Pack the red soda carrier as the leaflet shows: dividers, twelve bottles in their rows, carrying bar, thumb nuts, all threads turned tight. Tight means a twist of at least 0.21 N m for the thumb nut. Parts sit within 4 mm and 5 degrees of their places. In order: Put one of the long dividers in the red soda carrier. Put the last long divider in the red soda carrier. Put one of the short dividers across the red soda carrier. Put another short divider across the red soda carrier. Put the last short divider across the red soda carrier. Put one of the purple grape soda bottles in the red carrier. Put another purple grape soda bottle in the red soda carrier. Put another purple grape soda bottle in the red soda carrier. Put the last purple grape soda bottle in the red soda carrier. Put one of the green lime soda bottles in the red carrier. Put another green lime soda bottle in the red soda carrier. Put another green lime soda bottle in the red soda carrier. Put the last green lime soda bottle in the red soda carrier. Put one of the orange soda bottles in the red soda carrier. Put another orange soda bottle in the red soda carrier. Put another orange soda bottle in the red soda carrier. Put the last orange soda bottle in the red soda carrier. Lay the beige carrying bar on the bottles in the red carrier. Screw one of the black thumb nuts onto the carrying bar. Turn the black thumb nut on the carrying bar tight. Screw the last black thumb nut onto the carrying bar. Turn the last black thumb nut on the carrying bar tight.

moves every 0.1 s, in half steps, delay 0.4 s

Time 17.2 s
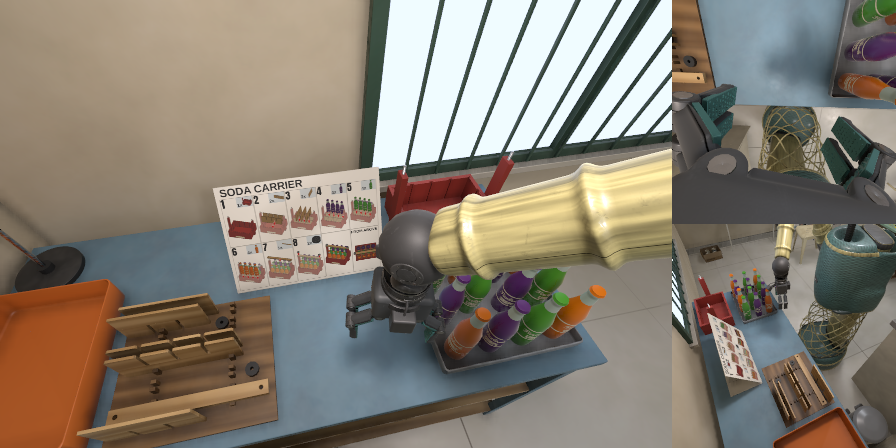C550 R524634304500600500600500494112e608501263

hold
R500496500
R500488500e500488500
R500476500e498474500
R500464498e498462500
R500454498e502458500
R500446500e505454495
R500450500e503456497
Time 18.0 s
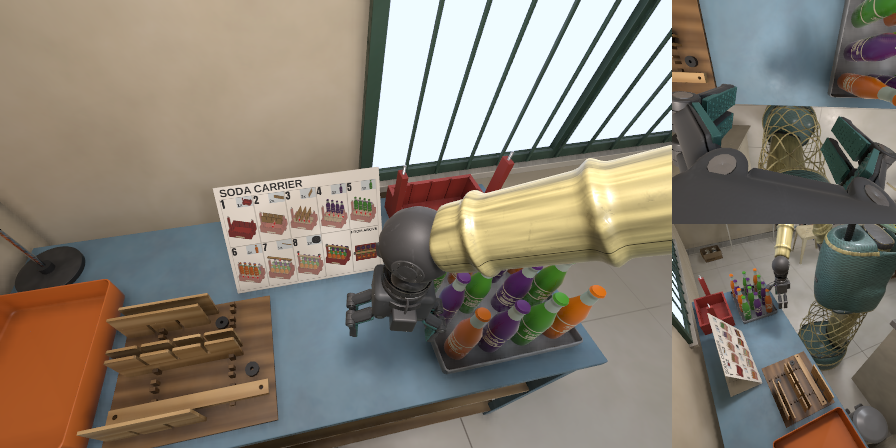C550 R524632304500600500600500494112e608500262

R500458500e500458500
R500460500e500458500
R500458500e500458500
R500458500e500458500
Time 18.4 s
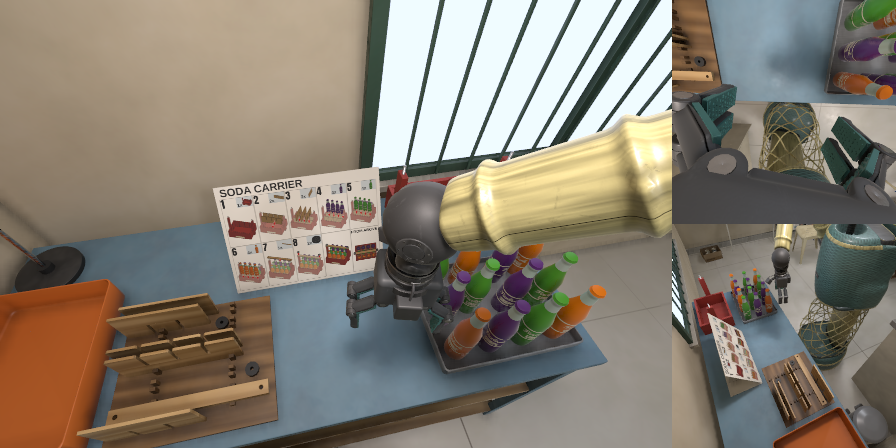C550 R524621304500600500600500494112e609491262

R500458500e500458500
R500458500e500458500
R500458500e500458500
R500458500e500458500
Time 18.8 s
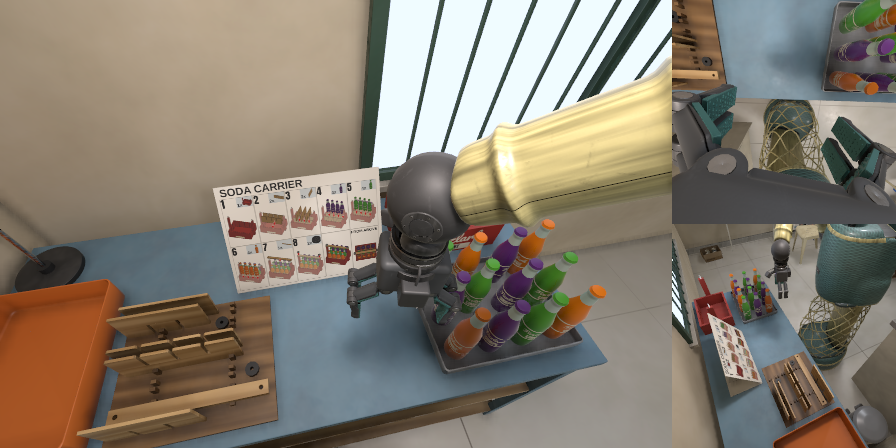C550 R524612304500600500600500494112e609482262

R500458500e500458500
R500458500e500458500
R500460500e498460500
R500464500e499460502
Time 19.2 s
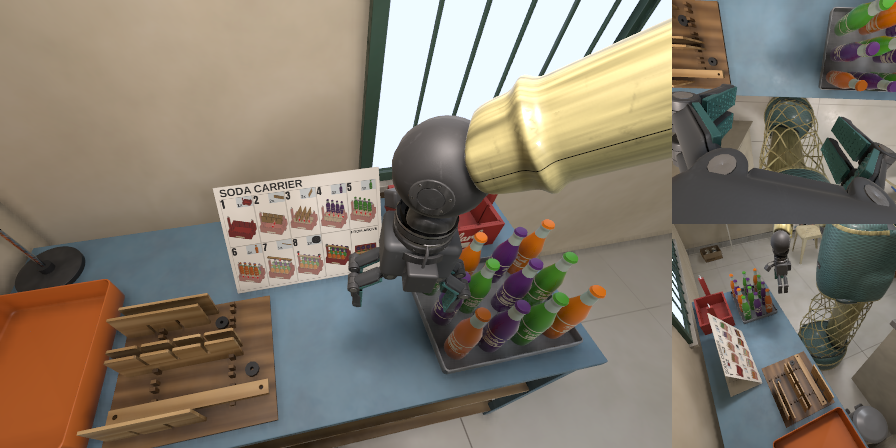C550 R524603304500600500600500494112e609473262

R500472500e495462505
R500482498e495474505
hold
hold
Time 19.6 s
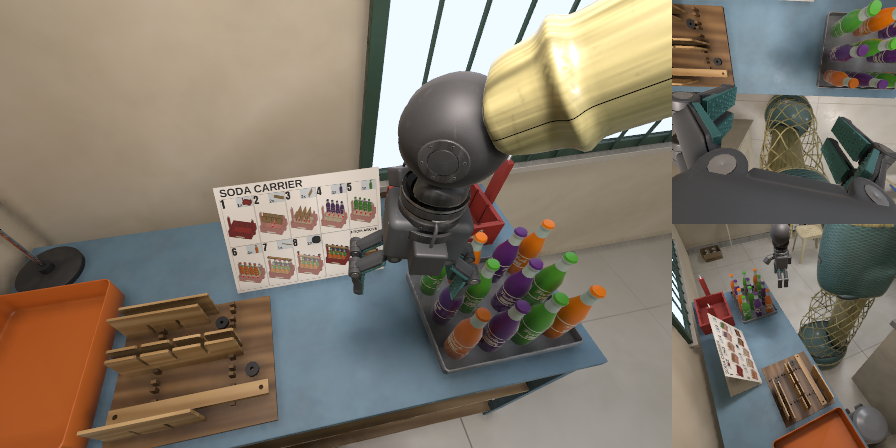C550 R524594304500600500600500494112e609464262

hold
hold
hold
B500500502
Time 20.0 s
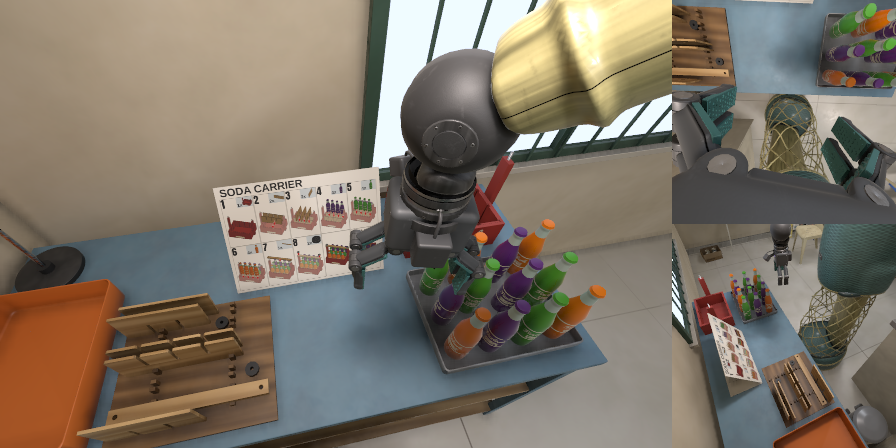C550 R524591304500600500600500494112e608458263

B500500511
B501500524
R496500501 B501500538
B502500550
R496500499 B502500560
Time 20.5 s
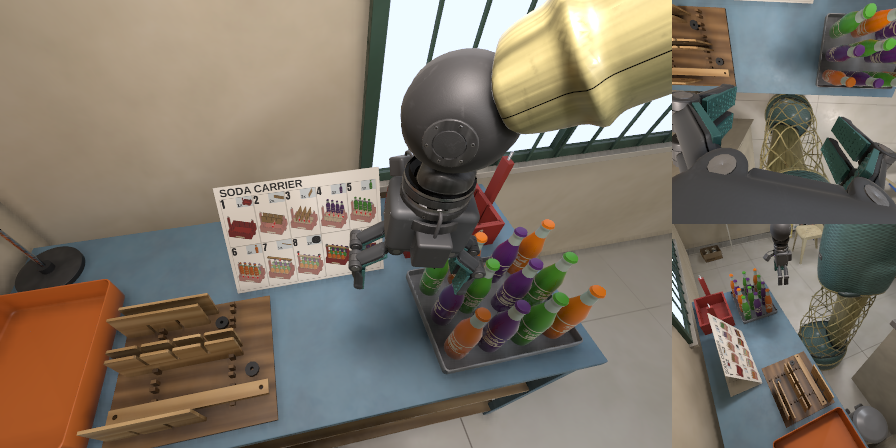C550 R523591304500600500600500495112e608458263

B502500568
B502500573
R500500498 B502500574
B502500572
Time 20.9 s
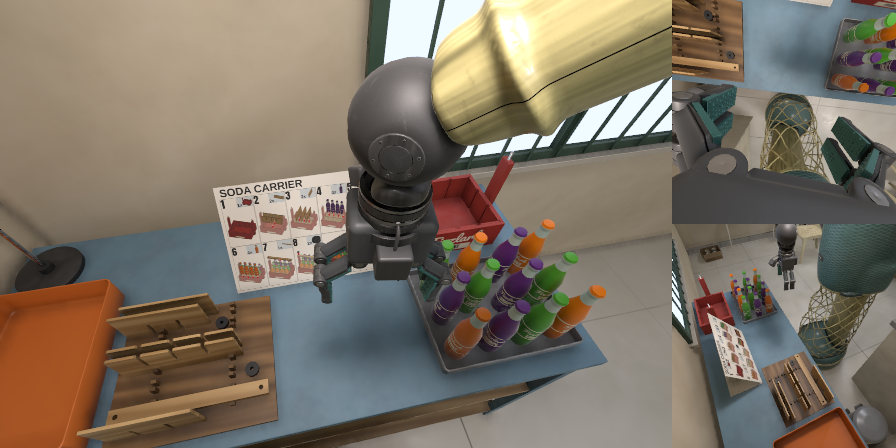C550 R511591299500600500600500505112e599458267

B503500568
B502500561
B501500551
B501500539
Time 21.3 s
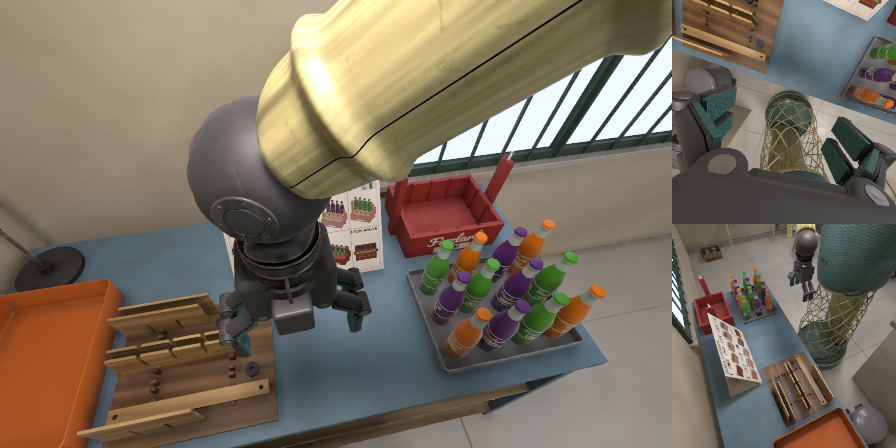C550 R487591286500600500597500526112e580458273

R502498500 B501500526
B501500512
R503500503
hold
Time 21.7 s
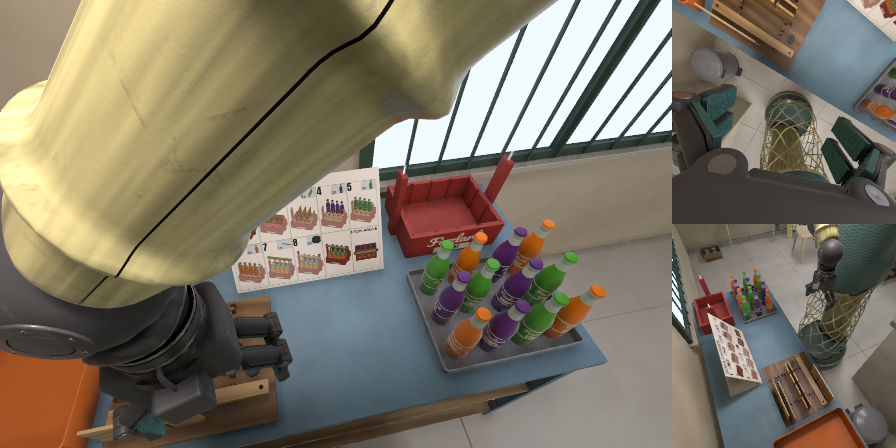C550 R469591270501600500590500543112e563458274

hold
hold
hold
R490512509500494500496
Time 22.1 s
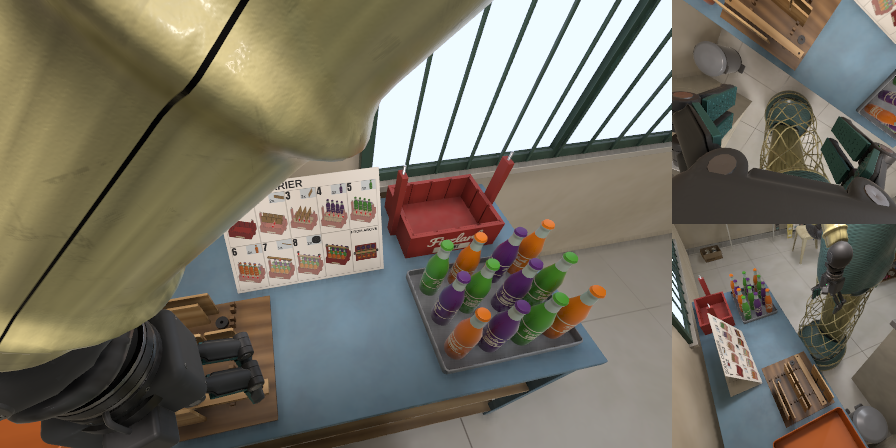C550 R465591266501600500588500548112e559458275

R478526520500484500476
R463544534500476500500
R451556543500470500468
R443566551500462500500e443566561
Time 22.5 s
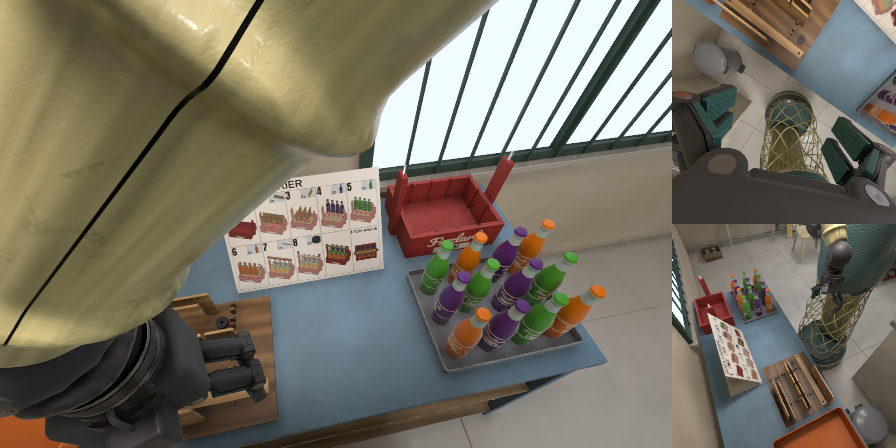C550 R465591266500600500588500548112e559458275

R438572556500458502460e441578568
R436578559502456501474e442584566
R434580559502456501463
R432578558500454502500
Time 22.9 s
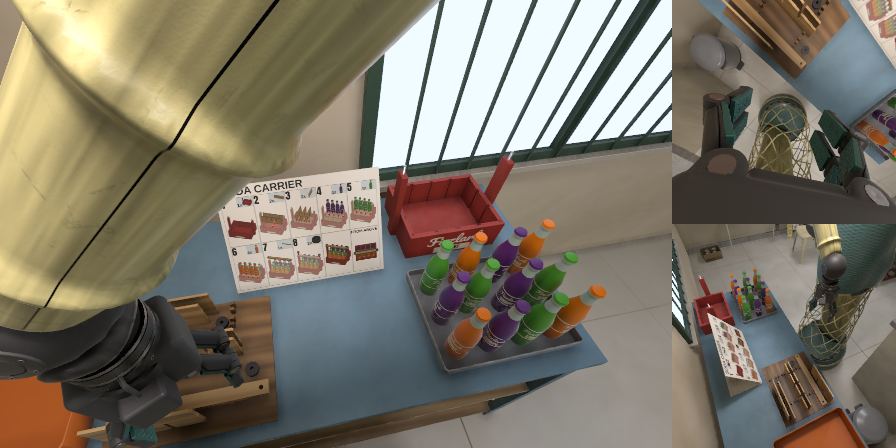C550 R458600272501600499579500561077e551466283

R432580560500454502500
R431582562502454501500
R427584565502452501500e451610545
R427584565502452501500e455618542
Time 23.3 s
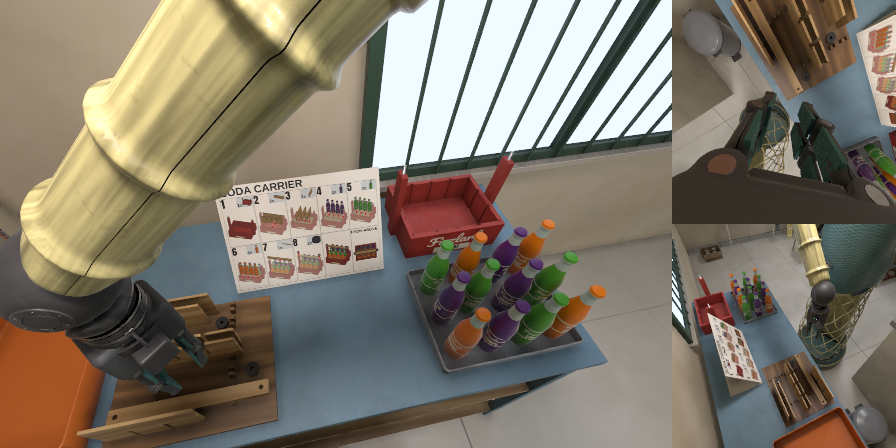C550 R445616285501600500555500583024e538484297

R427584563500452502500
R432574560500454502500
R441562554503460503500
R456546538503470503500
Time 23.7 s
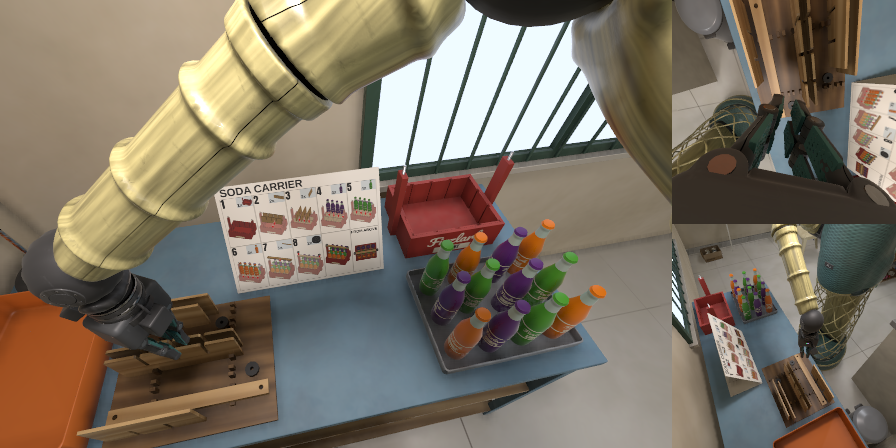C550 R430634298501600500523500597013e527507308

R471530526502480501500
R485512514502490501500
hold
hold
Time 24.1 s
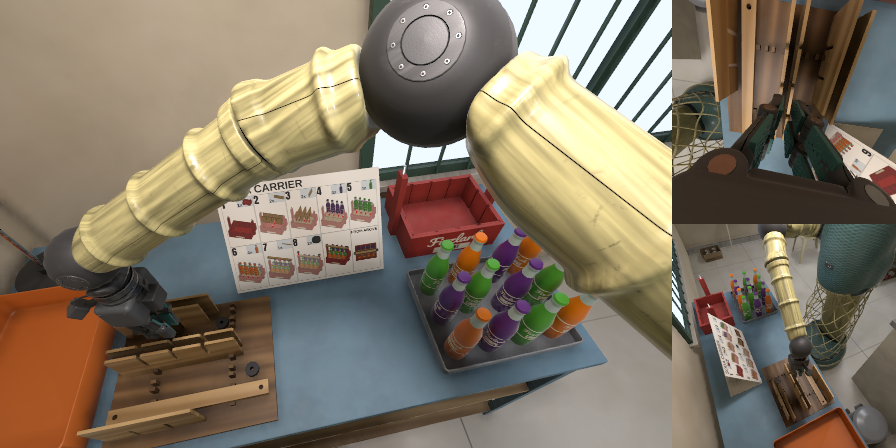C550 R415650311501600499490501600013e519531314

R500498498
hold
hold
hold
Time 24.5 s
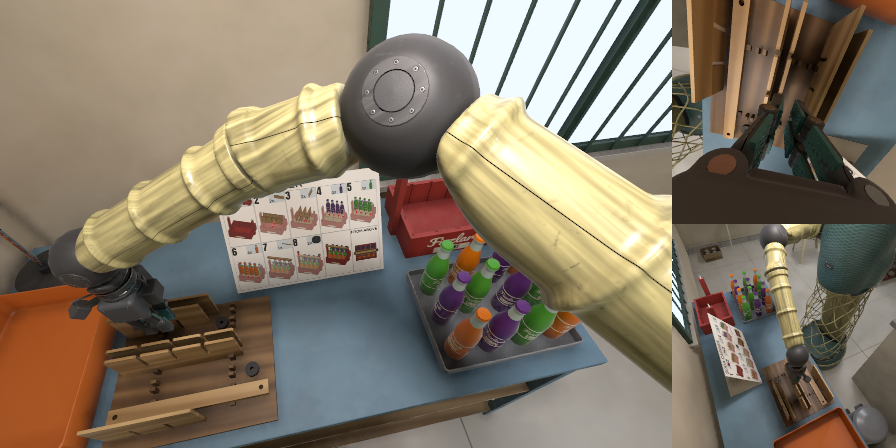C550 R411655314501600500481500598013e516538314

R500480500
R500464500e512482505
R500472498
R499500494
R495538495500498500500
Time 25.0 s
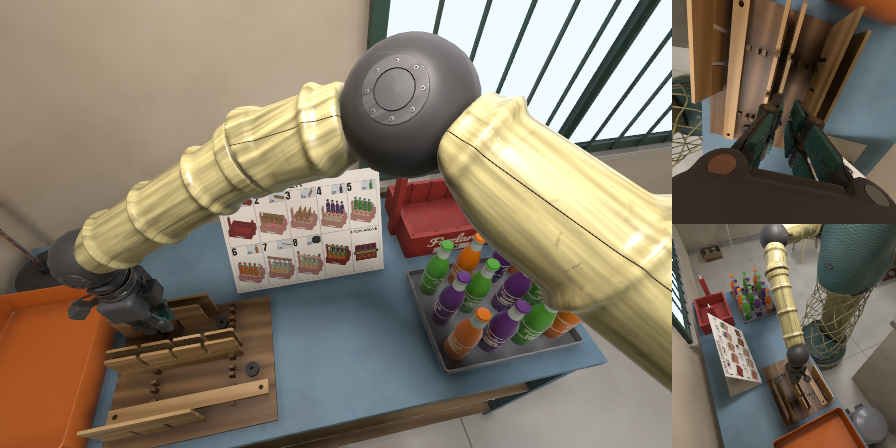C550 R411654314501600500481500598013e516537313

R495566495
R496570493
R497554495
R500528498
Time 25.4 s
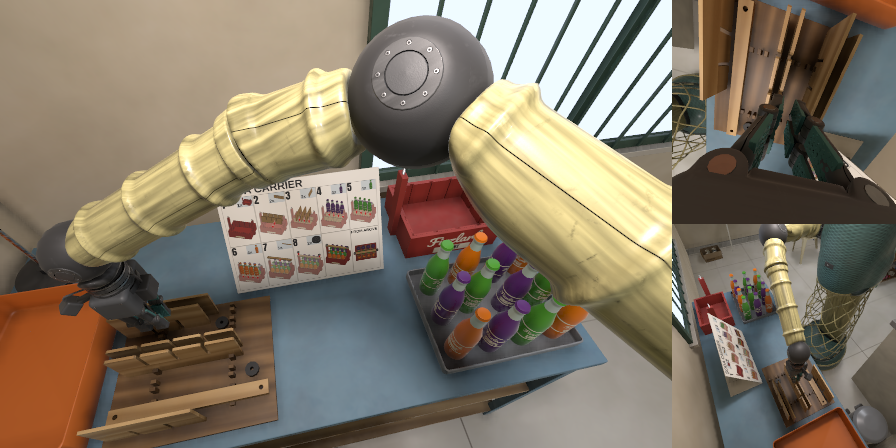C550 R411650314501600501481500598013e517535314

hold
hold
R499500496
hold
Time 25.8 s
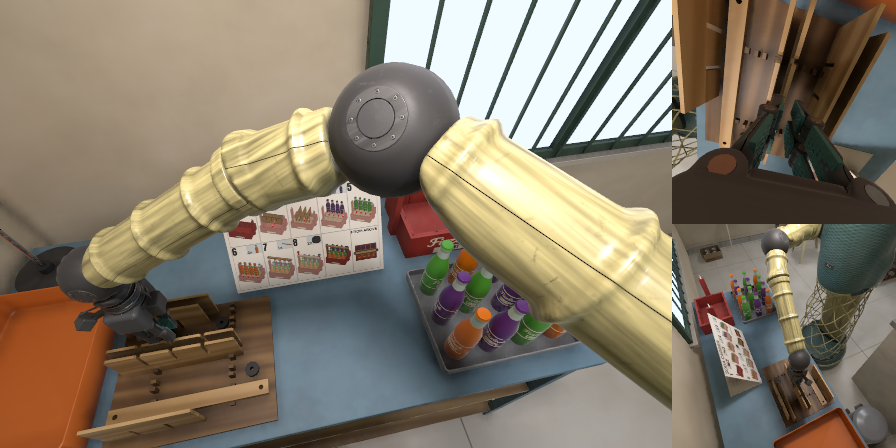C550 R410663313501600500480500598013e513543313

hold
hold
R502508500498498500500
R504518499499498502500e505518511
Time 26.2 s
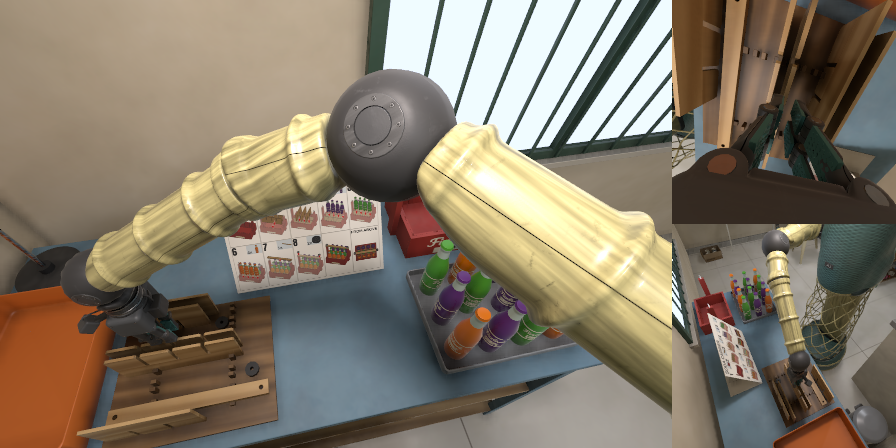C550 R410664312501600501480500598013e513544312

R504522499
R502520501
hold
R500504500
hold
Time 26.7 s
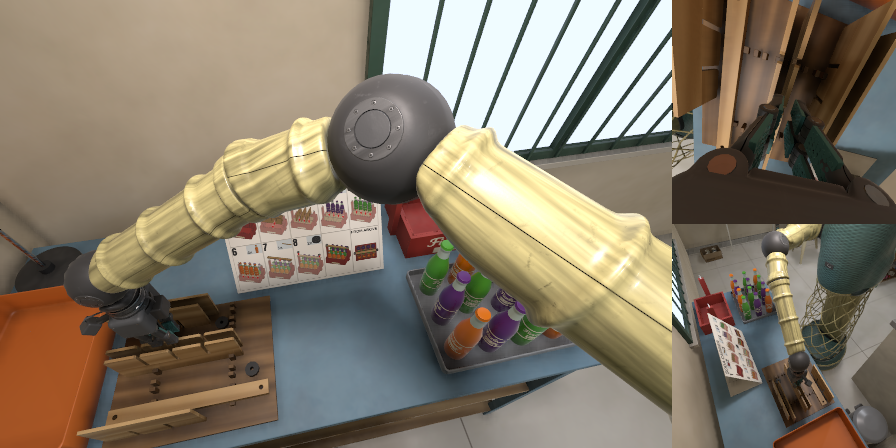C550 R410666312500600500479500598013e513546313

hold
hold
R500504498
R500508498
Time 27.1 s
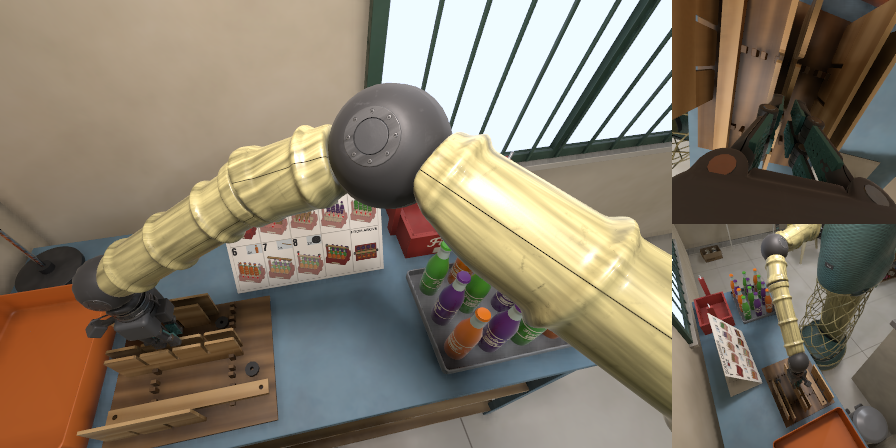C550 R410669312499600500479500598013e513547314

R500510500
R500508500
R500508500
R500510500
R500510500
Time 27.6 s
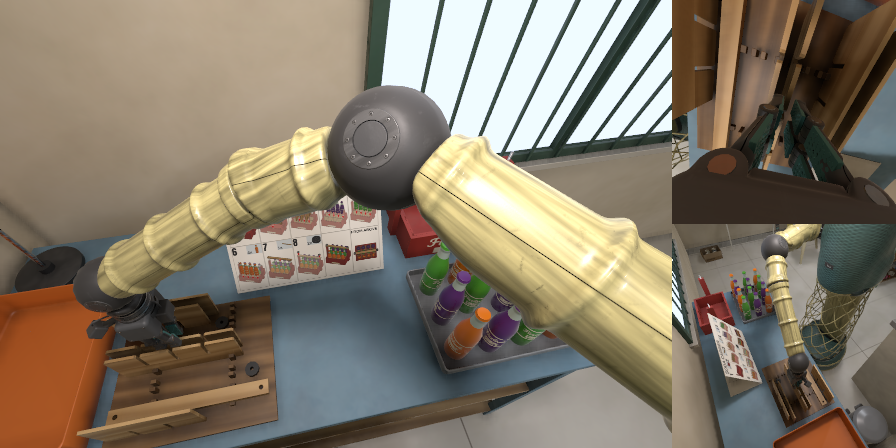C550 R410670312499600500479500598013e513548314

R500508500
R500504500
hold
hold
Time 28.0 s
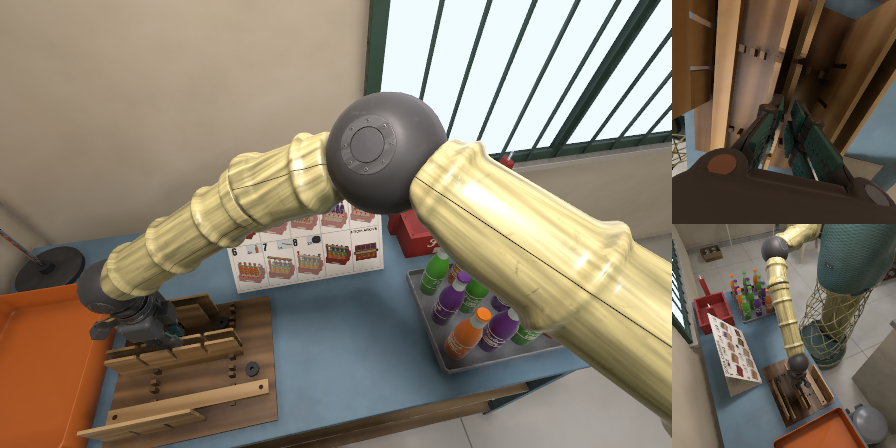C550 R410672312500600500479500598013e512550313

hold
hold
R500498498
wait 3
R500500500500500500487
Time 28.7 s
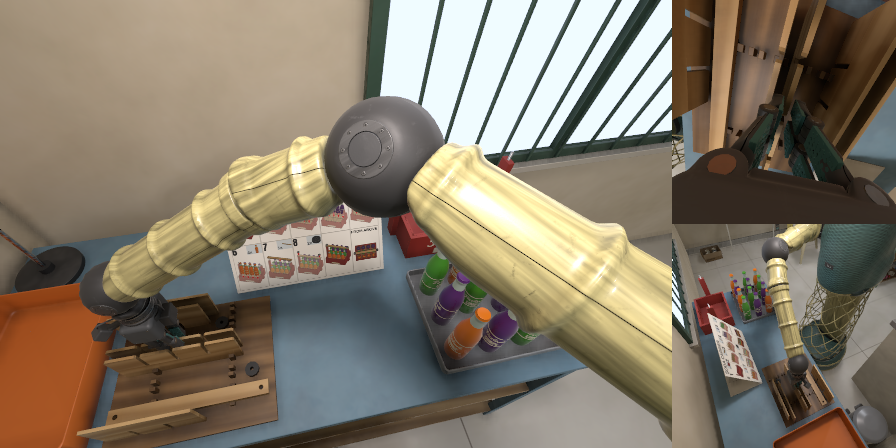C550 R410673312499600500479500598013e512550313

hold
hold
hold
hold
hold
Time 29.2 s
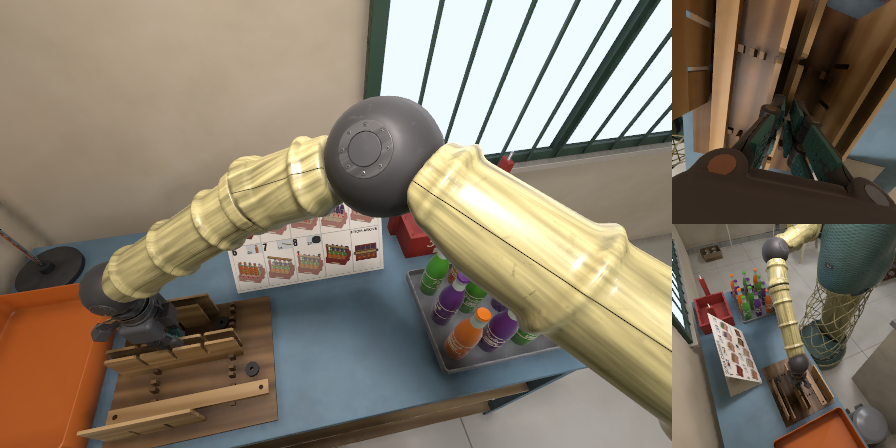C550 R410673312499600500479500598006e512550313

R500478500
R502452500
R507422502e520446507
R515406502e530436511
R527402510e539428515
R541410515e548426519
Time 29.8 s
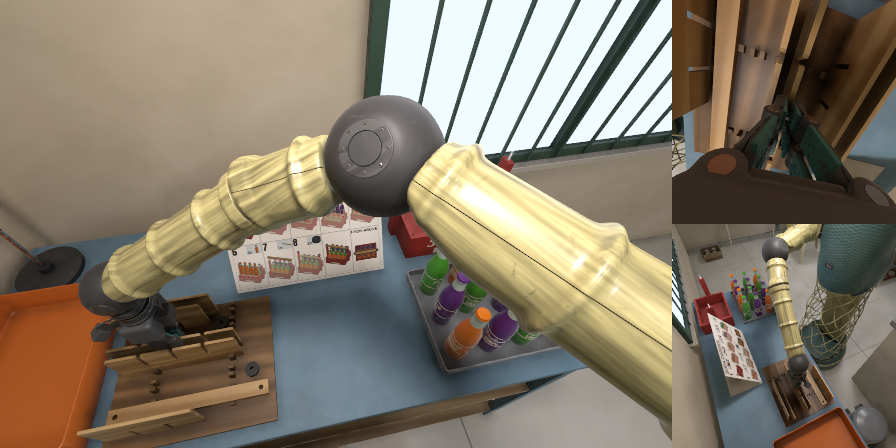C550 R410672312499600500479500598006e512549313

R560422525e561430528
R580432532e575432535
R599446542e588436540
R611456549e597440542
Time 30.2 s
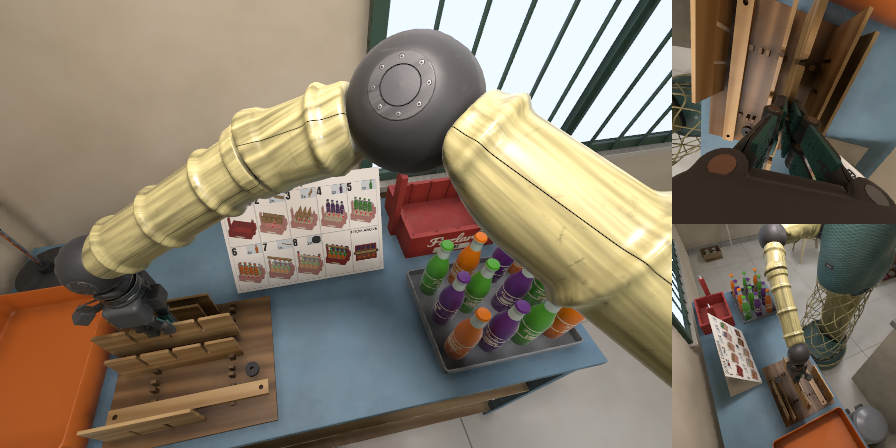C550 R413654313499600500479499598006e518535315

R618464553e603448543
R621468557e607454540
R621470559e610460537
R620468561e611464533
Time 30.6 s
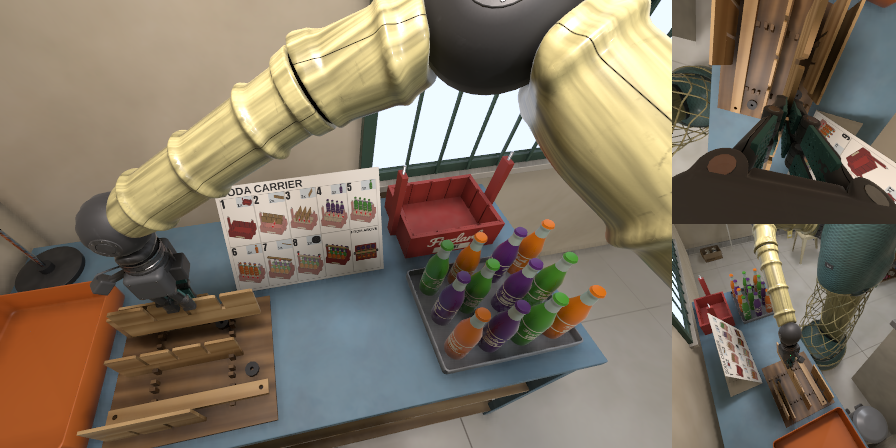C550 R430639320499600501479499598006e534520322

R619468564e612470528
R617470564e613476524
R617470566e614480519
R616468568e613484516
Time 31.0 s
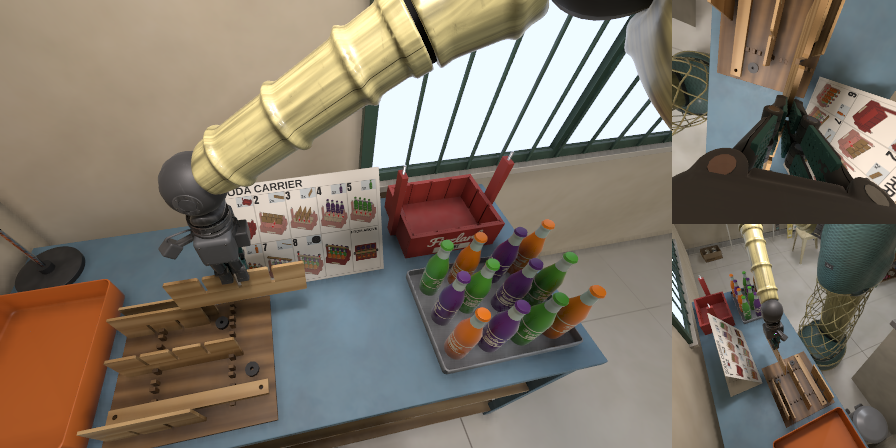C550 R455632331499600500479499598006e557509330

R614468571e612488512
R612470571e611494508
R611470574500502498500e608498504
R609470576e605502501
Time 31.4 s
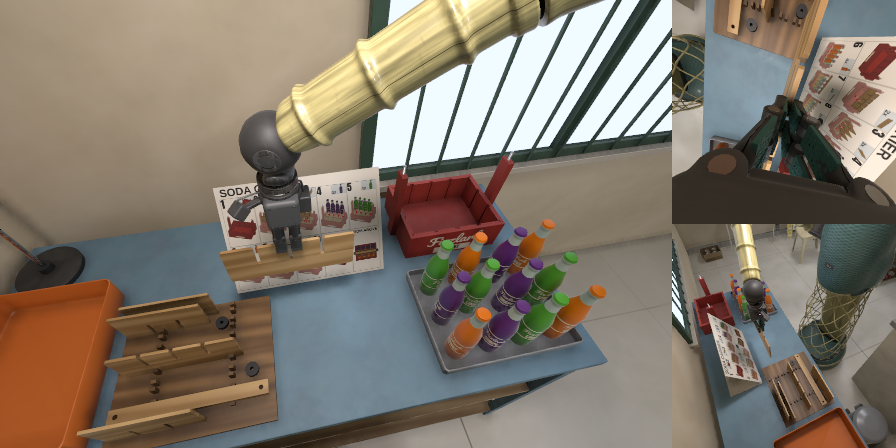C550 R480625345499600500479500598006e582503335

R608468579e602504498
R608468581e598508495
R606468581e593510494
R606470581e585514494
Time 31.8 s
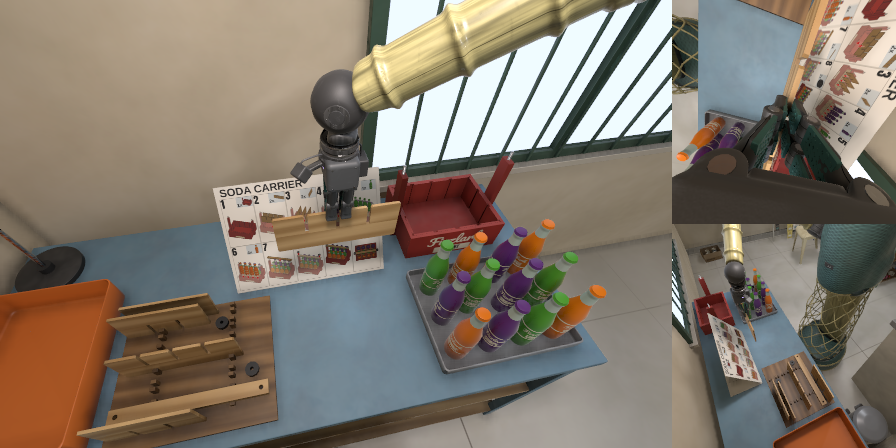C550 R504618360499600500480500598006e607501337

R603470584e578516491
R601470586e570518491
R600470589e562520491
R598468589e554520493
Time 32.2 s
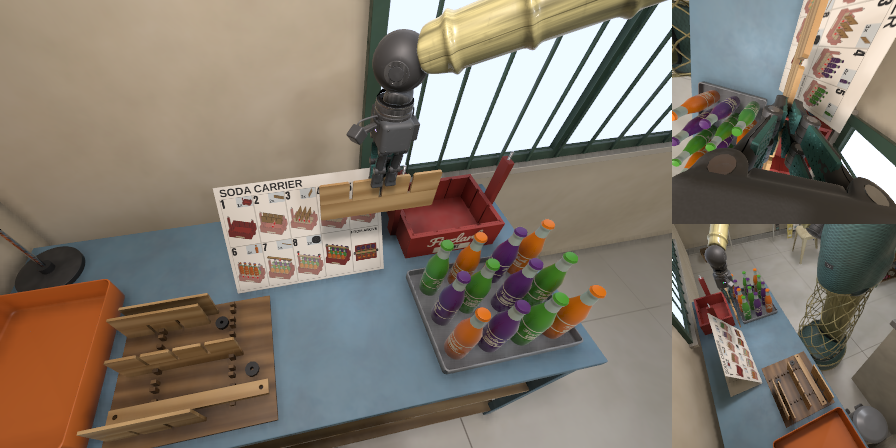C550 R527612377499600500480500598006e629503336

R596470590e544520495
R592472589e534518498
R584486582e525522502
R574502575e516524506
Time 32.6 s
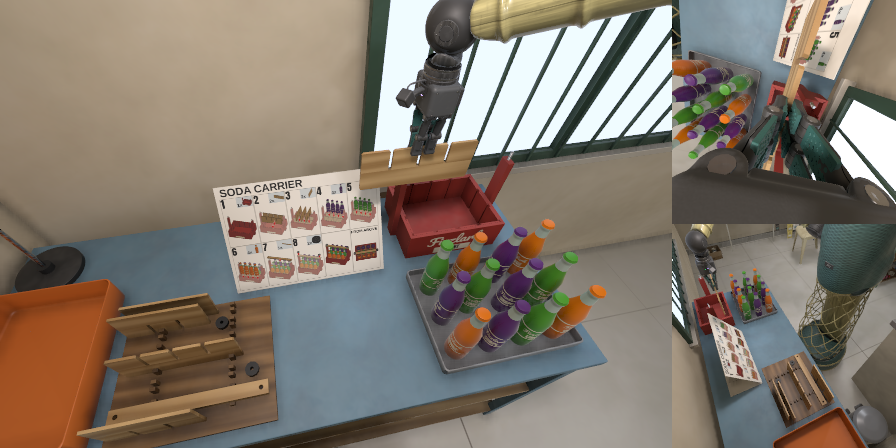C550 R549605395499600500480500598006e644507334

R560522561e507528511
R547540548e503530514
R533562535e500534516
R523578525e496534517
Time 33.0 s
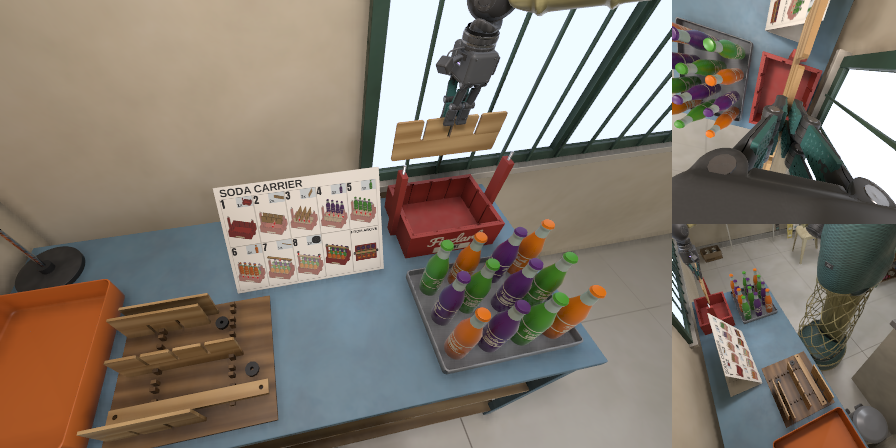C550 R568600414499600499480500598006e653511333

R512600514e493542520
R503616505e489546523
R502624500e487548524
R500618498502500500500e483548525
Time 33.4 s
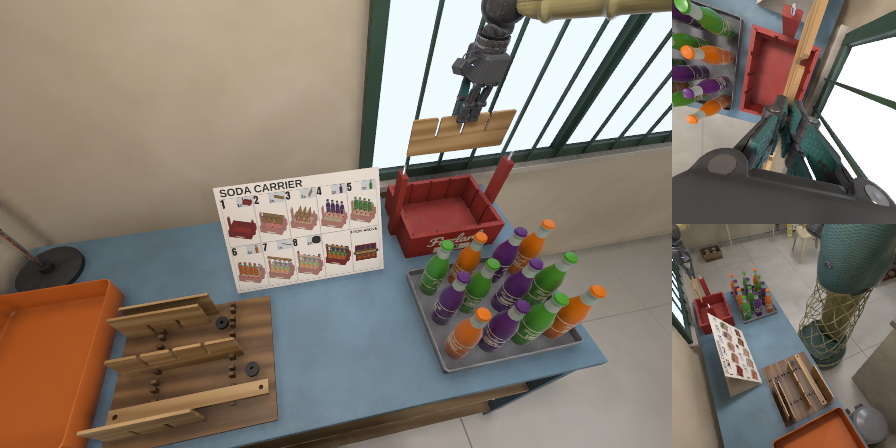C550 R579608425499600499480501598006e654518336

R498594499e486542520
R498564499
R499530496
R499508496
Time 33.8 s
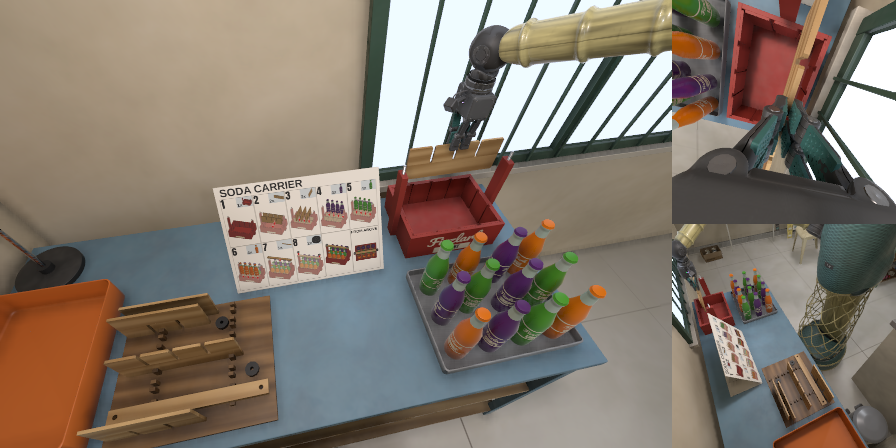C550 R581632427500600499480500598006e651527341

hold
hold
hold
R495506495501500496500
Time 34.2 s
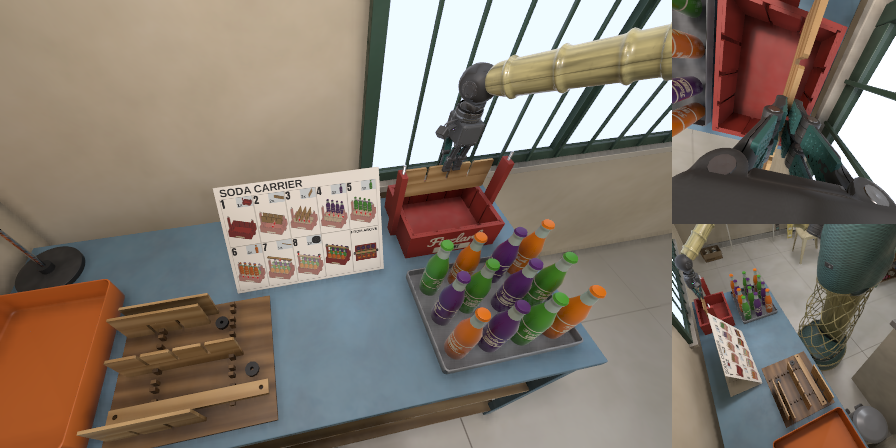C550 R580647427500600500480500598006e649534344

R490514492502500491500
R490518494
R495516497
R500512498
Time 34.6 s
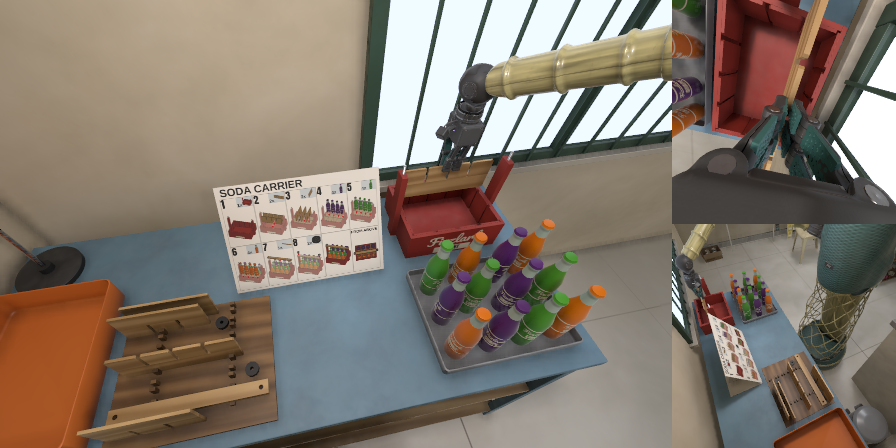C550 R580647427500600500480500598006e649534344

R498508499
R496508499
R494512499
R502512500499500504500
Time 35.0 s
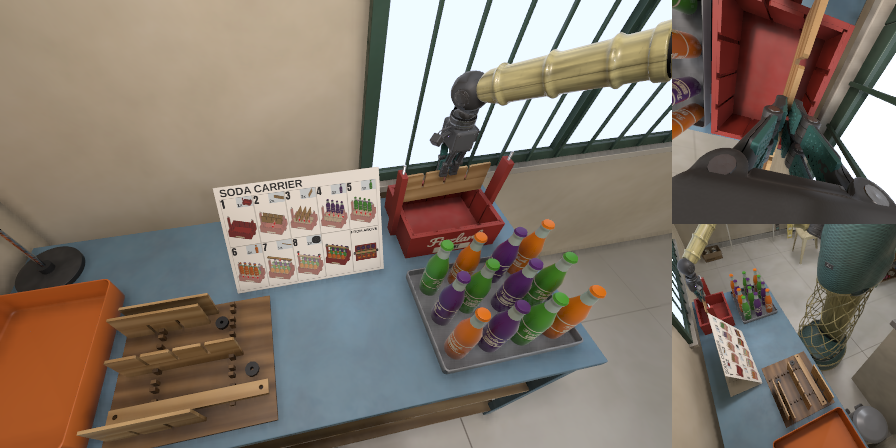C550 R579651426504600501480500598006e645534345

R509510502498500509500
R508506500
R502500500
hold
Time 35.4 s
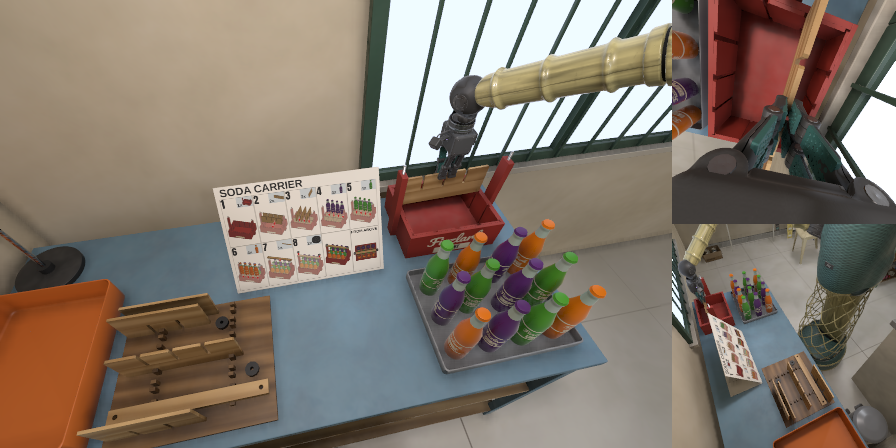C550 R579653426504600501480500598006e644535346

R500496498
hold
R502498500500502502500
R500508500
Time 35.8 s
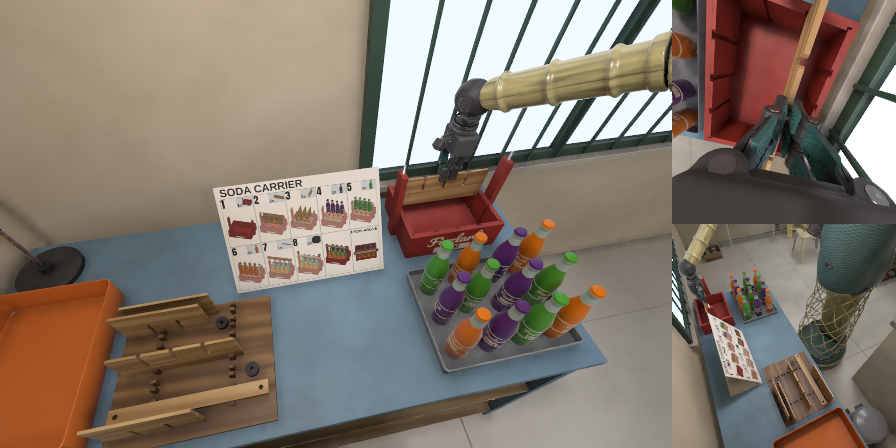C550 R580655426499600500480500598006e647537346

R500522498500500500500
R498534499e494522508
R498542500e492526508
R500546500e490526509
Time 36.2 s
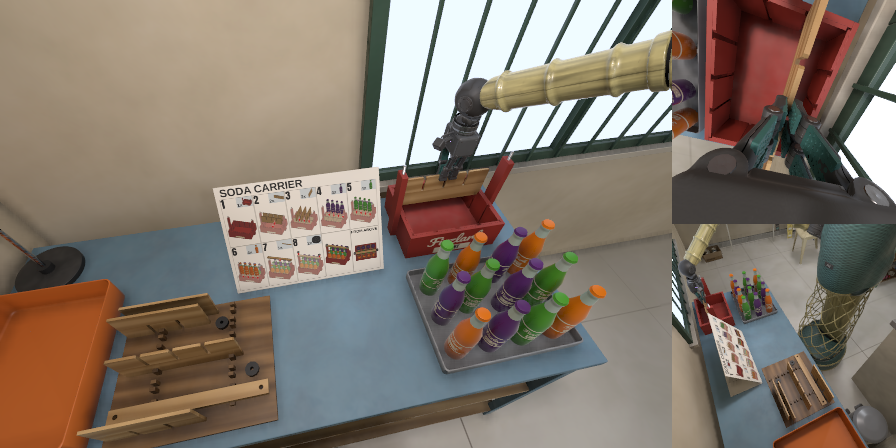C550 R580655426499600500480500598006e647537345

R500544500e490524509
R500542498e490522509
R500534498e489516507
R498526499e491516506
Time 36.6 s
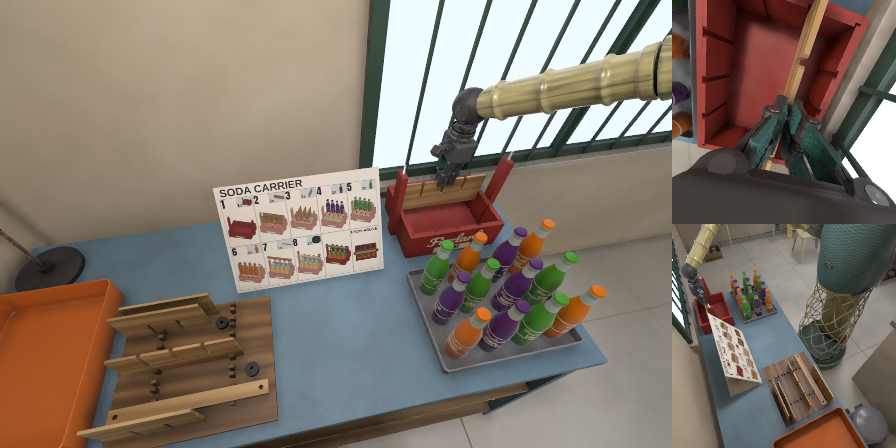C550 R580662426499600500480500598006e646541347

R498516499
R500508498
hold
hold
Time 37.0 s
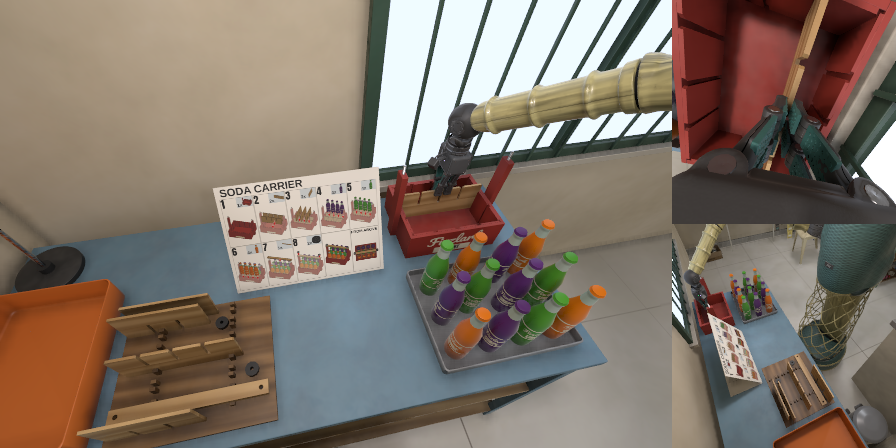C550 R580671426499600500480500598006e643546349

R500498500
hold
hold
R498498499
R498498499500500500512
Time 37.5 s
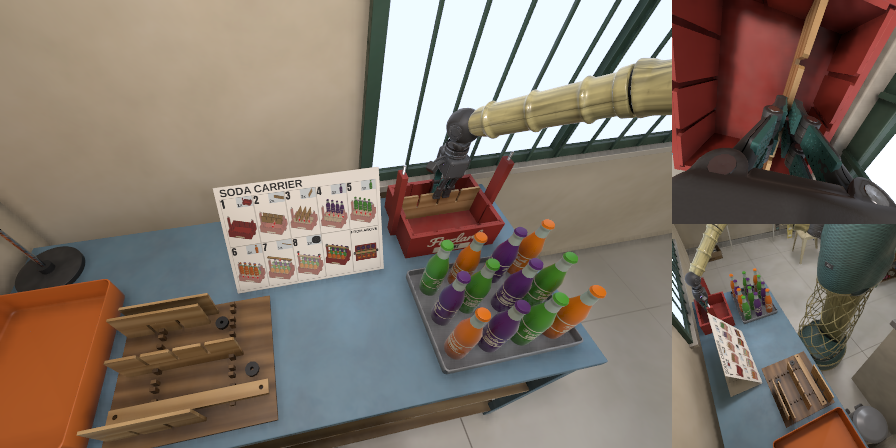C550 R580673426499600500480500598006e643547349

hold
hold
hold
R500492498
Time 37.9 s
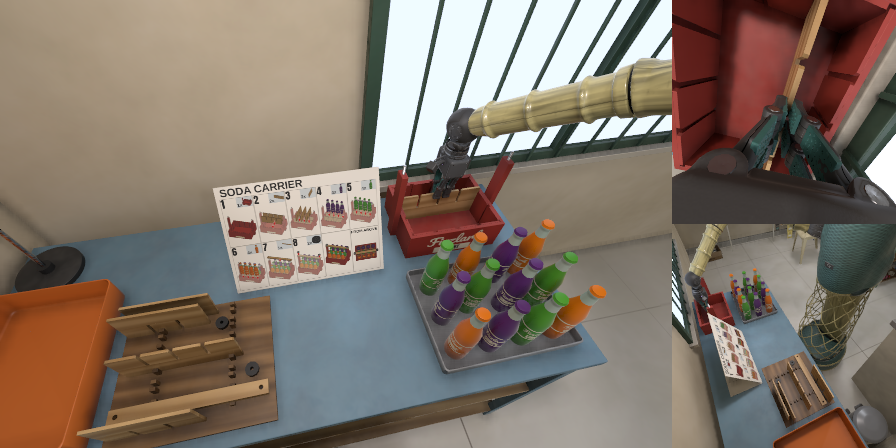C550 R580673426499600500480500598006e643547349

R499472496
R496448491
R489430480
R479424466e520452483
R469432448e520452481
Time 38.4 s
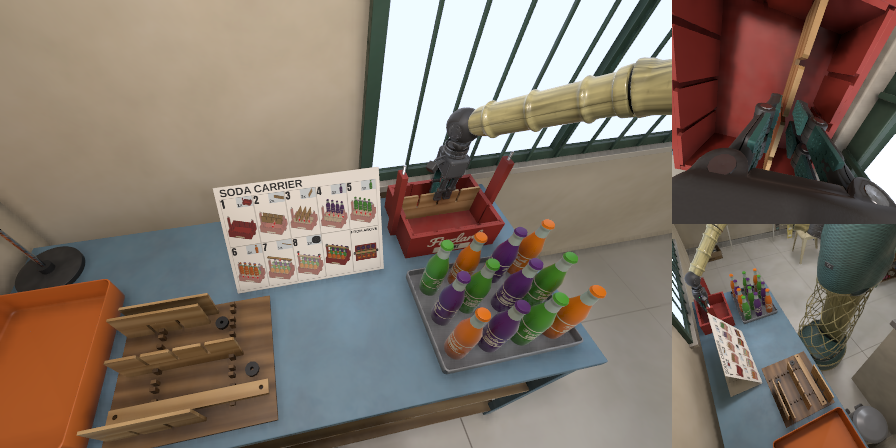C550 R580673426499600500480500598018e643547349

R458448430e510452483
R446468412e501454485
R432482399e487460491
R424494391e474466496
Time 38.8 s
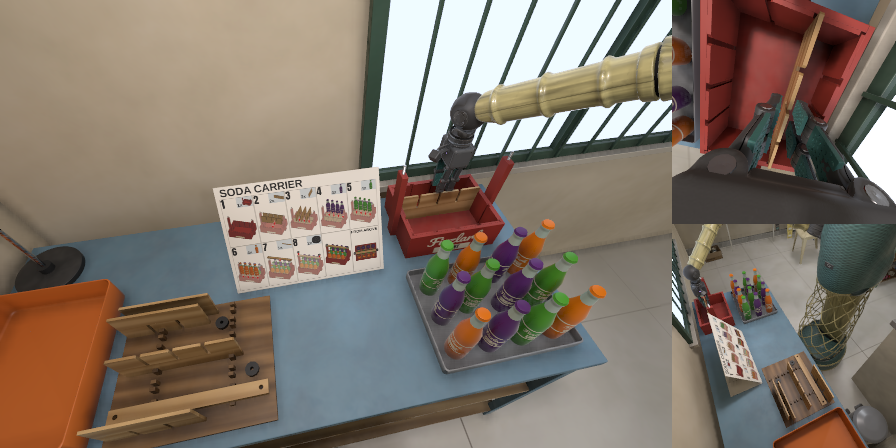C550 R578660422499600500480500598018e647538346

R419500388e463464499
R415504389e450470504
R412502392e439470505
R408502395e427474505
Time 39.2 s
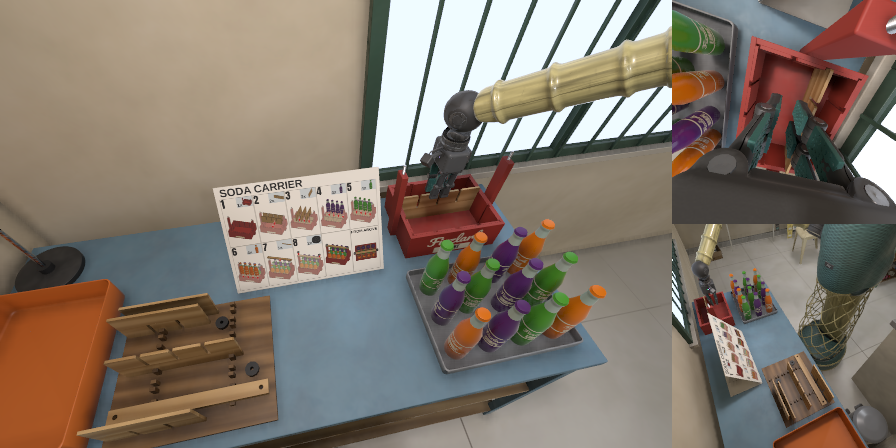C550 R567652405499600500480499598018e647528343

R403502398e419476505
R402502403e411480505
R399502405500500500500e402482503
R395502408e395486501
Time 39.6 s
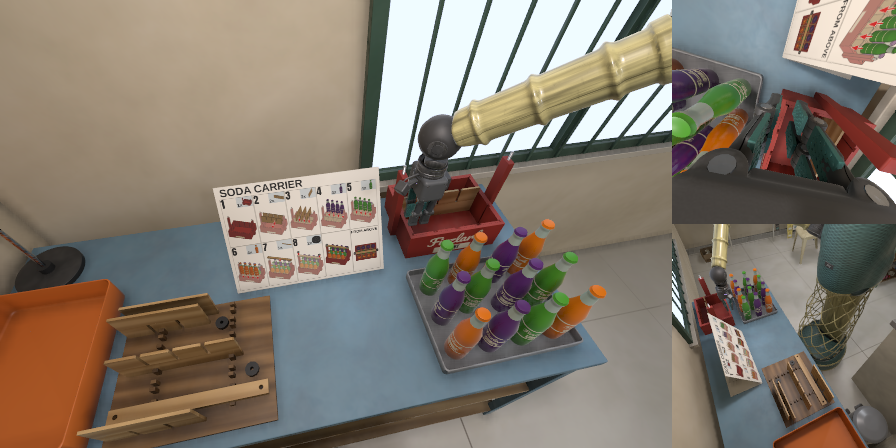C550 R549652381499600500480500598018e636521343

R392502411498500500503e392490498
R389502416e389494494
R388502420e387498491
R385502425e388504486
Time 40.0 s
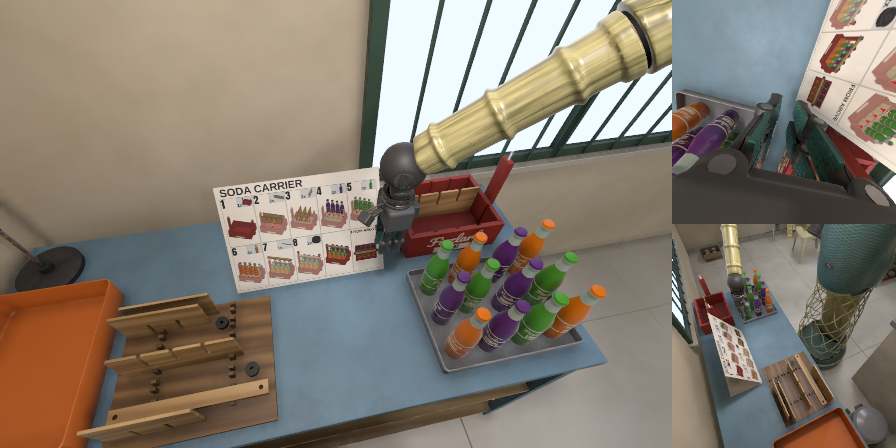C550 R528653360500600501480499598018e617515344

R381502428500500500503e389508482
R380502431e388514478
R377502435e391518475
R376502440e394522472
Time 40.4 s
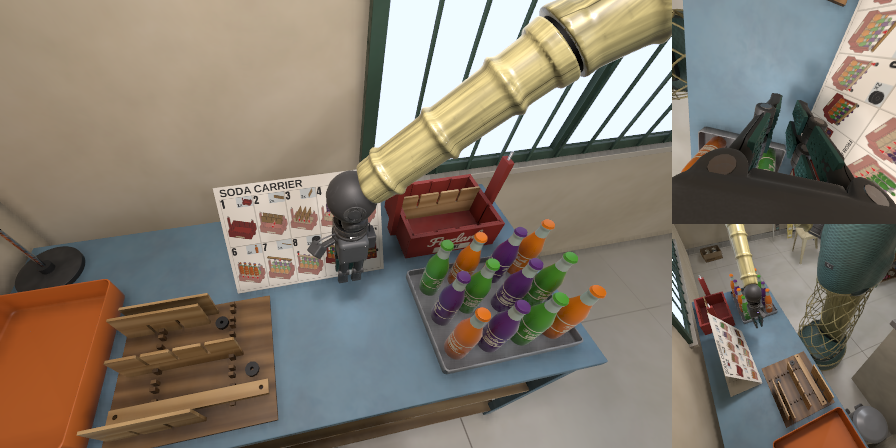C550 R504653342500600500480500598018e592513343

R375502444e395528468
R373502451e399532465
R371504453e400538463
R370508458e401544458
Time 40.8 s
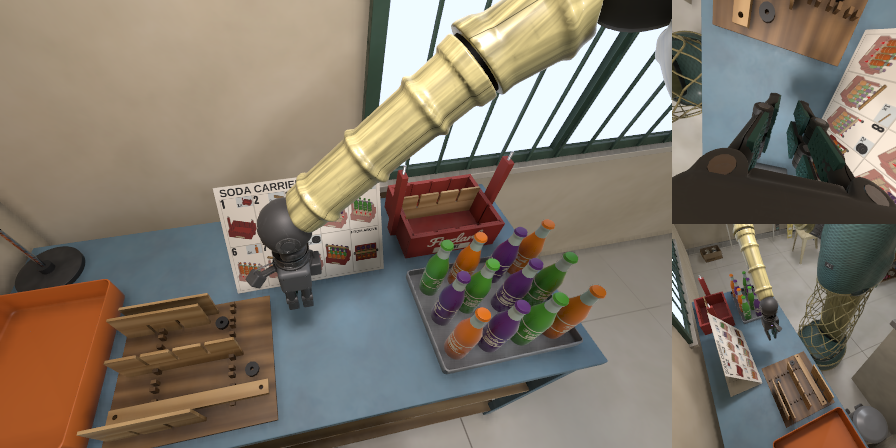C550 R478654327501600500480500598021e567516338

R371514462e405554457
R376522466e409562456
R389528474e417560455
R407530482e430558459
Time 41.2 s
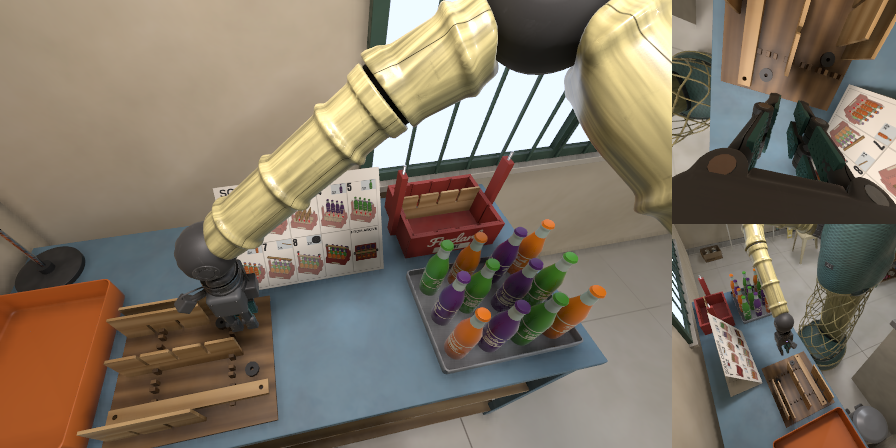C550 R450654316501600500480500598021e544523330

R429528487e447552468
R451524493e463540476
R469516499e478526485
R488508501
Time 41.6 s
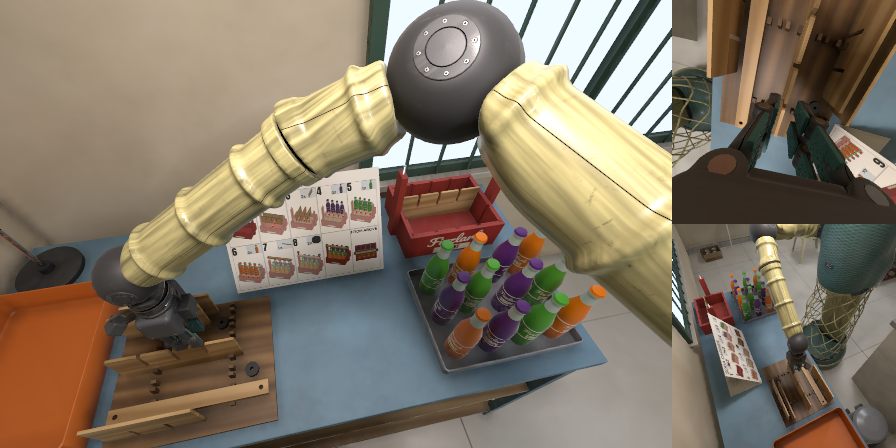C550 R424659308501600499480501598021e524536321

R498502500
hold
hold
hold
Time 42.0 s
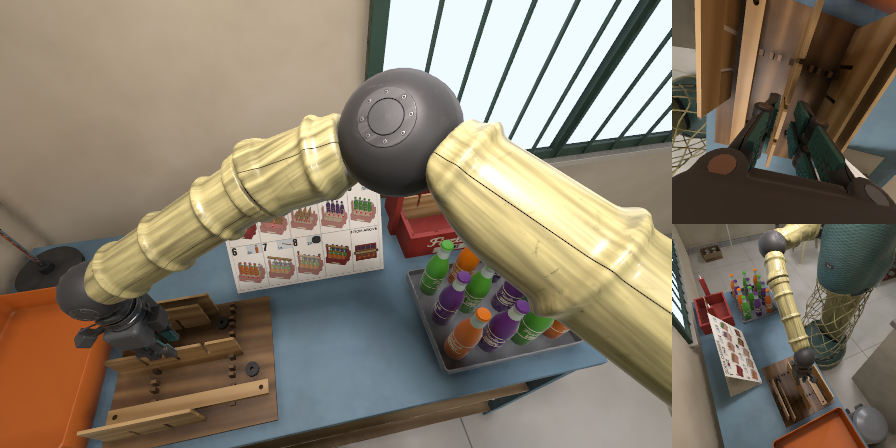C550 R412664306501600500480501598021e515546315

hold
hold
R502498501
hold
R500500502
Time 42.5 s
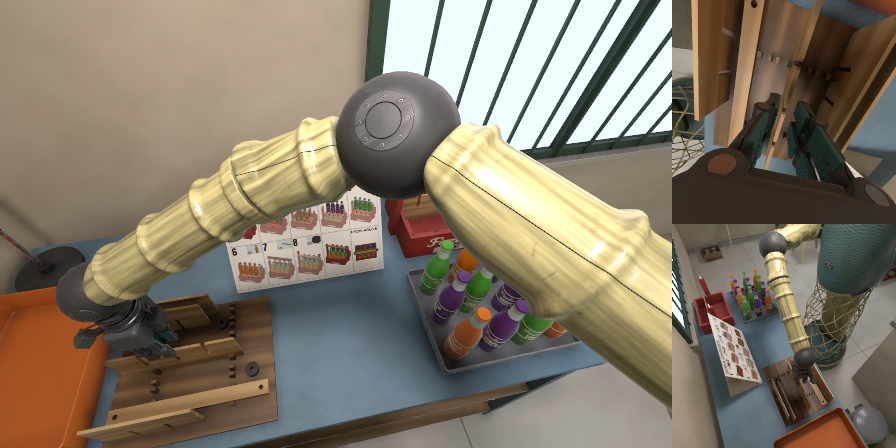C550 R411664306500600500480500598021e515546315

hold
hold
R502514500500498500500
R502528501500498502500
R502534500
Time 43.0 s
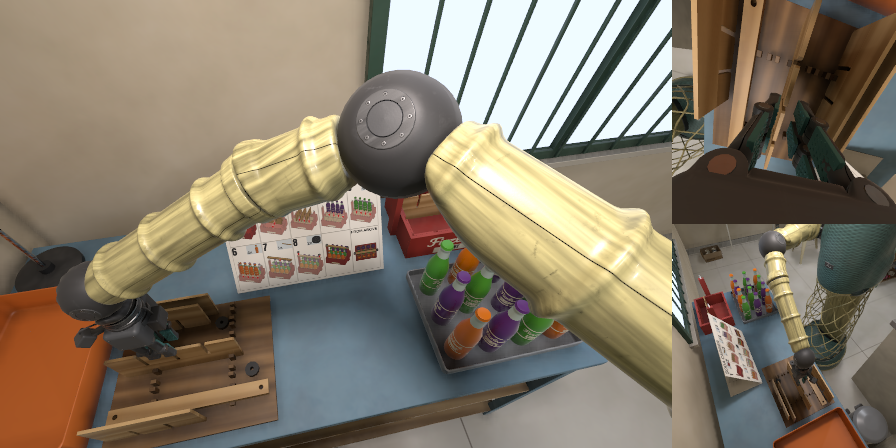C550 R412664306500600500480500598021e515546315

R502534500
R500532500
R500528500
R500516500
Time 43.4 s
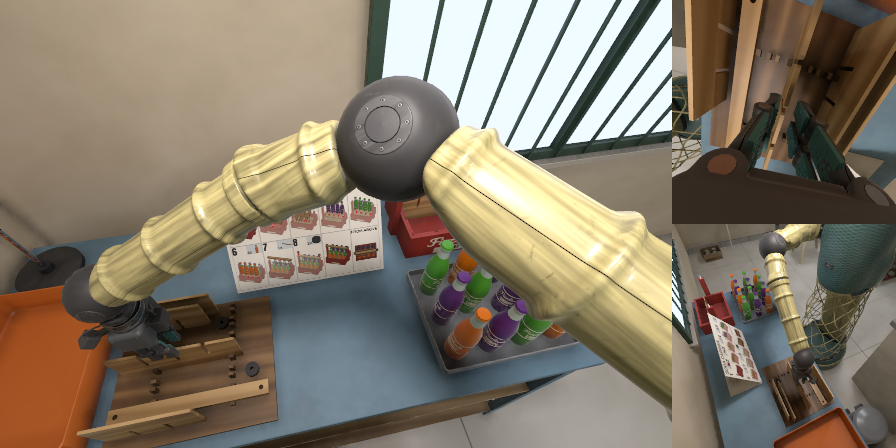C550 R412667307500600500479500598021e515547315

R500506500
hold
R502500500500500500479
Re506506507
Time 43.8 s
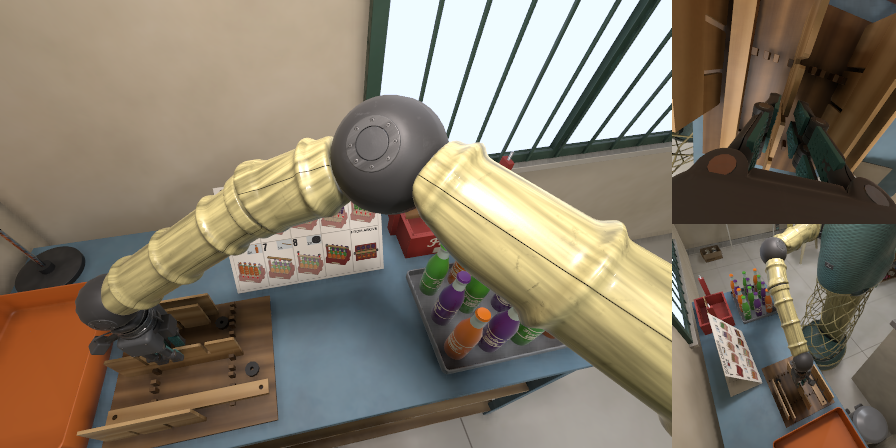C550 R412674307500600500479500598021e513551315

hold
hold
hold
hold
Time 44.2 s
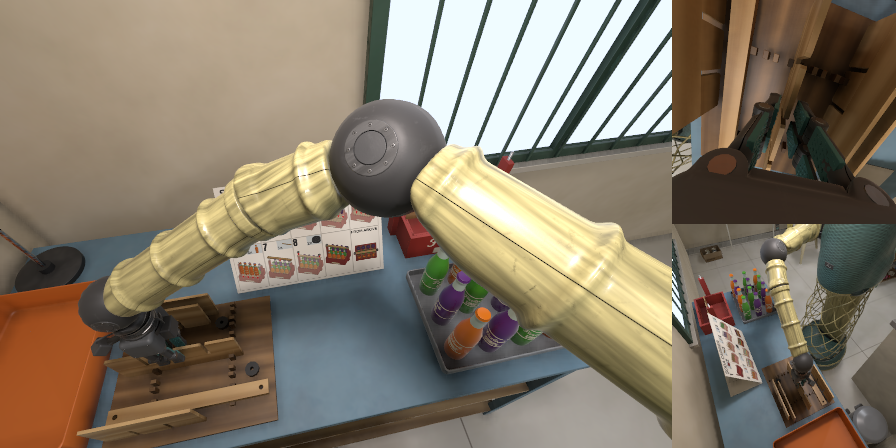C550 R412675307500600500479500598017e513552315

R500476500
R500452500
R506424501
R515410502e528438512
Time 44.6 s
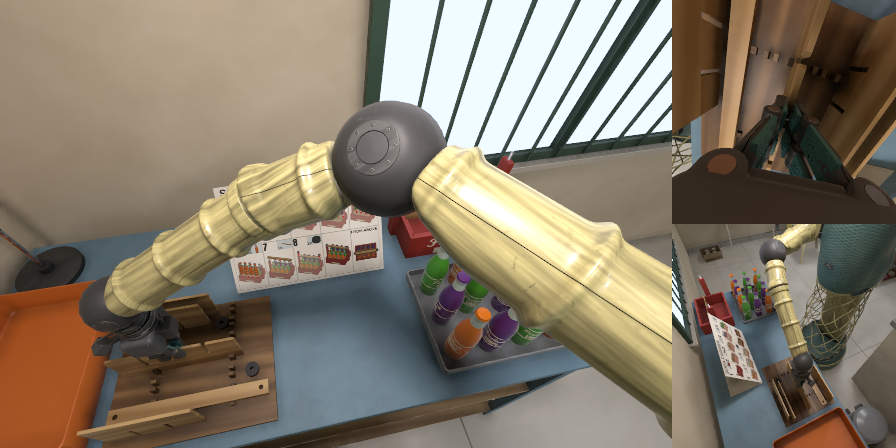C550 R412675307500600500479500598006e514553316

R527408508
R543420514
R561434520
R577446527e571444538
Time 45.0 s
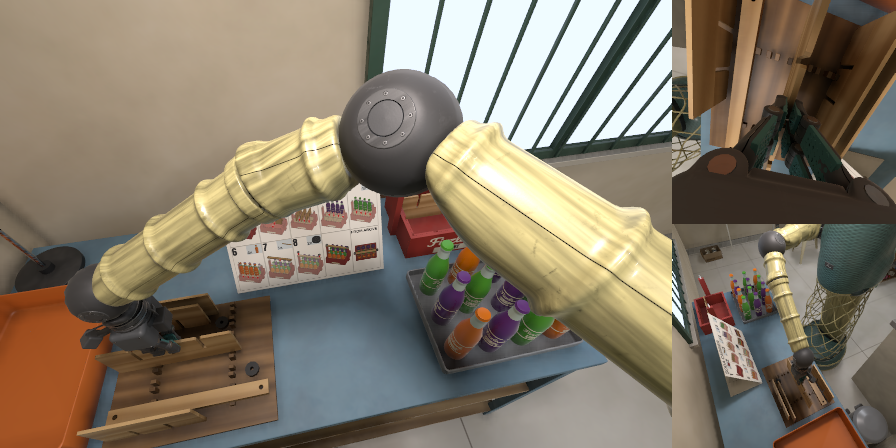C550 R413664307499600500479499598006e516546316

R597464534e583452545
R611478543e591454546
R621488549e600458546
R623490550e603462543
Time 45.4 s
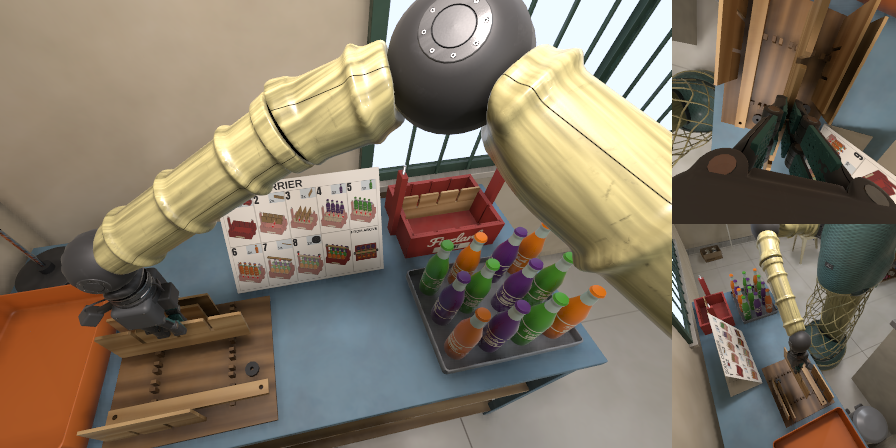C550 R423647310499600501479499598006e526530320

R626492551e605468540
R625492556e608472537
R624492560e611476533
R622492561e612482528
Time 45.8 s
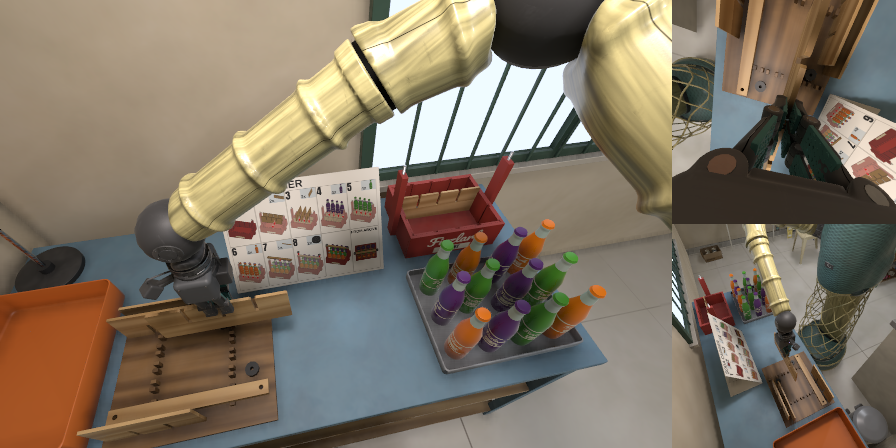C550 R447643319499600500479499598006e545520329

R622492561e613484524
R621494563e614488519
R619494566e613494516
R618494568e614498511
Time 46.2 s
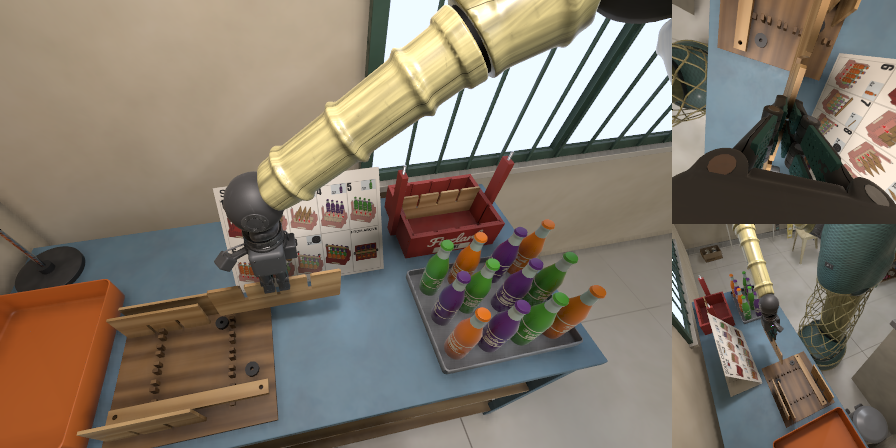C550 R474641331499600500479499598006e569513337

R616492570e613502507
R614492571e612506503
R613492573e609508498
R611492576e606512495
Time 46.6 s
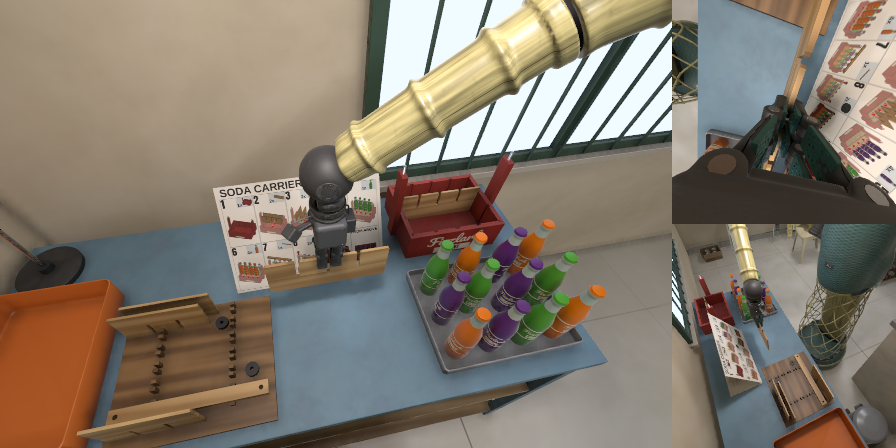C550 R499640345499600500479500598006e594510341

R610492578e603516491
R608492581e596518489
R607492583e590522488
R607492583e583522486
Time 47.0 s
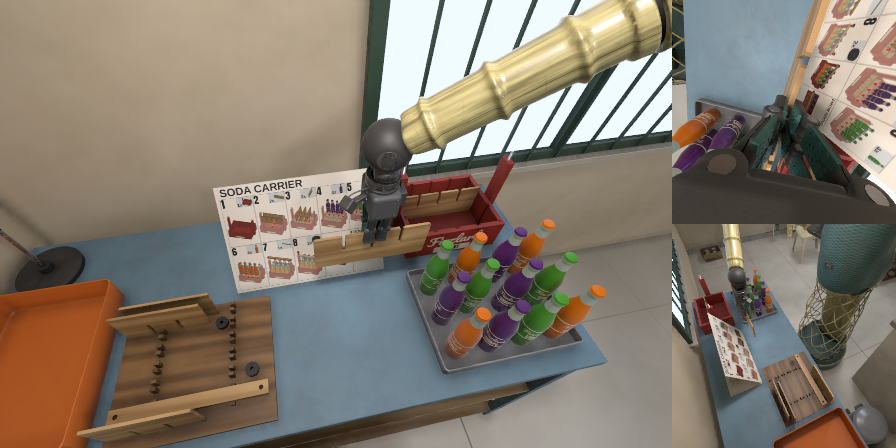C550 R524638360499600500479500598006e619511342

R603492584e575524486
R601492586501500498500e567526486
R596494588e557526488
R590500583e546528493
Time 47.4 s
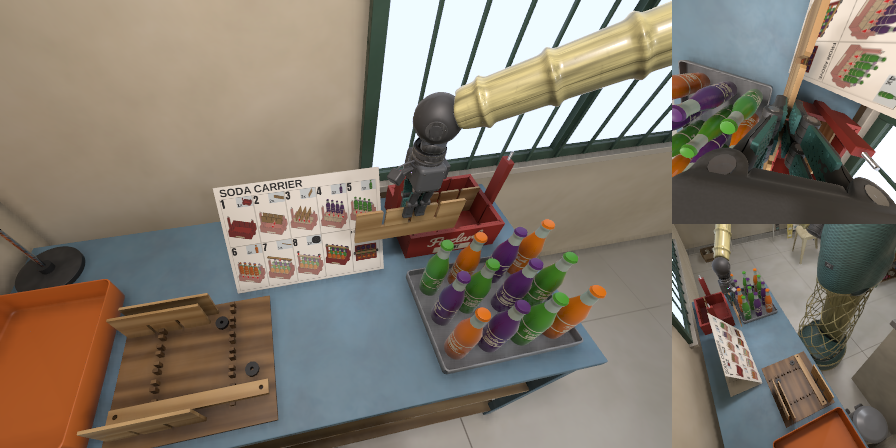C550 R547637378499600500479500598006e641515339

R580512573e533530498
R567522562
R549534548
R531544534
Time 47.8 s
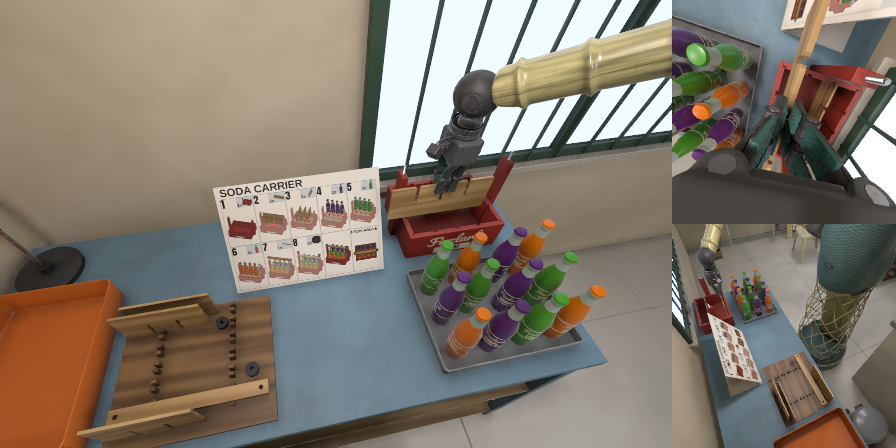C550 R568635396499600500479500598006e656521336

R515548519
R506542509
R500526502
Re502508501
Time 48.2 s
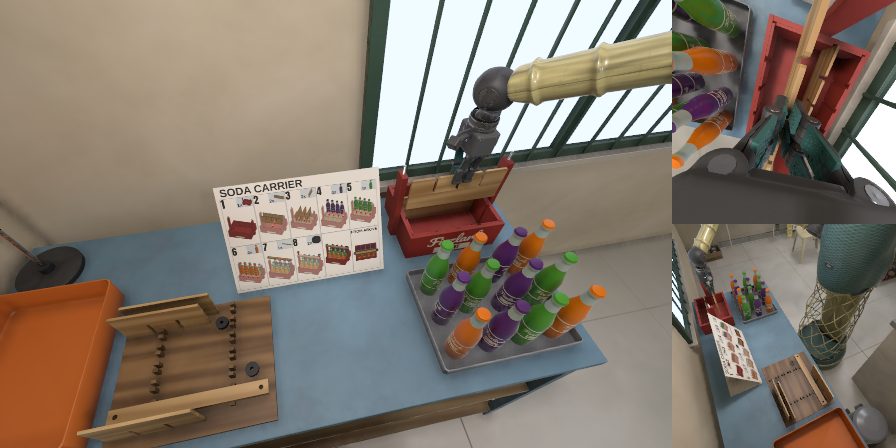C550 R582641408500600500479500598006e661527336

hold
hold
hold
hold
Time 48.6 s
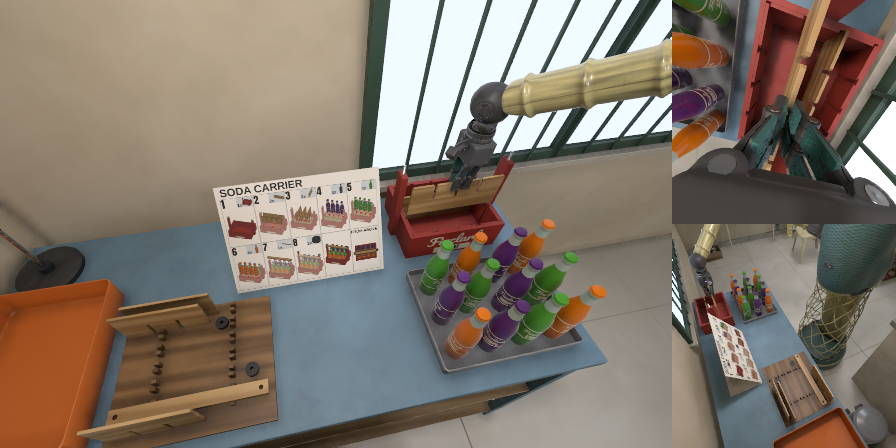C550 R583649410500600500479500598006e659531338

hold
hold
R497496497
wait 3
R497506497501502496500
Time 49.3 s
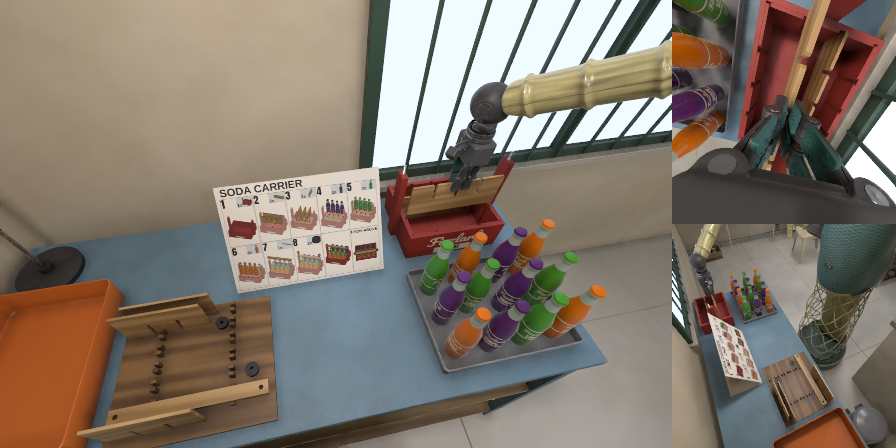C550 R583649410500600500479500598006e660531338

R495512497500502492500
R493516498501502494500
R496516499
R497512497
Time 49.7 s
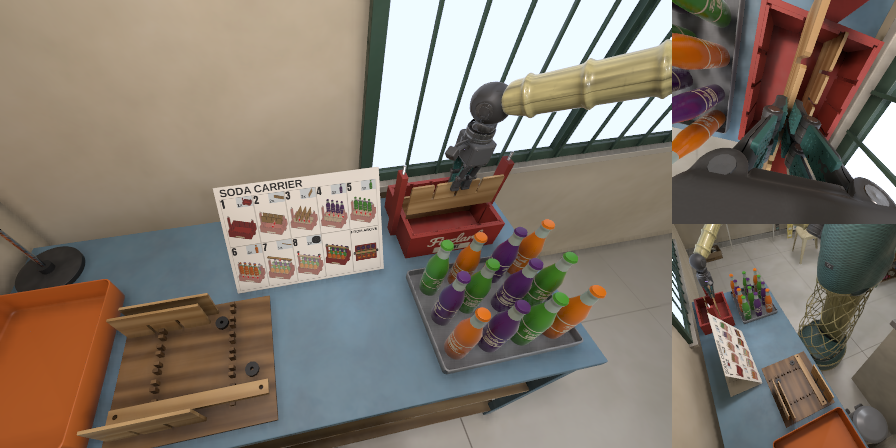C550 R583649410500600500479500598006e660531338

R497510497
R496512499
R498514499
R502512500499500504500
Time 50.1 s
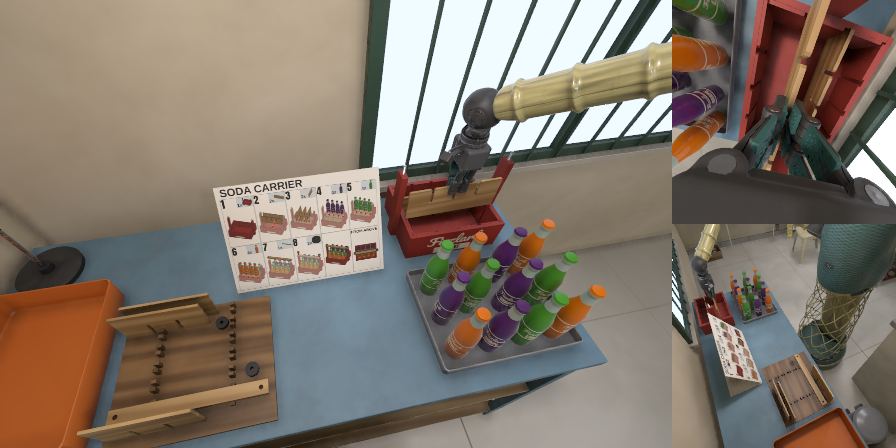C550 R582652410504600501481500598006e656531340

R508510500498500511500
hold
hold
hold
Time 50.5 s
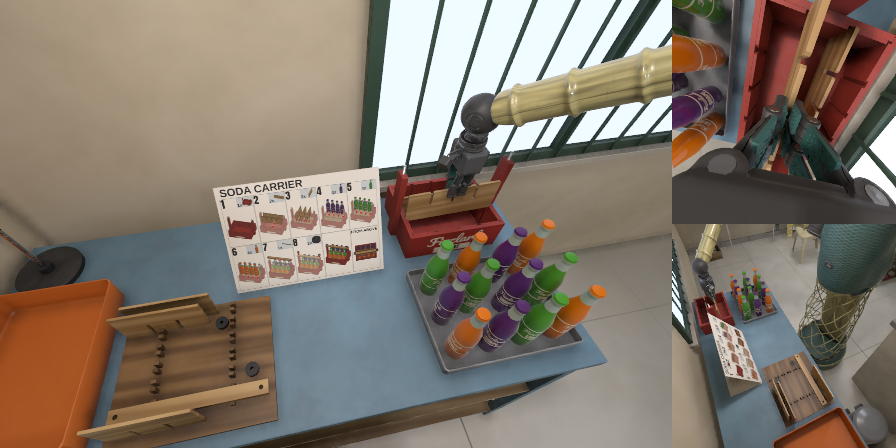C550 R582655410504600501481500598006e655532341

hold
R498514499
R500530500e496518507
R500544500e494526510
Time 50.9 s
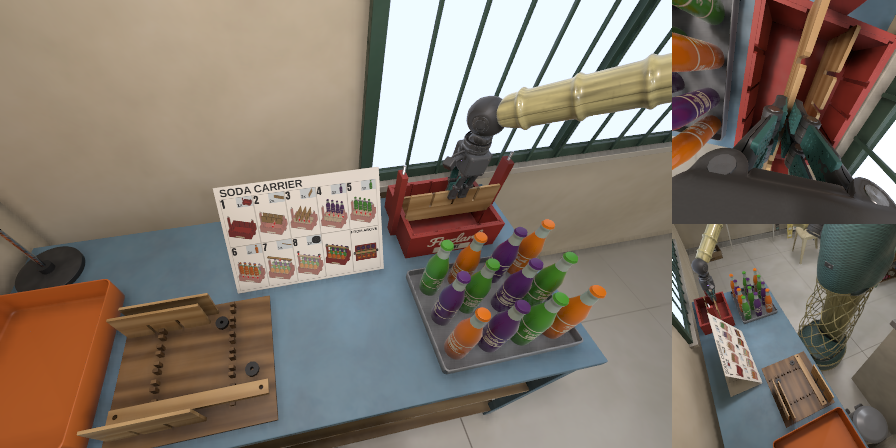C550 R583657410499600500480500598006e658534340

R500546498e490524511
R498544499e486522512
R498542499e486522512
R500538498
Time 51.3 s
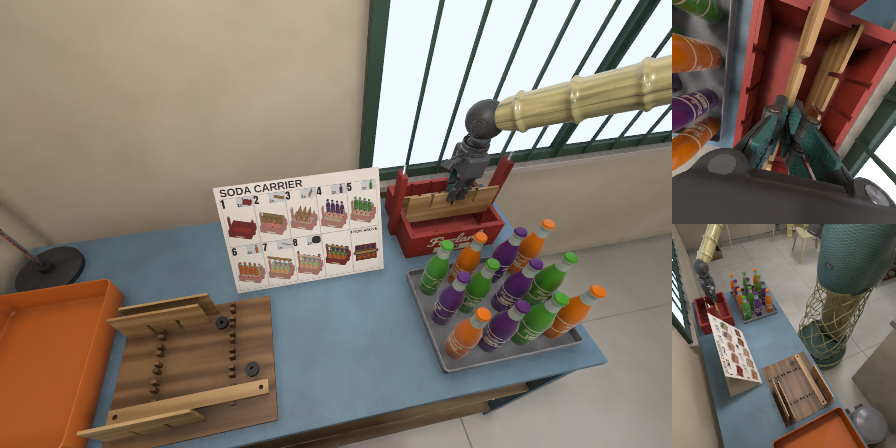C550 R583659410499600500480500598006e657536341

R500532498
R500522498
R498512499
hold
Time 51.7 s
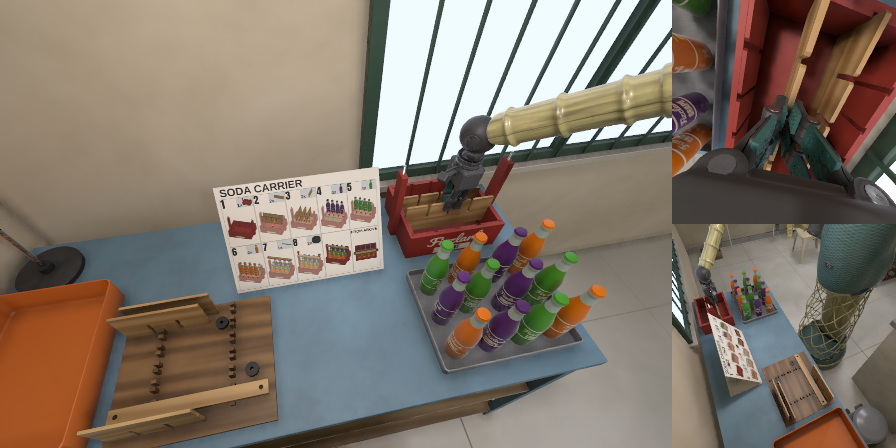C550 R583670410499600500480500598006e655541343

R500500498
hold
hold
R500500498500500500512
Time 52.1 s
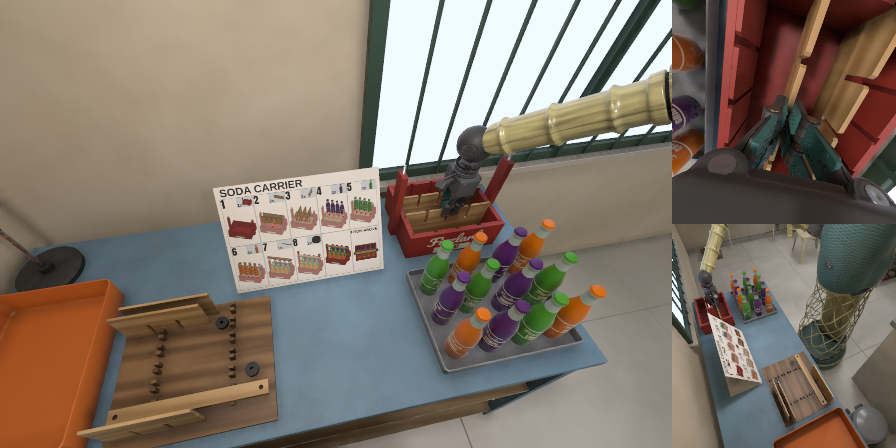C550 R583675410499600500480500598006e653543345

hold
hold
hold
R498486499
R498464499
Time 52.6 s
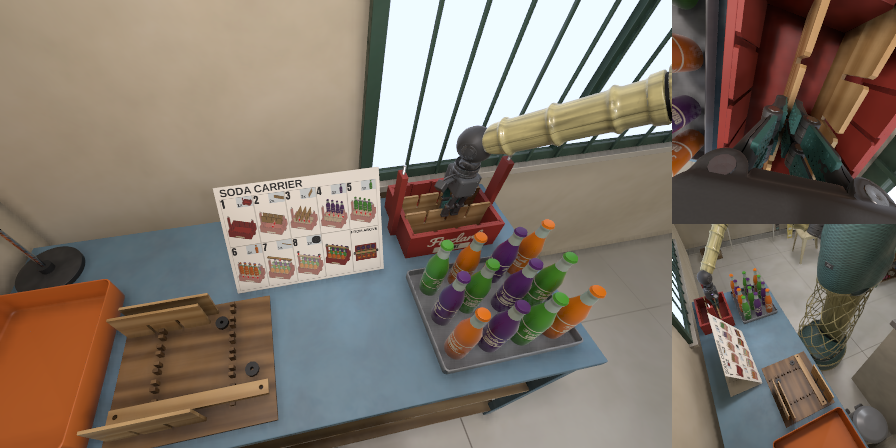C550 R583675410499600500480500598006e653543345

R493440496
R485422487e519464483
R474418478e515462484
R462426470e503460487
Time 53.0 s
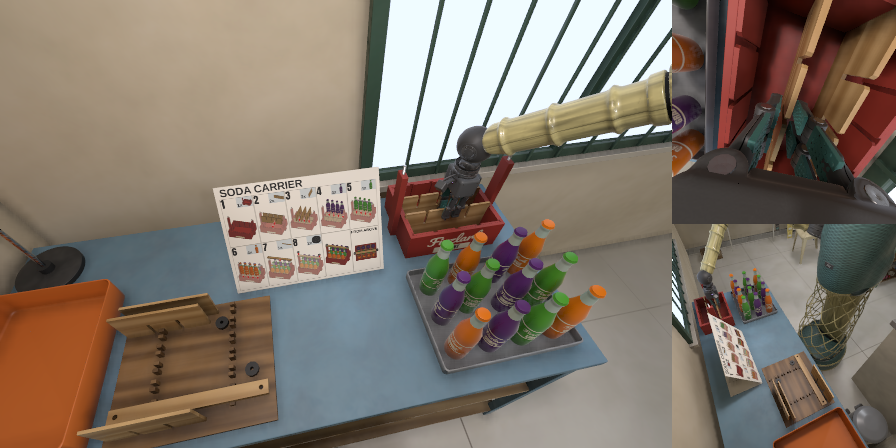C550 R583675410499600500480500598018e653543345

R444440458e486460493
R429458445e471464499
R412474433e456468507
R401488423e441472512
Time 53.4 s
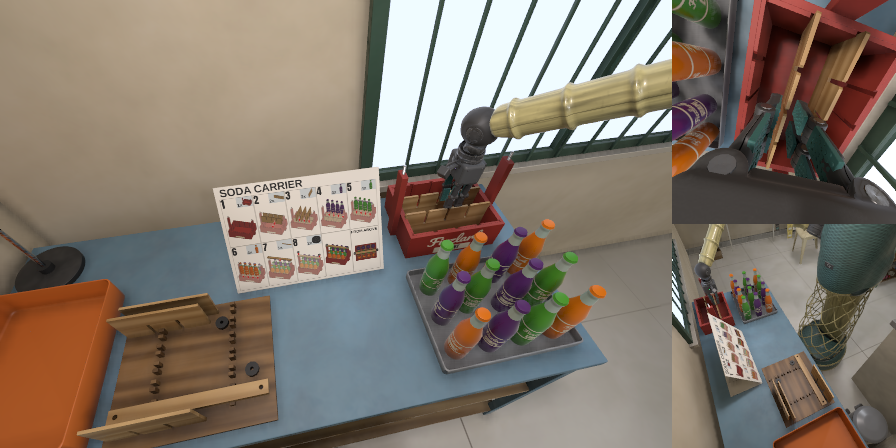C550 R580660407499600500480499598018e657535341

R394498419e427472514
R393504415e419476514
R391502416e417482514
R391500416e410482512
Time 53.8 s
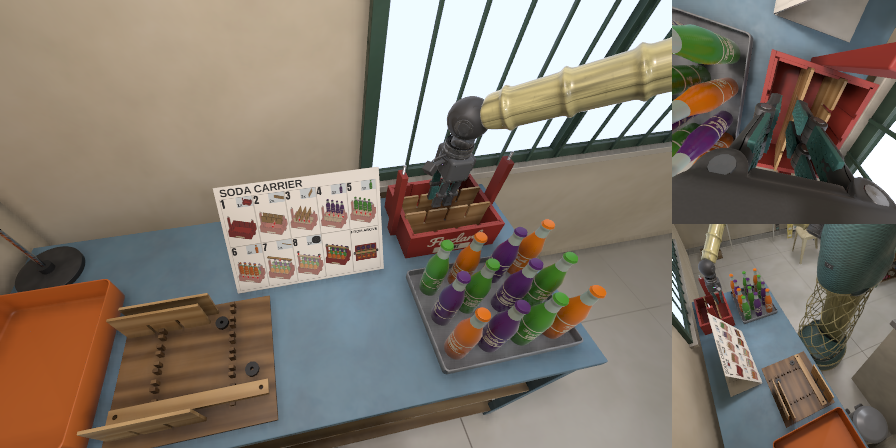C550 R565650396499600500480499598018e651527341

R391502416e405482509
R391502416e401486506
R391502416e398488502
R391502416e395490499
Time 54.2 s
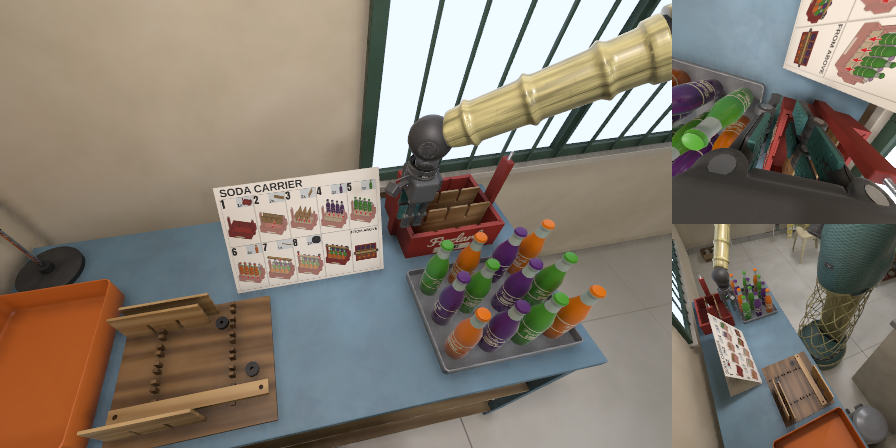C550 R542650378500600500480500598018e634521344

R391502416e394492495
R393502415500500500500e393496491
R393502415e391498485
R391502416e392500481
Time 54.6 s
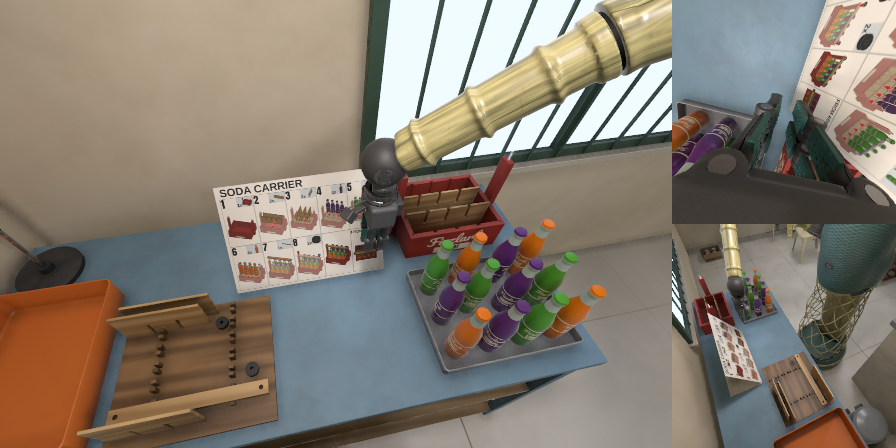C550 R519651360500600500480500598018e612518345

R391502416e394506479
R391500416e392506473
R393502415e393510468
R393502415e396512464
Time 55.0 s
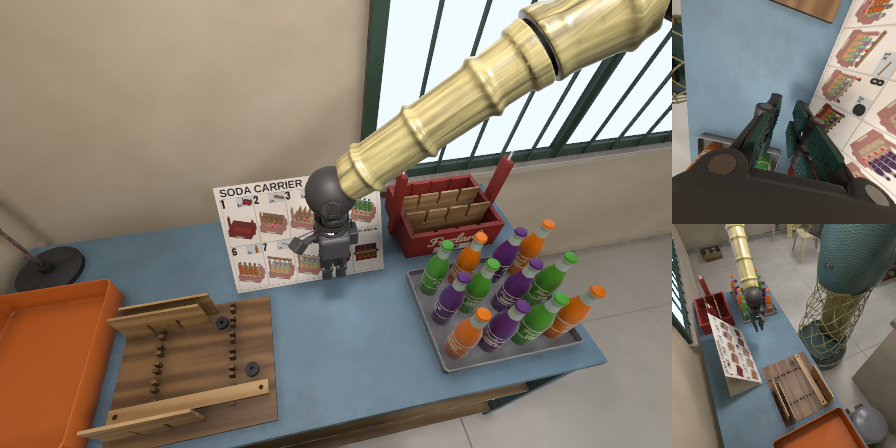C550 R495651342501600500480500598018e588516343

R391502418e397514459
R393502417e401518456
R393502415e402522452
R393502415e405526449
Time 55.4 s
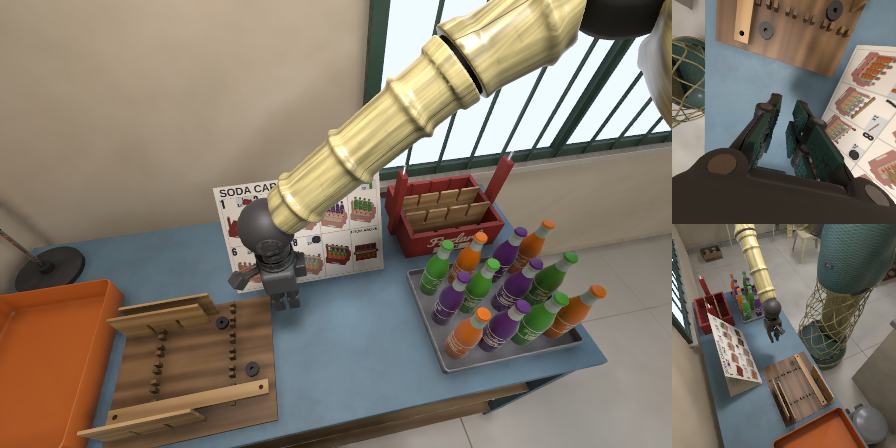C550 R472652324501600500480500598018e564517337

R393506415e406530445
R393512415e405536441
R396520419e409544440
R403528425e415550438
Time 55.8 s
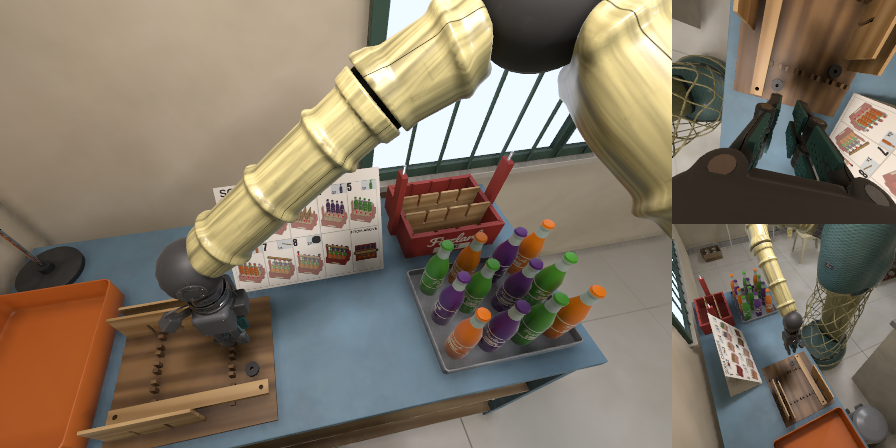C550 R448652306501600500480500598018e541521328

R416536434e428550443
R431536447e442556457
R447532461e462562478
R465526474e481560497
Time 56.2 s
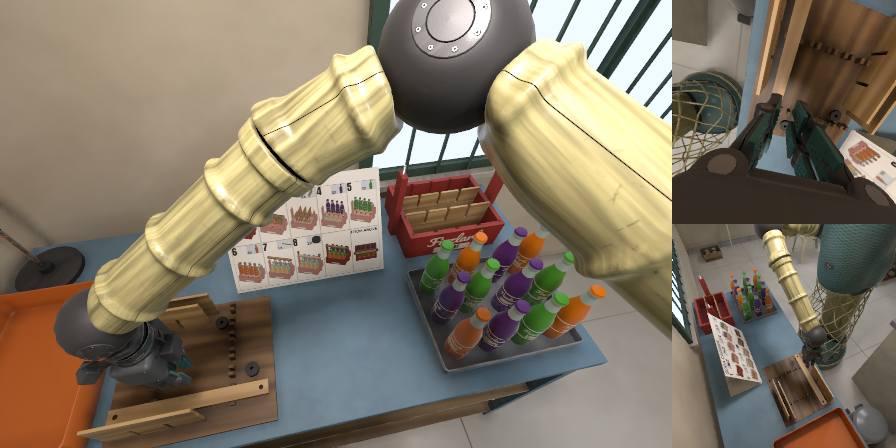C550 R425655288501600500480500598018e521530315

R481518488e493546506
R493508496
hold
hold
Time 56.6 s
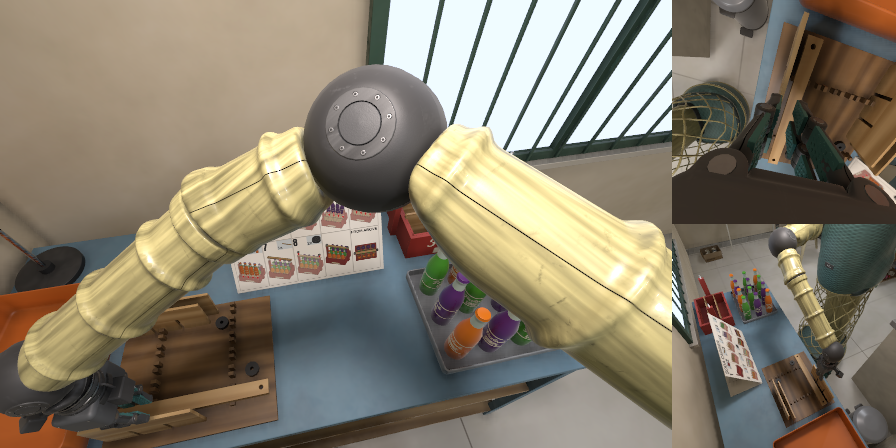C550 R409662276501600500480500598018e508542306

R500500500500500500500
hold
hold
hold
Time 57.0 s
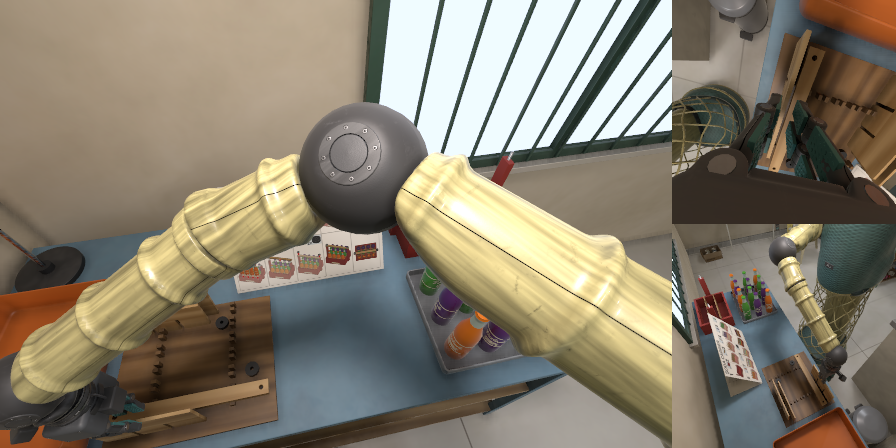C550 R406664274500600500480500598018e507548306

hold
hold
R502500501
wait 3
R502514500
R504528501
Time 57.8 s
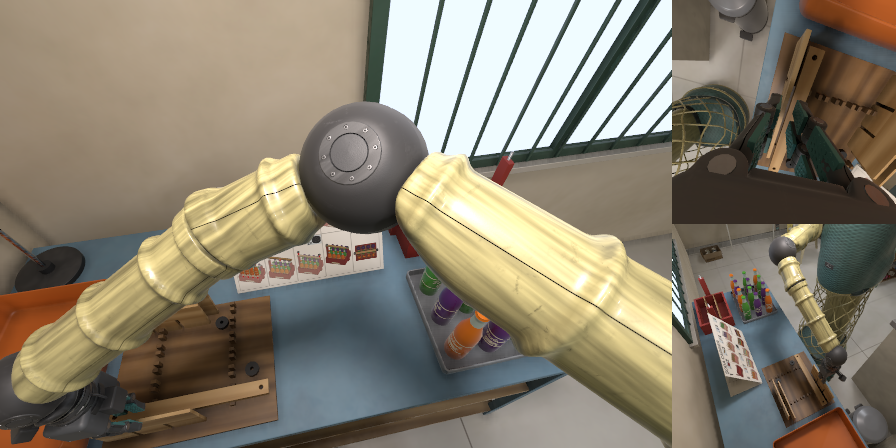C550 R407664274500600500480500598018e507548307

R504536501
R502534500500500502500e499526504
R500532498e503540512
R500528500e503546514
R500518500e505534511
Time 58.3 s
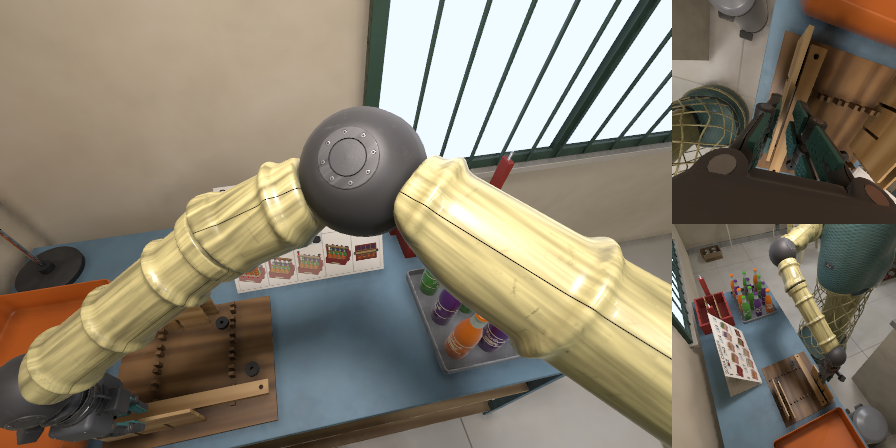C550 R407667274500600500480500598018e506550306

Re503512505
hold
hold
R500500500500500500482
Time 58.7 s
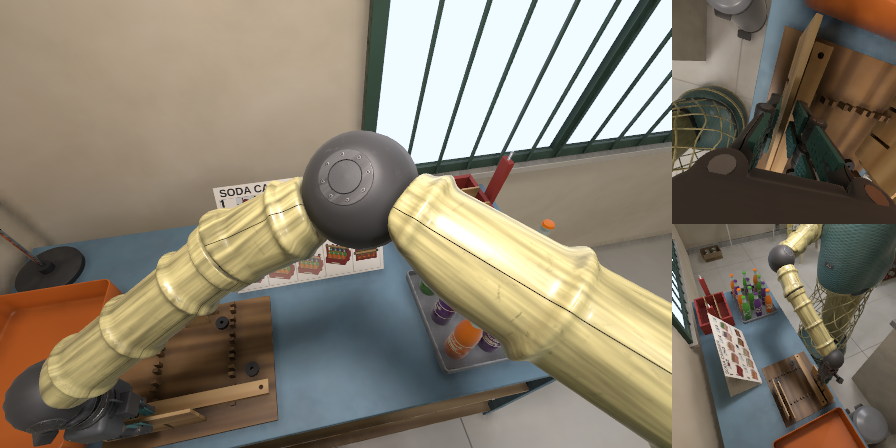C550 R407674274500600500480500598018e507557308

hold
hold
hold
hold
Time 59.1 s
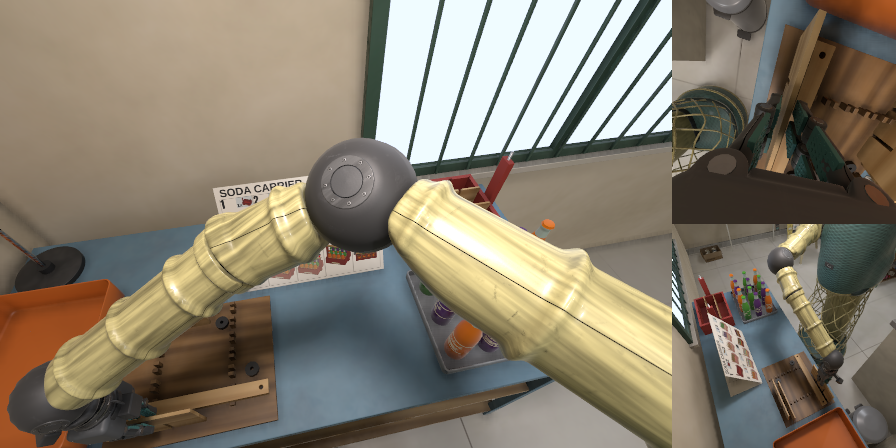C550 R407675274499600500480500598018e507559309

hold
R502476500
R502448500
R507420502e517450512
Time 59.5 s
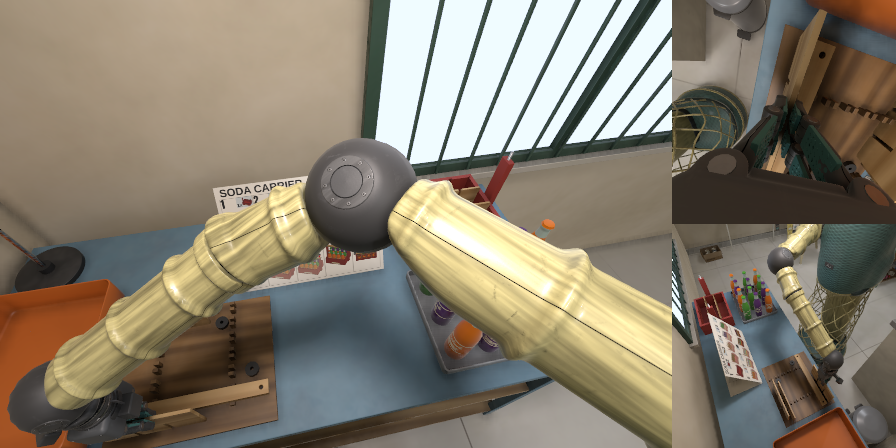C550 R407675274499600500480500598006e507559309

R516406506500504498500e527440518
R529406516498506499500e537432524
R543412523498508499500e547434532
R561424530500512498500e561434541
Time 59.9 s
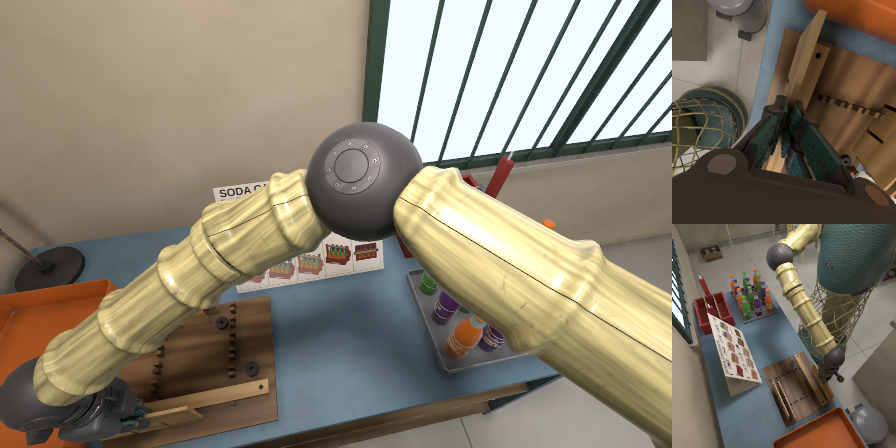C550 R408668274499600500480499598006e508555309

R580436542500518498500e573432546
R599452552500520498500e587436553
R612464561500522498500e598444556
R617472566498526499500e606448554
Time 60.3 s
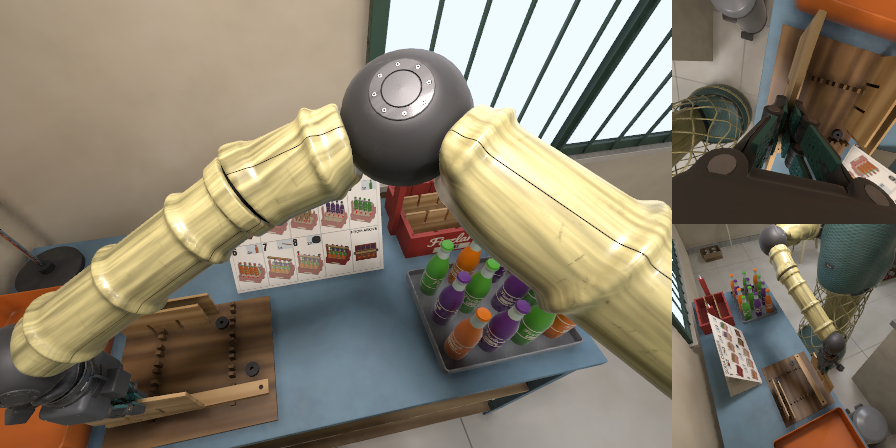C550 R415648278499600500485500599006e516541314

R618474570498526499500e611450549
R618474570500526498500e612456545
R619474572500526498500e615460540
R617474574500526498500e617462533
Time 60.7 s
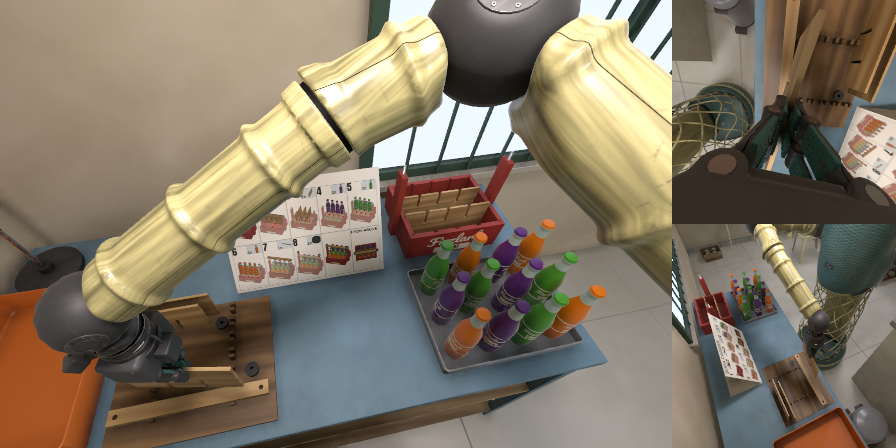C550 R436639289499600500501500600006e534526325

R617474574499526496500e620466528
R615474575500526498500e623472523
R614474577500526498500e626476519
R614474579500526498500e625480513
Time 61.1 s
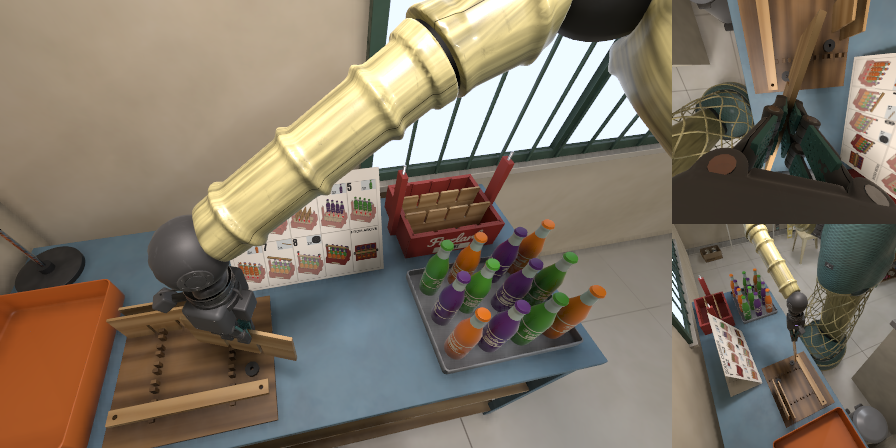C550 R462633304499600500520500598006e559516335

R613474582500526498500e625484506
R611474582500526498500e624488501
R611474582501526498500e623494497
R609474584501526498500e620498493
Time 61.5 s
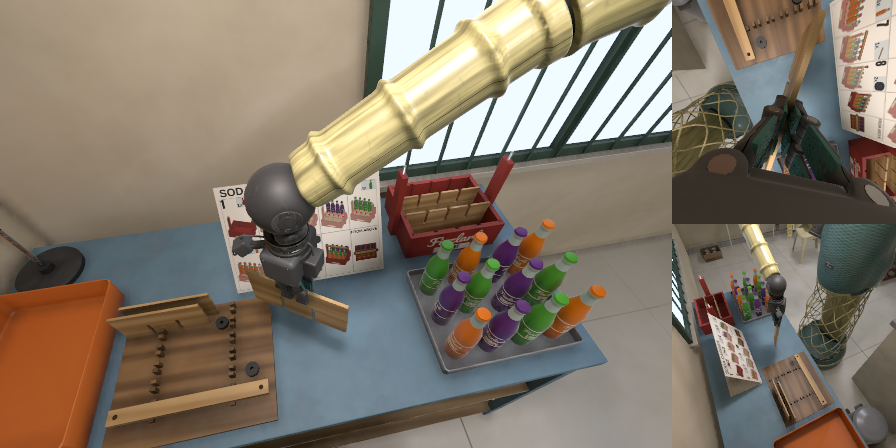C550 R486627320499600500538501592006e586510340

R609476584500526498500e616502488
R608474587500526498500e611506483
R606474589500526498500e606510480
R604474590500526498500e598512478
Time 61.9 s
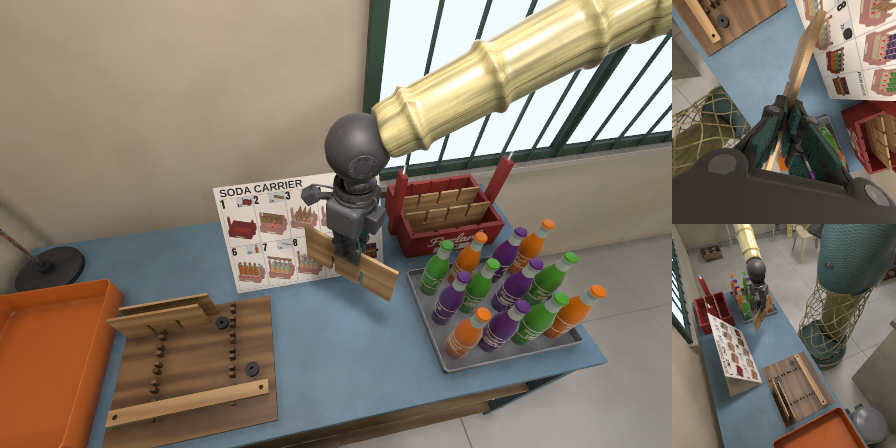C550 R510622338499600500555500583006e613507340

R603474592501526498500e591514478
R603476592501526498500e583518478
R601482595501526498500e573520480
R602498597500526498500e562526485
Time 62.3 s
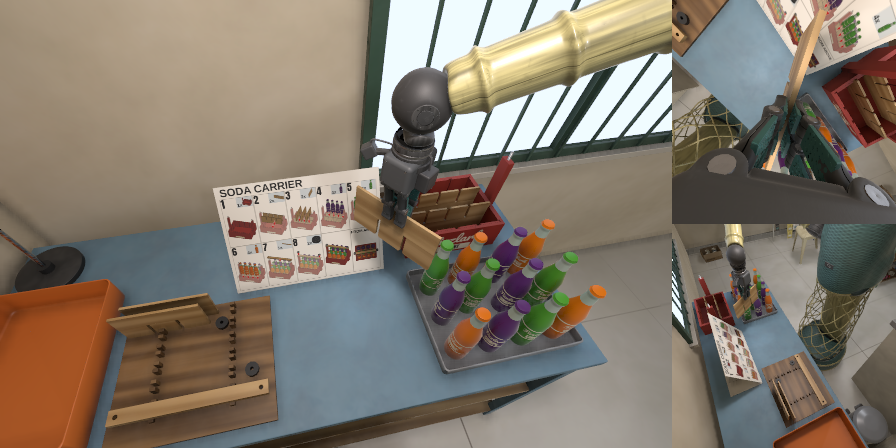C550 R533616356499600499570501571006e638509337

R600512597500526498500e553530489
R595534594501524498500e540536496
R591550593501524498500e529538501
R585568588501524498500e518542508
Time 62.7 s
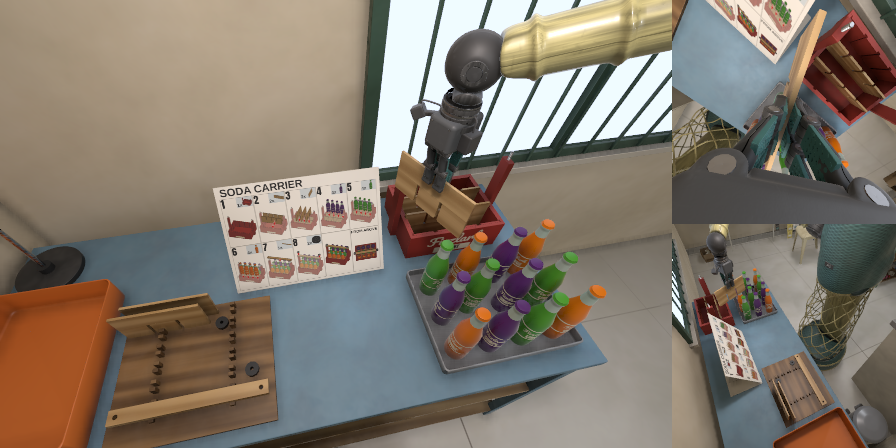C550 R554611376499600500582501557006e657513332

R578578584502522500500e510544514
R575584580502520500500e504542516
R573580579502520500500e498542517
R562570569501518498500e494540518
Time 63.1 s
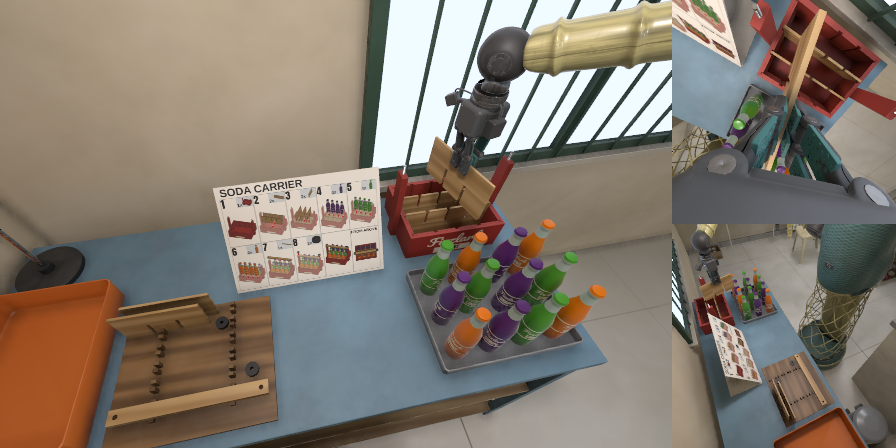C550 R574619396500600499591501541006e667520331

R551558556501514498500
R537544540504510499500
R525530527504508499500
R514514513
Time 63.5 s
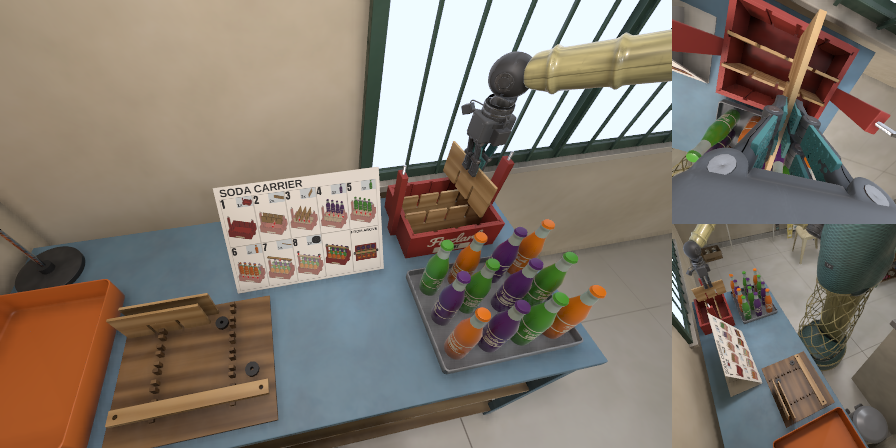C550 R590636413499600499596501527006e668530334

hold
hold
hold
hold
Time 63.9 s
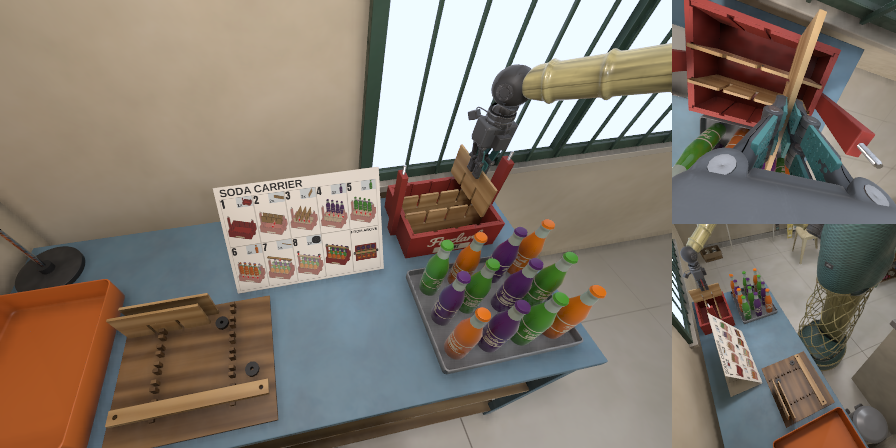C550 R597645421500600500598500520006e666535337

hold
hold
R498498499
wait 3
R498510500494500499500
R499520502491500496500
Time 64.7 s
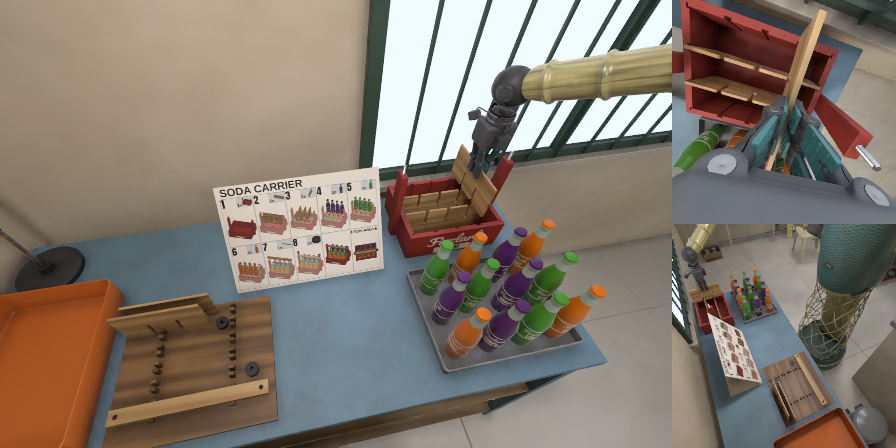C550 R597645421500600500598500520006e666535337

R499524504493500498500
R498520500498500499500
R500518498
R500516498
R498514500
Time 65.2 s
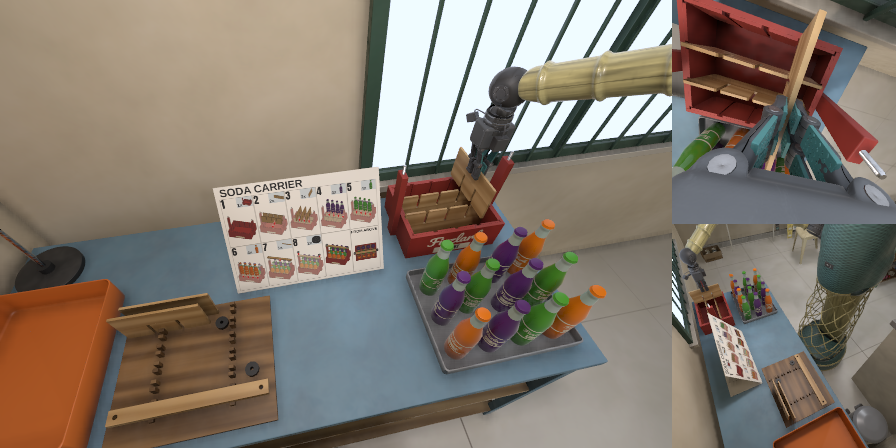C550 R597648422501600496598500520006e663536339

R497510503e497512505
R499512502
R500514500
R501512494509500502500
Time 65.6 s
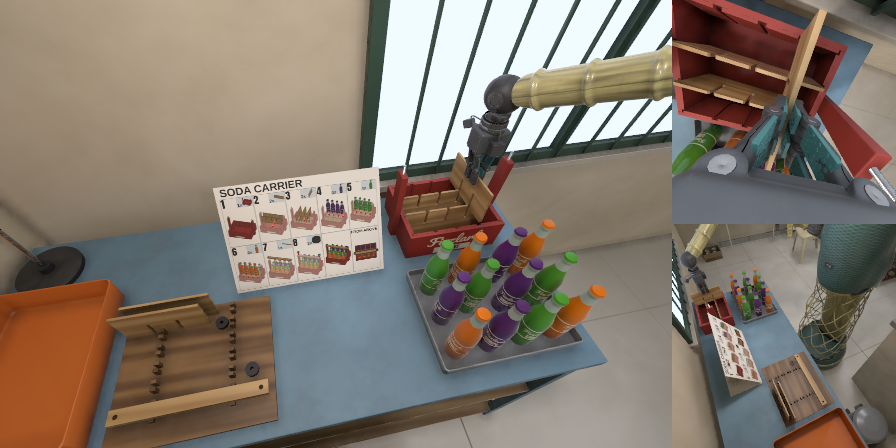C550 R597652422502600495598499520006e661538340

R502510489513500503500
R502504491
R499500496502500501500
hold
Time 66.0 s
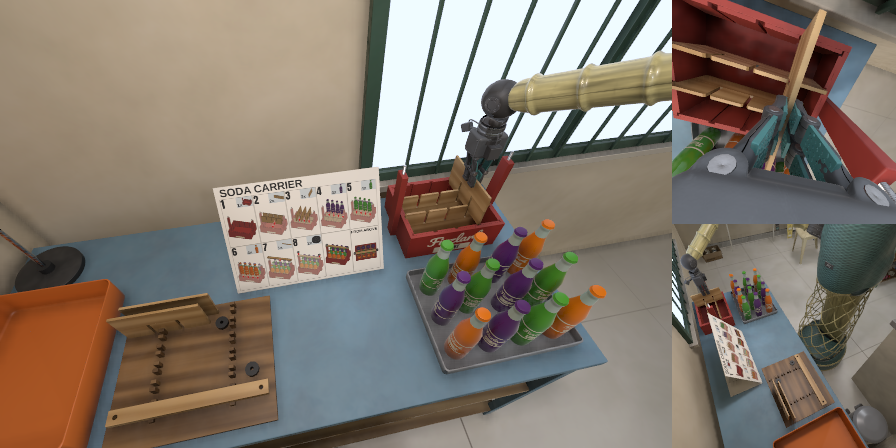C550 R597655422502600495598499520006e660540341

hold
R500512498
R500528498
R498542499
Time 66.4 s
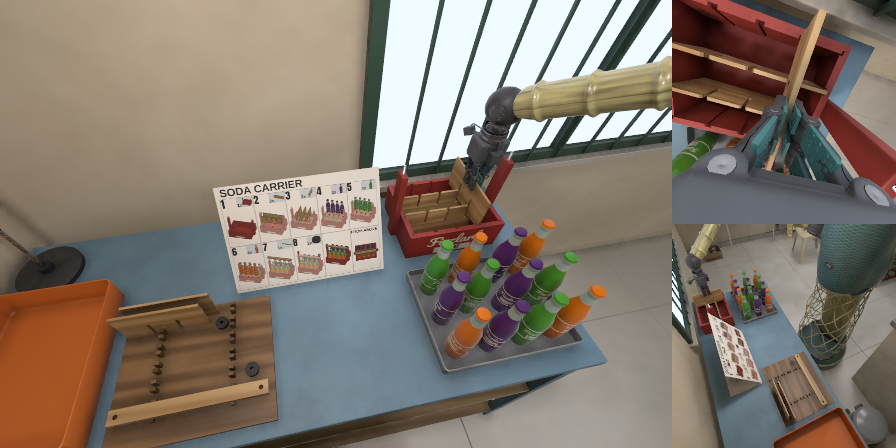C550 R597657421500600501598499520006e664539339

R498544500e490524511
R500544498e492526510
R500544498e490526511
R498538499
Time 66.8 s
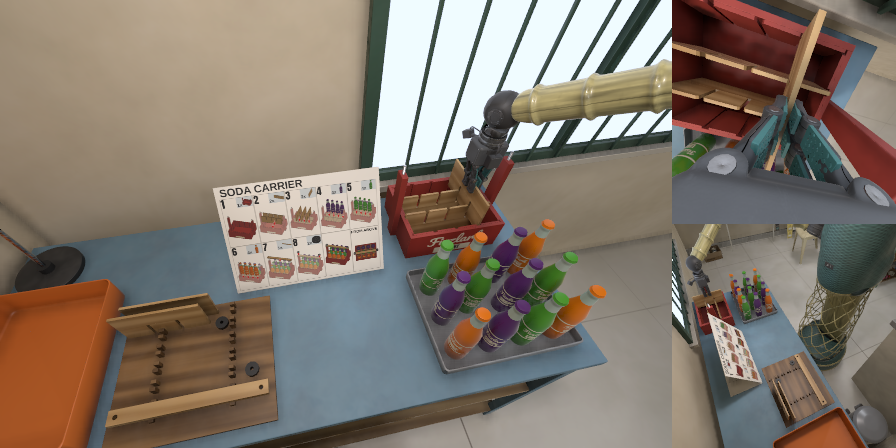C550 R597660420500600501598499520006e663540340

R498530499
R498520499
R500512498
hold
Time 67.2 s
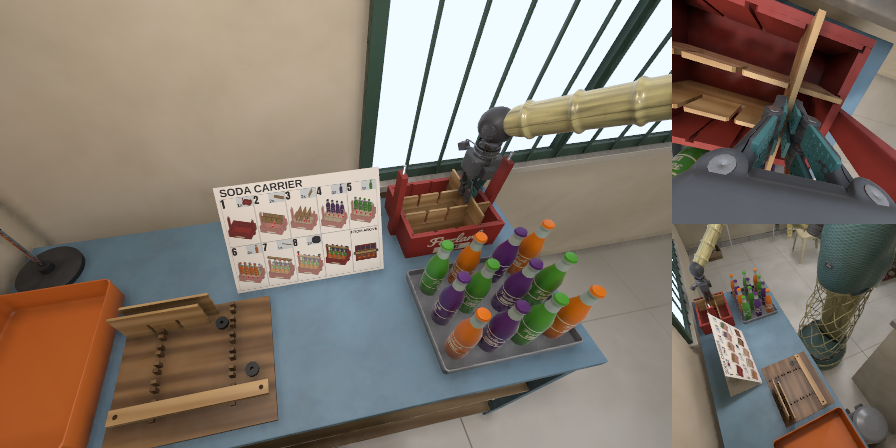C550 R597670421500600501598499520006e660545342

hold
R498500499500500500512
hold
hold
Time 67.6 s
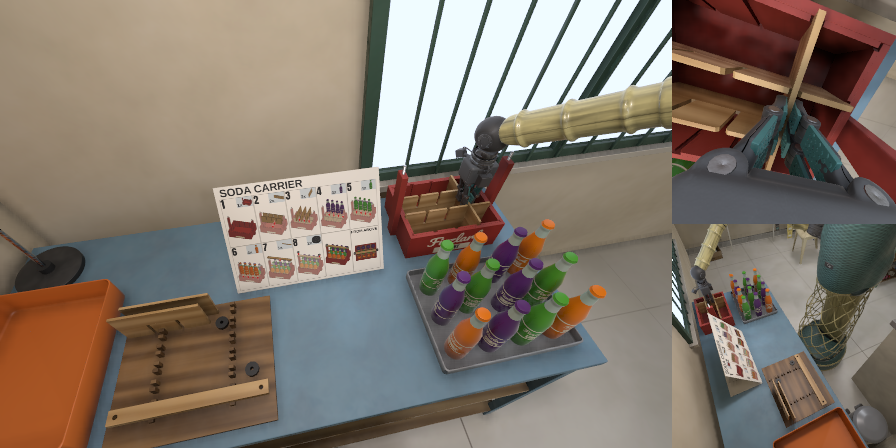C550 R597675421500600501598499520006e659548343

hold
R500494500
R500476498
R497454497
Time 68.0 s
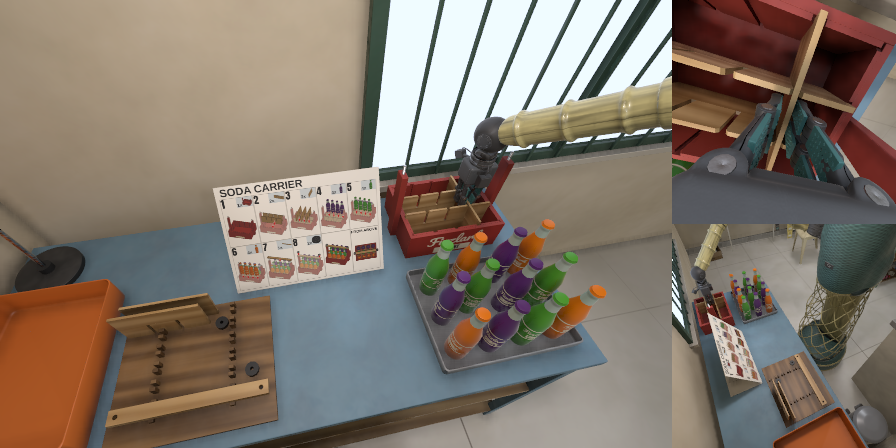C550 R597676421500600501598499520018e658548343

R490430492500498500500e519470485
R480418484500494500500e519464483
R467420475500492500500e511460485
R453432466500488498500e502462489
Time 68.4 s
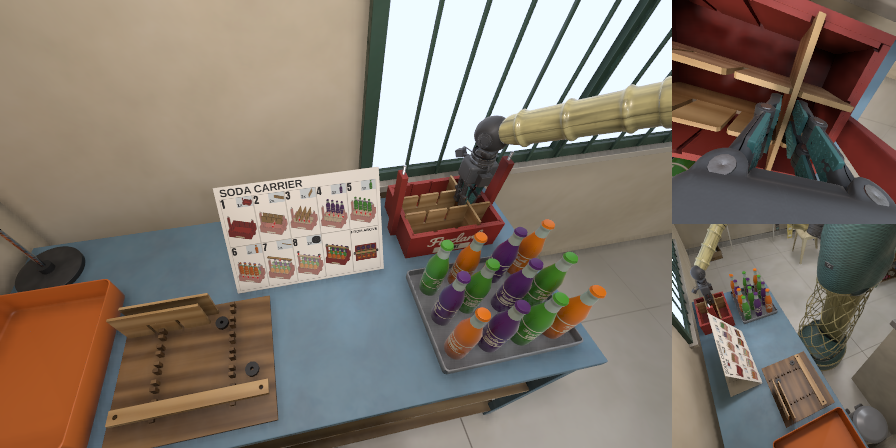C550 R597674421500600501598499520018e659547343

R436450456500484498500e489468497
R419464446500482500500e476472504
R404480437498478499500e461474510
R395492431498474499500e449482517
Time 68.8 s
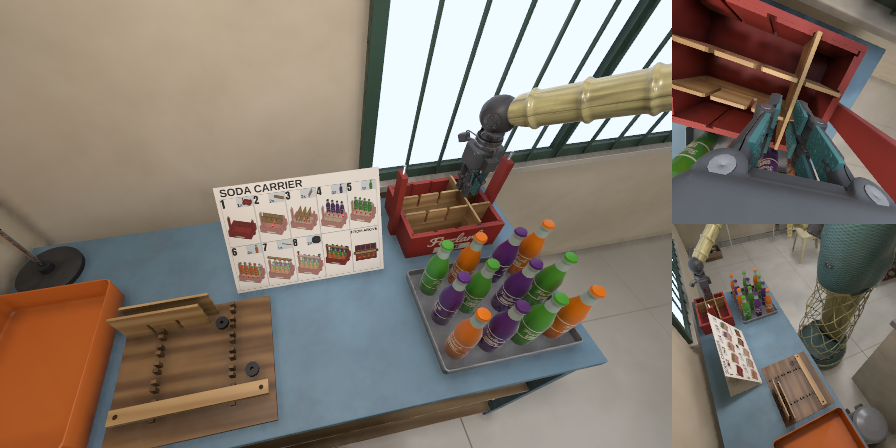C550 R593658418500600501597500524018e663539339

R387502427498472500500e439484519
R385502427500472500500e434482518
R384500430500472500500e425486521
R382502432498472500500e418488520
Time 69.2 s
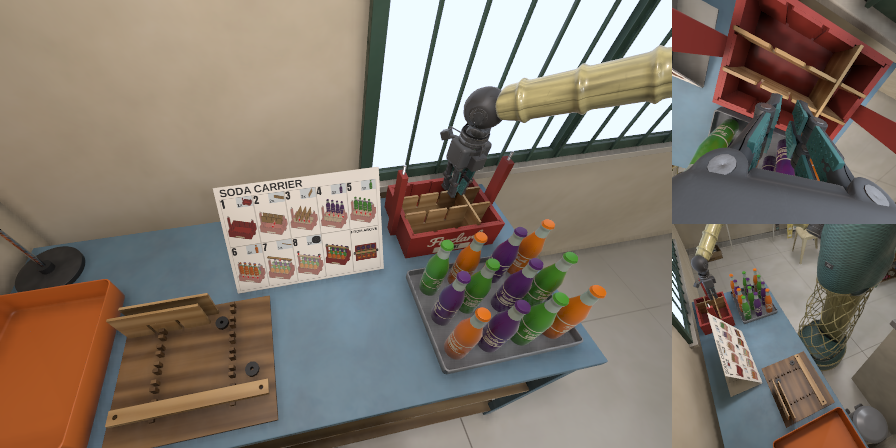C550 R577650407501600501593499537018e658532340

R380502433498472500500e412492519
R381502436498472500497e410498518
R380500439500472502500e405498515
R378502439500472502497e402500512
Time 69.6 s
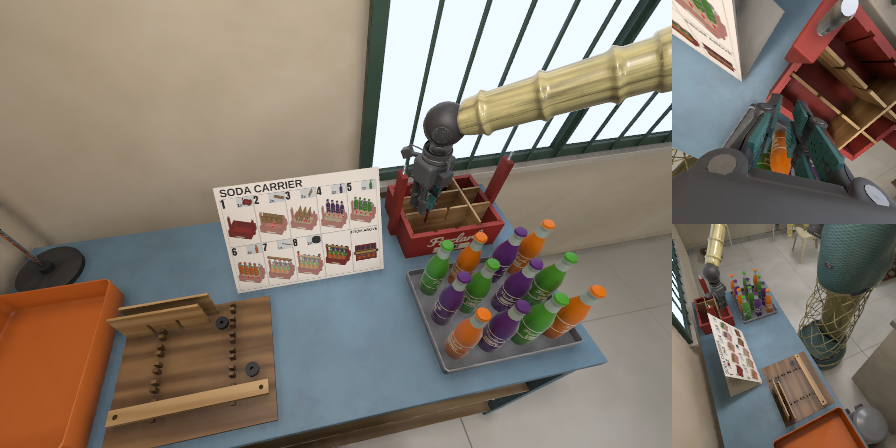C550 R553650391501600501583498556018e643529344

R376502440500472500500e399504508
R377502442498472500500e396508505
R378502446499474502500e397510501
R378502448500474502500e394514497
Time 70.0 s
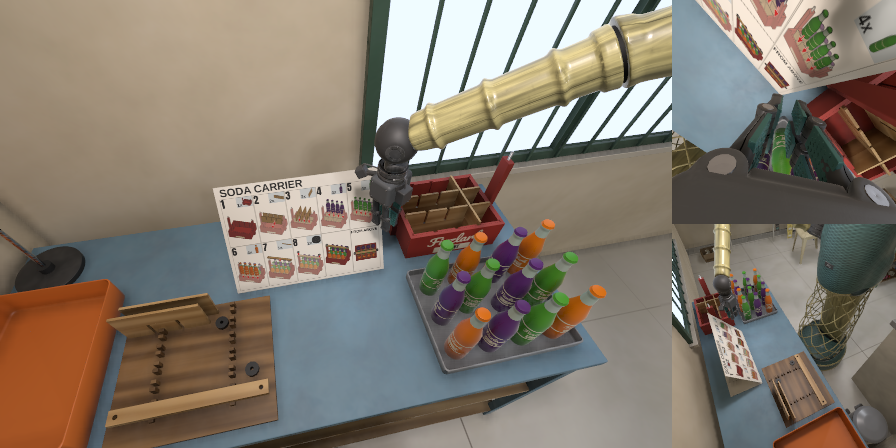C550 R527651378501600501570499572015e623527348

R375502450500472500500e391520494
R373500451500472500500e392522489
R373502451500472502500e393526485
R373502453500472502500e394530481
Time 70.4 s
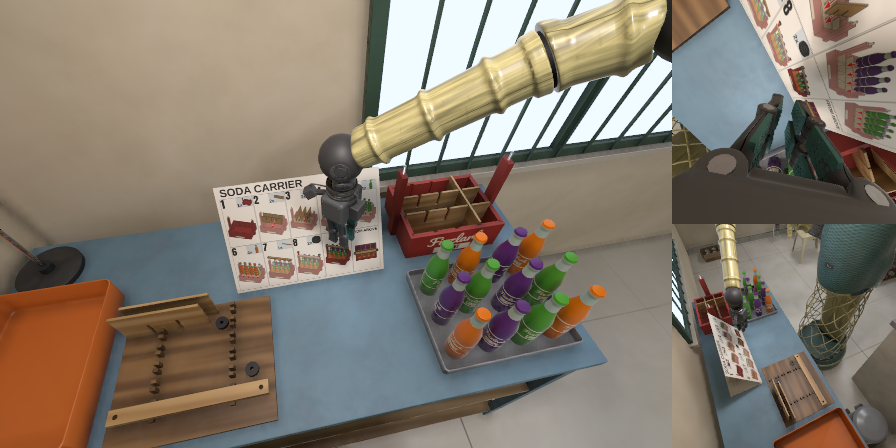C550 R500651365501600500553499585015e600528349

R374502457500472502500e393530475
R373502459500472502500e394536470
R371502462500472500500e394540464
R372504464500472500500e393546458
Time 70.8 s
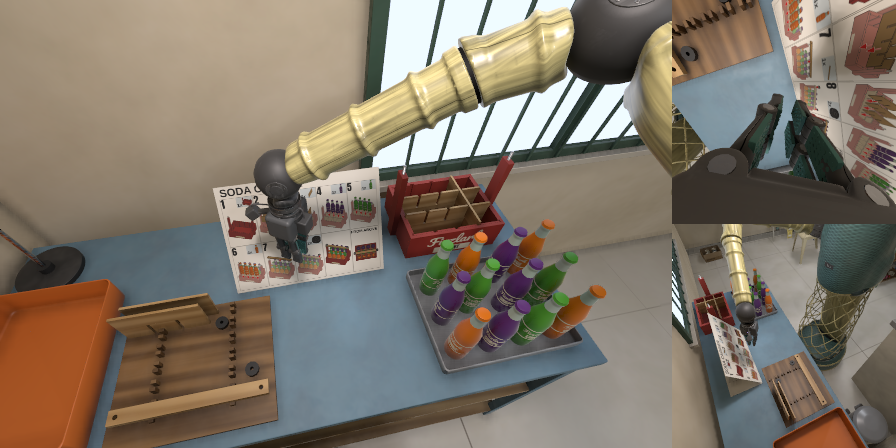C550 R473652355501600500534499594015e576533347

R370508466500472502500e395548452
R373516467500474502500e394556444
R377524470500476502500e396568439
R387532474502476501500e403570433
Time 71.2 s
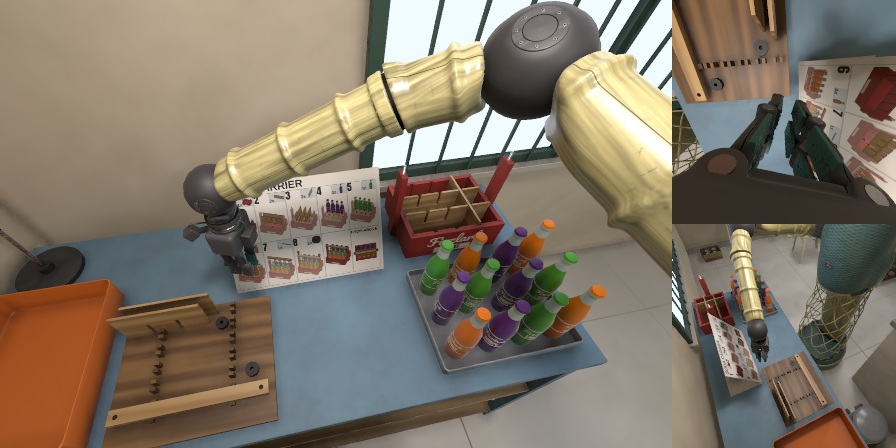C550 R445652346501600500514500599015e552541341

R405536482502480501500e416568434
R425534488503484503500e432558442
R447530492503488503500e452546454
R466522496e465532467
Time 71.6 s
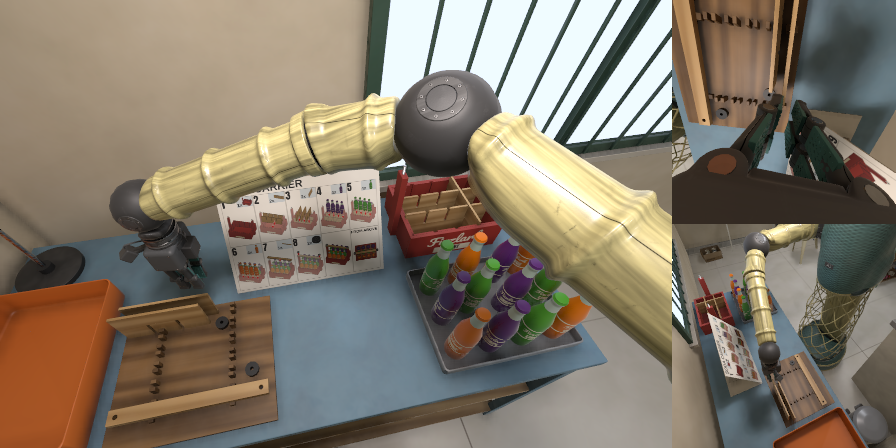C550 R417655339501600499494501600015e529554329

R484512500502498501500
hold
hold
hold
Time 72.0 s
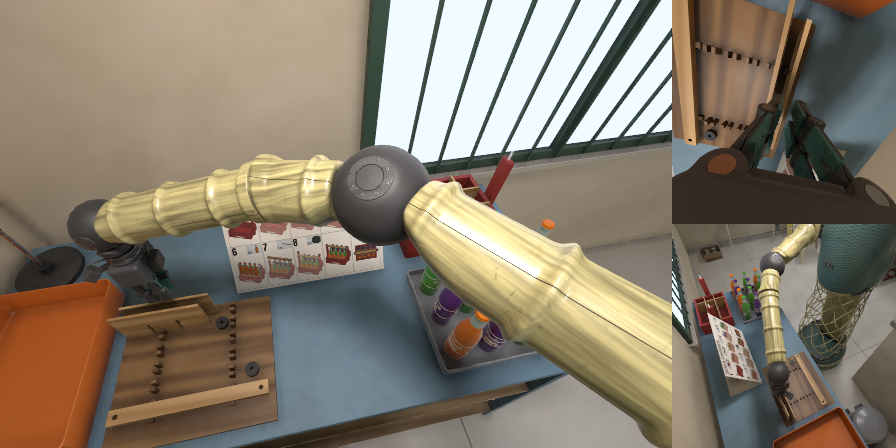C550 R400663335501600499481501598015e513568316

hold
hold
hold
hold
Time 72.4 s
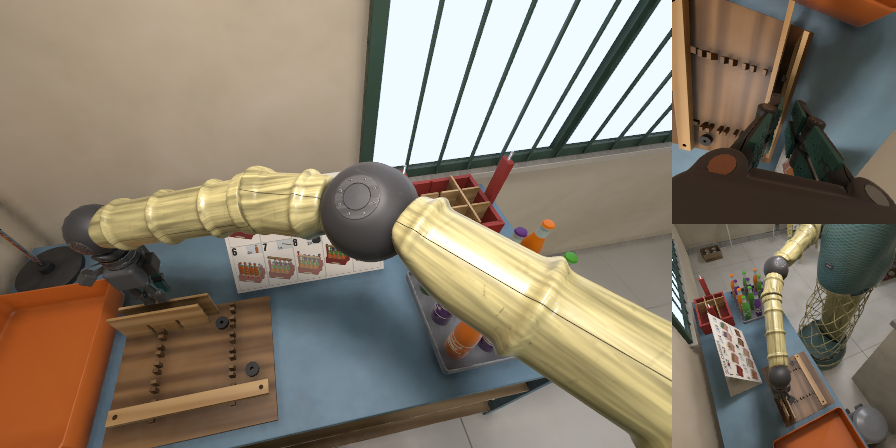C550 R398664335501600500480500598015e510570313

R500500502
R500500502
hold
hold
R502512500
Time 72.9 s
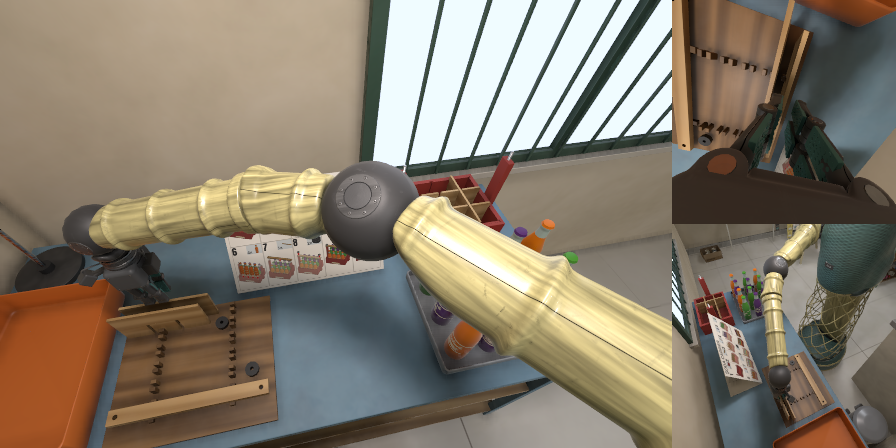C550 R398664335500600501480500598015e511570314

R504524499499500502500
R504530499
R502528501
R500526500
R500522500
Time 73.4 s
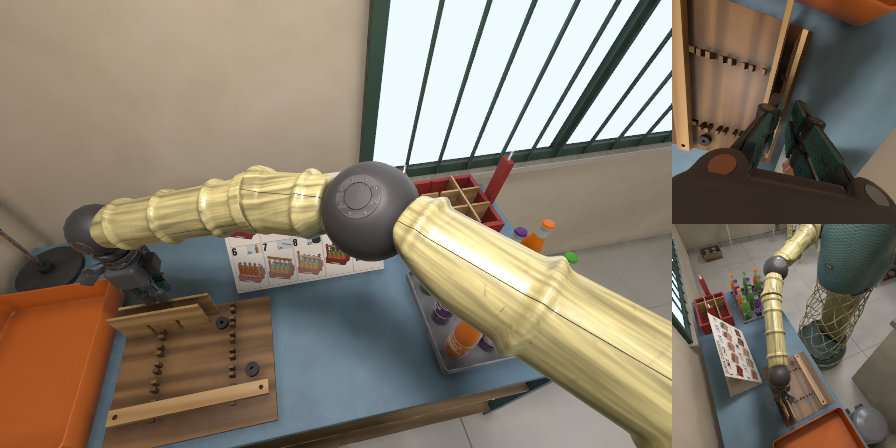C550 R398665335500600501480500598015e511570314

R500514500
hold
hold
R500498500500500500485
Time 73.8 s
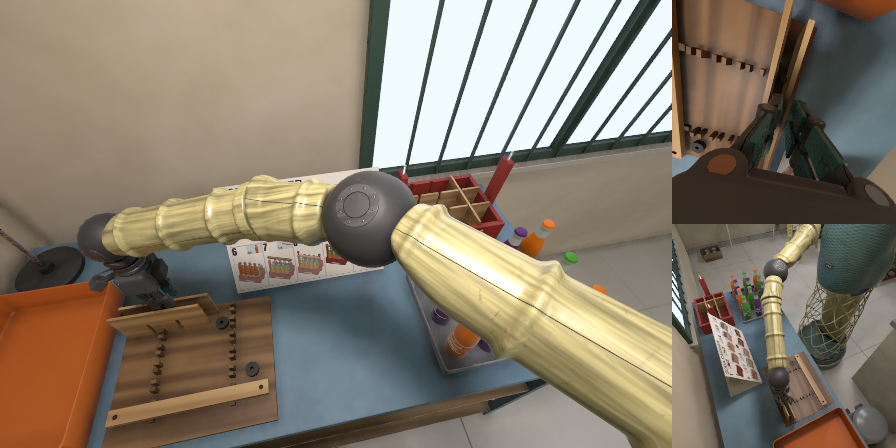C550 R399672335500600500480500598015e511574313

hold
hold
hold
hold
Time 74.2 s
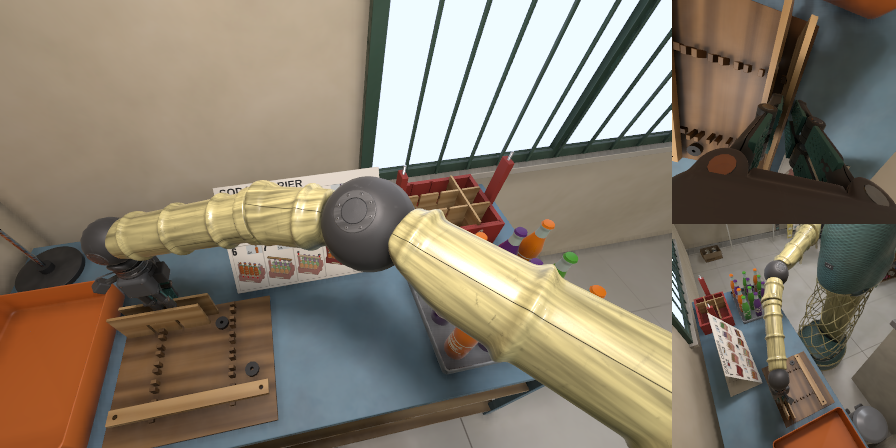C550 R399673335499600500480500598015e510575313

hold
hold
hold
hold
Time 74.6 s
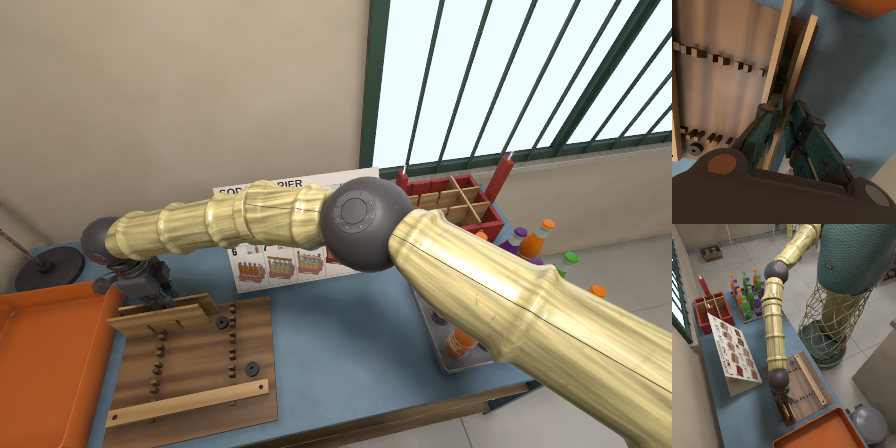C550 R399673336500600500480500598011e510575313

hold
R500478500
R502450500e510472514
R506420501
R517404502500504500500
R531398507500506500500
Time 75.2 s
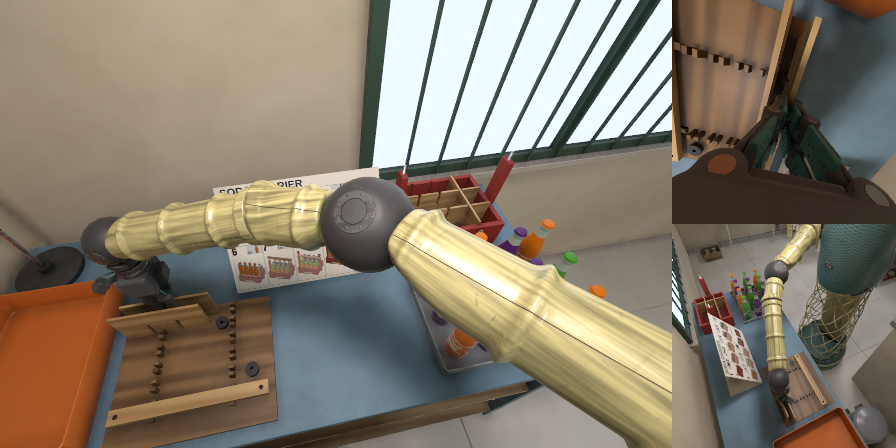C550 R399673335500600499480501598006e510575313

R545404507500510498500e551418539
R565414513498514499500e570422549
R585424518498518499500e586422555
R605434526498524499500e599422558
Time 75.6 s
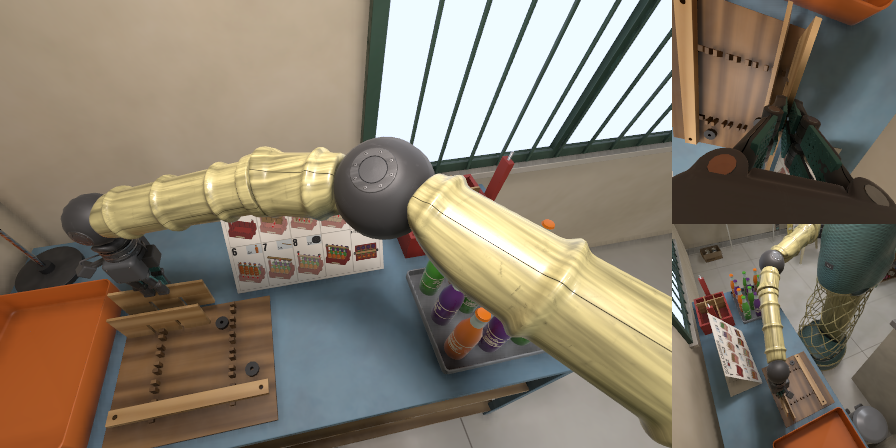C550 R401656336499600500482500598006e514564317

R618444529498526499500e606424554
R623452532498528499500e613430549
R624454534498528499500e615436542
R624454535497528497500e613442534
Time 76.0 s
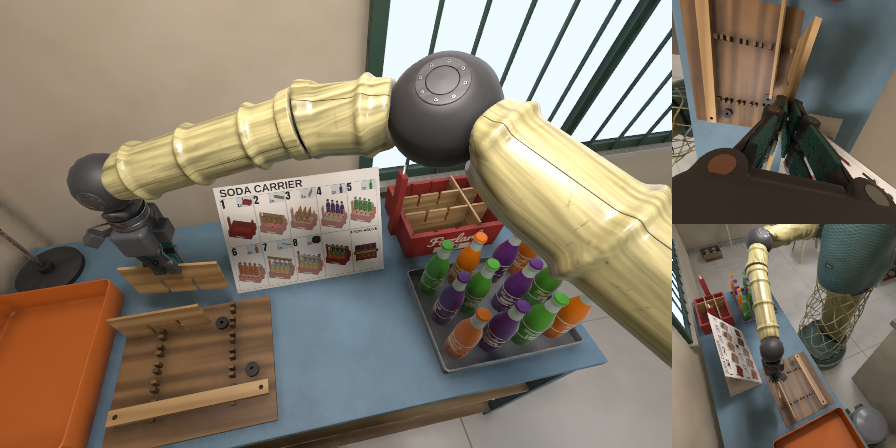C550 R416638339499600501493499600006e529546327

R624456537497530497500e614446528
R623456540498530499500e614450521
R624456542498528499500e615454517
R622454544500528498500e614460511
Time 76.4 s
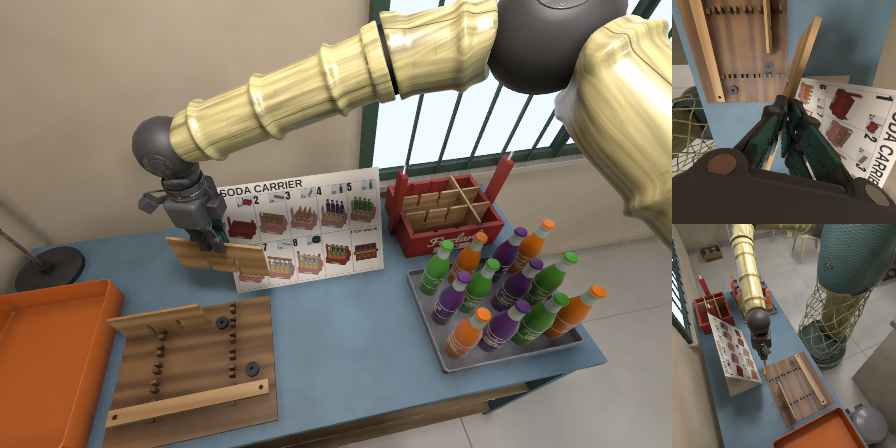C550 R442628346499600501514499599006e553530338

R621454547500530498500e613464505
R619456547500530498500e611468500
R619456549498528499500e610472496
R620456551498528499500e609476492
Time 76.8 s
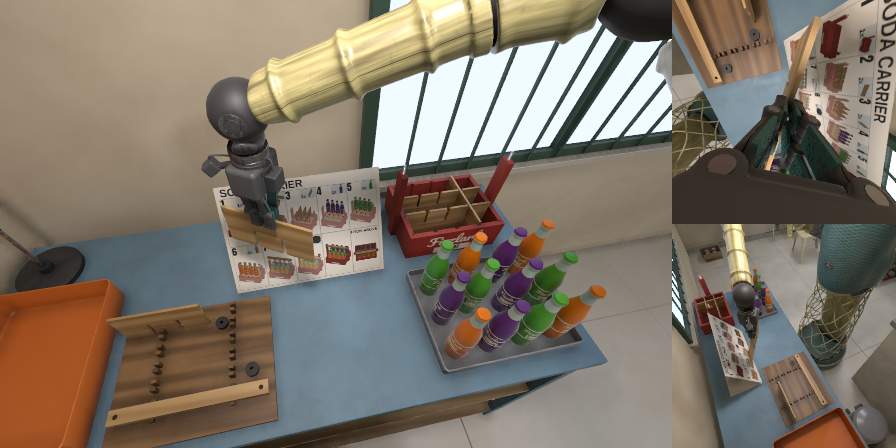C550 R468618354499600500535500594006e578519343

R618456553500530498500e606480488
R617456558500530498500e601484485
R615454558500528498500e599490484
R614456561500528498500e594494481
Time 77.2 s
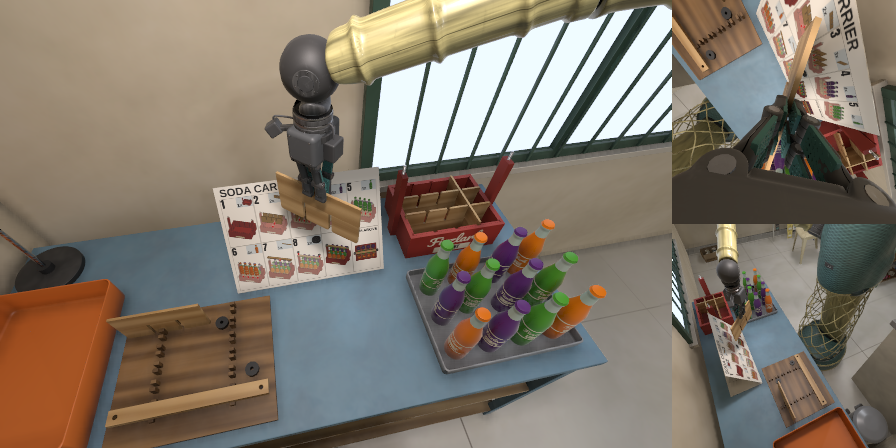C550 R494609365499600500554501584006e603512343

R614458561500530498500e587496479
R613468565500530498500e584504480
R613484567500530498500e576510483
R607512566500528498500e566520490
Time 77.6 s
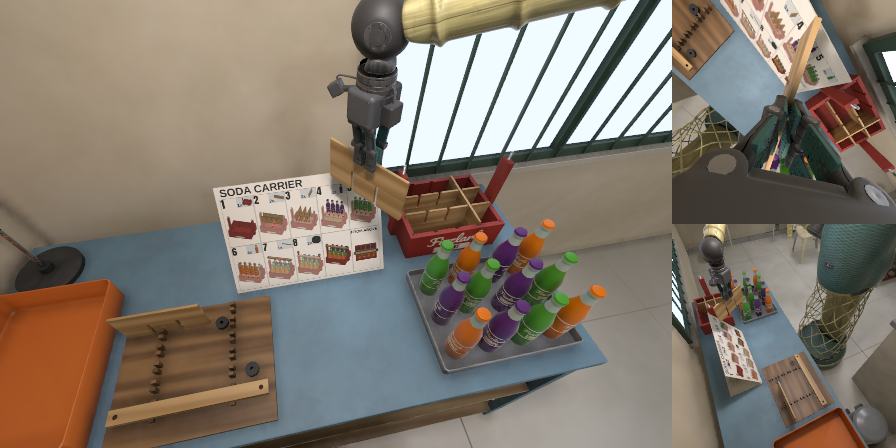C550 R519599377499600500570501571006e626509339

R600536564500526498500e554528495
R589564559500524498500e544538502
R577584553501522498500e534542506
R570598549502518500500e525544510
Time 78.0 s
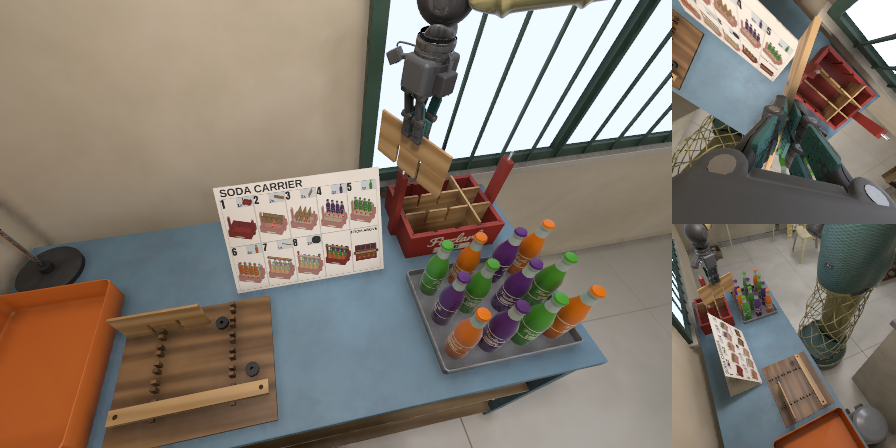C550 R543594391499600500584501554006e645509335

R565606546500518500500e519548512
R562608544502518500500e516552515
R560606545502516500500e512548514
R555594540502514500500e507544513
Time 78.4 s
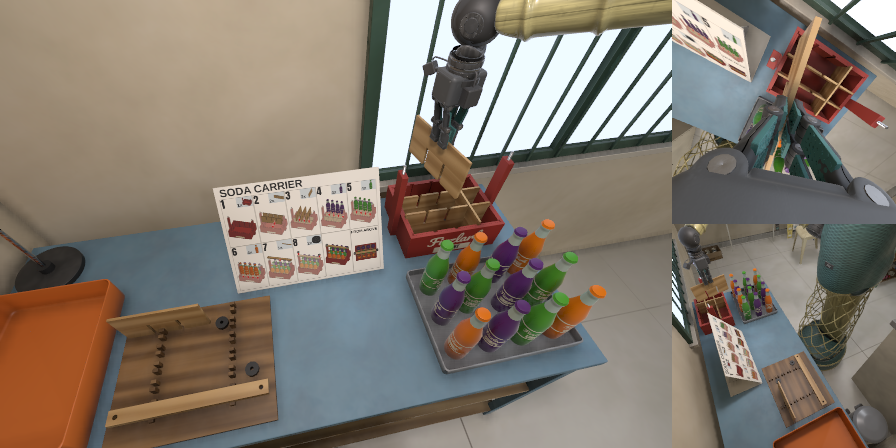C550 R561609403500600499592500539006e655517335

R547580534502514500500e505540511
R533558525502510500500
R520538516500506500500
R510518508
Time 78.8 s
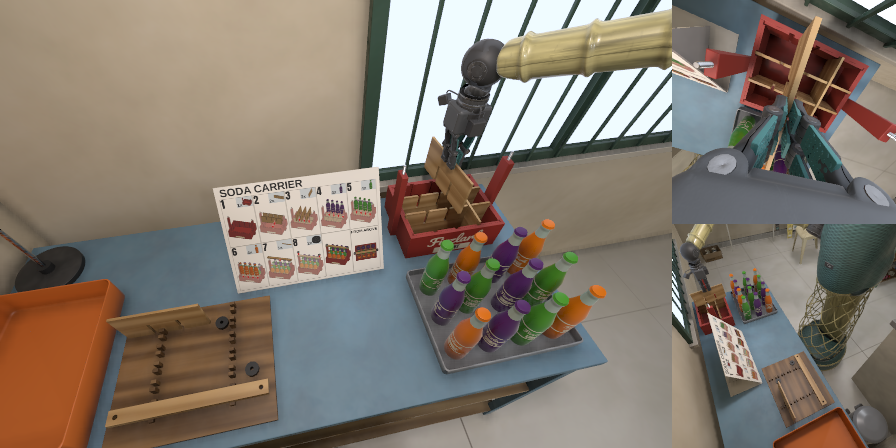C550 R575632413500600499596500527006e658528338

hold
hold
hold
hold
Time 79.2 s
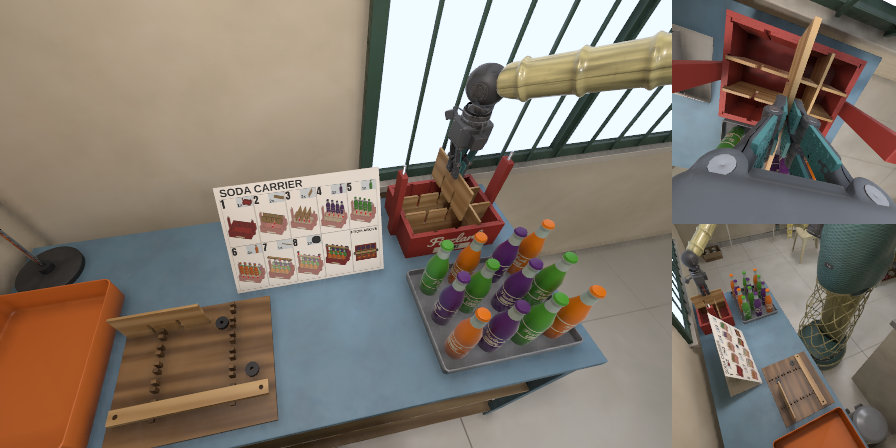C550 R581643418500600499598500521006e658534340

hold
hold
R497498497
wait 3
R499510502496500499500
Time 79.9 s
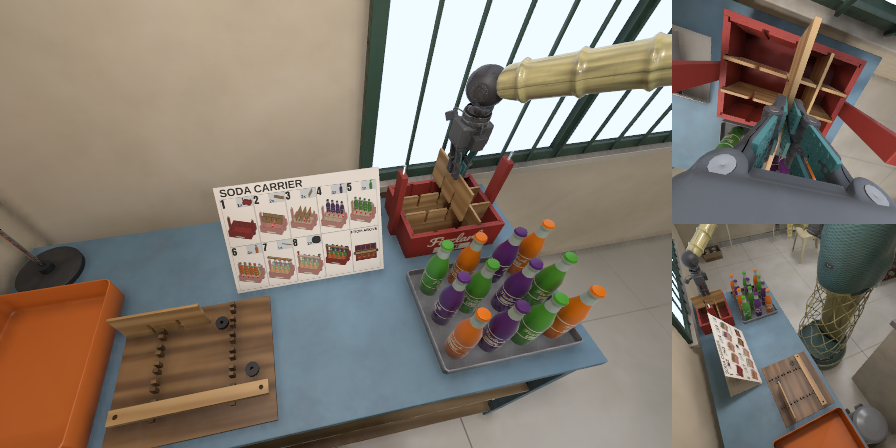C550 R581643418500600499598500521006e658535340

R498520507491500496500
R496522507
R497520503
R500518498
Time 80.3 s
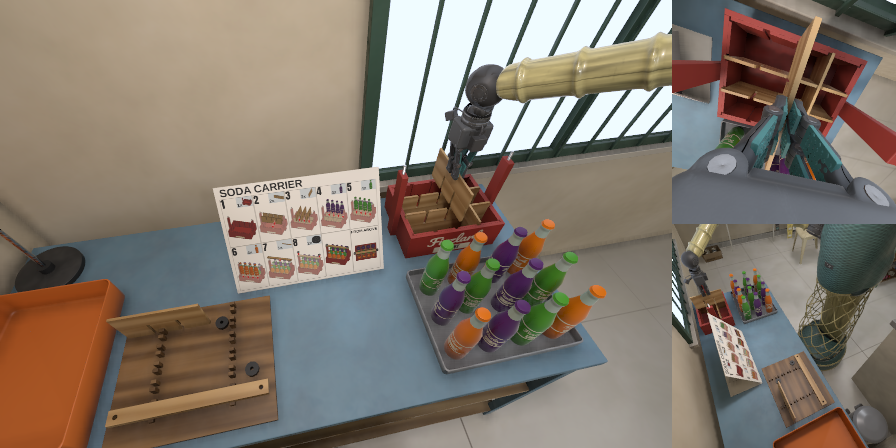C550 R581644418500600499598500521006e658534340

R501516498
R498514500
R497512503
R497510503e499512504
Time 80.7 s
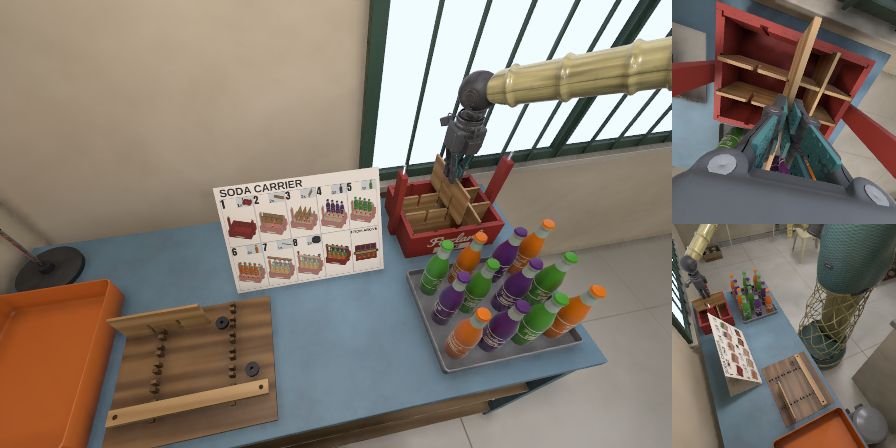C550 R581649419502600495598499521006e654537343

R500512498
R502514493507500502500
R503512487511500503500
R502502489509500502500
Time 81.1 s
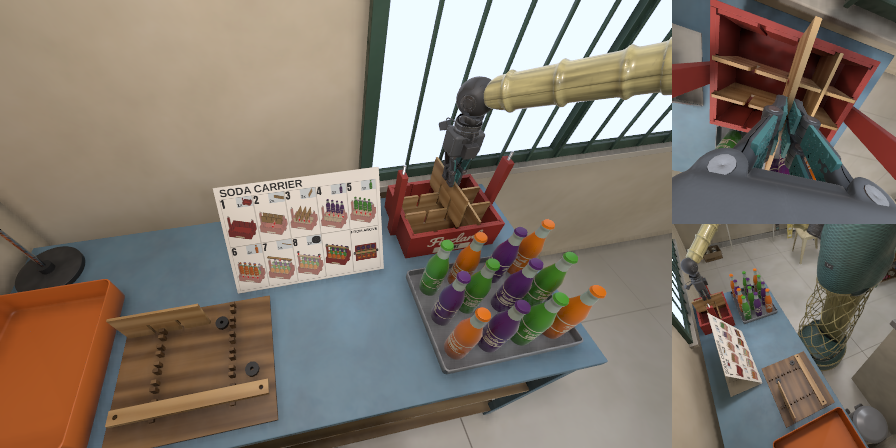C550 R581652419502600495598499521006e652538344

hold
R498498499
hold
R500502498
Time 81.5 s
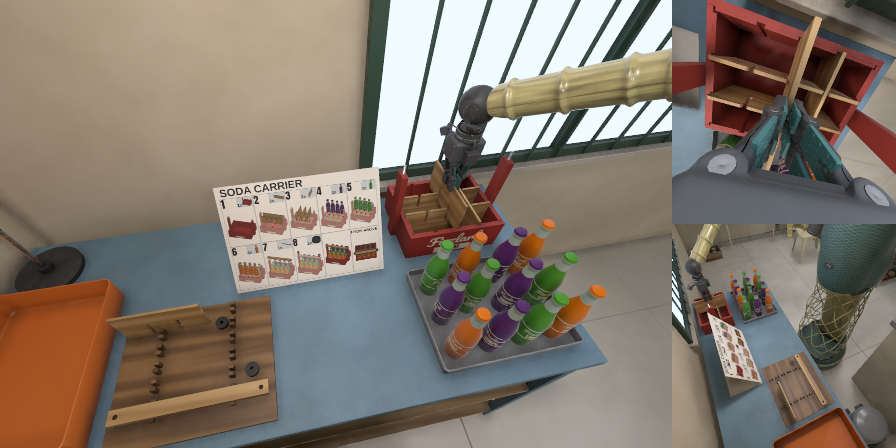C550 R581655418501600500598499521006e655539343

R500514498
R498528499
R498538500
R498542500e494524508
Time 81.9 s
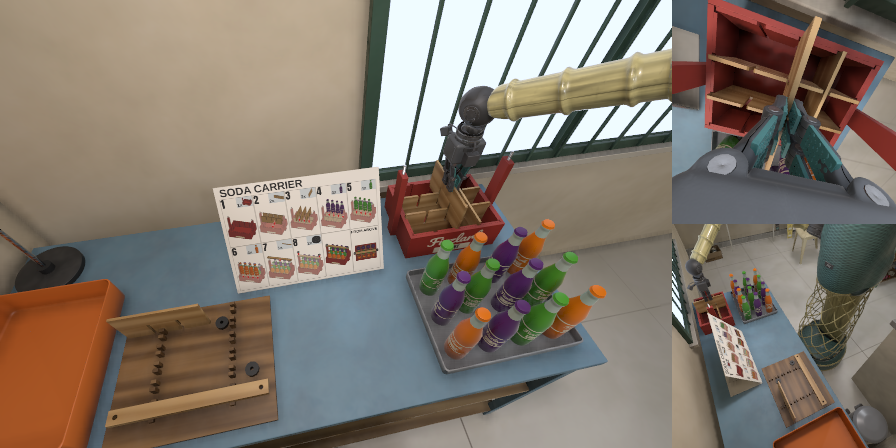C550 R581655418501600501598499520006e655538343

R500546498
R500544498
R500538498
R498530499
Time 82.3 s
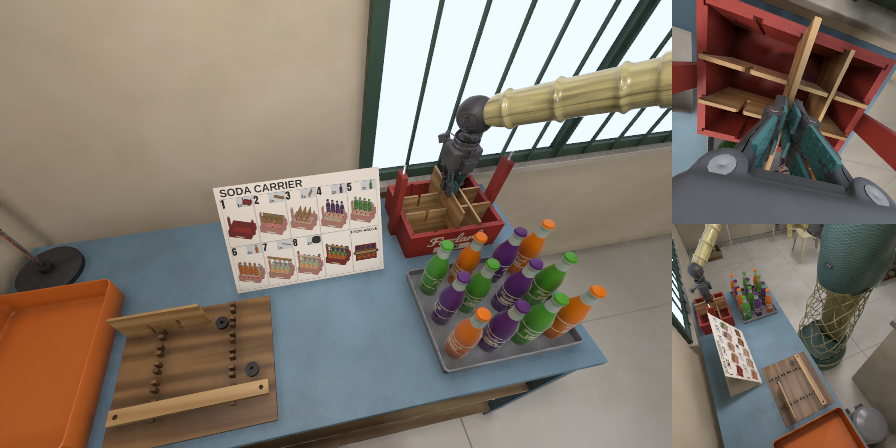C550 R581661418501600500598499520006e654541344

R500520498
R500512498
hold
R498500499
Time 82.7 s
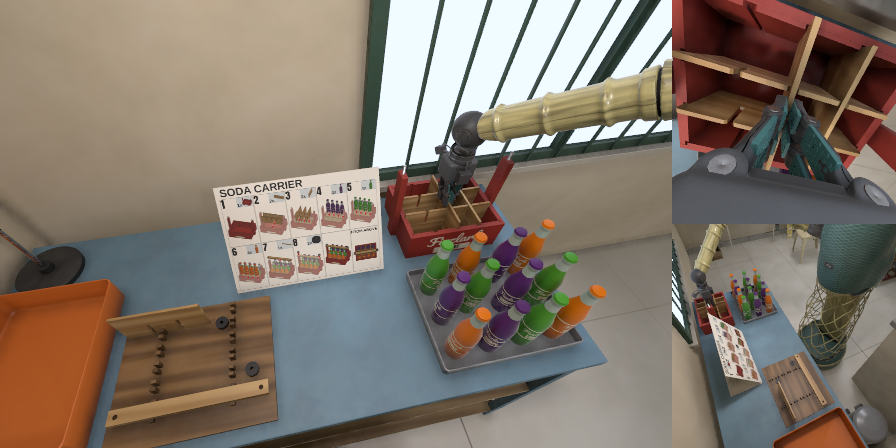C550 R581671418501600501598499520006e651546346

hold
hold
R500498498
hold
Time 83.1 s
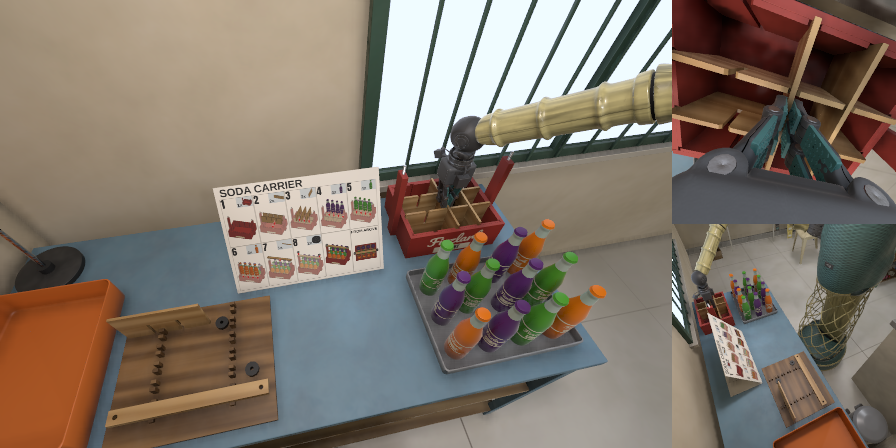C550 R581673418501600501598499520006e650547346

hold
hold
R498500500500500500512
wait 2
R500498498
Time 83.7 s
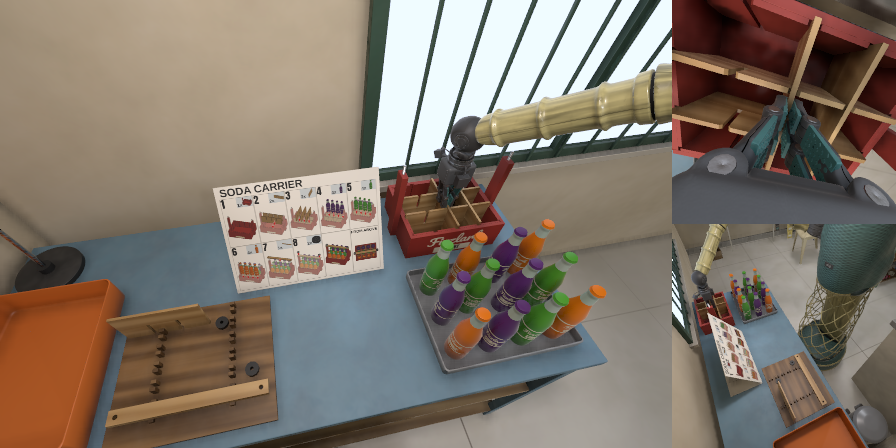C550 R581673418501600501598499520006e650547346

R499490496
R497470497
R492446494500498500500
R484424485500496500500e519464485
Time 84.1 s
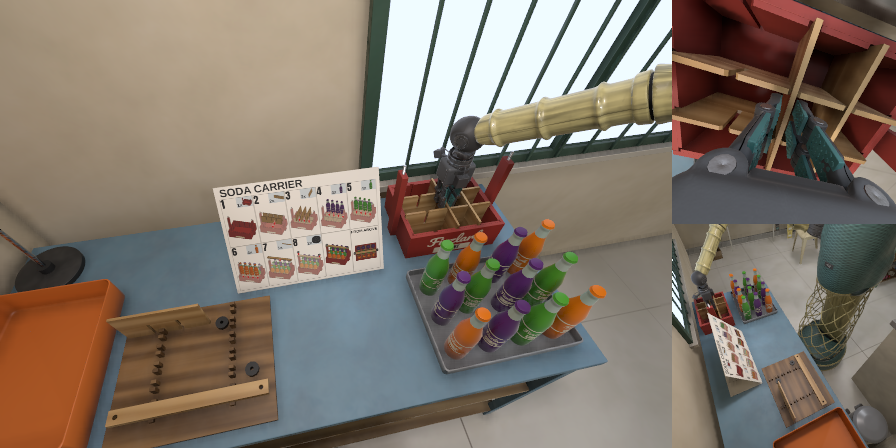C550 R581673418501600501598499520018e650547347

R473414476500492500500e517458484
R456416465500488500500e505456486
R439426453500484498500e492458492
R419440439500480498500e479462497
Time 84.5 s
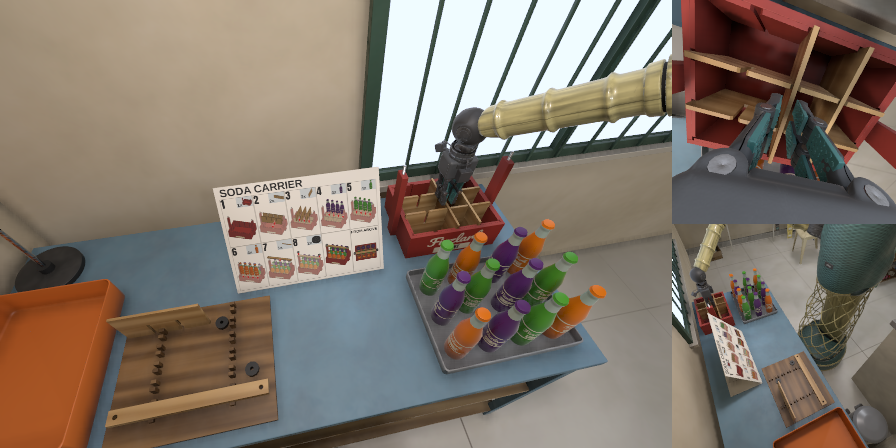C550 R580665417500600501598499521018e651543345

R405454431498476499500e464464503
R397468424498472499500e450470508
R390482422498470500500e439474511
R386492421498470500500e429480513
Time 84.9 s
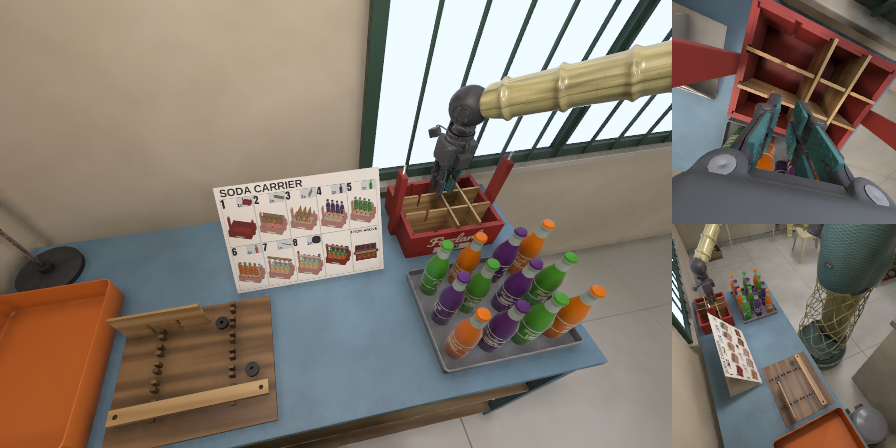C550 R570649409501600501595499531018e653534342

R384494423500472500500e421486515
R383496426500472500500e417490514
R383498426498470500500e411494514
R382496430498470500500e406496511
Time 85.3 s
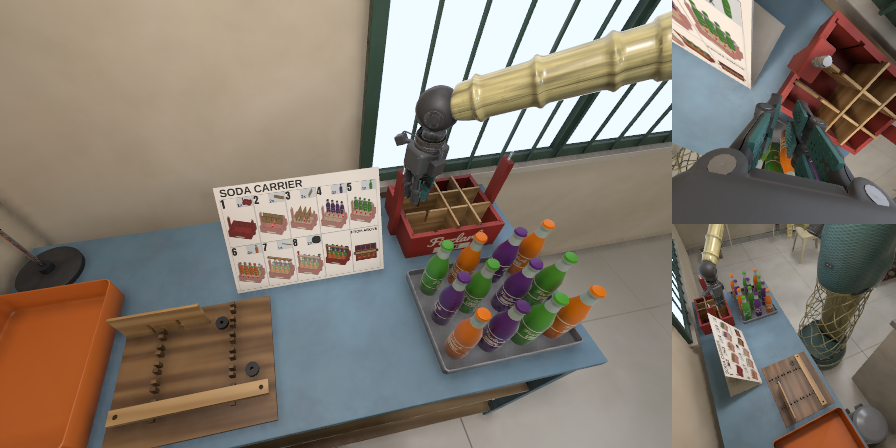C550 R547643393501600501587499550018e643527344

R380496433498470500500e403496507
R379498435500470500500e401502506
R378496437500470502503e400504502
R378496437499470502503e396506497
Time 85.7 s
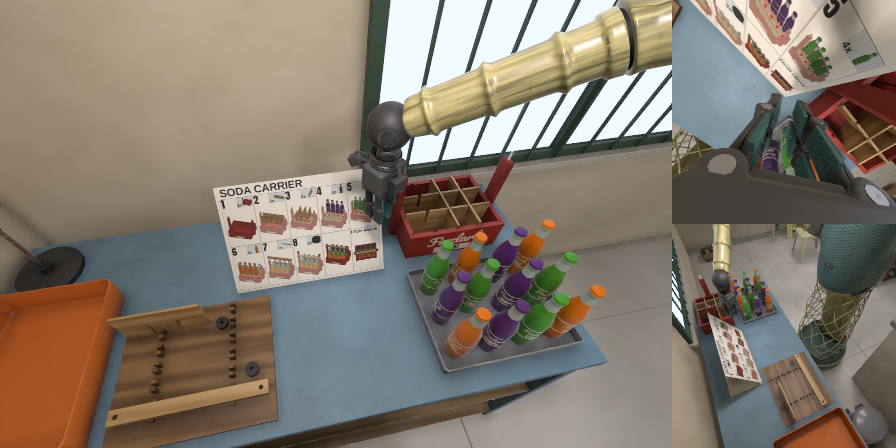C550 R522642377501600501574499568018e625525347

R378496439498470500500e395510493
R377496442500472500500e392516489
R376498446500472502500e394520487
R374500449500470502500e392524481
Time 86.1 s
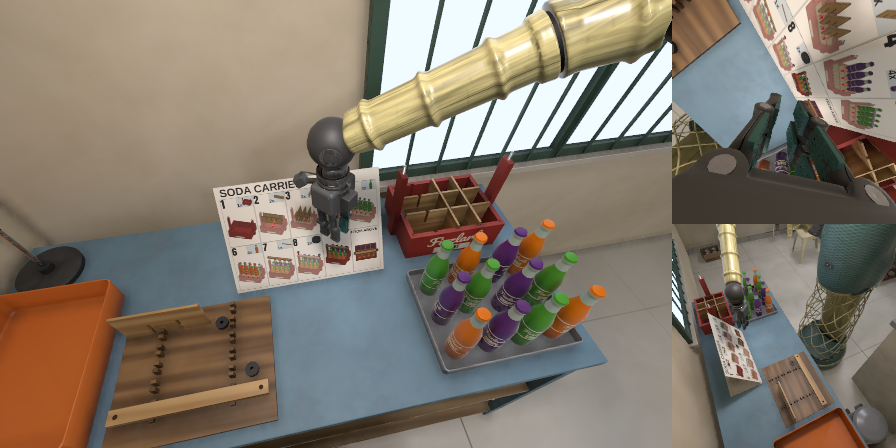C550 R496641363501600501556499583021e602524348

R374506449500470502500e390532478
R373514451500470500500e388540472
R374520455500470502500e387546468
R374526457500472502500e388552462
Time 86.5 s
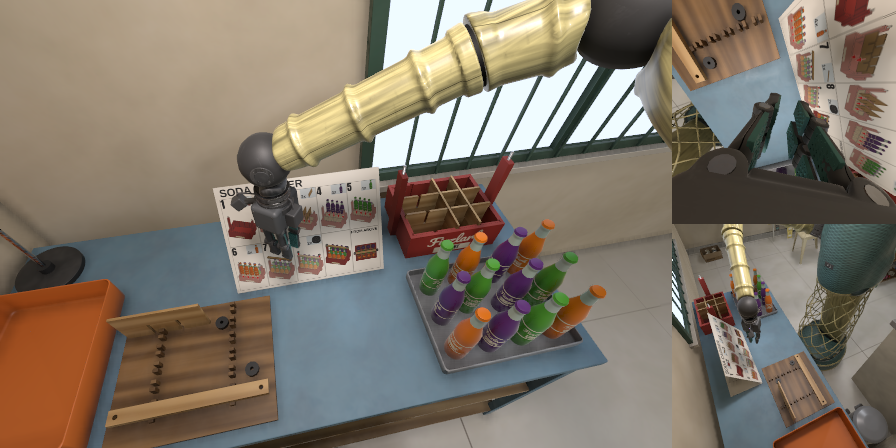C550 R469641351501600500537499593021e579527346

R375532461500472502500e388560455
R376540463500472502500e391568449
R380548466500474502500e393574442
R385552468502476501500e399576434
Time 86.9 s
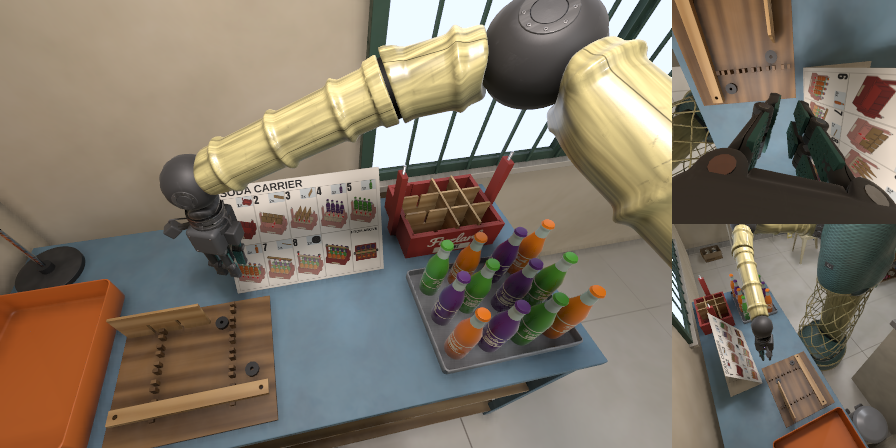C550 R441644341501600500515500599021e554536340

R397552474502478501500e409580432
R415548480503480503500
R433540486503484503500
R453528493502490501500
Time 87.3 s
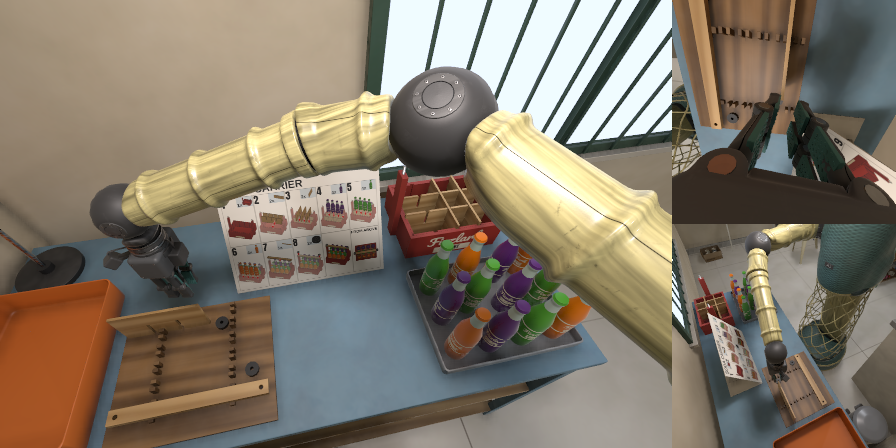C550 R415653333502600499495501600021e529551329

R470520497502494501500
R488508501
R499502502
hold
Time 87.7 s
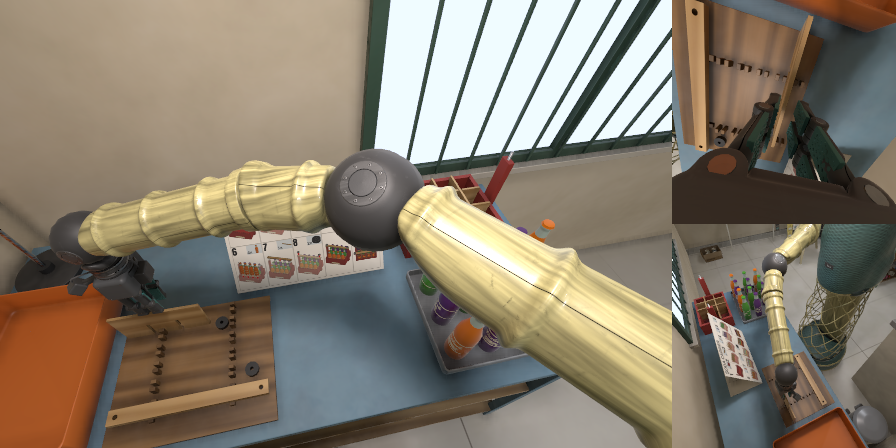C550 R397662328501600499481501598021e512566315

hold
hold
hold
hold
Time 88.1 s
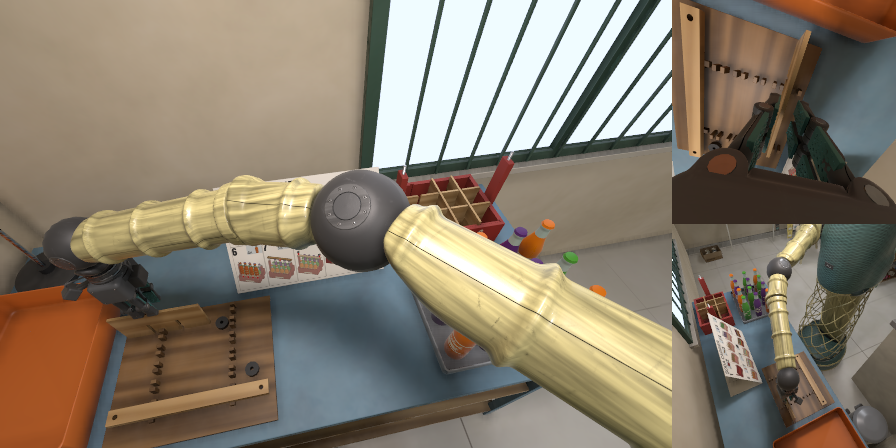C550 R395664328501600500480500598021e508570310

R502500501
hold
hold
R500514500498500500500
R502528500499500502500
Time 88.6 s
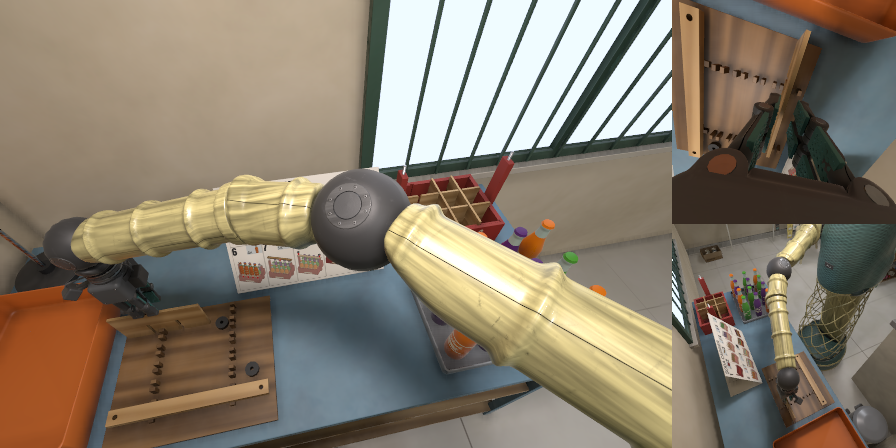C550 R395664328501600501480500598021e508570310

R501536498
R500534500
R500532498
R500528500e499526496
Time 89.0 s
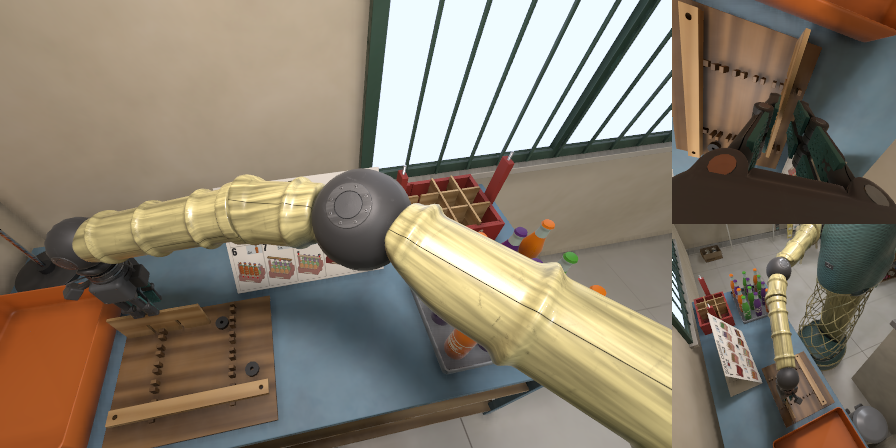C550 R395665328500600500480500598021e508571311

R500516502
hold
hold
R500498498500500500479
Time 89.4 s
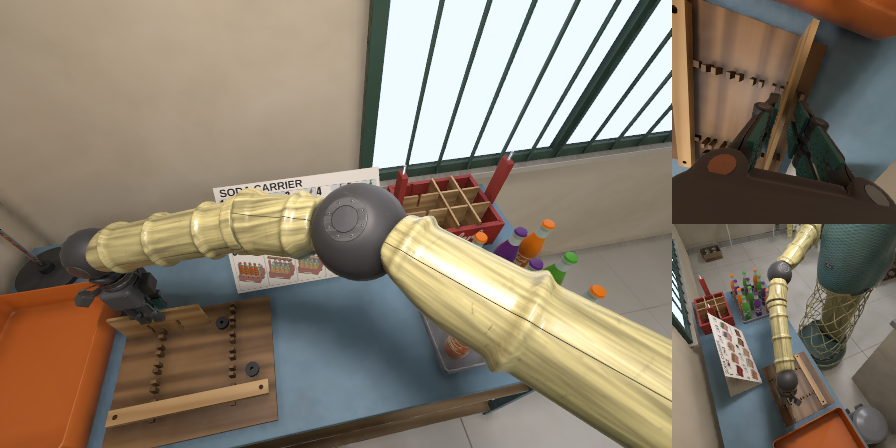C550 R395673328500600500480500598021e507575310

hold
hold
hold
hold
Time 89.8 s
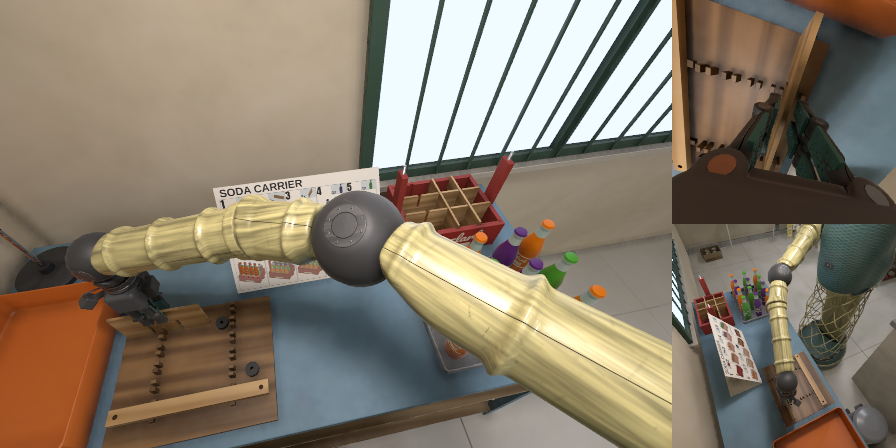C550 R395675328500600500480500598021e507578310

hold
hold
R500478500
R502452500
R506418501
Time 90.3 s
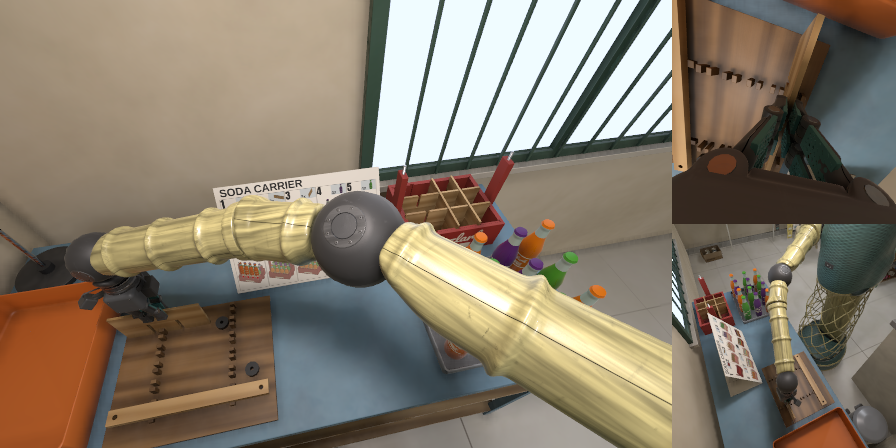C550 R395675328500600500480500598006e507578309

R511394502500502500500e523430527
R522382507500506498500
R537384509498508499500
R553390514498512499500e560410545
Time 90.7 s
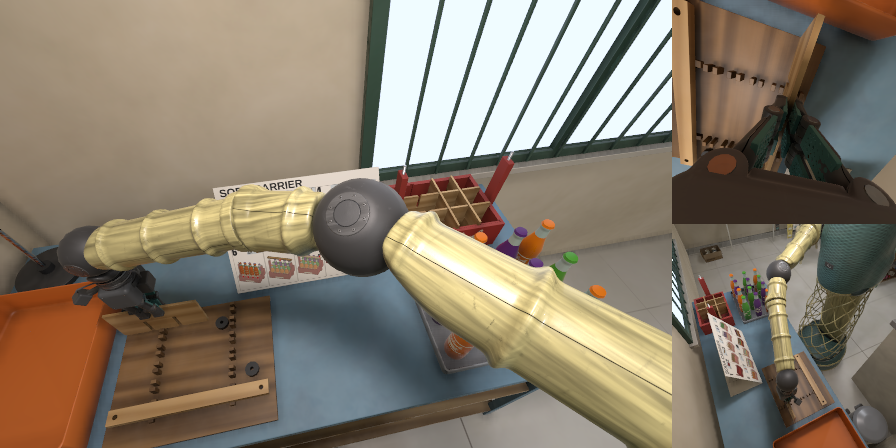C550 R395669328500600500480500598006e508574311

R568398516498516500500e570414551
R586410522498520499500e585418553
R600422529498524499500e595420553
R611438534498526499500e603426551
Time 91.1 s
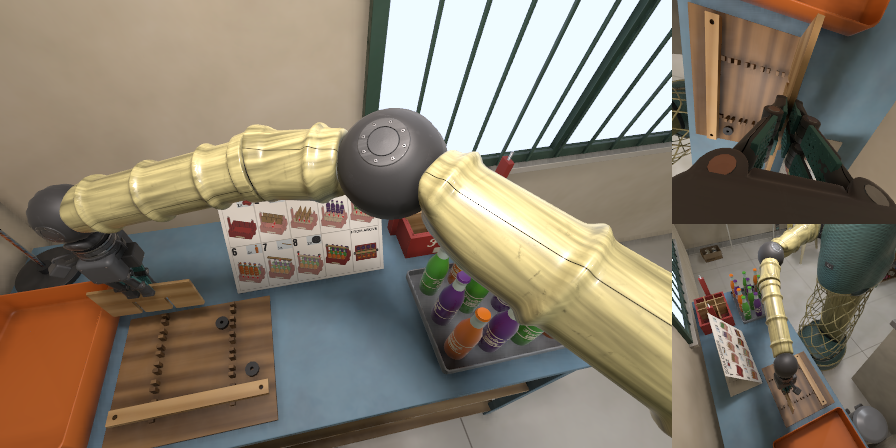C550 R401644329499600500484500599006e515556318

R618450537500528498500e608434548
R621460540500530498500e611444543
R622466544498530499500e612450536
R623470546497532497500e613458532
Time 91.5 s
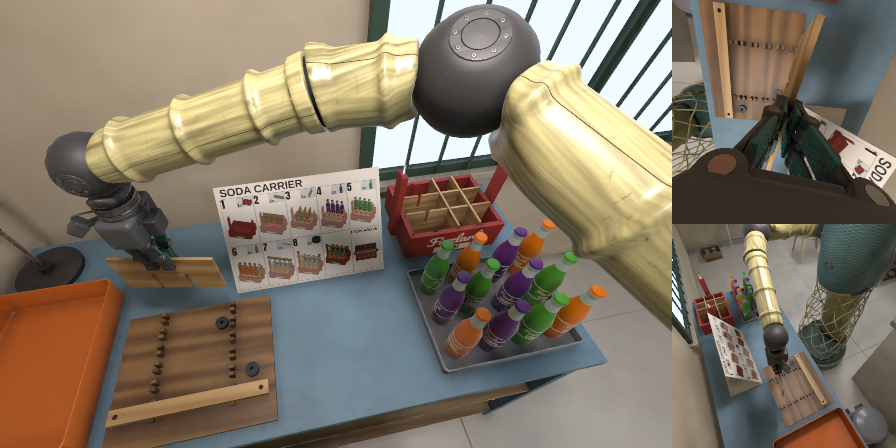C550 R420626334499600500500500600006e533537329

R623470548497532497500e613460526
R622470551500530498500e614462519
R622470552500530498500e613466516
R620470553500532498500e612470510
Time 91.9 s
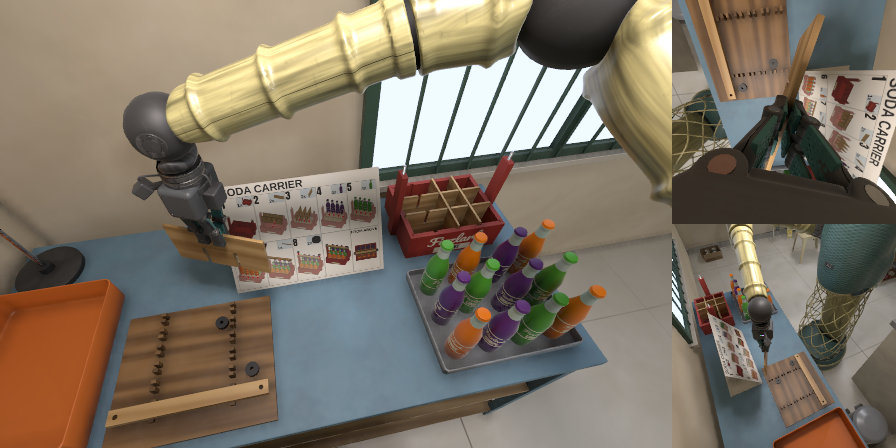C550 R446618343499600500522500598006e558524338

R617470558500532498500e611476506
R616470560498530499500e608482502
R616470562498530499500e604482497
R614470563500530498500e603486493
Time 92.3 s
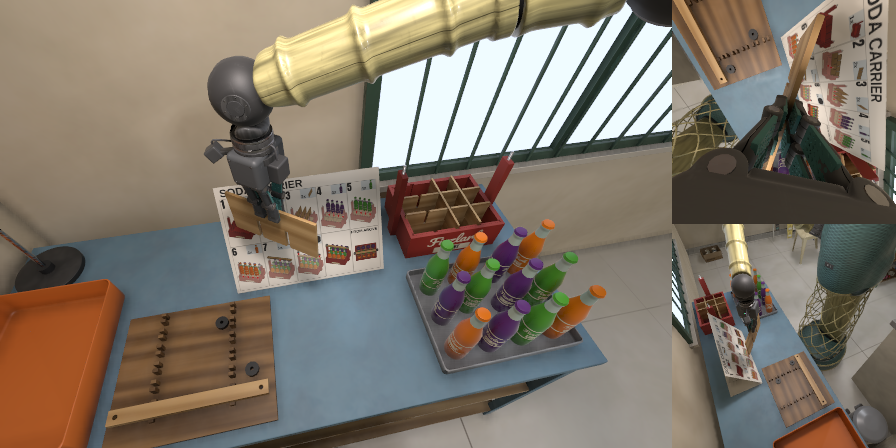C550 R472611353499600500544500590006e583516342

R615470565500532498500e599490490
R612470569500532498500e594494489
R610470572500530498500e589498486
R610474572501530498500e583502486
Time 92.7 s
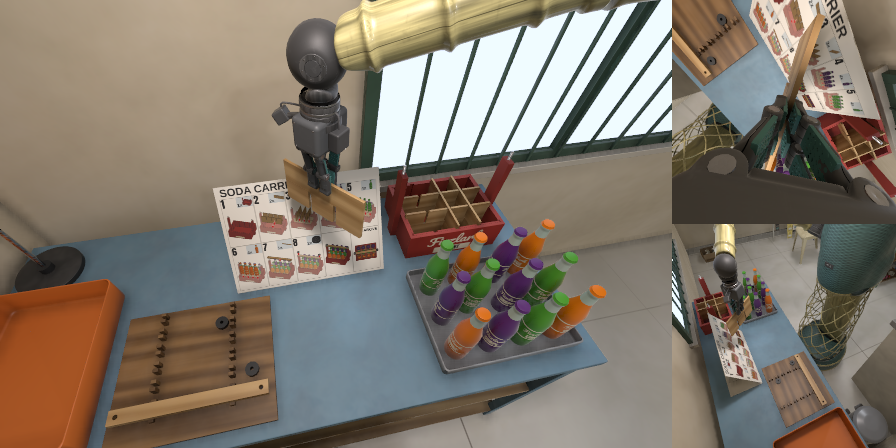C550 R497605366499600499563501578006e606511342

R609480574501532498500e579508487
R609494576500532498500e569512489
R603512578500530500500e562518491
R597536575501528498500e549528498
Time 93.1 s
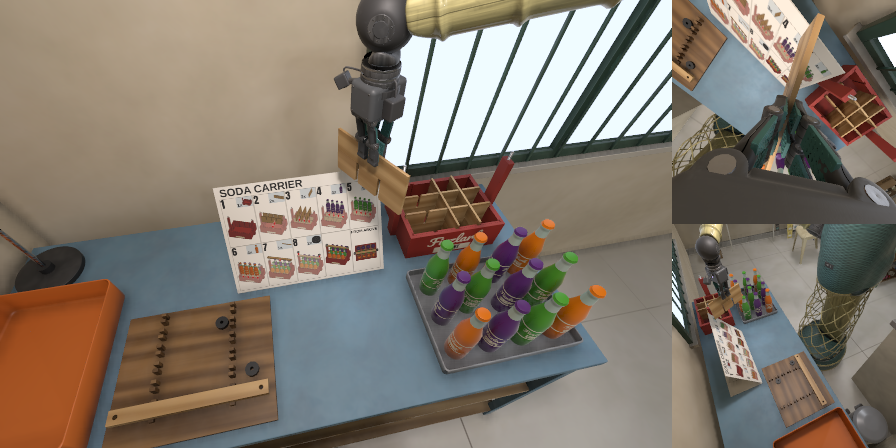C550 R520599381499600499579501562006e627510340

R587556569501526498500e538536505
R572576559500522500500e527540510
R557592548500518500500e517542512
R546606538502514500500e506546517
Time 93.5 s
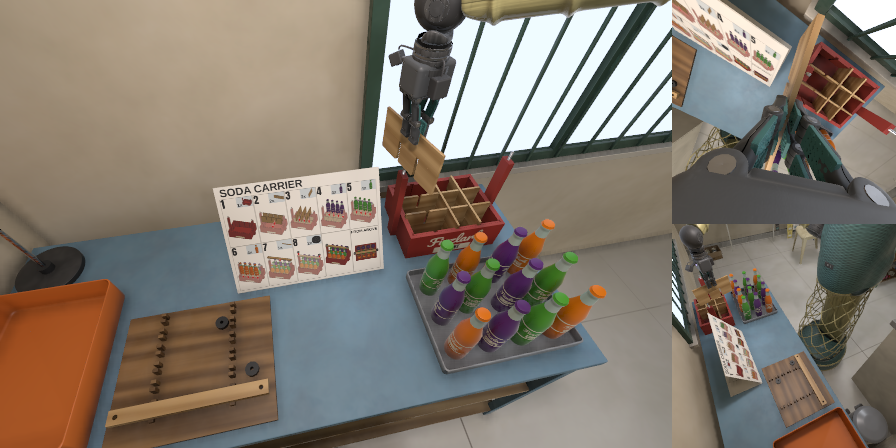C550 R543599397499600499591501542006e643512337

R537616532502510500500e500550518
R529616528502508500500e495550520
R524608521502508500500e492546518
R516584515502506500500e493536514
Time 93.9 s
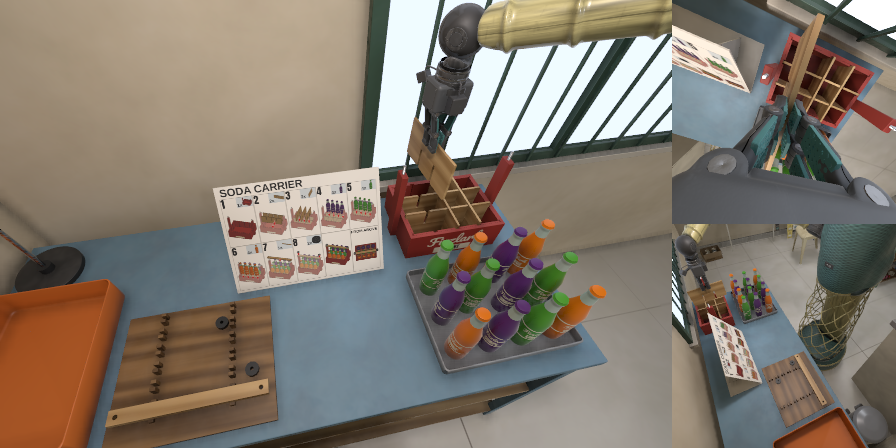C550 R558616409500600499596501528006e649521339

R510556508502504500500e496526509
R504526501
hold
hold
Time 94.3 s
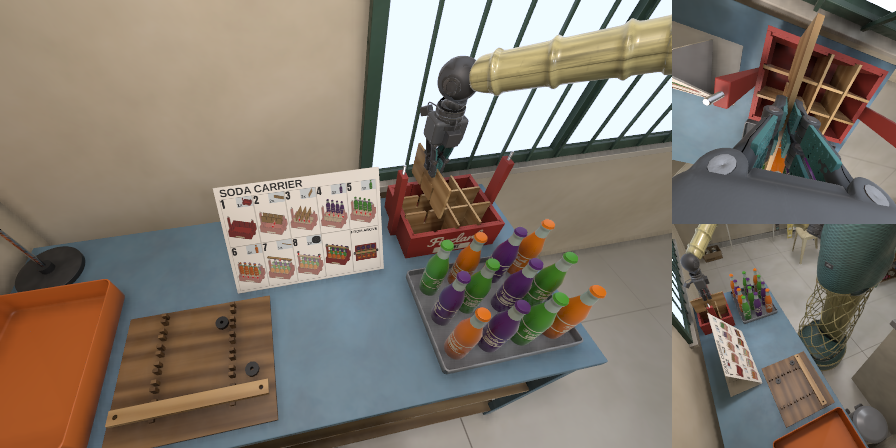C550 R564640414500600499598500522006e648531343

hold
hold
hold
hold
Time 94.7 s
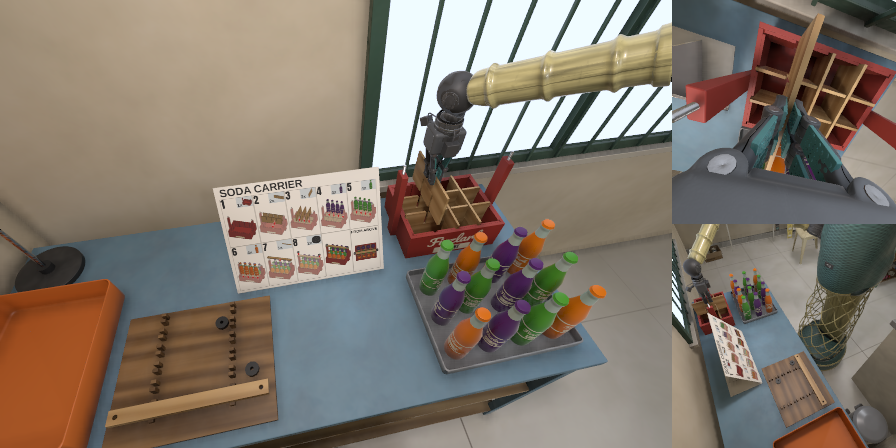C550 R565645415500600500598500520006e648535345

R497498497
hold
R498498499
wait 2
R499504502498500499500
R499508504493500498500
R498510507493500498500
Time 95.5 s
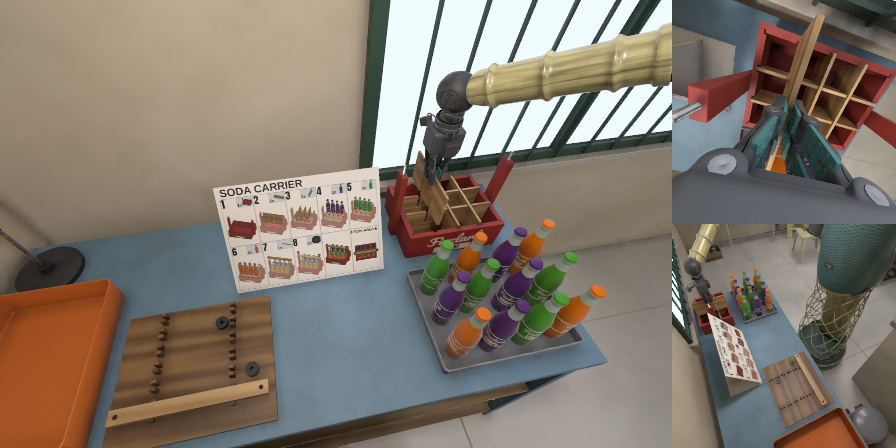C550 R565645415500600500598500520006e648535345

R498512507493500498500
R499514502
R500518500
R500520498
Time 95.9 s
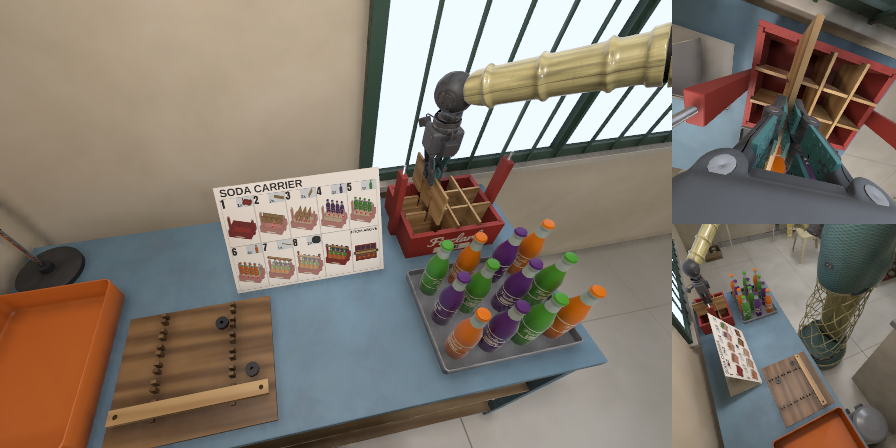C550 R565647415501600497598499520006e646536345

R500518500
R499512502
R499508502
R498510500
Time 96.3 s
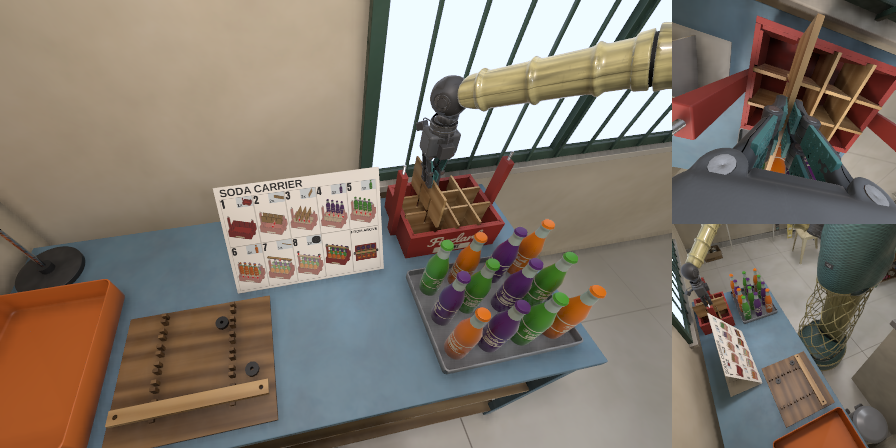C550 R565651416502600494598499520006e643538347

R498516500
R501516496506500501500e514506497
R502512489513500503500
R502504491
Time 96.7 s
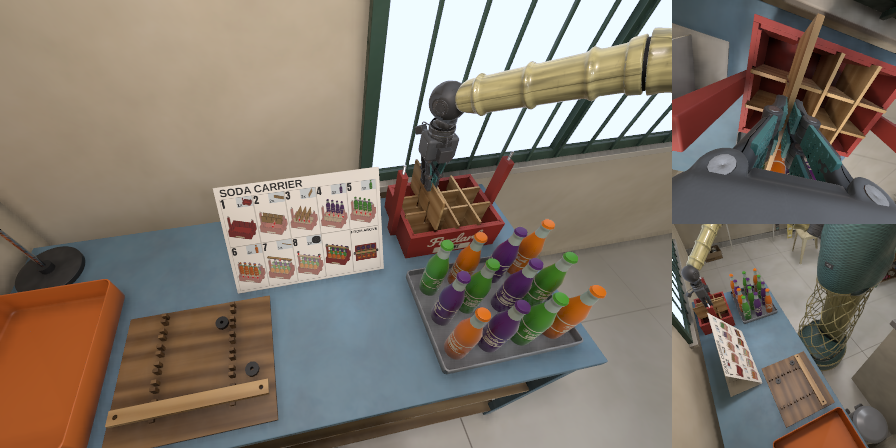C550 R565653416502600494598499520006e642539348

hold
R498498499500500500500
hold
R500500498
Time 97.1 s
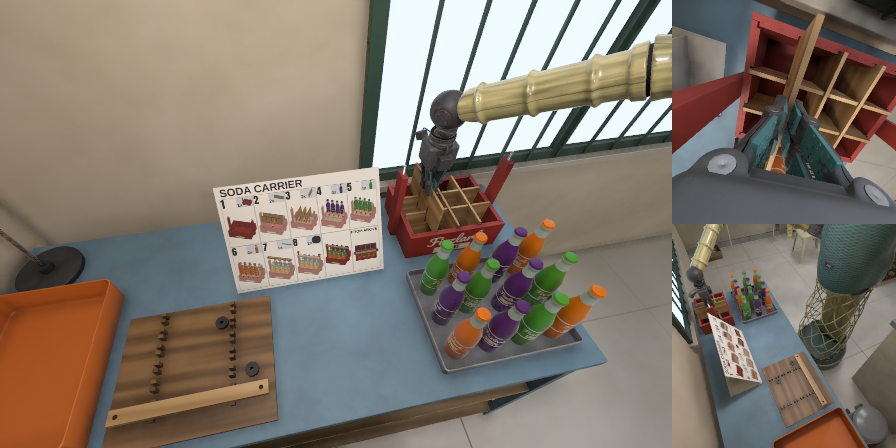C550 R565657415501600500598499520006e644540347

R500514498
R498530499
R498540499
R500544500
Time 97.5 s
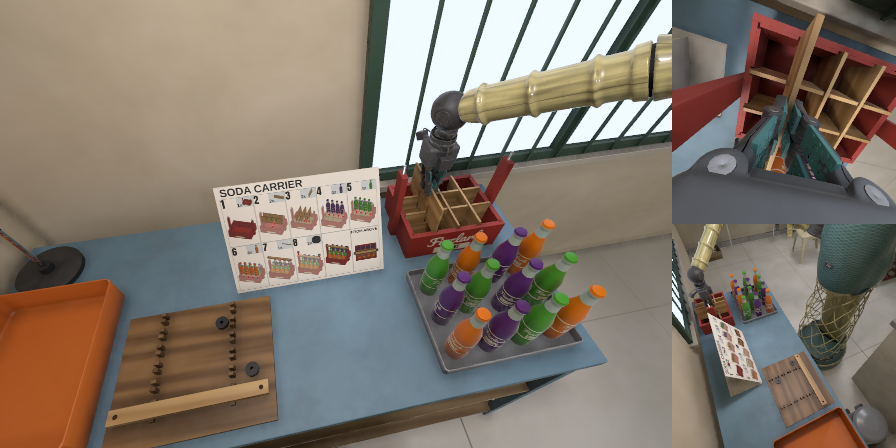C550 R565656415501600500598499520006e645540347

R500544500
R500544500e492528508
R498540500
R500532500
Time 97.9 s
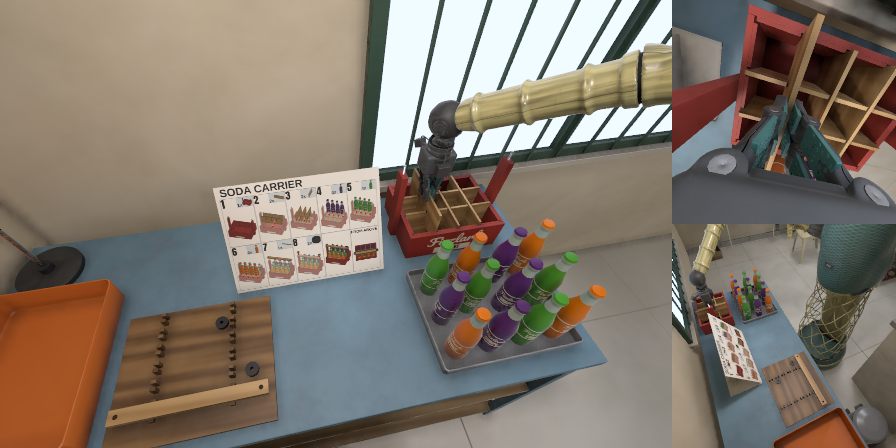C550 R565663415501600500598499520006e643542348

R500522500
R498514500
R498506500
hold
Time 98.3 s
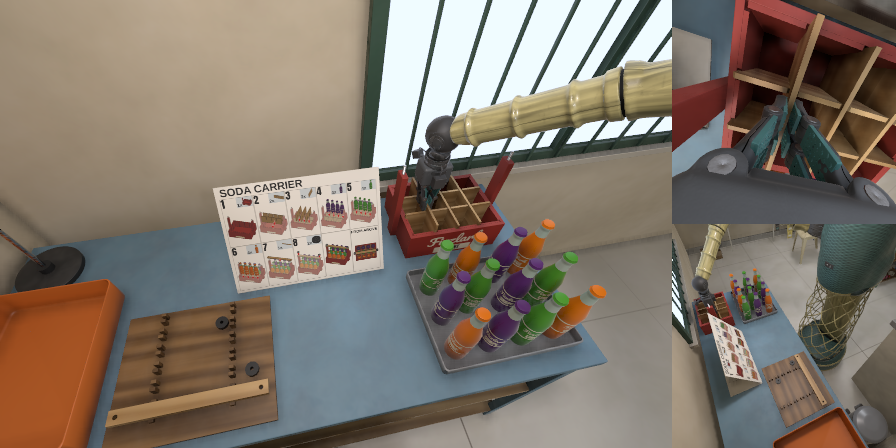C550 R565672415501600500598499520006e641547350

R500500500
hold
R500500500500500500512
hold
hold
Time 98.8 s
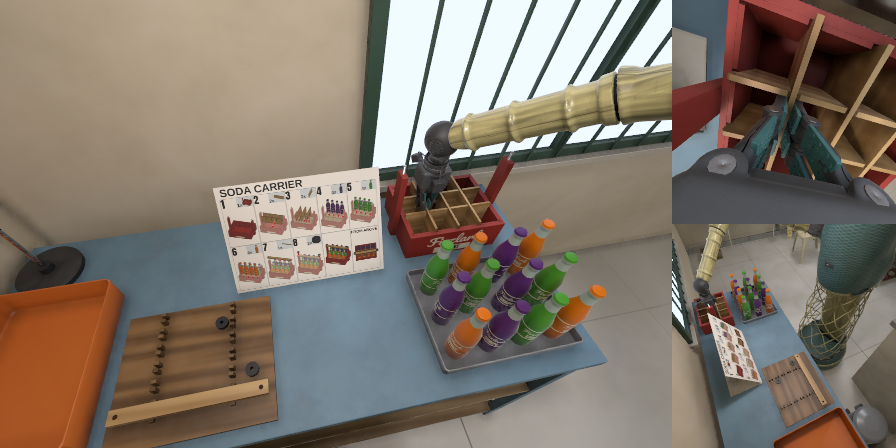C550 R565675415501600500598499520006e640548350

hold
R498496499
R498486499
R500474498
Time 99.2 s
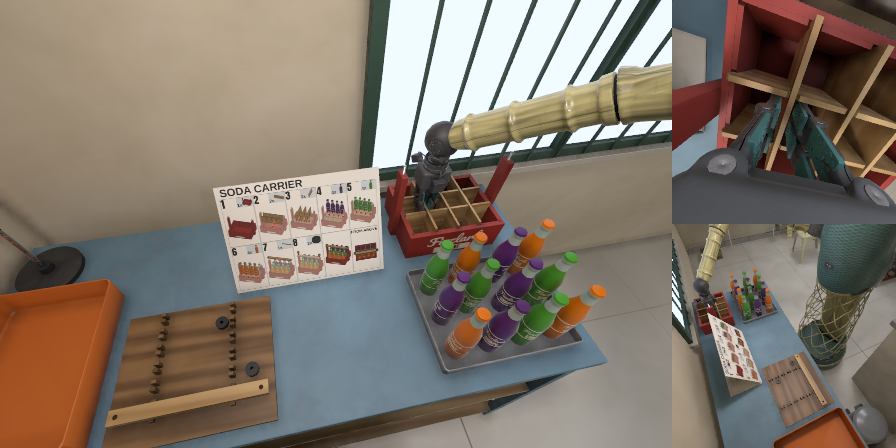C550 R565675415501600500598499520018e640548350

R500458498e513480493
R500448498e515478492
R500452498e513480493
R500466500e507488496
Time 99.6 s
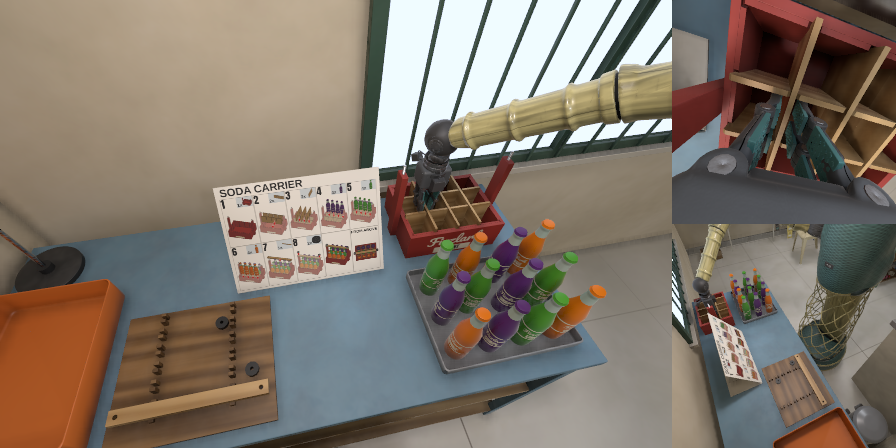C550 R565673415501600500598499520018e640548350

R498482500
hold
R500500498
hold
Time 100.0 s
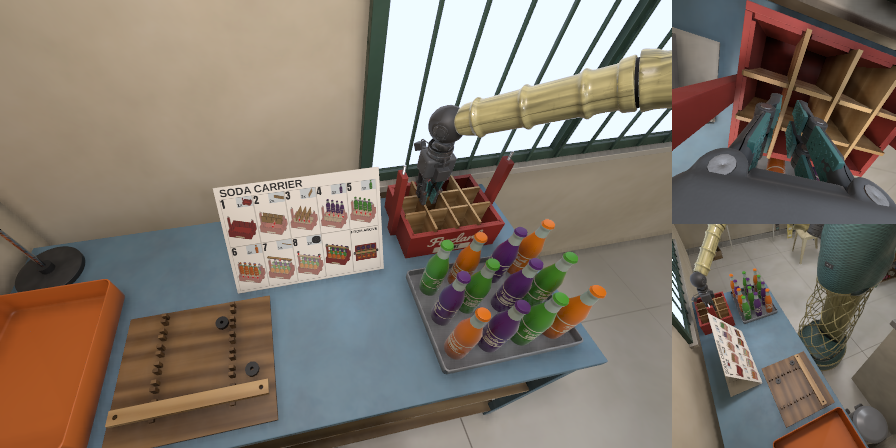C550 R565664415501600501598499520018e643543348

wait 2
B496500495
B483500481
R505496497500500500500 B470501466
B465501459
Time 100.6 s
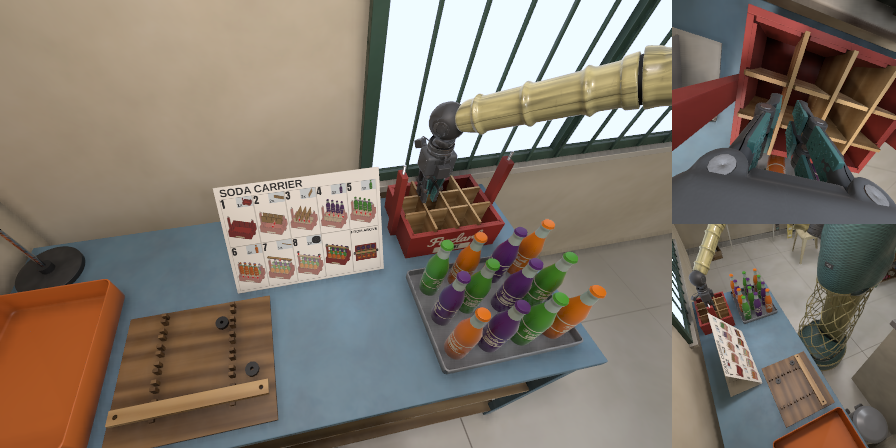C550 R565663415501600500598499520018e643542348

B469501465
B482500481
R484508510
R479516513
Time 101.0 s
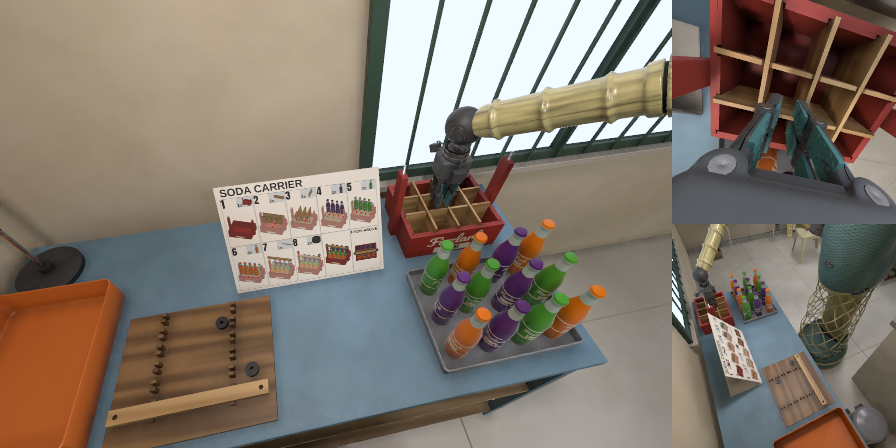C550 R580664410502600499599499515018e655542337

hold
hold
R510490489
hold
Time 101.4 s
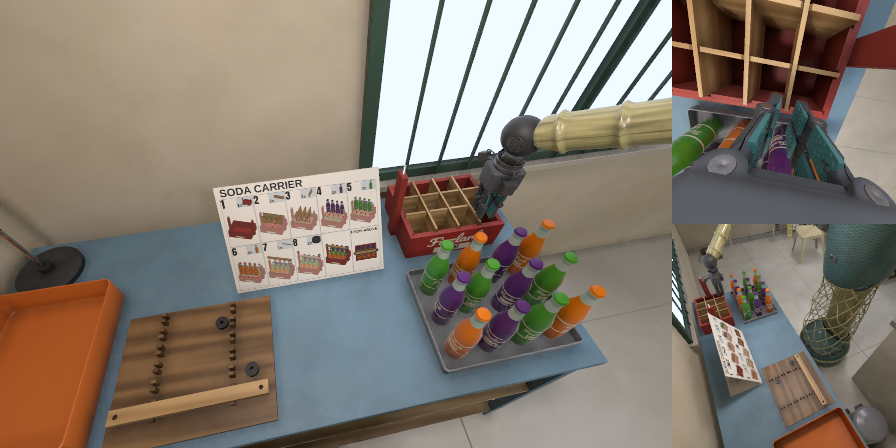C550 R600662400500600500600500508018e668542324

hold
hold
hold
R505480486500500500503
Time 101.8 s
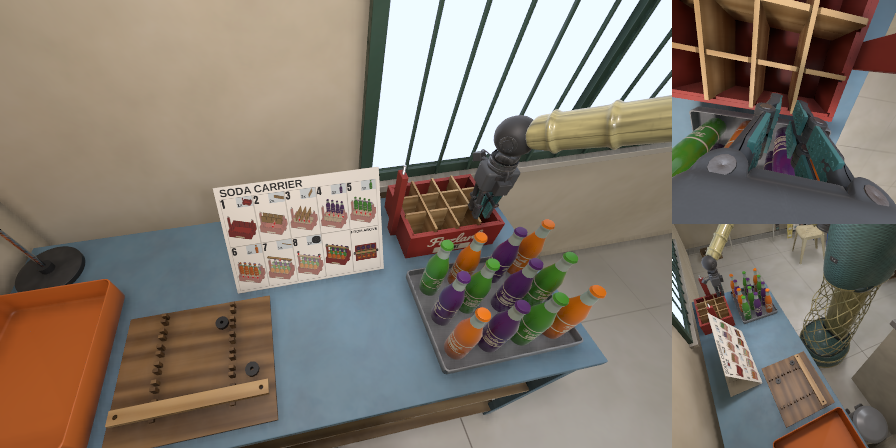C550 R599661398501600501600499509018e668542324

R507468480500500500512
R513444468
R516422455500500500523e553458462
R520406446e561460456
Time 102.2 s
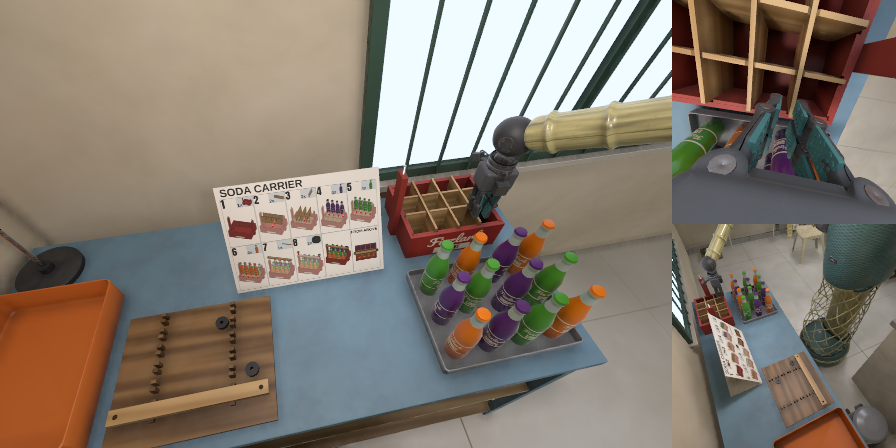C550 R598662400501600500600499509018e668542324

R521408443498500500528e559462455
R523430443e557470455
R526456440e555484458
R527486436e553498462
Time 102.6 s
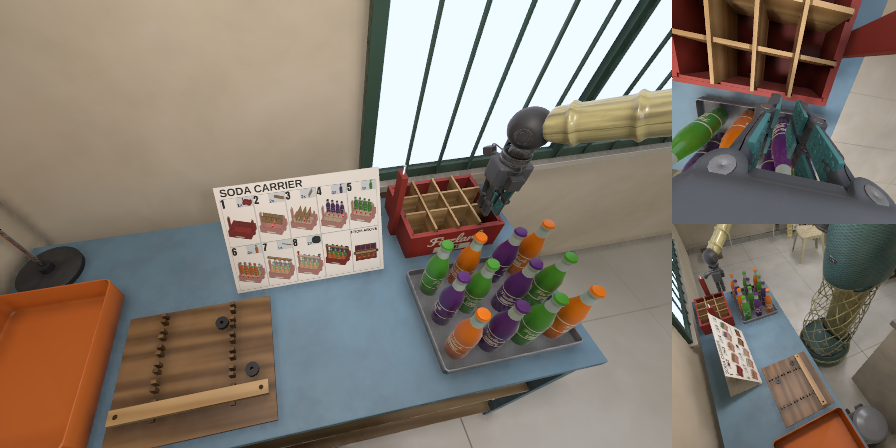C550 R601651393501600500600499509018e676535318

R525508434e546506468
R520524448e532512480
R512524466
R506516482
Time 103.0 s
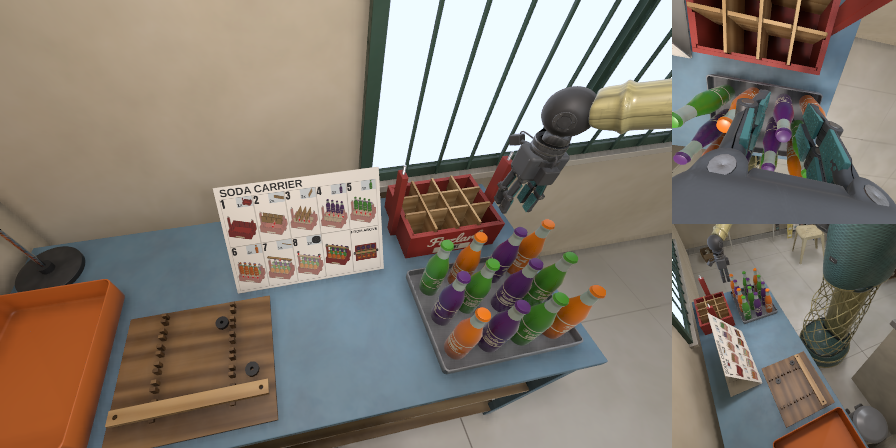C550 R606636381500600501600500508046e689529308

hold
R500498498
hold
hold
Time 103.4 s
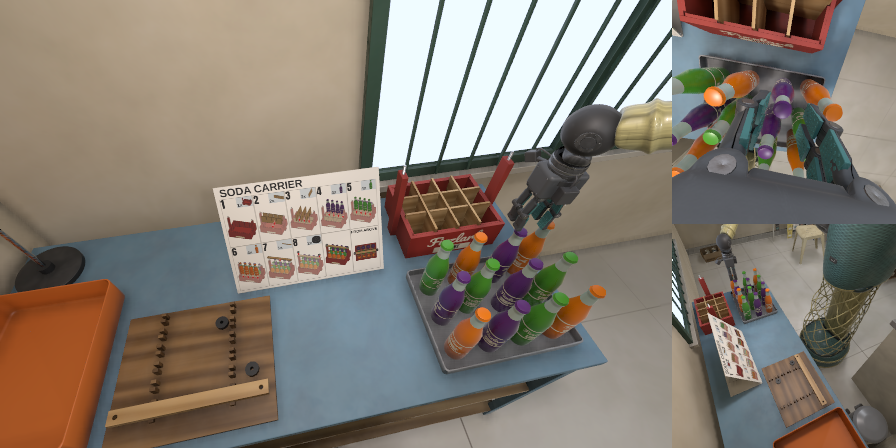C550 R611640370500600500600500509046e697531303

hold
R498516499
R496534499500498500500
R496546499
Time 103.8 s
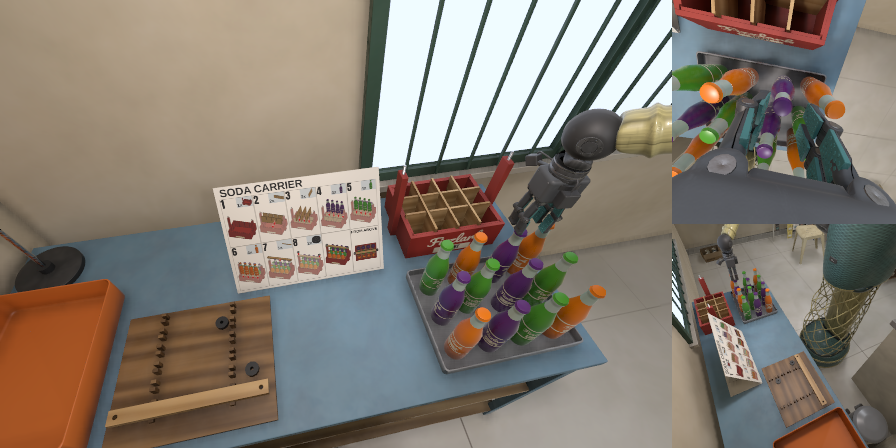C550 R611640369500600500600500509046e697531303

R496550501e491520515
R498548500
R500538500
R500520498
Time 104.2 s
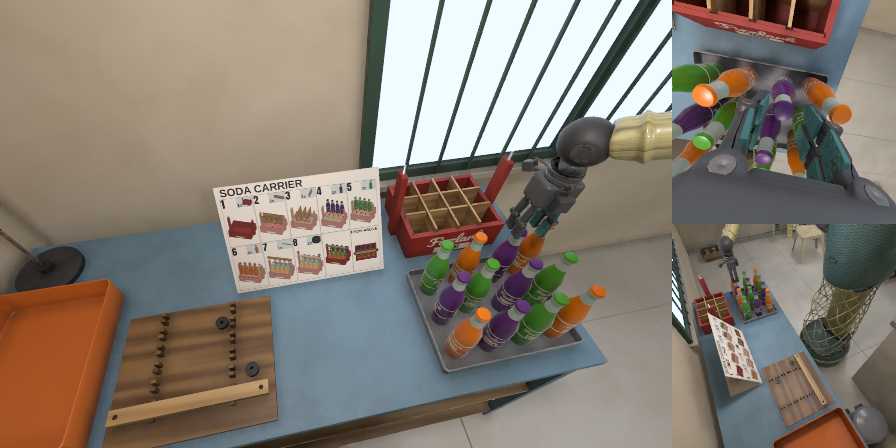C550 R611645369500600500600500509046e696532304

hold
hold
R500500498500500500460
R498500500500500500460
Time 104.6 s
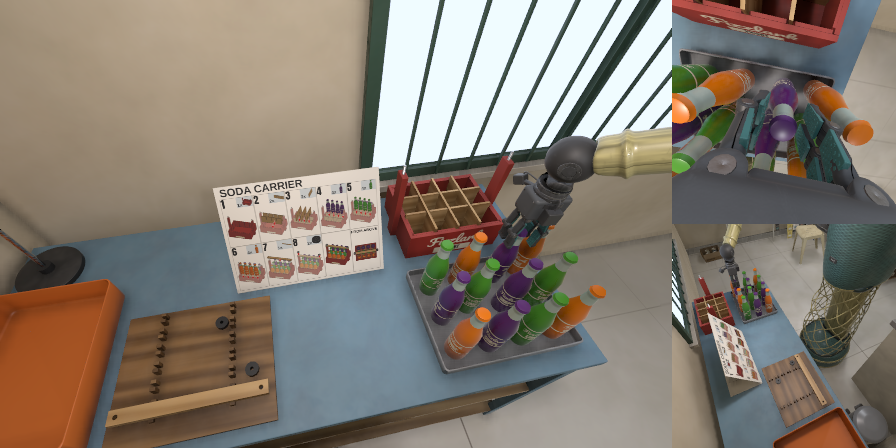C550 R611655369500600499600500509046e694535307

R498500500500500500460
R500498498500500500468
R500498498
hold
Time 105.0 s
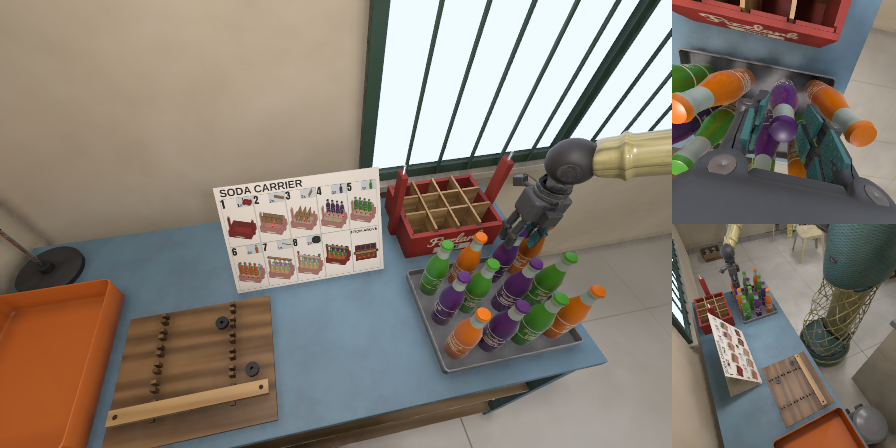C550 R611655369500600499600500509042e694535307

hold
hold
R500478498
R500452498
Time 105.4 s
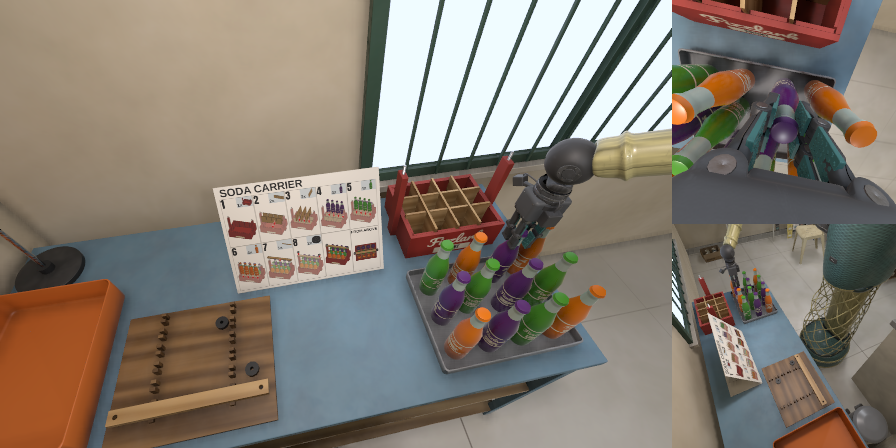C550 R611655369500600500600500509024e694535307

R496418501e516478480
R491394504e519472475
R481390515e502466485
R468402528e480464501
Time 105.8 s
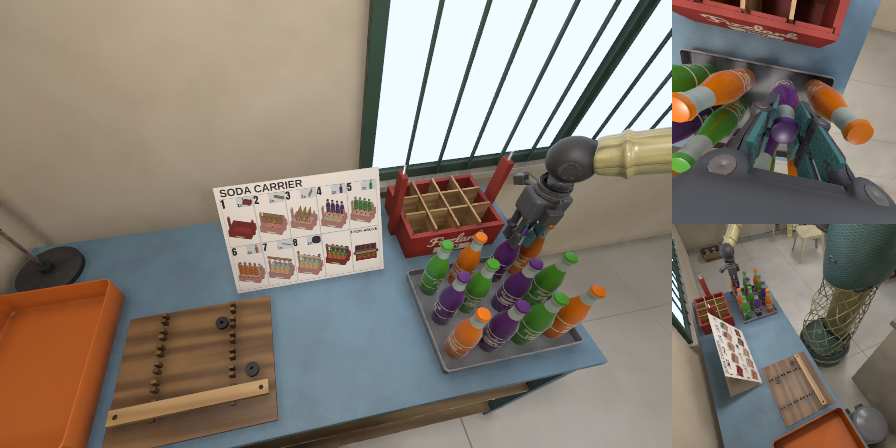C550 R611653369500600499600500509024e694535307

R448416550e452466522
R434426568
R422436577
R417440582e404474546
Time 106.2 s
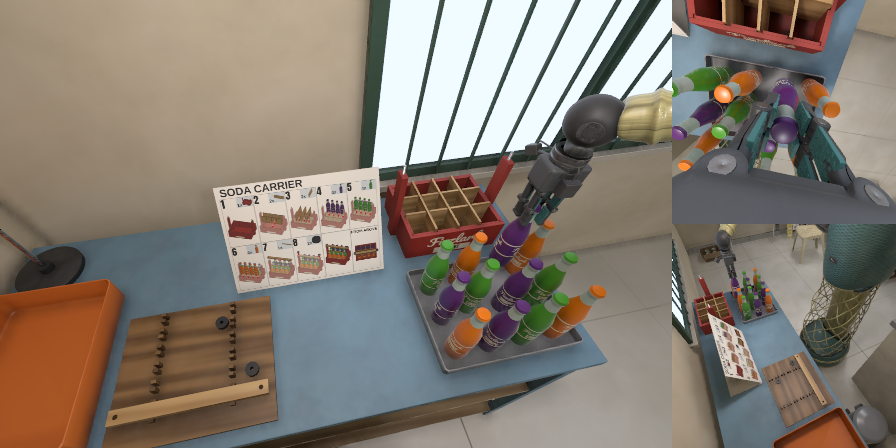C550 R608632371500600499600500509024e696529303

R416442585e404484544
R414448587e397490544
R412468587502498501500e392502545
R411492590e384520549
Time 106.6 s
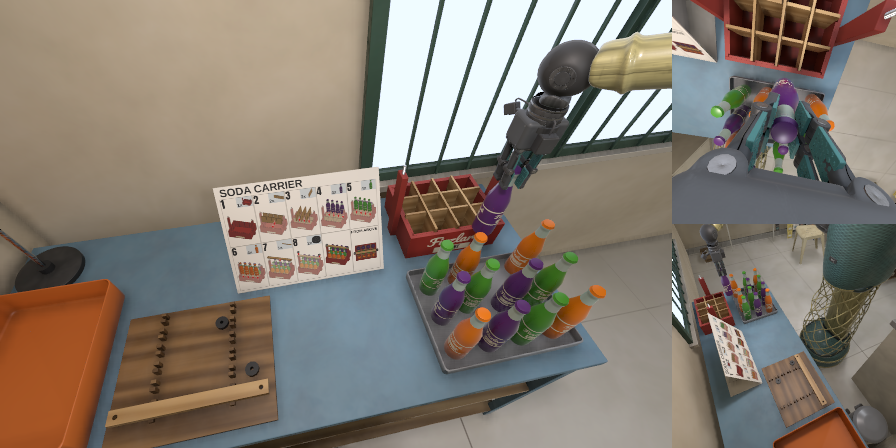C550 R594618386500600498600500509024e682521310

R412518587e380536548
R416536585e379550546
R428542575504500499500e390556539
R439538562
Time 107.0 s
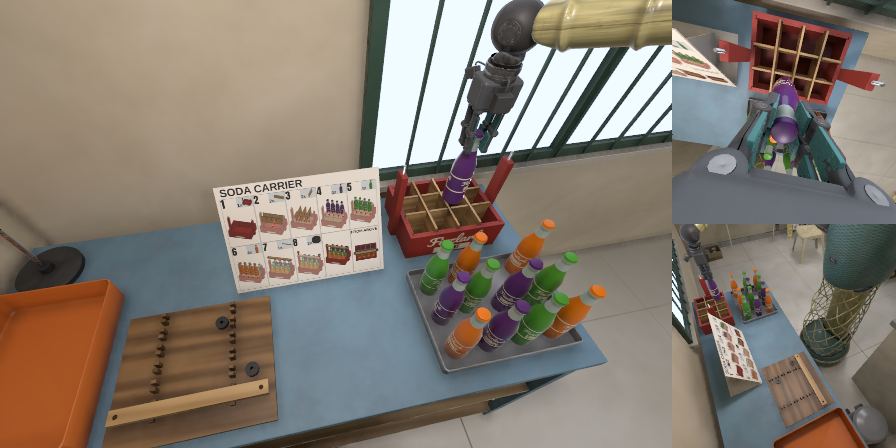C550 R576610406499600498599501510024e659520320

R455528544
R472516528
R487504514
hold
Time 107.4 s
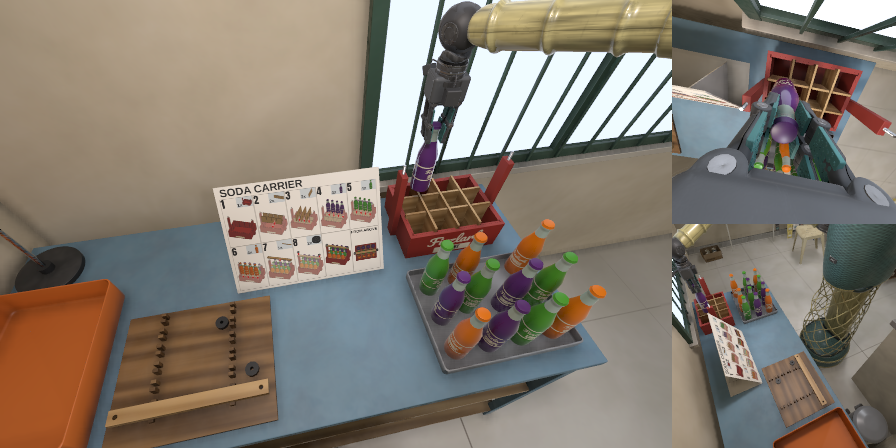C550 R559618423500600498599500510024e633530330

hold
hold
hold
R502512501
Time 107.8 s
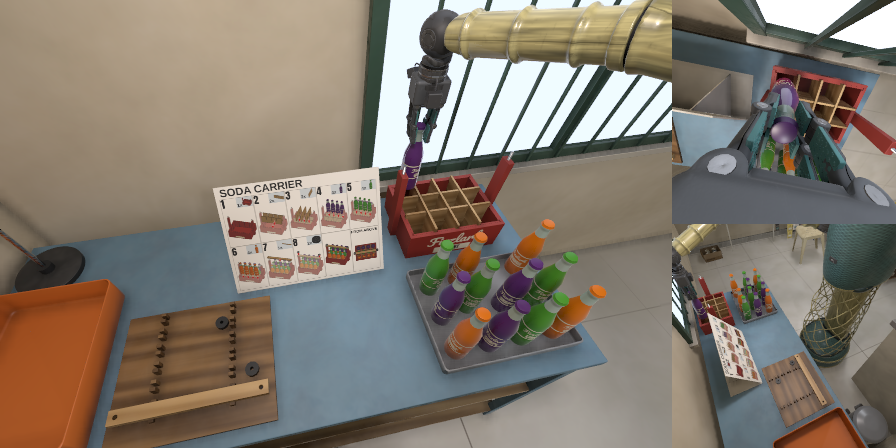C550 R553622429500600499599500510024e621537333

R505528503
R504534501
R502534501
R501546498e500532508
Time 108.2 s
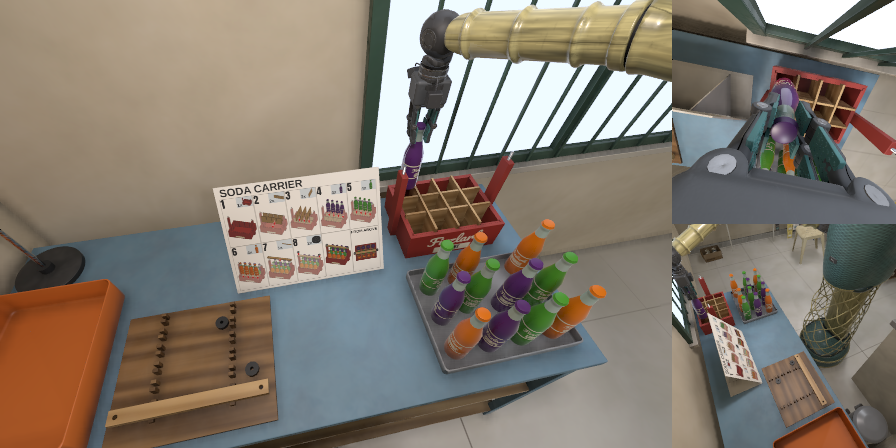C550 R553622429500600499599500510024e621537333

R499562496
R500574498
R498576500
R500564498
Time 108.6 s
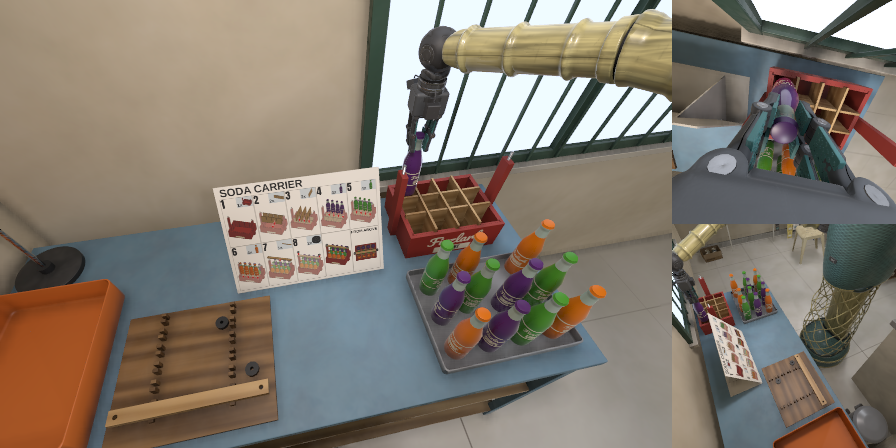C550 R554631430500600499599500510024e621541334

R499548496
R500526498
R500512498
R500500500
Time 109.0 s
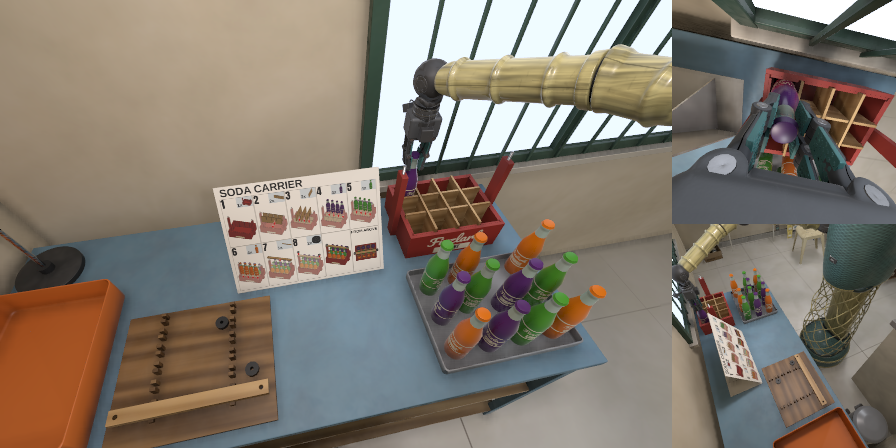C550 R554648430500600499599500510024e619550336

hold
hold
hold
R500500498500500500514
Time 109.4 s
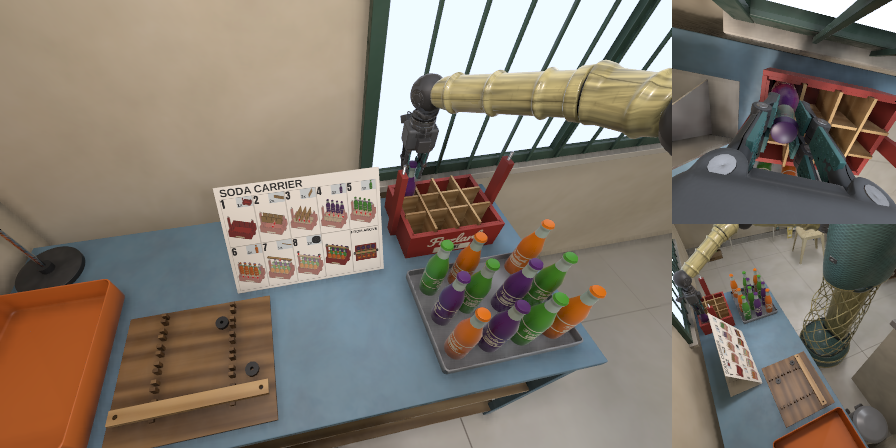C550 R554654430500600499599500510024e618554336

hold
hold
hold
R500488498e506498501
R500468498e512486497
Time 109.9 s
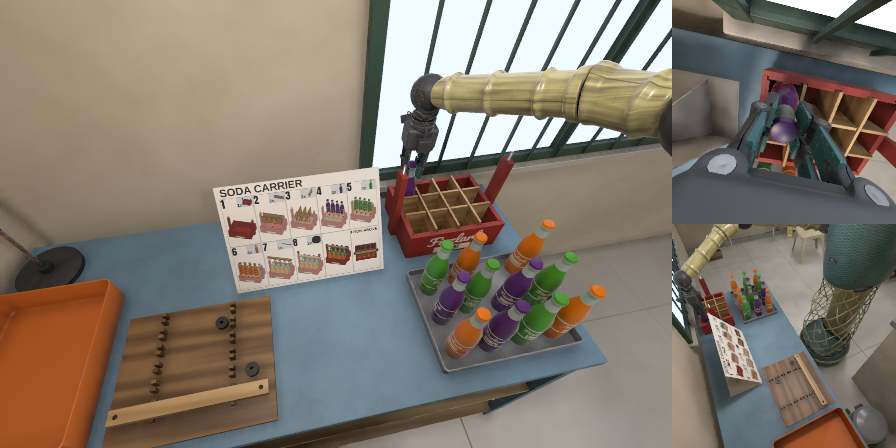C550 R554654430500600499599500510032e618554336

R501438498e513466495
R503406495e518446491
R508396484e530434488
R519404469e546430485
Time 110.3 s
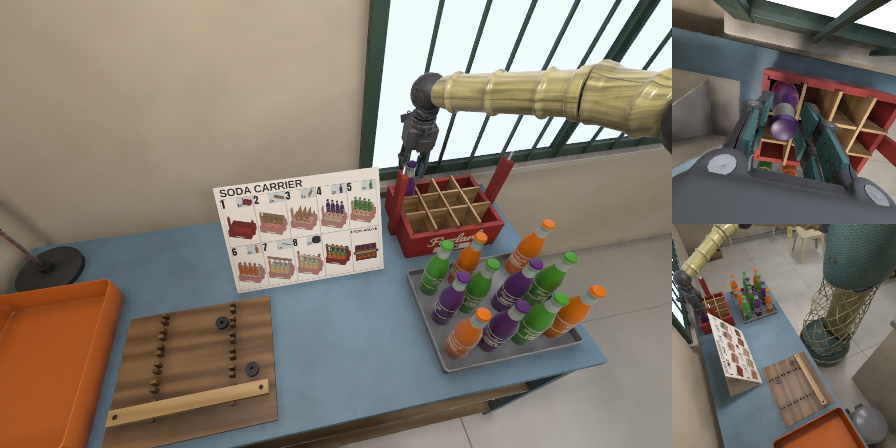C550 R554653430500600499599500510038e618554336

R532424453500500498503e565434480
R544442436e586436473
R556466418498500500500e600442469
R567486403e610452463
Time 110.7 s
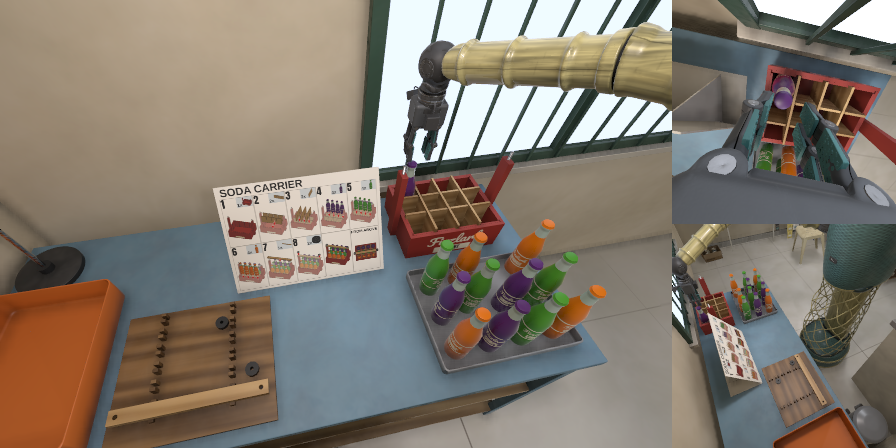C550 R556634427500600500599500510038e623543335

R573502394498500500504e613460458
R574510389e613472456
R574512389e606482455
R576514389e605490451
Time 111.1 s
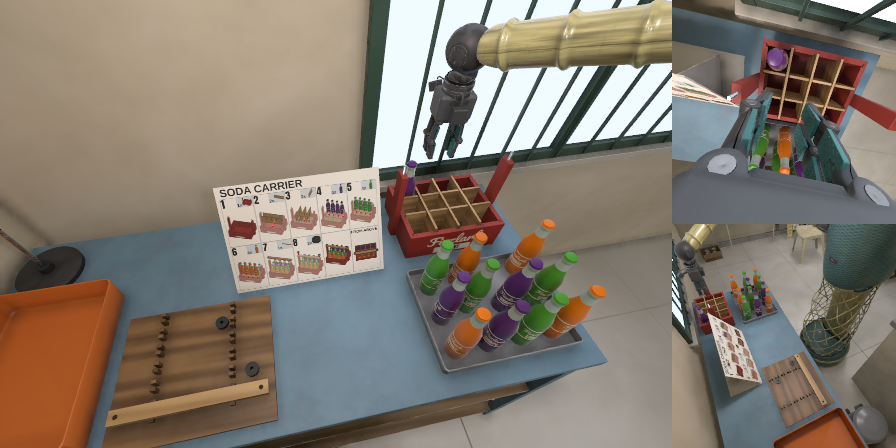C550 R566623413500600501599500510041e641529329

R576518389496500499500e603496448
R574522389e598502447
R572528392e596512446
R571536394e595520444
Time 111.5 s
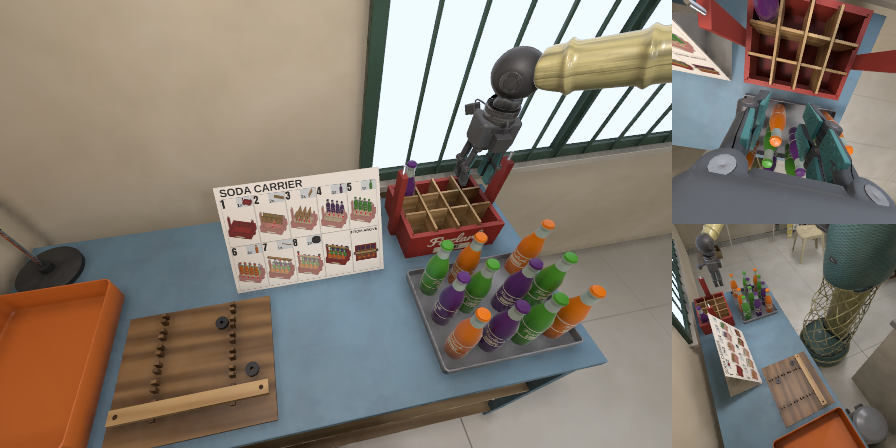C550 R582625389500600501599500510045e665522319

R566542401e586530448
R559544411e577534452
R546542429e557532463
R533532449e539524474
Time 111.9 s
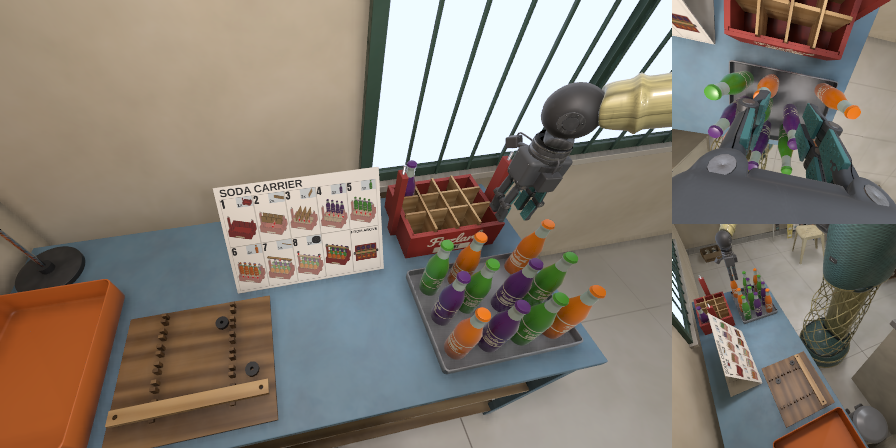C550 R597630366500600500599500510045e687522307

R518520471
R507508488
hold
hold
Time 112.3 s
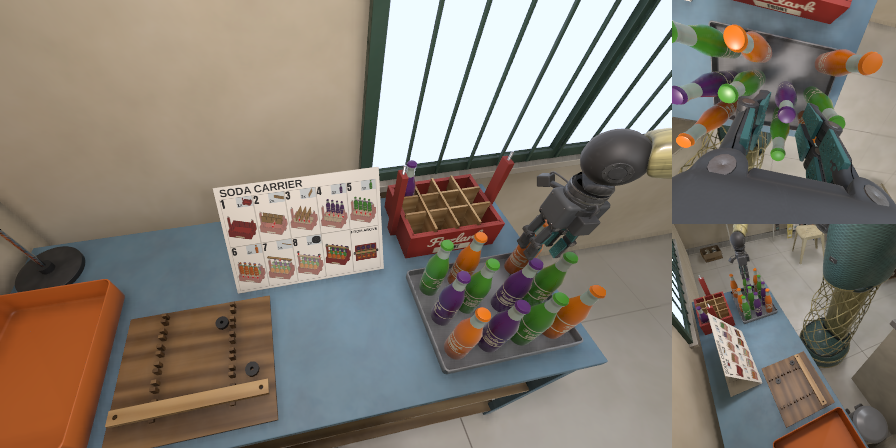C550 R609638349499600500599501510045e704529296

hold
R498500499
hold
hold
hold
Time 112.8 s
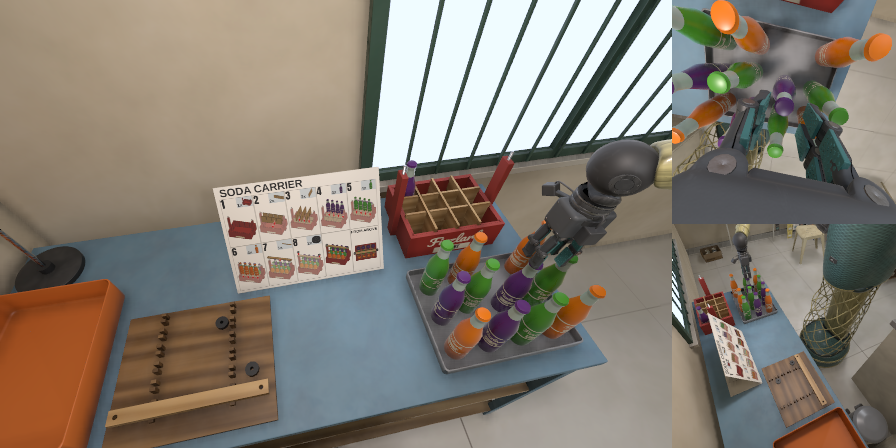C550 R611640346500600499599500510045e706531294

R500516500502500500500
R500536502
R498550500502500500500
R498552500e484516520
R498548500e490518517
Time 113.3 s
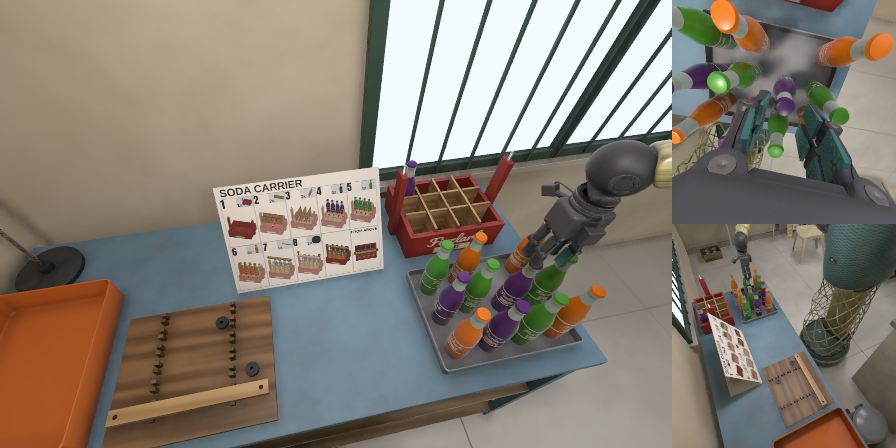C550 R611640346500600499599500510045e706531294

R500540500e489516515
R500522498
R500506498
hold
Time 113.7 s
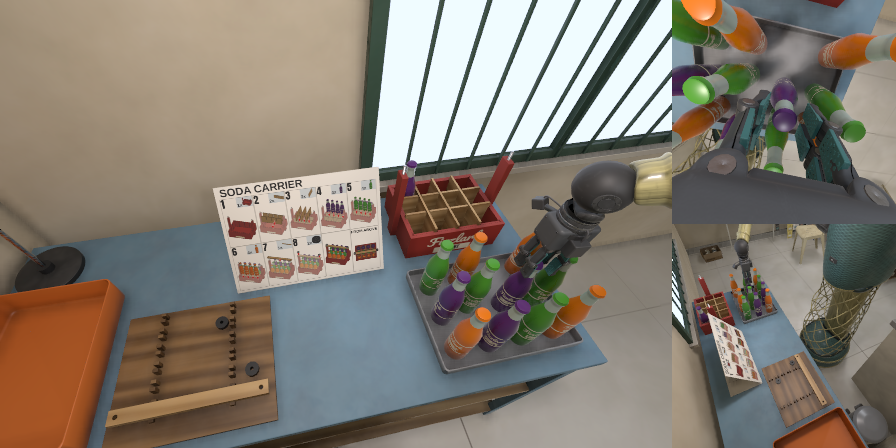C550 R611651347501600500599499510045e703533298

hold
R498498499500500500460
R498500499500500500460
R500500500500500500461
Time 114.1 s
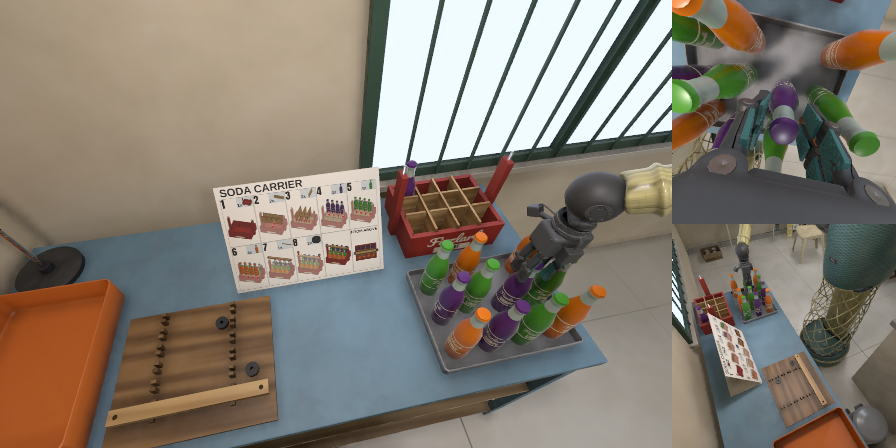C550 R611655347500600500599500510045e702535300

hold
hold
hold
hold
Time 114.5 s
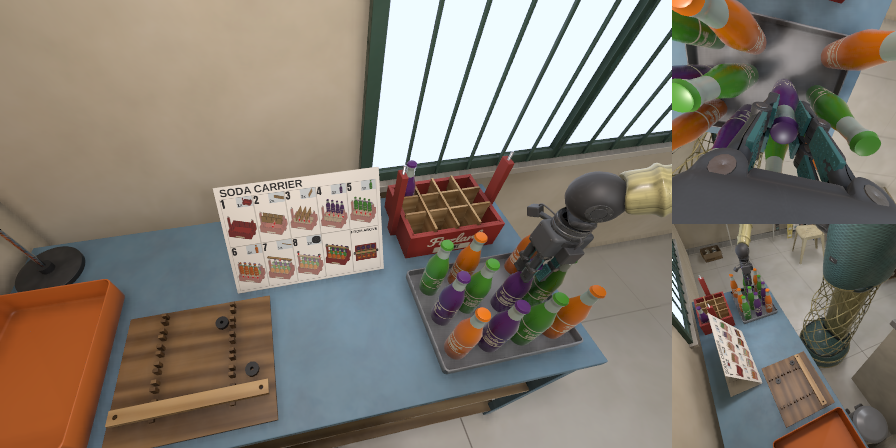C550 R611655346500600500599500510024e702534300

hold
R500478498
R500454500
R497418503e517478475
R496392507e523476468
R495384522e512472474
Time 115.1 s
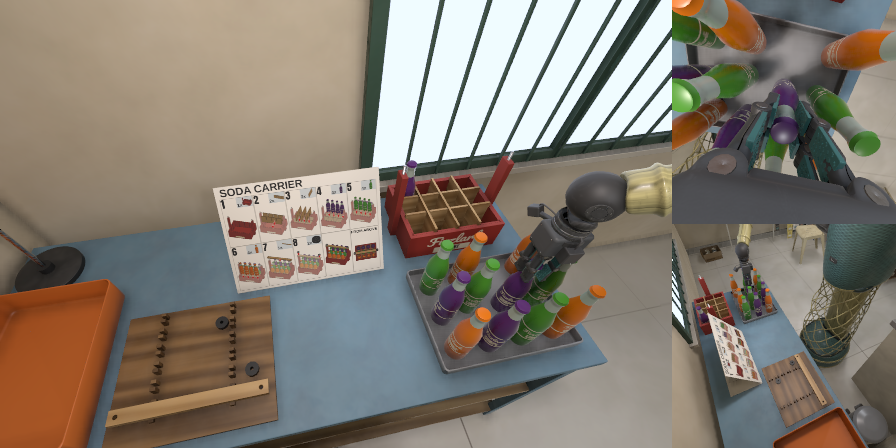C550 R611655347500600500599500510024e702535300

R494394541e495468489
R491410564e480466503
R490424585e465468517
R486442604e448472533
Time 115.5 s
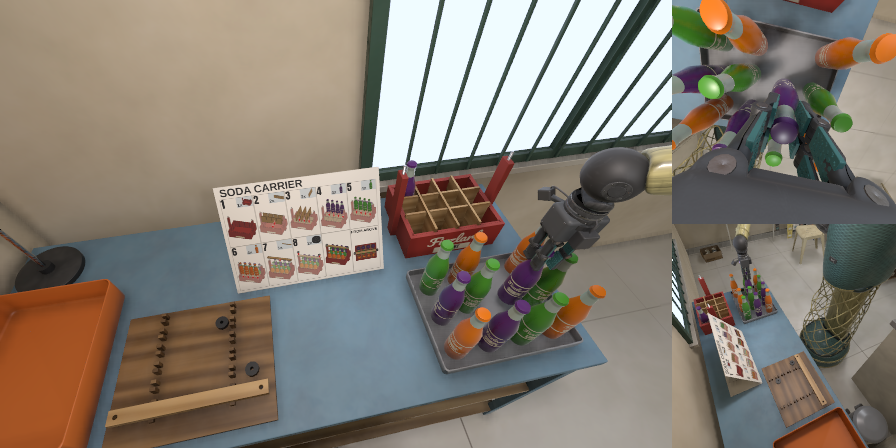C550 R611640347500600500599500510024e706531295

R487456616e439478544
R487468623e433486547
R487472625e428492551
R487474625502500500500e424498552
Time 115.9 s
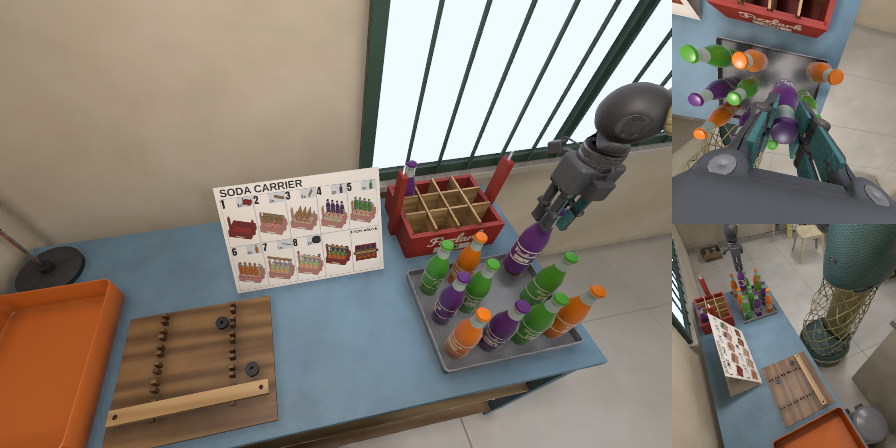C550 R610622360500600499599500510024e702524295

R485472625e420502553
R485476625e414510554
R487480625e410516553
R487492623e407532556
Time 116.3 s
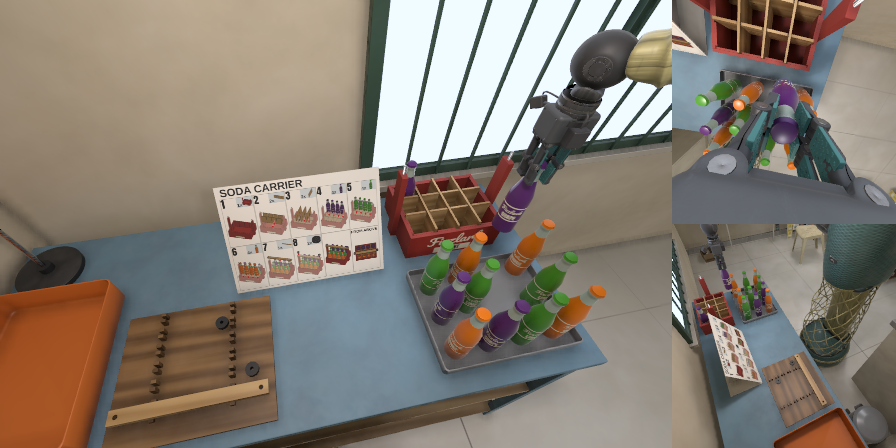C550 R607615386500600499599500510024e688521305

R487508616
R489532599
R492548578
R496546550
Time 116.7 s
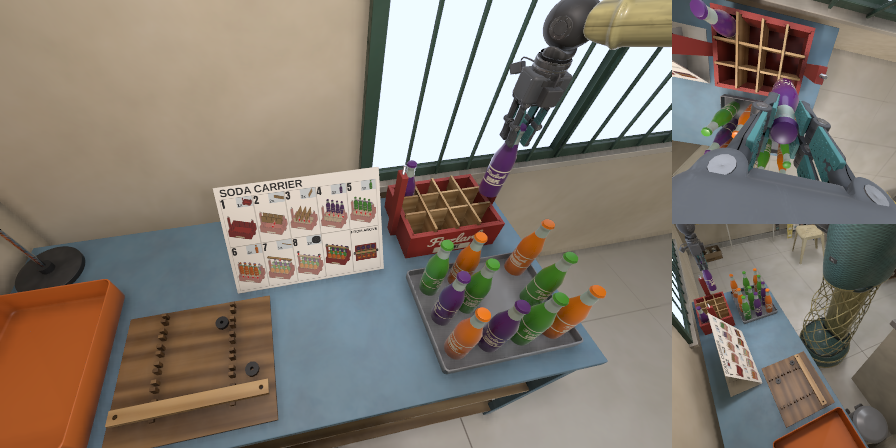C550 R605611414500600498599500510024e670523317

R498536527502500500500
R498518511
hold
hold
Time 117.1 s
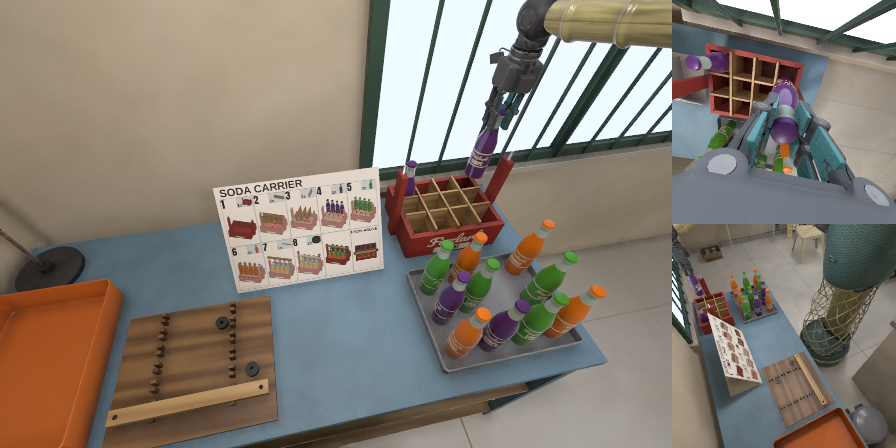C550 R603617436500600499599500510024e650534328

hold
hold
hold
hold
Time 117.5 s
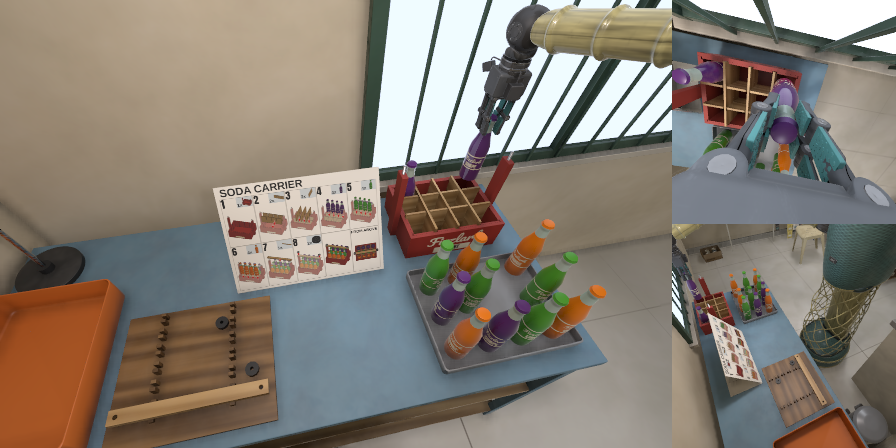C550 R603623440500600499599500510024e646539330

hold
R499492496
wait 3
R499510496
R499526496
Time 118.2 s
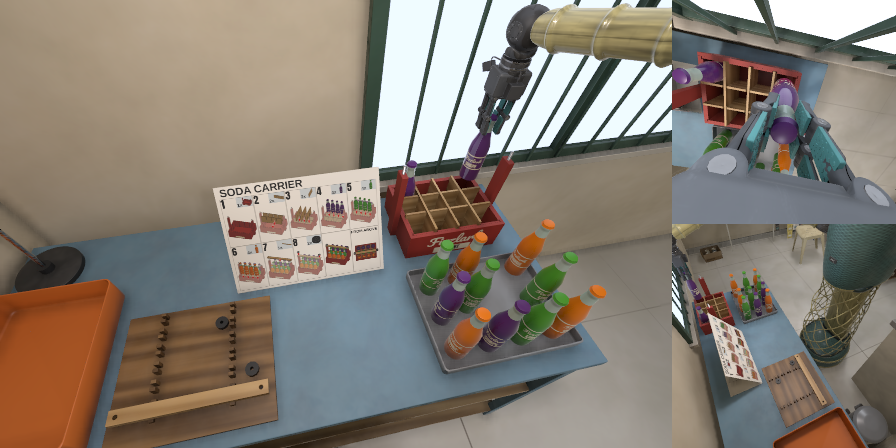C550 R602623440500600499599500510024e646539330

R499532496e503522505
R500532498
R500548498
R500562498
R500574498
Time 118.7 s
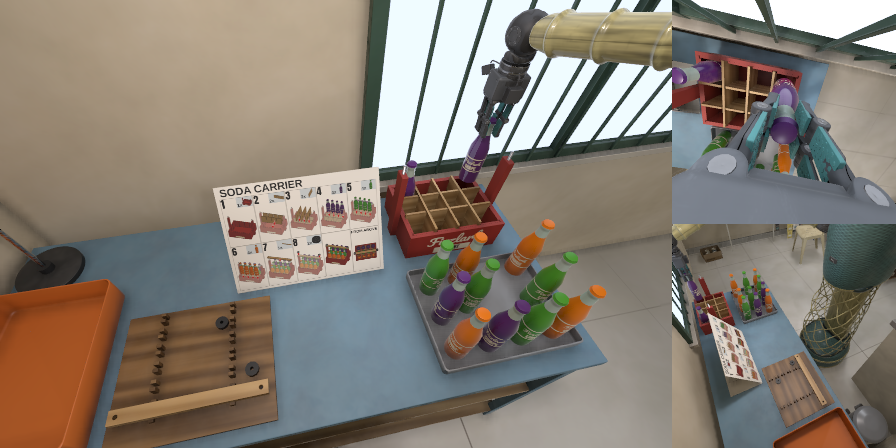C550 R603626439500600499599500510024e646540331

R498576499
R498562499e492540508
R500542498
R501524496
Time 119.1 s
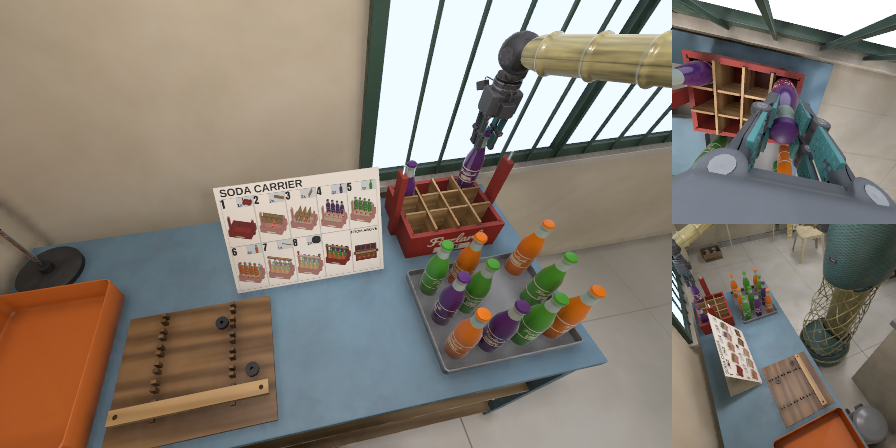C550 R603637439500600499599500510024e646546332

R499510496
R498500499
R498496499
hold
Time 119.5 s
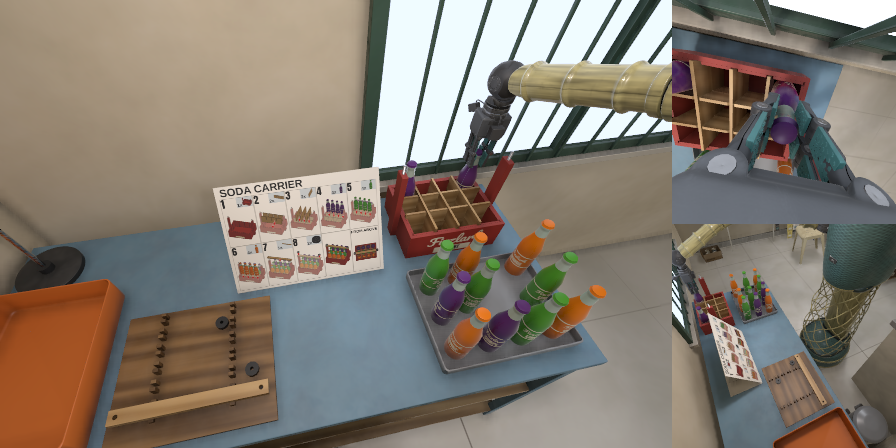C550 R603652440500600499599500510024e644554334

hold
R500498498500500500514
hold
hold
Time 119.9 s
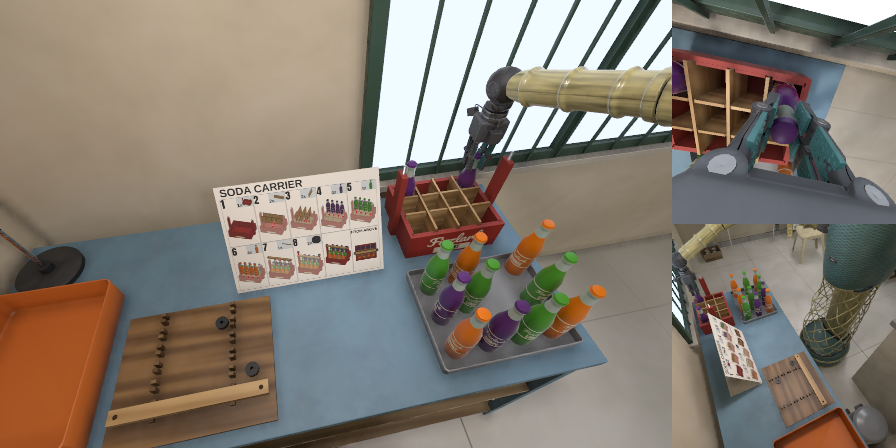C550 R603654439500600499599500510024e643555334

hold
R500496498
R500478498
R500454498
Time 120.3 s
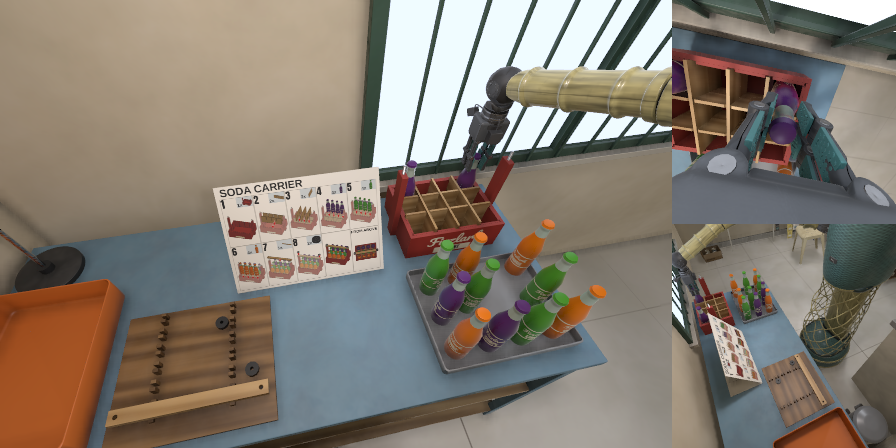C550 R603654439500600499599500510037e643555334

R499424494
R495404489e519446487
R490402478e527442483
R488414466e532442480
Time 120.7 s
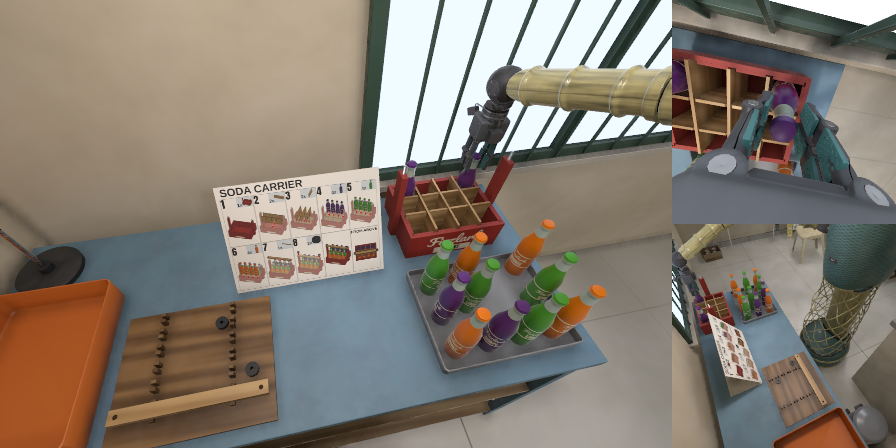C550 R603653439500600499599500510038e644554334

R483432447
R476448428498500500503
R469468407
R463488392498500500504e554454466
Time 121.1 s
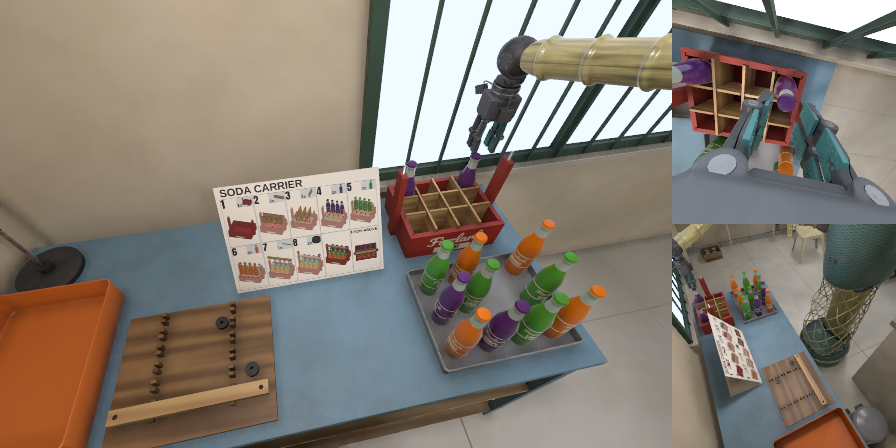C550 R602635437500600500599500510038e648543331

R461502382e550464469
R460510378e544468471
R457512375e537470473
R456512373e527474477
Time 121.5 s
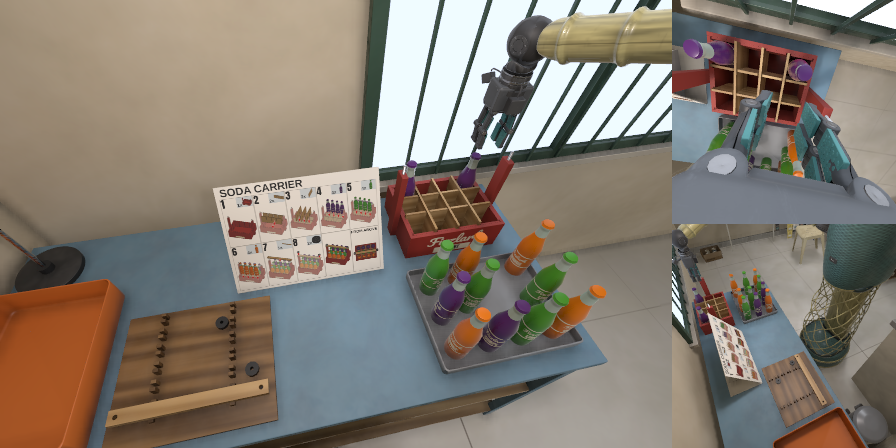C550 R597623422500600500599500510041e658530324

R457512375498500499500e521476478
R457514377498500499503e514476482
R457520377e507480488
R457528377e500482492
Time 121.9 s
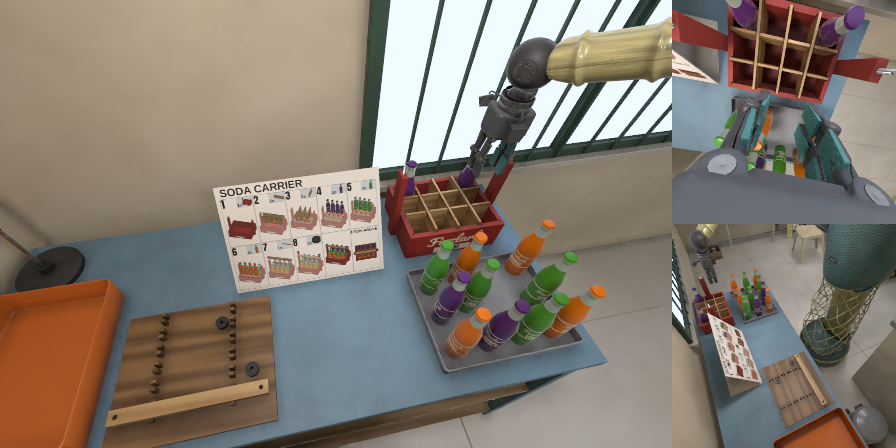C550 R588624397500600500599500510043e668522318

R458534380e491486498
R460540386e484492504
R466540403
R474538420
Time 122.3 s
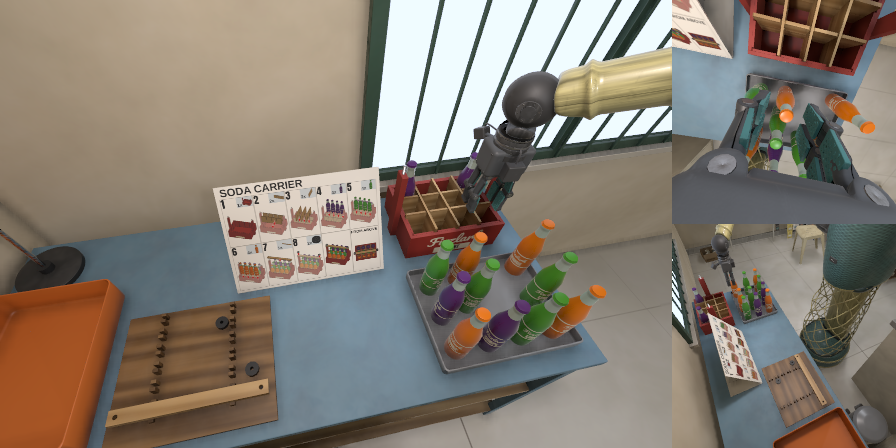C550 R579627370501600500599499510046e671516313

R481530441
R486522460
R493512479
hold
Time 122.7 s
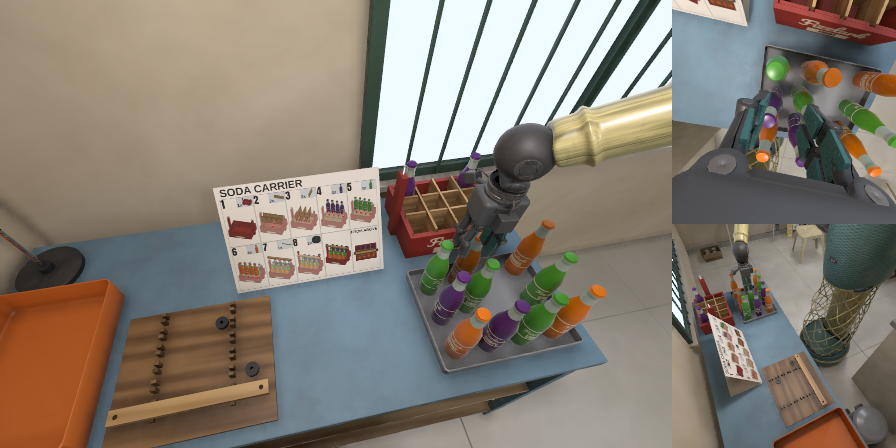C550 R571635346501600500599499510046e668513314

hold
hold
R498500500
hold
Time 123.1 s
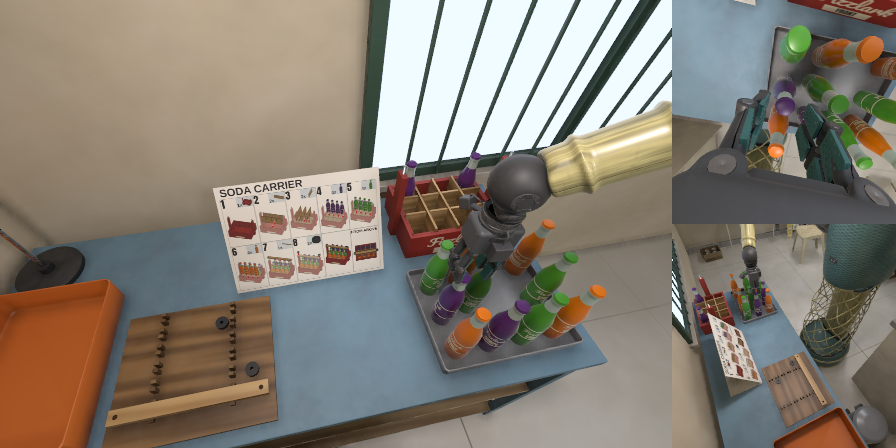C550 R568640337501600500599499510046e664513315

hold
hold
hold
hold
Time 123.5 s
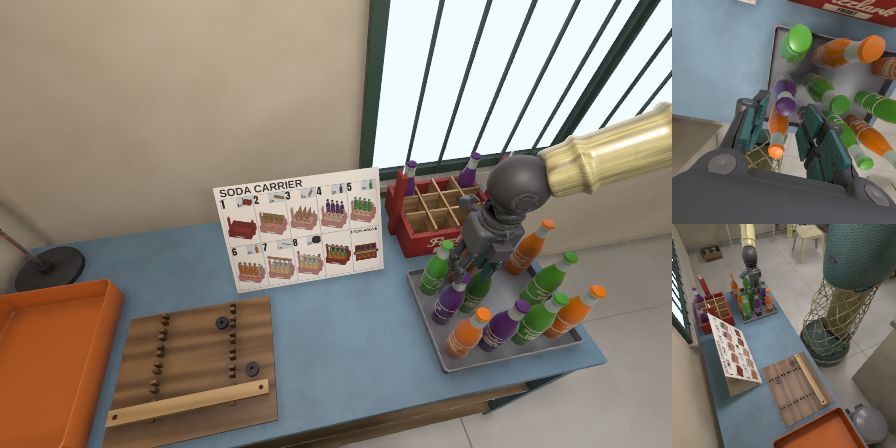C550 R568640337500600499599500510046e664513315

R500500500
R500502500
Re507510502
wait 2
R500516502502500501500
R501534504
R500548502
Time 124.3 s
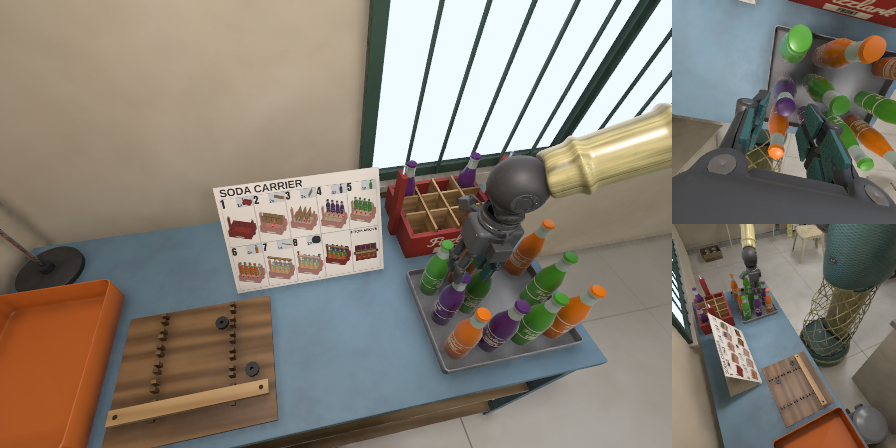C550 R568641337500600499599500510046e664514315

R500552500
R500550500e483522516
R500540498e491524515
R500522498
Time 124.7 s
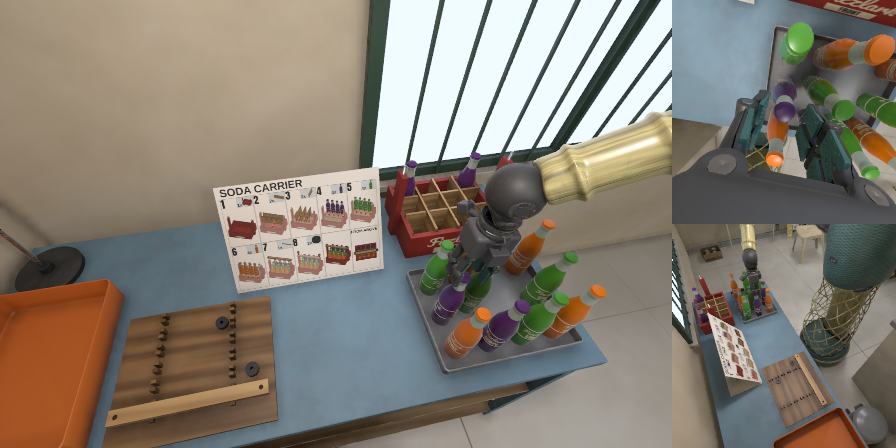C550 R569645338500600500599500510046e664515316

hold
hold
R500498498500500500460
R500500500500500500460
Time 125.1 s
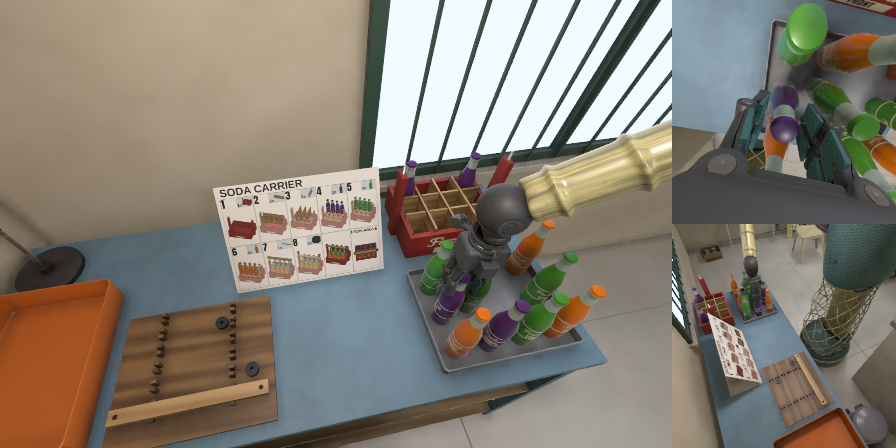C550 R569655338500600500599500510046e660520320

R500500500500500500460
R500500500500500500476
hold
hold
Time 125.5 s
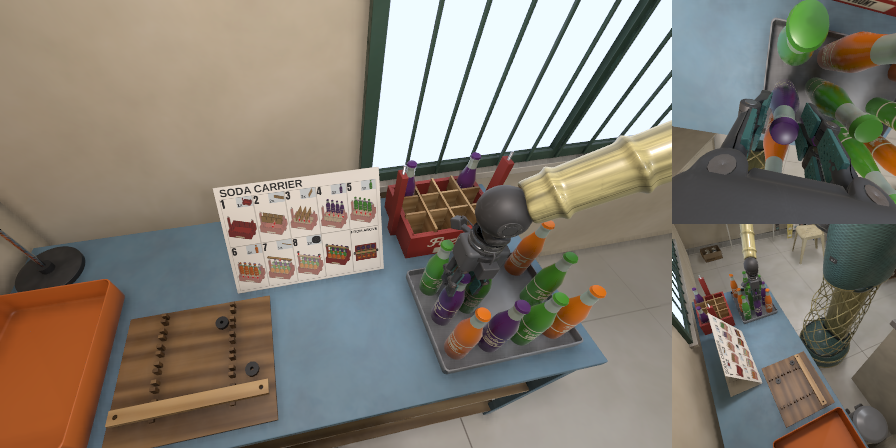C550 R569655338500600500599500510032e660521320

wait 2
R500478498
R500452498
R498414499e530462470
R498384499e540454461
R498368499e542448455
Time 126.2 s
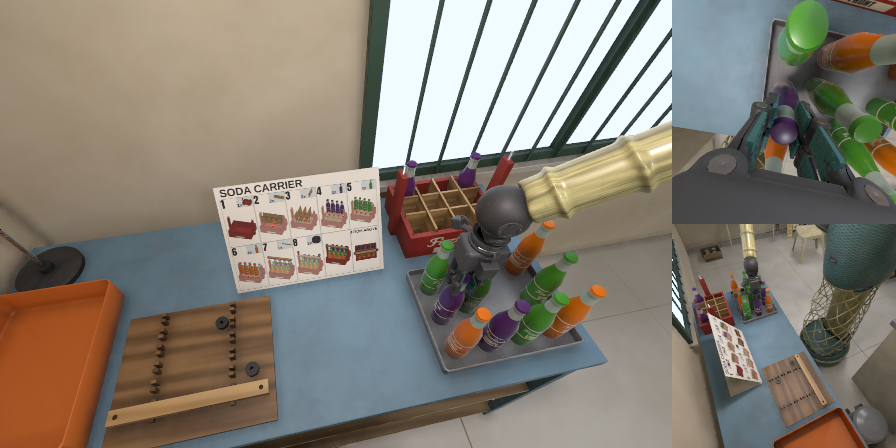C550 R569655338500600500599500510024e660521320

R498364500e540448453
R499368502e536454454
R498370507e531460457
R499386521e521468466
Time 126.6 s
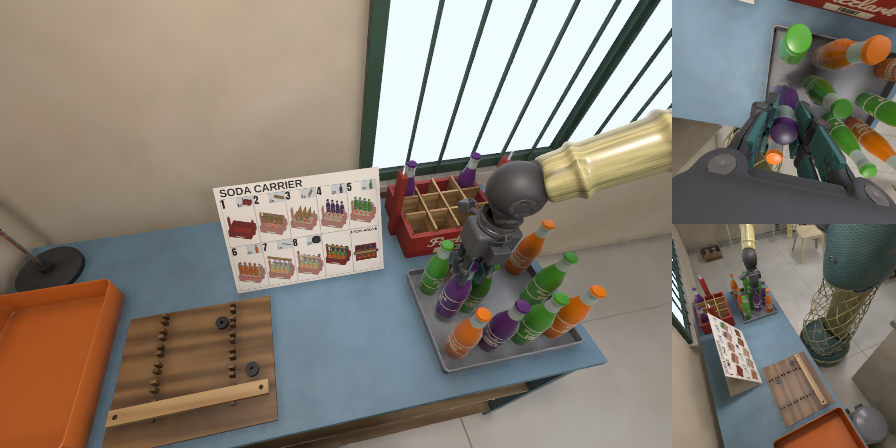C550 R569640338500600500599500510024e665513315

R499404537e511478479
R498428560e499490494
R497448581
R498472601
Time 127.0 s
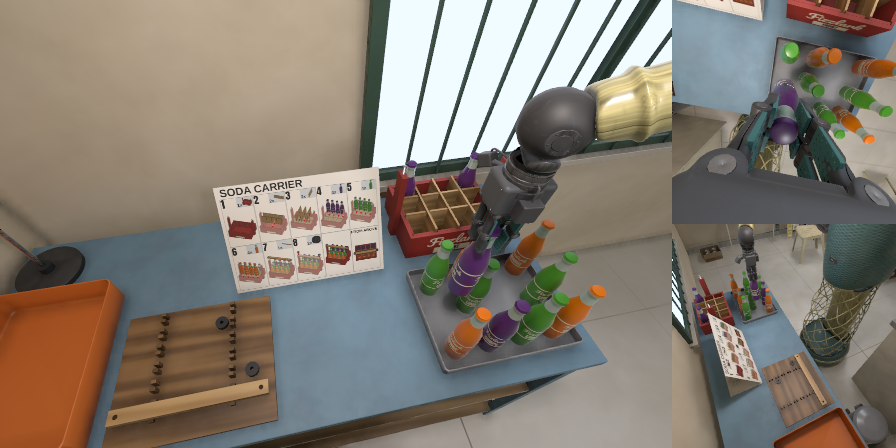C550 R569612339500600500599500510024e673503305

R500492617e466518531
R500508626e460530539
R501516630e453534542
R503524629e449538543
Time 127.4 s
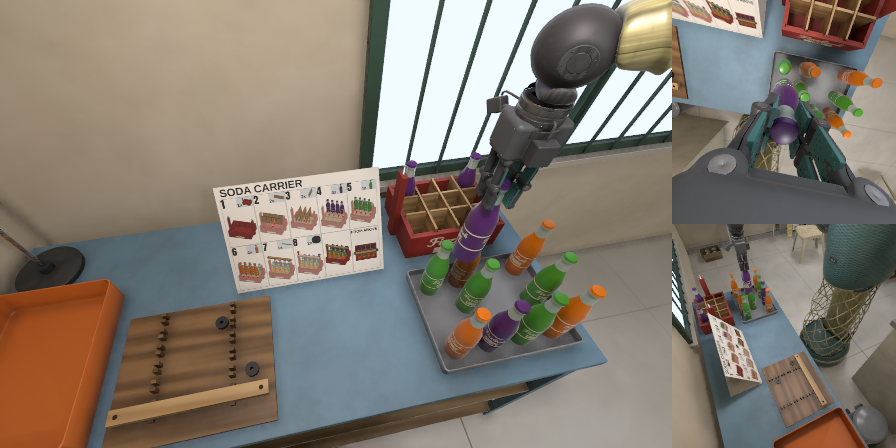C550 R569596351500600499599500510024e673501303

R500530626e443540545
R499540622502500500500e440548548
R498546620e433554547
R500554617e431562546
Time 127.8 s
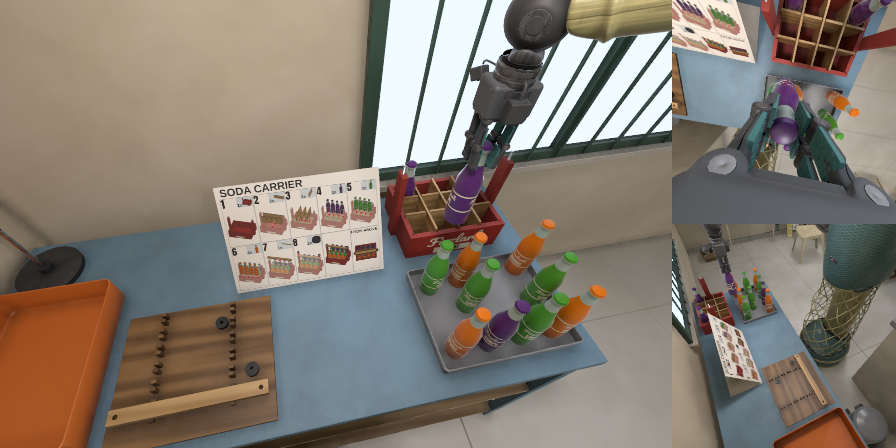C550 R569598378500600499599500510024e664506311

R501558613e428568544
R500556601e431568539
R500550584
R499534562
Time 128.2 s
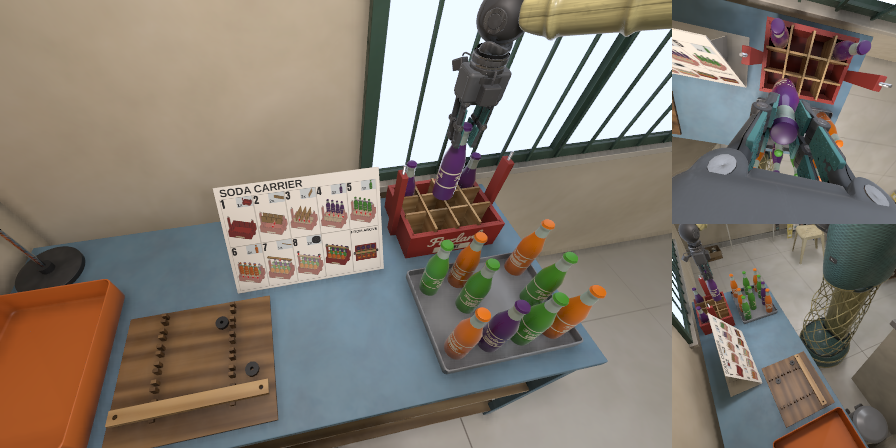C550 R570606405500600499599500510024e651517322

R499520539
R498506519
hold
hold
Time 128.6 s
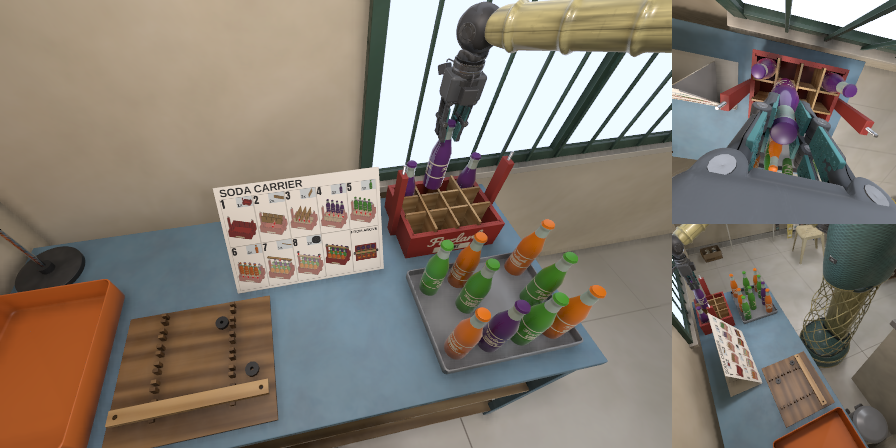C550 R570619427500600498599500510024e636532330

hold
hold
hold
hold
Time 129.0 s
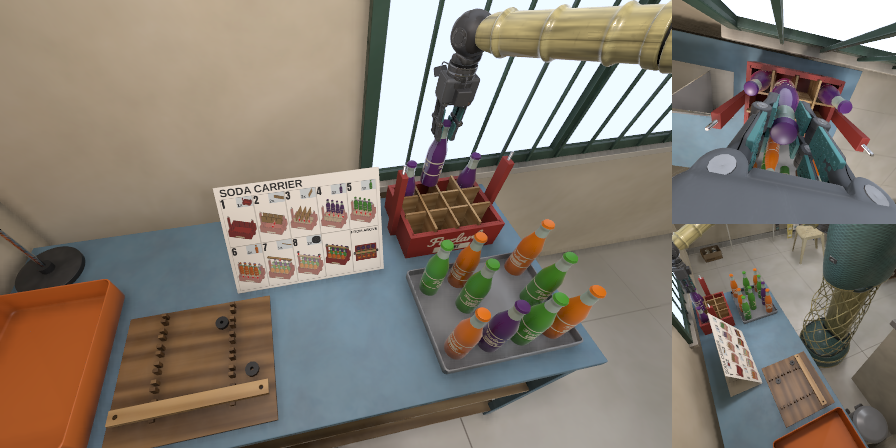C550 R570623433500600499599500510024e631537332

hold
R497492497
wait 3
R498512499
R496528499
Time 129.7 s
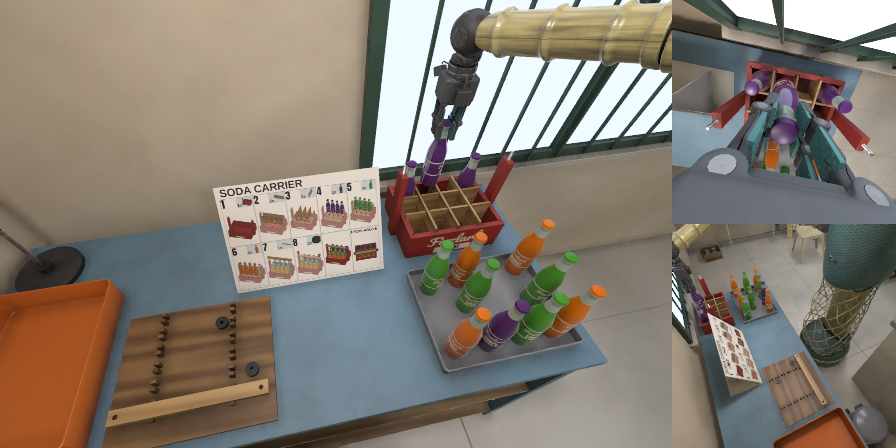C550 R570623433500600500599500510024e631536332

R496536499
R498534500
R500546498e500532508
R500560498
R500576498
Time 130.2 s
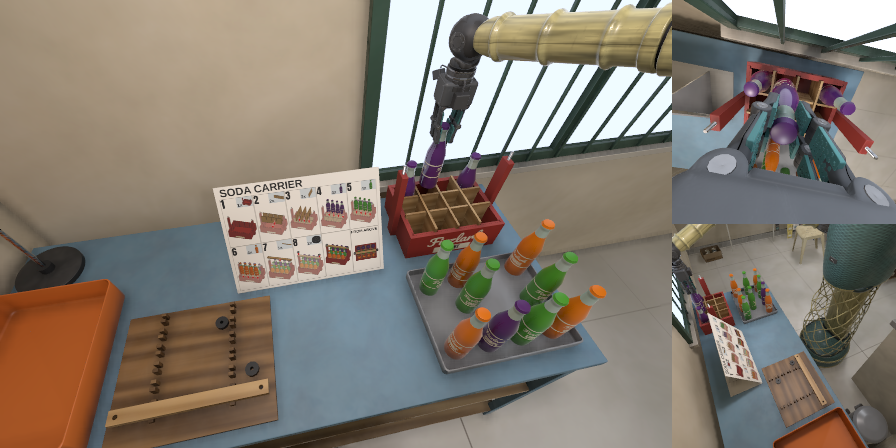C550 R570626432500600500599500510024e630538333

R500578500
R498564499
R497544497
R499524496
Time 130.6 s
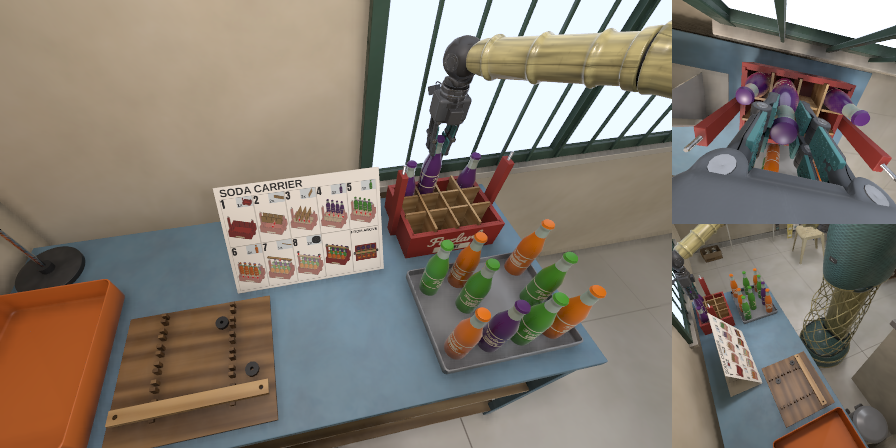C550 R570637433500600500599500510024e630544334

R501512498
R500502498
R500498498
hold
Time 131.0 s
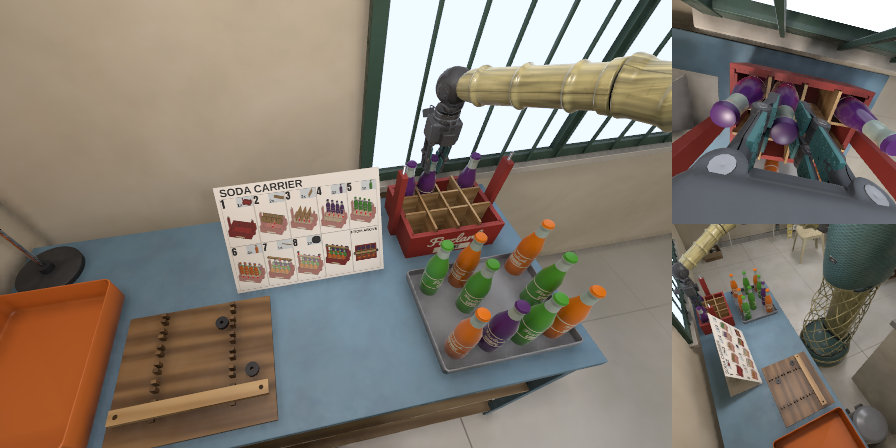C550 R569652433500600499599500510024e627552336

hold
hold
R500500498500500500514
hold
hold
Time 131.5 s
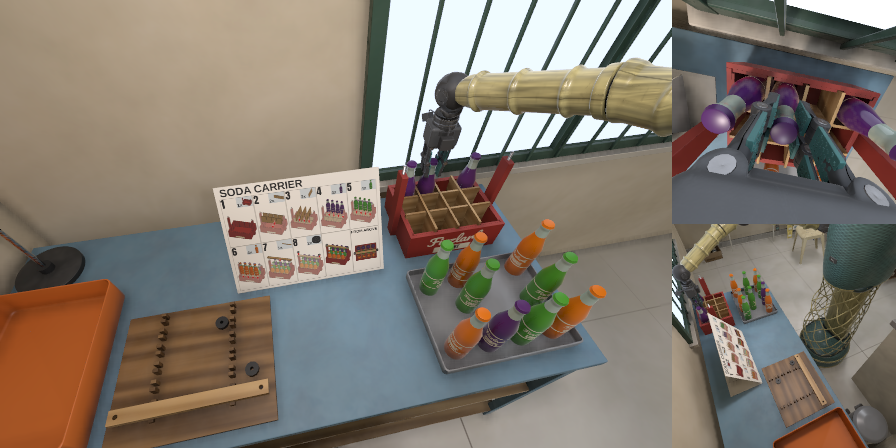C550 R570655433500600500599500510024e627553336

hold
R500496500
R500478498
R500454498e511476495
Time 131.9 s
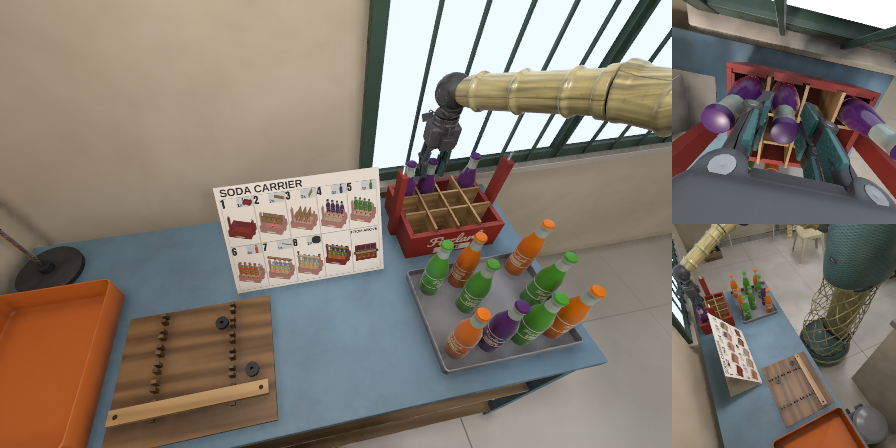C550 R570655433500600500599500510038e627553336

R501422494e517460494
R501398487e522444490
R504396474e534434486
R508410457e548430478
R515432435e563430472
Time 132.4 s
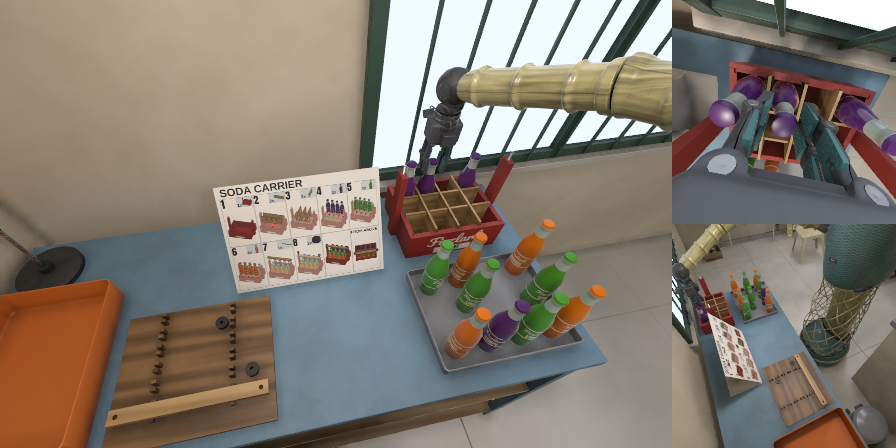C550 R570650433500600500599500510038e628550335

R518450413498500500504e575436469
R523474393e586442463
R526494380498500499506e587452460
R528506372e585462459
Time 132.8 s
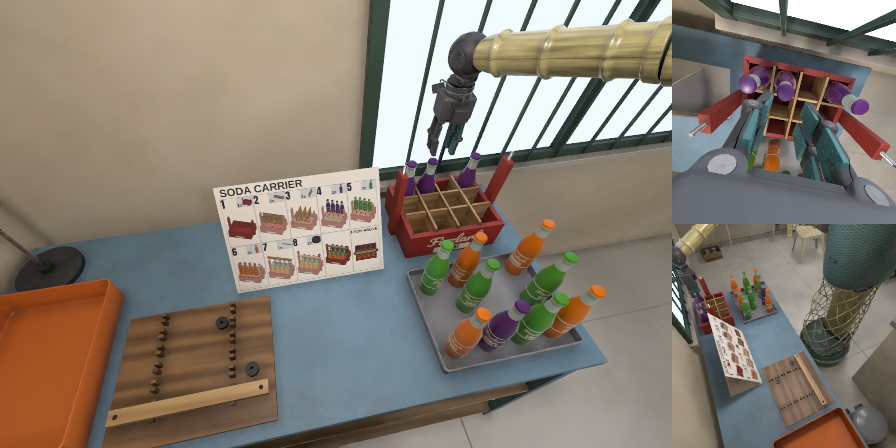C550 R571630427500600500599500510038e636537332

R528510370498500500508e582466457
R528512370e578474458
R528510370e572480460
R528512370496500499500e568484459
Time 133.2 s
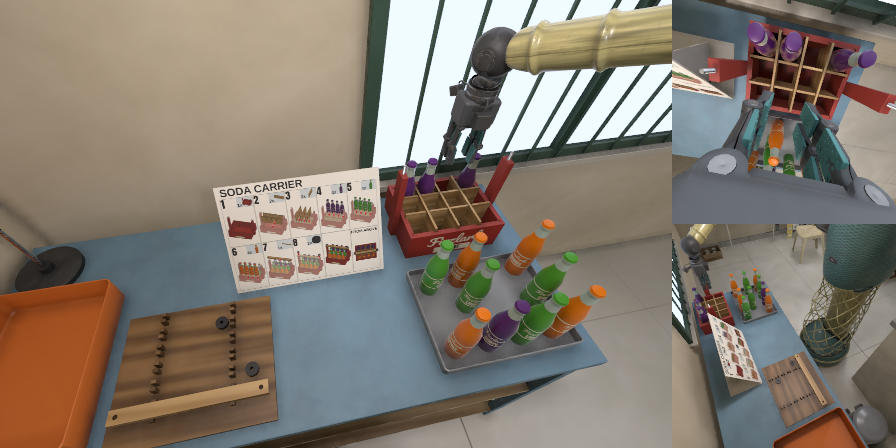C550 R576623406500600501599500510038e653524324

R528514370e564488460
R528520372e559496463
R528524372e557500463
R527532374e552506469
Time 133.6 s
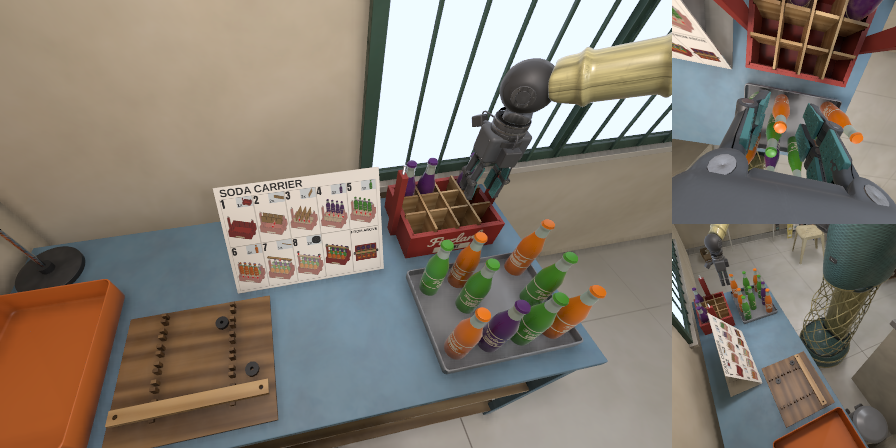C550 R582625378500600501599500510046e671517314

R526538378e545506473
R524542389e535512481
R520542405e528516487
R515534428e517516494
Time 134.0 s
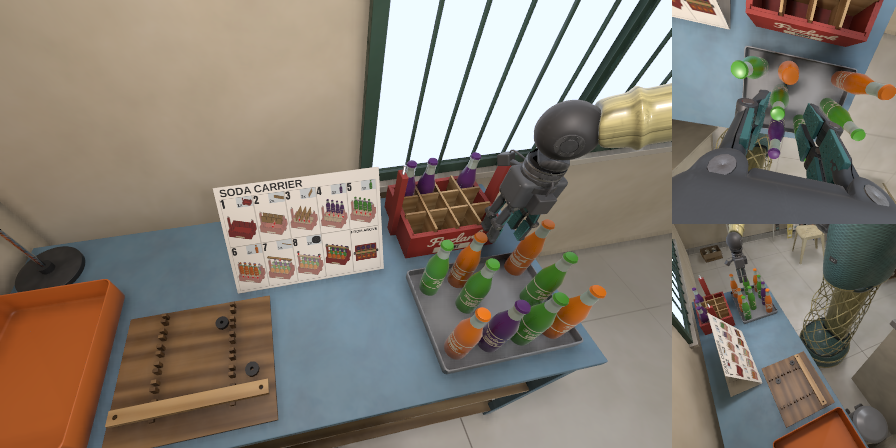C550 R588629351500600500599500510046e684515305

R509524453
R503512477
hold
R500500500
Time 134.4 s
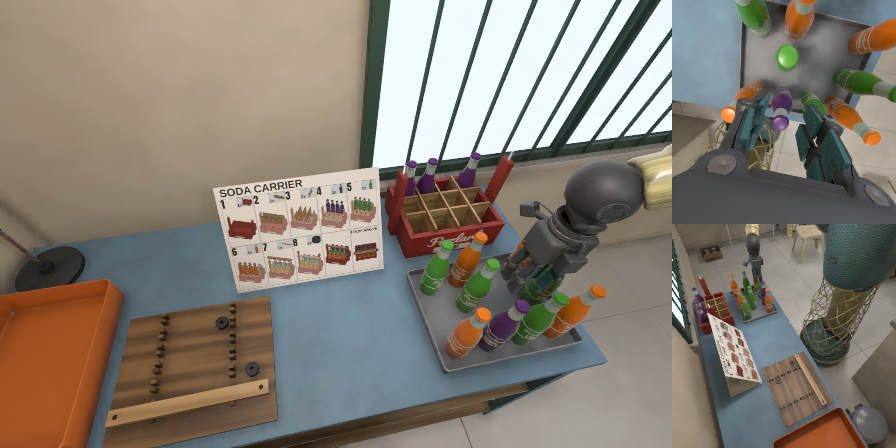C550 R593637327500600500599500510046e692517300

hold
hold
hold
hold
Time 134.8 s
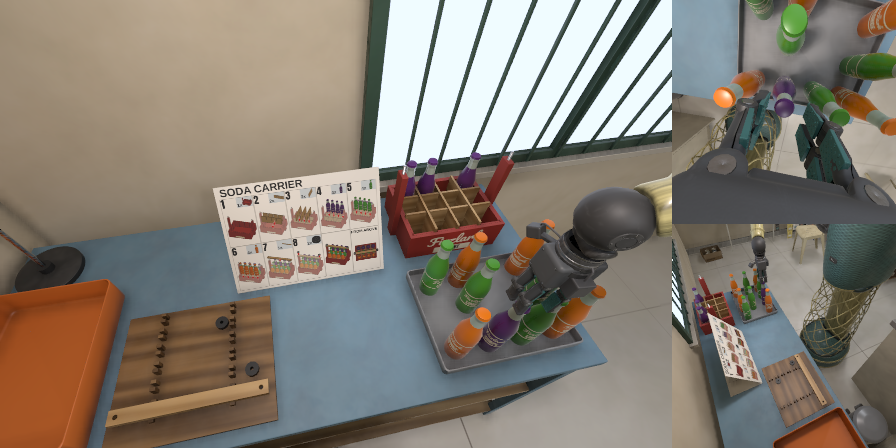C550 R594641321500600500599500510046e694519300

hold
hold
R500502500
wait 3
R500516498502500500500
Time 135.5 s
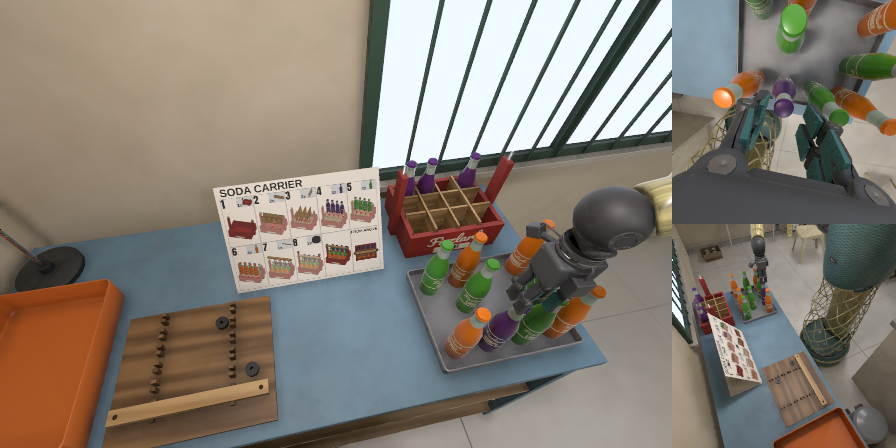C550 R594641321500600499599500510046e694519300

R498534500
R498546500e486520520
R498550500
R501548498
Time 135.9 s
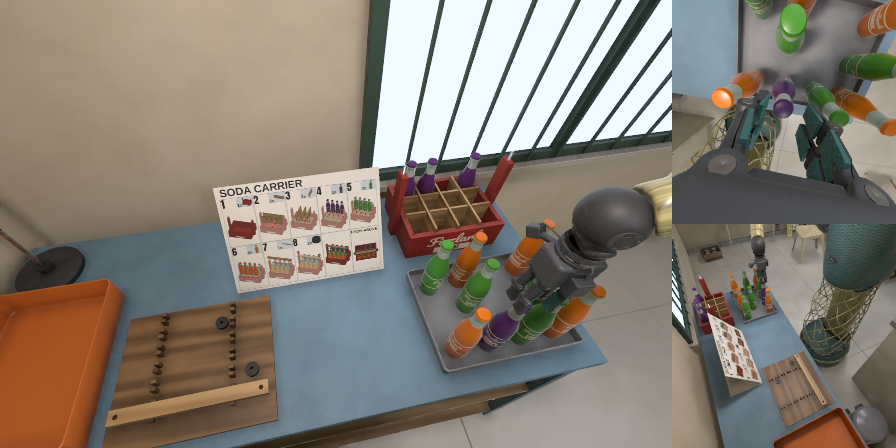C550 R594641321500600500599500510046e694519300

R500538498
R498520499
hold
R500500500
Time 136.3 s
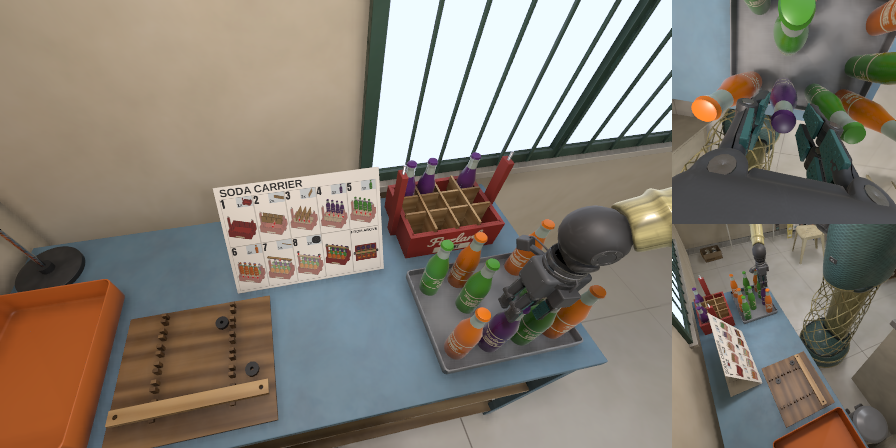C550 R594651321500600500599500510046e690522304

R502500500500500500460
R500500500500500500460
R498498500500500500460
R498498499500500500475
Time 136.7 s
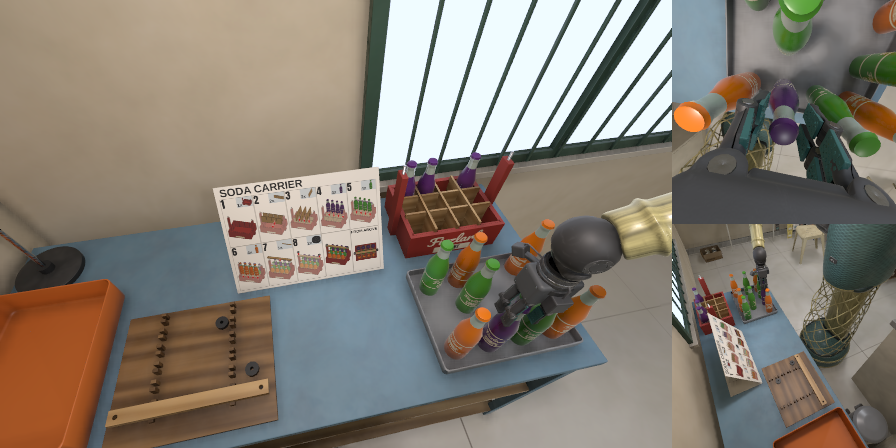C550 R594655321500600500599500510046e688524307

R500498498
hold
hold
hold
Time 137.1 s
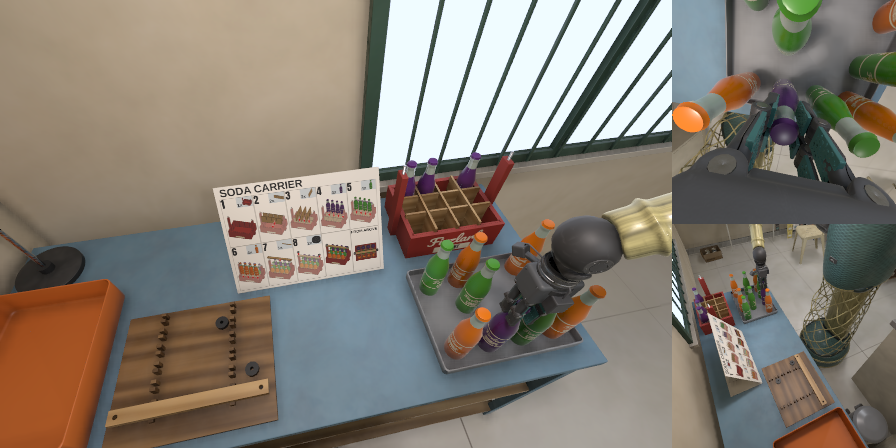C550 R594656321500600500599500510025e688524307

hold
R498476500
R498448500e523486478
R500410500e538472460
R500380502e542460446
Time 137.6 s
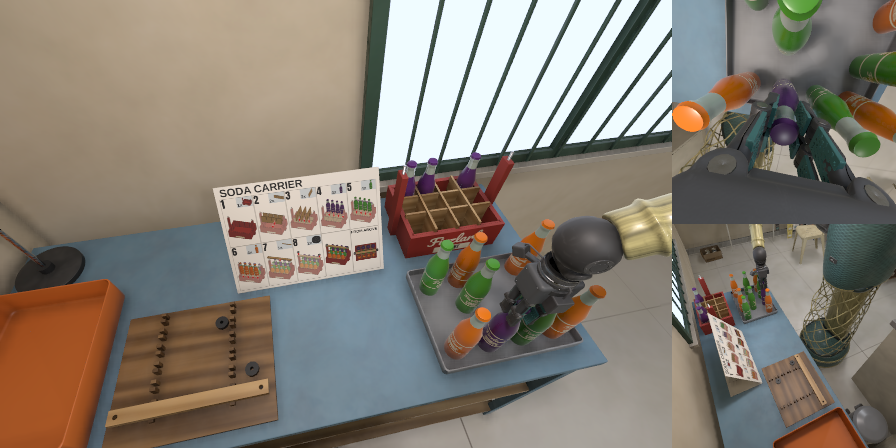C550 R594656321500600500599500510024e688524307

R503366512e543460442
R506368525e540466445
R512380549e532476455
R517394570e523484468
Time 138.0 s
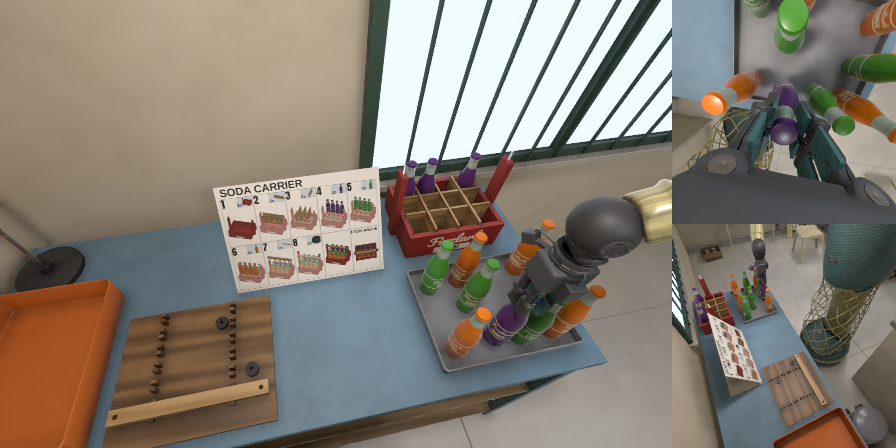C550 R595642322500600500599500510024e692521302

R521412594e509490485
R523432612
R521454627
R516474632e466494529
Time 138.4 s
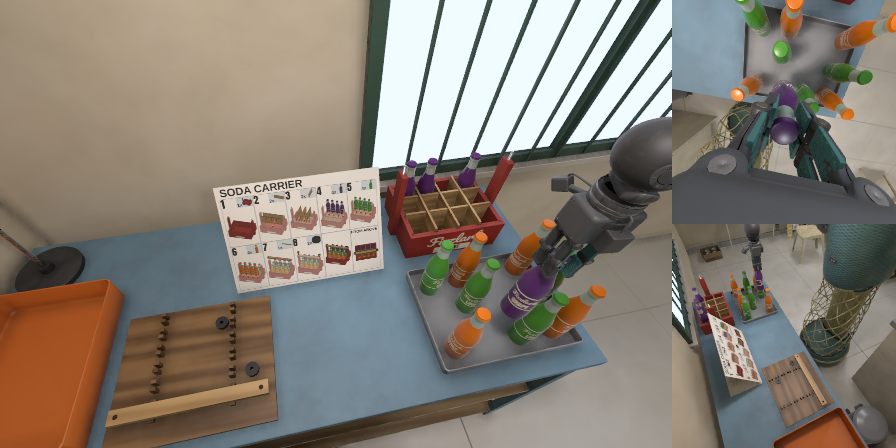C550 R597616329500600500599500510024e701514291

R509486636e453500542
R501494638e441502552
R493496638e429502556
R486496637e420504559
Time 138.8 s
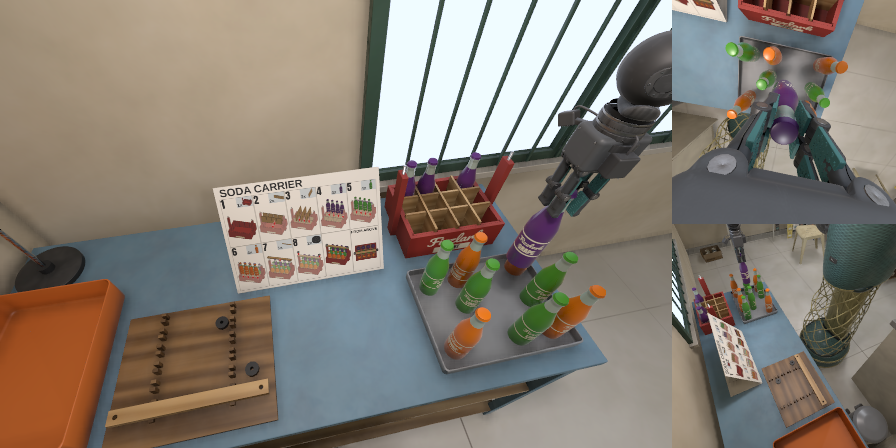C550 R602603354500600499599500510024e699511290

R478494635e412510563
R471496633e405518565
R462502631e394526565
R457510628e387538567
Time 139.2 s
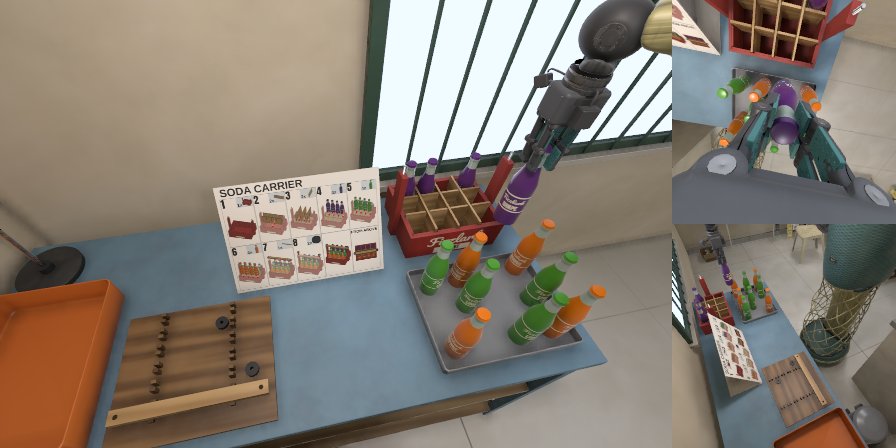C550 R602603384500600498599500510024e687512301

R451522621e384548564
R452536607e387560559
R460550582
R471560557
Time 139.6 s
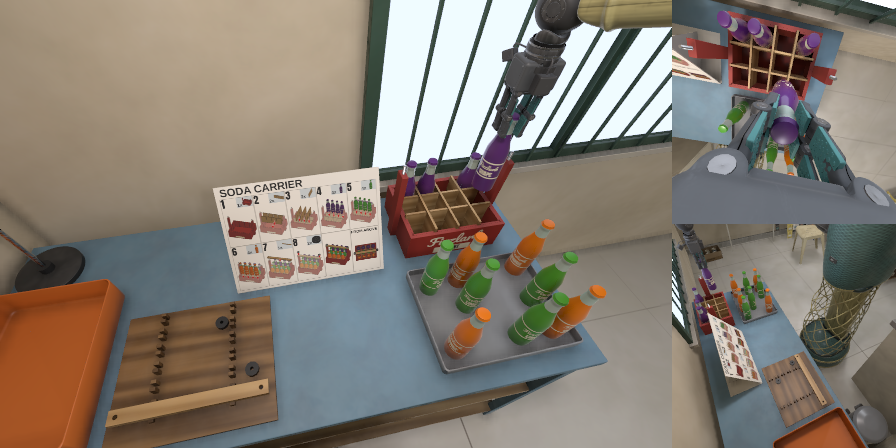C550 R596604412500600498599500510024e667516316

R482558529
R492548510
R498526500
hold
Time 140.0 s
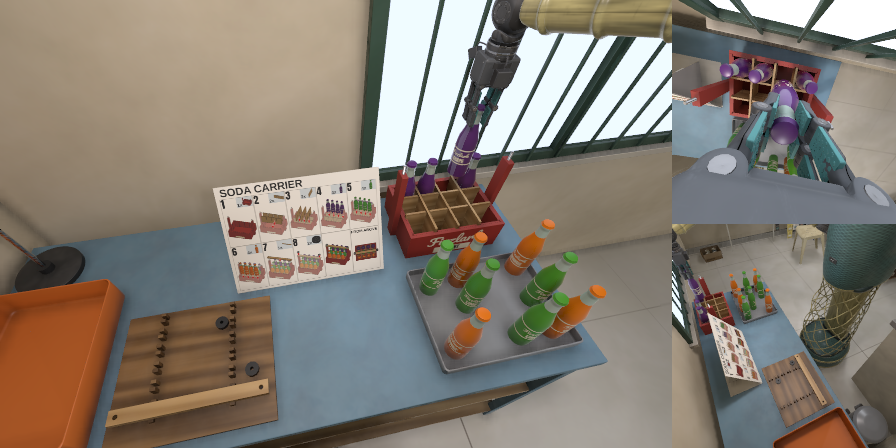C550 R587614434500600499599500510024e643529328

hold
hold
hold
hold
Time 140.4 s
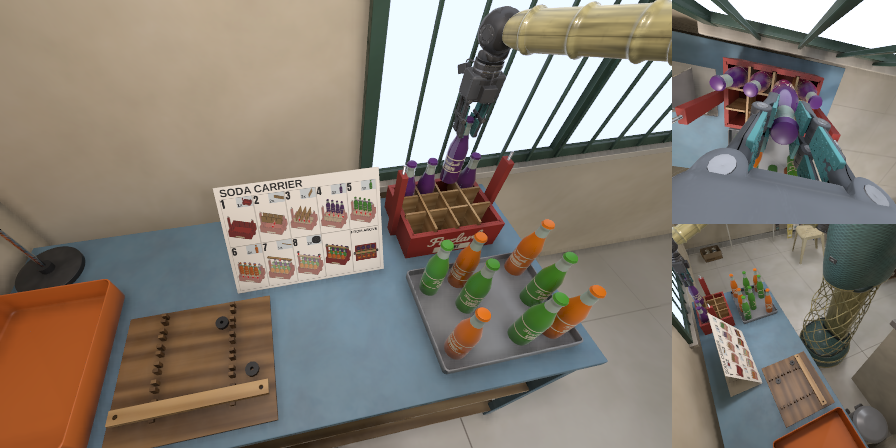C550 R586623436500600500599500510024e638536331

hold
hold
R499492496
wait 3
R500512498502500500500
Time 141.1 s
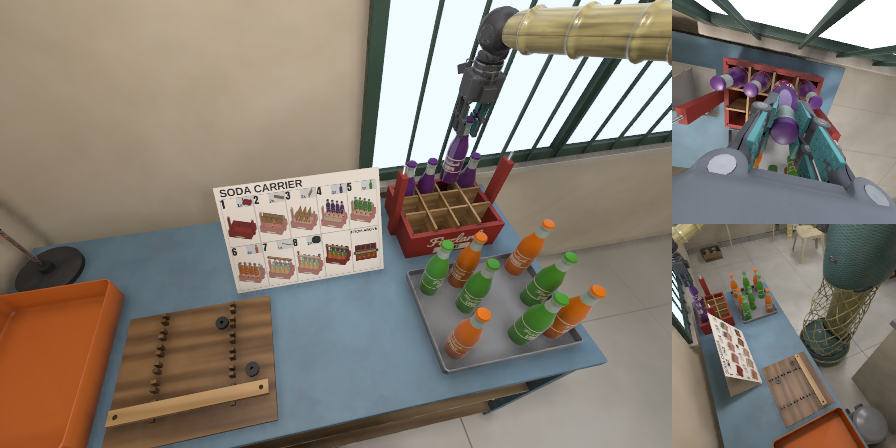C550 R586623436500600500599500510024e637536331

R500528498
R500536498502500500500e505520505
R500534498
R500546498
R500560498
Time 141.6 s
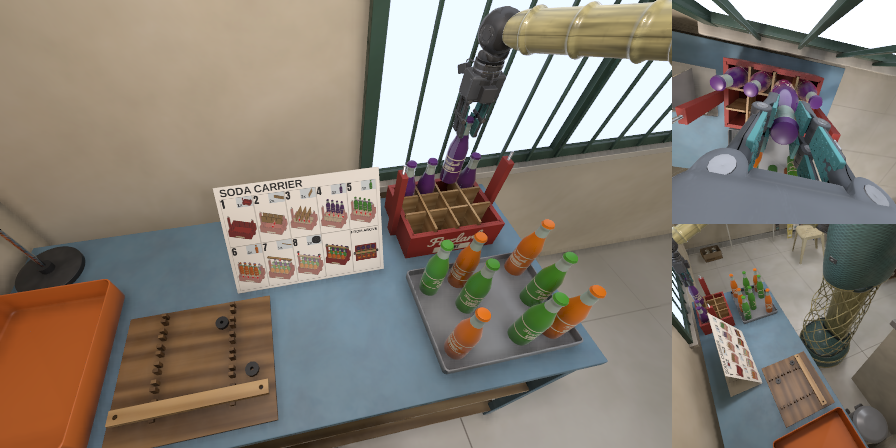C550 R586624436500600500599500510024e638536331

R497576497
R498576499
R500564498e494540508
R500546498e497532505
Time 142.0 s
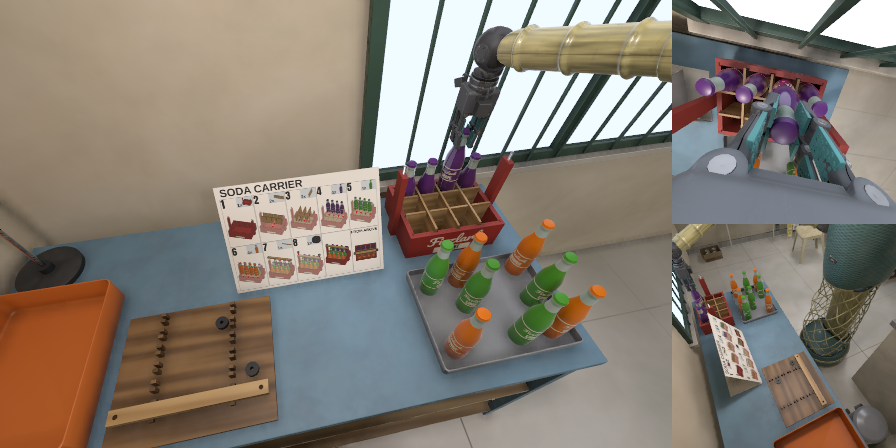C550 R586633436500600501599500510024e638540332

R499526496
R499512496
R500500498
hold
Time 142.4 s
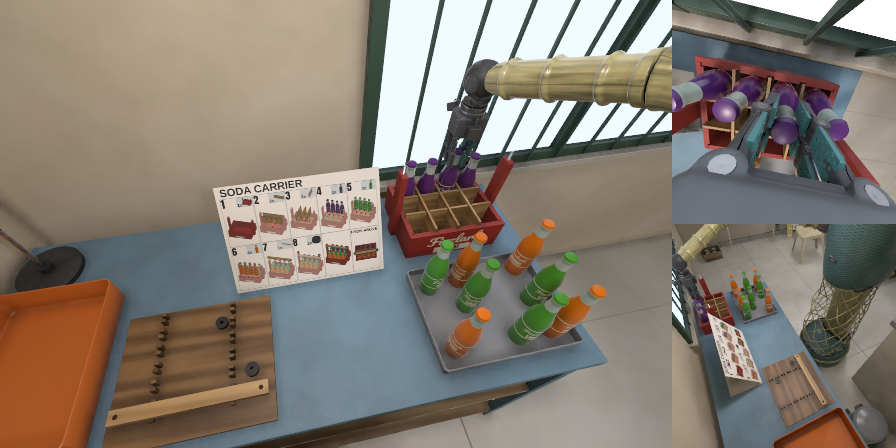C550 R586650436500600501599500510024e636549334

hold
R500500500500500500514
hold
hold
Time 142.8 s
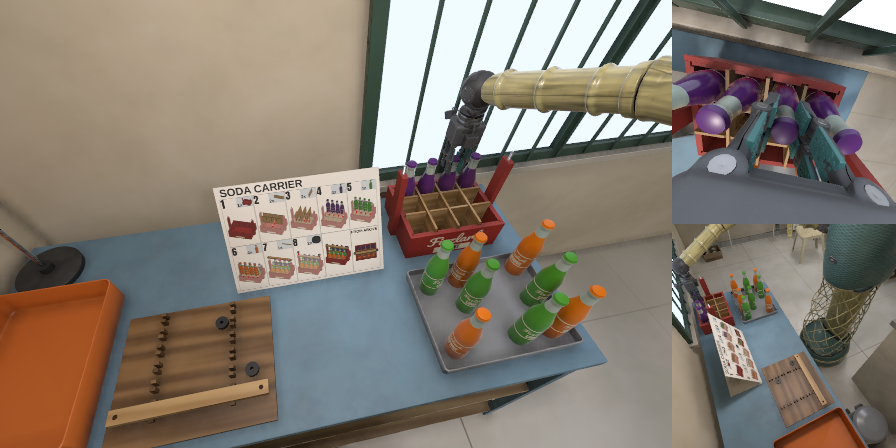C550 R586655436500600501599500510024e635552335

hold
R500488498
R500466498
R497436497
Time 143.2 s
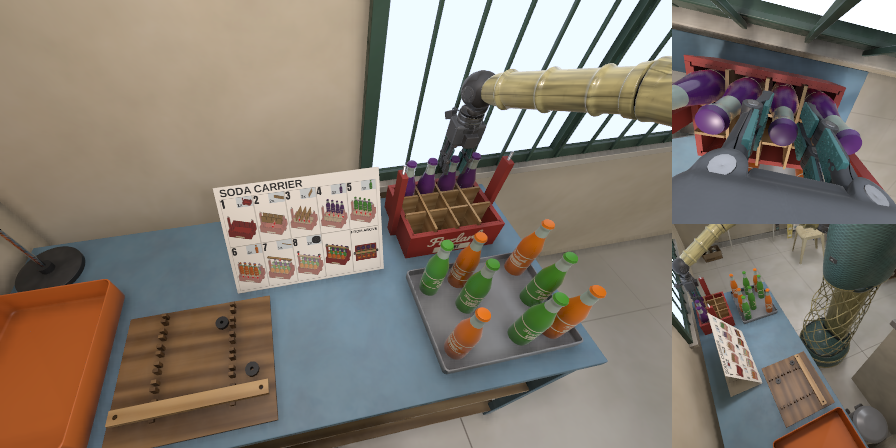C550 R586655436500600501599500510038e635552335

R496410493e518450487
R496400483e525442486
R492406469e528436481
R487422454500500500503e534436477
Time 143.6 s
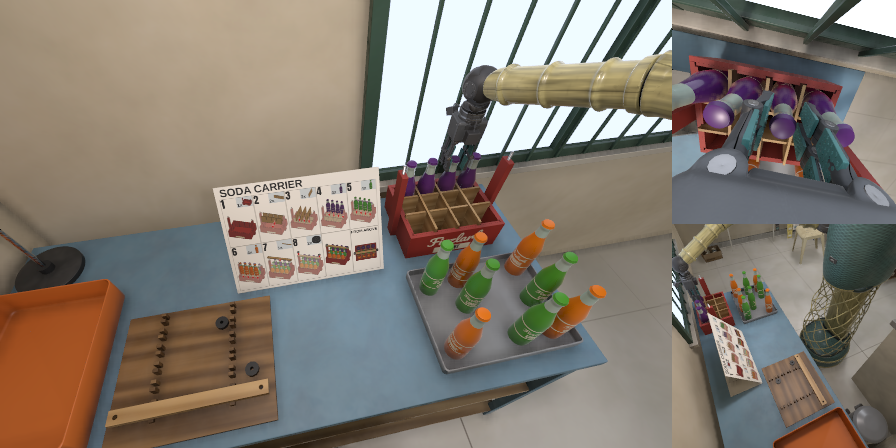C550 R586650436500600501599500510038e636550334

R480440435498500500500e537438474
R475460414498500499505e540440472
R470482396e544446471
R467500382e542454471
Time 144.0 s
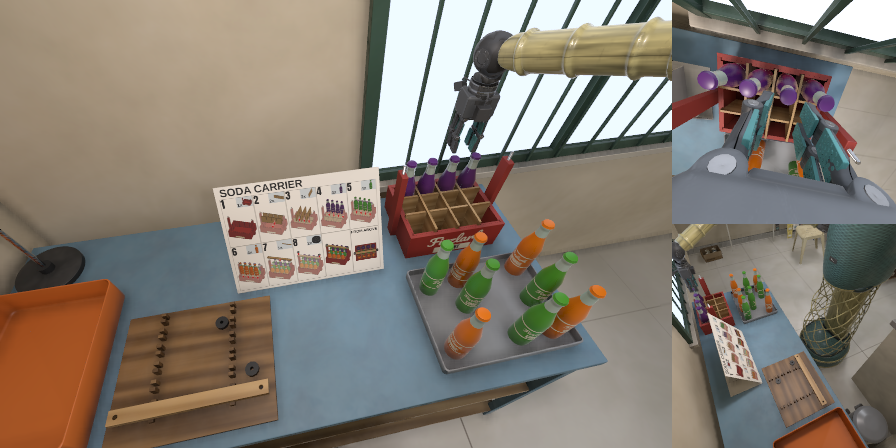C550 R585630431500600502599500510038e641537331

R465514375496500501500e537460473
R465524373e528468479
R463530375e519474483
R464540377496500501503e509480487
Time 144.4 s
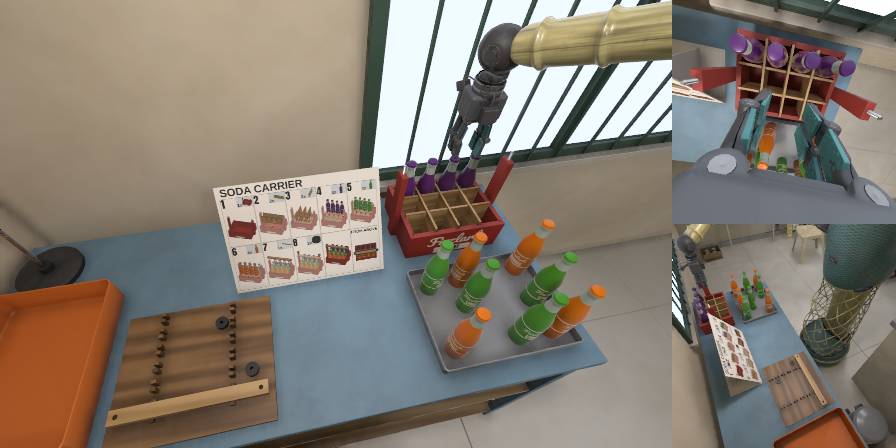C550 R579623412501600502599499510043e650524325

R467546381e502484491
R469546392e495490497
R473544408e490494500
R478536429e488498503
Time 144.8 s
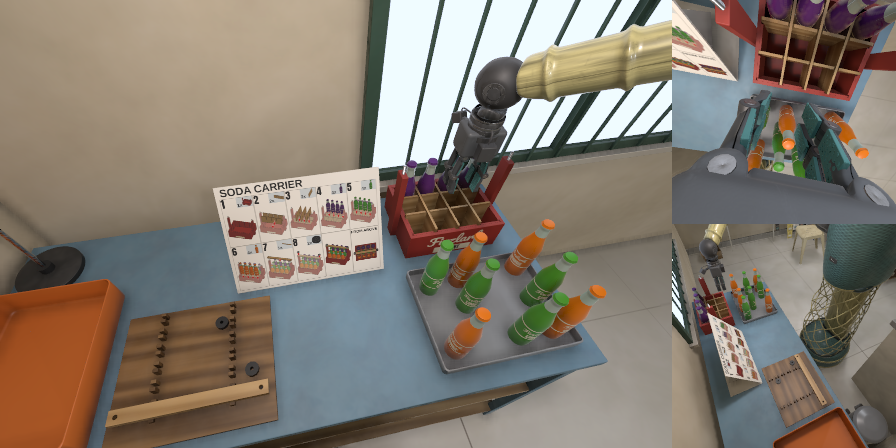C550 R572628386500600501599500510044e656516320

R486526450
R492516469
hold
hold
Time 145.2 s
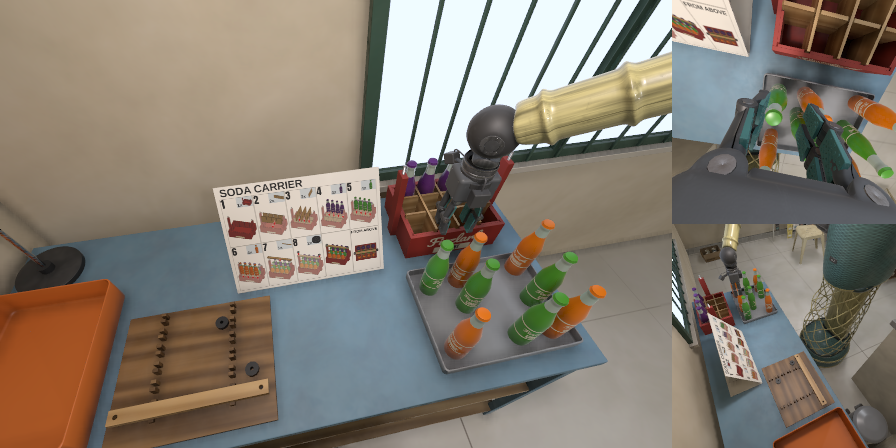C550 R566638364500600501599500510046e655513318

hold
hold
hold
hold
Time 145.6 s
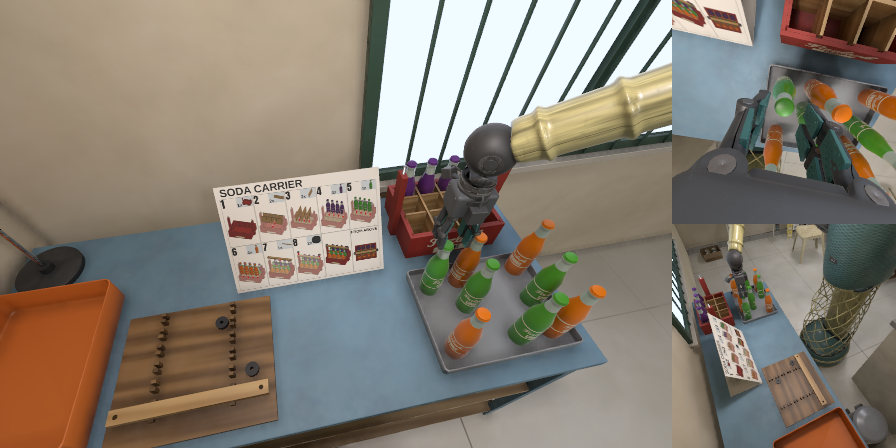C550 R564640359500600500599500510046e654512319

hold
R498502500
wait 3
R500516500500498500500
R500534502
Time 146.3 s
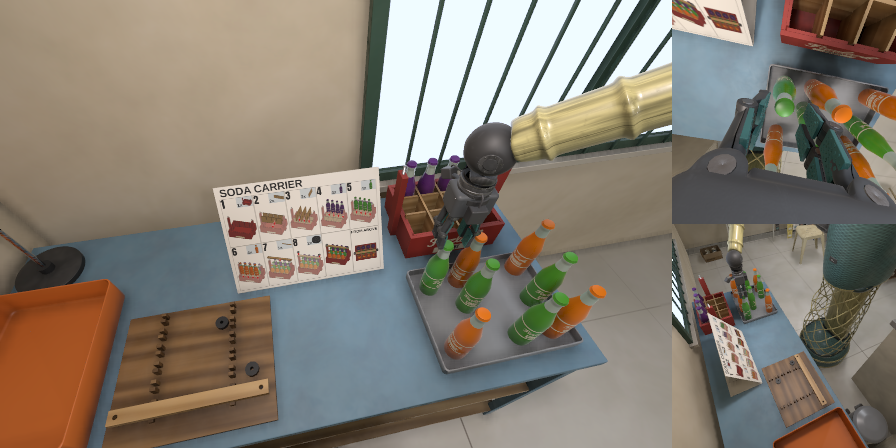C550 R564641359500600500599500510046e654513319

R500548502e487526515
R500552500e488530517
R500548500
R500540498
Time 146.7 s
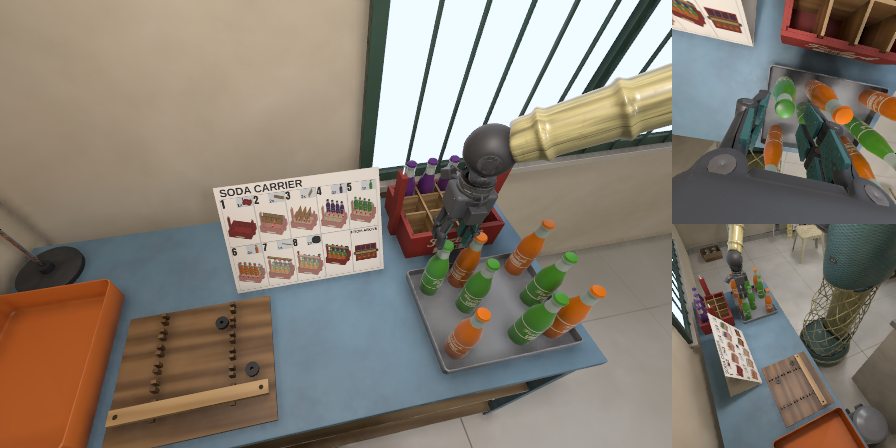C550 R564642359500600500599500511046e653513319

R498522499
hold
hold
R501500498500500500460
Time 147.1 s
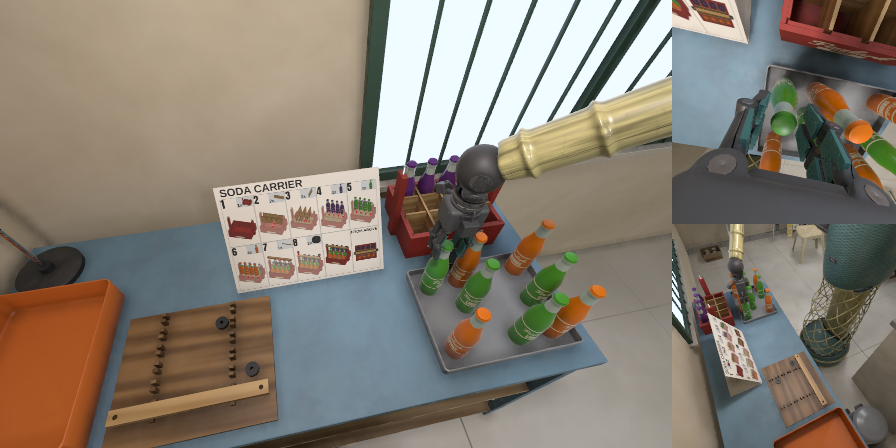C550 R564653359500600499599500511046e650519323

R500500500500500500460
R500500500500500500460
R500500498500500500476
hold
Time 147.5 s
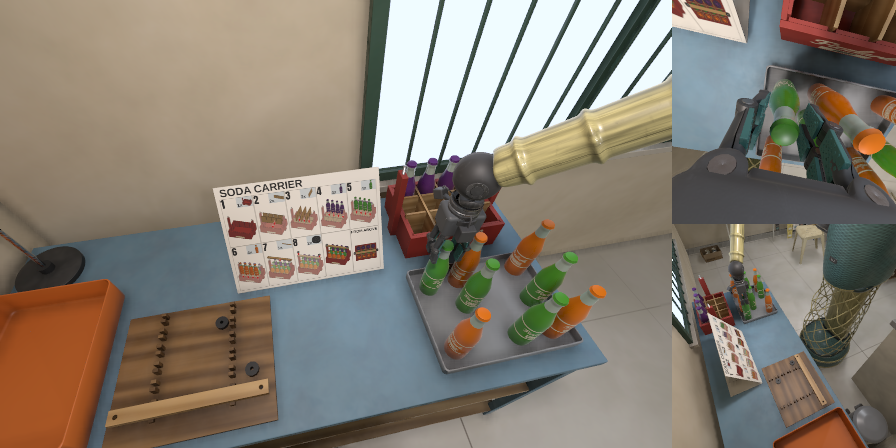C550 R564656359500600500599500511046e649520323

hold
hold
R500480500
R500454500e516482488
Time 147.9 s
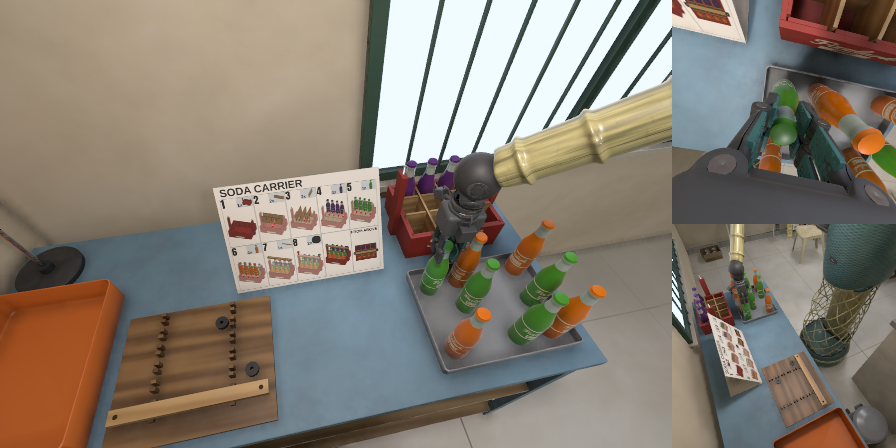C550 R564656359500600500599500511024e649520323

R499420502e525468477
R497392505e528458471
R492384518500498500500e524458471
R491390537e516468480
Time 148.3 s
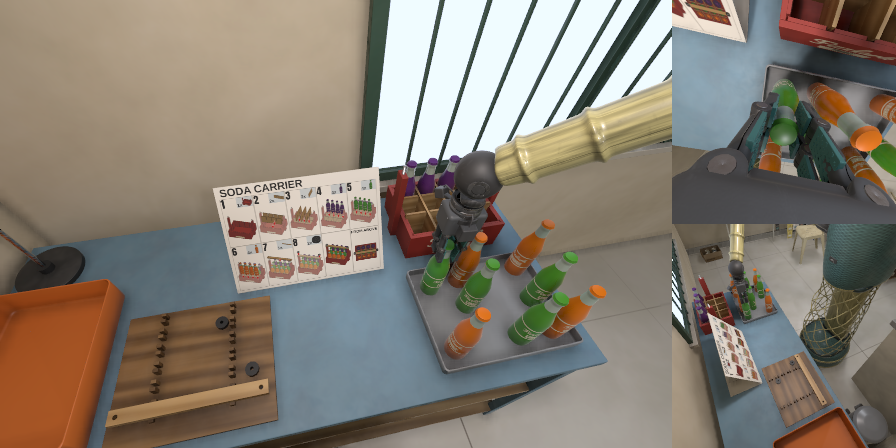C550 R565654359500600499599500511024e649519323

R490410560500496500500
R488426579
R485446598500496500500e473512515
R482462611502494500500e461528526
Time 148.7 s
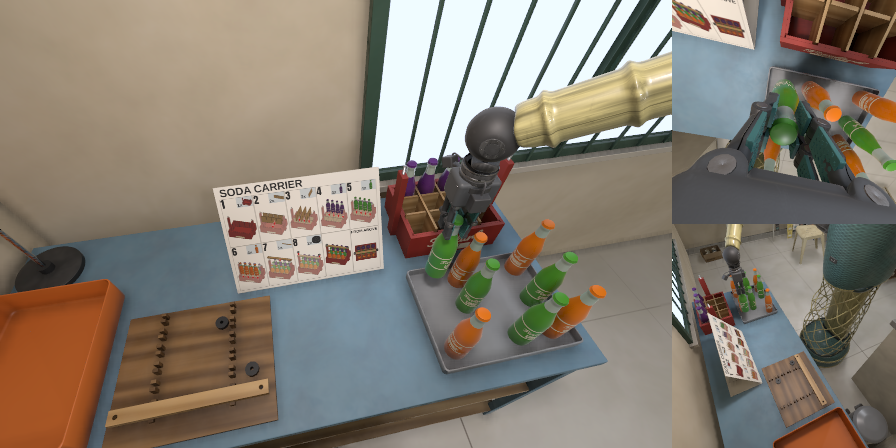C550 R564632362500600499599500512024e655511318

R482480620502494501500
R482492620502494501500
R485506609502494501500e442546533
R487516590504496499500e447548529
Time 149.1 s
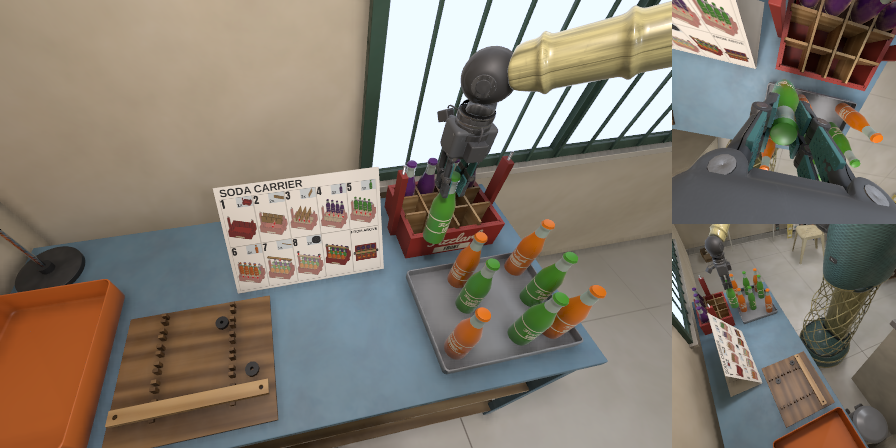C550 R562618381501600498599500515024e652510318

R491520564504498499500
R494516541
R496508517502498500500
hold
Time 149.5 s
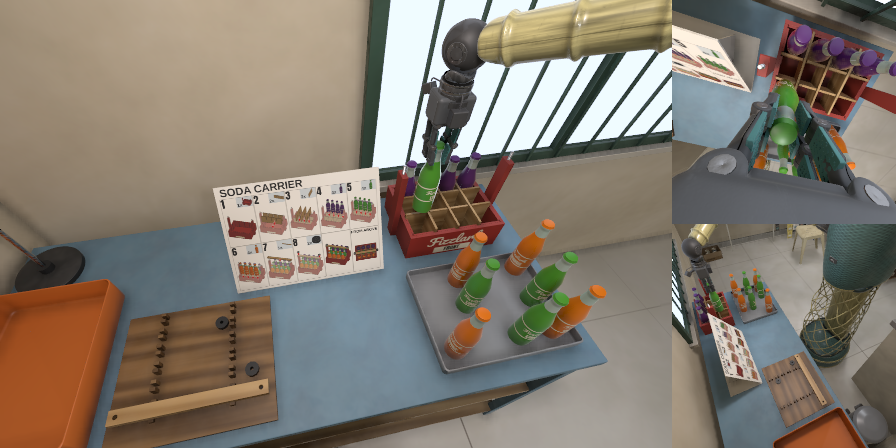C550 R559619405500600498598500519024e640519325

hold
hold
hold
R498514500500500502500
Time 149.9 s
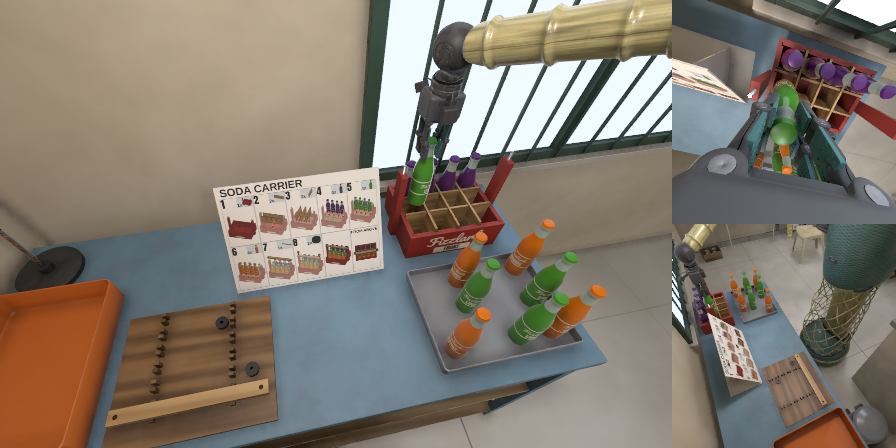C550 R557623413500600499598500520024e634526329

R495530503502500501500
R496536501
R498532500
R500544498e497528511
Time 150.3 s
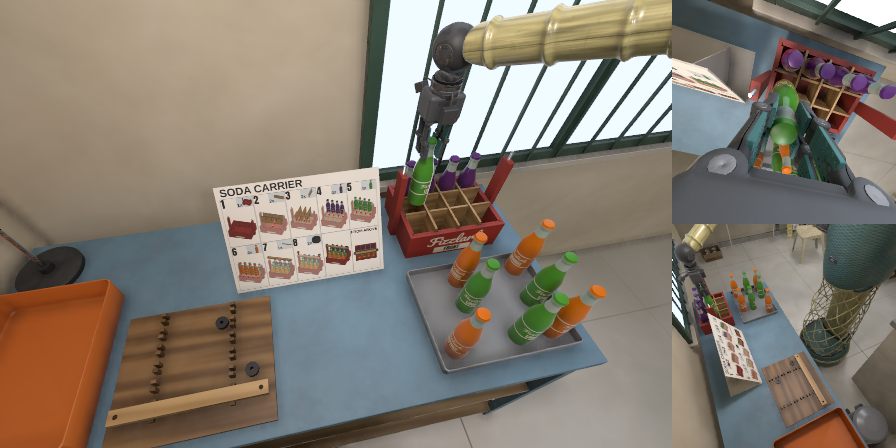C550 R557623413500600499598500520024e634525329

R499560496e495538514
R500576498e493540512
R500580500e487542514
R500566498e488536511
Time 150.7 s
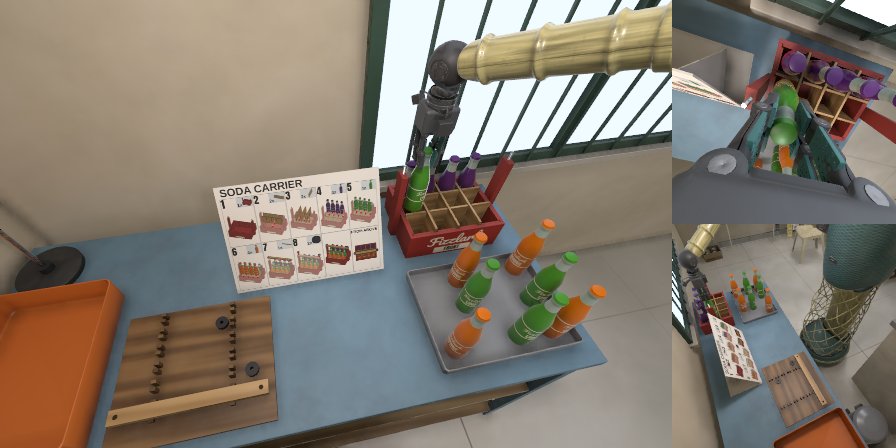C550 R557632414500600500598500520024e632529330

R499546496
R497526497
R498512499
hold
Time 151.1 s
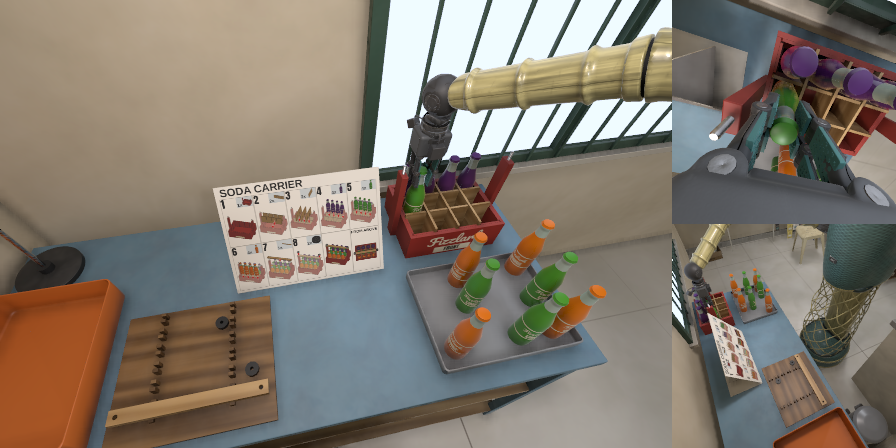C550 R557649414500600500598500520024e631538333

hold
R500502498500500500514
hold
hold
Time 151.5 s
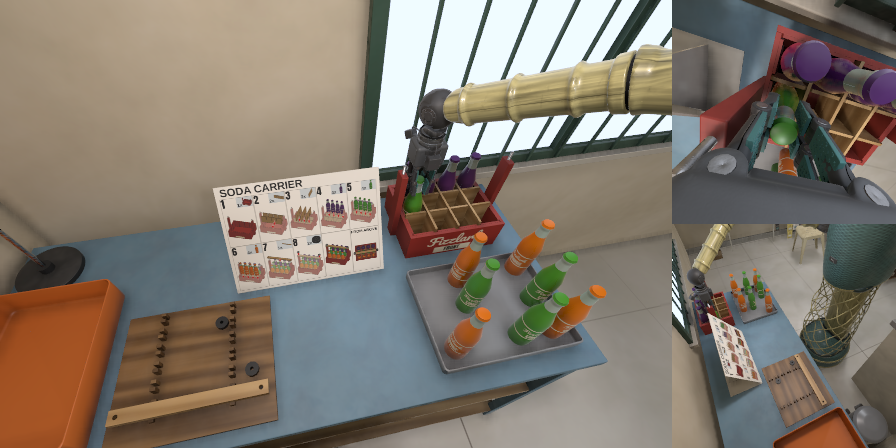C550 R557655414500600500598500520024e629542334

hold
R500494498
R500476498
R500452500
R500416498e516458488
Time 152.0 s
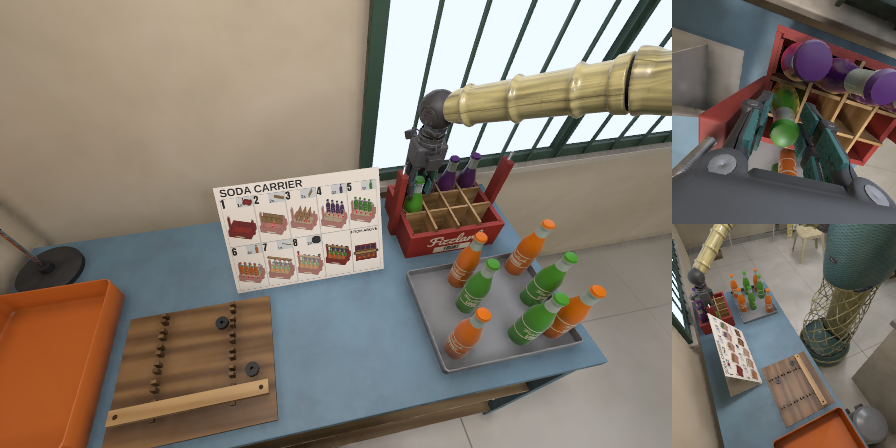C550 R557655414500600500598500520038e629542334

R499388496e519444483
R502378491e522440480
R506384484e525438477
R513408470e535444475
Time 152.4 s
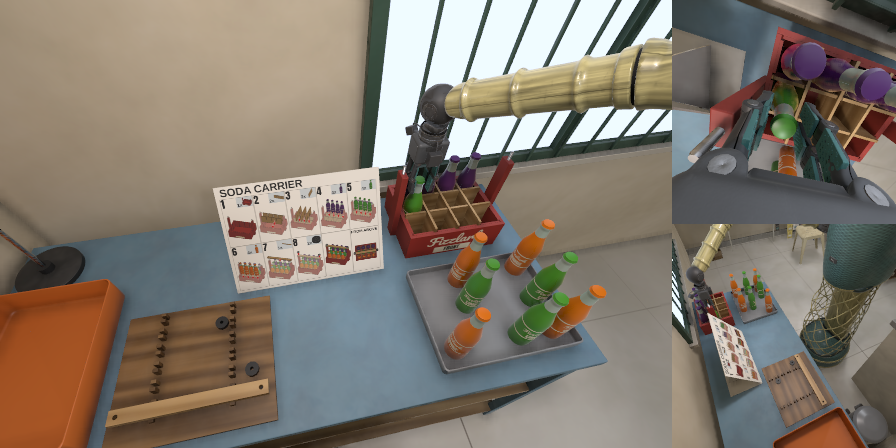C550 R557650414500600500598500520038e630539333

R522432454498500499504e545452474
R533464432
R541488414498500500506
R545516398e580470466
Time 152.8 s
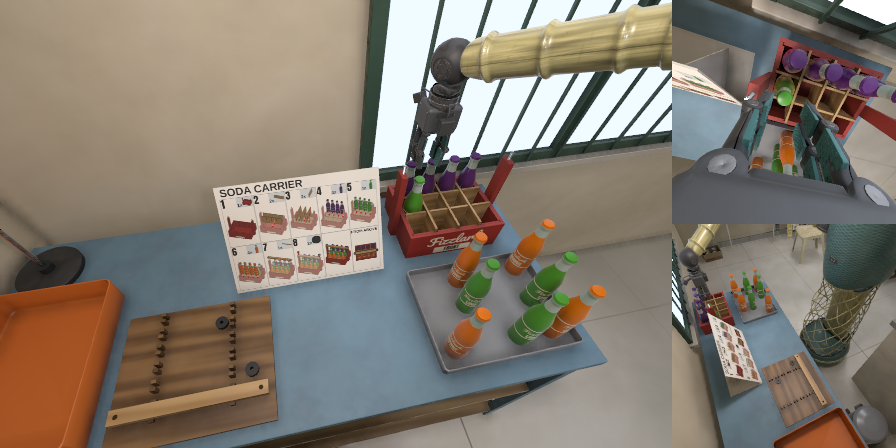C550 R557626412500600501598500521038e635526329

R549536389e581482468
R550548385e577490469
R550554385e571496470
R550556387498500499500e565500472
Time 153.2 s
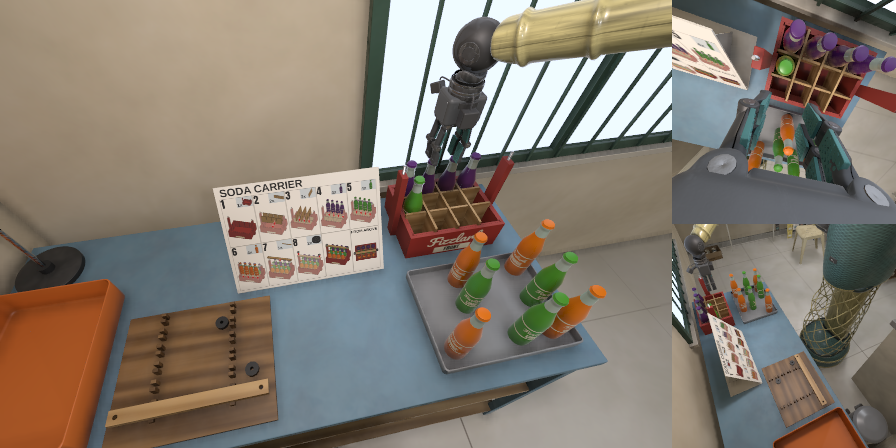C550 R564617398500600500598500521044e647516322

R549558389498500499503e557502474
R545558398e550504477
R540552410e543508483
R529540433e530508488
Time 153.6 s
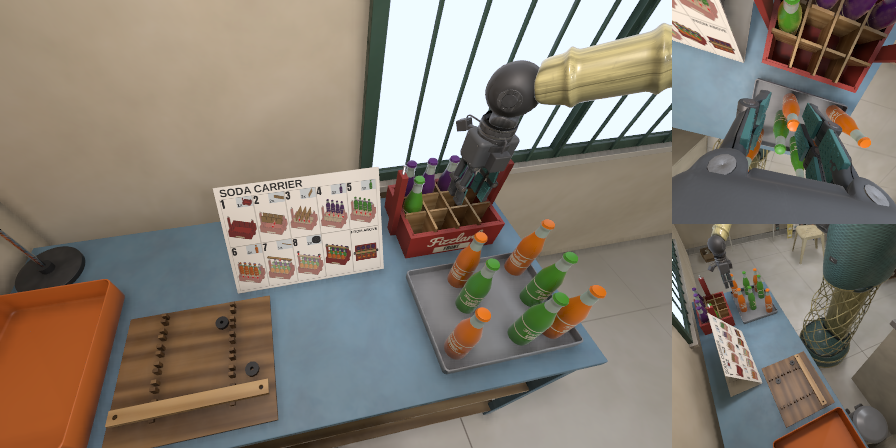C550 R574626374499600501598500521044e664513315

R520528454e519508493
R509514477
hold
hold
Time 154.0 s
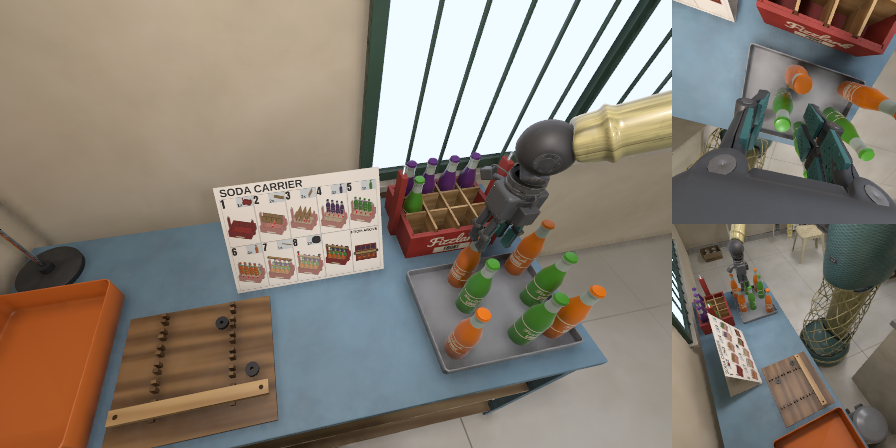C550 R584637352500600500598500521047e675513310

hold
hold
R500516498
R501532498
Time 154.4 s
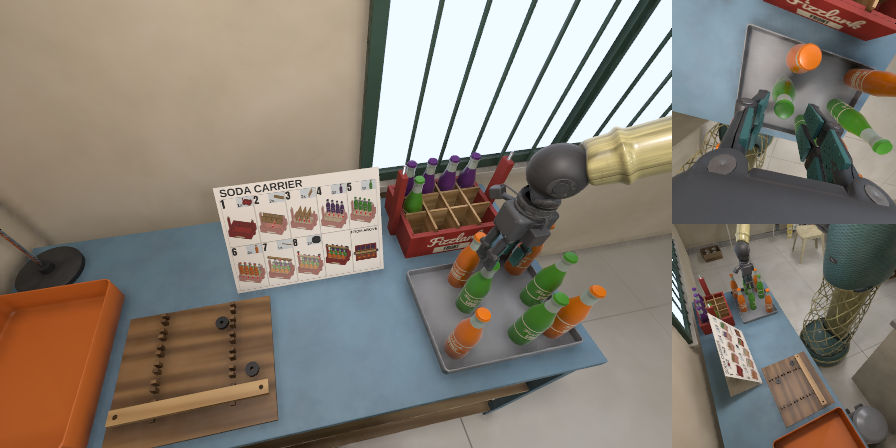C550 R587641346500600500598500521047e678514309

R502546500
R498548500e486520518
R500546498e486524518
R500536500e489516513
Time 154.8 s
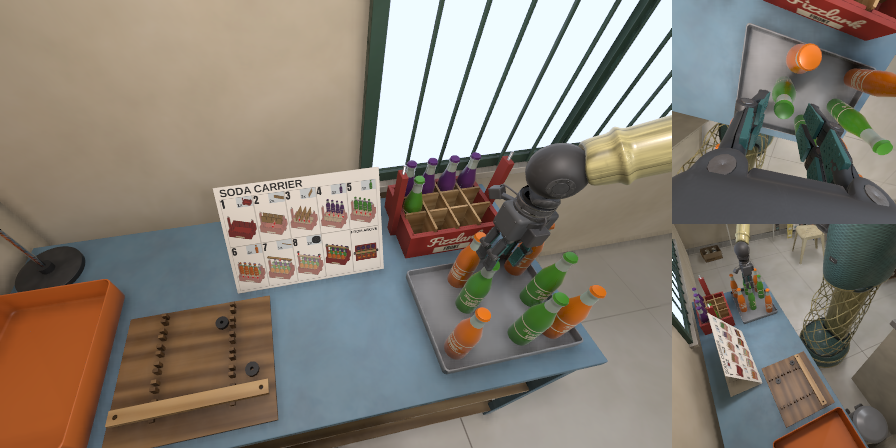C550 R587642346500600500598500521047e677515309

R500520498e494508508
R500506498e499504502
Re500500500
hold
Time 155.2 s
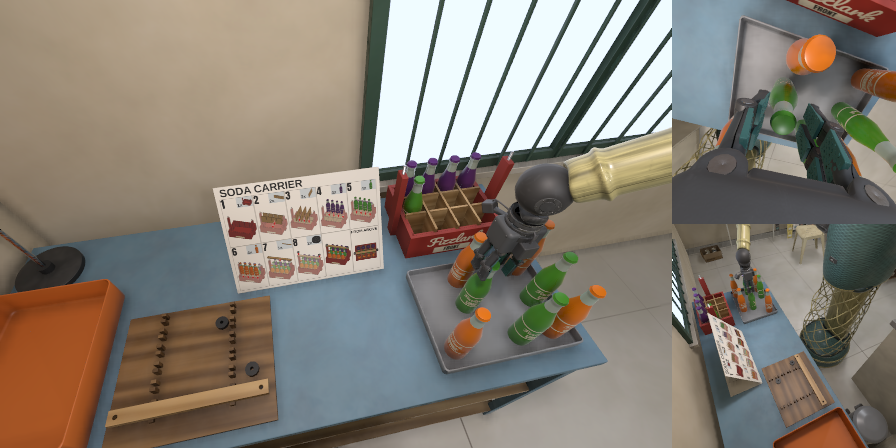C550 R587653346500600499598500521047e674519313

R498500500500500500460
R498500500500500500460
R500498500500500500460
R500498498500500500469
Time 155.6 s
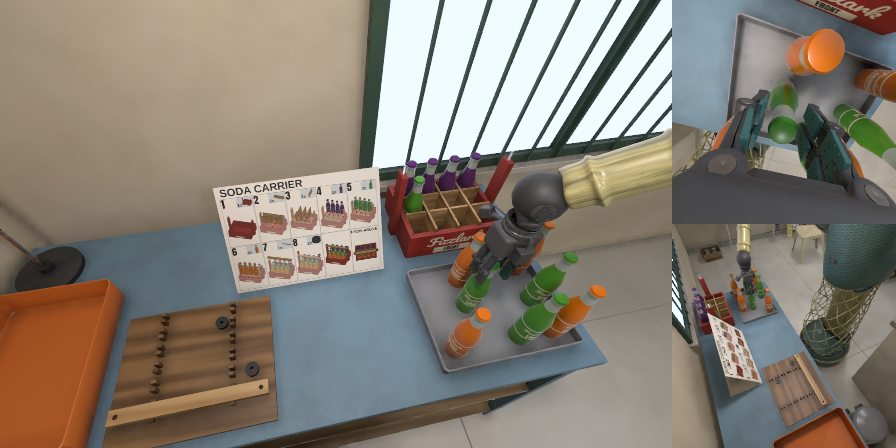C550 R587655346500600500598500521047e673520314

hold
hold
hold
hold
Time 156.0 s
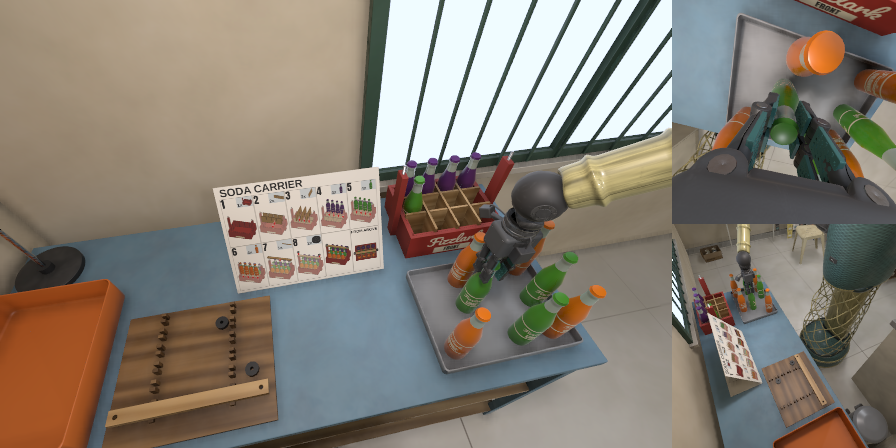C550 R587655346500600499598500521024e673520314

R500478500
R500452500e520486483
R498416499e530470470
R497386497e533458459
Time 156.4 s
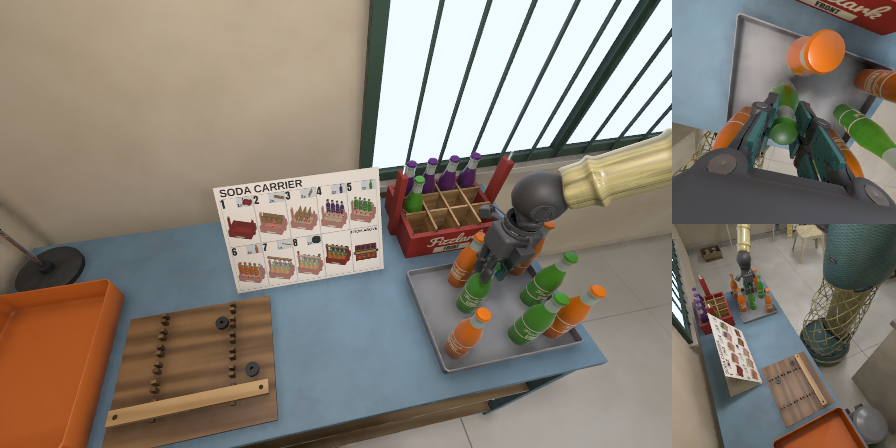C550 R587655346500600500598500521024e673520314

R498368499e536454452
R498366499e533454451
R498368499e530458454
R499370502e524462457
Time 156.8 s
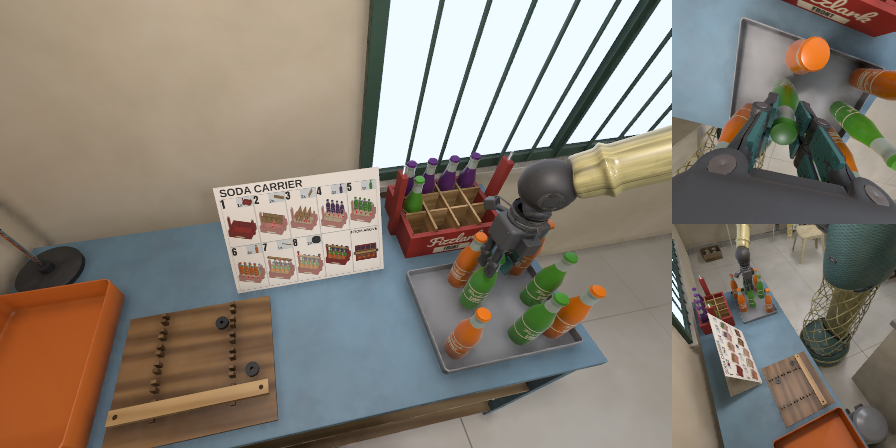C550 R587647346500600499598500521024e677516311

R500382510e518470465
R503398522e512476472
R508420539e502484485
R512442557e495492497
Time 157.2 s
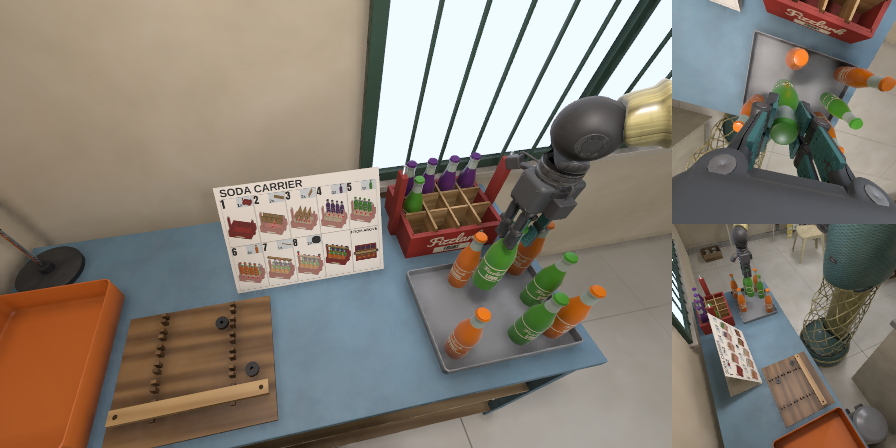C550 R587619346500600500598500521024e684507300

R515466577e488504511
R519488592e483512523
R524510605e475520533
R527524617e469526541
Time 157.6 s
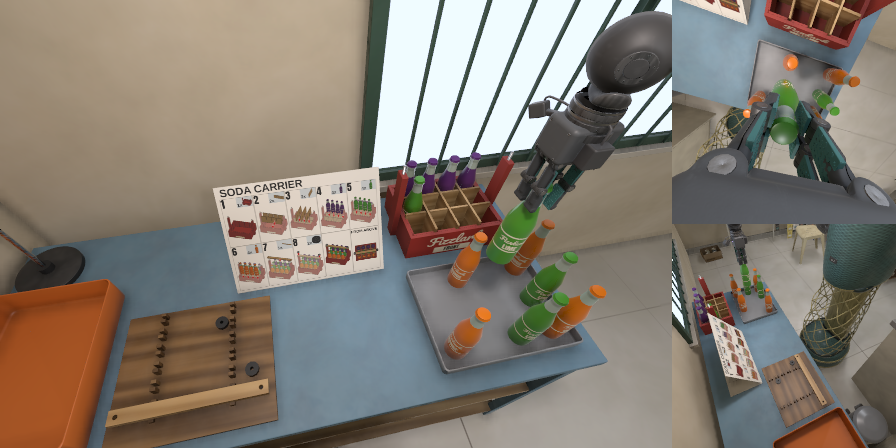C550 R588598351500600499598500521024e687501294

R528532621e461530544
R528532621e458534547
R528532621e454538548
R527532619e448540550
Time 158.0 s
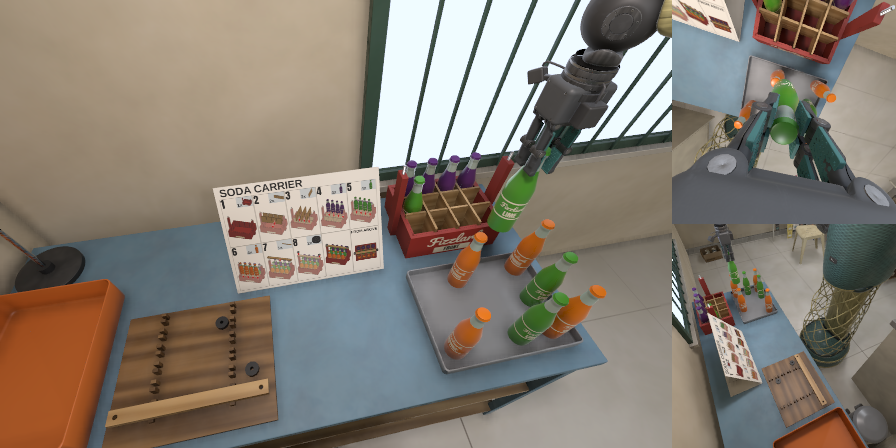C550 R593595370500600499598500521024e683504299

R526538613e448544550
R523546603e448548548
R518552580e455548542
R512556557e465546533
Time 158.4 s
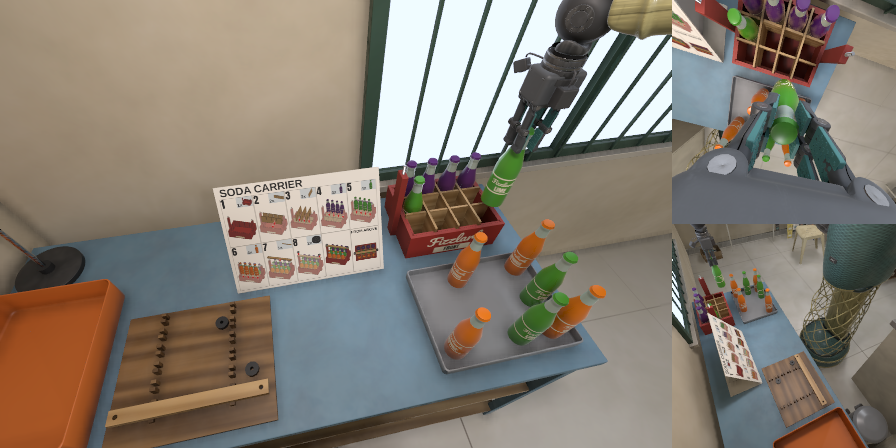C550 R599603397500600498598500521024e674511309

R506550533
R501540514
R498520500
hold
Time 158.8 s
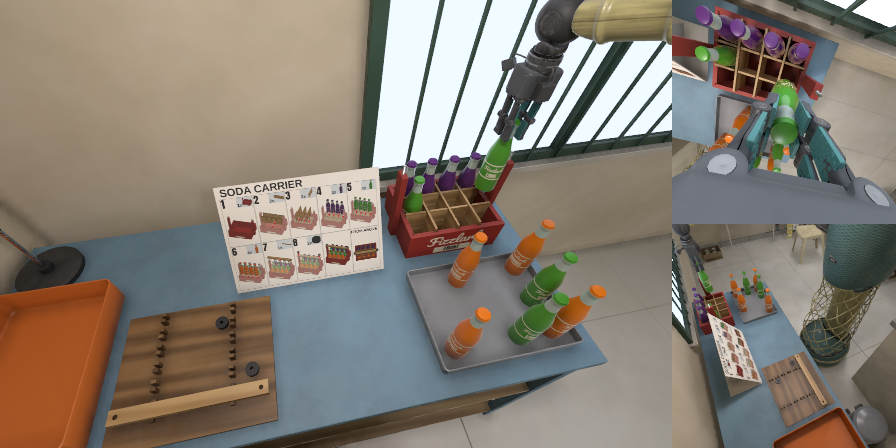C550 R604613419500600498598501521024e664522319

hold
R500494498
hold
hold
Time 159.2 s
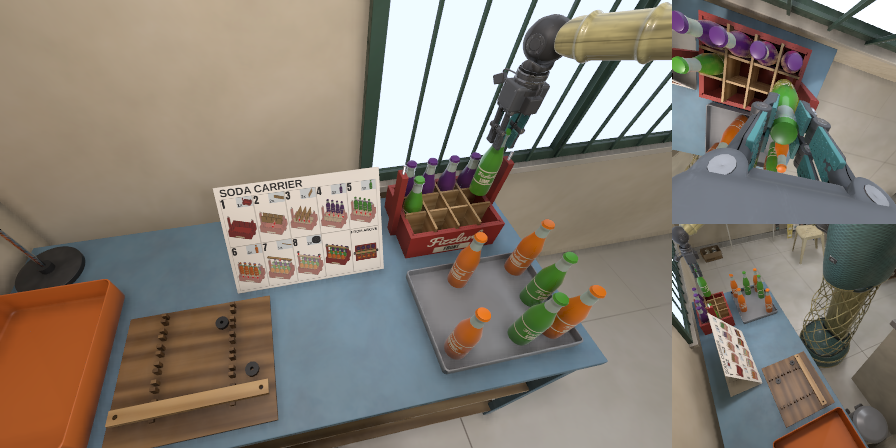C550 R606623423500600499598500521024e660528323

hold
hold
hold
hold
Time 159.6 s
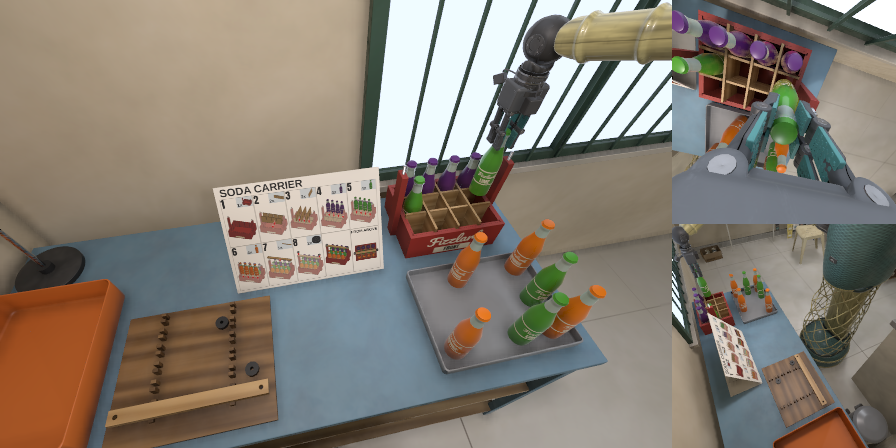C550 R606623423500600499598500521024e660528323

R497494497
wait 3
R500510498
R501526498502500500500
R501534498
R500534498
R498546499e498530511
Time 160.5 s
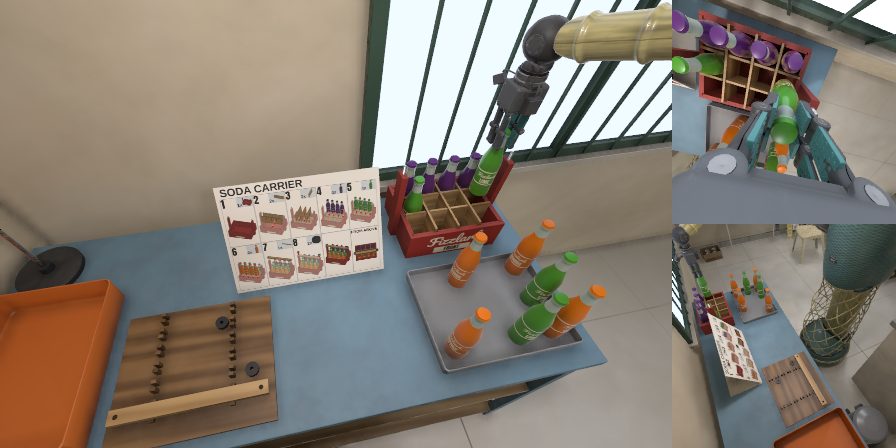C550 R605623423500600499598500521024e660527323

R498560499
R500574498
R500576498
R499564496
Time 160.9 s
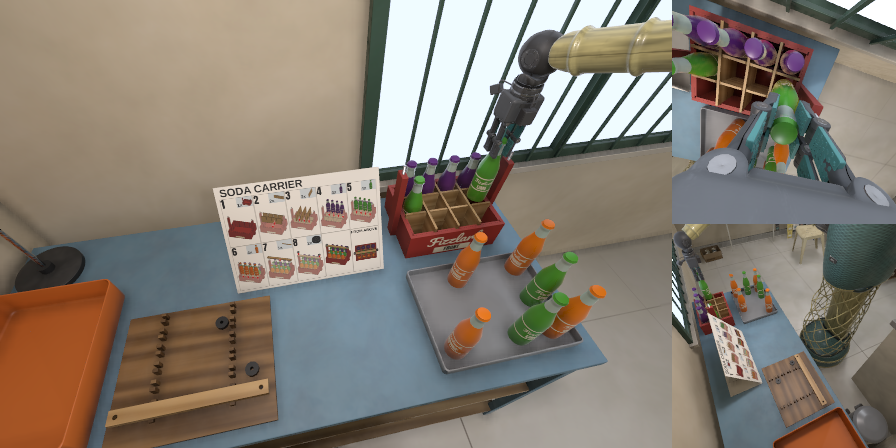C550 R606630423500600500598500521024e660530324

R497544497
R498524499
R500512498
hold
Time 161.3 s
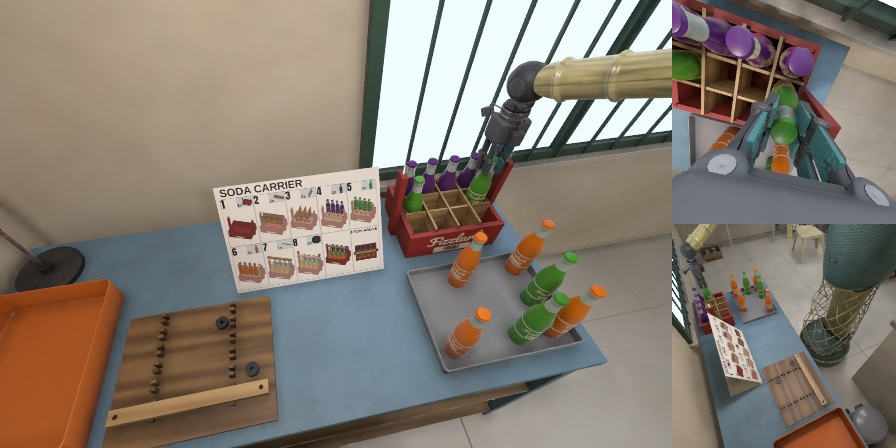C550 R606646423500600500598500521024e658538327

hold
R500498498500500500514
hold
hold
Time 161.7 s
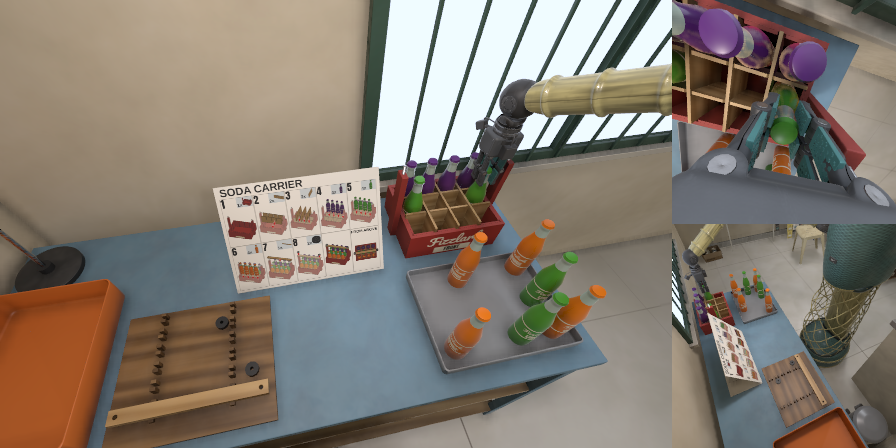C550 R606654423500600500598500521024e656542328

hold
R500496498e506504499
R500478498e509494496
R500452498e510478491
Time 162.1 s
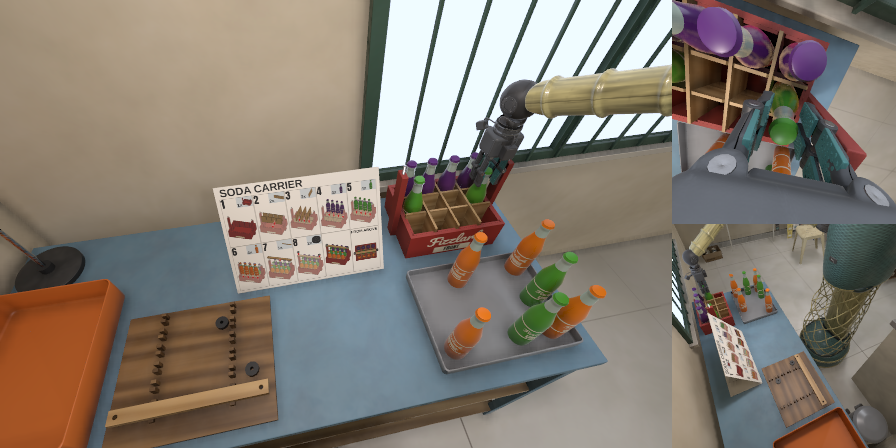C550 R606654423500600500598500521039e657542328

R498412499e515458484
R499388496e516448480
R500378492e519440475
R503386481e524444473
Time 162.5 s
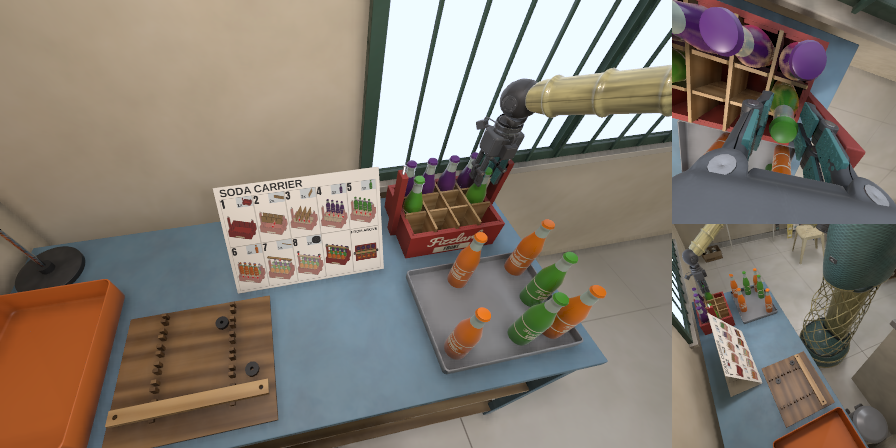C550 R606653423500600500598500521038e658542328

R512408466
R520436446498500500504
R527468425
R535494407498500500503e580478449
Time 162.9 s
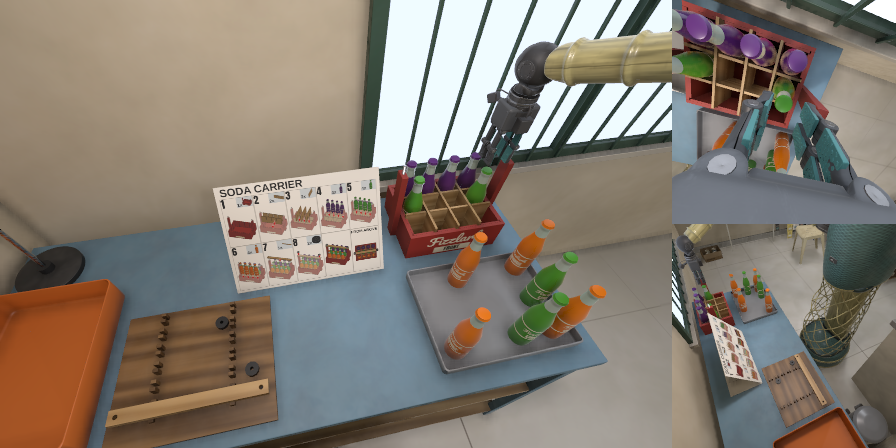C550 R606631422500600501598500521038e661531324

R539522392e589492445
R543538382498500499500e593502442
R544546378e591512443
R542550376e589518441
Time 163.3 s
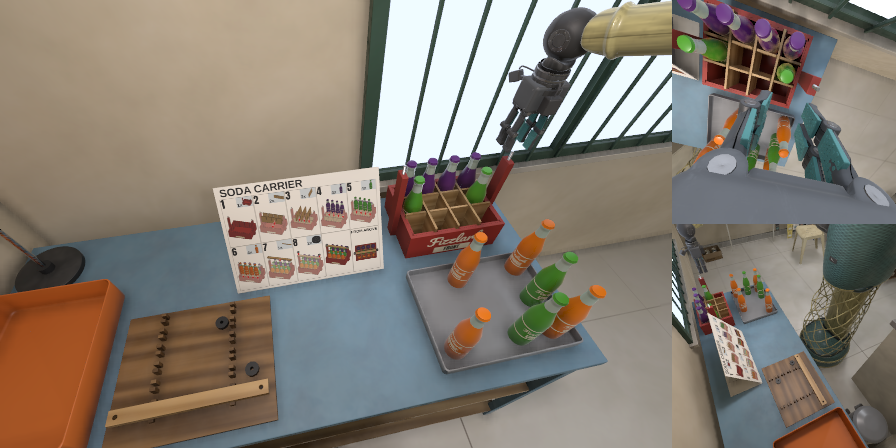C550 R610616412500600501598500521042e672521315

R542552376e586528440
R543552380e584536438
R539554390e576542442
R534550403e566544449
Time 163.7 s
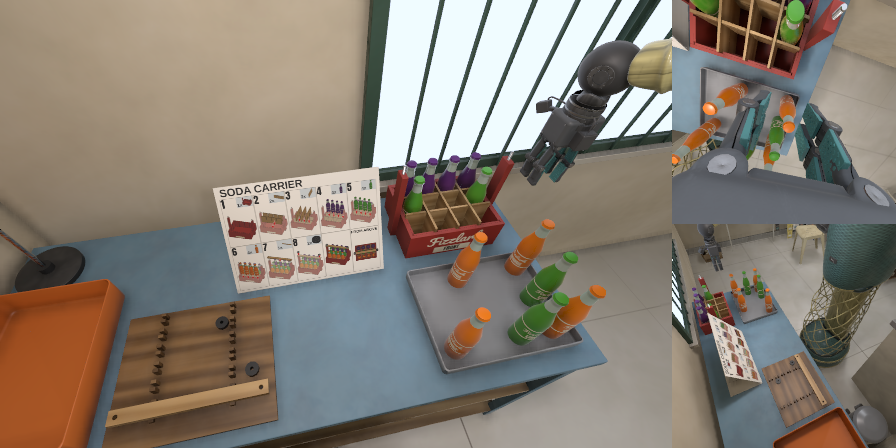C550 R619623388500600501598500520045e692520302

R525540426e548538461
R515528451e529528476
R506514474
hold
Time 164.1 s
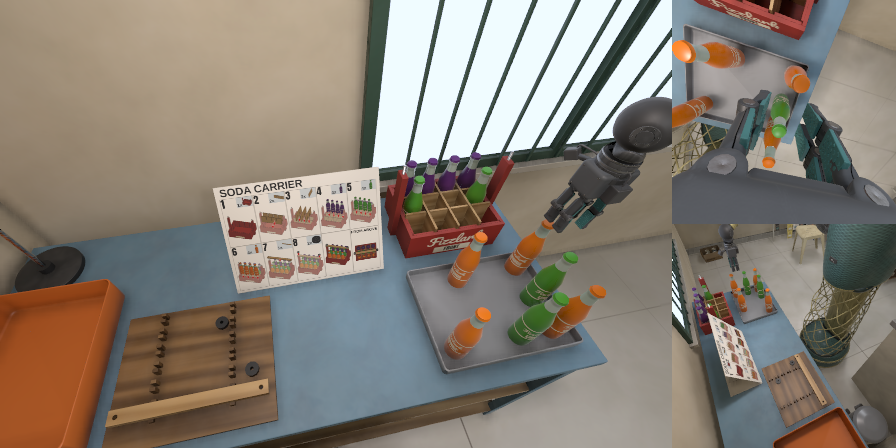C550 R628634362500600501598500521045e710528289

hold
hold
hold
hold
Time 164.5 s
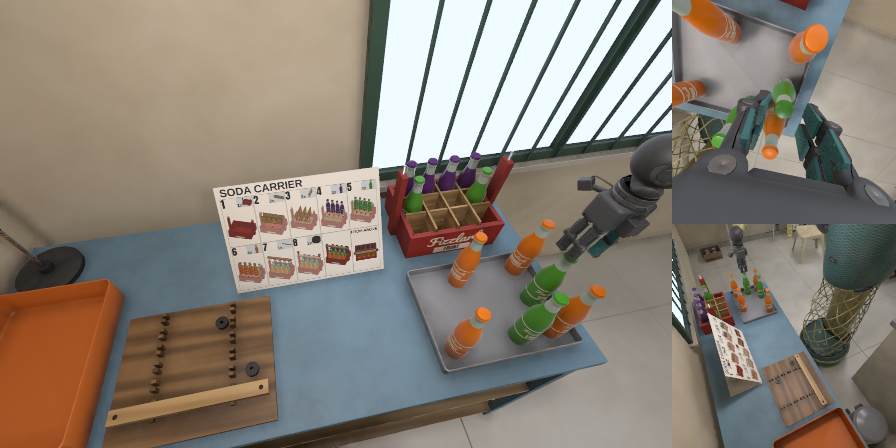C550 R632640351500600500598500521045e718534282

R500500500
hold
R500500500
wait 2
R498516499
R497534497
R498548499
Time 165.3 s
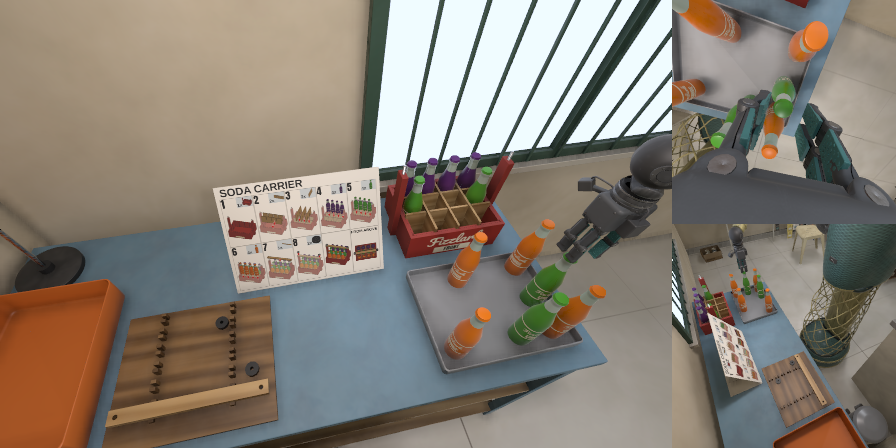C550 R632640351500600500598500521045e718534282

R500552500e488512519
R500546500500500500500e492514516
R500538498
R500520498
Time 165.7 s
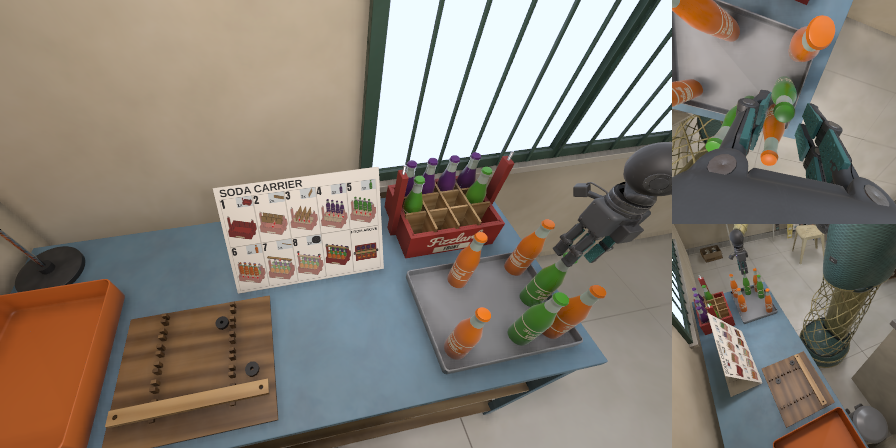C550 R632645351500600500598500520045e717534284

hold
hold
hold
R498500500500500500460
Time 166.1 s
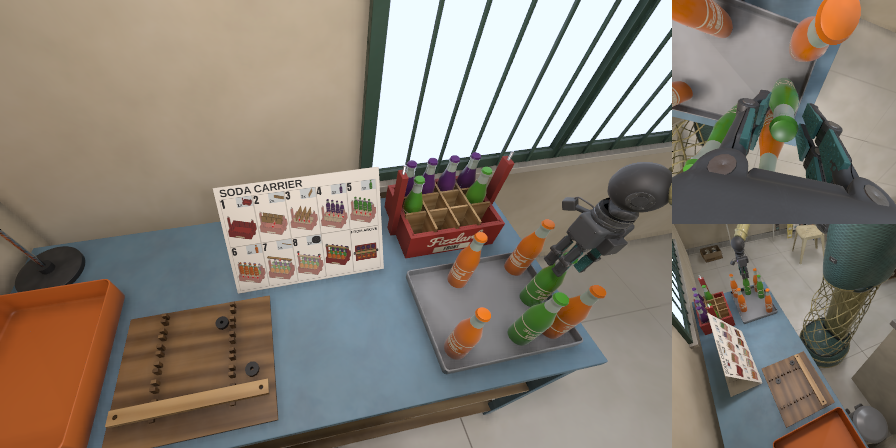C550 R632655351500600499598500520045e714536288

R498500500500500500460
R500500498500500500460
R500498498
hold
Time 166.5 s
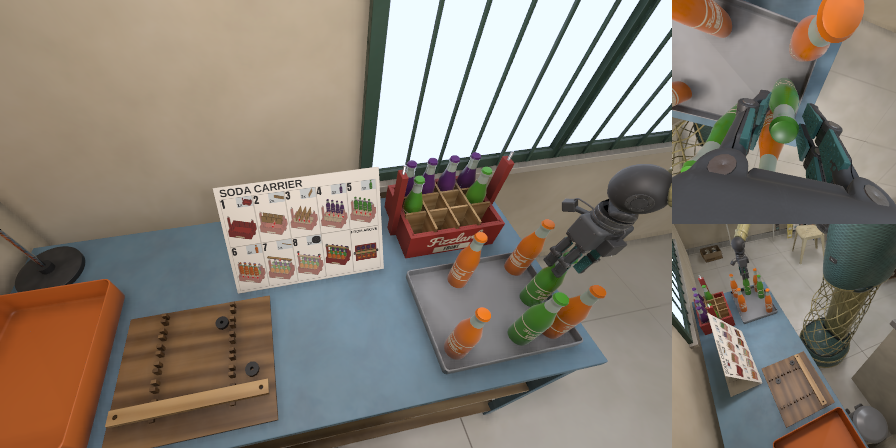C550 R632655351500600500598500520045e714536288

R498498500500500500471
hold
hold
hold
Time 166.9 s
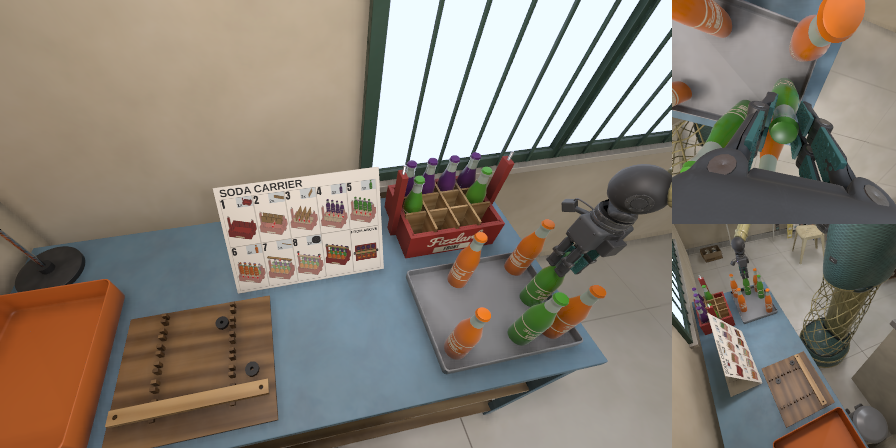C550 R632655351500600500598500520025e714536288

hold
R500476498
R500448498
R496410501e523488468
R492380502e521482466
R486364510e508468473
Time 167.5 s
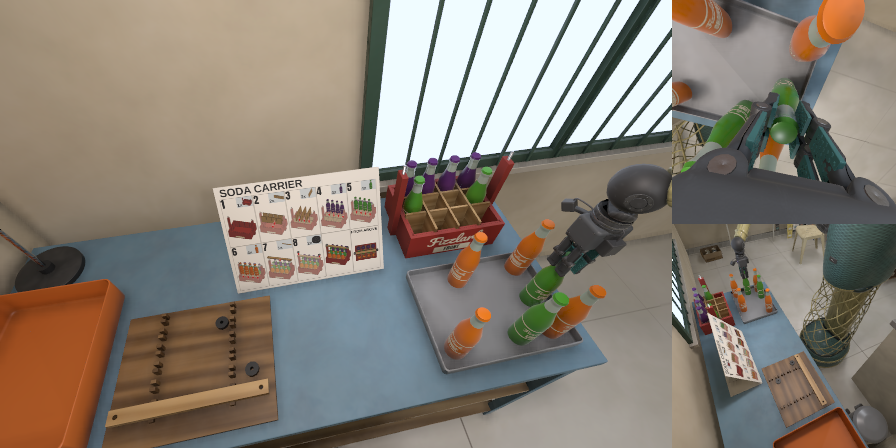C550 R632655351500600499598500520024e714536288

R476366520e487454491
R462376538e464438511
R448388556e442426531
R431408572e419424549
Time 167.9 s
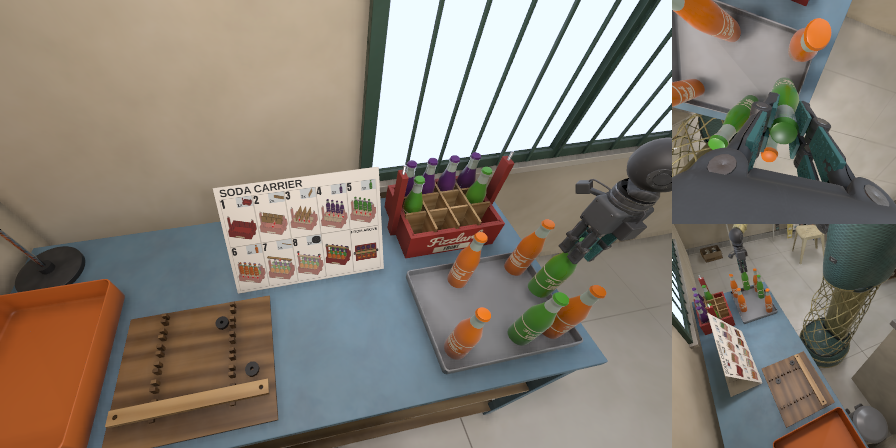C550 R632639351500600500598500520024e718533282

R418430586e402434563
R412456594e390450572
R409474599e386464573
R407488599e382480574
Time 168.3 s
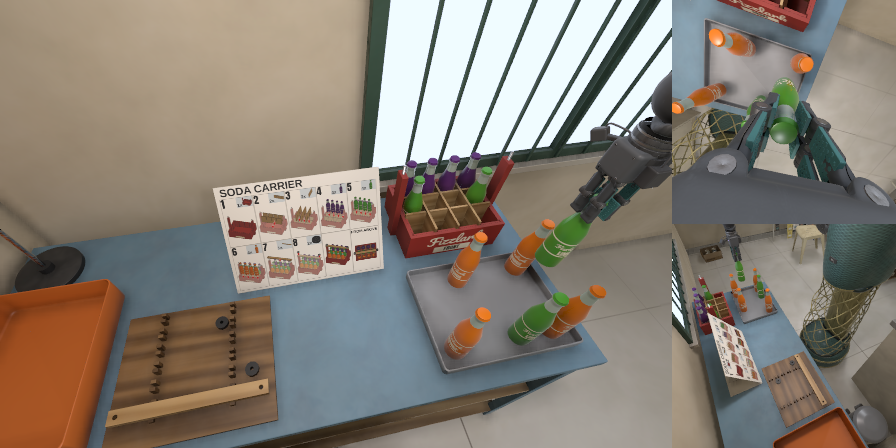C550 R625613359500600499598500520024e712521284

R407496599e382494574
R407504599e381506570
R409510599e381520568
R416524593e388532563
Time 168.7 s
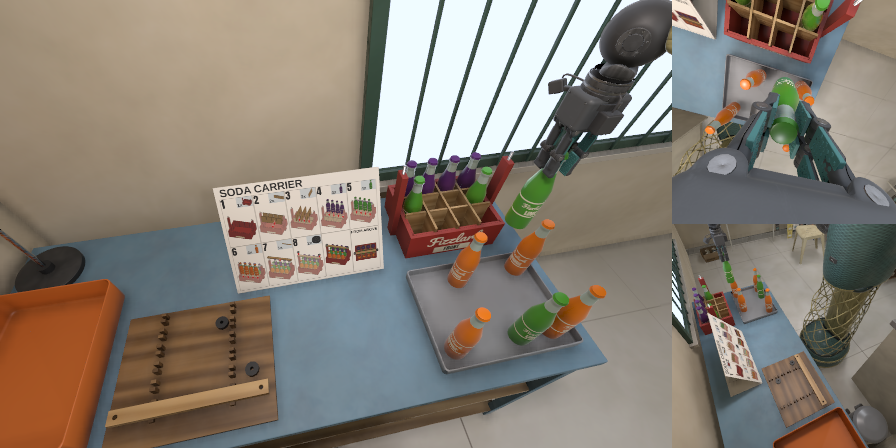C550 R607603379500600498598500520024e689510299

R425536582e398538554
R443552561e420542542
R461560543e444544532
R481558521e470536522
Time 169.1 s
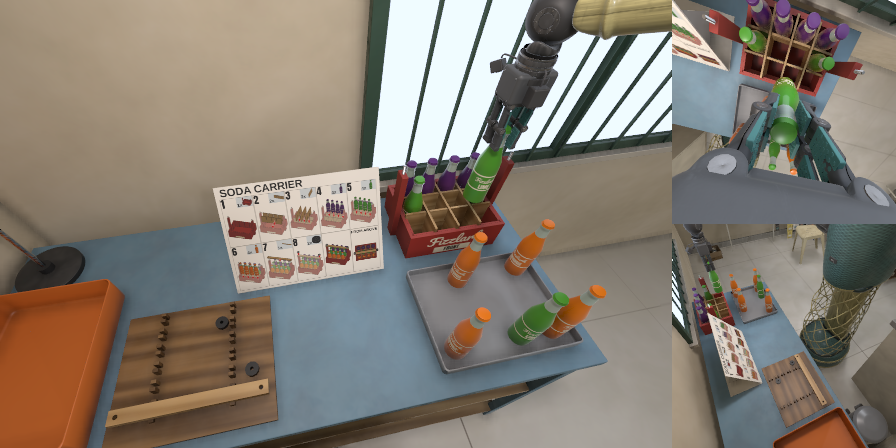C550 R587605401500600498598500520024e663511315

R494546508
R502524500
R501504498
hold
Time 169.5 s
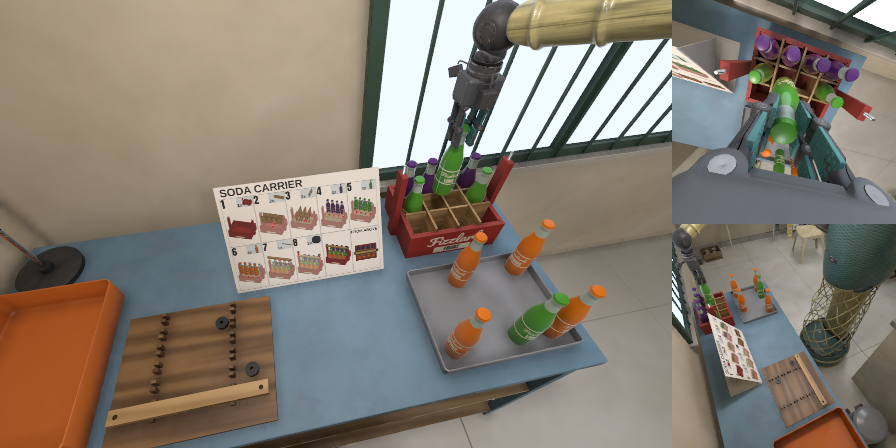C550 R574616415500600498598500520024e644521325

hold
hold
R501512498
R503528497
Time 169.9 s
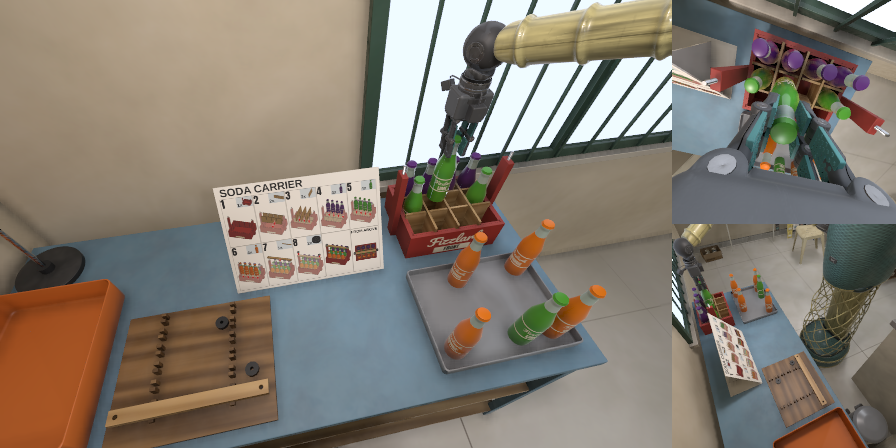C550 R573623416500600499598500520024e643524327

R504534499
R502532500
R500546498e496526509
R499562496e495534512
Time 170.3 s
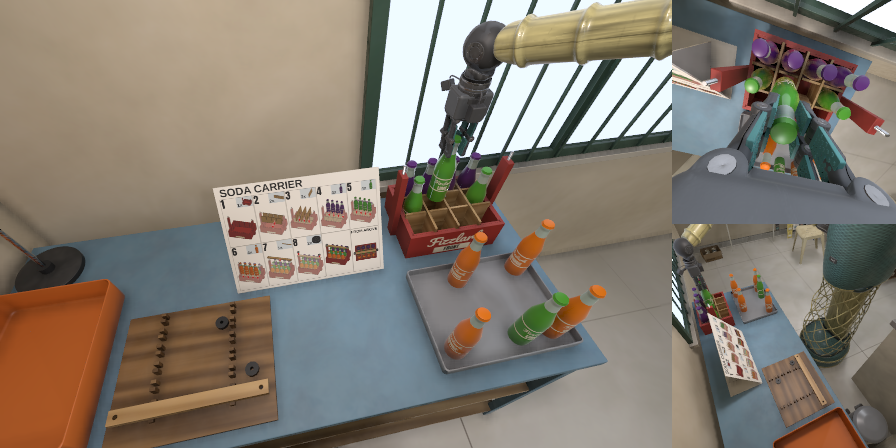C550 R573624416500600499598500520024e643525327

R498574499e491542515
R498576500
R500564498
R500544498
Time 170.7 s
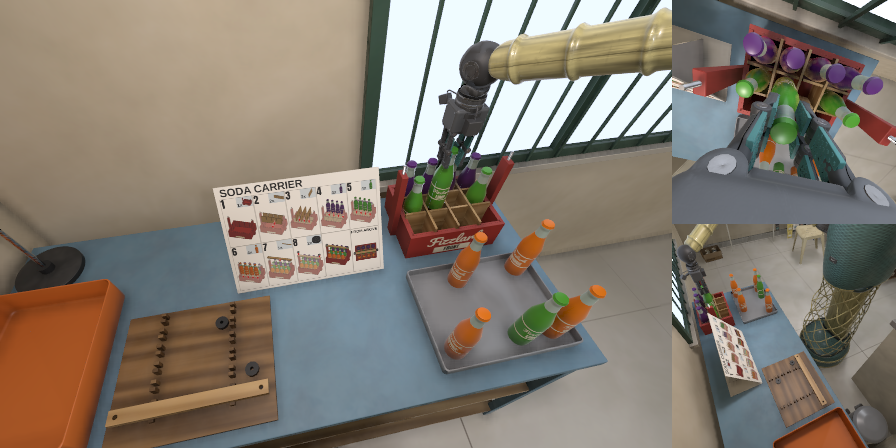C550 R574633416500600499598500520024e642529329

R499524496
R499510496
R498502499
hold
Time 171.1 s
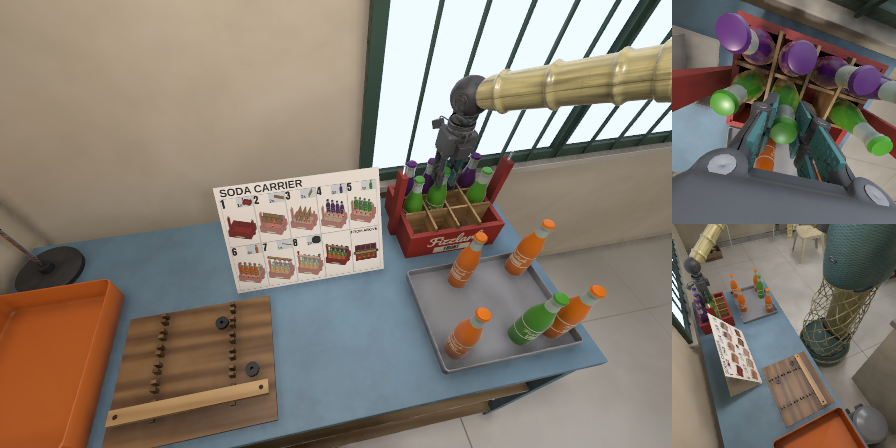C550 R574650416500600499598500520024e640538331

hold
R500496498
hold
hold
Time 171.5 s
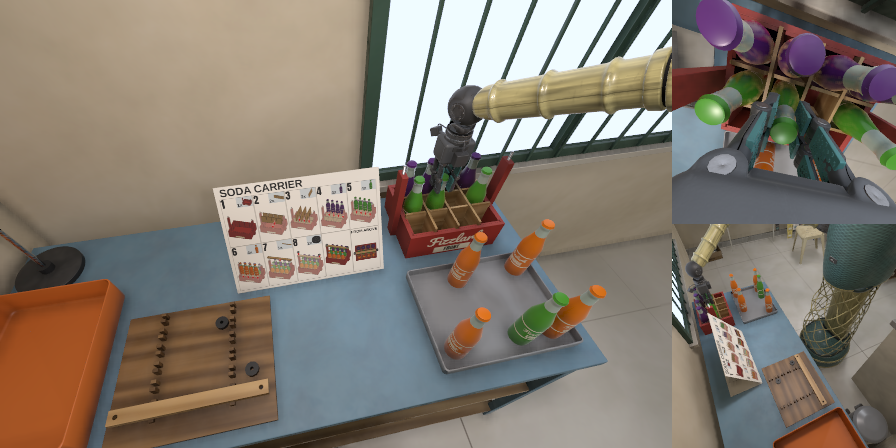C550 R574654416500600499598500520024e638540332

hold
hold
hold
hold
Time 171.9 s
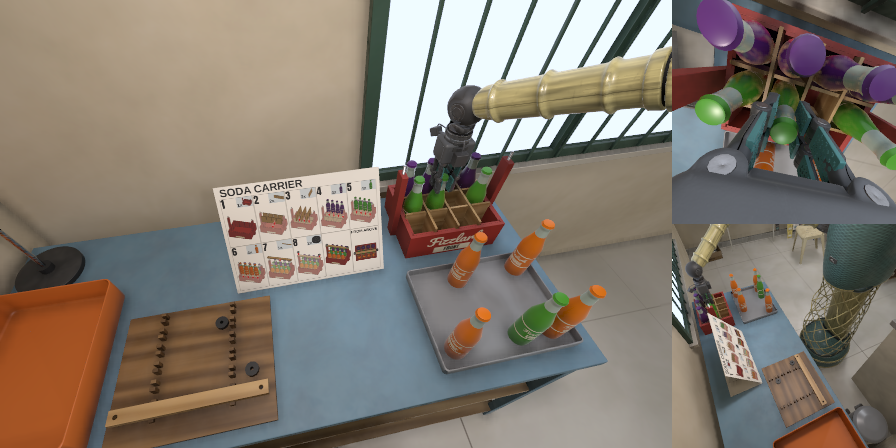C550 R574654416500600499598500520024e638539332

hold
R500496498500500500514
R500498498
hold
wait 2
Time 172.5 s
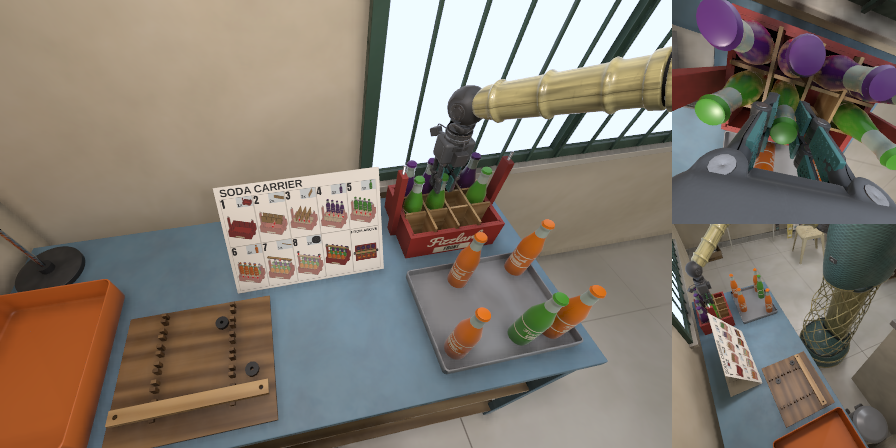C550 R574654416500600499598500520024e638539332

R500488500
R498468499
R499436496
R502406491e520450483
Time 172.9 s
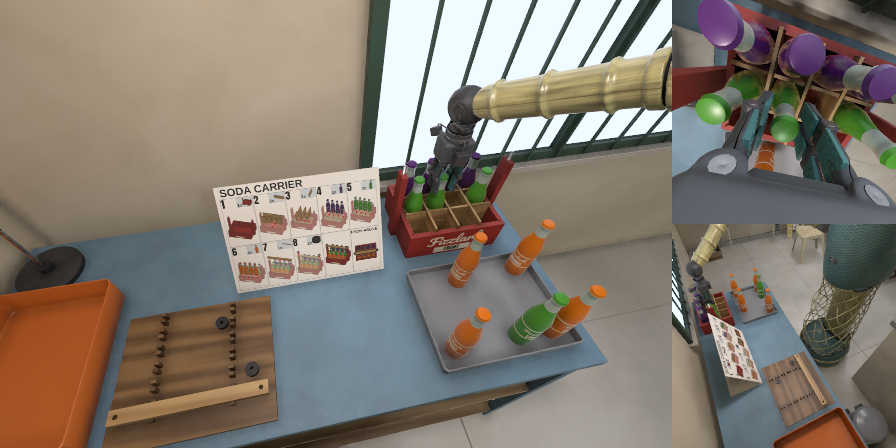C550 R574654416500600499598500520038e638539332

R508396482e531442476
R515406468500500500503e540440472
R524426447500500500503e554440466
R533444426498500499504e567446461
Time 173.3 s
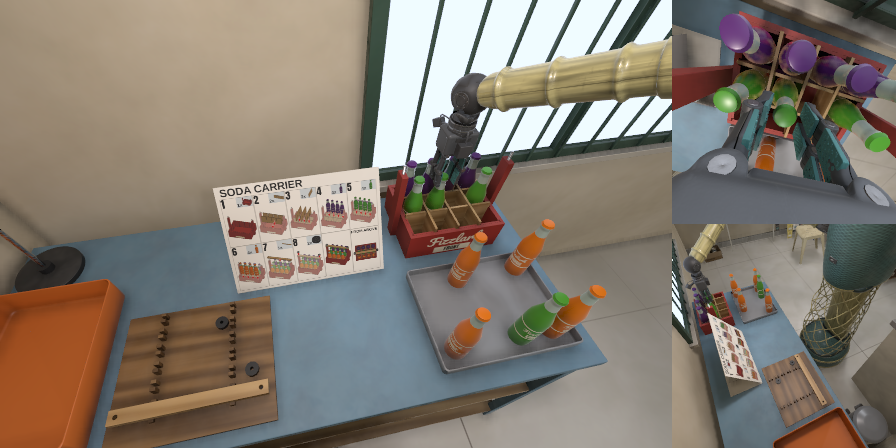C550 R574645416500600499598500520038e639535331

R544466409e580454456
R550488393e587462452
R554506384e590470449
R553512380498500500503e588476448
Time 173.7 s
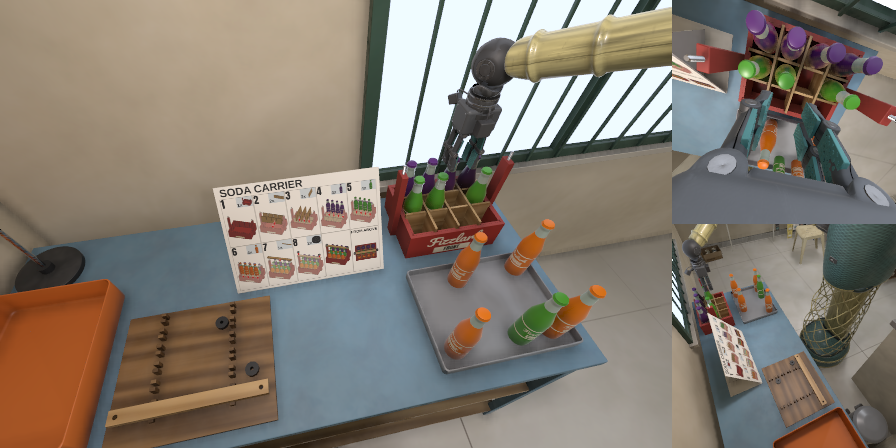C550 R578626407500600500598500520043e649522324

R555512379e588484446
R555514379e585490444
R555516379e583494443
R553522380e581504445
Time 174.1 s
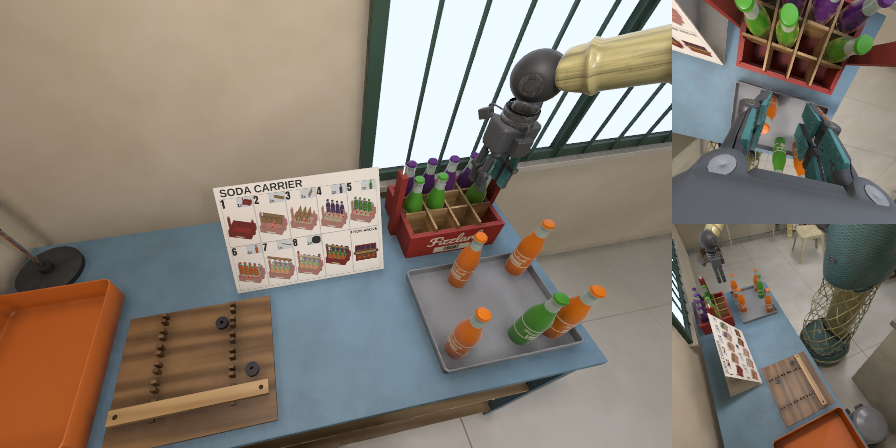C550 R588624384500600500598500520045e667513314

R553530382e578514448
R554536384e574520449
R549542391e567526453
R542546403e556530461
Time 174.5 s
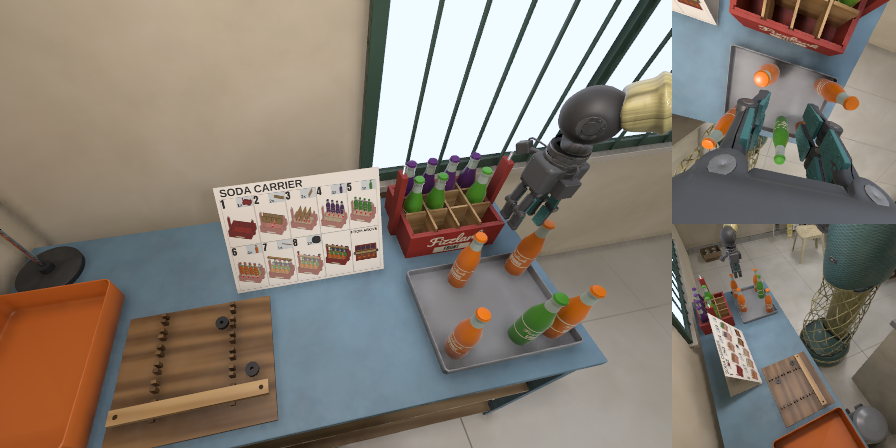C550 R600627359499600501598500520046e685510301

R533540424e539528474
R523530449e527518483
R511518470e513512493
R503508487
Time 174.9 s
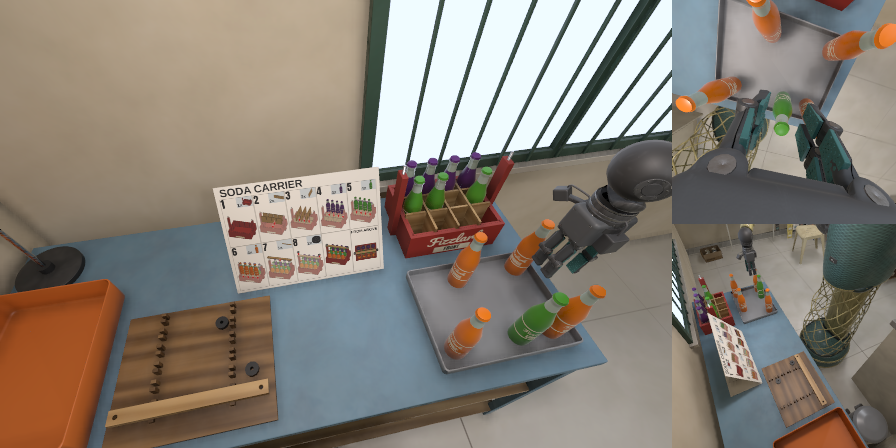C550 R611635335499600500598501520046e702514290

hold
hold
hold
R500516500500500498500
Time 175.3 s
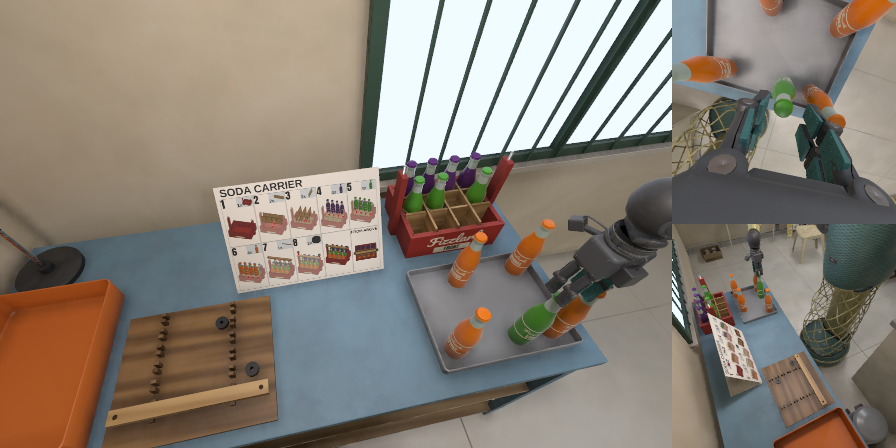C550 R615640325500600500598500520046e709519285

R498534499
R498548500501500498500e482512527
R498552500e486520526
R500548500
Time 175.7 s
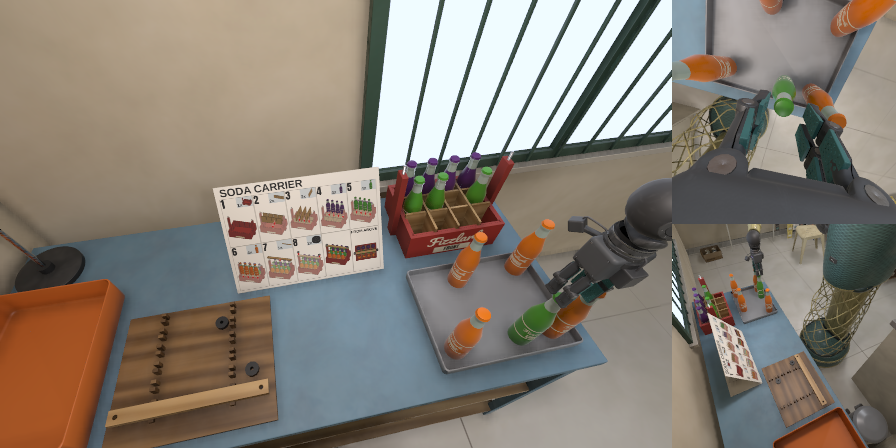C550 R615641325500600499598500520046e709519285

R500538498
R500520498
R500506498
hold
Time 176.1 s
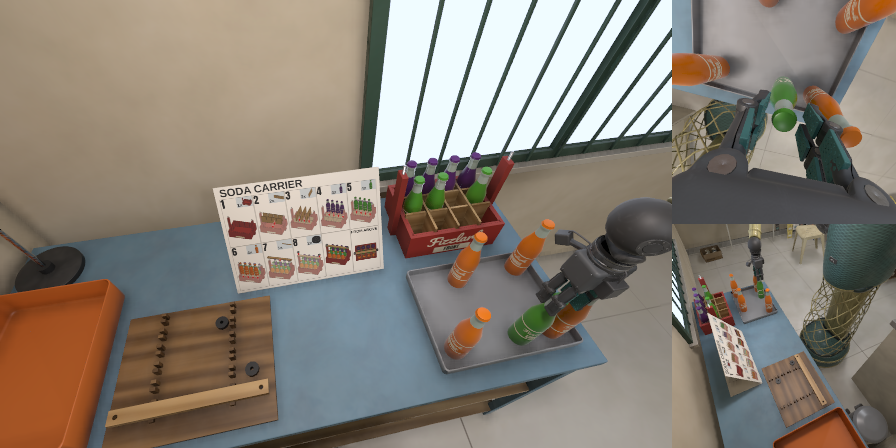C550 R615651325501600500598499520046e705521291

hold
R498500500500500500460
R498500500500500500460
R500498498500500500460
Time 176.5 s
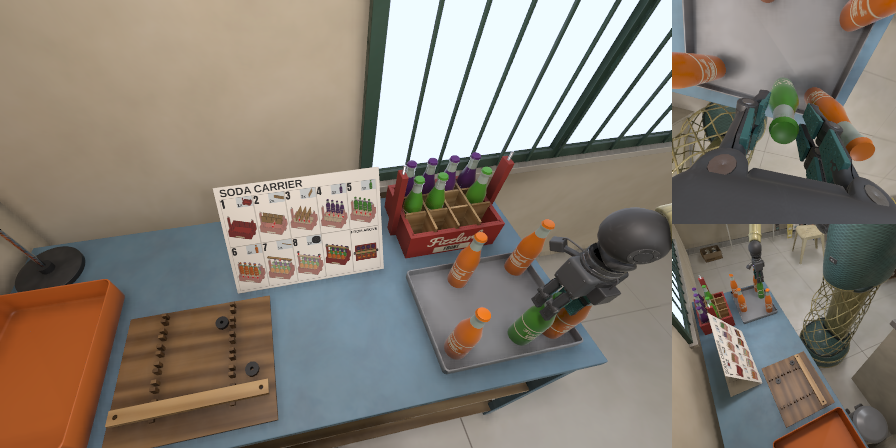C550 R615655325501600500598499520046e703522293

R500498498500500500470
hold
hold
hold
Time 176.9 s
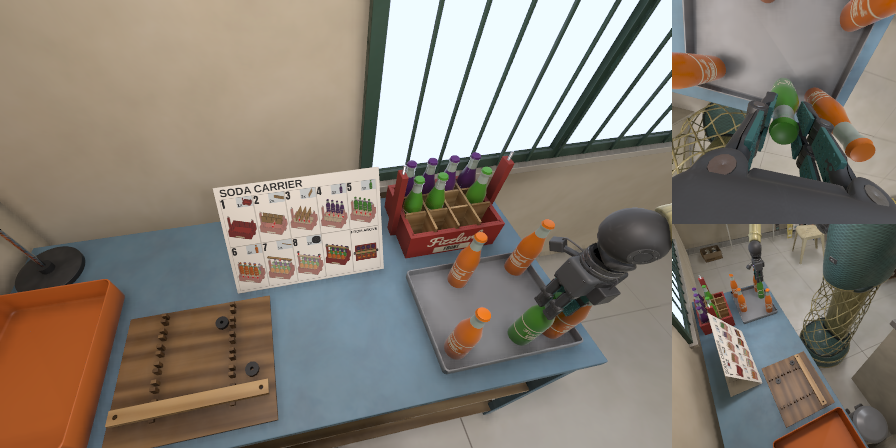C550 R615655325501600500598499520024e703523294

hold
R500474498
R498446500e520484472
R495410505e527474458
R495384512e527466450
R489380530e515462459
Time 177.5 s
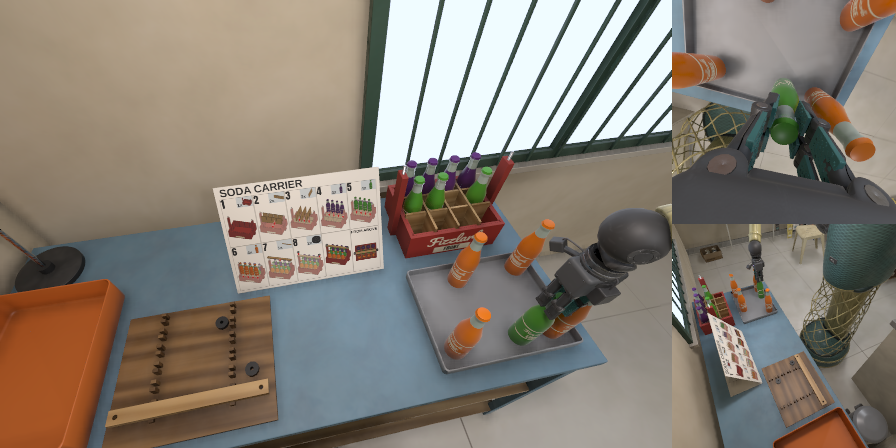C550 R615655325501600500598499520024e703523294

R482392552e493462481
R476412580e471462507
R470430604e453466528
R466450620502500501500e437474544
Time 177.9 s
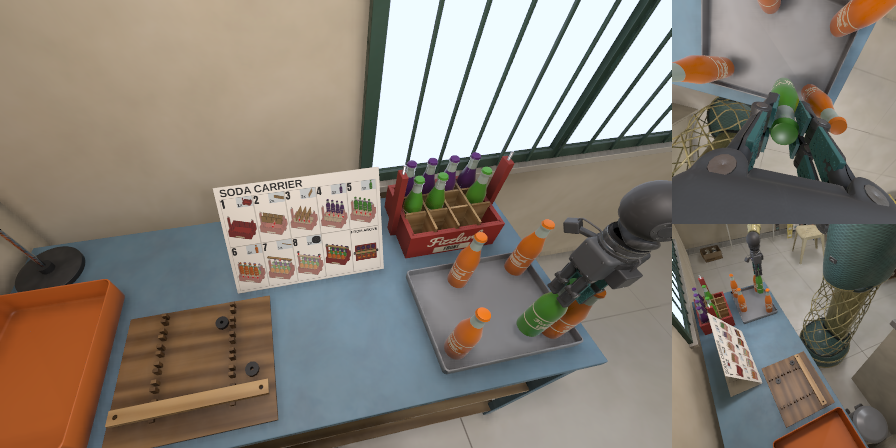C550 R615639326501600499598499520024e708517286

R463466626e427482555
R462472629e424488558
R462474631e420496561
R462474631e418502559
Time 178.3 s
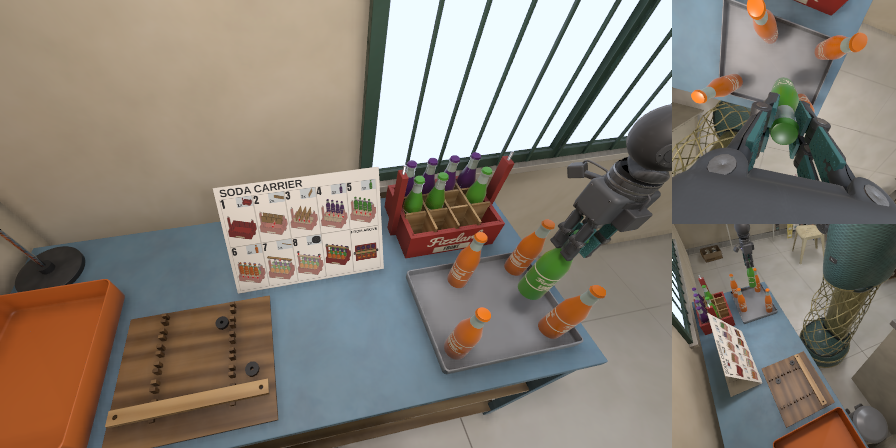C550 R611620342501600499598499520024e702510287

R462474631e416508560
R462474631e413514558
R462476631e411522559
R464488622
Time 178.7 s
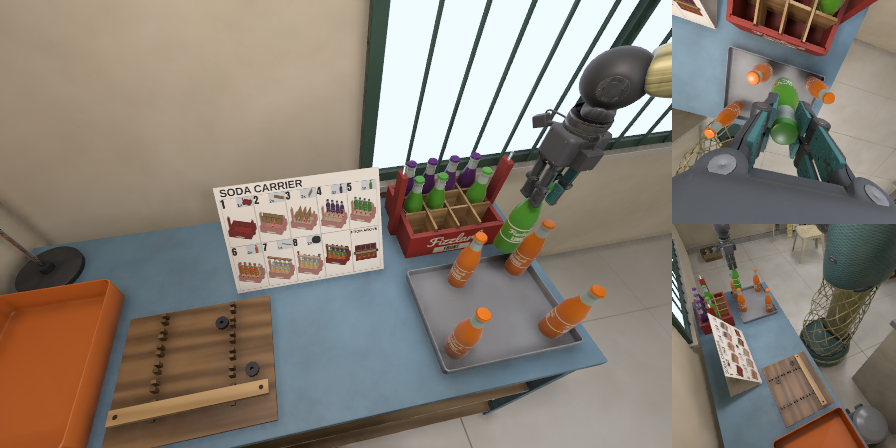C550 R603614370501600498598500520024e686508299

R469504609502500501500
R477526584
R484544560
R492550533e473540525
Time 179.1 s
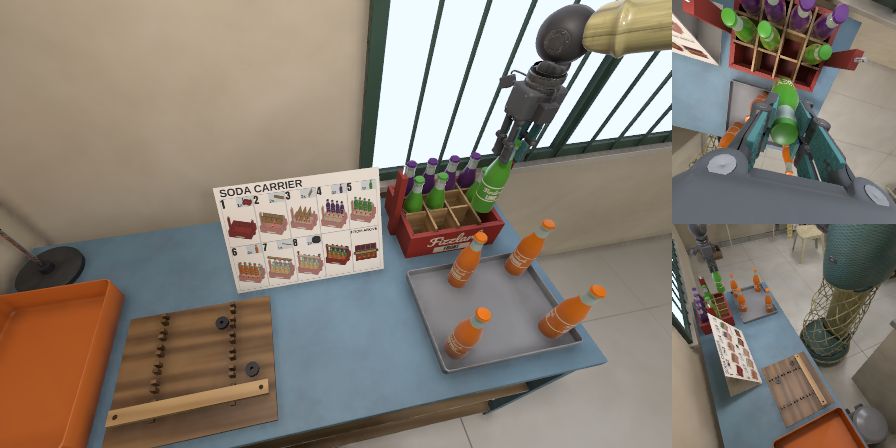C550 R595610399501600498598500520024e667511313

R497544511
R500524500
R501504498
hold
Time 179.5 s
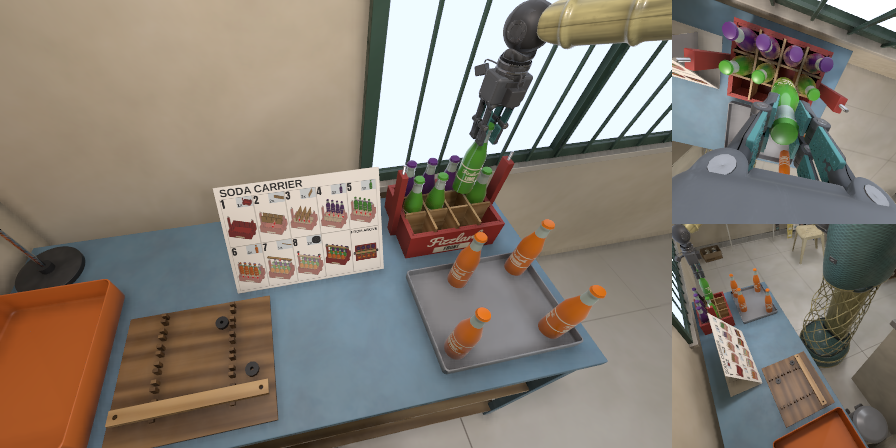C550 R590616418500600498598501520024e652520323

R500494498
hold
hold
hold
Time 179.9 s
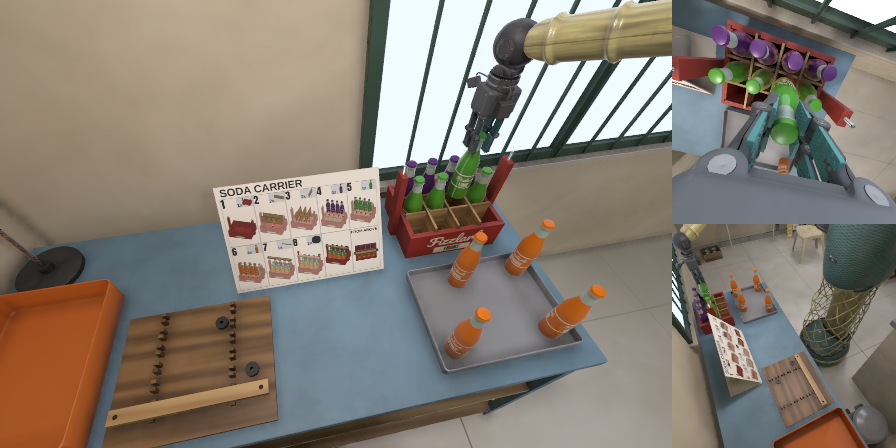C550 R589623420500600499598500520024e650524325

hold
hold
hold
R499494496
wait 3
R498494499
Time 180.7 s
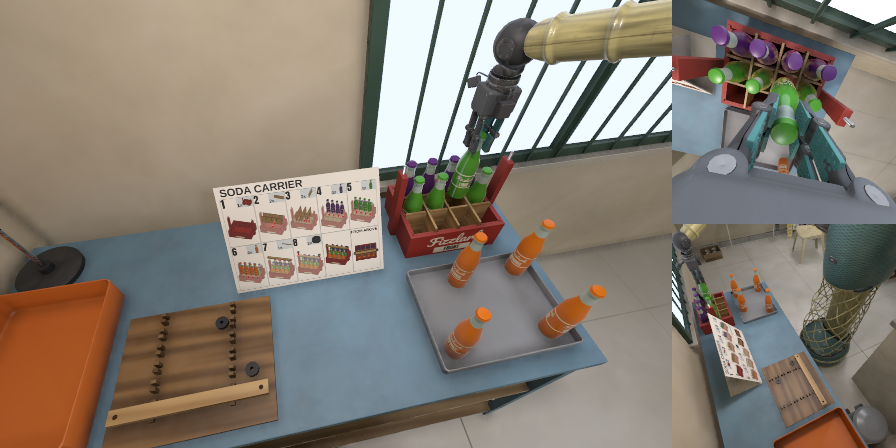C550 R589623420500600499598500520024e650524325

R500496498
R501510498
R504526499
R504532499
R500534500
R500546498e496524509
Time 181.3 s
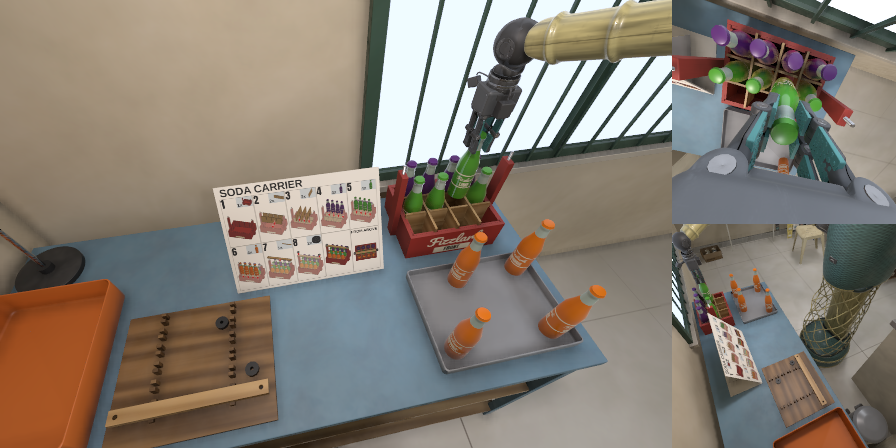C550 R589623420500600499598500520024e650524325

R499562496e495534514
R498574499e493540514
R500576498e489540515
R500564498e489534513
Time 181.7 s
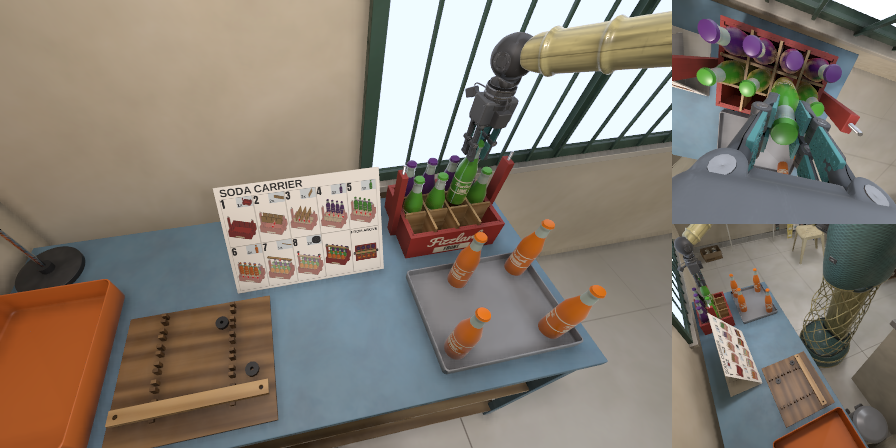C550 R590630420500600499598500520024e650527326

R500544498e490526511
R497524497e495516505
R497512497
R500502498
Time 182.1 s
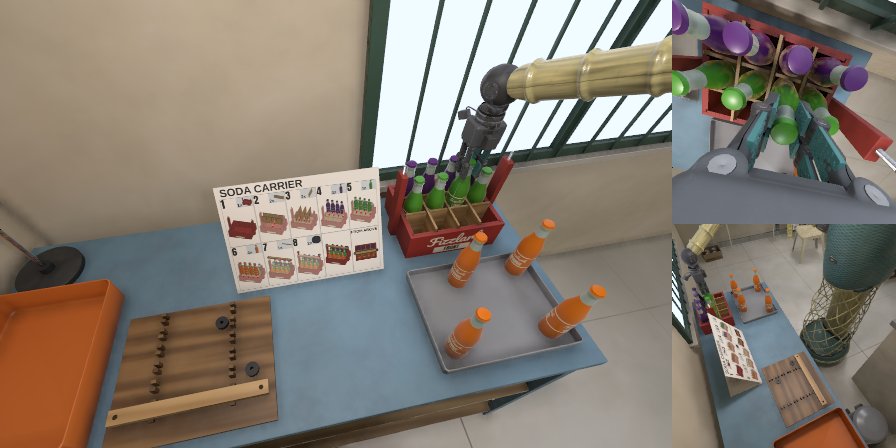C550 R590647420500600499598500520024e648535329

hold
hold
hold
R500500498501500498514
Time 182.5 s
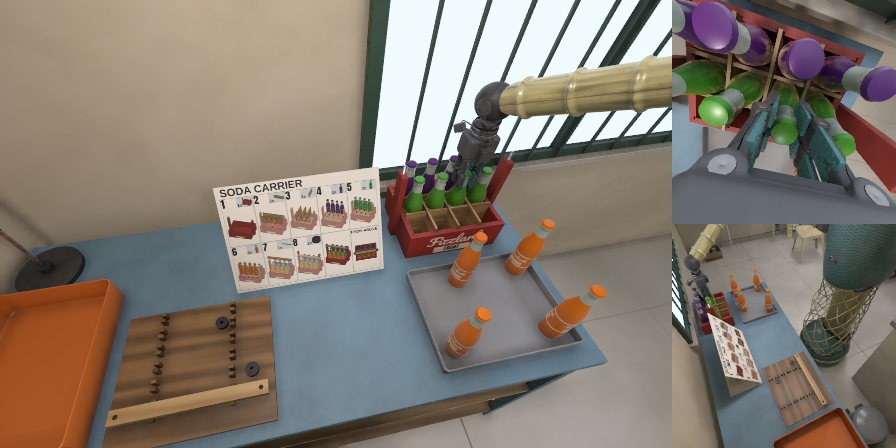C550 R590654420500600499598500520024e647539330

hold
hold
R498500499500500500500
R498496499
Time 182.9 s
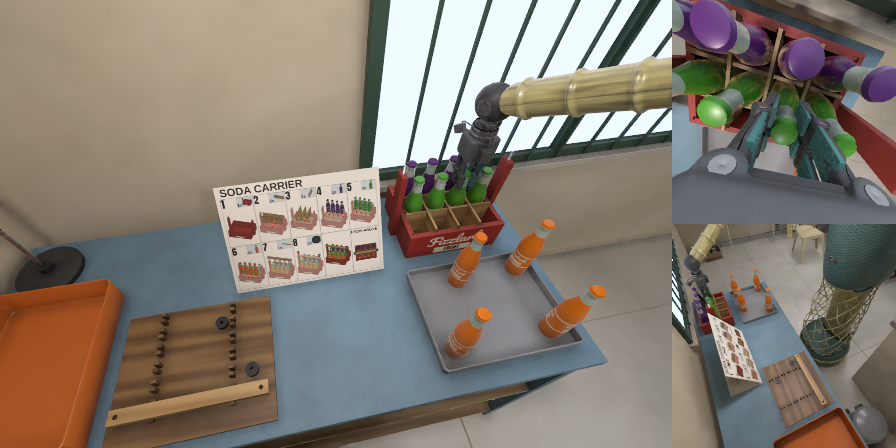C550 R590654420499600499598501520024e647540330

R500478498
R500454498
R499426496
R498406492e518452481
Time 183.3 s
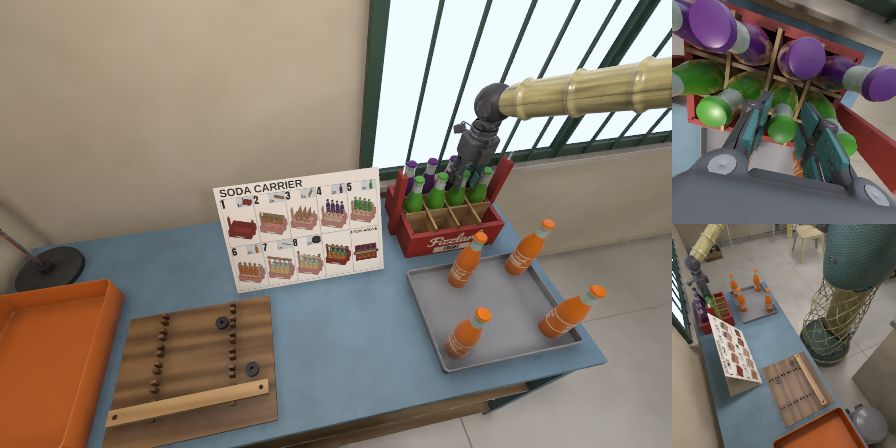C550 R590655420500600500598500520038e647539330

R497410478e525450477
R496430460498500500504e529452476
R495452437e536450471
R492470416500500500508e541452467
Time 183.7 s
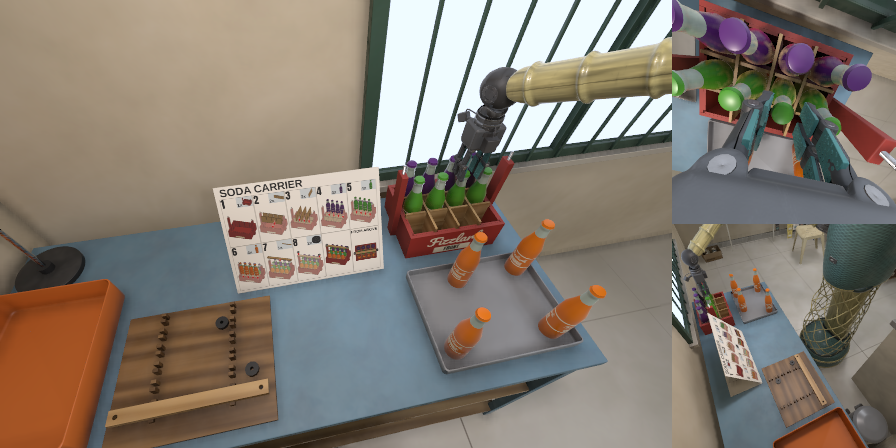C550 R590643419500600500598500520038e648534329

R490488393e547454464
R491504379e545458464
R487520373e538468470
R488534375e529478476
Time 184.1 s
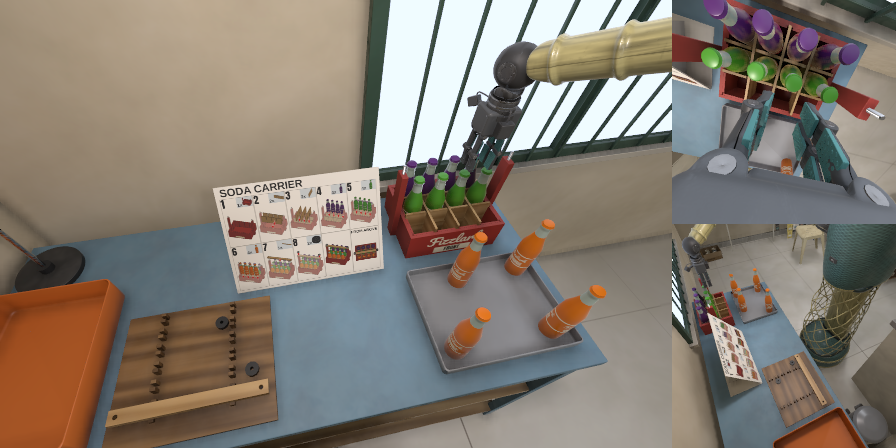C550 R589629409500600500598500520038e655523323

R489542389e517486486
R492544407e508492492
R494536434e503498497
R495524456
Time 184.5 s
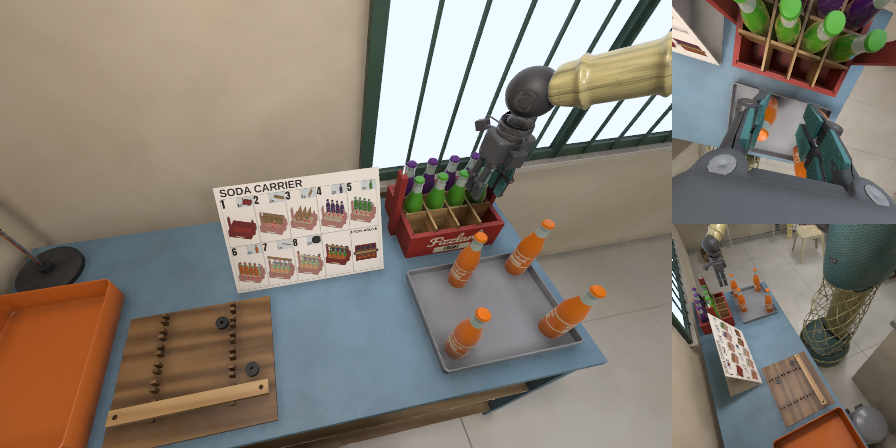C550 R587631383500600501598500520046e664513315

R497510478
hold
R500500498
hold
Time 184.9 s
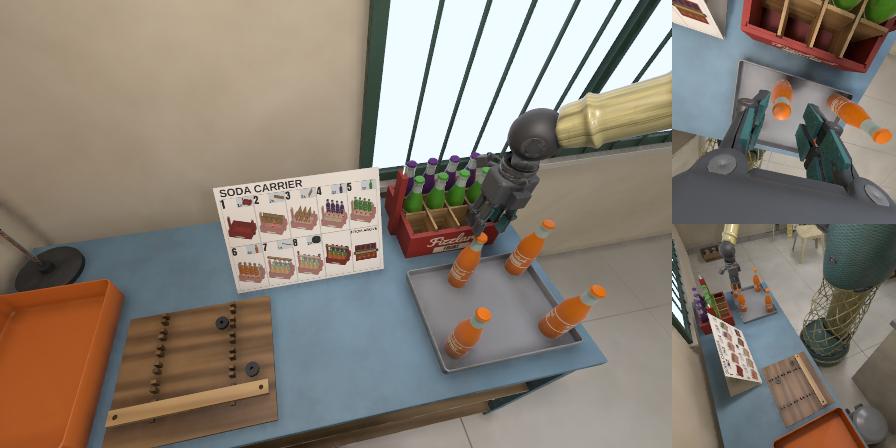C550 R585639366500600501598500520046e667511312

hold
hold
hold
hold
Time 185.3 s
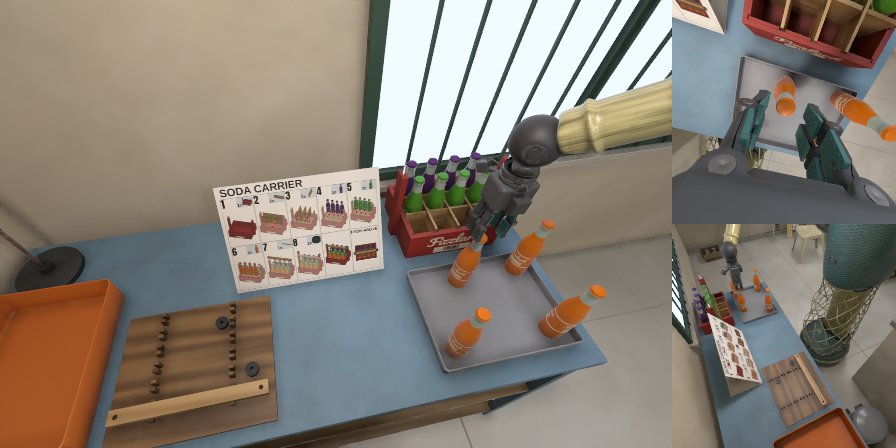C550 R585640364500600500598500520046e667510312

R498500500
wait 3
R500516502
R502536501
R502550501e488524517
R500552502e486528520
R500548500500500500500e486524518
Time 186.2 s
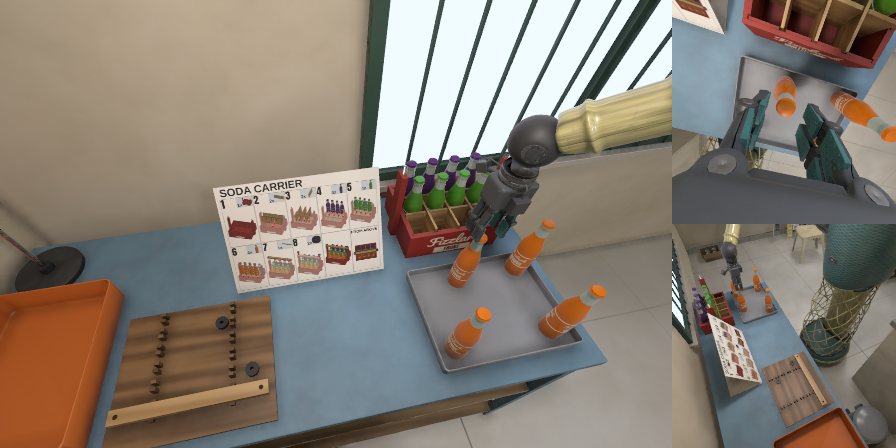C550 R585640364500600500598500520046e667511313

R498538499e487522515
R500522498e494512508
hold
hold
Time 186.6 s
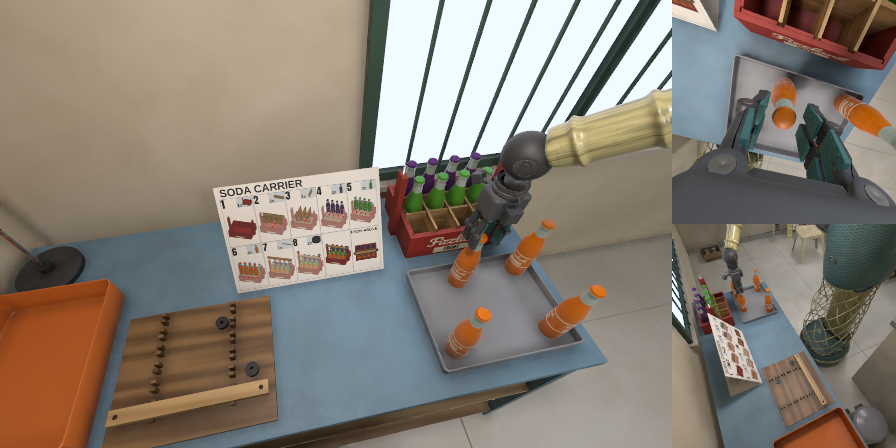C550 R585650365500600500598500520046e664515316

R500498498500500500460
R498500499500500500460
R498500500500500500460
R500500500500500500468
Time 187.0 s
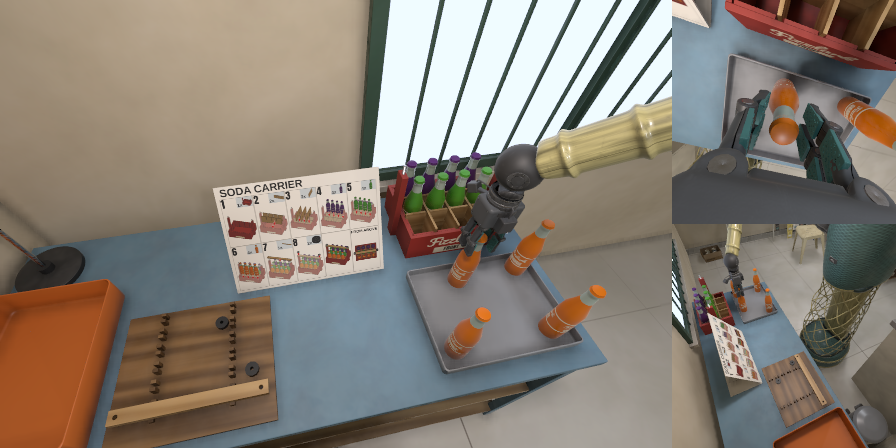C550 R585656365500600500598500520046e662518318

hold
hold
hold
hold
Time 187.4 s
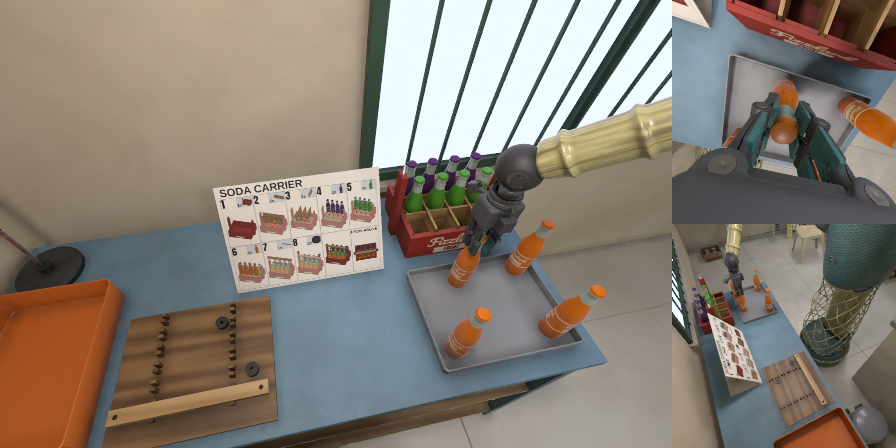C550 R585655365500600500598500520024e662518318

R498478499
R498454499
R496418501e522466474
R495390503e527460467
R485376516e517456469
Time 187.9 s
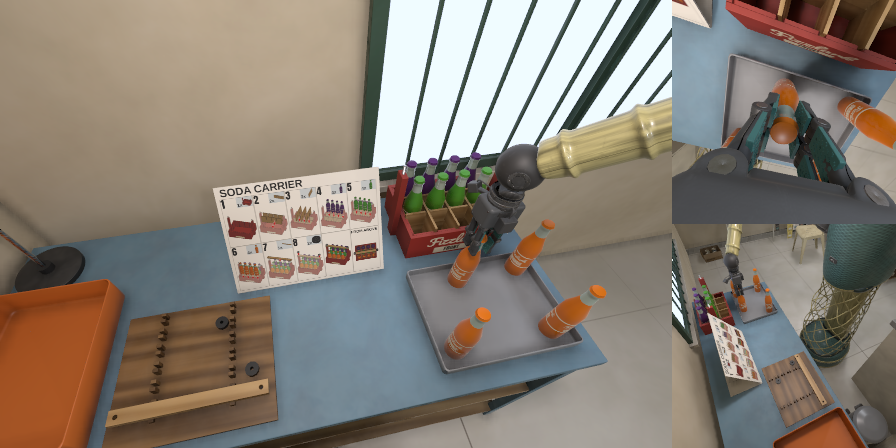C550 R585656365500600500598500520024e663518318

R475382531e501462477
R460398549e478472493
R447412562e459482508
R436428575e437492522
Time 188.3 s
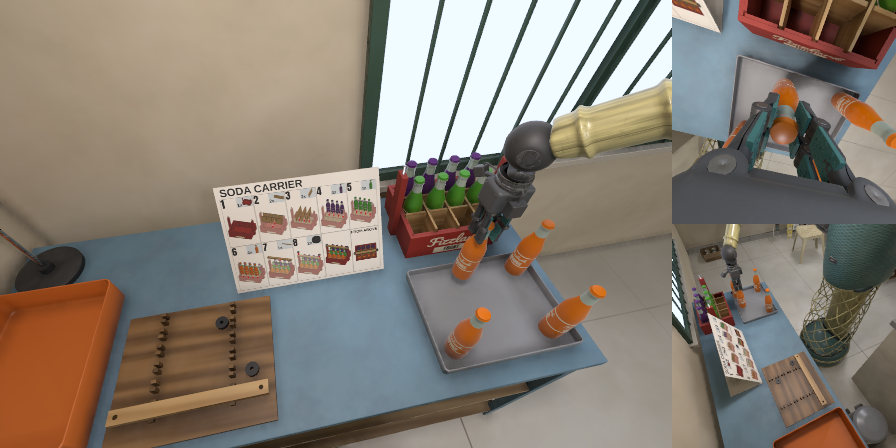C550 R585641365500600499598500520024e666511313

R432448583e425502529
R435472578e426514533
R444492567e433520531
R461516551e447526527
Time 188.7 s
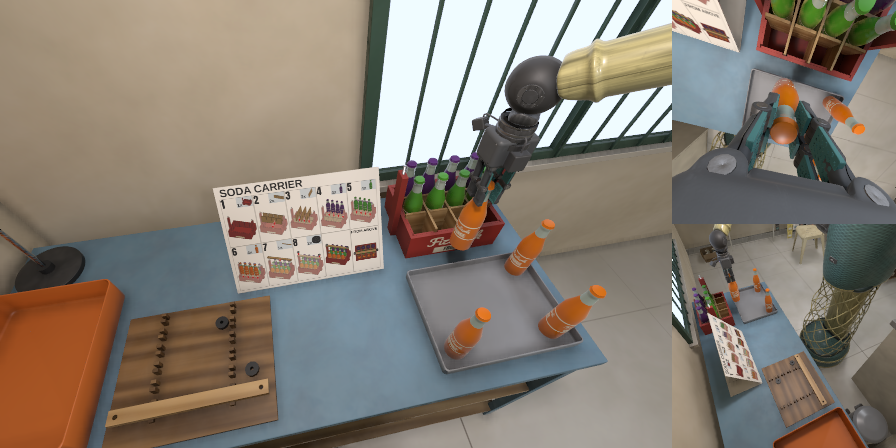C550 R578619375500600499598500520024e662505311

R473536533e461530524
R486544518e476528520
R493540506
R498522499
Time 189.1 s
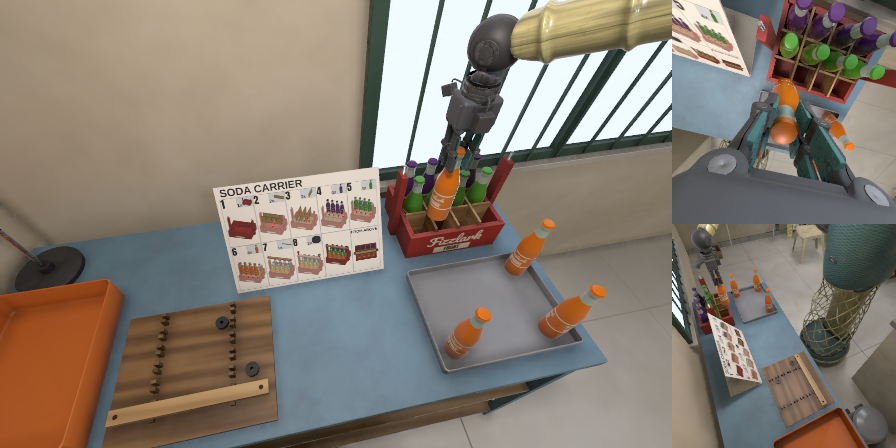C550 R564613392500600499598500520024e647508318

R499506496
hold
hold
hold
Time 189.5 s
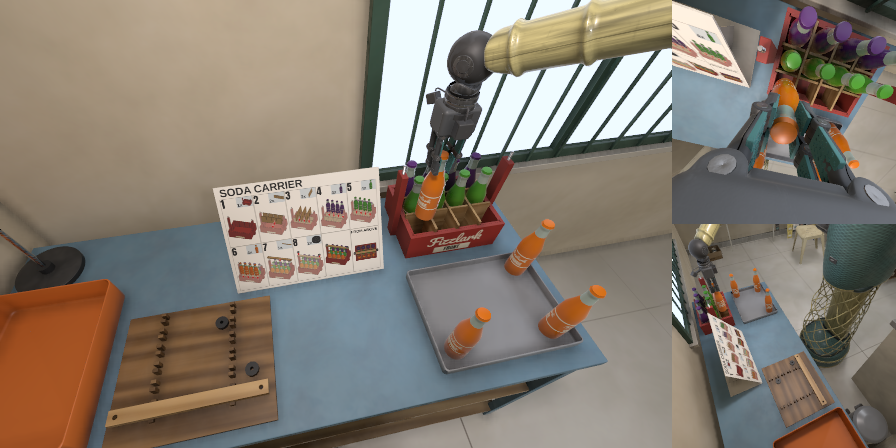C550 R560622397500600499598500520024e641513322

R502512500
R500528498
R500534498
R500534500
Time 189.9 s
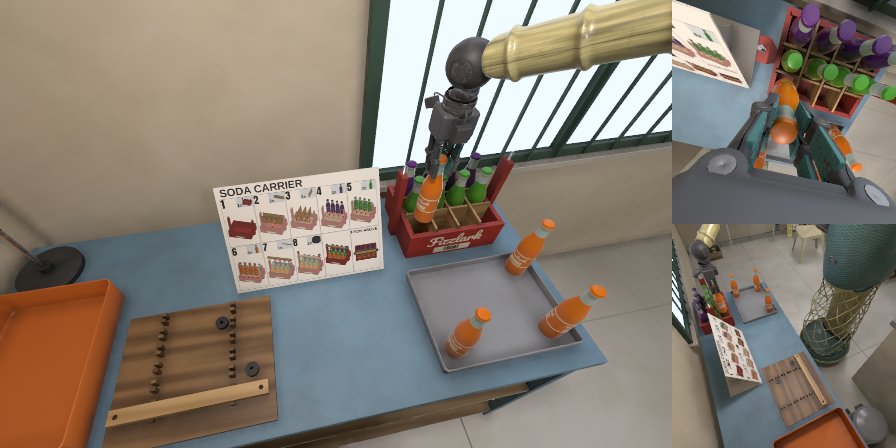C550 R560623397500600499598500520024e640514323

R500546498e495526512
R499562496e492536516
R500574498e484540520
R500576500e484540518
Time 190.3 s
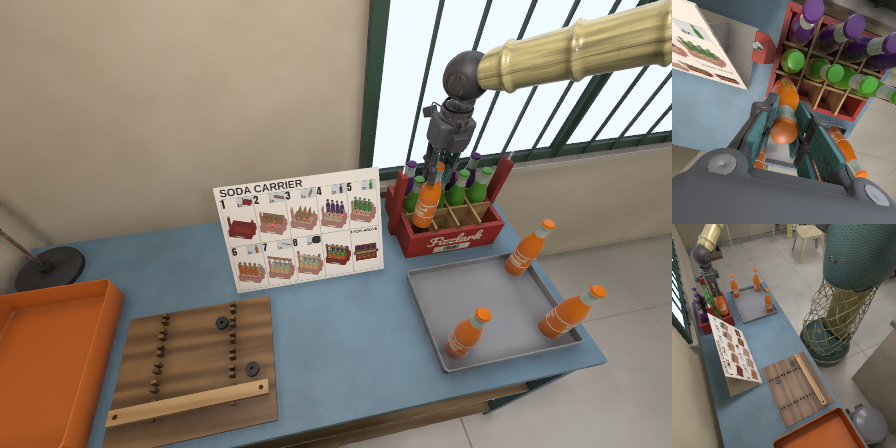C550 R560629397500600499598500520024e639516324

R498564499e485536516
R500546498
R500524498
R500510498
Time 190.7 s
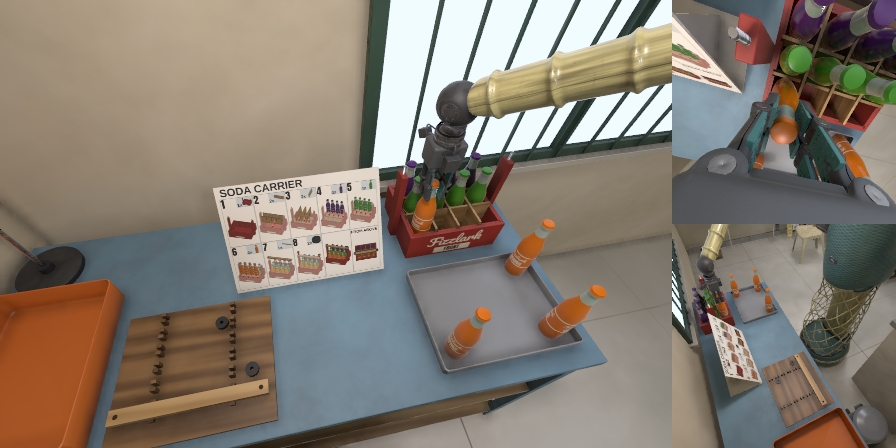C550 R561644397500600499598500520024e637523327

R498502499
hold
hold
hold
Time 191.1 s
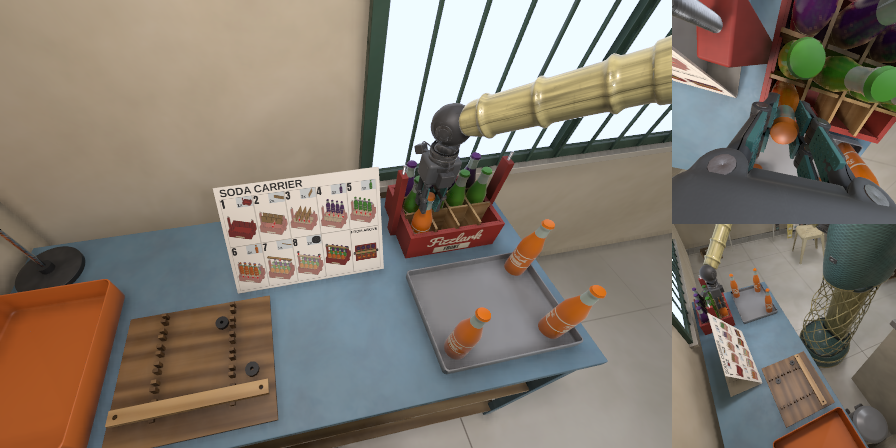C550 R561654397500600499598500520024e635529330

R500496500
hold
hold
hold
R498500499502500500514
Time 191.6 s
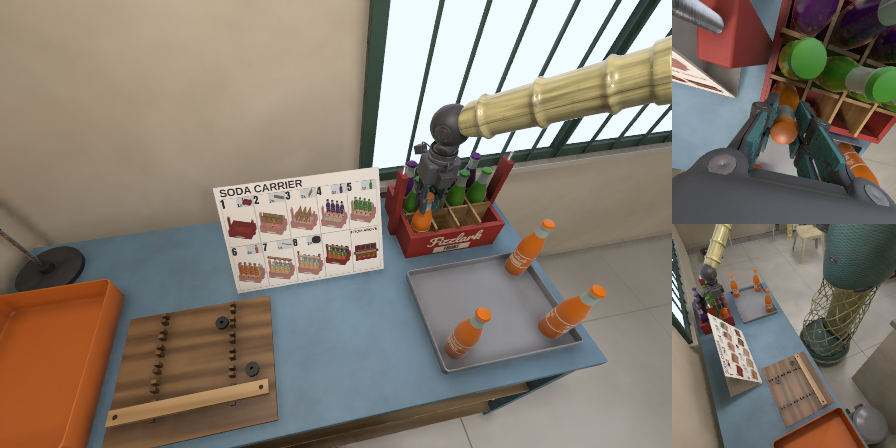C550 R560654397500600500598500520024e635529330

hold
R500500498500500500500
hold
hold
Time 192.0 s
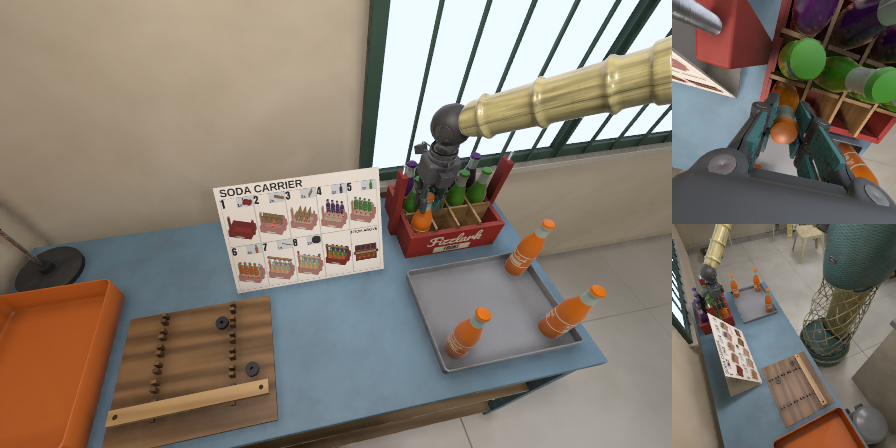C550 R560654397500600499598500520024e635529330

R500486498
R500466498
R501438498
R505414497e522458482
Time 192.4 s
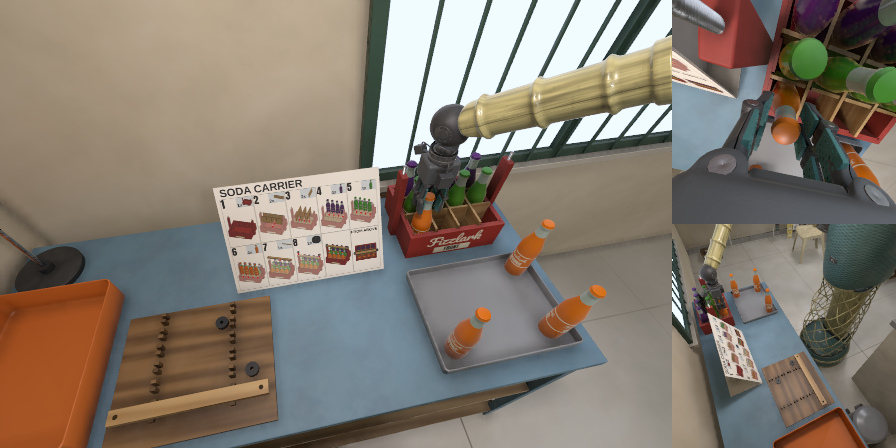C550 R560654397500600500598500520038e634529330

R513408493e532456478
R522416490498500500503e536458477
R538432489e545464474
R553448483500500498503e557470474
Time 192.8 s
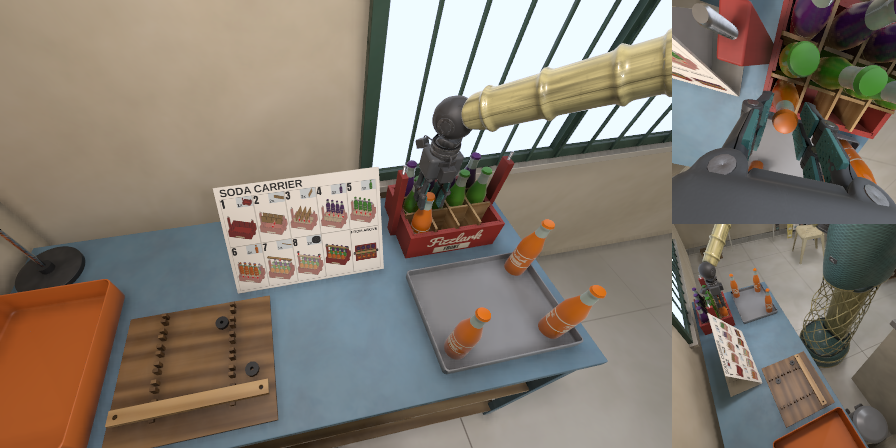C550 R561648397500600500598500520038e636525328

R573468478
R590484472500500500503
R603504468498500500500
R613516466e596506464
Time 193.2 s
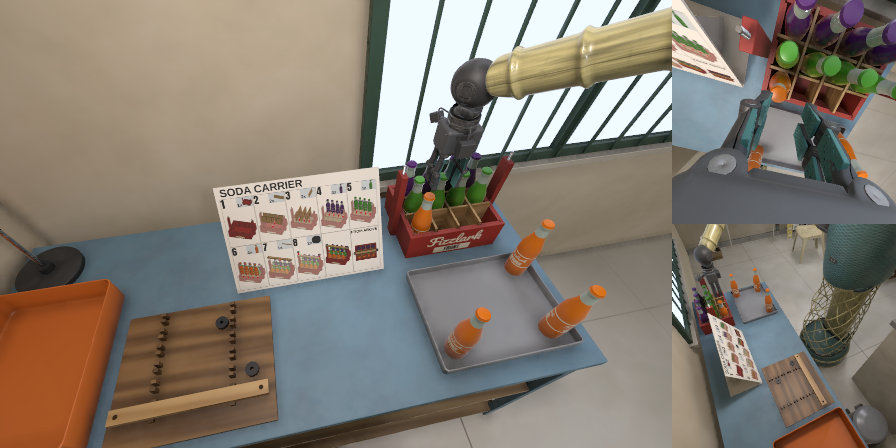C550 R566630395500600500598500520041e644516323

R617526465e600514461
R617530463e597516458
R613532464e590520457
R607534466e584522457
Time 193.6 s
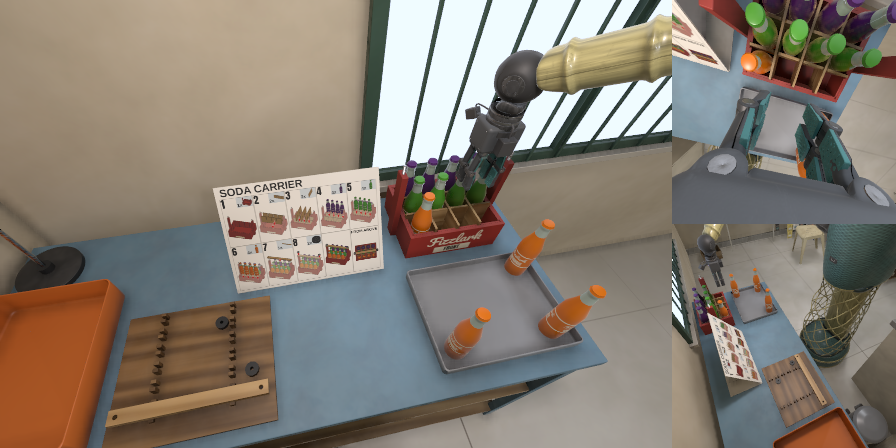C550 R584626389500600500598500520045e661512315

R592534471e571524462
R577534477e556524470
R555530482e538520480
R536520487e527514485
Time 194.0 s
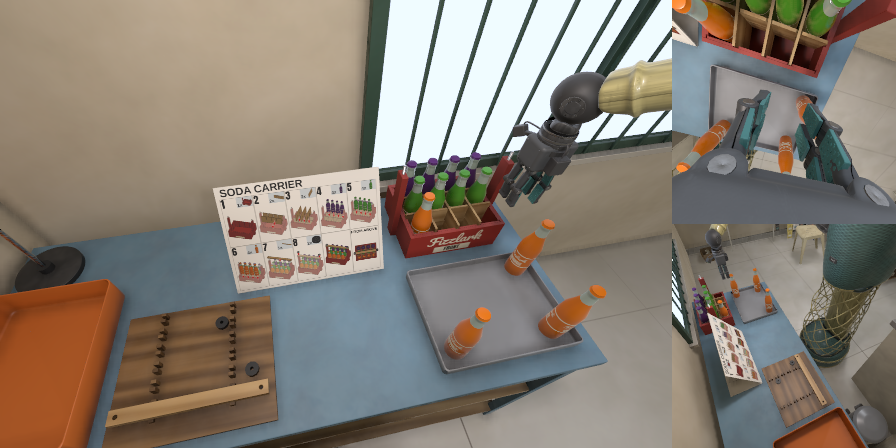C550 R609632382499600500598501520046e683515306

R519510493
R507504496
hold
hold
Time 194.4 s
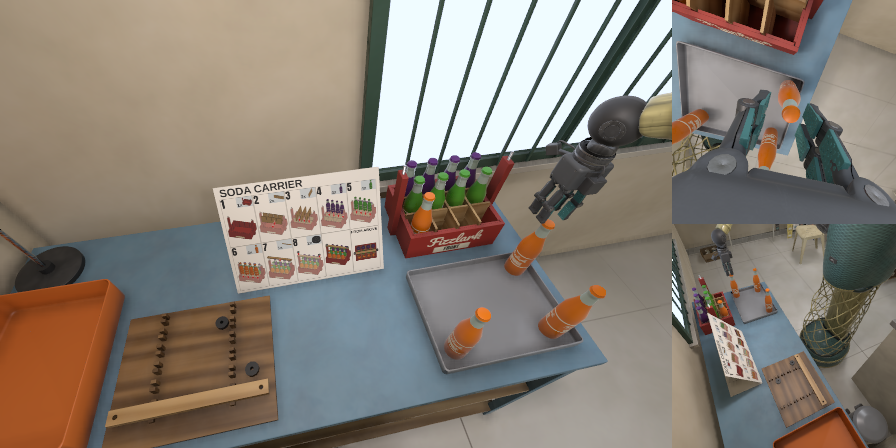C550 R626639376499600500598501520045e696521299

hold
R499514496502500500500
R499532494
R501546496501500498500
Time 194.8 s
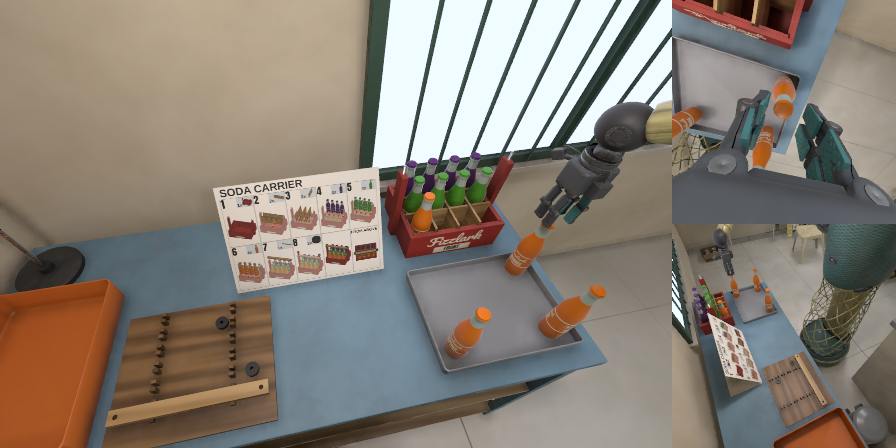C550 R629641376500600499598500520045e698522298

R500550500e490518517
R500548498
R500538498
R500520498
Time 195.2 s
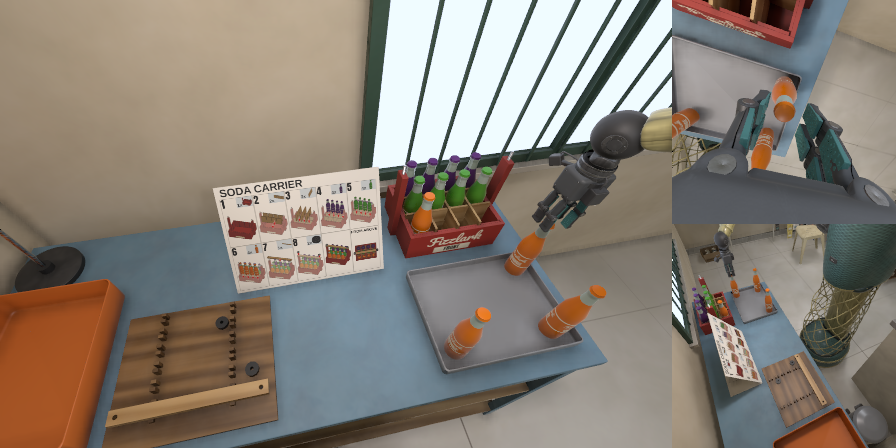C550 R629646375500600500598500520045e697522299

hold
hold
R500498500500500500460
R500500500500500500460
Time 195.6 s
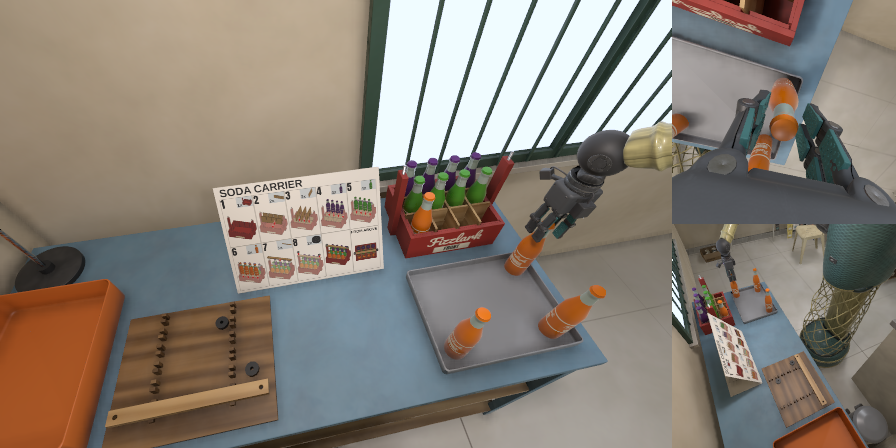C550 R630655375501600500598499520046e695526303

R498500500500500500460
R498498499500500500475
hold
hold
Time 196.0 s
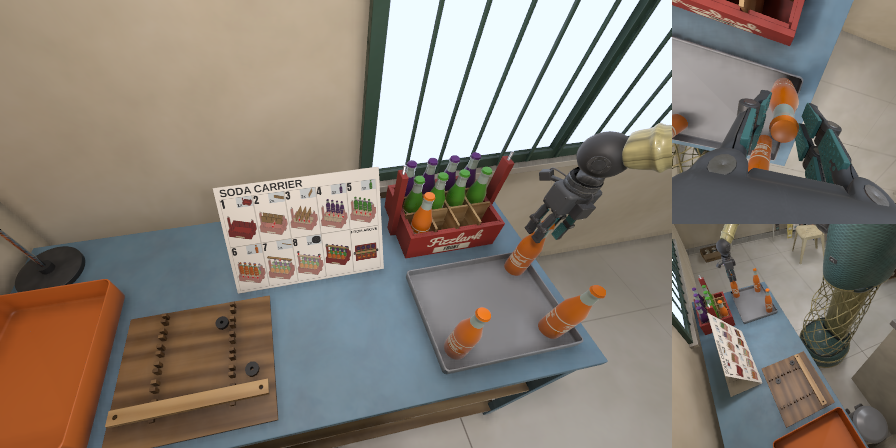C550 R630655375501600500598499520036e694526303

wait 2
R500478498
R498454499
R496420501e520476472
R495392503e521470468
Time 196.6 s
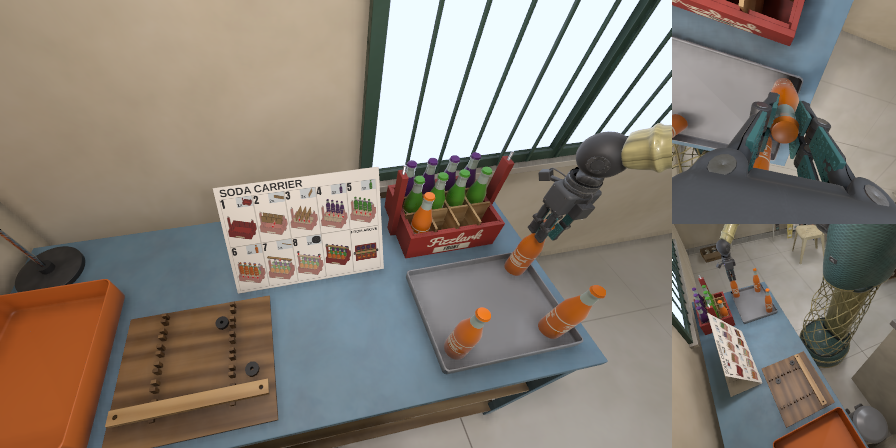C550 R629655375501600500598499520024e694526303

R487378515e510462473
R479380530e490460486
R466394547e470464505
R456410562
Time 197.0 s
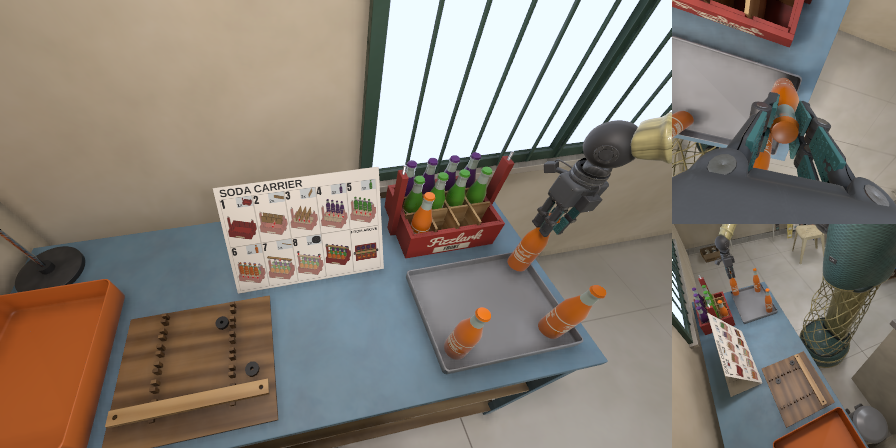C550 R629647375501600500598499520024e696523300

R447428577500500502500
R442446584
R445470579e424500550
R451492570e433510545
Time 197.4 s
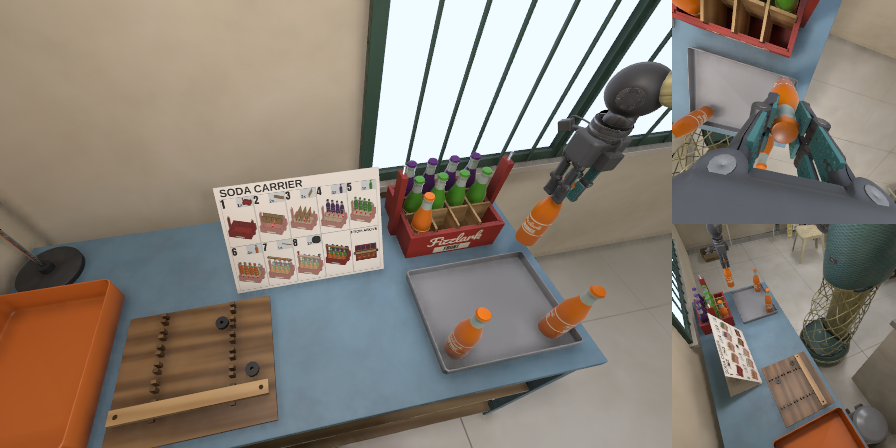C550 R626623381501600500598499520024e695515297

R465518550502500500500e448520540
R477534532
R490544517
R495538505
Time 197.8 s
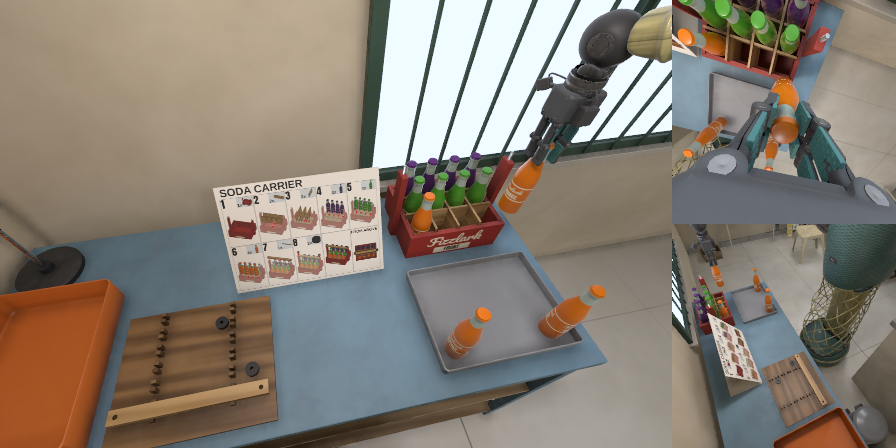C550 R614612398500600499598500520024e679512306

R500522498
R500504498
R500494498
hold
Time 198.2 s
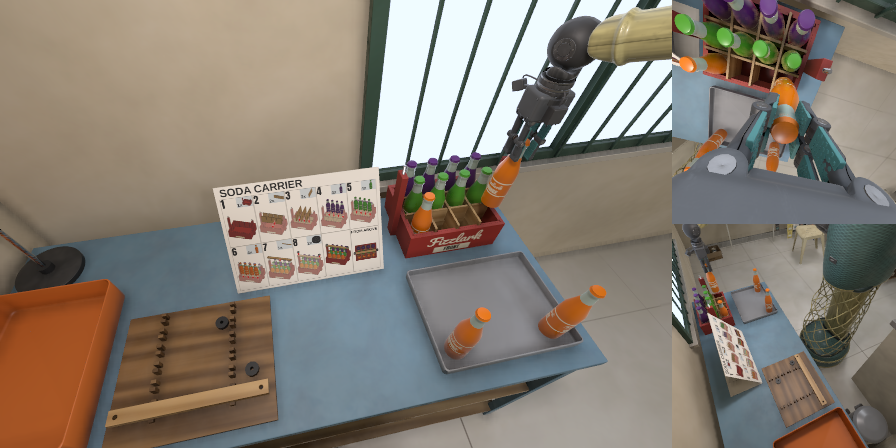C550 R609619407500600499598500520024e670516314

hold
hold
hold
R499494496
hold
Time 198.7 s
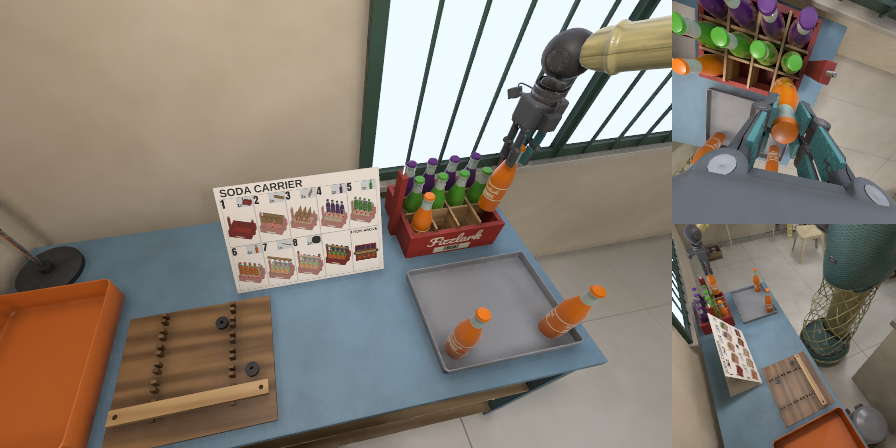C550 R609623407500600500598500520024e670517315

hold
R500494498
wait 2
R501510496
R504526493
R504532493e504518507
R501534498
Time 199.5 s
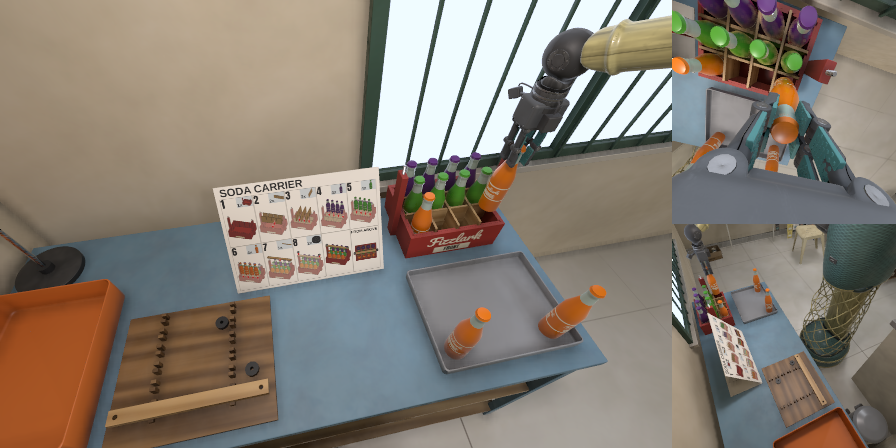C550 R609623407500600500598500520024e670517314

R500548498
R497562497
R497574497e489536521
R500576498e489540521
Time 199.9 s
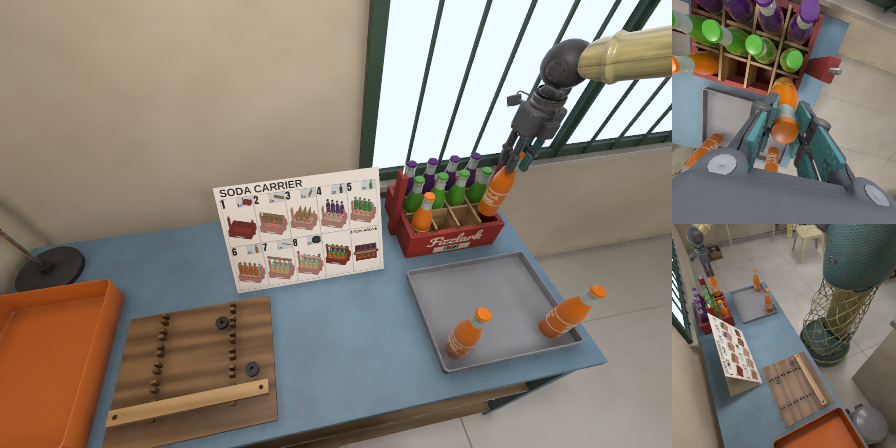C550 R610628406500600500598500520024e670519315

R500564500e490534517
R500544498
R499524496
R499510496
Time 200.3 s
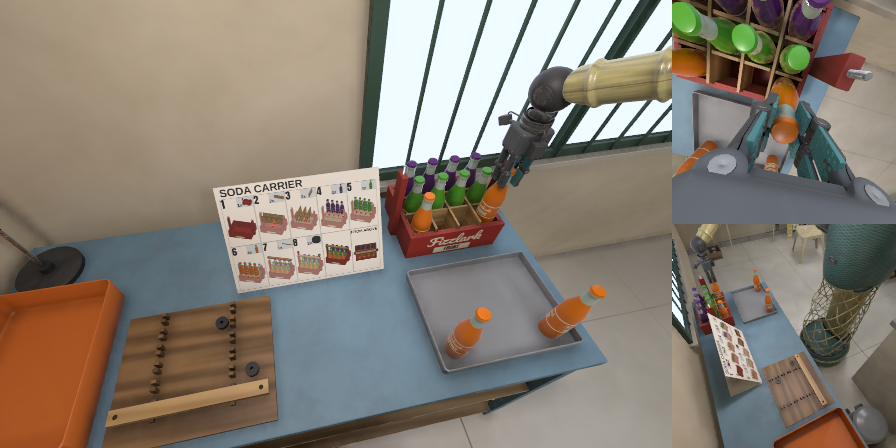C550 R609642406500600500598500520024e668525319

R498500499
hold
hold
hold
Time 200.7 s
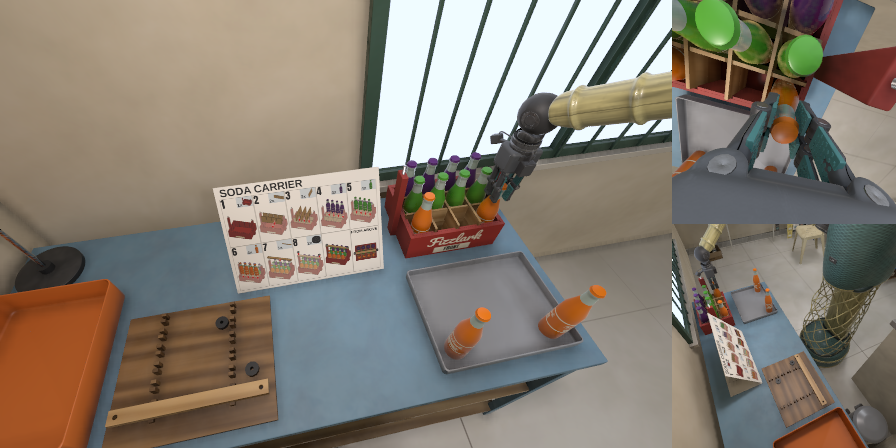C550 R610654406500600500598500520024e667531321

R500500498500500500514
hold
hold
R500500498
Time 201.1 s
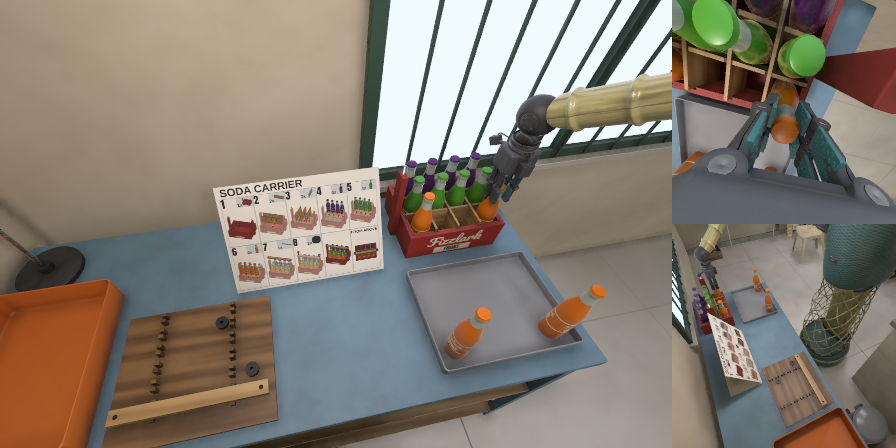C550 R610654406500600500598500520024e666531322

R500488498
R500466498
R497436497
R496408493e519458477
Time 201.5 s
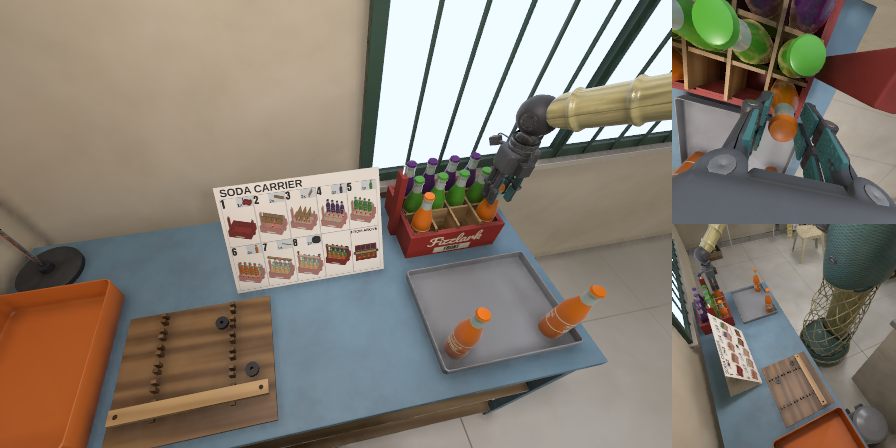C550 R610654406500600499598500520039e666531322

R494398483e524454471
R489408472e523454470
R480426453
R472442435
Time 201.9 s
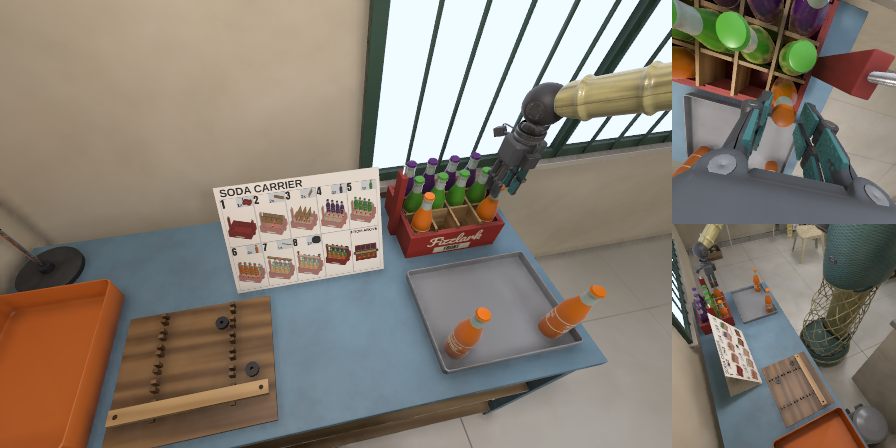C550 R610645406500600500598500520039e667527320

R464462414498500500504
R458482395e519464469
R453500384498500500506e516468473
R450508379e509470477
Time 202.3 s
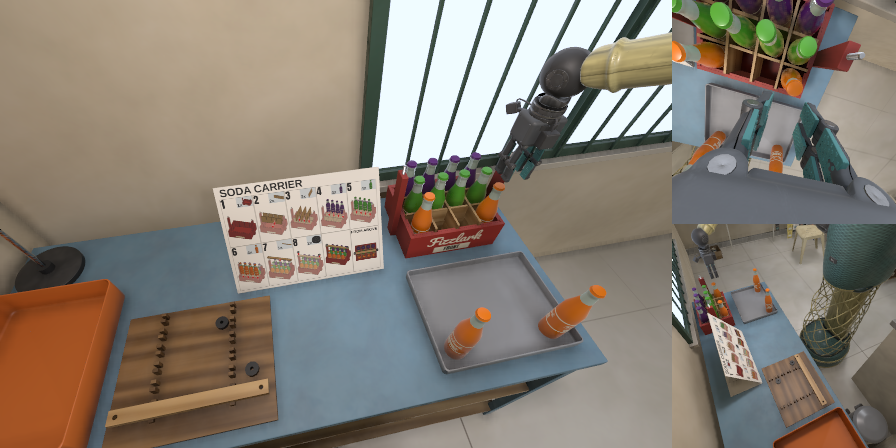C550 R607627398500600500598500520039e672517313

R449512377e499468480
R448514373e492470483
R448516373e485470489
R449522375e474472496
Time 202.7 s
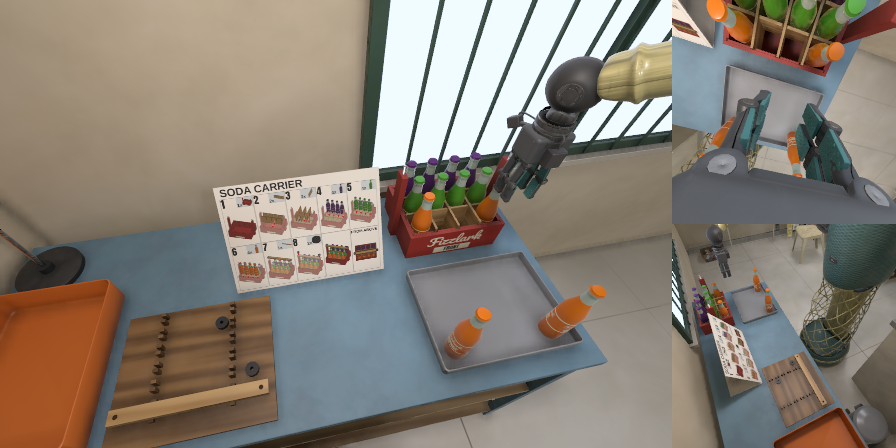C550 R598623376500600500598500520045e676508306

R450530379e463474501
R453538382e450478508
R457544393e446484515
R463544408498500500500e443492520
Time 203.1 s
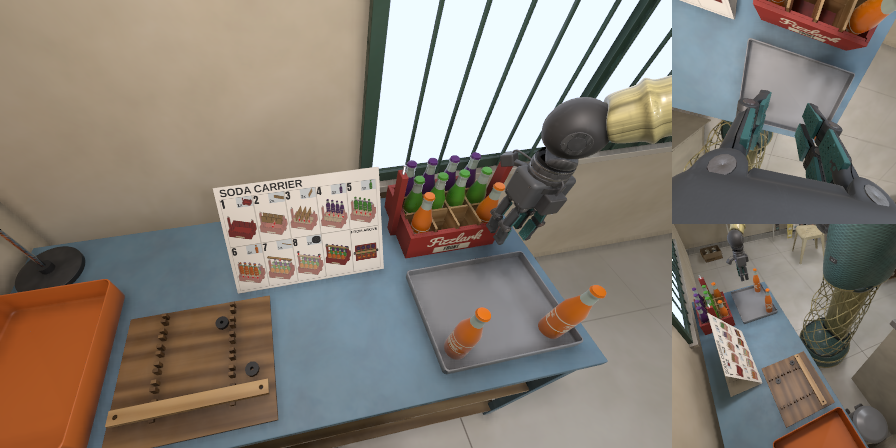C550 R587627349500600500598500520045e675501302

R470540429e449498521
R480530451e461502516
R488518470e478502510
Re493504504
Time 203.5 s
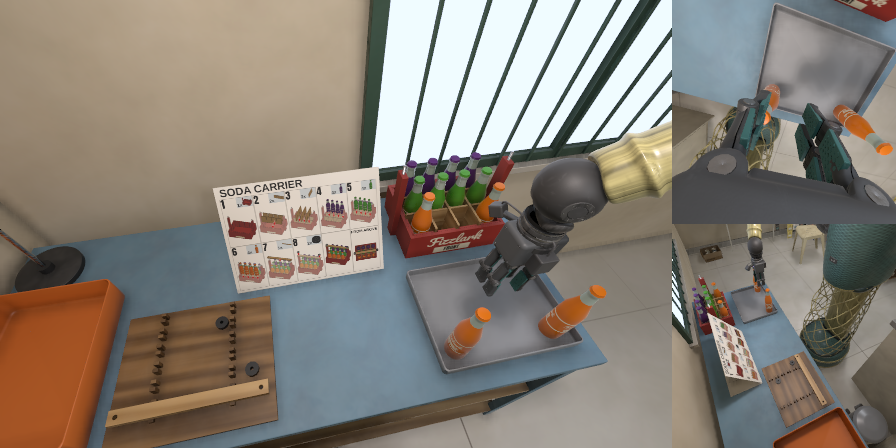C550 R577635325500600500598500520045e664495304

R499502496
hold
hold
hold
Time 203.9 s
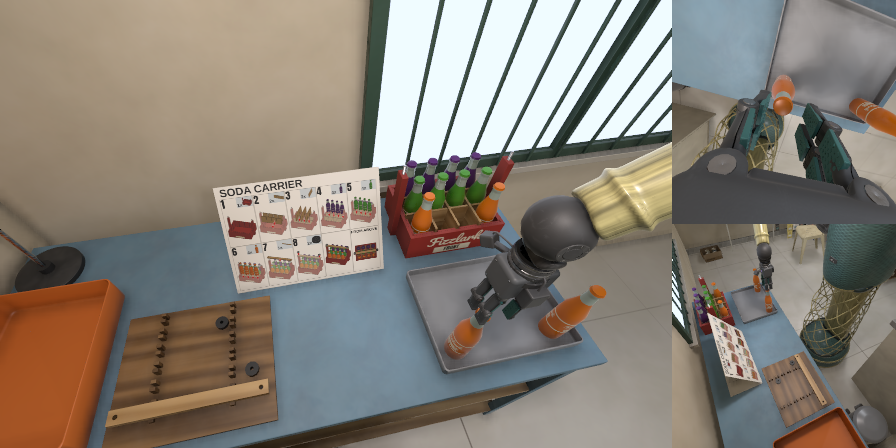C550 R574640316500600500598500520045e655494307

hold
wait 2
R499502502
hold
R500500500
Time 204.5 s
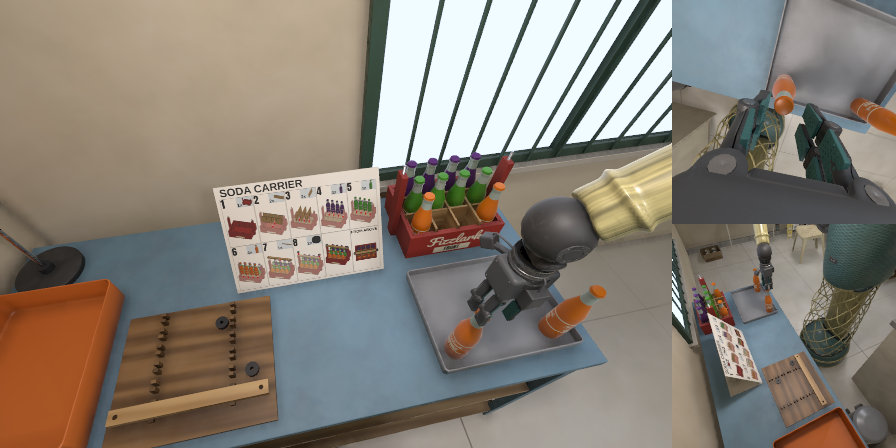C550 R574640316500600499598500520045e655495307

hold
hold
R496516501502500500500
R495534503e476514518
R497548503e473524525
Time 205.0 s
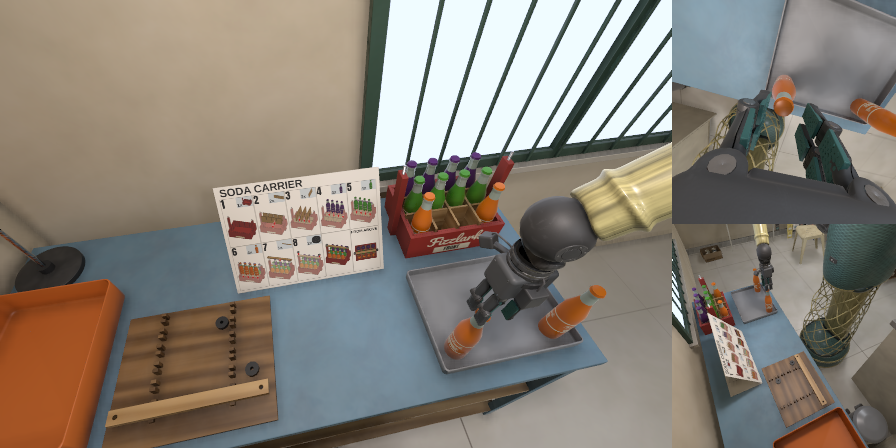C550 R573641316500600499598500520045e655495307

R499550502e476526527
R500546500
R500538500
R498522499
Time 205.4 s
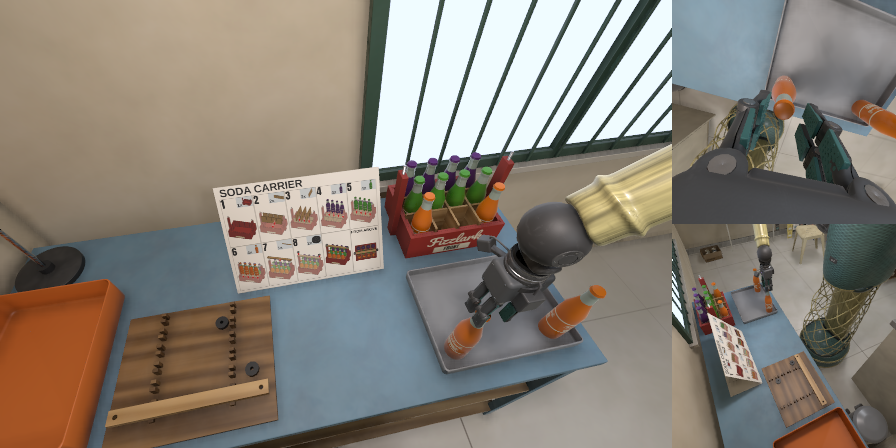C550 R573644316500600500598500520045e652496309

hold
hold
R502498500
R500498500500500500460
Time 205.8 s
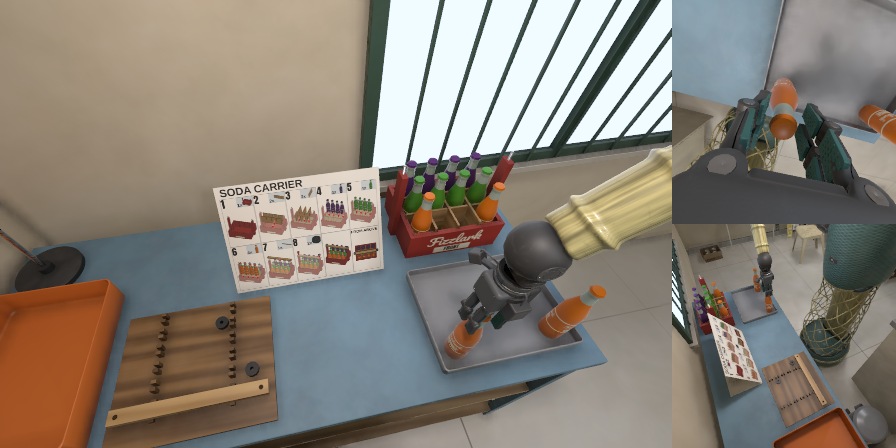C550 R573654317500600500598500520045e647501314

R500500500500500500460
R500500500500500500460
R500500498500500500474
hold
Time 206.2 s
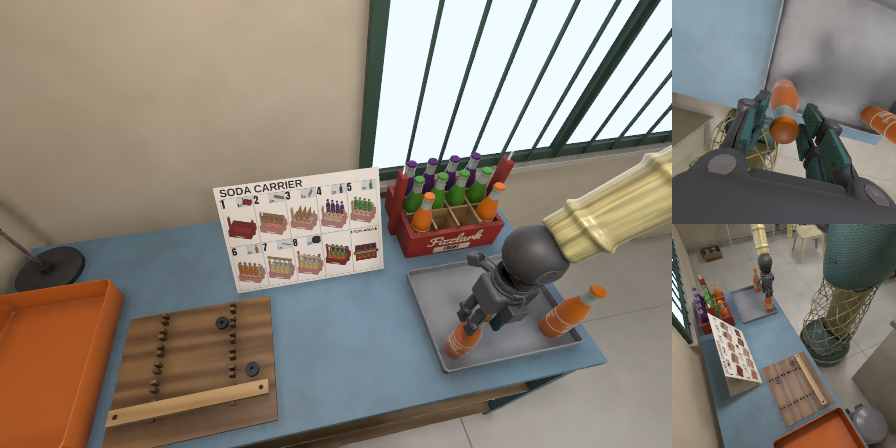C550 R573655317500600500598500520045e646502315

hold
hold
hold
R500480500
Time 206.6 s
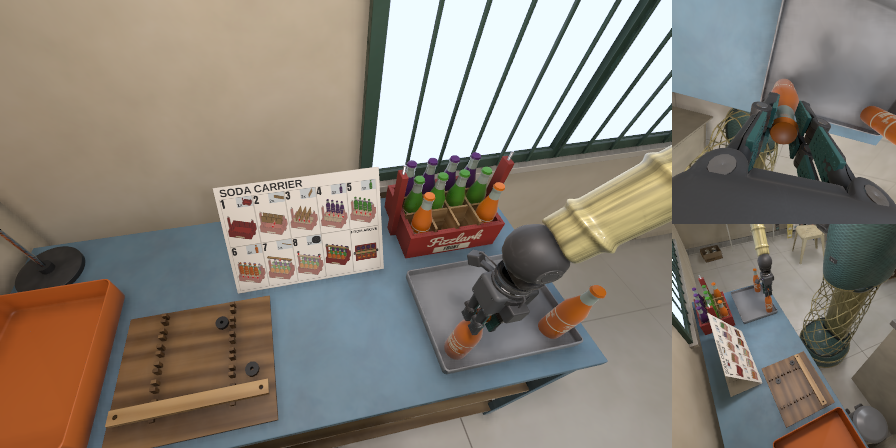C550 R573655317500600500598500520024e646502315

R498454500e528478479
R499420502e546462462
R499394506e557454449
R499388521e563462447
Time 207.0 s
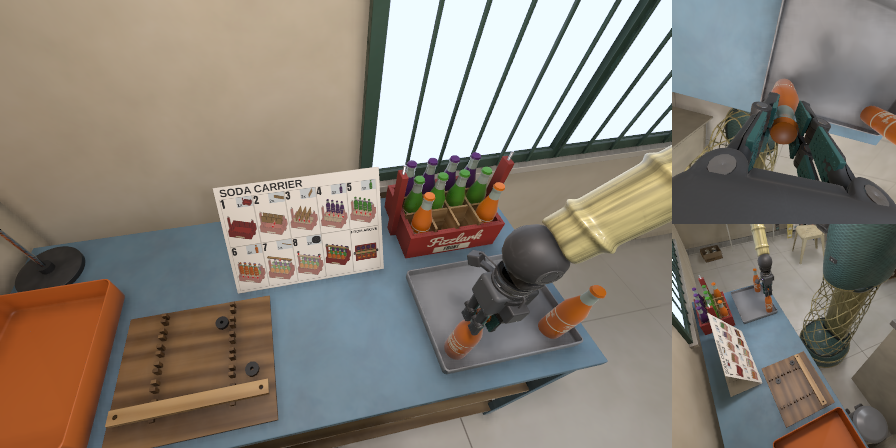C550 R573655317500600500598500520024e646502315

R499398537e559476455
R501412562e550490469
R502426582e537500483
R502442602e522512499
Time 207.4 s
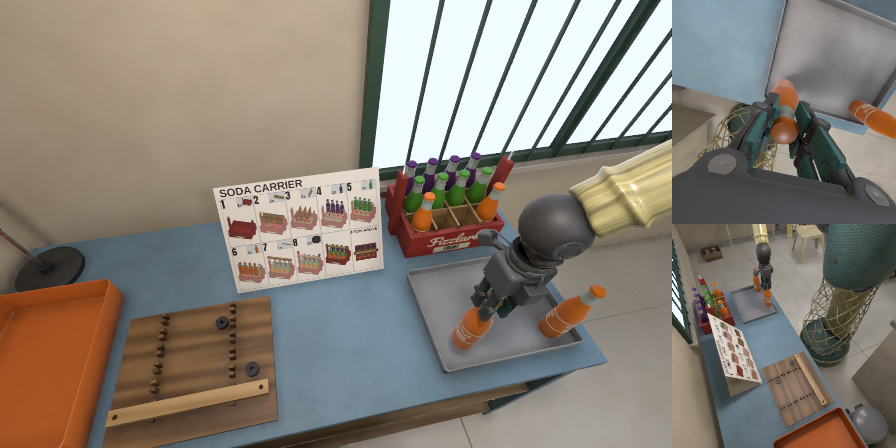C550 R573637318500600500598500520024e655494307

R503458614e509520510
R503468623e497524519
R502472625e489524523
R504474625e482526527
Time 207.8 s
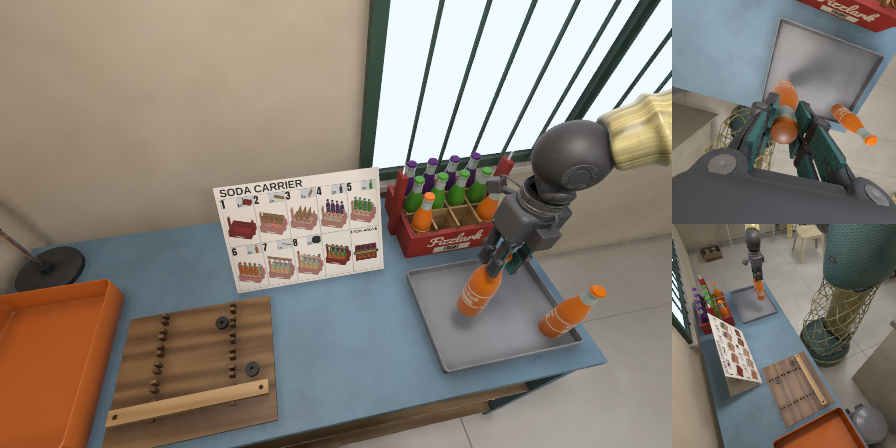C550 R574620333500600499598500520024e665492300

R504472625e476526529
R503476623e471528532
R503482621e465528533
R502496609e461530534
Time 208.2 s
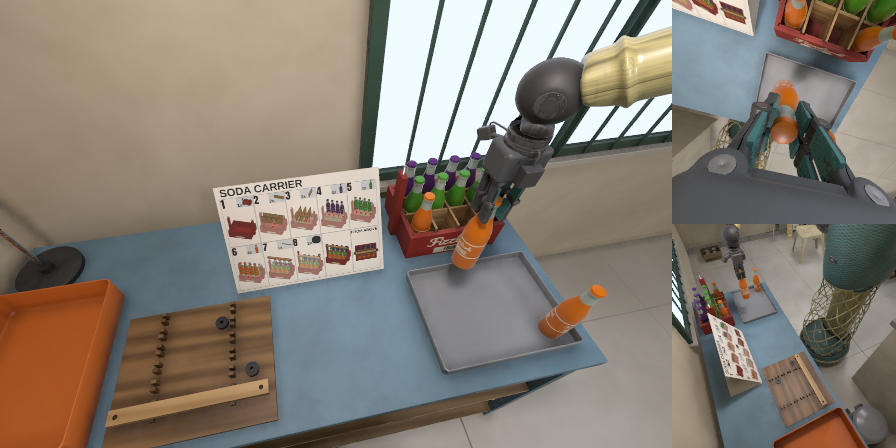C550 R575614359500600499598500520024e665497304

R502510592502500500500e463536534
R500528568
R501542547
R499546523
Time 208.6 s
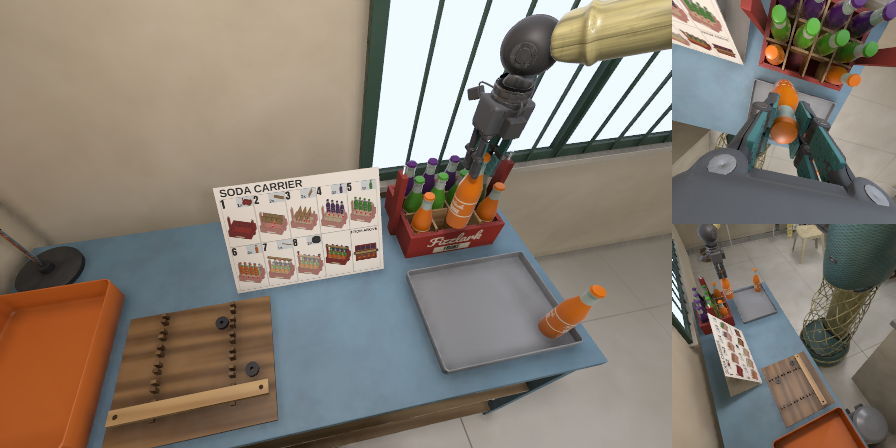C550 R576610386500600499598500520024e659503311

R498540507
R498522499
R500504498
hold
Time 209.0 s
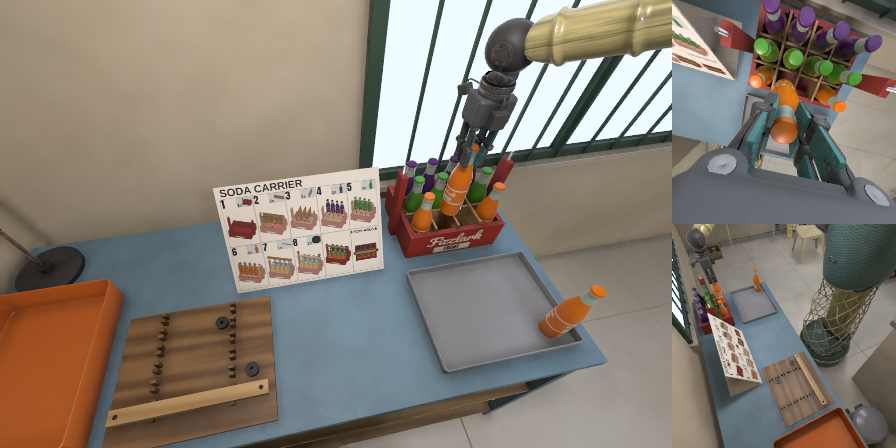C550 R577618400500600499598500520024e653511318

hold
hold
hold
hold
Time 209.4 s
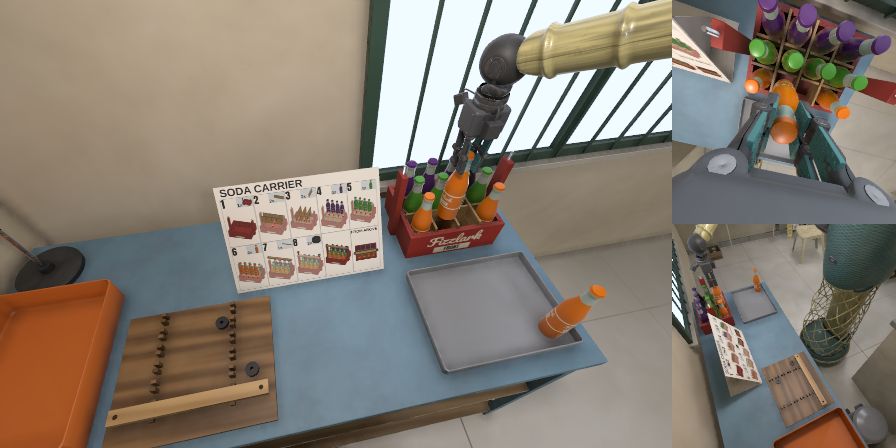C550 R577623400500600499598500520024e651514320

R497492497
hold
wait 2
R498512500
R497528503502500501500e498518511
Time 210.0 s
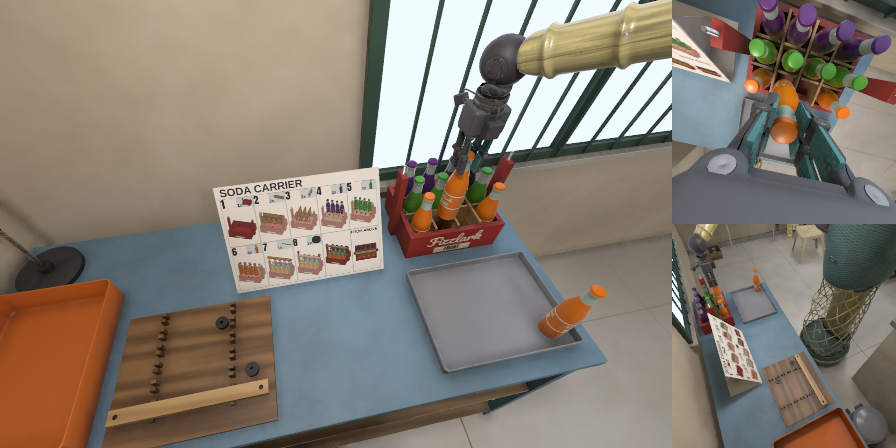C550 R577623400500600499598500520024e651514320

R499534502e499522513
R500534500e496516509
R500546498e491522513
R497562497e488532517
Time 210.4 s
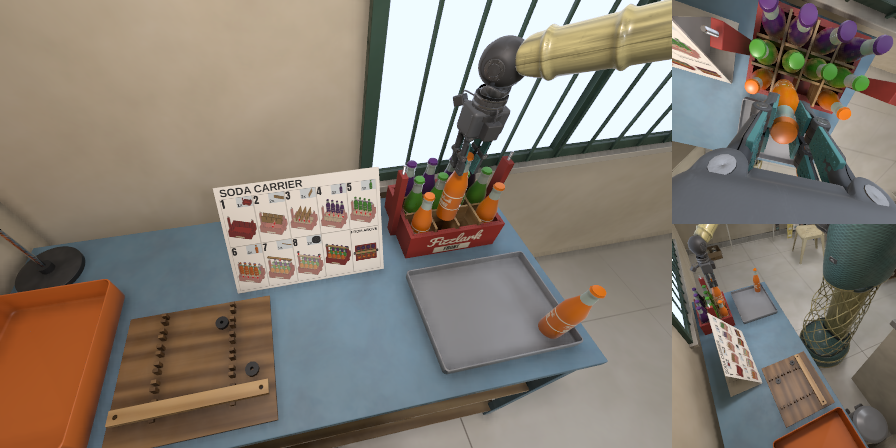C550 R576625400500600500598500520024e650514320

R498574499e486538520
R500576500e484540520
R501562498e485532516
R500544498e490524511
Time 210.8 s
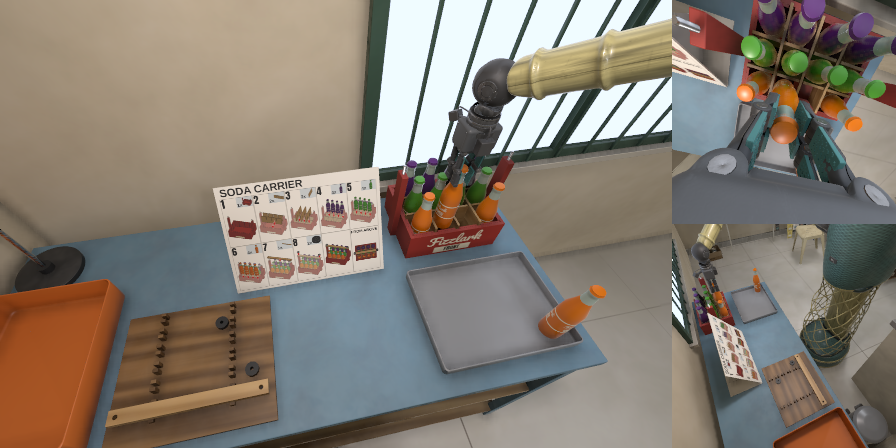C550 R576635401499600501598500520024e650519323

R499526496e494518508
R499512496
R500502498
hold
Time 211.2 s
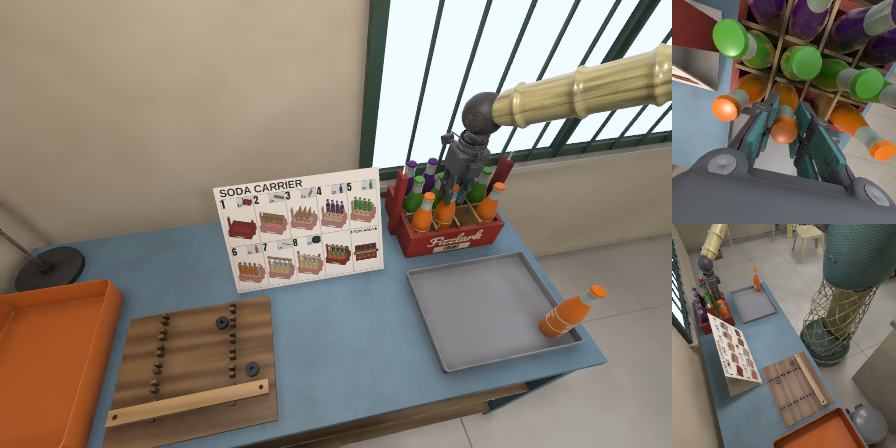C550 R576651401499600500598501520024e647527327

hold
hold
R500500498500500500514
hold
hold
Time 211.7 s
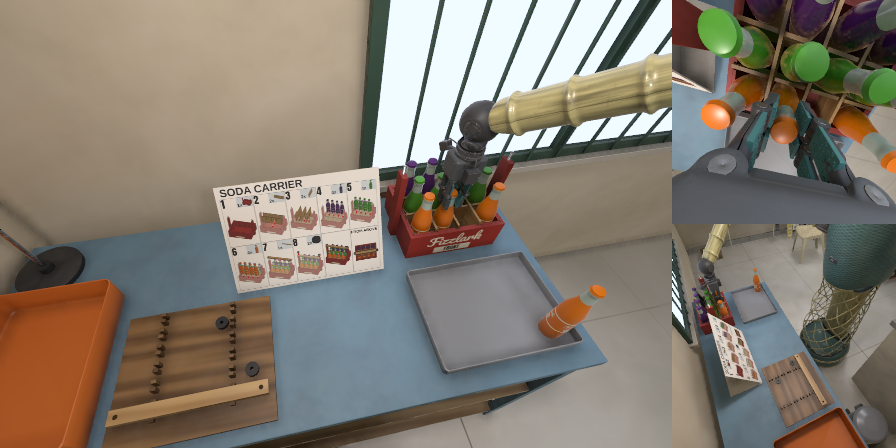C550 R576654401499600500598500520024e646529328

hold
R500486498
R500464498
R501432496
R504402493e525450475
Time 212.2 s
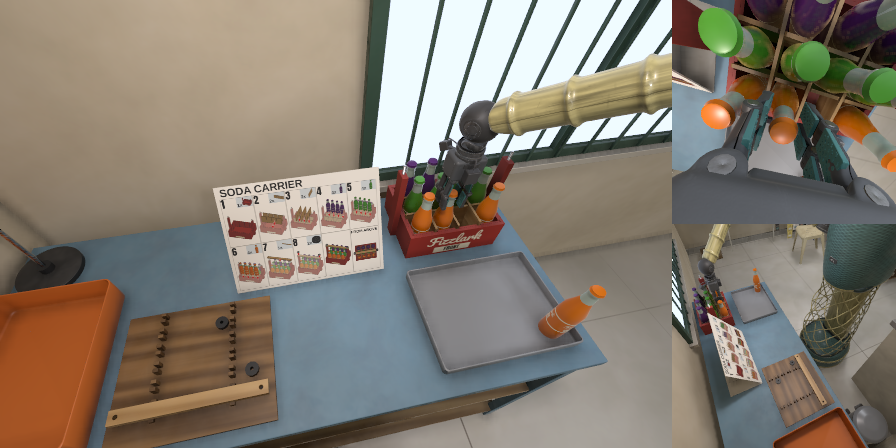C550 R576654401499600501598500520038e646529328

R512392483e537446468
R525402469e547446464
R541424451498500499503e560452459
R558444432e576458450
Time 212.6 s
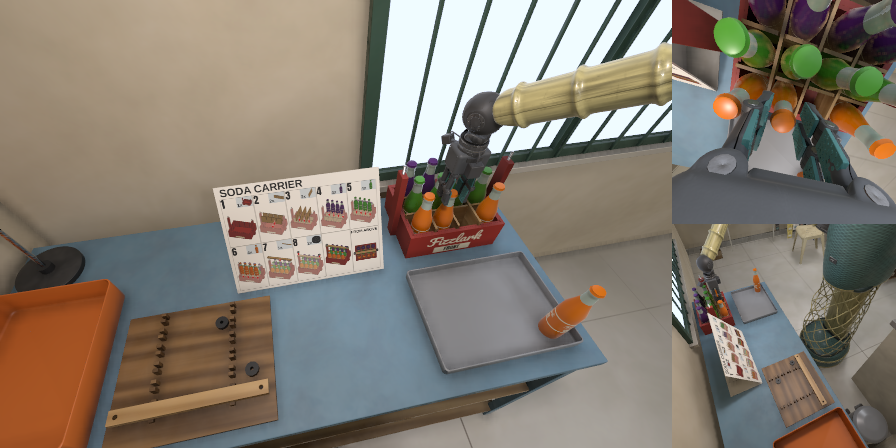C550 R576647400499600501598501520038e647525326

R570468417498500500504e591466443
R581488404e600476438
R587506394498500499500e604488435
R589516392e605500433
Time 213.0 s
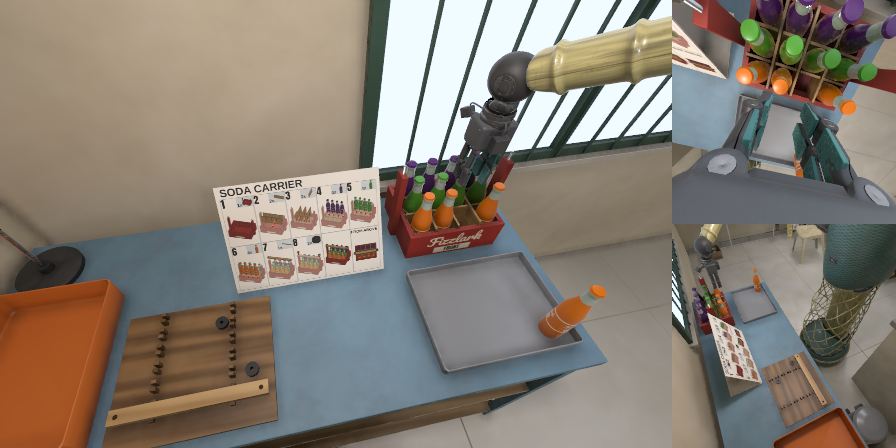C550 R582626394500600501598500520040e658513318

R589524394498500499503e605508431
R590530396e604518429
R588538396e600530430
R584546397e596540429
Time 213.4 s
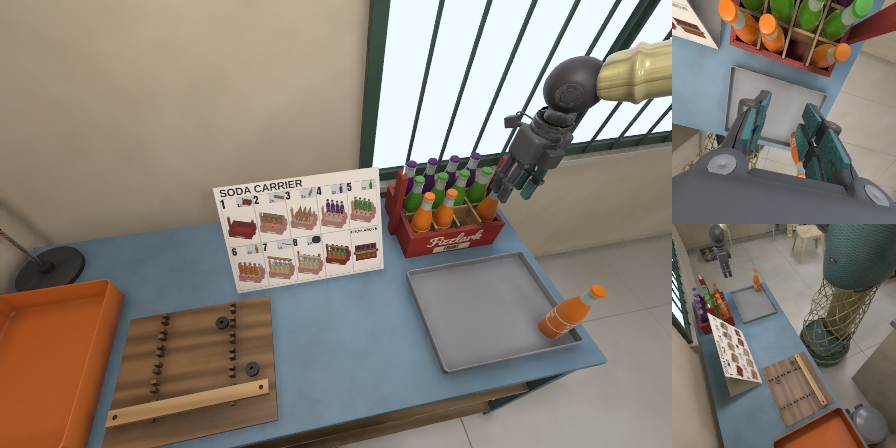C550 R599623374499600501598501520043e679507304

R579548404e588544429
R572548414e576546434
R557540430e558536444
R539528449497500497500e536524462
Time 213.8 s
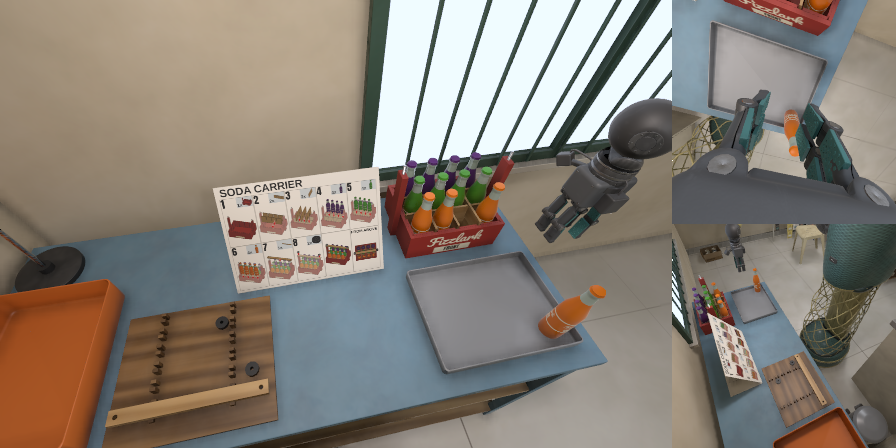C550 R618629352499600501598501520046e702512288

R521516470
R507508488
hold
hold
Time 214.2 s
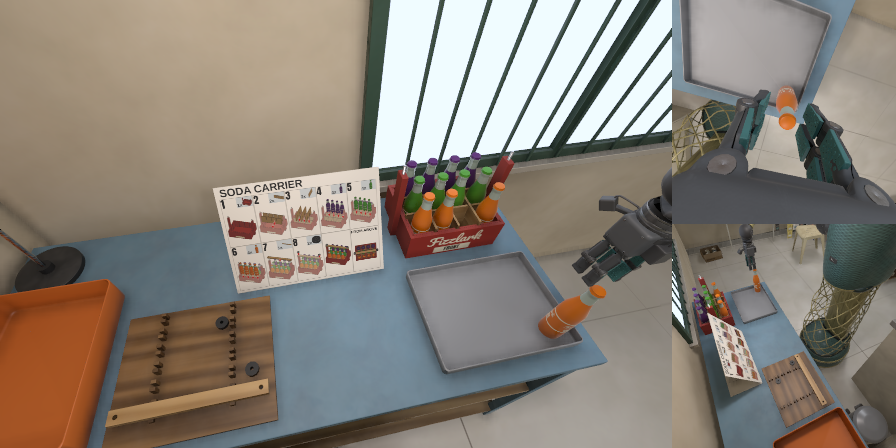C550 R633638334499600501598501520046e719521273

hold
hold
hold
hold
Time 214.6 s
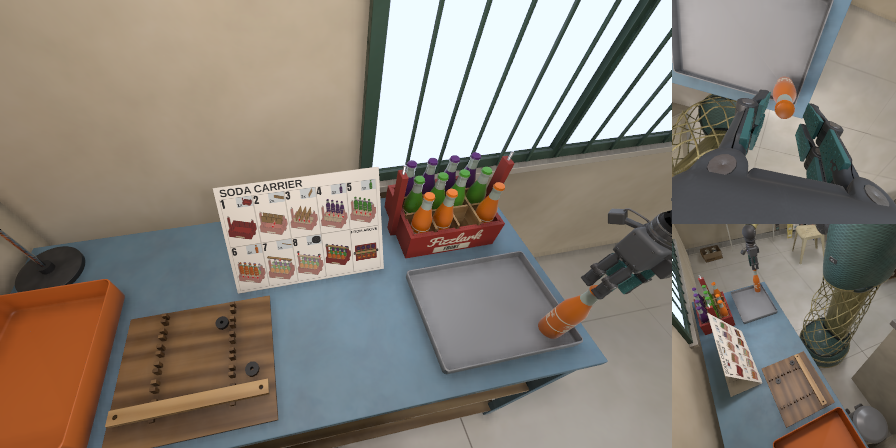C550 R636641330500600500598500520046e721523271

hold
R500500500
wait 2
R500498500
hold
R500502498
R500516498
R499532496502500501500e506520507
R499546496e503528514
R501550498e498528519
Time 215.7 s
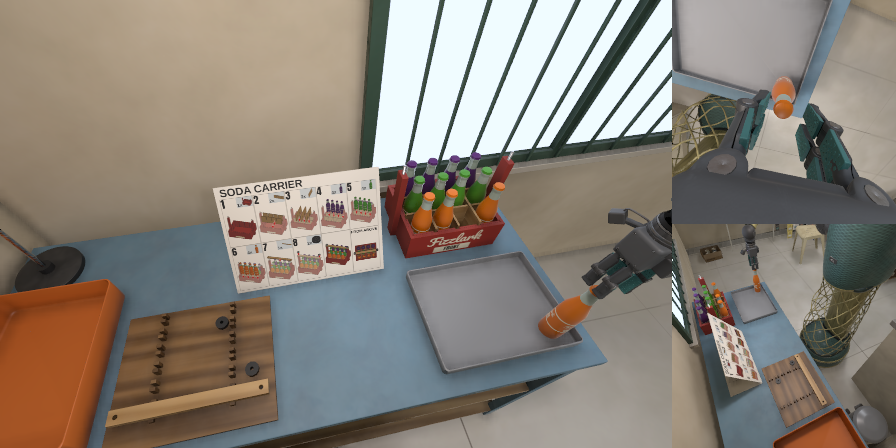C550 R636641330500600499598500520046e721522271

R500548500e498524519
R498538500e496520517
R498520499e495510512
R500506498e500504502
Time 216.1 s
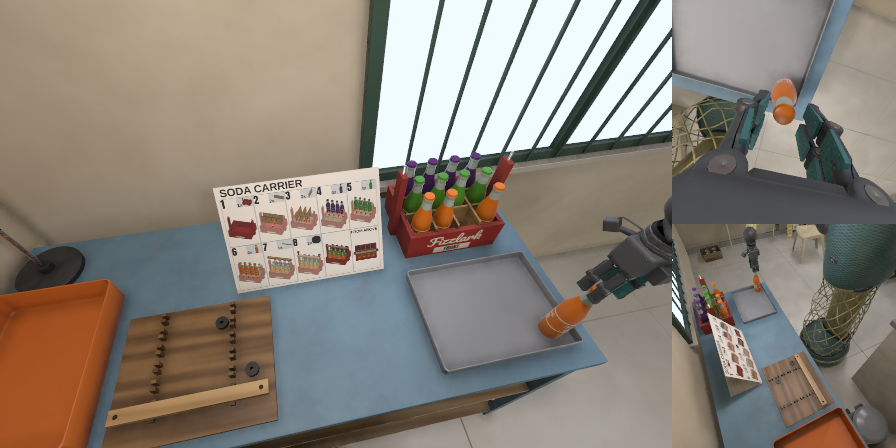C550 R636647330500600500598500520046e721526273

Re503502497
hold
R498498500
R498498500500500500460
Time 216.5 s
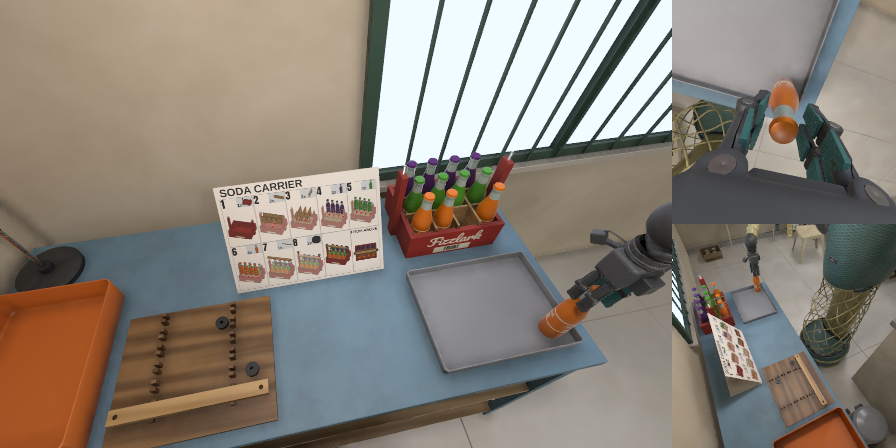C550 R636655330500600500598500520046e721530277

R500498500500500500460
R500498498500500500460
R498500499500500500470
hold
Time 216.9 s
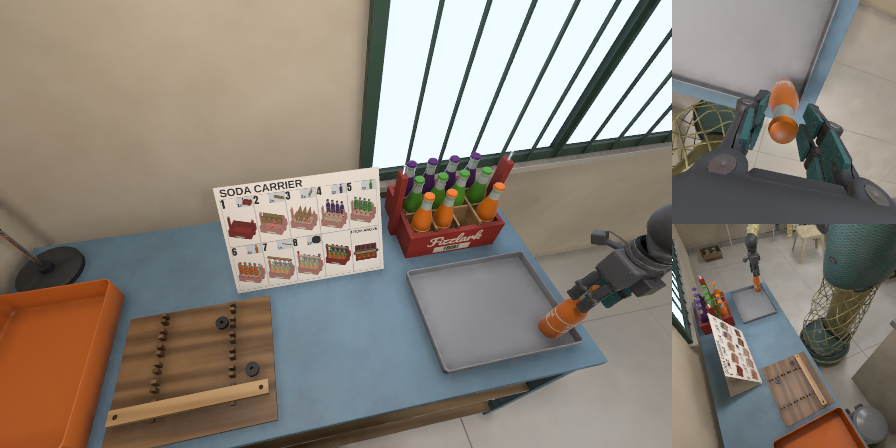C550 R636655330499600500598500520046e721530276

hold
hold
R500500498500500500500
hold
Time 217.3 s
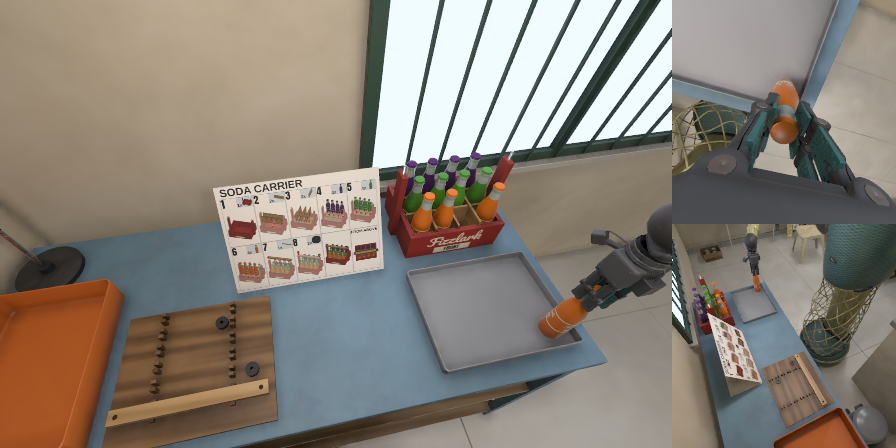C550 R636655330500600501598500520024e721530276

hold
R500478500
R500454500e505480480
R495418503e506466468
R491392506e503452462
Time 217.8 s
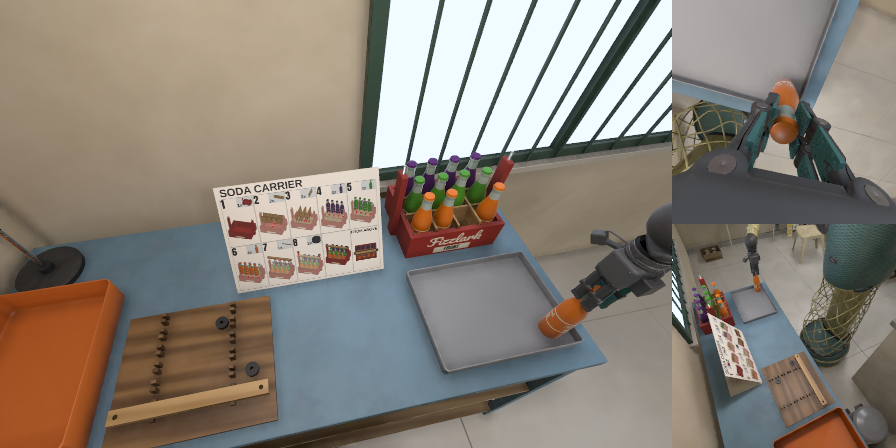C550 R636655330500600501598500520024e721530276

R484384518e493450473
R476394535e482454494
R464410556e464458521
R456426575e448452540
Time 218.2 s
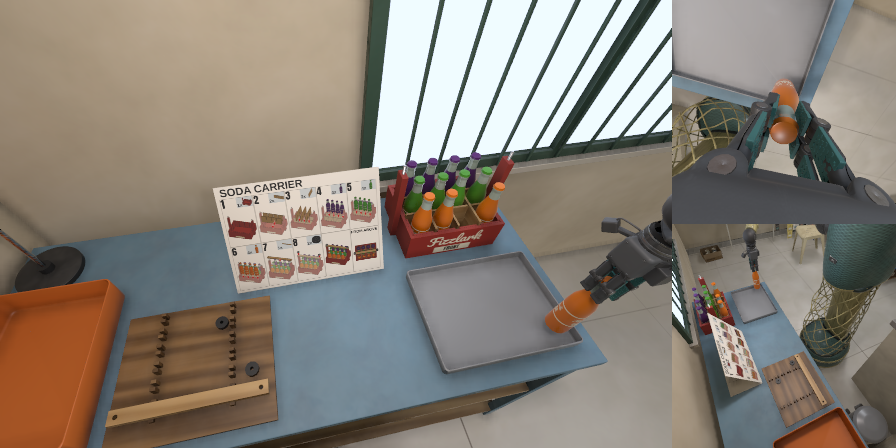C550 R636644330499600500598501520024e722526273

R447444585e433454555
R440458593e424462566
R438468600e415468572
R435472606e411474573
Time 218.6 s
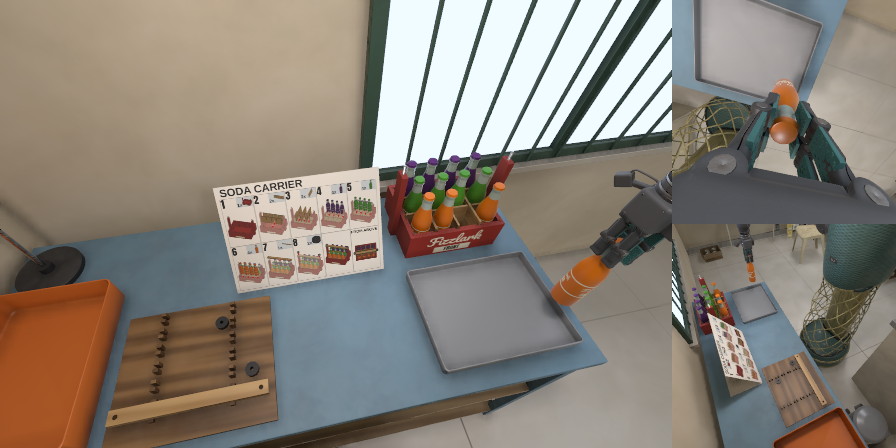C550 R630623340500600500598500520024e718516271

R434472609e408482572
R434472607e408488568
R434474607502500500500e407496566
R435478606e405502565
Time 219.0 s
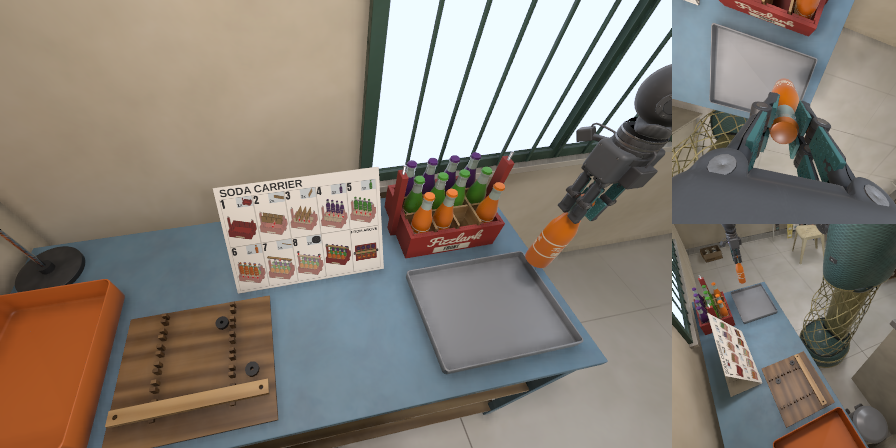C550 R618615360500600499598500520024e702507285

R440490599e411510559
R447504587e420520553
R459522568
R471538548
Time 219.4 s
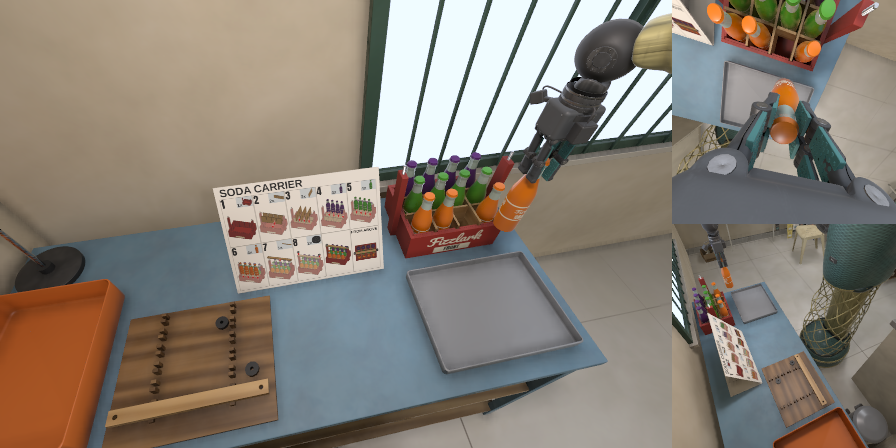C550 R604611383500600498598500520024e681505301

R484544527
R494542510
R500524502
R501506498
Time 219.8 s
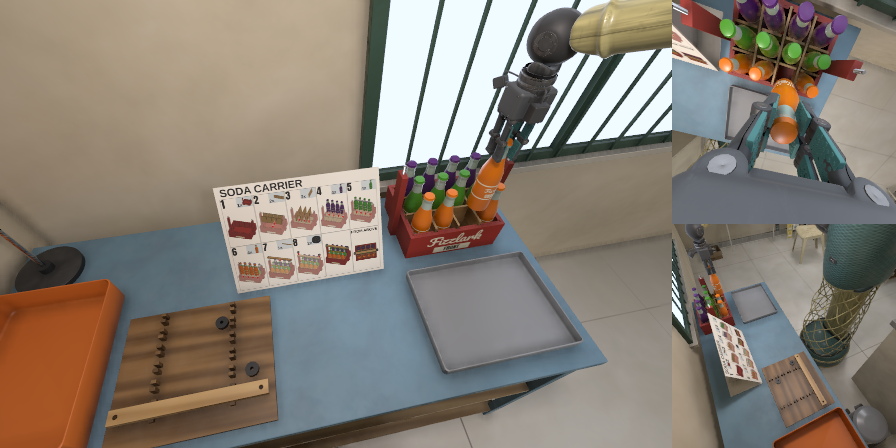C550 R594614401500600499598500521024e664509313

hold
R500494498
hold
hold
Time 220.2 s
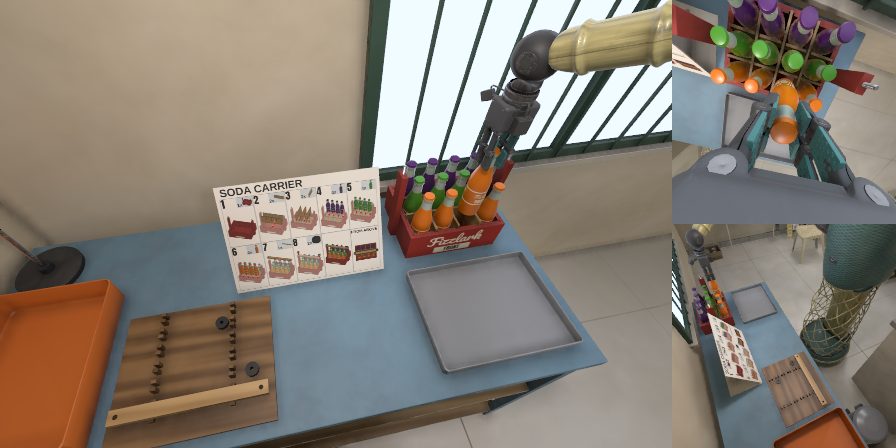C550 R592623404500600499598500520024e659513317

hold
hold
hold
hold
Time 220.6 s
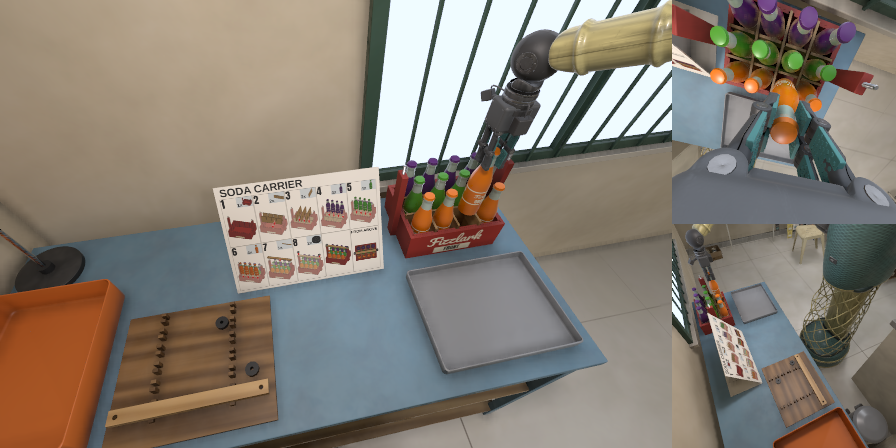C550 R593622404500600499598500520024e659513317

R499494496
hold
hold
R498494499
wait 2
R500508498e505512505
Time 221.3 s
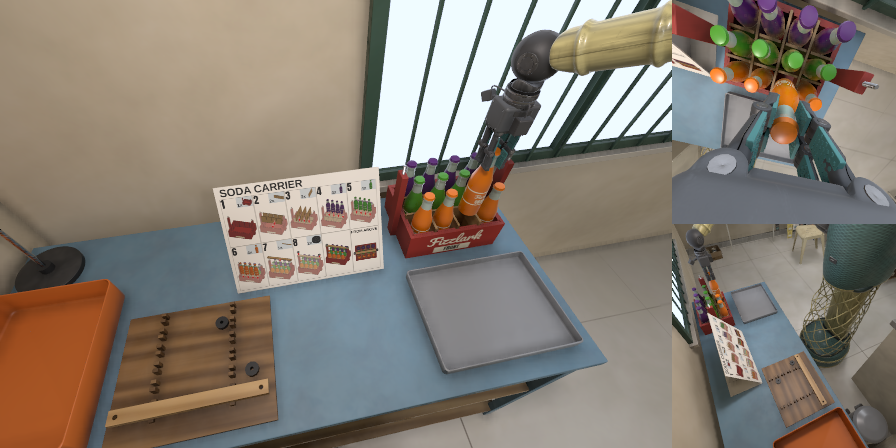C550 R593622403500600499598500520024e659513317

R500524500
R500534500
R500536500
R498544499
R500558498
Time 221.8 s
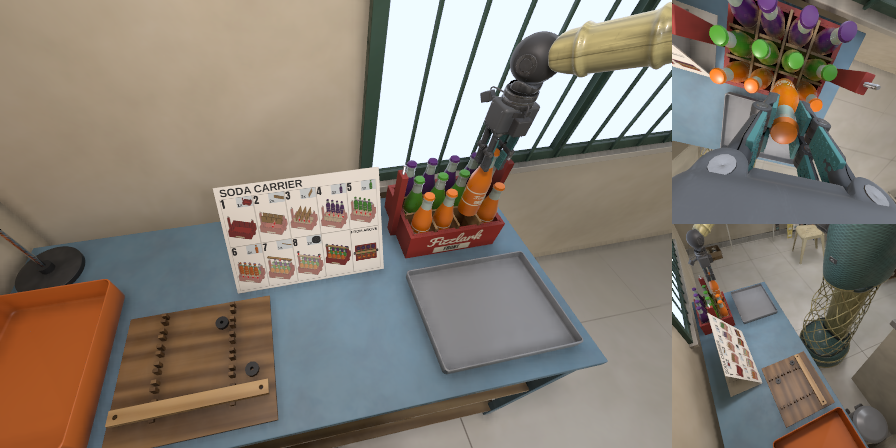C550 R592624403500600500598500520024e660514317

R500572498e490536519
R500578498e491542521
R500568498e492536516
R500550498
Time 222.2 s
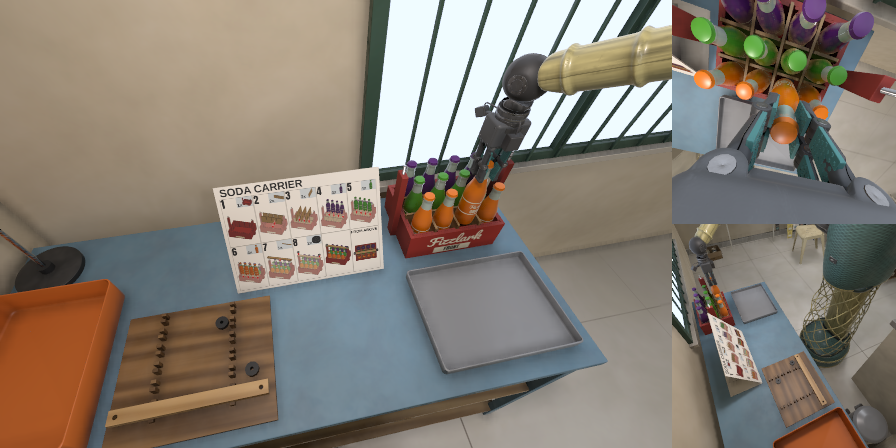C550 R593634404500600499598500520024e658518320

R499528496
R497512497
R498504499
hold
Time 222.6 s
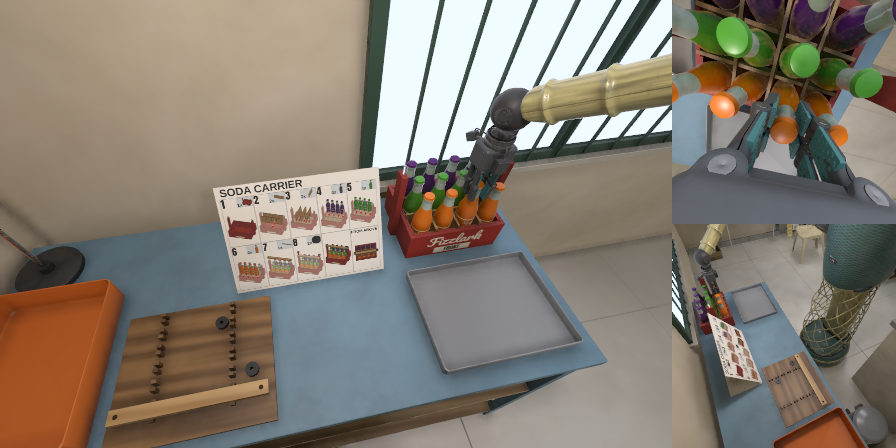C550 R593651404500600499598500520024e656526324

hold
R500500498500500500514
hold
hold
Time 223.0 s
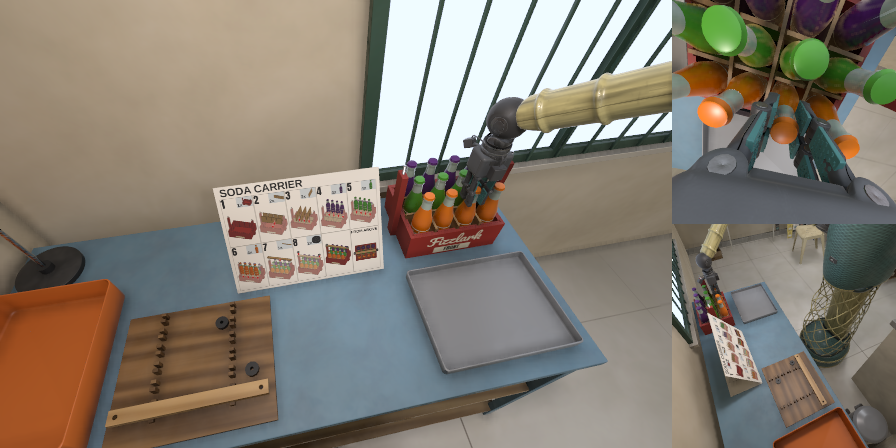C550 R592654403500600499598500520024e654529325

hold
R500498500
R500480500
R500456498
R495428495e514464482
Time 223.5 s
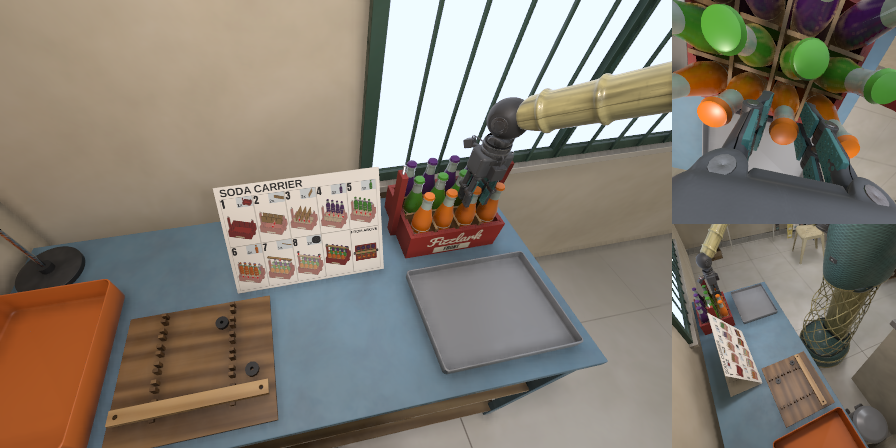C550 R592654403500600499598500520039e654529325

R492410492500498500500e515456478
R482410484500494500500e509456479
R470424477500492498500e502462483
R451446467500488498500
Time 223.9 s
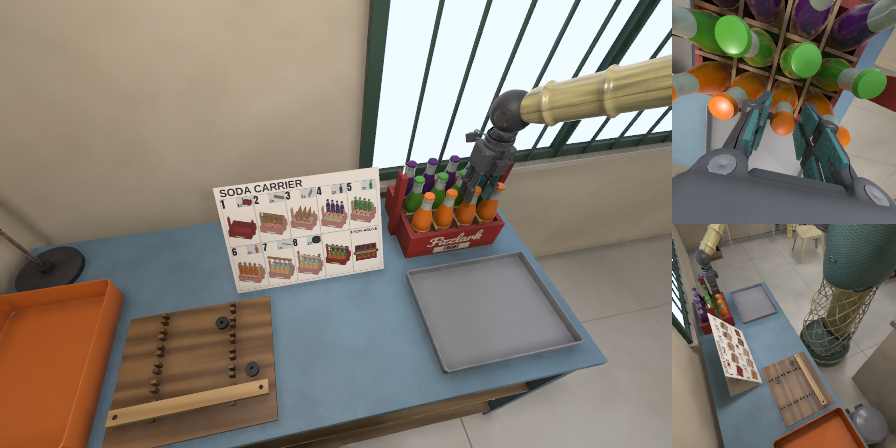C550 R593648403500600499598500520039e655526324

R436464456500482500500
R420488443498478500500
R408506434498474500503e460486506
R399522426500472500500e451496512
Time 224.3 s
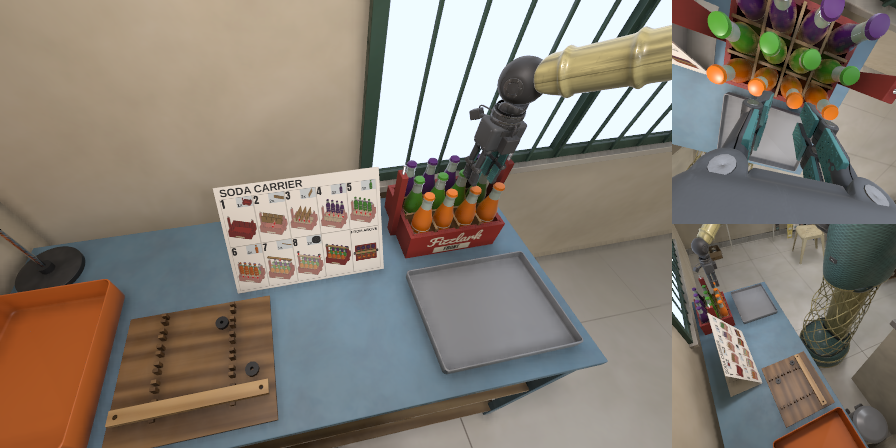C550 R588631400500600500597500525039e658517320

R395528423500470500500e441496512
R390530420500470500500e433500514
R390530420500470500500e428502516
R390532420498470500500e423504515
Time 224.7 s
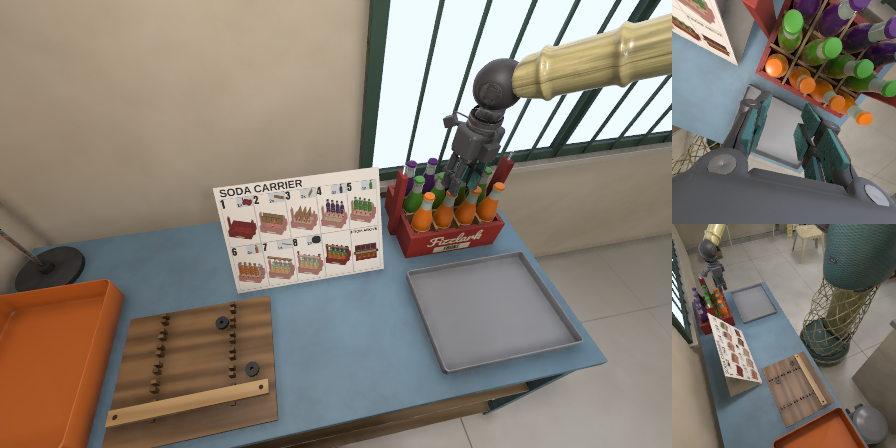C550 R570629387500600500591500542042e651512319

R390532422498468500503e418506512
R392532419500468502500e416512510
R392530419500470502500e416512508
R392530419500470500500e409516506
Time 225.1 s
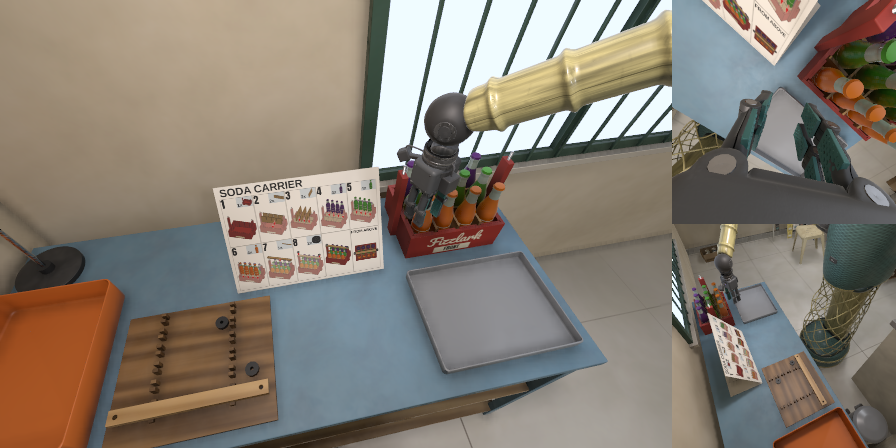C550 R546636370501600500579499561041e637511322

R392532421500470500500e404522505
R390532422499470502500e403524501
R390532420499470502500e403524497
R392532419500468500500e399528492
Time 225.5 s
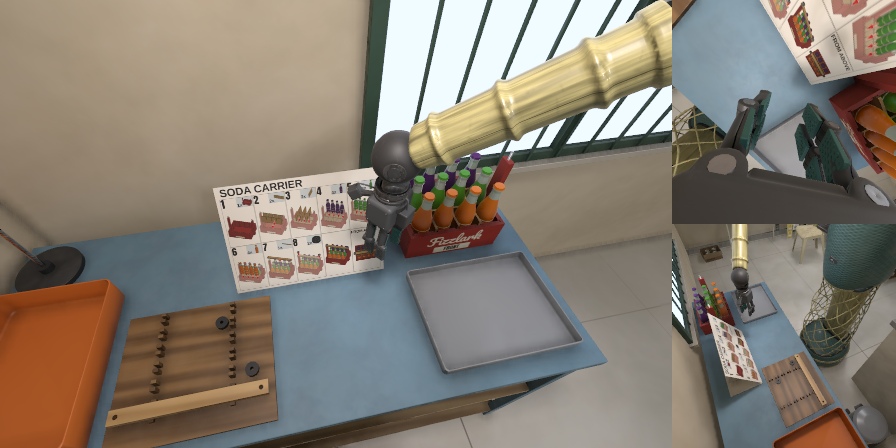C550 R523643353501600500563500578044e618513325

R392532421500468500500e401532489
R392532421500470502500e402536485
R390532422500470502500e401538481
R392538421500470502500e400544477
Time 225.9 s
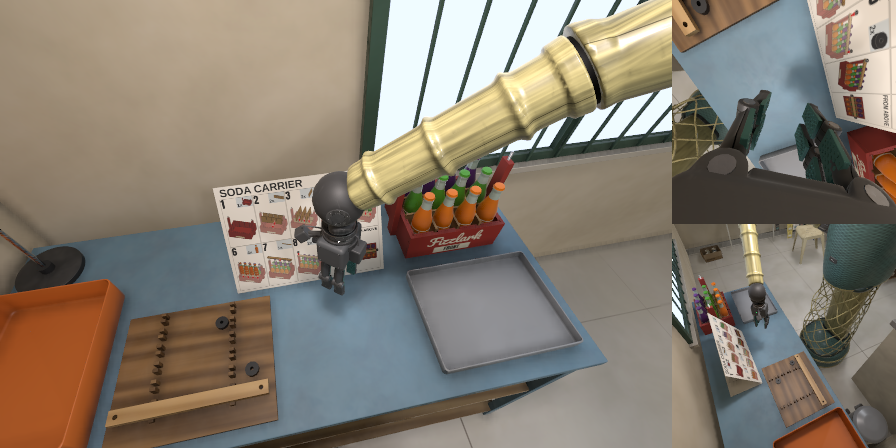C550 R499650336501600499543500590045e596518325

R393540423500470502500e401548473
R395546423500470500500e402556469
R397548424500472500500e405560464
R402552427500472502500e408564461
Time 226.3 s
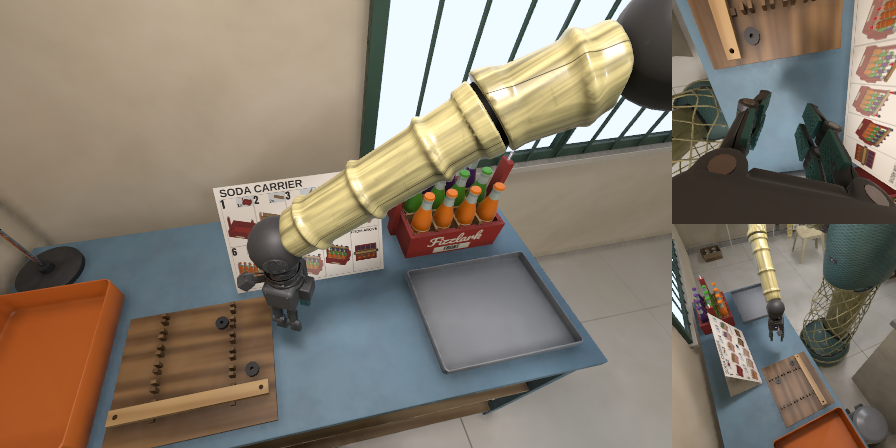C550 R475657319501600500521500598045e574526322

R407552432500474502500e416564459
R420546441500478502500e429560462
R433540453500480502500
R451528467500486502500
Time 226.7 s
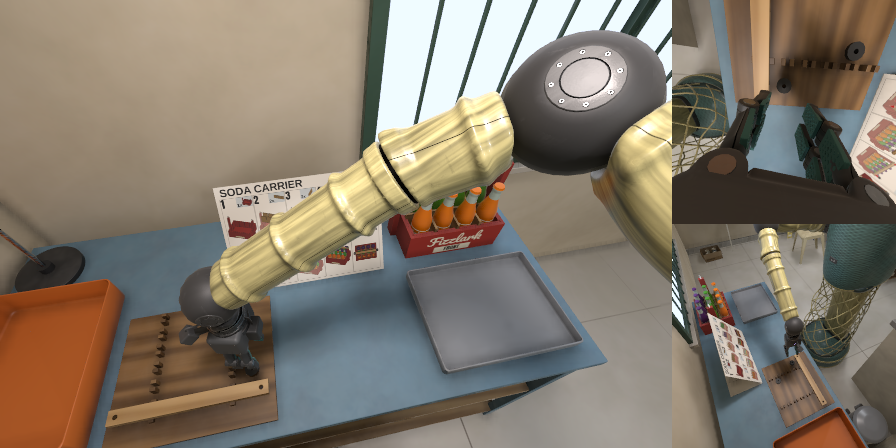C550 R453667303501600500500500600044e552538315

R468518477500492502500
R483510490500496502500
R495504497
R500500502
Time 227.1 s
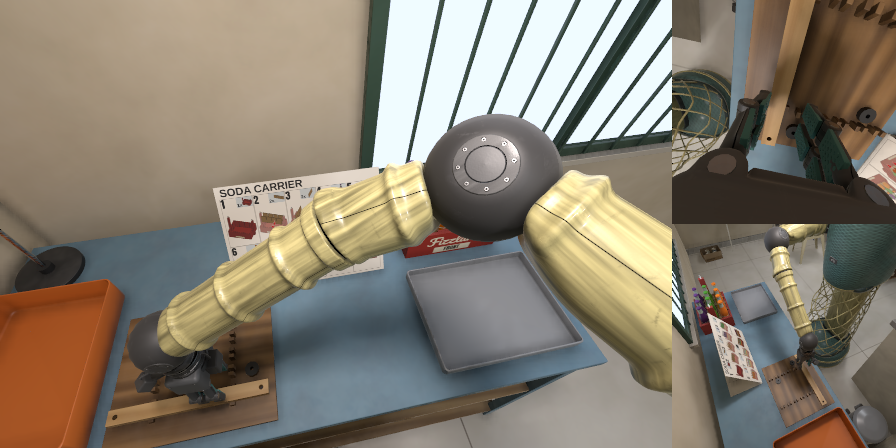C550 R436677291501600499483501598045e536551306

hold
hold
hold
hold
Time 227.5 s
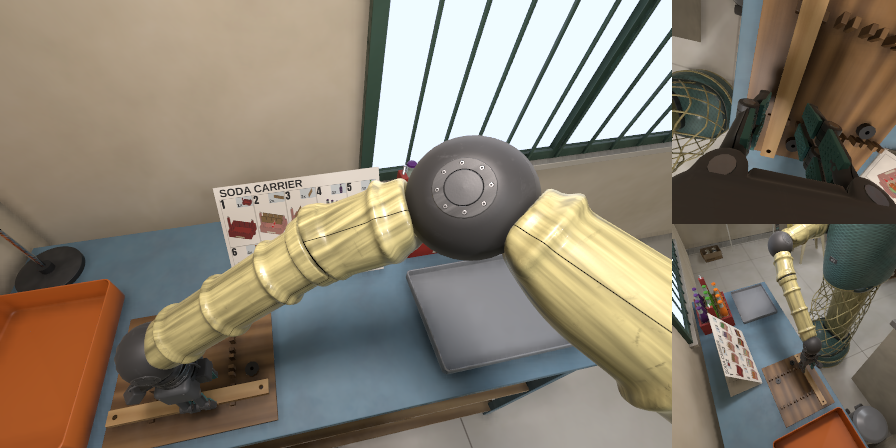C550 R433679288501600500480501598045e531554303

R500500502
hold
R500502502
hold
R502500500
hold
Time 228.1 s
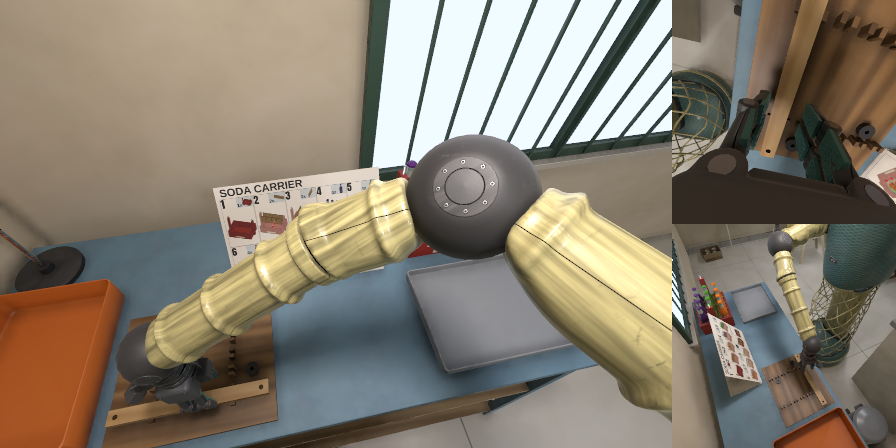C550 R433679289501600500480500598045e532554304

R500516498502498501500
R500538498e493526498
R499550496e493536498
R500548498e491536496
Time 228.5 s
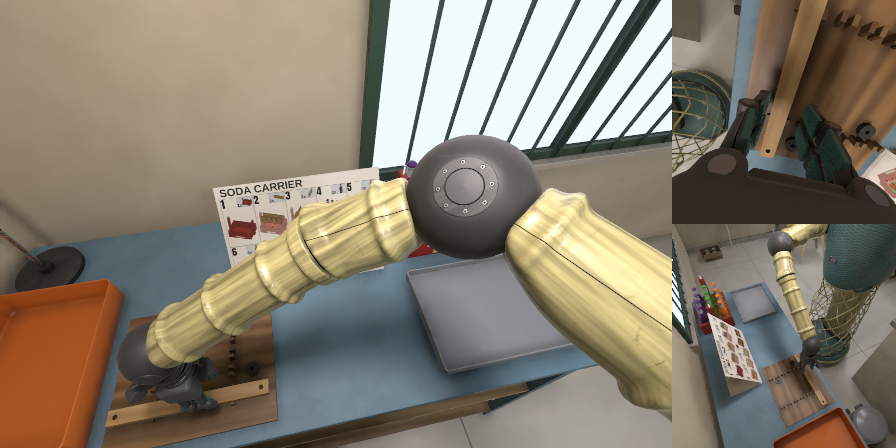C550 R433679289501600500480501598045e532554304

R500542498e503540503
R500536498500498502500
R502524500e509536510
Re507520511
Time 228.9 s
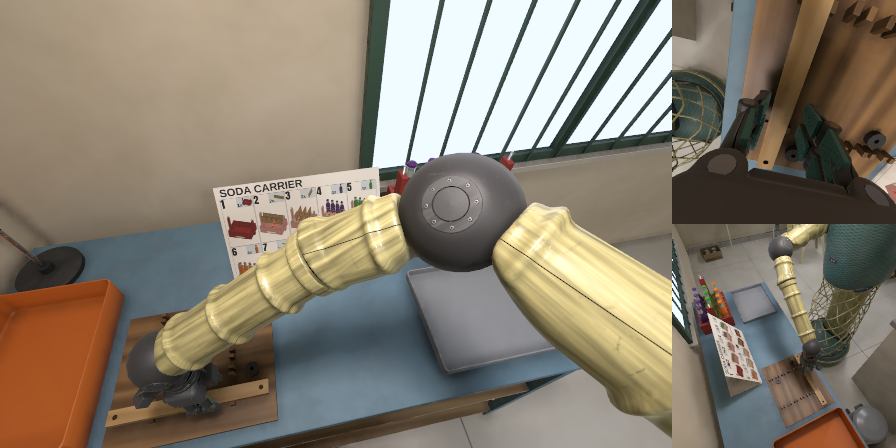C550 R433687288500600500479500598045e530559303

hold
hold
hold
R500500500500502500460
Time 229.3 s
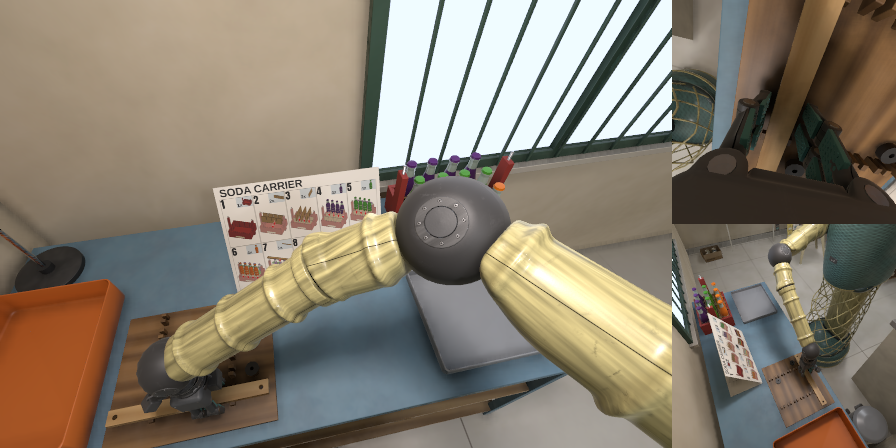C550 R433693288500600500479500598045e531567304

R500500500500502500460
R500500500500500500460
R500500500500500500470
hold
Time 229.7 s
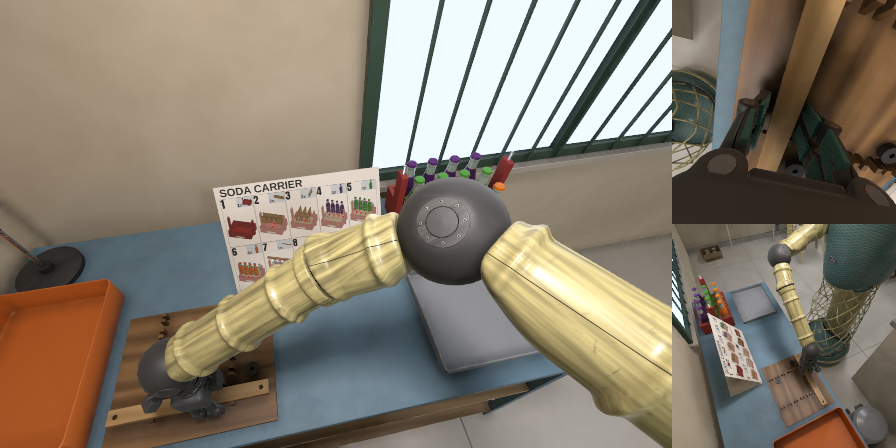C550 R433693288499600501479499598045e531568305

hold
R500476500
R500452500
R505434503e517454512
R512432507e525458519
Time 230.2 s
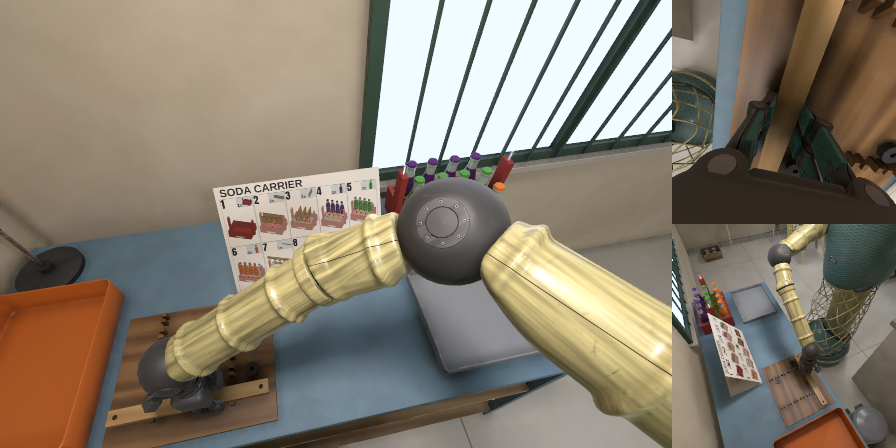C550 R433693288499600500479499598030e531568304

R528440522
R544450535
R561452549
R577452561e575454545
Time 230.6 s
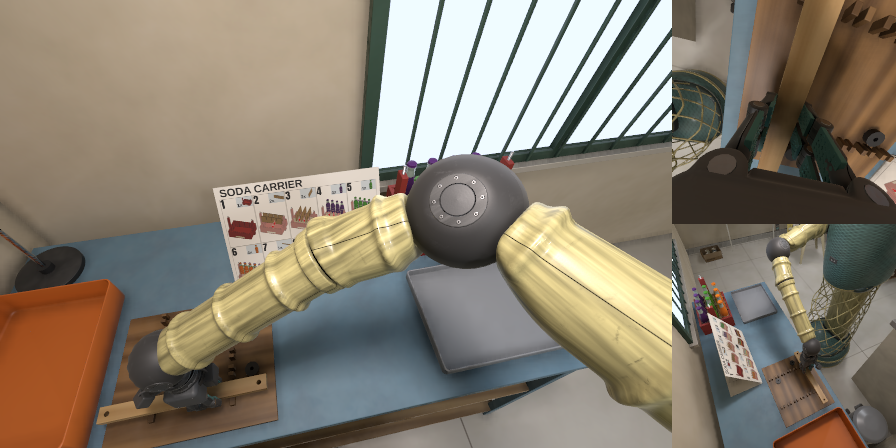C550 R434683289499600501479499598030e533561306

R590448573e593454551
R597446577e601454549
R600444579e603450543
R602446578e606450536
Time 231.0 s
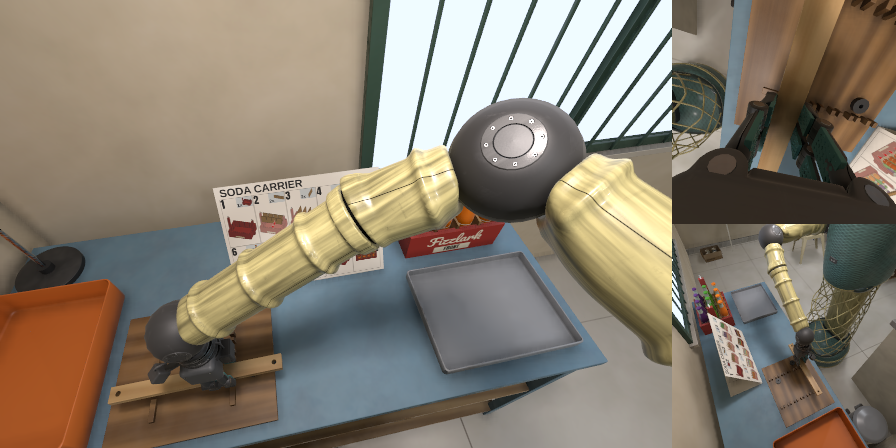C550 R444672297499600501479499598030e543550312

R602444578e607456532
R600444580e610460527
R600444580e610466522
R600446579e607470517
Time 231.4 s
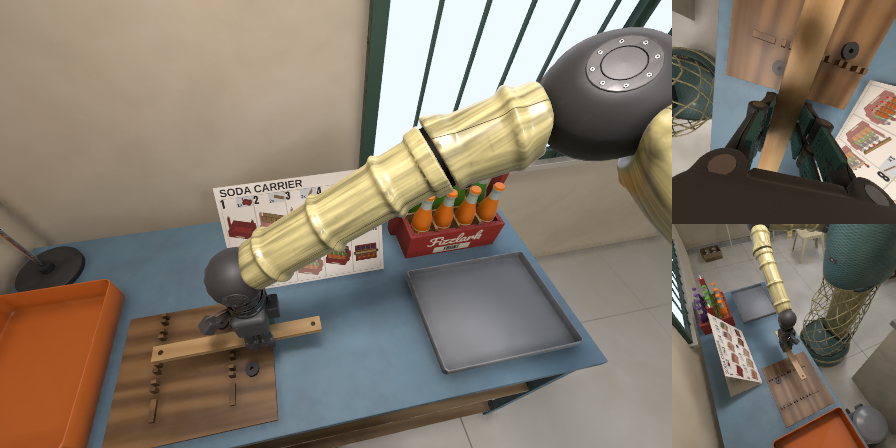C550 R465660313499600501479499598030e564539322

R600444579e610472512
R600444580e609474506
R602444580e605474501
R602446580e602480498
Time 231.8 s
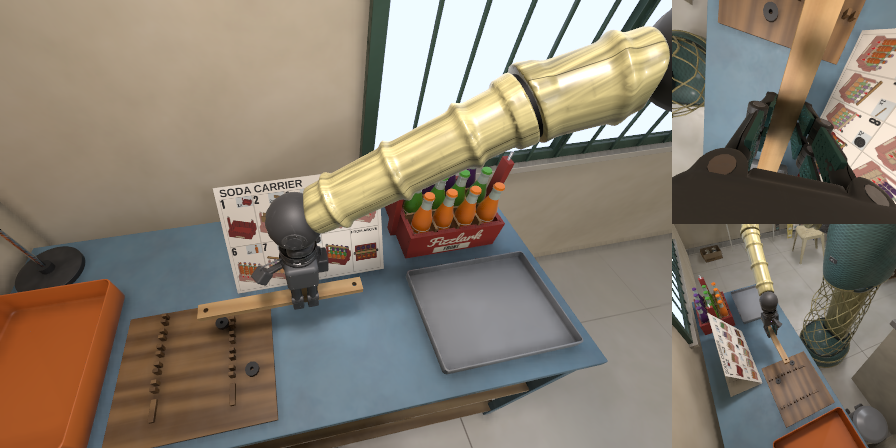C550 R487648330499600501479499598030e588530328

R600444580e599484494
R600444580e595488491
R600444579e590488488
R600446579e585492487
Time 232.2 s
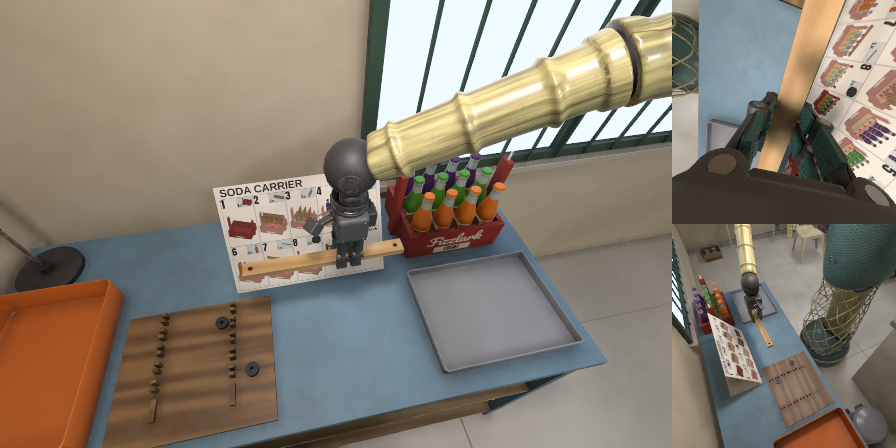C550 R508636347499600501479499598030e612524329

R600444579e581494484
R600446579e574496484
R597446577e568498483
R595448576e560500483
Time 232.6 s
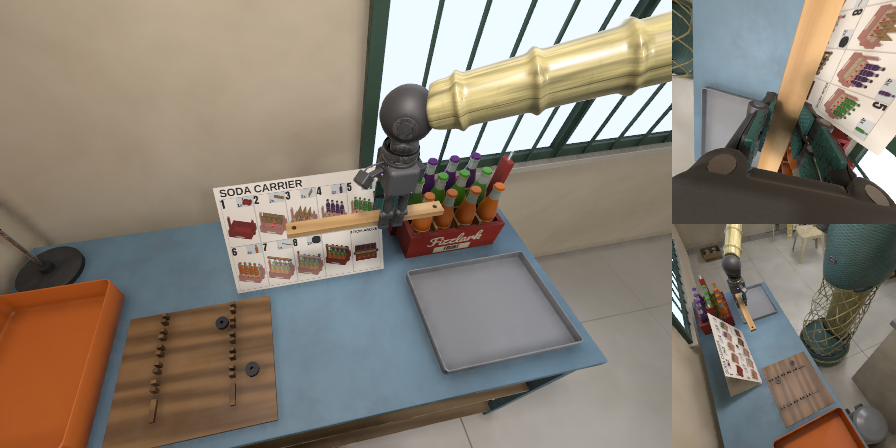C550 R530625364499600501479499598030e633521327

R591466570e549506488
R587486567e541512492
R585518570e535528500
R587542571e530536503
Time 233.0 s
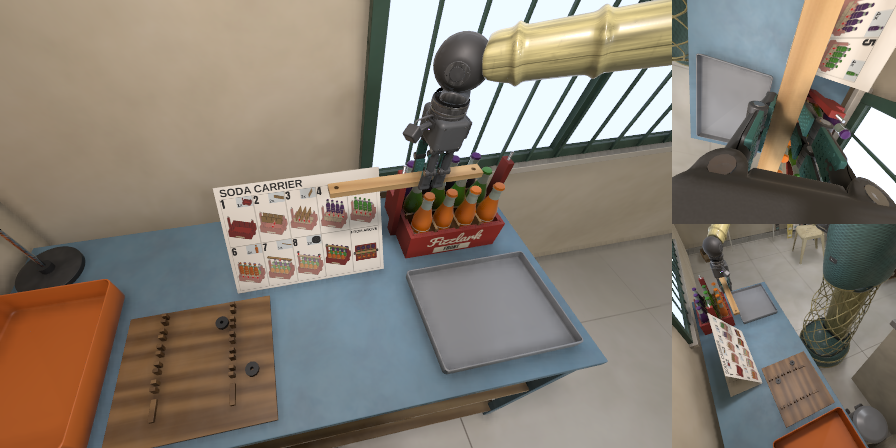C550 R551613381499600500479499598030e650520323

R589554571e528538504
R587552567e524538504
R574544558e518536506
R559536547e512530505
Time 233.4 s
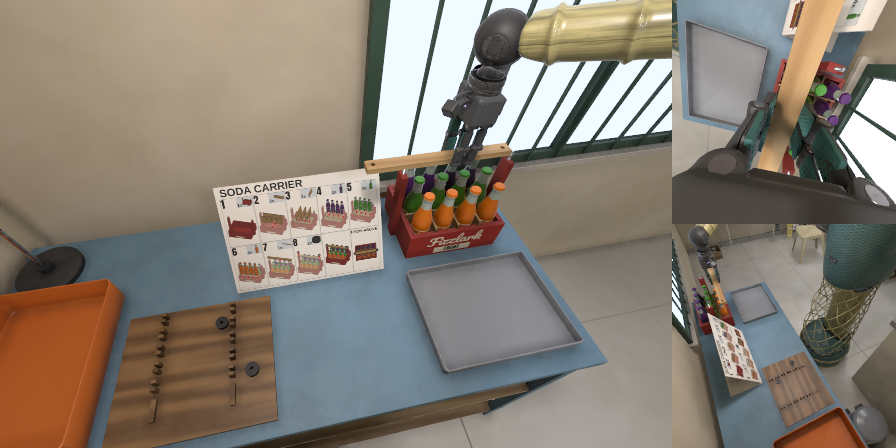C550 R570613396499600500479500598030e660524322

R544526535e507522504
R528518522e503514503
R513506511e500506502
Re500502500
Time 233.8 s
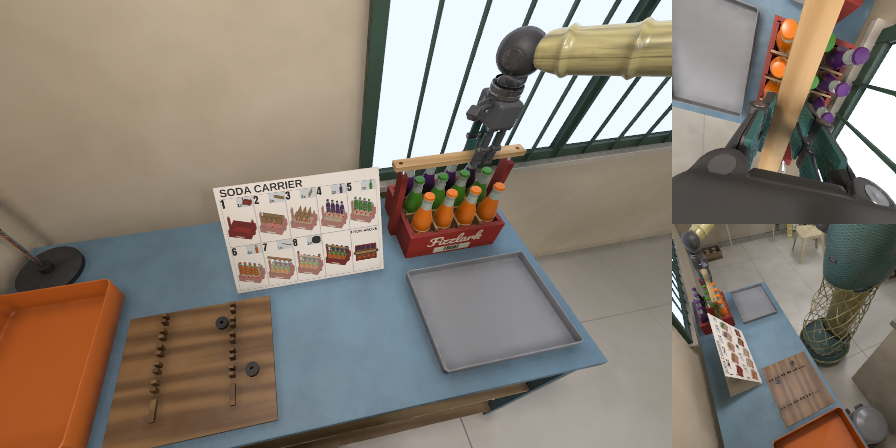C550 R588623410499600500479500598030e665532323

R498498499
hold
hold
hold
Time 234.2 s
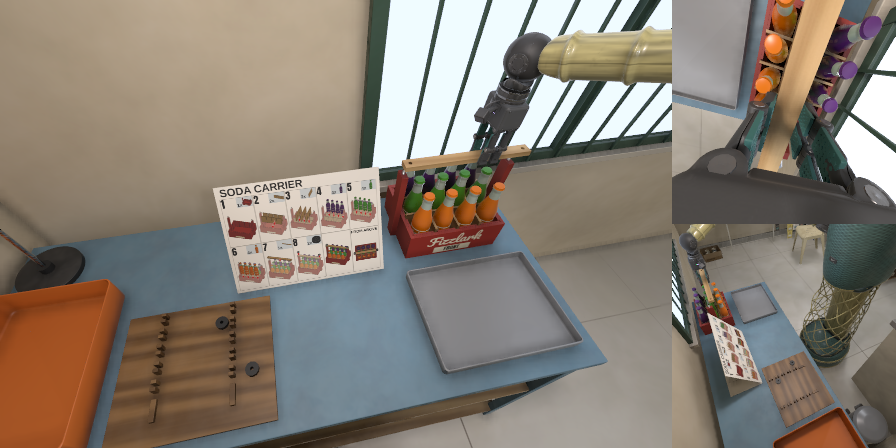C550 R594627414499600500479499598030e666536323

hold
R497498497
hold
R497496497
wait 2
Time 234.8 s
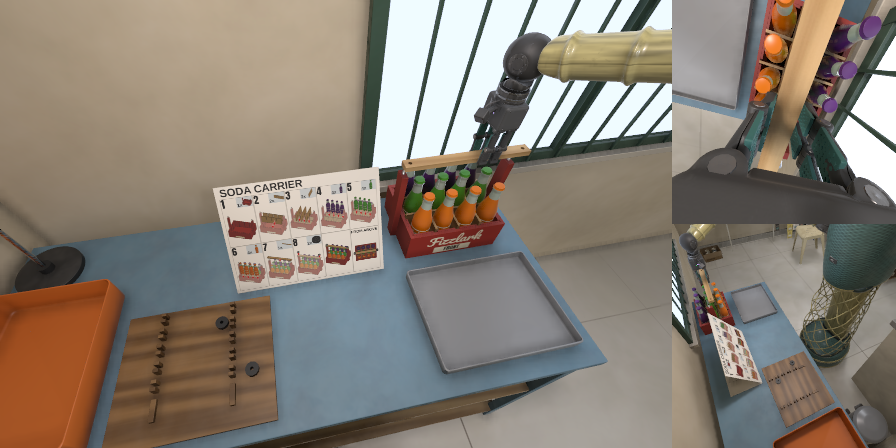C550 R594627414499600501479499598030e666536323

R498502515
R495504530
R493510531
R495512522
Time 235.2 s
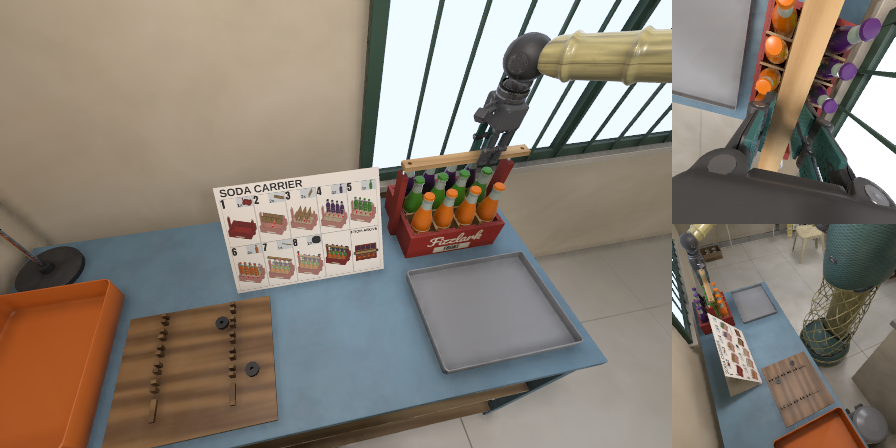C550 R593627414500600501479499598030e666535323

R498508509
hold
hold
hold
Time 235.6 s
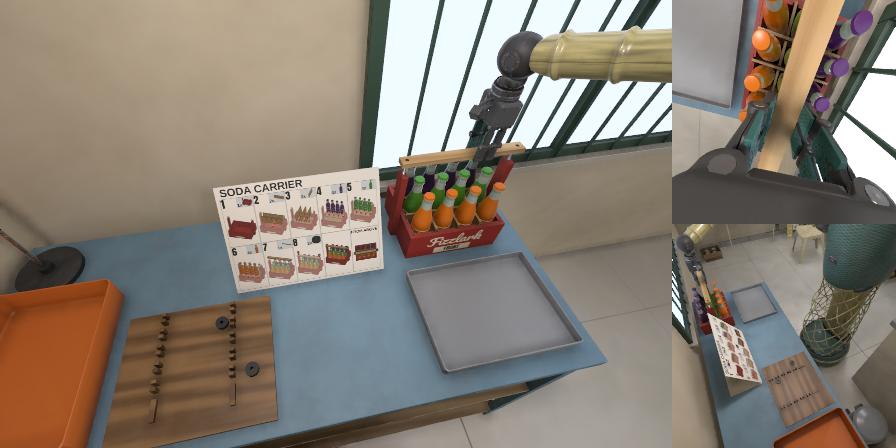C550 R592629419500600500479500598030e662537325

hold
R500500498499500502500
R500504498
R500506498
R498508499
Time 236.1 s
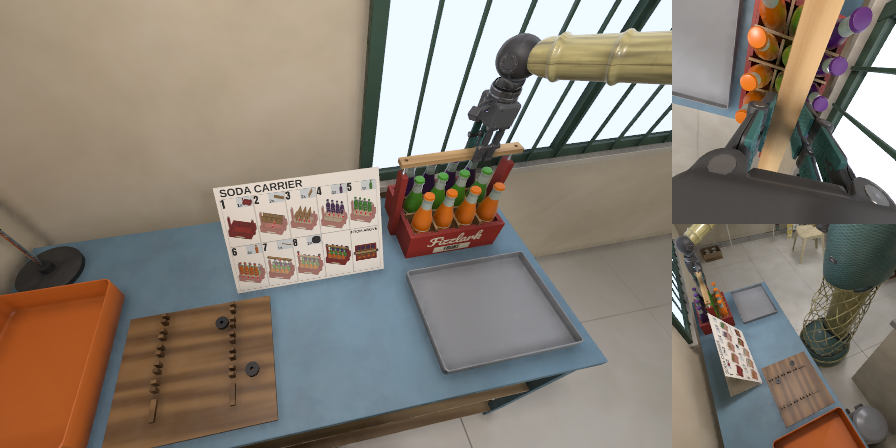C550 R592629420499600501479499598030e661538326

R498508499
R500508498
hold
hold
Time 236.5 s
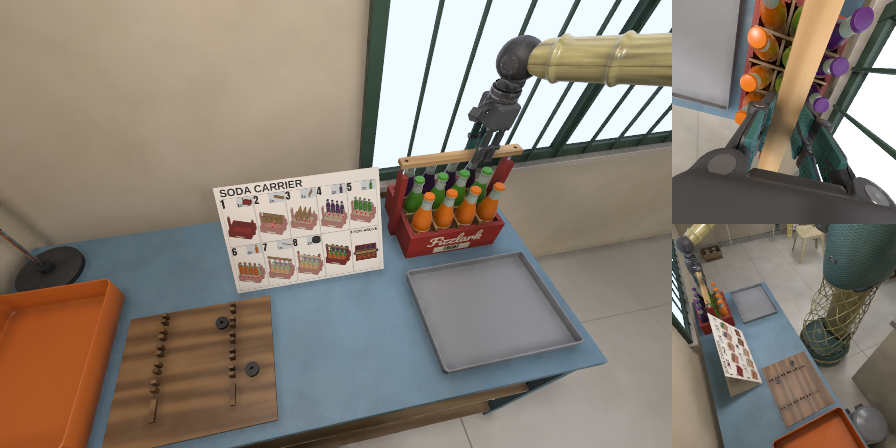C550 R593630420498600500479500598030e661539326

hold
R498502500500502498500
hold
R498500500501504498500
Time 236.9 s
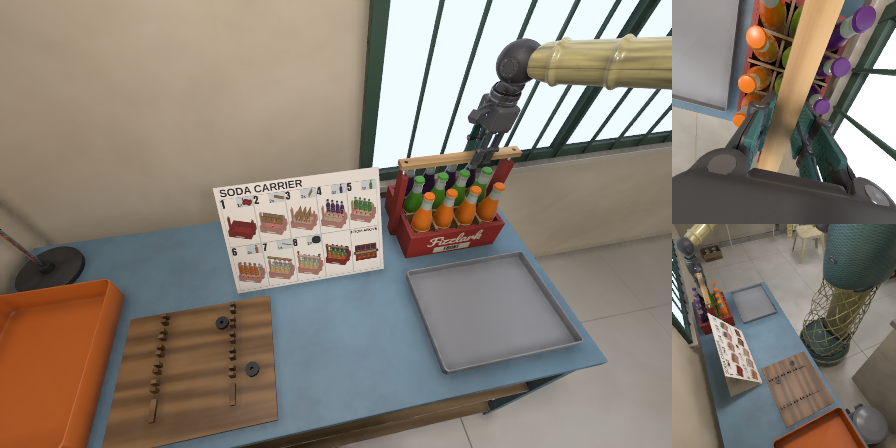C550 R593632420497600500479499598030e661539326

hold
hold
R500496498500500500500
hold
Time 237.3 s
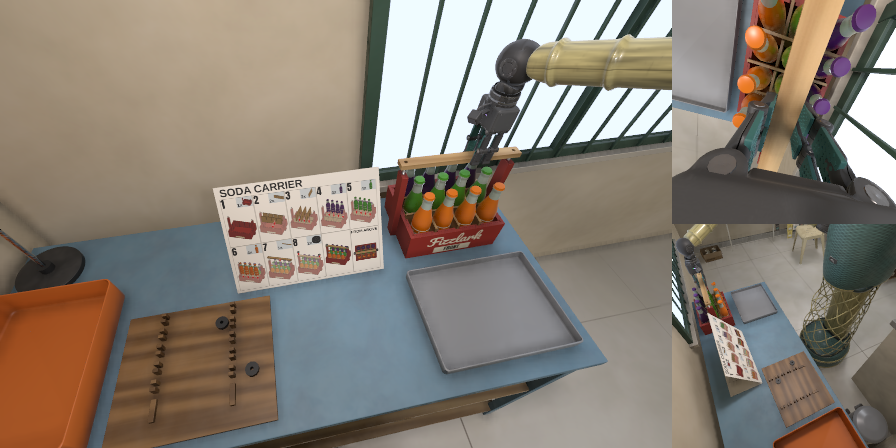C550 R593632420498600500480500598030e661540326

R498500499
R498508499
R500518498e503516503
R500522498
R500522498
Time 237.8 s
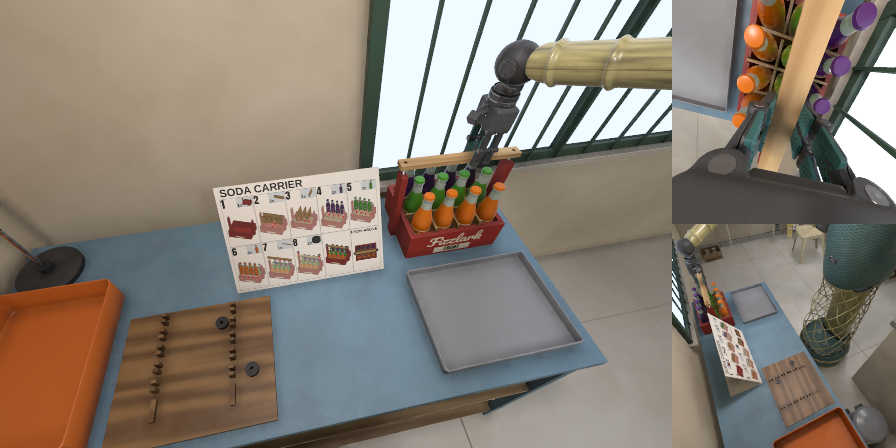C550 R593632420498600500480499598030e661539326

R498512499
hold
hold
R500500498500500500515
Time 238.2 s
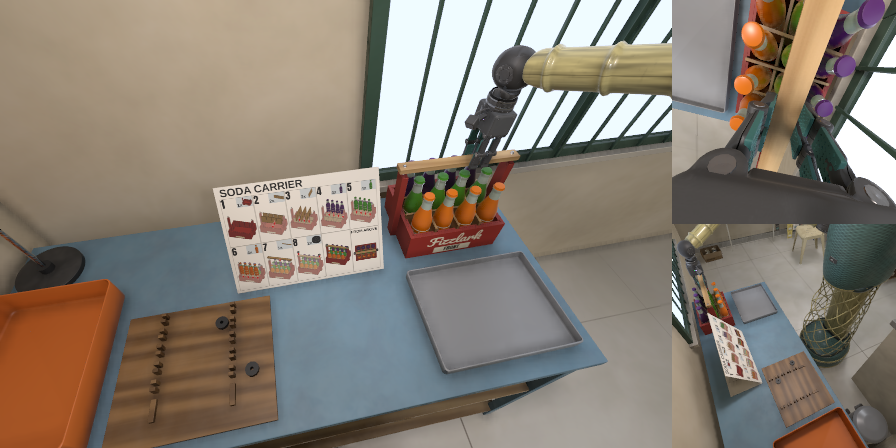C550 R593636420498600500480499598030e661542327

hold
hold
hold
R500494498
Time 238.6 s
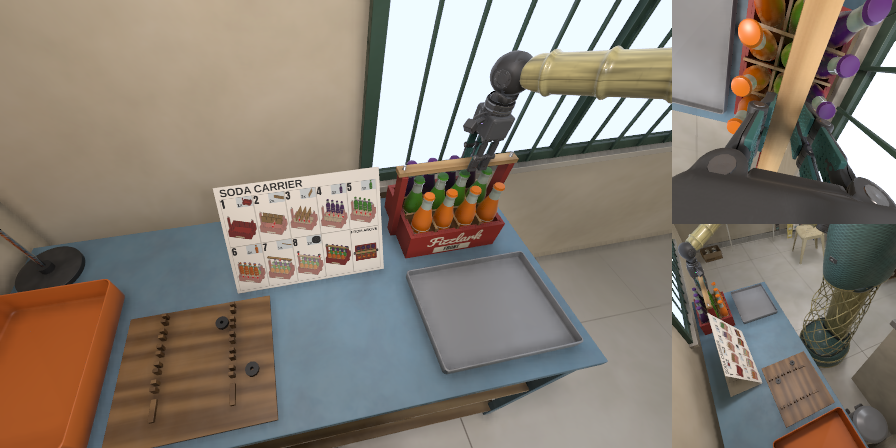C550 R592638420499600500480499598030e660542327

R498476499
R495456495
R487438489
R477434481e506472490
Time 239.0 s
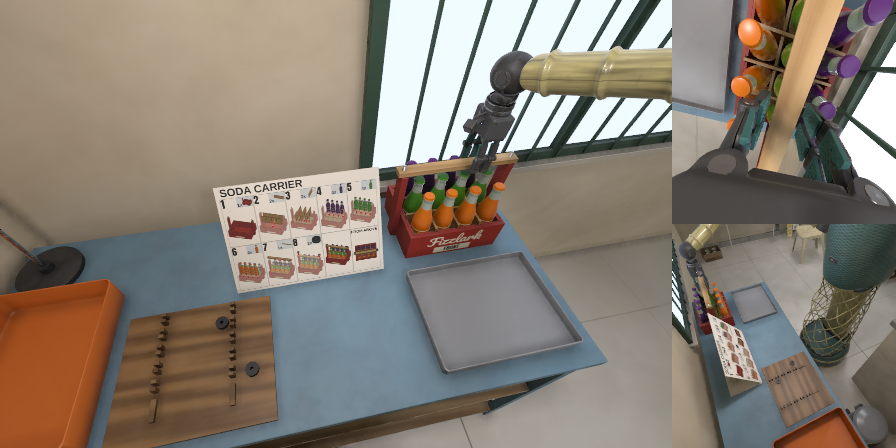C550 R592638420499600500480499598045e660542327

R462444470
R450464457
R433486446
R423508437e482488502
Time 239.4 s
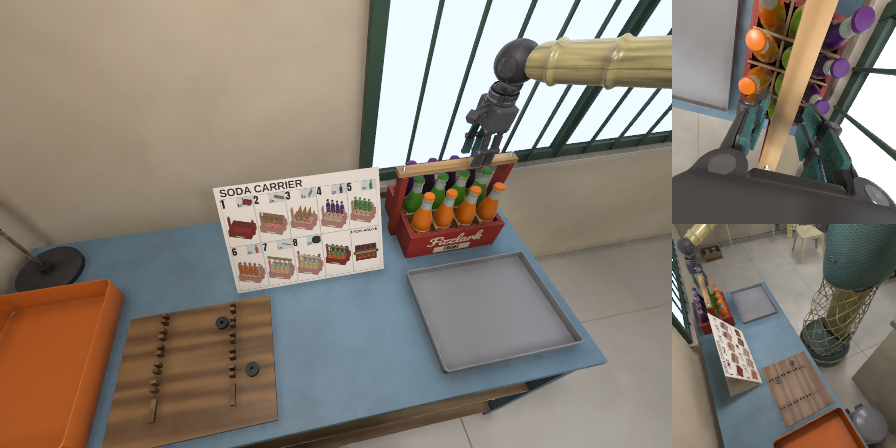C550 R591630419499600500480499598045e661538326

R412526427e475498508
R407538422
R402542419
R399542418e450500514
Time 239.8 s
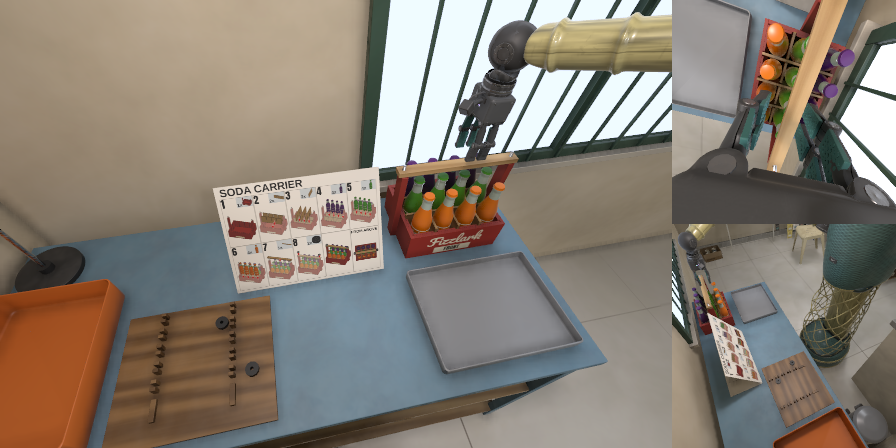C550 R581621411499600501480499598045e660532324

R399542418e444504516
R401542417e438502515
R403544417e432502515
R401544417e425506514
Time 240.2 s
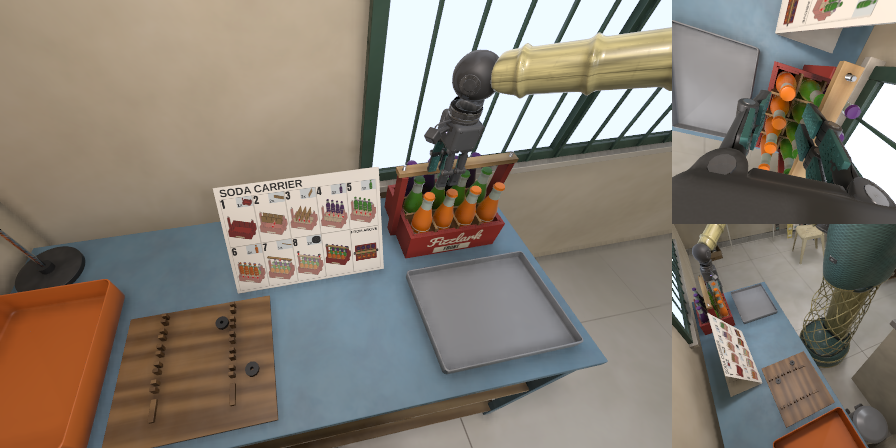C550 R561629395499600501480499598045e652530326

R400542420e420506511
R402542419500500500500e416510510
R402544419e411510507
R403544417e404512505
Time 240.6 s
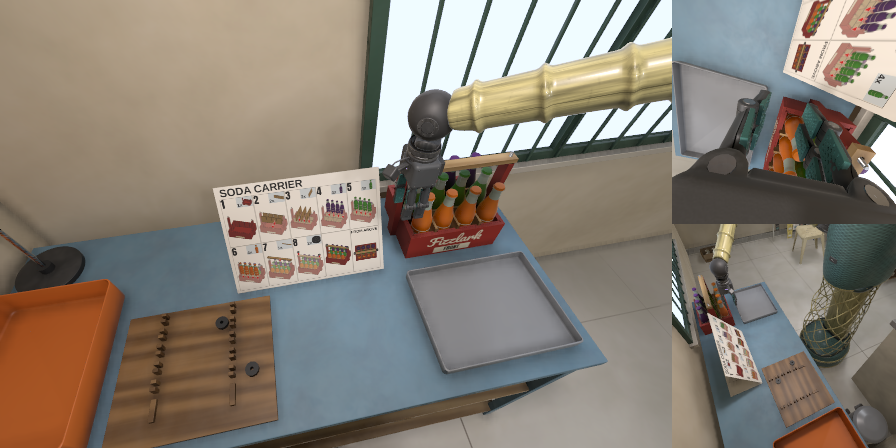C550 R540638377499600501480499598045e639530329

R402544419e406518502
R402546419e403524499
R402548419e400528496
R404548421500498500500e397528490
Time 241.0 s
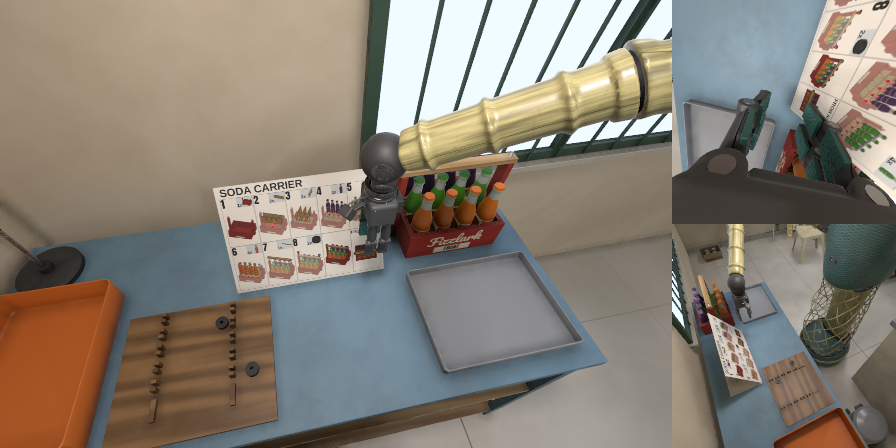C550 R518648359500600501481499598045e620532332

R406550420e396532486
R404550419500500500500e399534482
R404550421e395538476
R404550421e398540471
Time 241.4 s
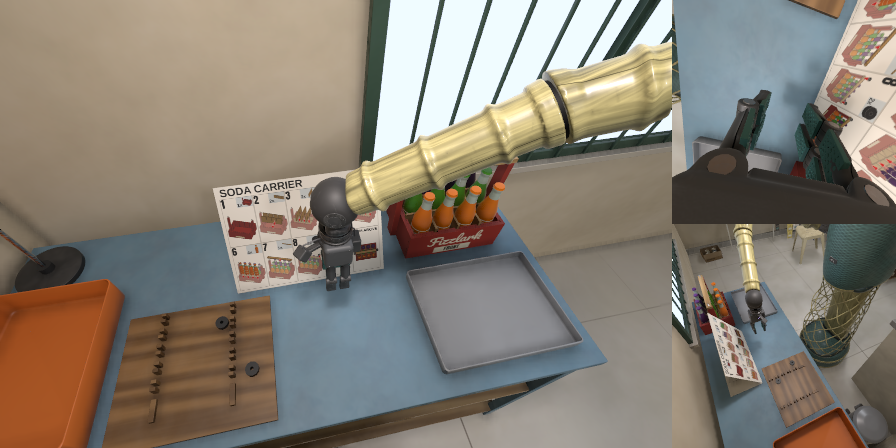C550 R497658342500600500481500598045e599536332

R409548423e404540468
R414544428e411540466
R428536440e426536469
R442532450e442532473
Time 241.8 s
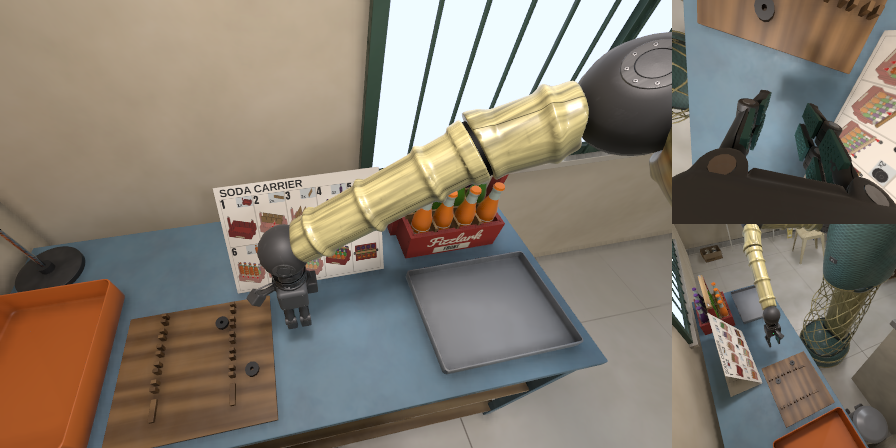C550 R476669325501600500480500598045e576544328

R458522465
R471514476
R485506489
hold
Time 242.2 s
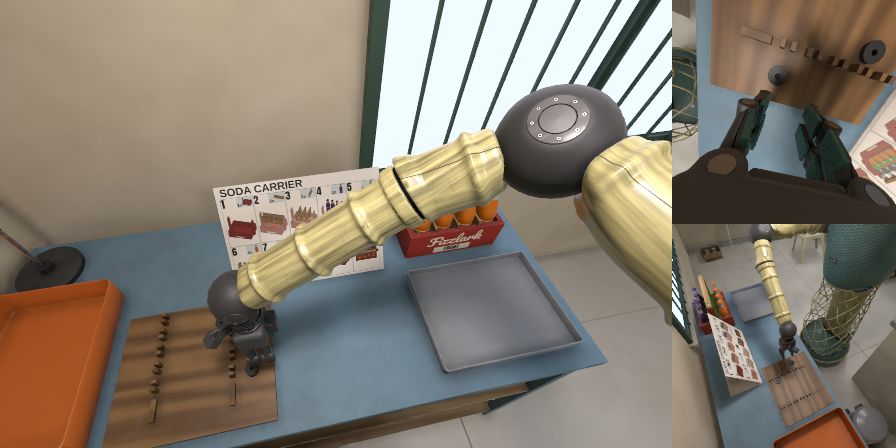C550 R458679309501600500480500598045e556553321

hold
hold
hold
hold
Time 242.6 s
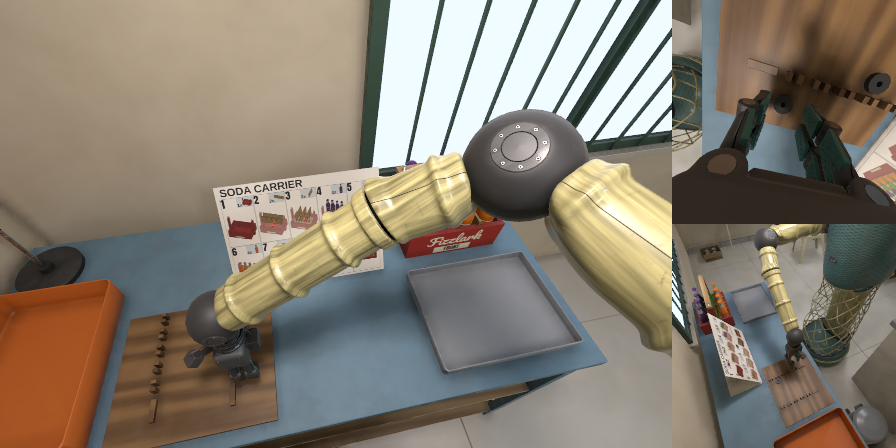C550 R451682304501600500480500598045e549556317

hold
R502500500
R502500501
hold
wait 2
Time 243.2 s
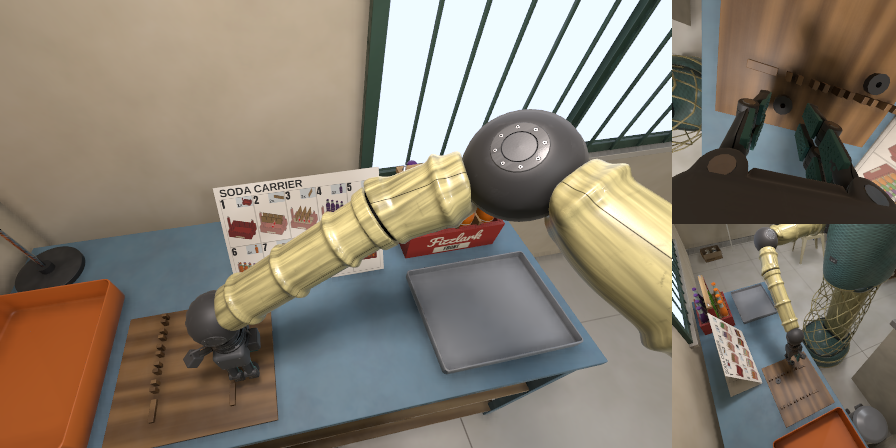C550 R451682304500600500480500598045e549556317

R500520498
R501538496
R501544496e491534498
R502540500
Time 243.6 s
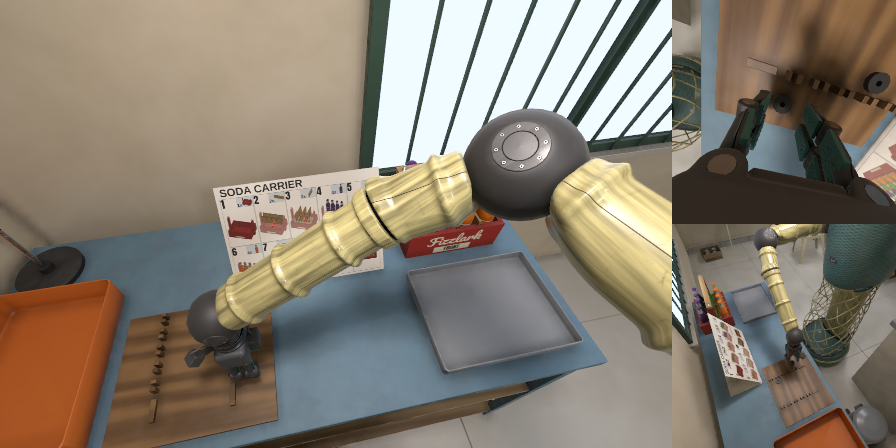C550 R451682304500600500480500598045e550556317

R502536501
R502530500500500500500
R500518498
hold
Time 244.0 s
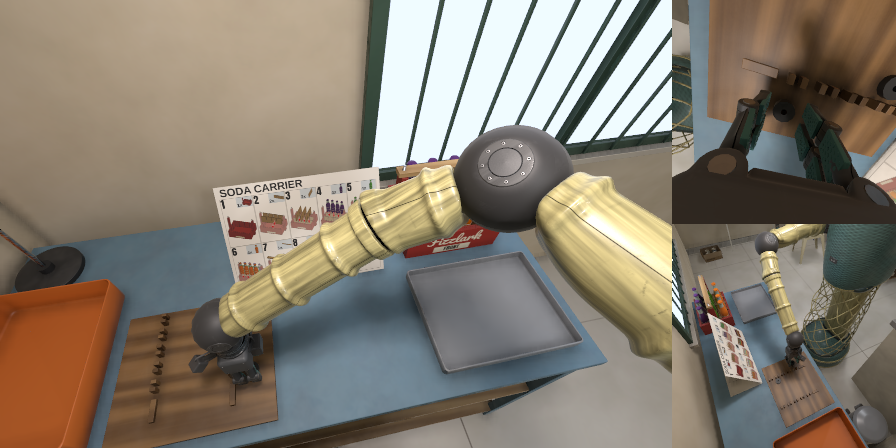C550 R451690303500600500480500598045e548560317

hold
R500498500500500500476
hold
hold
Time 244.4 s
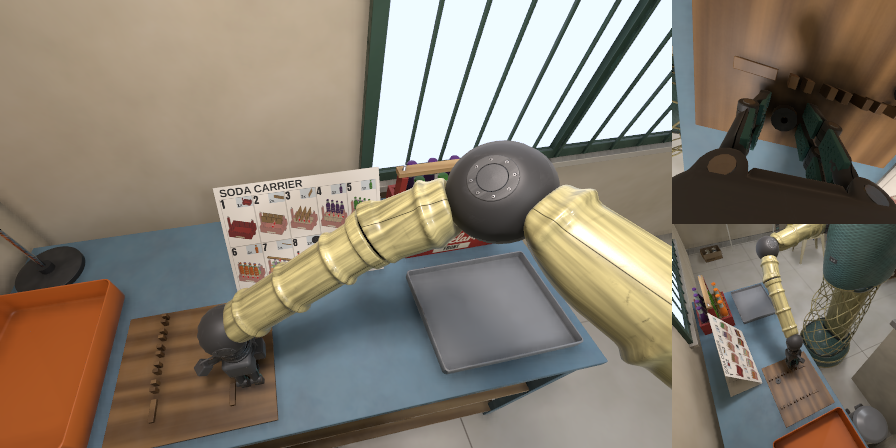C550 R452695303500600500480500598045e547565316

hold
hold
R500500500500500500492
hold
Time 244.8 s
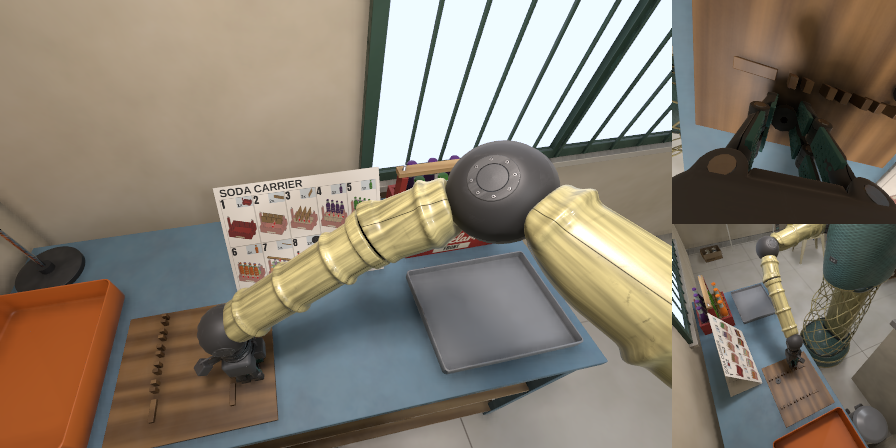C550 R451695304500600500480500598027e547565316

hold
R500478500
R502452500e514468507
R505420503e523448511
R511402510500498500500e532434513
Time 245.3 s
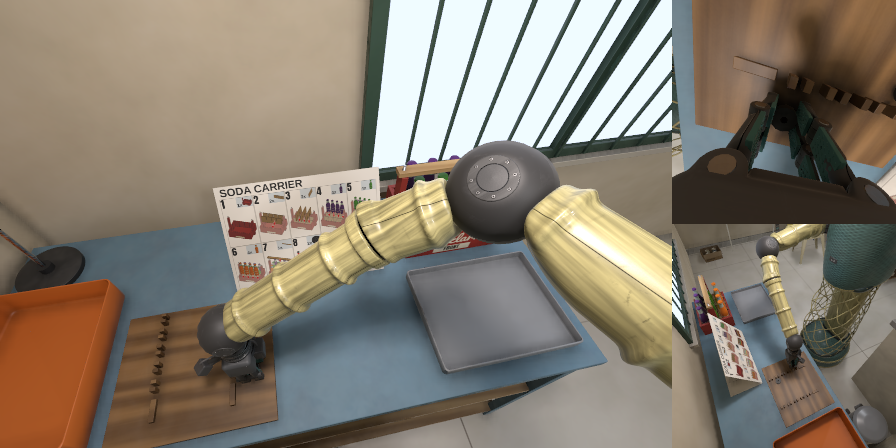C550 R451695304500600500480500598027e547565316

R520396524500496500500e543430516
R529402536498496499500e554438520
R544410553498494499500e565442523
R558420568500490498500e577450527
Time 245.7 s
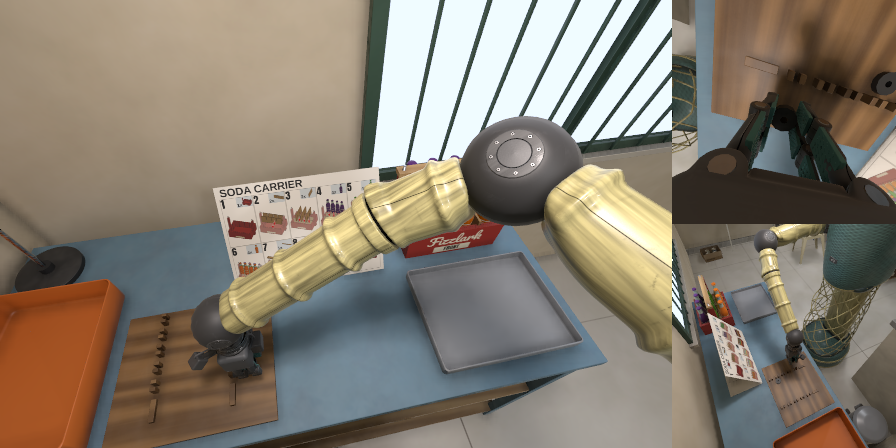C550 R452683304500600500480500598027e549558317

R571434581500490498500e588466532
R576442591500488498500e592474531
R579448594500488500500e593474527
R579450594500488500500e592478523
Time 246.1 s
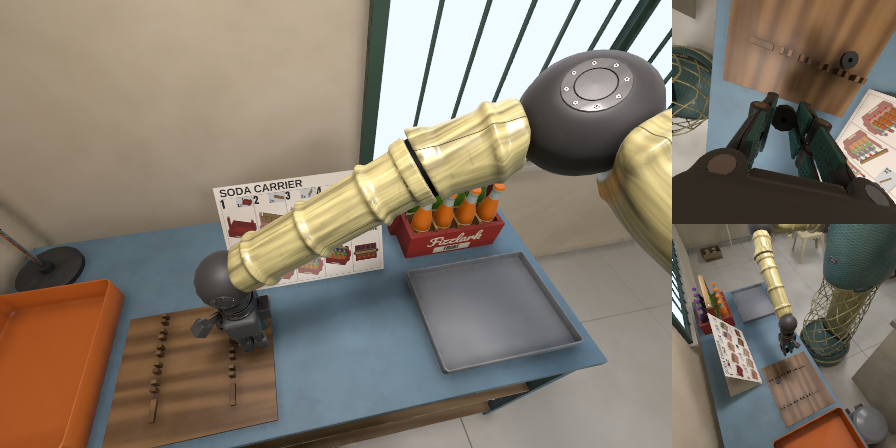C550 R460662313500600500476500597027e561544321

R581452593500488498500e589484519
R581452595500488498500e586484514
R581452595500488500500e583484511
R581450593500488500500e580488509
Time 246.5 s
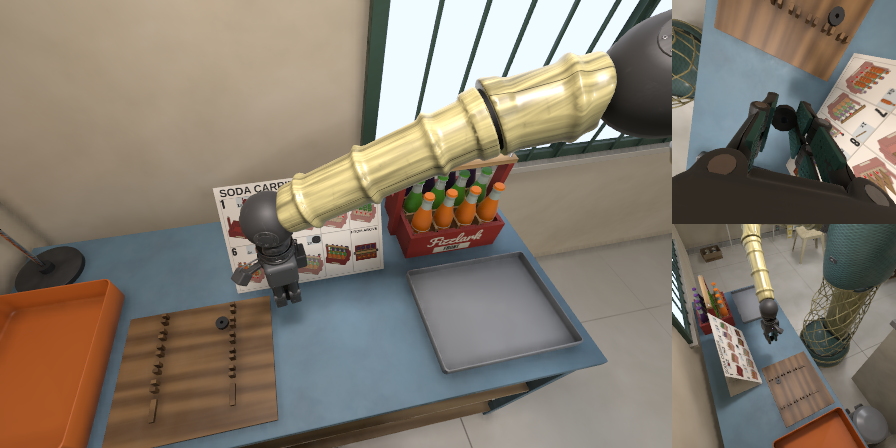C550 R476650333500600500467500594027e580537327

R581450593501488498500e574492507
R579452594501488498500e569494504
R579452594500488500500e564492501
R579452594500488500500e560496500
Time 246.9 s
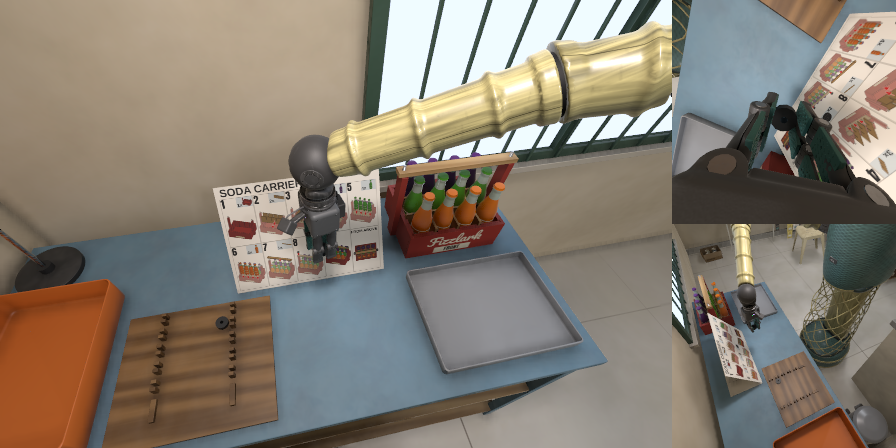C550 R494640353500600500459500591027e600533331

R581454595500488500500e555498499
R581458595501488498500e548506501
R576470593501488498500
R572486585502488500500
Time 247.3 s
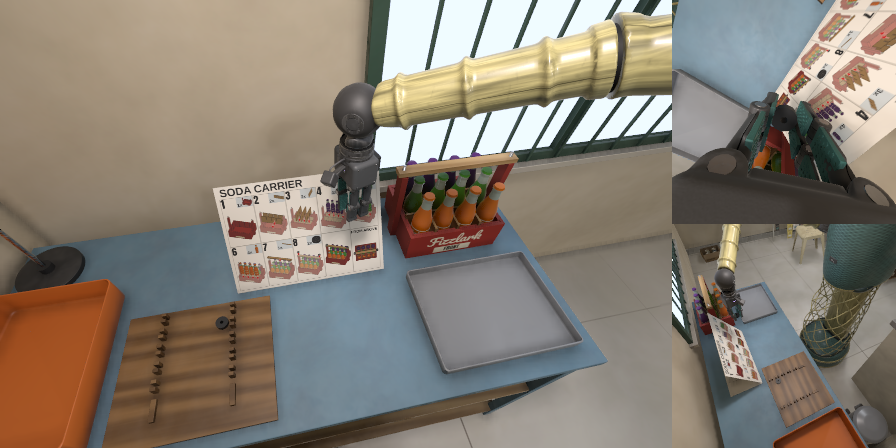C550 R511629374500600500450500587027e616532332

R563504573502490500500
R552516559502492500500e516526506
R533524543
R521524528500496500500
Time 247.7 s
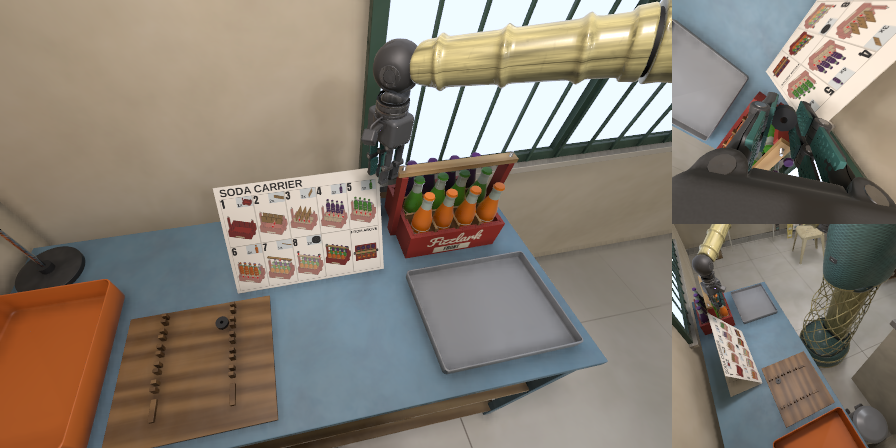C550 R529621394500600500442500582027e626533332

R509514512
R502502501
R500498498502500500500
hold
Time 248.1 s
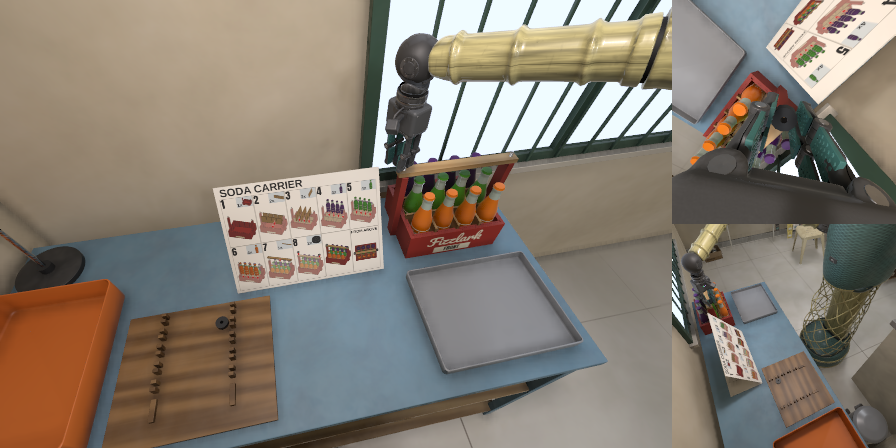C550 R539625406500600500438500579027e630537333

hold
hold
R498498499
R497496497
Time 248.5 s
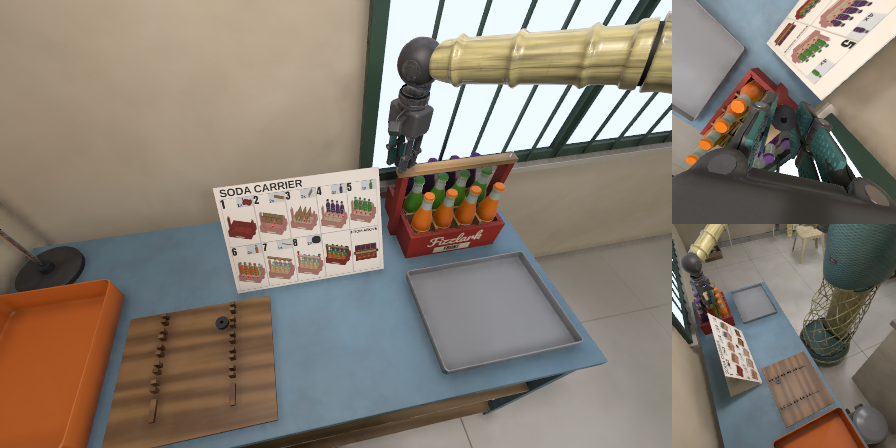C550 R540626407500600500438500578027e630539333

R495496497
hold
hold
hold
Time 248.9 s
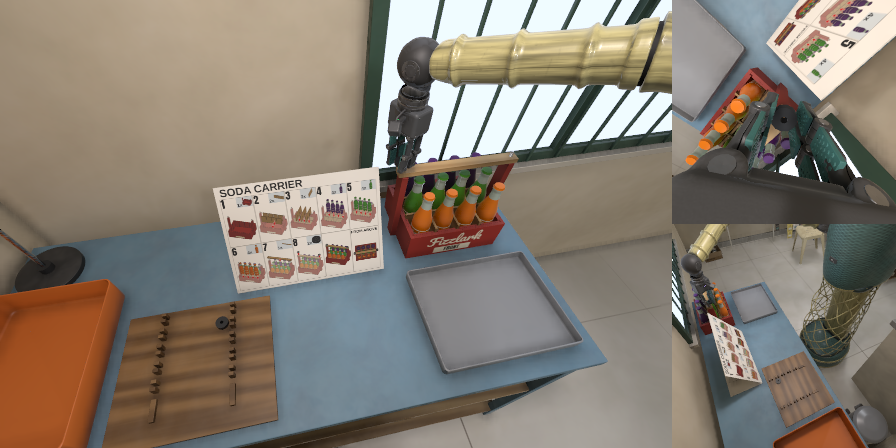C550 R540626407500600500438500578027e630539333

R507502504
R513504511
R516504517
R519506518
R514510513500500502500
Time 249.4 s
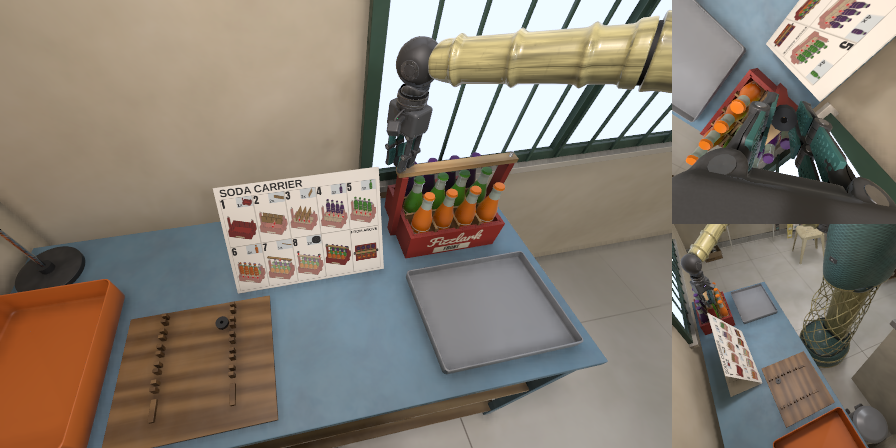C550 R539626407500600500438500578027e630538333

R508512506
R502506501500500500500
hold
hold
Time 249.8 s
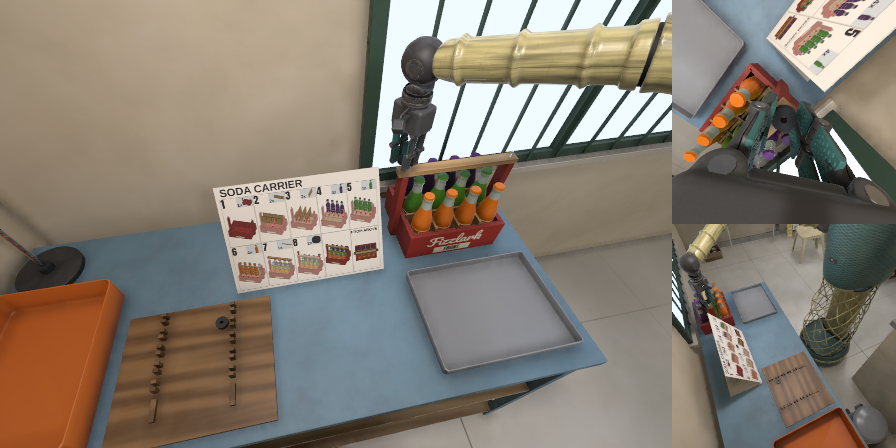C550 R543627410500600500438500578027e631539333

hold
R500500500
hold
hold
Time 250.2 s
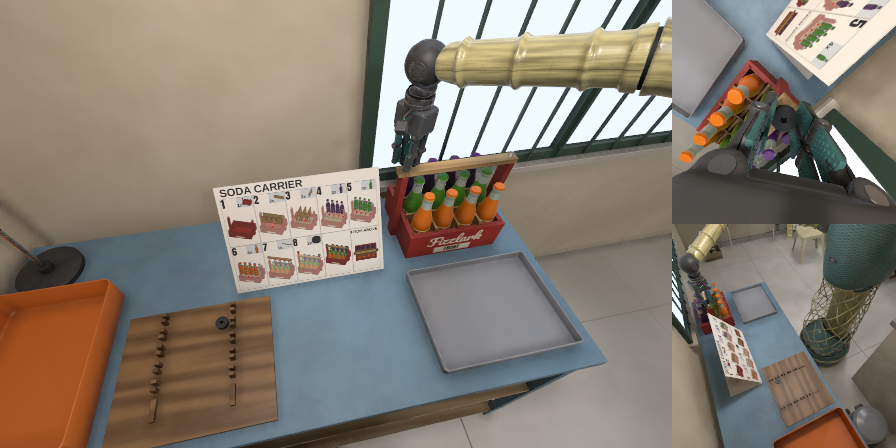C550 R544629411499600500438500578027e631540333

R500502498
R500506498
R500508498
R498506500500492500500
R500502500500478500500e501512504
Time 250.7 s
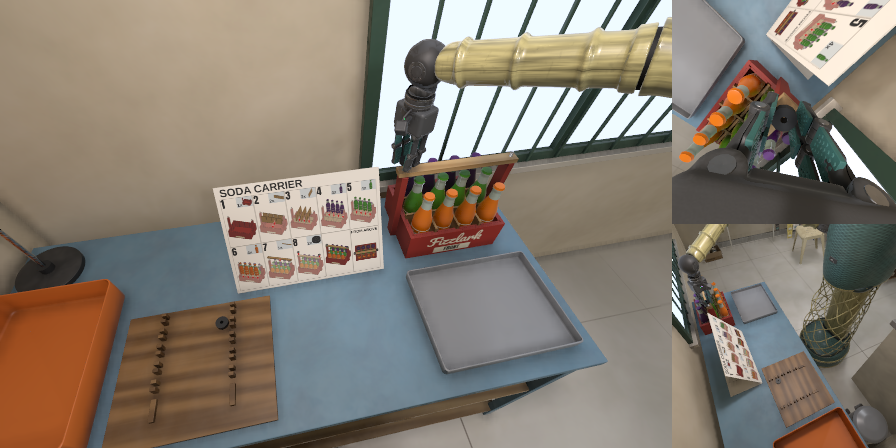C550 R544629411500600500438500578027e631540333

R500504498500466500500
R498504500500462500500
R498502500500472500500
R498504499500486500500
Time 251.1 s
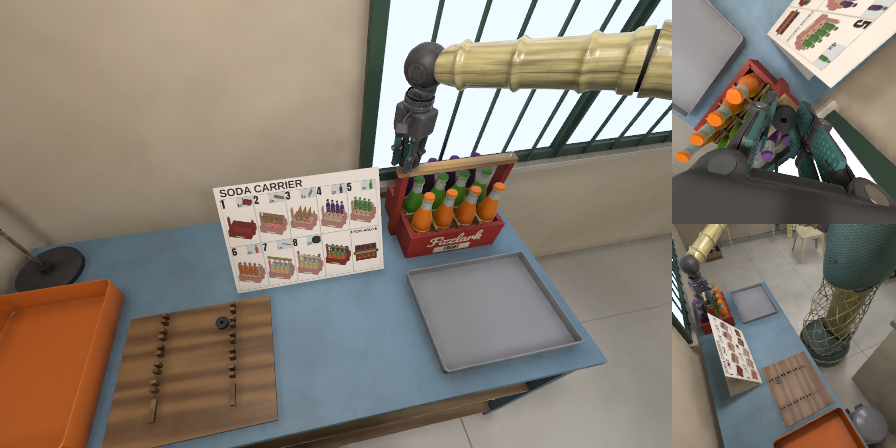C550 R544630411500600500434500575027e631541333

R498508499
hold
hold
hold
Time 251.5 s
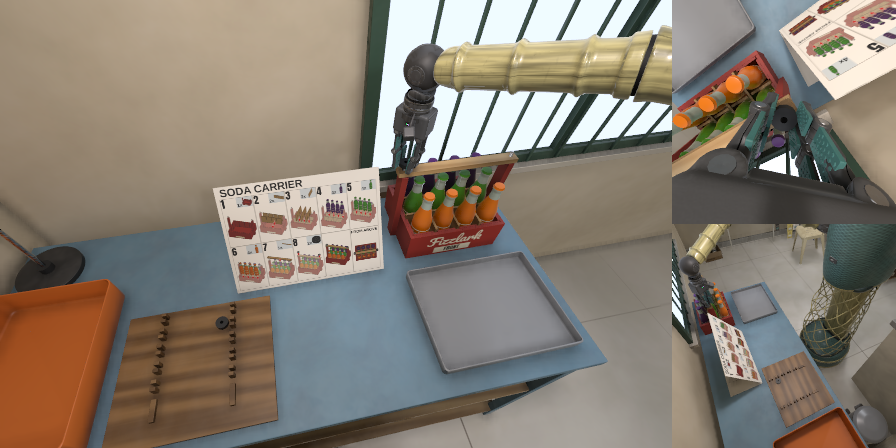C550 R544631411500600500419500559027e631543334

R498498499500500500500
hold
hold
hold
hold
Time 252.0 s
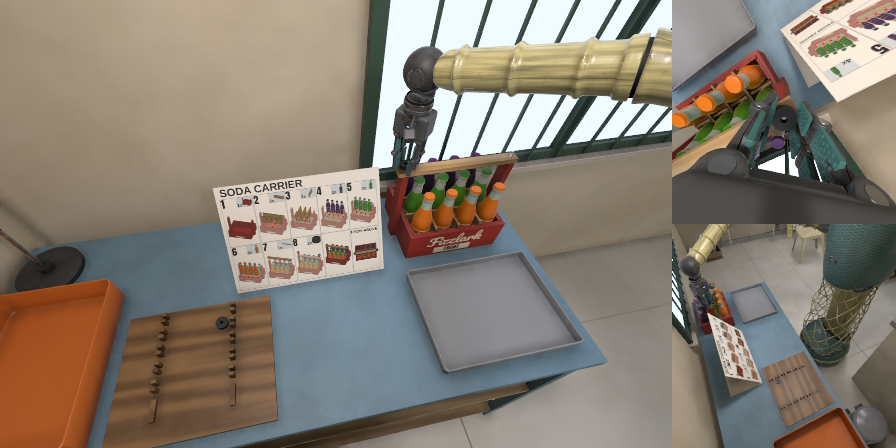C550 R544632411500600499418500558027e631543334

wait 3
R498498499500522502507
R498498499500548502500
R496498499500574500500e493488498
R496498499500592500500
R496498499500600502500e495484497
R498498499500602500500
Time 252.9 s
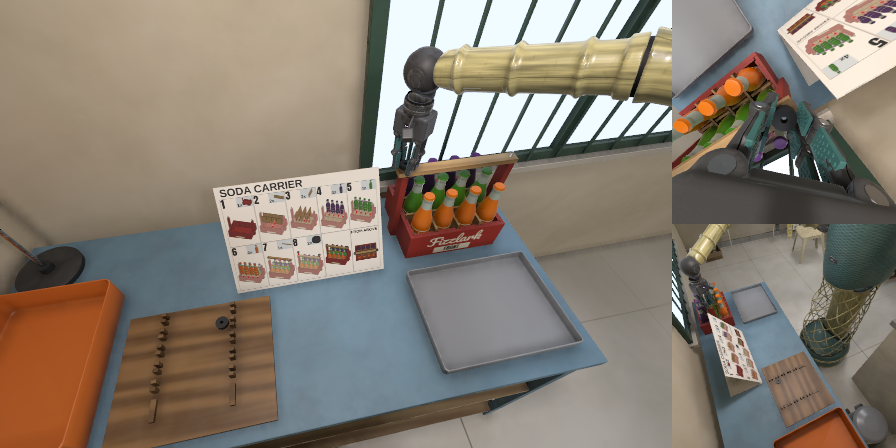C550 R544632411500600499425500567027e631543334

R498498499500604500500e491482496
R496498499502604500500
R496498499500604500500e486480495
R496498499500604500500
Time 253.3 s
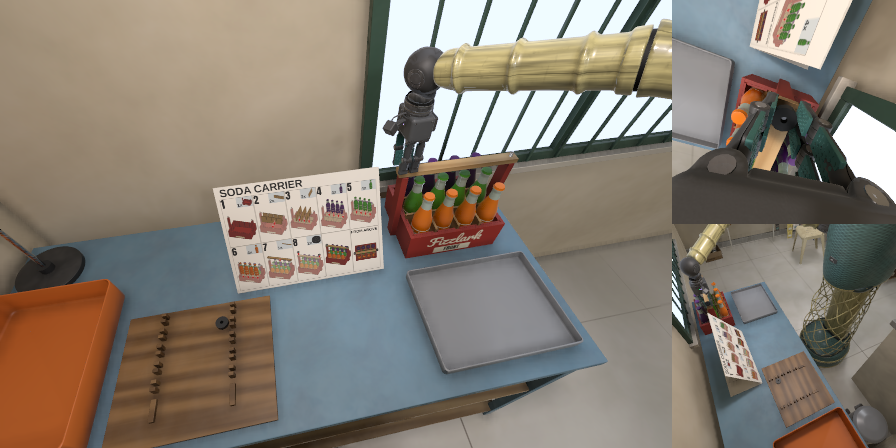C550 R544632411500600500483500599027e630540333

R496498499500604500500e486480495
R496496501500604502500
R496496501500602502500
R496496501500602500500e482476492
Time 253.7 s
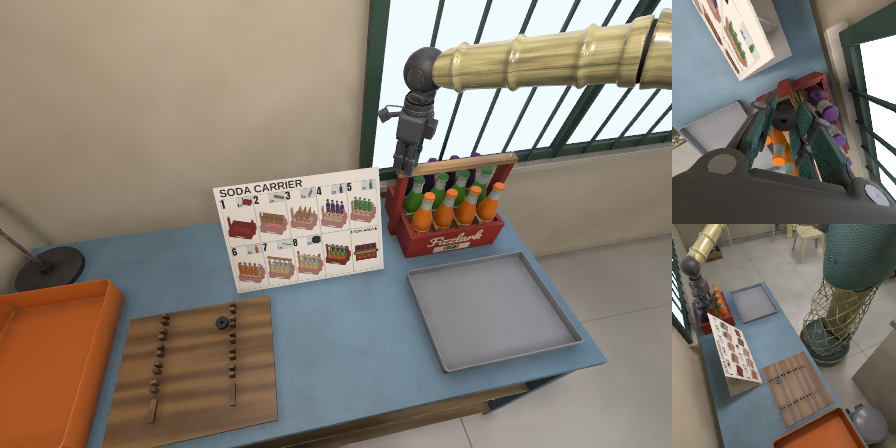C550 R544632411500600500557500582027e627536332

R496496501500604500500
R496496501500604500500e478478493
R496496501502604500500
R496496501502604500500e477474489
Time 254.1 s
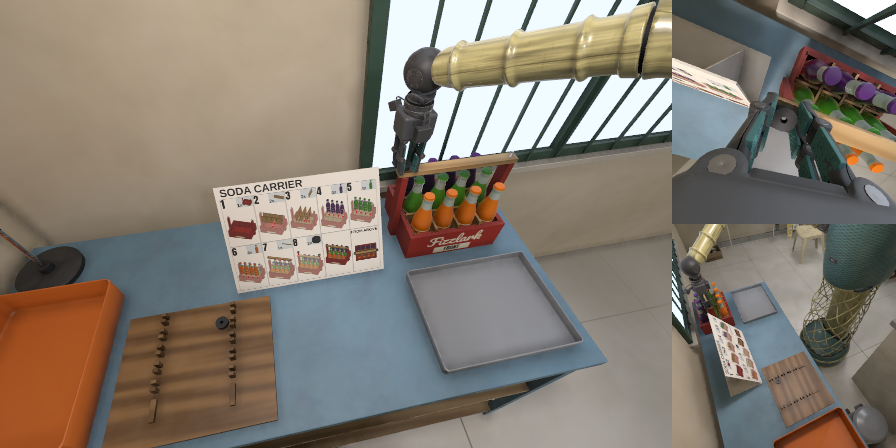C550 R544632411500600500598500519027e623531331

R496496501500604500500
R496496501500604502500
R496496501502604500500e472474488
R496496501502602500500
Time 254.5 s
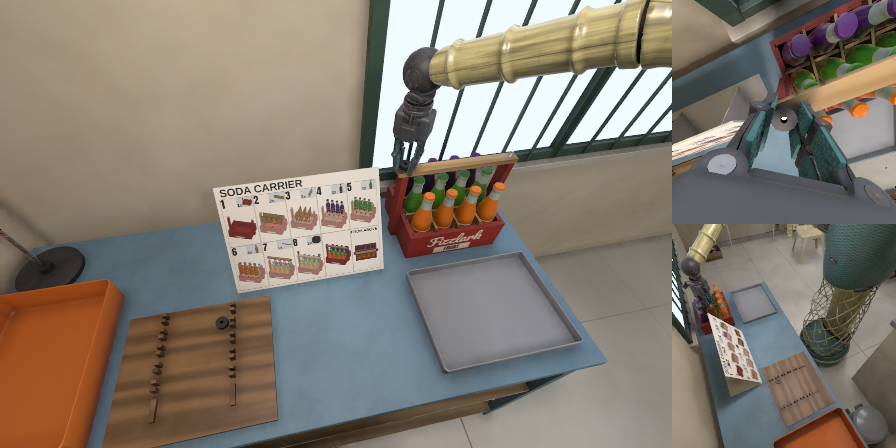C550 R544632411501600500584499445027e619526330

R496494501500602502500
R496494501500604502500e466476488
R496494499500604500500
R496494499500600500500e441468477
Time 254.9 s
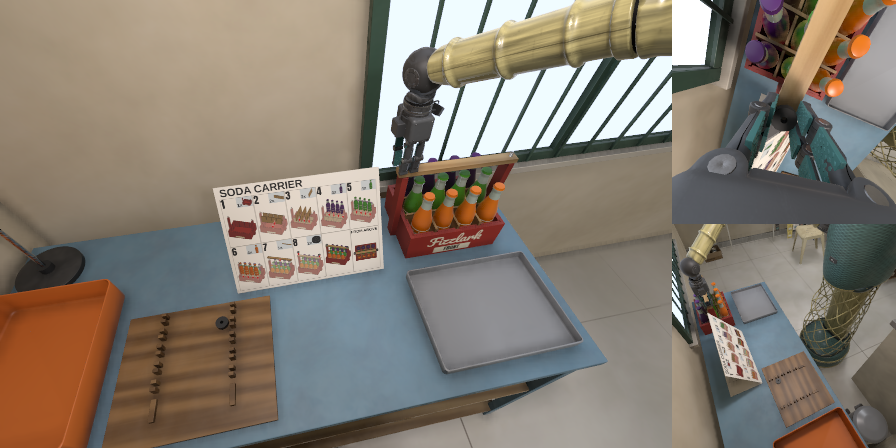C550 R544633411501600500521499402027e613521328

R496494499500582500500e425466473
R494494499500562500500e419472471
R494496499500554500500e394474462
R496496499500552500500e367482452
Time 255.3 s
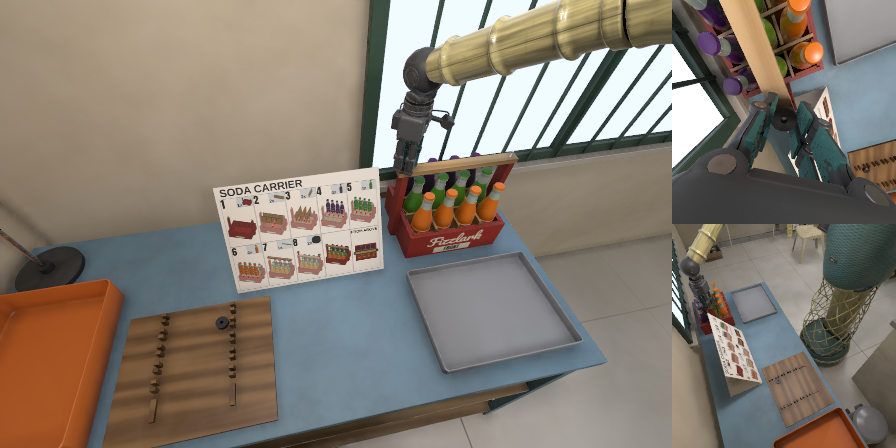C550 R544633411500600499448499415027e606516325

R494494499501552498500e353498445
R494494499501548498500e359516446
R494492499501530498500e405518464
Re459508483
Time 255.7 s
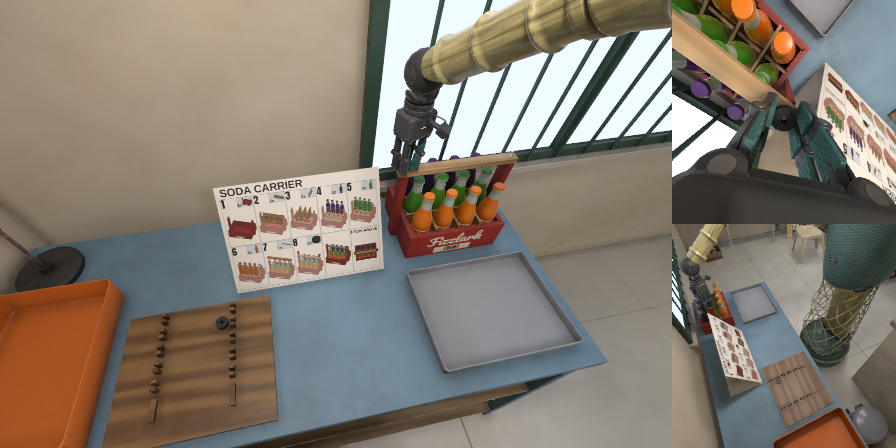C550 R544633411499600499414499448027e588510319

hold
hold
R500498498500500500500
hold
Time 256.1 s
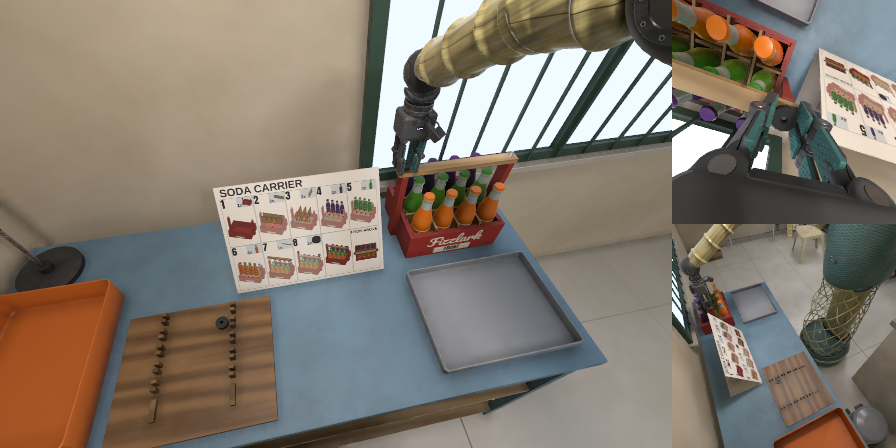C550 R545633411500600499403500474027e562512310

hold
R500498498
hold
hold
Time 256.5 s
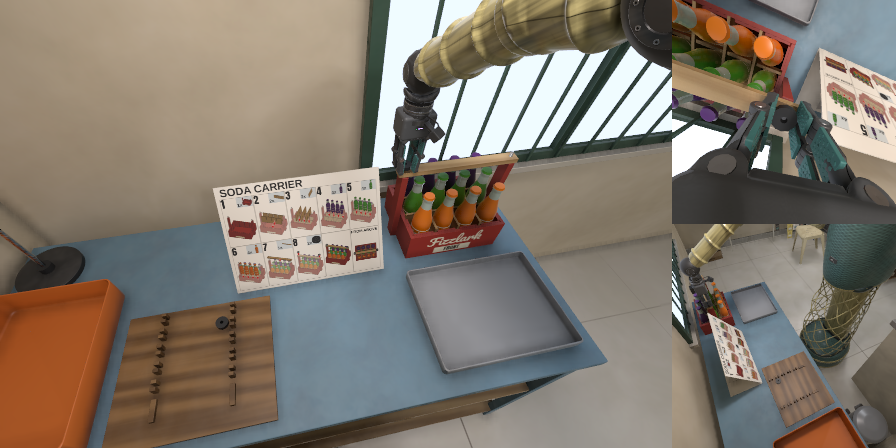C550 R545633411500600499403500475027e561512310

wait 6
R500498500500500500511
hold
hold
R500500498
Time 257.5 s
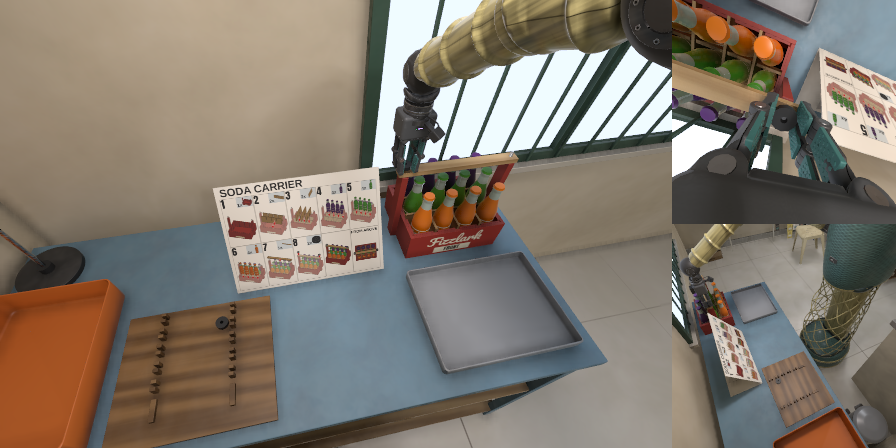C550 R545633411500600499403500474027e561512310

R500500498500498500500
R498496499500478500500
R496494501502456500500
R496494501502428500500
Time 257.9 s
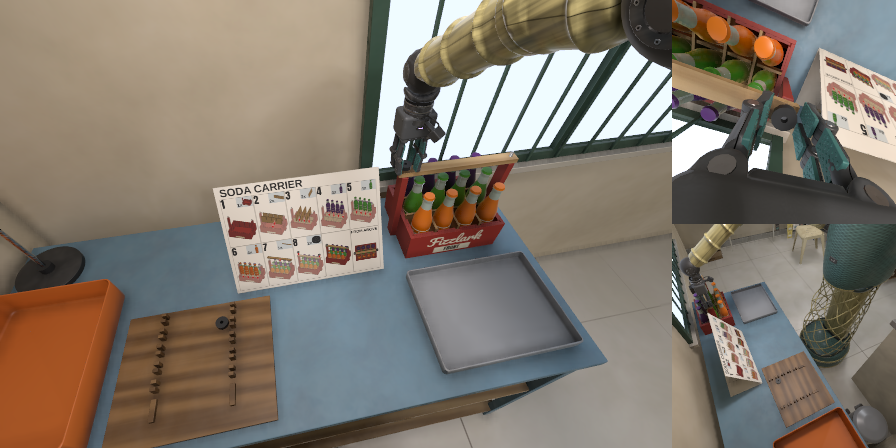C550 R545633411500600499403500474038e561512310

R498498499500404500500
R500500500500394500500
R500500500500392500500
R500500500500392498500e555496522
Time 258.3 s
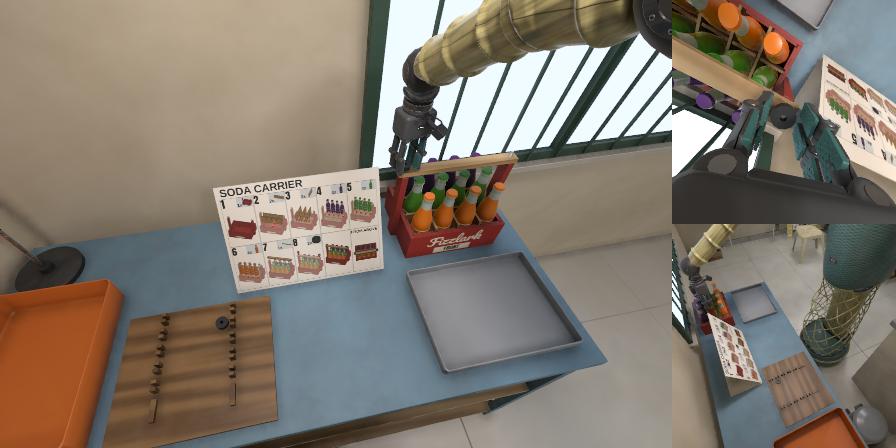C550 R544632411500600500412500453038e563511310

R500498500500392498500
R502498500500392500500
R502500500500394500500
R500500500500394500500
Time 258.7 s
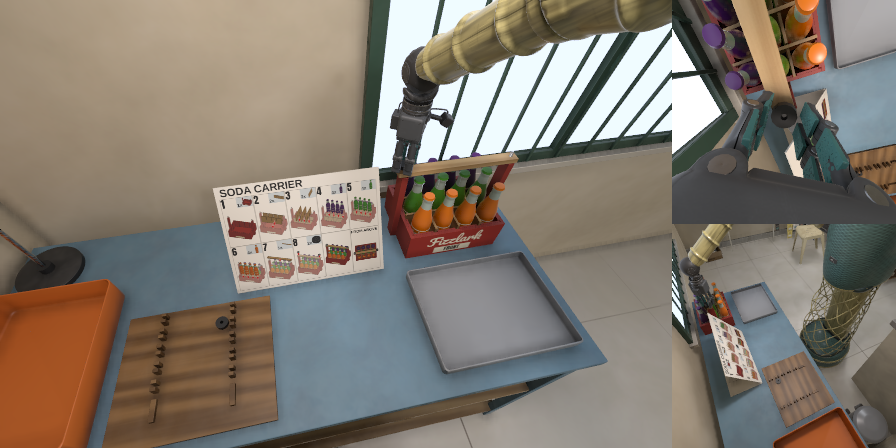C550 R544632411500600500472500404038e572509313

R498500499500392500500e557510521
R500500498500392500500
R502500500500392500500
R502500500500392500500
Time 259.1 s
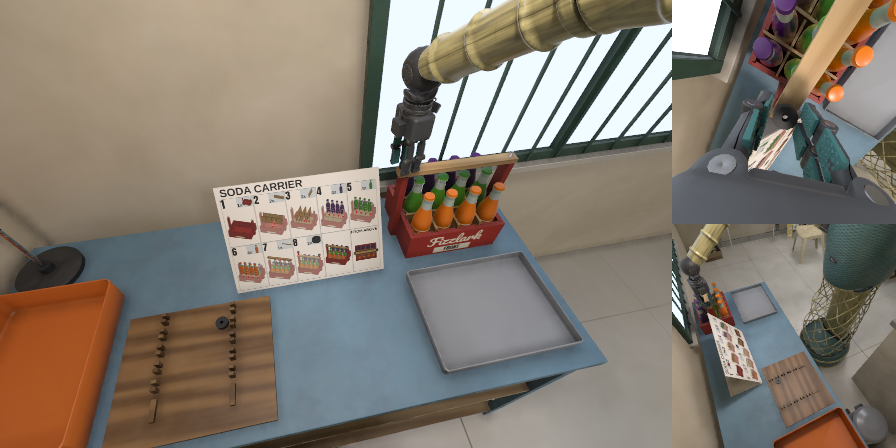C550 R544632411501600500550500413038e584509317

R500500498500392500500
R498500499500392500500e547520517
R500500500500392500500
R500500500500392500500
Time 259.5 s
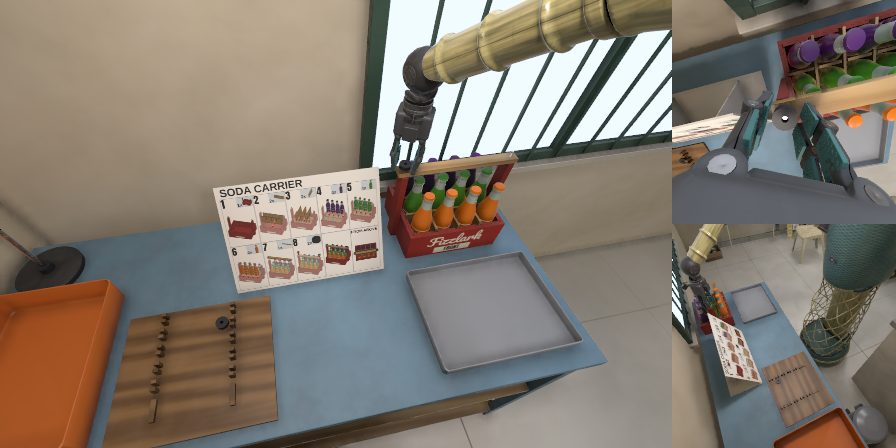C550 R544632411500600501597500477038e595511321

R500500498500392498500e543526514
R500500498502392500500
R500500500500394500500
R500500498500394500500
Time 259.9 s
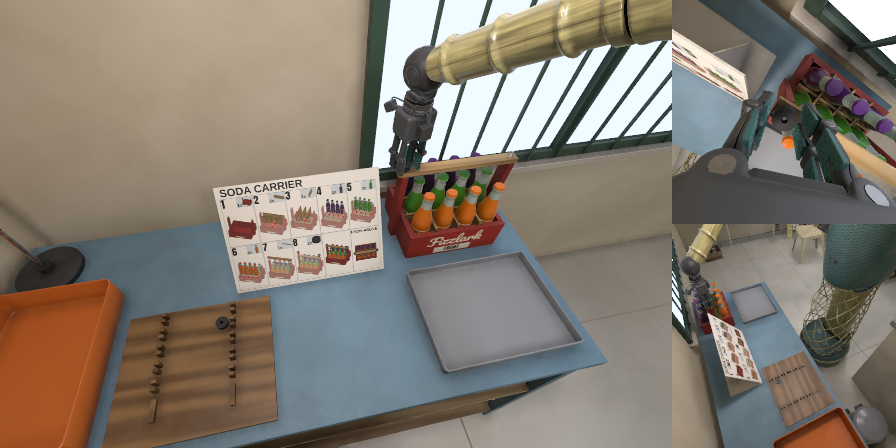C550 R544632411500600500583500555038e605515325

R500500500500392500500e534530512
R500500500500392500500
R500502500500392500500
R500500498500392500500
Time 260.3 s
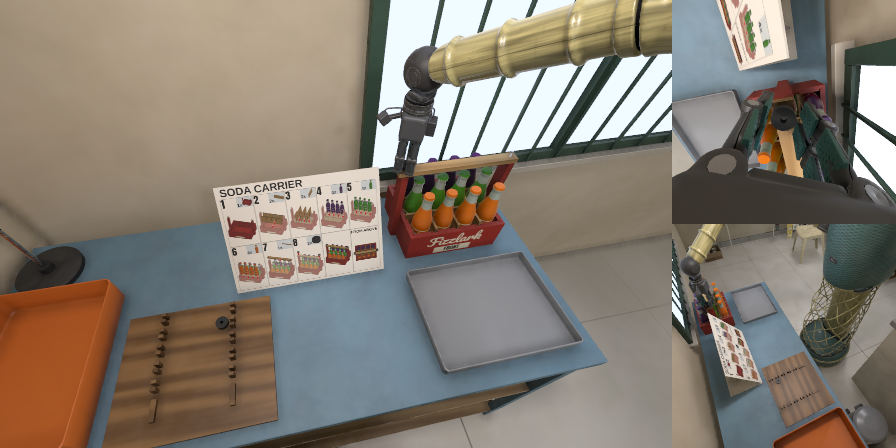C550 R544632411500600500518500598038e613520328

R500500498502392500500e525528510
R500500498502392500500
R500500500500394500500
R500500498500412500500
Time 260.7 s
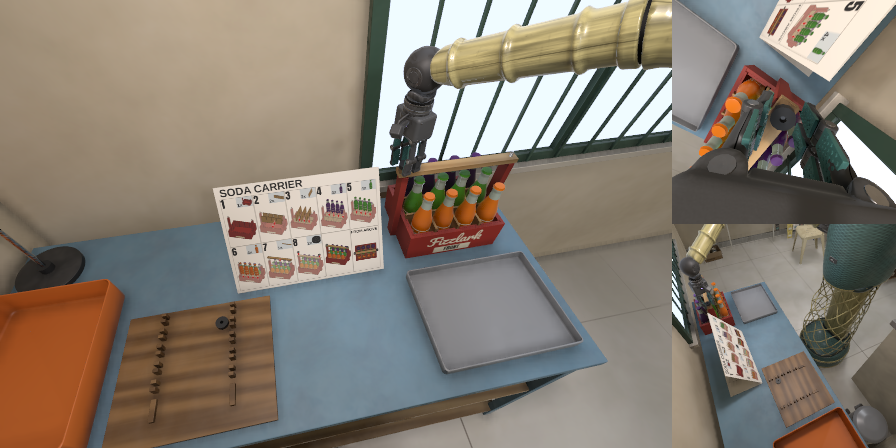C550 R544632411500600500441500580038e619526330

R500500498500436500500e514518505
R500498500500464500500
hold
R498502499
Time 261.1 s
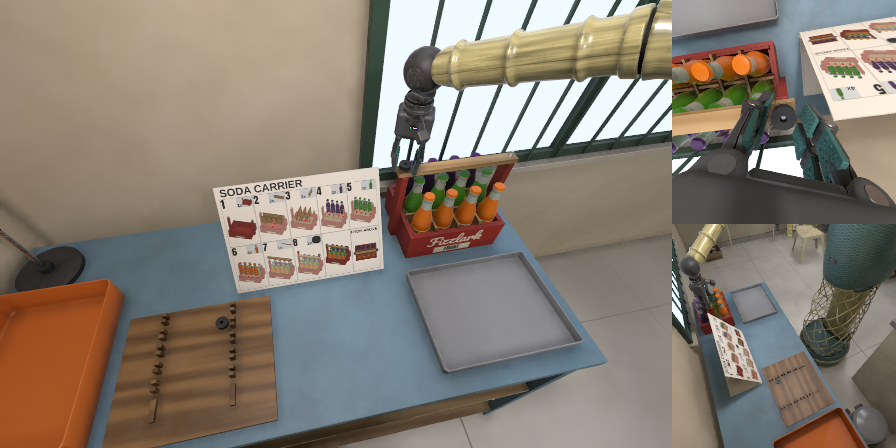C550 R544632411500600499401500514038e624531331

R498502499500500500486
hold
hold
R500498498
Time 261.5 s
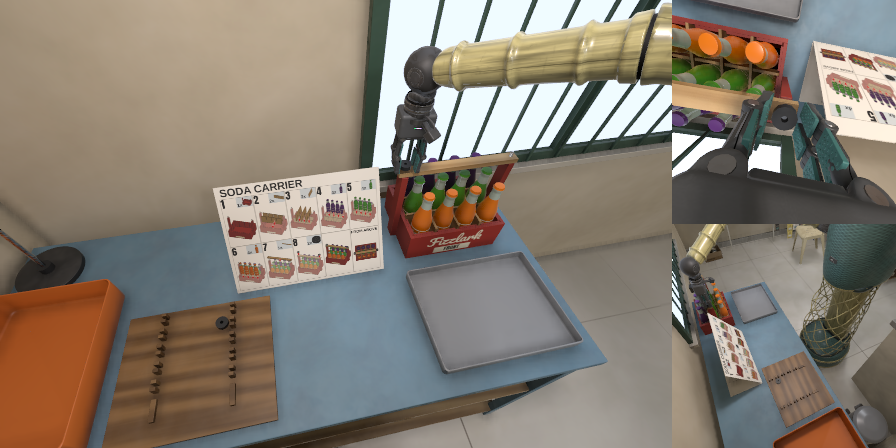C550 R544632411500600500400500492038e626534332

hold
R500498498500502500495
hold
R500498498500500500500
hold
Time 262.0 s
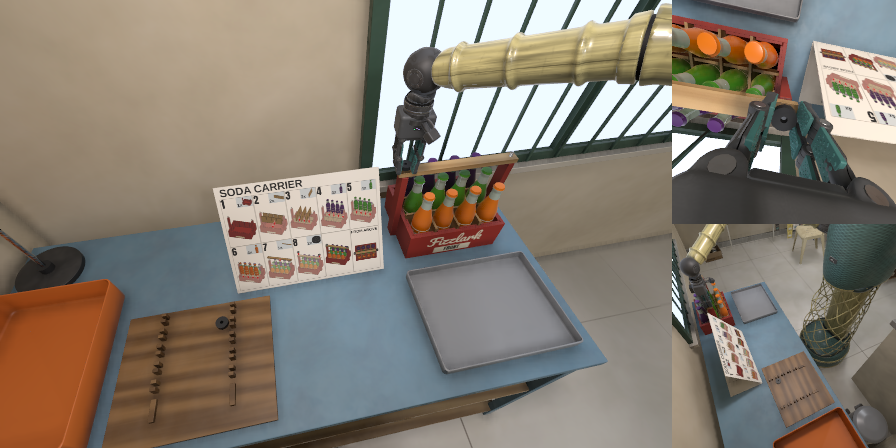C550 R544632411500600500400500492028e626534332

R500498498500502500500
R500498498500520500500
R500498498500544500500
R500498498500572500500
R500498498500596500500e486482495
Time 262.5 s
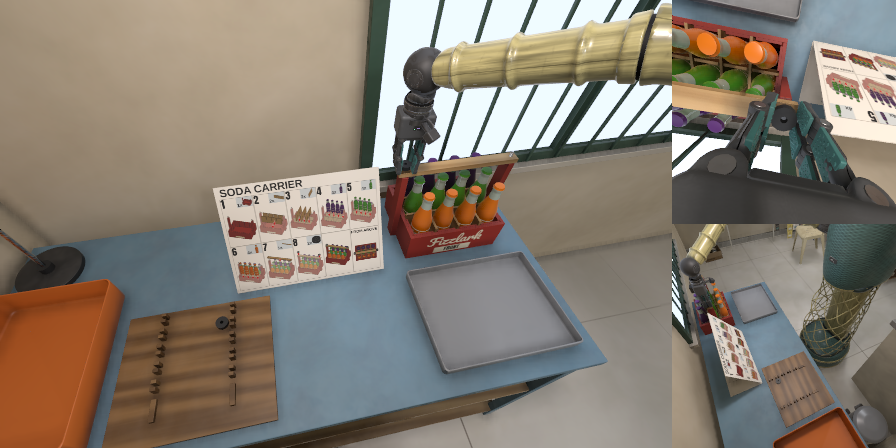C550 R544632411500600500400500492028e626534332

R500498498500606500500
R500498498500608500500
R498498499500608502500
R498496499500608502500e480476493
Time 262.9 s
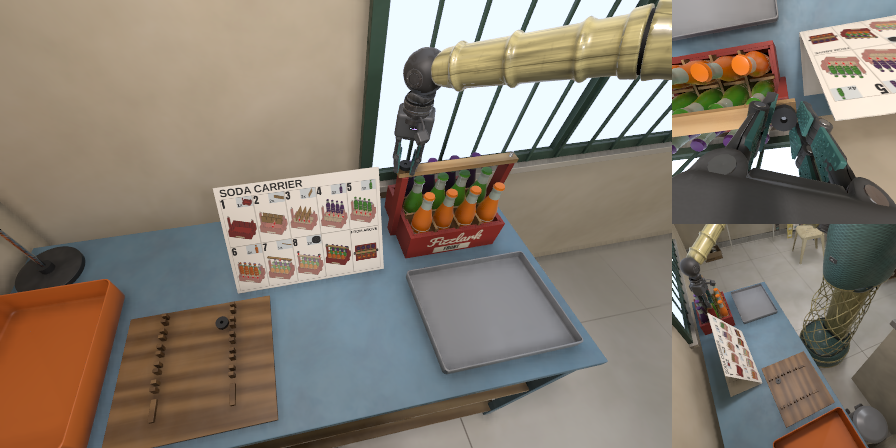C550 R544633411500600500405500532028e624531331

R498496499500608500500
R498496499500608500500
R498496499500608500500e470472489
R498496500500608500500
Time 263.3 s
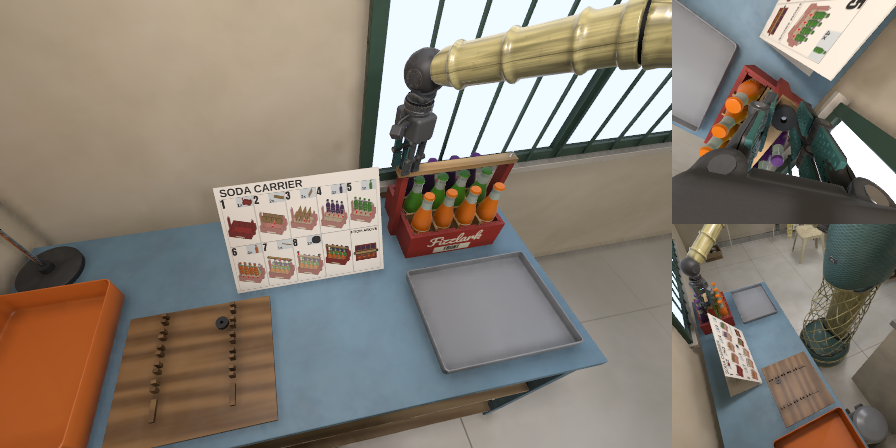C550 R544633411500600500458500591028e619526330

R498496500500608500500
R498496500500608500500e464476486
R498496500500610500500
R498496500500610500500
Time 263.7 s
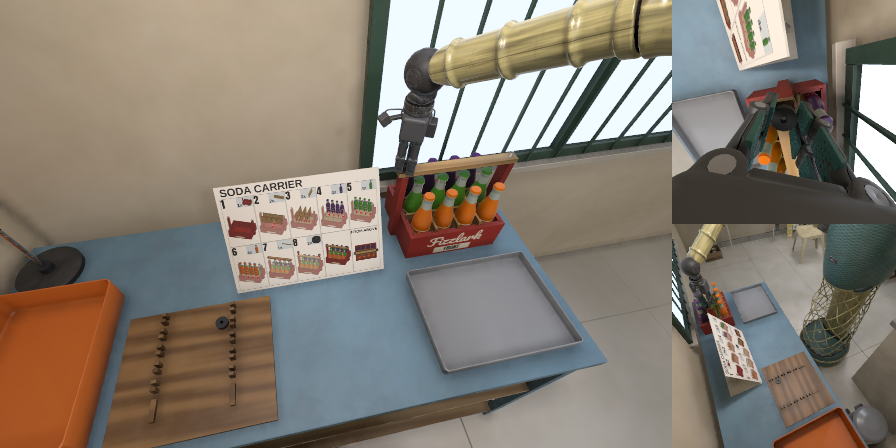C550 R544633411500600500537500593028e614521328

R496494501500608500500
R496494501500608500500e457480484
R496494501502608500500
R498494500502608500500
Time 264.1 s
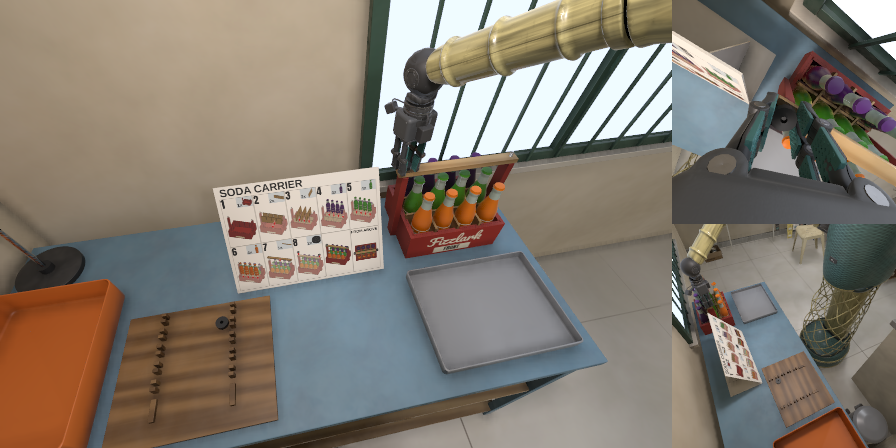C550 R544633411500600500593500536028e605516325

R498494500500608502500
R496494501500608500500e454490480
R496494501500608500500
R498494500502608500500
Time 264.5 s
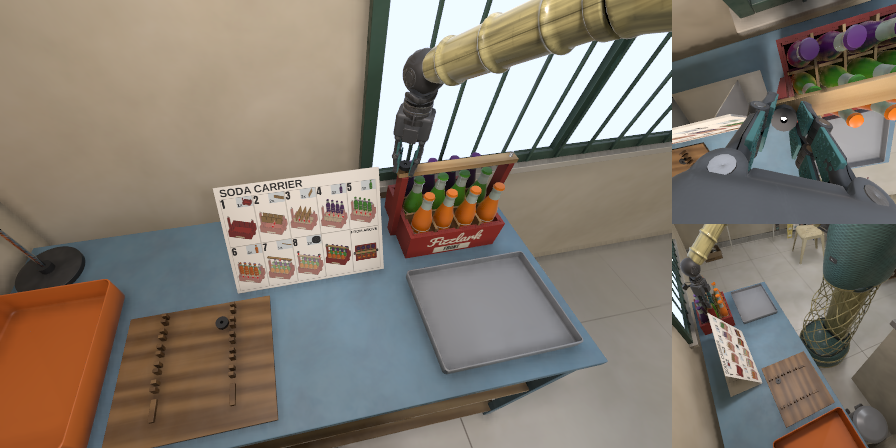C550 R544633411501600500590499457028e595511322

R496494501502608500500
R496494501500608500500
R496492501500608500500e452500481
R496492501500608500500e454502480
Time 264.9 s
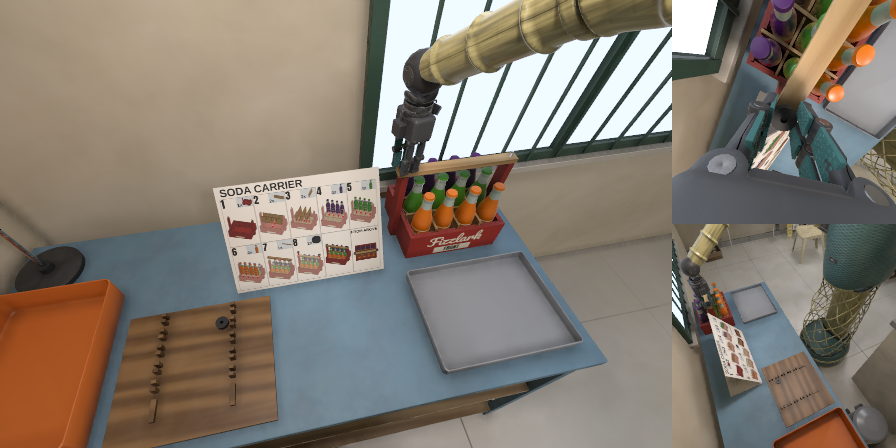C550 R544633411500600499531499405028e585510318

R496492501500608500500e452506481
R496492501500604500500
R496492499500586500500
R496492499500564500500
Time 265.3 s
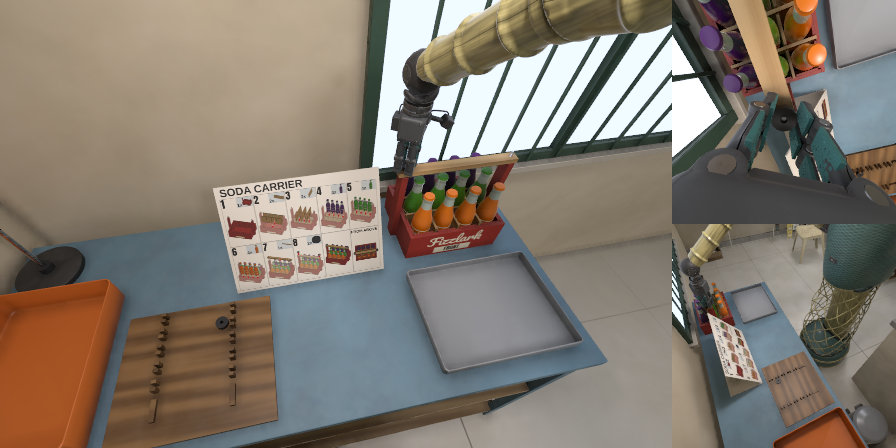C550 R544633411500600499452499412028e573509314

R496492499500536500500
hold
R496492499500502500500
hold
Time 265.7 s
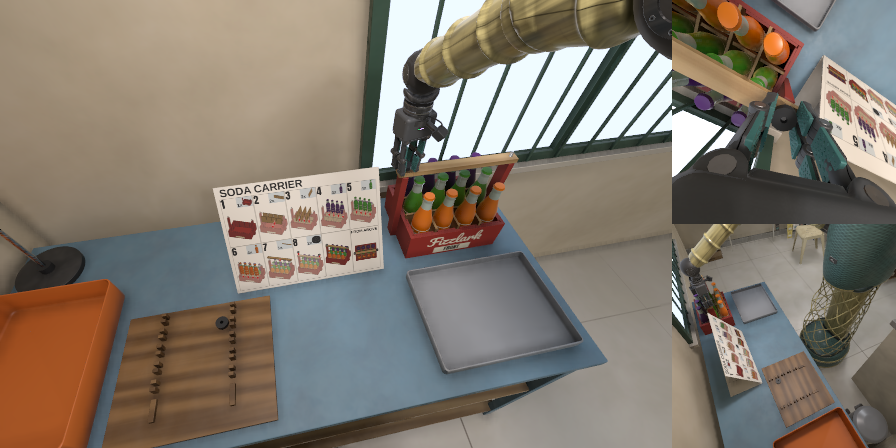C550 R545633411500600499407500464028e564511310

hold
R500498498500500500500
hold
hold
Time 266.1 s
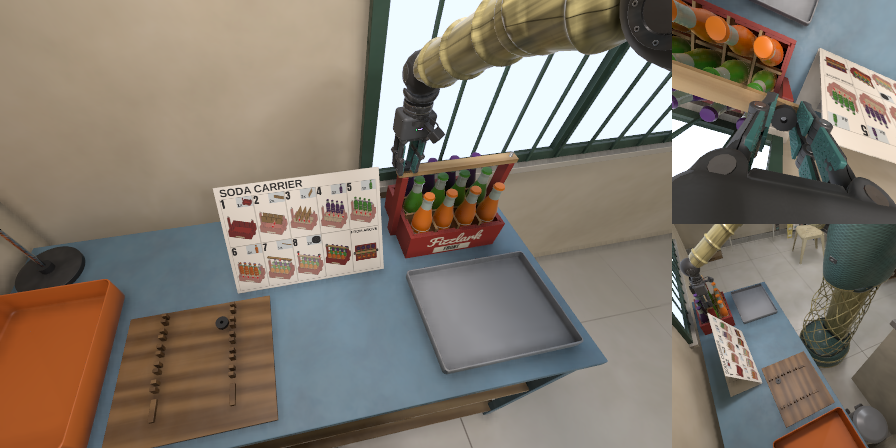C550 R545633411500600499403500475028e561512310

hold
R498498499500498500510
hold
hold
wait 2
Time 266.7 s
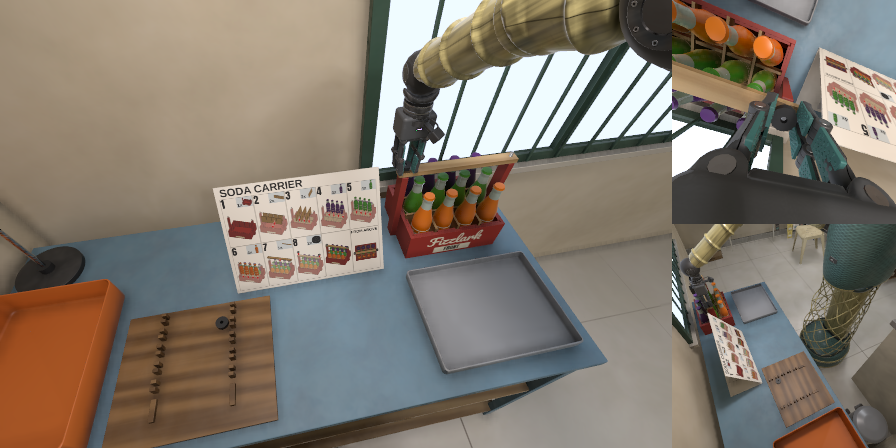C550 R545633411500600499403500475028e561512310

R500498500500482500500
R498494500500460500500
R498494500500432500500
R498498499500408500500
R500500500502396500500
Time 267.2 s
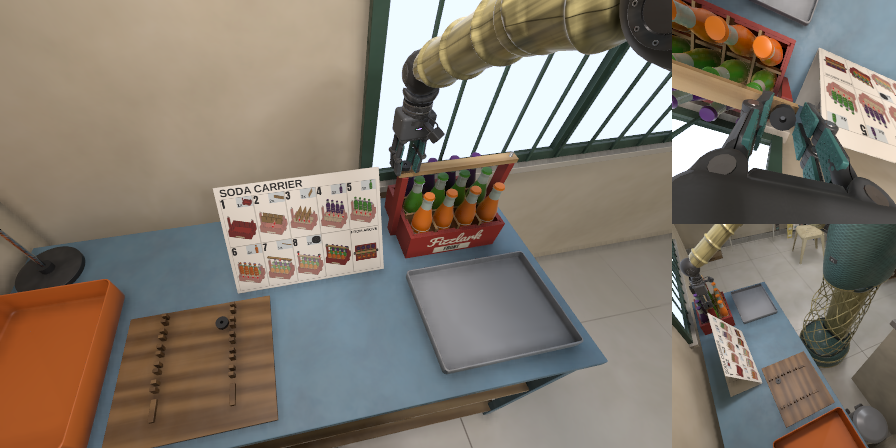C550 R544633411500600499403500474038e561512310

R500500500500394500500
R500498500500392500500e557494521
R500500500500392500500
R502500500500392500500
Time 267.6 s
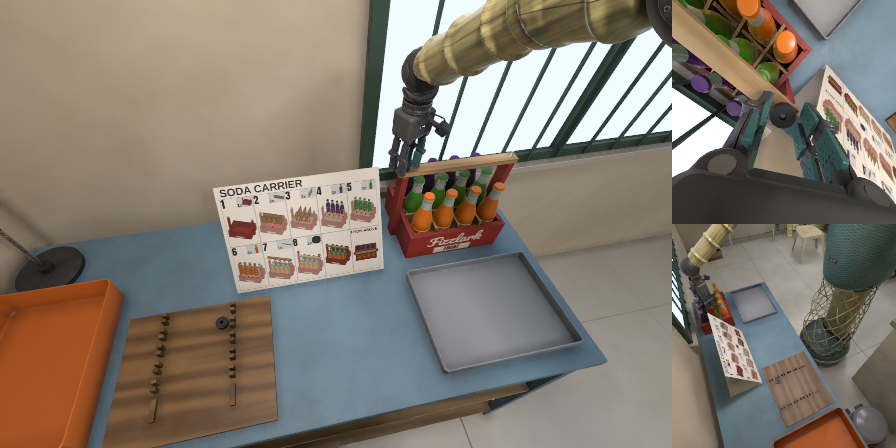C550 R544632411500600499426500433038e567510312

R500500498500392500500
R500498498500392500500e554504520
R500498498500392500500
R502500500500392500500
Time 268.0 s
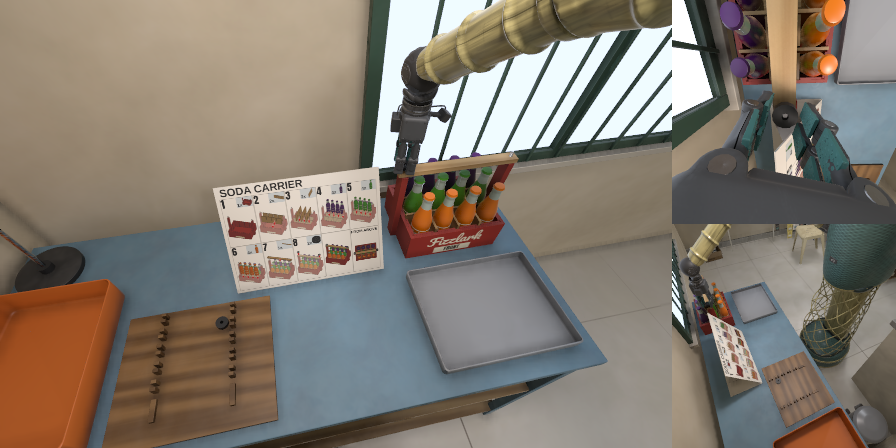C550 R544632411501600500498500400038e578509315

R500500500500394500500e552514520
R500500498500394500500
R500500500502392500500
R500500500502392500500e547520517
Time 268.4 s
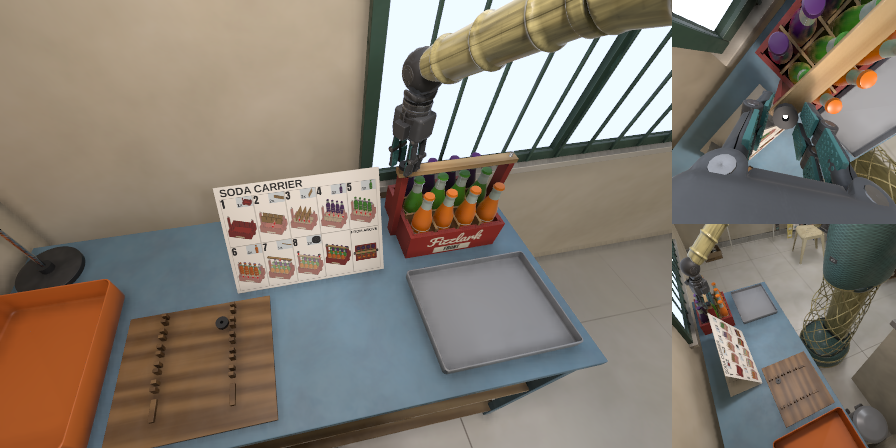C550 R544632411500600500571500430038e589510319

R500500498500392498500
R500500498500392498500
R500500500500392500500
R500500500500392500500e545528516
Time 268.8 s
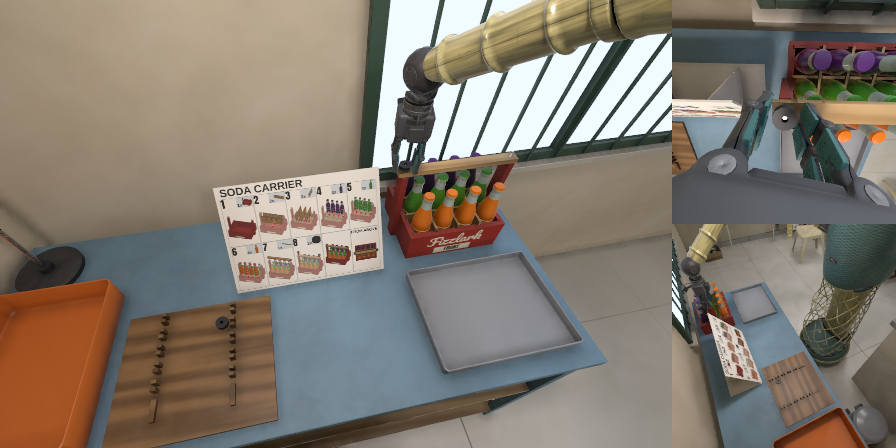C550 R544632411500600501600500503038e599512323

R500500500500392500500
R500502498500392500500
R500500498500392500500
R500498498500392500500e531528511
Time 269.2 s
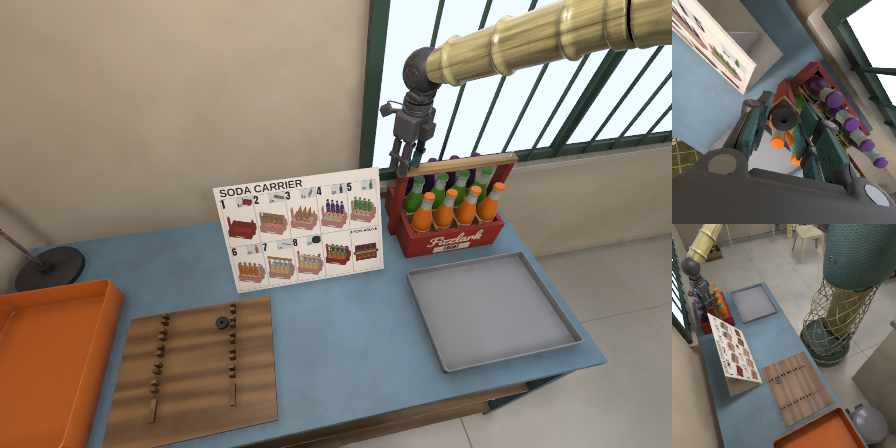C550 R544632411500600500566500575038e608517326

R500500498500392500500
R500502500500392500500
R498500500500392500500e525528508
R500500498500392500500
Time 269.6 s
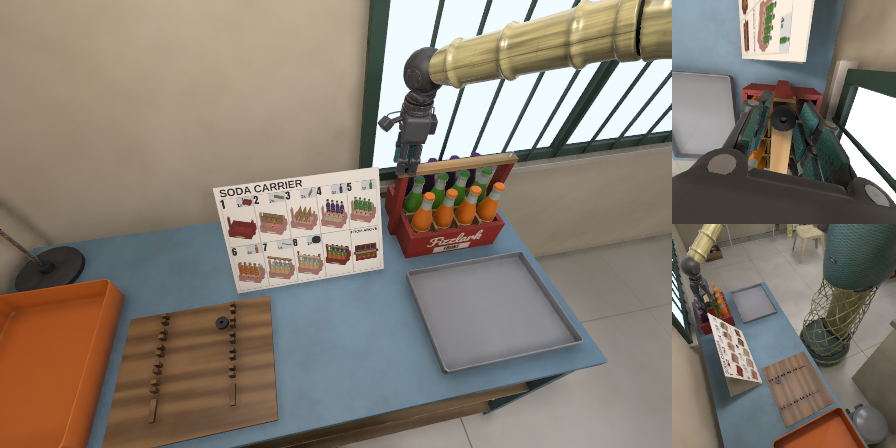C550 R544632411500600500491500600038e616523329

R500498500502394500500
R500500498502408500500e516522506
R498500499500430500500
R500500500500460500500
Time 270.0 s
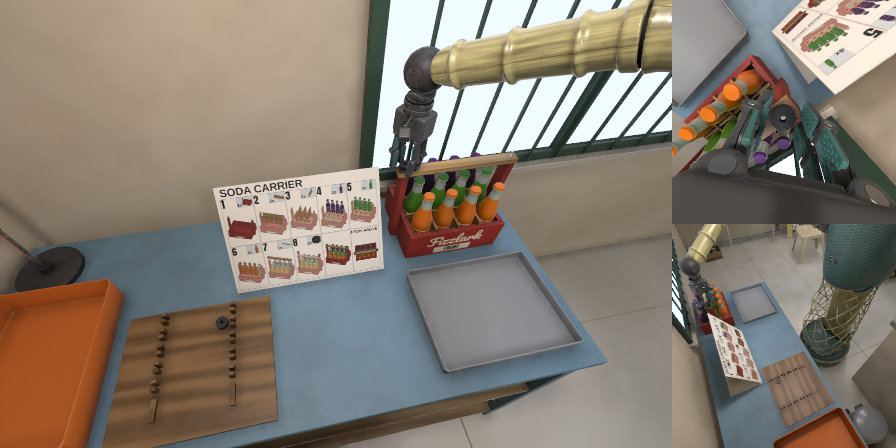C550 R544632411500600499421500562038e622529331

R500500500500484500500
R500502498
hold
R500500498500502500486
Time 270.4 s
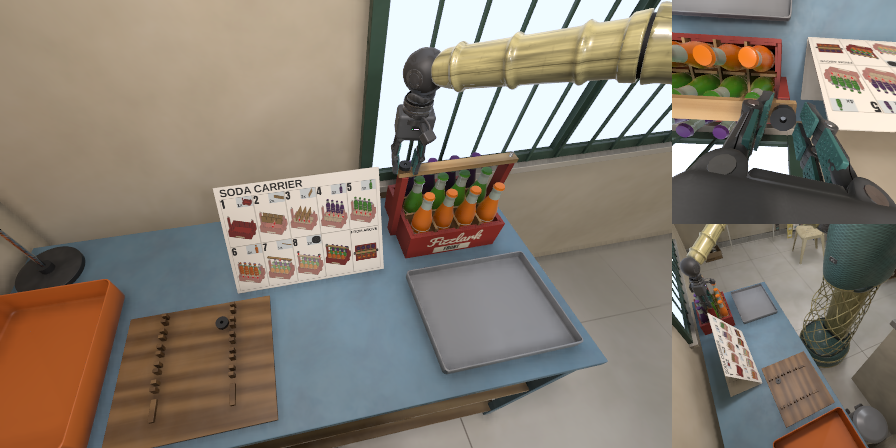C550 R544632411500600500400500499038e625533332

hold
hold
hold
hold
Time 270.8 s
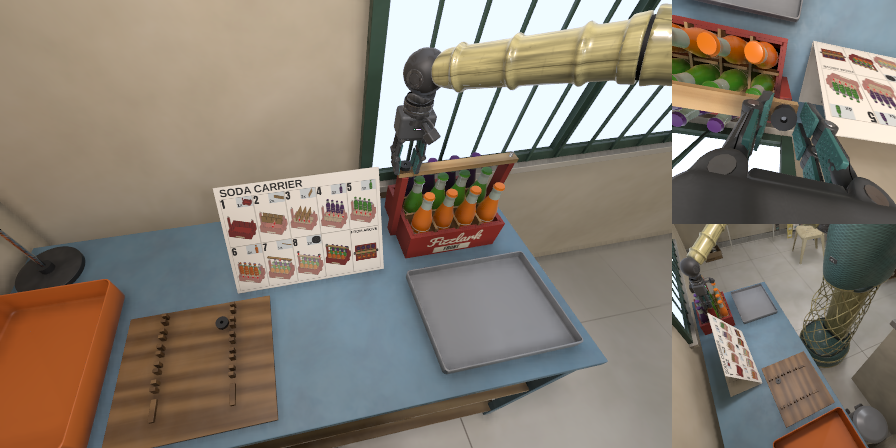C550 R544633411500600500400500492038e626534332

R500498498500500500494
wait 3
R498498499500522500500
R498498499500548500500
R498498499500576500500e491486496
R500498498500598500500
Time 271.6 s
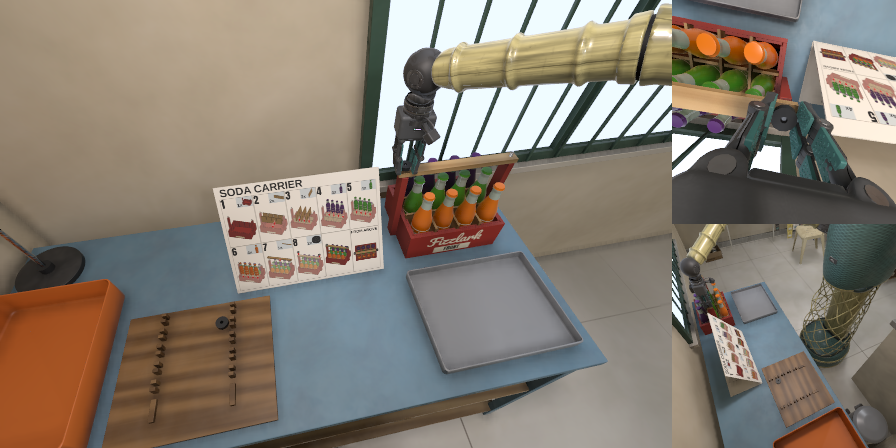C550 R544633411500600500400500492029e626534332

R500498498500606500500
R498498499500608500500
R498498499500608500500e482478492
R498498499500608500500
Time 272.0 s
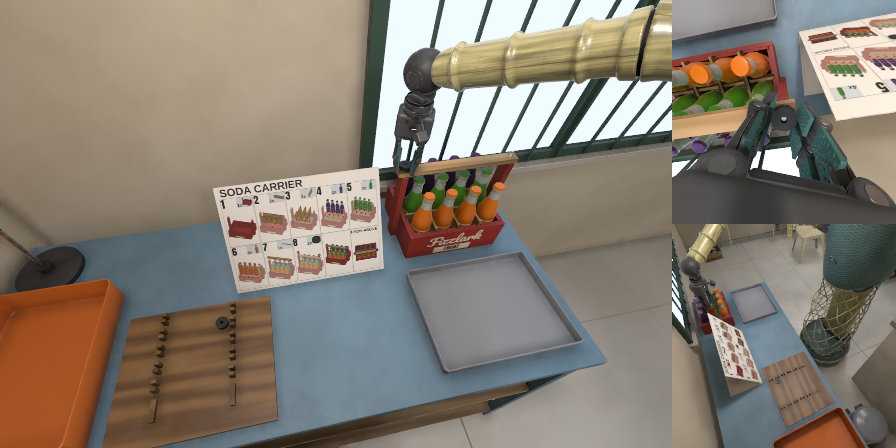C550 R544633411500600500406500534029e624532332

R498498500500608502500
R498498500500608502500
R498496500500608500500e470474489
R498496500500610500500
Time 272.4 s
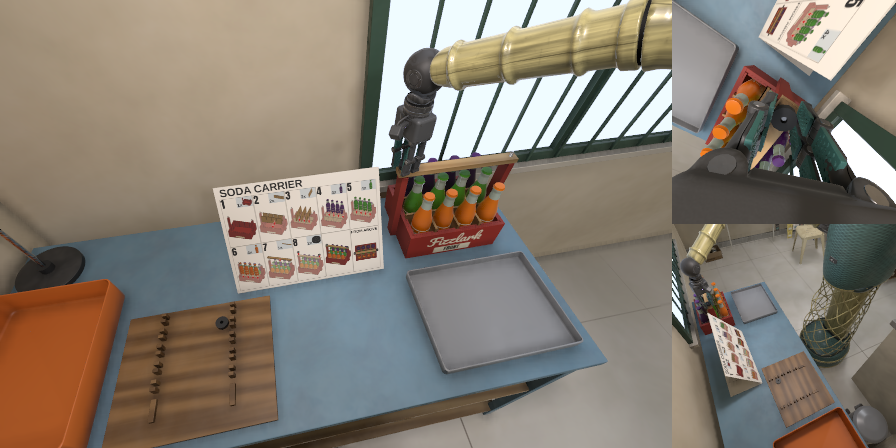C550 R544633411500600500460500592029e620527330

R498496500500610500500
R498496500500608500500
R498496500500608500500e462478487
R498496500500608500500
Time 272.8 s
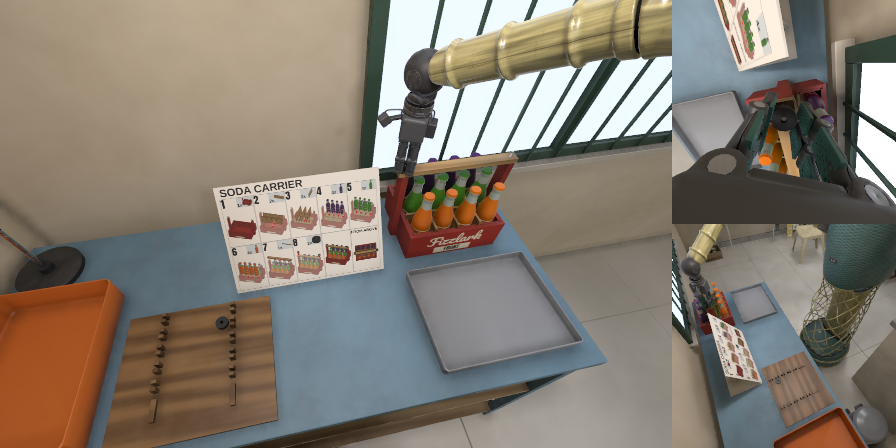C550 R544633411500600500539500592029e614521328

R498496500500608502500
R498496500500608502500
R498496500500608500500e457484484
R498494500500608500500
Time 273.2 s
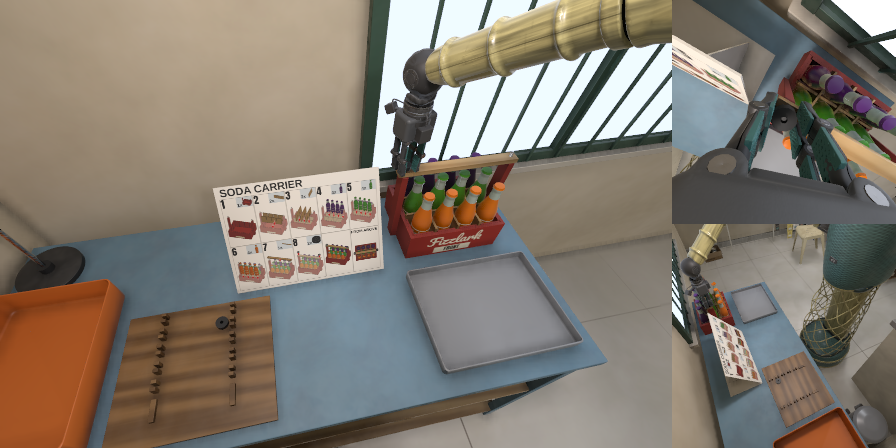C550 R544633411500600500594500534029e605516325

R498494500500608500500
R496494501502608500500
R496494501502608500500
R496494501500608500500e452494481
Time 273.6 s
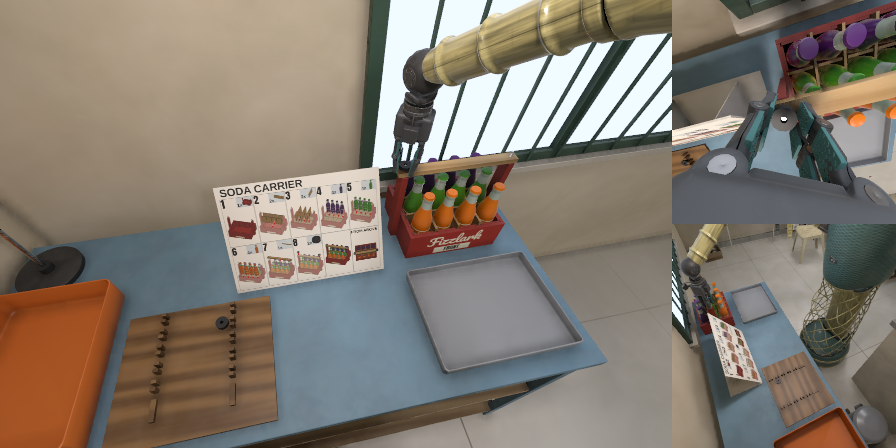C550 R544633411500600500590500456029e595512322

R498494500500608500500
R498494500500608500500
R496494499500608500500
R496494499500608500500
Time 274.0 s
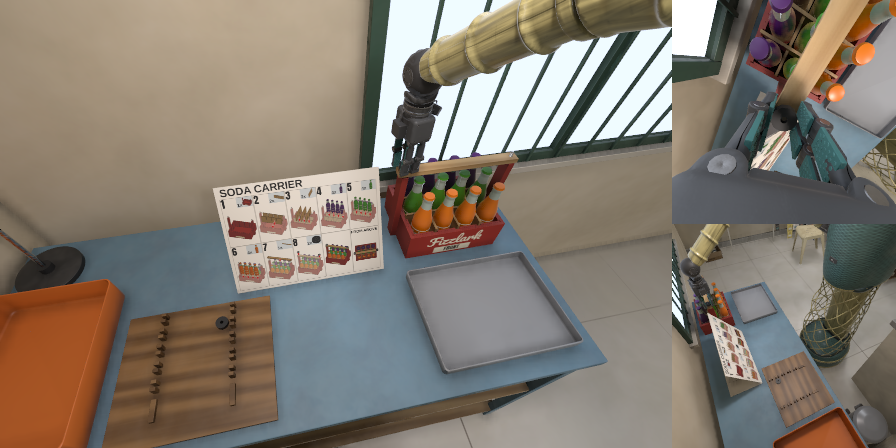C550 R544633411500600499529499404029e584510318

R496494499500608500500e452506481
R496494499500604500500
R496492499500586500500
R496492499500562500500
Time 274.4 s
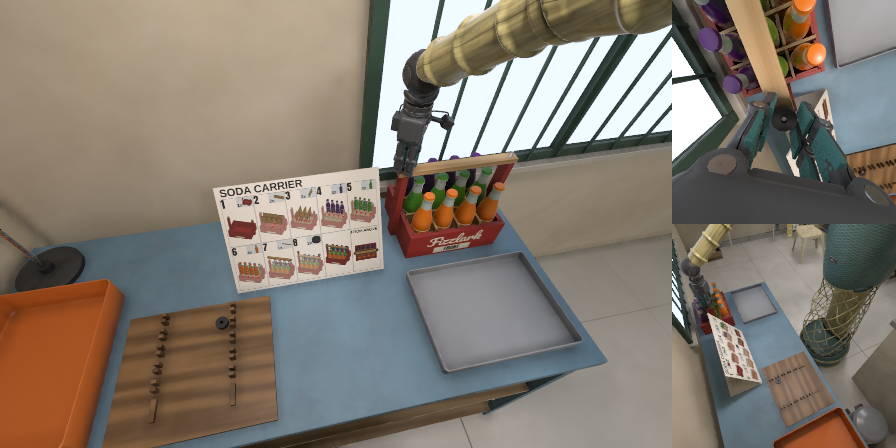C550 R545633411500600499450500413029e573509314

R496492499500532500500
hold
hold
R500498498500500500500
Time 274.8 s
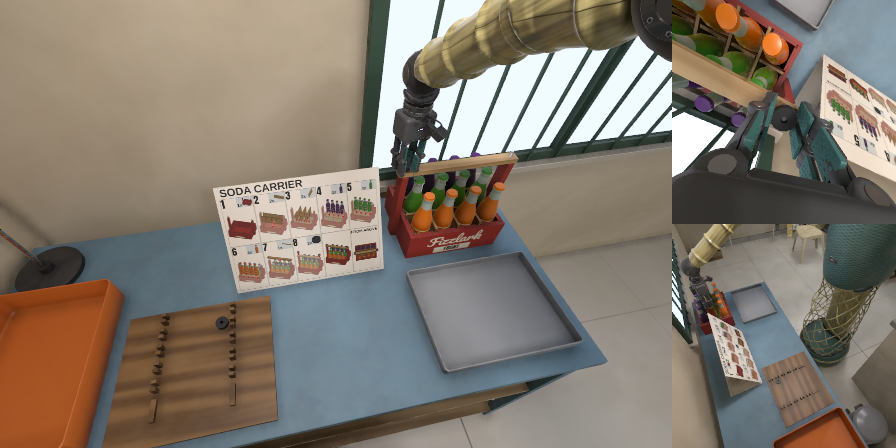C550 R545633411500600499406500465029e563511310

hold
hold
hold
R500498498500500500500
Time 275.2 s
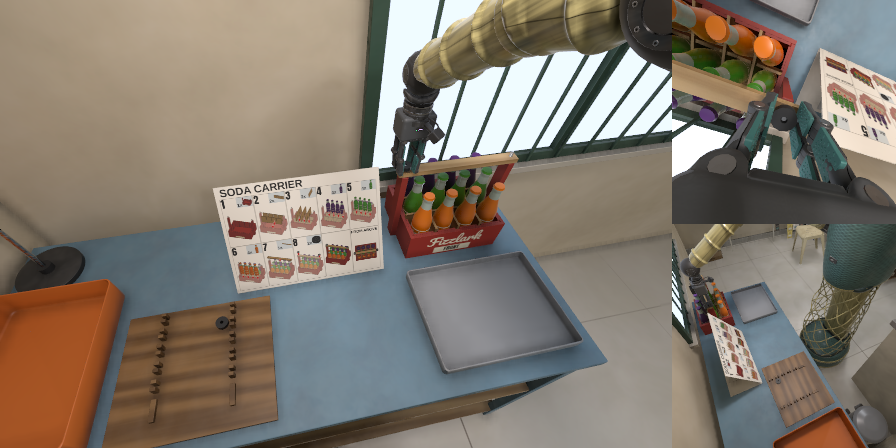C550 R545633411500600499403500474029e561512310

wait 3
R500498498500500500510
R500498498500500500509
hold
R500500500
hold
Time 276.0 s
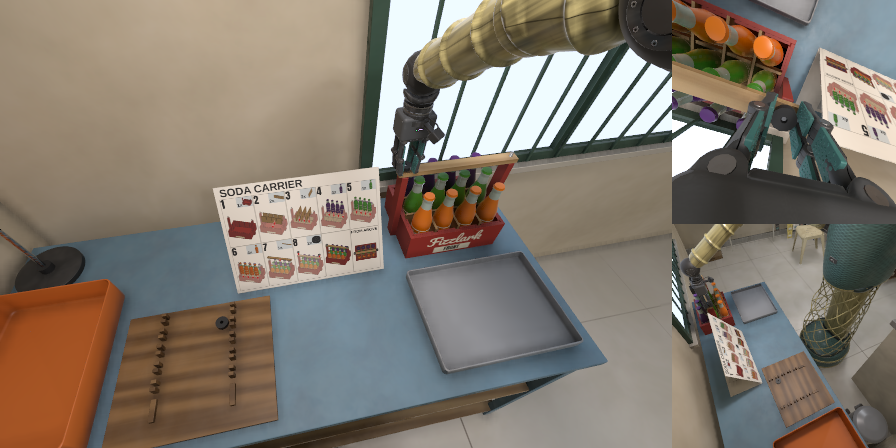C550 R545633411500600499403500475029e561512310

R500498500500484500500
R498494500500462500500
R498494500500436500500
R498496499500410500500
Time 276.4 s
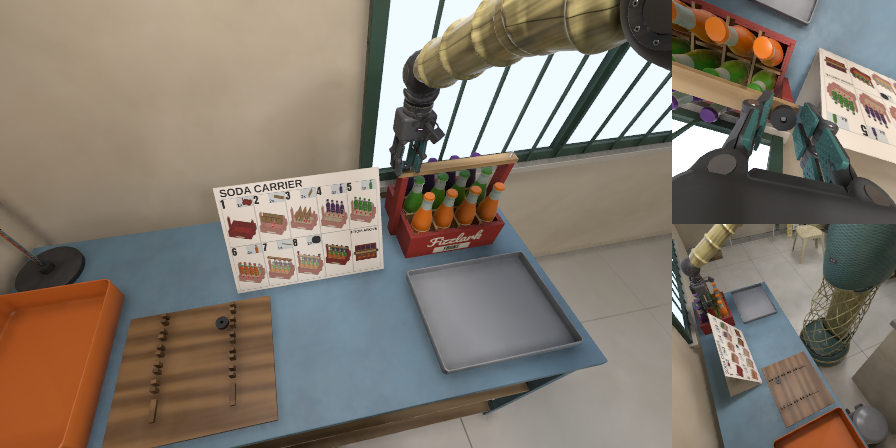C550 R545633411500600499403500475038e561512310

R500498500502396500500
R500500500502392500500
R500500498500392500500e557494521
R500500500500392500500
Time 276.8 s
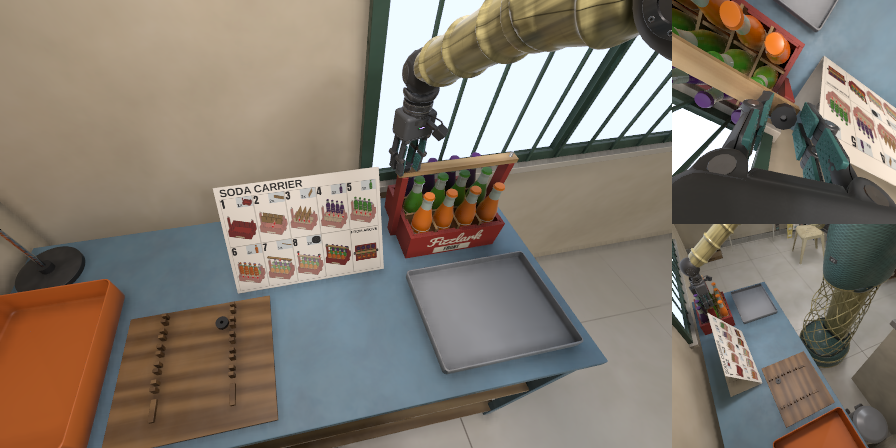C550 R544633411500600499414500450038e564511311

R502500500500392500500
R500500500500392498500
R498498499500392498500e554506520
R500498498500394500500
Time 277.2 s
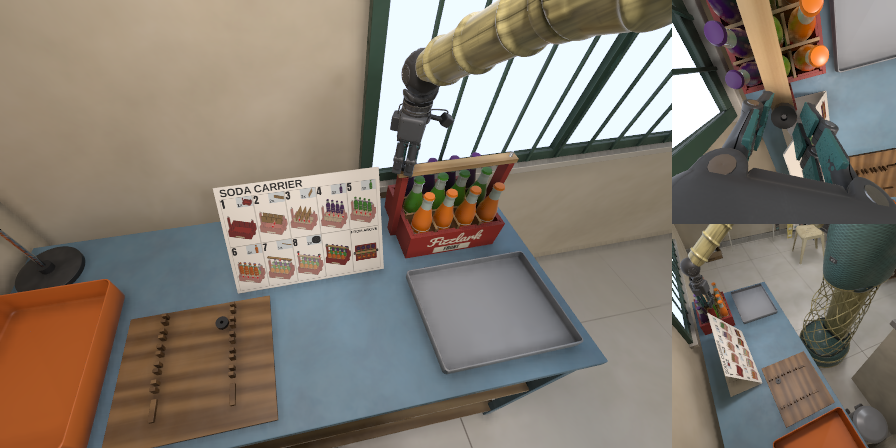C550 R544633411500600500476500403038e575509314

R502500500500394500500
R502500500500392500500
R500500498500392500500
R500500498500392500500
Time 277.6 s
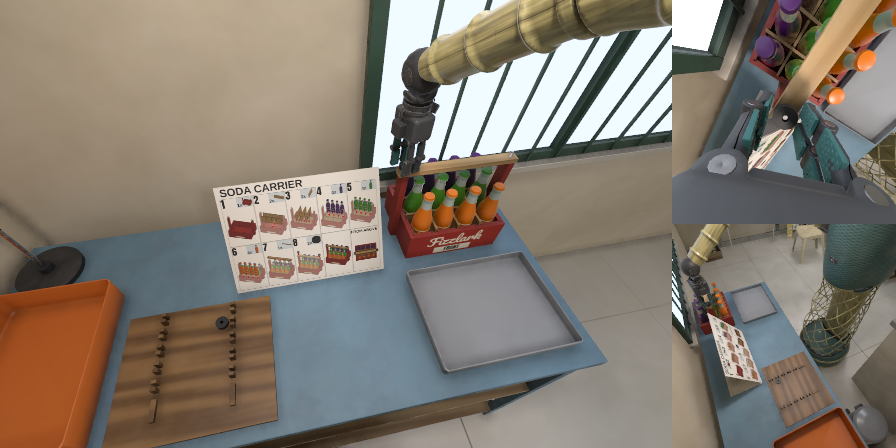C550 R544633411501600500554500416038e586509318

R500502500500392498500e550522519
R500500500500392498500
R500500500500392500500
R500500498500392500500
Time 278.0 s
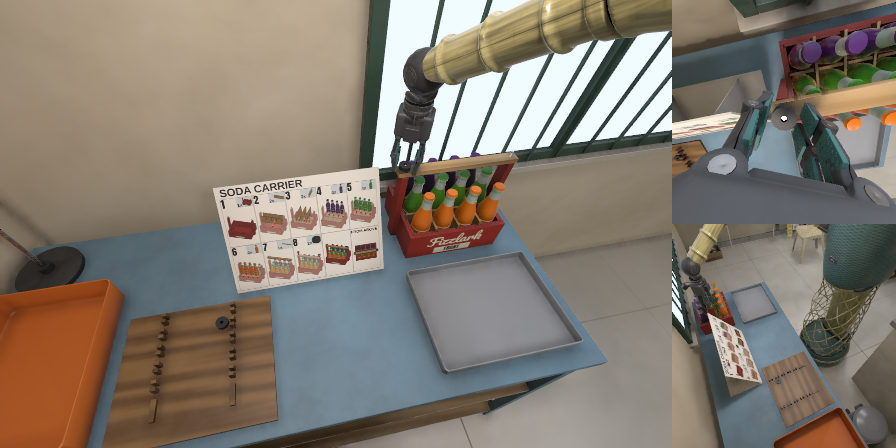C550 R544632411500600501598500481038e597511322

R500500498500392500500e543528514
R500500500500392500500
R500500500500392500500
R498500499500394500500
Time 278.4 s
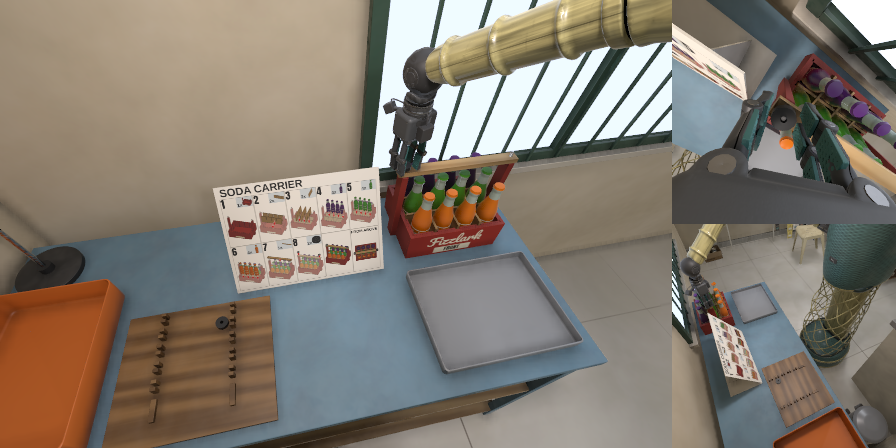C550 R544633411500600500581500559038e607516325

R498500499500394500500e531528511
R500500498500392500500
R502500500500392500500
R500500500500392500500e527528508
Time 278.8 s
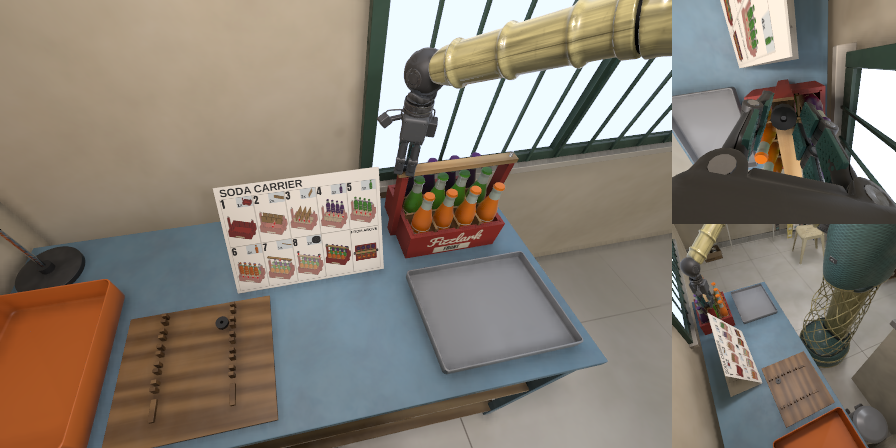C550 R544633411500600500513500599038e615522328

R498500499500392500500
R500500498500392500500
R500500498500406500500e518524506
R500500498500428500500
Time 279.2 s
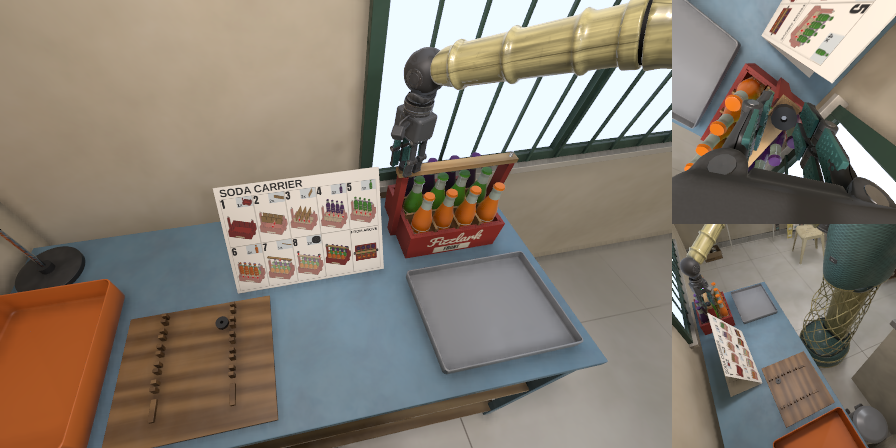C550 R544633411500600500437500578038e620527330

R500500500500456500500
R500502500500482500500
hold
hold
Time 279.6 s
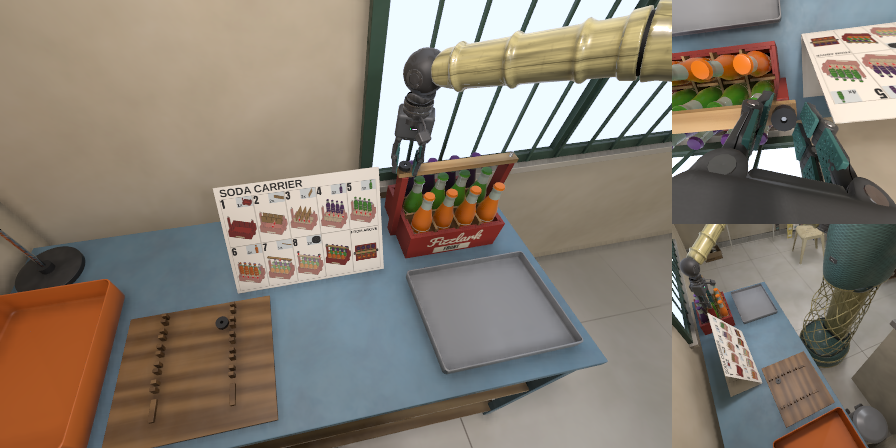C550 R544633411500600499401500512038e625533332

R500498498502500500486
hold
R498498499500500500500
hold
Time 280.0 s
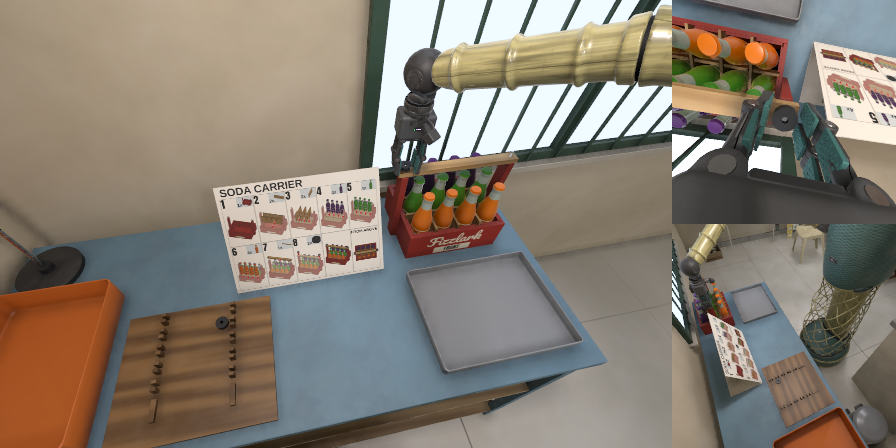C550 R544633411500600499400500492038e626534332

hold
R500500498500500500496
hold
hold
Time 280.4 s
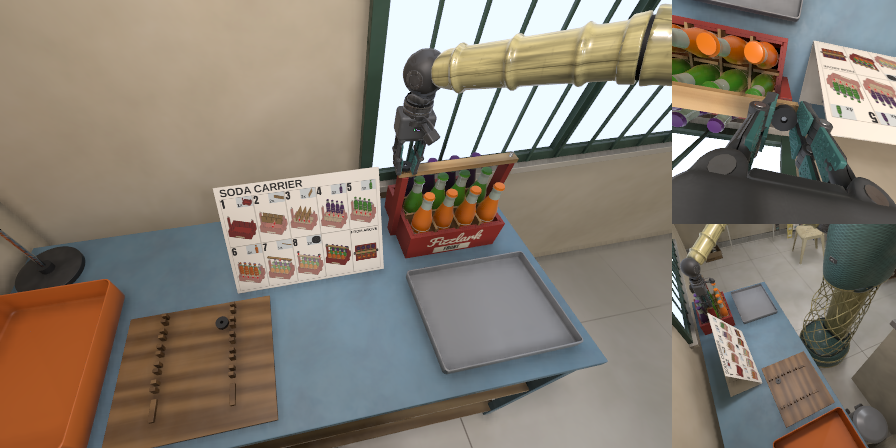C550 R544633411500600500400500492028e626534332

R500500498500524500500
R500498498500550500500
R500498498500576500500e491486496
R500498498500596500500
R500498498500606500500
R500498498500608500500
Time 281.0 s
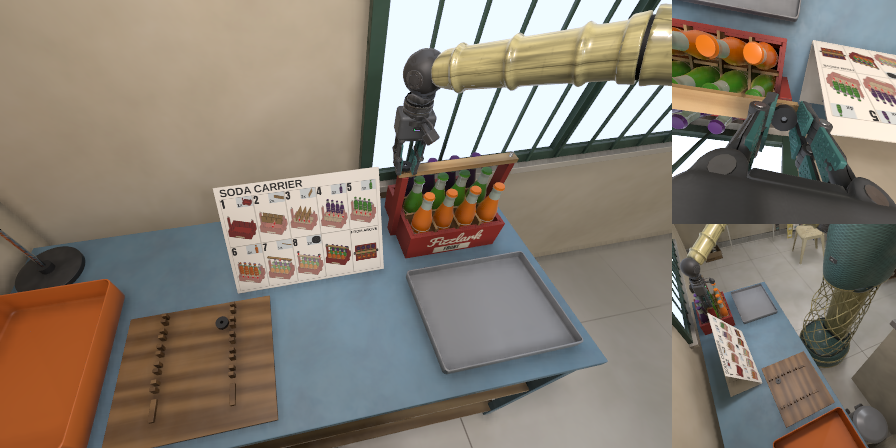C550 R544633411500600500400500499028e625533332

R500498500500608500500e482476492
R500498500500610500500
R500498500500608500500
R500498500500608500500e473476490
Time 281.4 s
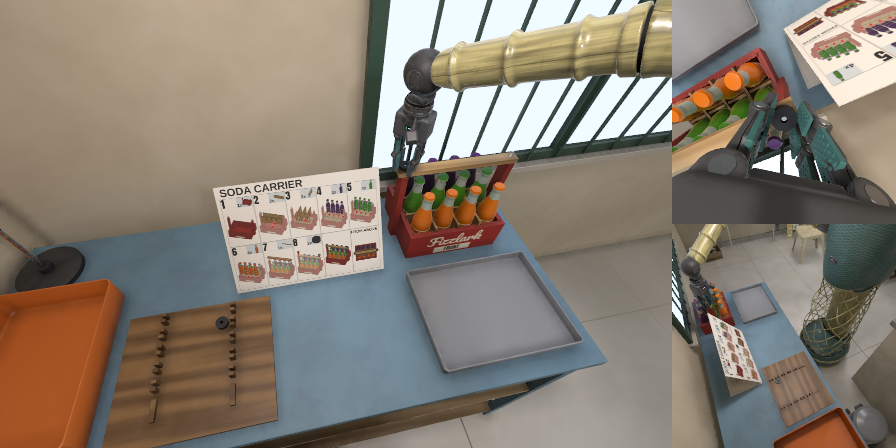C550 R544633411500600500421500561028e622529331

R500498500500608500500
R500496500500608500500
R500496500500608500500
R500496500500608500500e462474487
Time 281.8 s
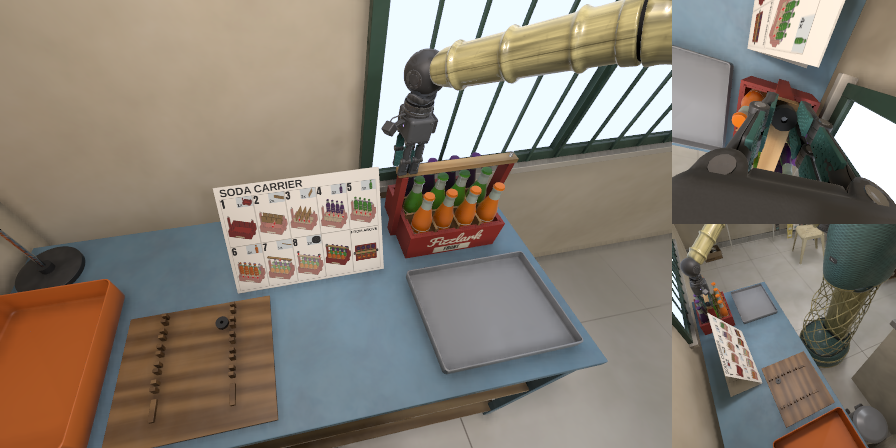C550 R544633411499600500489500599028e617524329

R500496500500608500500
R500496500500608500500
R500496500500608500500e457480484
R498496500500608500500
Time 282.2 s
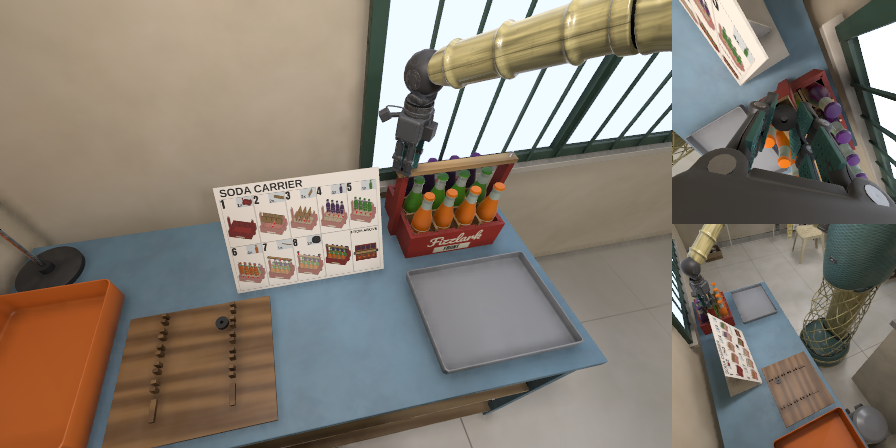C550 R544633411499600500565500576028e610518327

R500496500500610500500
R500496500500610500500
R498494500500608500500e453486483
R498494500500606500500
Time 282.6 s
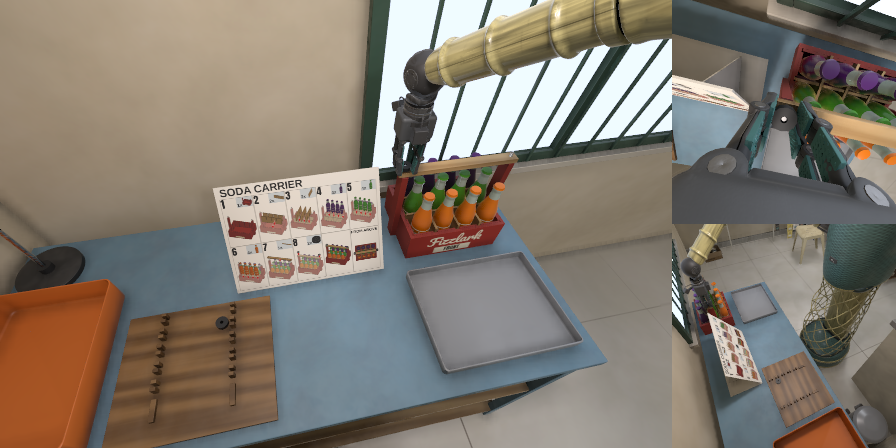C550 R544633411500600500600500505028e601513323

R500494500500608500500
R500494500500608498500
R498494500500608498500e448498480
R498494500500608498500
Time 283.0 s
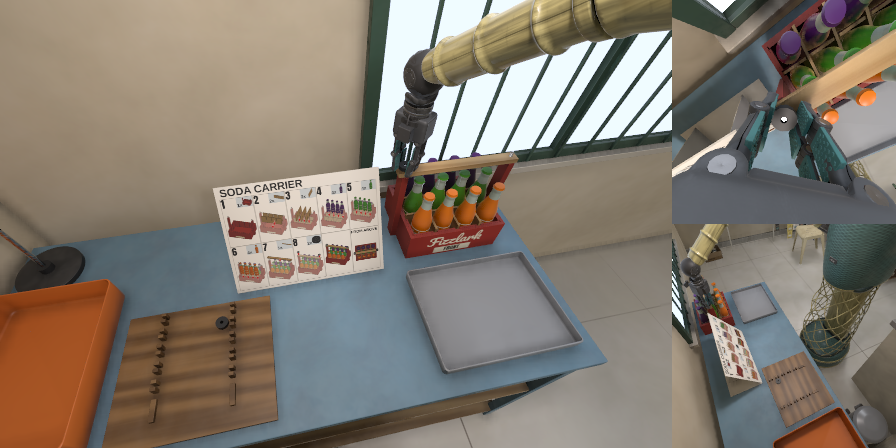C550 R544634411500600500572500430028e590510320

R498494500500608500500
R498494500500608500500
R498494499500608500500
R498494499500604500500e454506482
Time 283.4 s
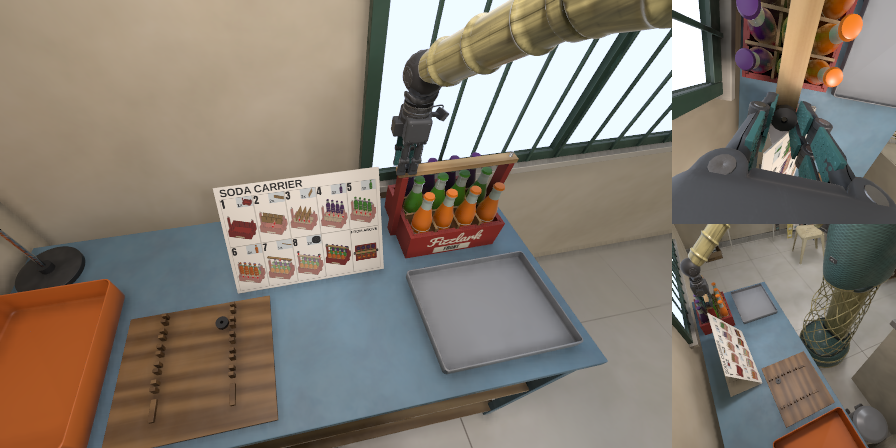C550 R544634411500600500499500400028e579509316

R498494499500584500500
R498492499500562500500
R498492500500534500500
hold
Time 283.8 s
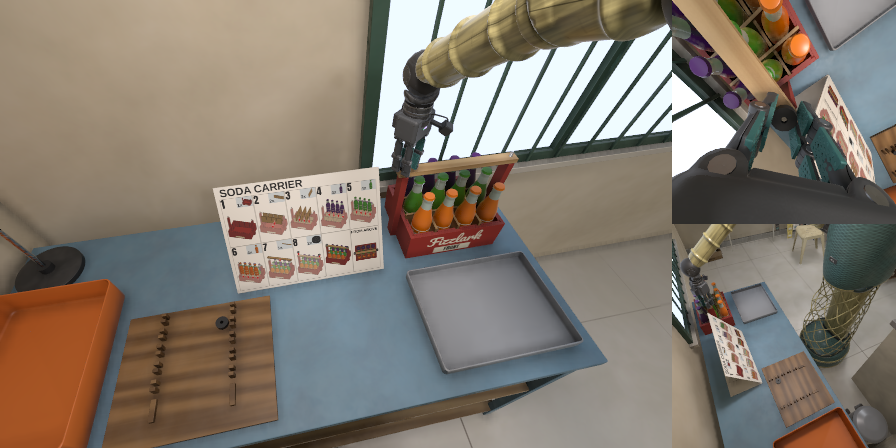C550 R545634411500600499427499432028e568510312

hold
R500498498500500500500
hold
hold
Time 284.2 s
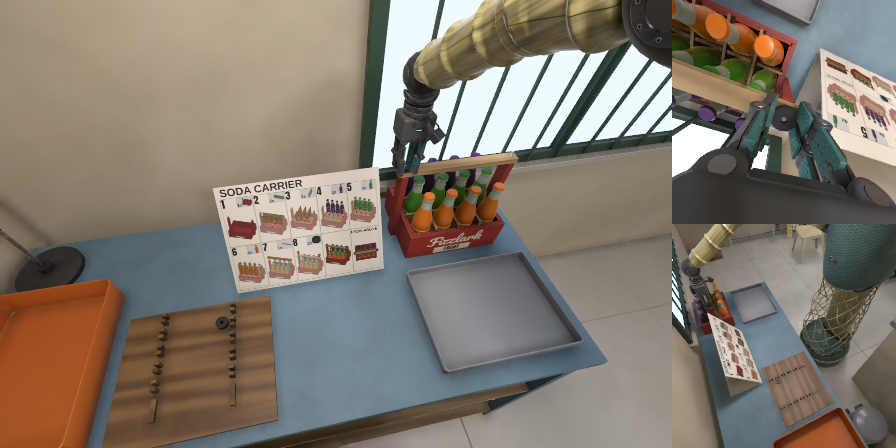C550 R545634411500600499403500474028e562512310

hold
R500498498500498500511
hold
hold
hold
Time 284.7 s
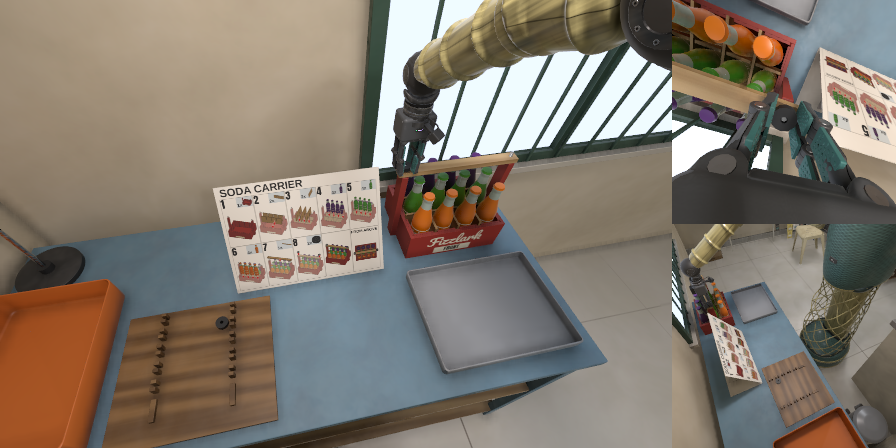C550 R545634411500600499403500475028e562512310

hold
R498498500500482500500
R496496501500460500500
R498494500502432500500
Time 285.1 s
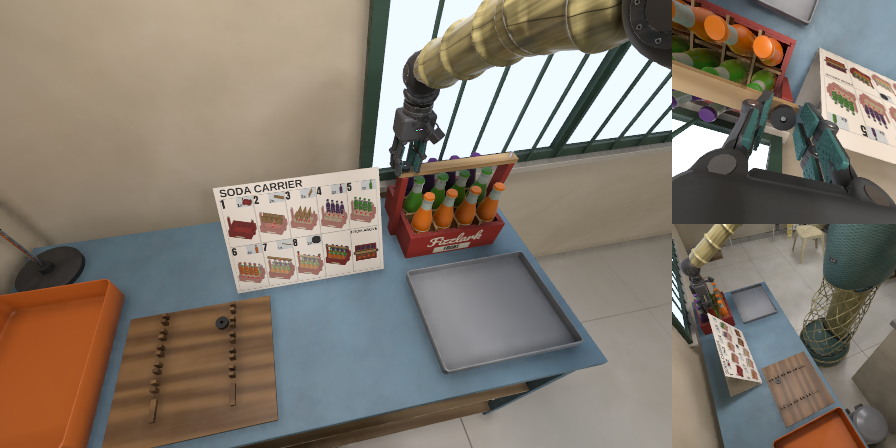C550 R545633410500600499403500474039e562512310

R500498498502410500500
R502498500500398500500
R500500498500396498500
R500500500500396498500e552496520
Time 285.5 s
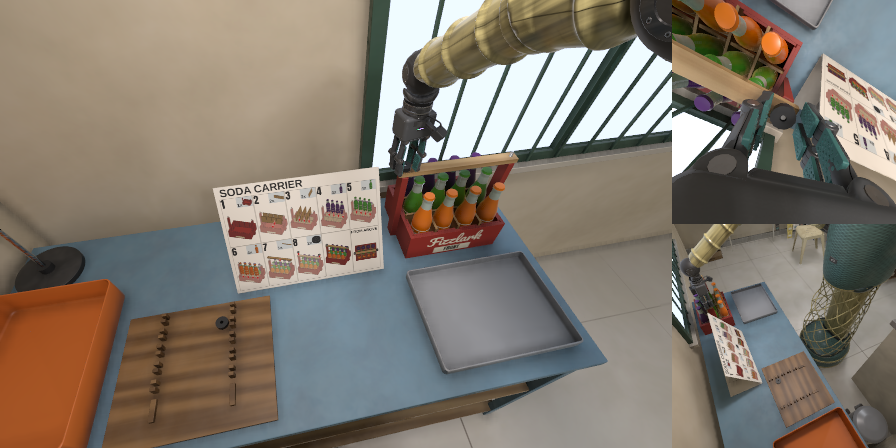C550 R544633411500600499411500455039e563511310

R500500498500396500500
R500498500500396500500
R500500500500396500500
R500500500500396500500
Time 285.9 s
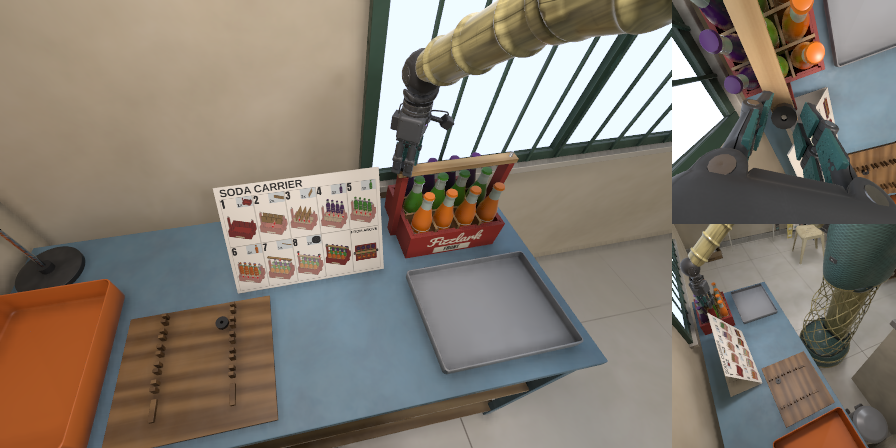C550 R544633411501600500466500406039e572509313

R500500500500396500500e554508520
R500500500500396500500
R502500500500396498500
R500500498500396498500
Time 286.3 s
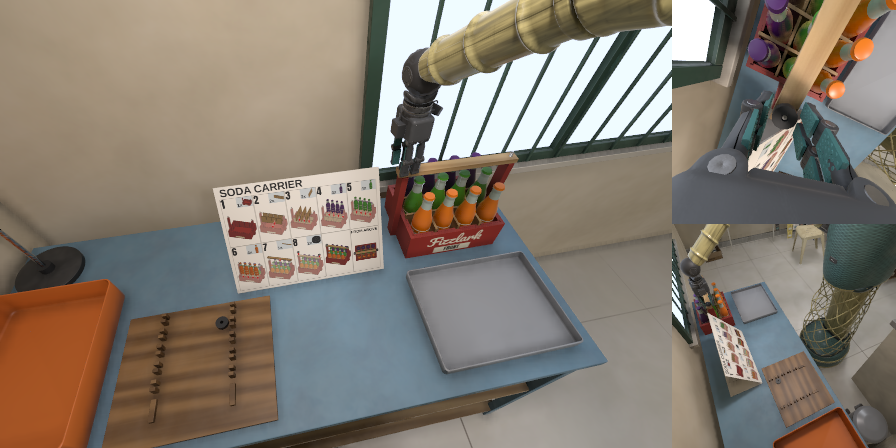C550 R544633411500600500543500410039e583509317

R498500499500396500500e552516518
R500500498500398500500
R502500500500398500500
R500500498500396500500
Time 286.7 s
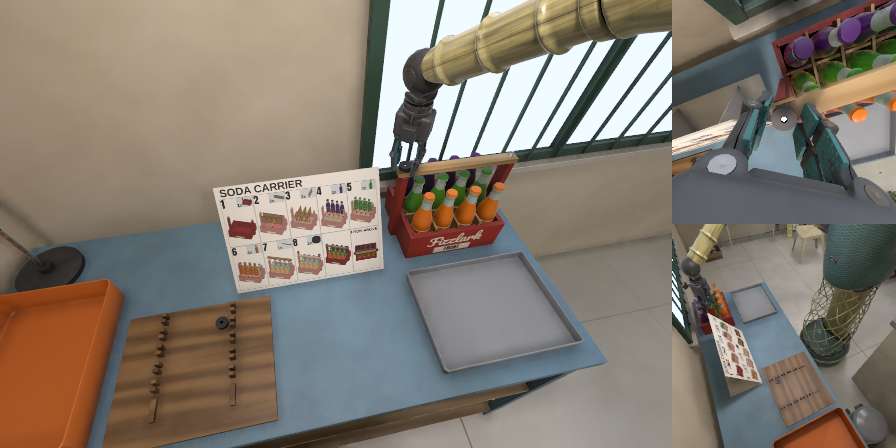C550 R544633411501600500594499467039e593511321

R498500499500396500500e545526516
R500500498500396500500
R502500500500396500500
R500500500500396500500
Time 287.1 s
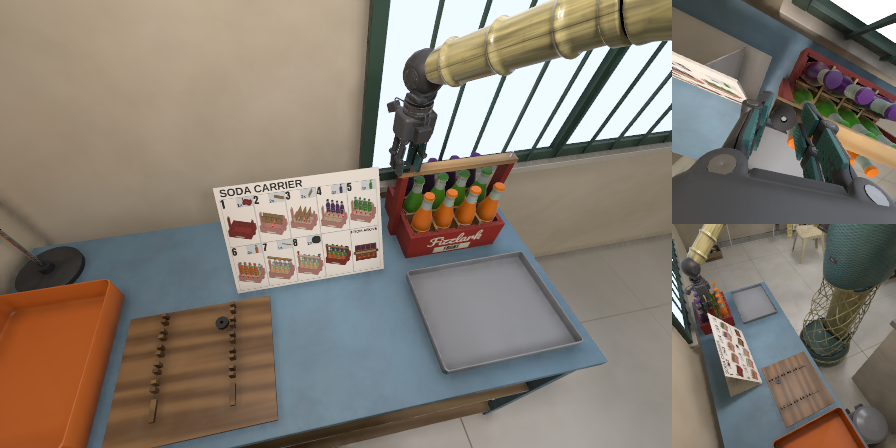C550 R544633411500600500591500542039e603515324

R500500498500396500500e534528512
R498498499500396500500
R500500500500398500500
R500500500500414500500e525524508
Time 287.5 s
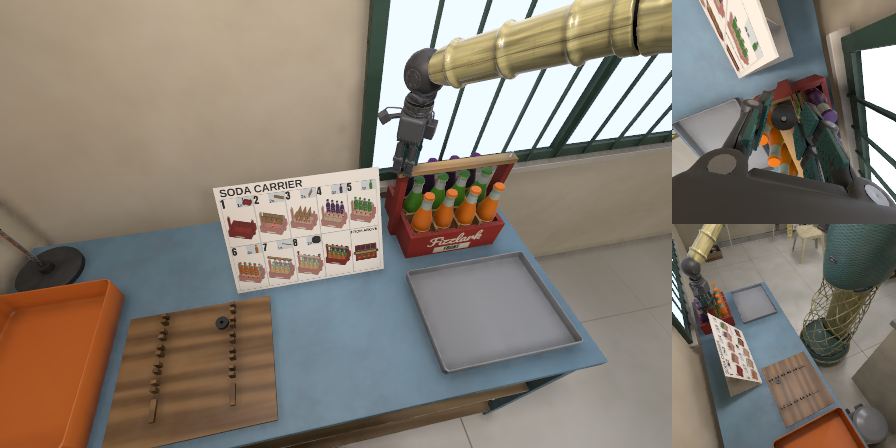C550 R544633411500600500534500594039e612520327

R500500500502436500500
R500500498502462500500
R500502498500486500500
hold
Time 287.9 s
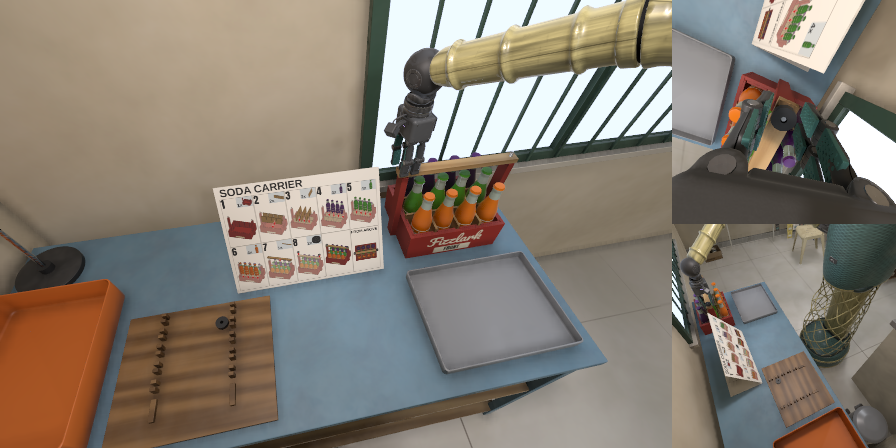C550 R544633411500600500459500591039e618525330

hold
R500500498500500500486
hold
hold
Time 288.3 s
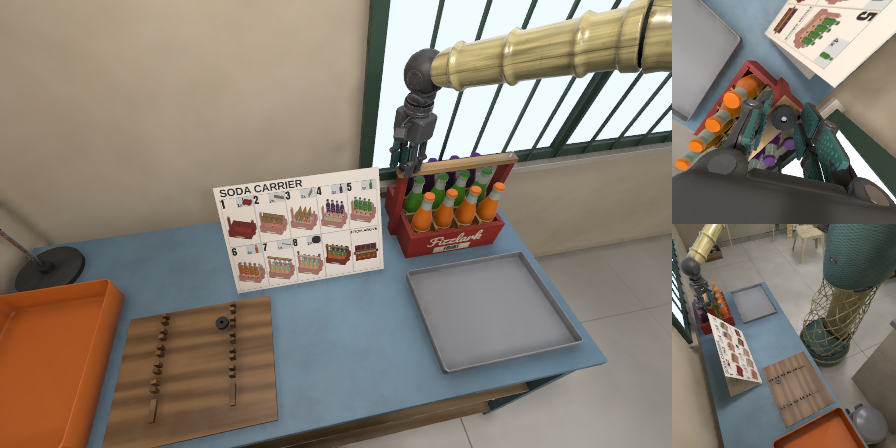C550 R544633411499600500439500579039e621528330

R500498500
hold
R500498500500500500495
hold
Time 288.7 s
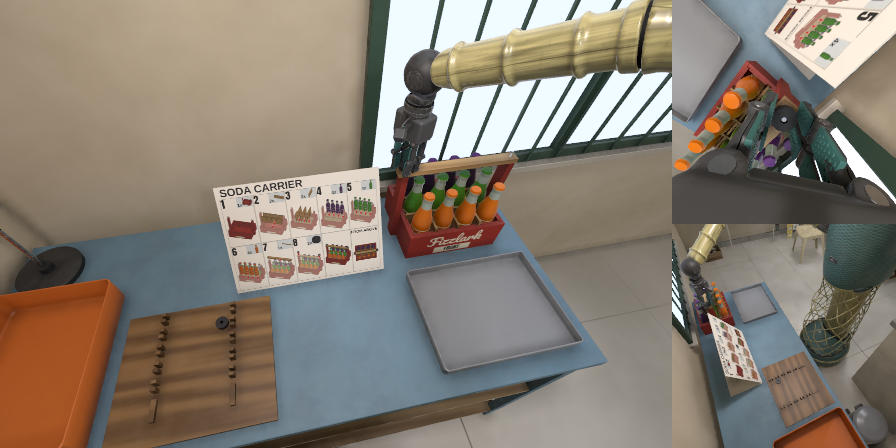C550 R544633411499600500439500579028e621528330

hold
R500498500500522500500
R500498500500546500500
R500498500500572500500
R498498500500594500500e478480493
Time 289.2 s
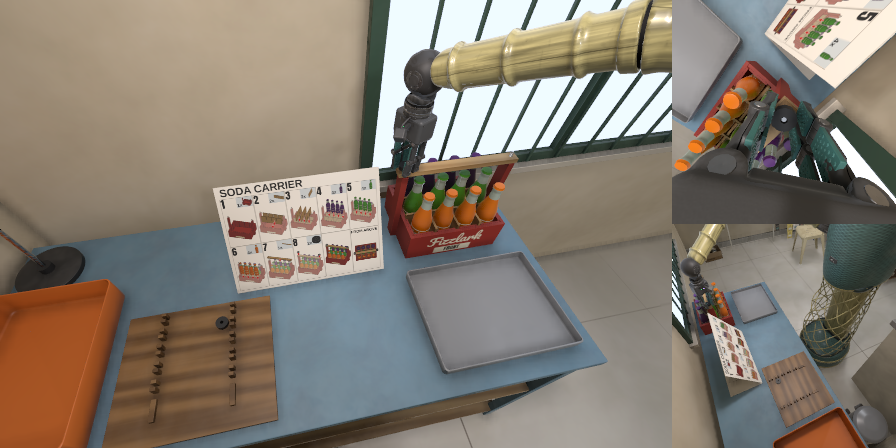C550 R544633411499600500439500579028e621528330

R498498500500604500500
R500498500500604500500
R500498500500602500500
R500496500500602498500e466476488
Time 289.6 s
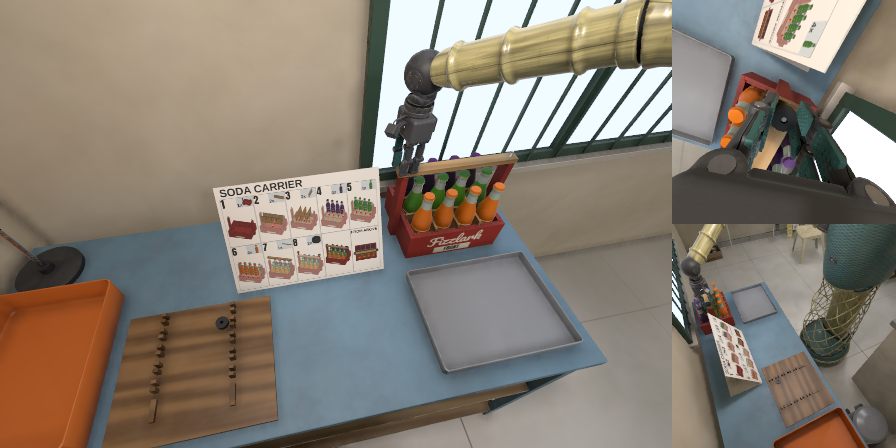C550 R544633411499600500476500597028e618525330

R498496500500604498500
R500496500500604500500
R498496500500604500500
R498496500500600500500e462480487
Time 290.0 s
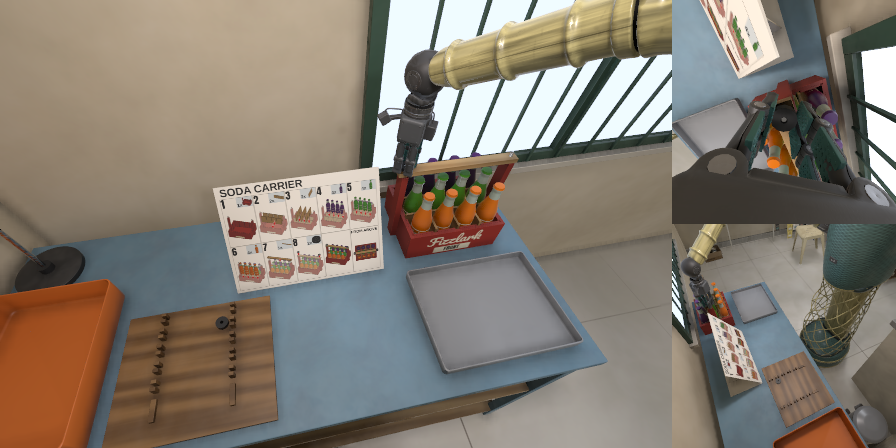C550 R544634411499600500551500586028e612520327

R500500500500486500500
hold
hold
hold
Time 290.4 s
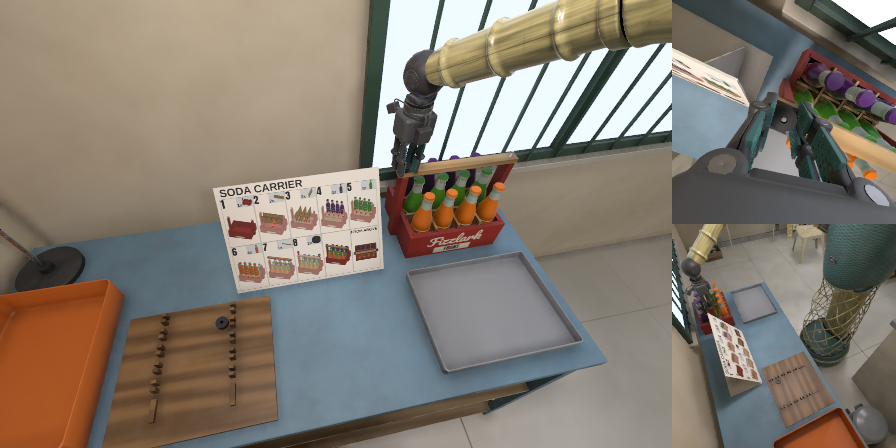C550 R544634411500600500596500527028e604515325

hold
R498498499500510500490
R500498500500522500500
R498498500500528500500
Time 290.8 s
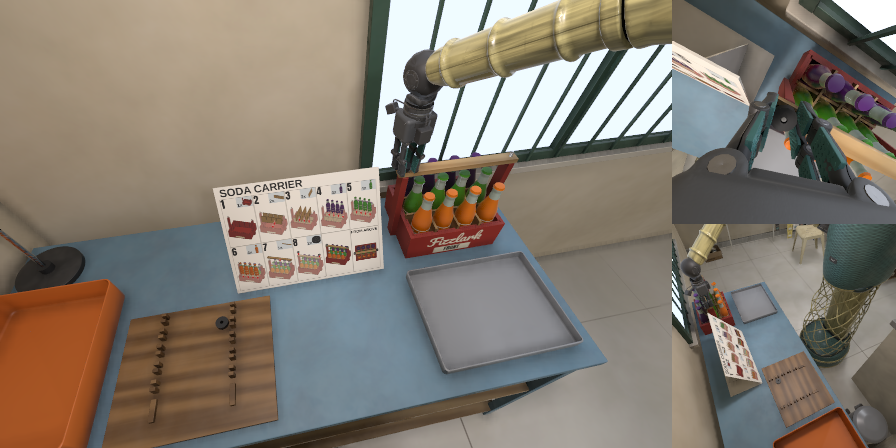C550 R544634411500600500591500541027e605516325

R498498500502530500500
R498498500502530500500
R500498500500530500500
R500498500500522500500
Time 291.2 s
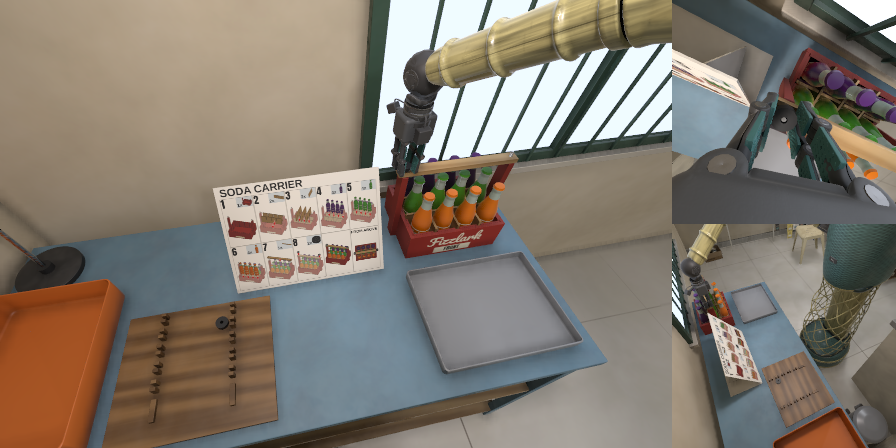C550 R544634411500600500594500533027e604515325

hold
hold
hold
hold
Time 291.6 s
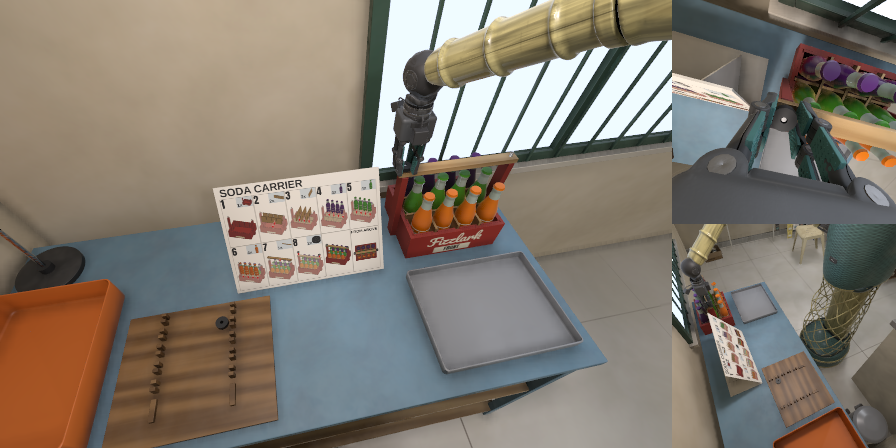C550 R544634411500600500599500516027e602514324

R498498500500506500517
hold
hold
hold
R500488498500500500500
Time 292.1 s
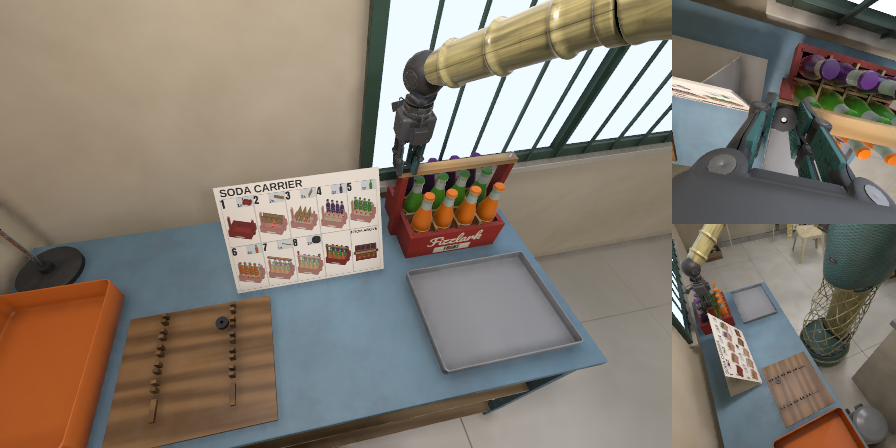C550 R544634411500600500599500514027e601514324

R499468496
R492448494500498500500
R483436488500494500500
R470440479500490500500
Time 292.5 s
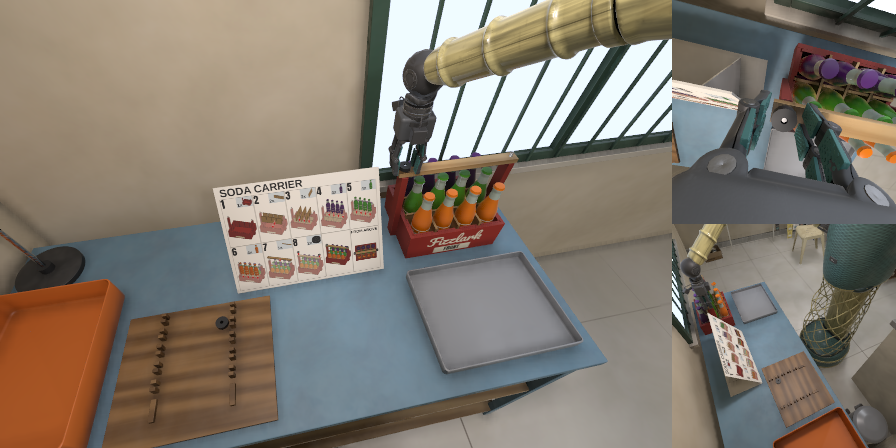C550 R544634411500600500599500512044e601514324

R456454470500486500500
R441476461500480500500
R429498454500474500500e473494490
R417520446500470500500e466506496
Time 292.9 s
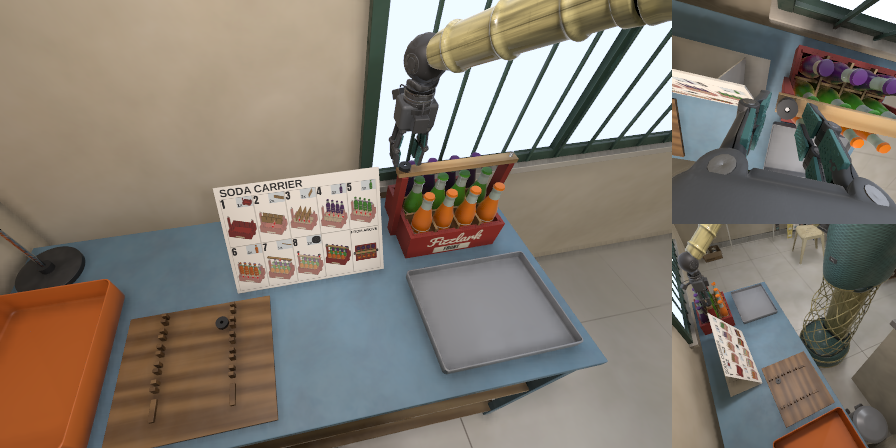C550 R543624410500600500599500515044e601508321

R407536440500468500500e452512497
R401544434500466500500e444516497
R399546432500464500500e441522496
R397546433500464500500e439526494
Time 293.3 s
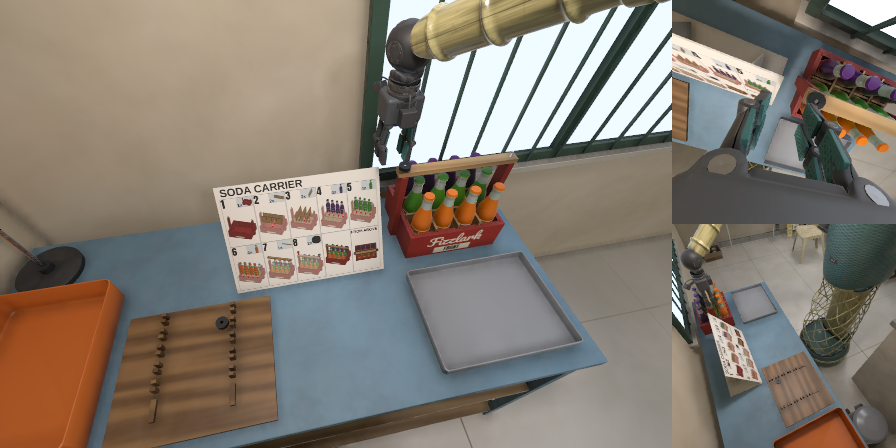C550 R531618402500600501596500529044e597504318

R397548431500464500500e437530495
R397548431500464500500e435532493
R398550430500466500500e435538493
R399550434500466500500
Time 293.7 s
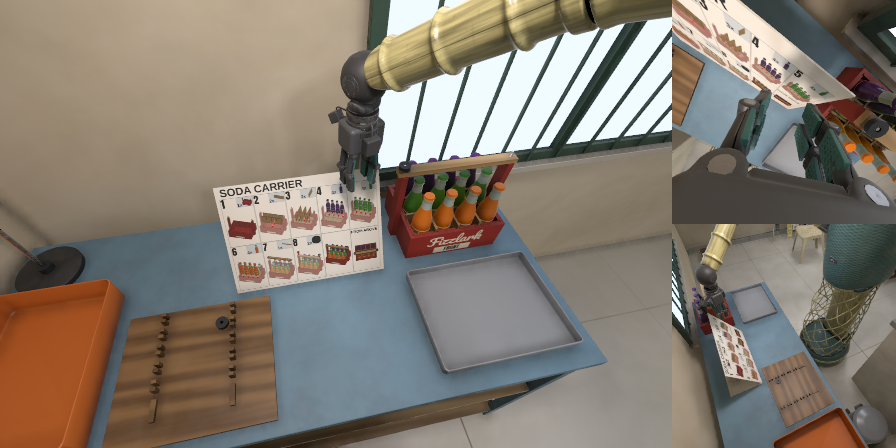C550 R510627388500600501585500552044e585507317

R401554434500466502500
R401558434500466502500
R404560435500466500500
R404564435500466500500
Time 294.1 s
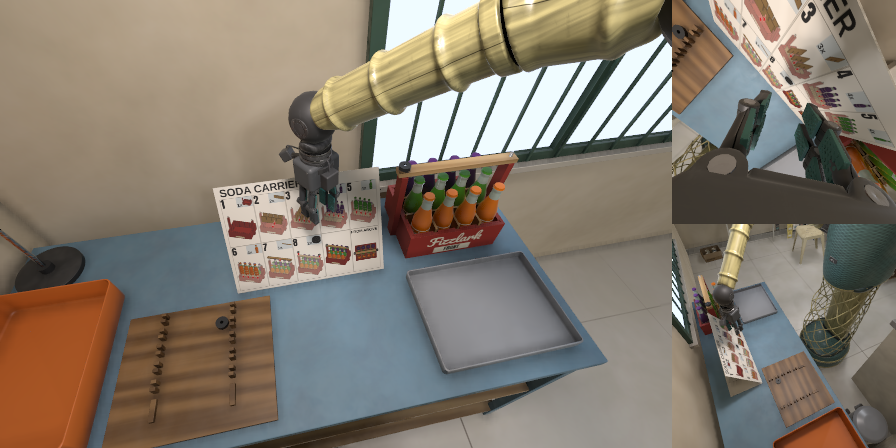C550 R487637373500600500568499573044e571514315

R405568439500466502500e432572484
R407570440500468502500e434578481
R409572440500468502500e434580475
R411570439502468501500e435582471
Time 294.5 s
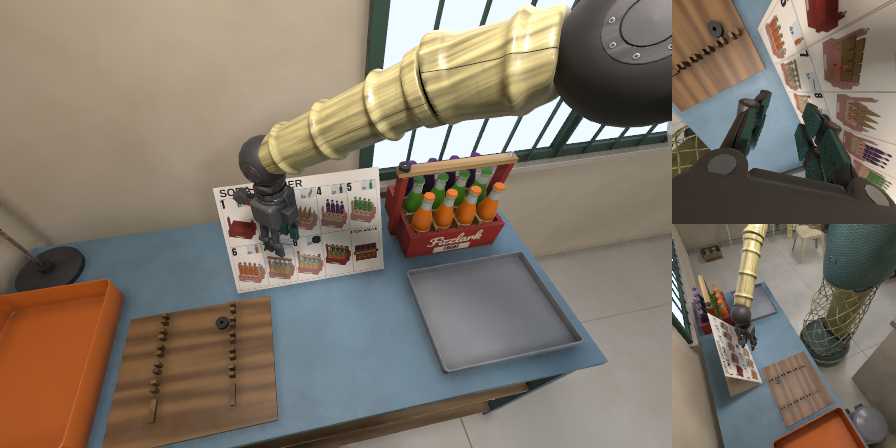C550 R466650359500600500547500588044e555525312

R413568441502470501500e434584465
R423560447500474502500e447584470
R436550456500478500500e463584476
R452538471500482502500
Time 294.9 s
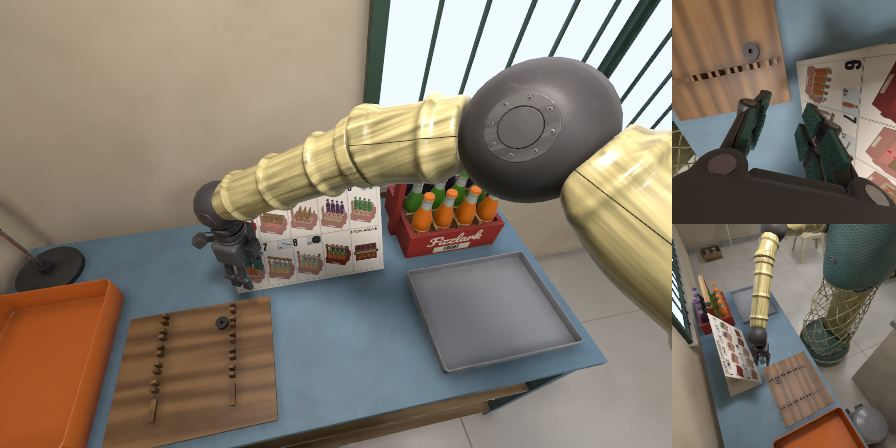C550 R446665346500600500524500597044e540542308

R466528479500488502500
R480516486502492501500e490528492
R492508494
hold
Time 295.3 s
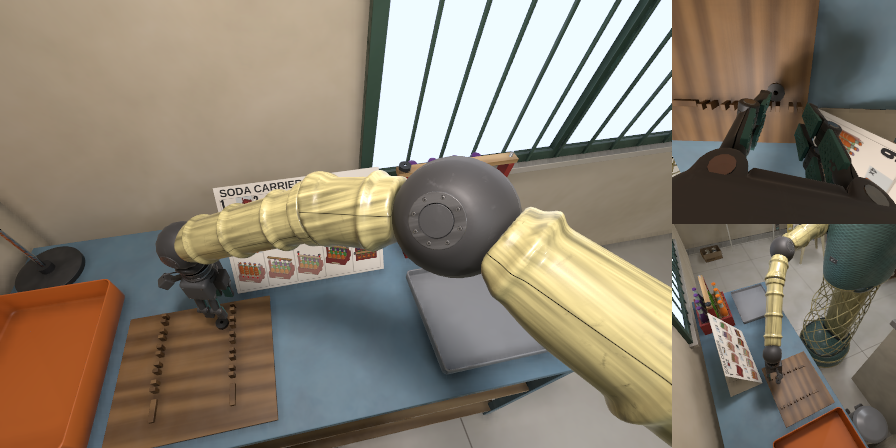C550 R429678335501600499504500600044e528561301

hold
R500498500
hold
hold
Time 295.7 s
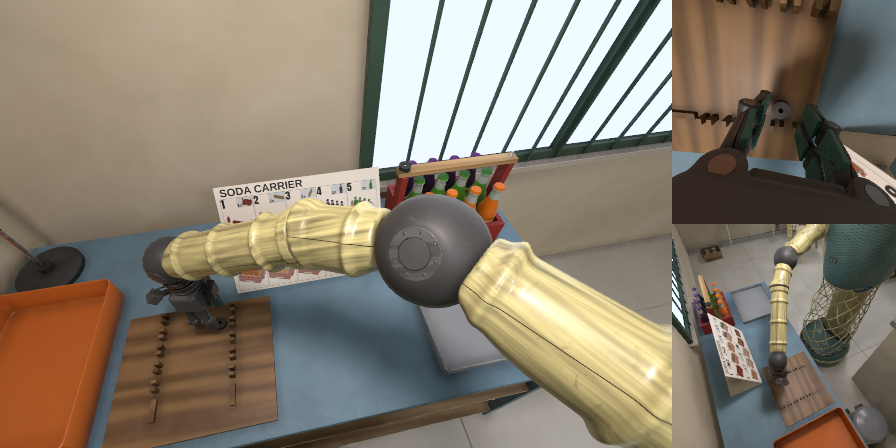C550 R424682331500600500497500600044e525568299

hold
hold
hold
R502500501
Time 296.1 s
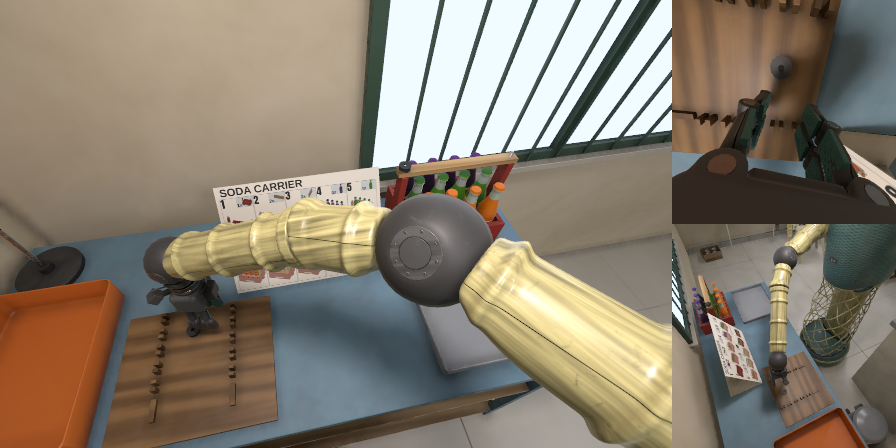C550 R424682331500600500497500600044e525568299

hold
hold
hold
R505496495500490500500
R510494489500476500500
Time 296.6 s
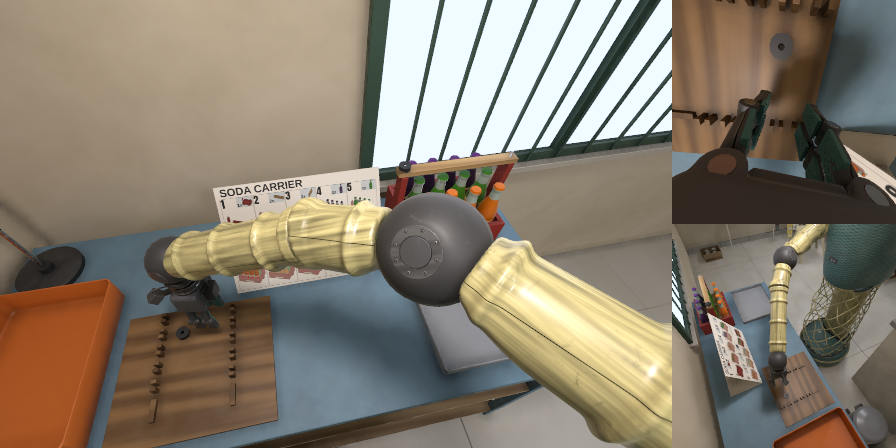C550 R424682332500600500497500600044e525568299

R517490486500462500500
R520488481500452500500
R521488478500446498500
R521492478500444498500e524486521
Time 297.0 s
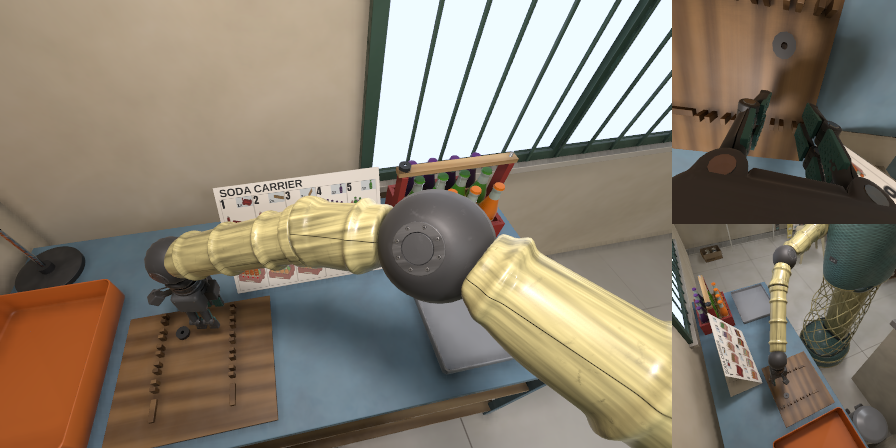C550 R424682331499600500492499600044e526567299

R522492480500446500500
R522494480500446500500
R521496478498446499500
R521500476498446499500
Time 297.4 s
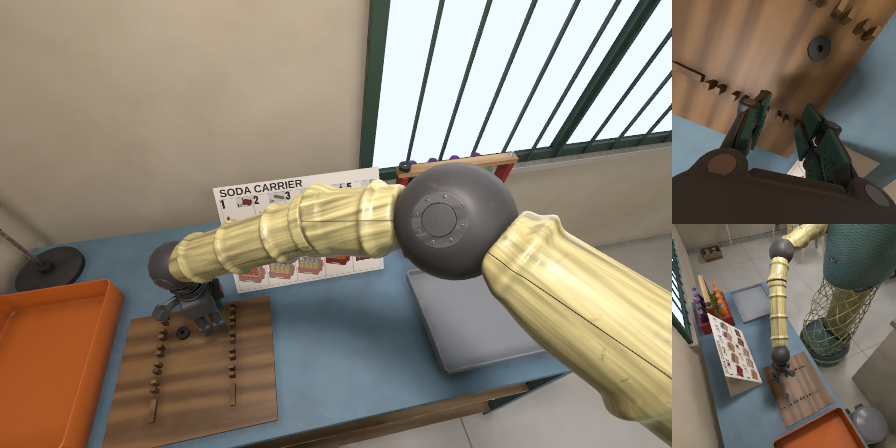C550 R429680327500600500457500590044e529561303

R519506479500446500500
R520510481500448500500e520502516
R517514484500458498500e515508511
R512518489500470498500e510514508
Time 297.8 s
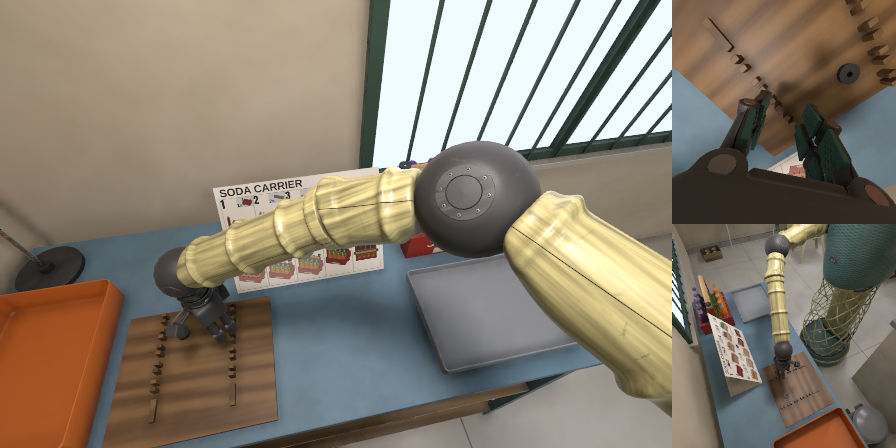C550 R433679322500600500424500565044e535558307

R507512494500486500500e503510505
R503504497500496500500e502500501
hold
R500500498
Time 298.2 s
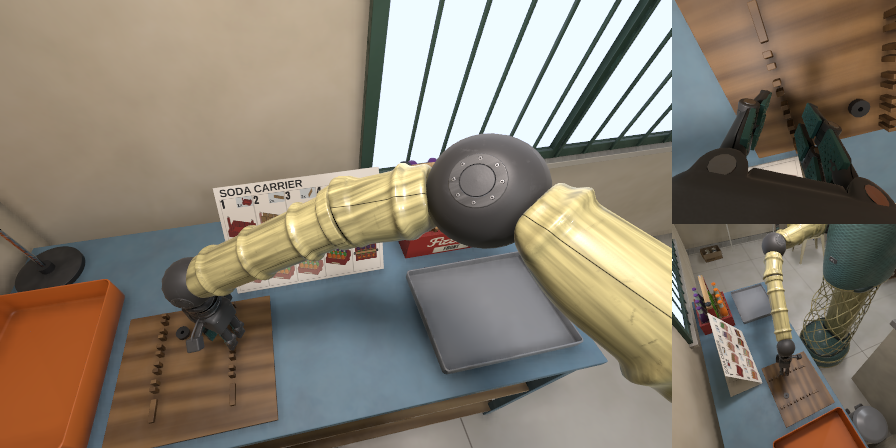C550 R437681318500600500406500535044e538558309

hold
hold
hold
hold
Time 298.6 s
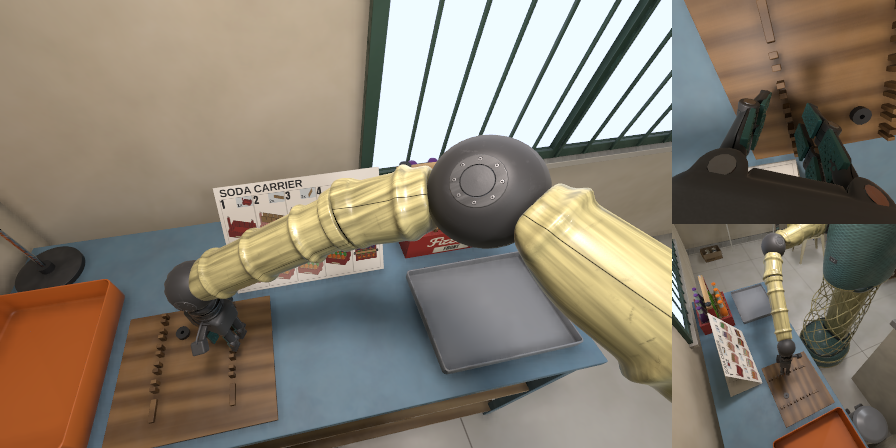C550 R438682318500600500405500531044e539559310

B504500502
B515500509
B528500517
B534501523
B531501523
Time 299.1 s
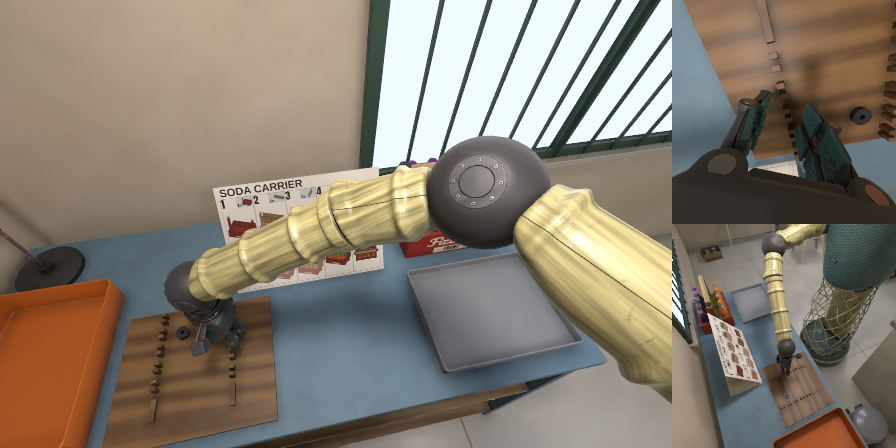C550 R438682318500600500405500531044e539559310

B520501514
hold
hold
hold
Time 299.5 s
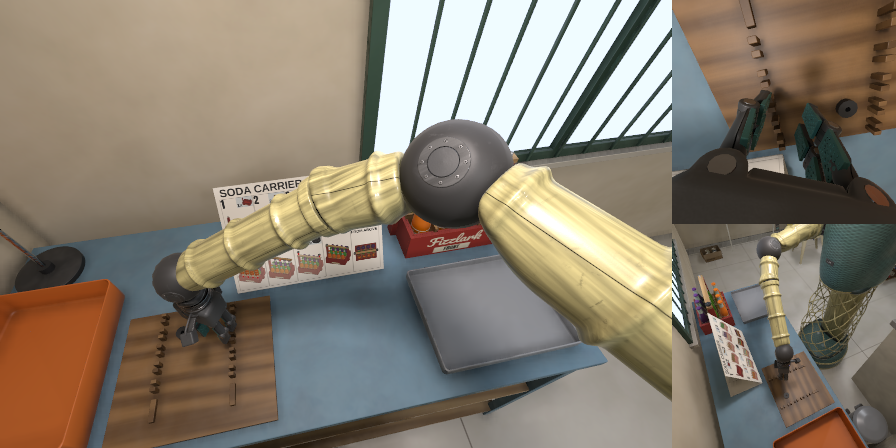C550 R429682323500600500404500528044e530559318

hold
hold
hold
hold
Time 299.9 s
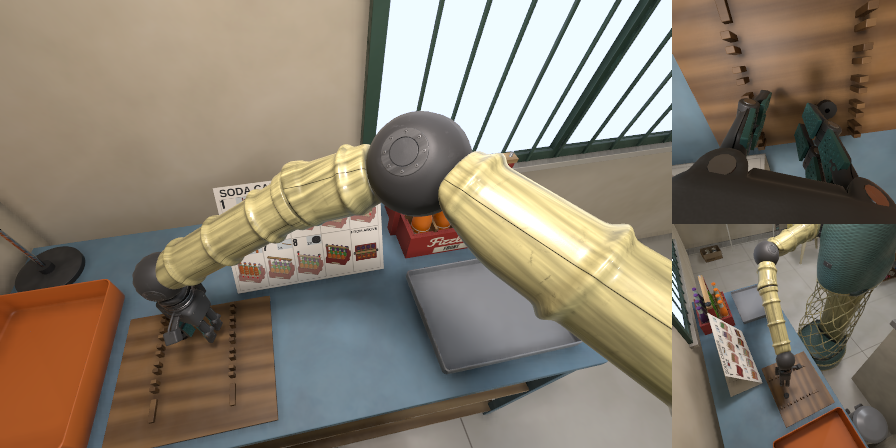C550 R423682322500600500403500525044e524559321

hold
hold
hold
R492494500500508500500
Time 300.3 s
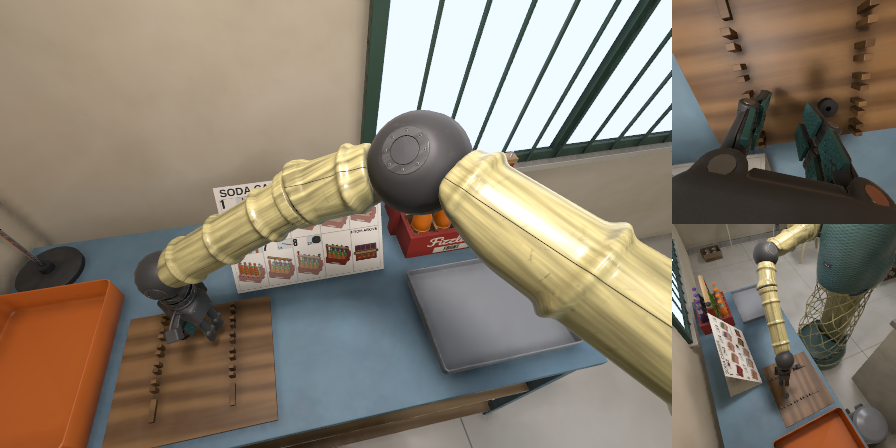C550 R423682323500600500403500525044e524559322

R482490500500516500500
R469488499500526500500
R457486500500536500500
R449486500500542500500
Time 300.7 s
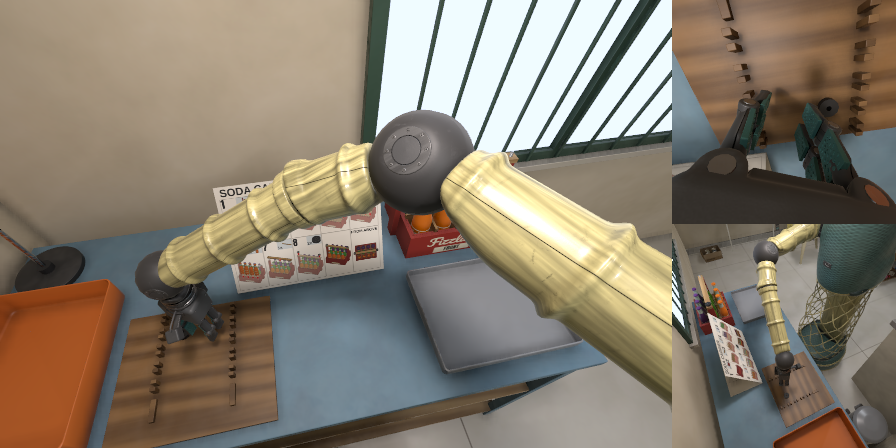C550 R423682324500600500403500525044e524559322

R449492502500544500500
R453500501500540502500
R459508502502534501500
R471516501502526500500
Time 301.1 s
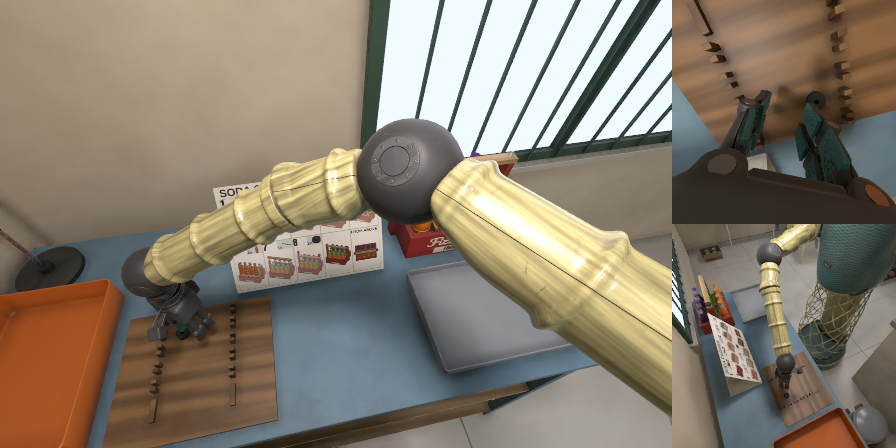C550 R417680324500600500410500543044e520560317

R482518500500516500500e486530485
R492512500500508502500e495516497
Re501502504
hold
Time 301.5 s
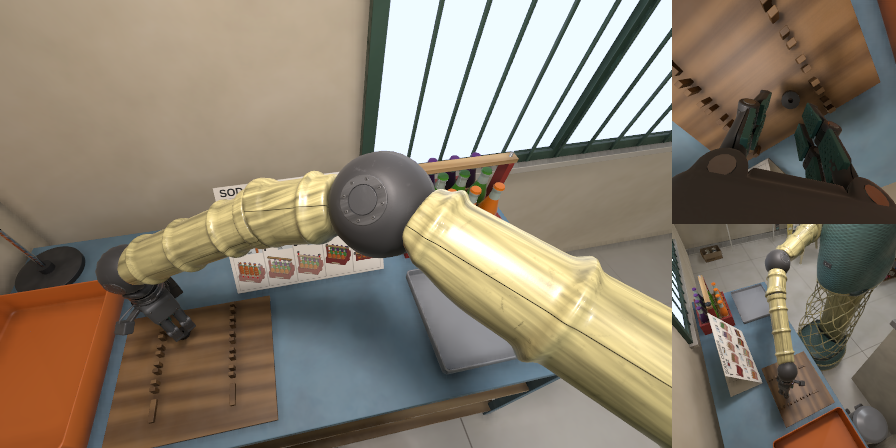C550 R407680324500600500427500568044e512565310

hold
hold
hold
hold
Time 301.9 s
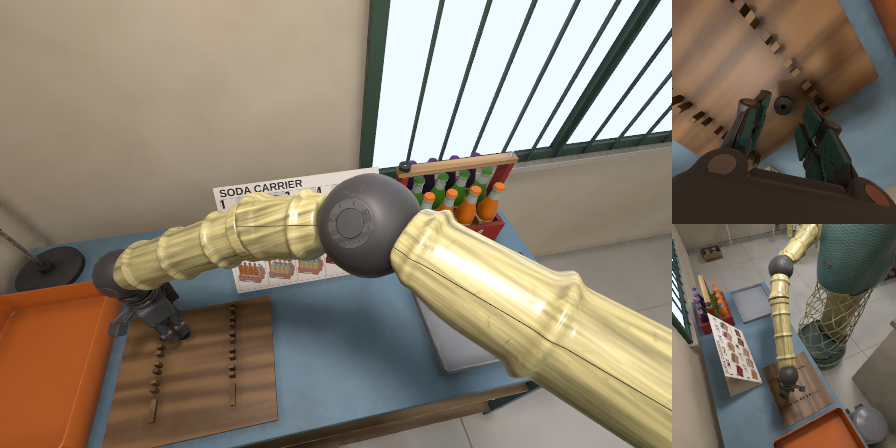C550 R404682324500600500432500574044e510569308

R500520500
R502538500
R502546500e500546500
R502542501e505550505
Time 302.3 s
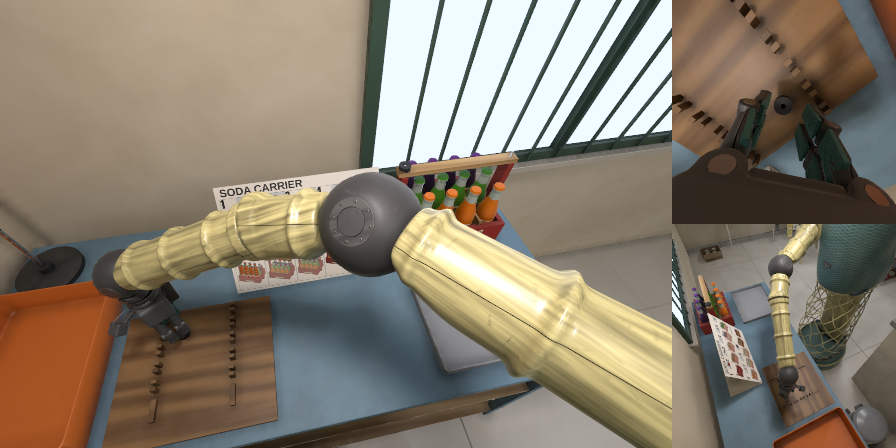C550 R404682324500600500432500573044e510569308

R502538501e504544501
R500530500
R500518498
hold
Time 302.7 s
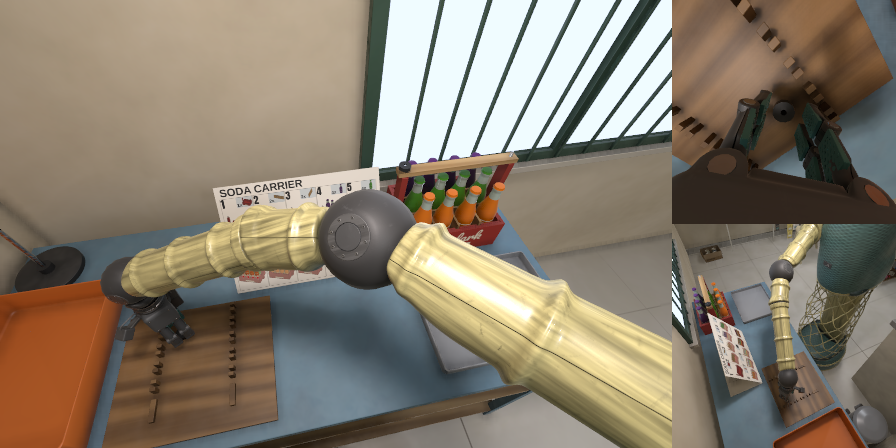C550 R404690324500600500432500573044e510575307

hold
R502498501500500500476
hold
R500500500
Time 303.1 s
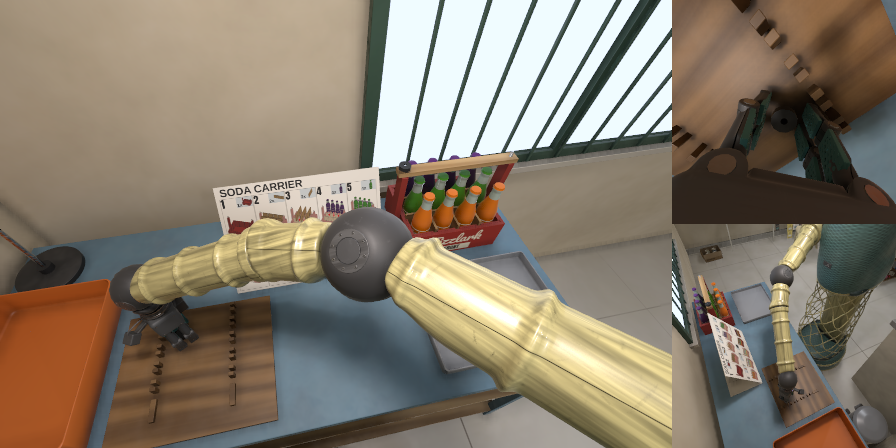C550 R404695324500600500432500573044e510582307

hold
hold
R500500498500500500492
hold
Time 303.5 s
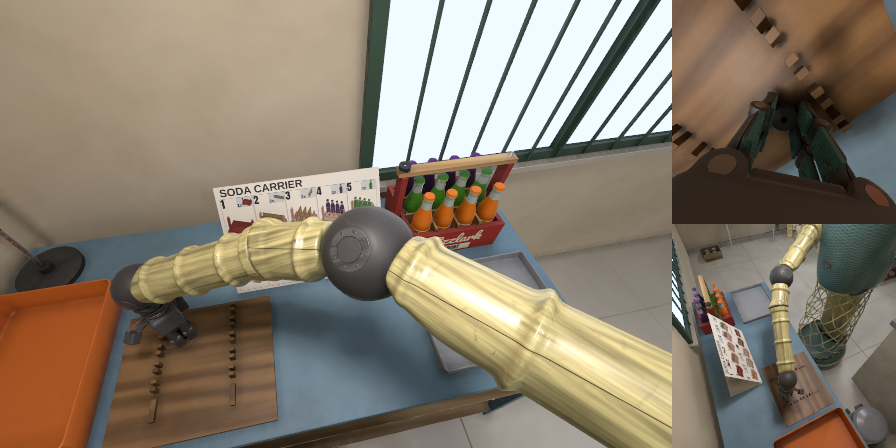C550 R405695325500600500432500573027e510582307

R500500500
hold
R500496500
R500476500
R502452500
R507422504
R516404506
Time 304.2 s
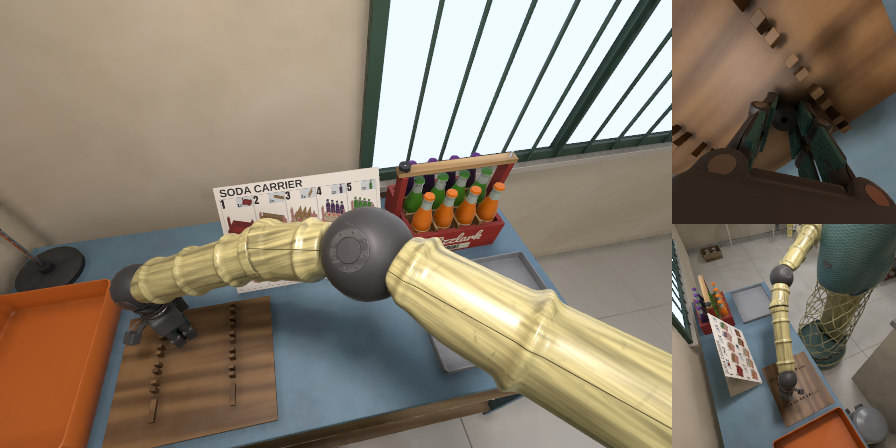C550 R405695324500600500432500573027e510582307

R528402514500502498500e536418537
R542410521
R561422530498504499500
R579432538498506500500
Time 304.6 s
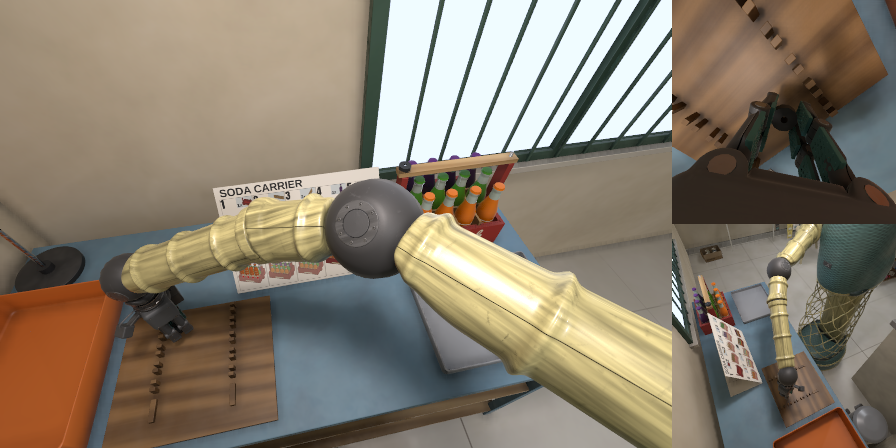C550 R406683325499600501432499573027e512573310

R600448548498506500500e585426560
R615458556498508499500e598438563
R620466559498508499500e603442557
R622468561498508499500e603444549
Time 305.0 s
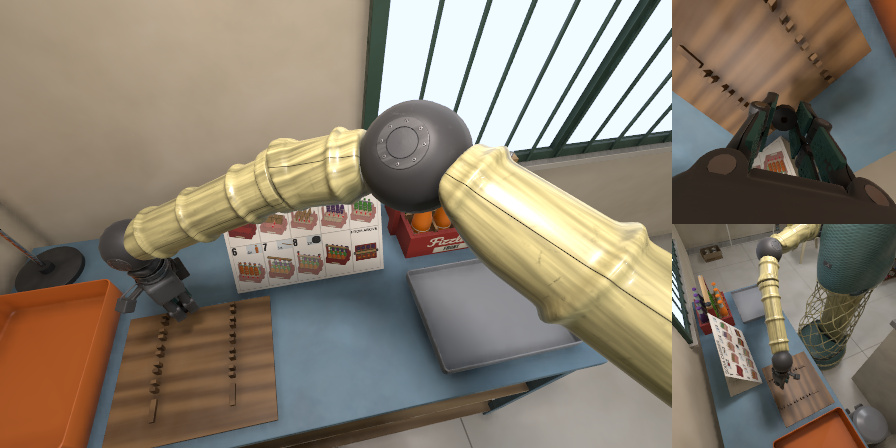C550 R416665330500600501434499575027e521554318

R621468559500508498500e603448543
R624468560500508498500e607454540
R624468560498508499500e605458534
R624470560498508499500e608462529
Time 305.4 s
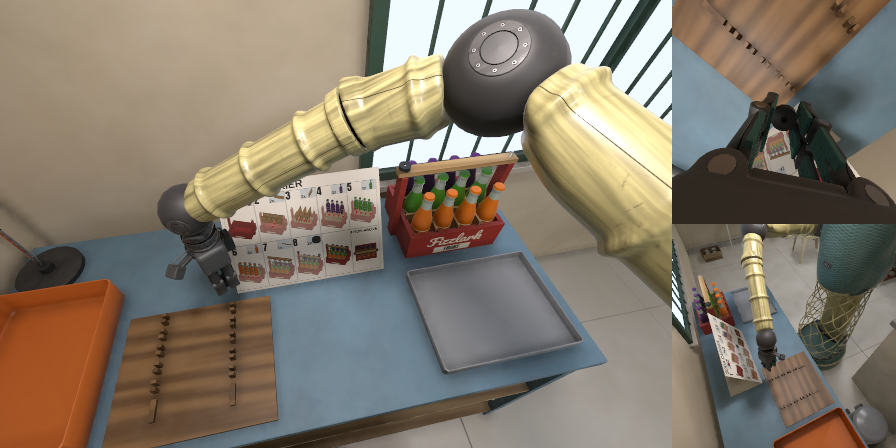C550 R440656342499600501438499578027e542539330

R622470561500508498500e609466523
R621470559500508498500e610468518
R623470558500508498500e611472514
R624470560500506498500e612476510
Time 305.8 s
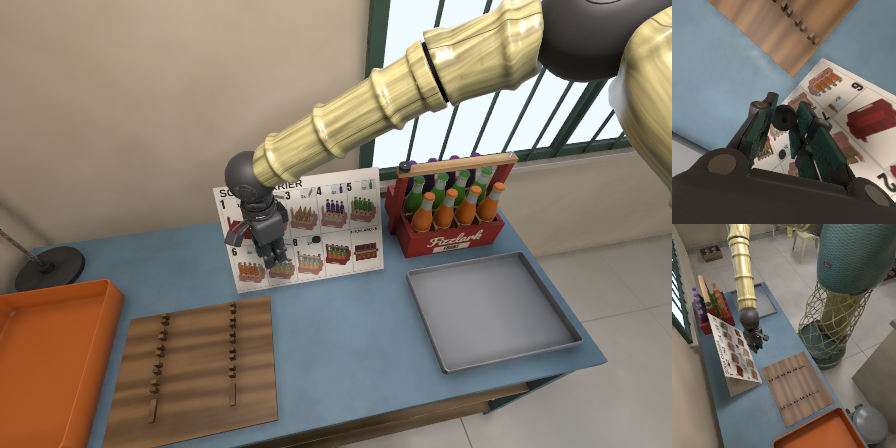C550 R467649354499600500443499582027e565527339

R622470561500506498500e610480504
R622468561500508498500e609482500
R621468559500508498500e608484496
R621468559500508500500e605488493
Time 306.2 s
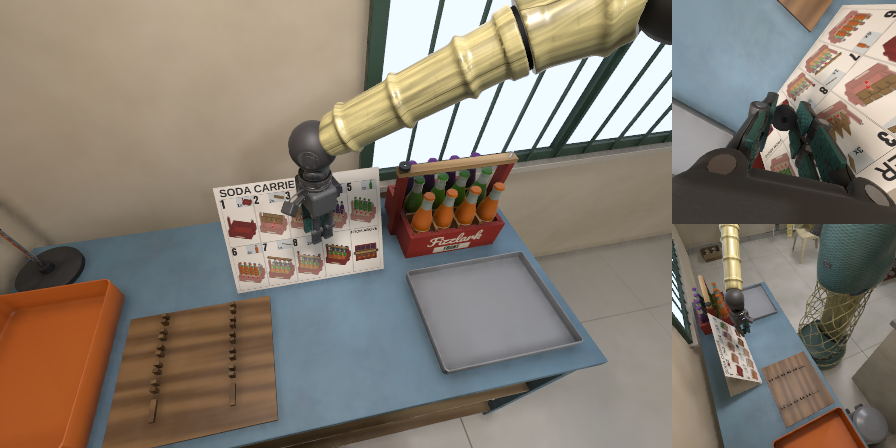C550 R493643367499600500448499585027e589520343

R621470559500508498500e604492489
R622470561500508498500e600496486
R620470559500508498500e597500482
R621468559500508500500
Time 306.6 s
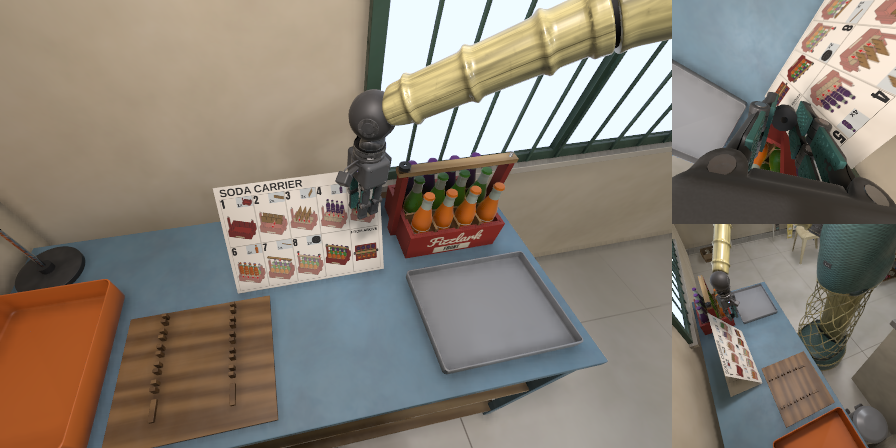C550 R519636380499600500452499588027e613516343

R621468559500508500500
R621468559500508498500e583506478
R619470557500508498500e577510477
R620472559500508498500e572512476
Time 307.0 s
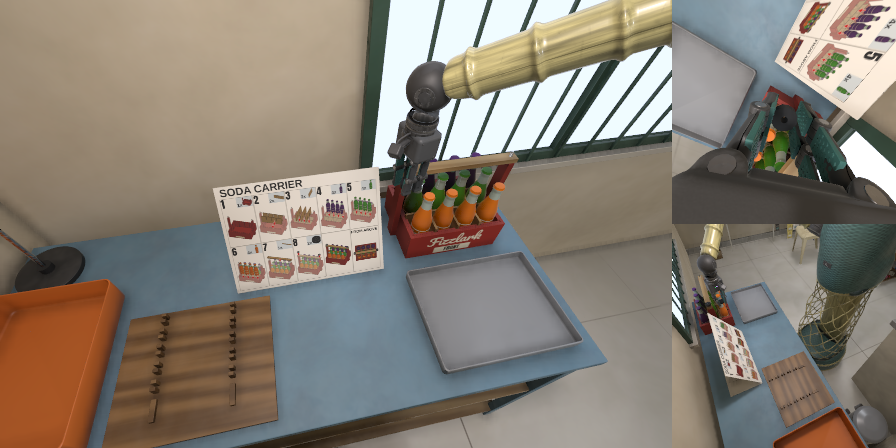C550 R546630392499600500458500591027e635515339

R620478559501508498500e567516477
R620484559501508498500e561518479
R615498556500508498500e550524486
R606510552500506498500e541528490
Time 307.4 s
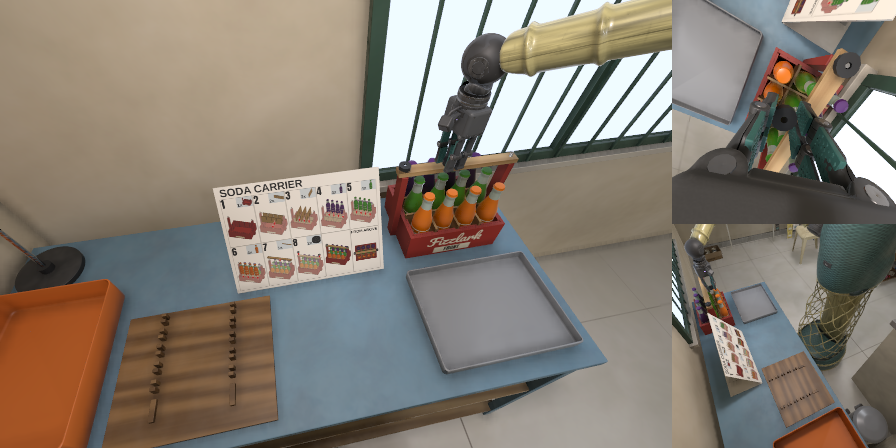C550 R572623405499600500463500593027e655516334

R589520544501506498500
R570524534
R549520523502504500500
R532516515
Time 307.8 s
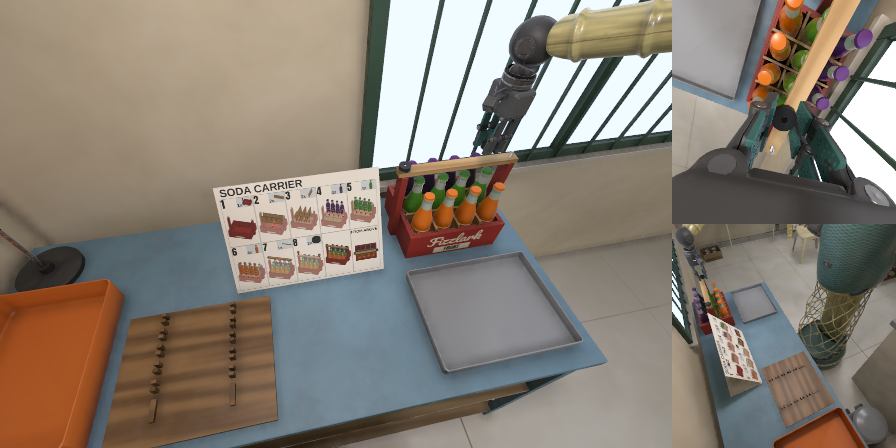C550 R597621417499600499468500595027e668521330

R516508508
hold
hold
hold
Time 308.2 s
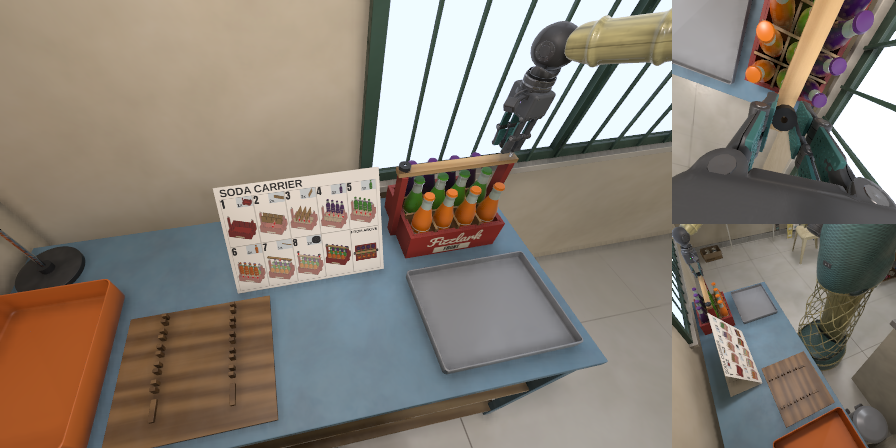C550 R612626424499600500472500596027e673526329

hold
hold
hold
hold
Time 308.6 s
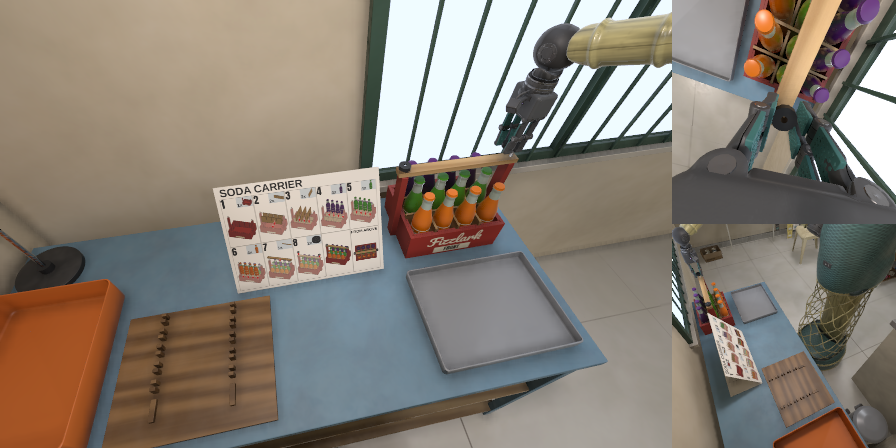C550 R613627425500600500472500596027e673527329

R497498497
R495498497
hold
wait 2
R508498500
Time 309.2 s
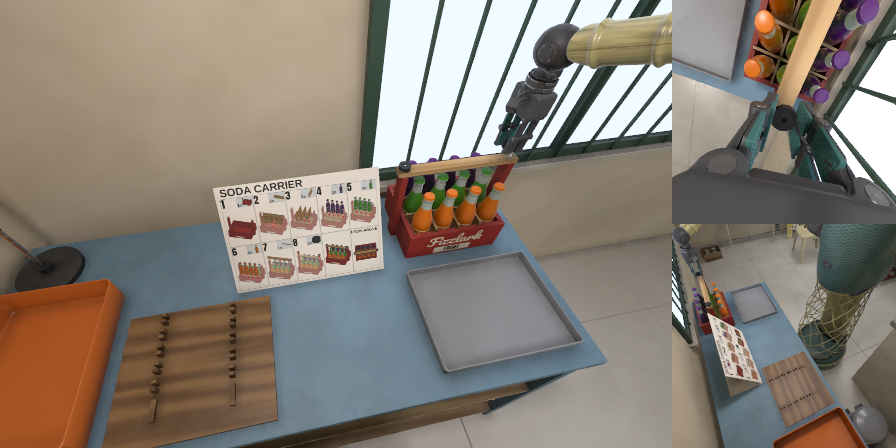C550 R613627425500600500472500596027e673527329

R517500502
R521502503498502499500
R521504503
R515508501
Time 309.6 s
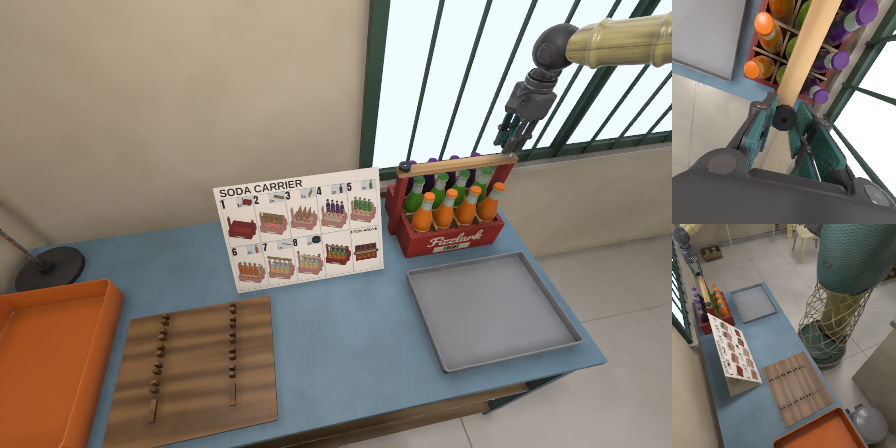C550 R613627425500600500472500596027e673527329

R510508500
R504504499
hold
hold
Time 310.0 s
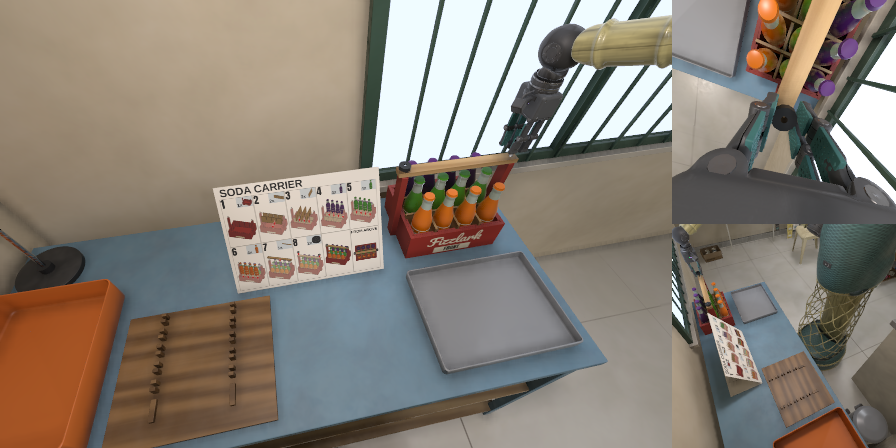C550 R617628426500600499472501596027e674527329

R500500498
R500502498
R498506499
R498508499
R498506499500498500500
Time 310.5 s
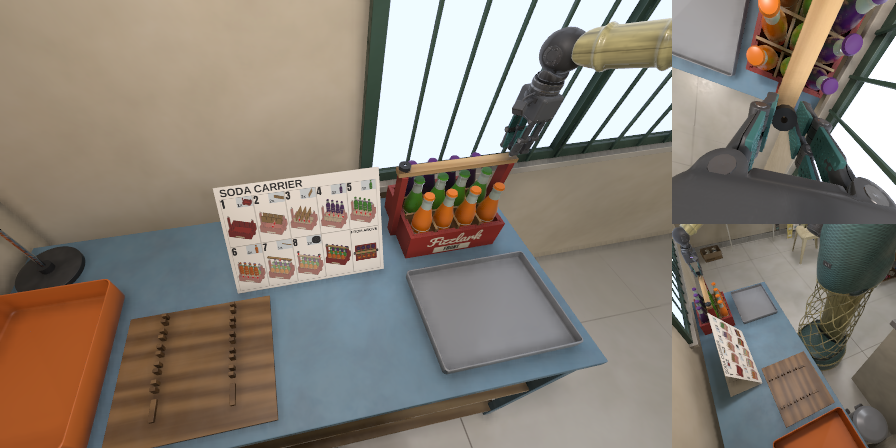C550 R618629426500600499472501596027e675528329

R498506499500484500500e506512501
R500506498500470500500
R500508498500464500500
R500508500500466500500
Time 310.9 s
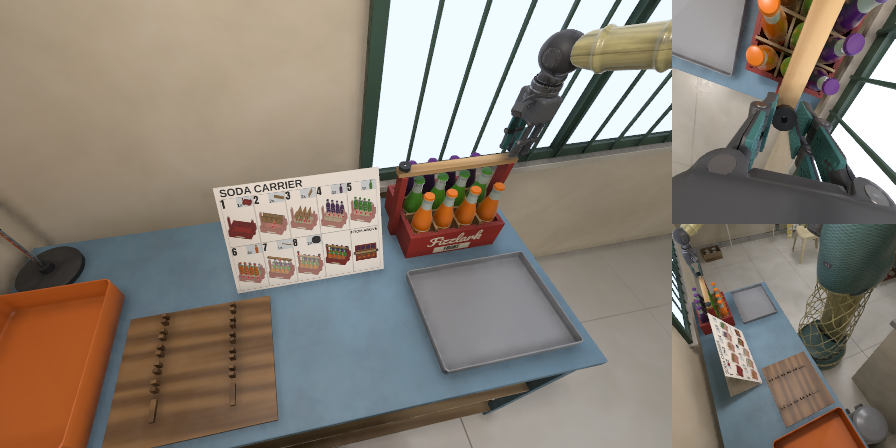C550 R618630426500600499472501596027e674528329

R500512500500478500500
R500518500
R500500500500502500500
R500500500498502500500
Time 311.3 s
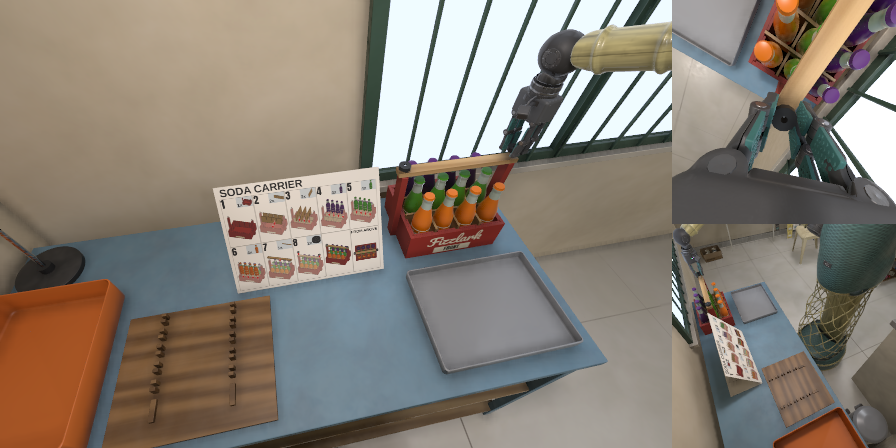C550 R618630426501600500453501588027e675530329

hold
hold
hold
hold
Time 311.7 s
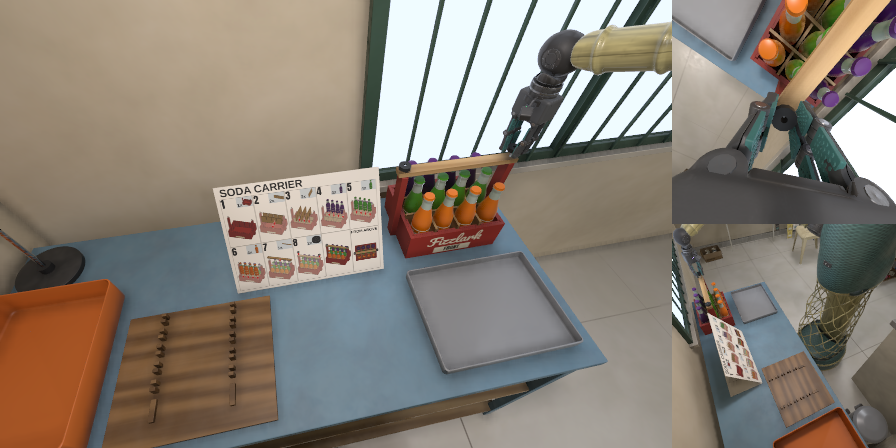C550 R618630426501600500448501586027e676530329

R498502500500498500500
hold
R500502498500498500500
R500500498
R498502500
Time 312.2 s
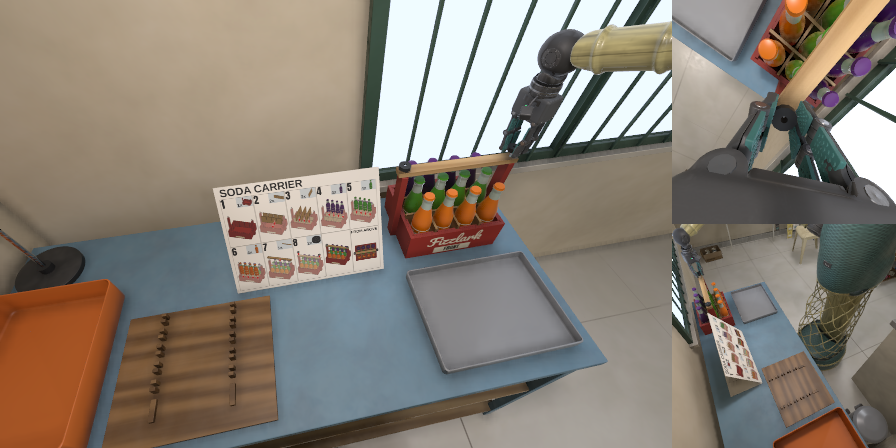C550 R618630426501600499448501586027e675530329

hold
R500500500
R502500500
R502502500
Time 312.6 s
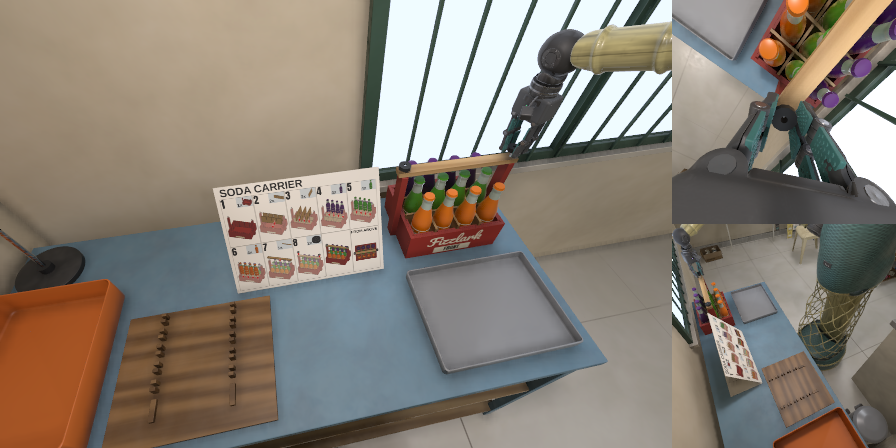C550 R618630426501600499447501585027e676530329

R499502496
hold
R499502496
R497500497
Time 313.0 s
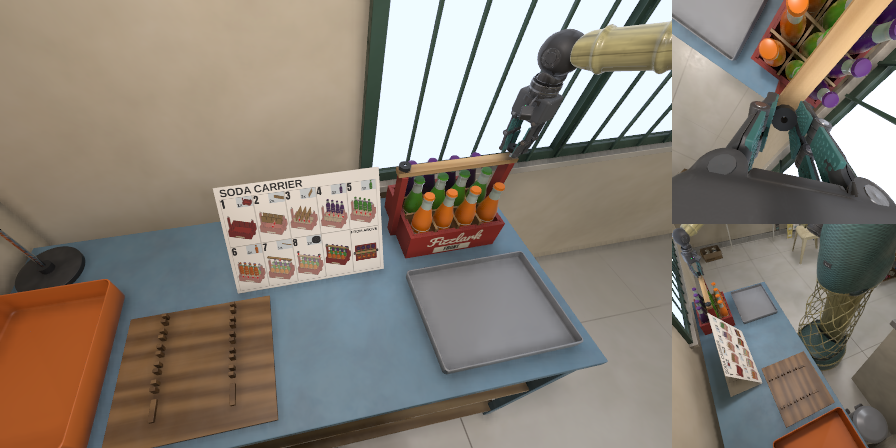C550 R618630426500600499447501585027e675530329

R495502497
R494502501
hold
R497500503
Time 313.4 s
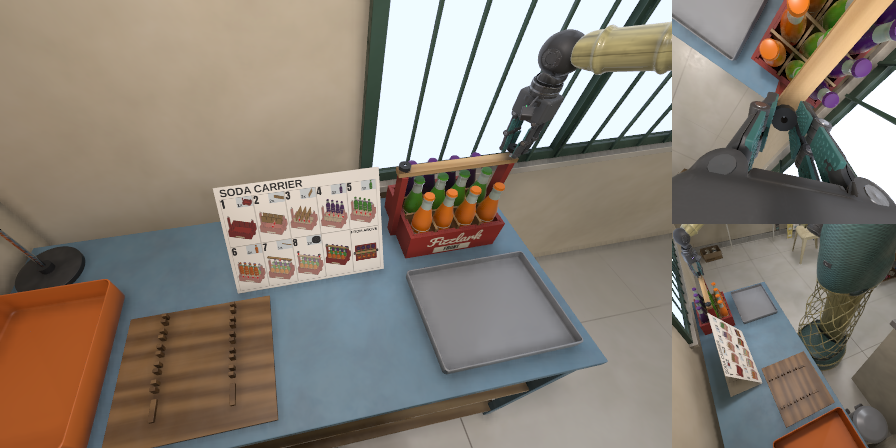C550 R618630425500600499447501585027e676530329

R499500504
R501502504
R502502501
R504502499
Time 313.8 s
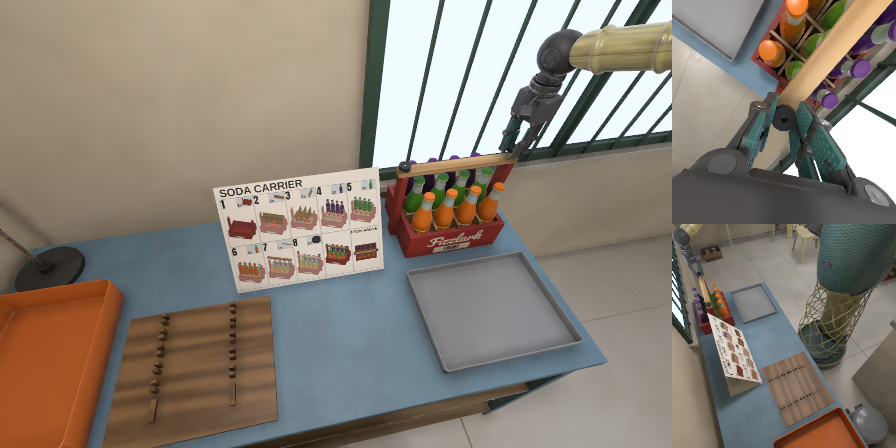C550 R618630426501600499447501585027e675530329

R505502497
hold
R503502497
R503502497
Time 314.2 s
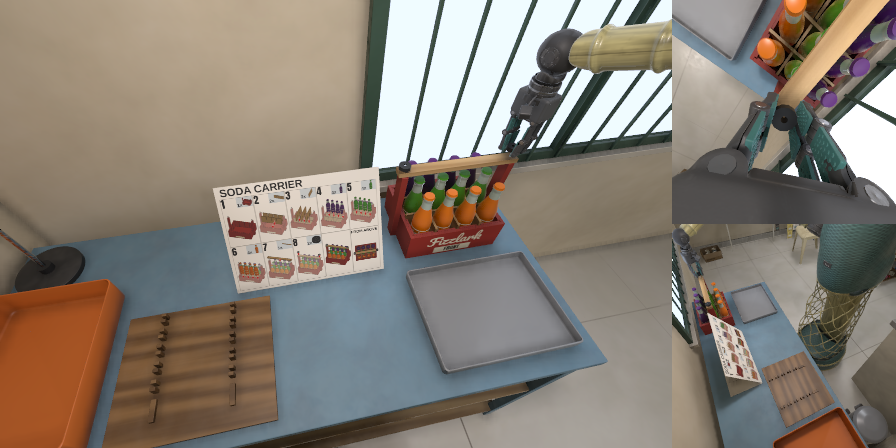C550 R618630426500600499447501585027e675530329

R503502495
R498498499
R496498499
R496500499
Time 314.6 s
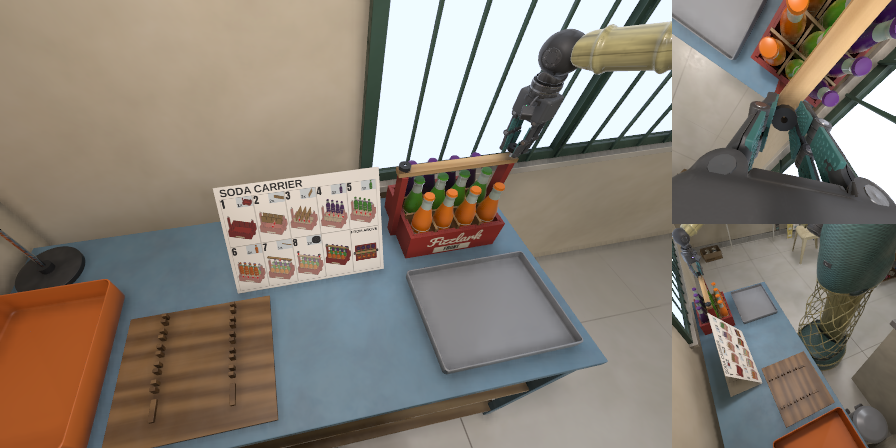C550 R619630426500600499447501585027e675530329

R498502499
hold
R500502498
R500502498
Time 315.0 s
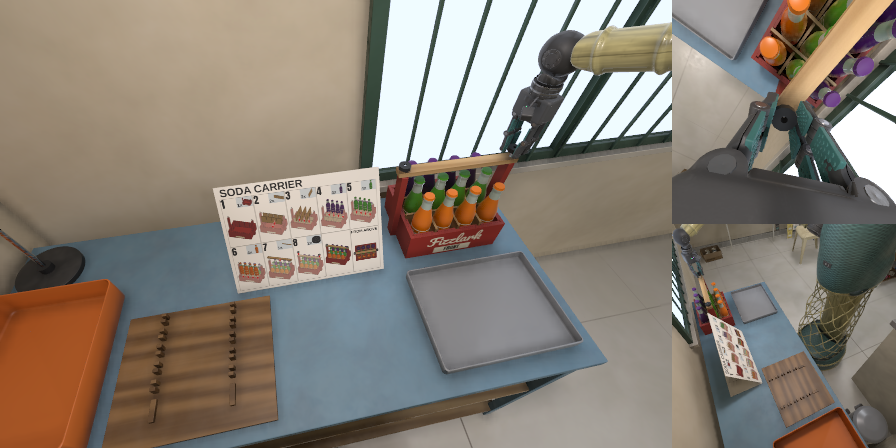C550 R619630426500600499447501585027e675530329

R498502499
R498502500
R500502500
R498502499
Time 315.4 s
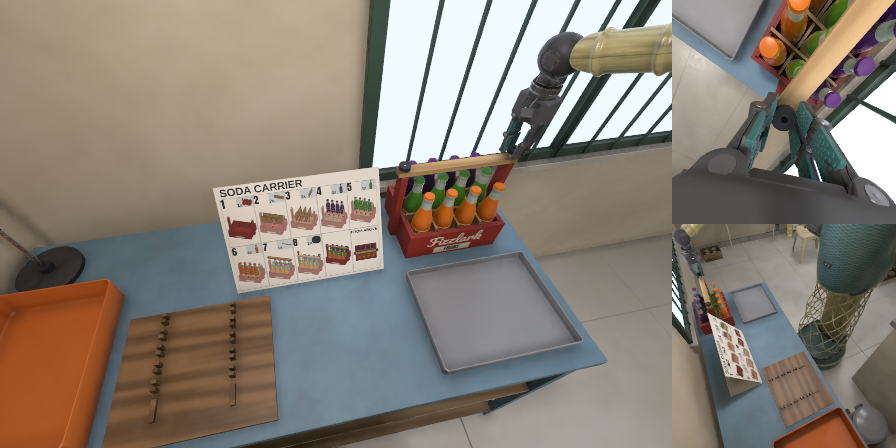C550 R619631426500600499447501585027e675530329

R498502499
R498502499
hold
R500504498
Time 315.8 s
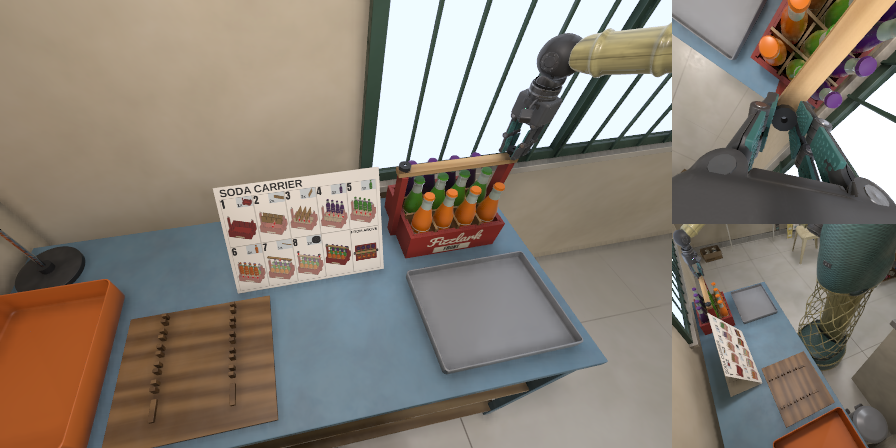C550 R619632426500600499447501585027e675530329

R500506498
hold
R498504499498500500500
hold
R500502498
R498500500500500500500
hold
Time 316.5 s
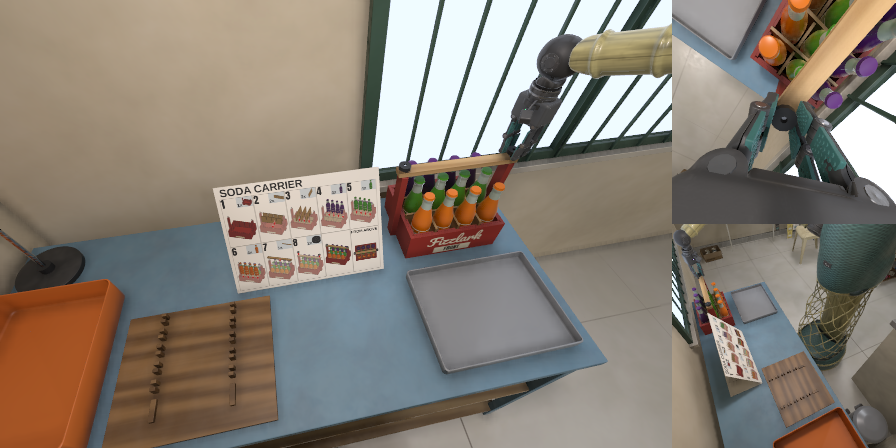C550 R619632426500600499447501585027e675530329

hold
hold
hold
B500500500
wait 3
R498500500500522500507
R498500500500548500500
R498500500500576500500
R498498500500596500500e488482501
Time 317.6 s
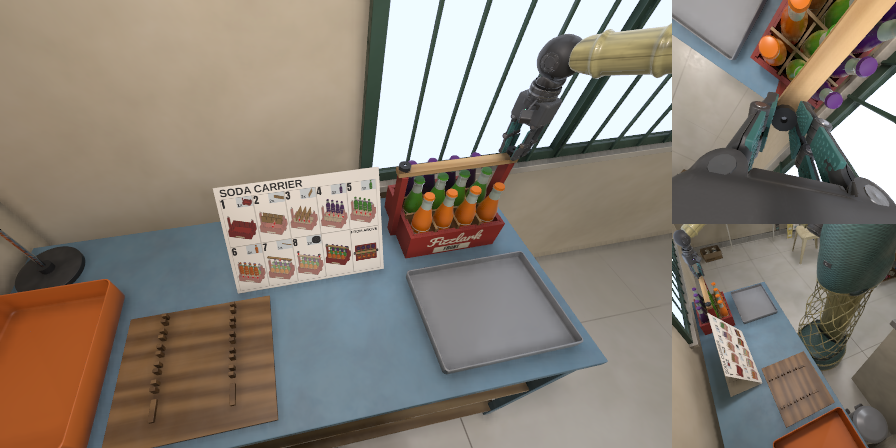C550 R619632426500600499447501585027e675530329

R498498500500604500500
R498498500500606500500e484478500
R498498500500608500500
R498498500500608500500
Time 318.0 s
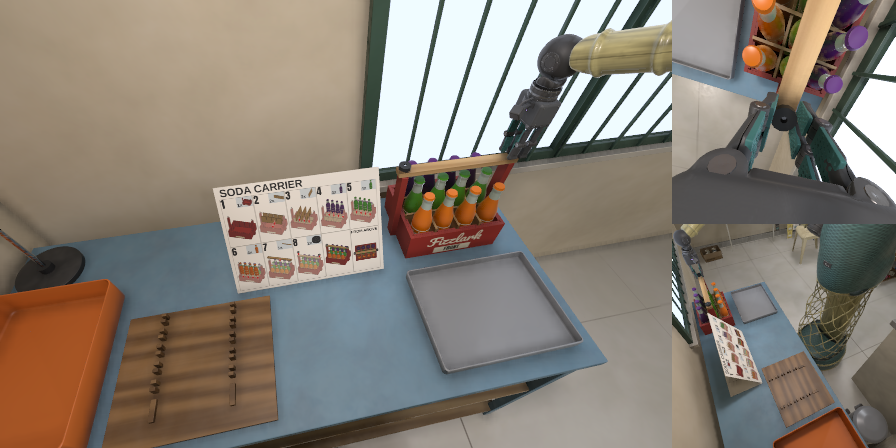C550 R619632426500600499486501599027e674528329

R498498500500608500500e476472502
R498498500500608500500
R498498500500606500500e471472501
R498498500500606500500
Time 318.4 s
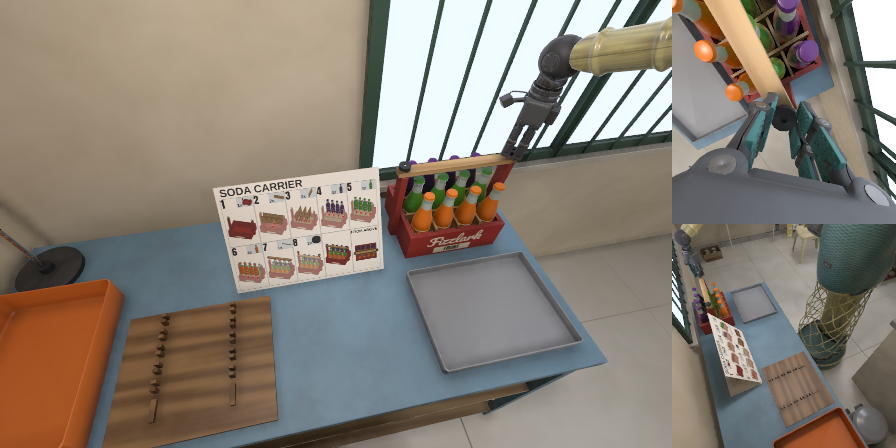C550 R619632426499600499561501579027e670523329

R498498500500606502500
R499496502500606502500e461466501
R499496502500608500500
R499496502500608500500e453468503
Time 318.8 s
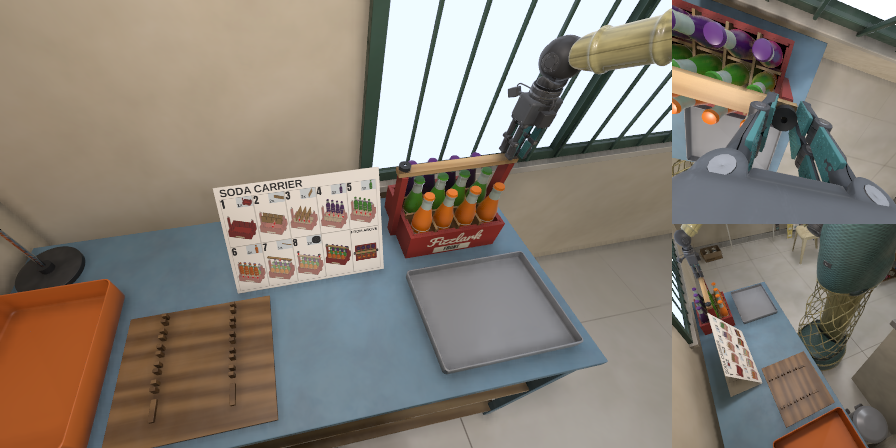C550 R619632426499600500599501511027e664517330

R499496502500606500500
R499496502500606500500
R499496502502606500500e439470503
R499496502502606500500
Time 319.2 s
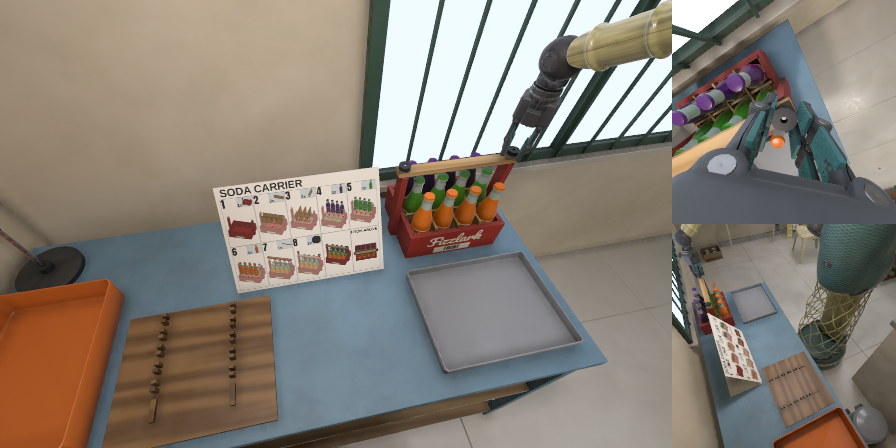C550 R619632426499600500577501436027e655510330

R499496502500606500500e433476502
R499494502500606500500e431478503
R499494502500606498500e429480503
R499494502500606498500
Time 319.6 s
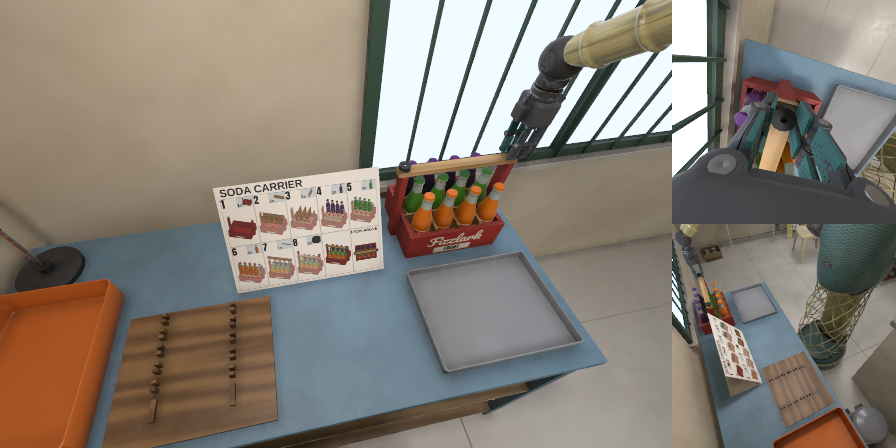C550 R619632425499600501508501400027e644504331

R497494503502606500500e427488504
R497494503502604500500
R499494502500588500500
R499494502500570498500e428500501
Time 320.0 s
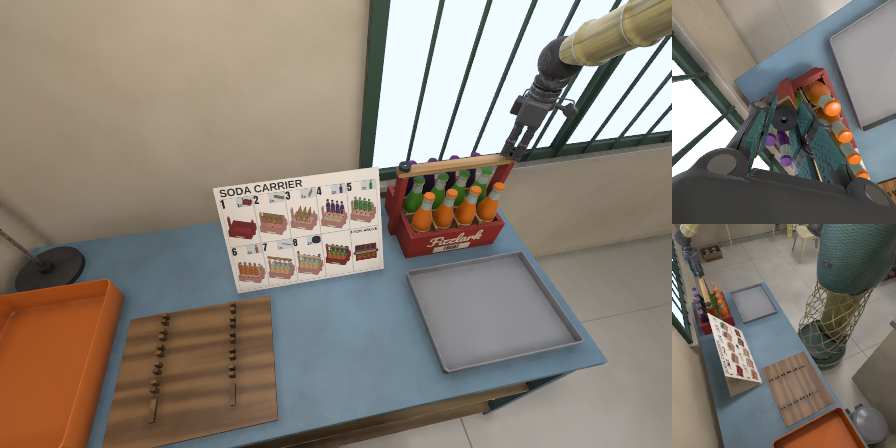C550 R619633425500600500434500425027e630499332

R498494500500560498500e387508503
R498494500500556500500e349524504
R496494501501554498500e328548505
R494494501501544498500e354554503
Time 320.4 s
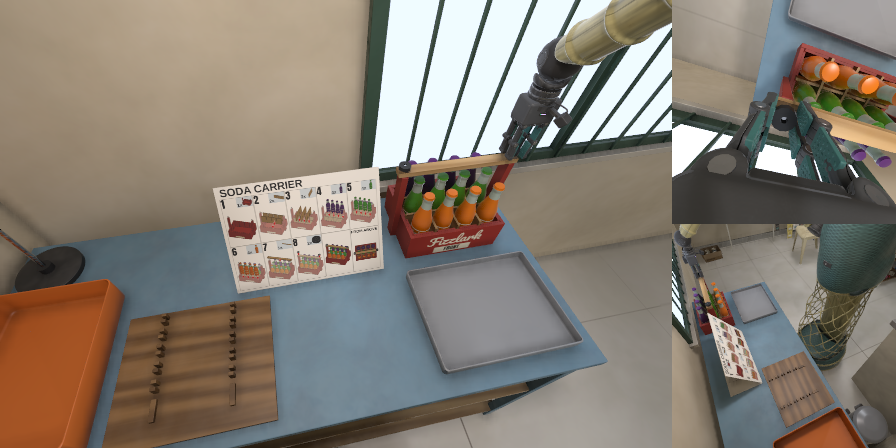C550 R619633425500600499401500486027e616498333

hold
R497492503
R499492502501500498500
R495492503e485504498
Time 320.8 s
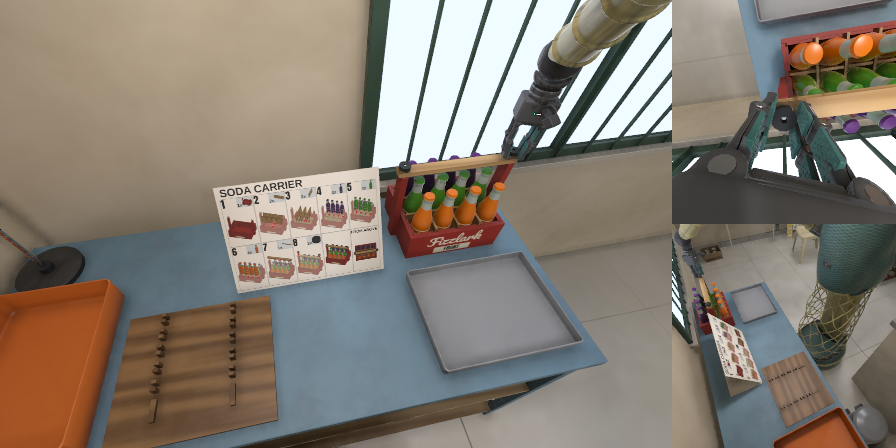C550 R619633425500600499404500527027e588503334

R497492503e491502498
hold
R498498499500500500500
hold
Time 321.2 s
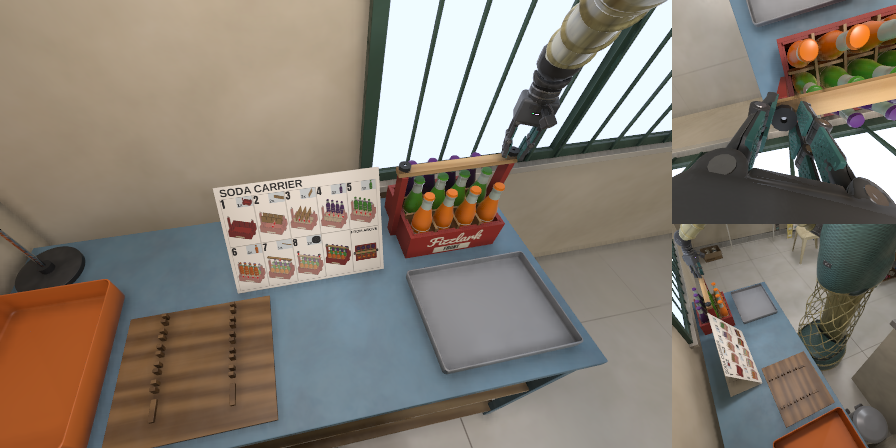C550 R619633425500600499406501533027e579507334

hold
hold
R500498498500500500500
hold
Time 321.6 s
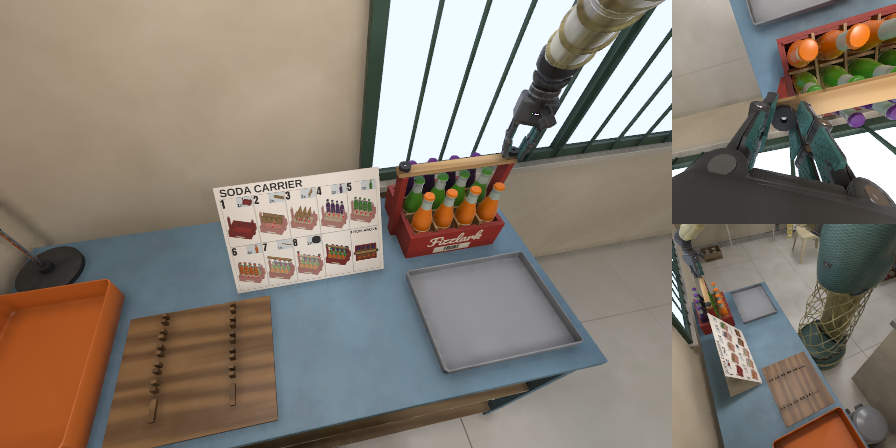C550 R619633425501600499406501534027e578507334

hold
hold
R500498498500500500511
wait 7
R498498500500496500500
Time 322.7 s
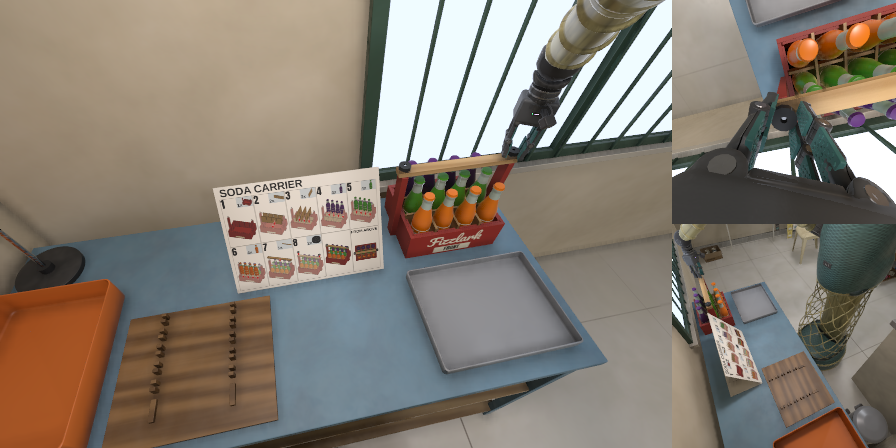C550 R619633425501600499406501534027e578507334

R496496501500474500500e487506499
R497494503500450500500
R496496501501424498500
R500498500501404498500
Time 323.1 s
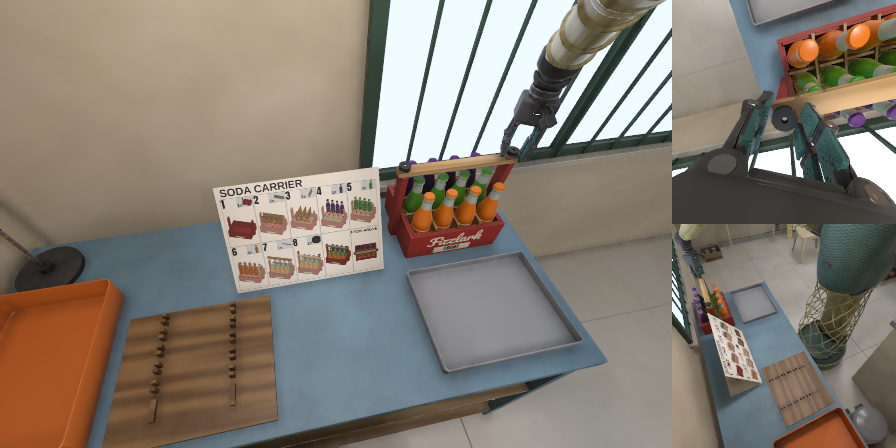C550 R619633425501600499406501533038e578507334

R502498500500394500500
R502500500500392500500
R500498500500392500500
R498498499500392498500
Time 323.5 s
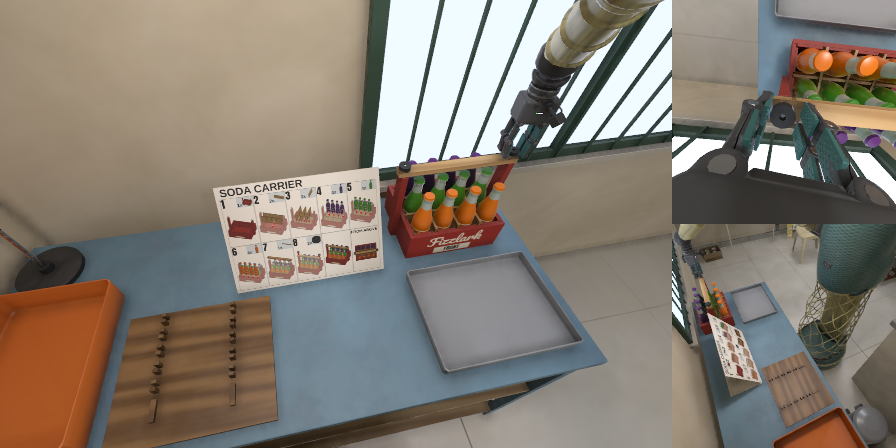C550 R619632426501600500401501490038e580506334

R498498499500392500500
R500498498500392500500
R502498500500394500500
R500500498500394500500
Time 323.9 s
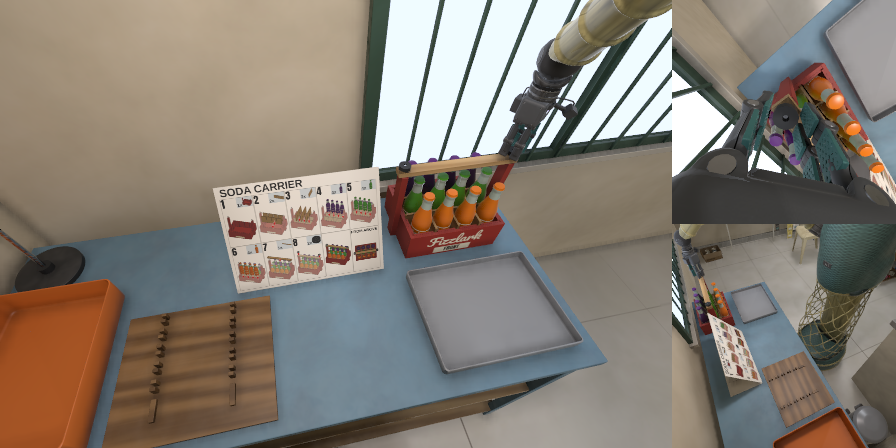C550 R619632426501600501439501421038e593501333

R500500498500392500500
R500500498500392500500
R500498498500392500500e578506497
R500498498500392500500
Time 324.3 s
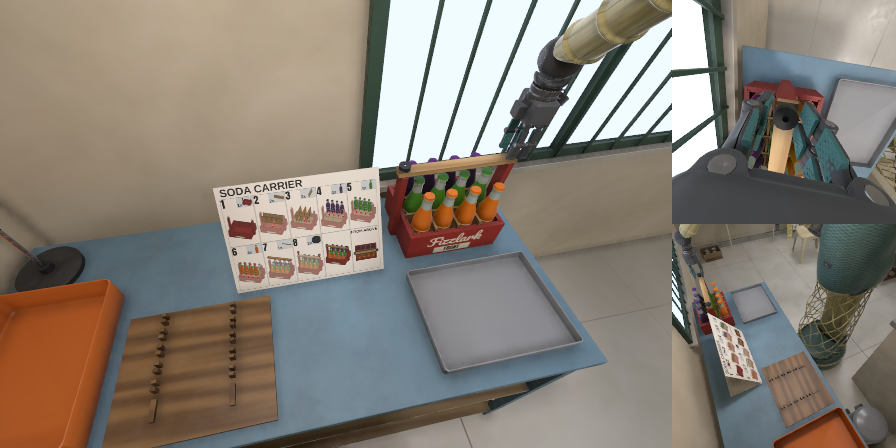C550 R619632426500600501515501401038e607498333

R500500498502394500500
R498500500502394500500
R498498499500392500500
R500498498500392498500e569526497
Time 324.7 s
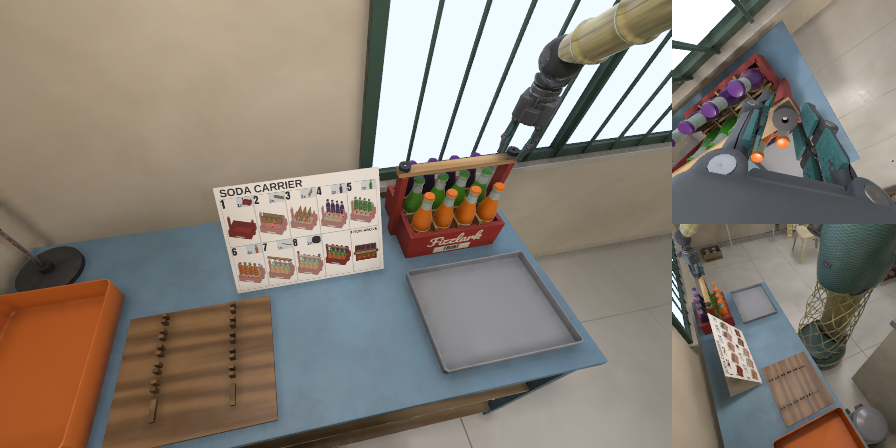C550 R619632426499600500583501444038e623498332

R502498500500392500500
R500500500500392500500
R498500499500392500500
R497500497500392500500
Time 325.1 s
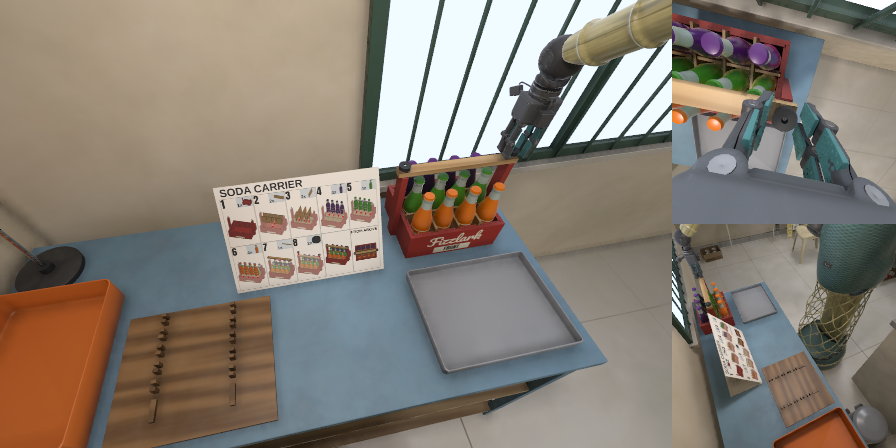C550 R618632426499600500598501521038e638501331

R500498498500394500500
R500500498500394500500e547534499
R500500498500392500500
R500500498500392500500
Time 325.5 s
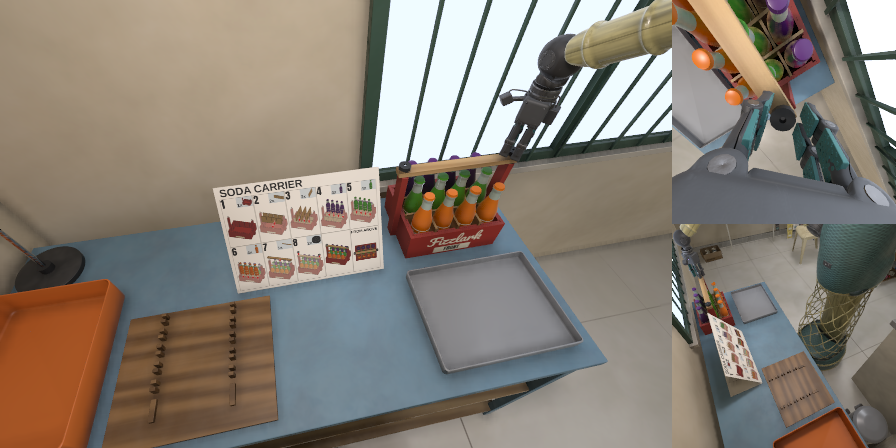C550 R619632426499600499551501586038e651508331

R498498499502392500500
R498498499502396500500
R498500499500414500500e527528500
R500500498500438500500
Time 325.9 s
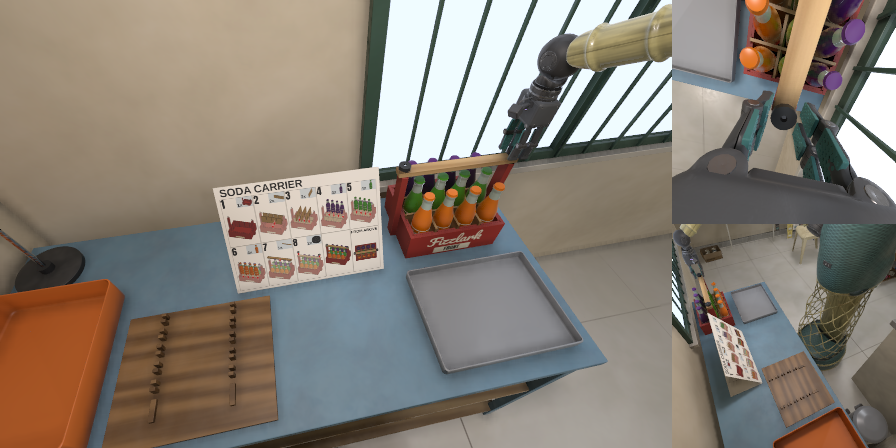C550 R619632426500600498473502596038e661514330

R501502498500468500500
R500500498500490500500
hold
hold
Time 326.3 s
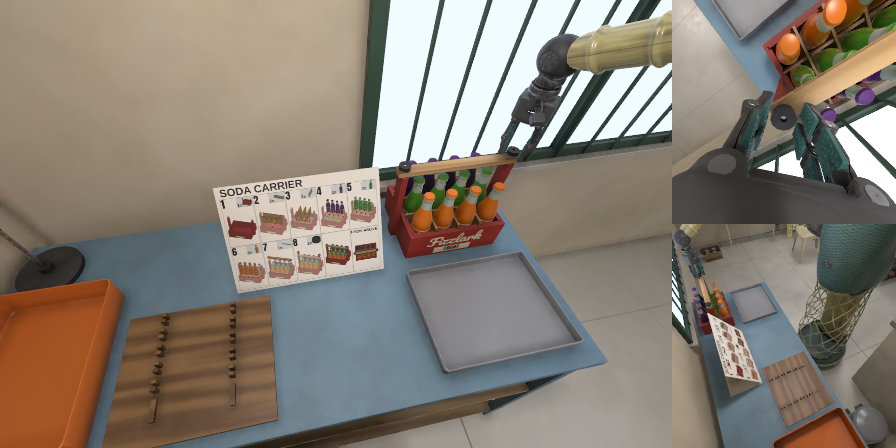C550 R619632426501600499418501557038e667520330

R500498498500500500486
hold
hold
hold
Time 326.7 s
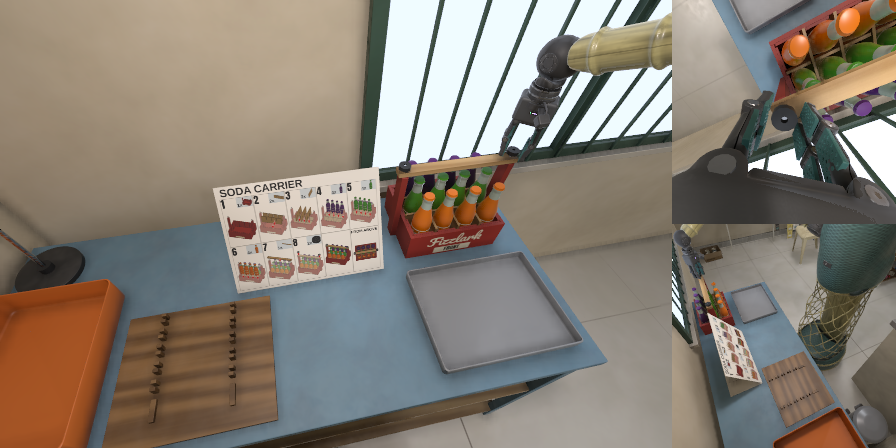C550 R619632426501600499413501549038e668521330

hold
R500498498500500500496
hold
hold
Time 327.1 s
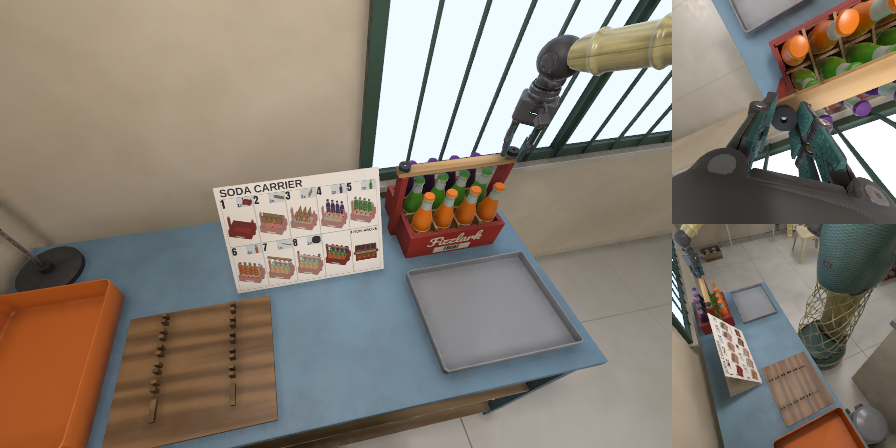C550 R619632426501600499413501549028e668521330

R501498498500524500500
R501498498500550500500
R500498498500576500500
R500498498500598500500e474476502
R500498498500608500500
R500498498500608500500
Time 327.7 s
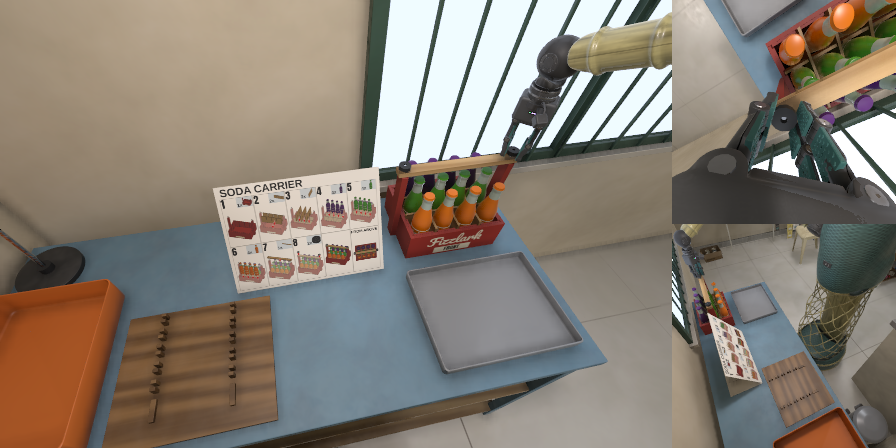C550 R619632426500600499419501559027e668521330

R500498498500608500500e462470503
R500498498500608500500
R500498498498608500500
R500498500498608500500
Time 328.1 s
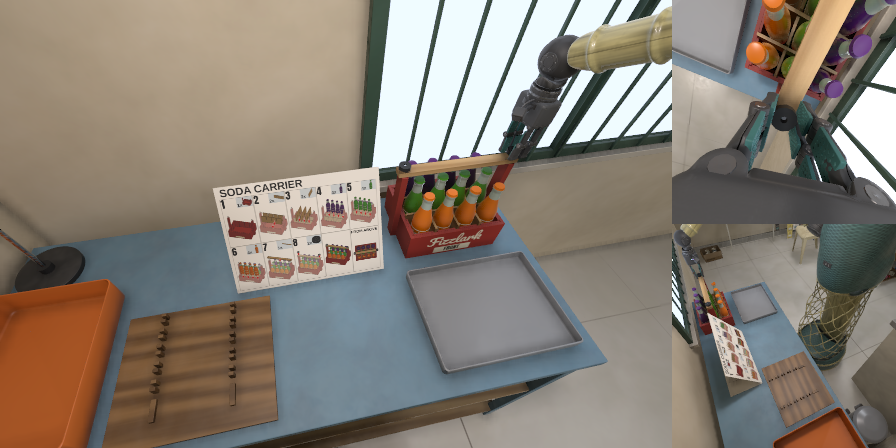C550 R619632426500600499478501597027e662516330

R500496500498610499500e447470503
R500496500498610499500
R500496500500608500500
R500496500500608500500
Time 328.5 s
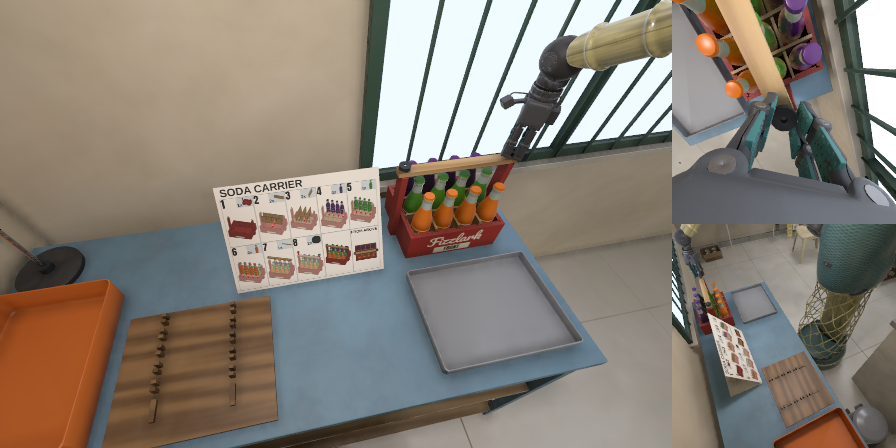C550 R619633426498600500555501583027e654509330

R498496500500608500500
R498496500500608500500e435480502
R498496500500608500500
R500494500500608500500
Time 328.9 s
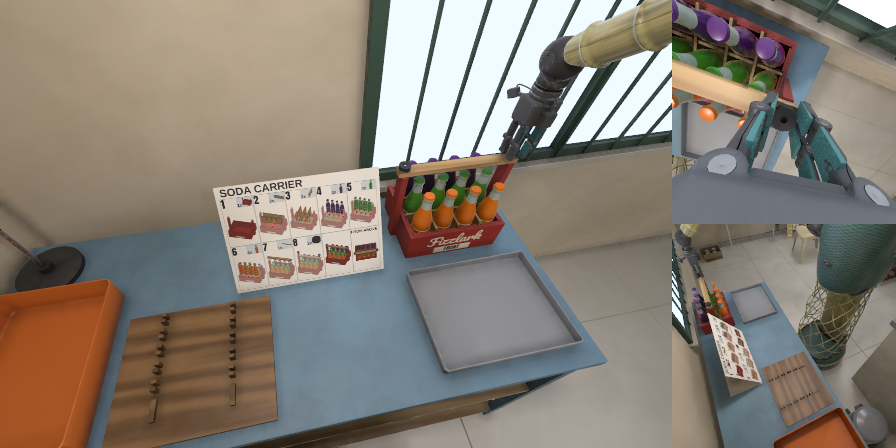C550 R619633425499600500599501516027e642503331

R498494500500608500500
R498494500500608500500
R498494500500608500500
R498494500500608500500e430502501
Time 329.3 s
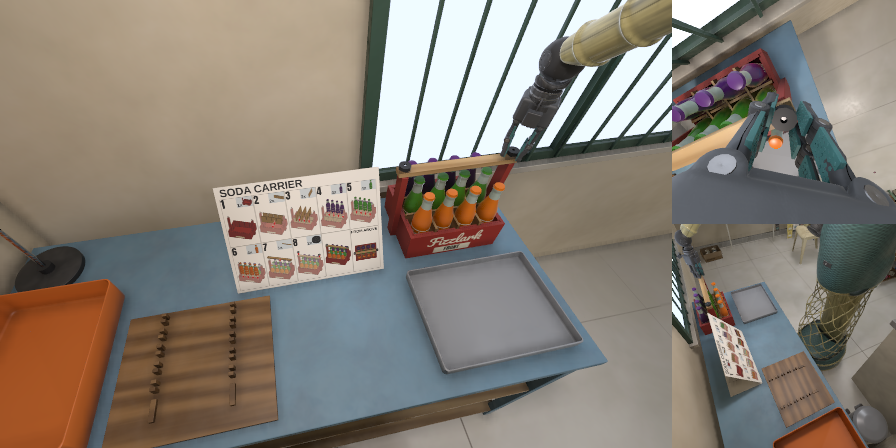C550 R619633425499600501580501440027e627498332

R498494500500608500500
R498494500500608500500
R498494500500608500500
R498494500500608498500
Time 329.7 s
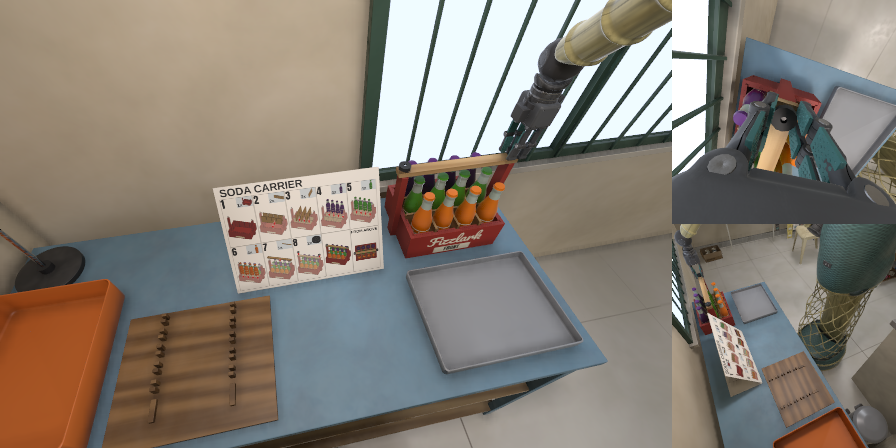C550 R619633425500600501511501401027e611497333

R498494500500608498500
R498494500500608500500
R498494500500606500500
R498494500500604500500
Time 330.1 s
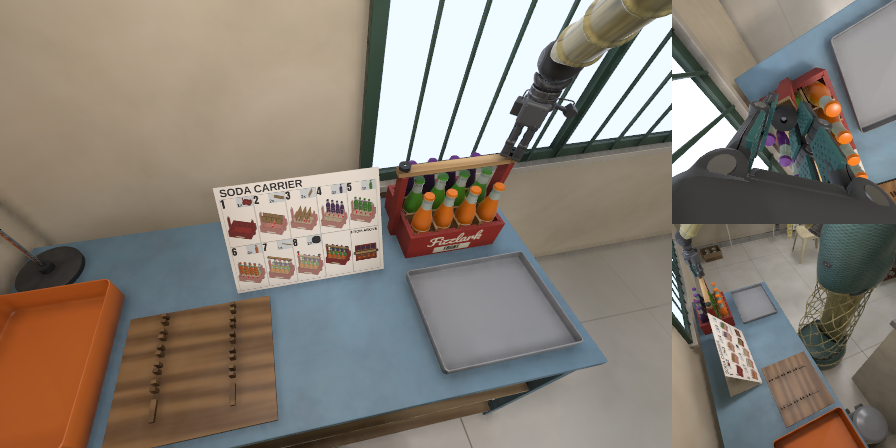C550 R619633425500600500435500424027e596500333

R498492500500586500500
R498492500500562500500
R498492500500532500500e473516500
hold
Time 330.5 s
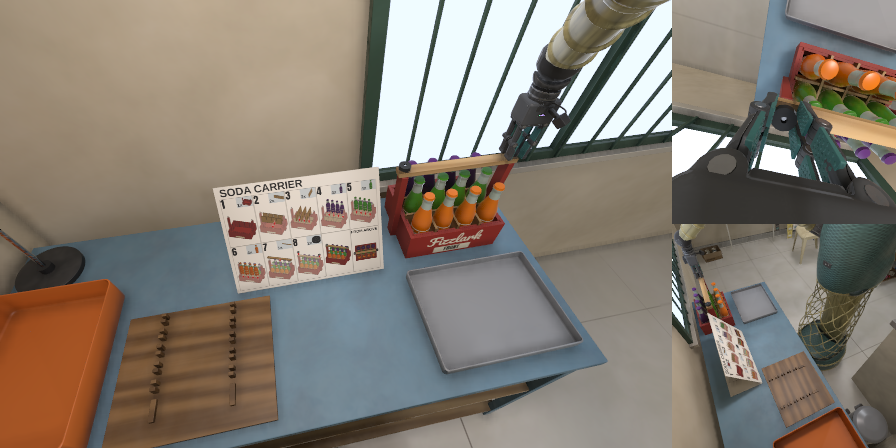C550 R619633425501600500400501494027e582505334

hold
R500498498500500500500
hold
hold
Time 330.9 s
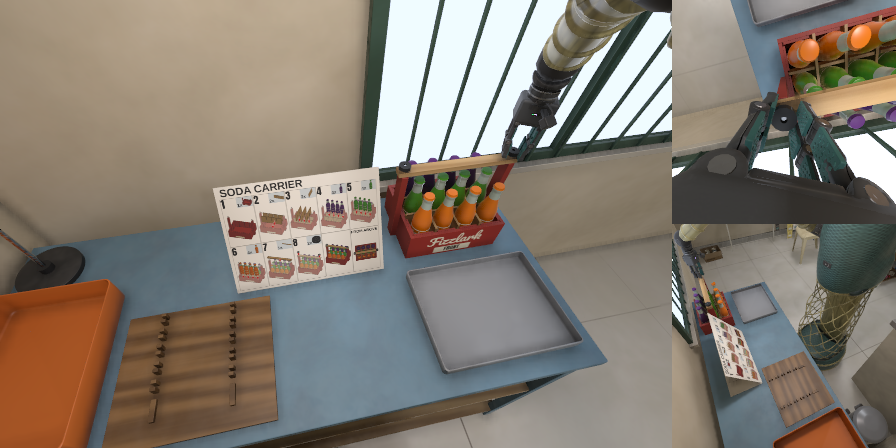C550 R619633425501600499405501532027e573510334

hold
R498498499500500500511
hold
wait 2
R500500498500498500500
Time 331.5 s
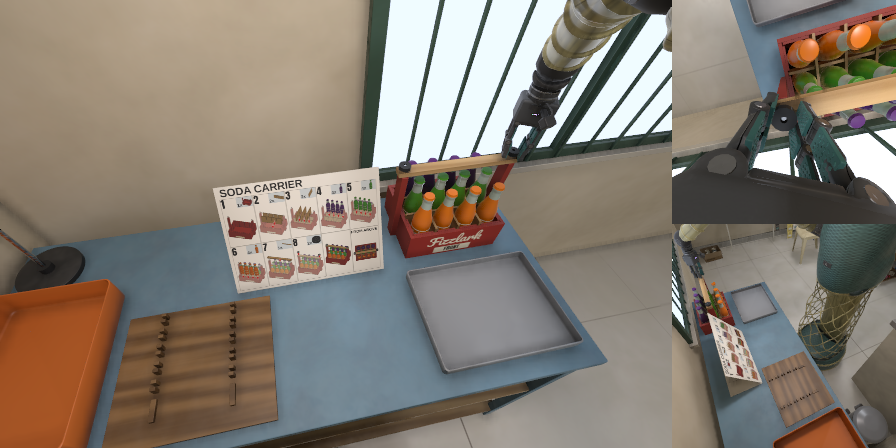C550 R619633425501600499406501533027e573511334

R500498500500480500500
R499494502500458500500
R498494500502430500500
R498496499502406500500
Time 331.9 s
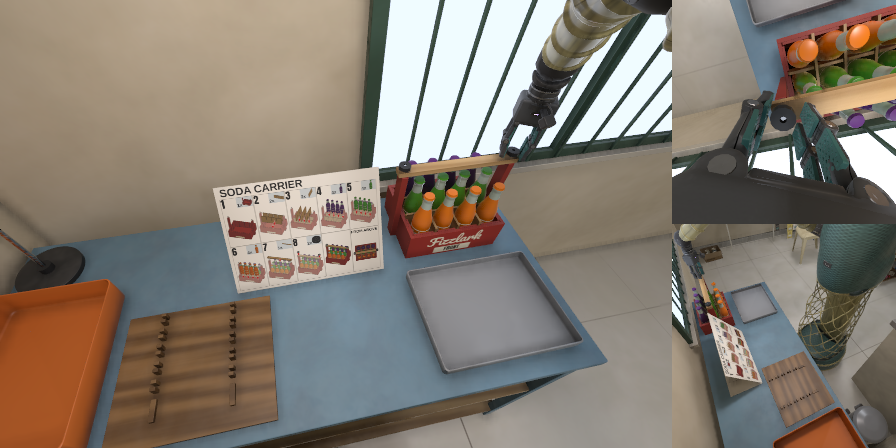C550 R619633425501600499406501533038e573511334

R500498498500396498500
R500498500500392498500
R500500500500392500500
R500498500500392500500
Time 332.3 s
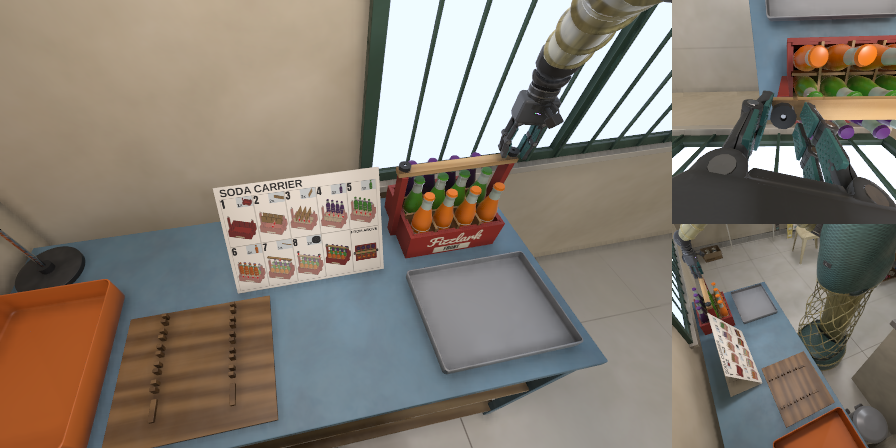C550 R619632426501600500400501503038e577508334

R501498498500392500500
R500498498500392500500
R500498498500394500500
R500498498500394500500e578490497
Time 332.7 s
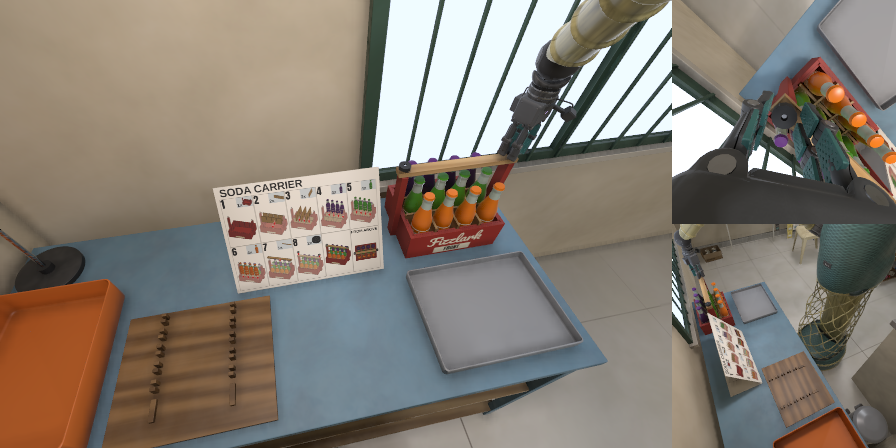C550 R619632426501600500429501430038e589502333

R500500498500392500500
R500498500500392500500
R500500500500392500500
R498498499502392500500
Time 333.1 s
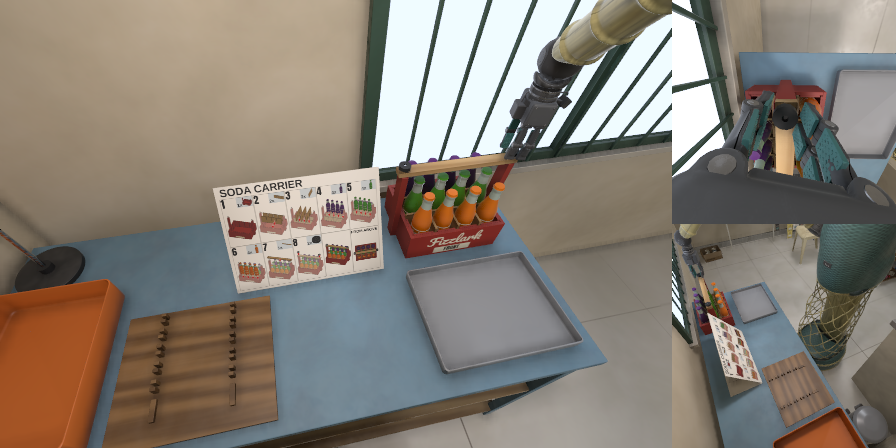C550 R619632426500600501502501400038e604498333

R500498498502392500500e575510496
R500498498500394500500
R500500498500394498500
R498500500500392500500
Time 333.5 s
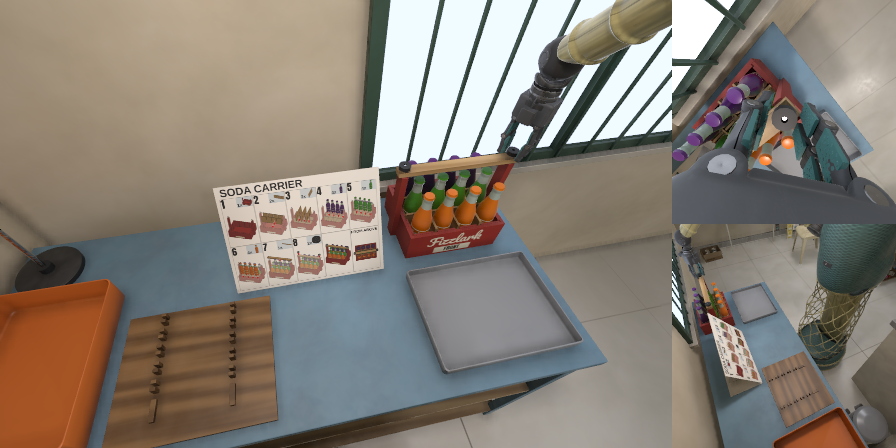C550 R619632426499600500574501433038e620498332

R498498499500392500500e569526497
R500498498500392500500
R501500498500392500500
R500500498500394500500
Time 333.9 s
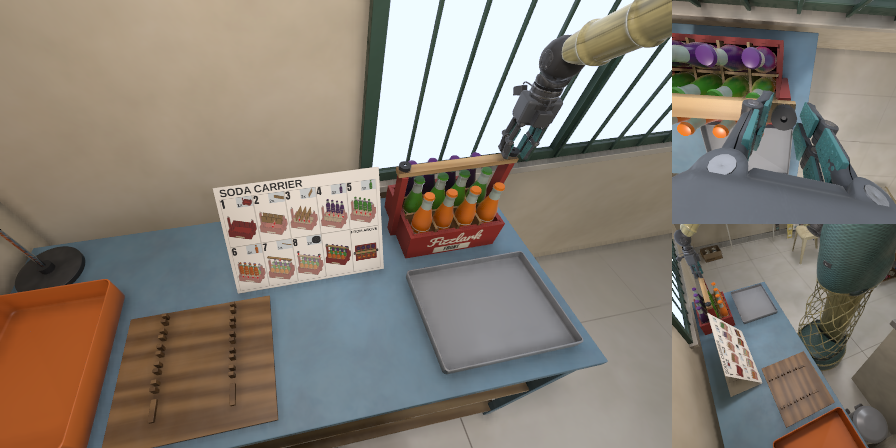C550 R619632426499600500600501507038e635500331

R498500499500394500500
R498498499502392500500e549532498
R500500498502392500500
R500500498500392500500
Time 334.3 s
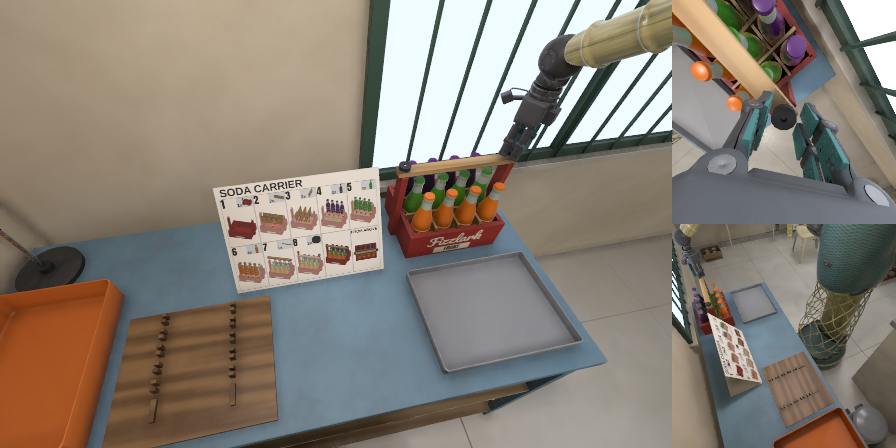C550 R619632426499600499563501578038e649506331

R498500499500392500500
R498500500500394500500e536532497
R500498498500410500500
R500498498500434500500
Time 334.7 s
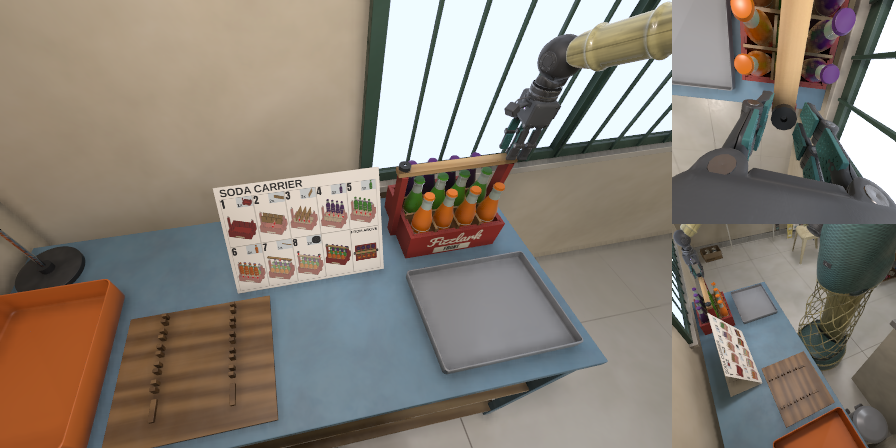C550 R619632426500600499487501599038e659513330

R498500499500462500500
R498502499500486500500
hold
hold
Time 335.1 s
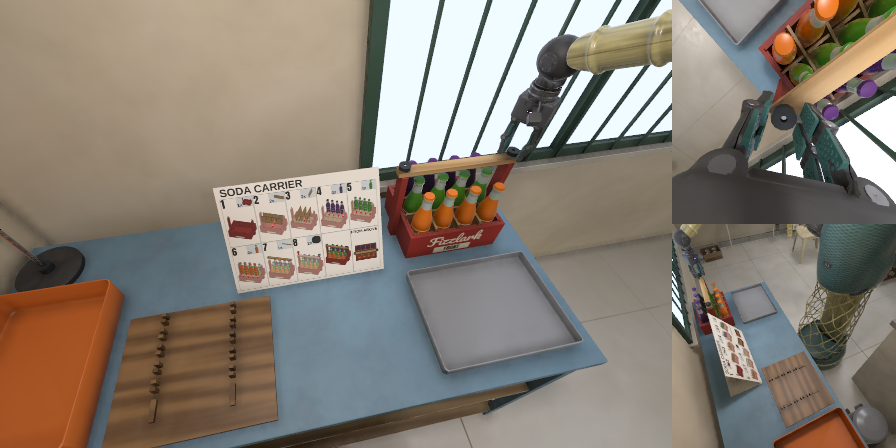C550 R619632426501600499422501563038e666519330

R500498498500500500486
hold
hold
hold
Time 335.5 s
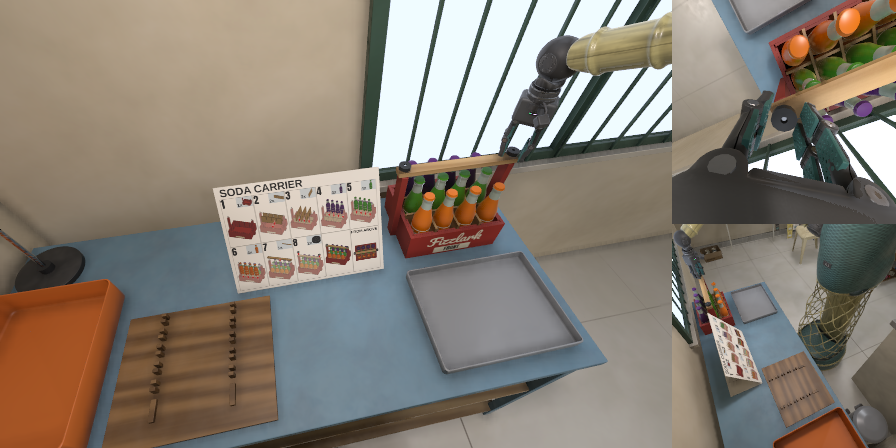C550 R619633426501600499413501549038e667520330

hold
R500498498500500500495
hold
hold
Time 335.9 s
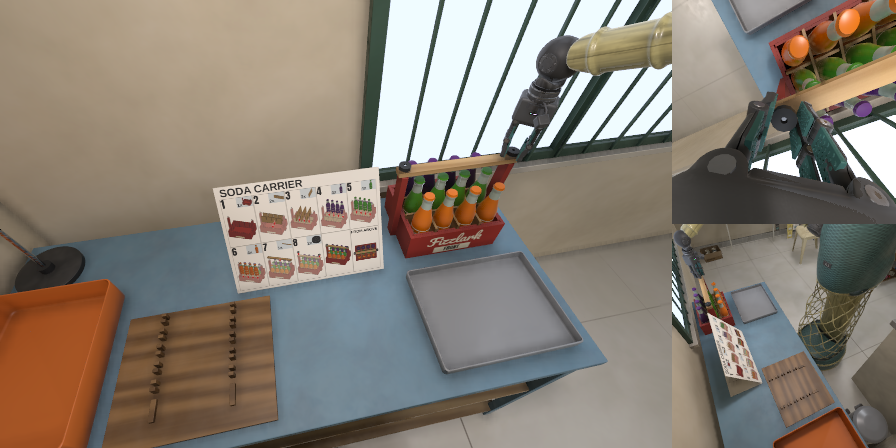C550 R619633426501600499413501549029e667520330

R500498498500524500500
R500498498500550500500e490490500
R500498498500576498500
R500498498500596498500
R500498498500606500500e467470502
R500498498500608500500
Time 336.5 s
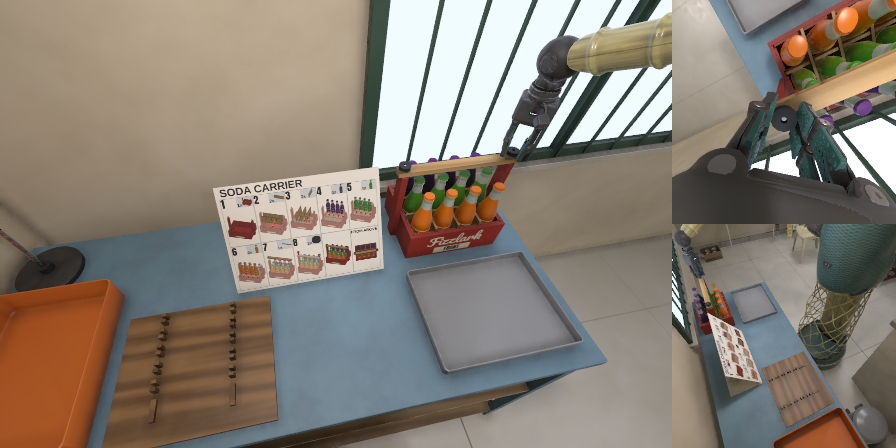C550 R619633426500600499416501554029e667520330

R500498498500610500500
R500496498500610498500e457470502
R500496498500608498500
R500496498500608500500
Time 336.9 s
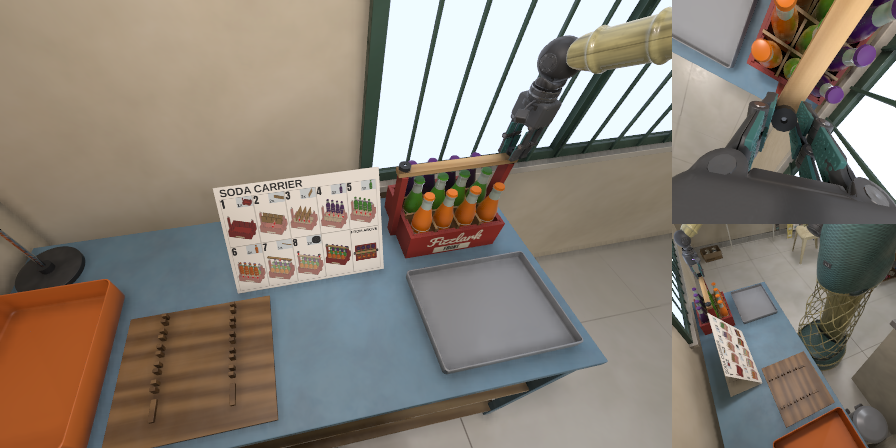C550 R619633426500600499468501595028e661515330

R500496498498608500500
R500496498498608500500
R500496498498608500500
R500496498498608500500
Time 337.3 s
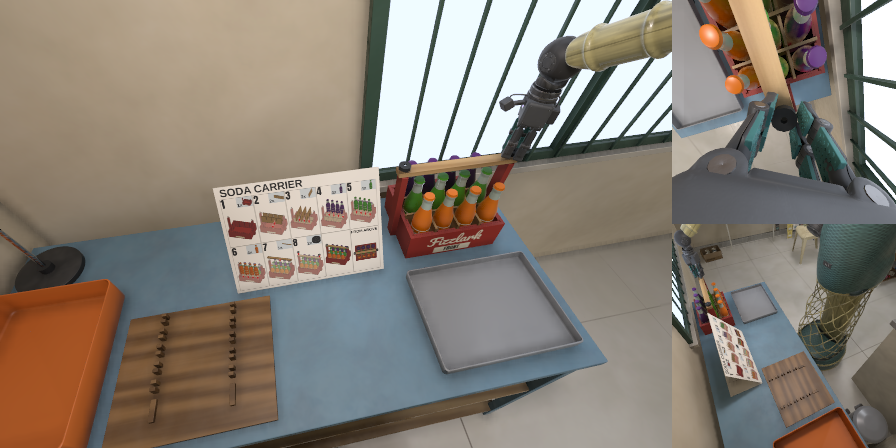C550 R619633426499600500547501588028e653508331

R500496498498608500500
R498494499498608500500e435484504
R498494500498608500500
R498494500500608500500
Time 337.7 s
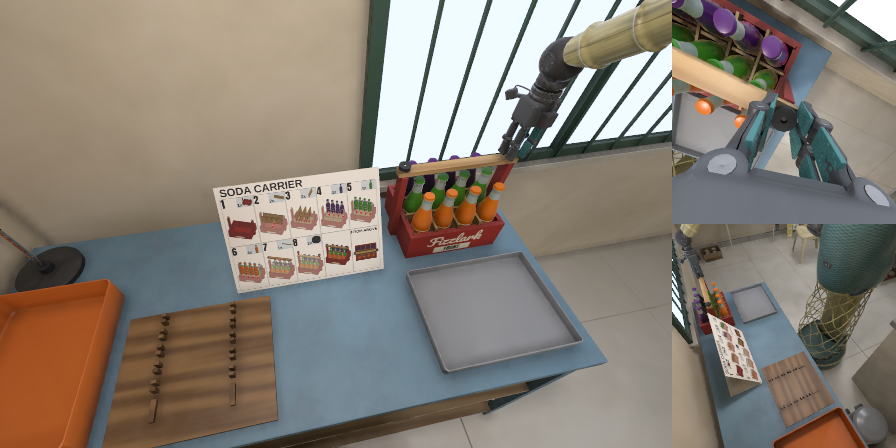C550 R619633425498600500596501526028e640502331

R498494500500608500500
R498494500500608500500
R498494500500608500500
R498494500500608500500e428502501
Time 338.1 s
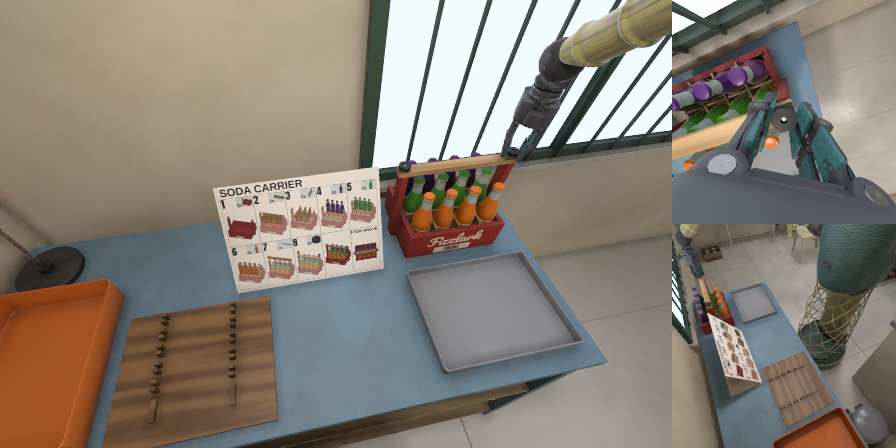C550 R619633425499600500585501448028e625498332

R498494500500606498500
R498494500500606498500
R498494500500608498500
R498492500500608500500
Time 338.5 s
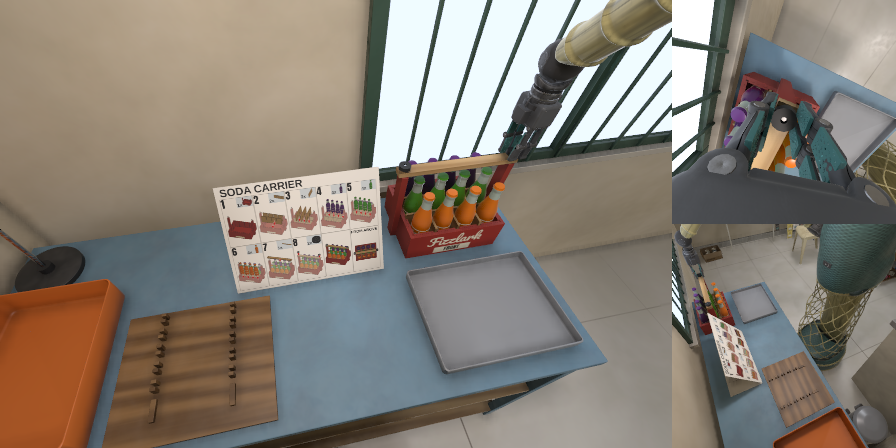C550 R619633425499600501521501402028e609498333

R498492500500608500500
R498492500500608500500
R496492501500608498500
R496492501500604498500
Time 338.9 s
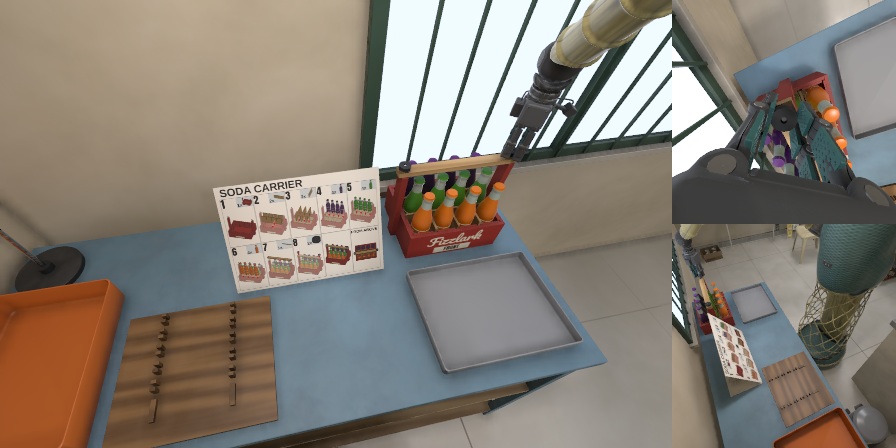C550 R619633425500600500443500418028e594500333

R496492501500584500500
R498492500502562500500
R498492500502534500500e473516498
hold
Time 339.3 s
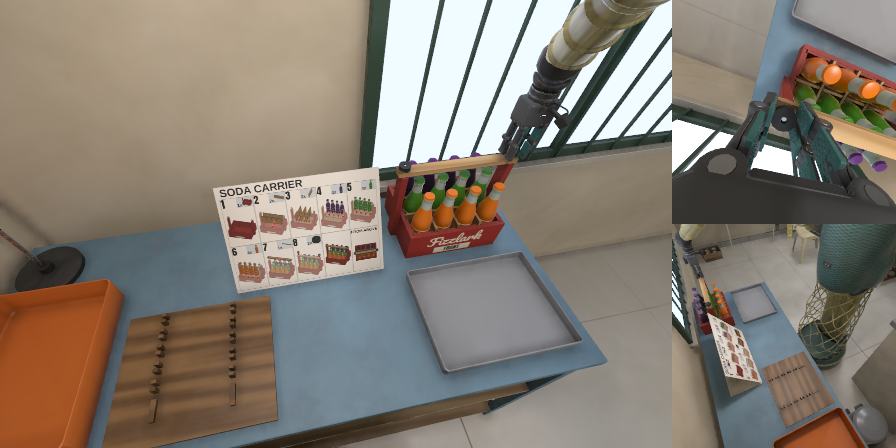C550 R619633425501600500401501485028e580507334

hold
hold
R500498498500500500500
hold
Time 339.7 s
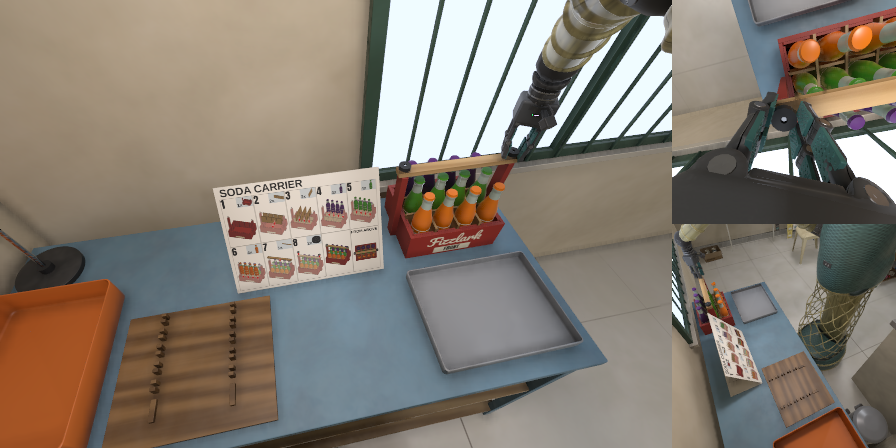C550 R619633425501600499405501532028e572512334

hold
hold
R498498499500500500510
hold
hold
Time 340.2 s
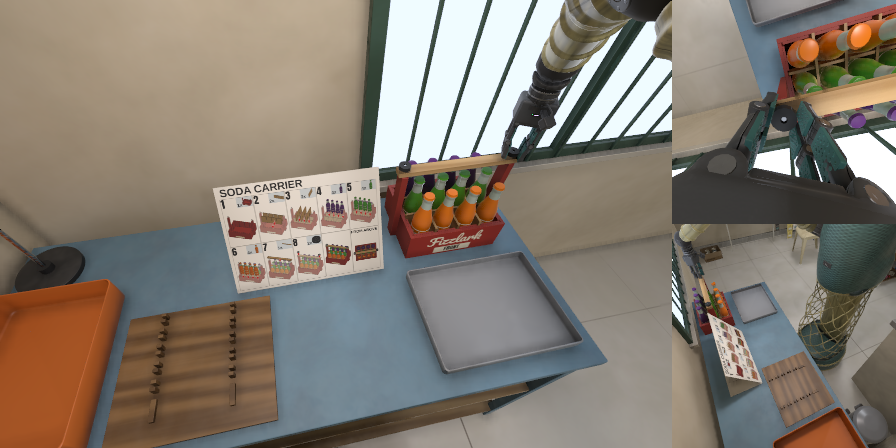C550 R619633425501600499406501533028e571512334

hold
R500498498500490500500
R498496500500468498500
R498494500500444498500
R498496500500418500500
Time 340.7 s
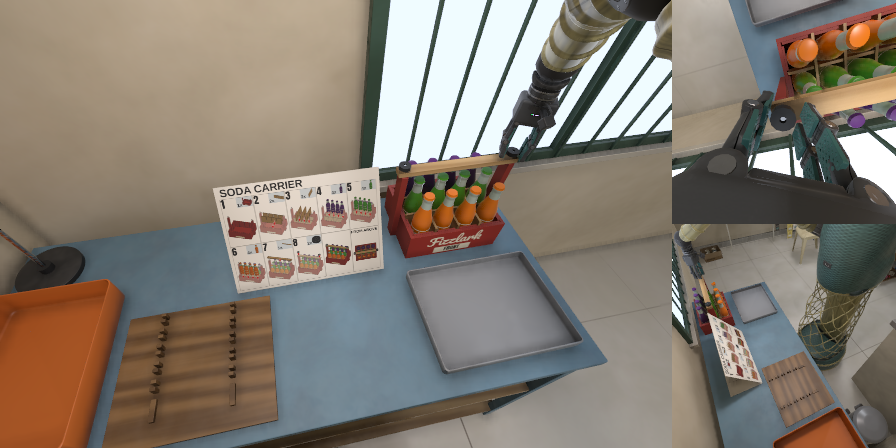C550 R619633425501600499406501533038e571512334

R502496500502398500500
R502498500502392500500
R500498500500392500500
R500500498500392498500
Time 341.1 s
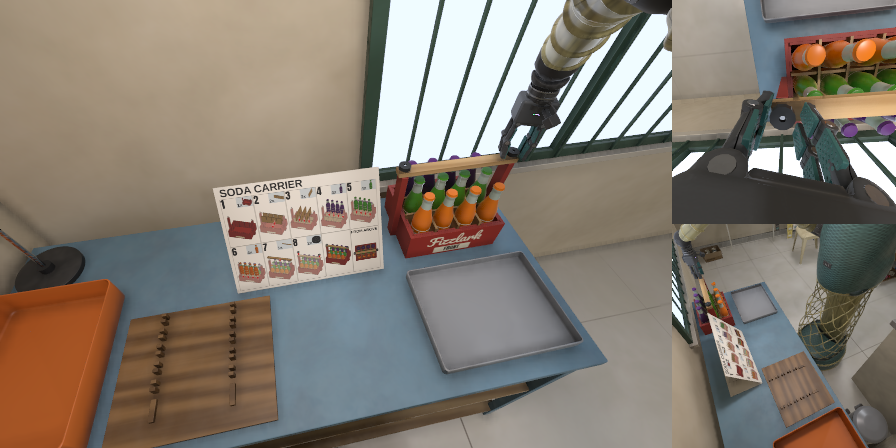C550 R619633425501600499401501511038e574510334

R500498498500392500500
R498498499500392500500
R500498500500394500500
R500498498500394500500
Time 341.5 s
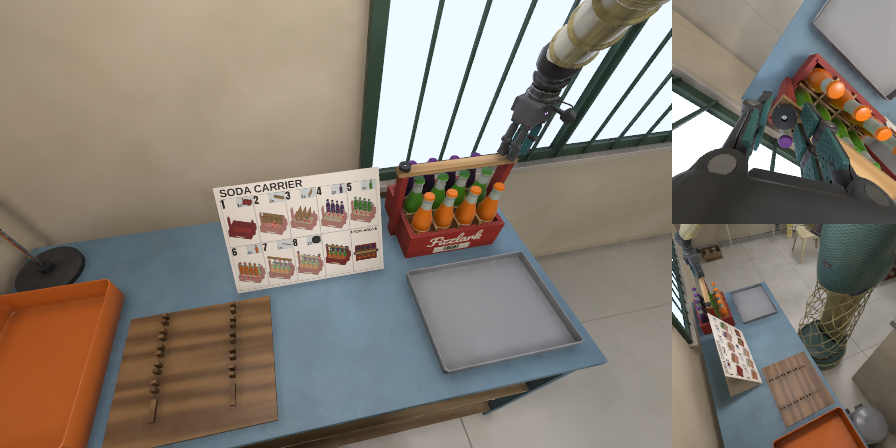C550 R619633426501600501422501438038e586503333

R500498498500392500500
R500500498500392500500
R500500500500392500500e578500497
R500500500500392498500
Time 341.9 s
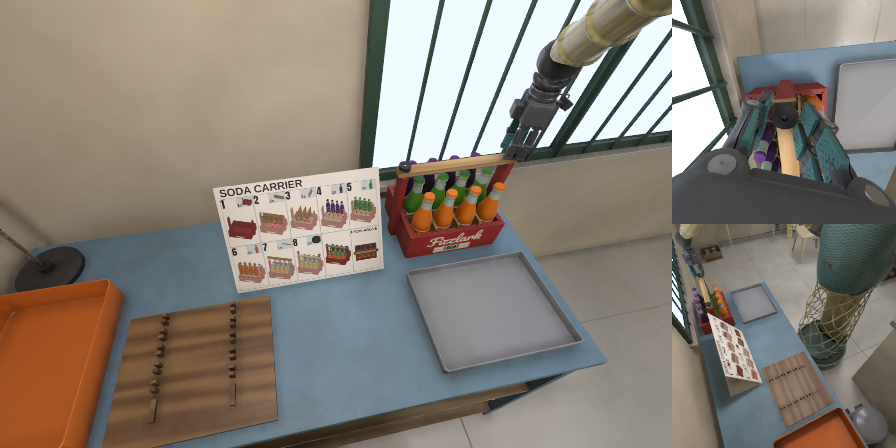C550 R619633426500600501491501400038e600499333

R500498500502394500500
R498498499500394500500
R499498496500392500500e576516498
R500498498500392500500
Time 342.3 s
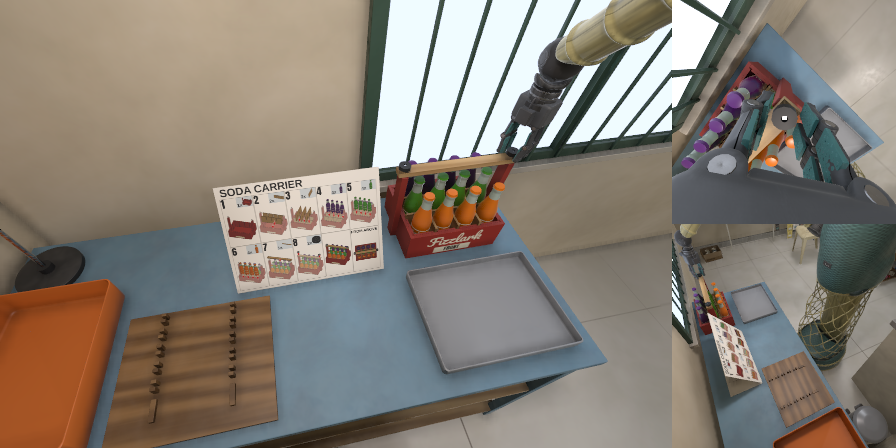C550 R619633425499600501567501426038e616498332

R500500500500392500500
R500500498500392500500
R498498499502392500500
R500498498502394500500e561528497
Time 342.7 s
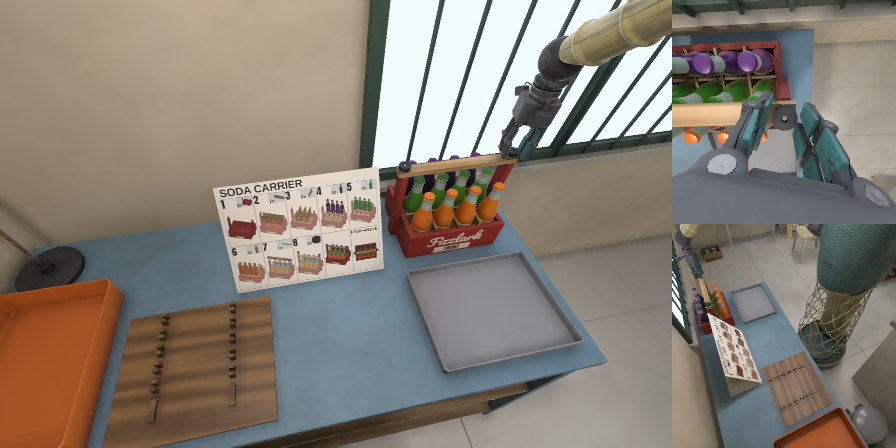C550 R619633425499600500600501497038e631500332

R500498498500394500500
R500500498500392500500
R498500500500392500500
R500500498500392500500
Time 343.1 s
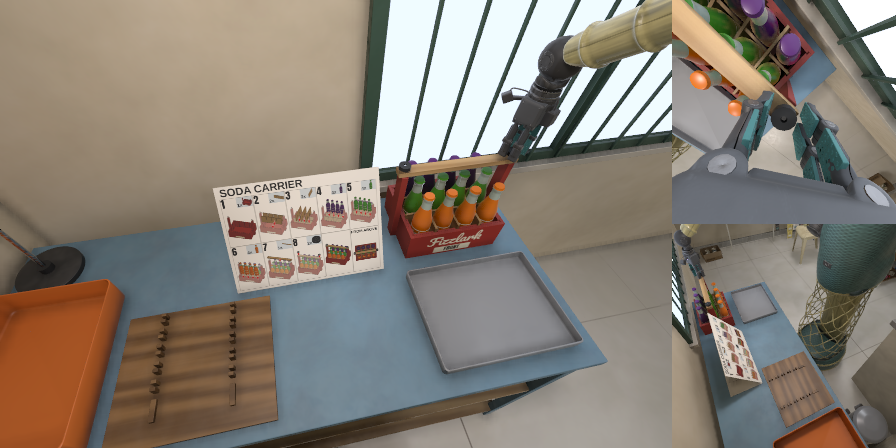C550 R619633426499600499571501571038e645504331

R500500498500392500500e543534498
R500500498500392500500
R500500498502400500500
R498498499502422500500
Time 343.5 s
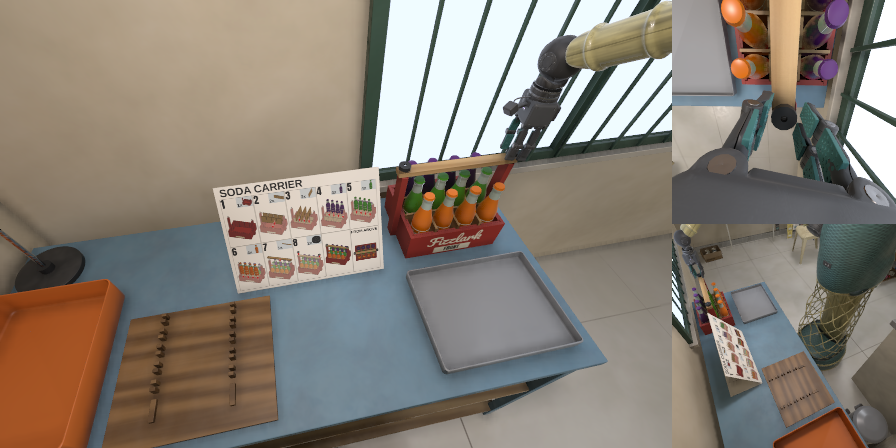C550 R619633426500600499497501600038e656511331

R498498499500448500500
R500500498500474500500e510512500
hold
hold
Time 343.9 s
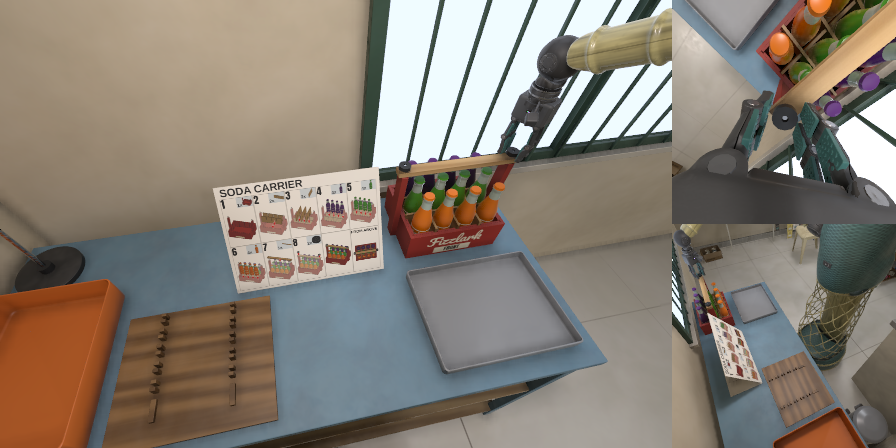C550 R619633426500600499427501568038e664517330

R498498499500502500486
hold
hold
hold
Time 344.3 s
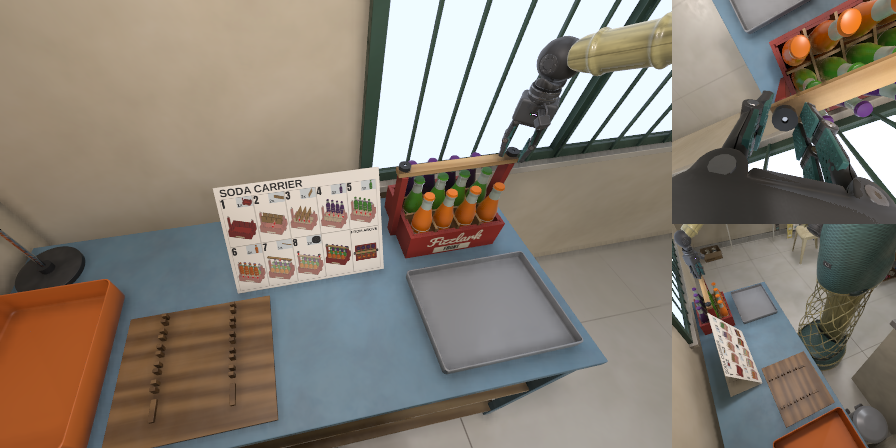C550 R619633425501600499413501548038e666520330

hold
R499498496500500500494
hold
hold
R499498496500522500500
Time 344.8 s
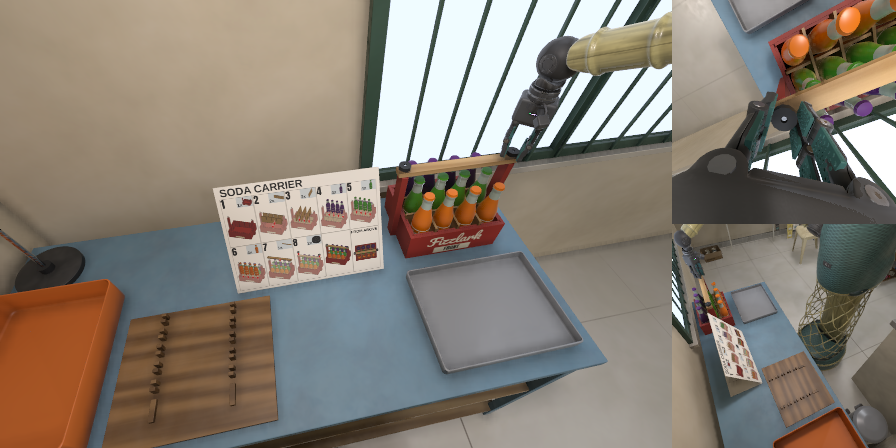C550 R619633426501600499413501549029e666520330

R499498496500548500500
R499498496500578500500e480482503
R499498496500598500500
R500498498500608500500
R500498498498610500500
R500498498498610500500e459470502
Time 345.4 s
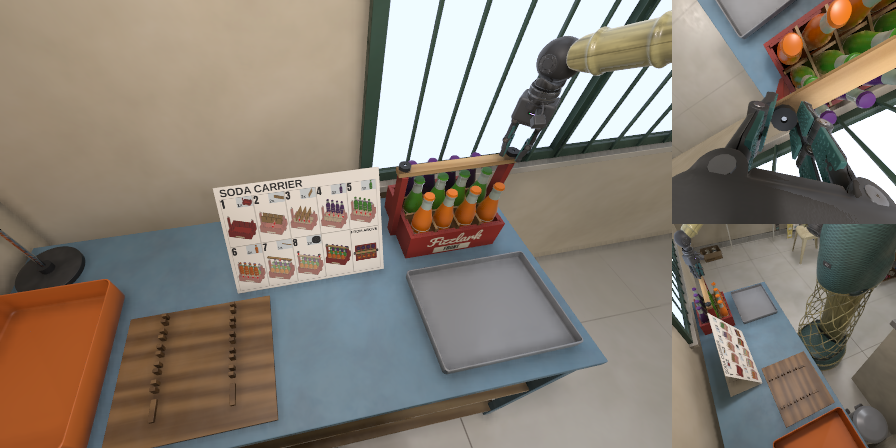C550 R619633426500600499422501563029e665518330

R500498498498608500500
R500498498498608499500
R500496498498608499500
R498496499498608499500e445474503
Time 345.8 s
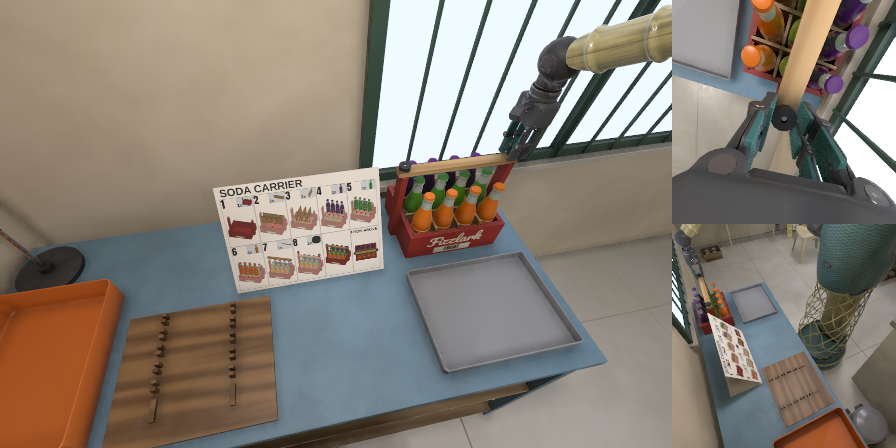C550 R619633426499600499488501599029e658512330

R500496498498608500500
R500496498500608500500
R500496500500608500500
R498496500500608500500
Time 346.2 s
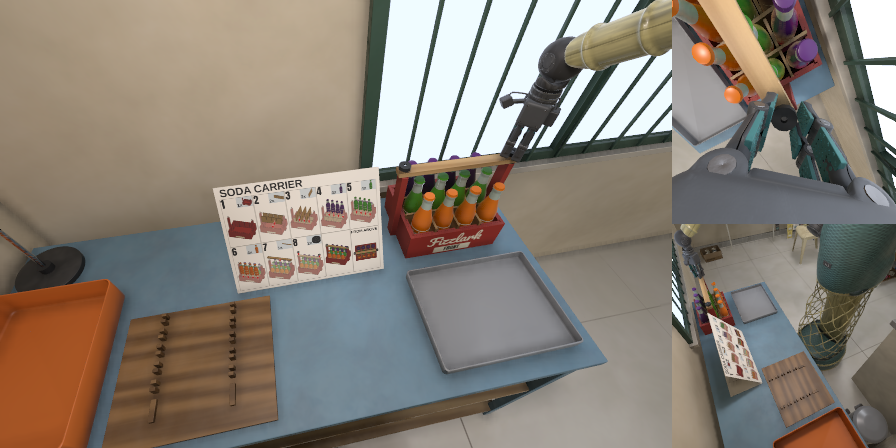C550 R619633425499600500564501577029e647506331

R498496500500608500500
R500496500500608500500
R500496500500608500500e433492502
R500494500500608500500
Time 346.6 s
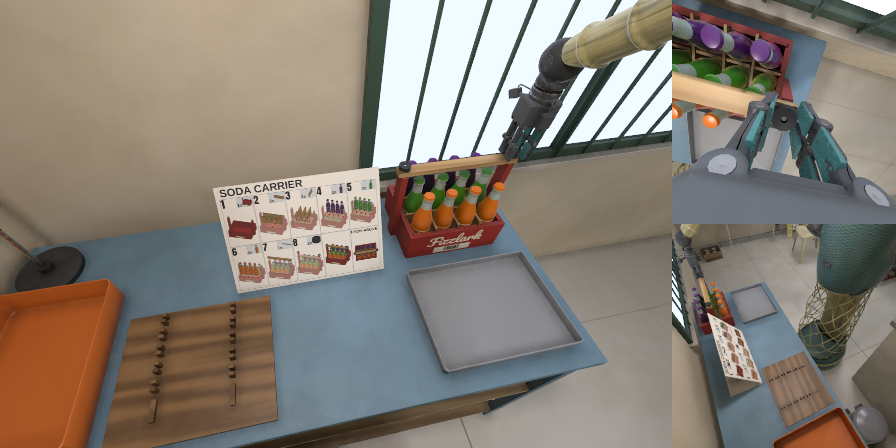C550 R619633425499600500600501507029e634500332

R500494500500608500500
R500494500500608500500
R500494500500608500500
R500494500500608500500
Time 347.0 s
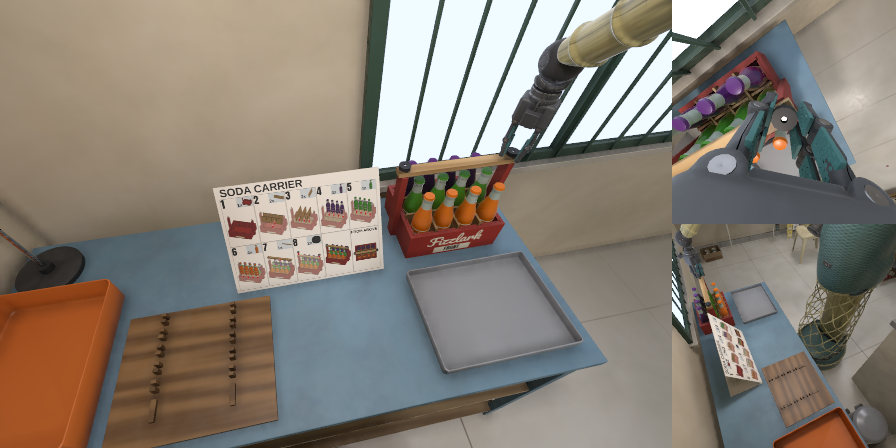C550 R619633425499600501573501432029e619498332

R500494498500608500500
R498494499498608499500
R498494499498608500500
R498494499500608500500
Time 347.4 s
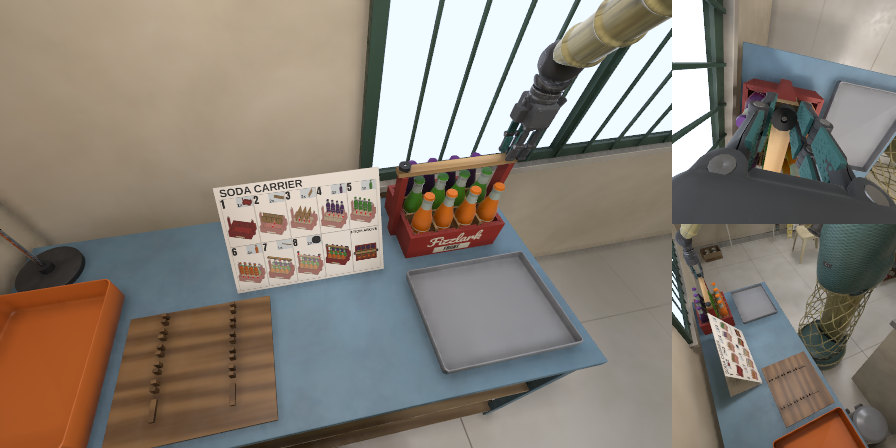C550 R619633425499600501501501400029e604498333

R500494498500608500500
R498494499500606500500
R498494499500604500500
R498494499500586500500
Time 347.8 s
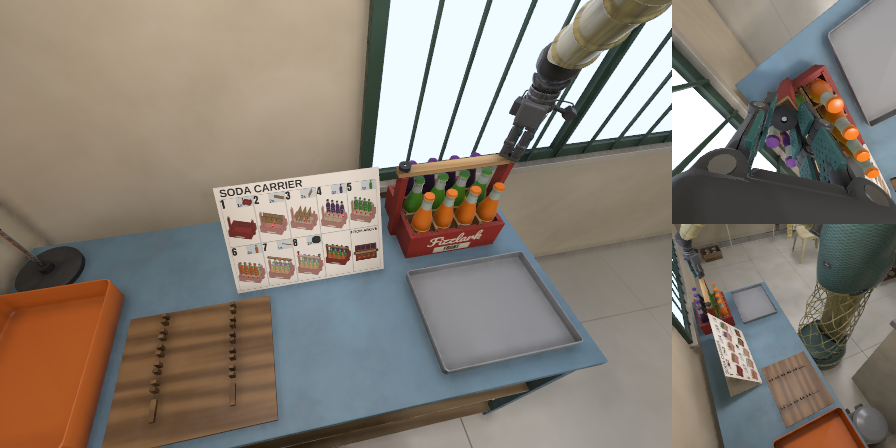C550 R619634425500600501428501431029e588503333

R498494499500560500500
R498494499500532500500
hold
hold
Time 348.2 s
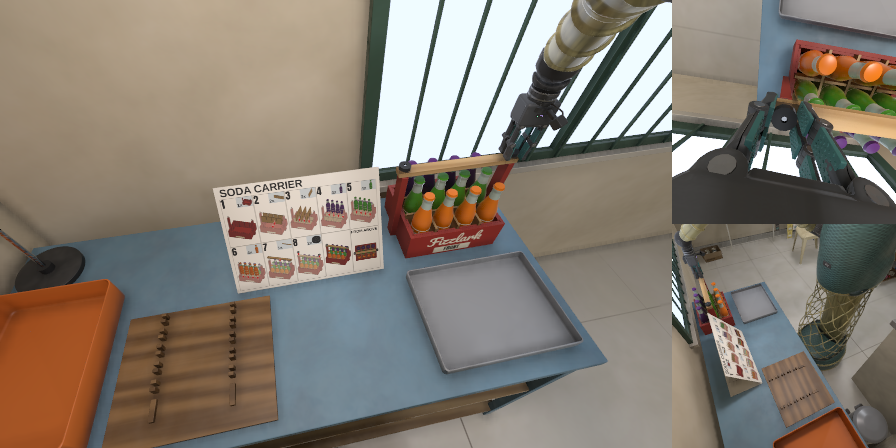C550 R619634425501600500400501504029e575510334

R498498499500500500500
hold
R498498499
hold
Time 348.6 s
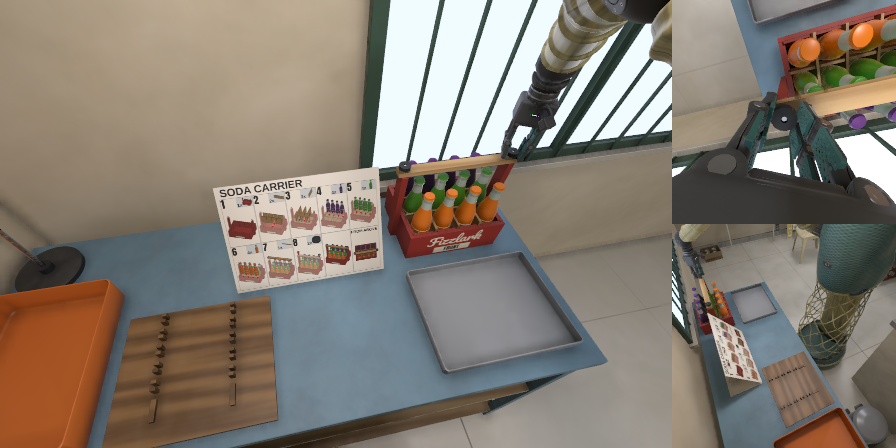C550 R619634425501600500405501533029e571513334

R498498499500498500510
R498498499500498500509
hold
hold
R501500498500498500500
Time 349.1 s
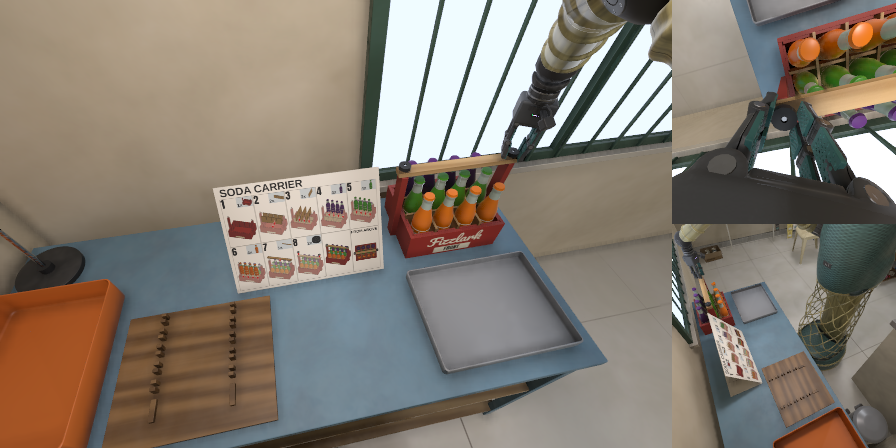C550 R619634425501600500406501533029e570513334

R500498498500480500500
R498496499500458500500
R498496499500430500500
R500498498500406498500
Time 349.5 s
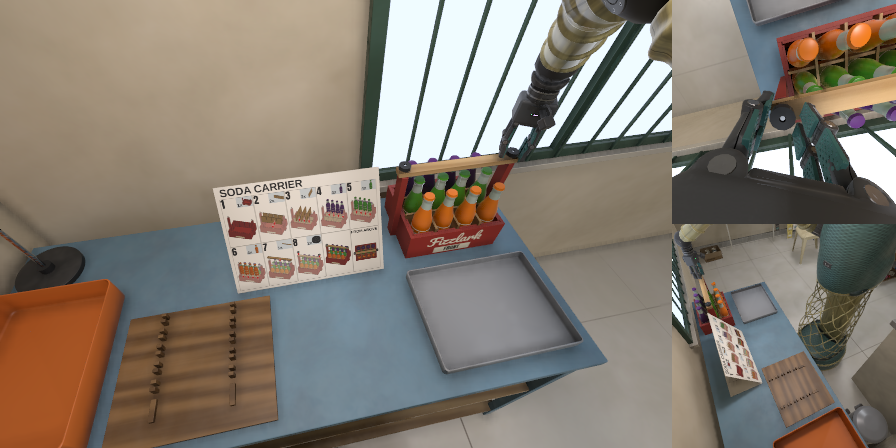C550 R619633425501600500405501533038e570513334

R500498500500394498500
R502498500500392500500
R500498500500392500500
R500498498500392500500
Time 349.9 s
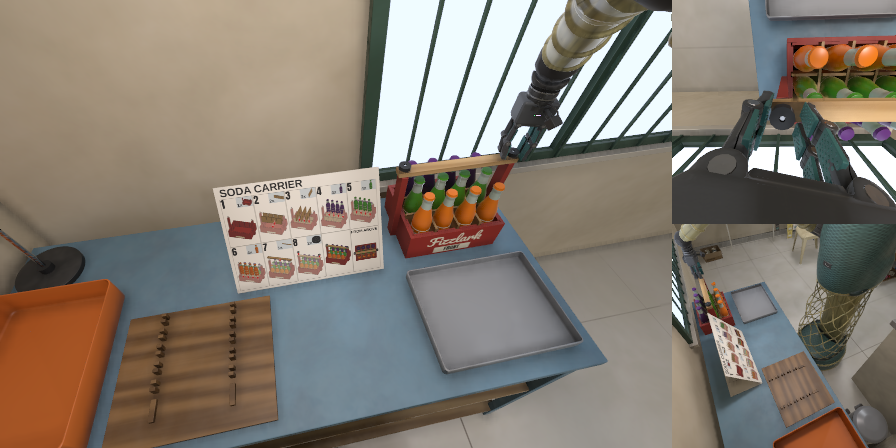C550 R619633425501600500400501503038e575509334

R500498498500392500500
R500498498500392500500
R500500498500392500500
R500498500500392500500
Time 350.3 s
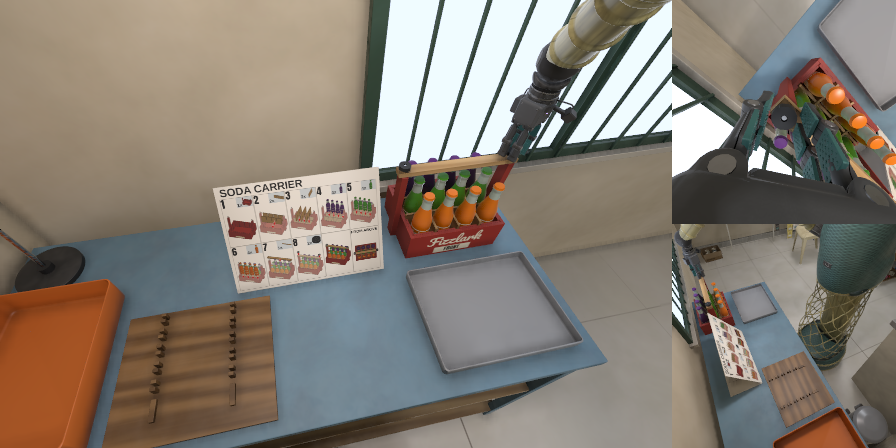C550 R619633425501600501429501430038e587503333

R500498500500392500500
R500498498502392500500
R500500498502392500500
R500500498500392498500e578506497
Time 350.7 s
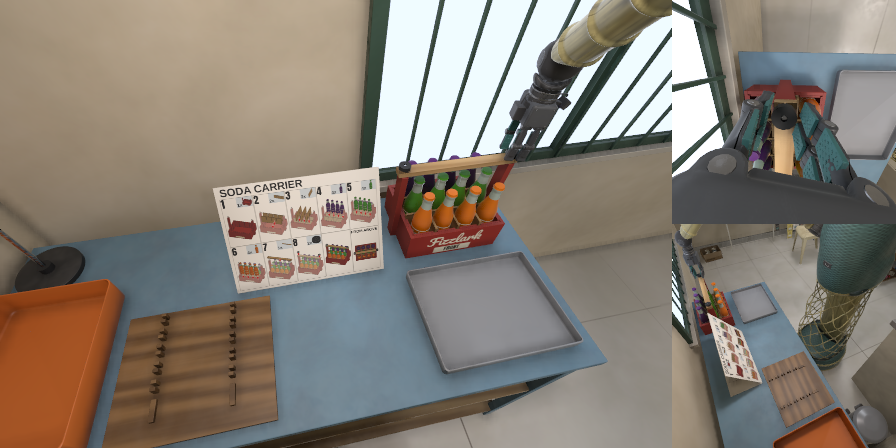C550 R619633425500600501503501400038e602499333

R500498500500392498500
R500498500500392500500
R500500498500392500500
R498498499500392500500
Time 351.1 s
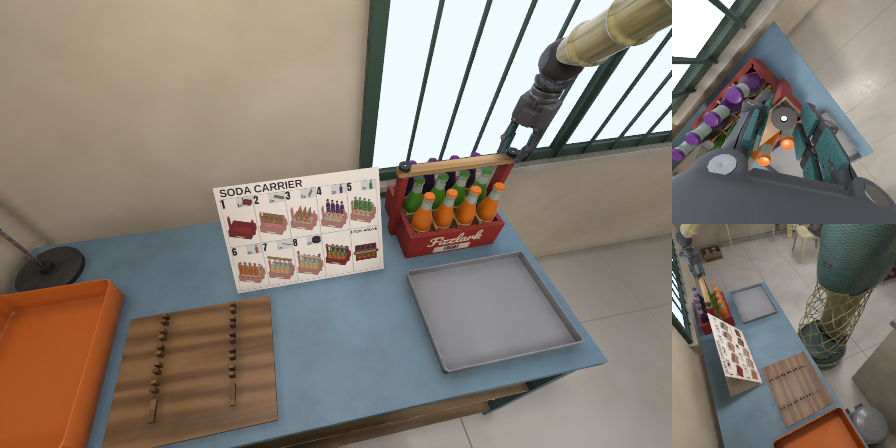C550 R619633425499600501575501434038e618498332

R498498499500394500500
R500498498500394500500
R500500498500392500500
R500500498500392500500e559530498
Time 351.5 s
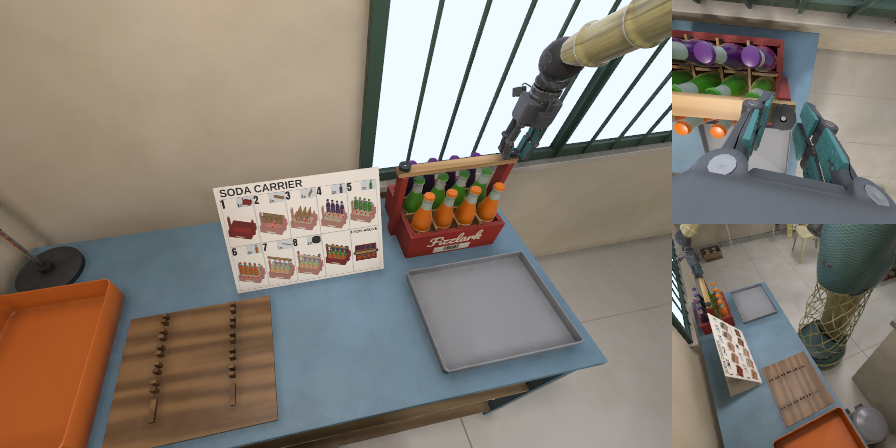C550 R619633425499600500600501509038e633500332

R500500498500410500500
R500498500500434500500
R498500499500462500500
hold
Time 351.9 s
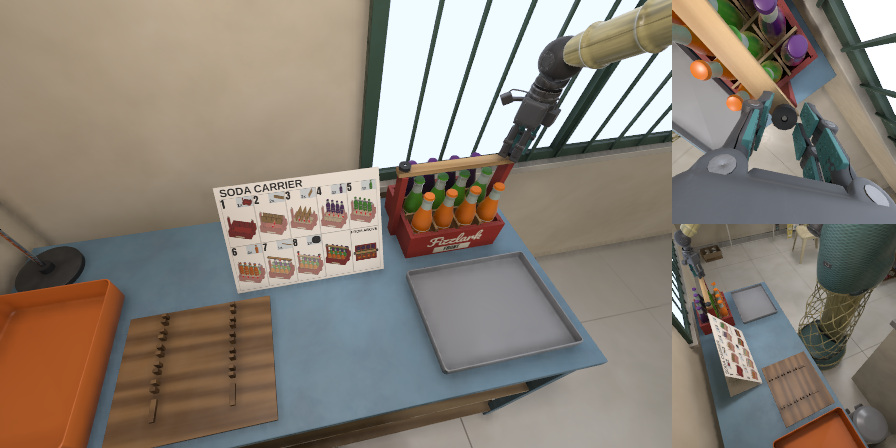C550 R619633425499600499562501579038e646505331

hold
R500500498502500500486
hold
hold
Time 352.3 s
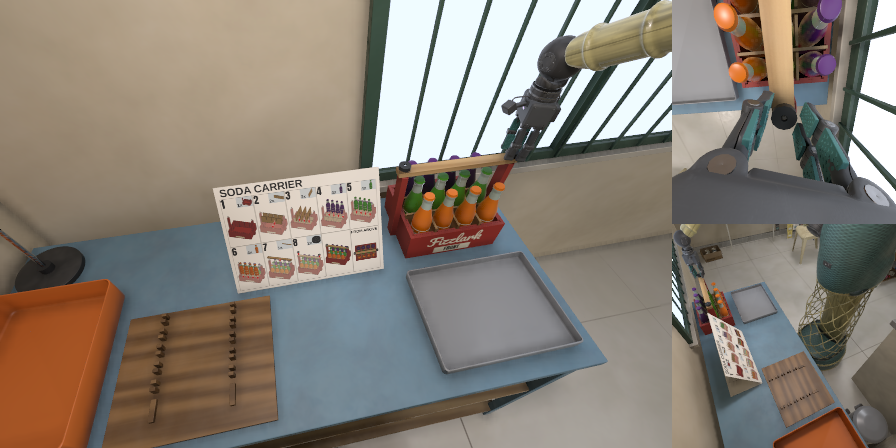C550 R619633425500600499515502599038e654510331

hold
hold
R499498496498500500495
hold
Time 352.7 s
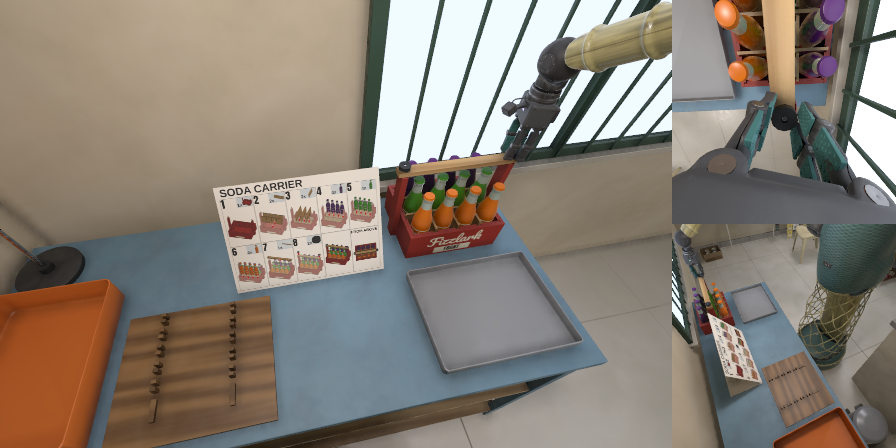C550 R619633426500600500514501599029e654509331

hold
R499498496500524500500
R499498496500550500500
R499498496498578500500e467482502
R500498498498598500500
R500496498498608500500
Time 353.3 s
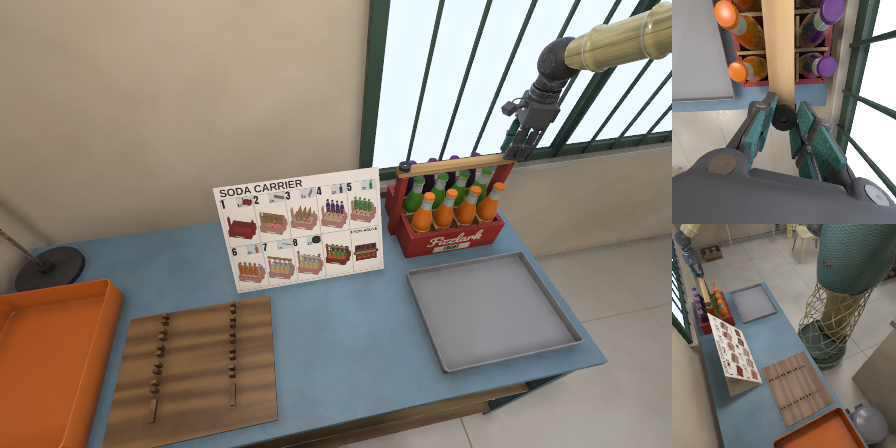C550 R619633426499600499515501599028e654510331

R500496498498610500500
R500496498498610500500e439476503
R500496498498610499500
R500496498498610500500
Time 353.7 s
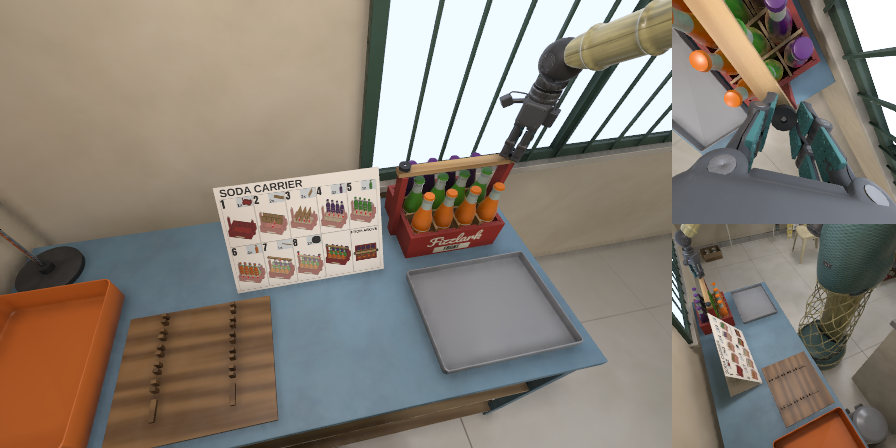C550 R619633425499600500569501572028e647506331

R498496499500604500500
R500496498500580500500
R500498498500464500500
R500498498500436500500
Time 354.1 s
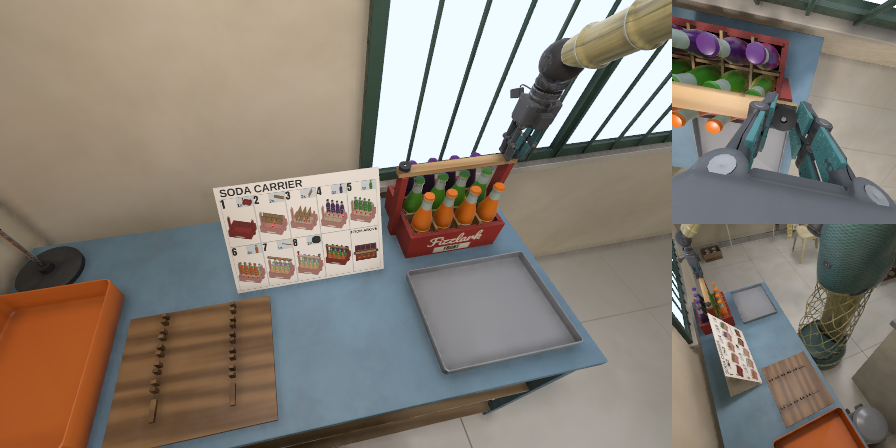C550 R619634425498600500600502498028e634500332

hold
hold
hold
R500498498500510500490
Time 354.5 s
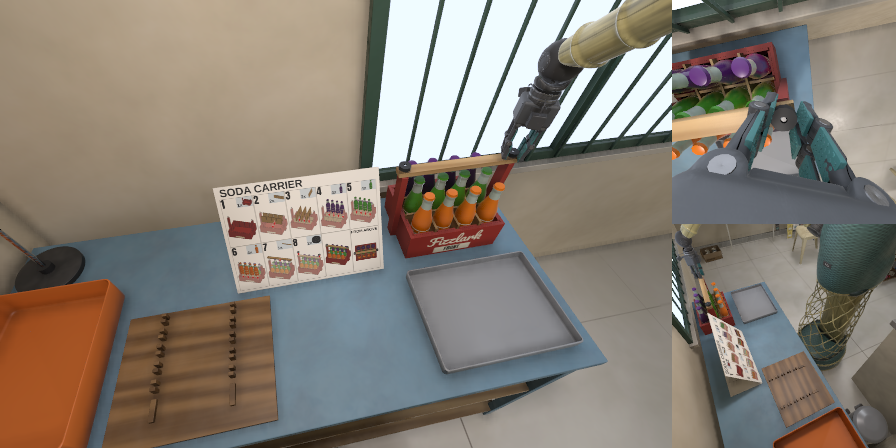C550 R619634425499600500598501482028e626499332

R500498498500520500500
R500498498500526500500
R498498499500530500500
R500498498500532502500
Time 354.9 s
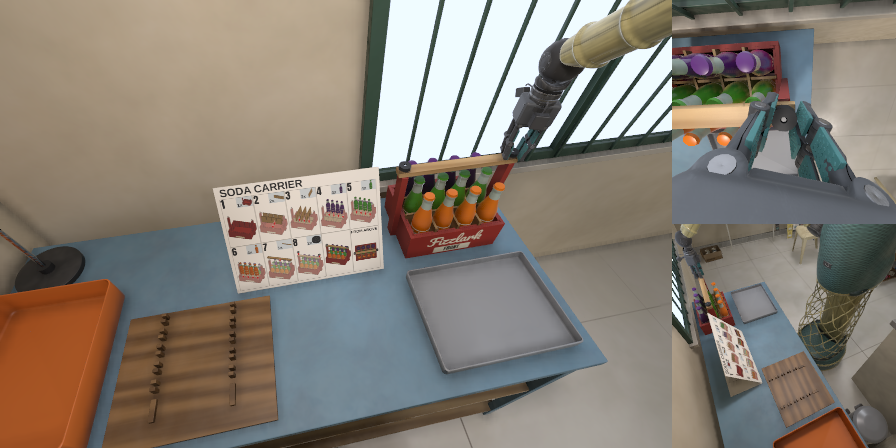C550 R619634425498600500599502485027e629499332

R500498498500530502500
R500496498500520500500
hold
hold
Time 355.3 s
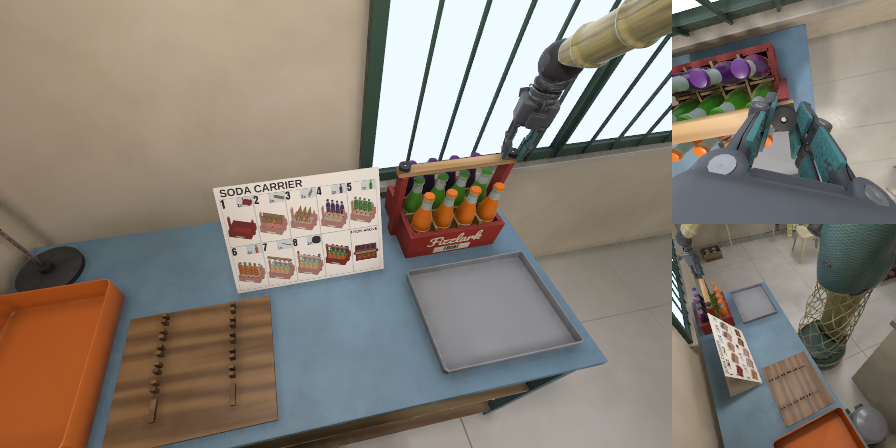C550 R619634425499600501595501468027e625499332

hold
hold
R500496498500506500517
hold
hold
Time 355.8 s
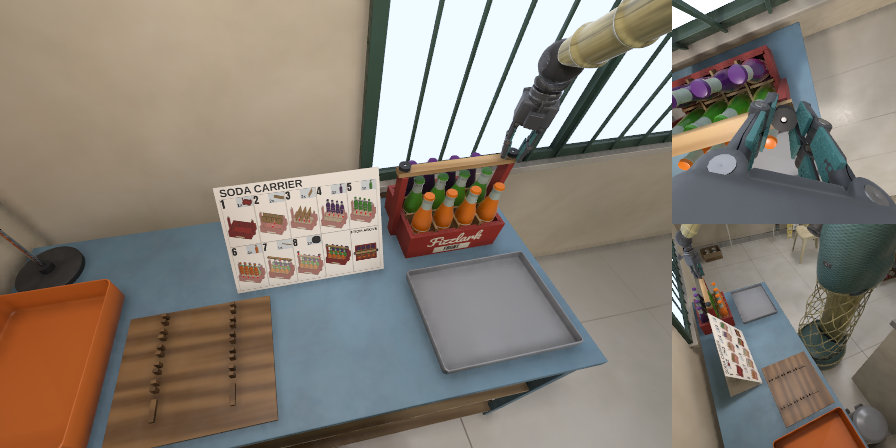C550 R619634425499600501592501460027e623498332

hold
R498490499
R499470496
R499442488500500500503
R498416476
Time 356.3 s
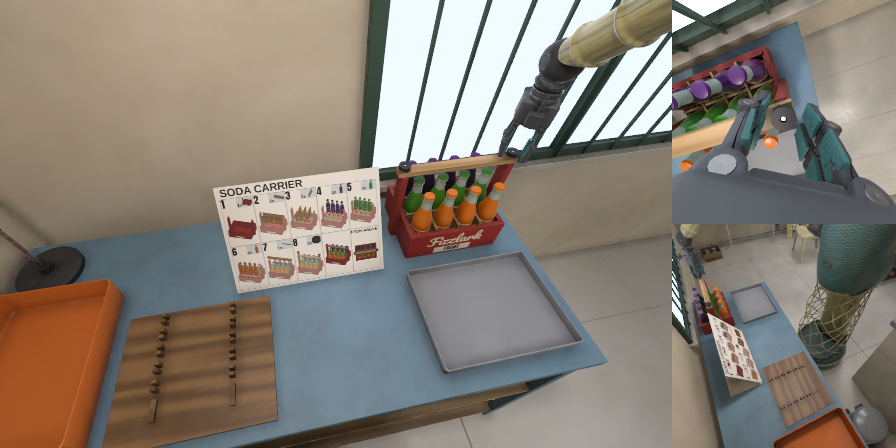C550 R619633425499600501591501458044e623498332

R496402458500500500510e513430445
R495404437e516420430
R497420420498500500506e509422426
R497444410498500500500e505430427
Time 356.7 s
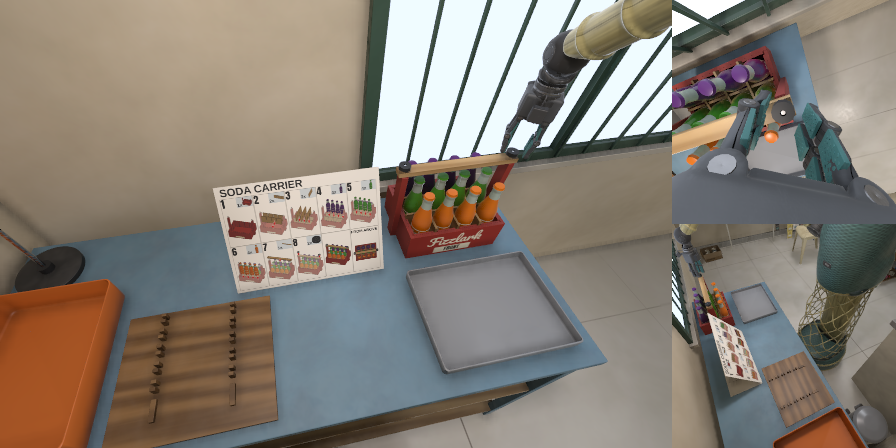C550 R619627424499600501590501457044e623494329

R494474409
R495502413
R496518427
R497522447
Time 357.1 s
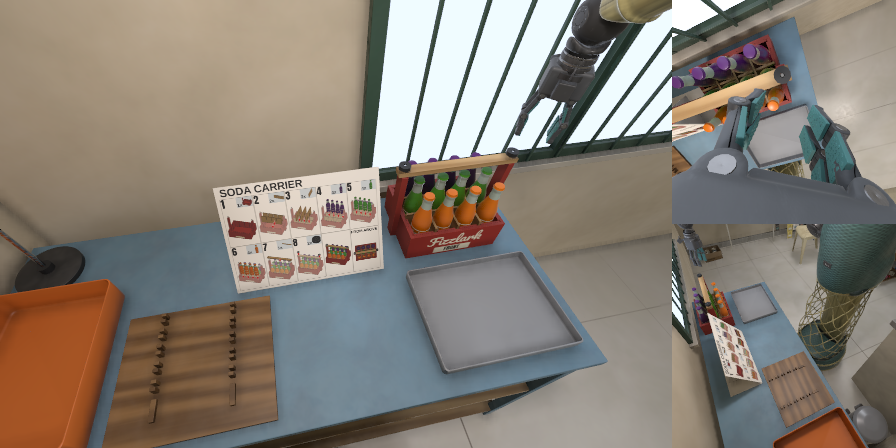C550 R618608412499600501590502457061e625478315

R499516469
hold
hold
R498500499
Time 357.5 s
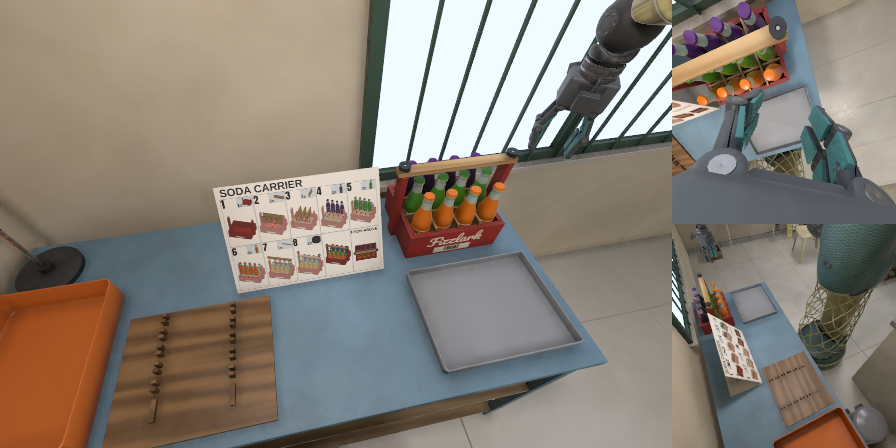C550 R617606394499600502590502457061e625468304

hold
hold
hold
hold
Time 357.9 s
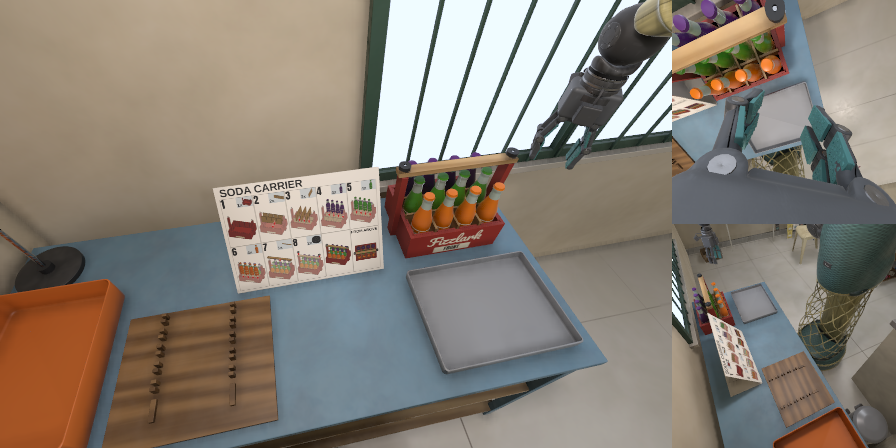C550 R617608390499600501590502457061e625467303

hold
hold
hold
hold
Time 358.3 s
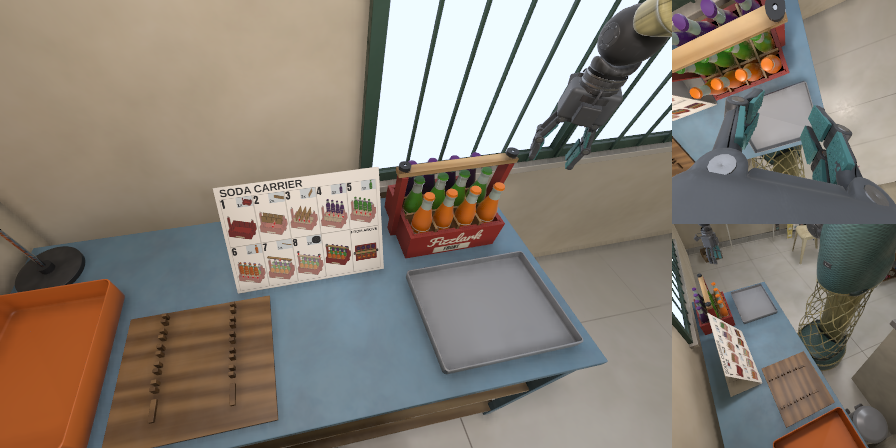C550 R617608390499600501590502457061e625467303

hold
hold
hold
hold
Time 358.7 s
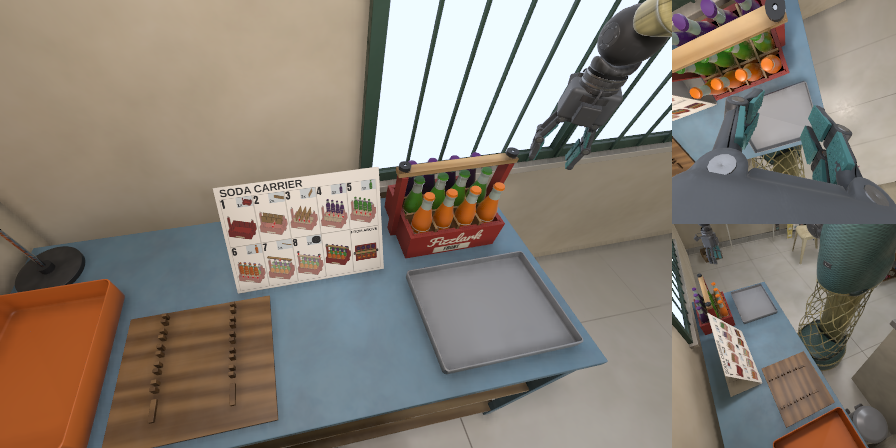C550 R617608390499600501590502457061e625467303

done
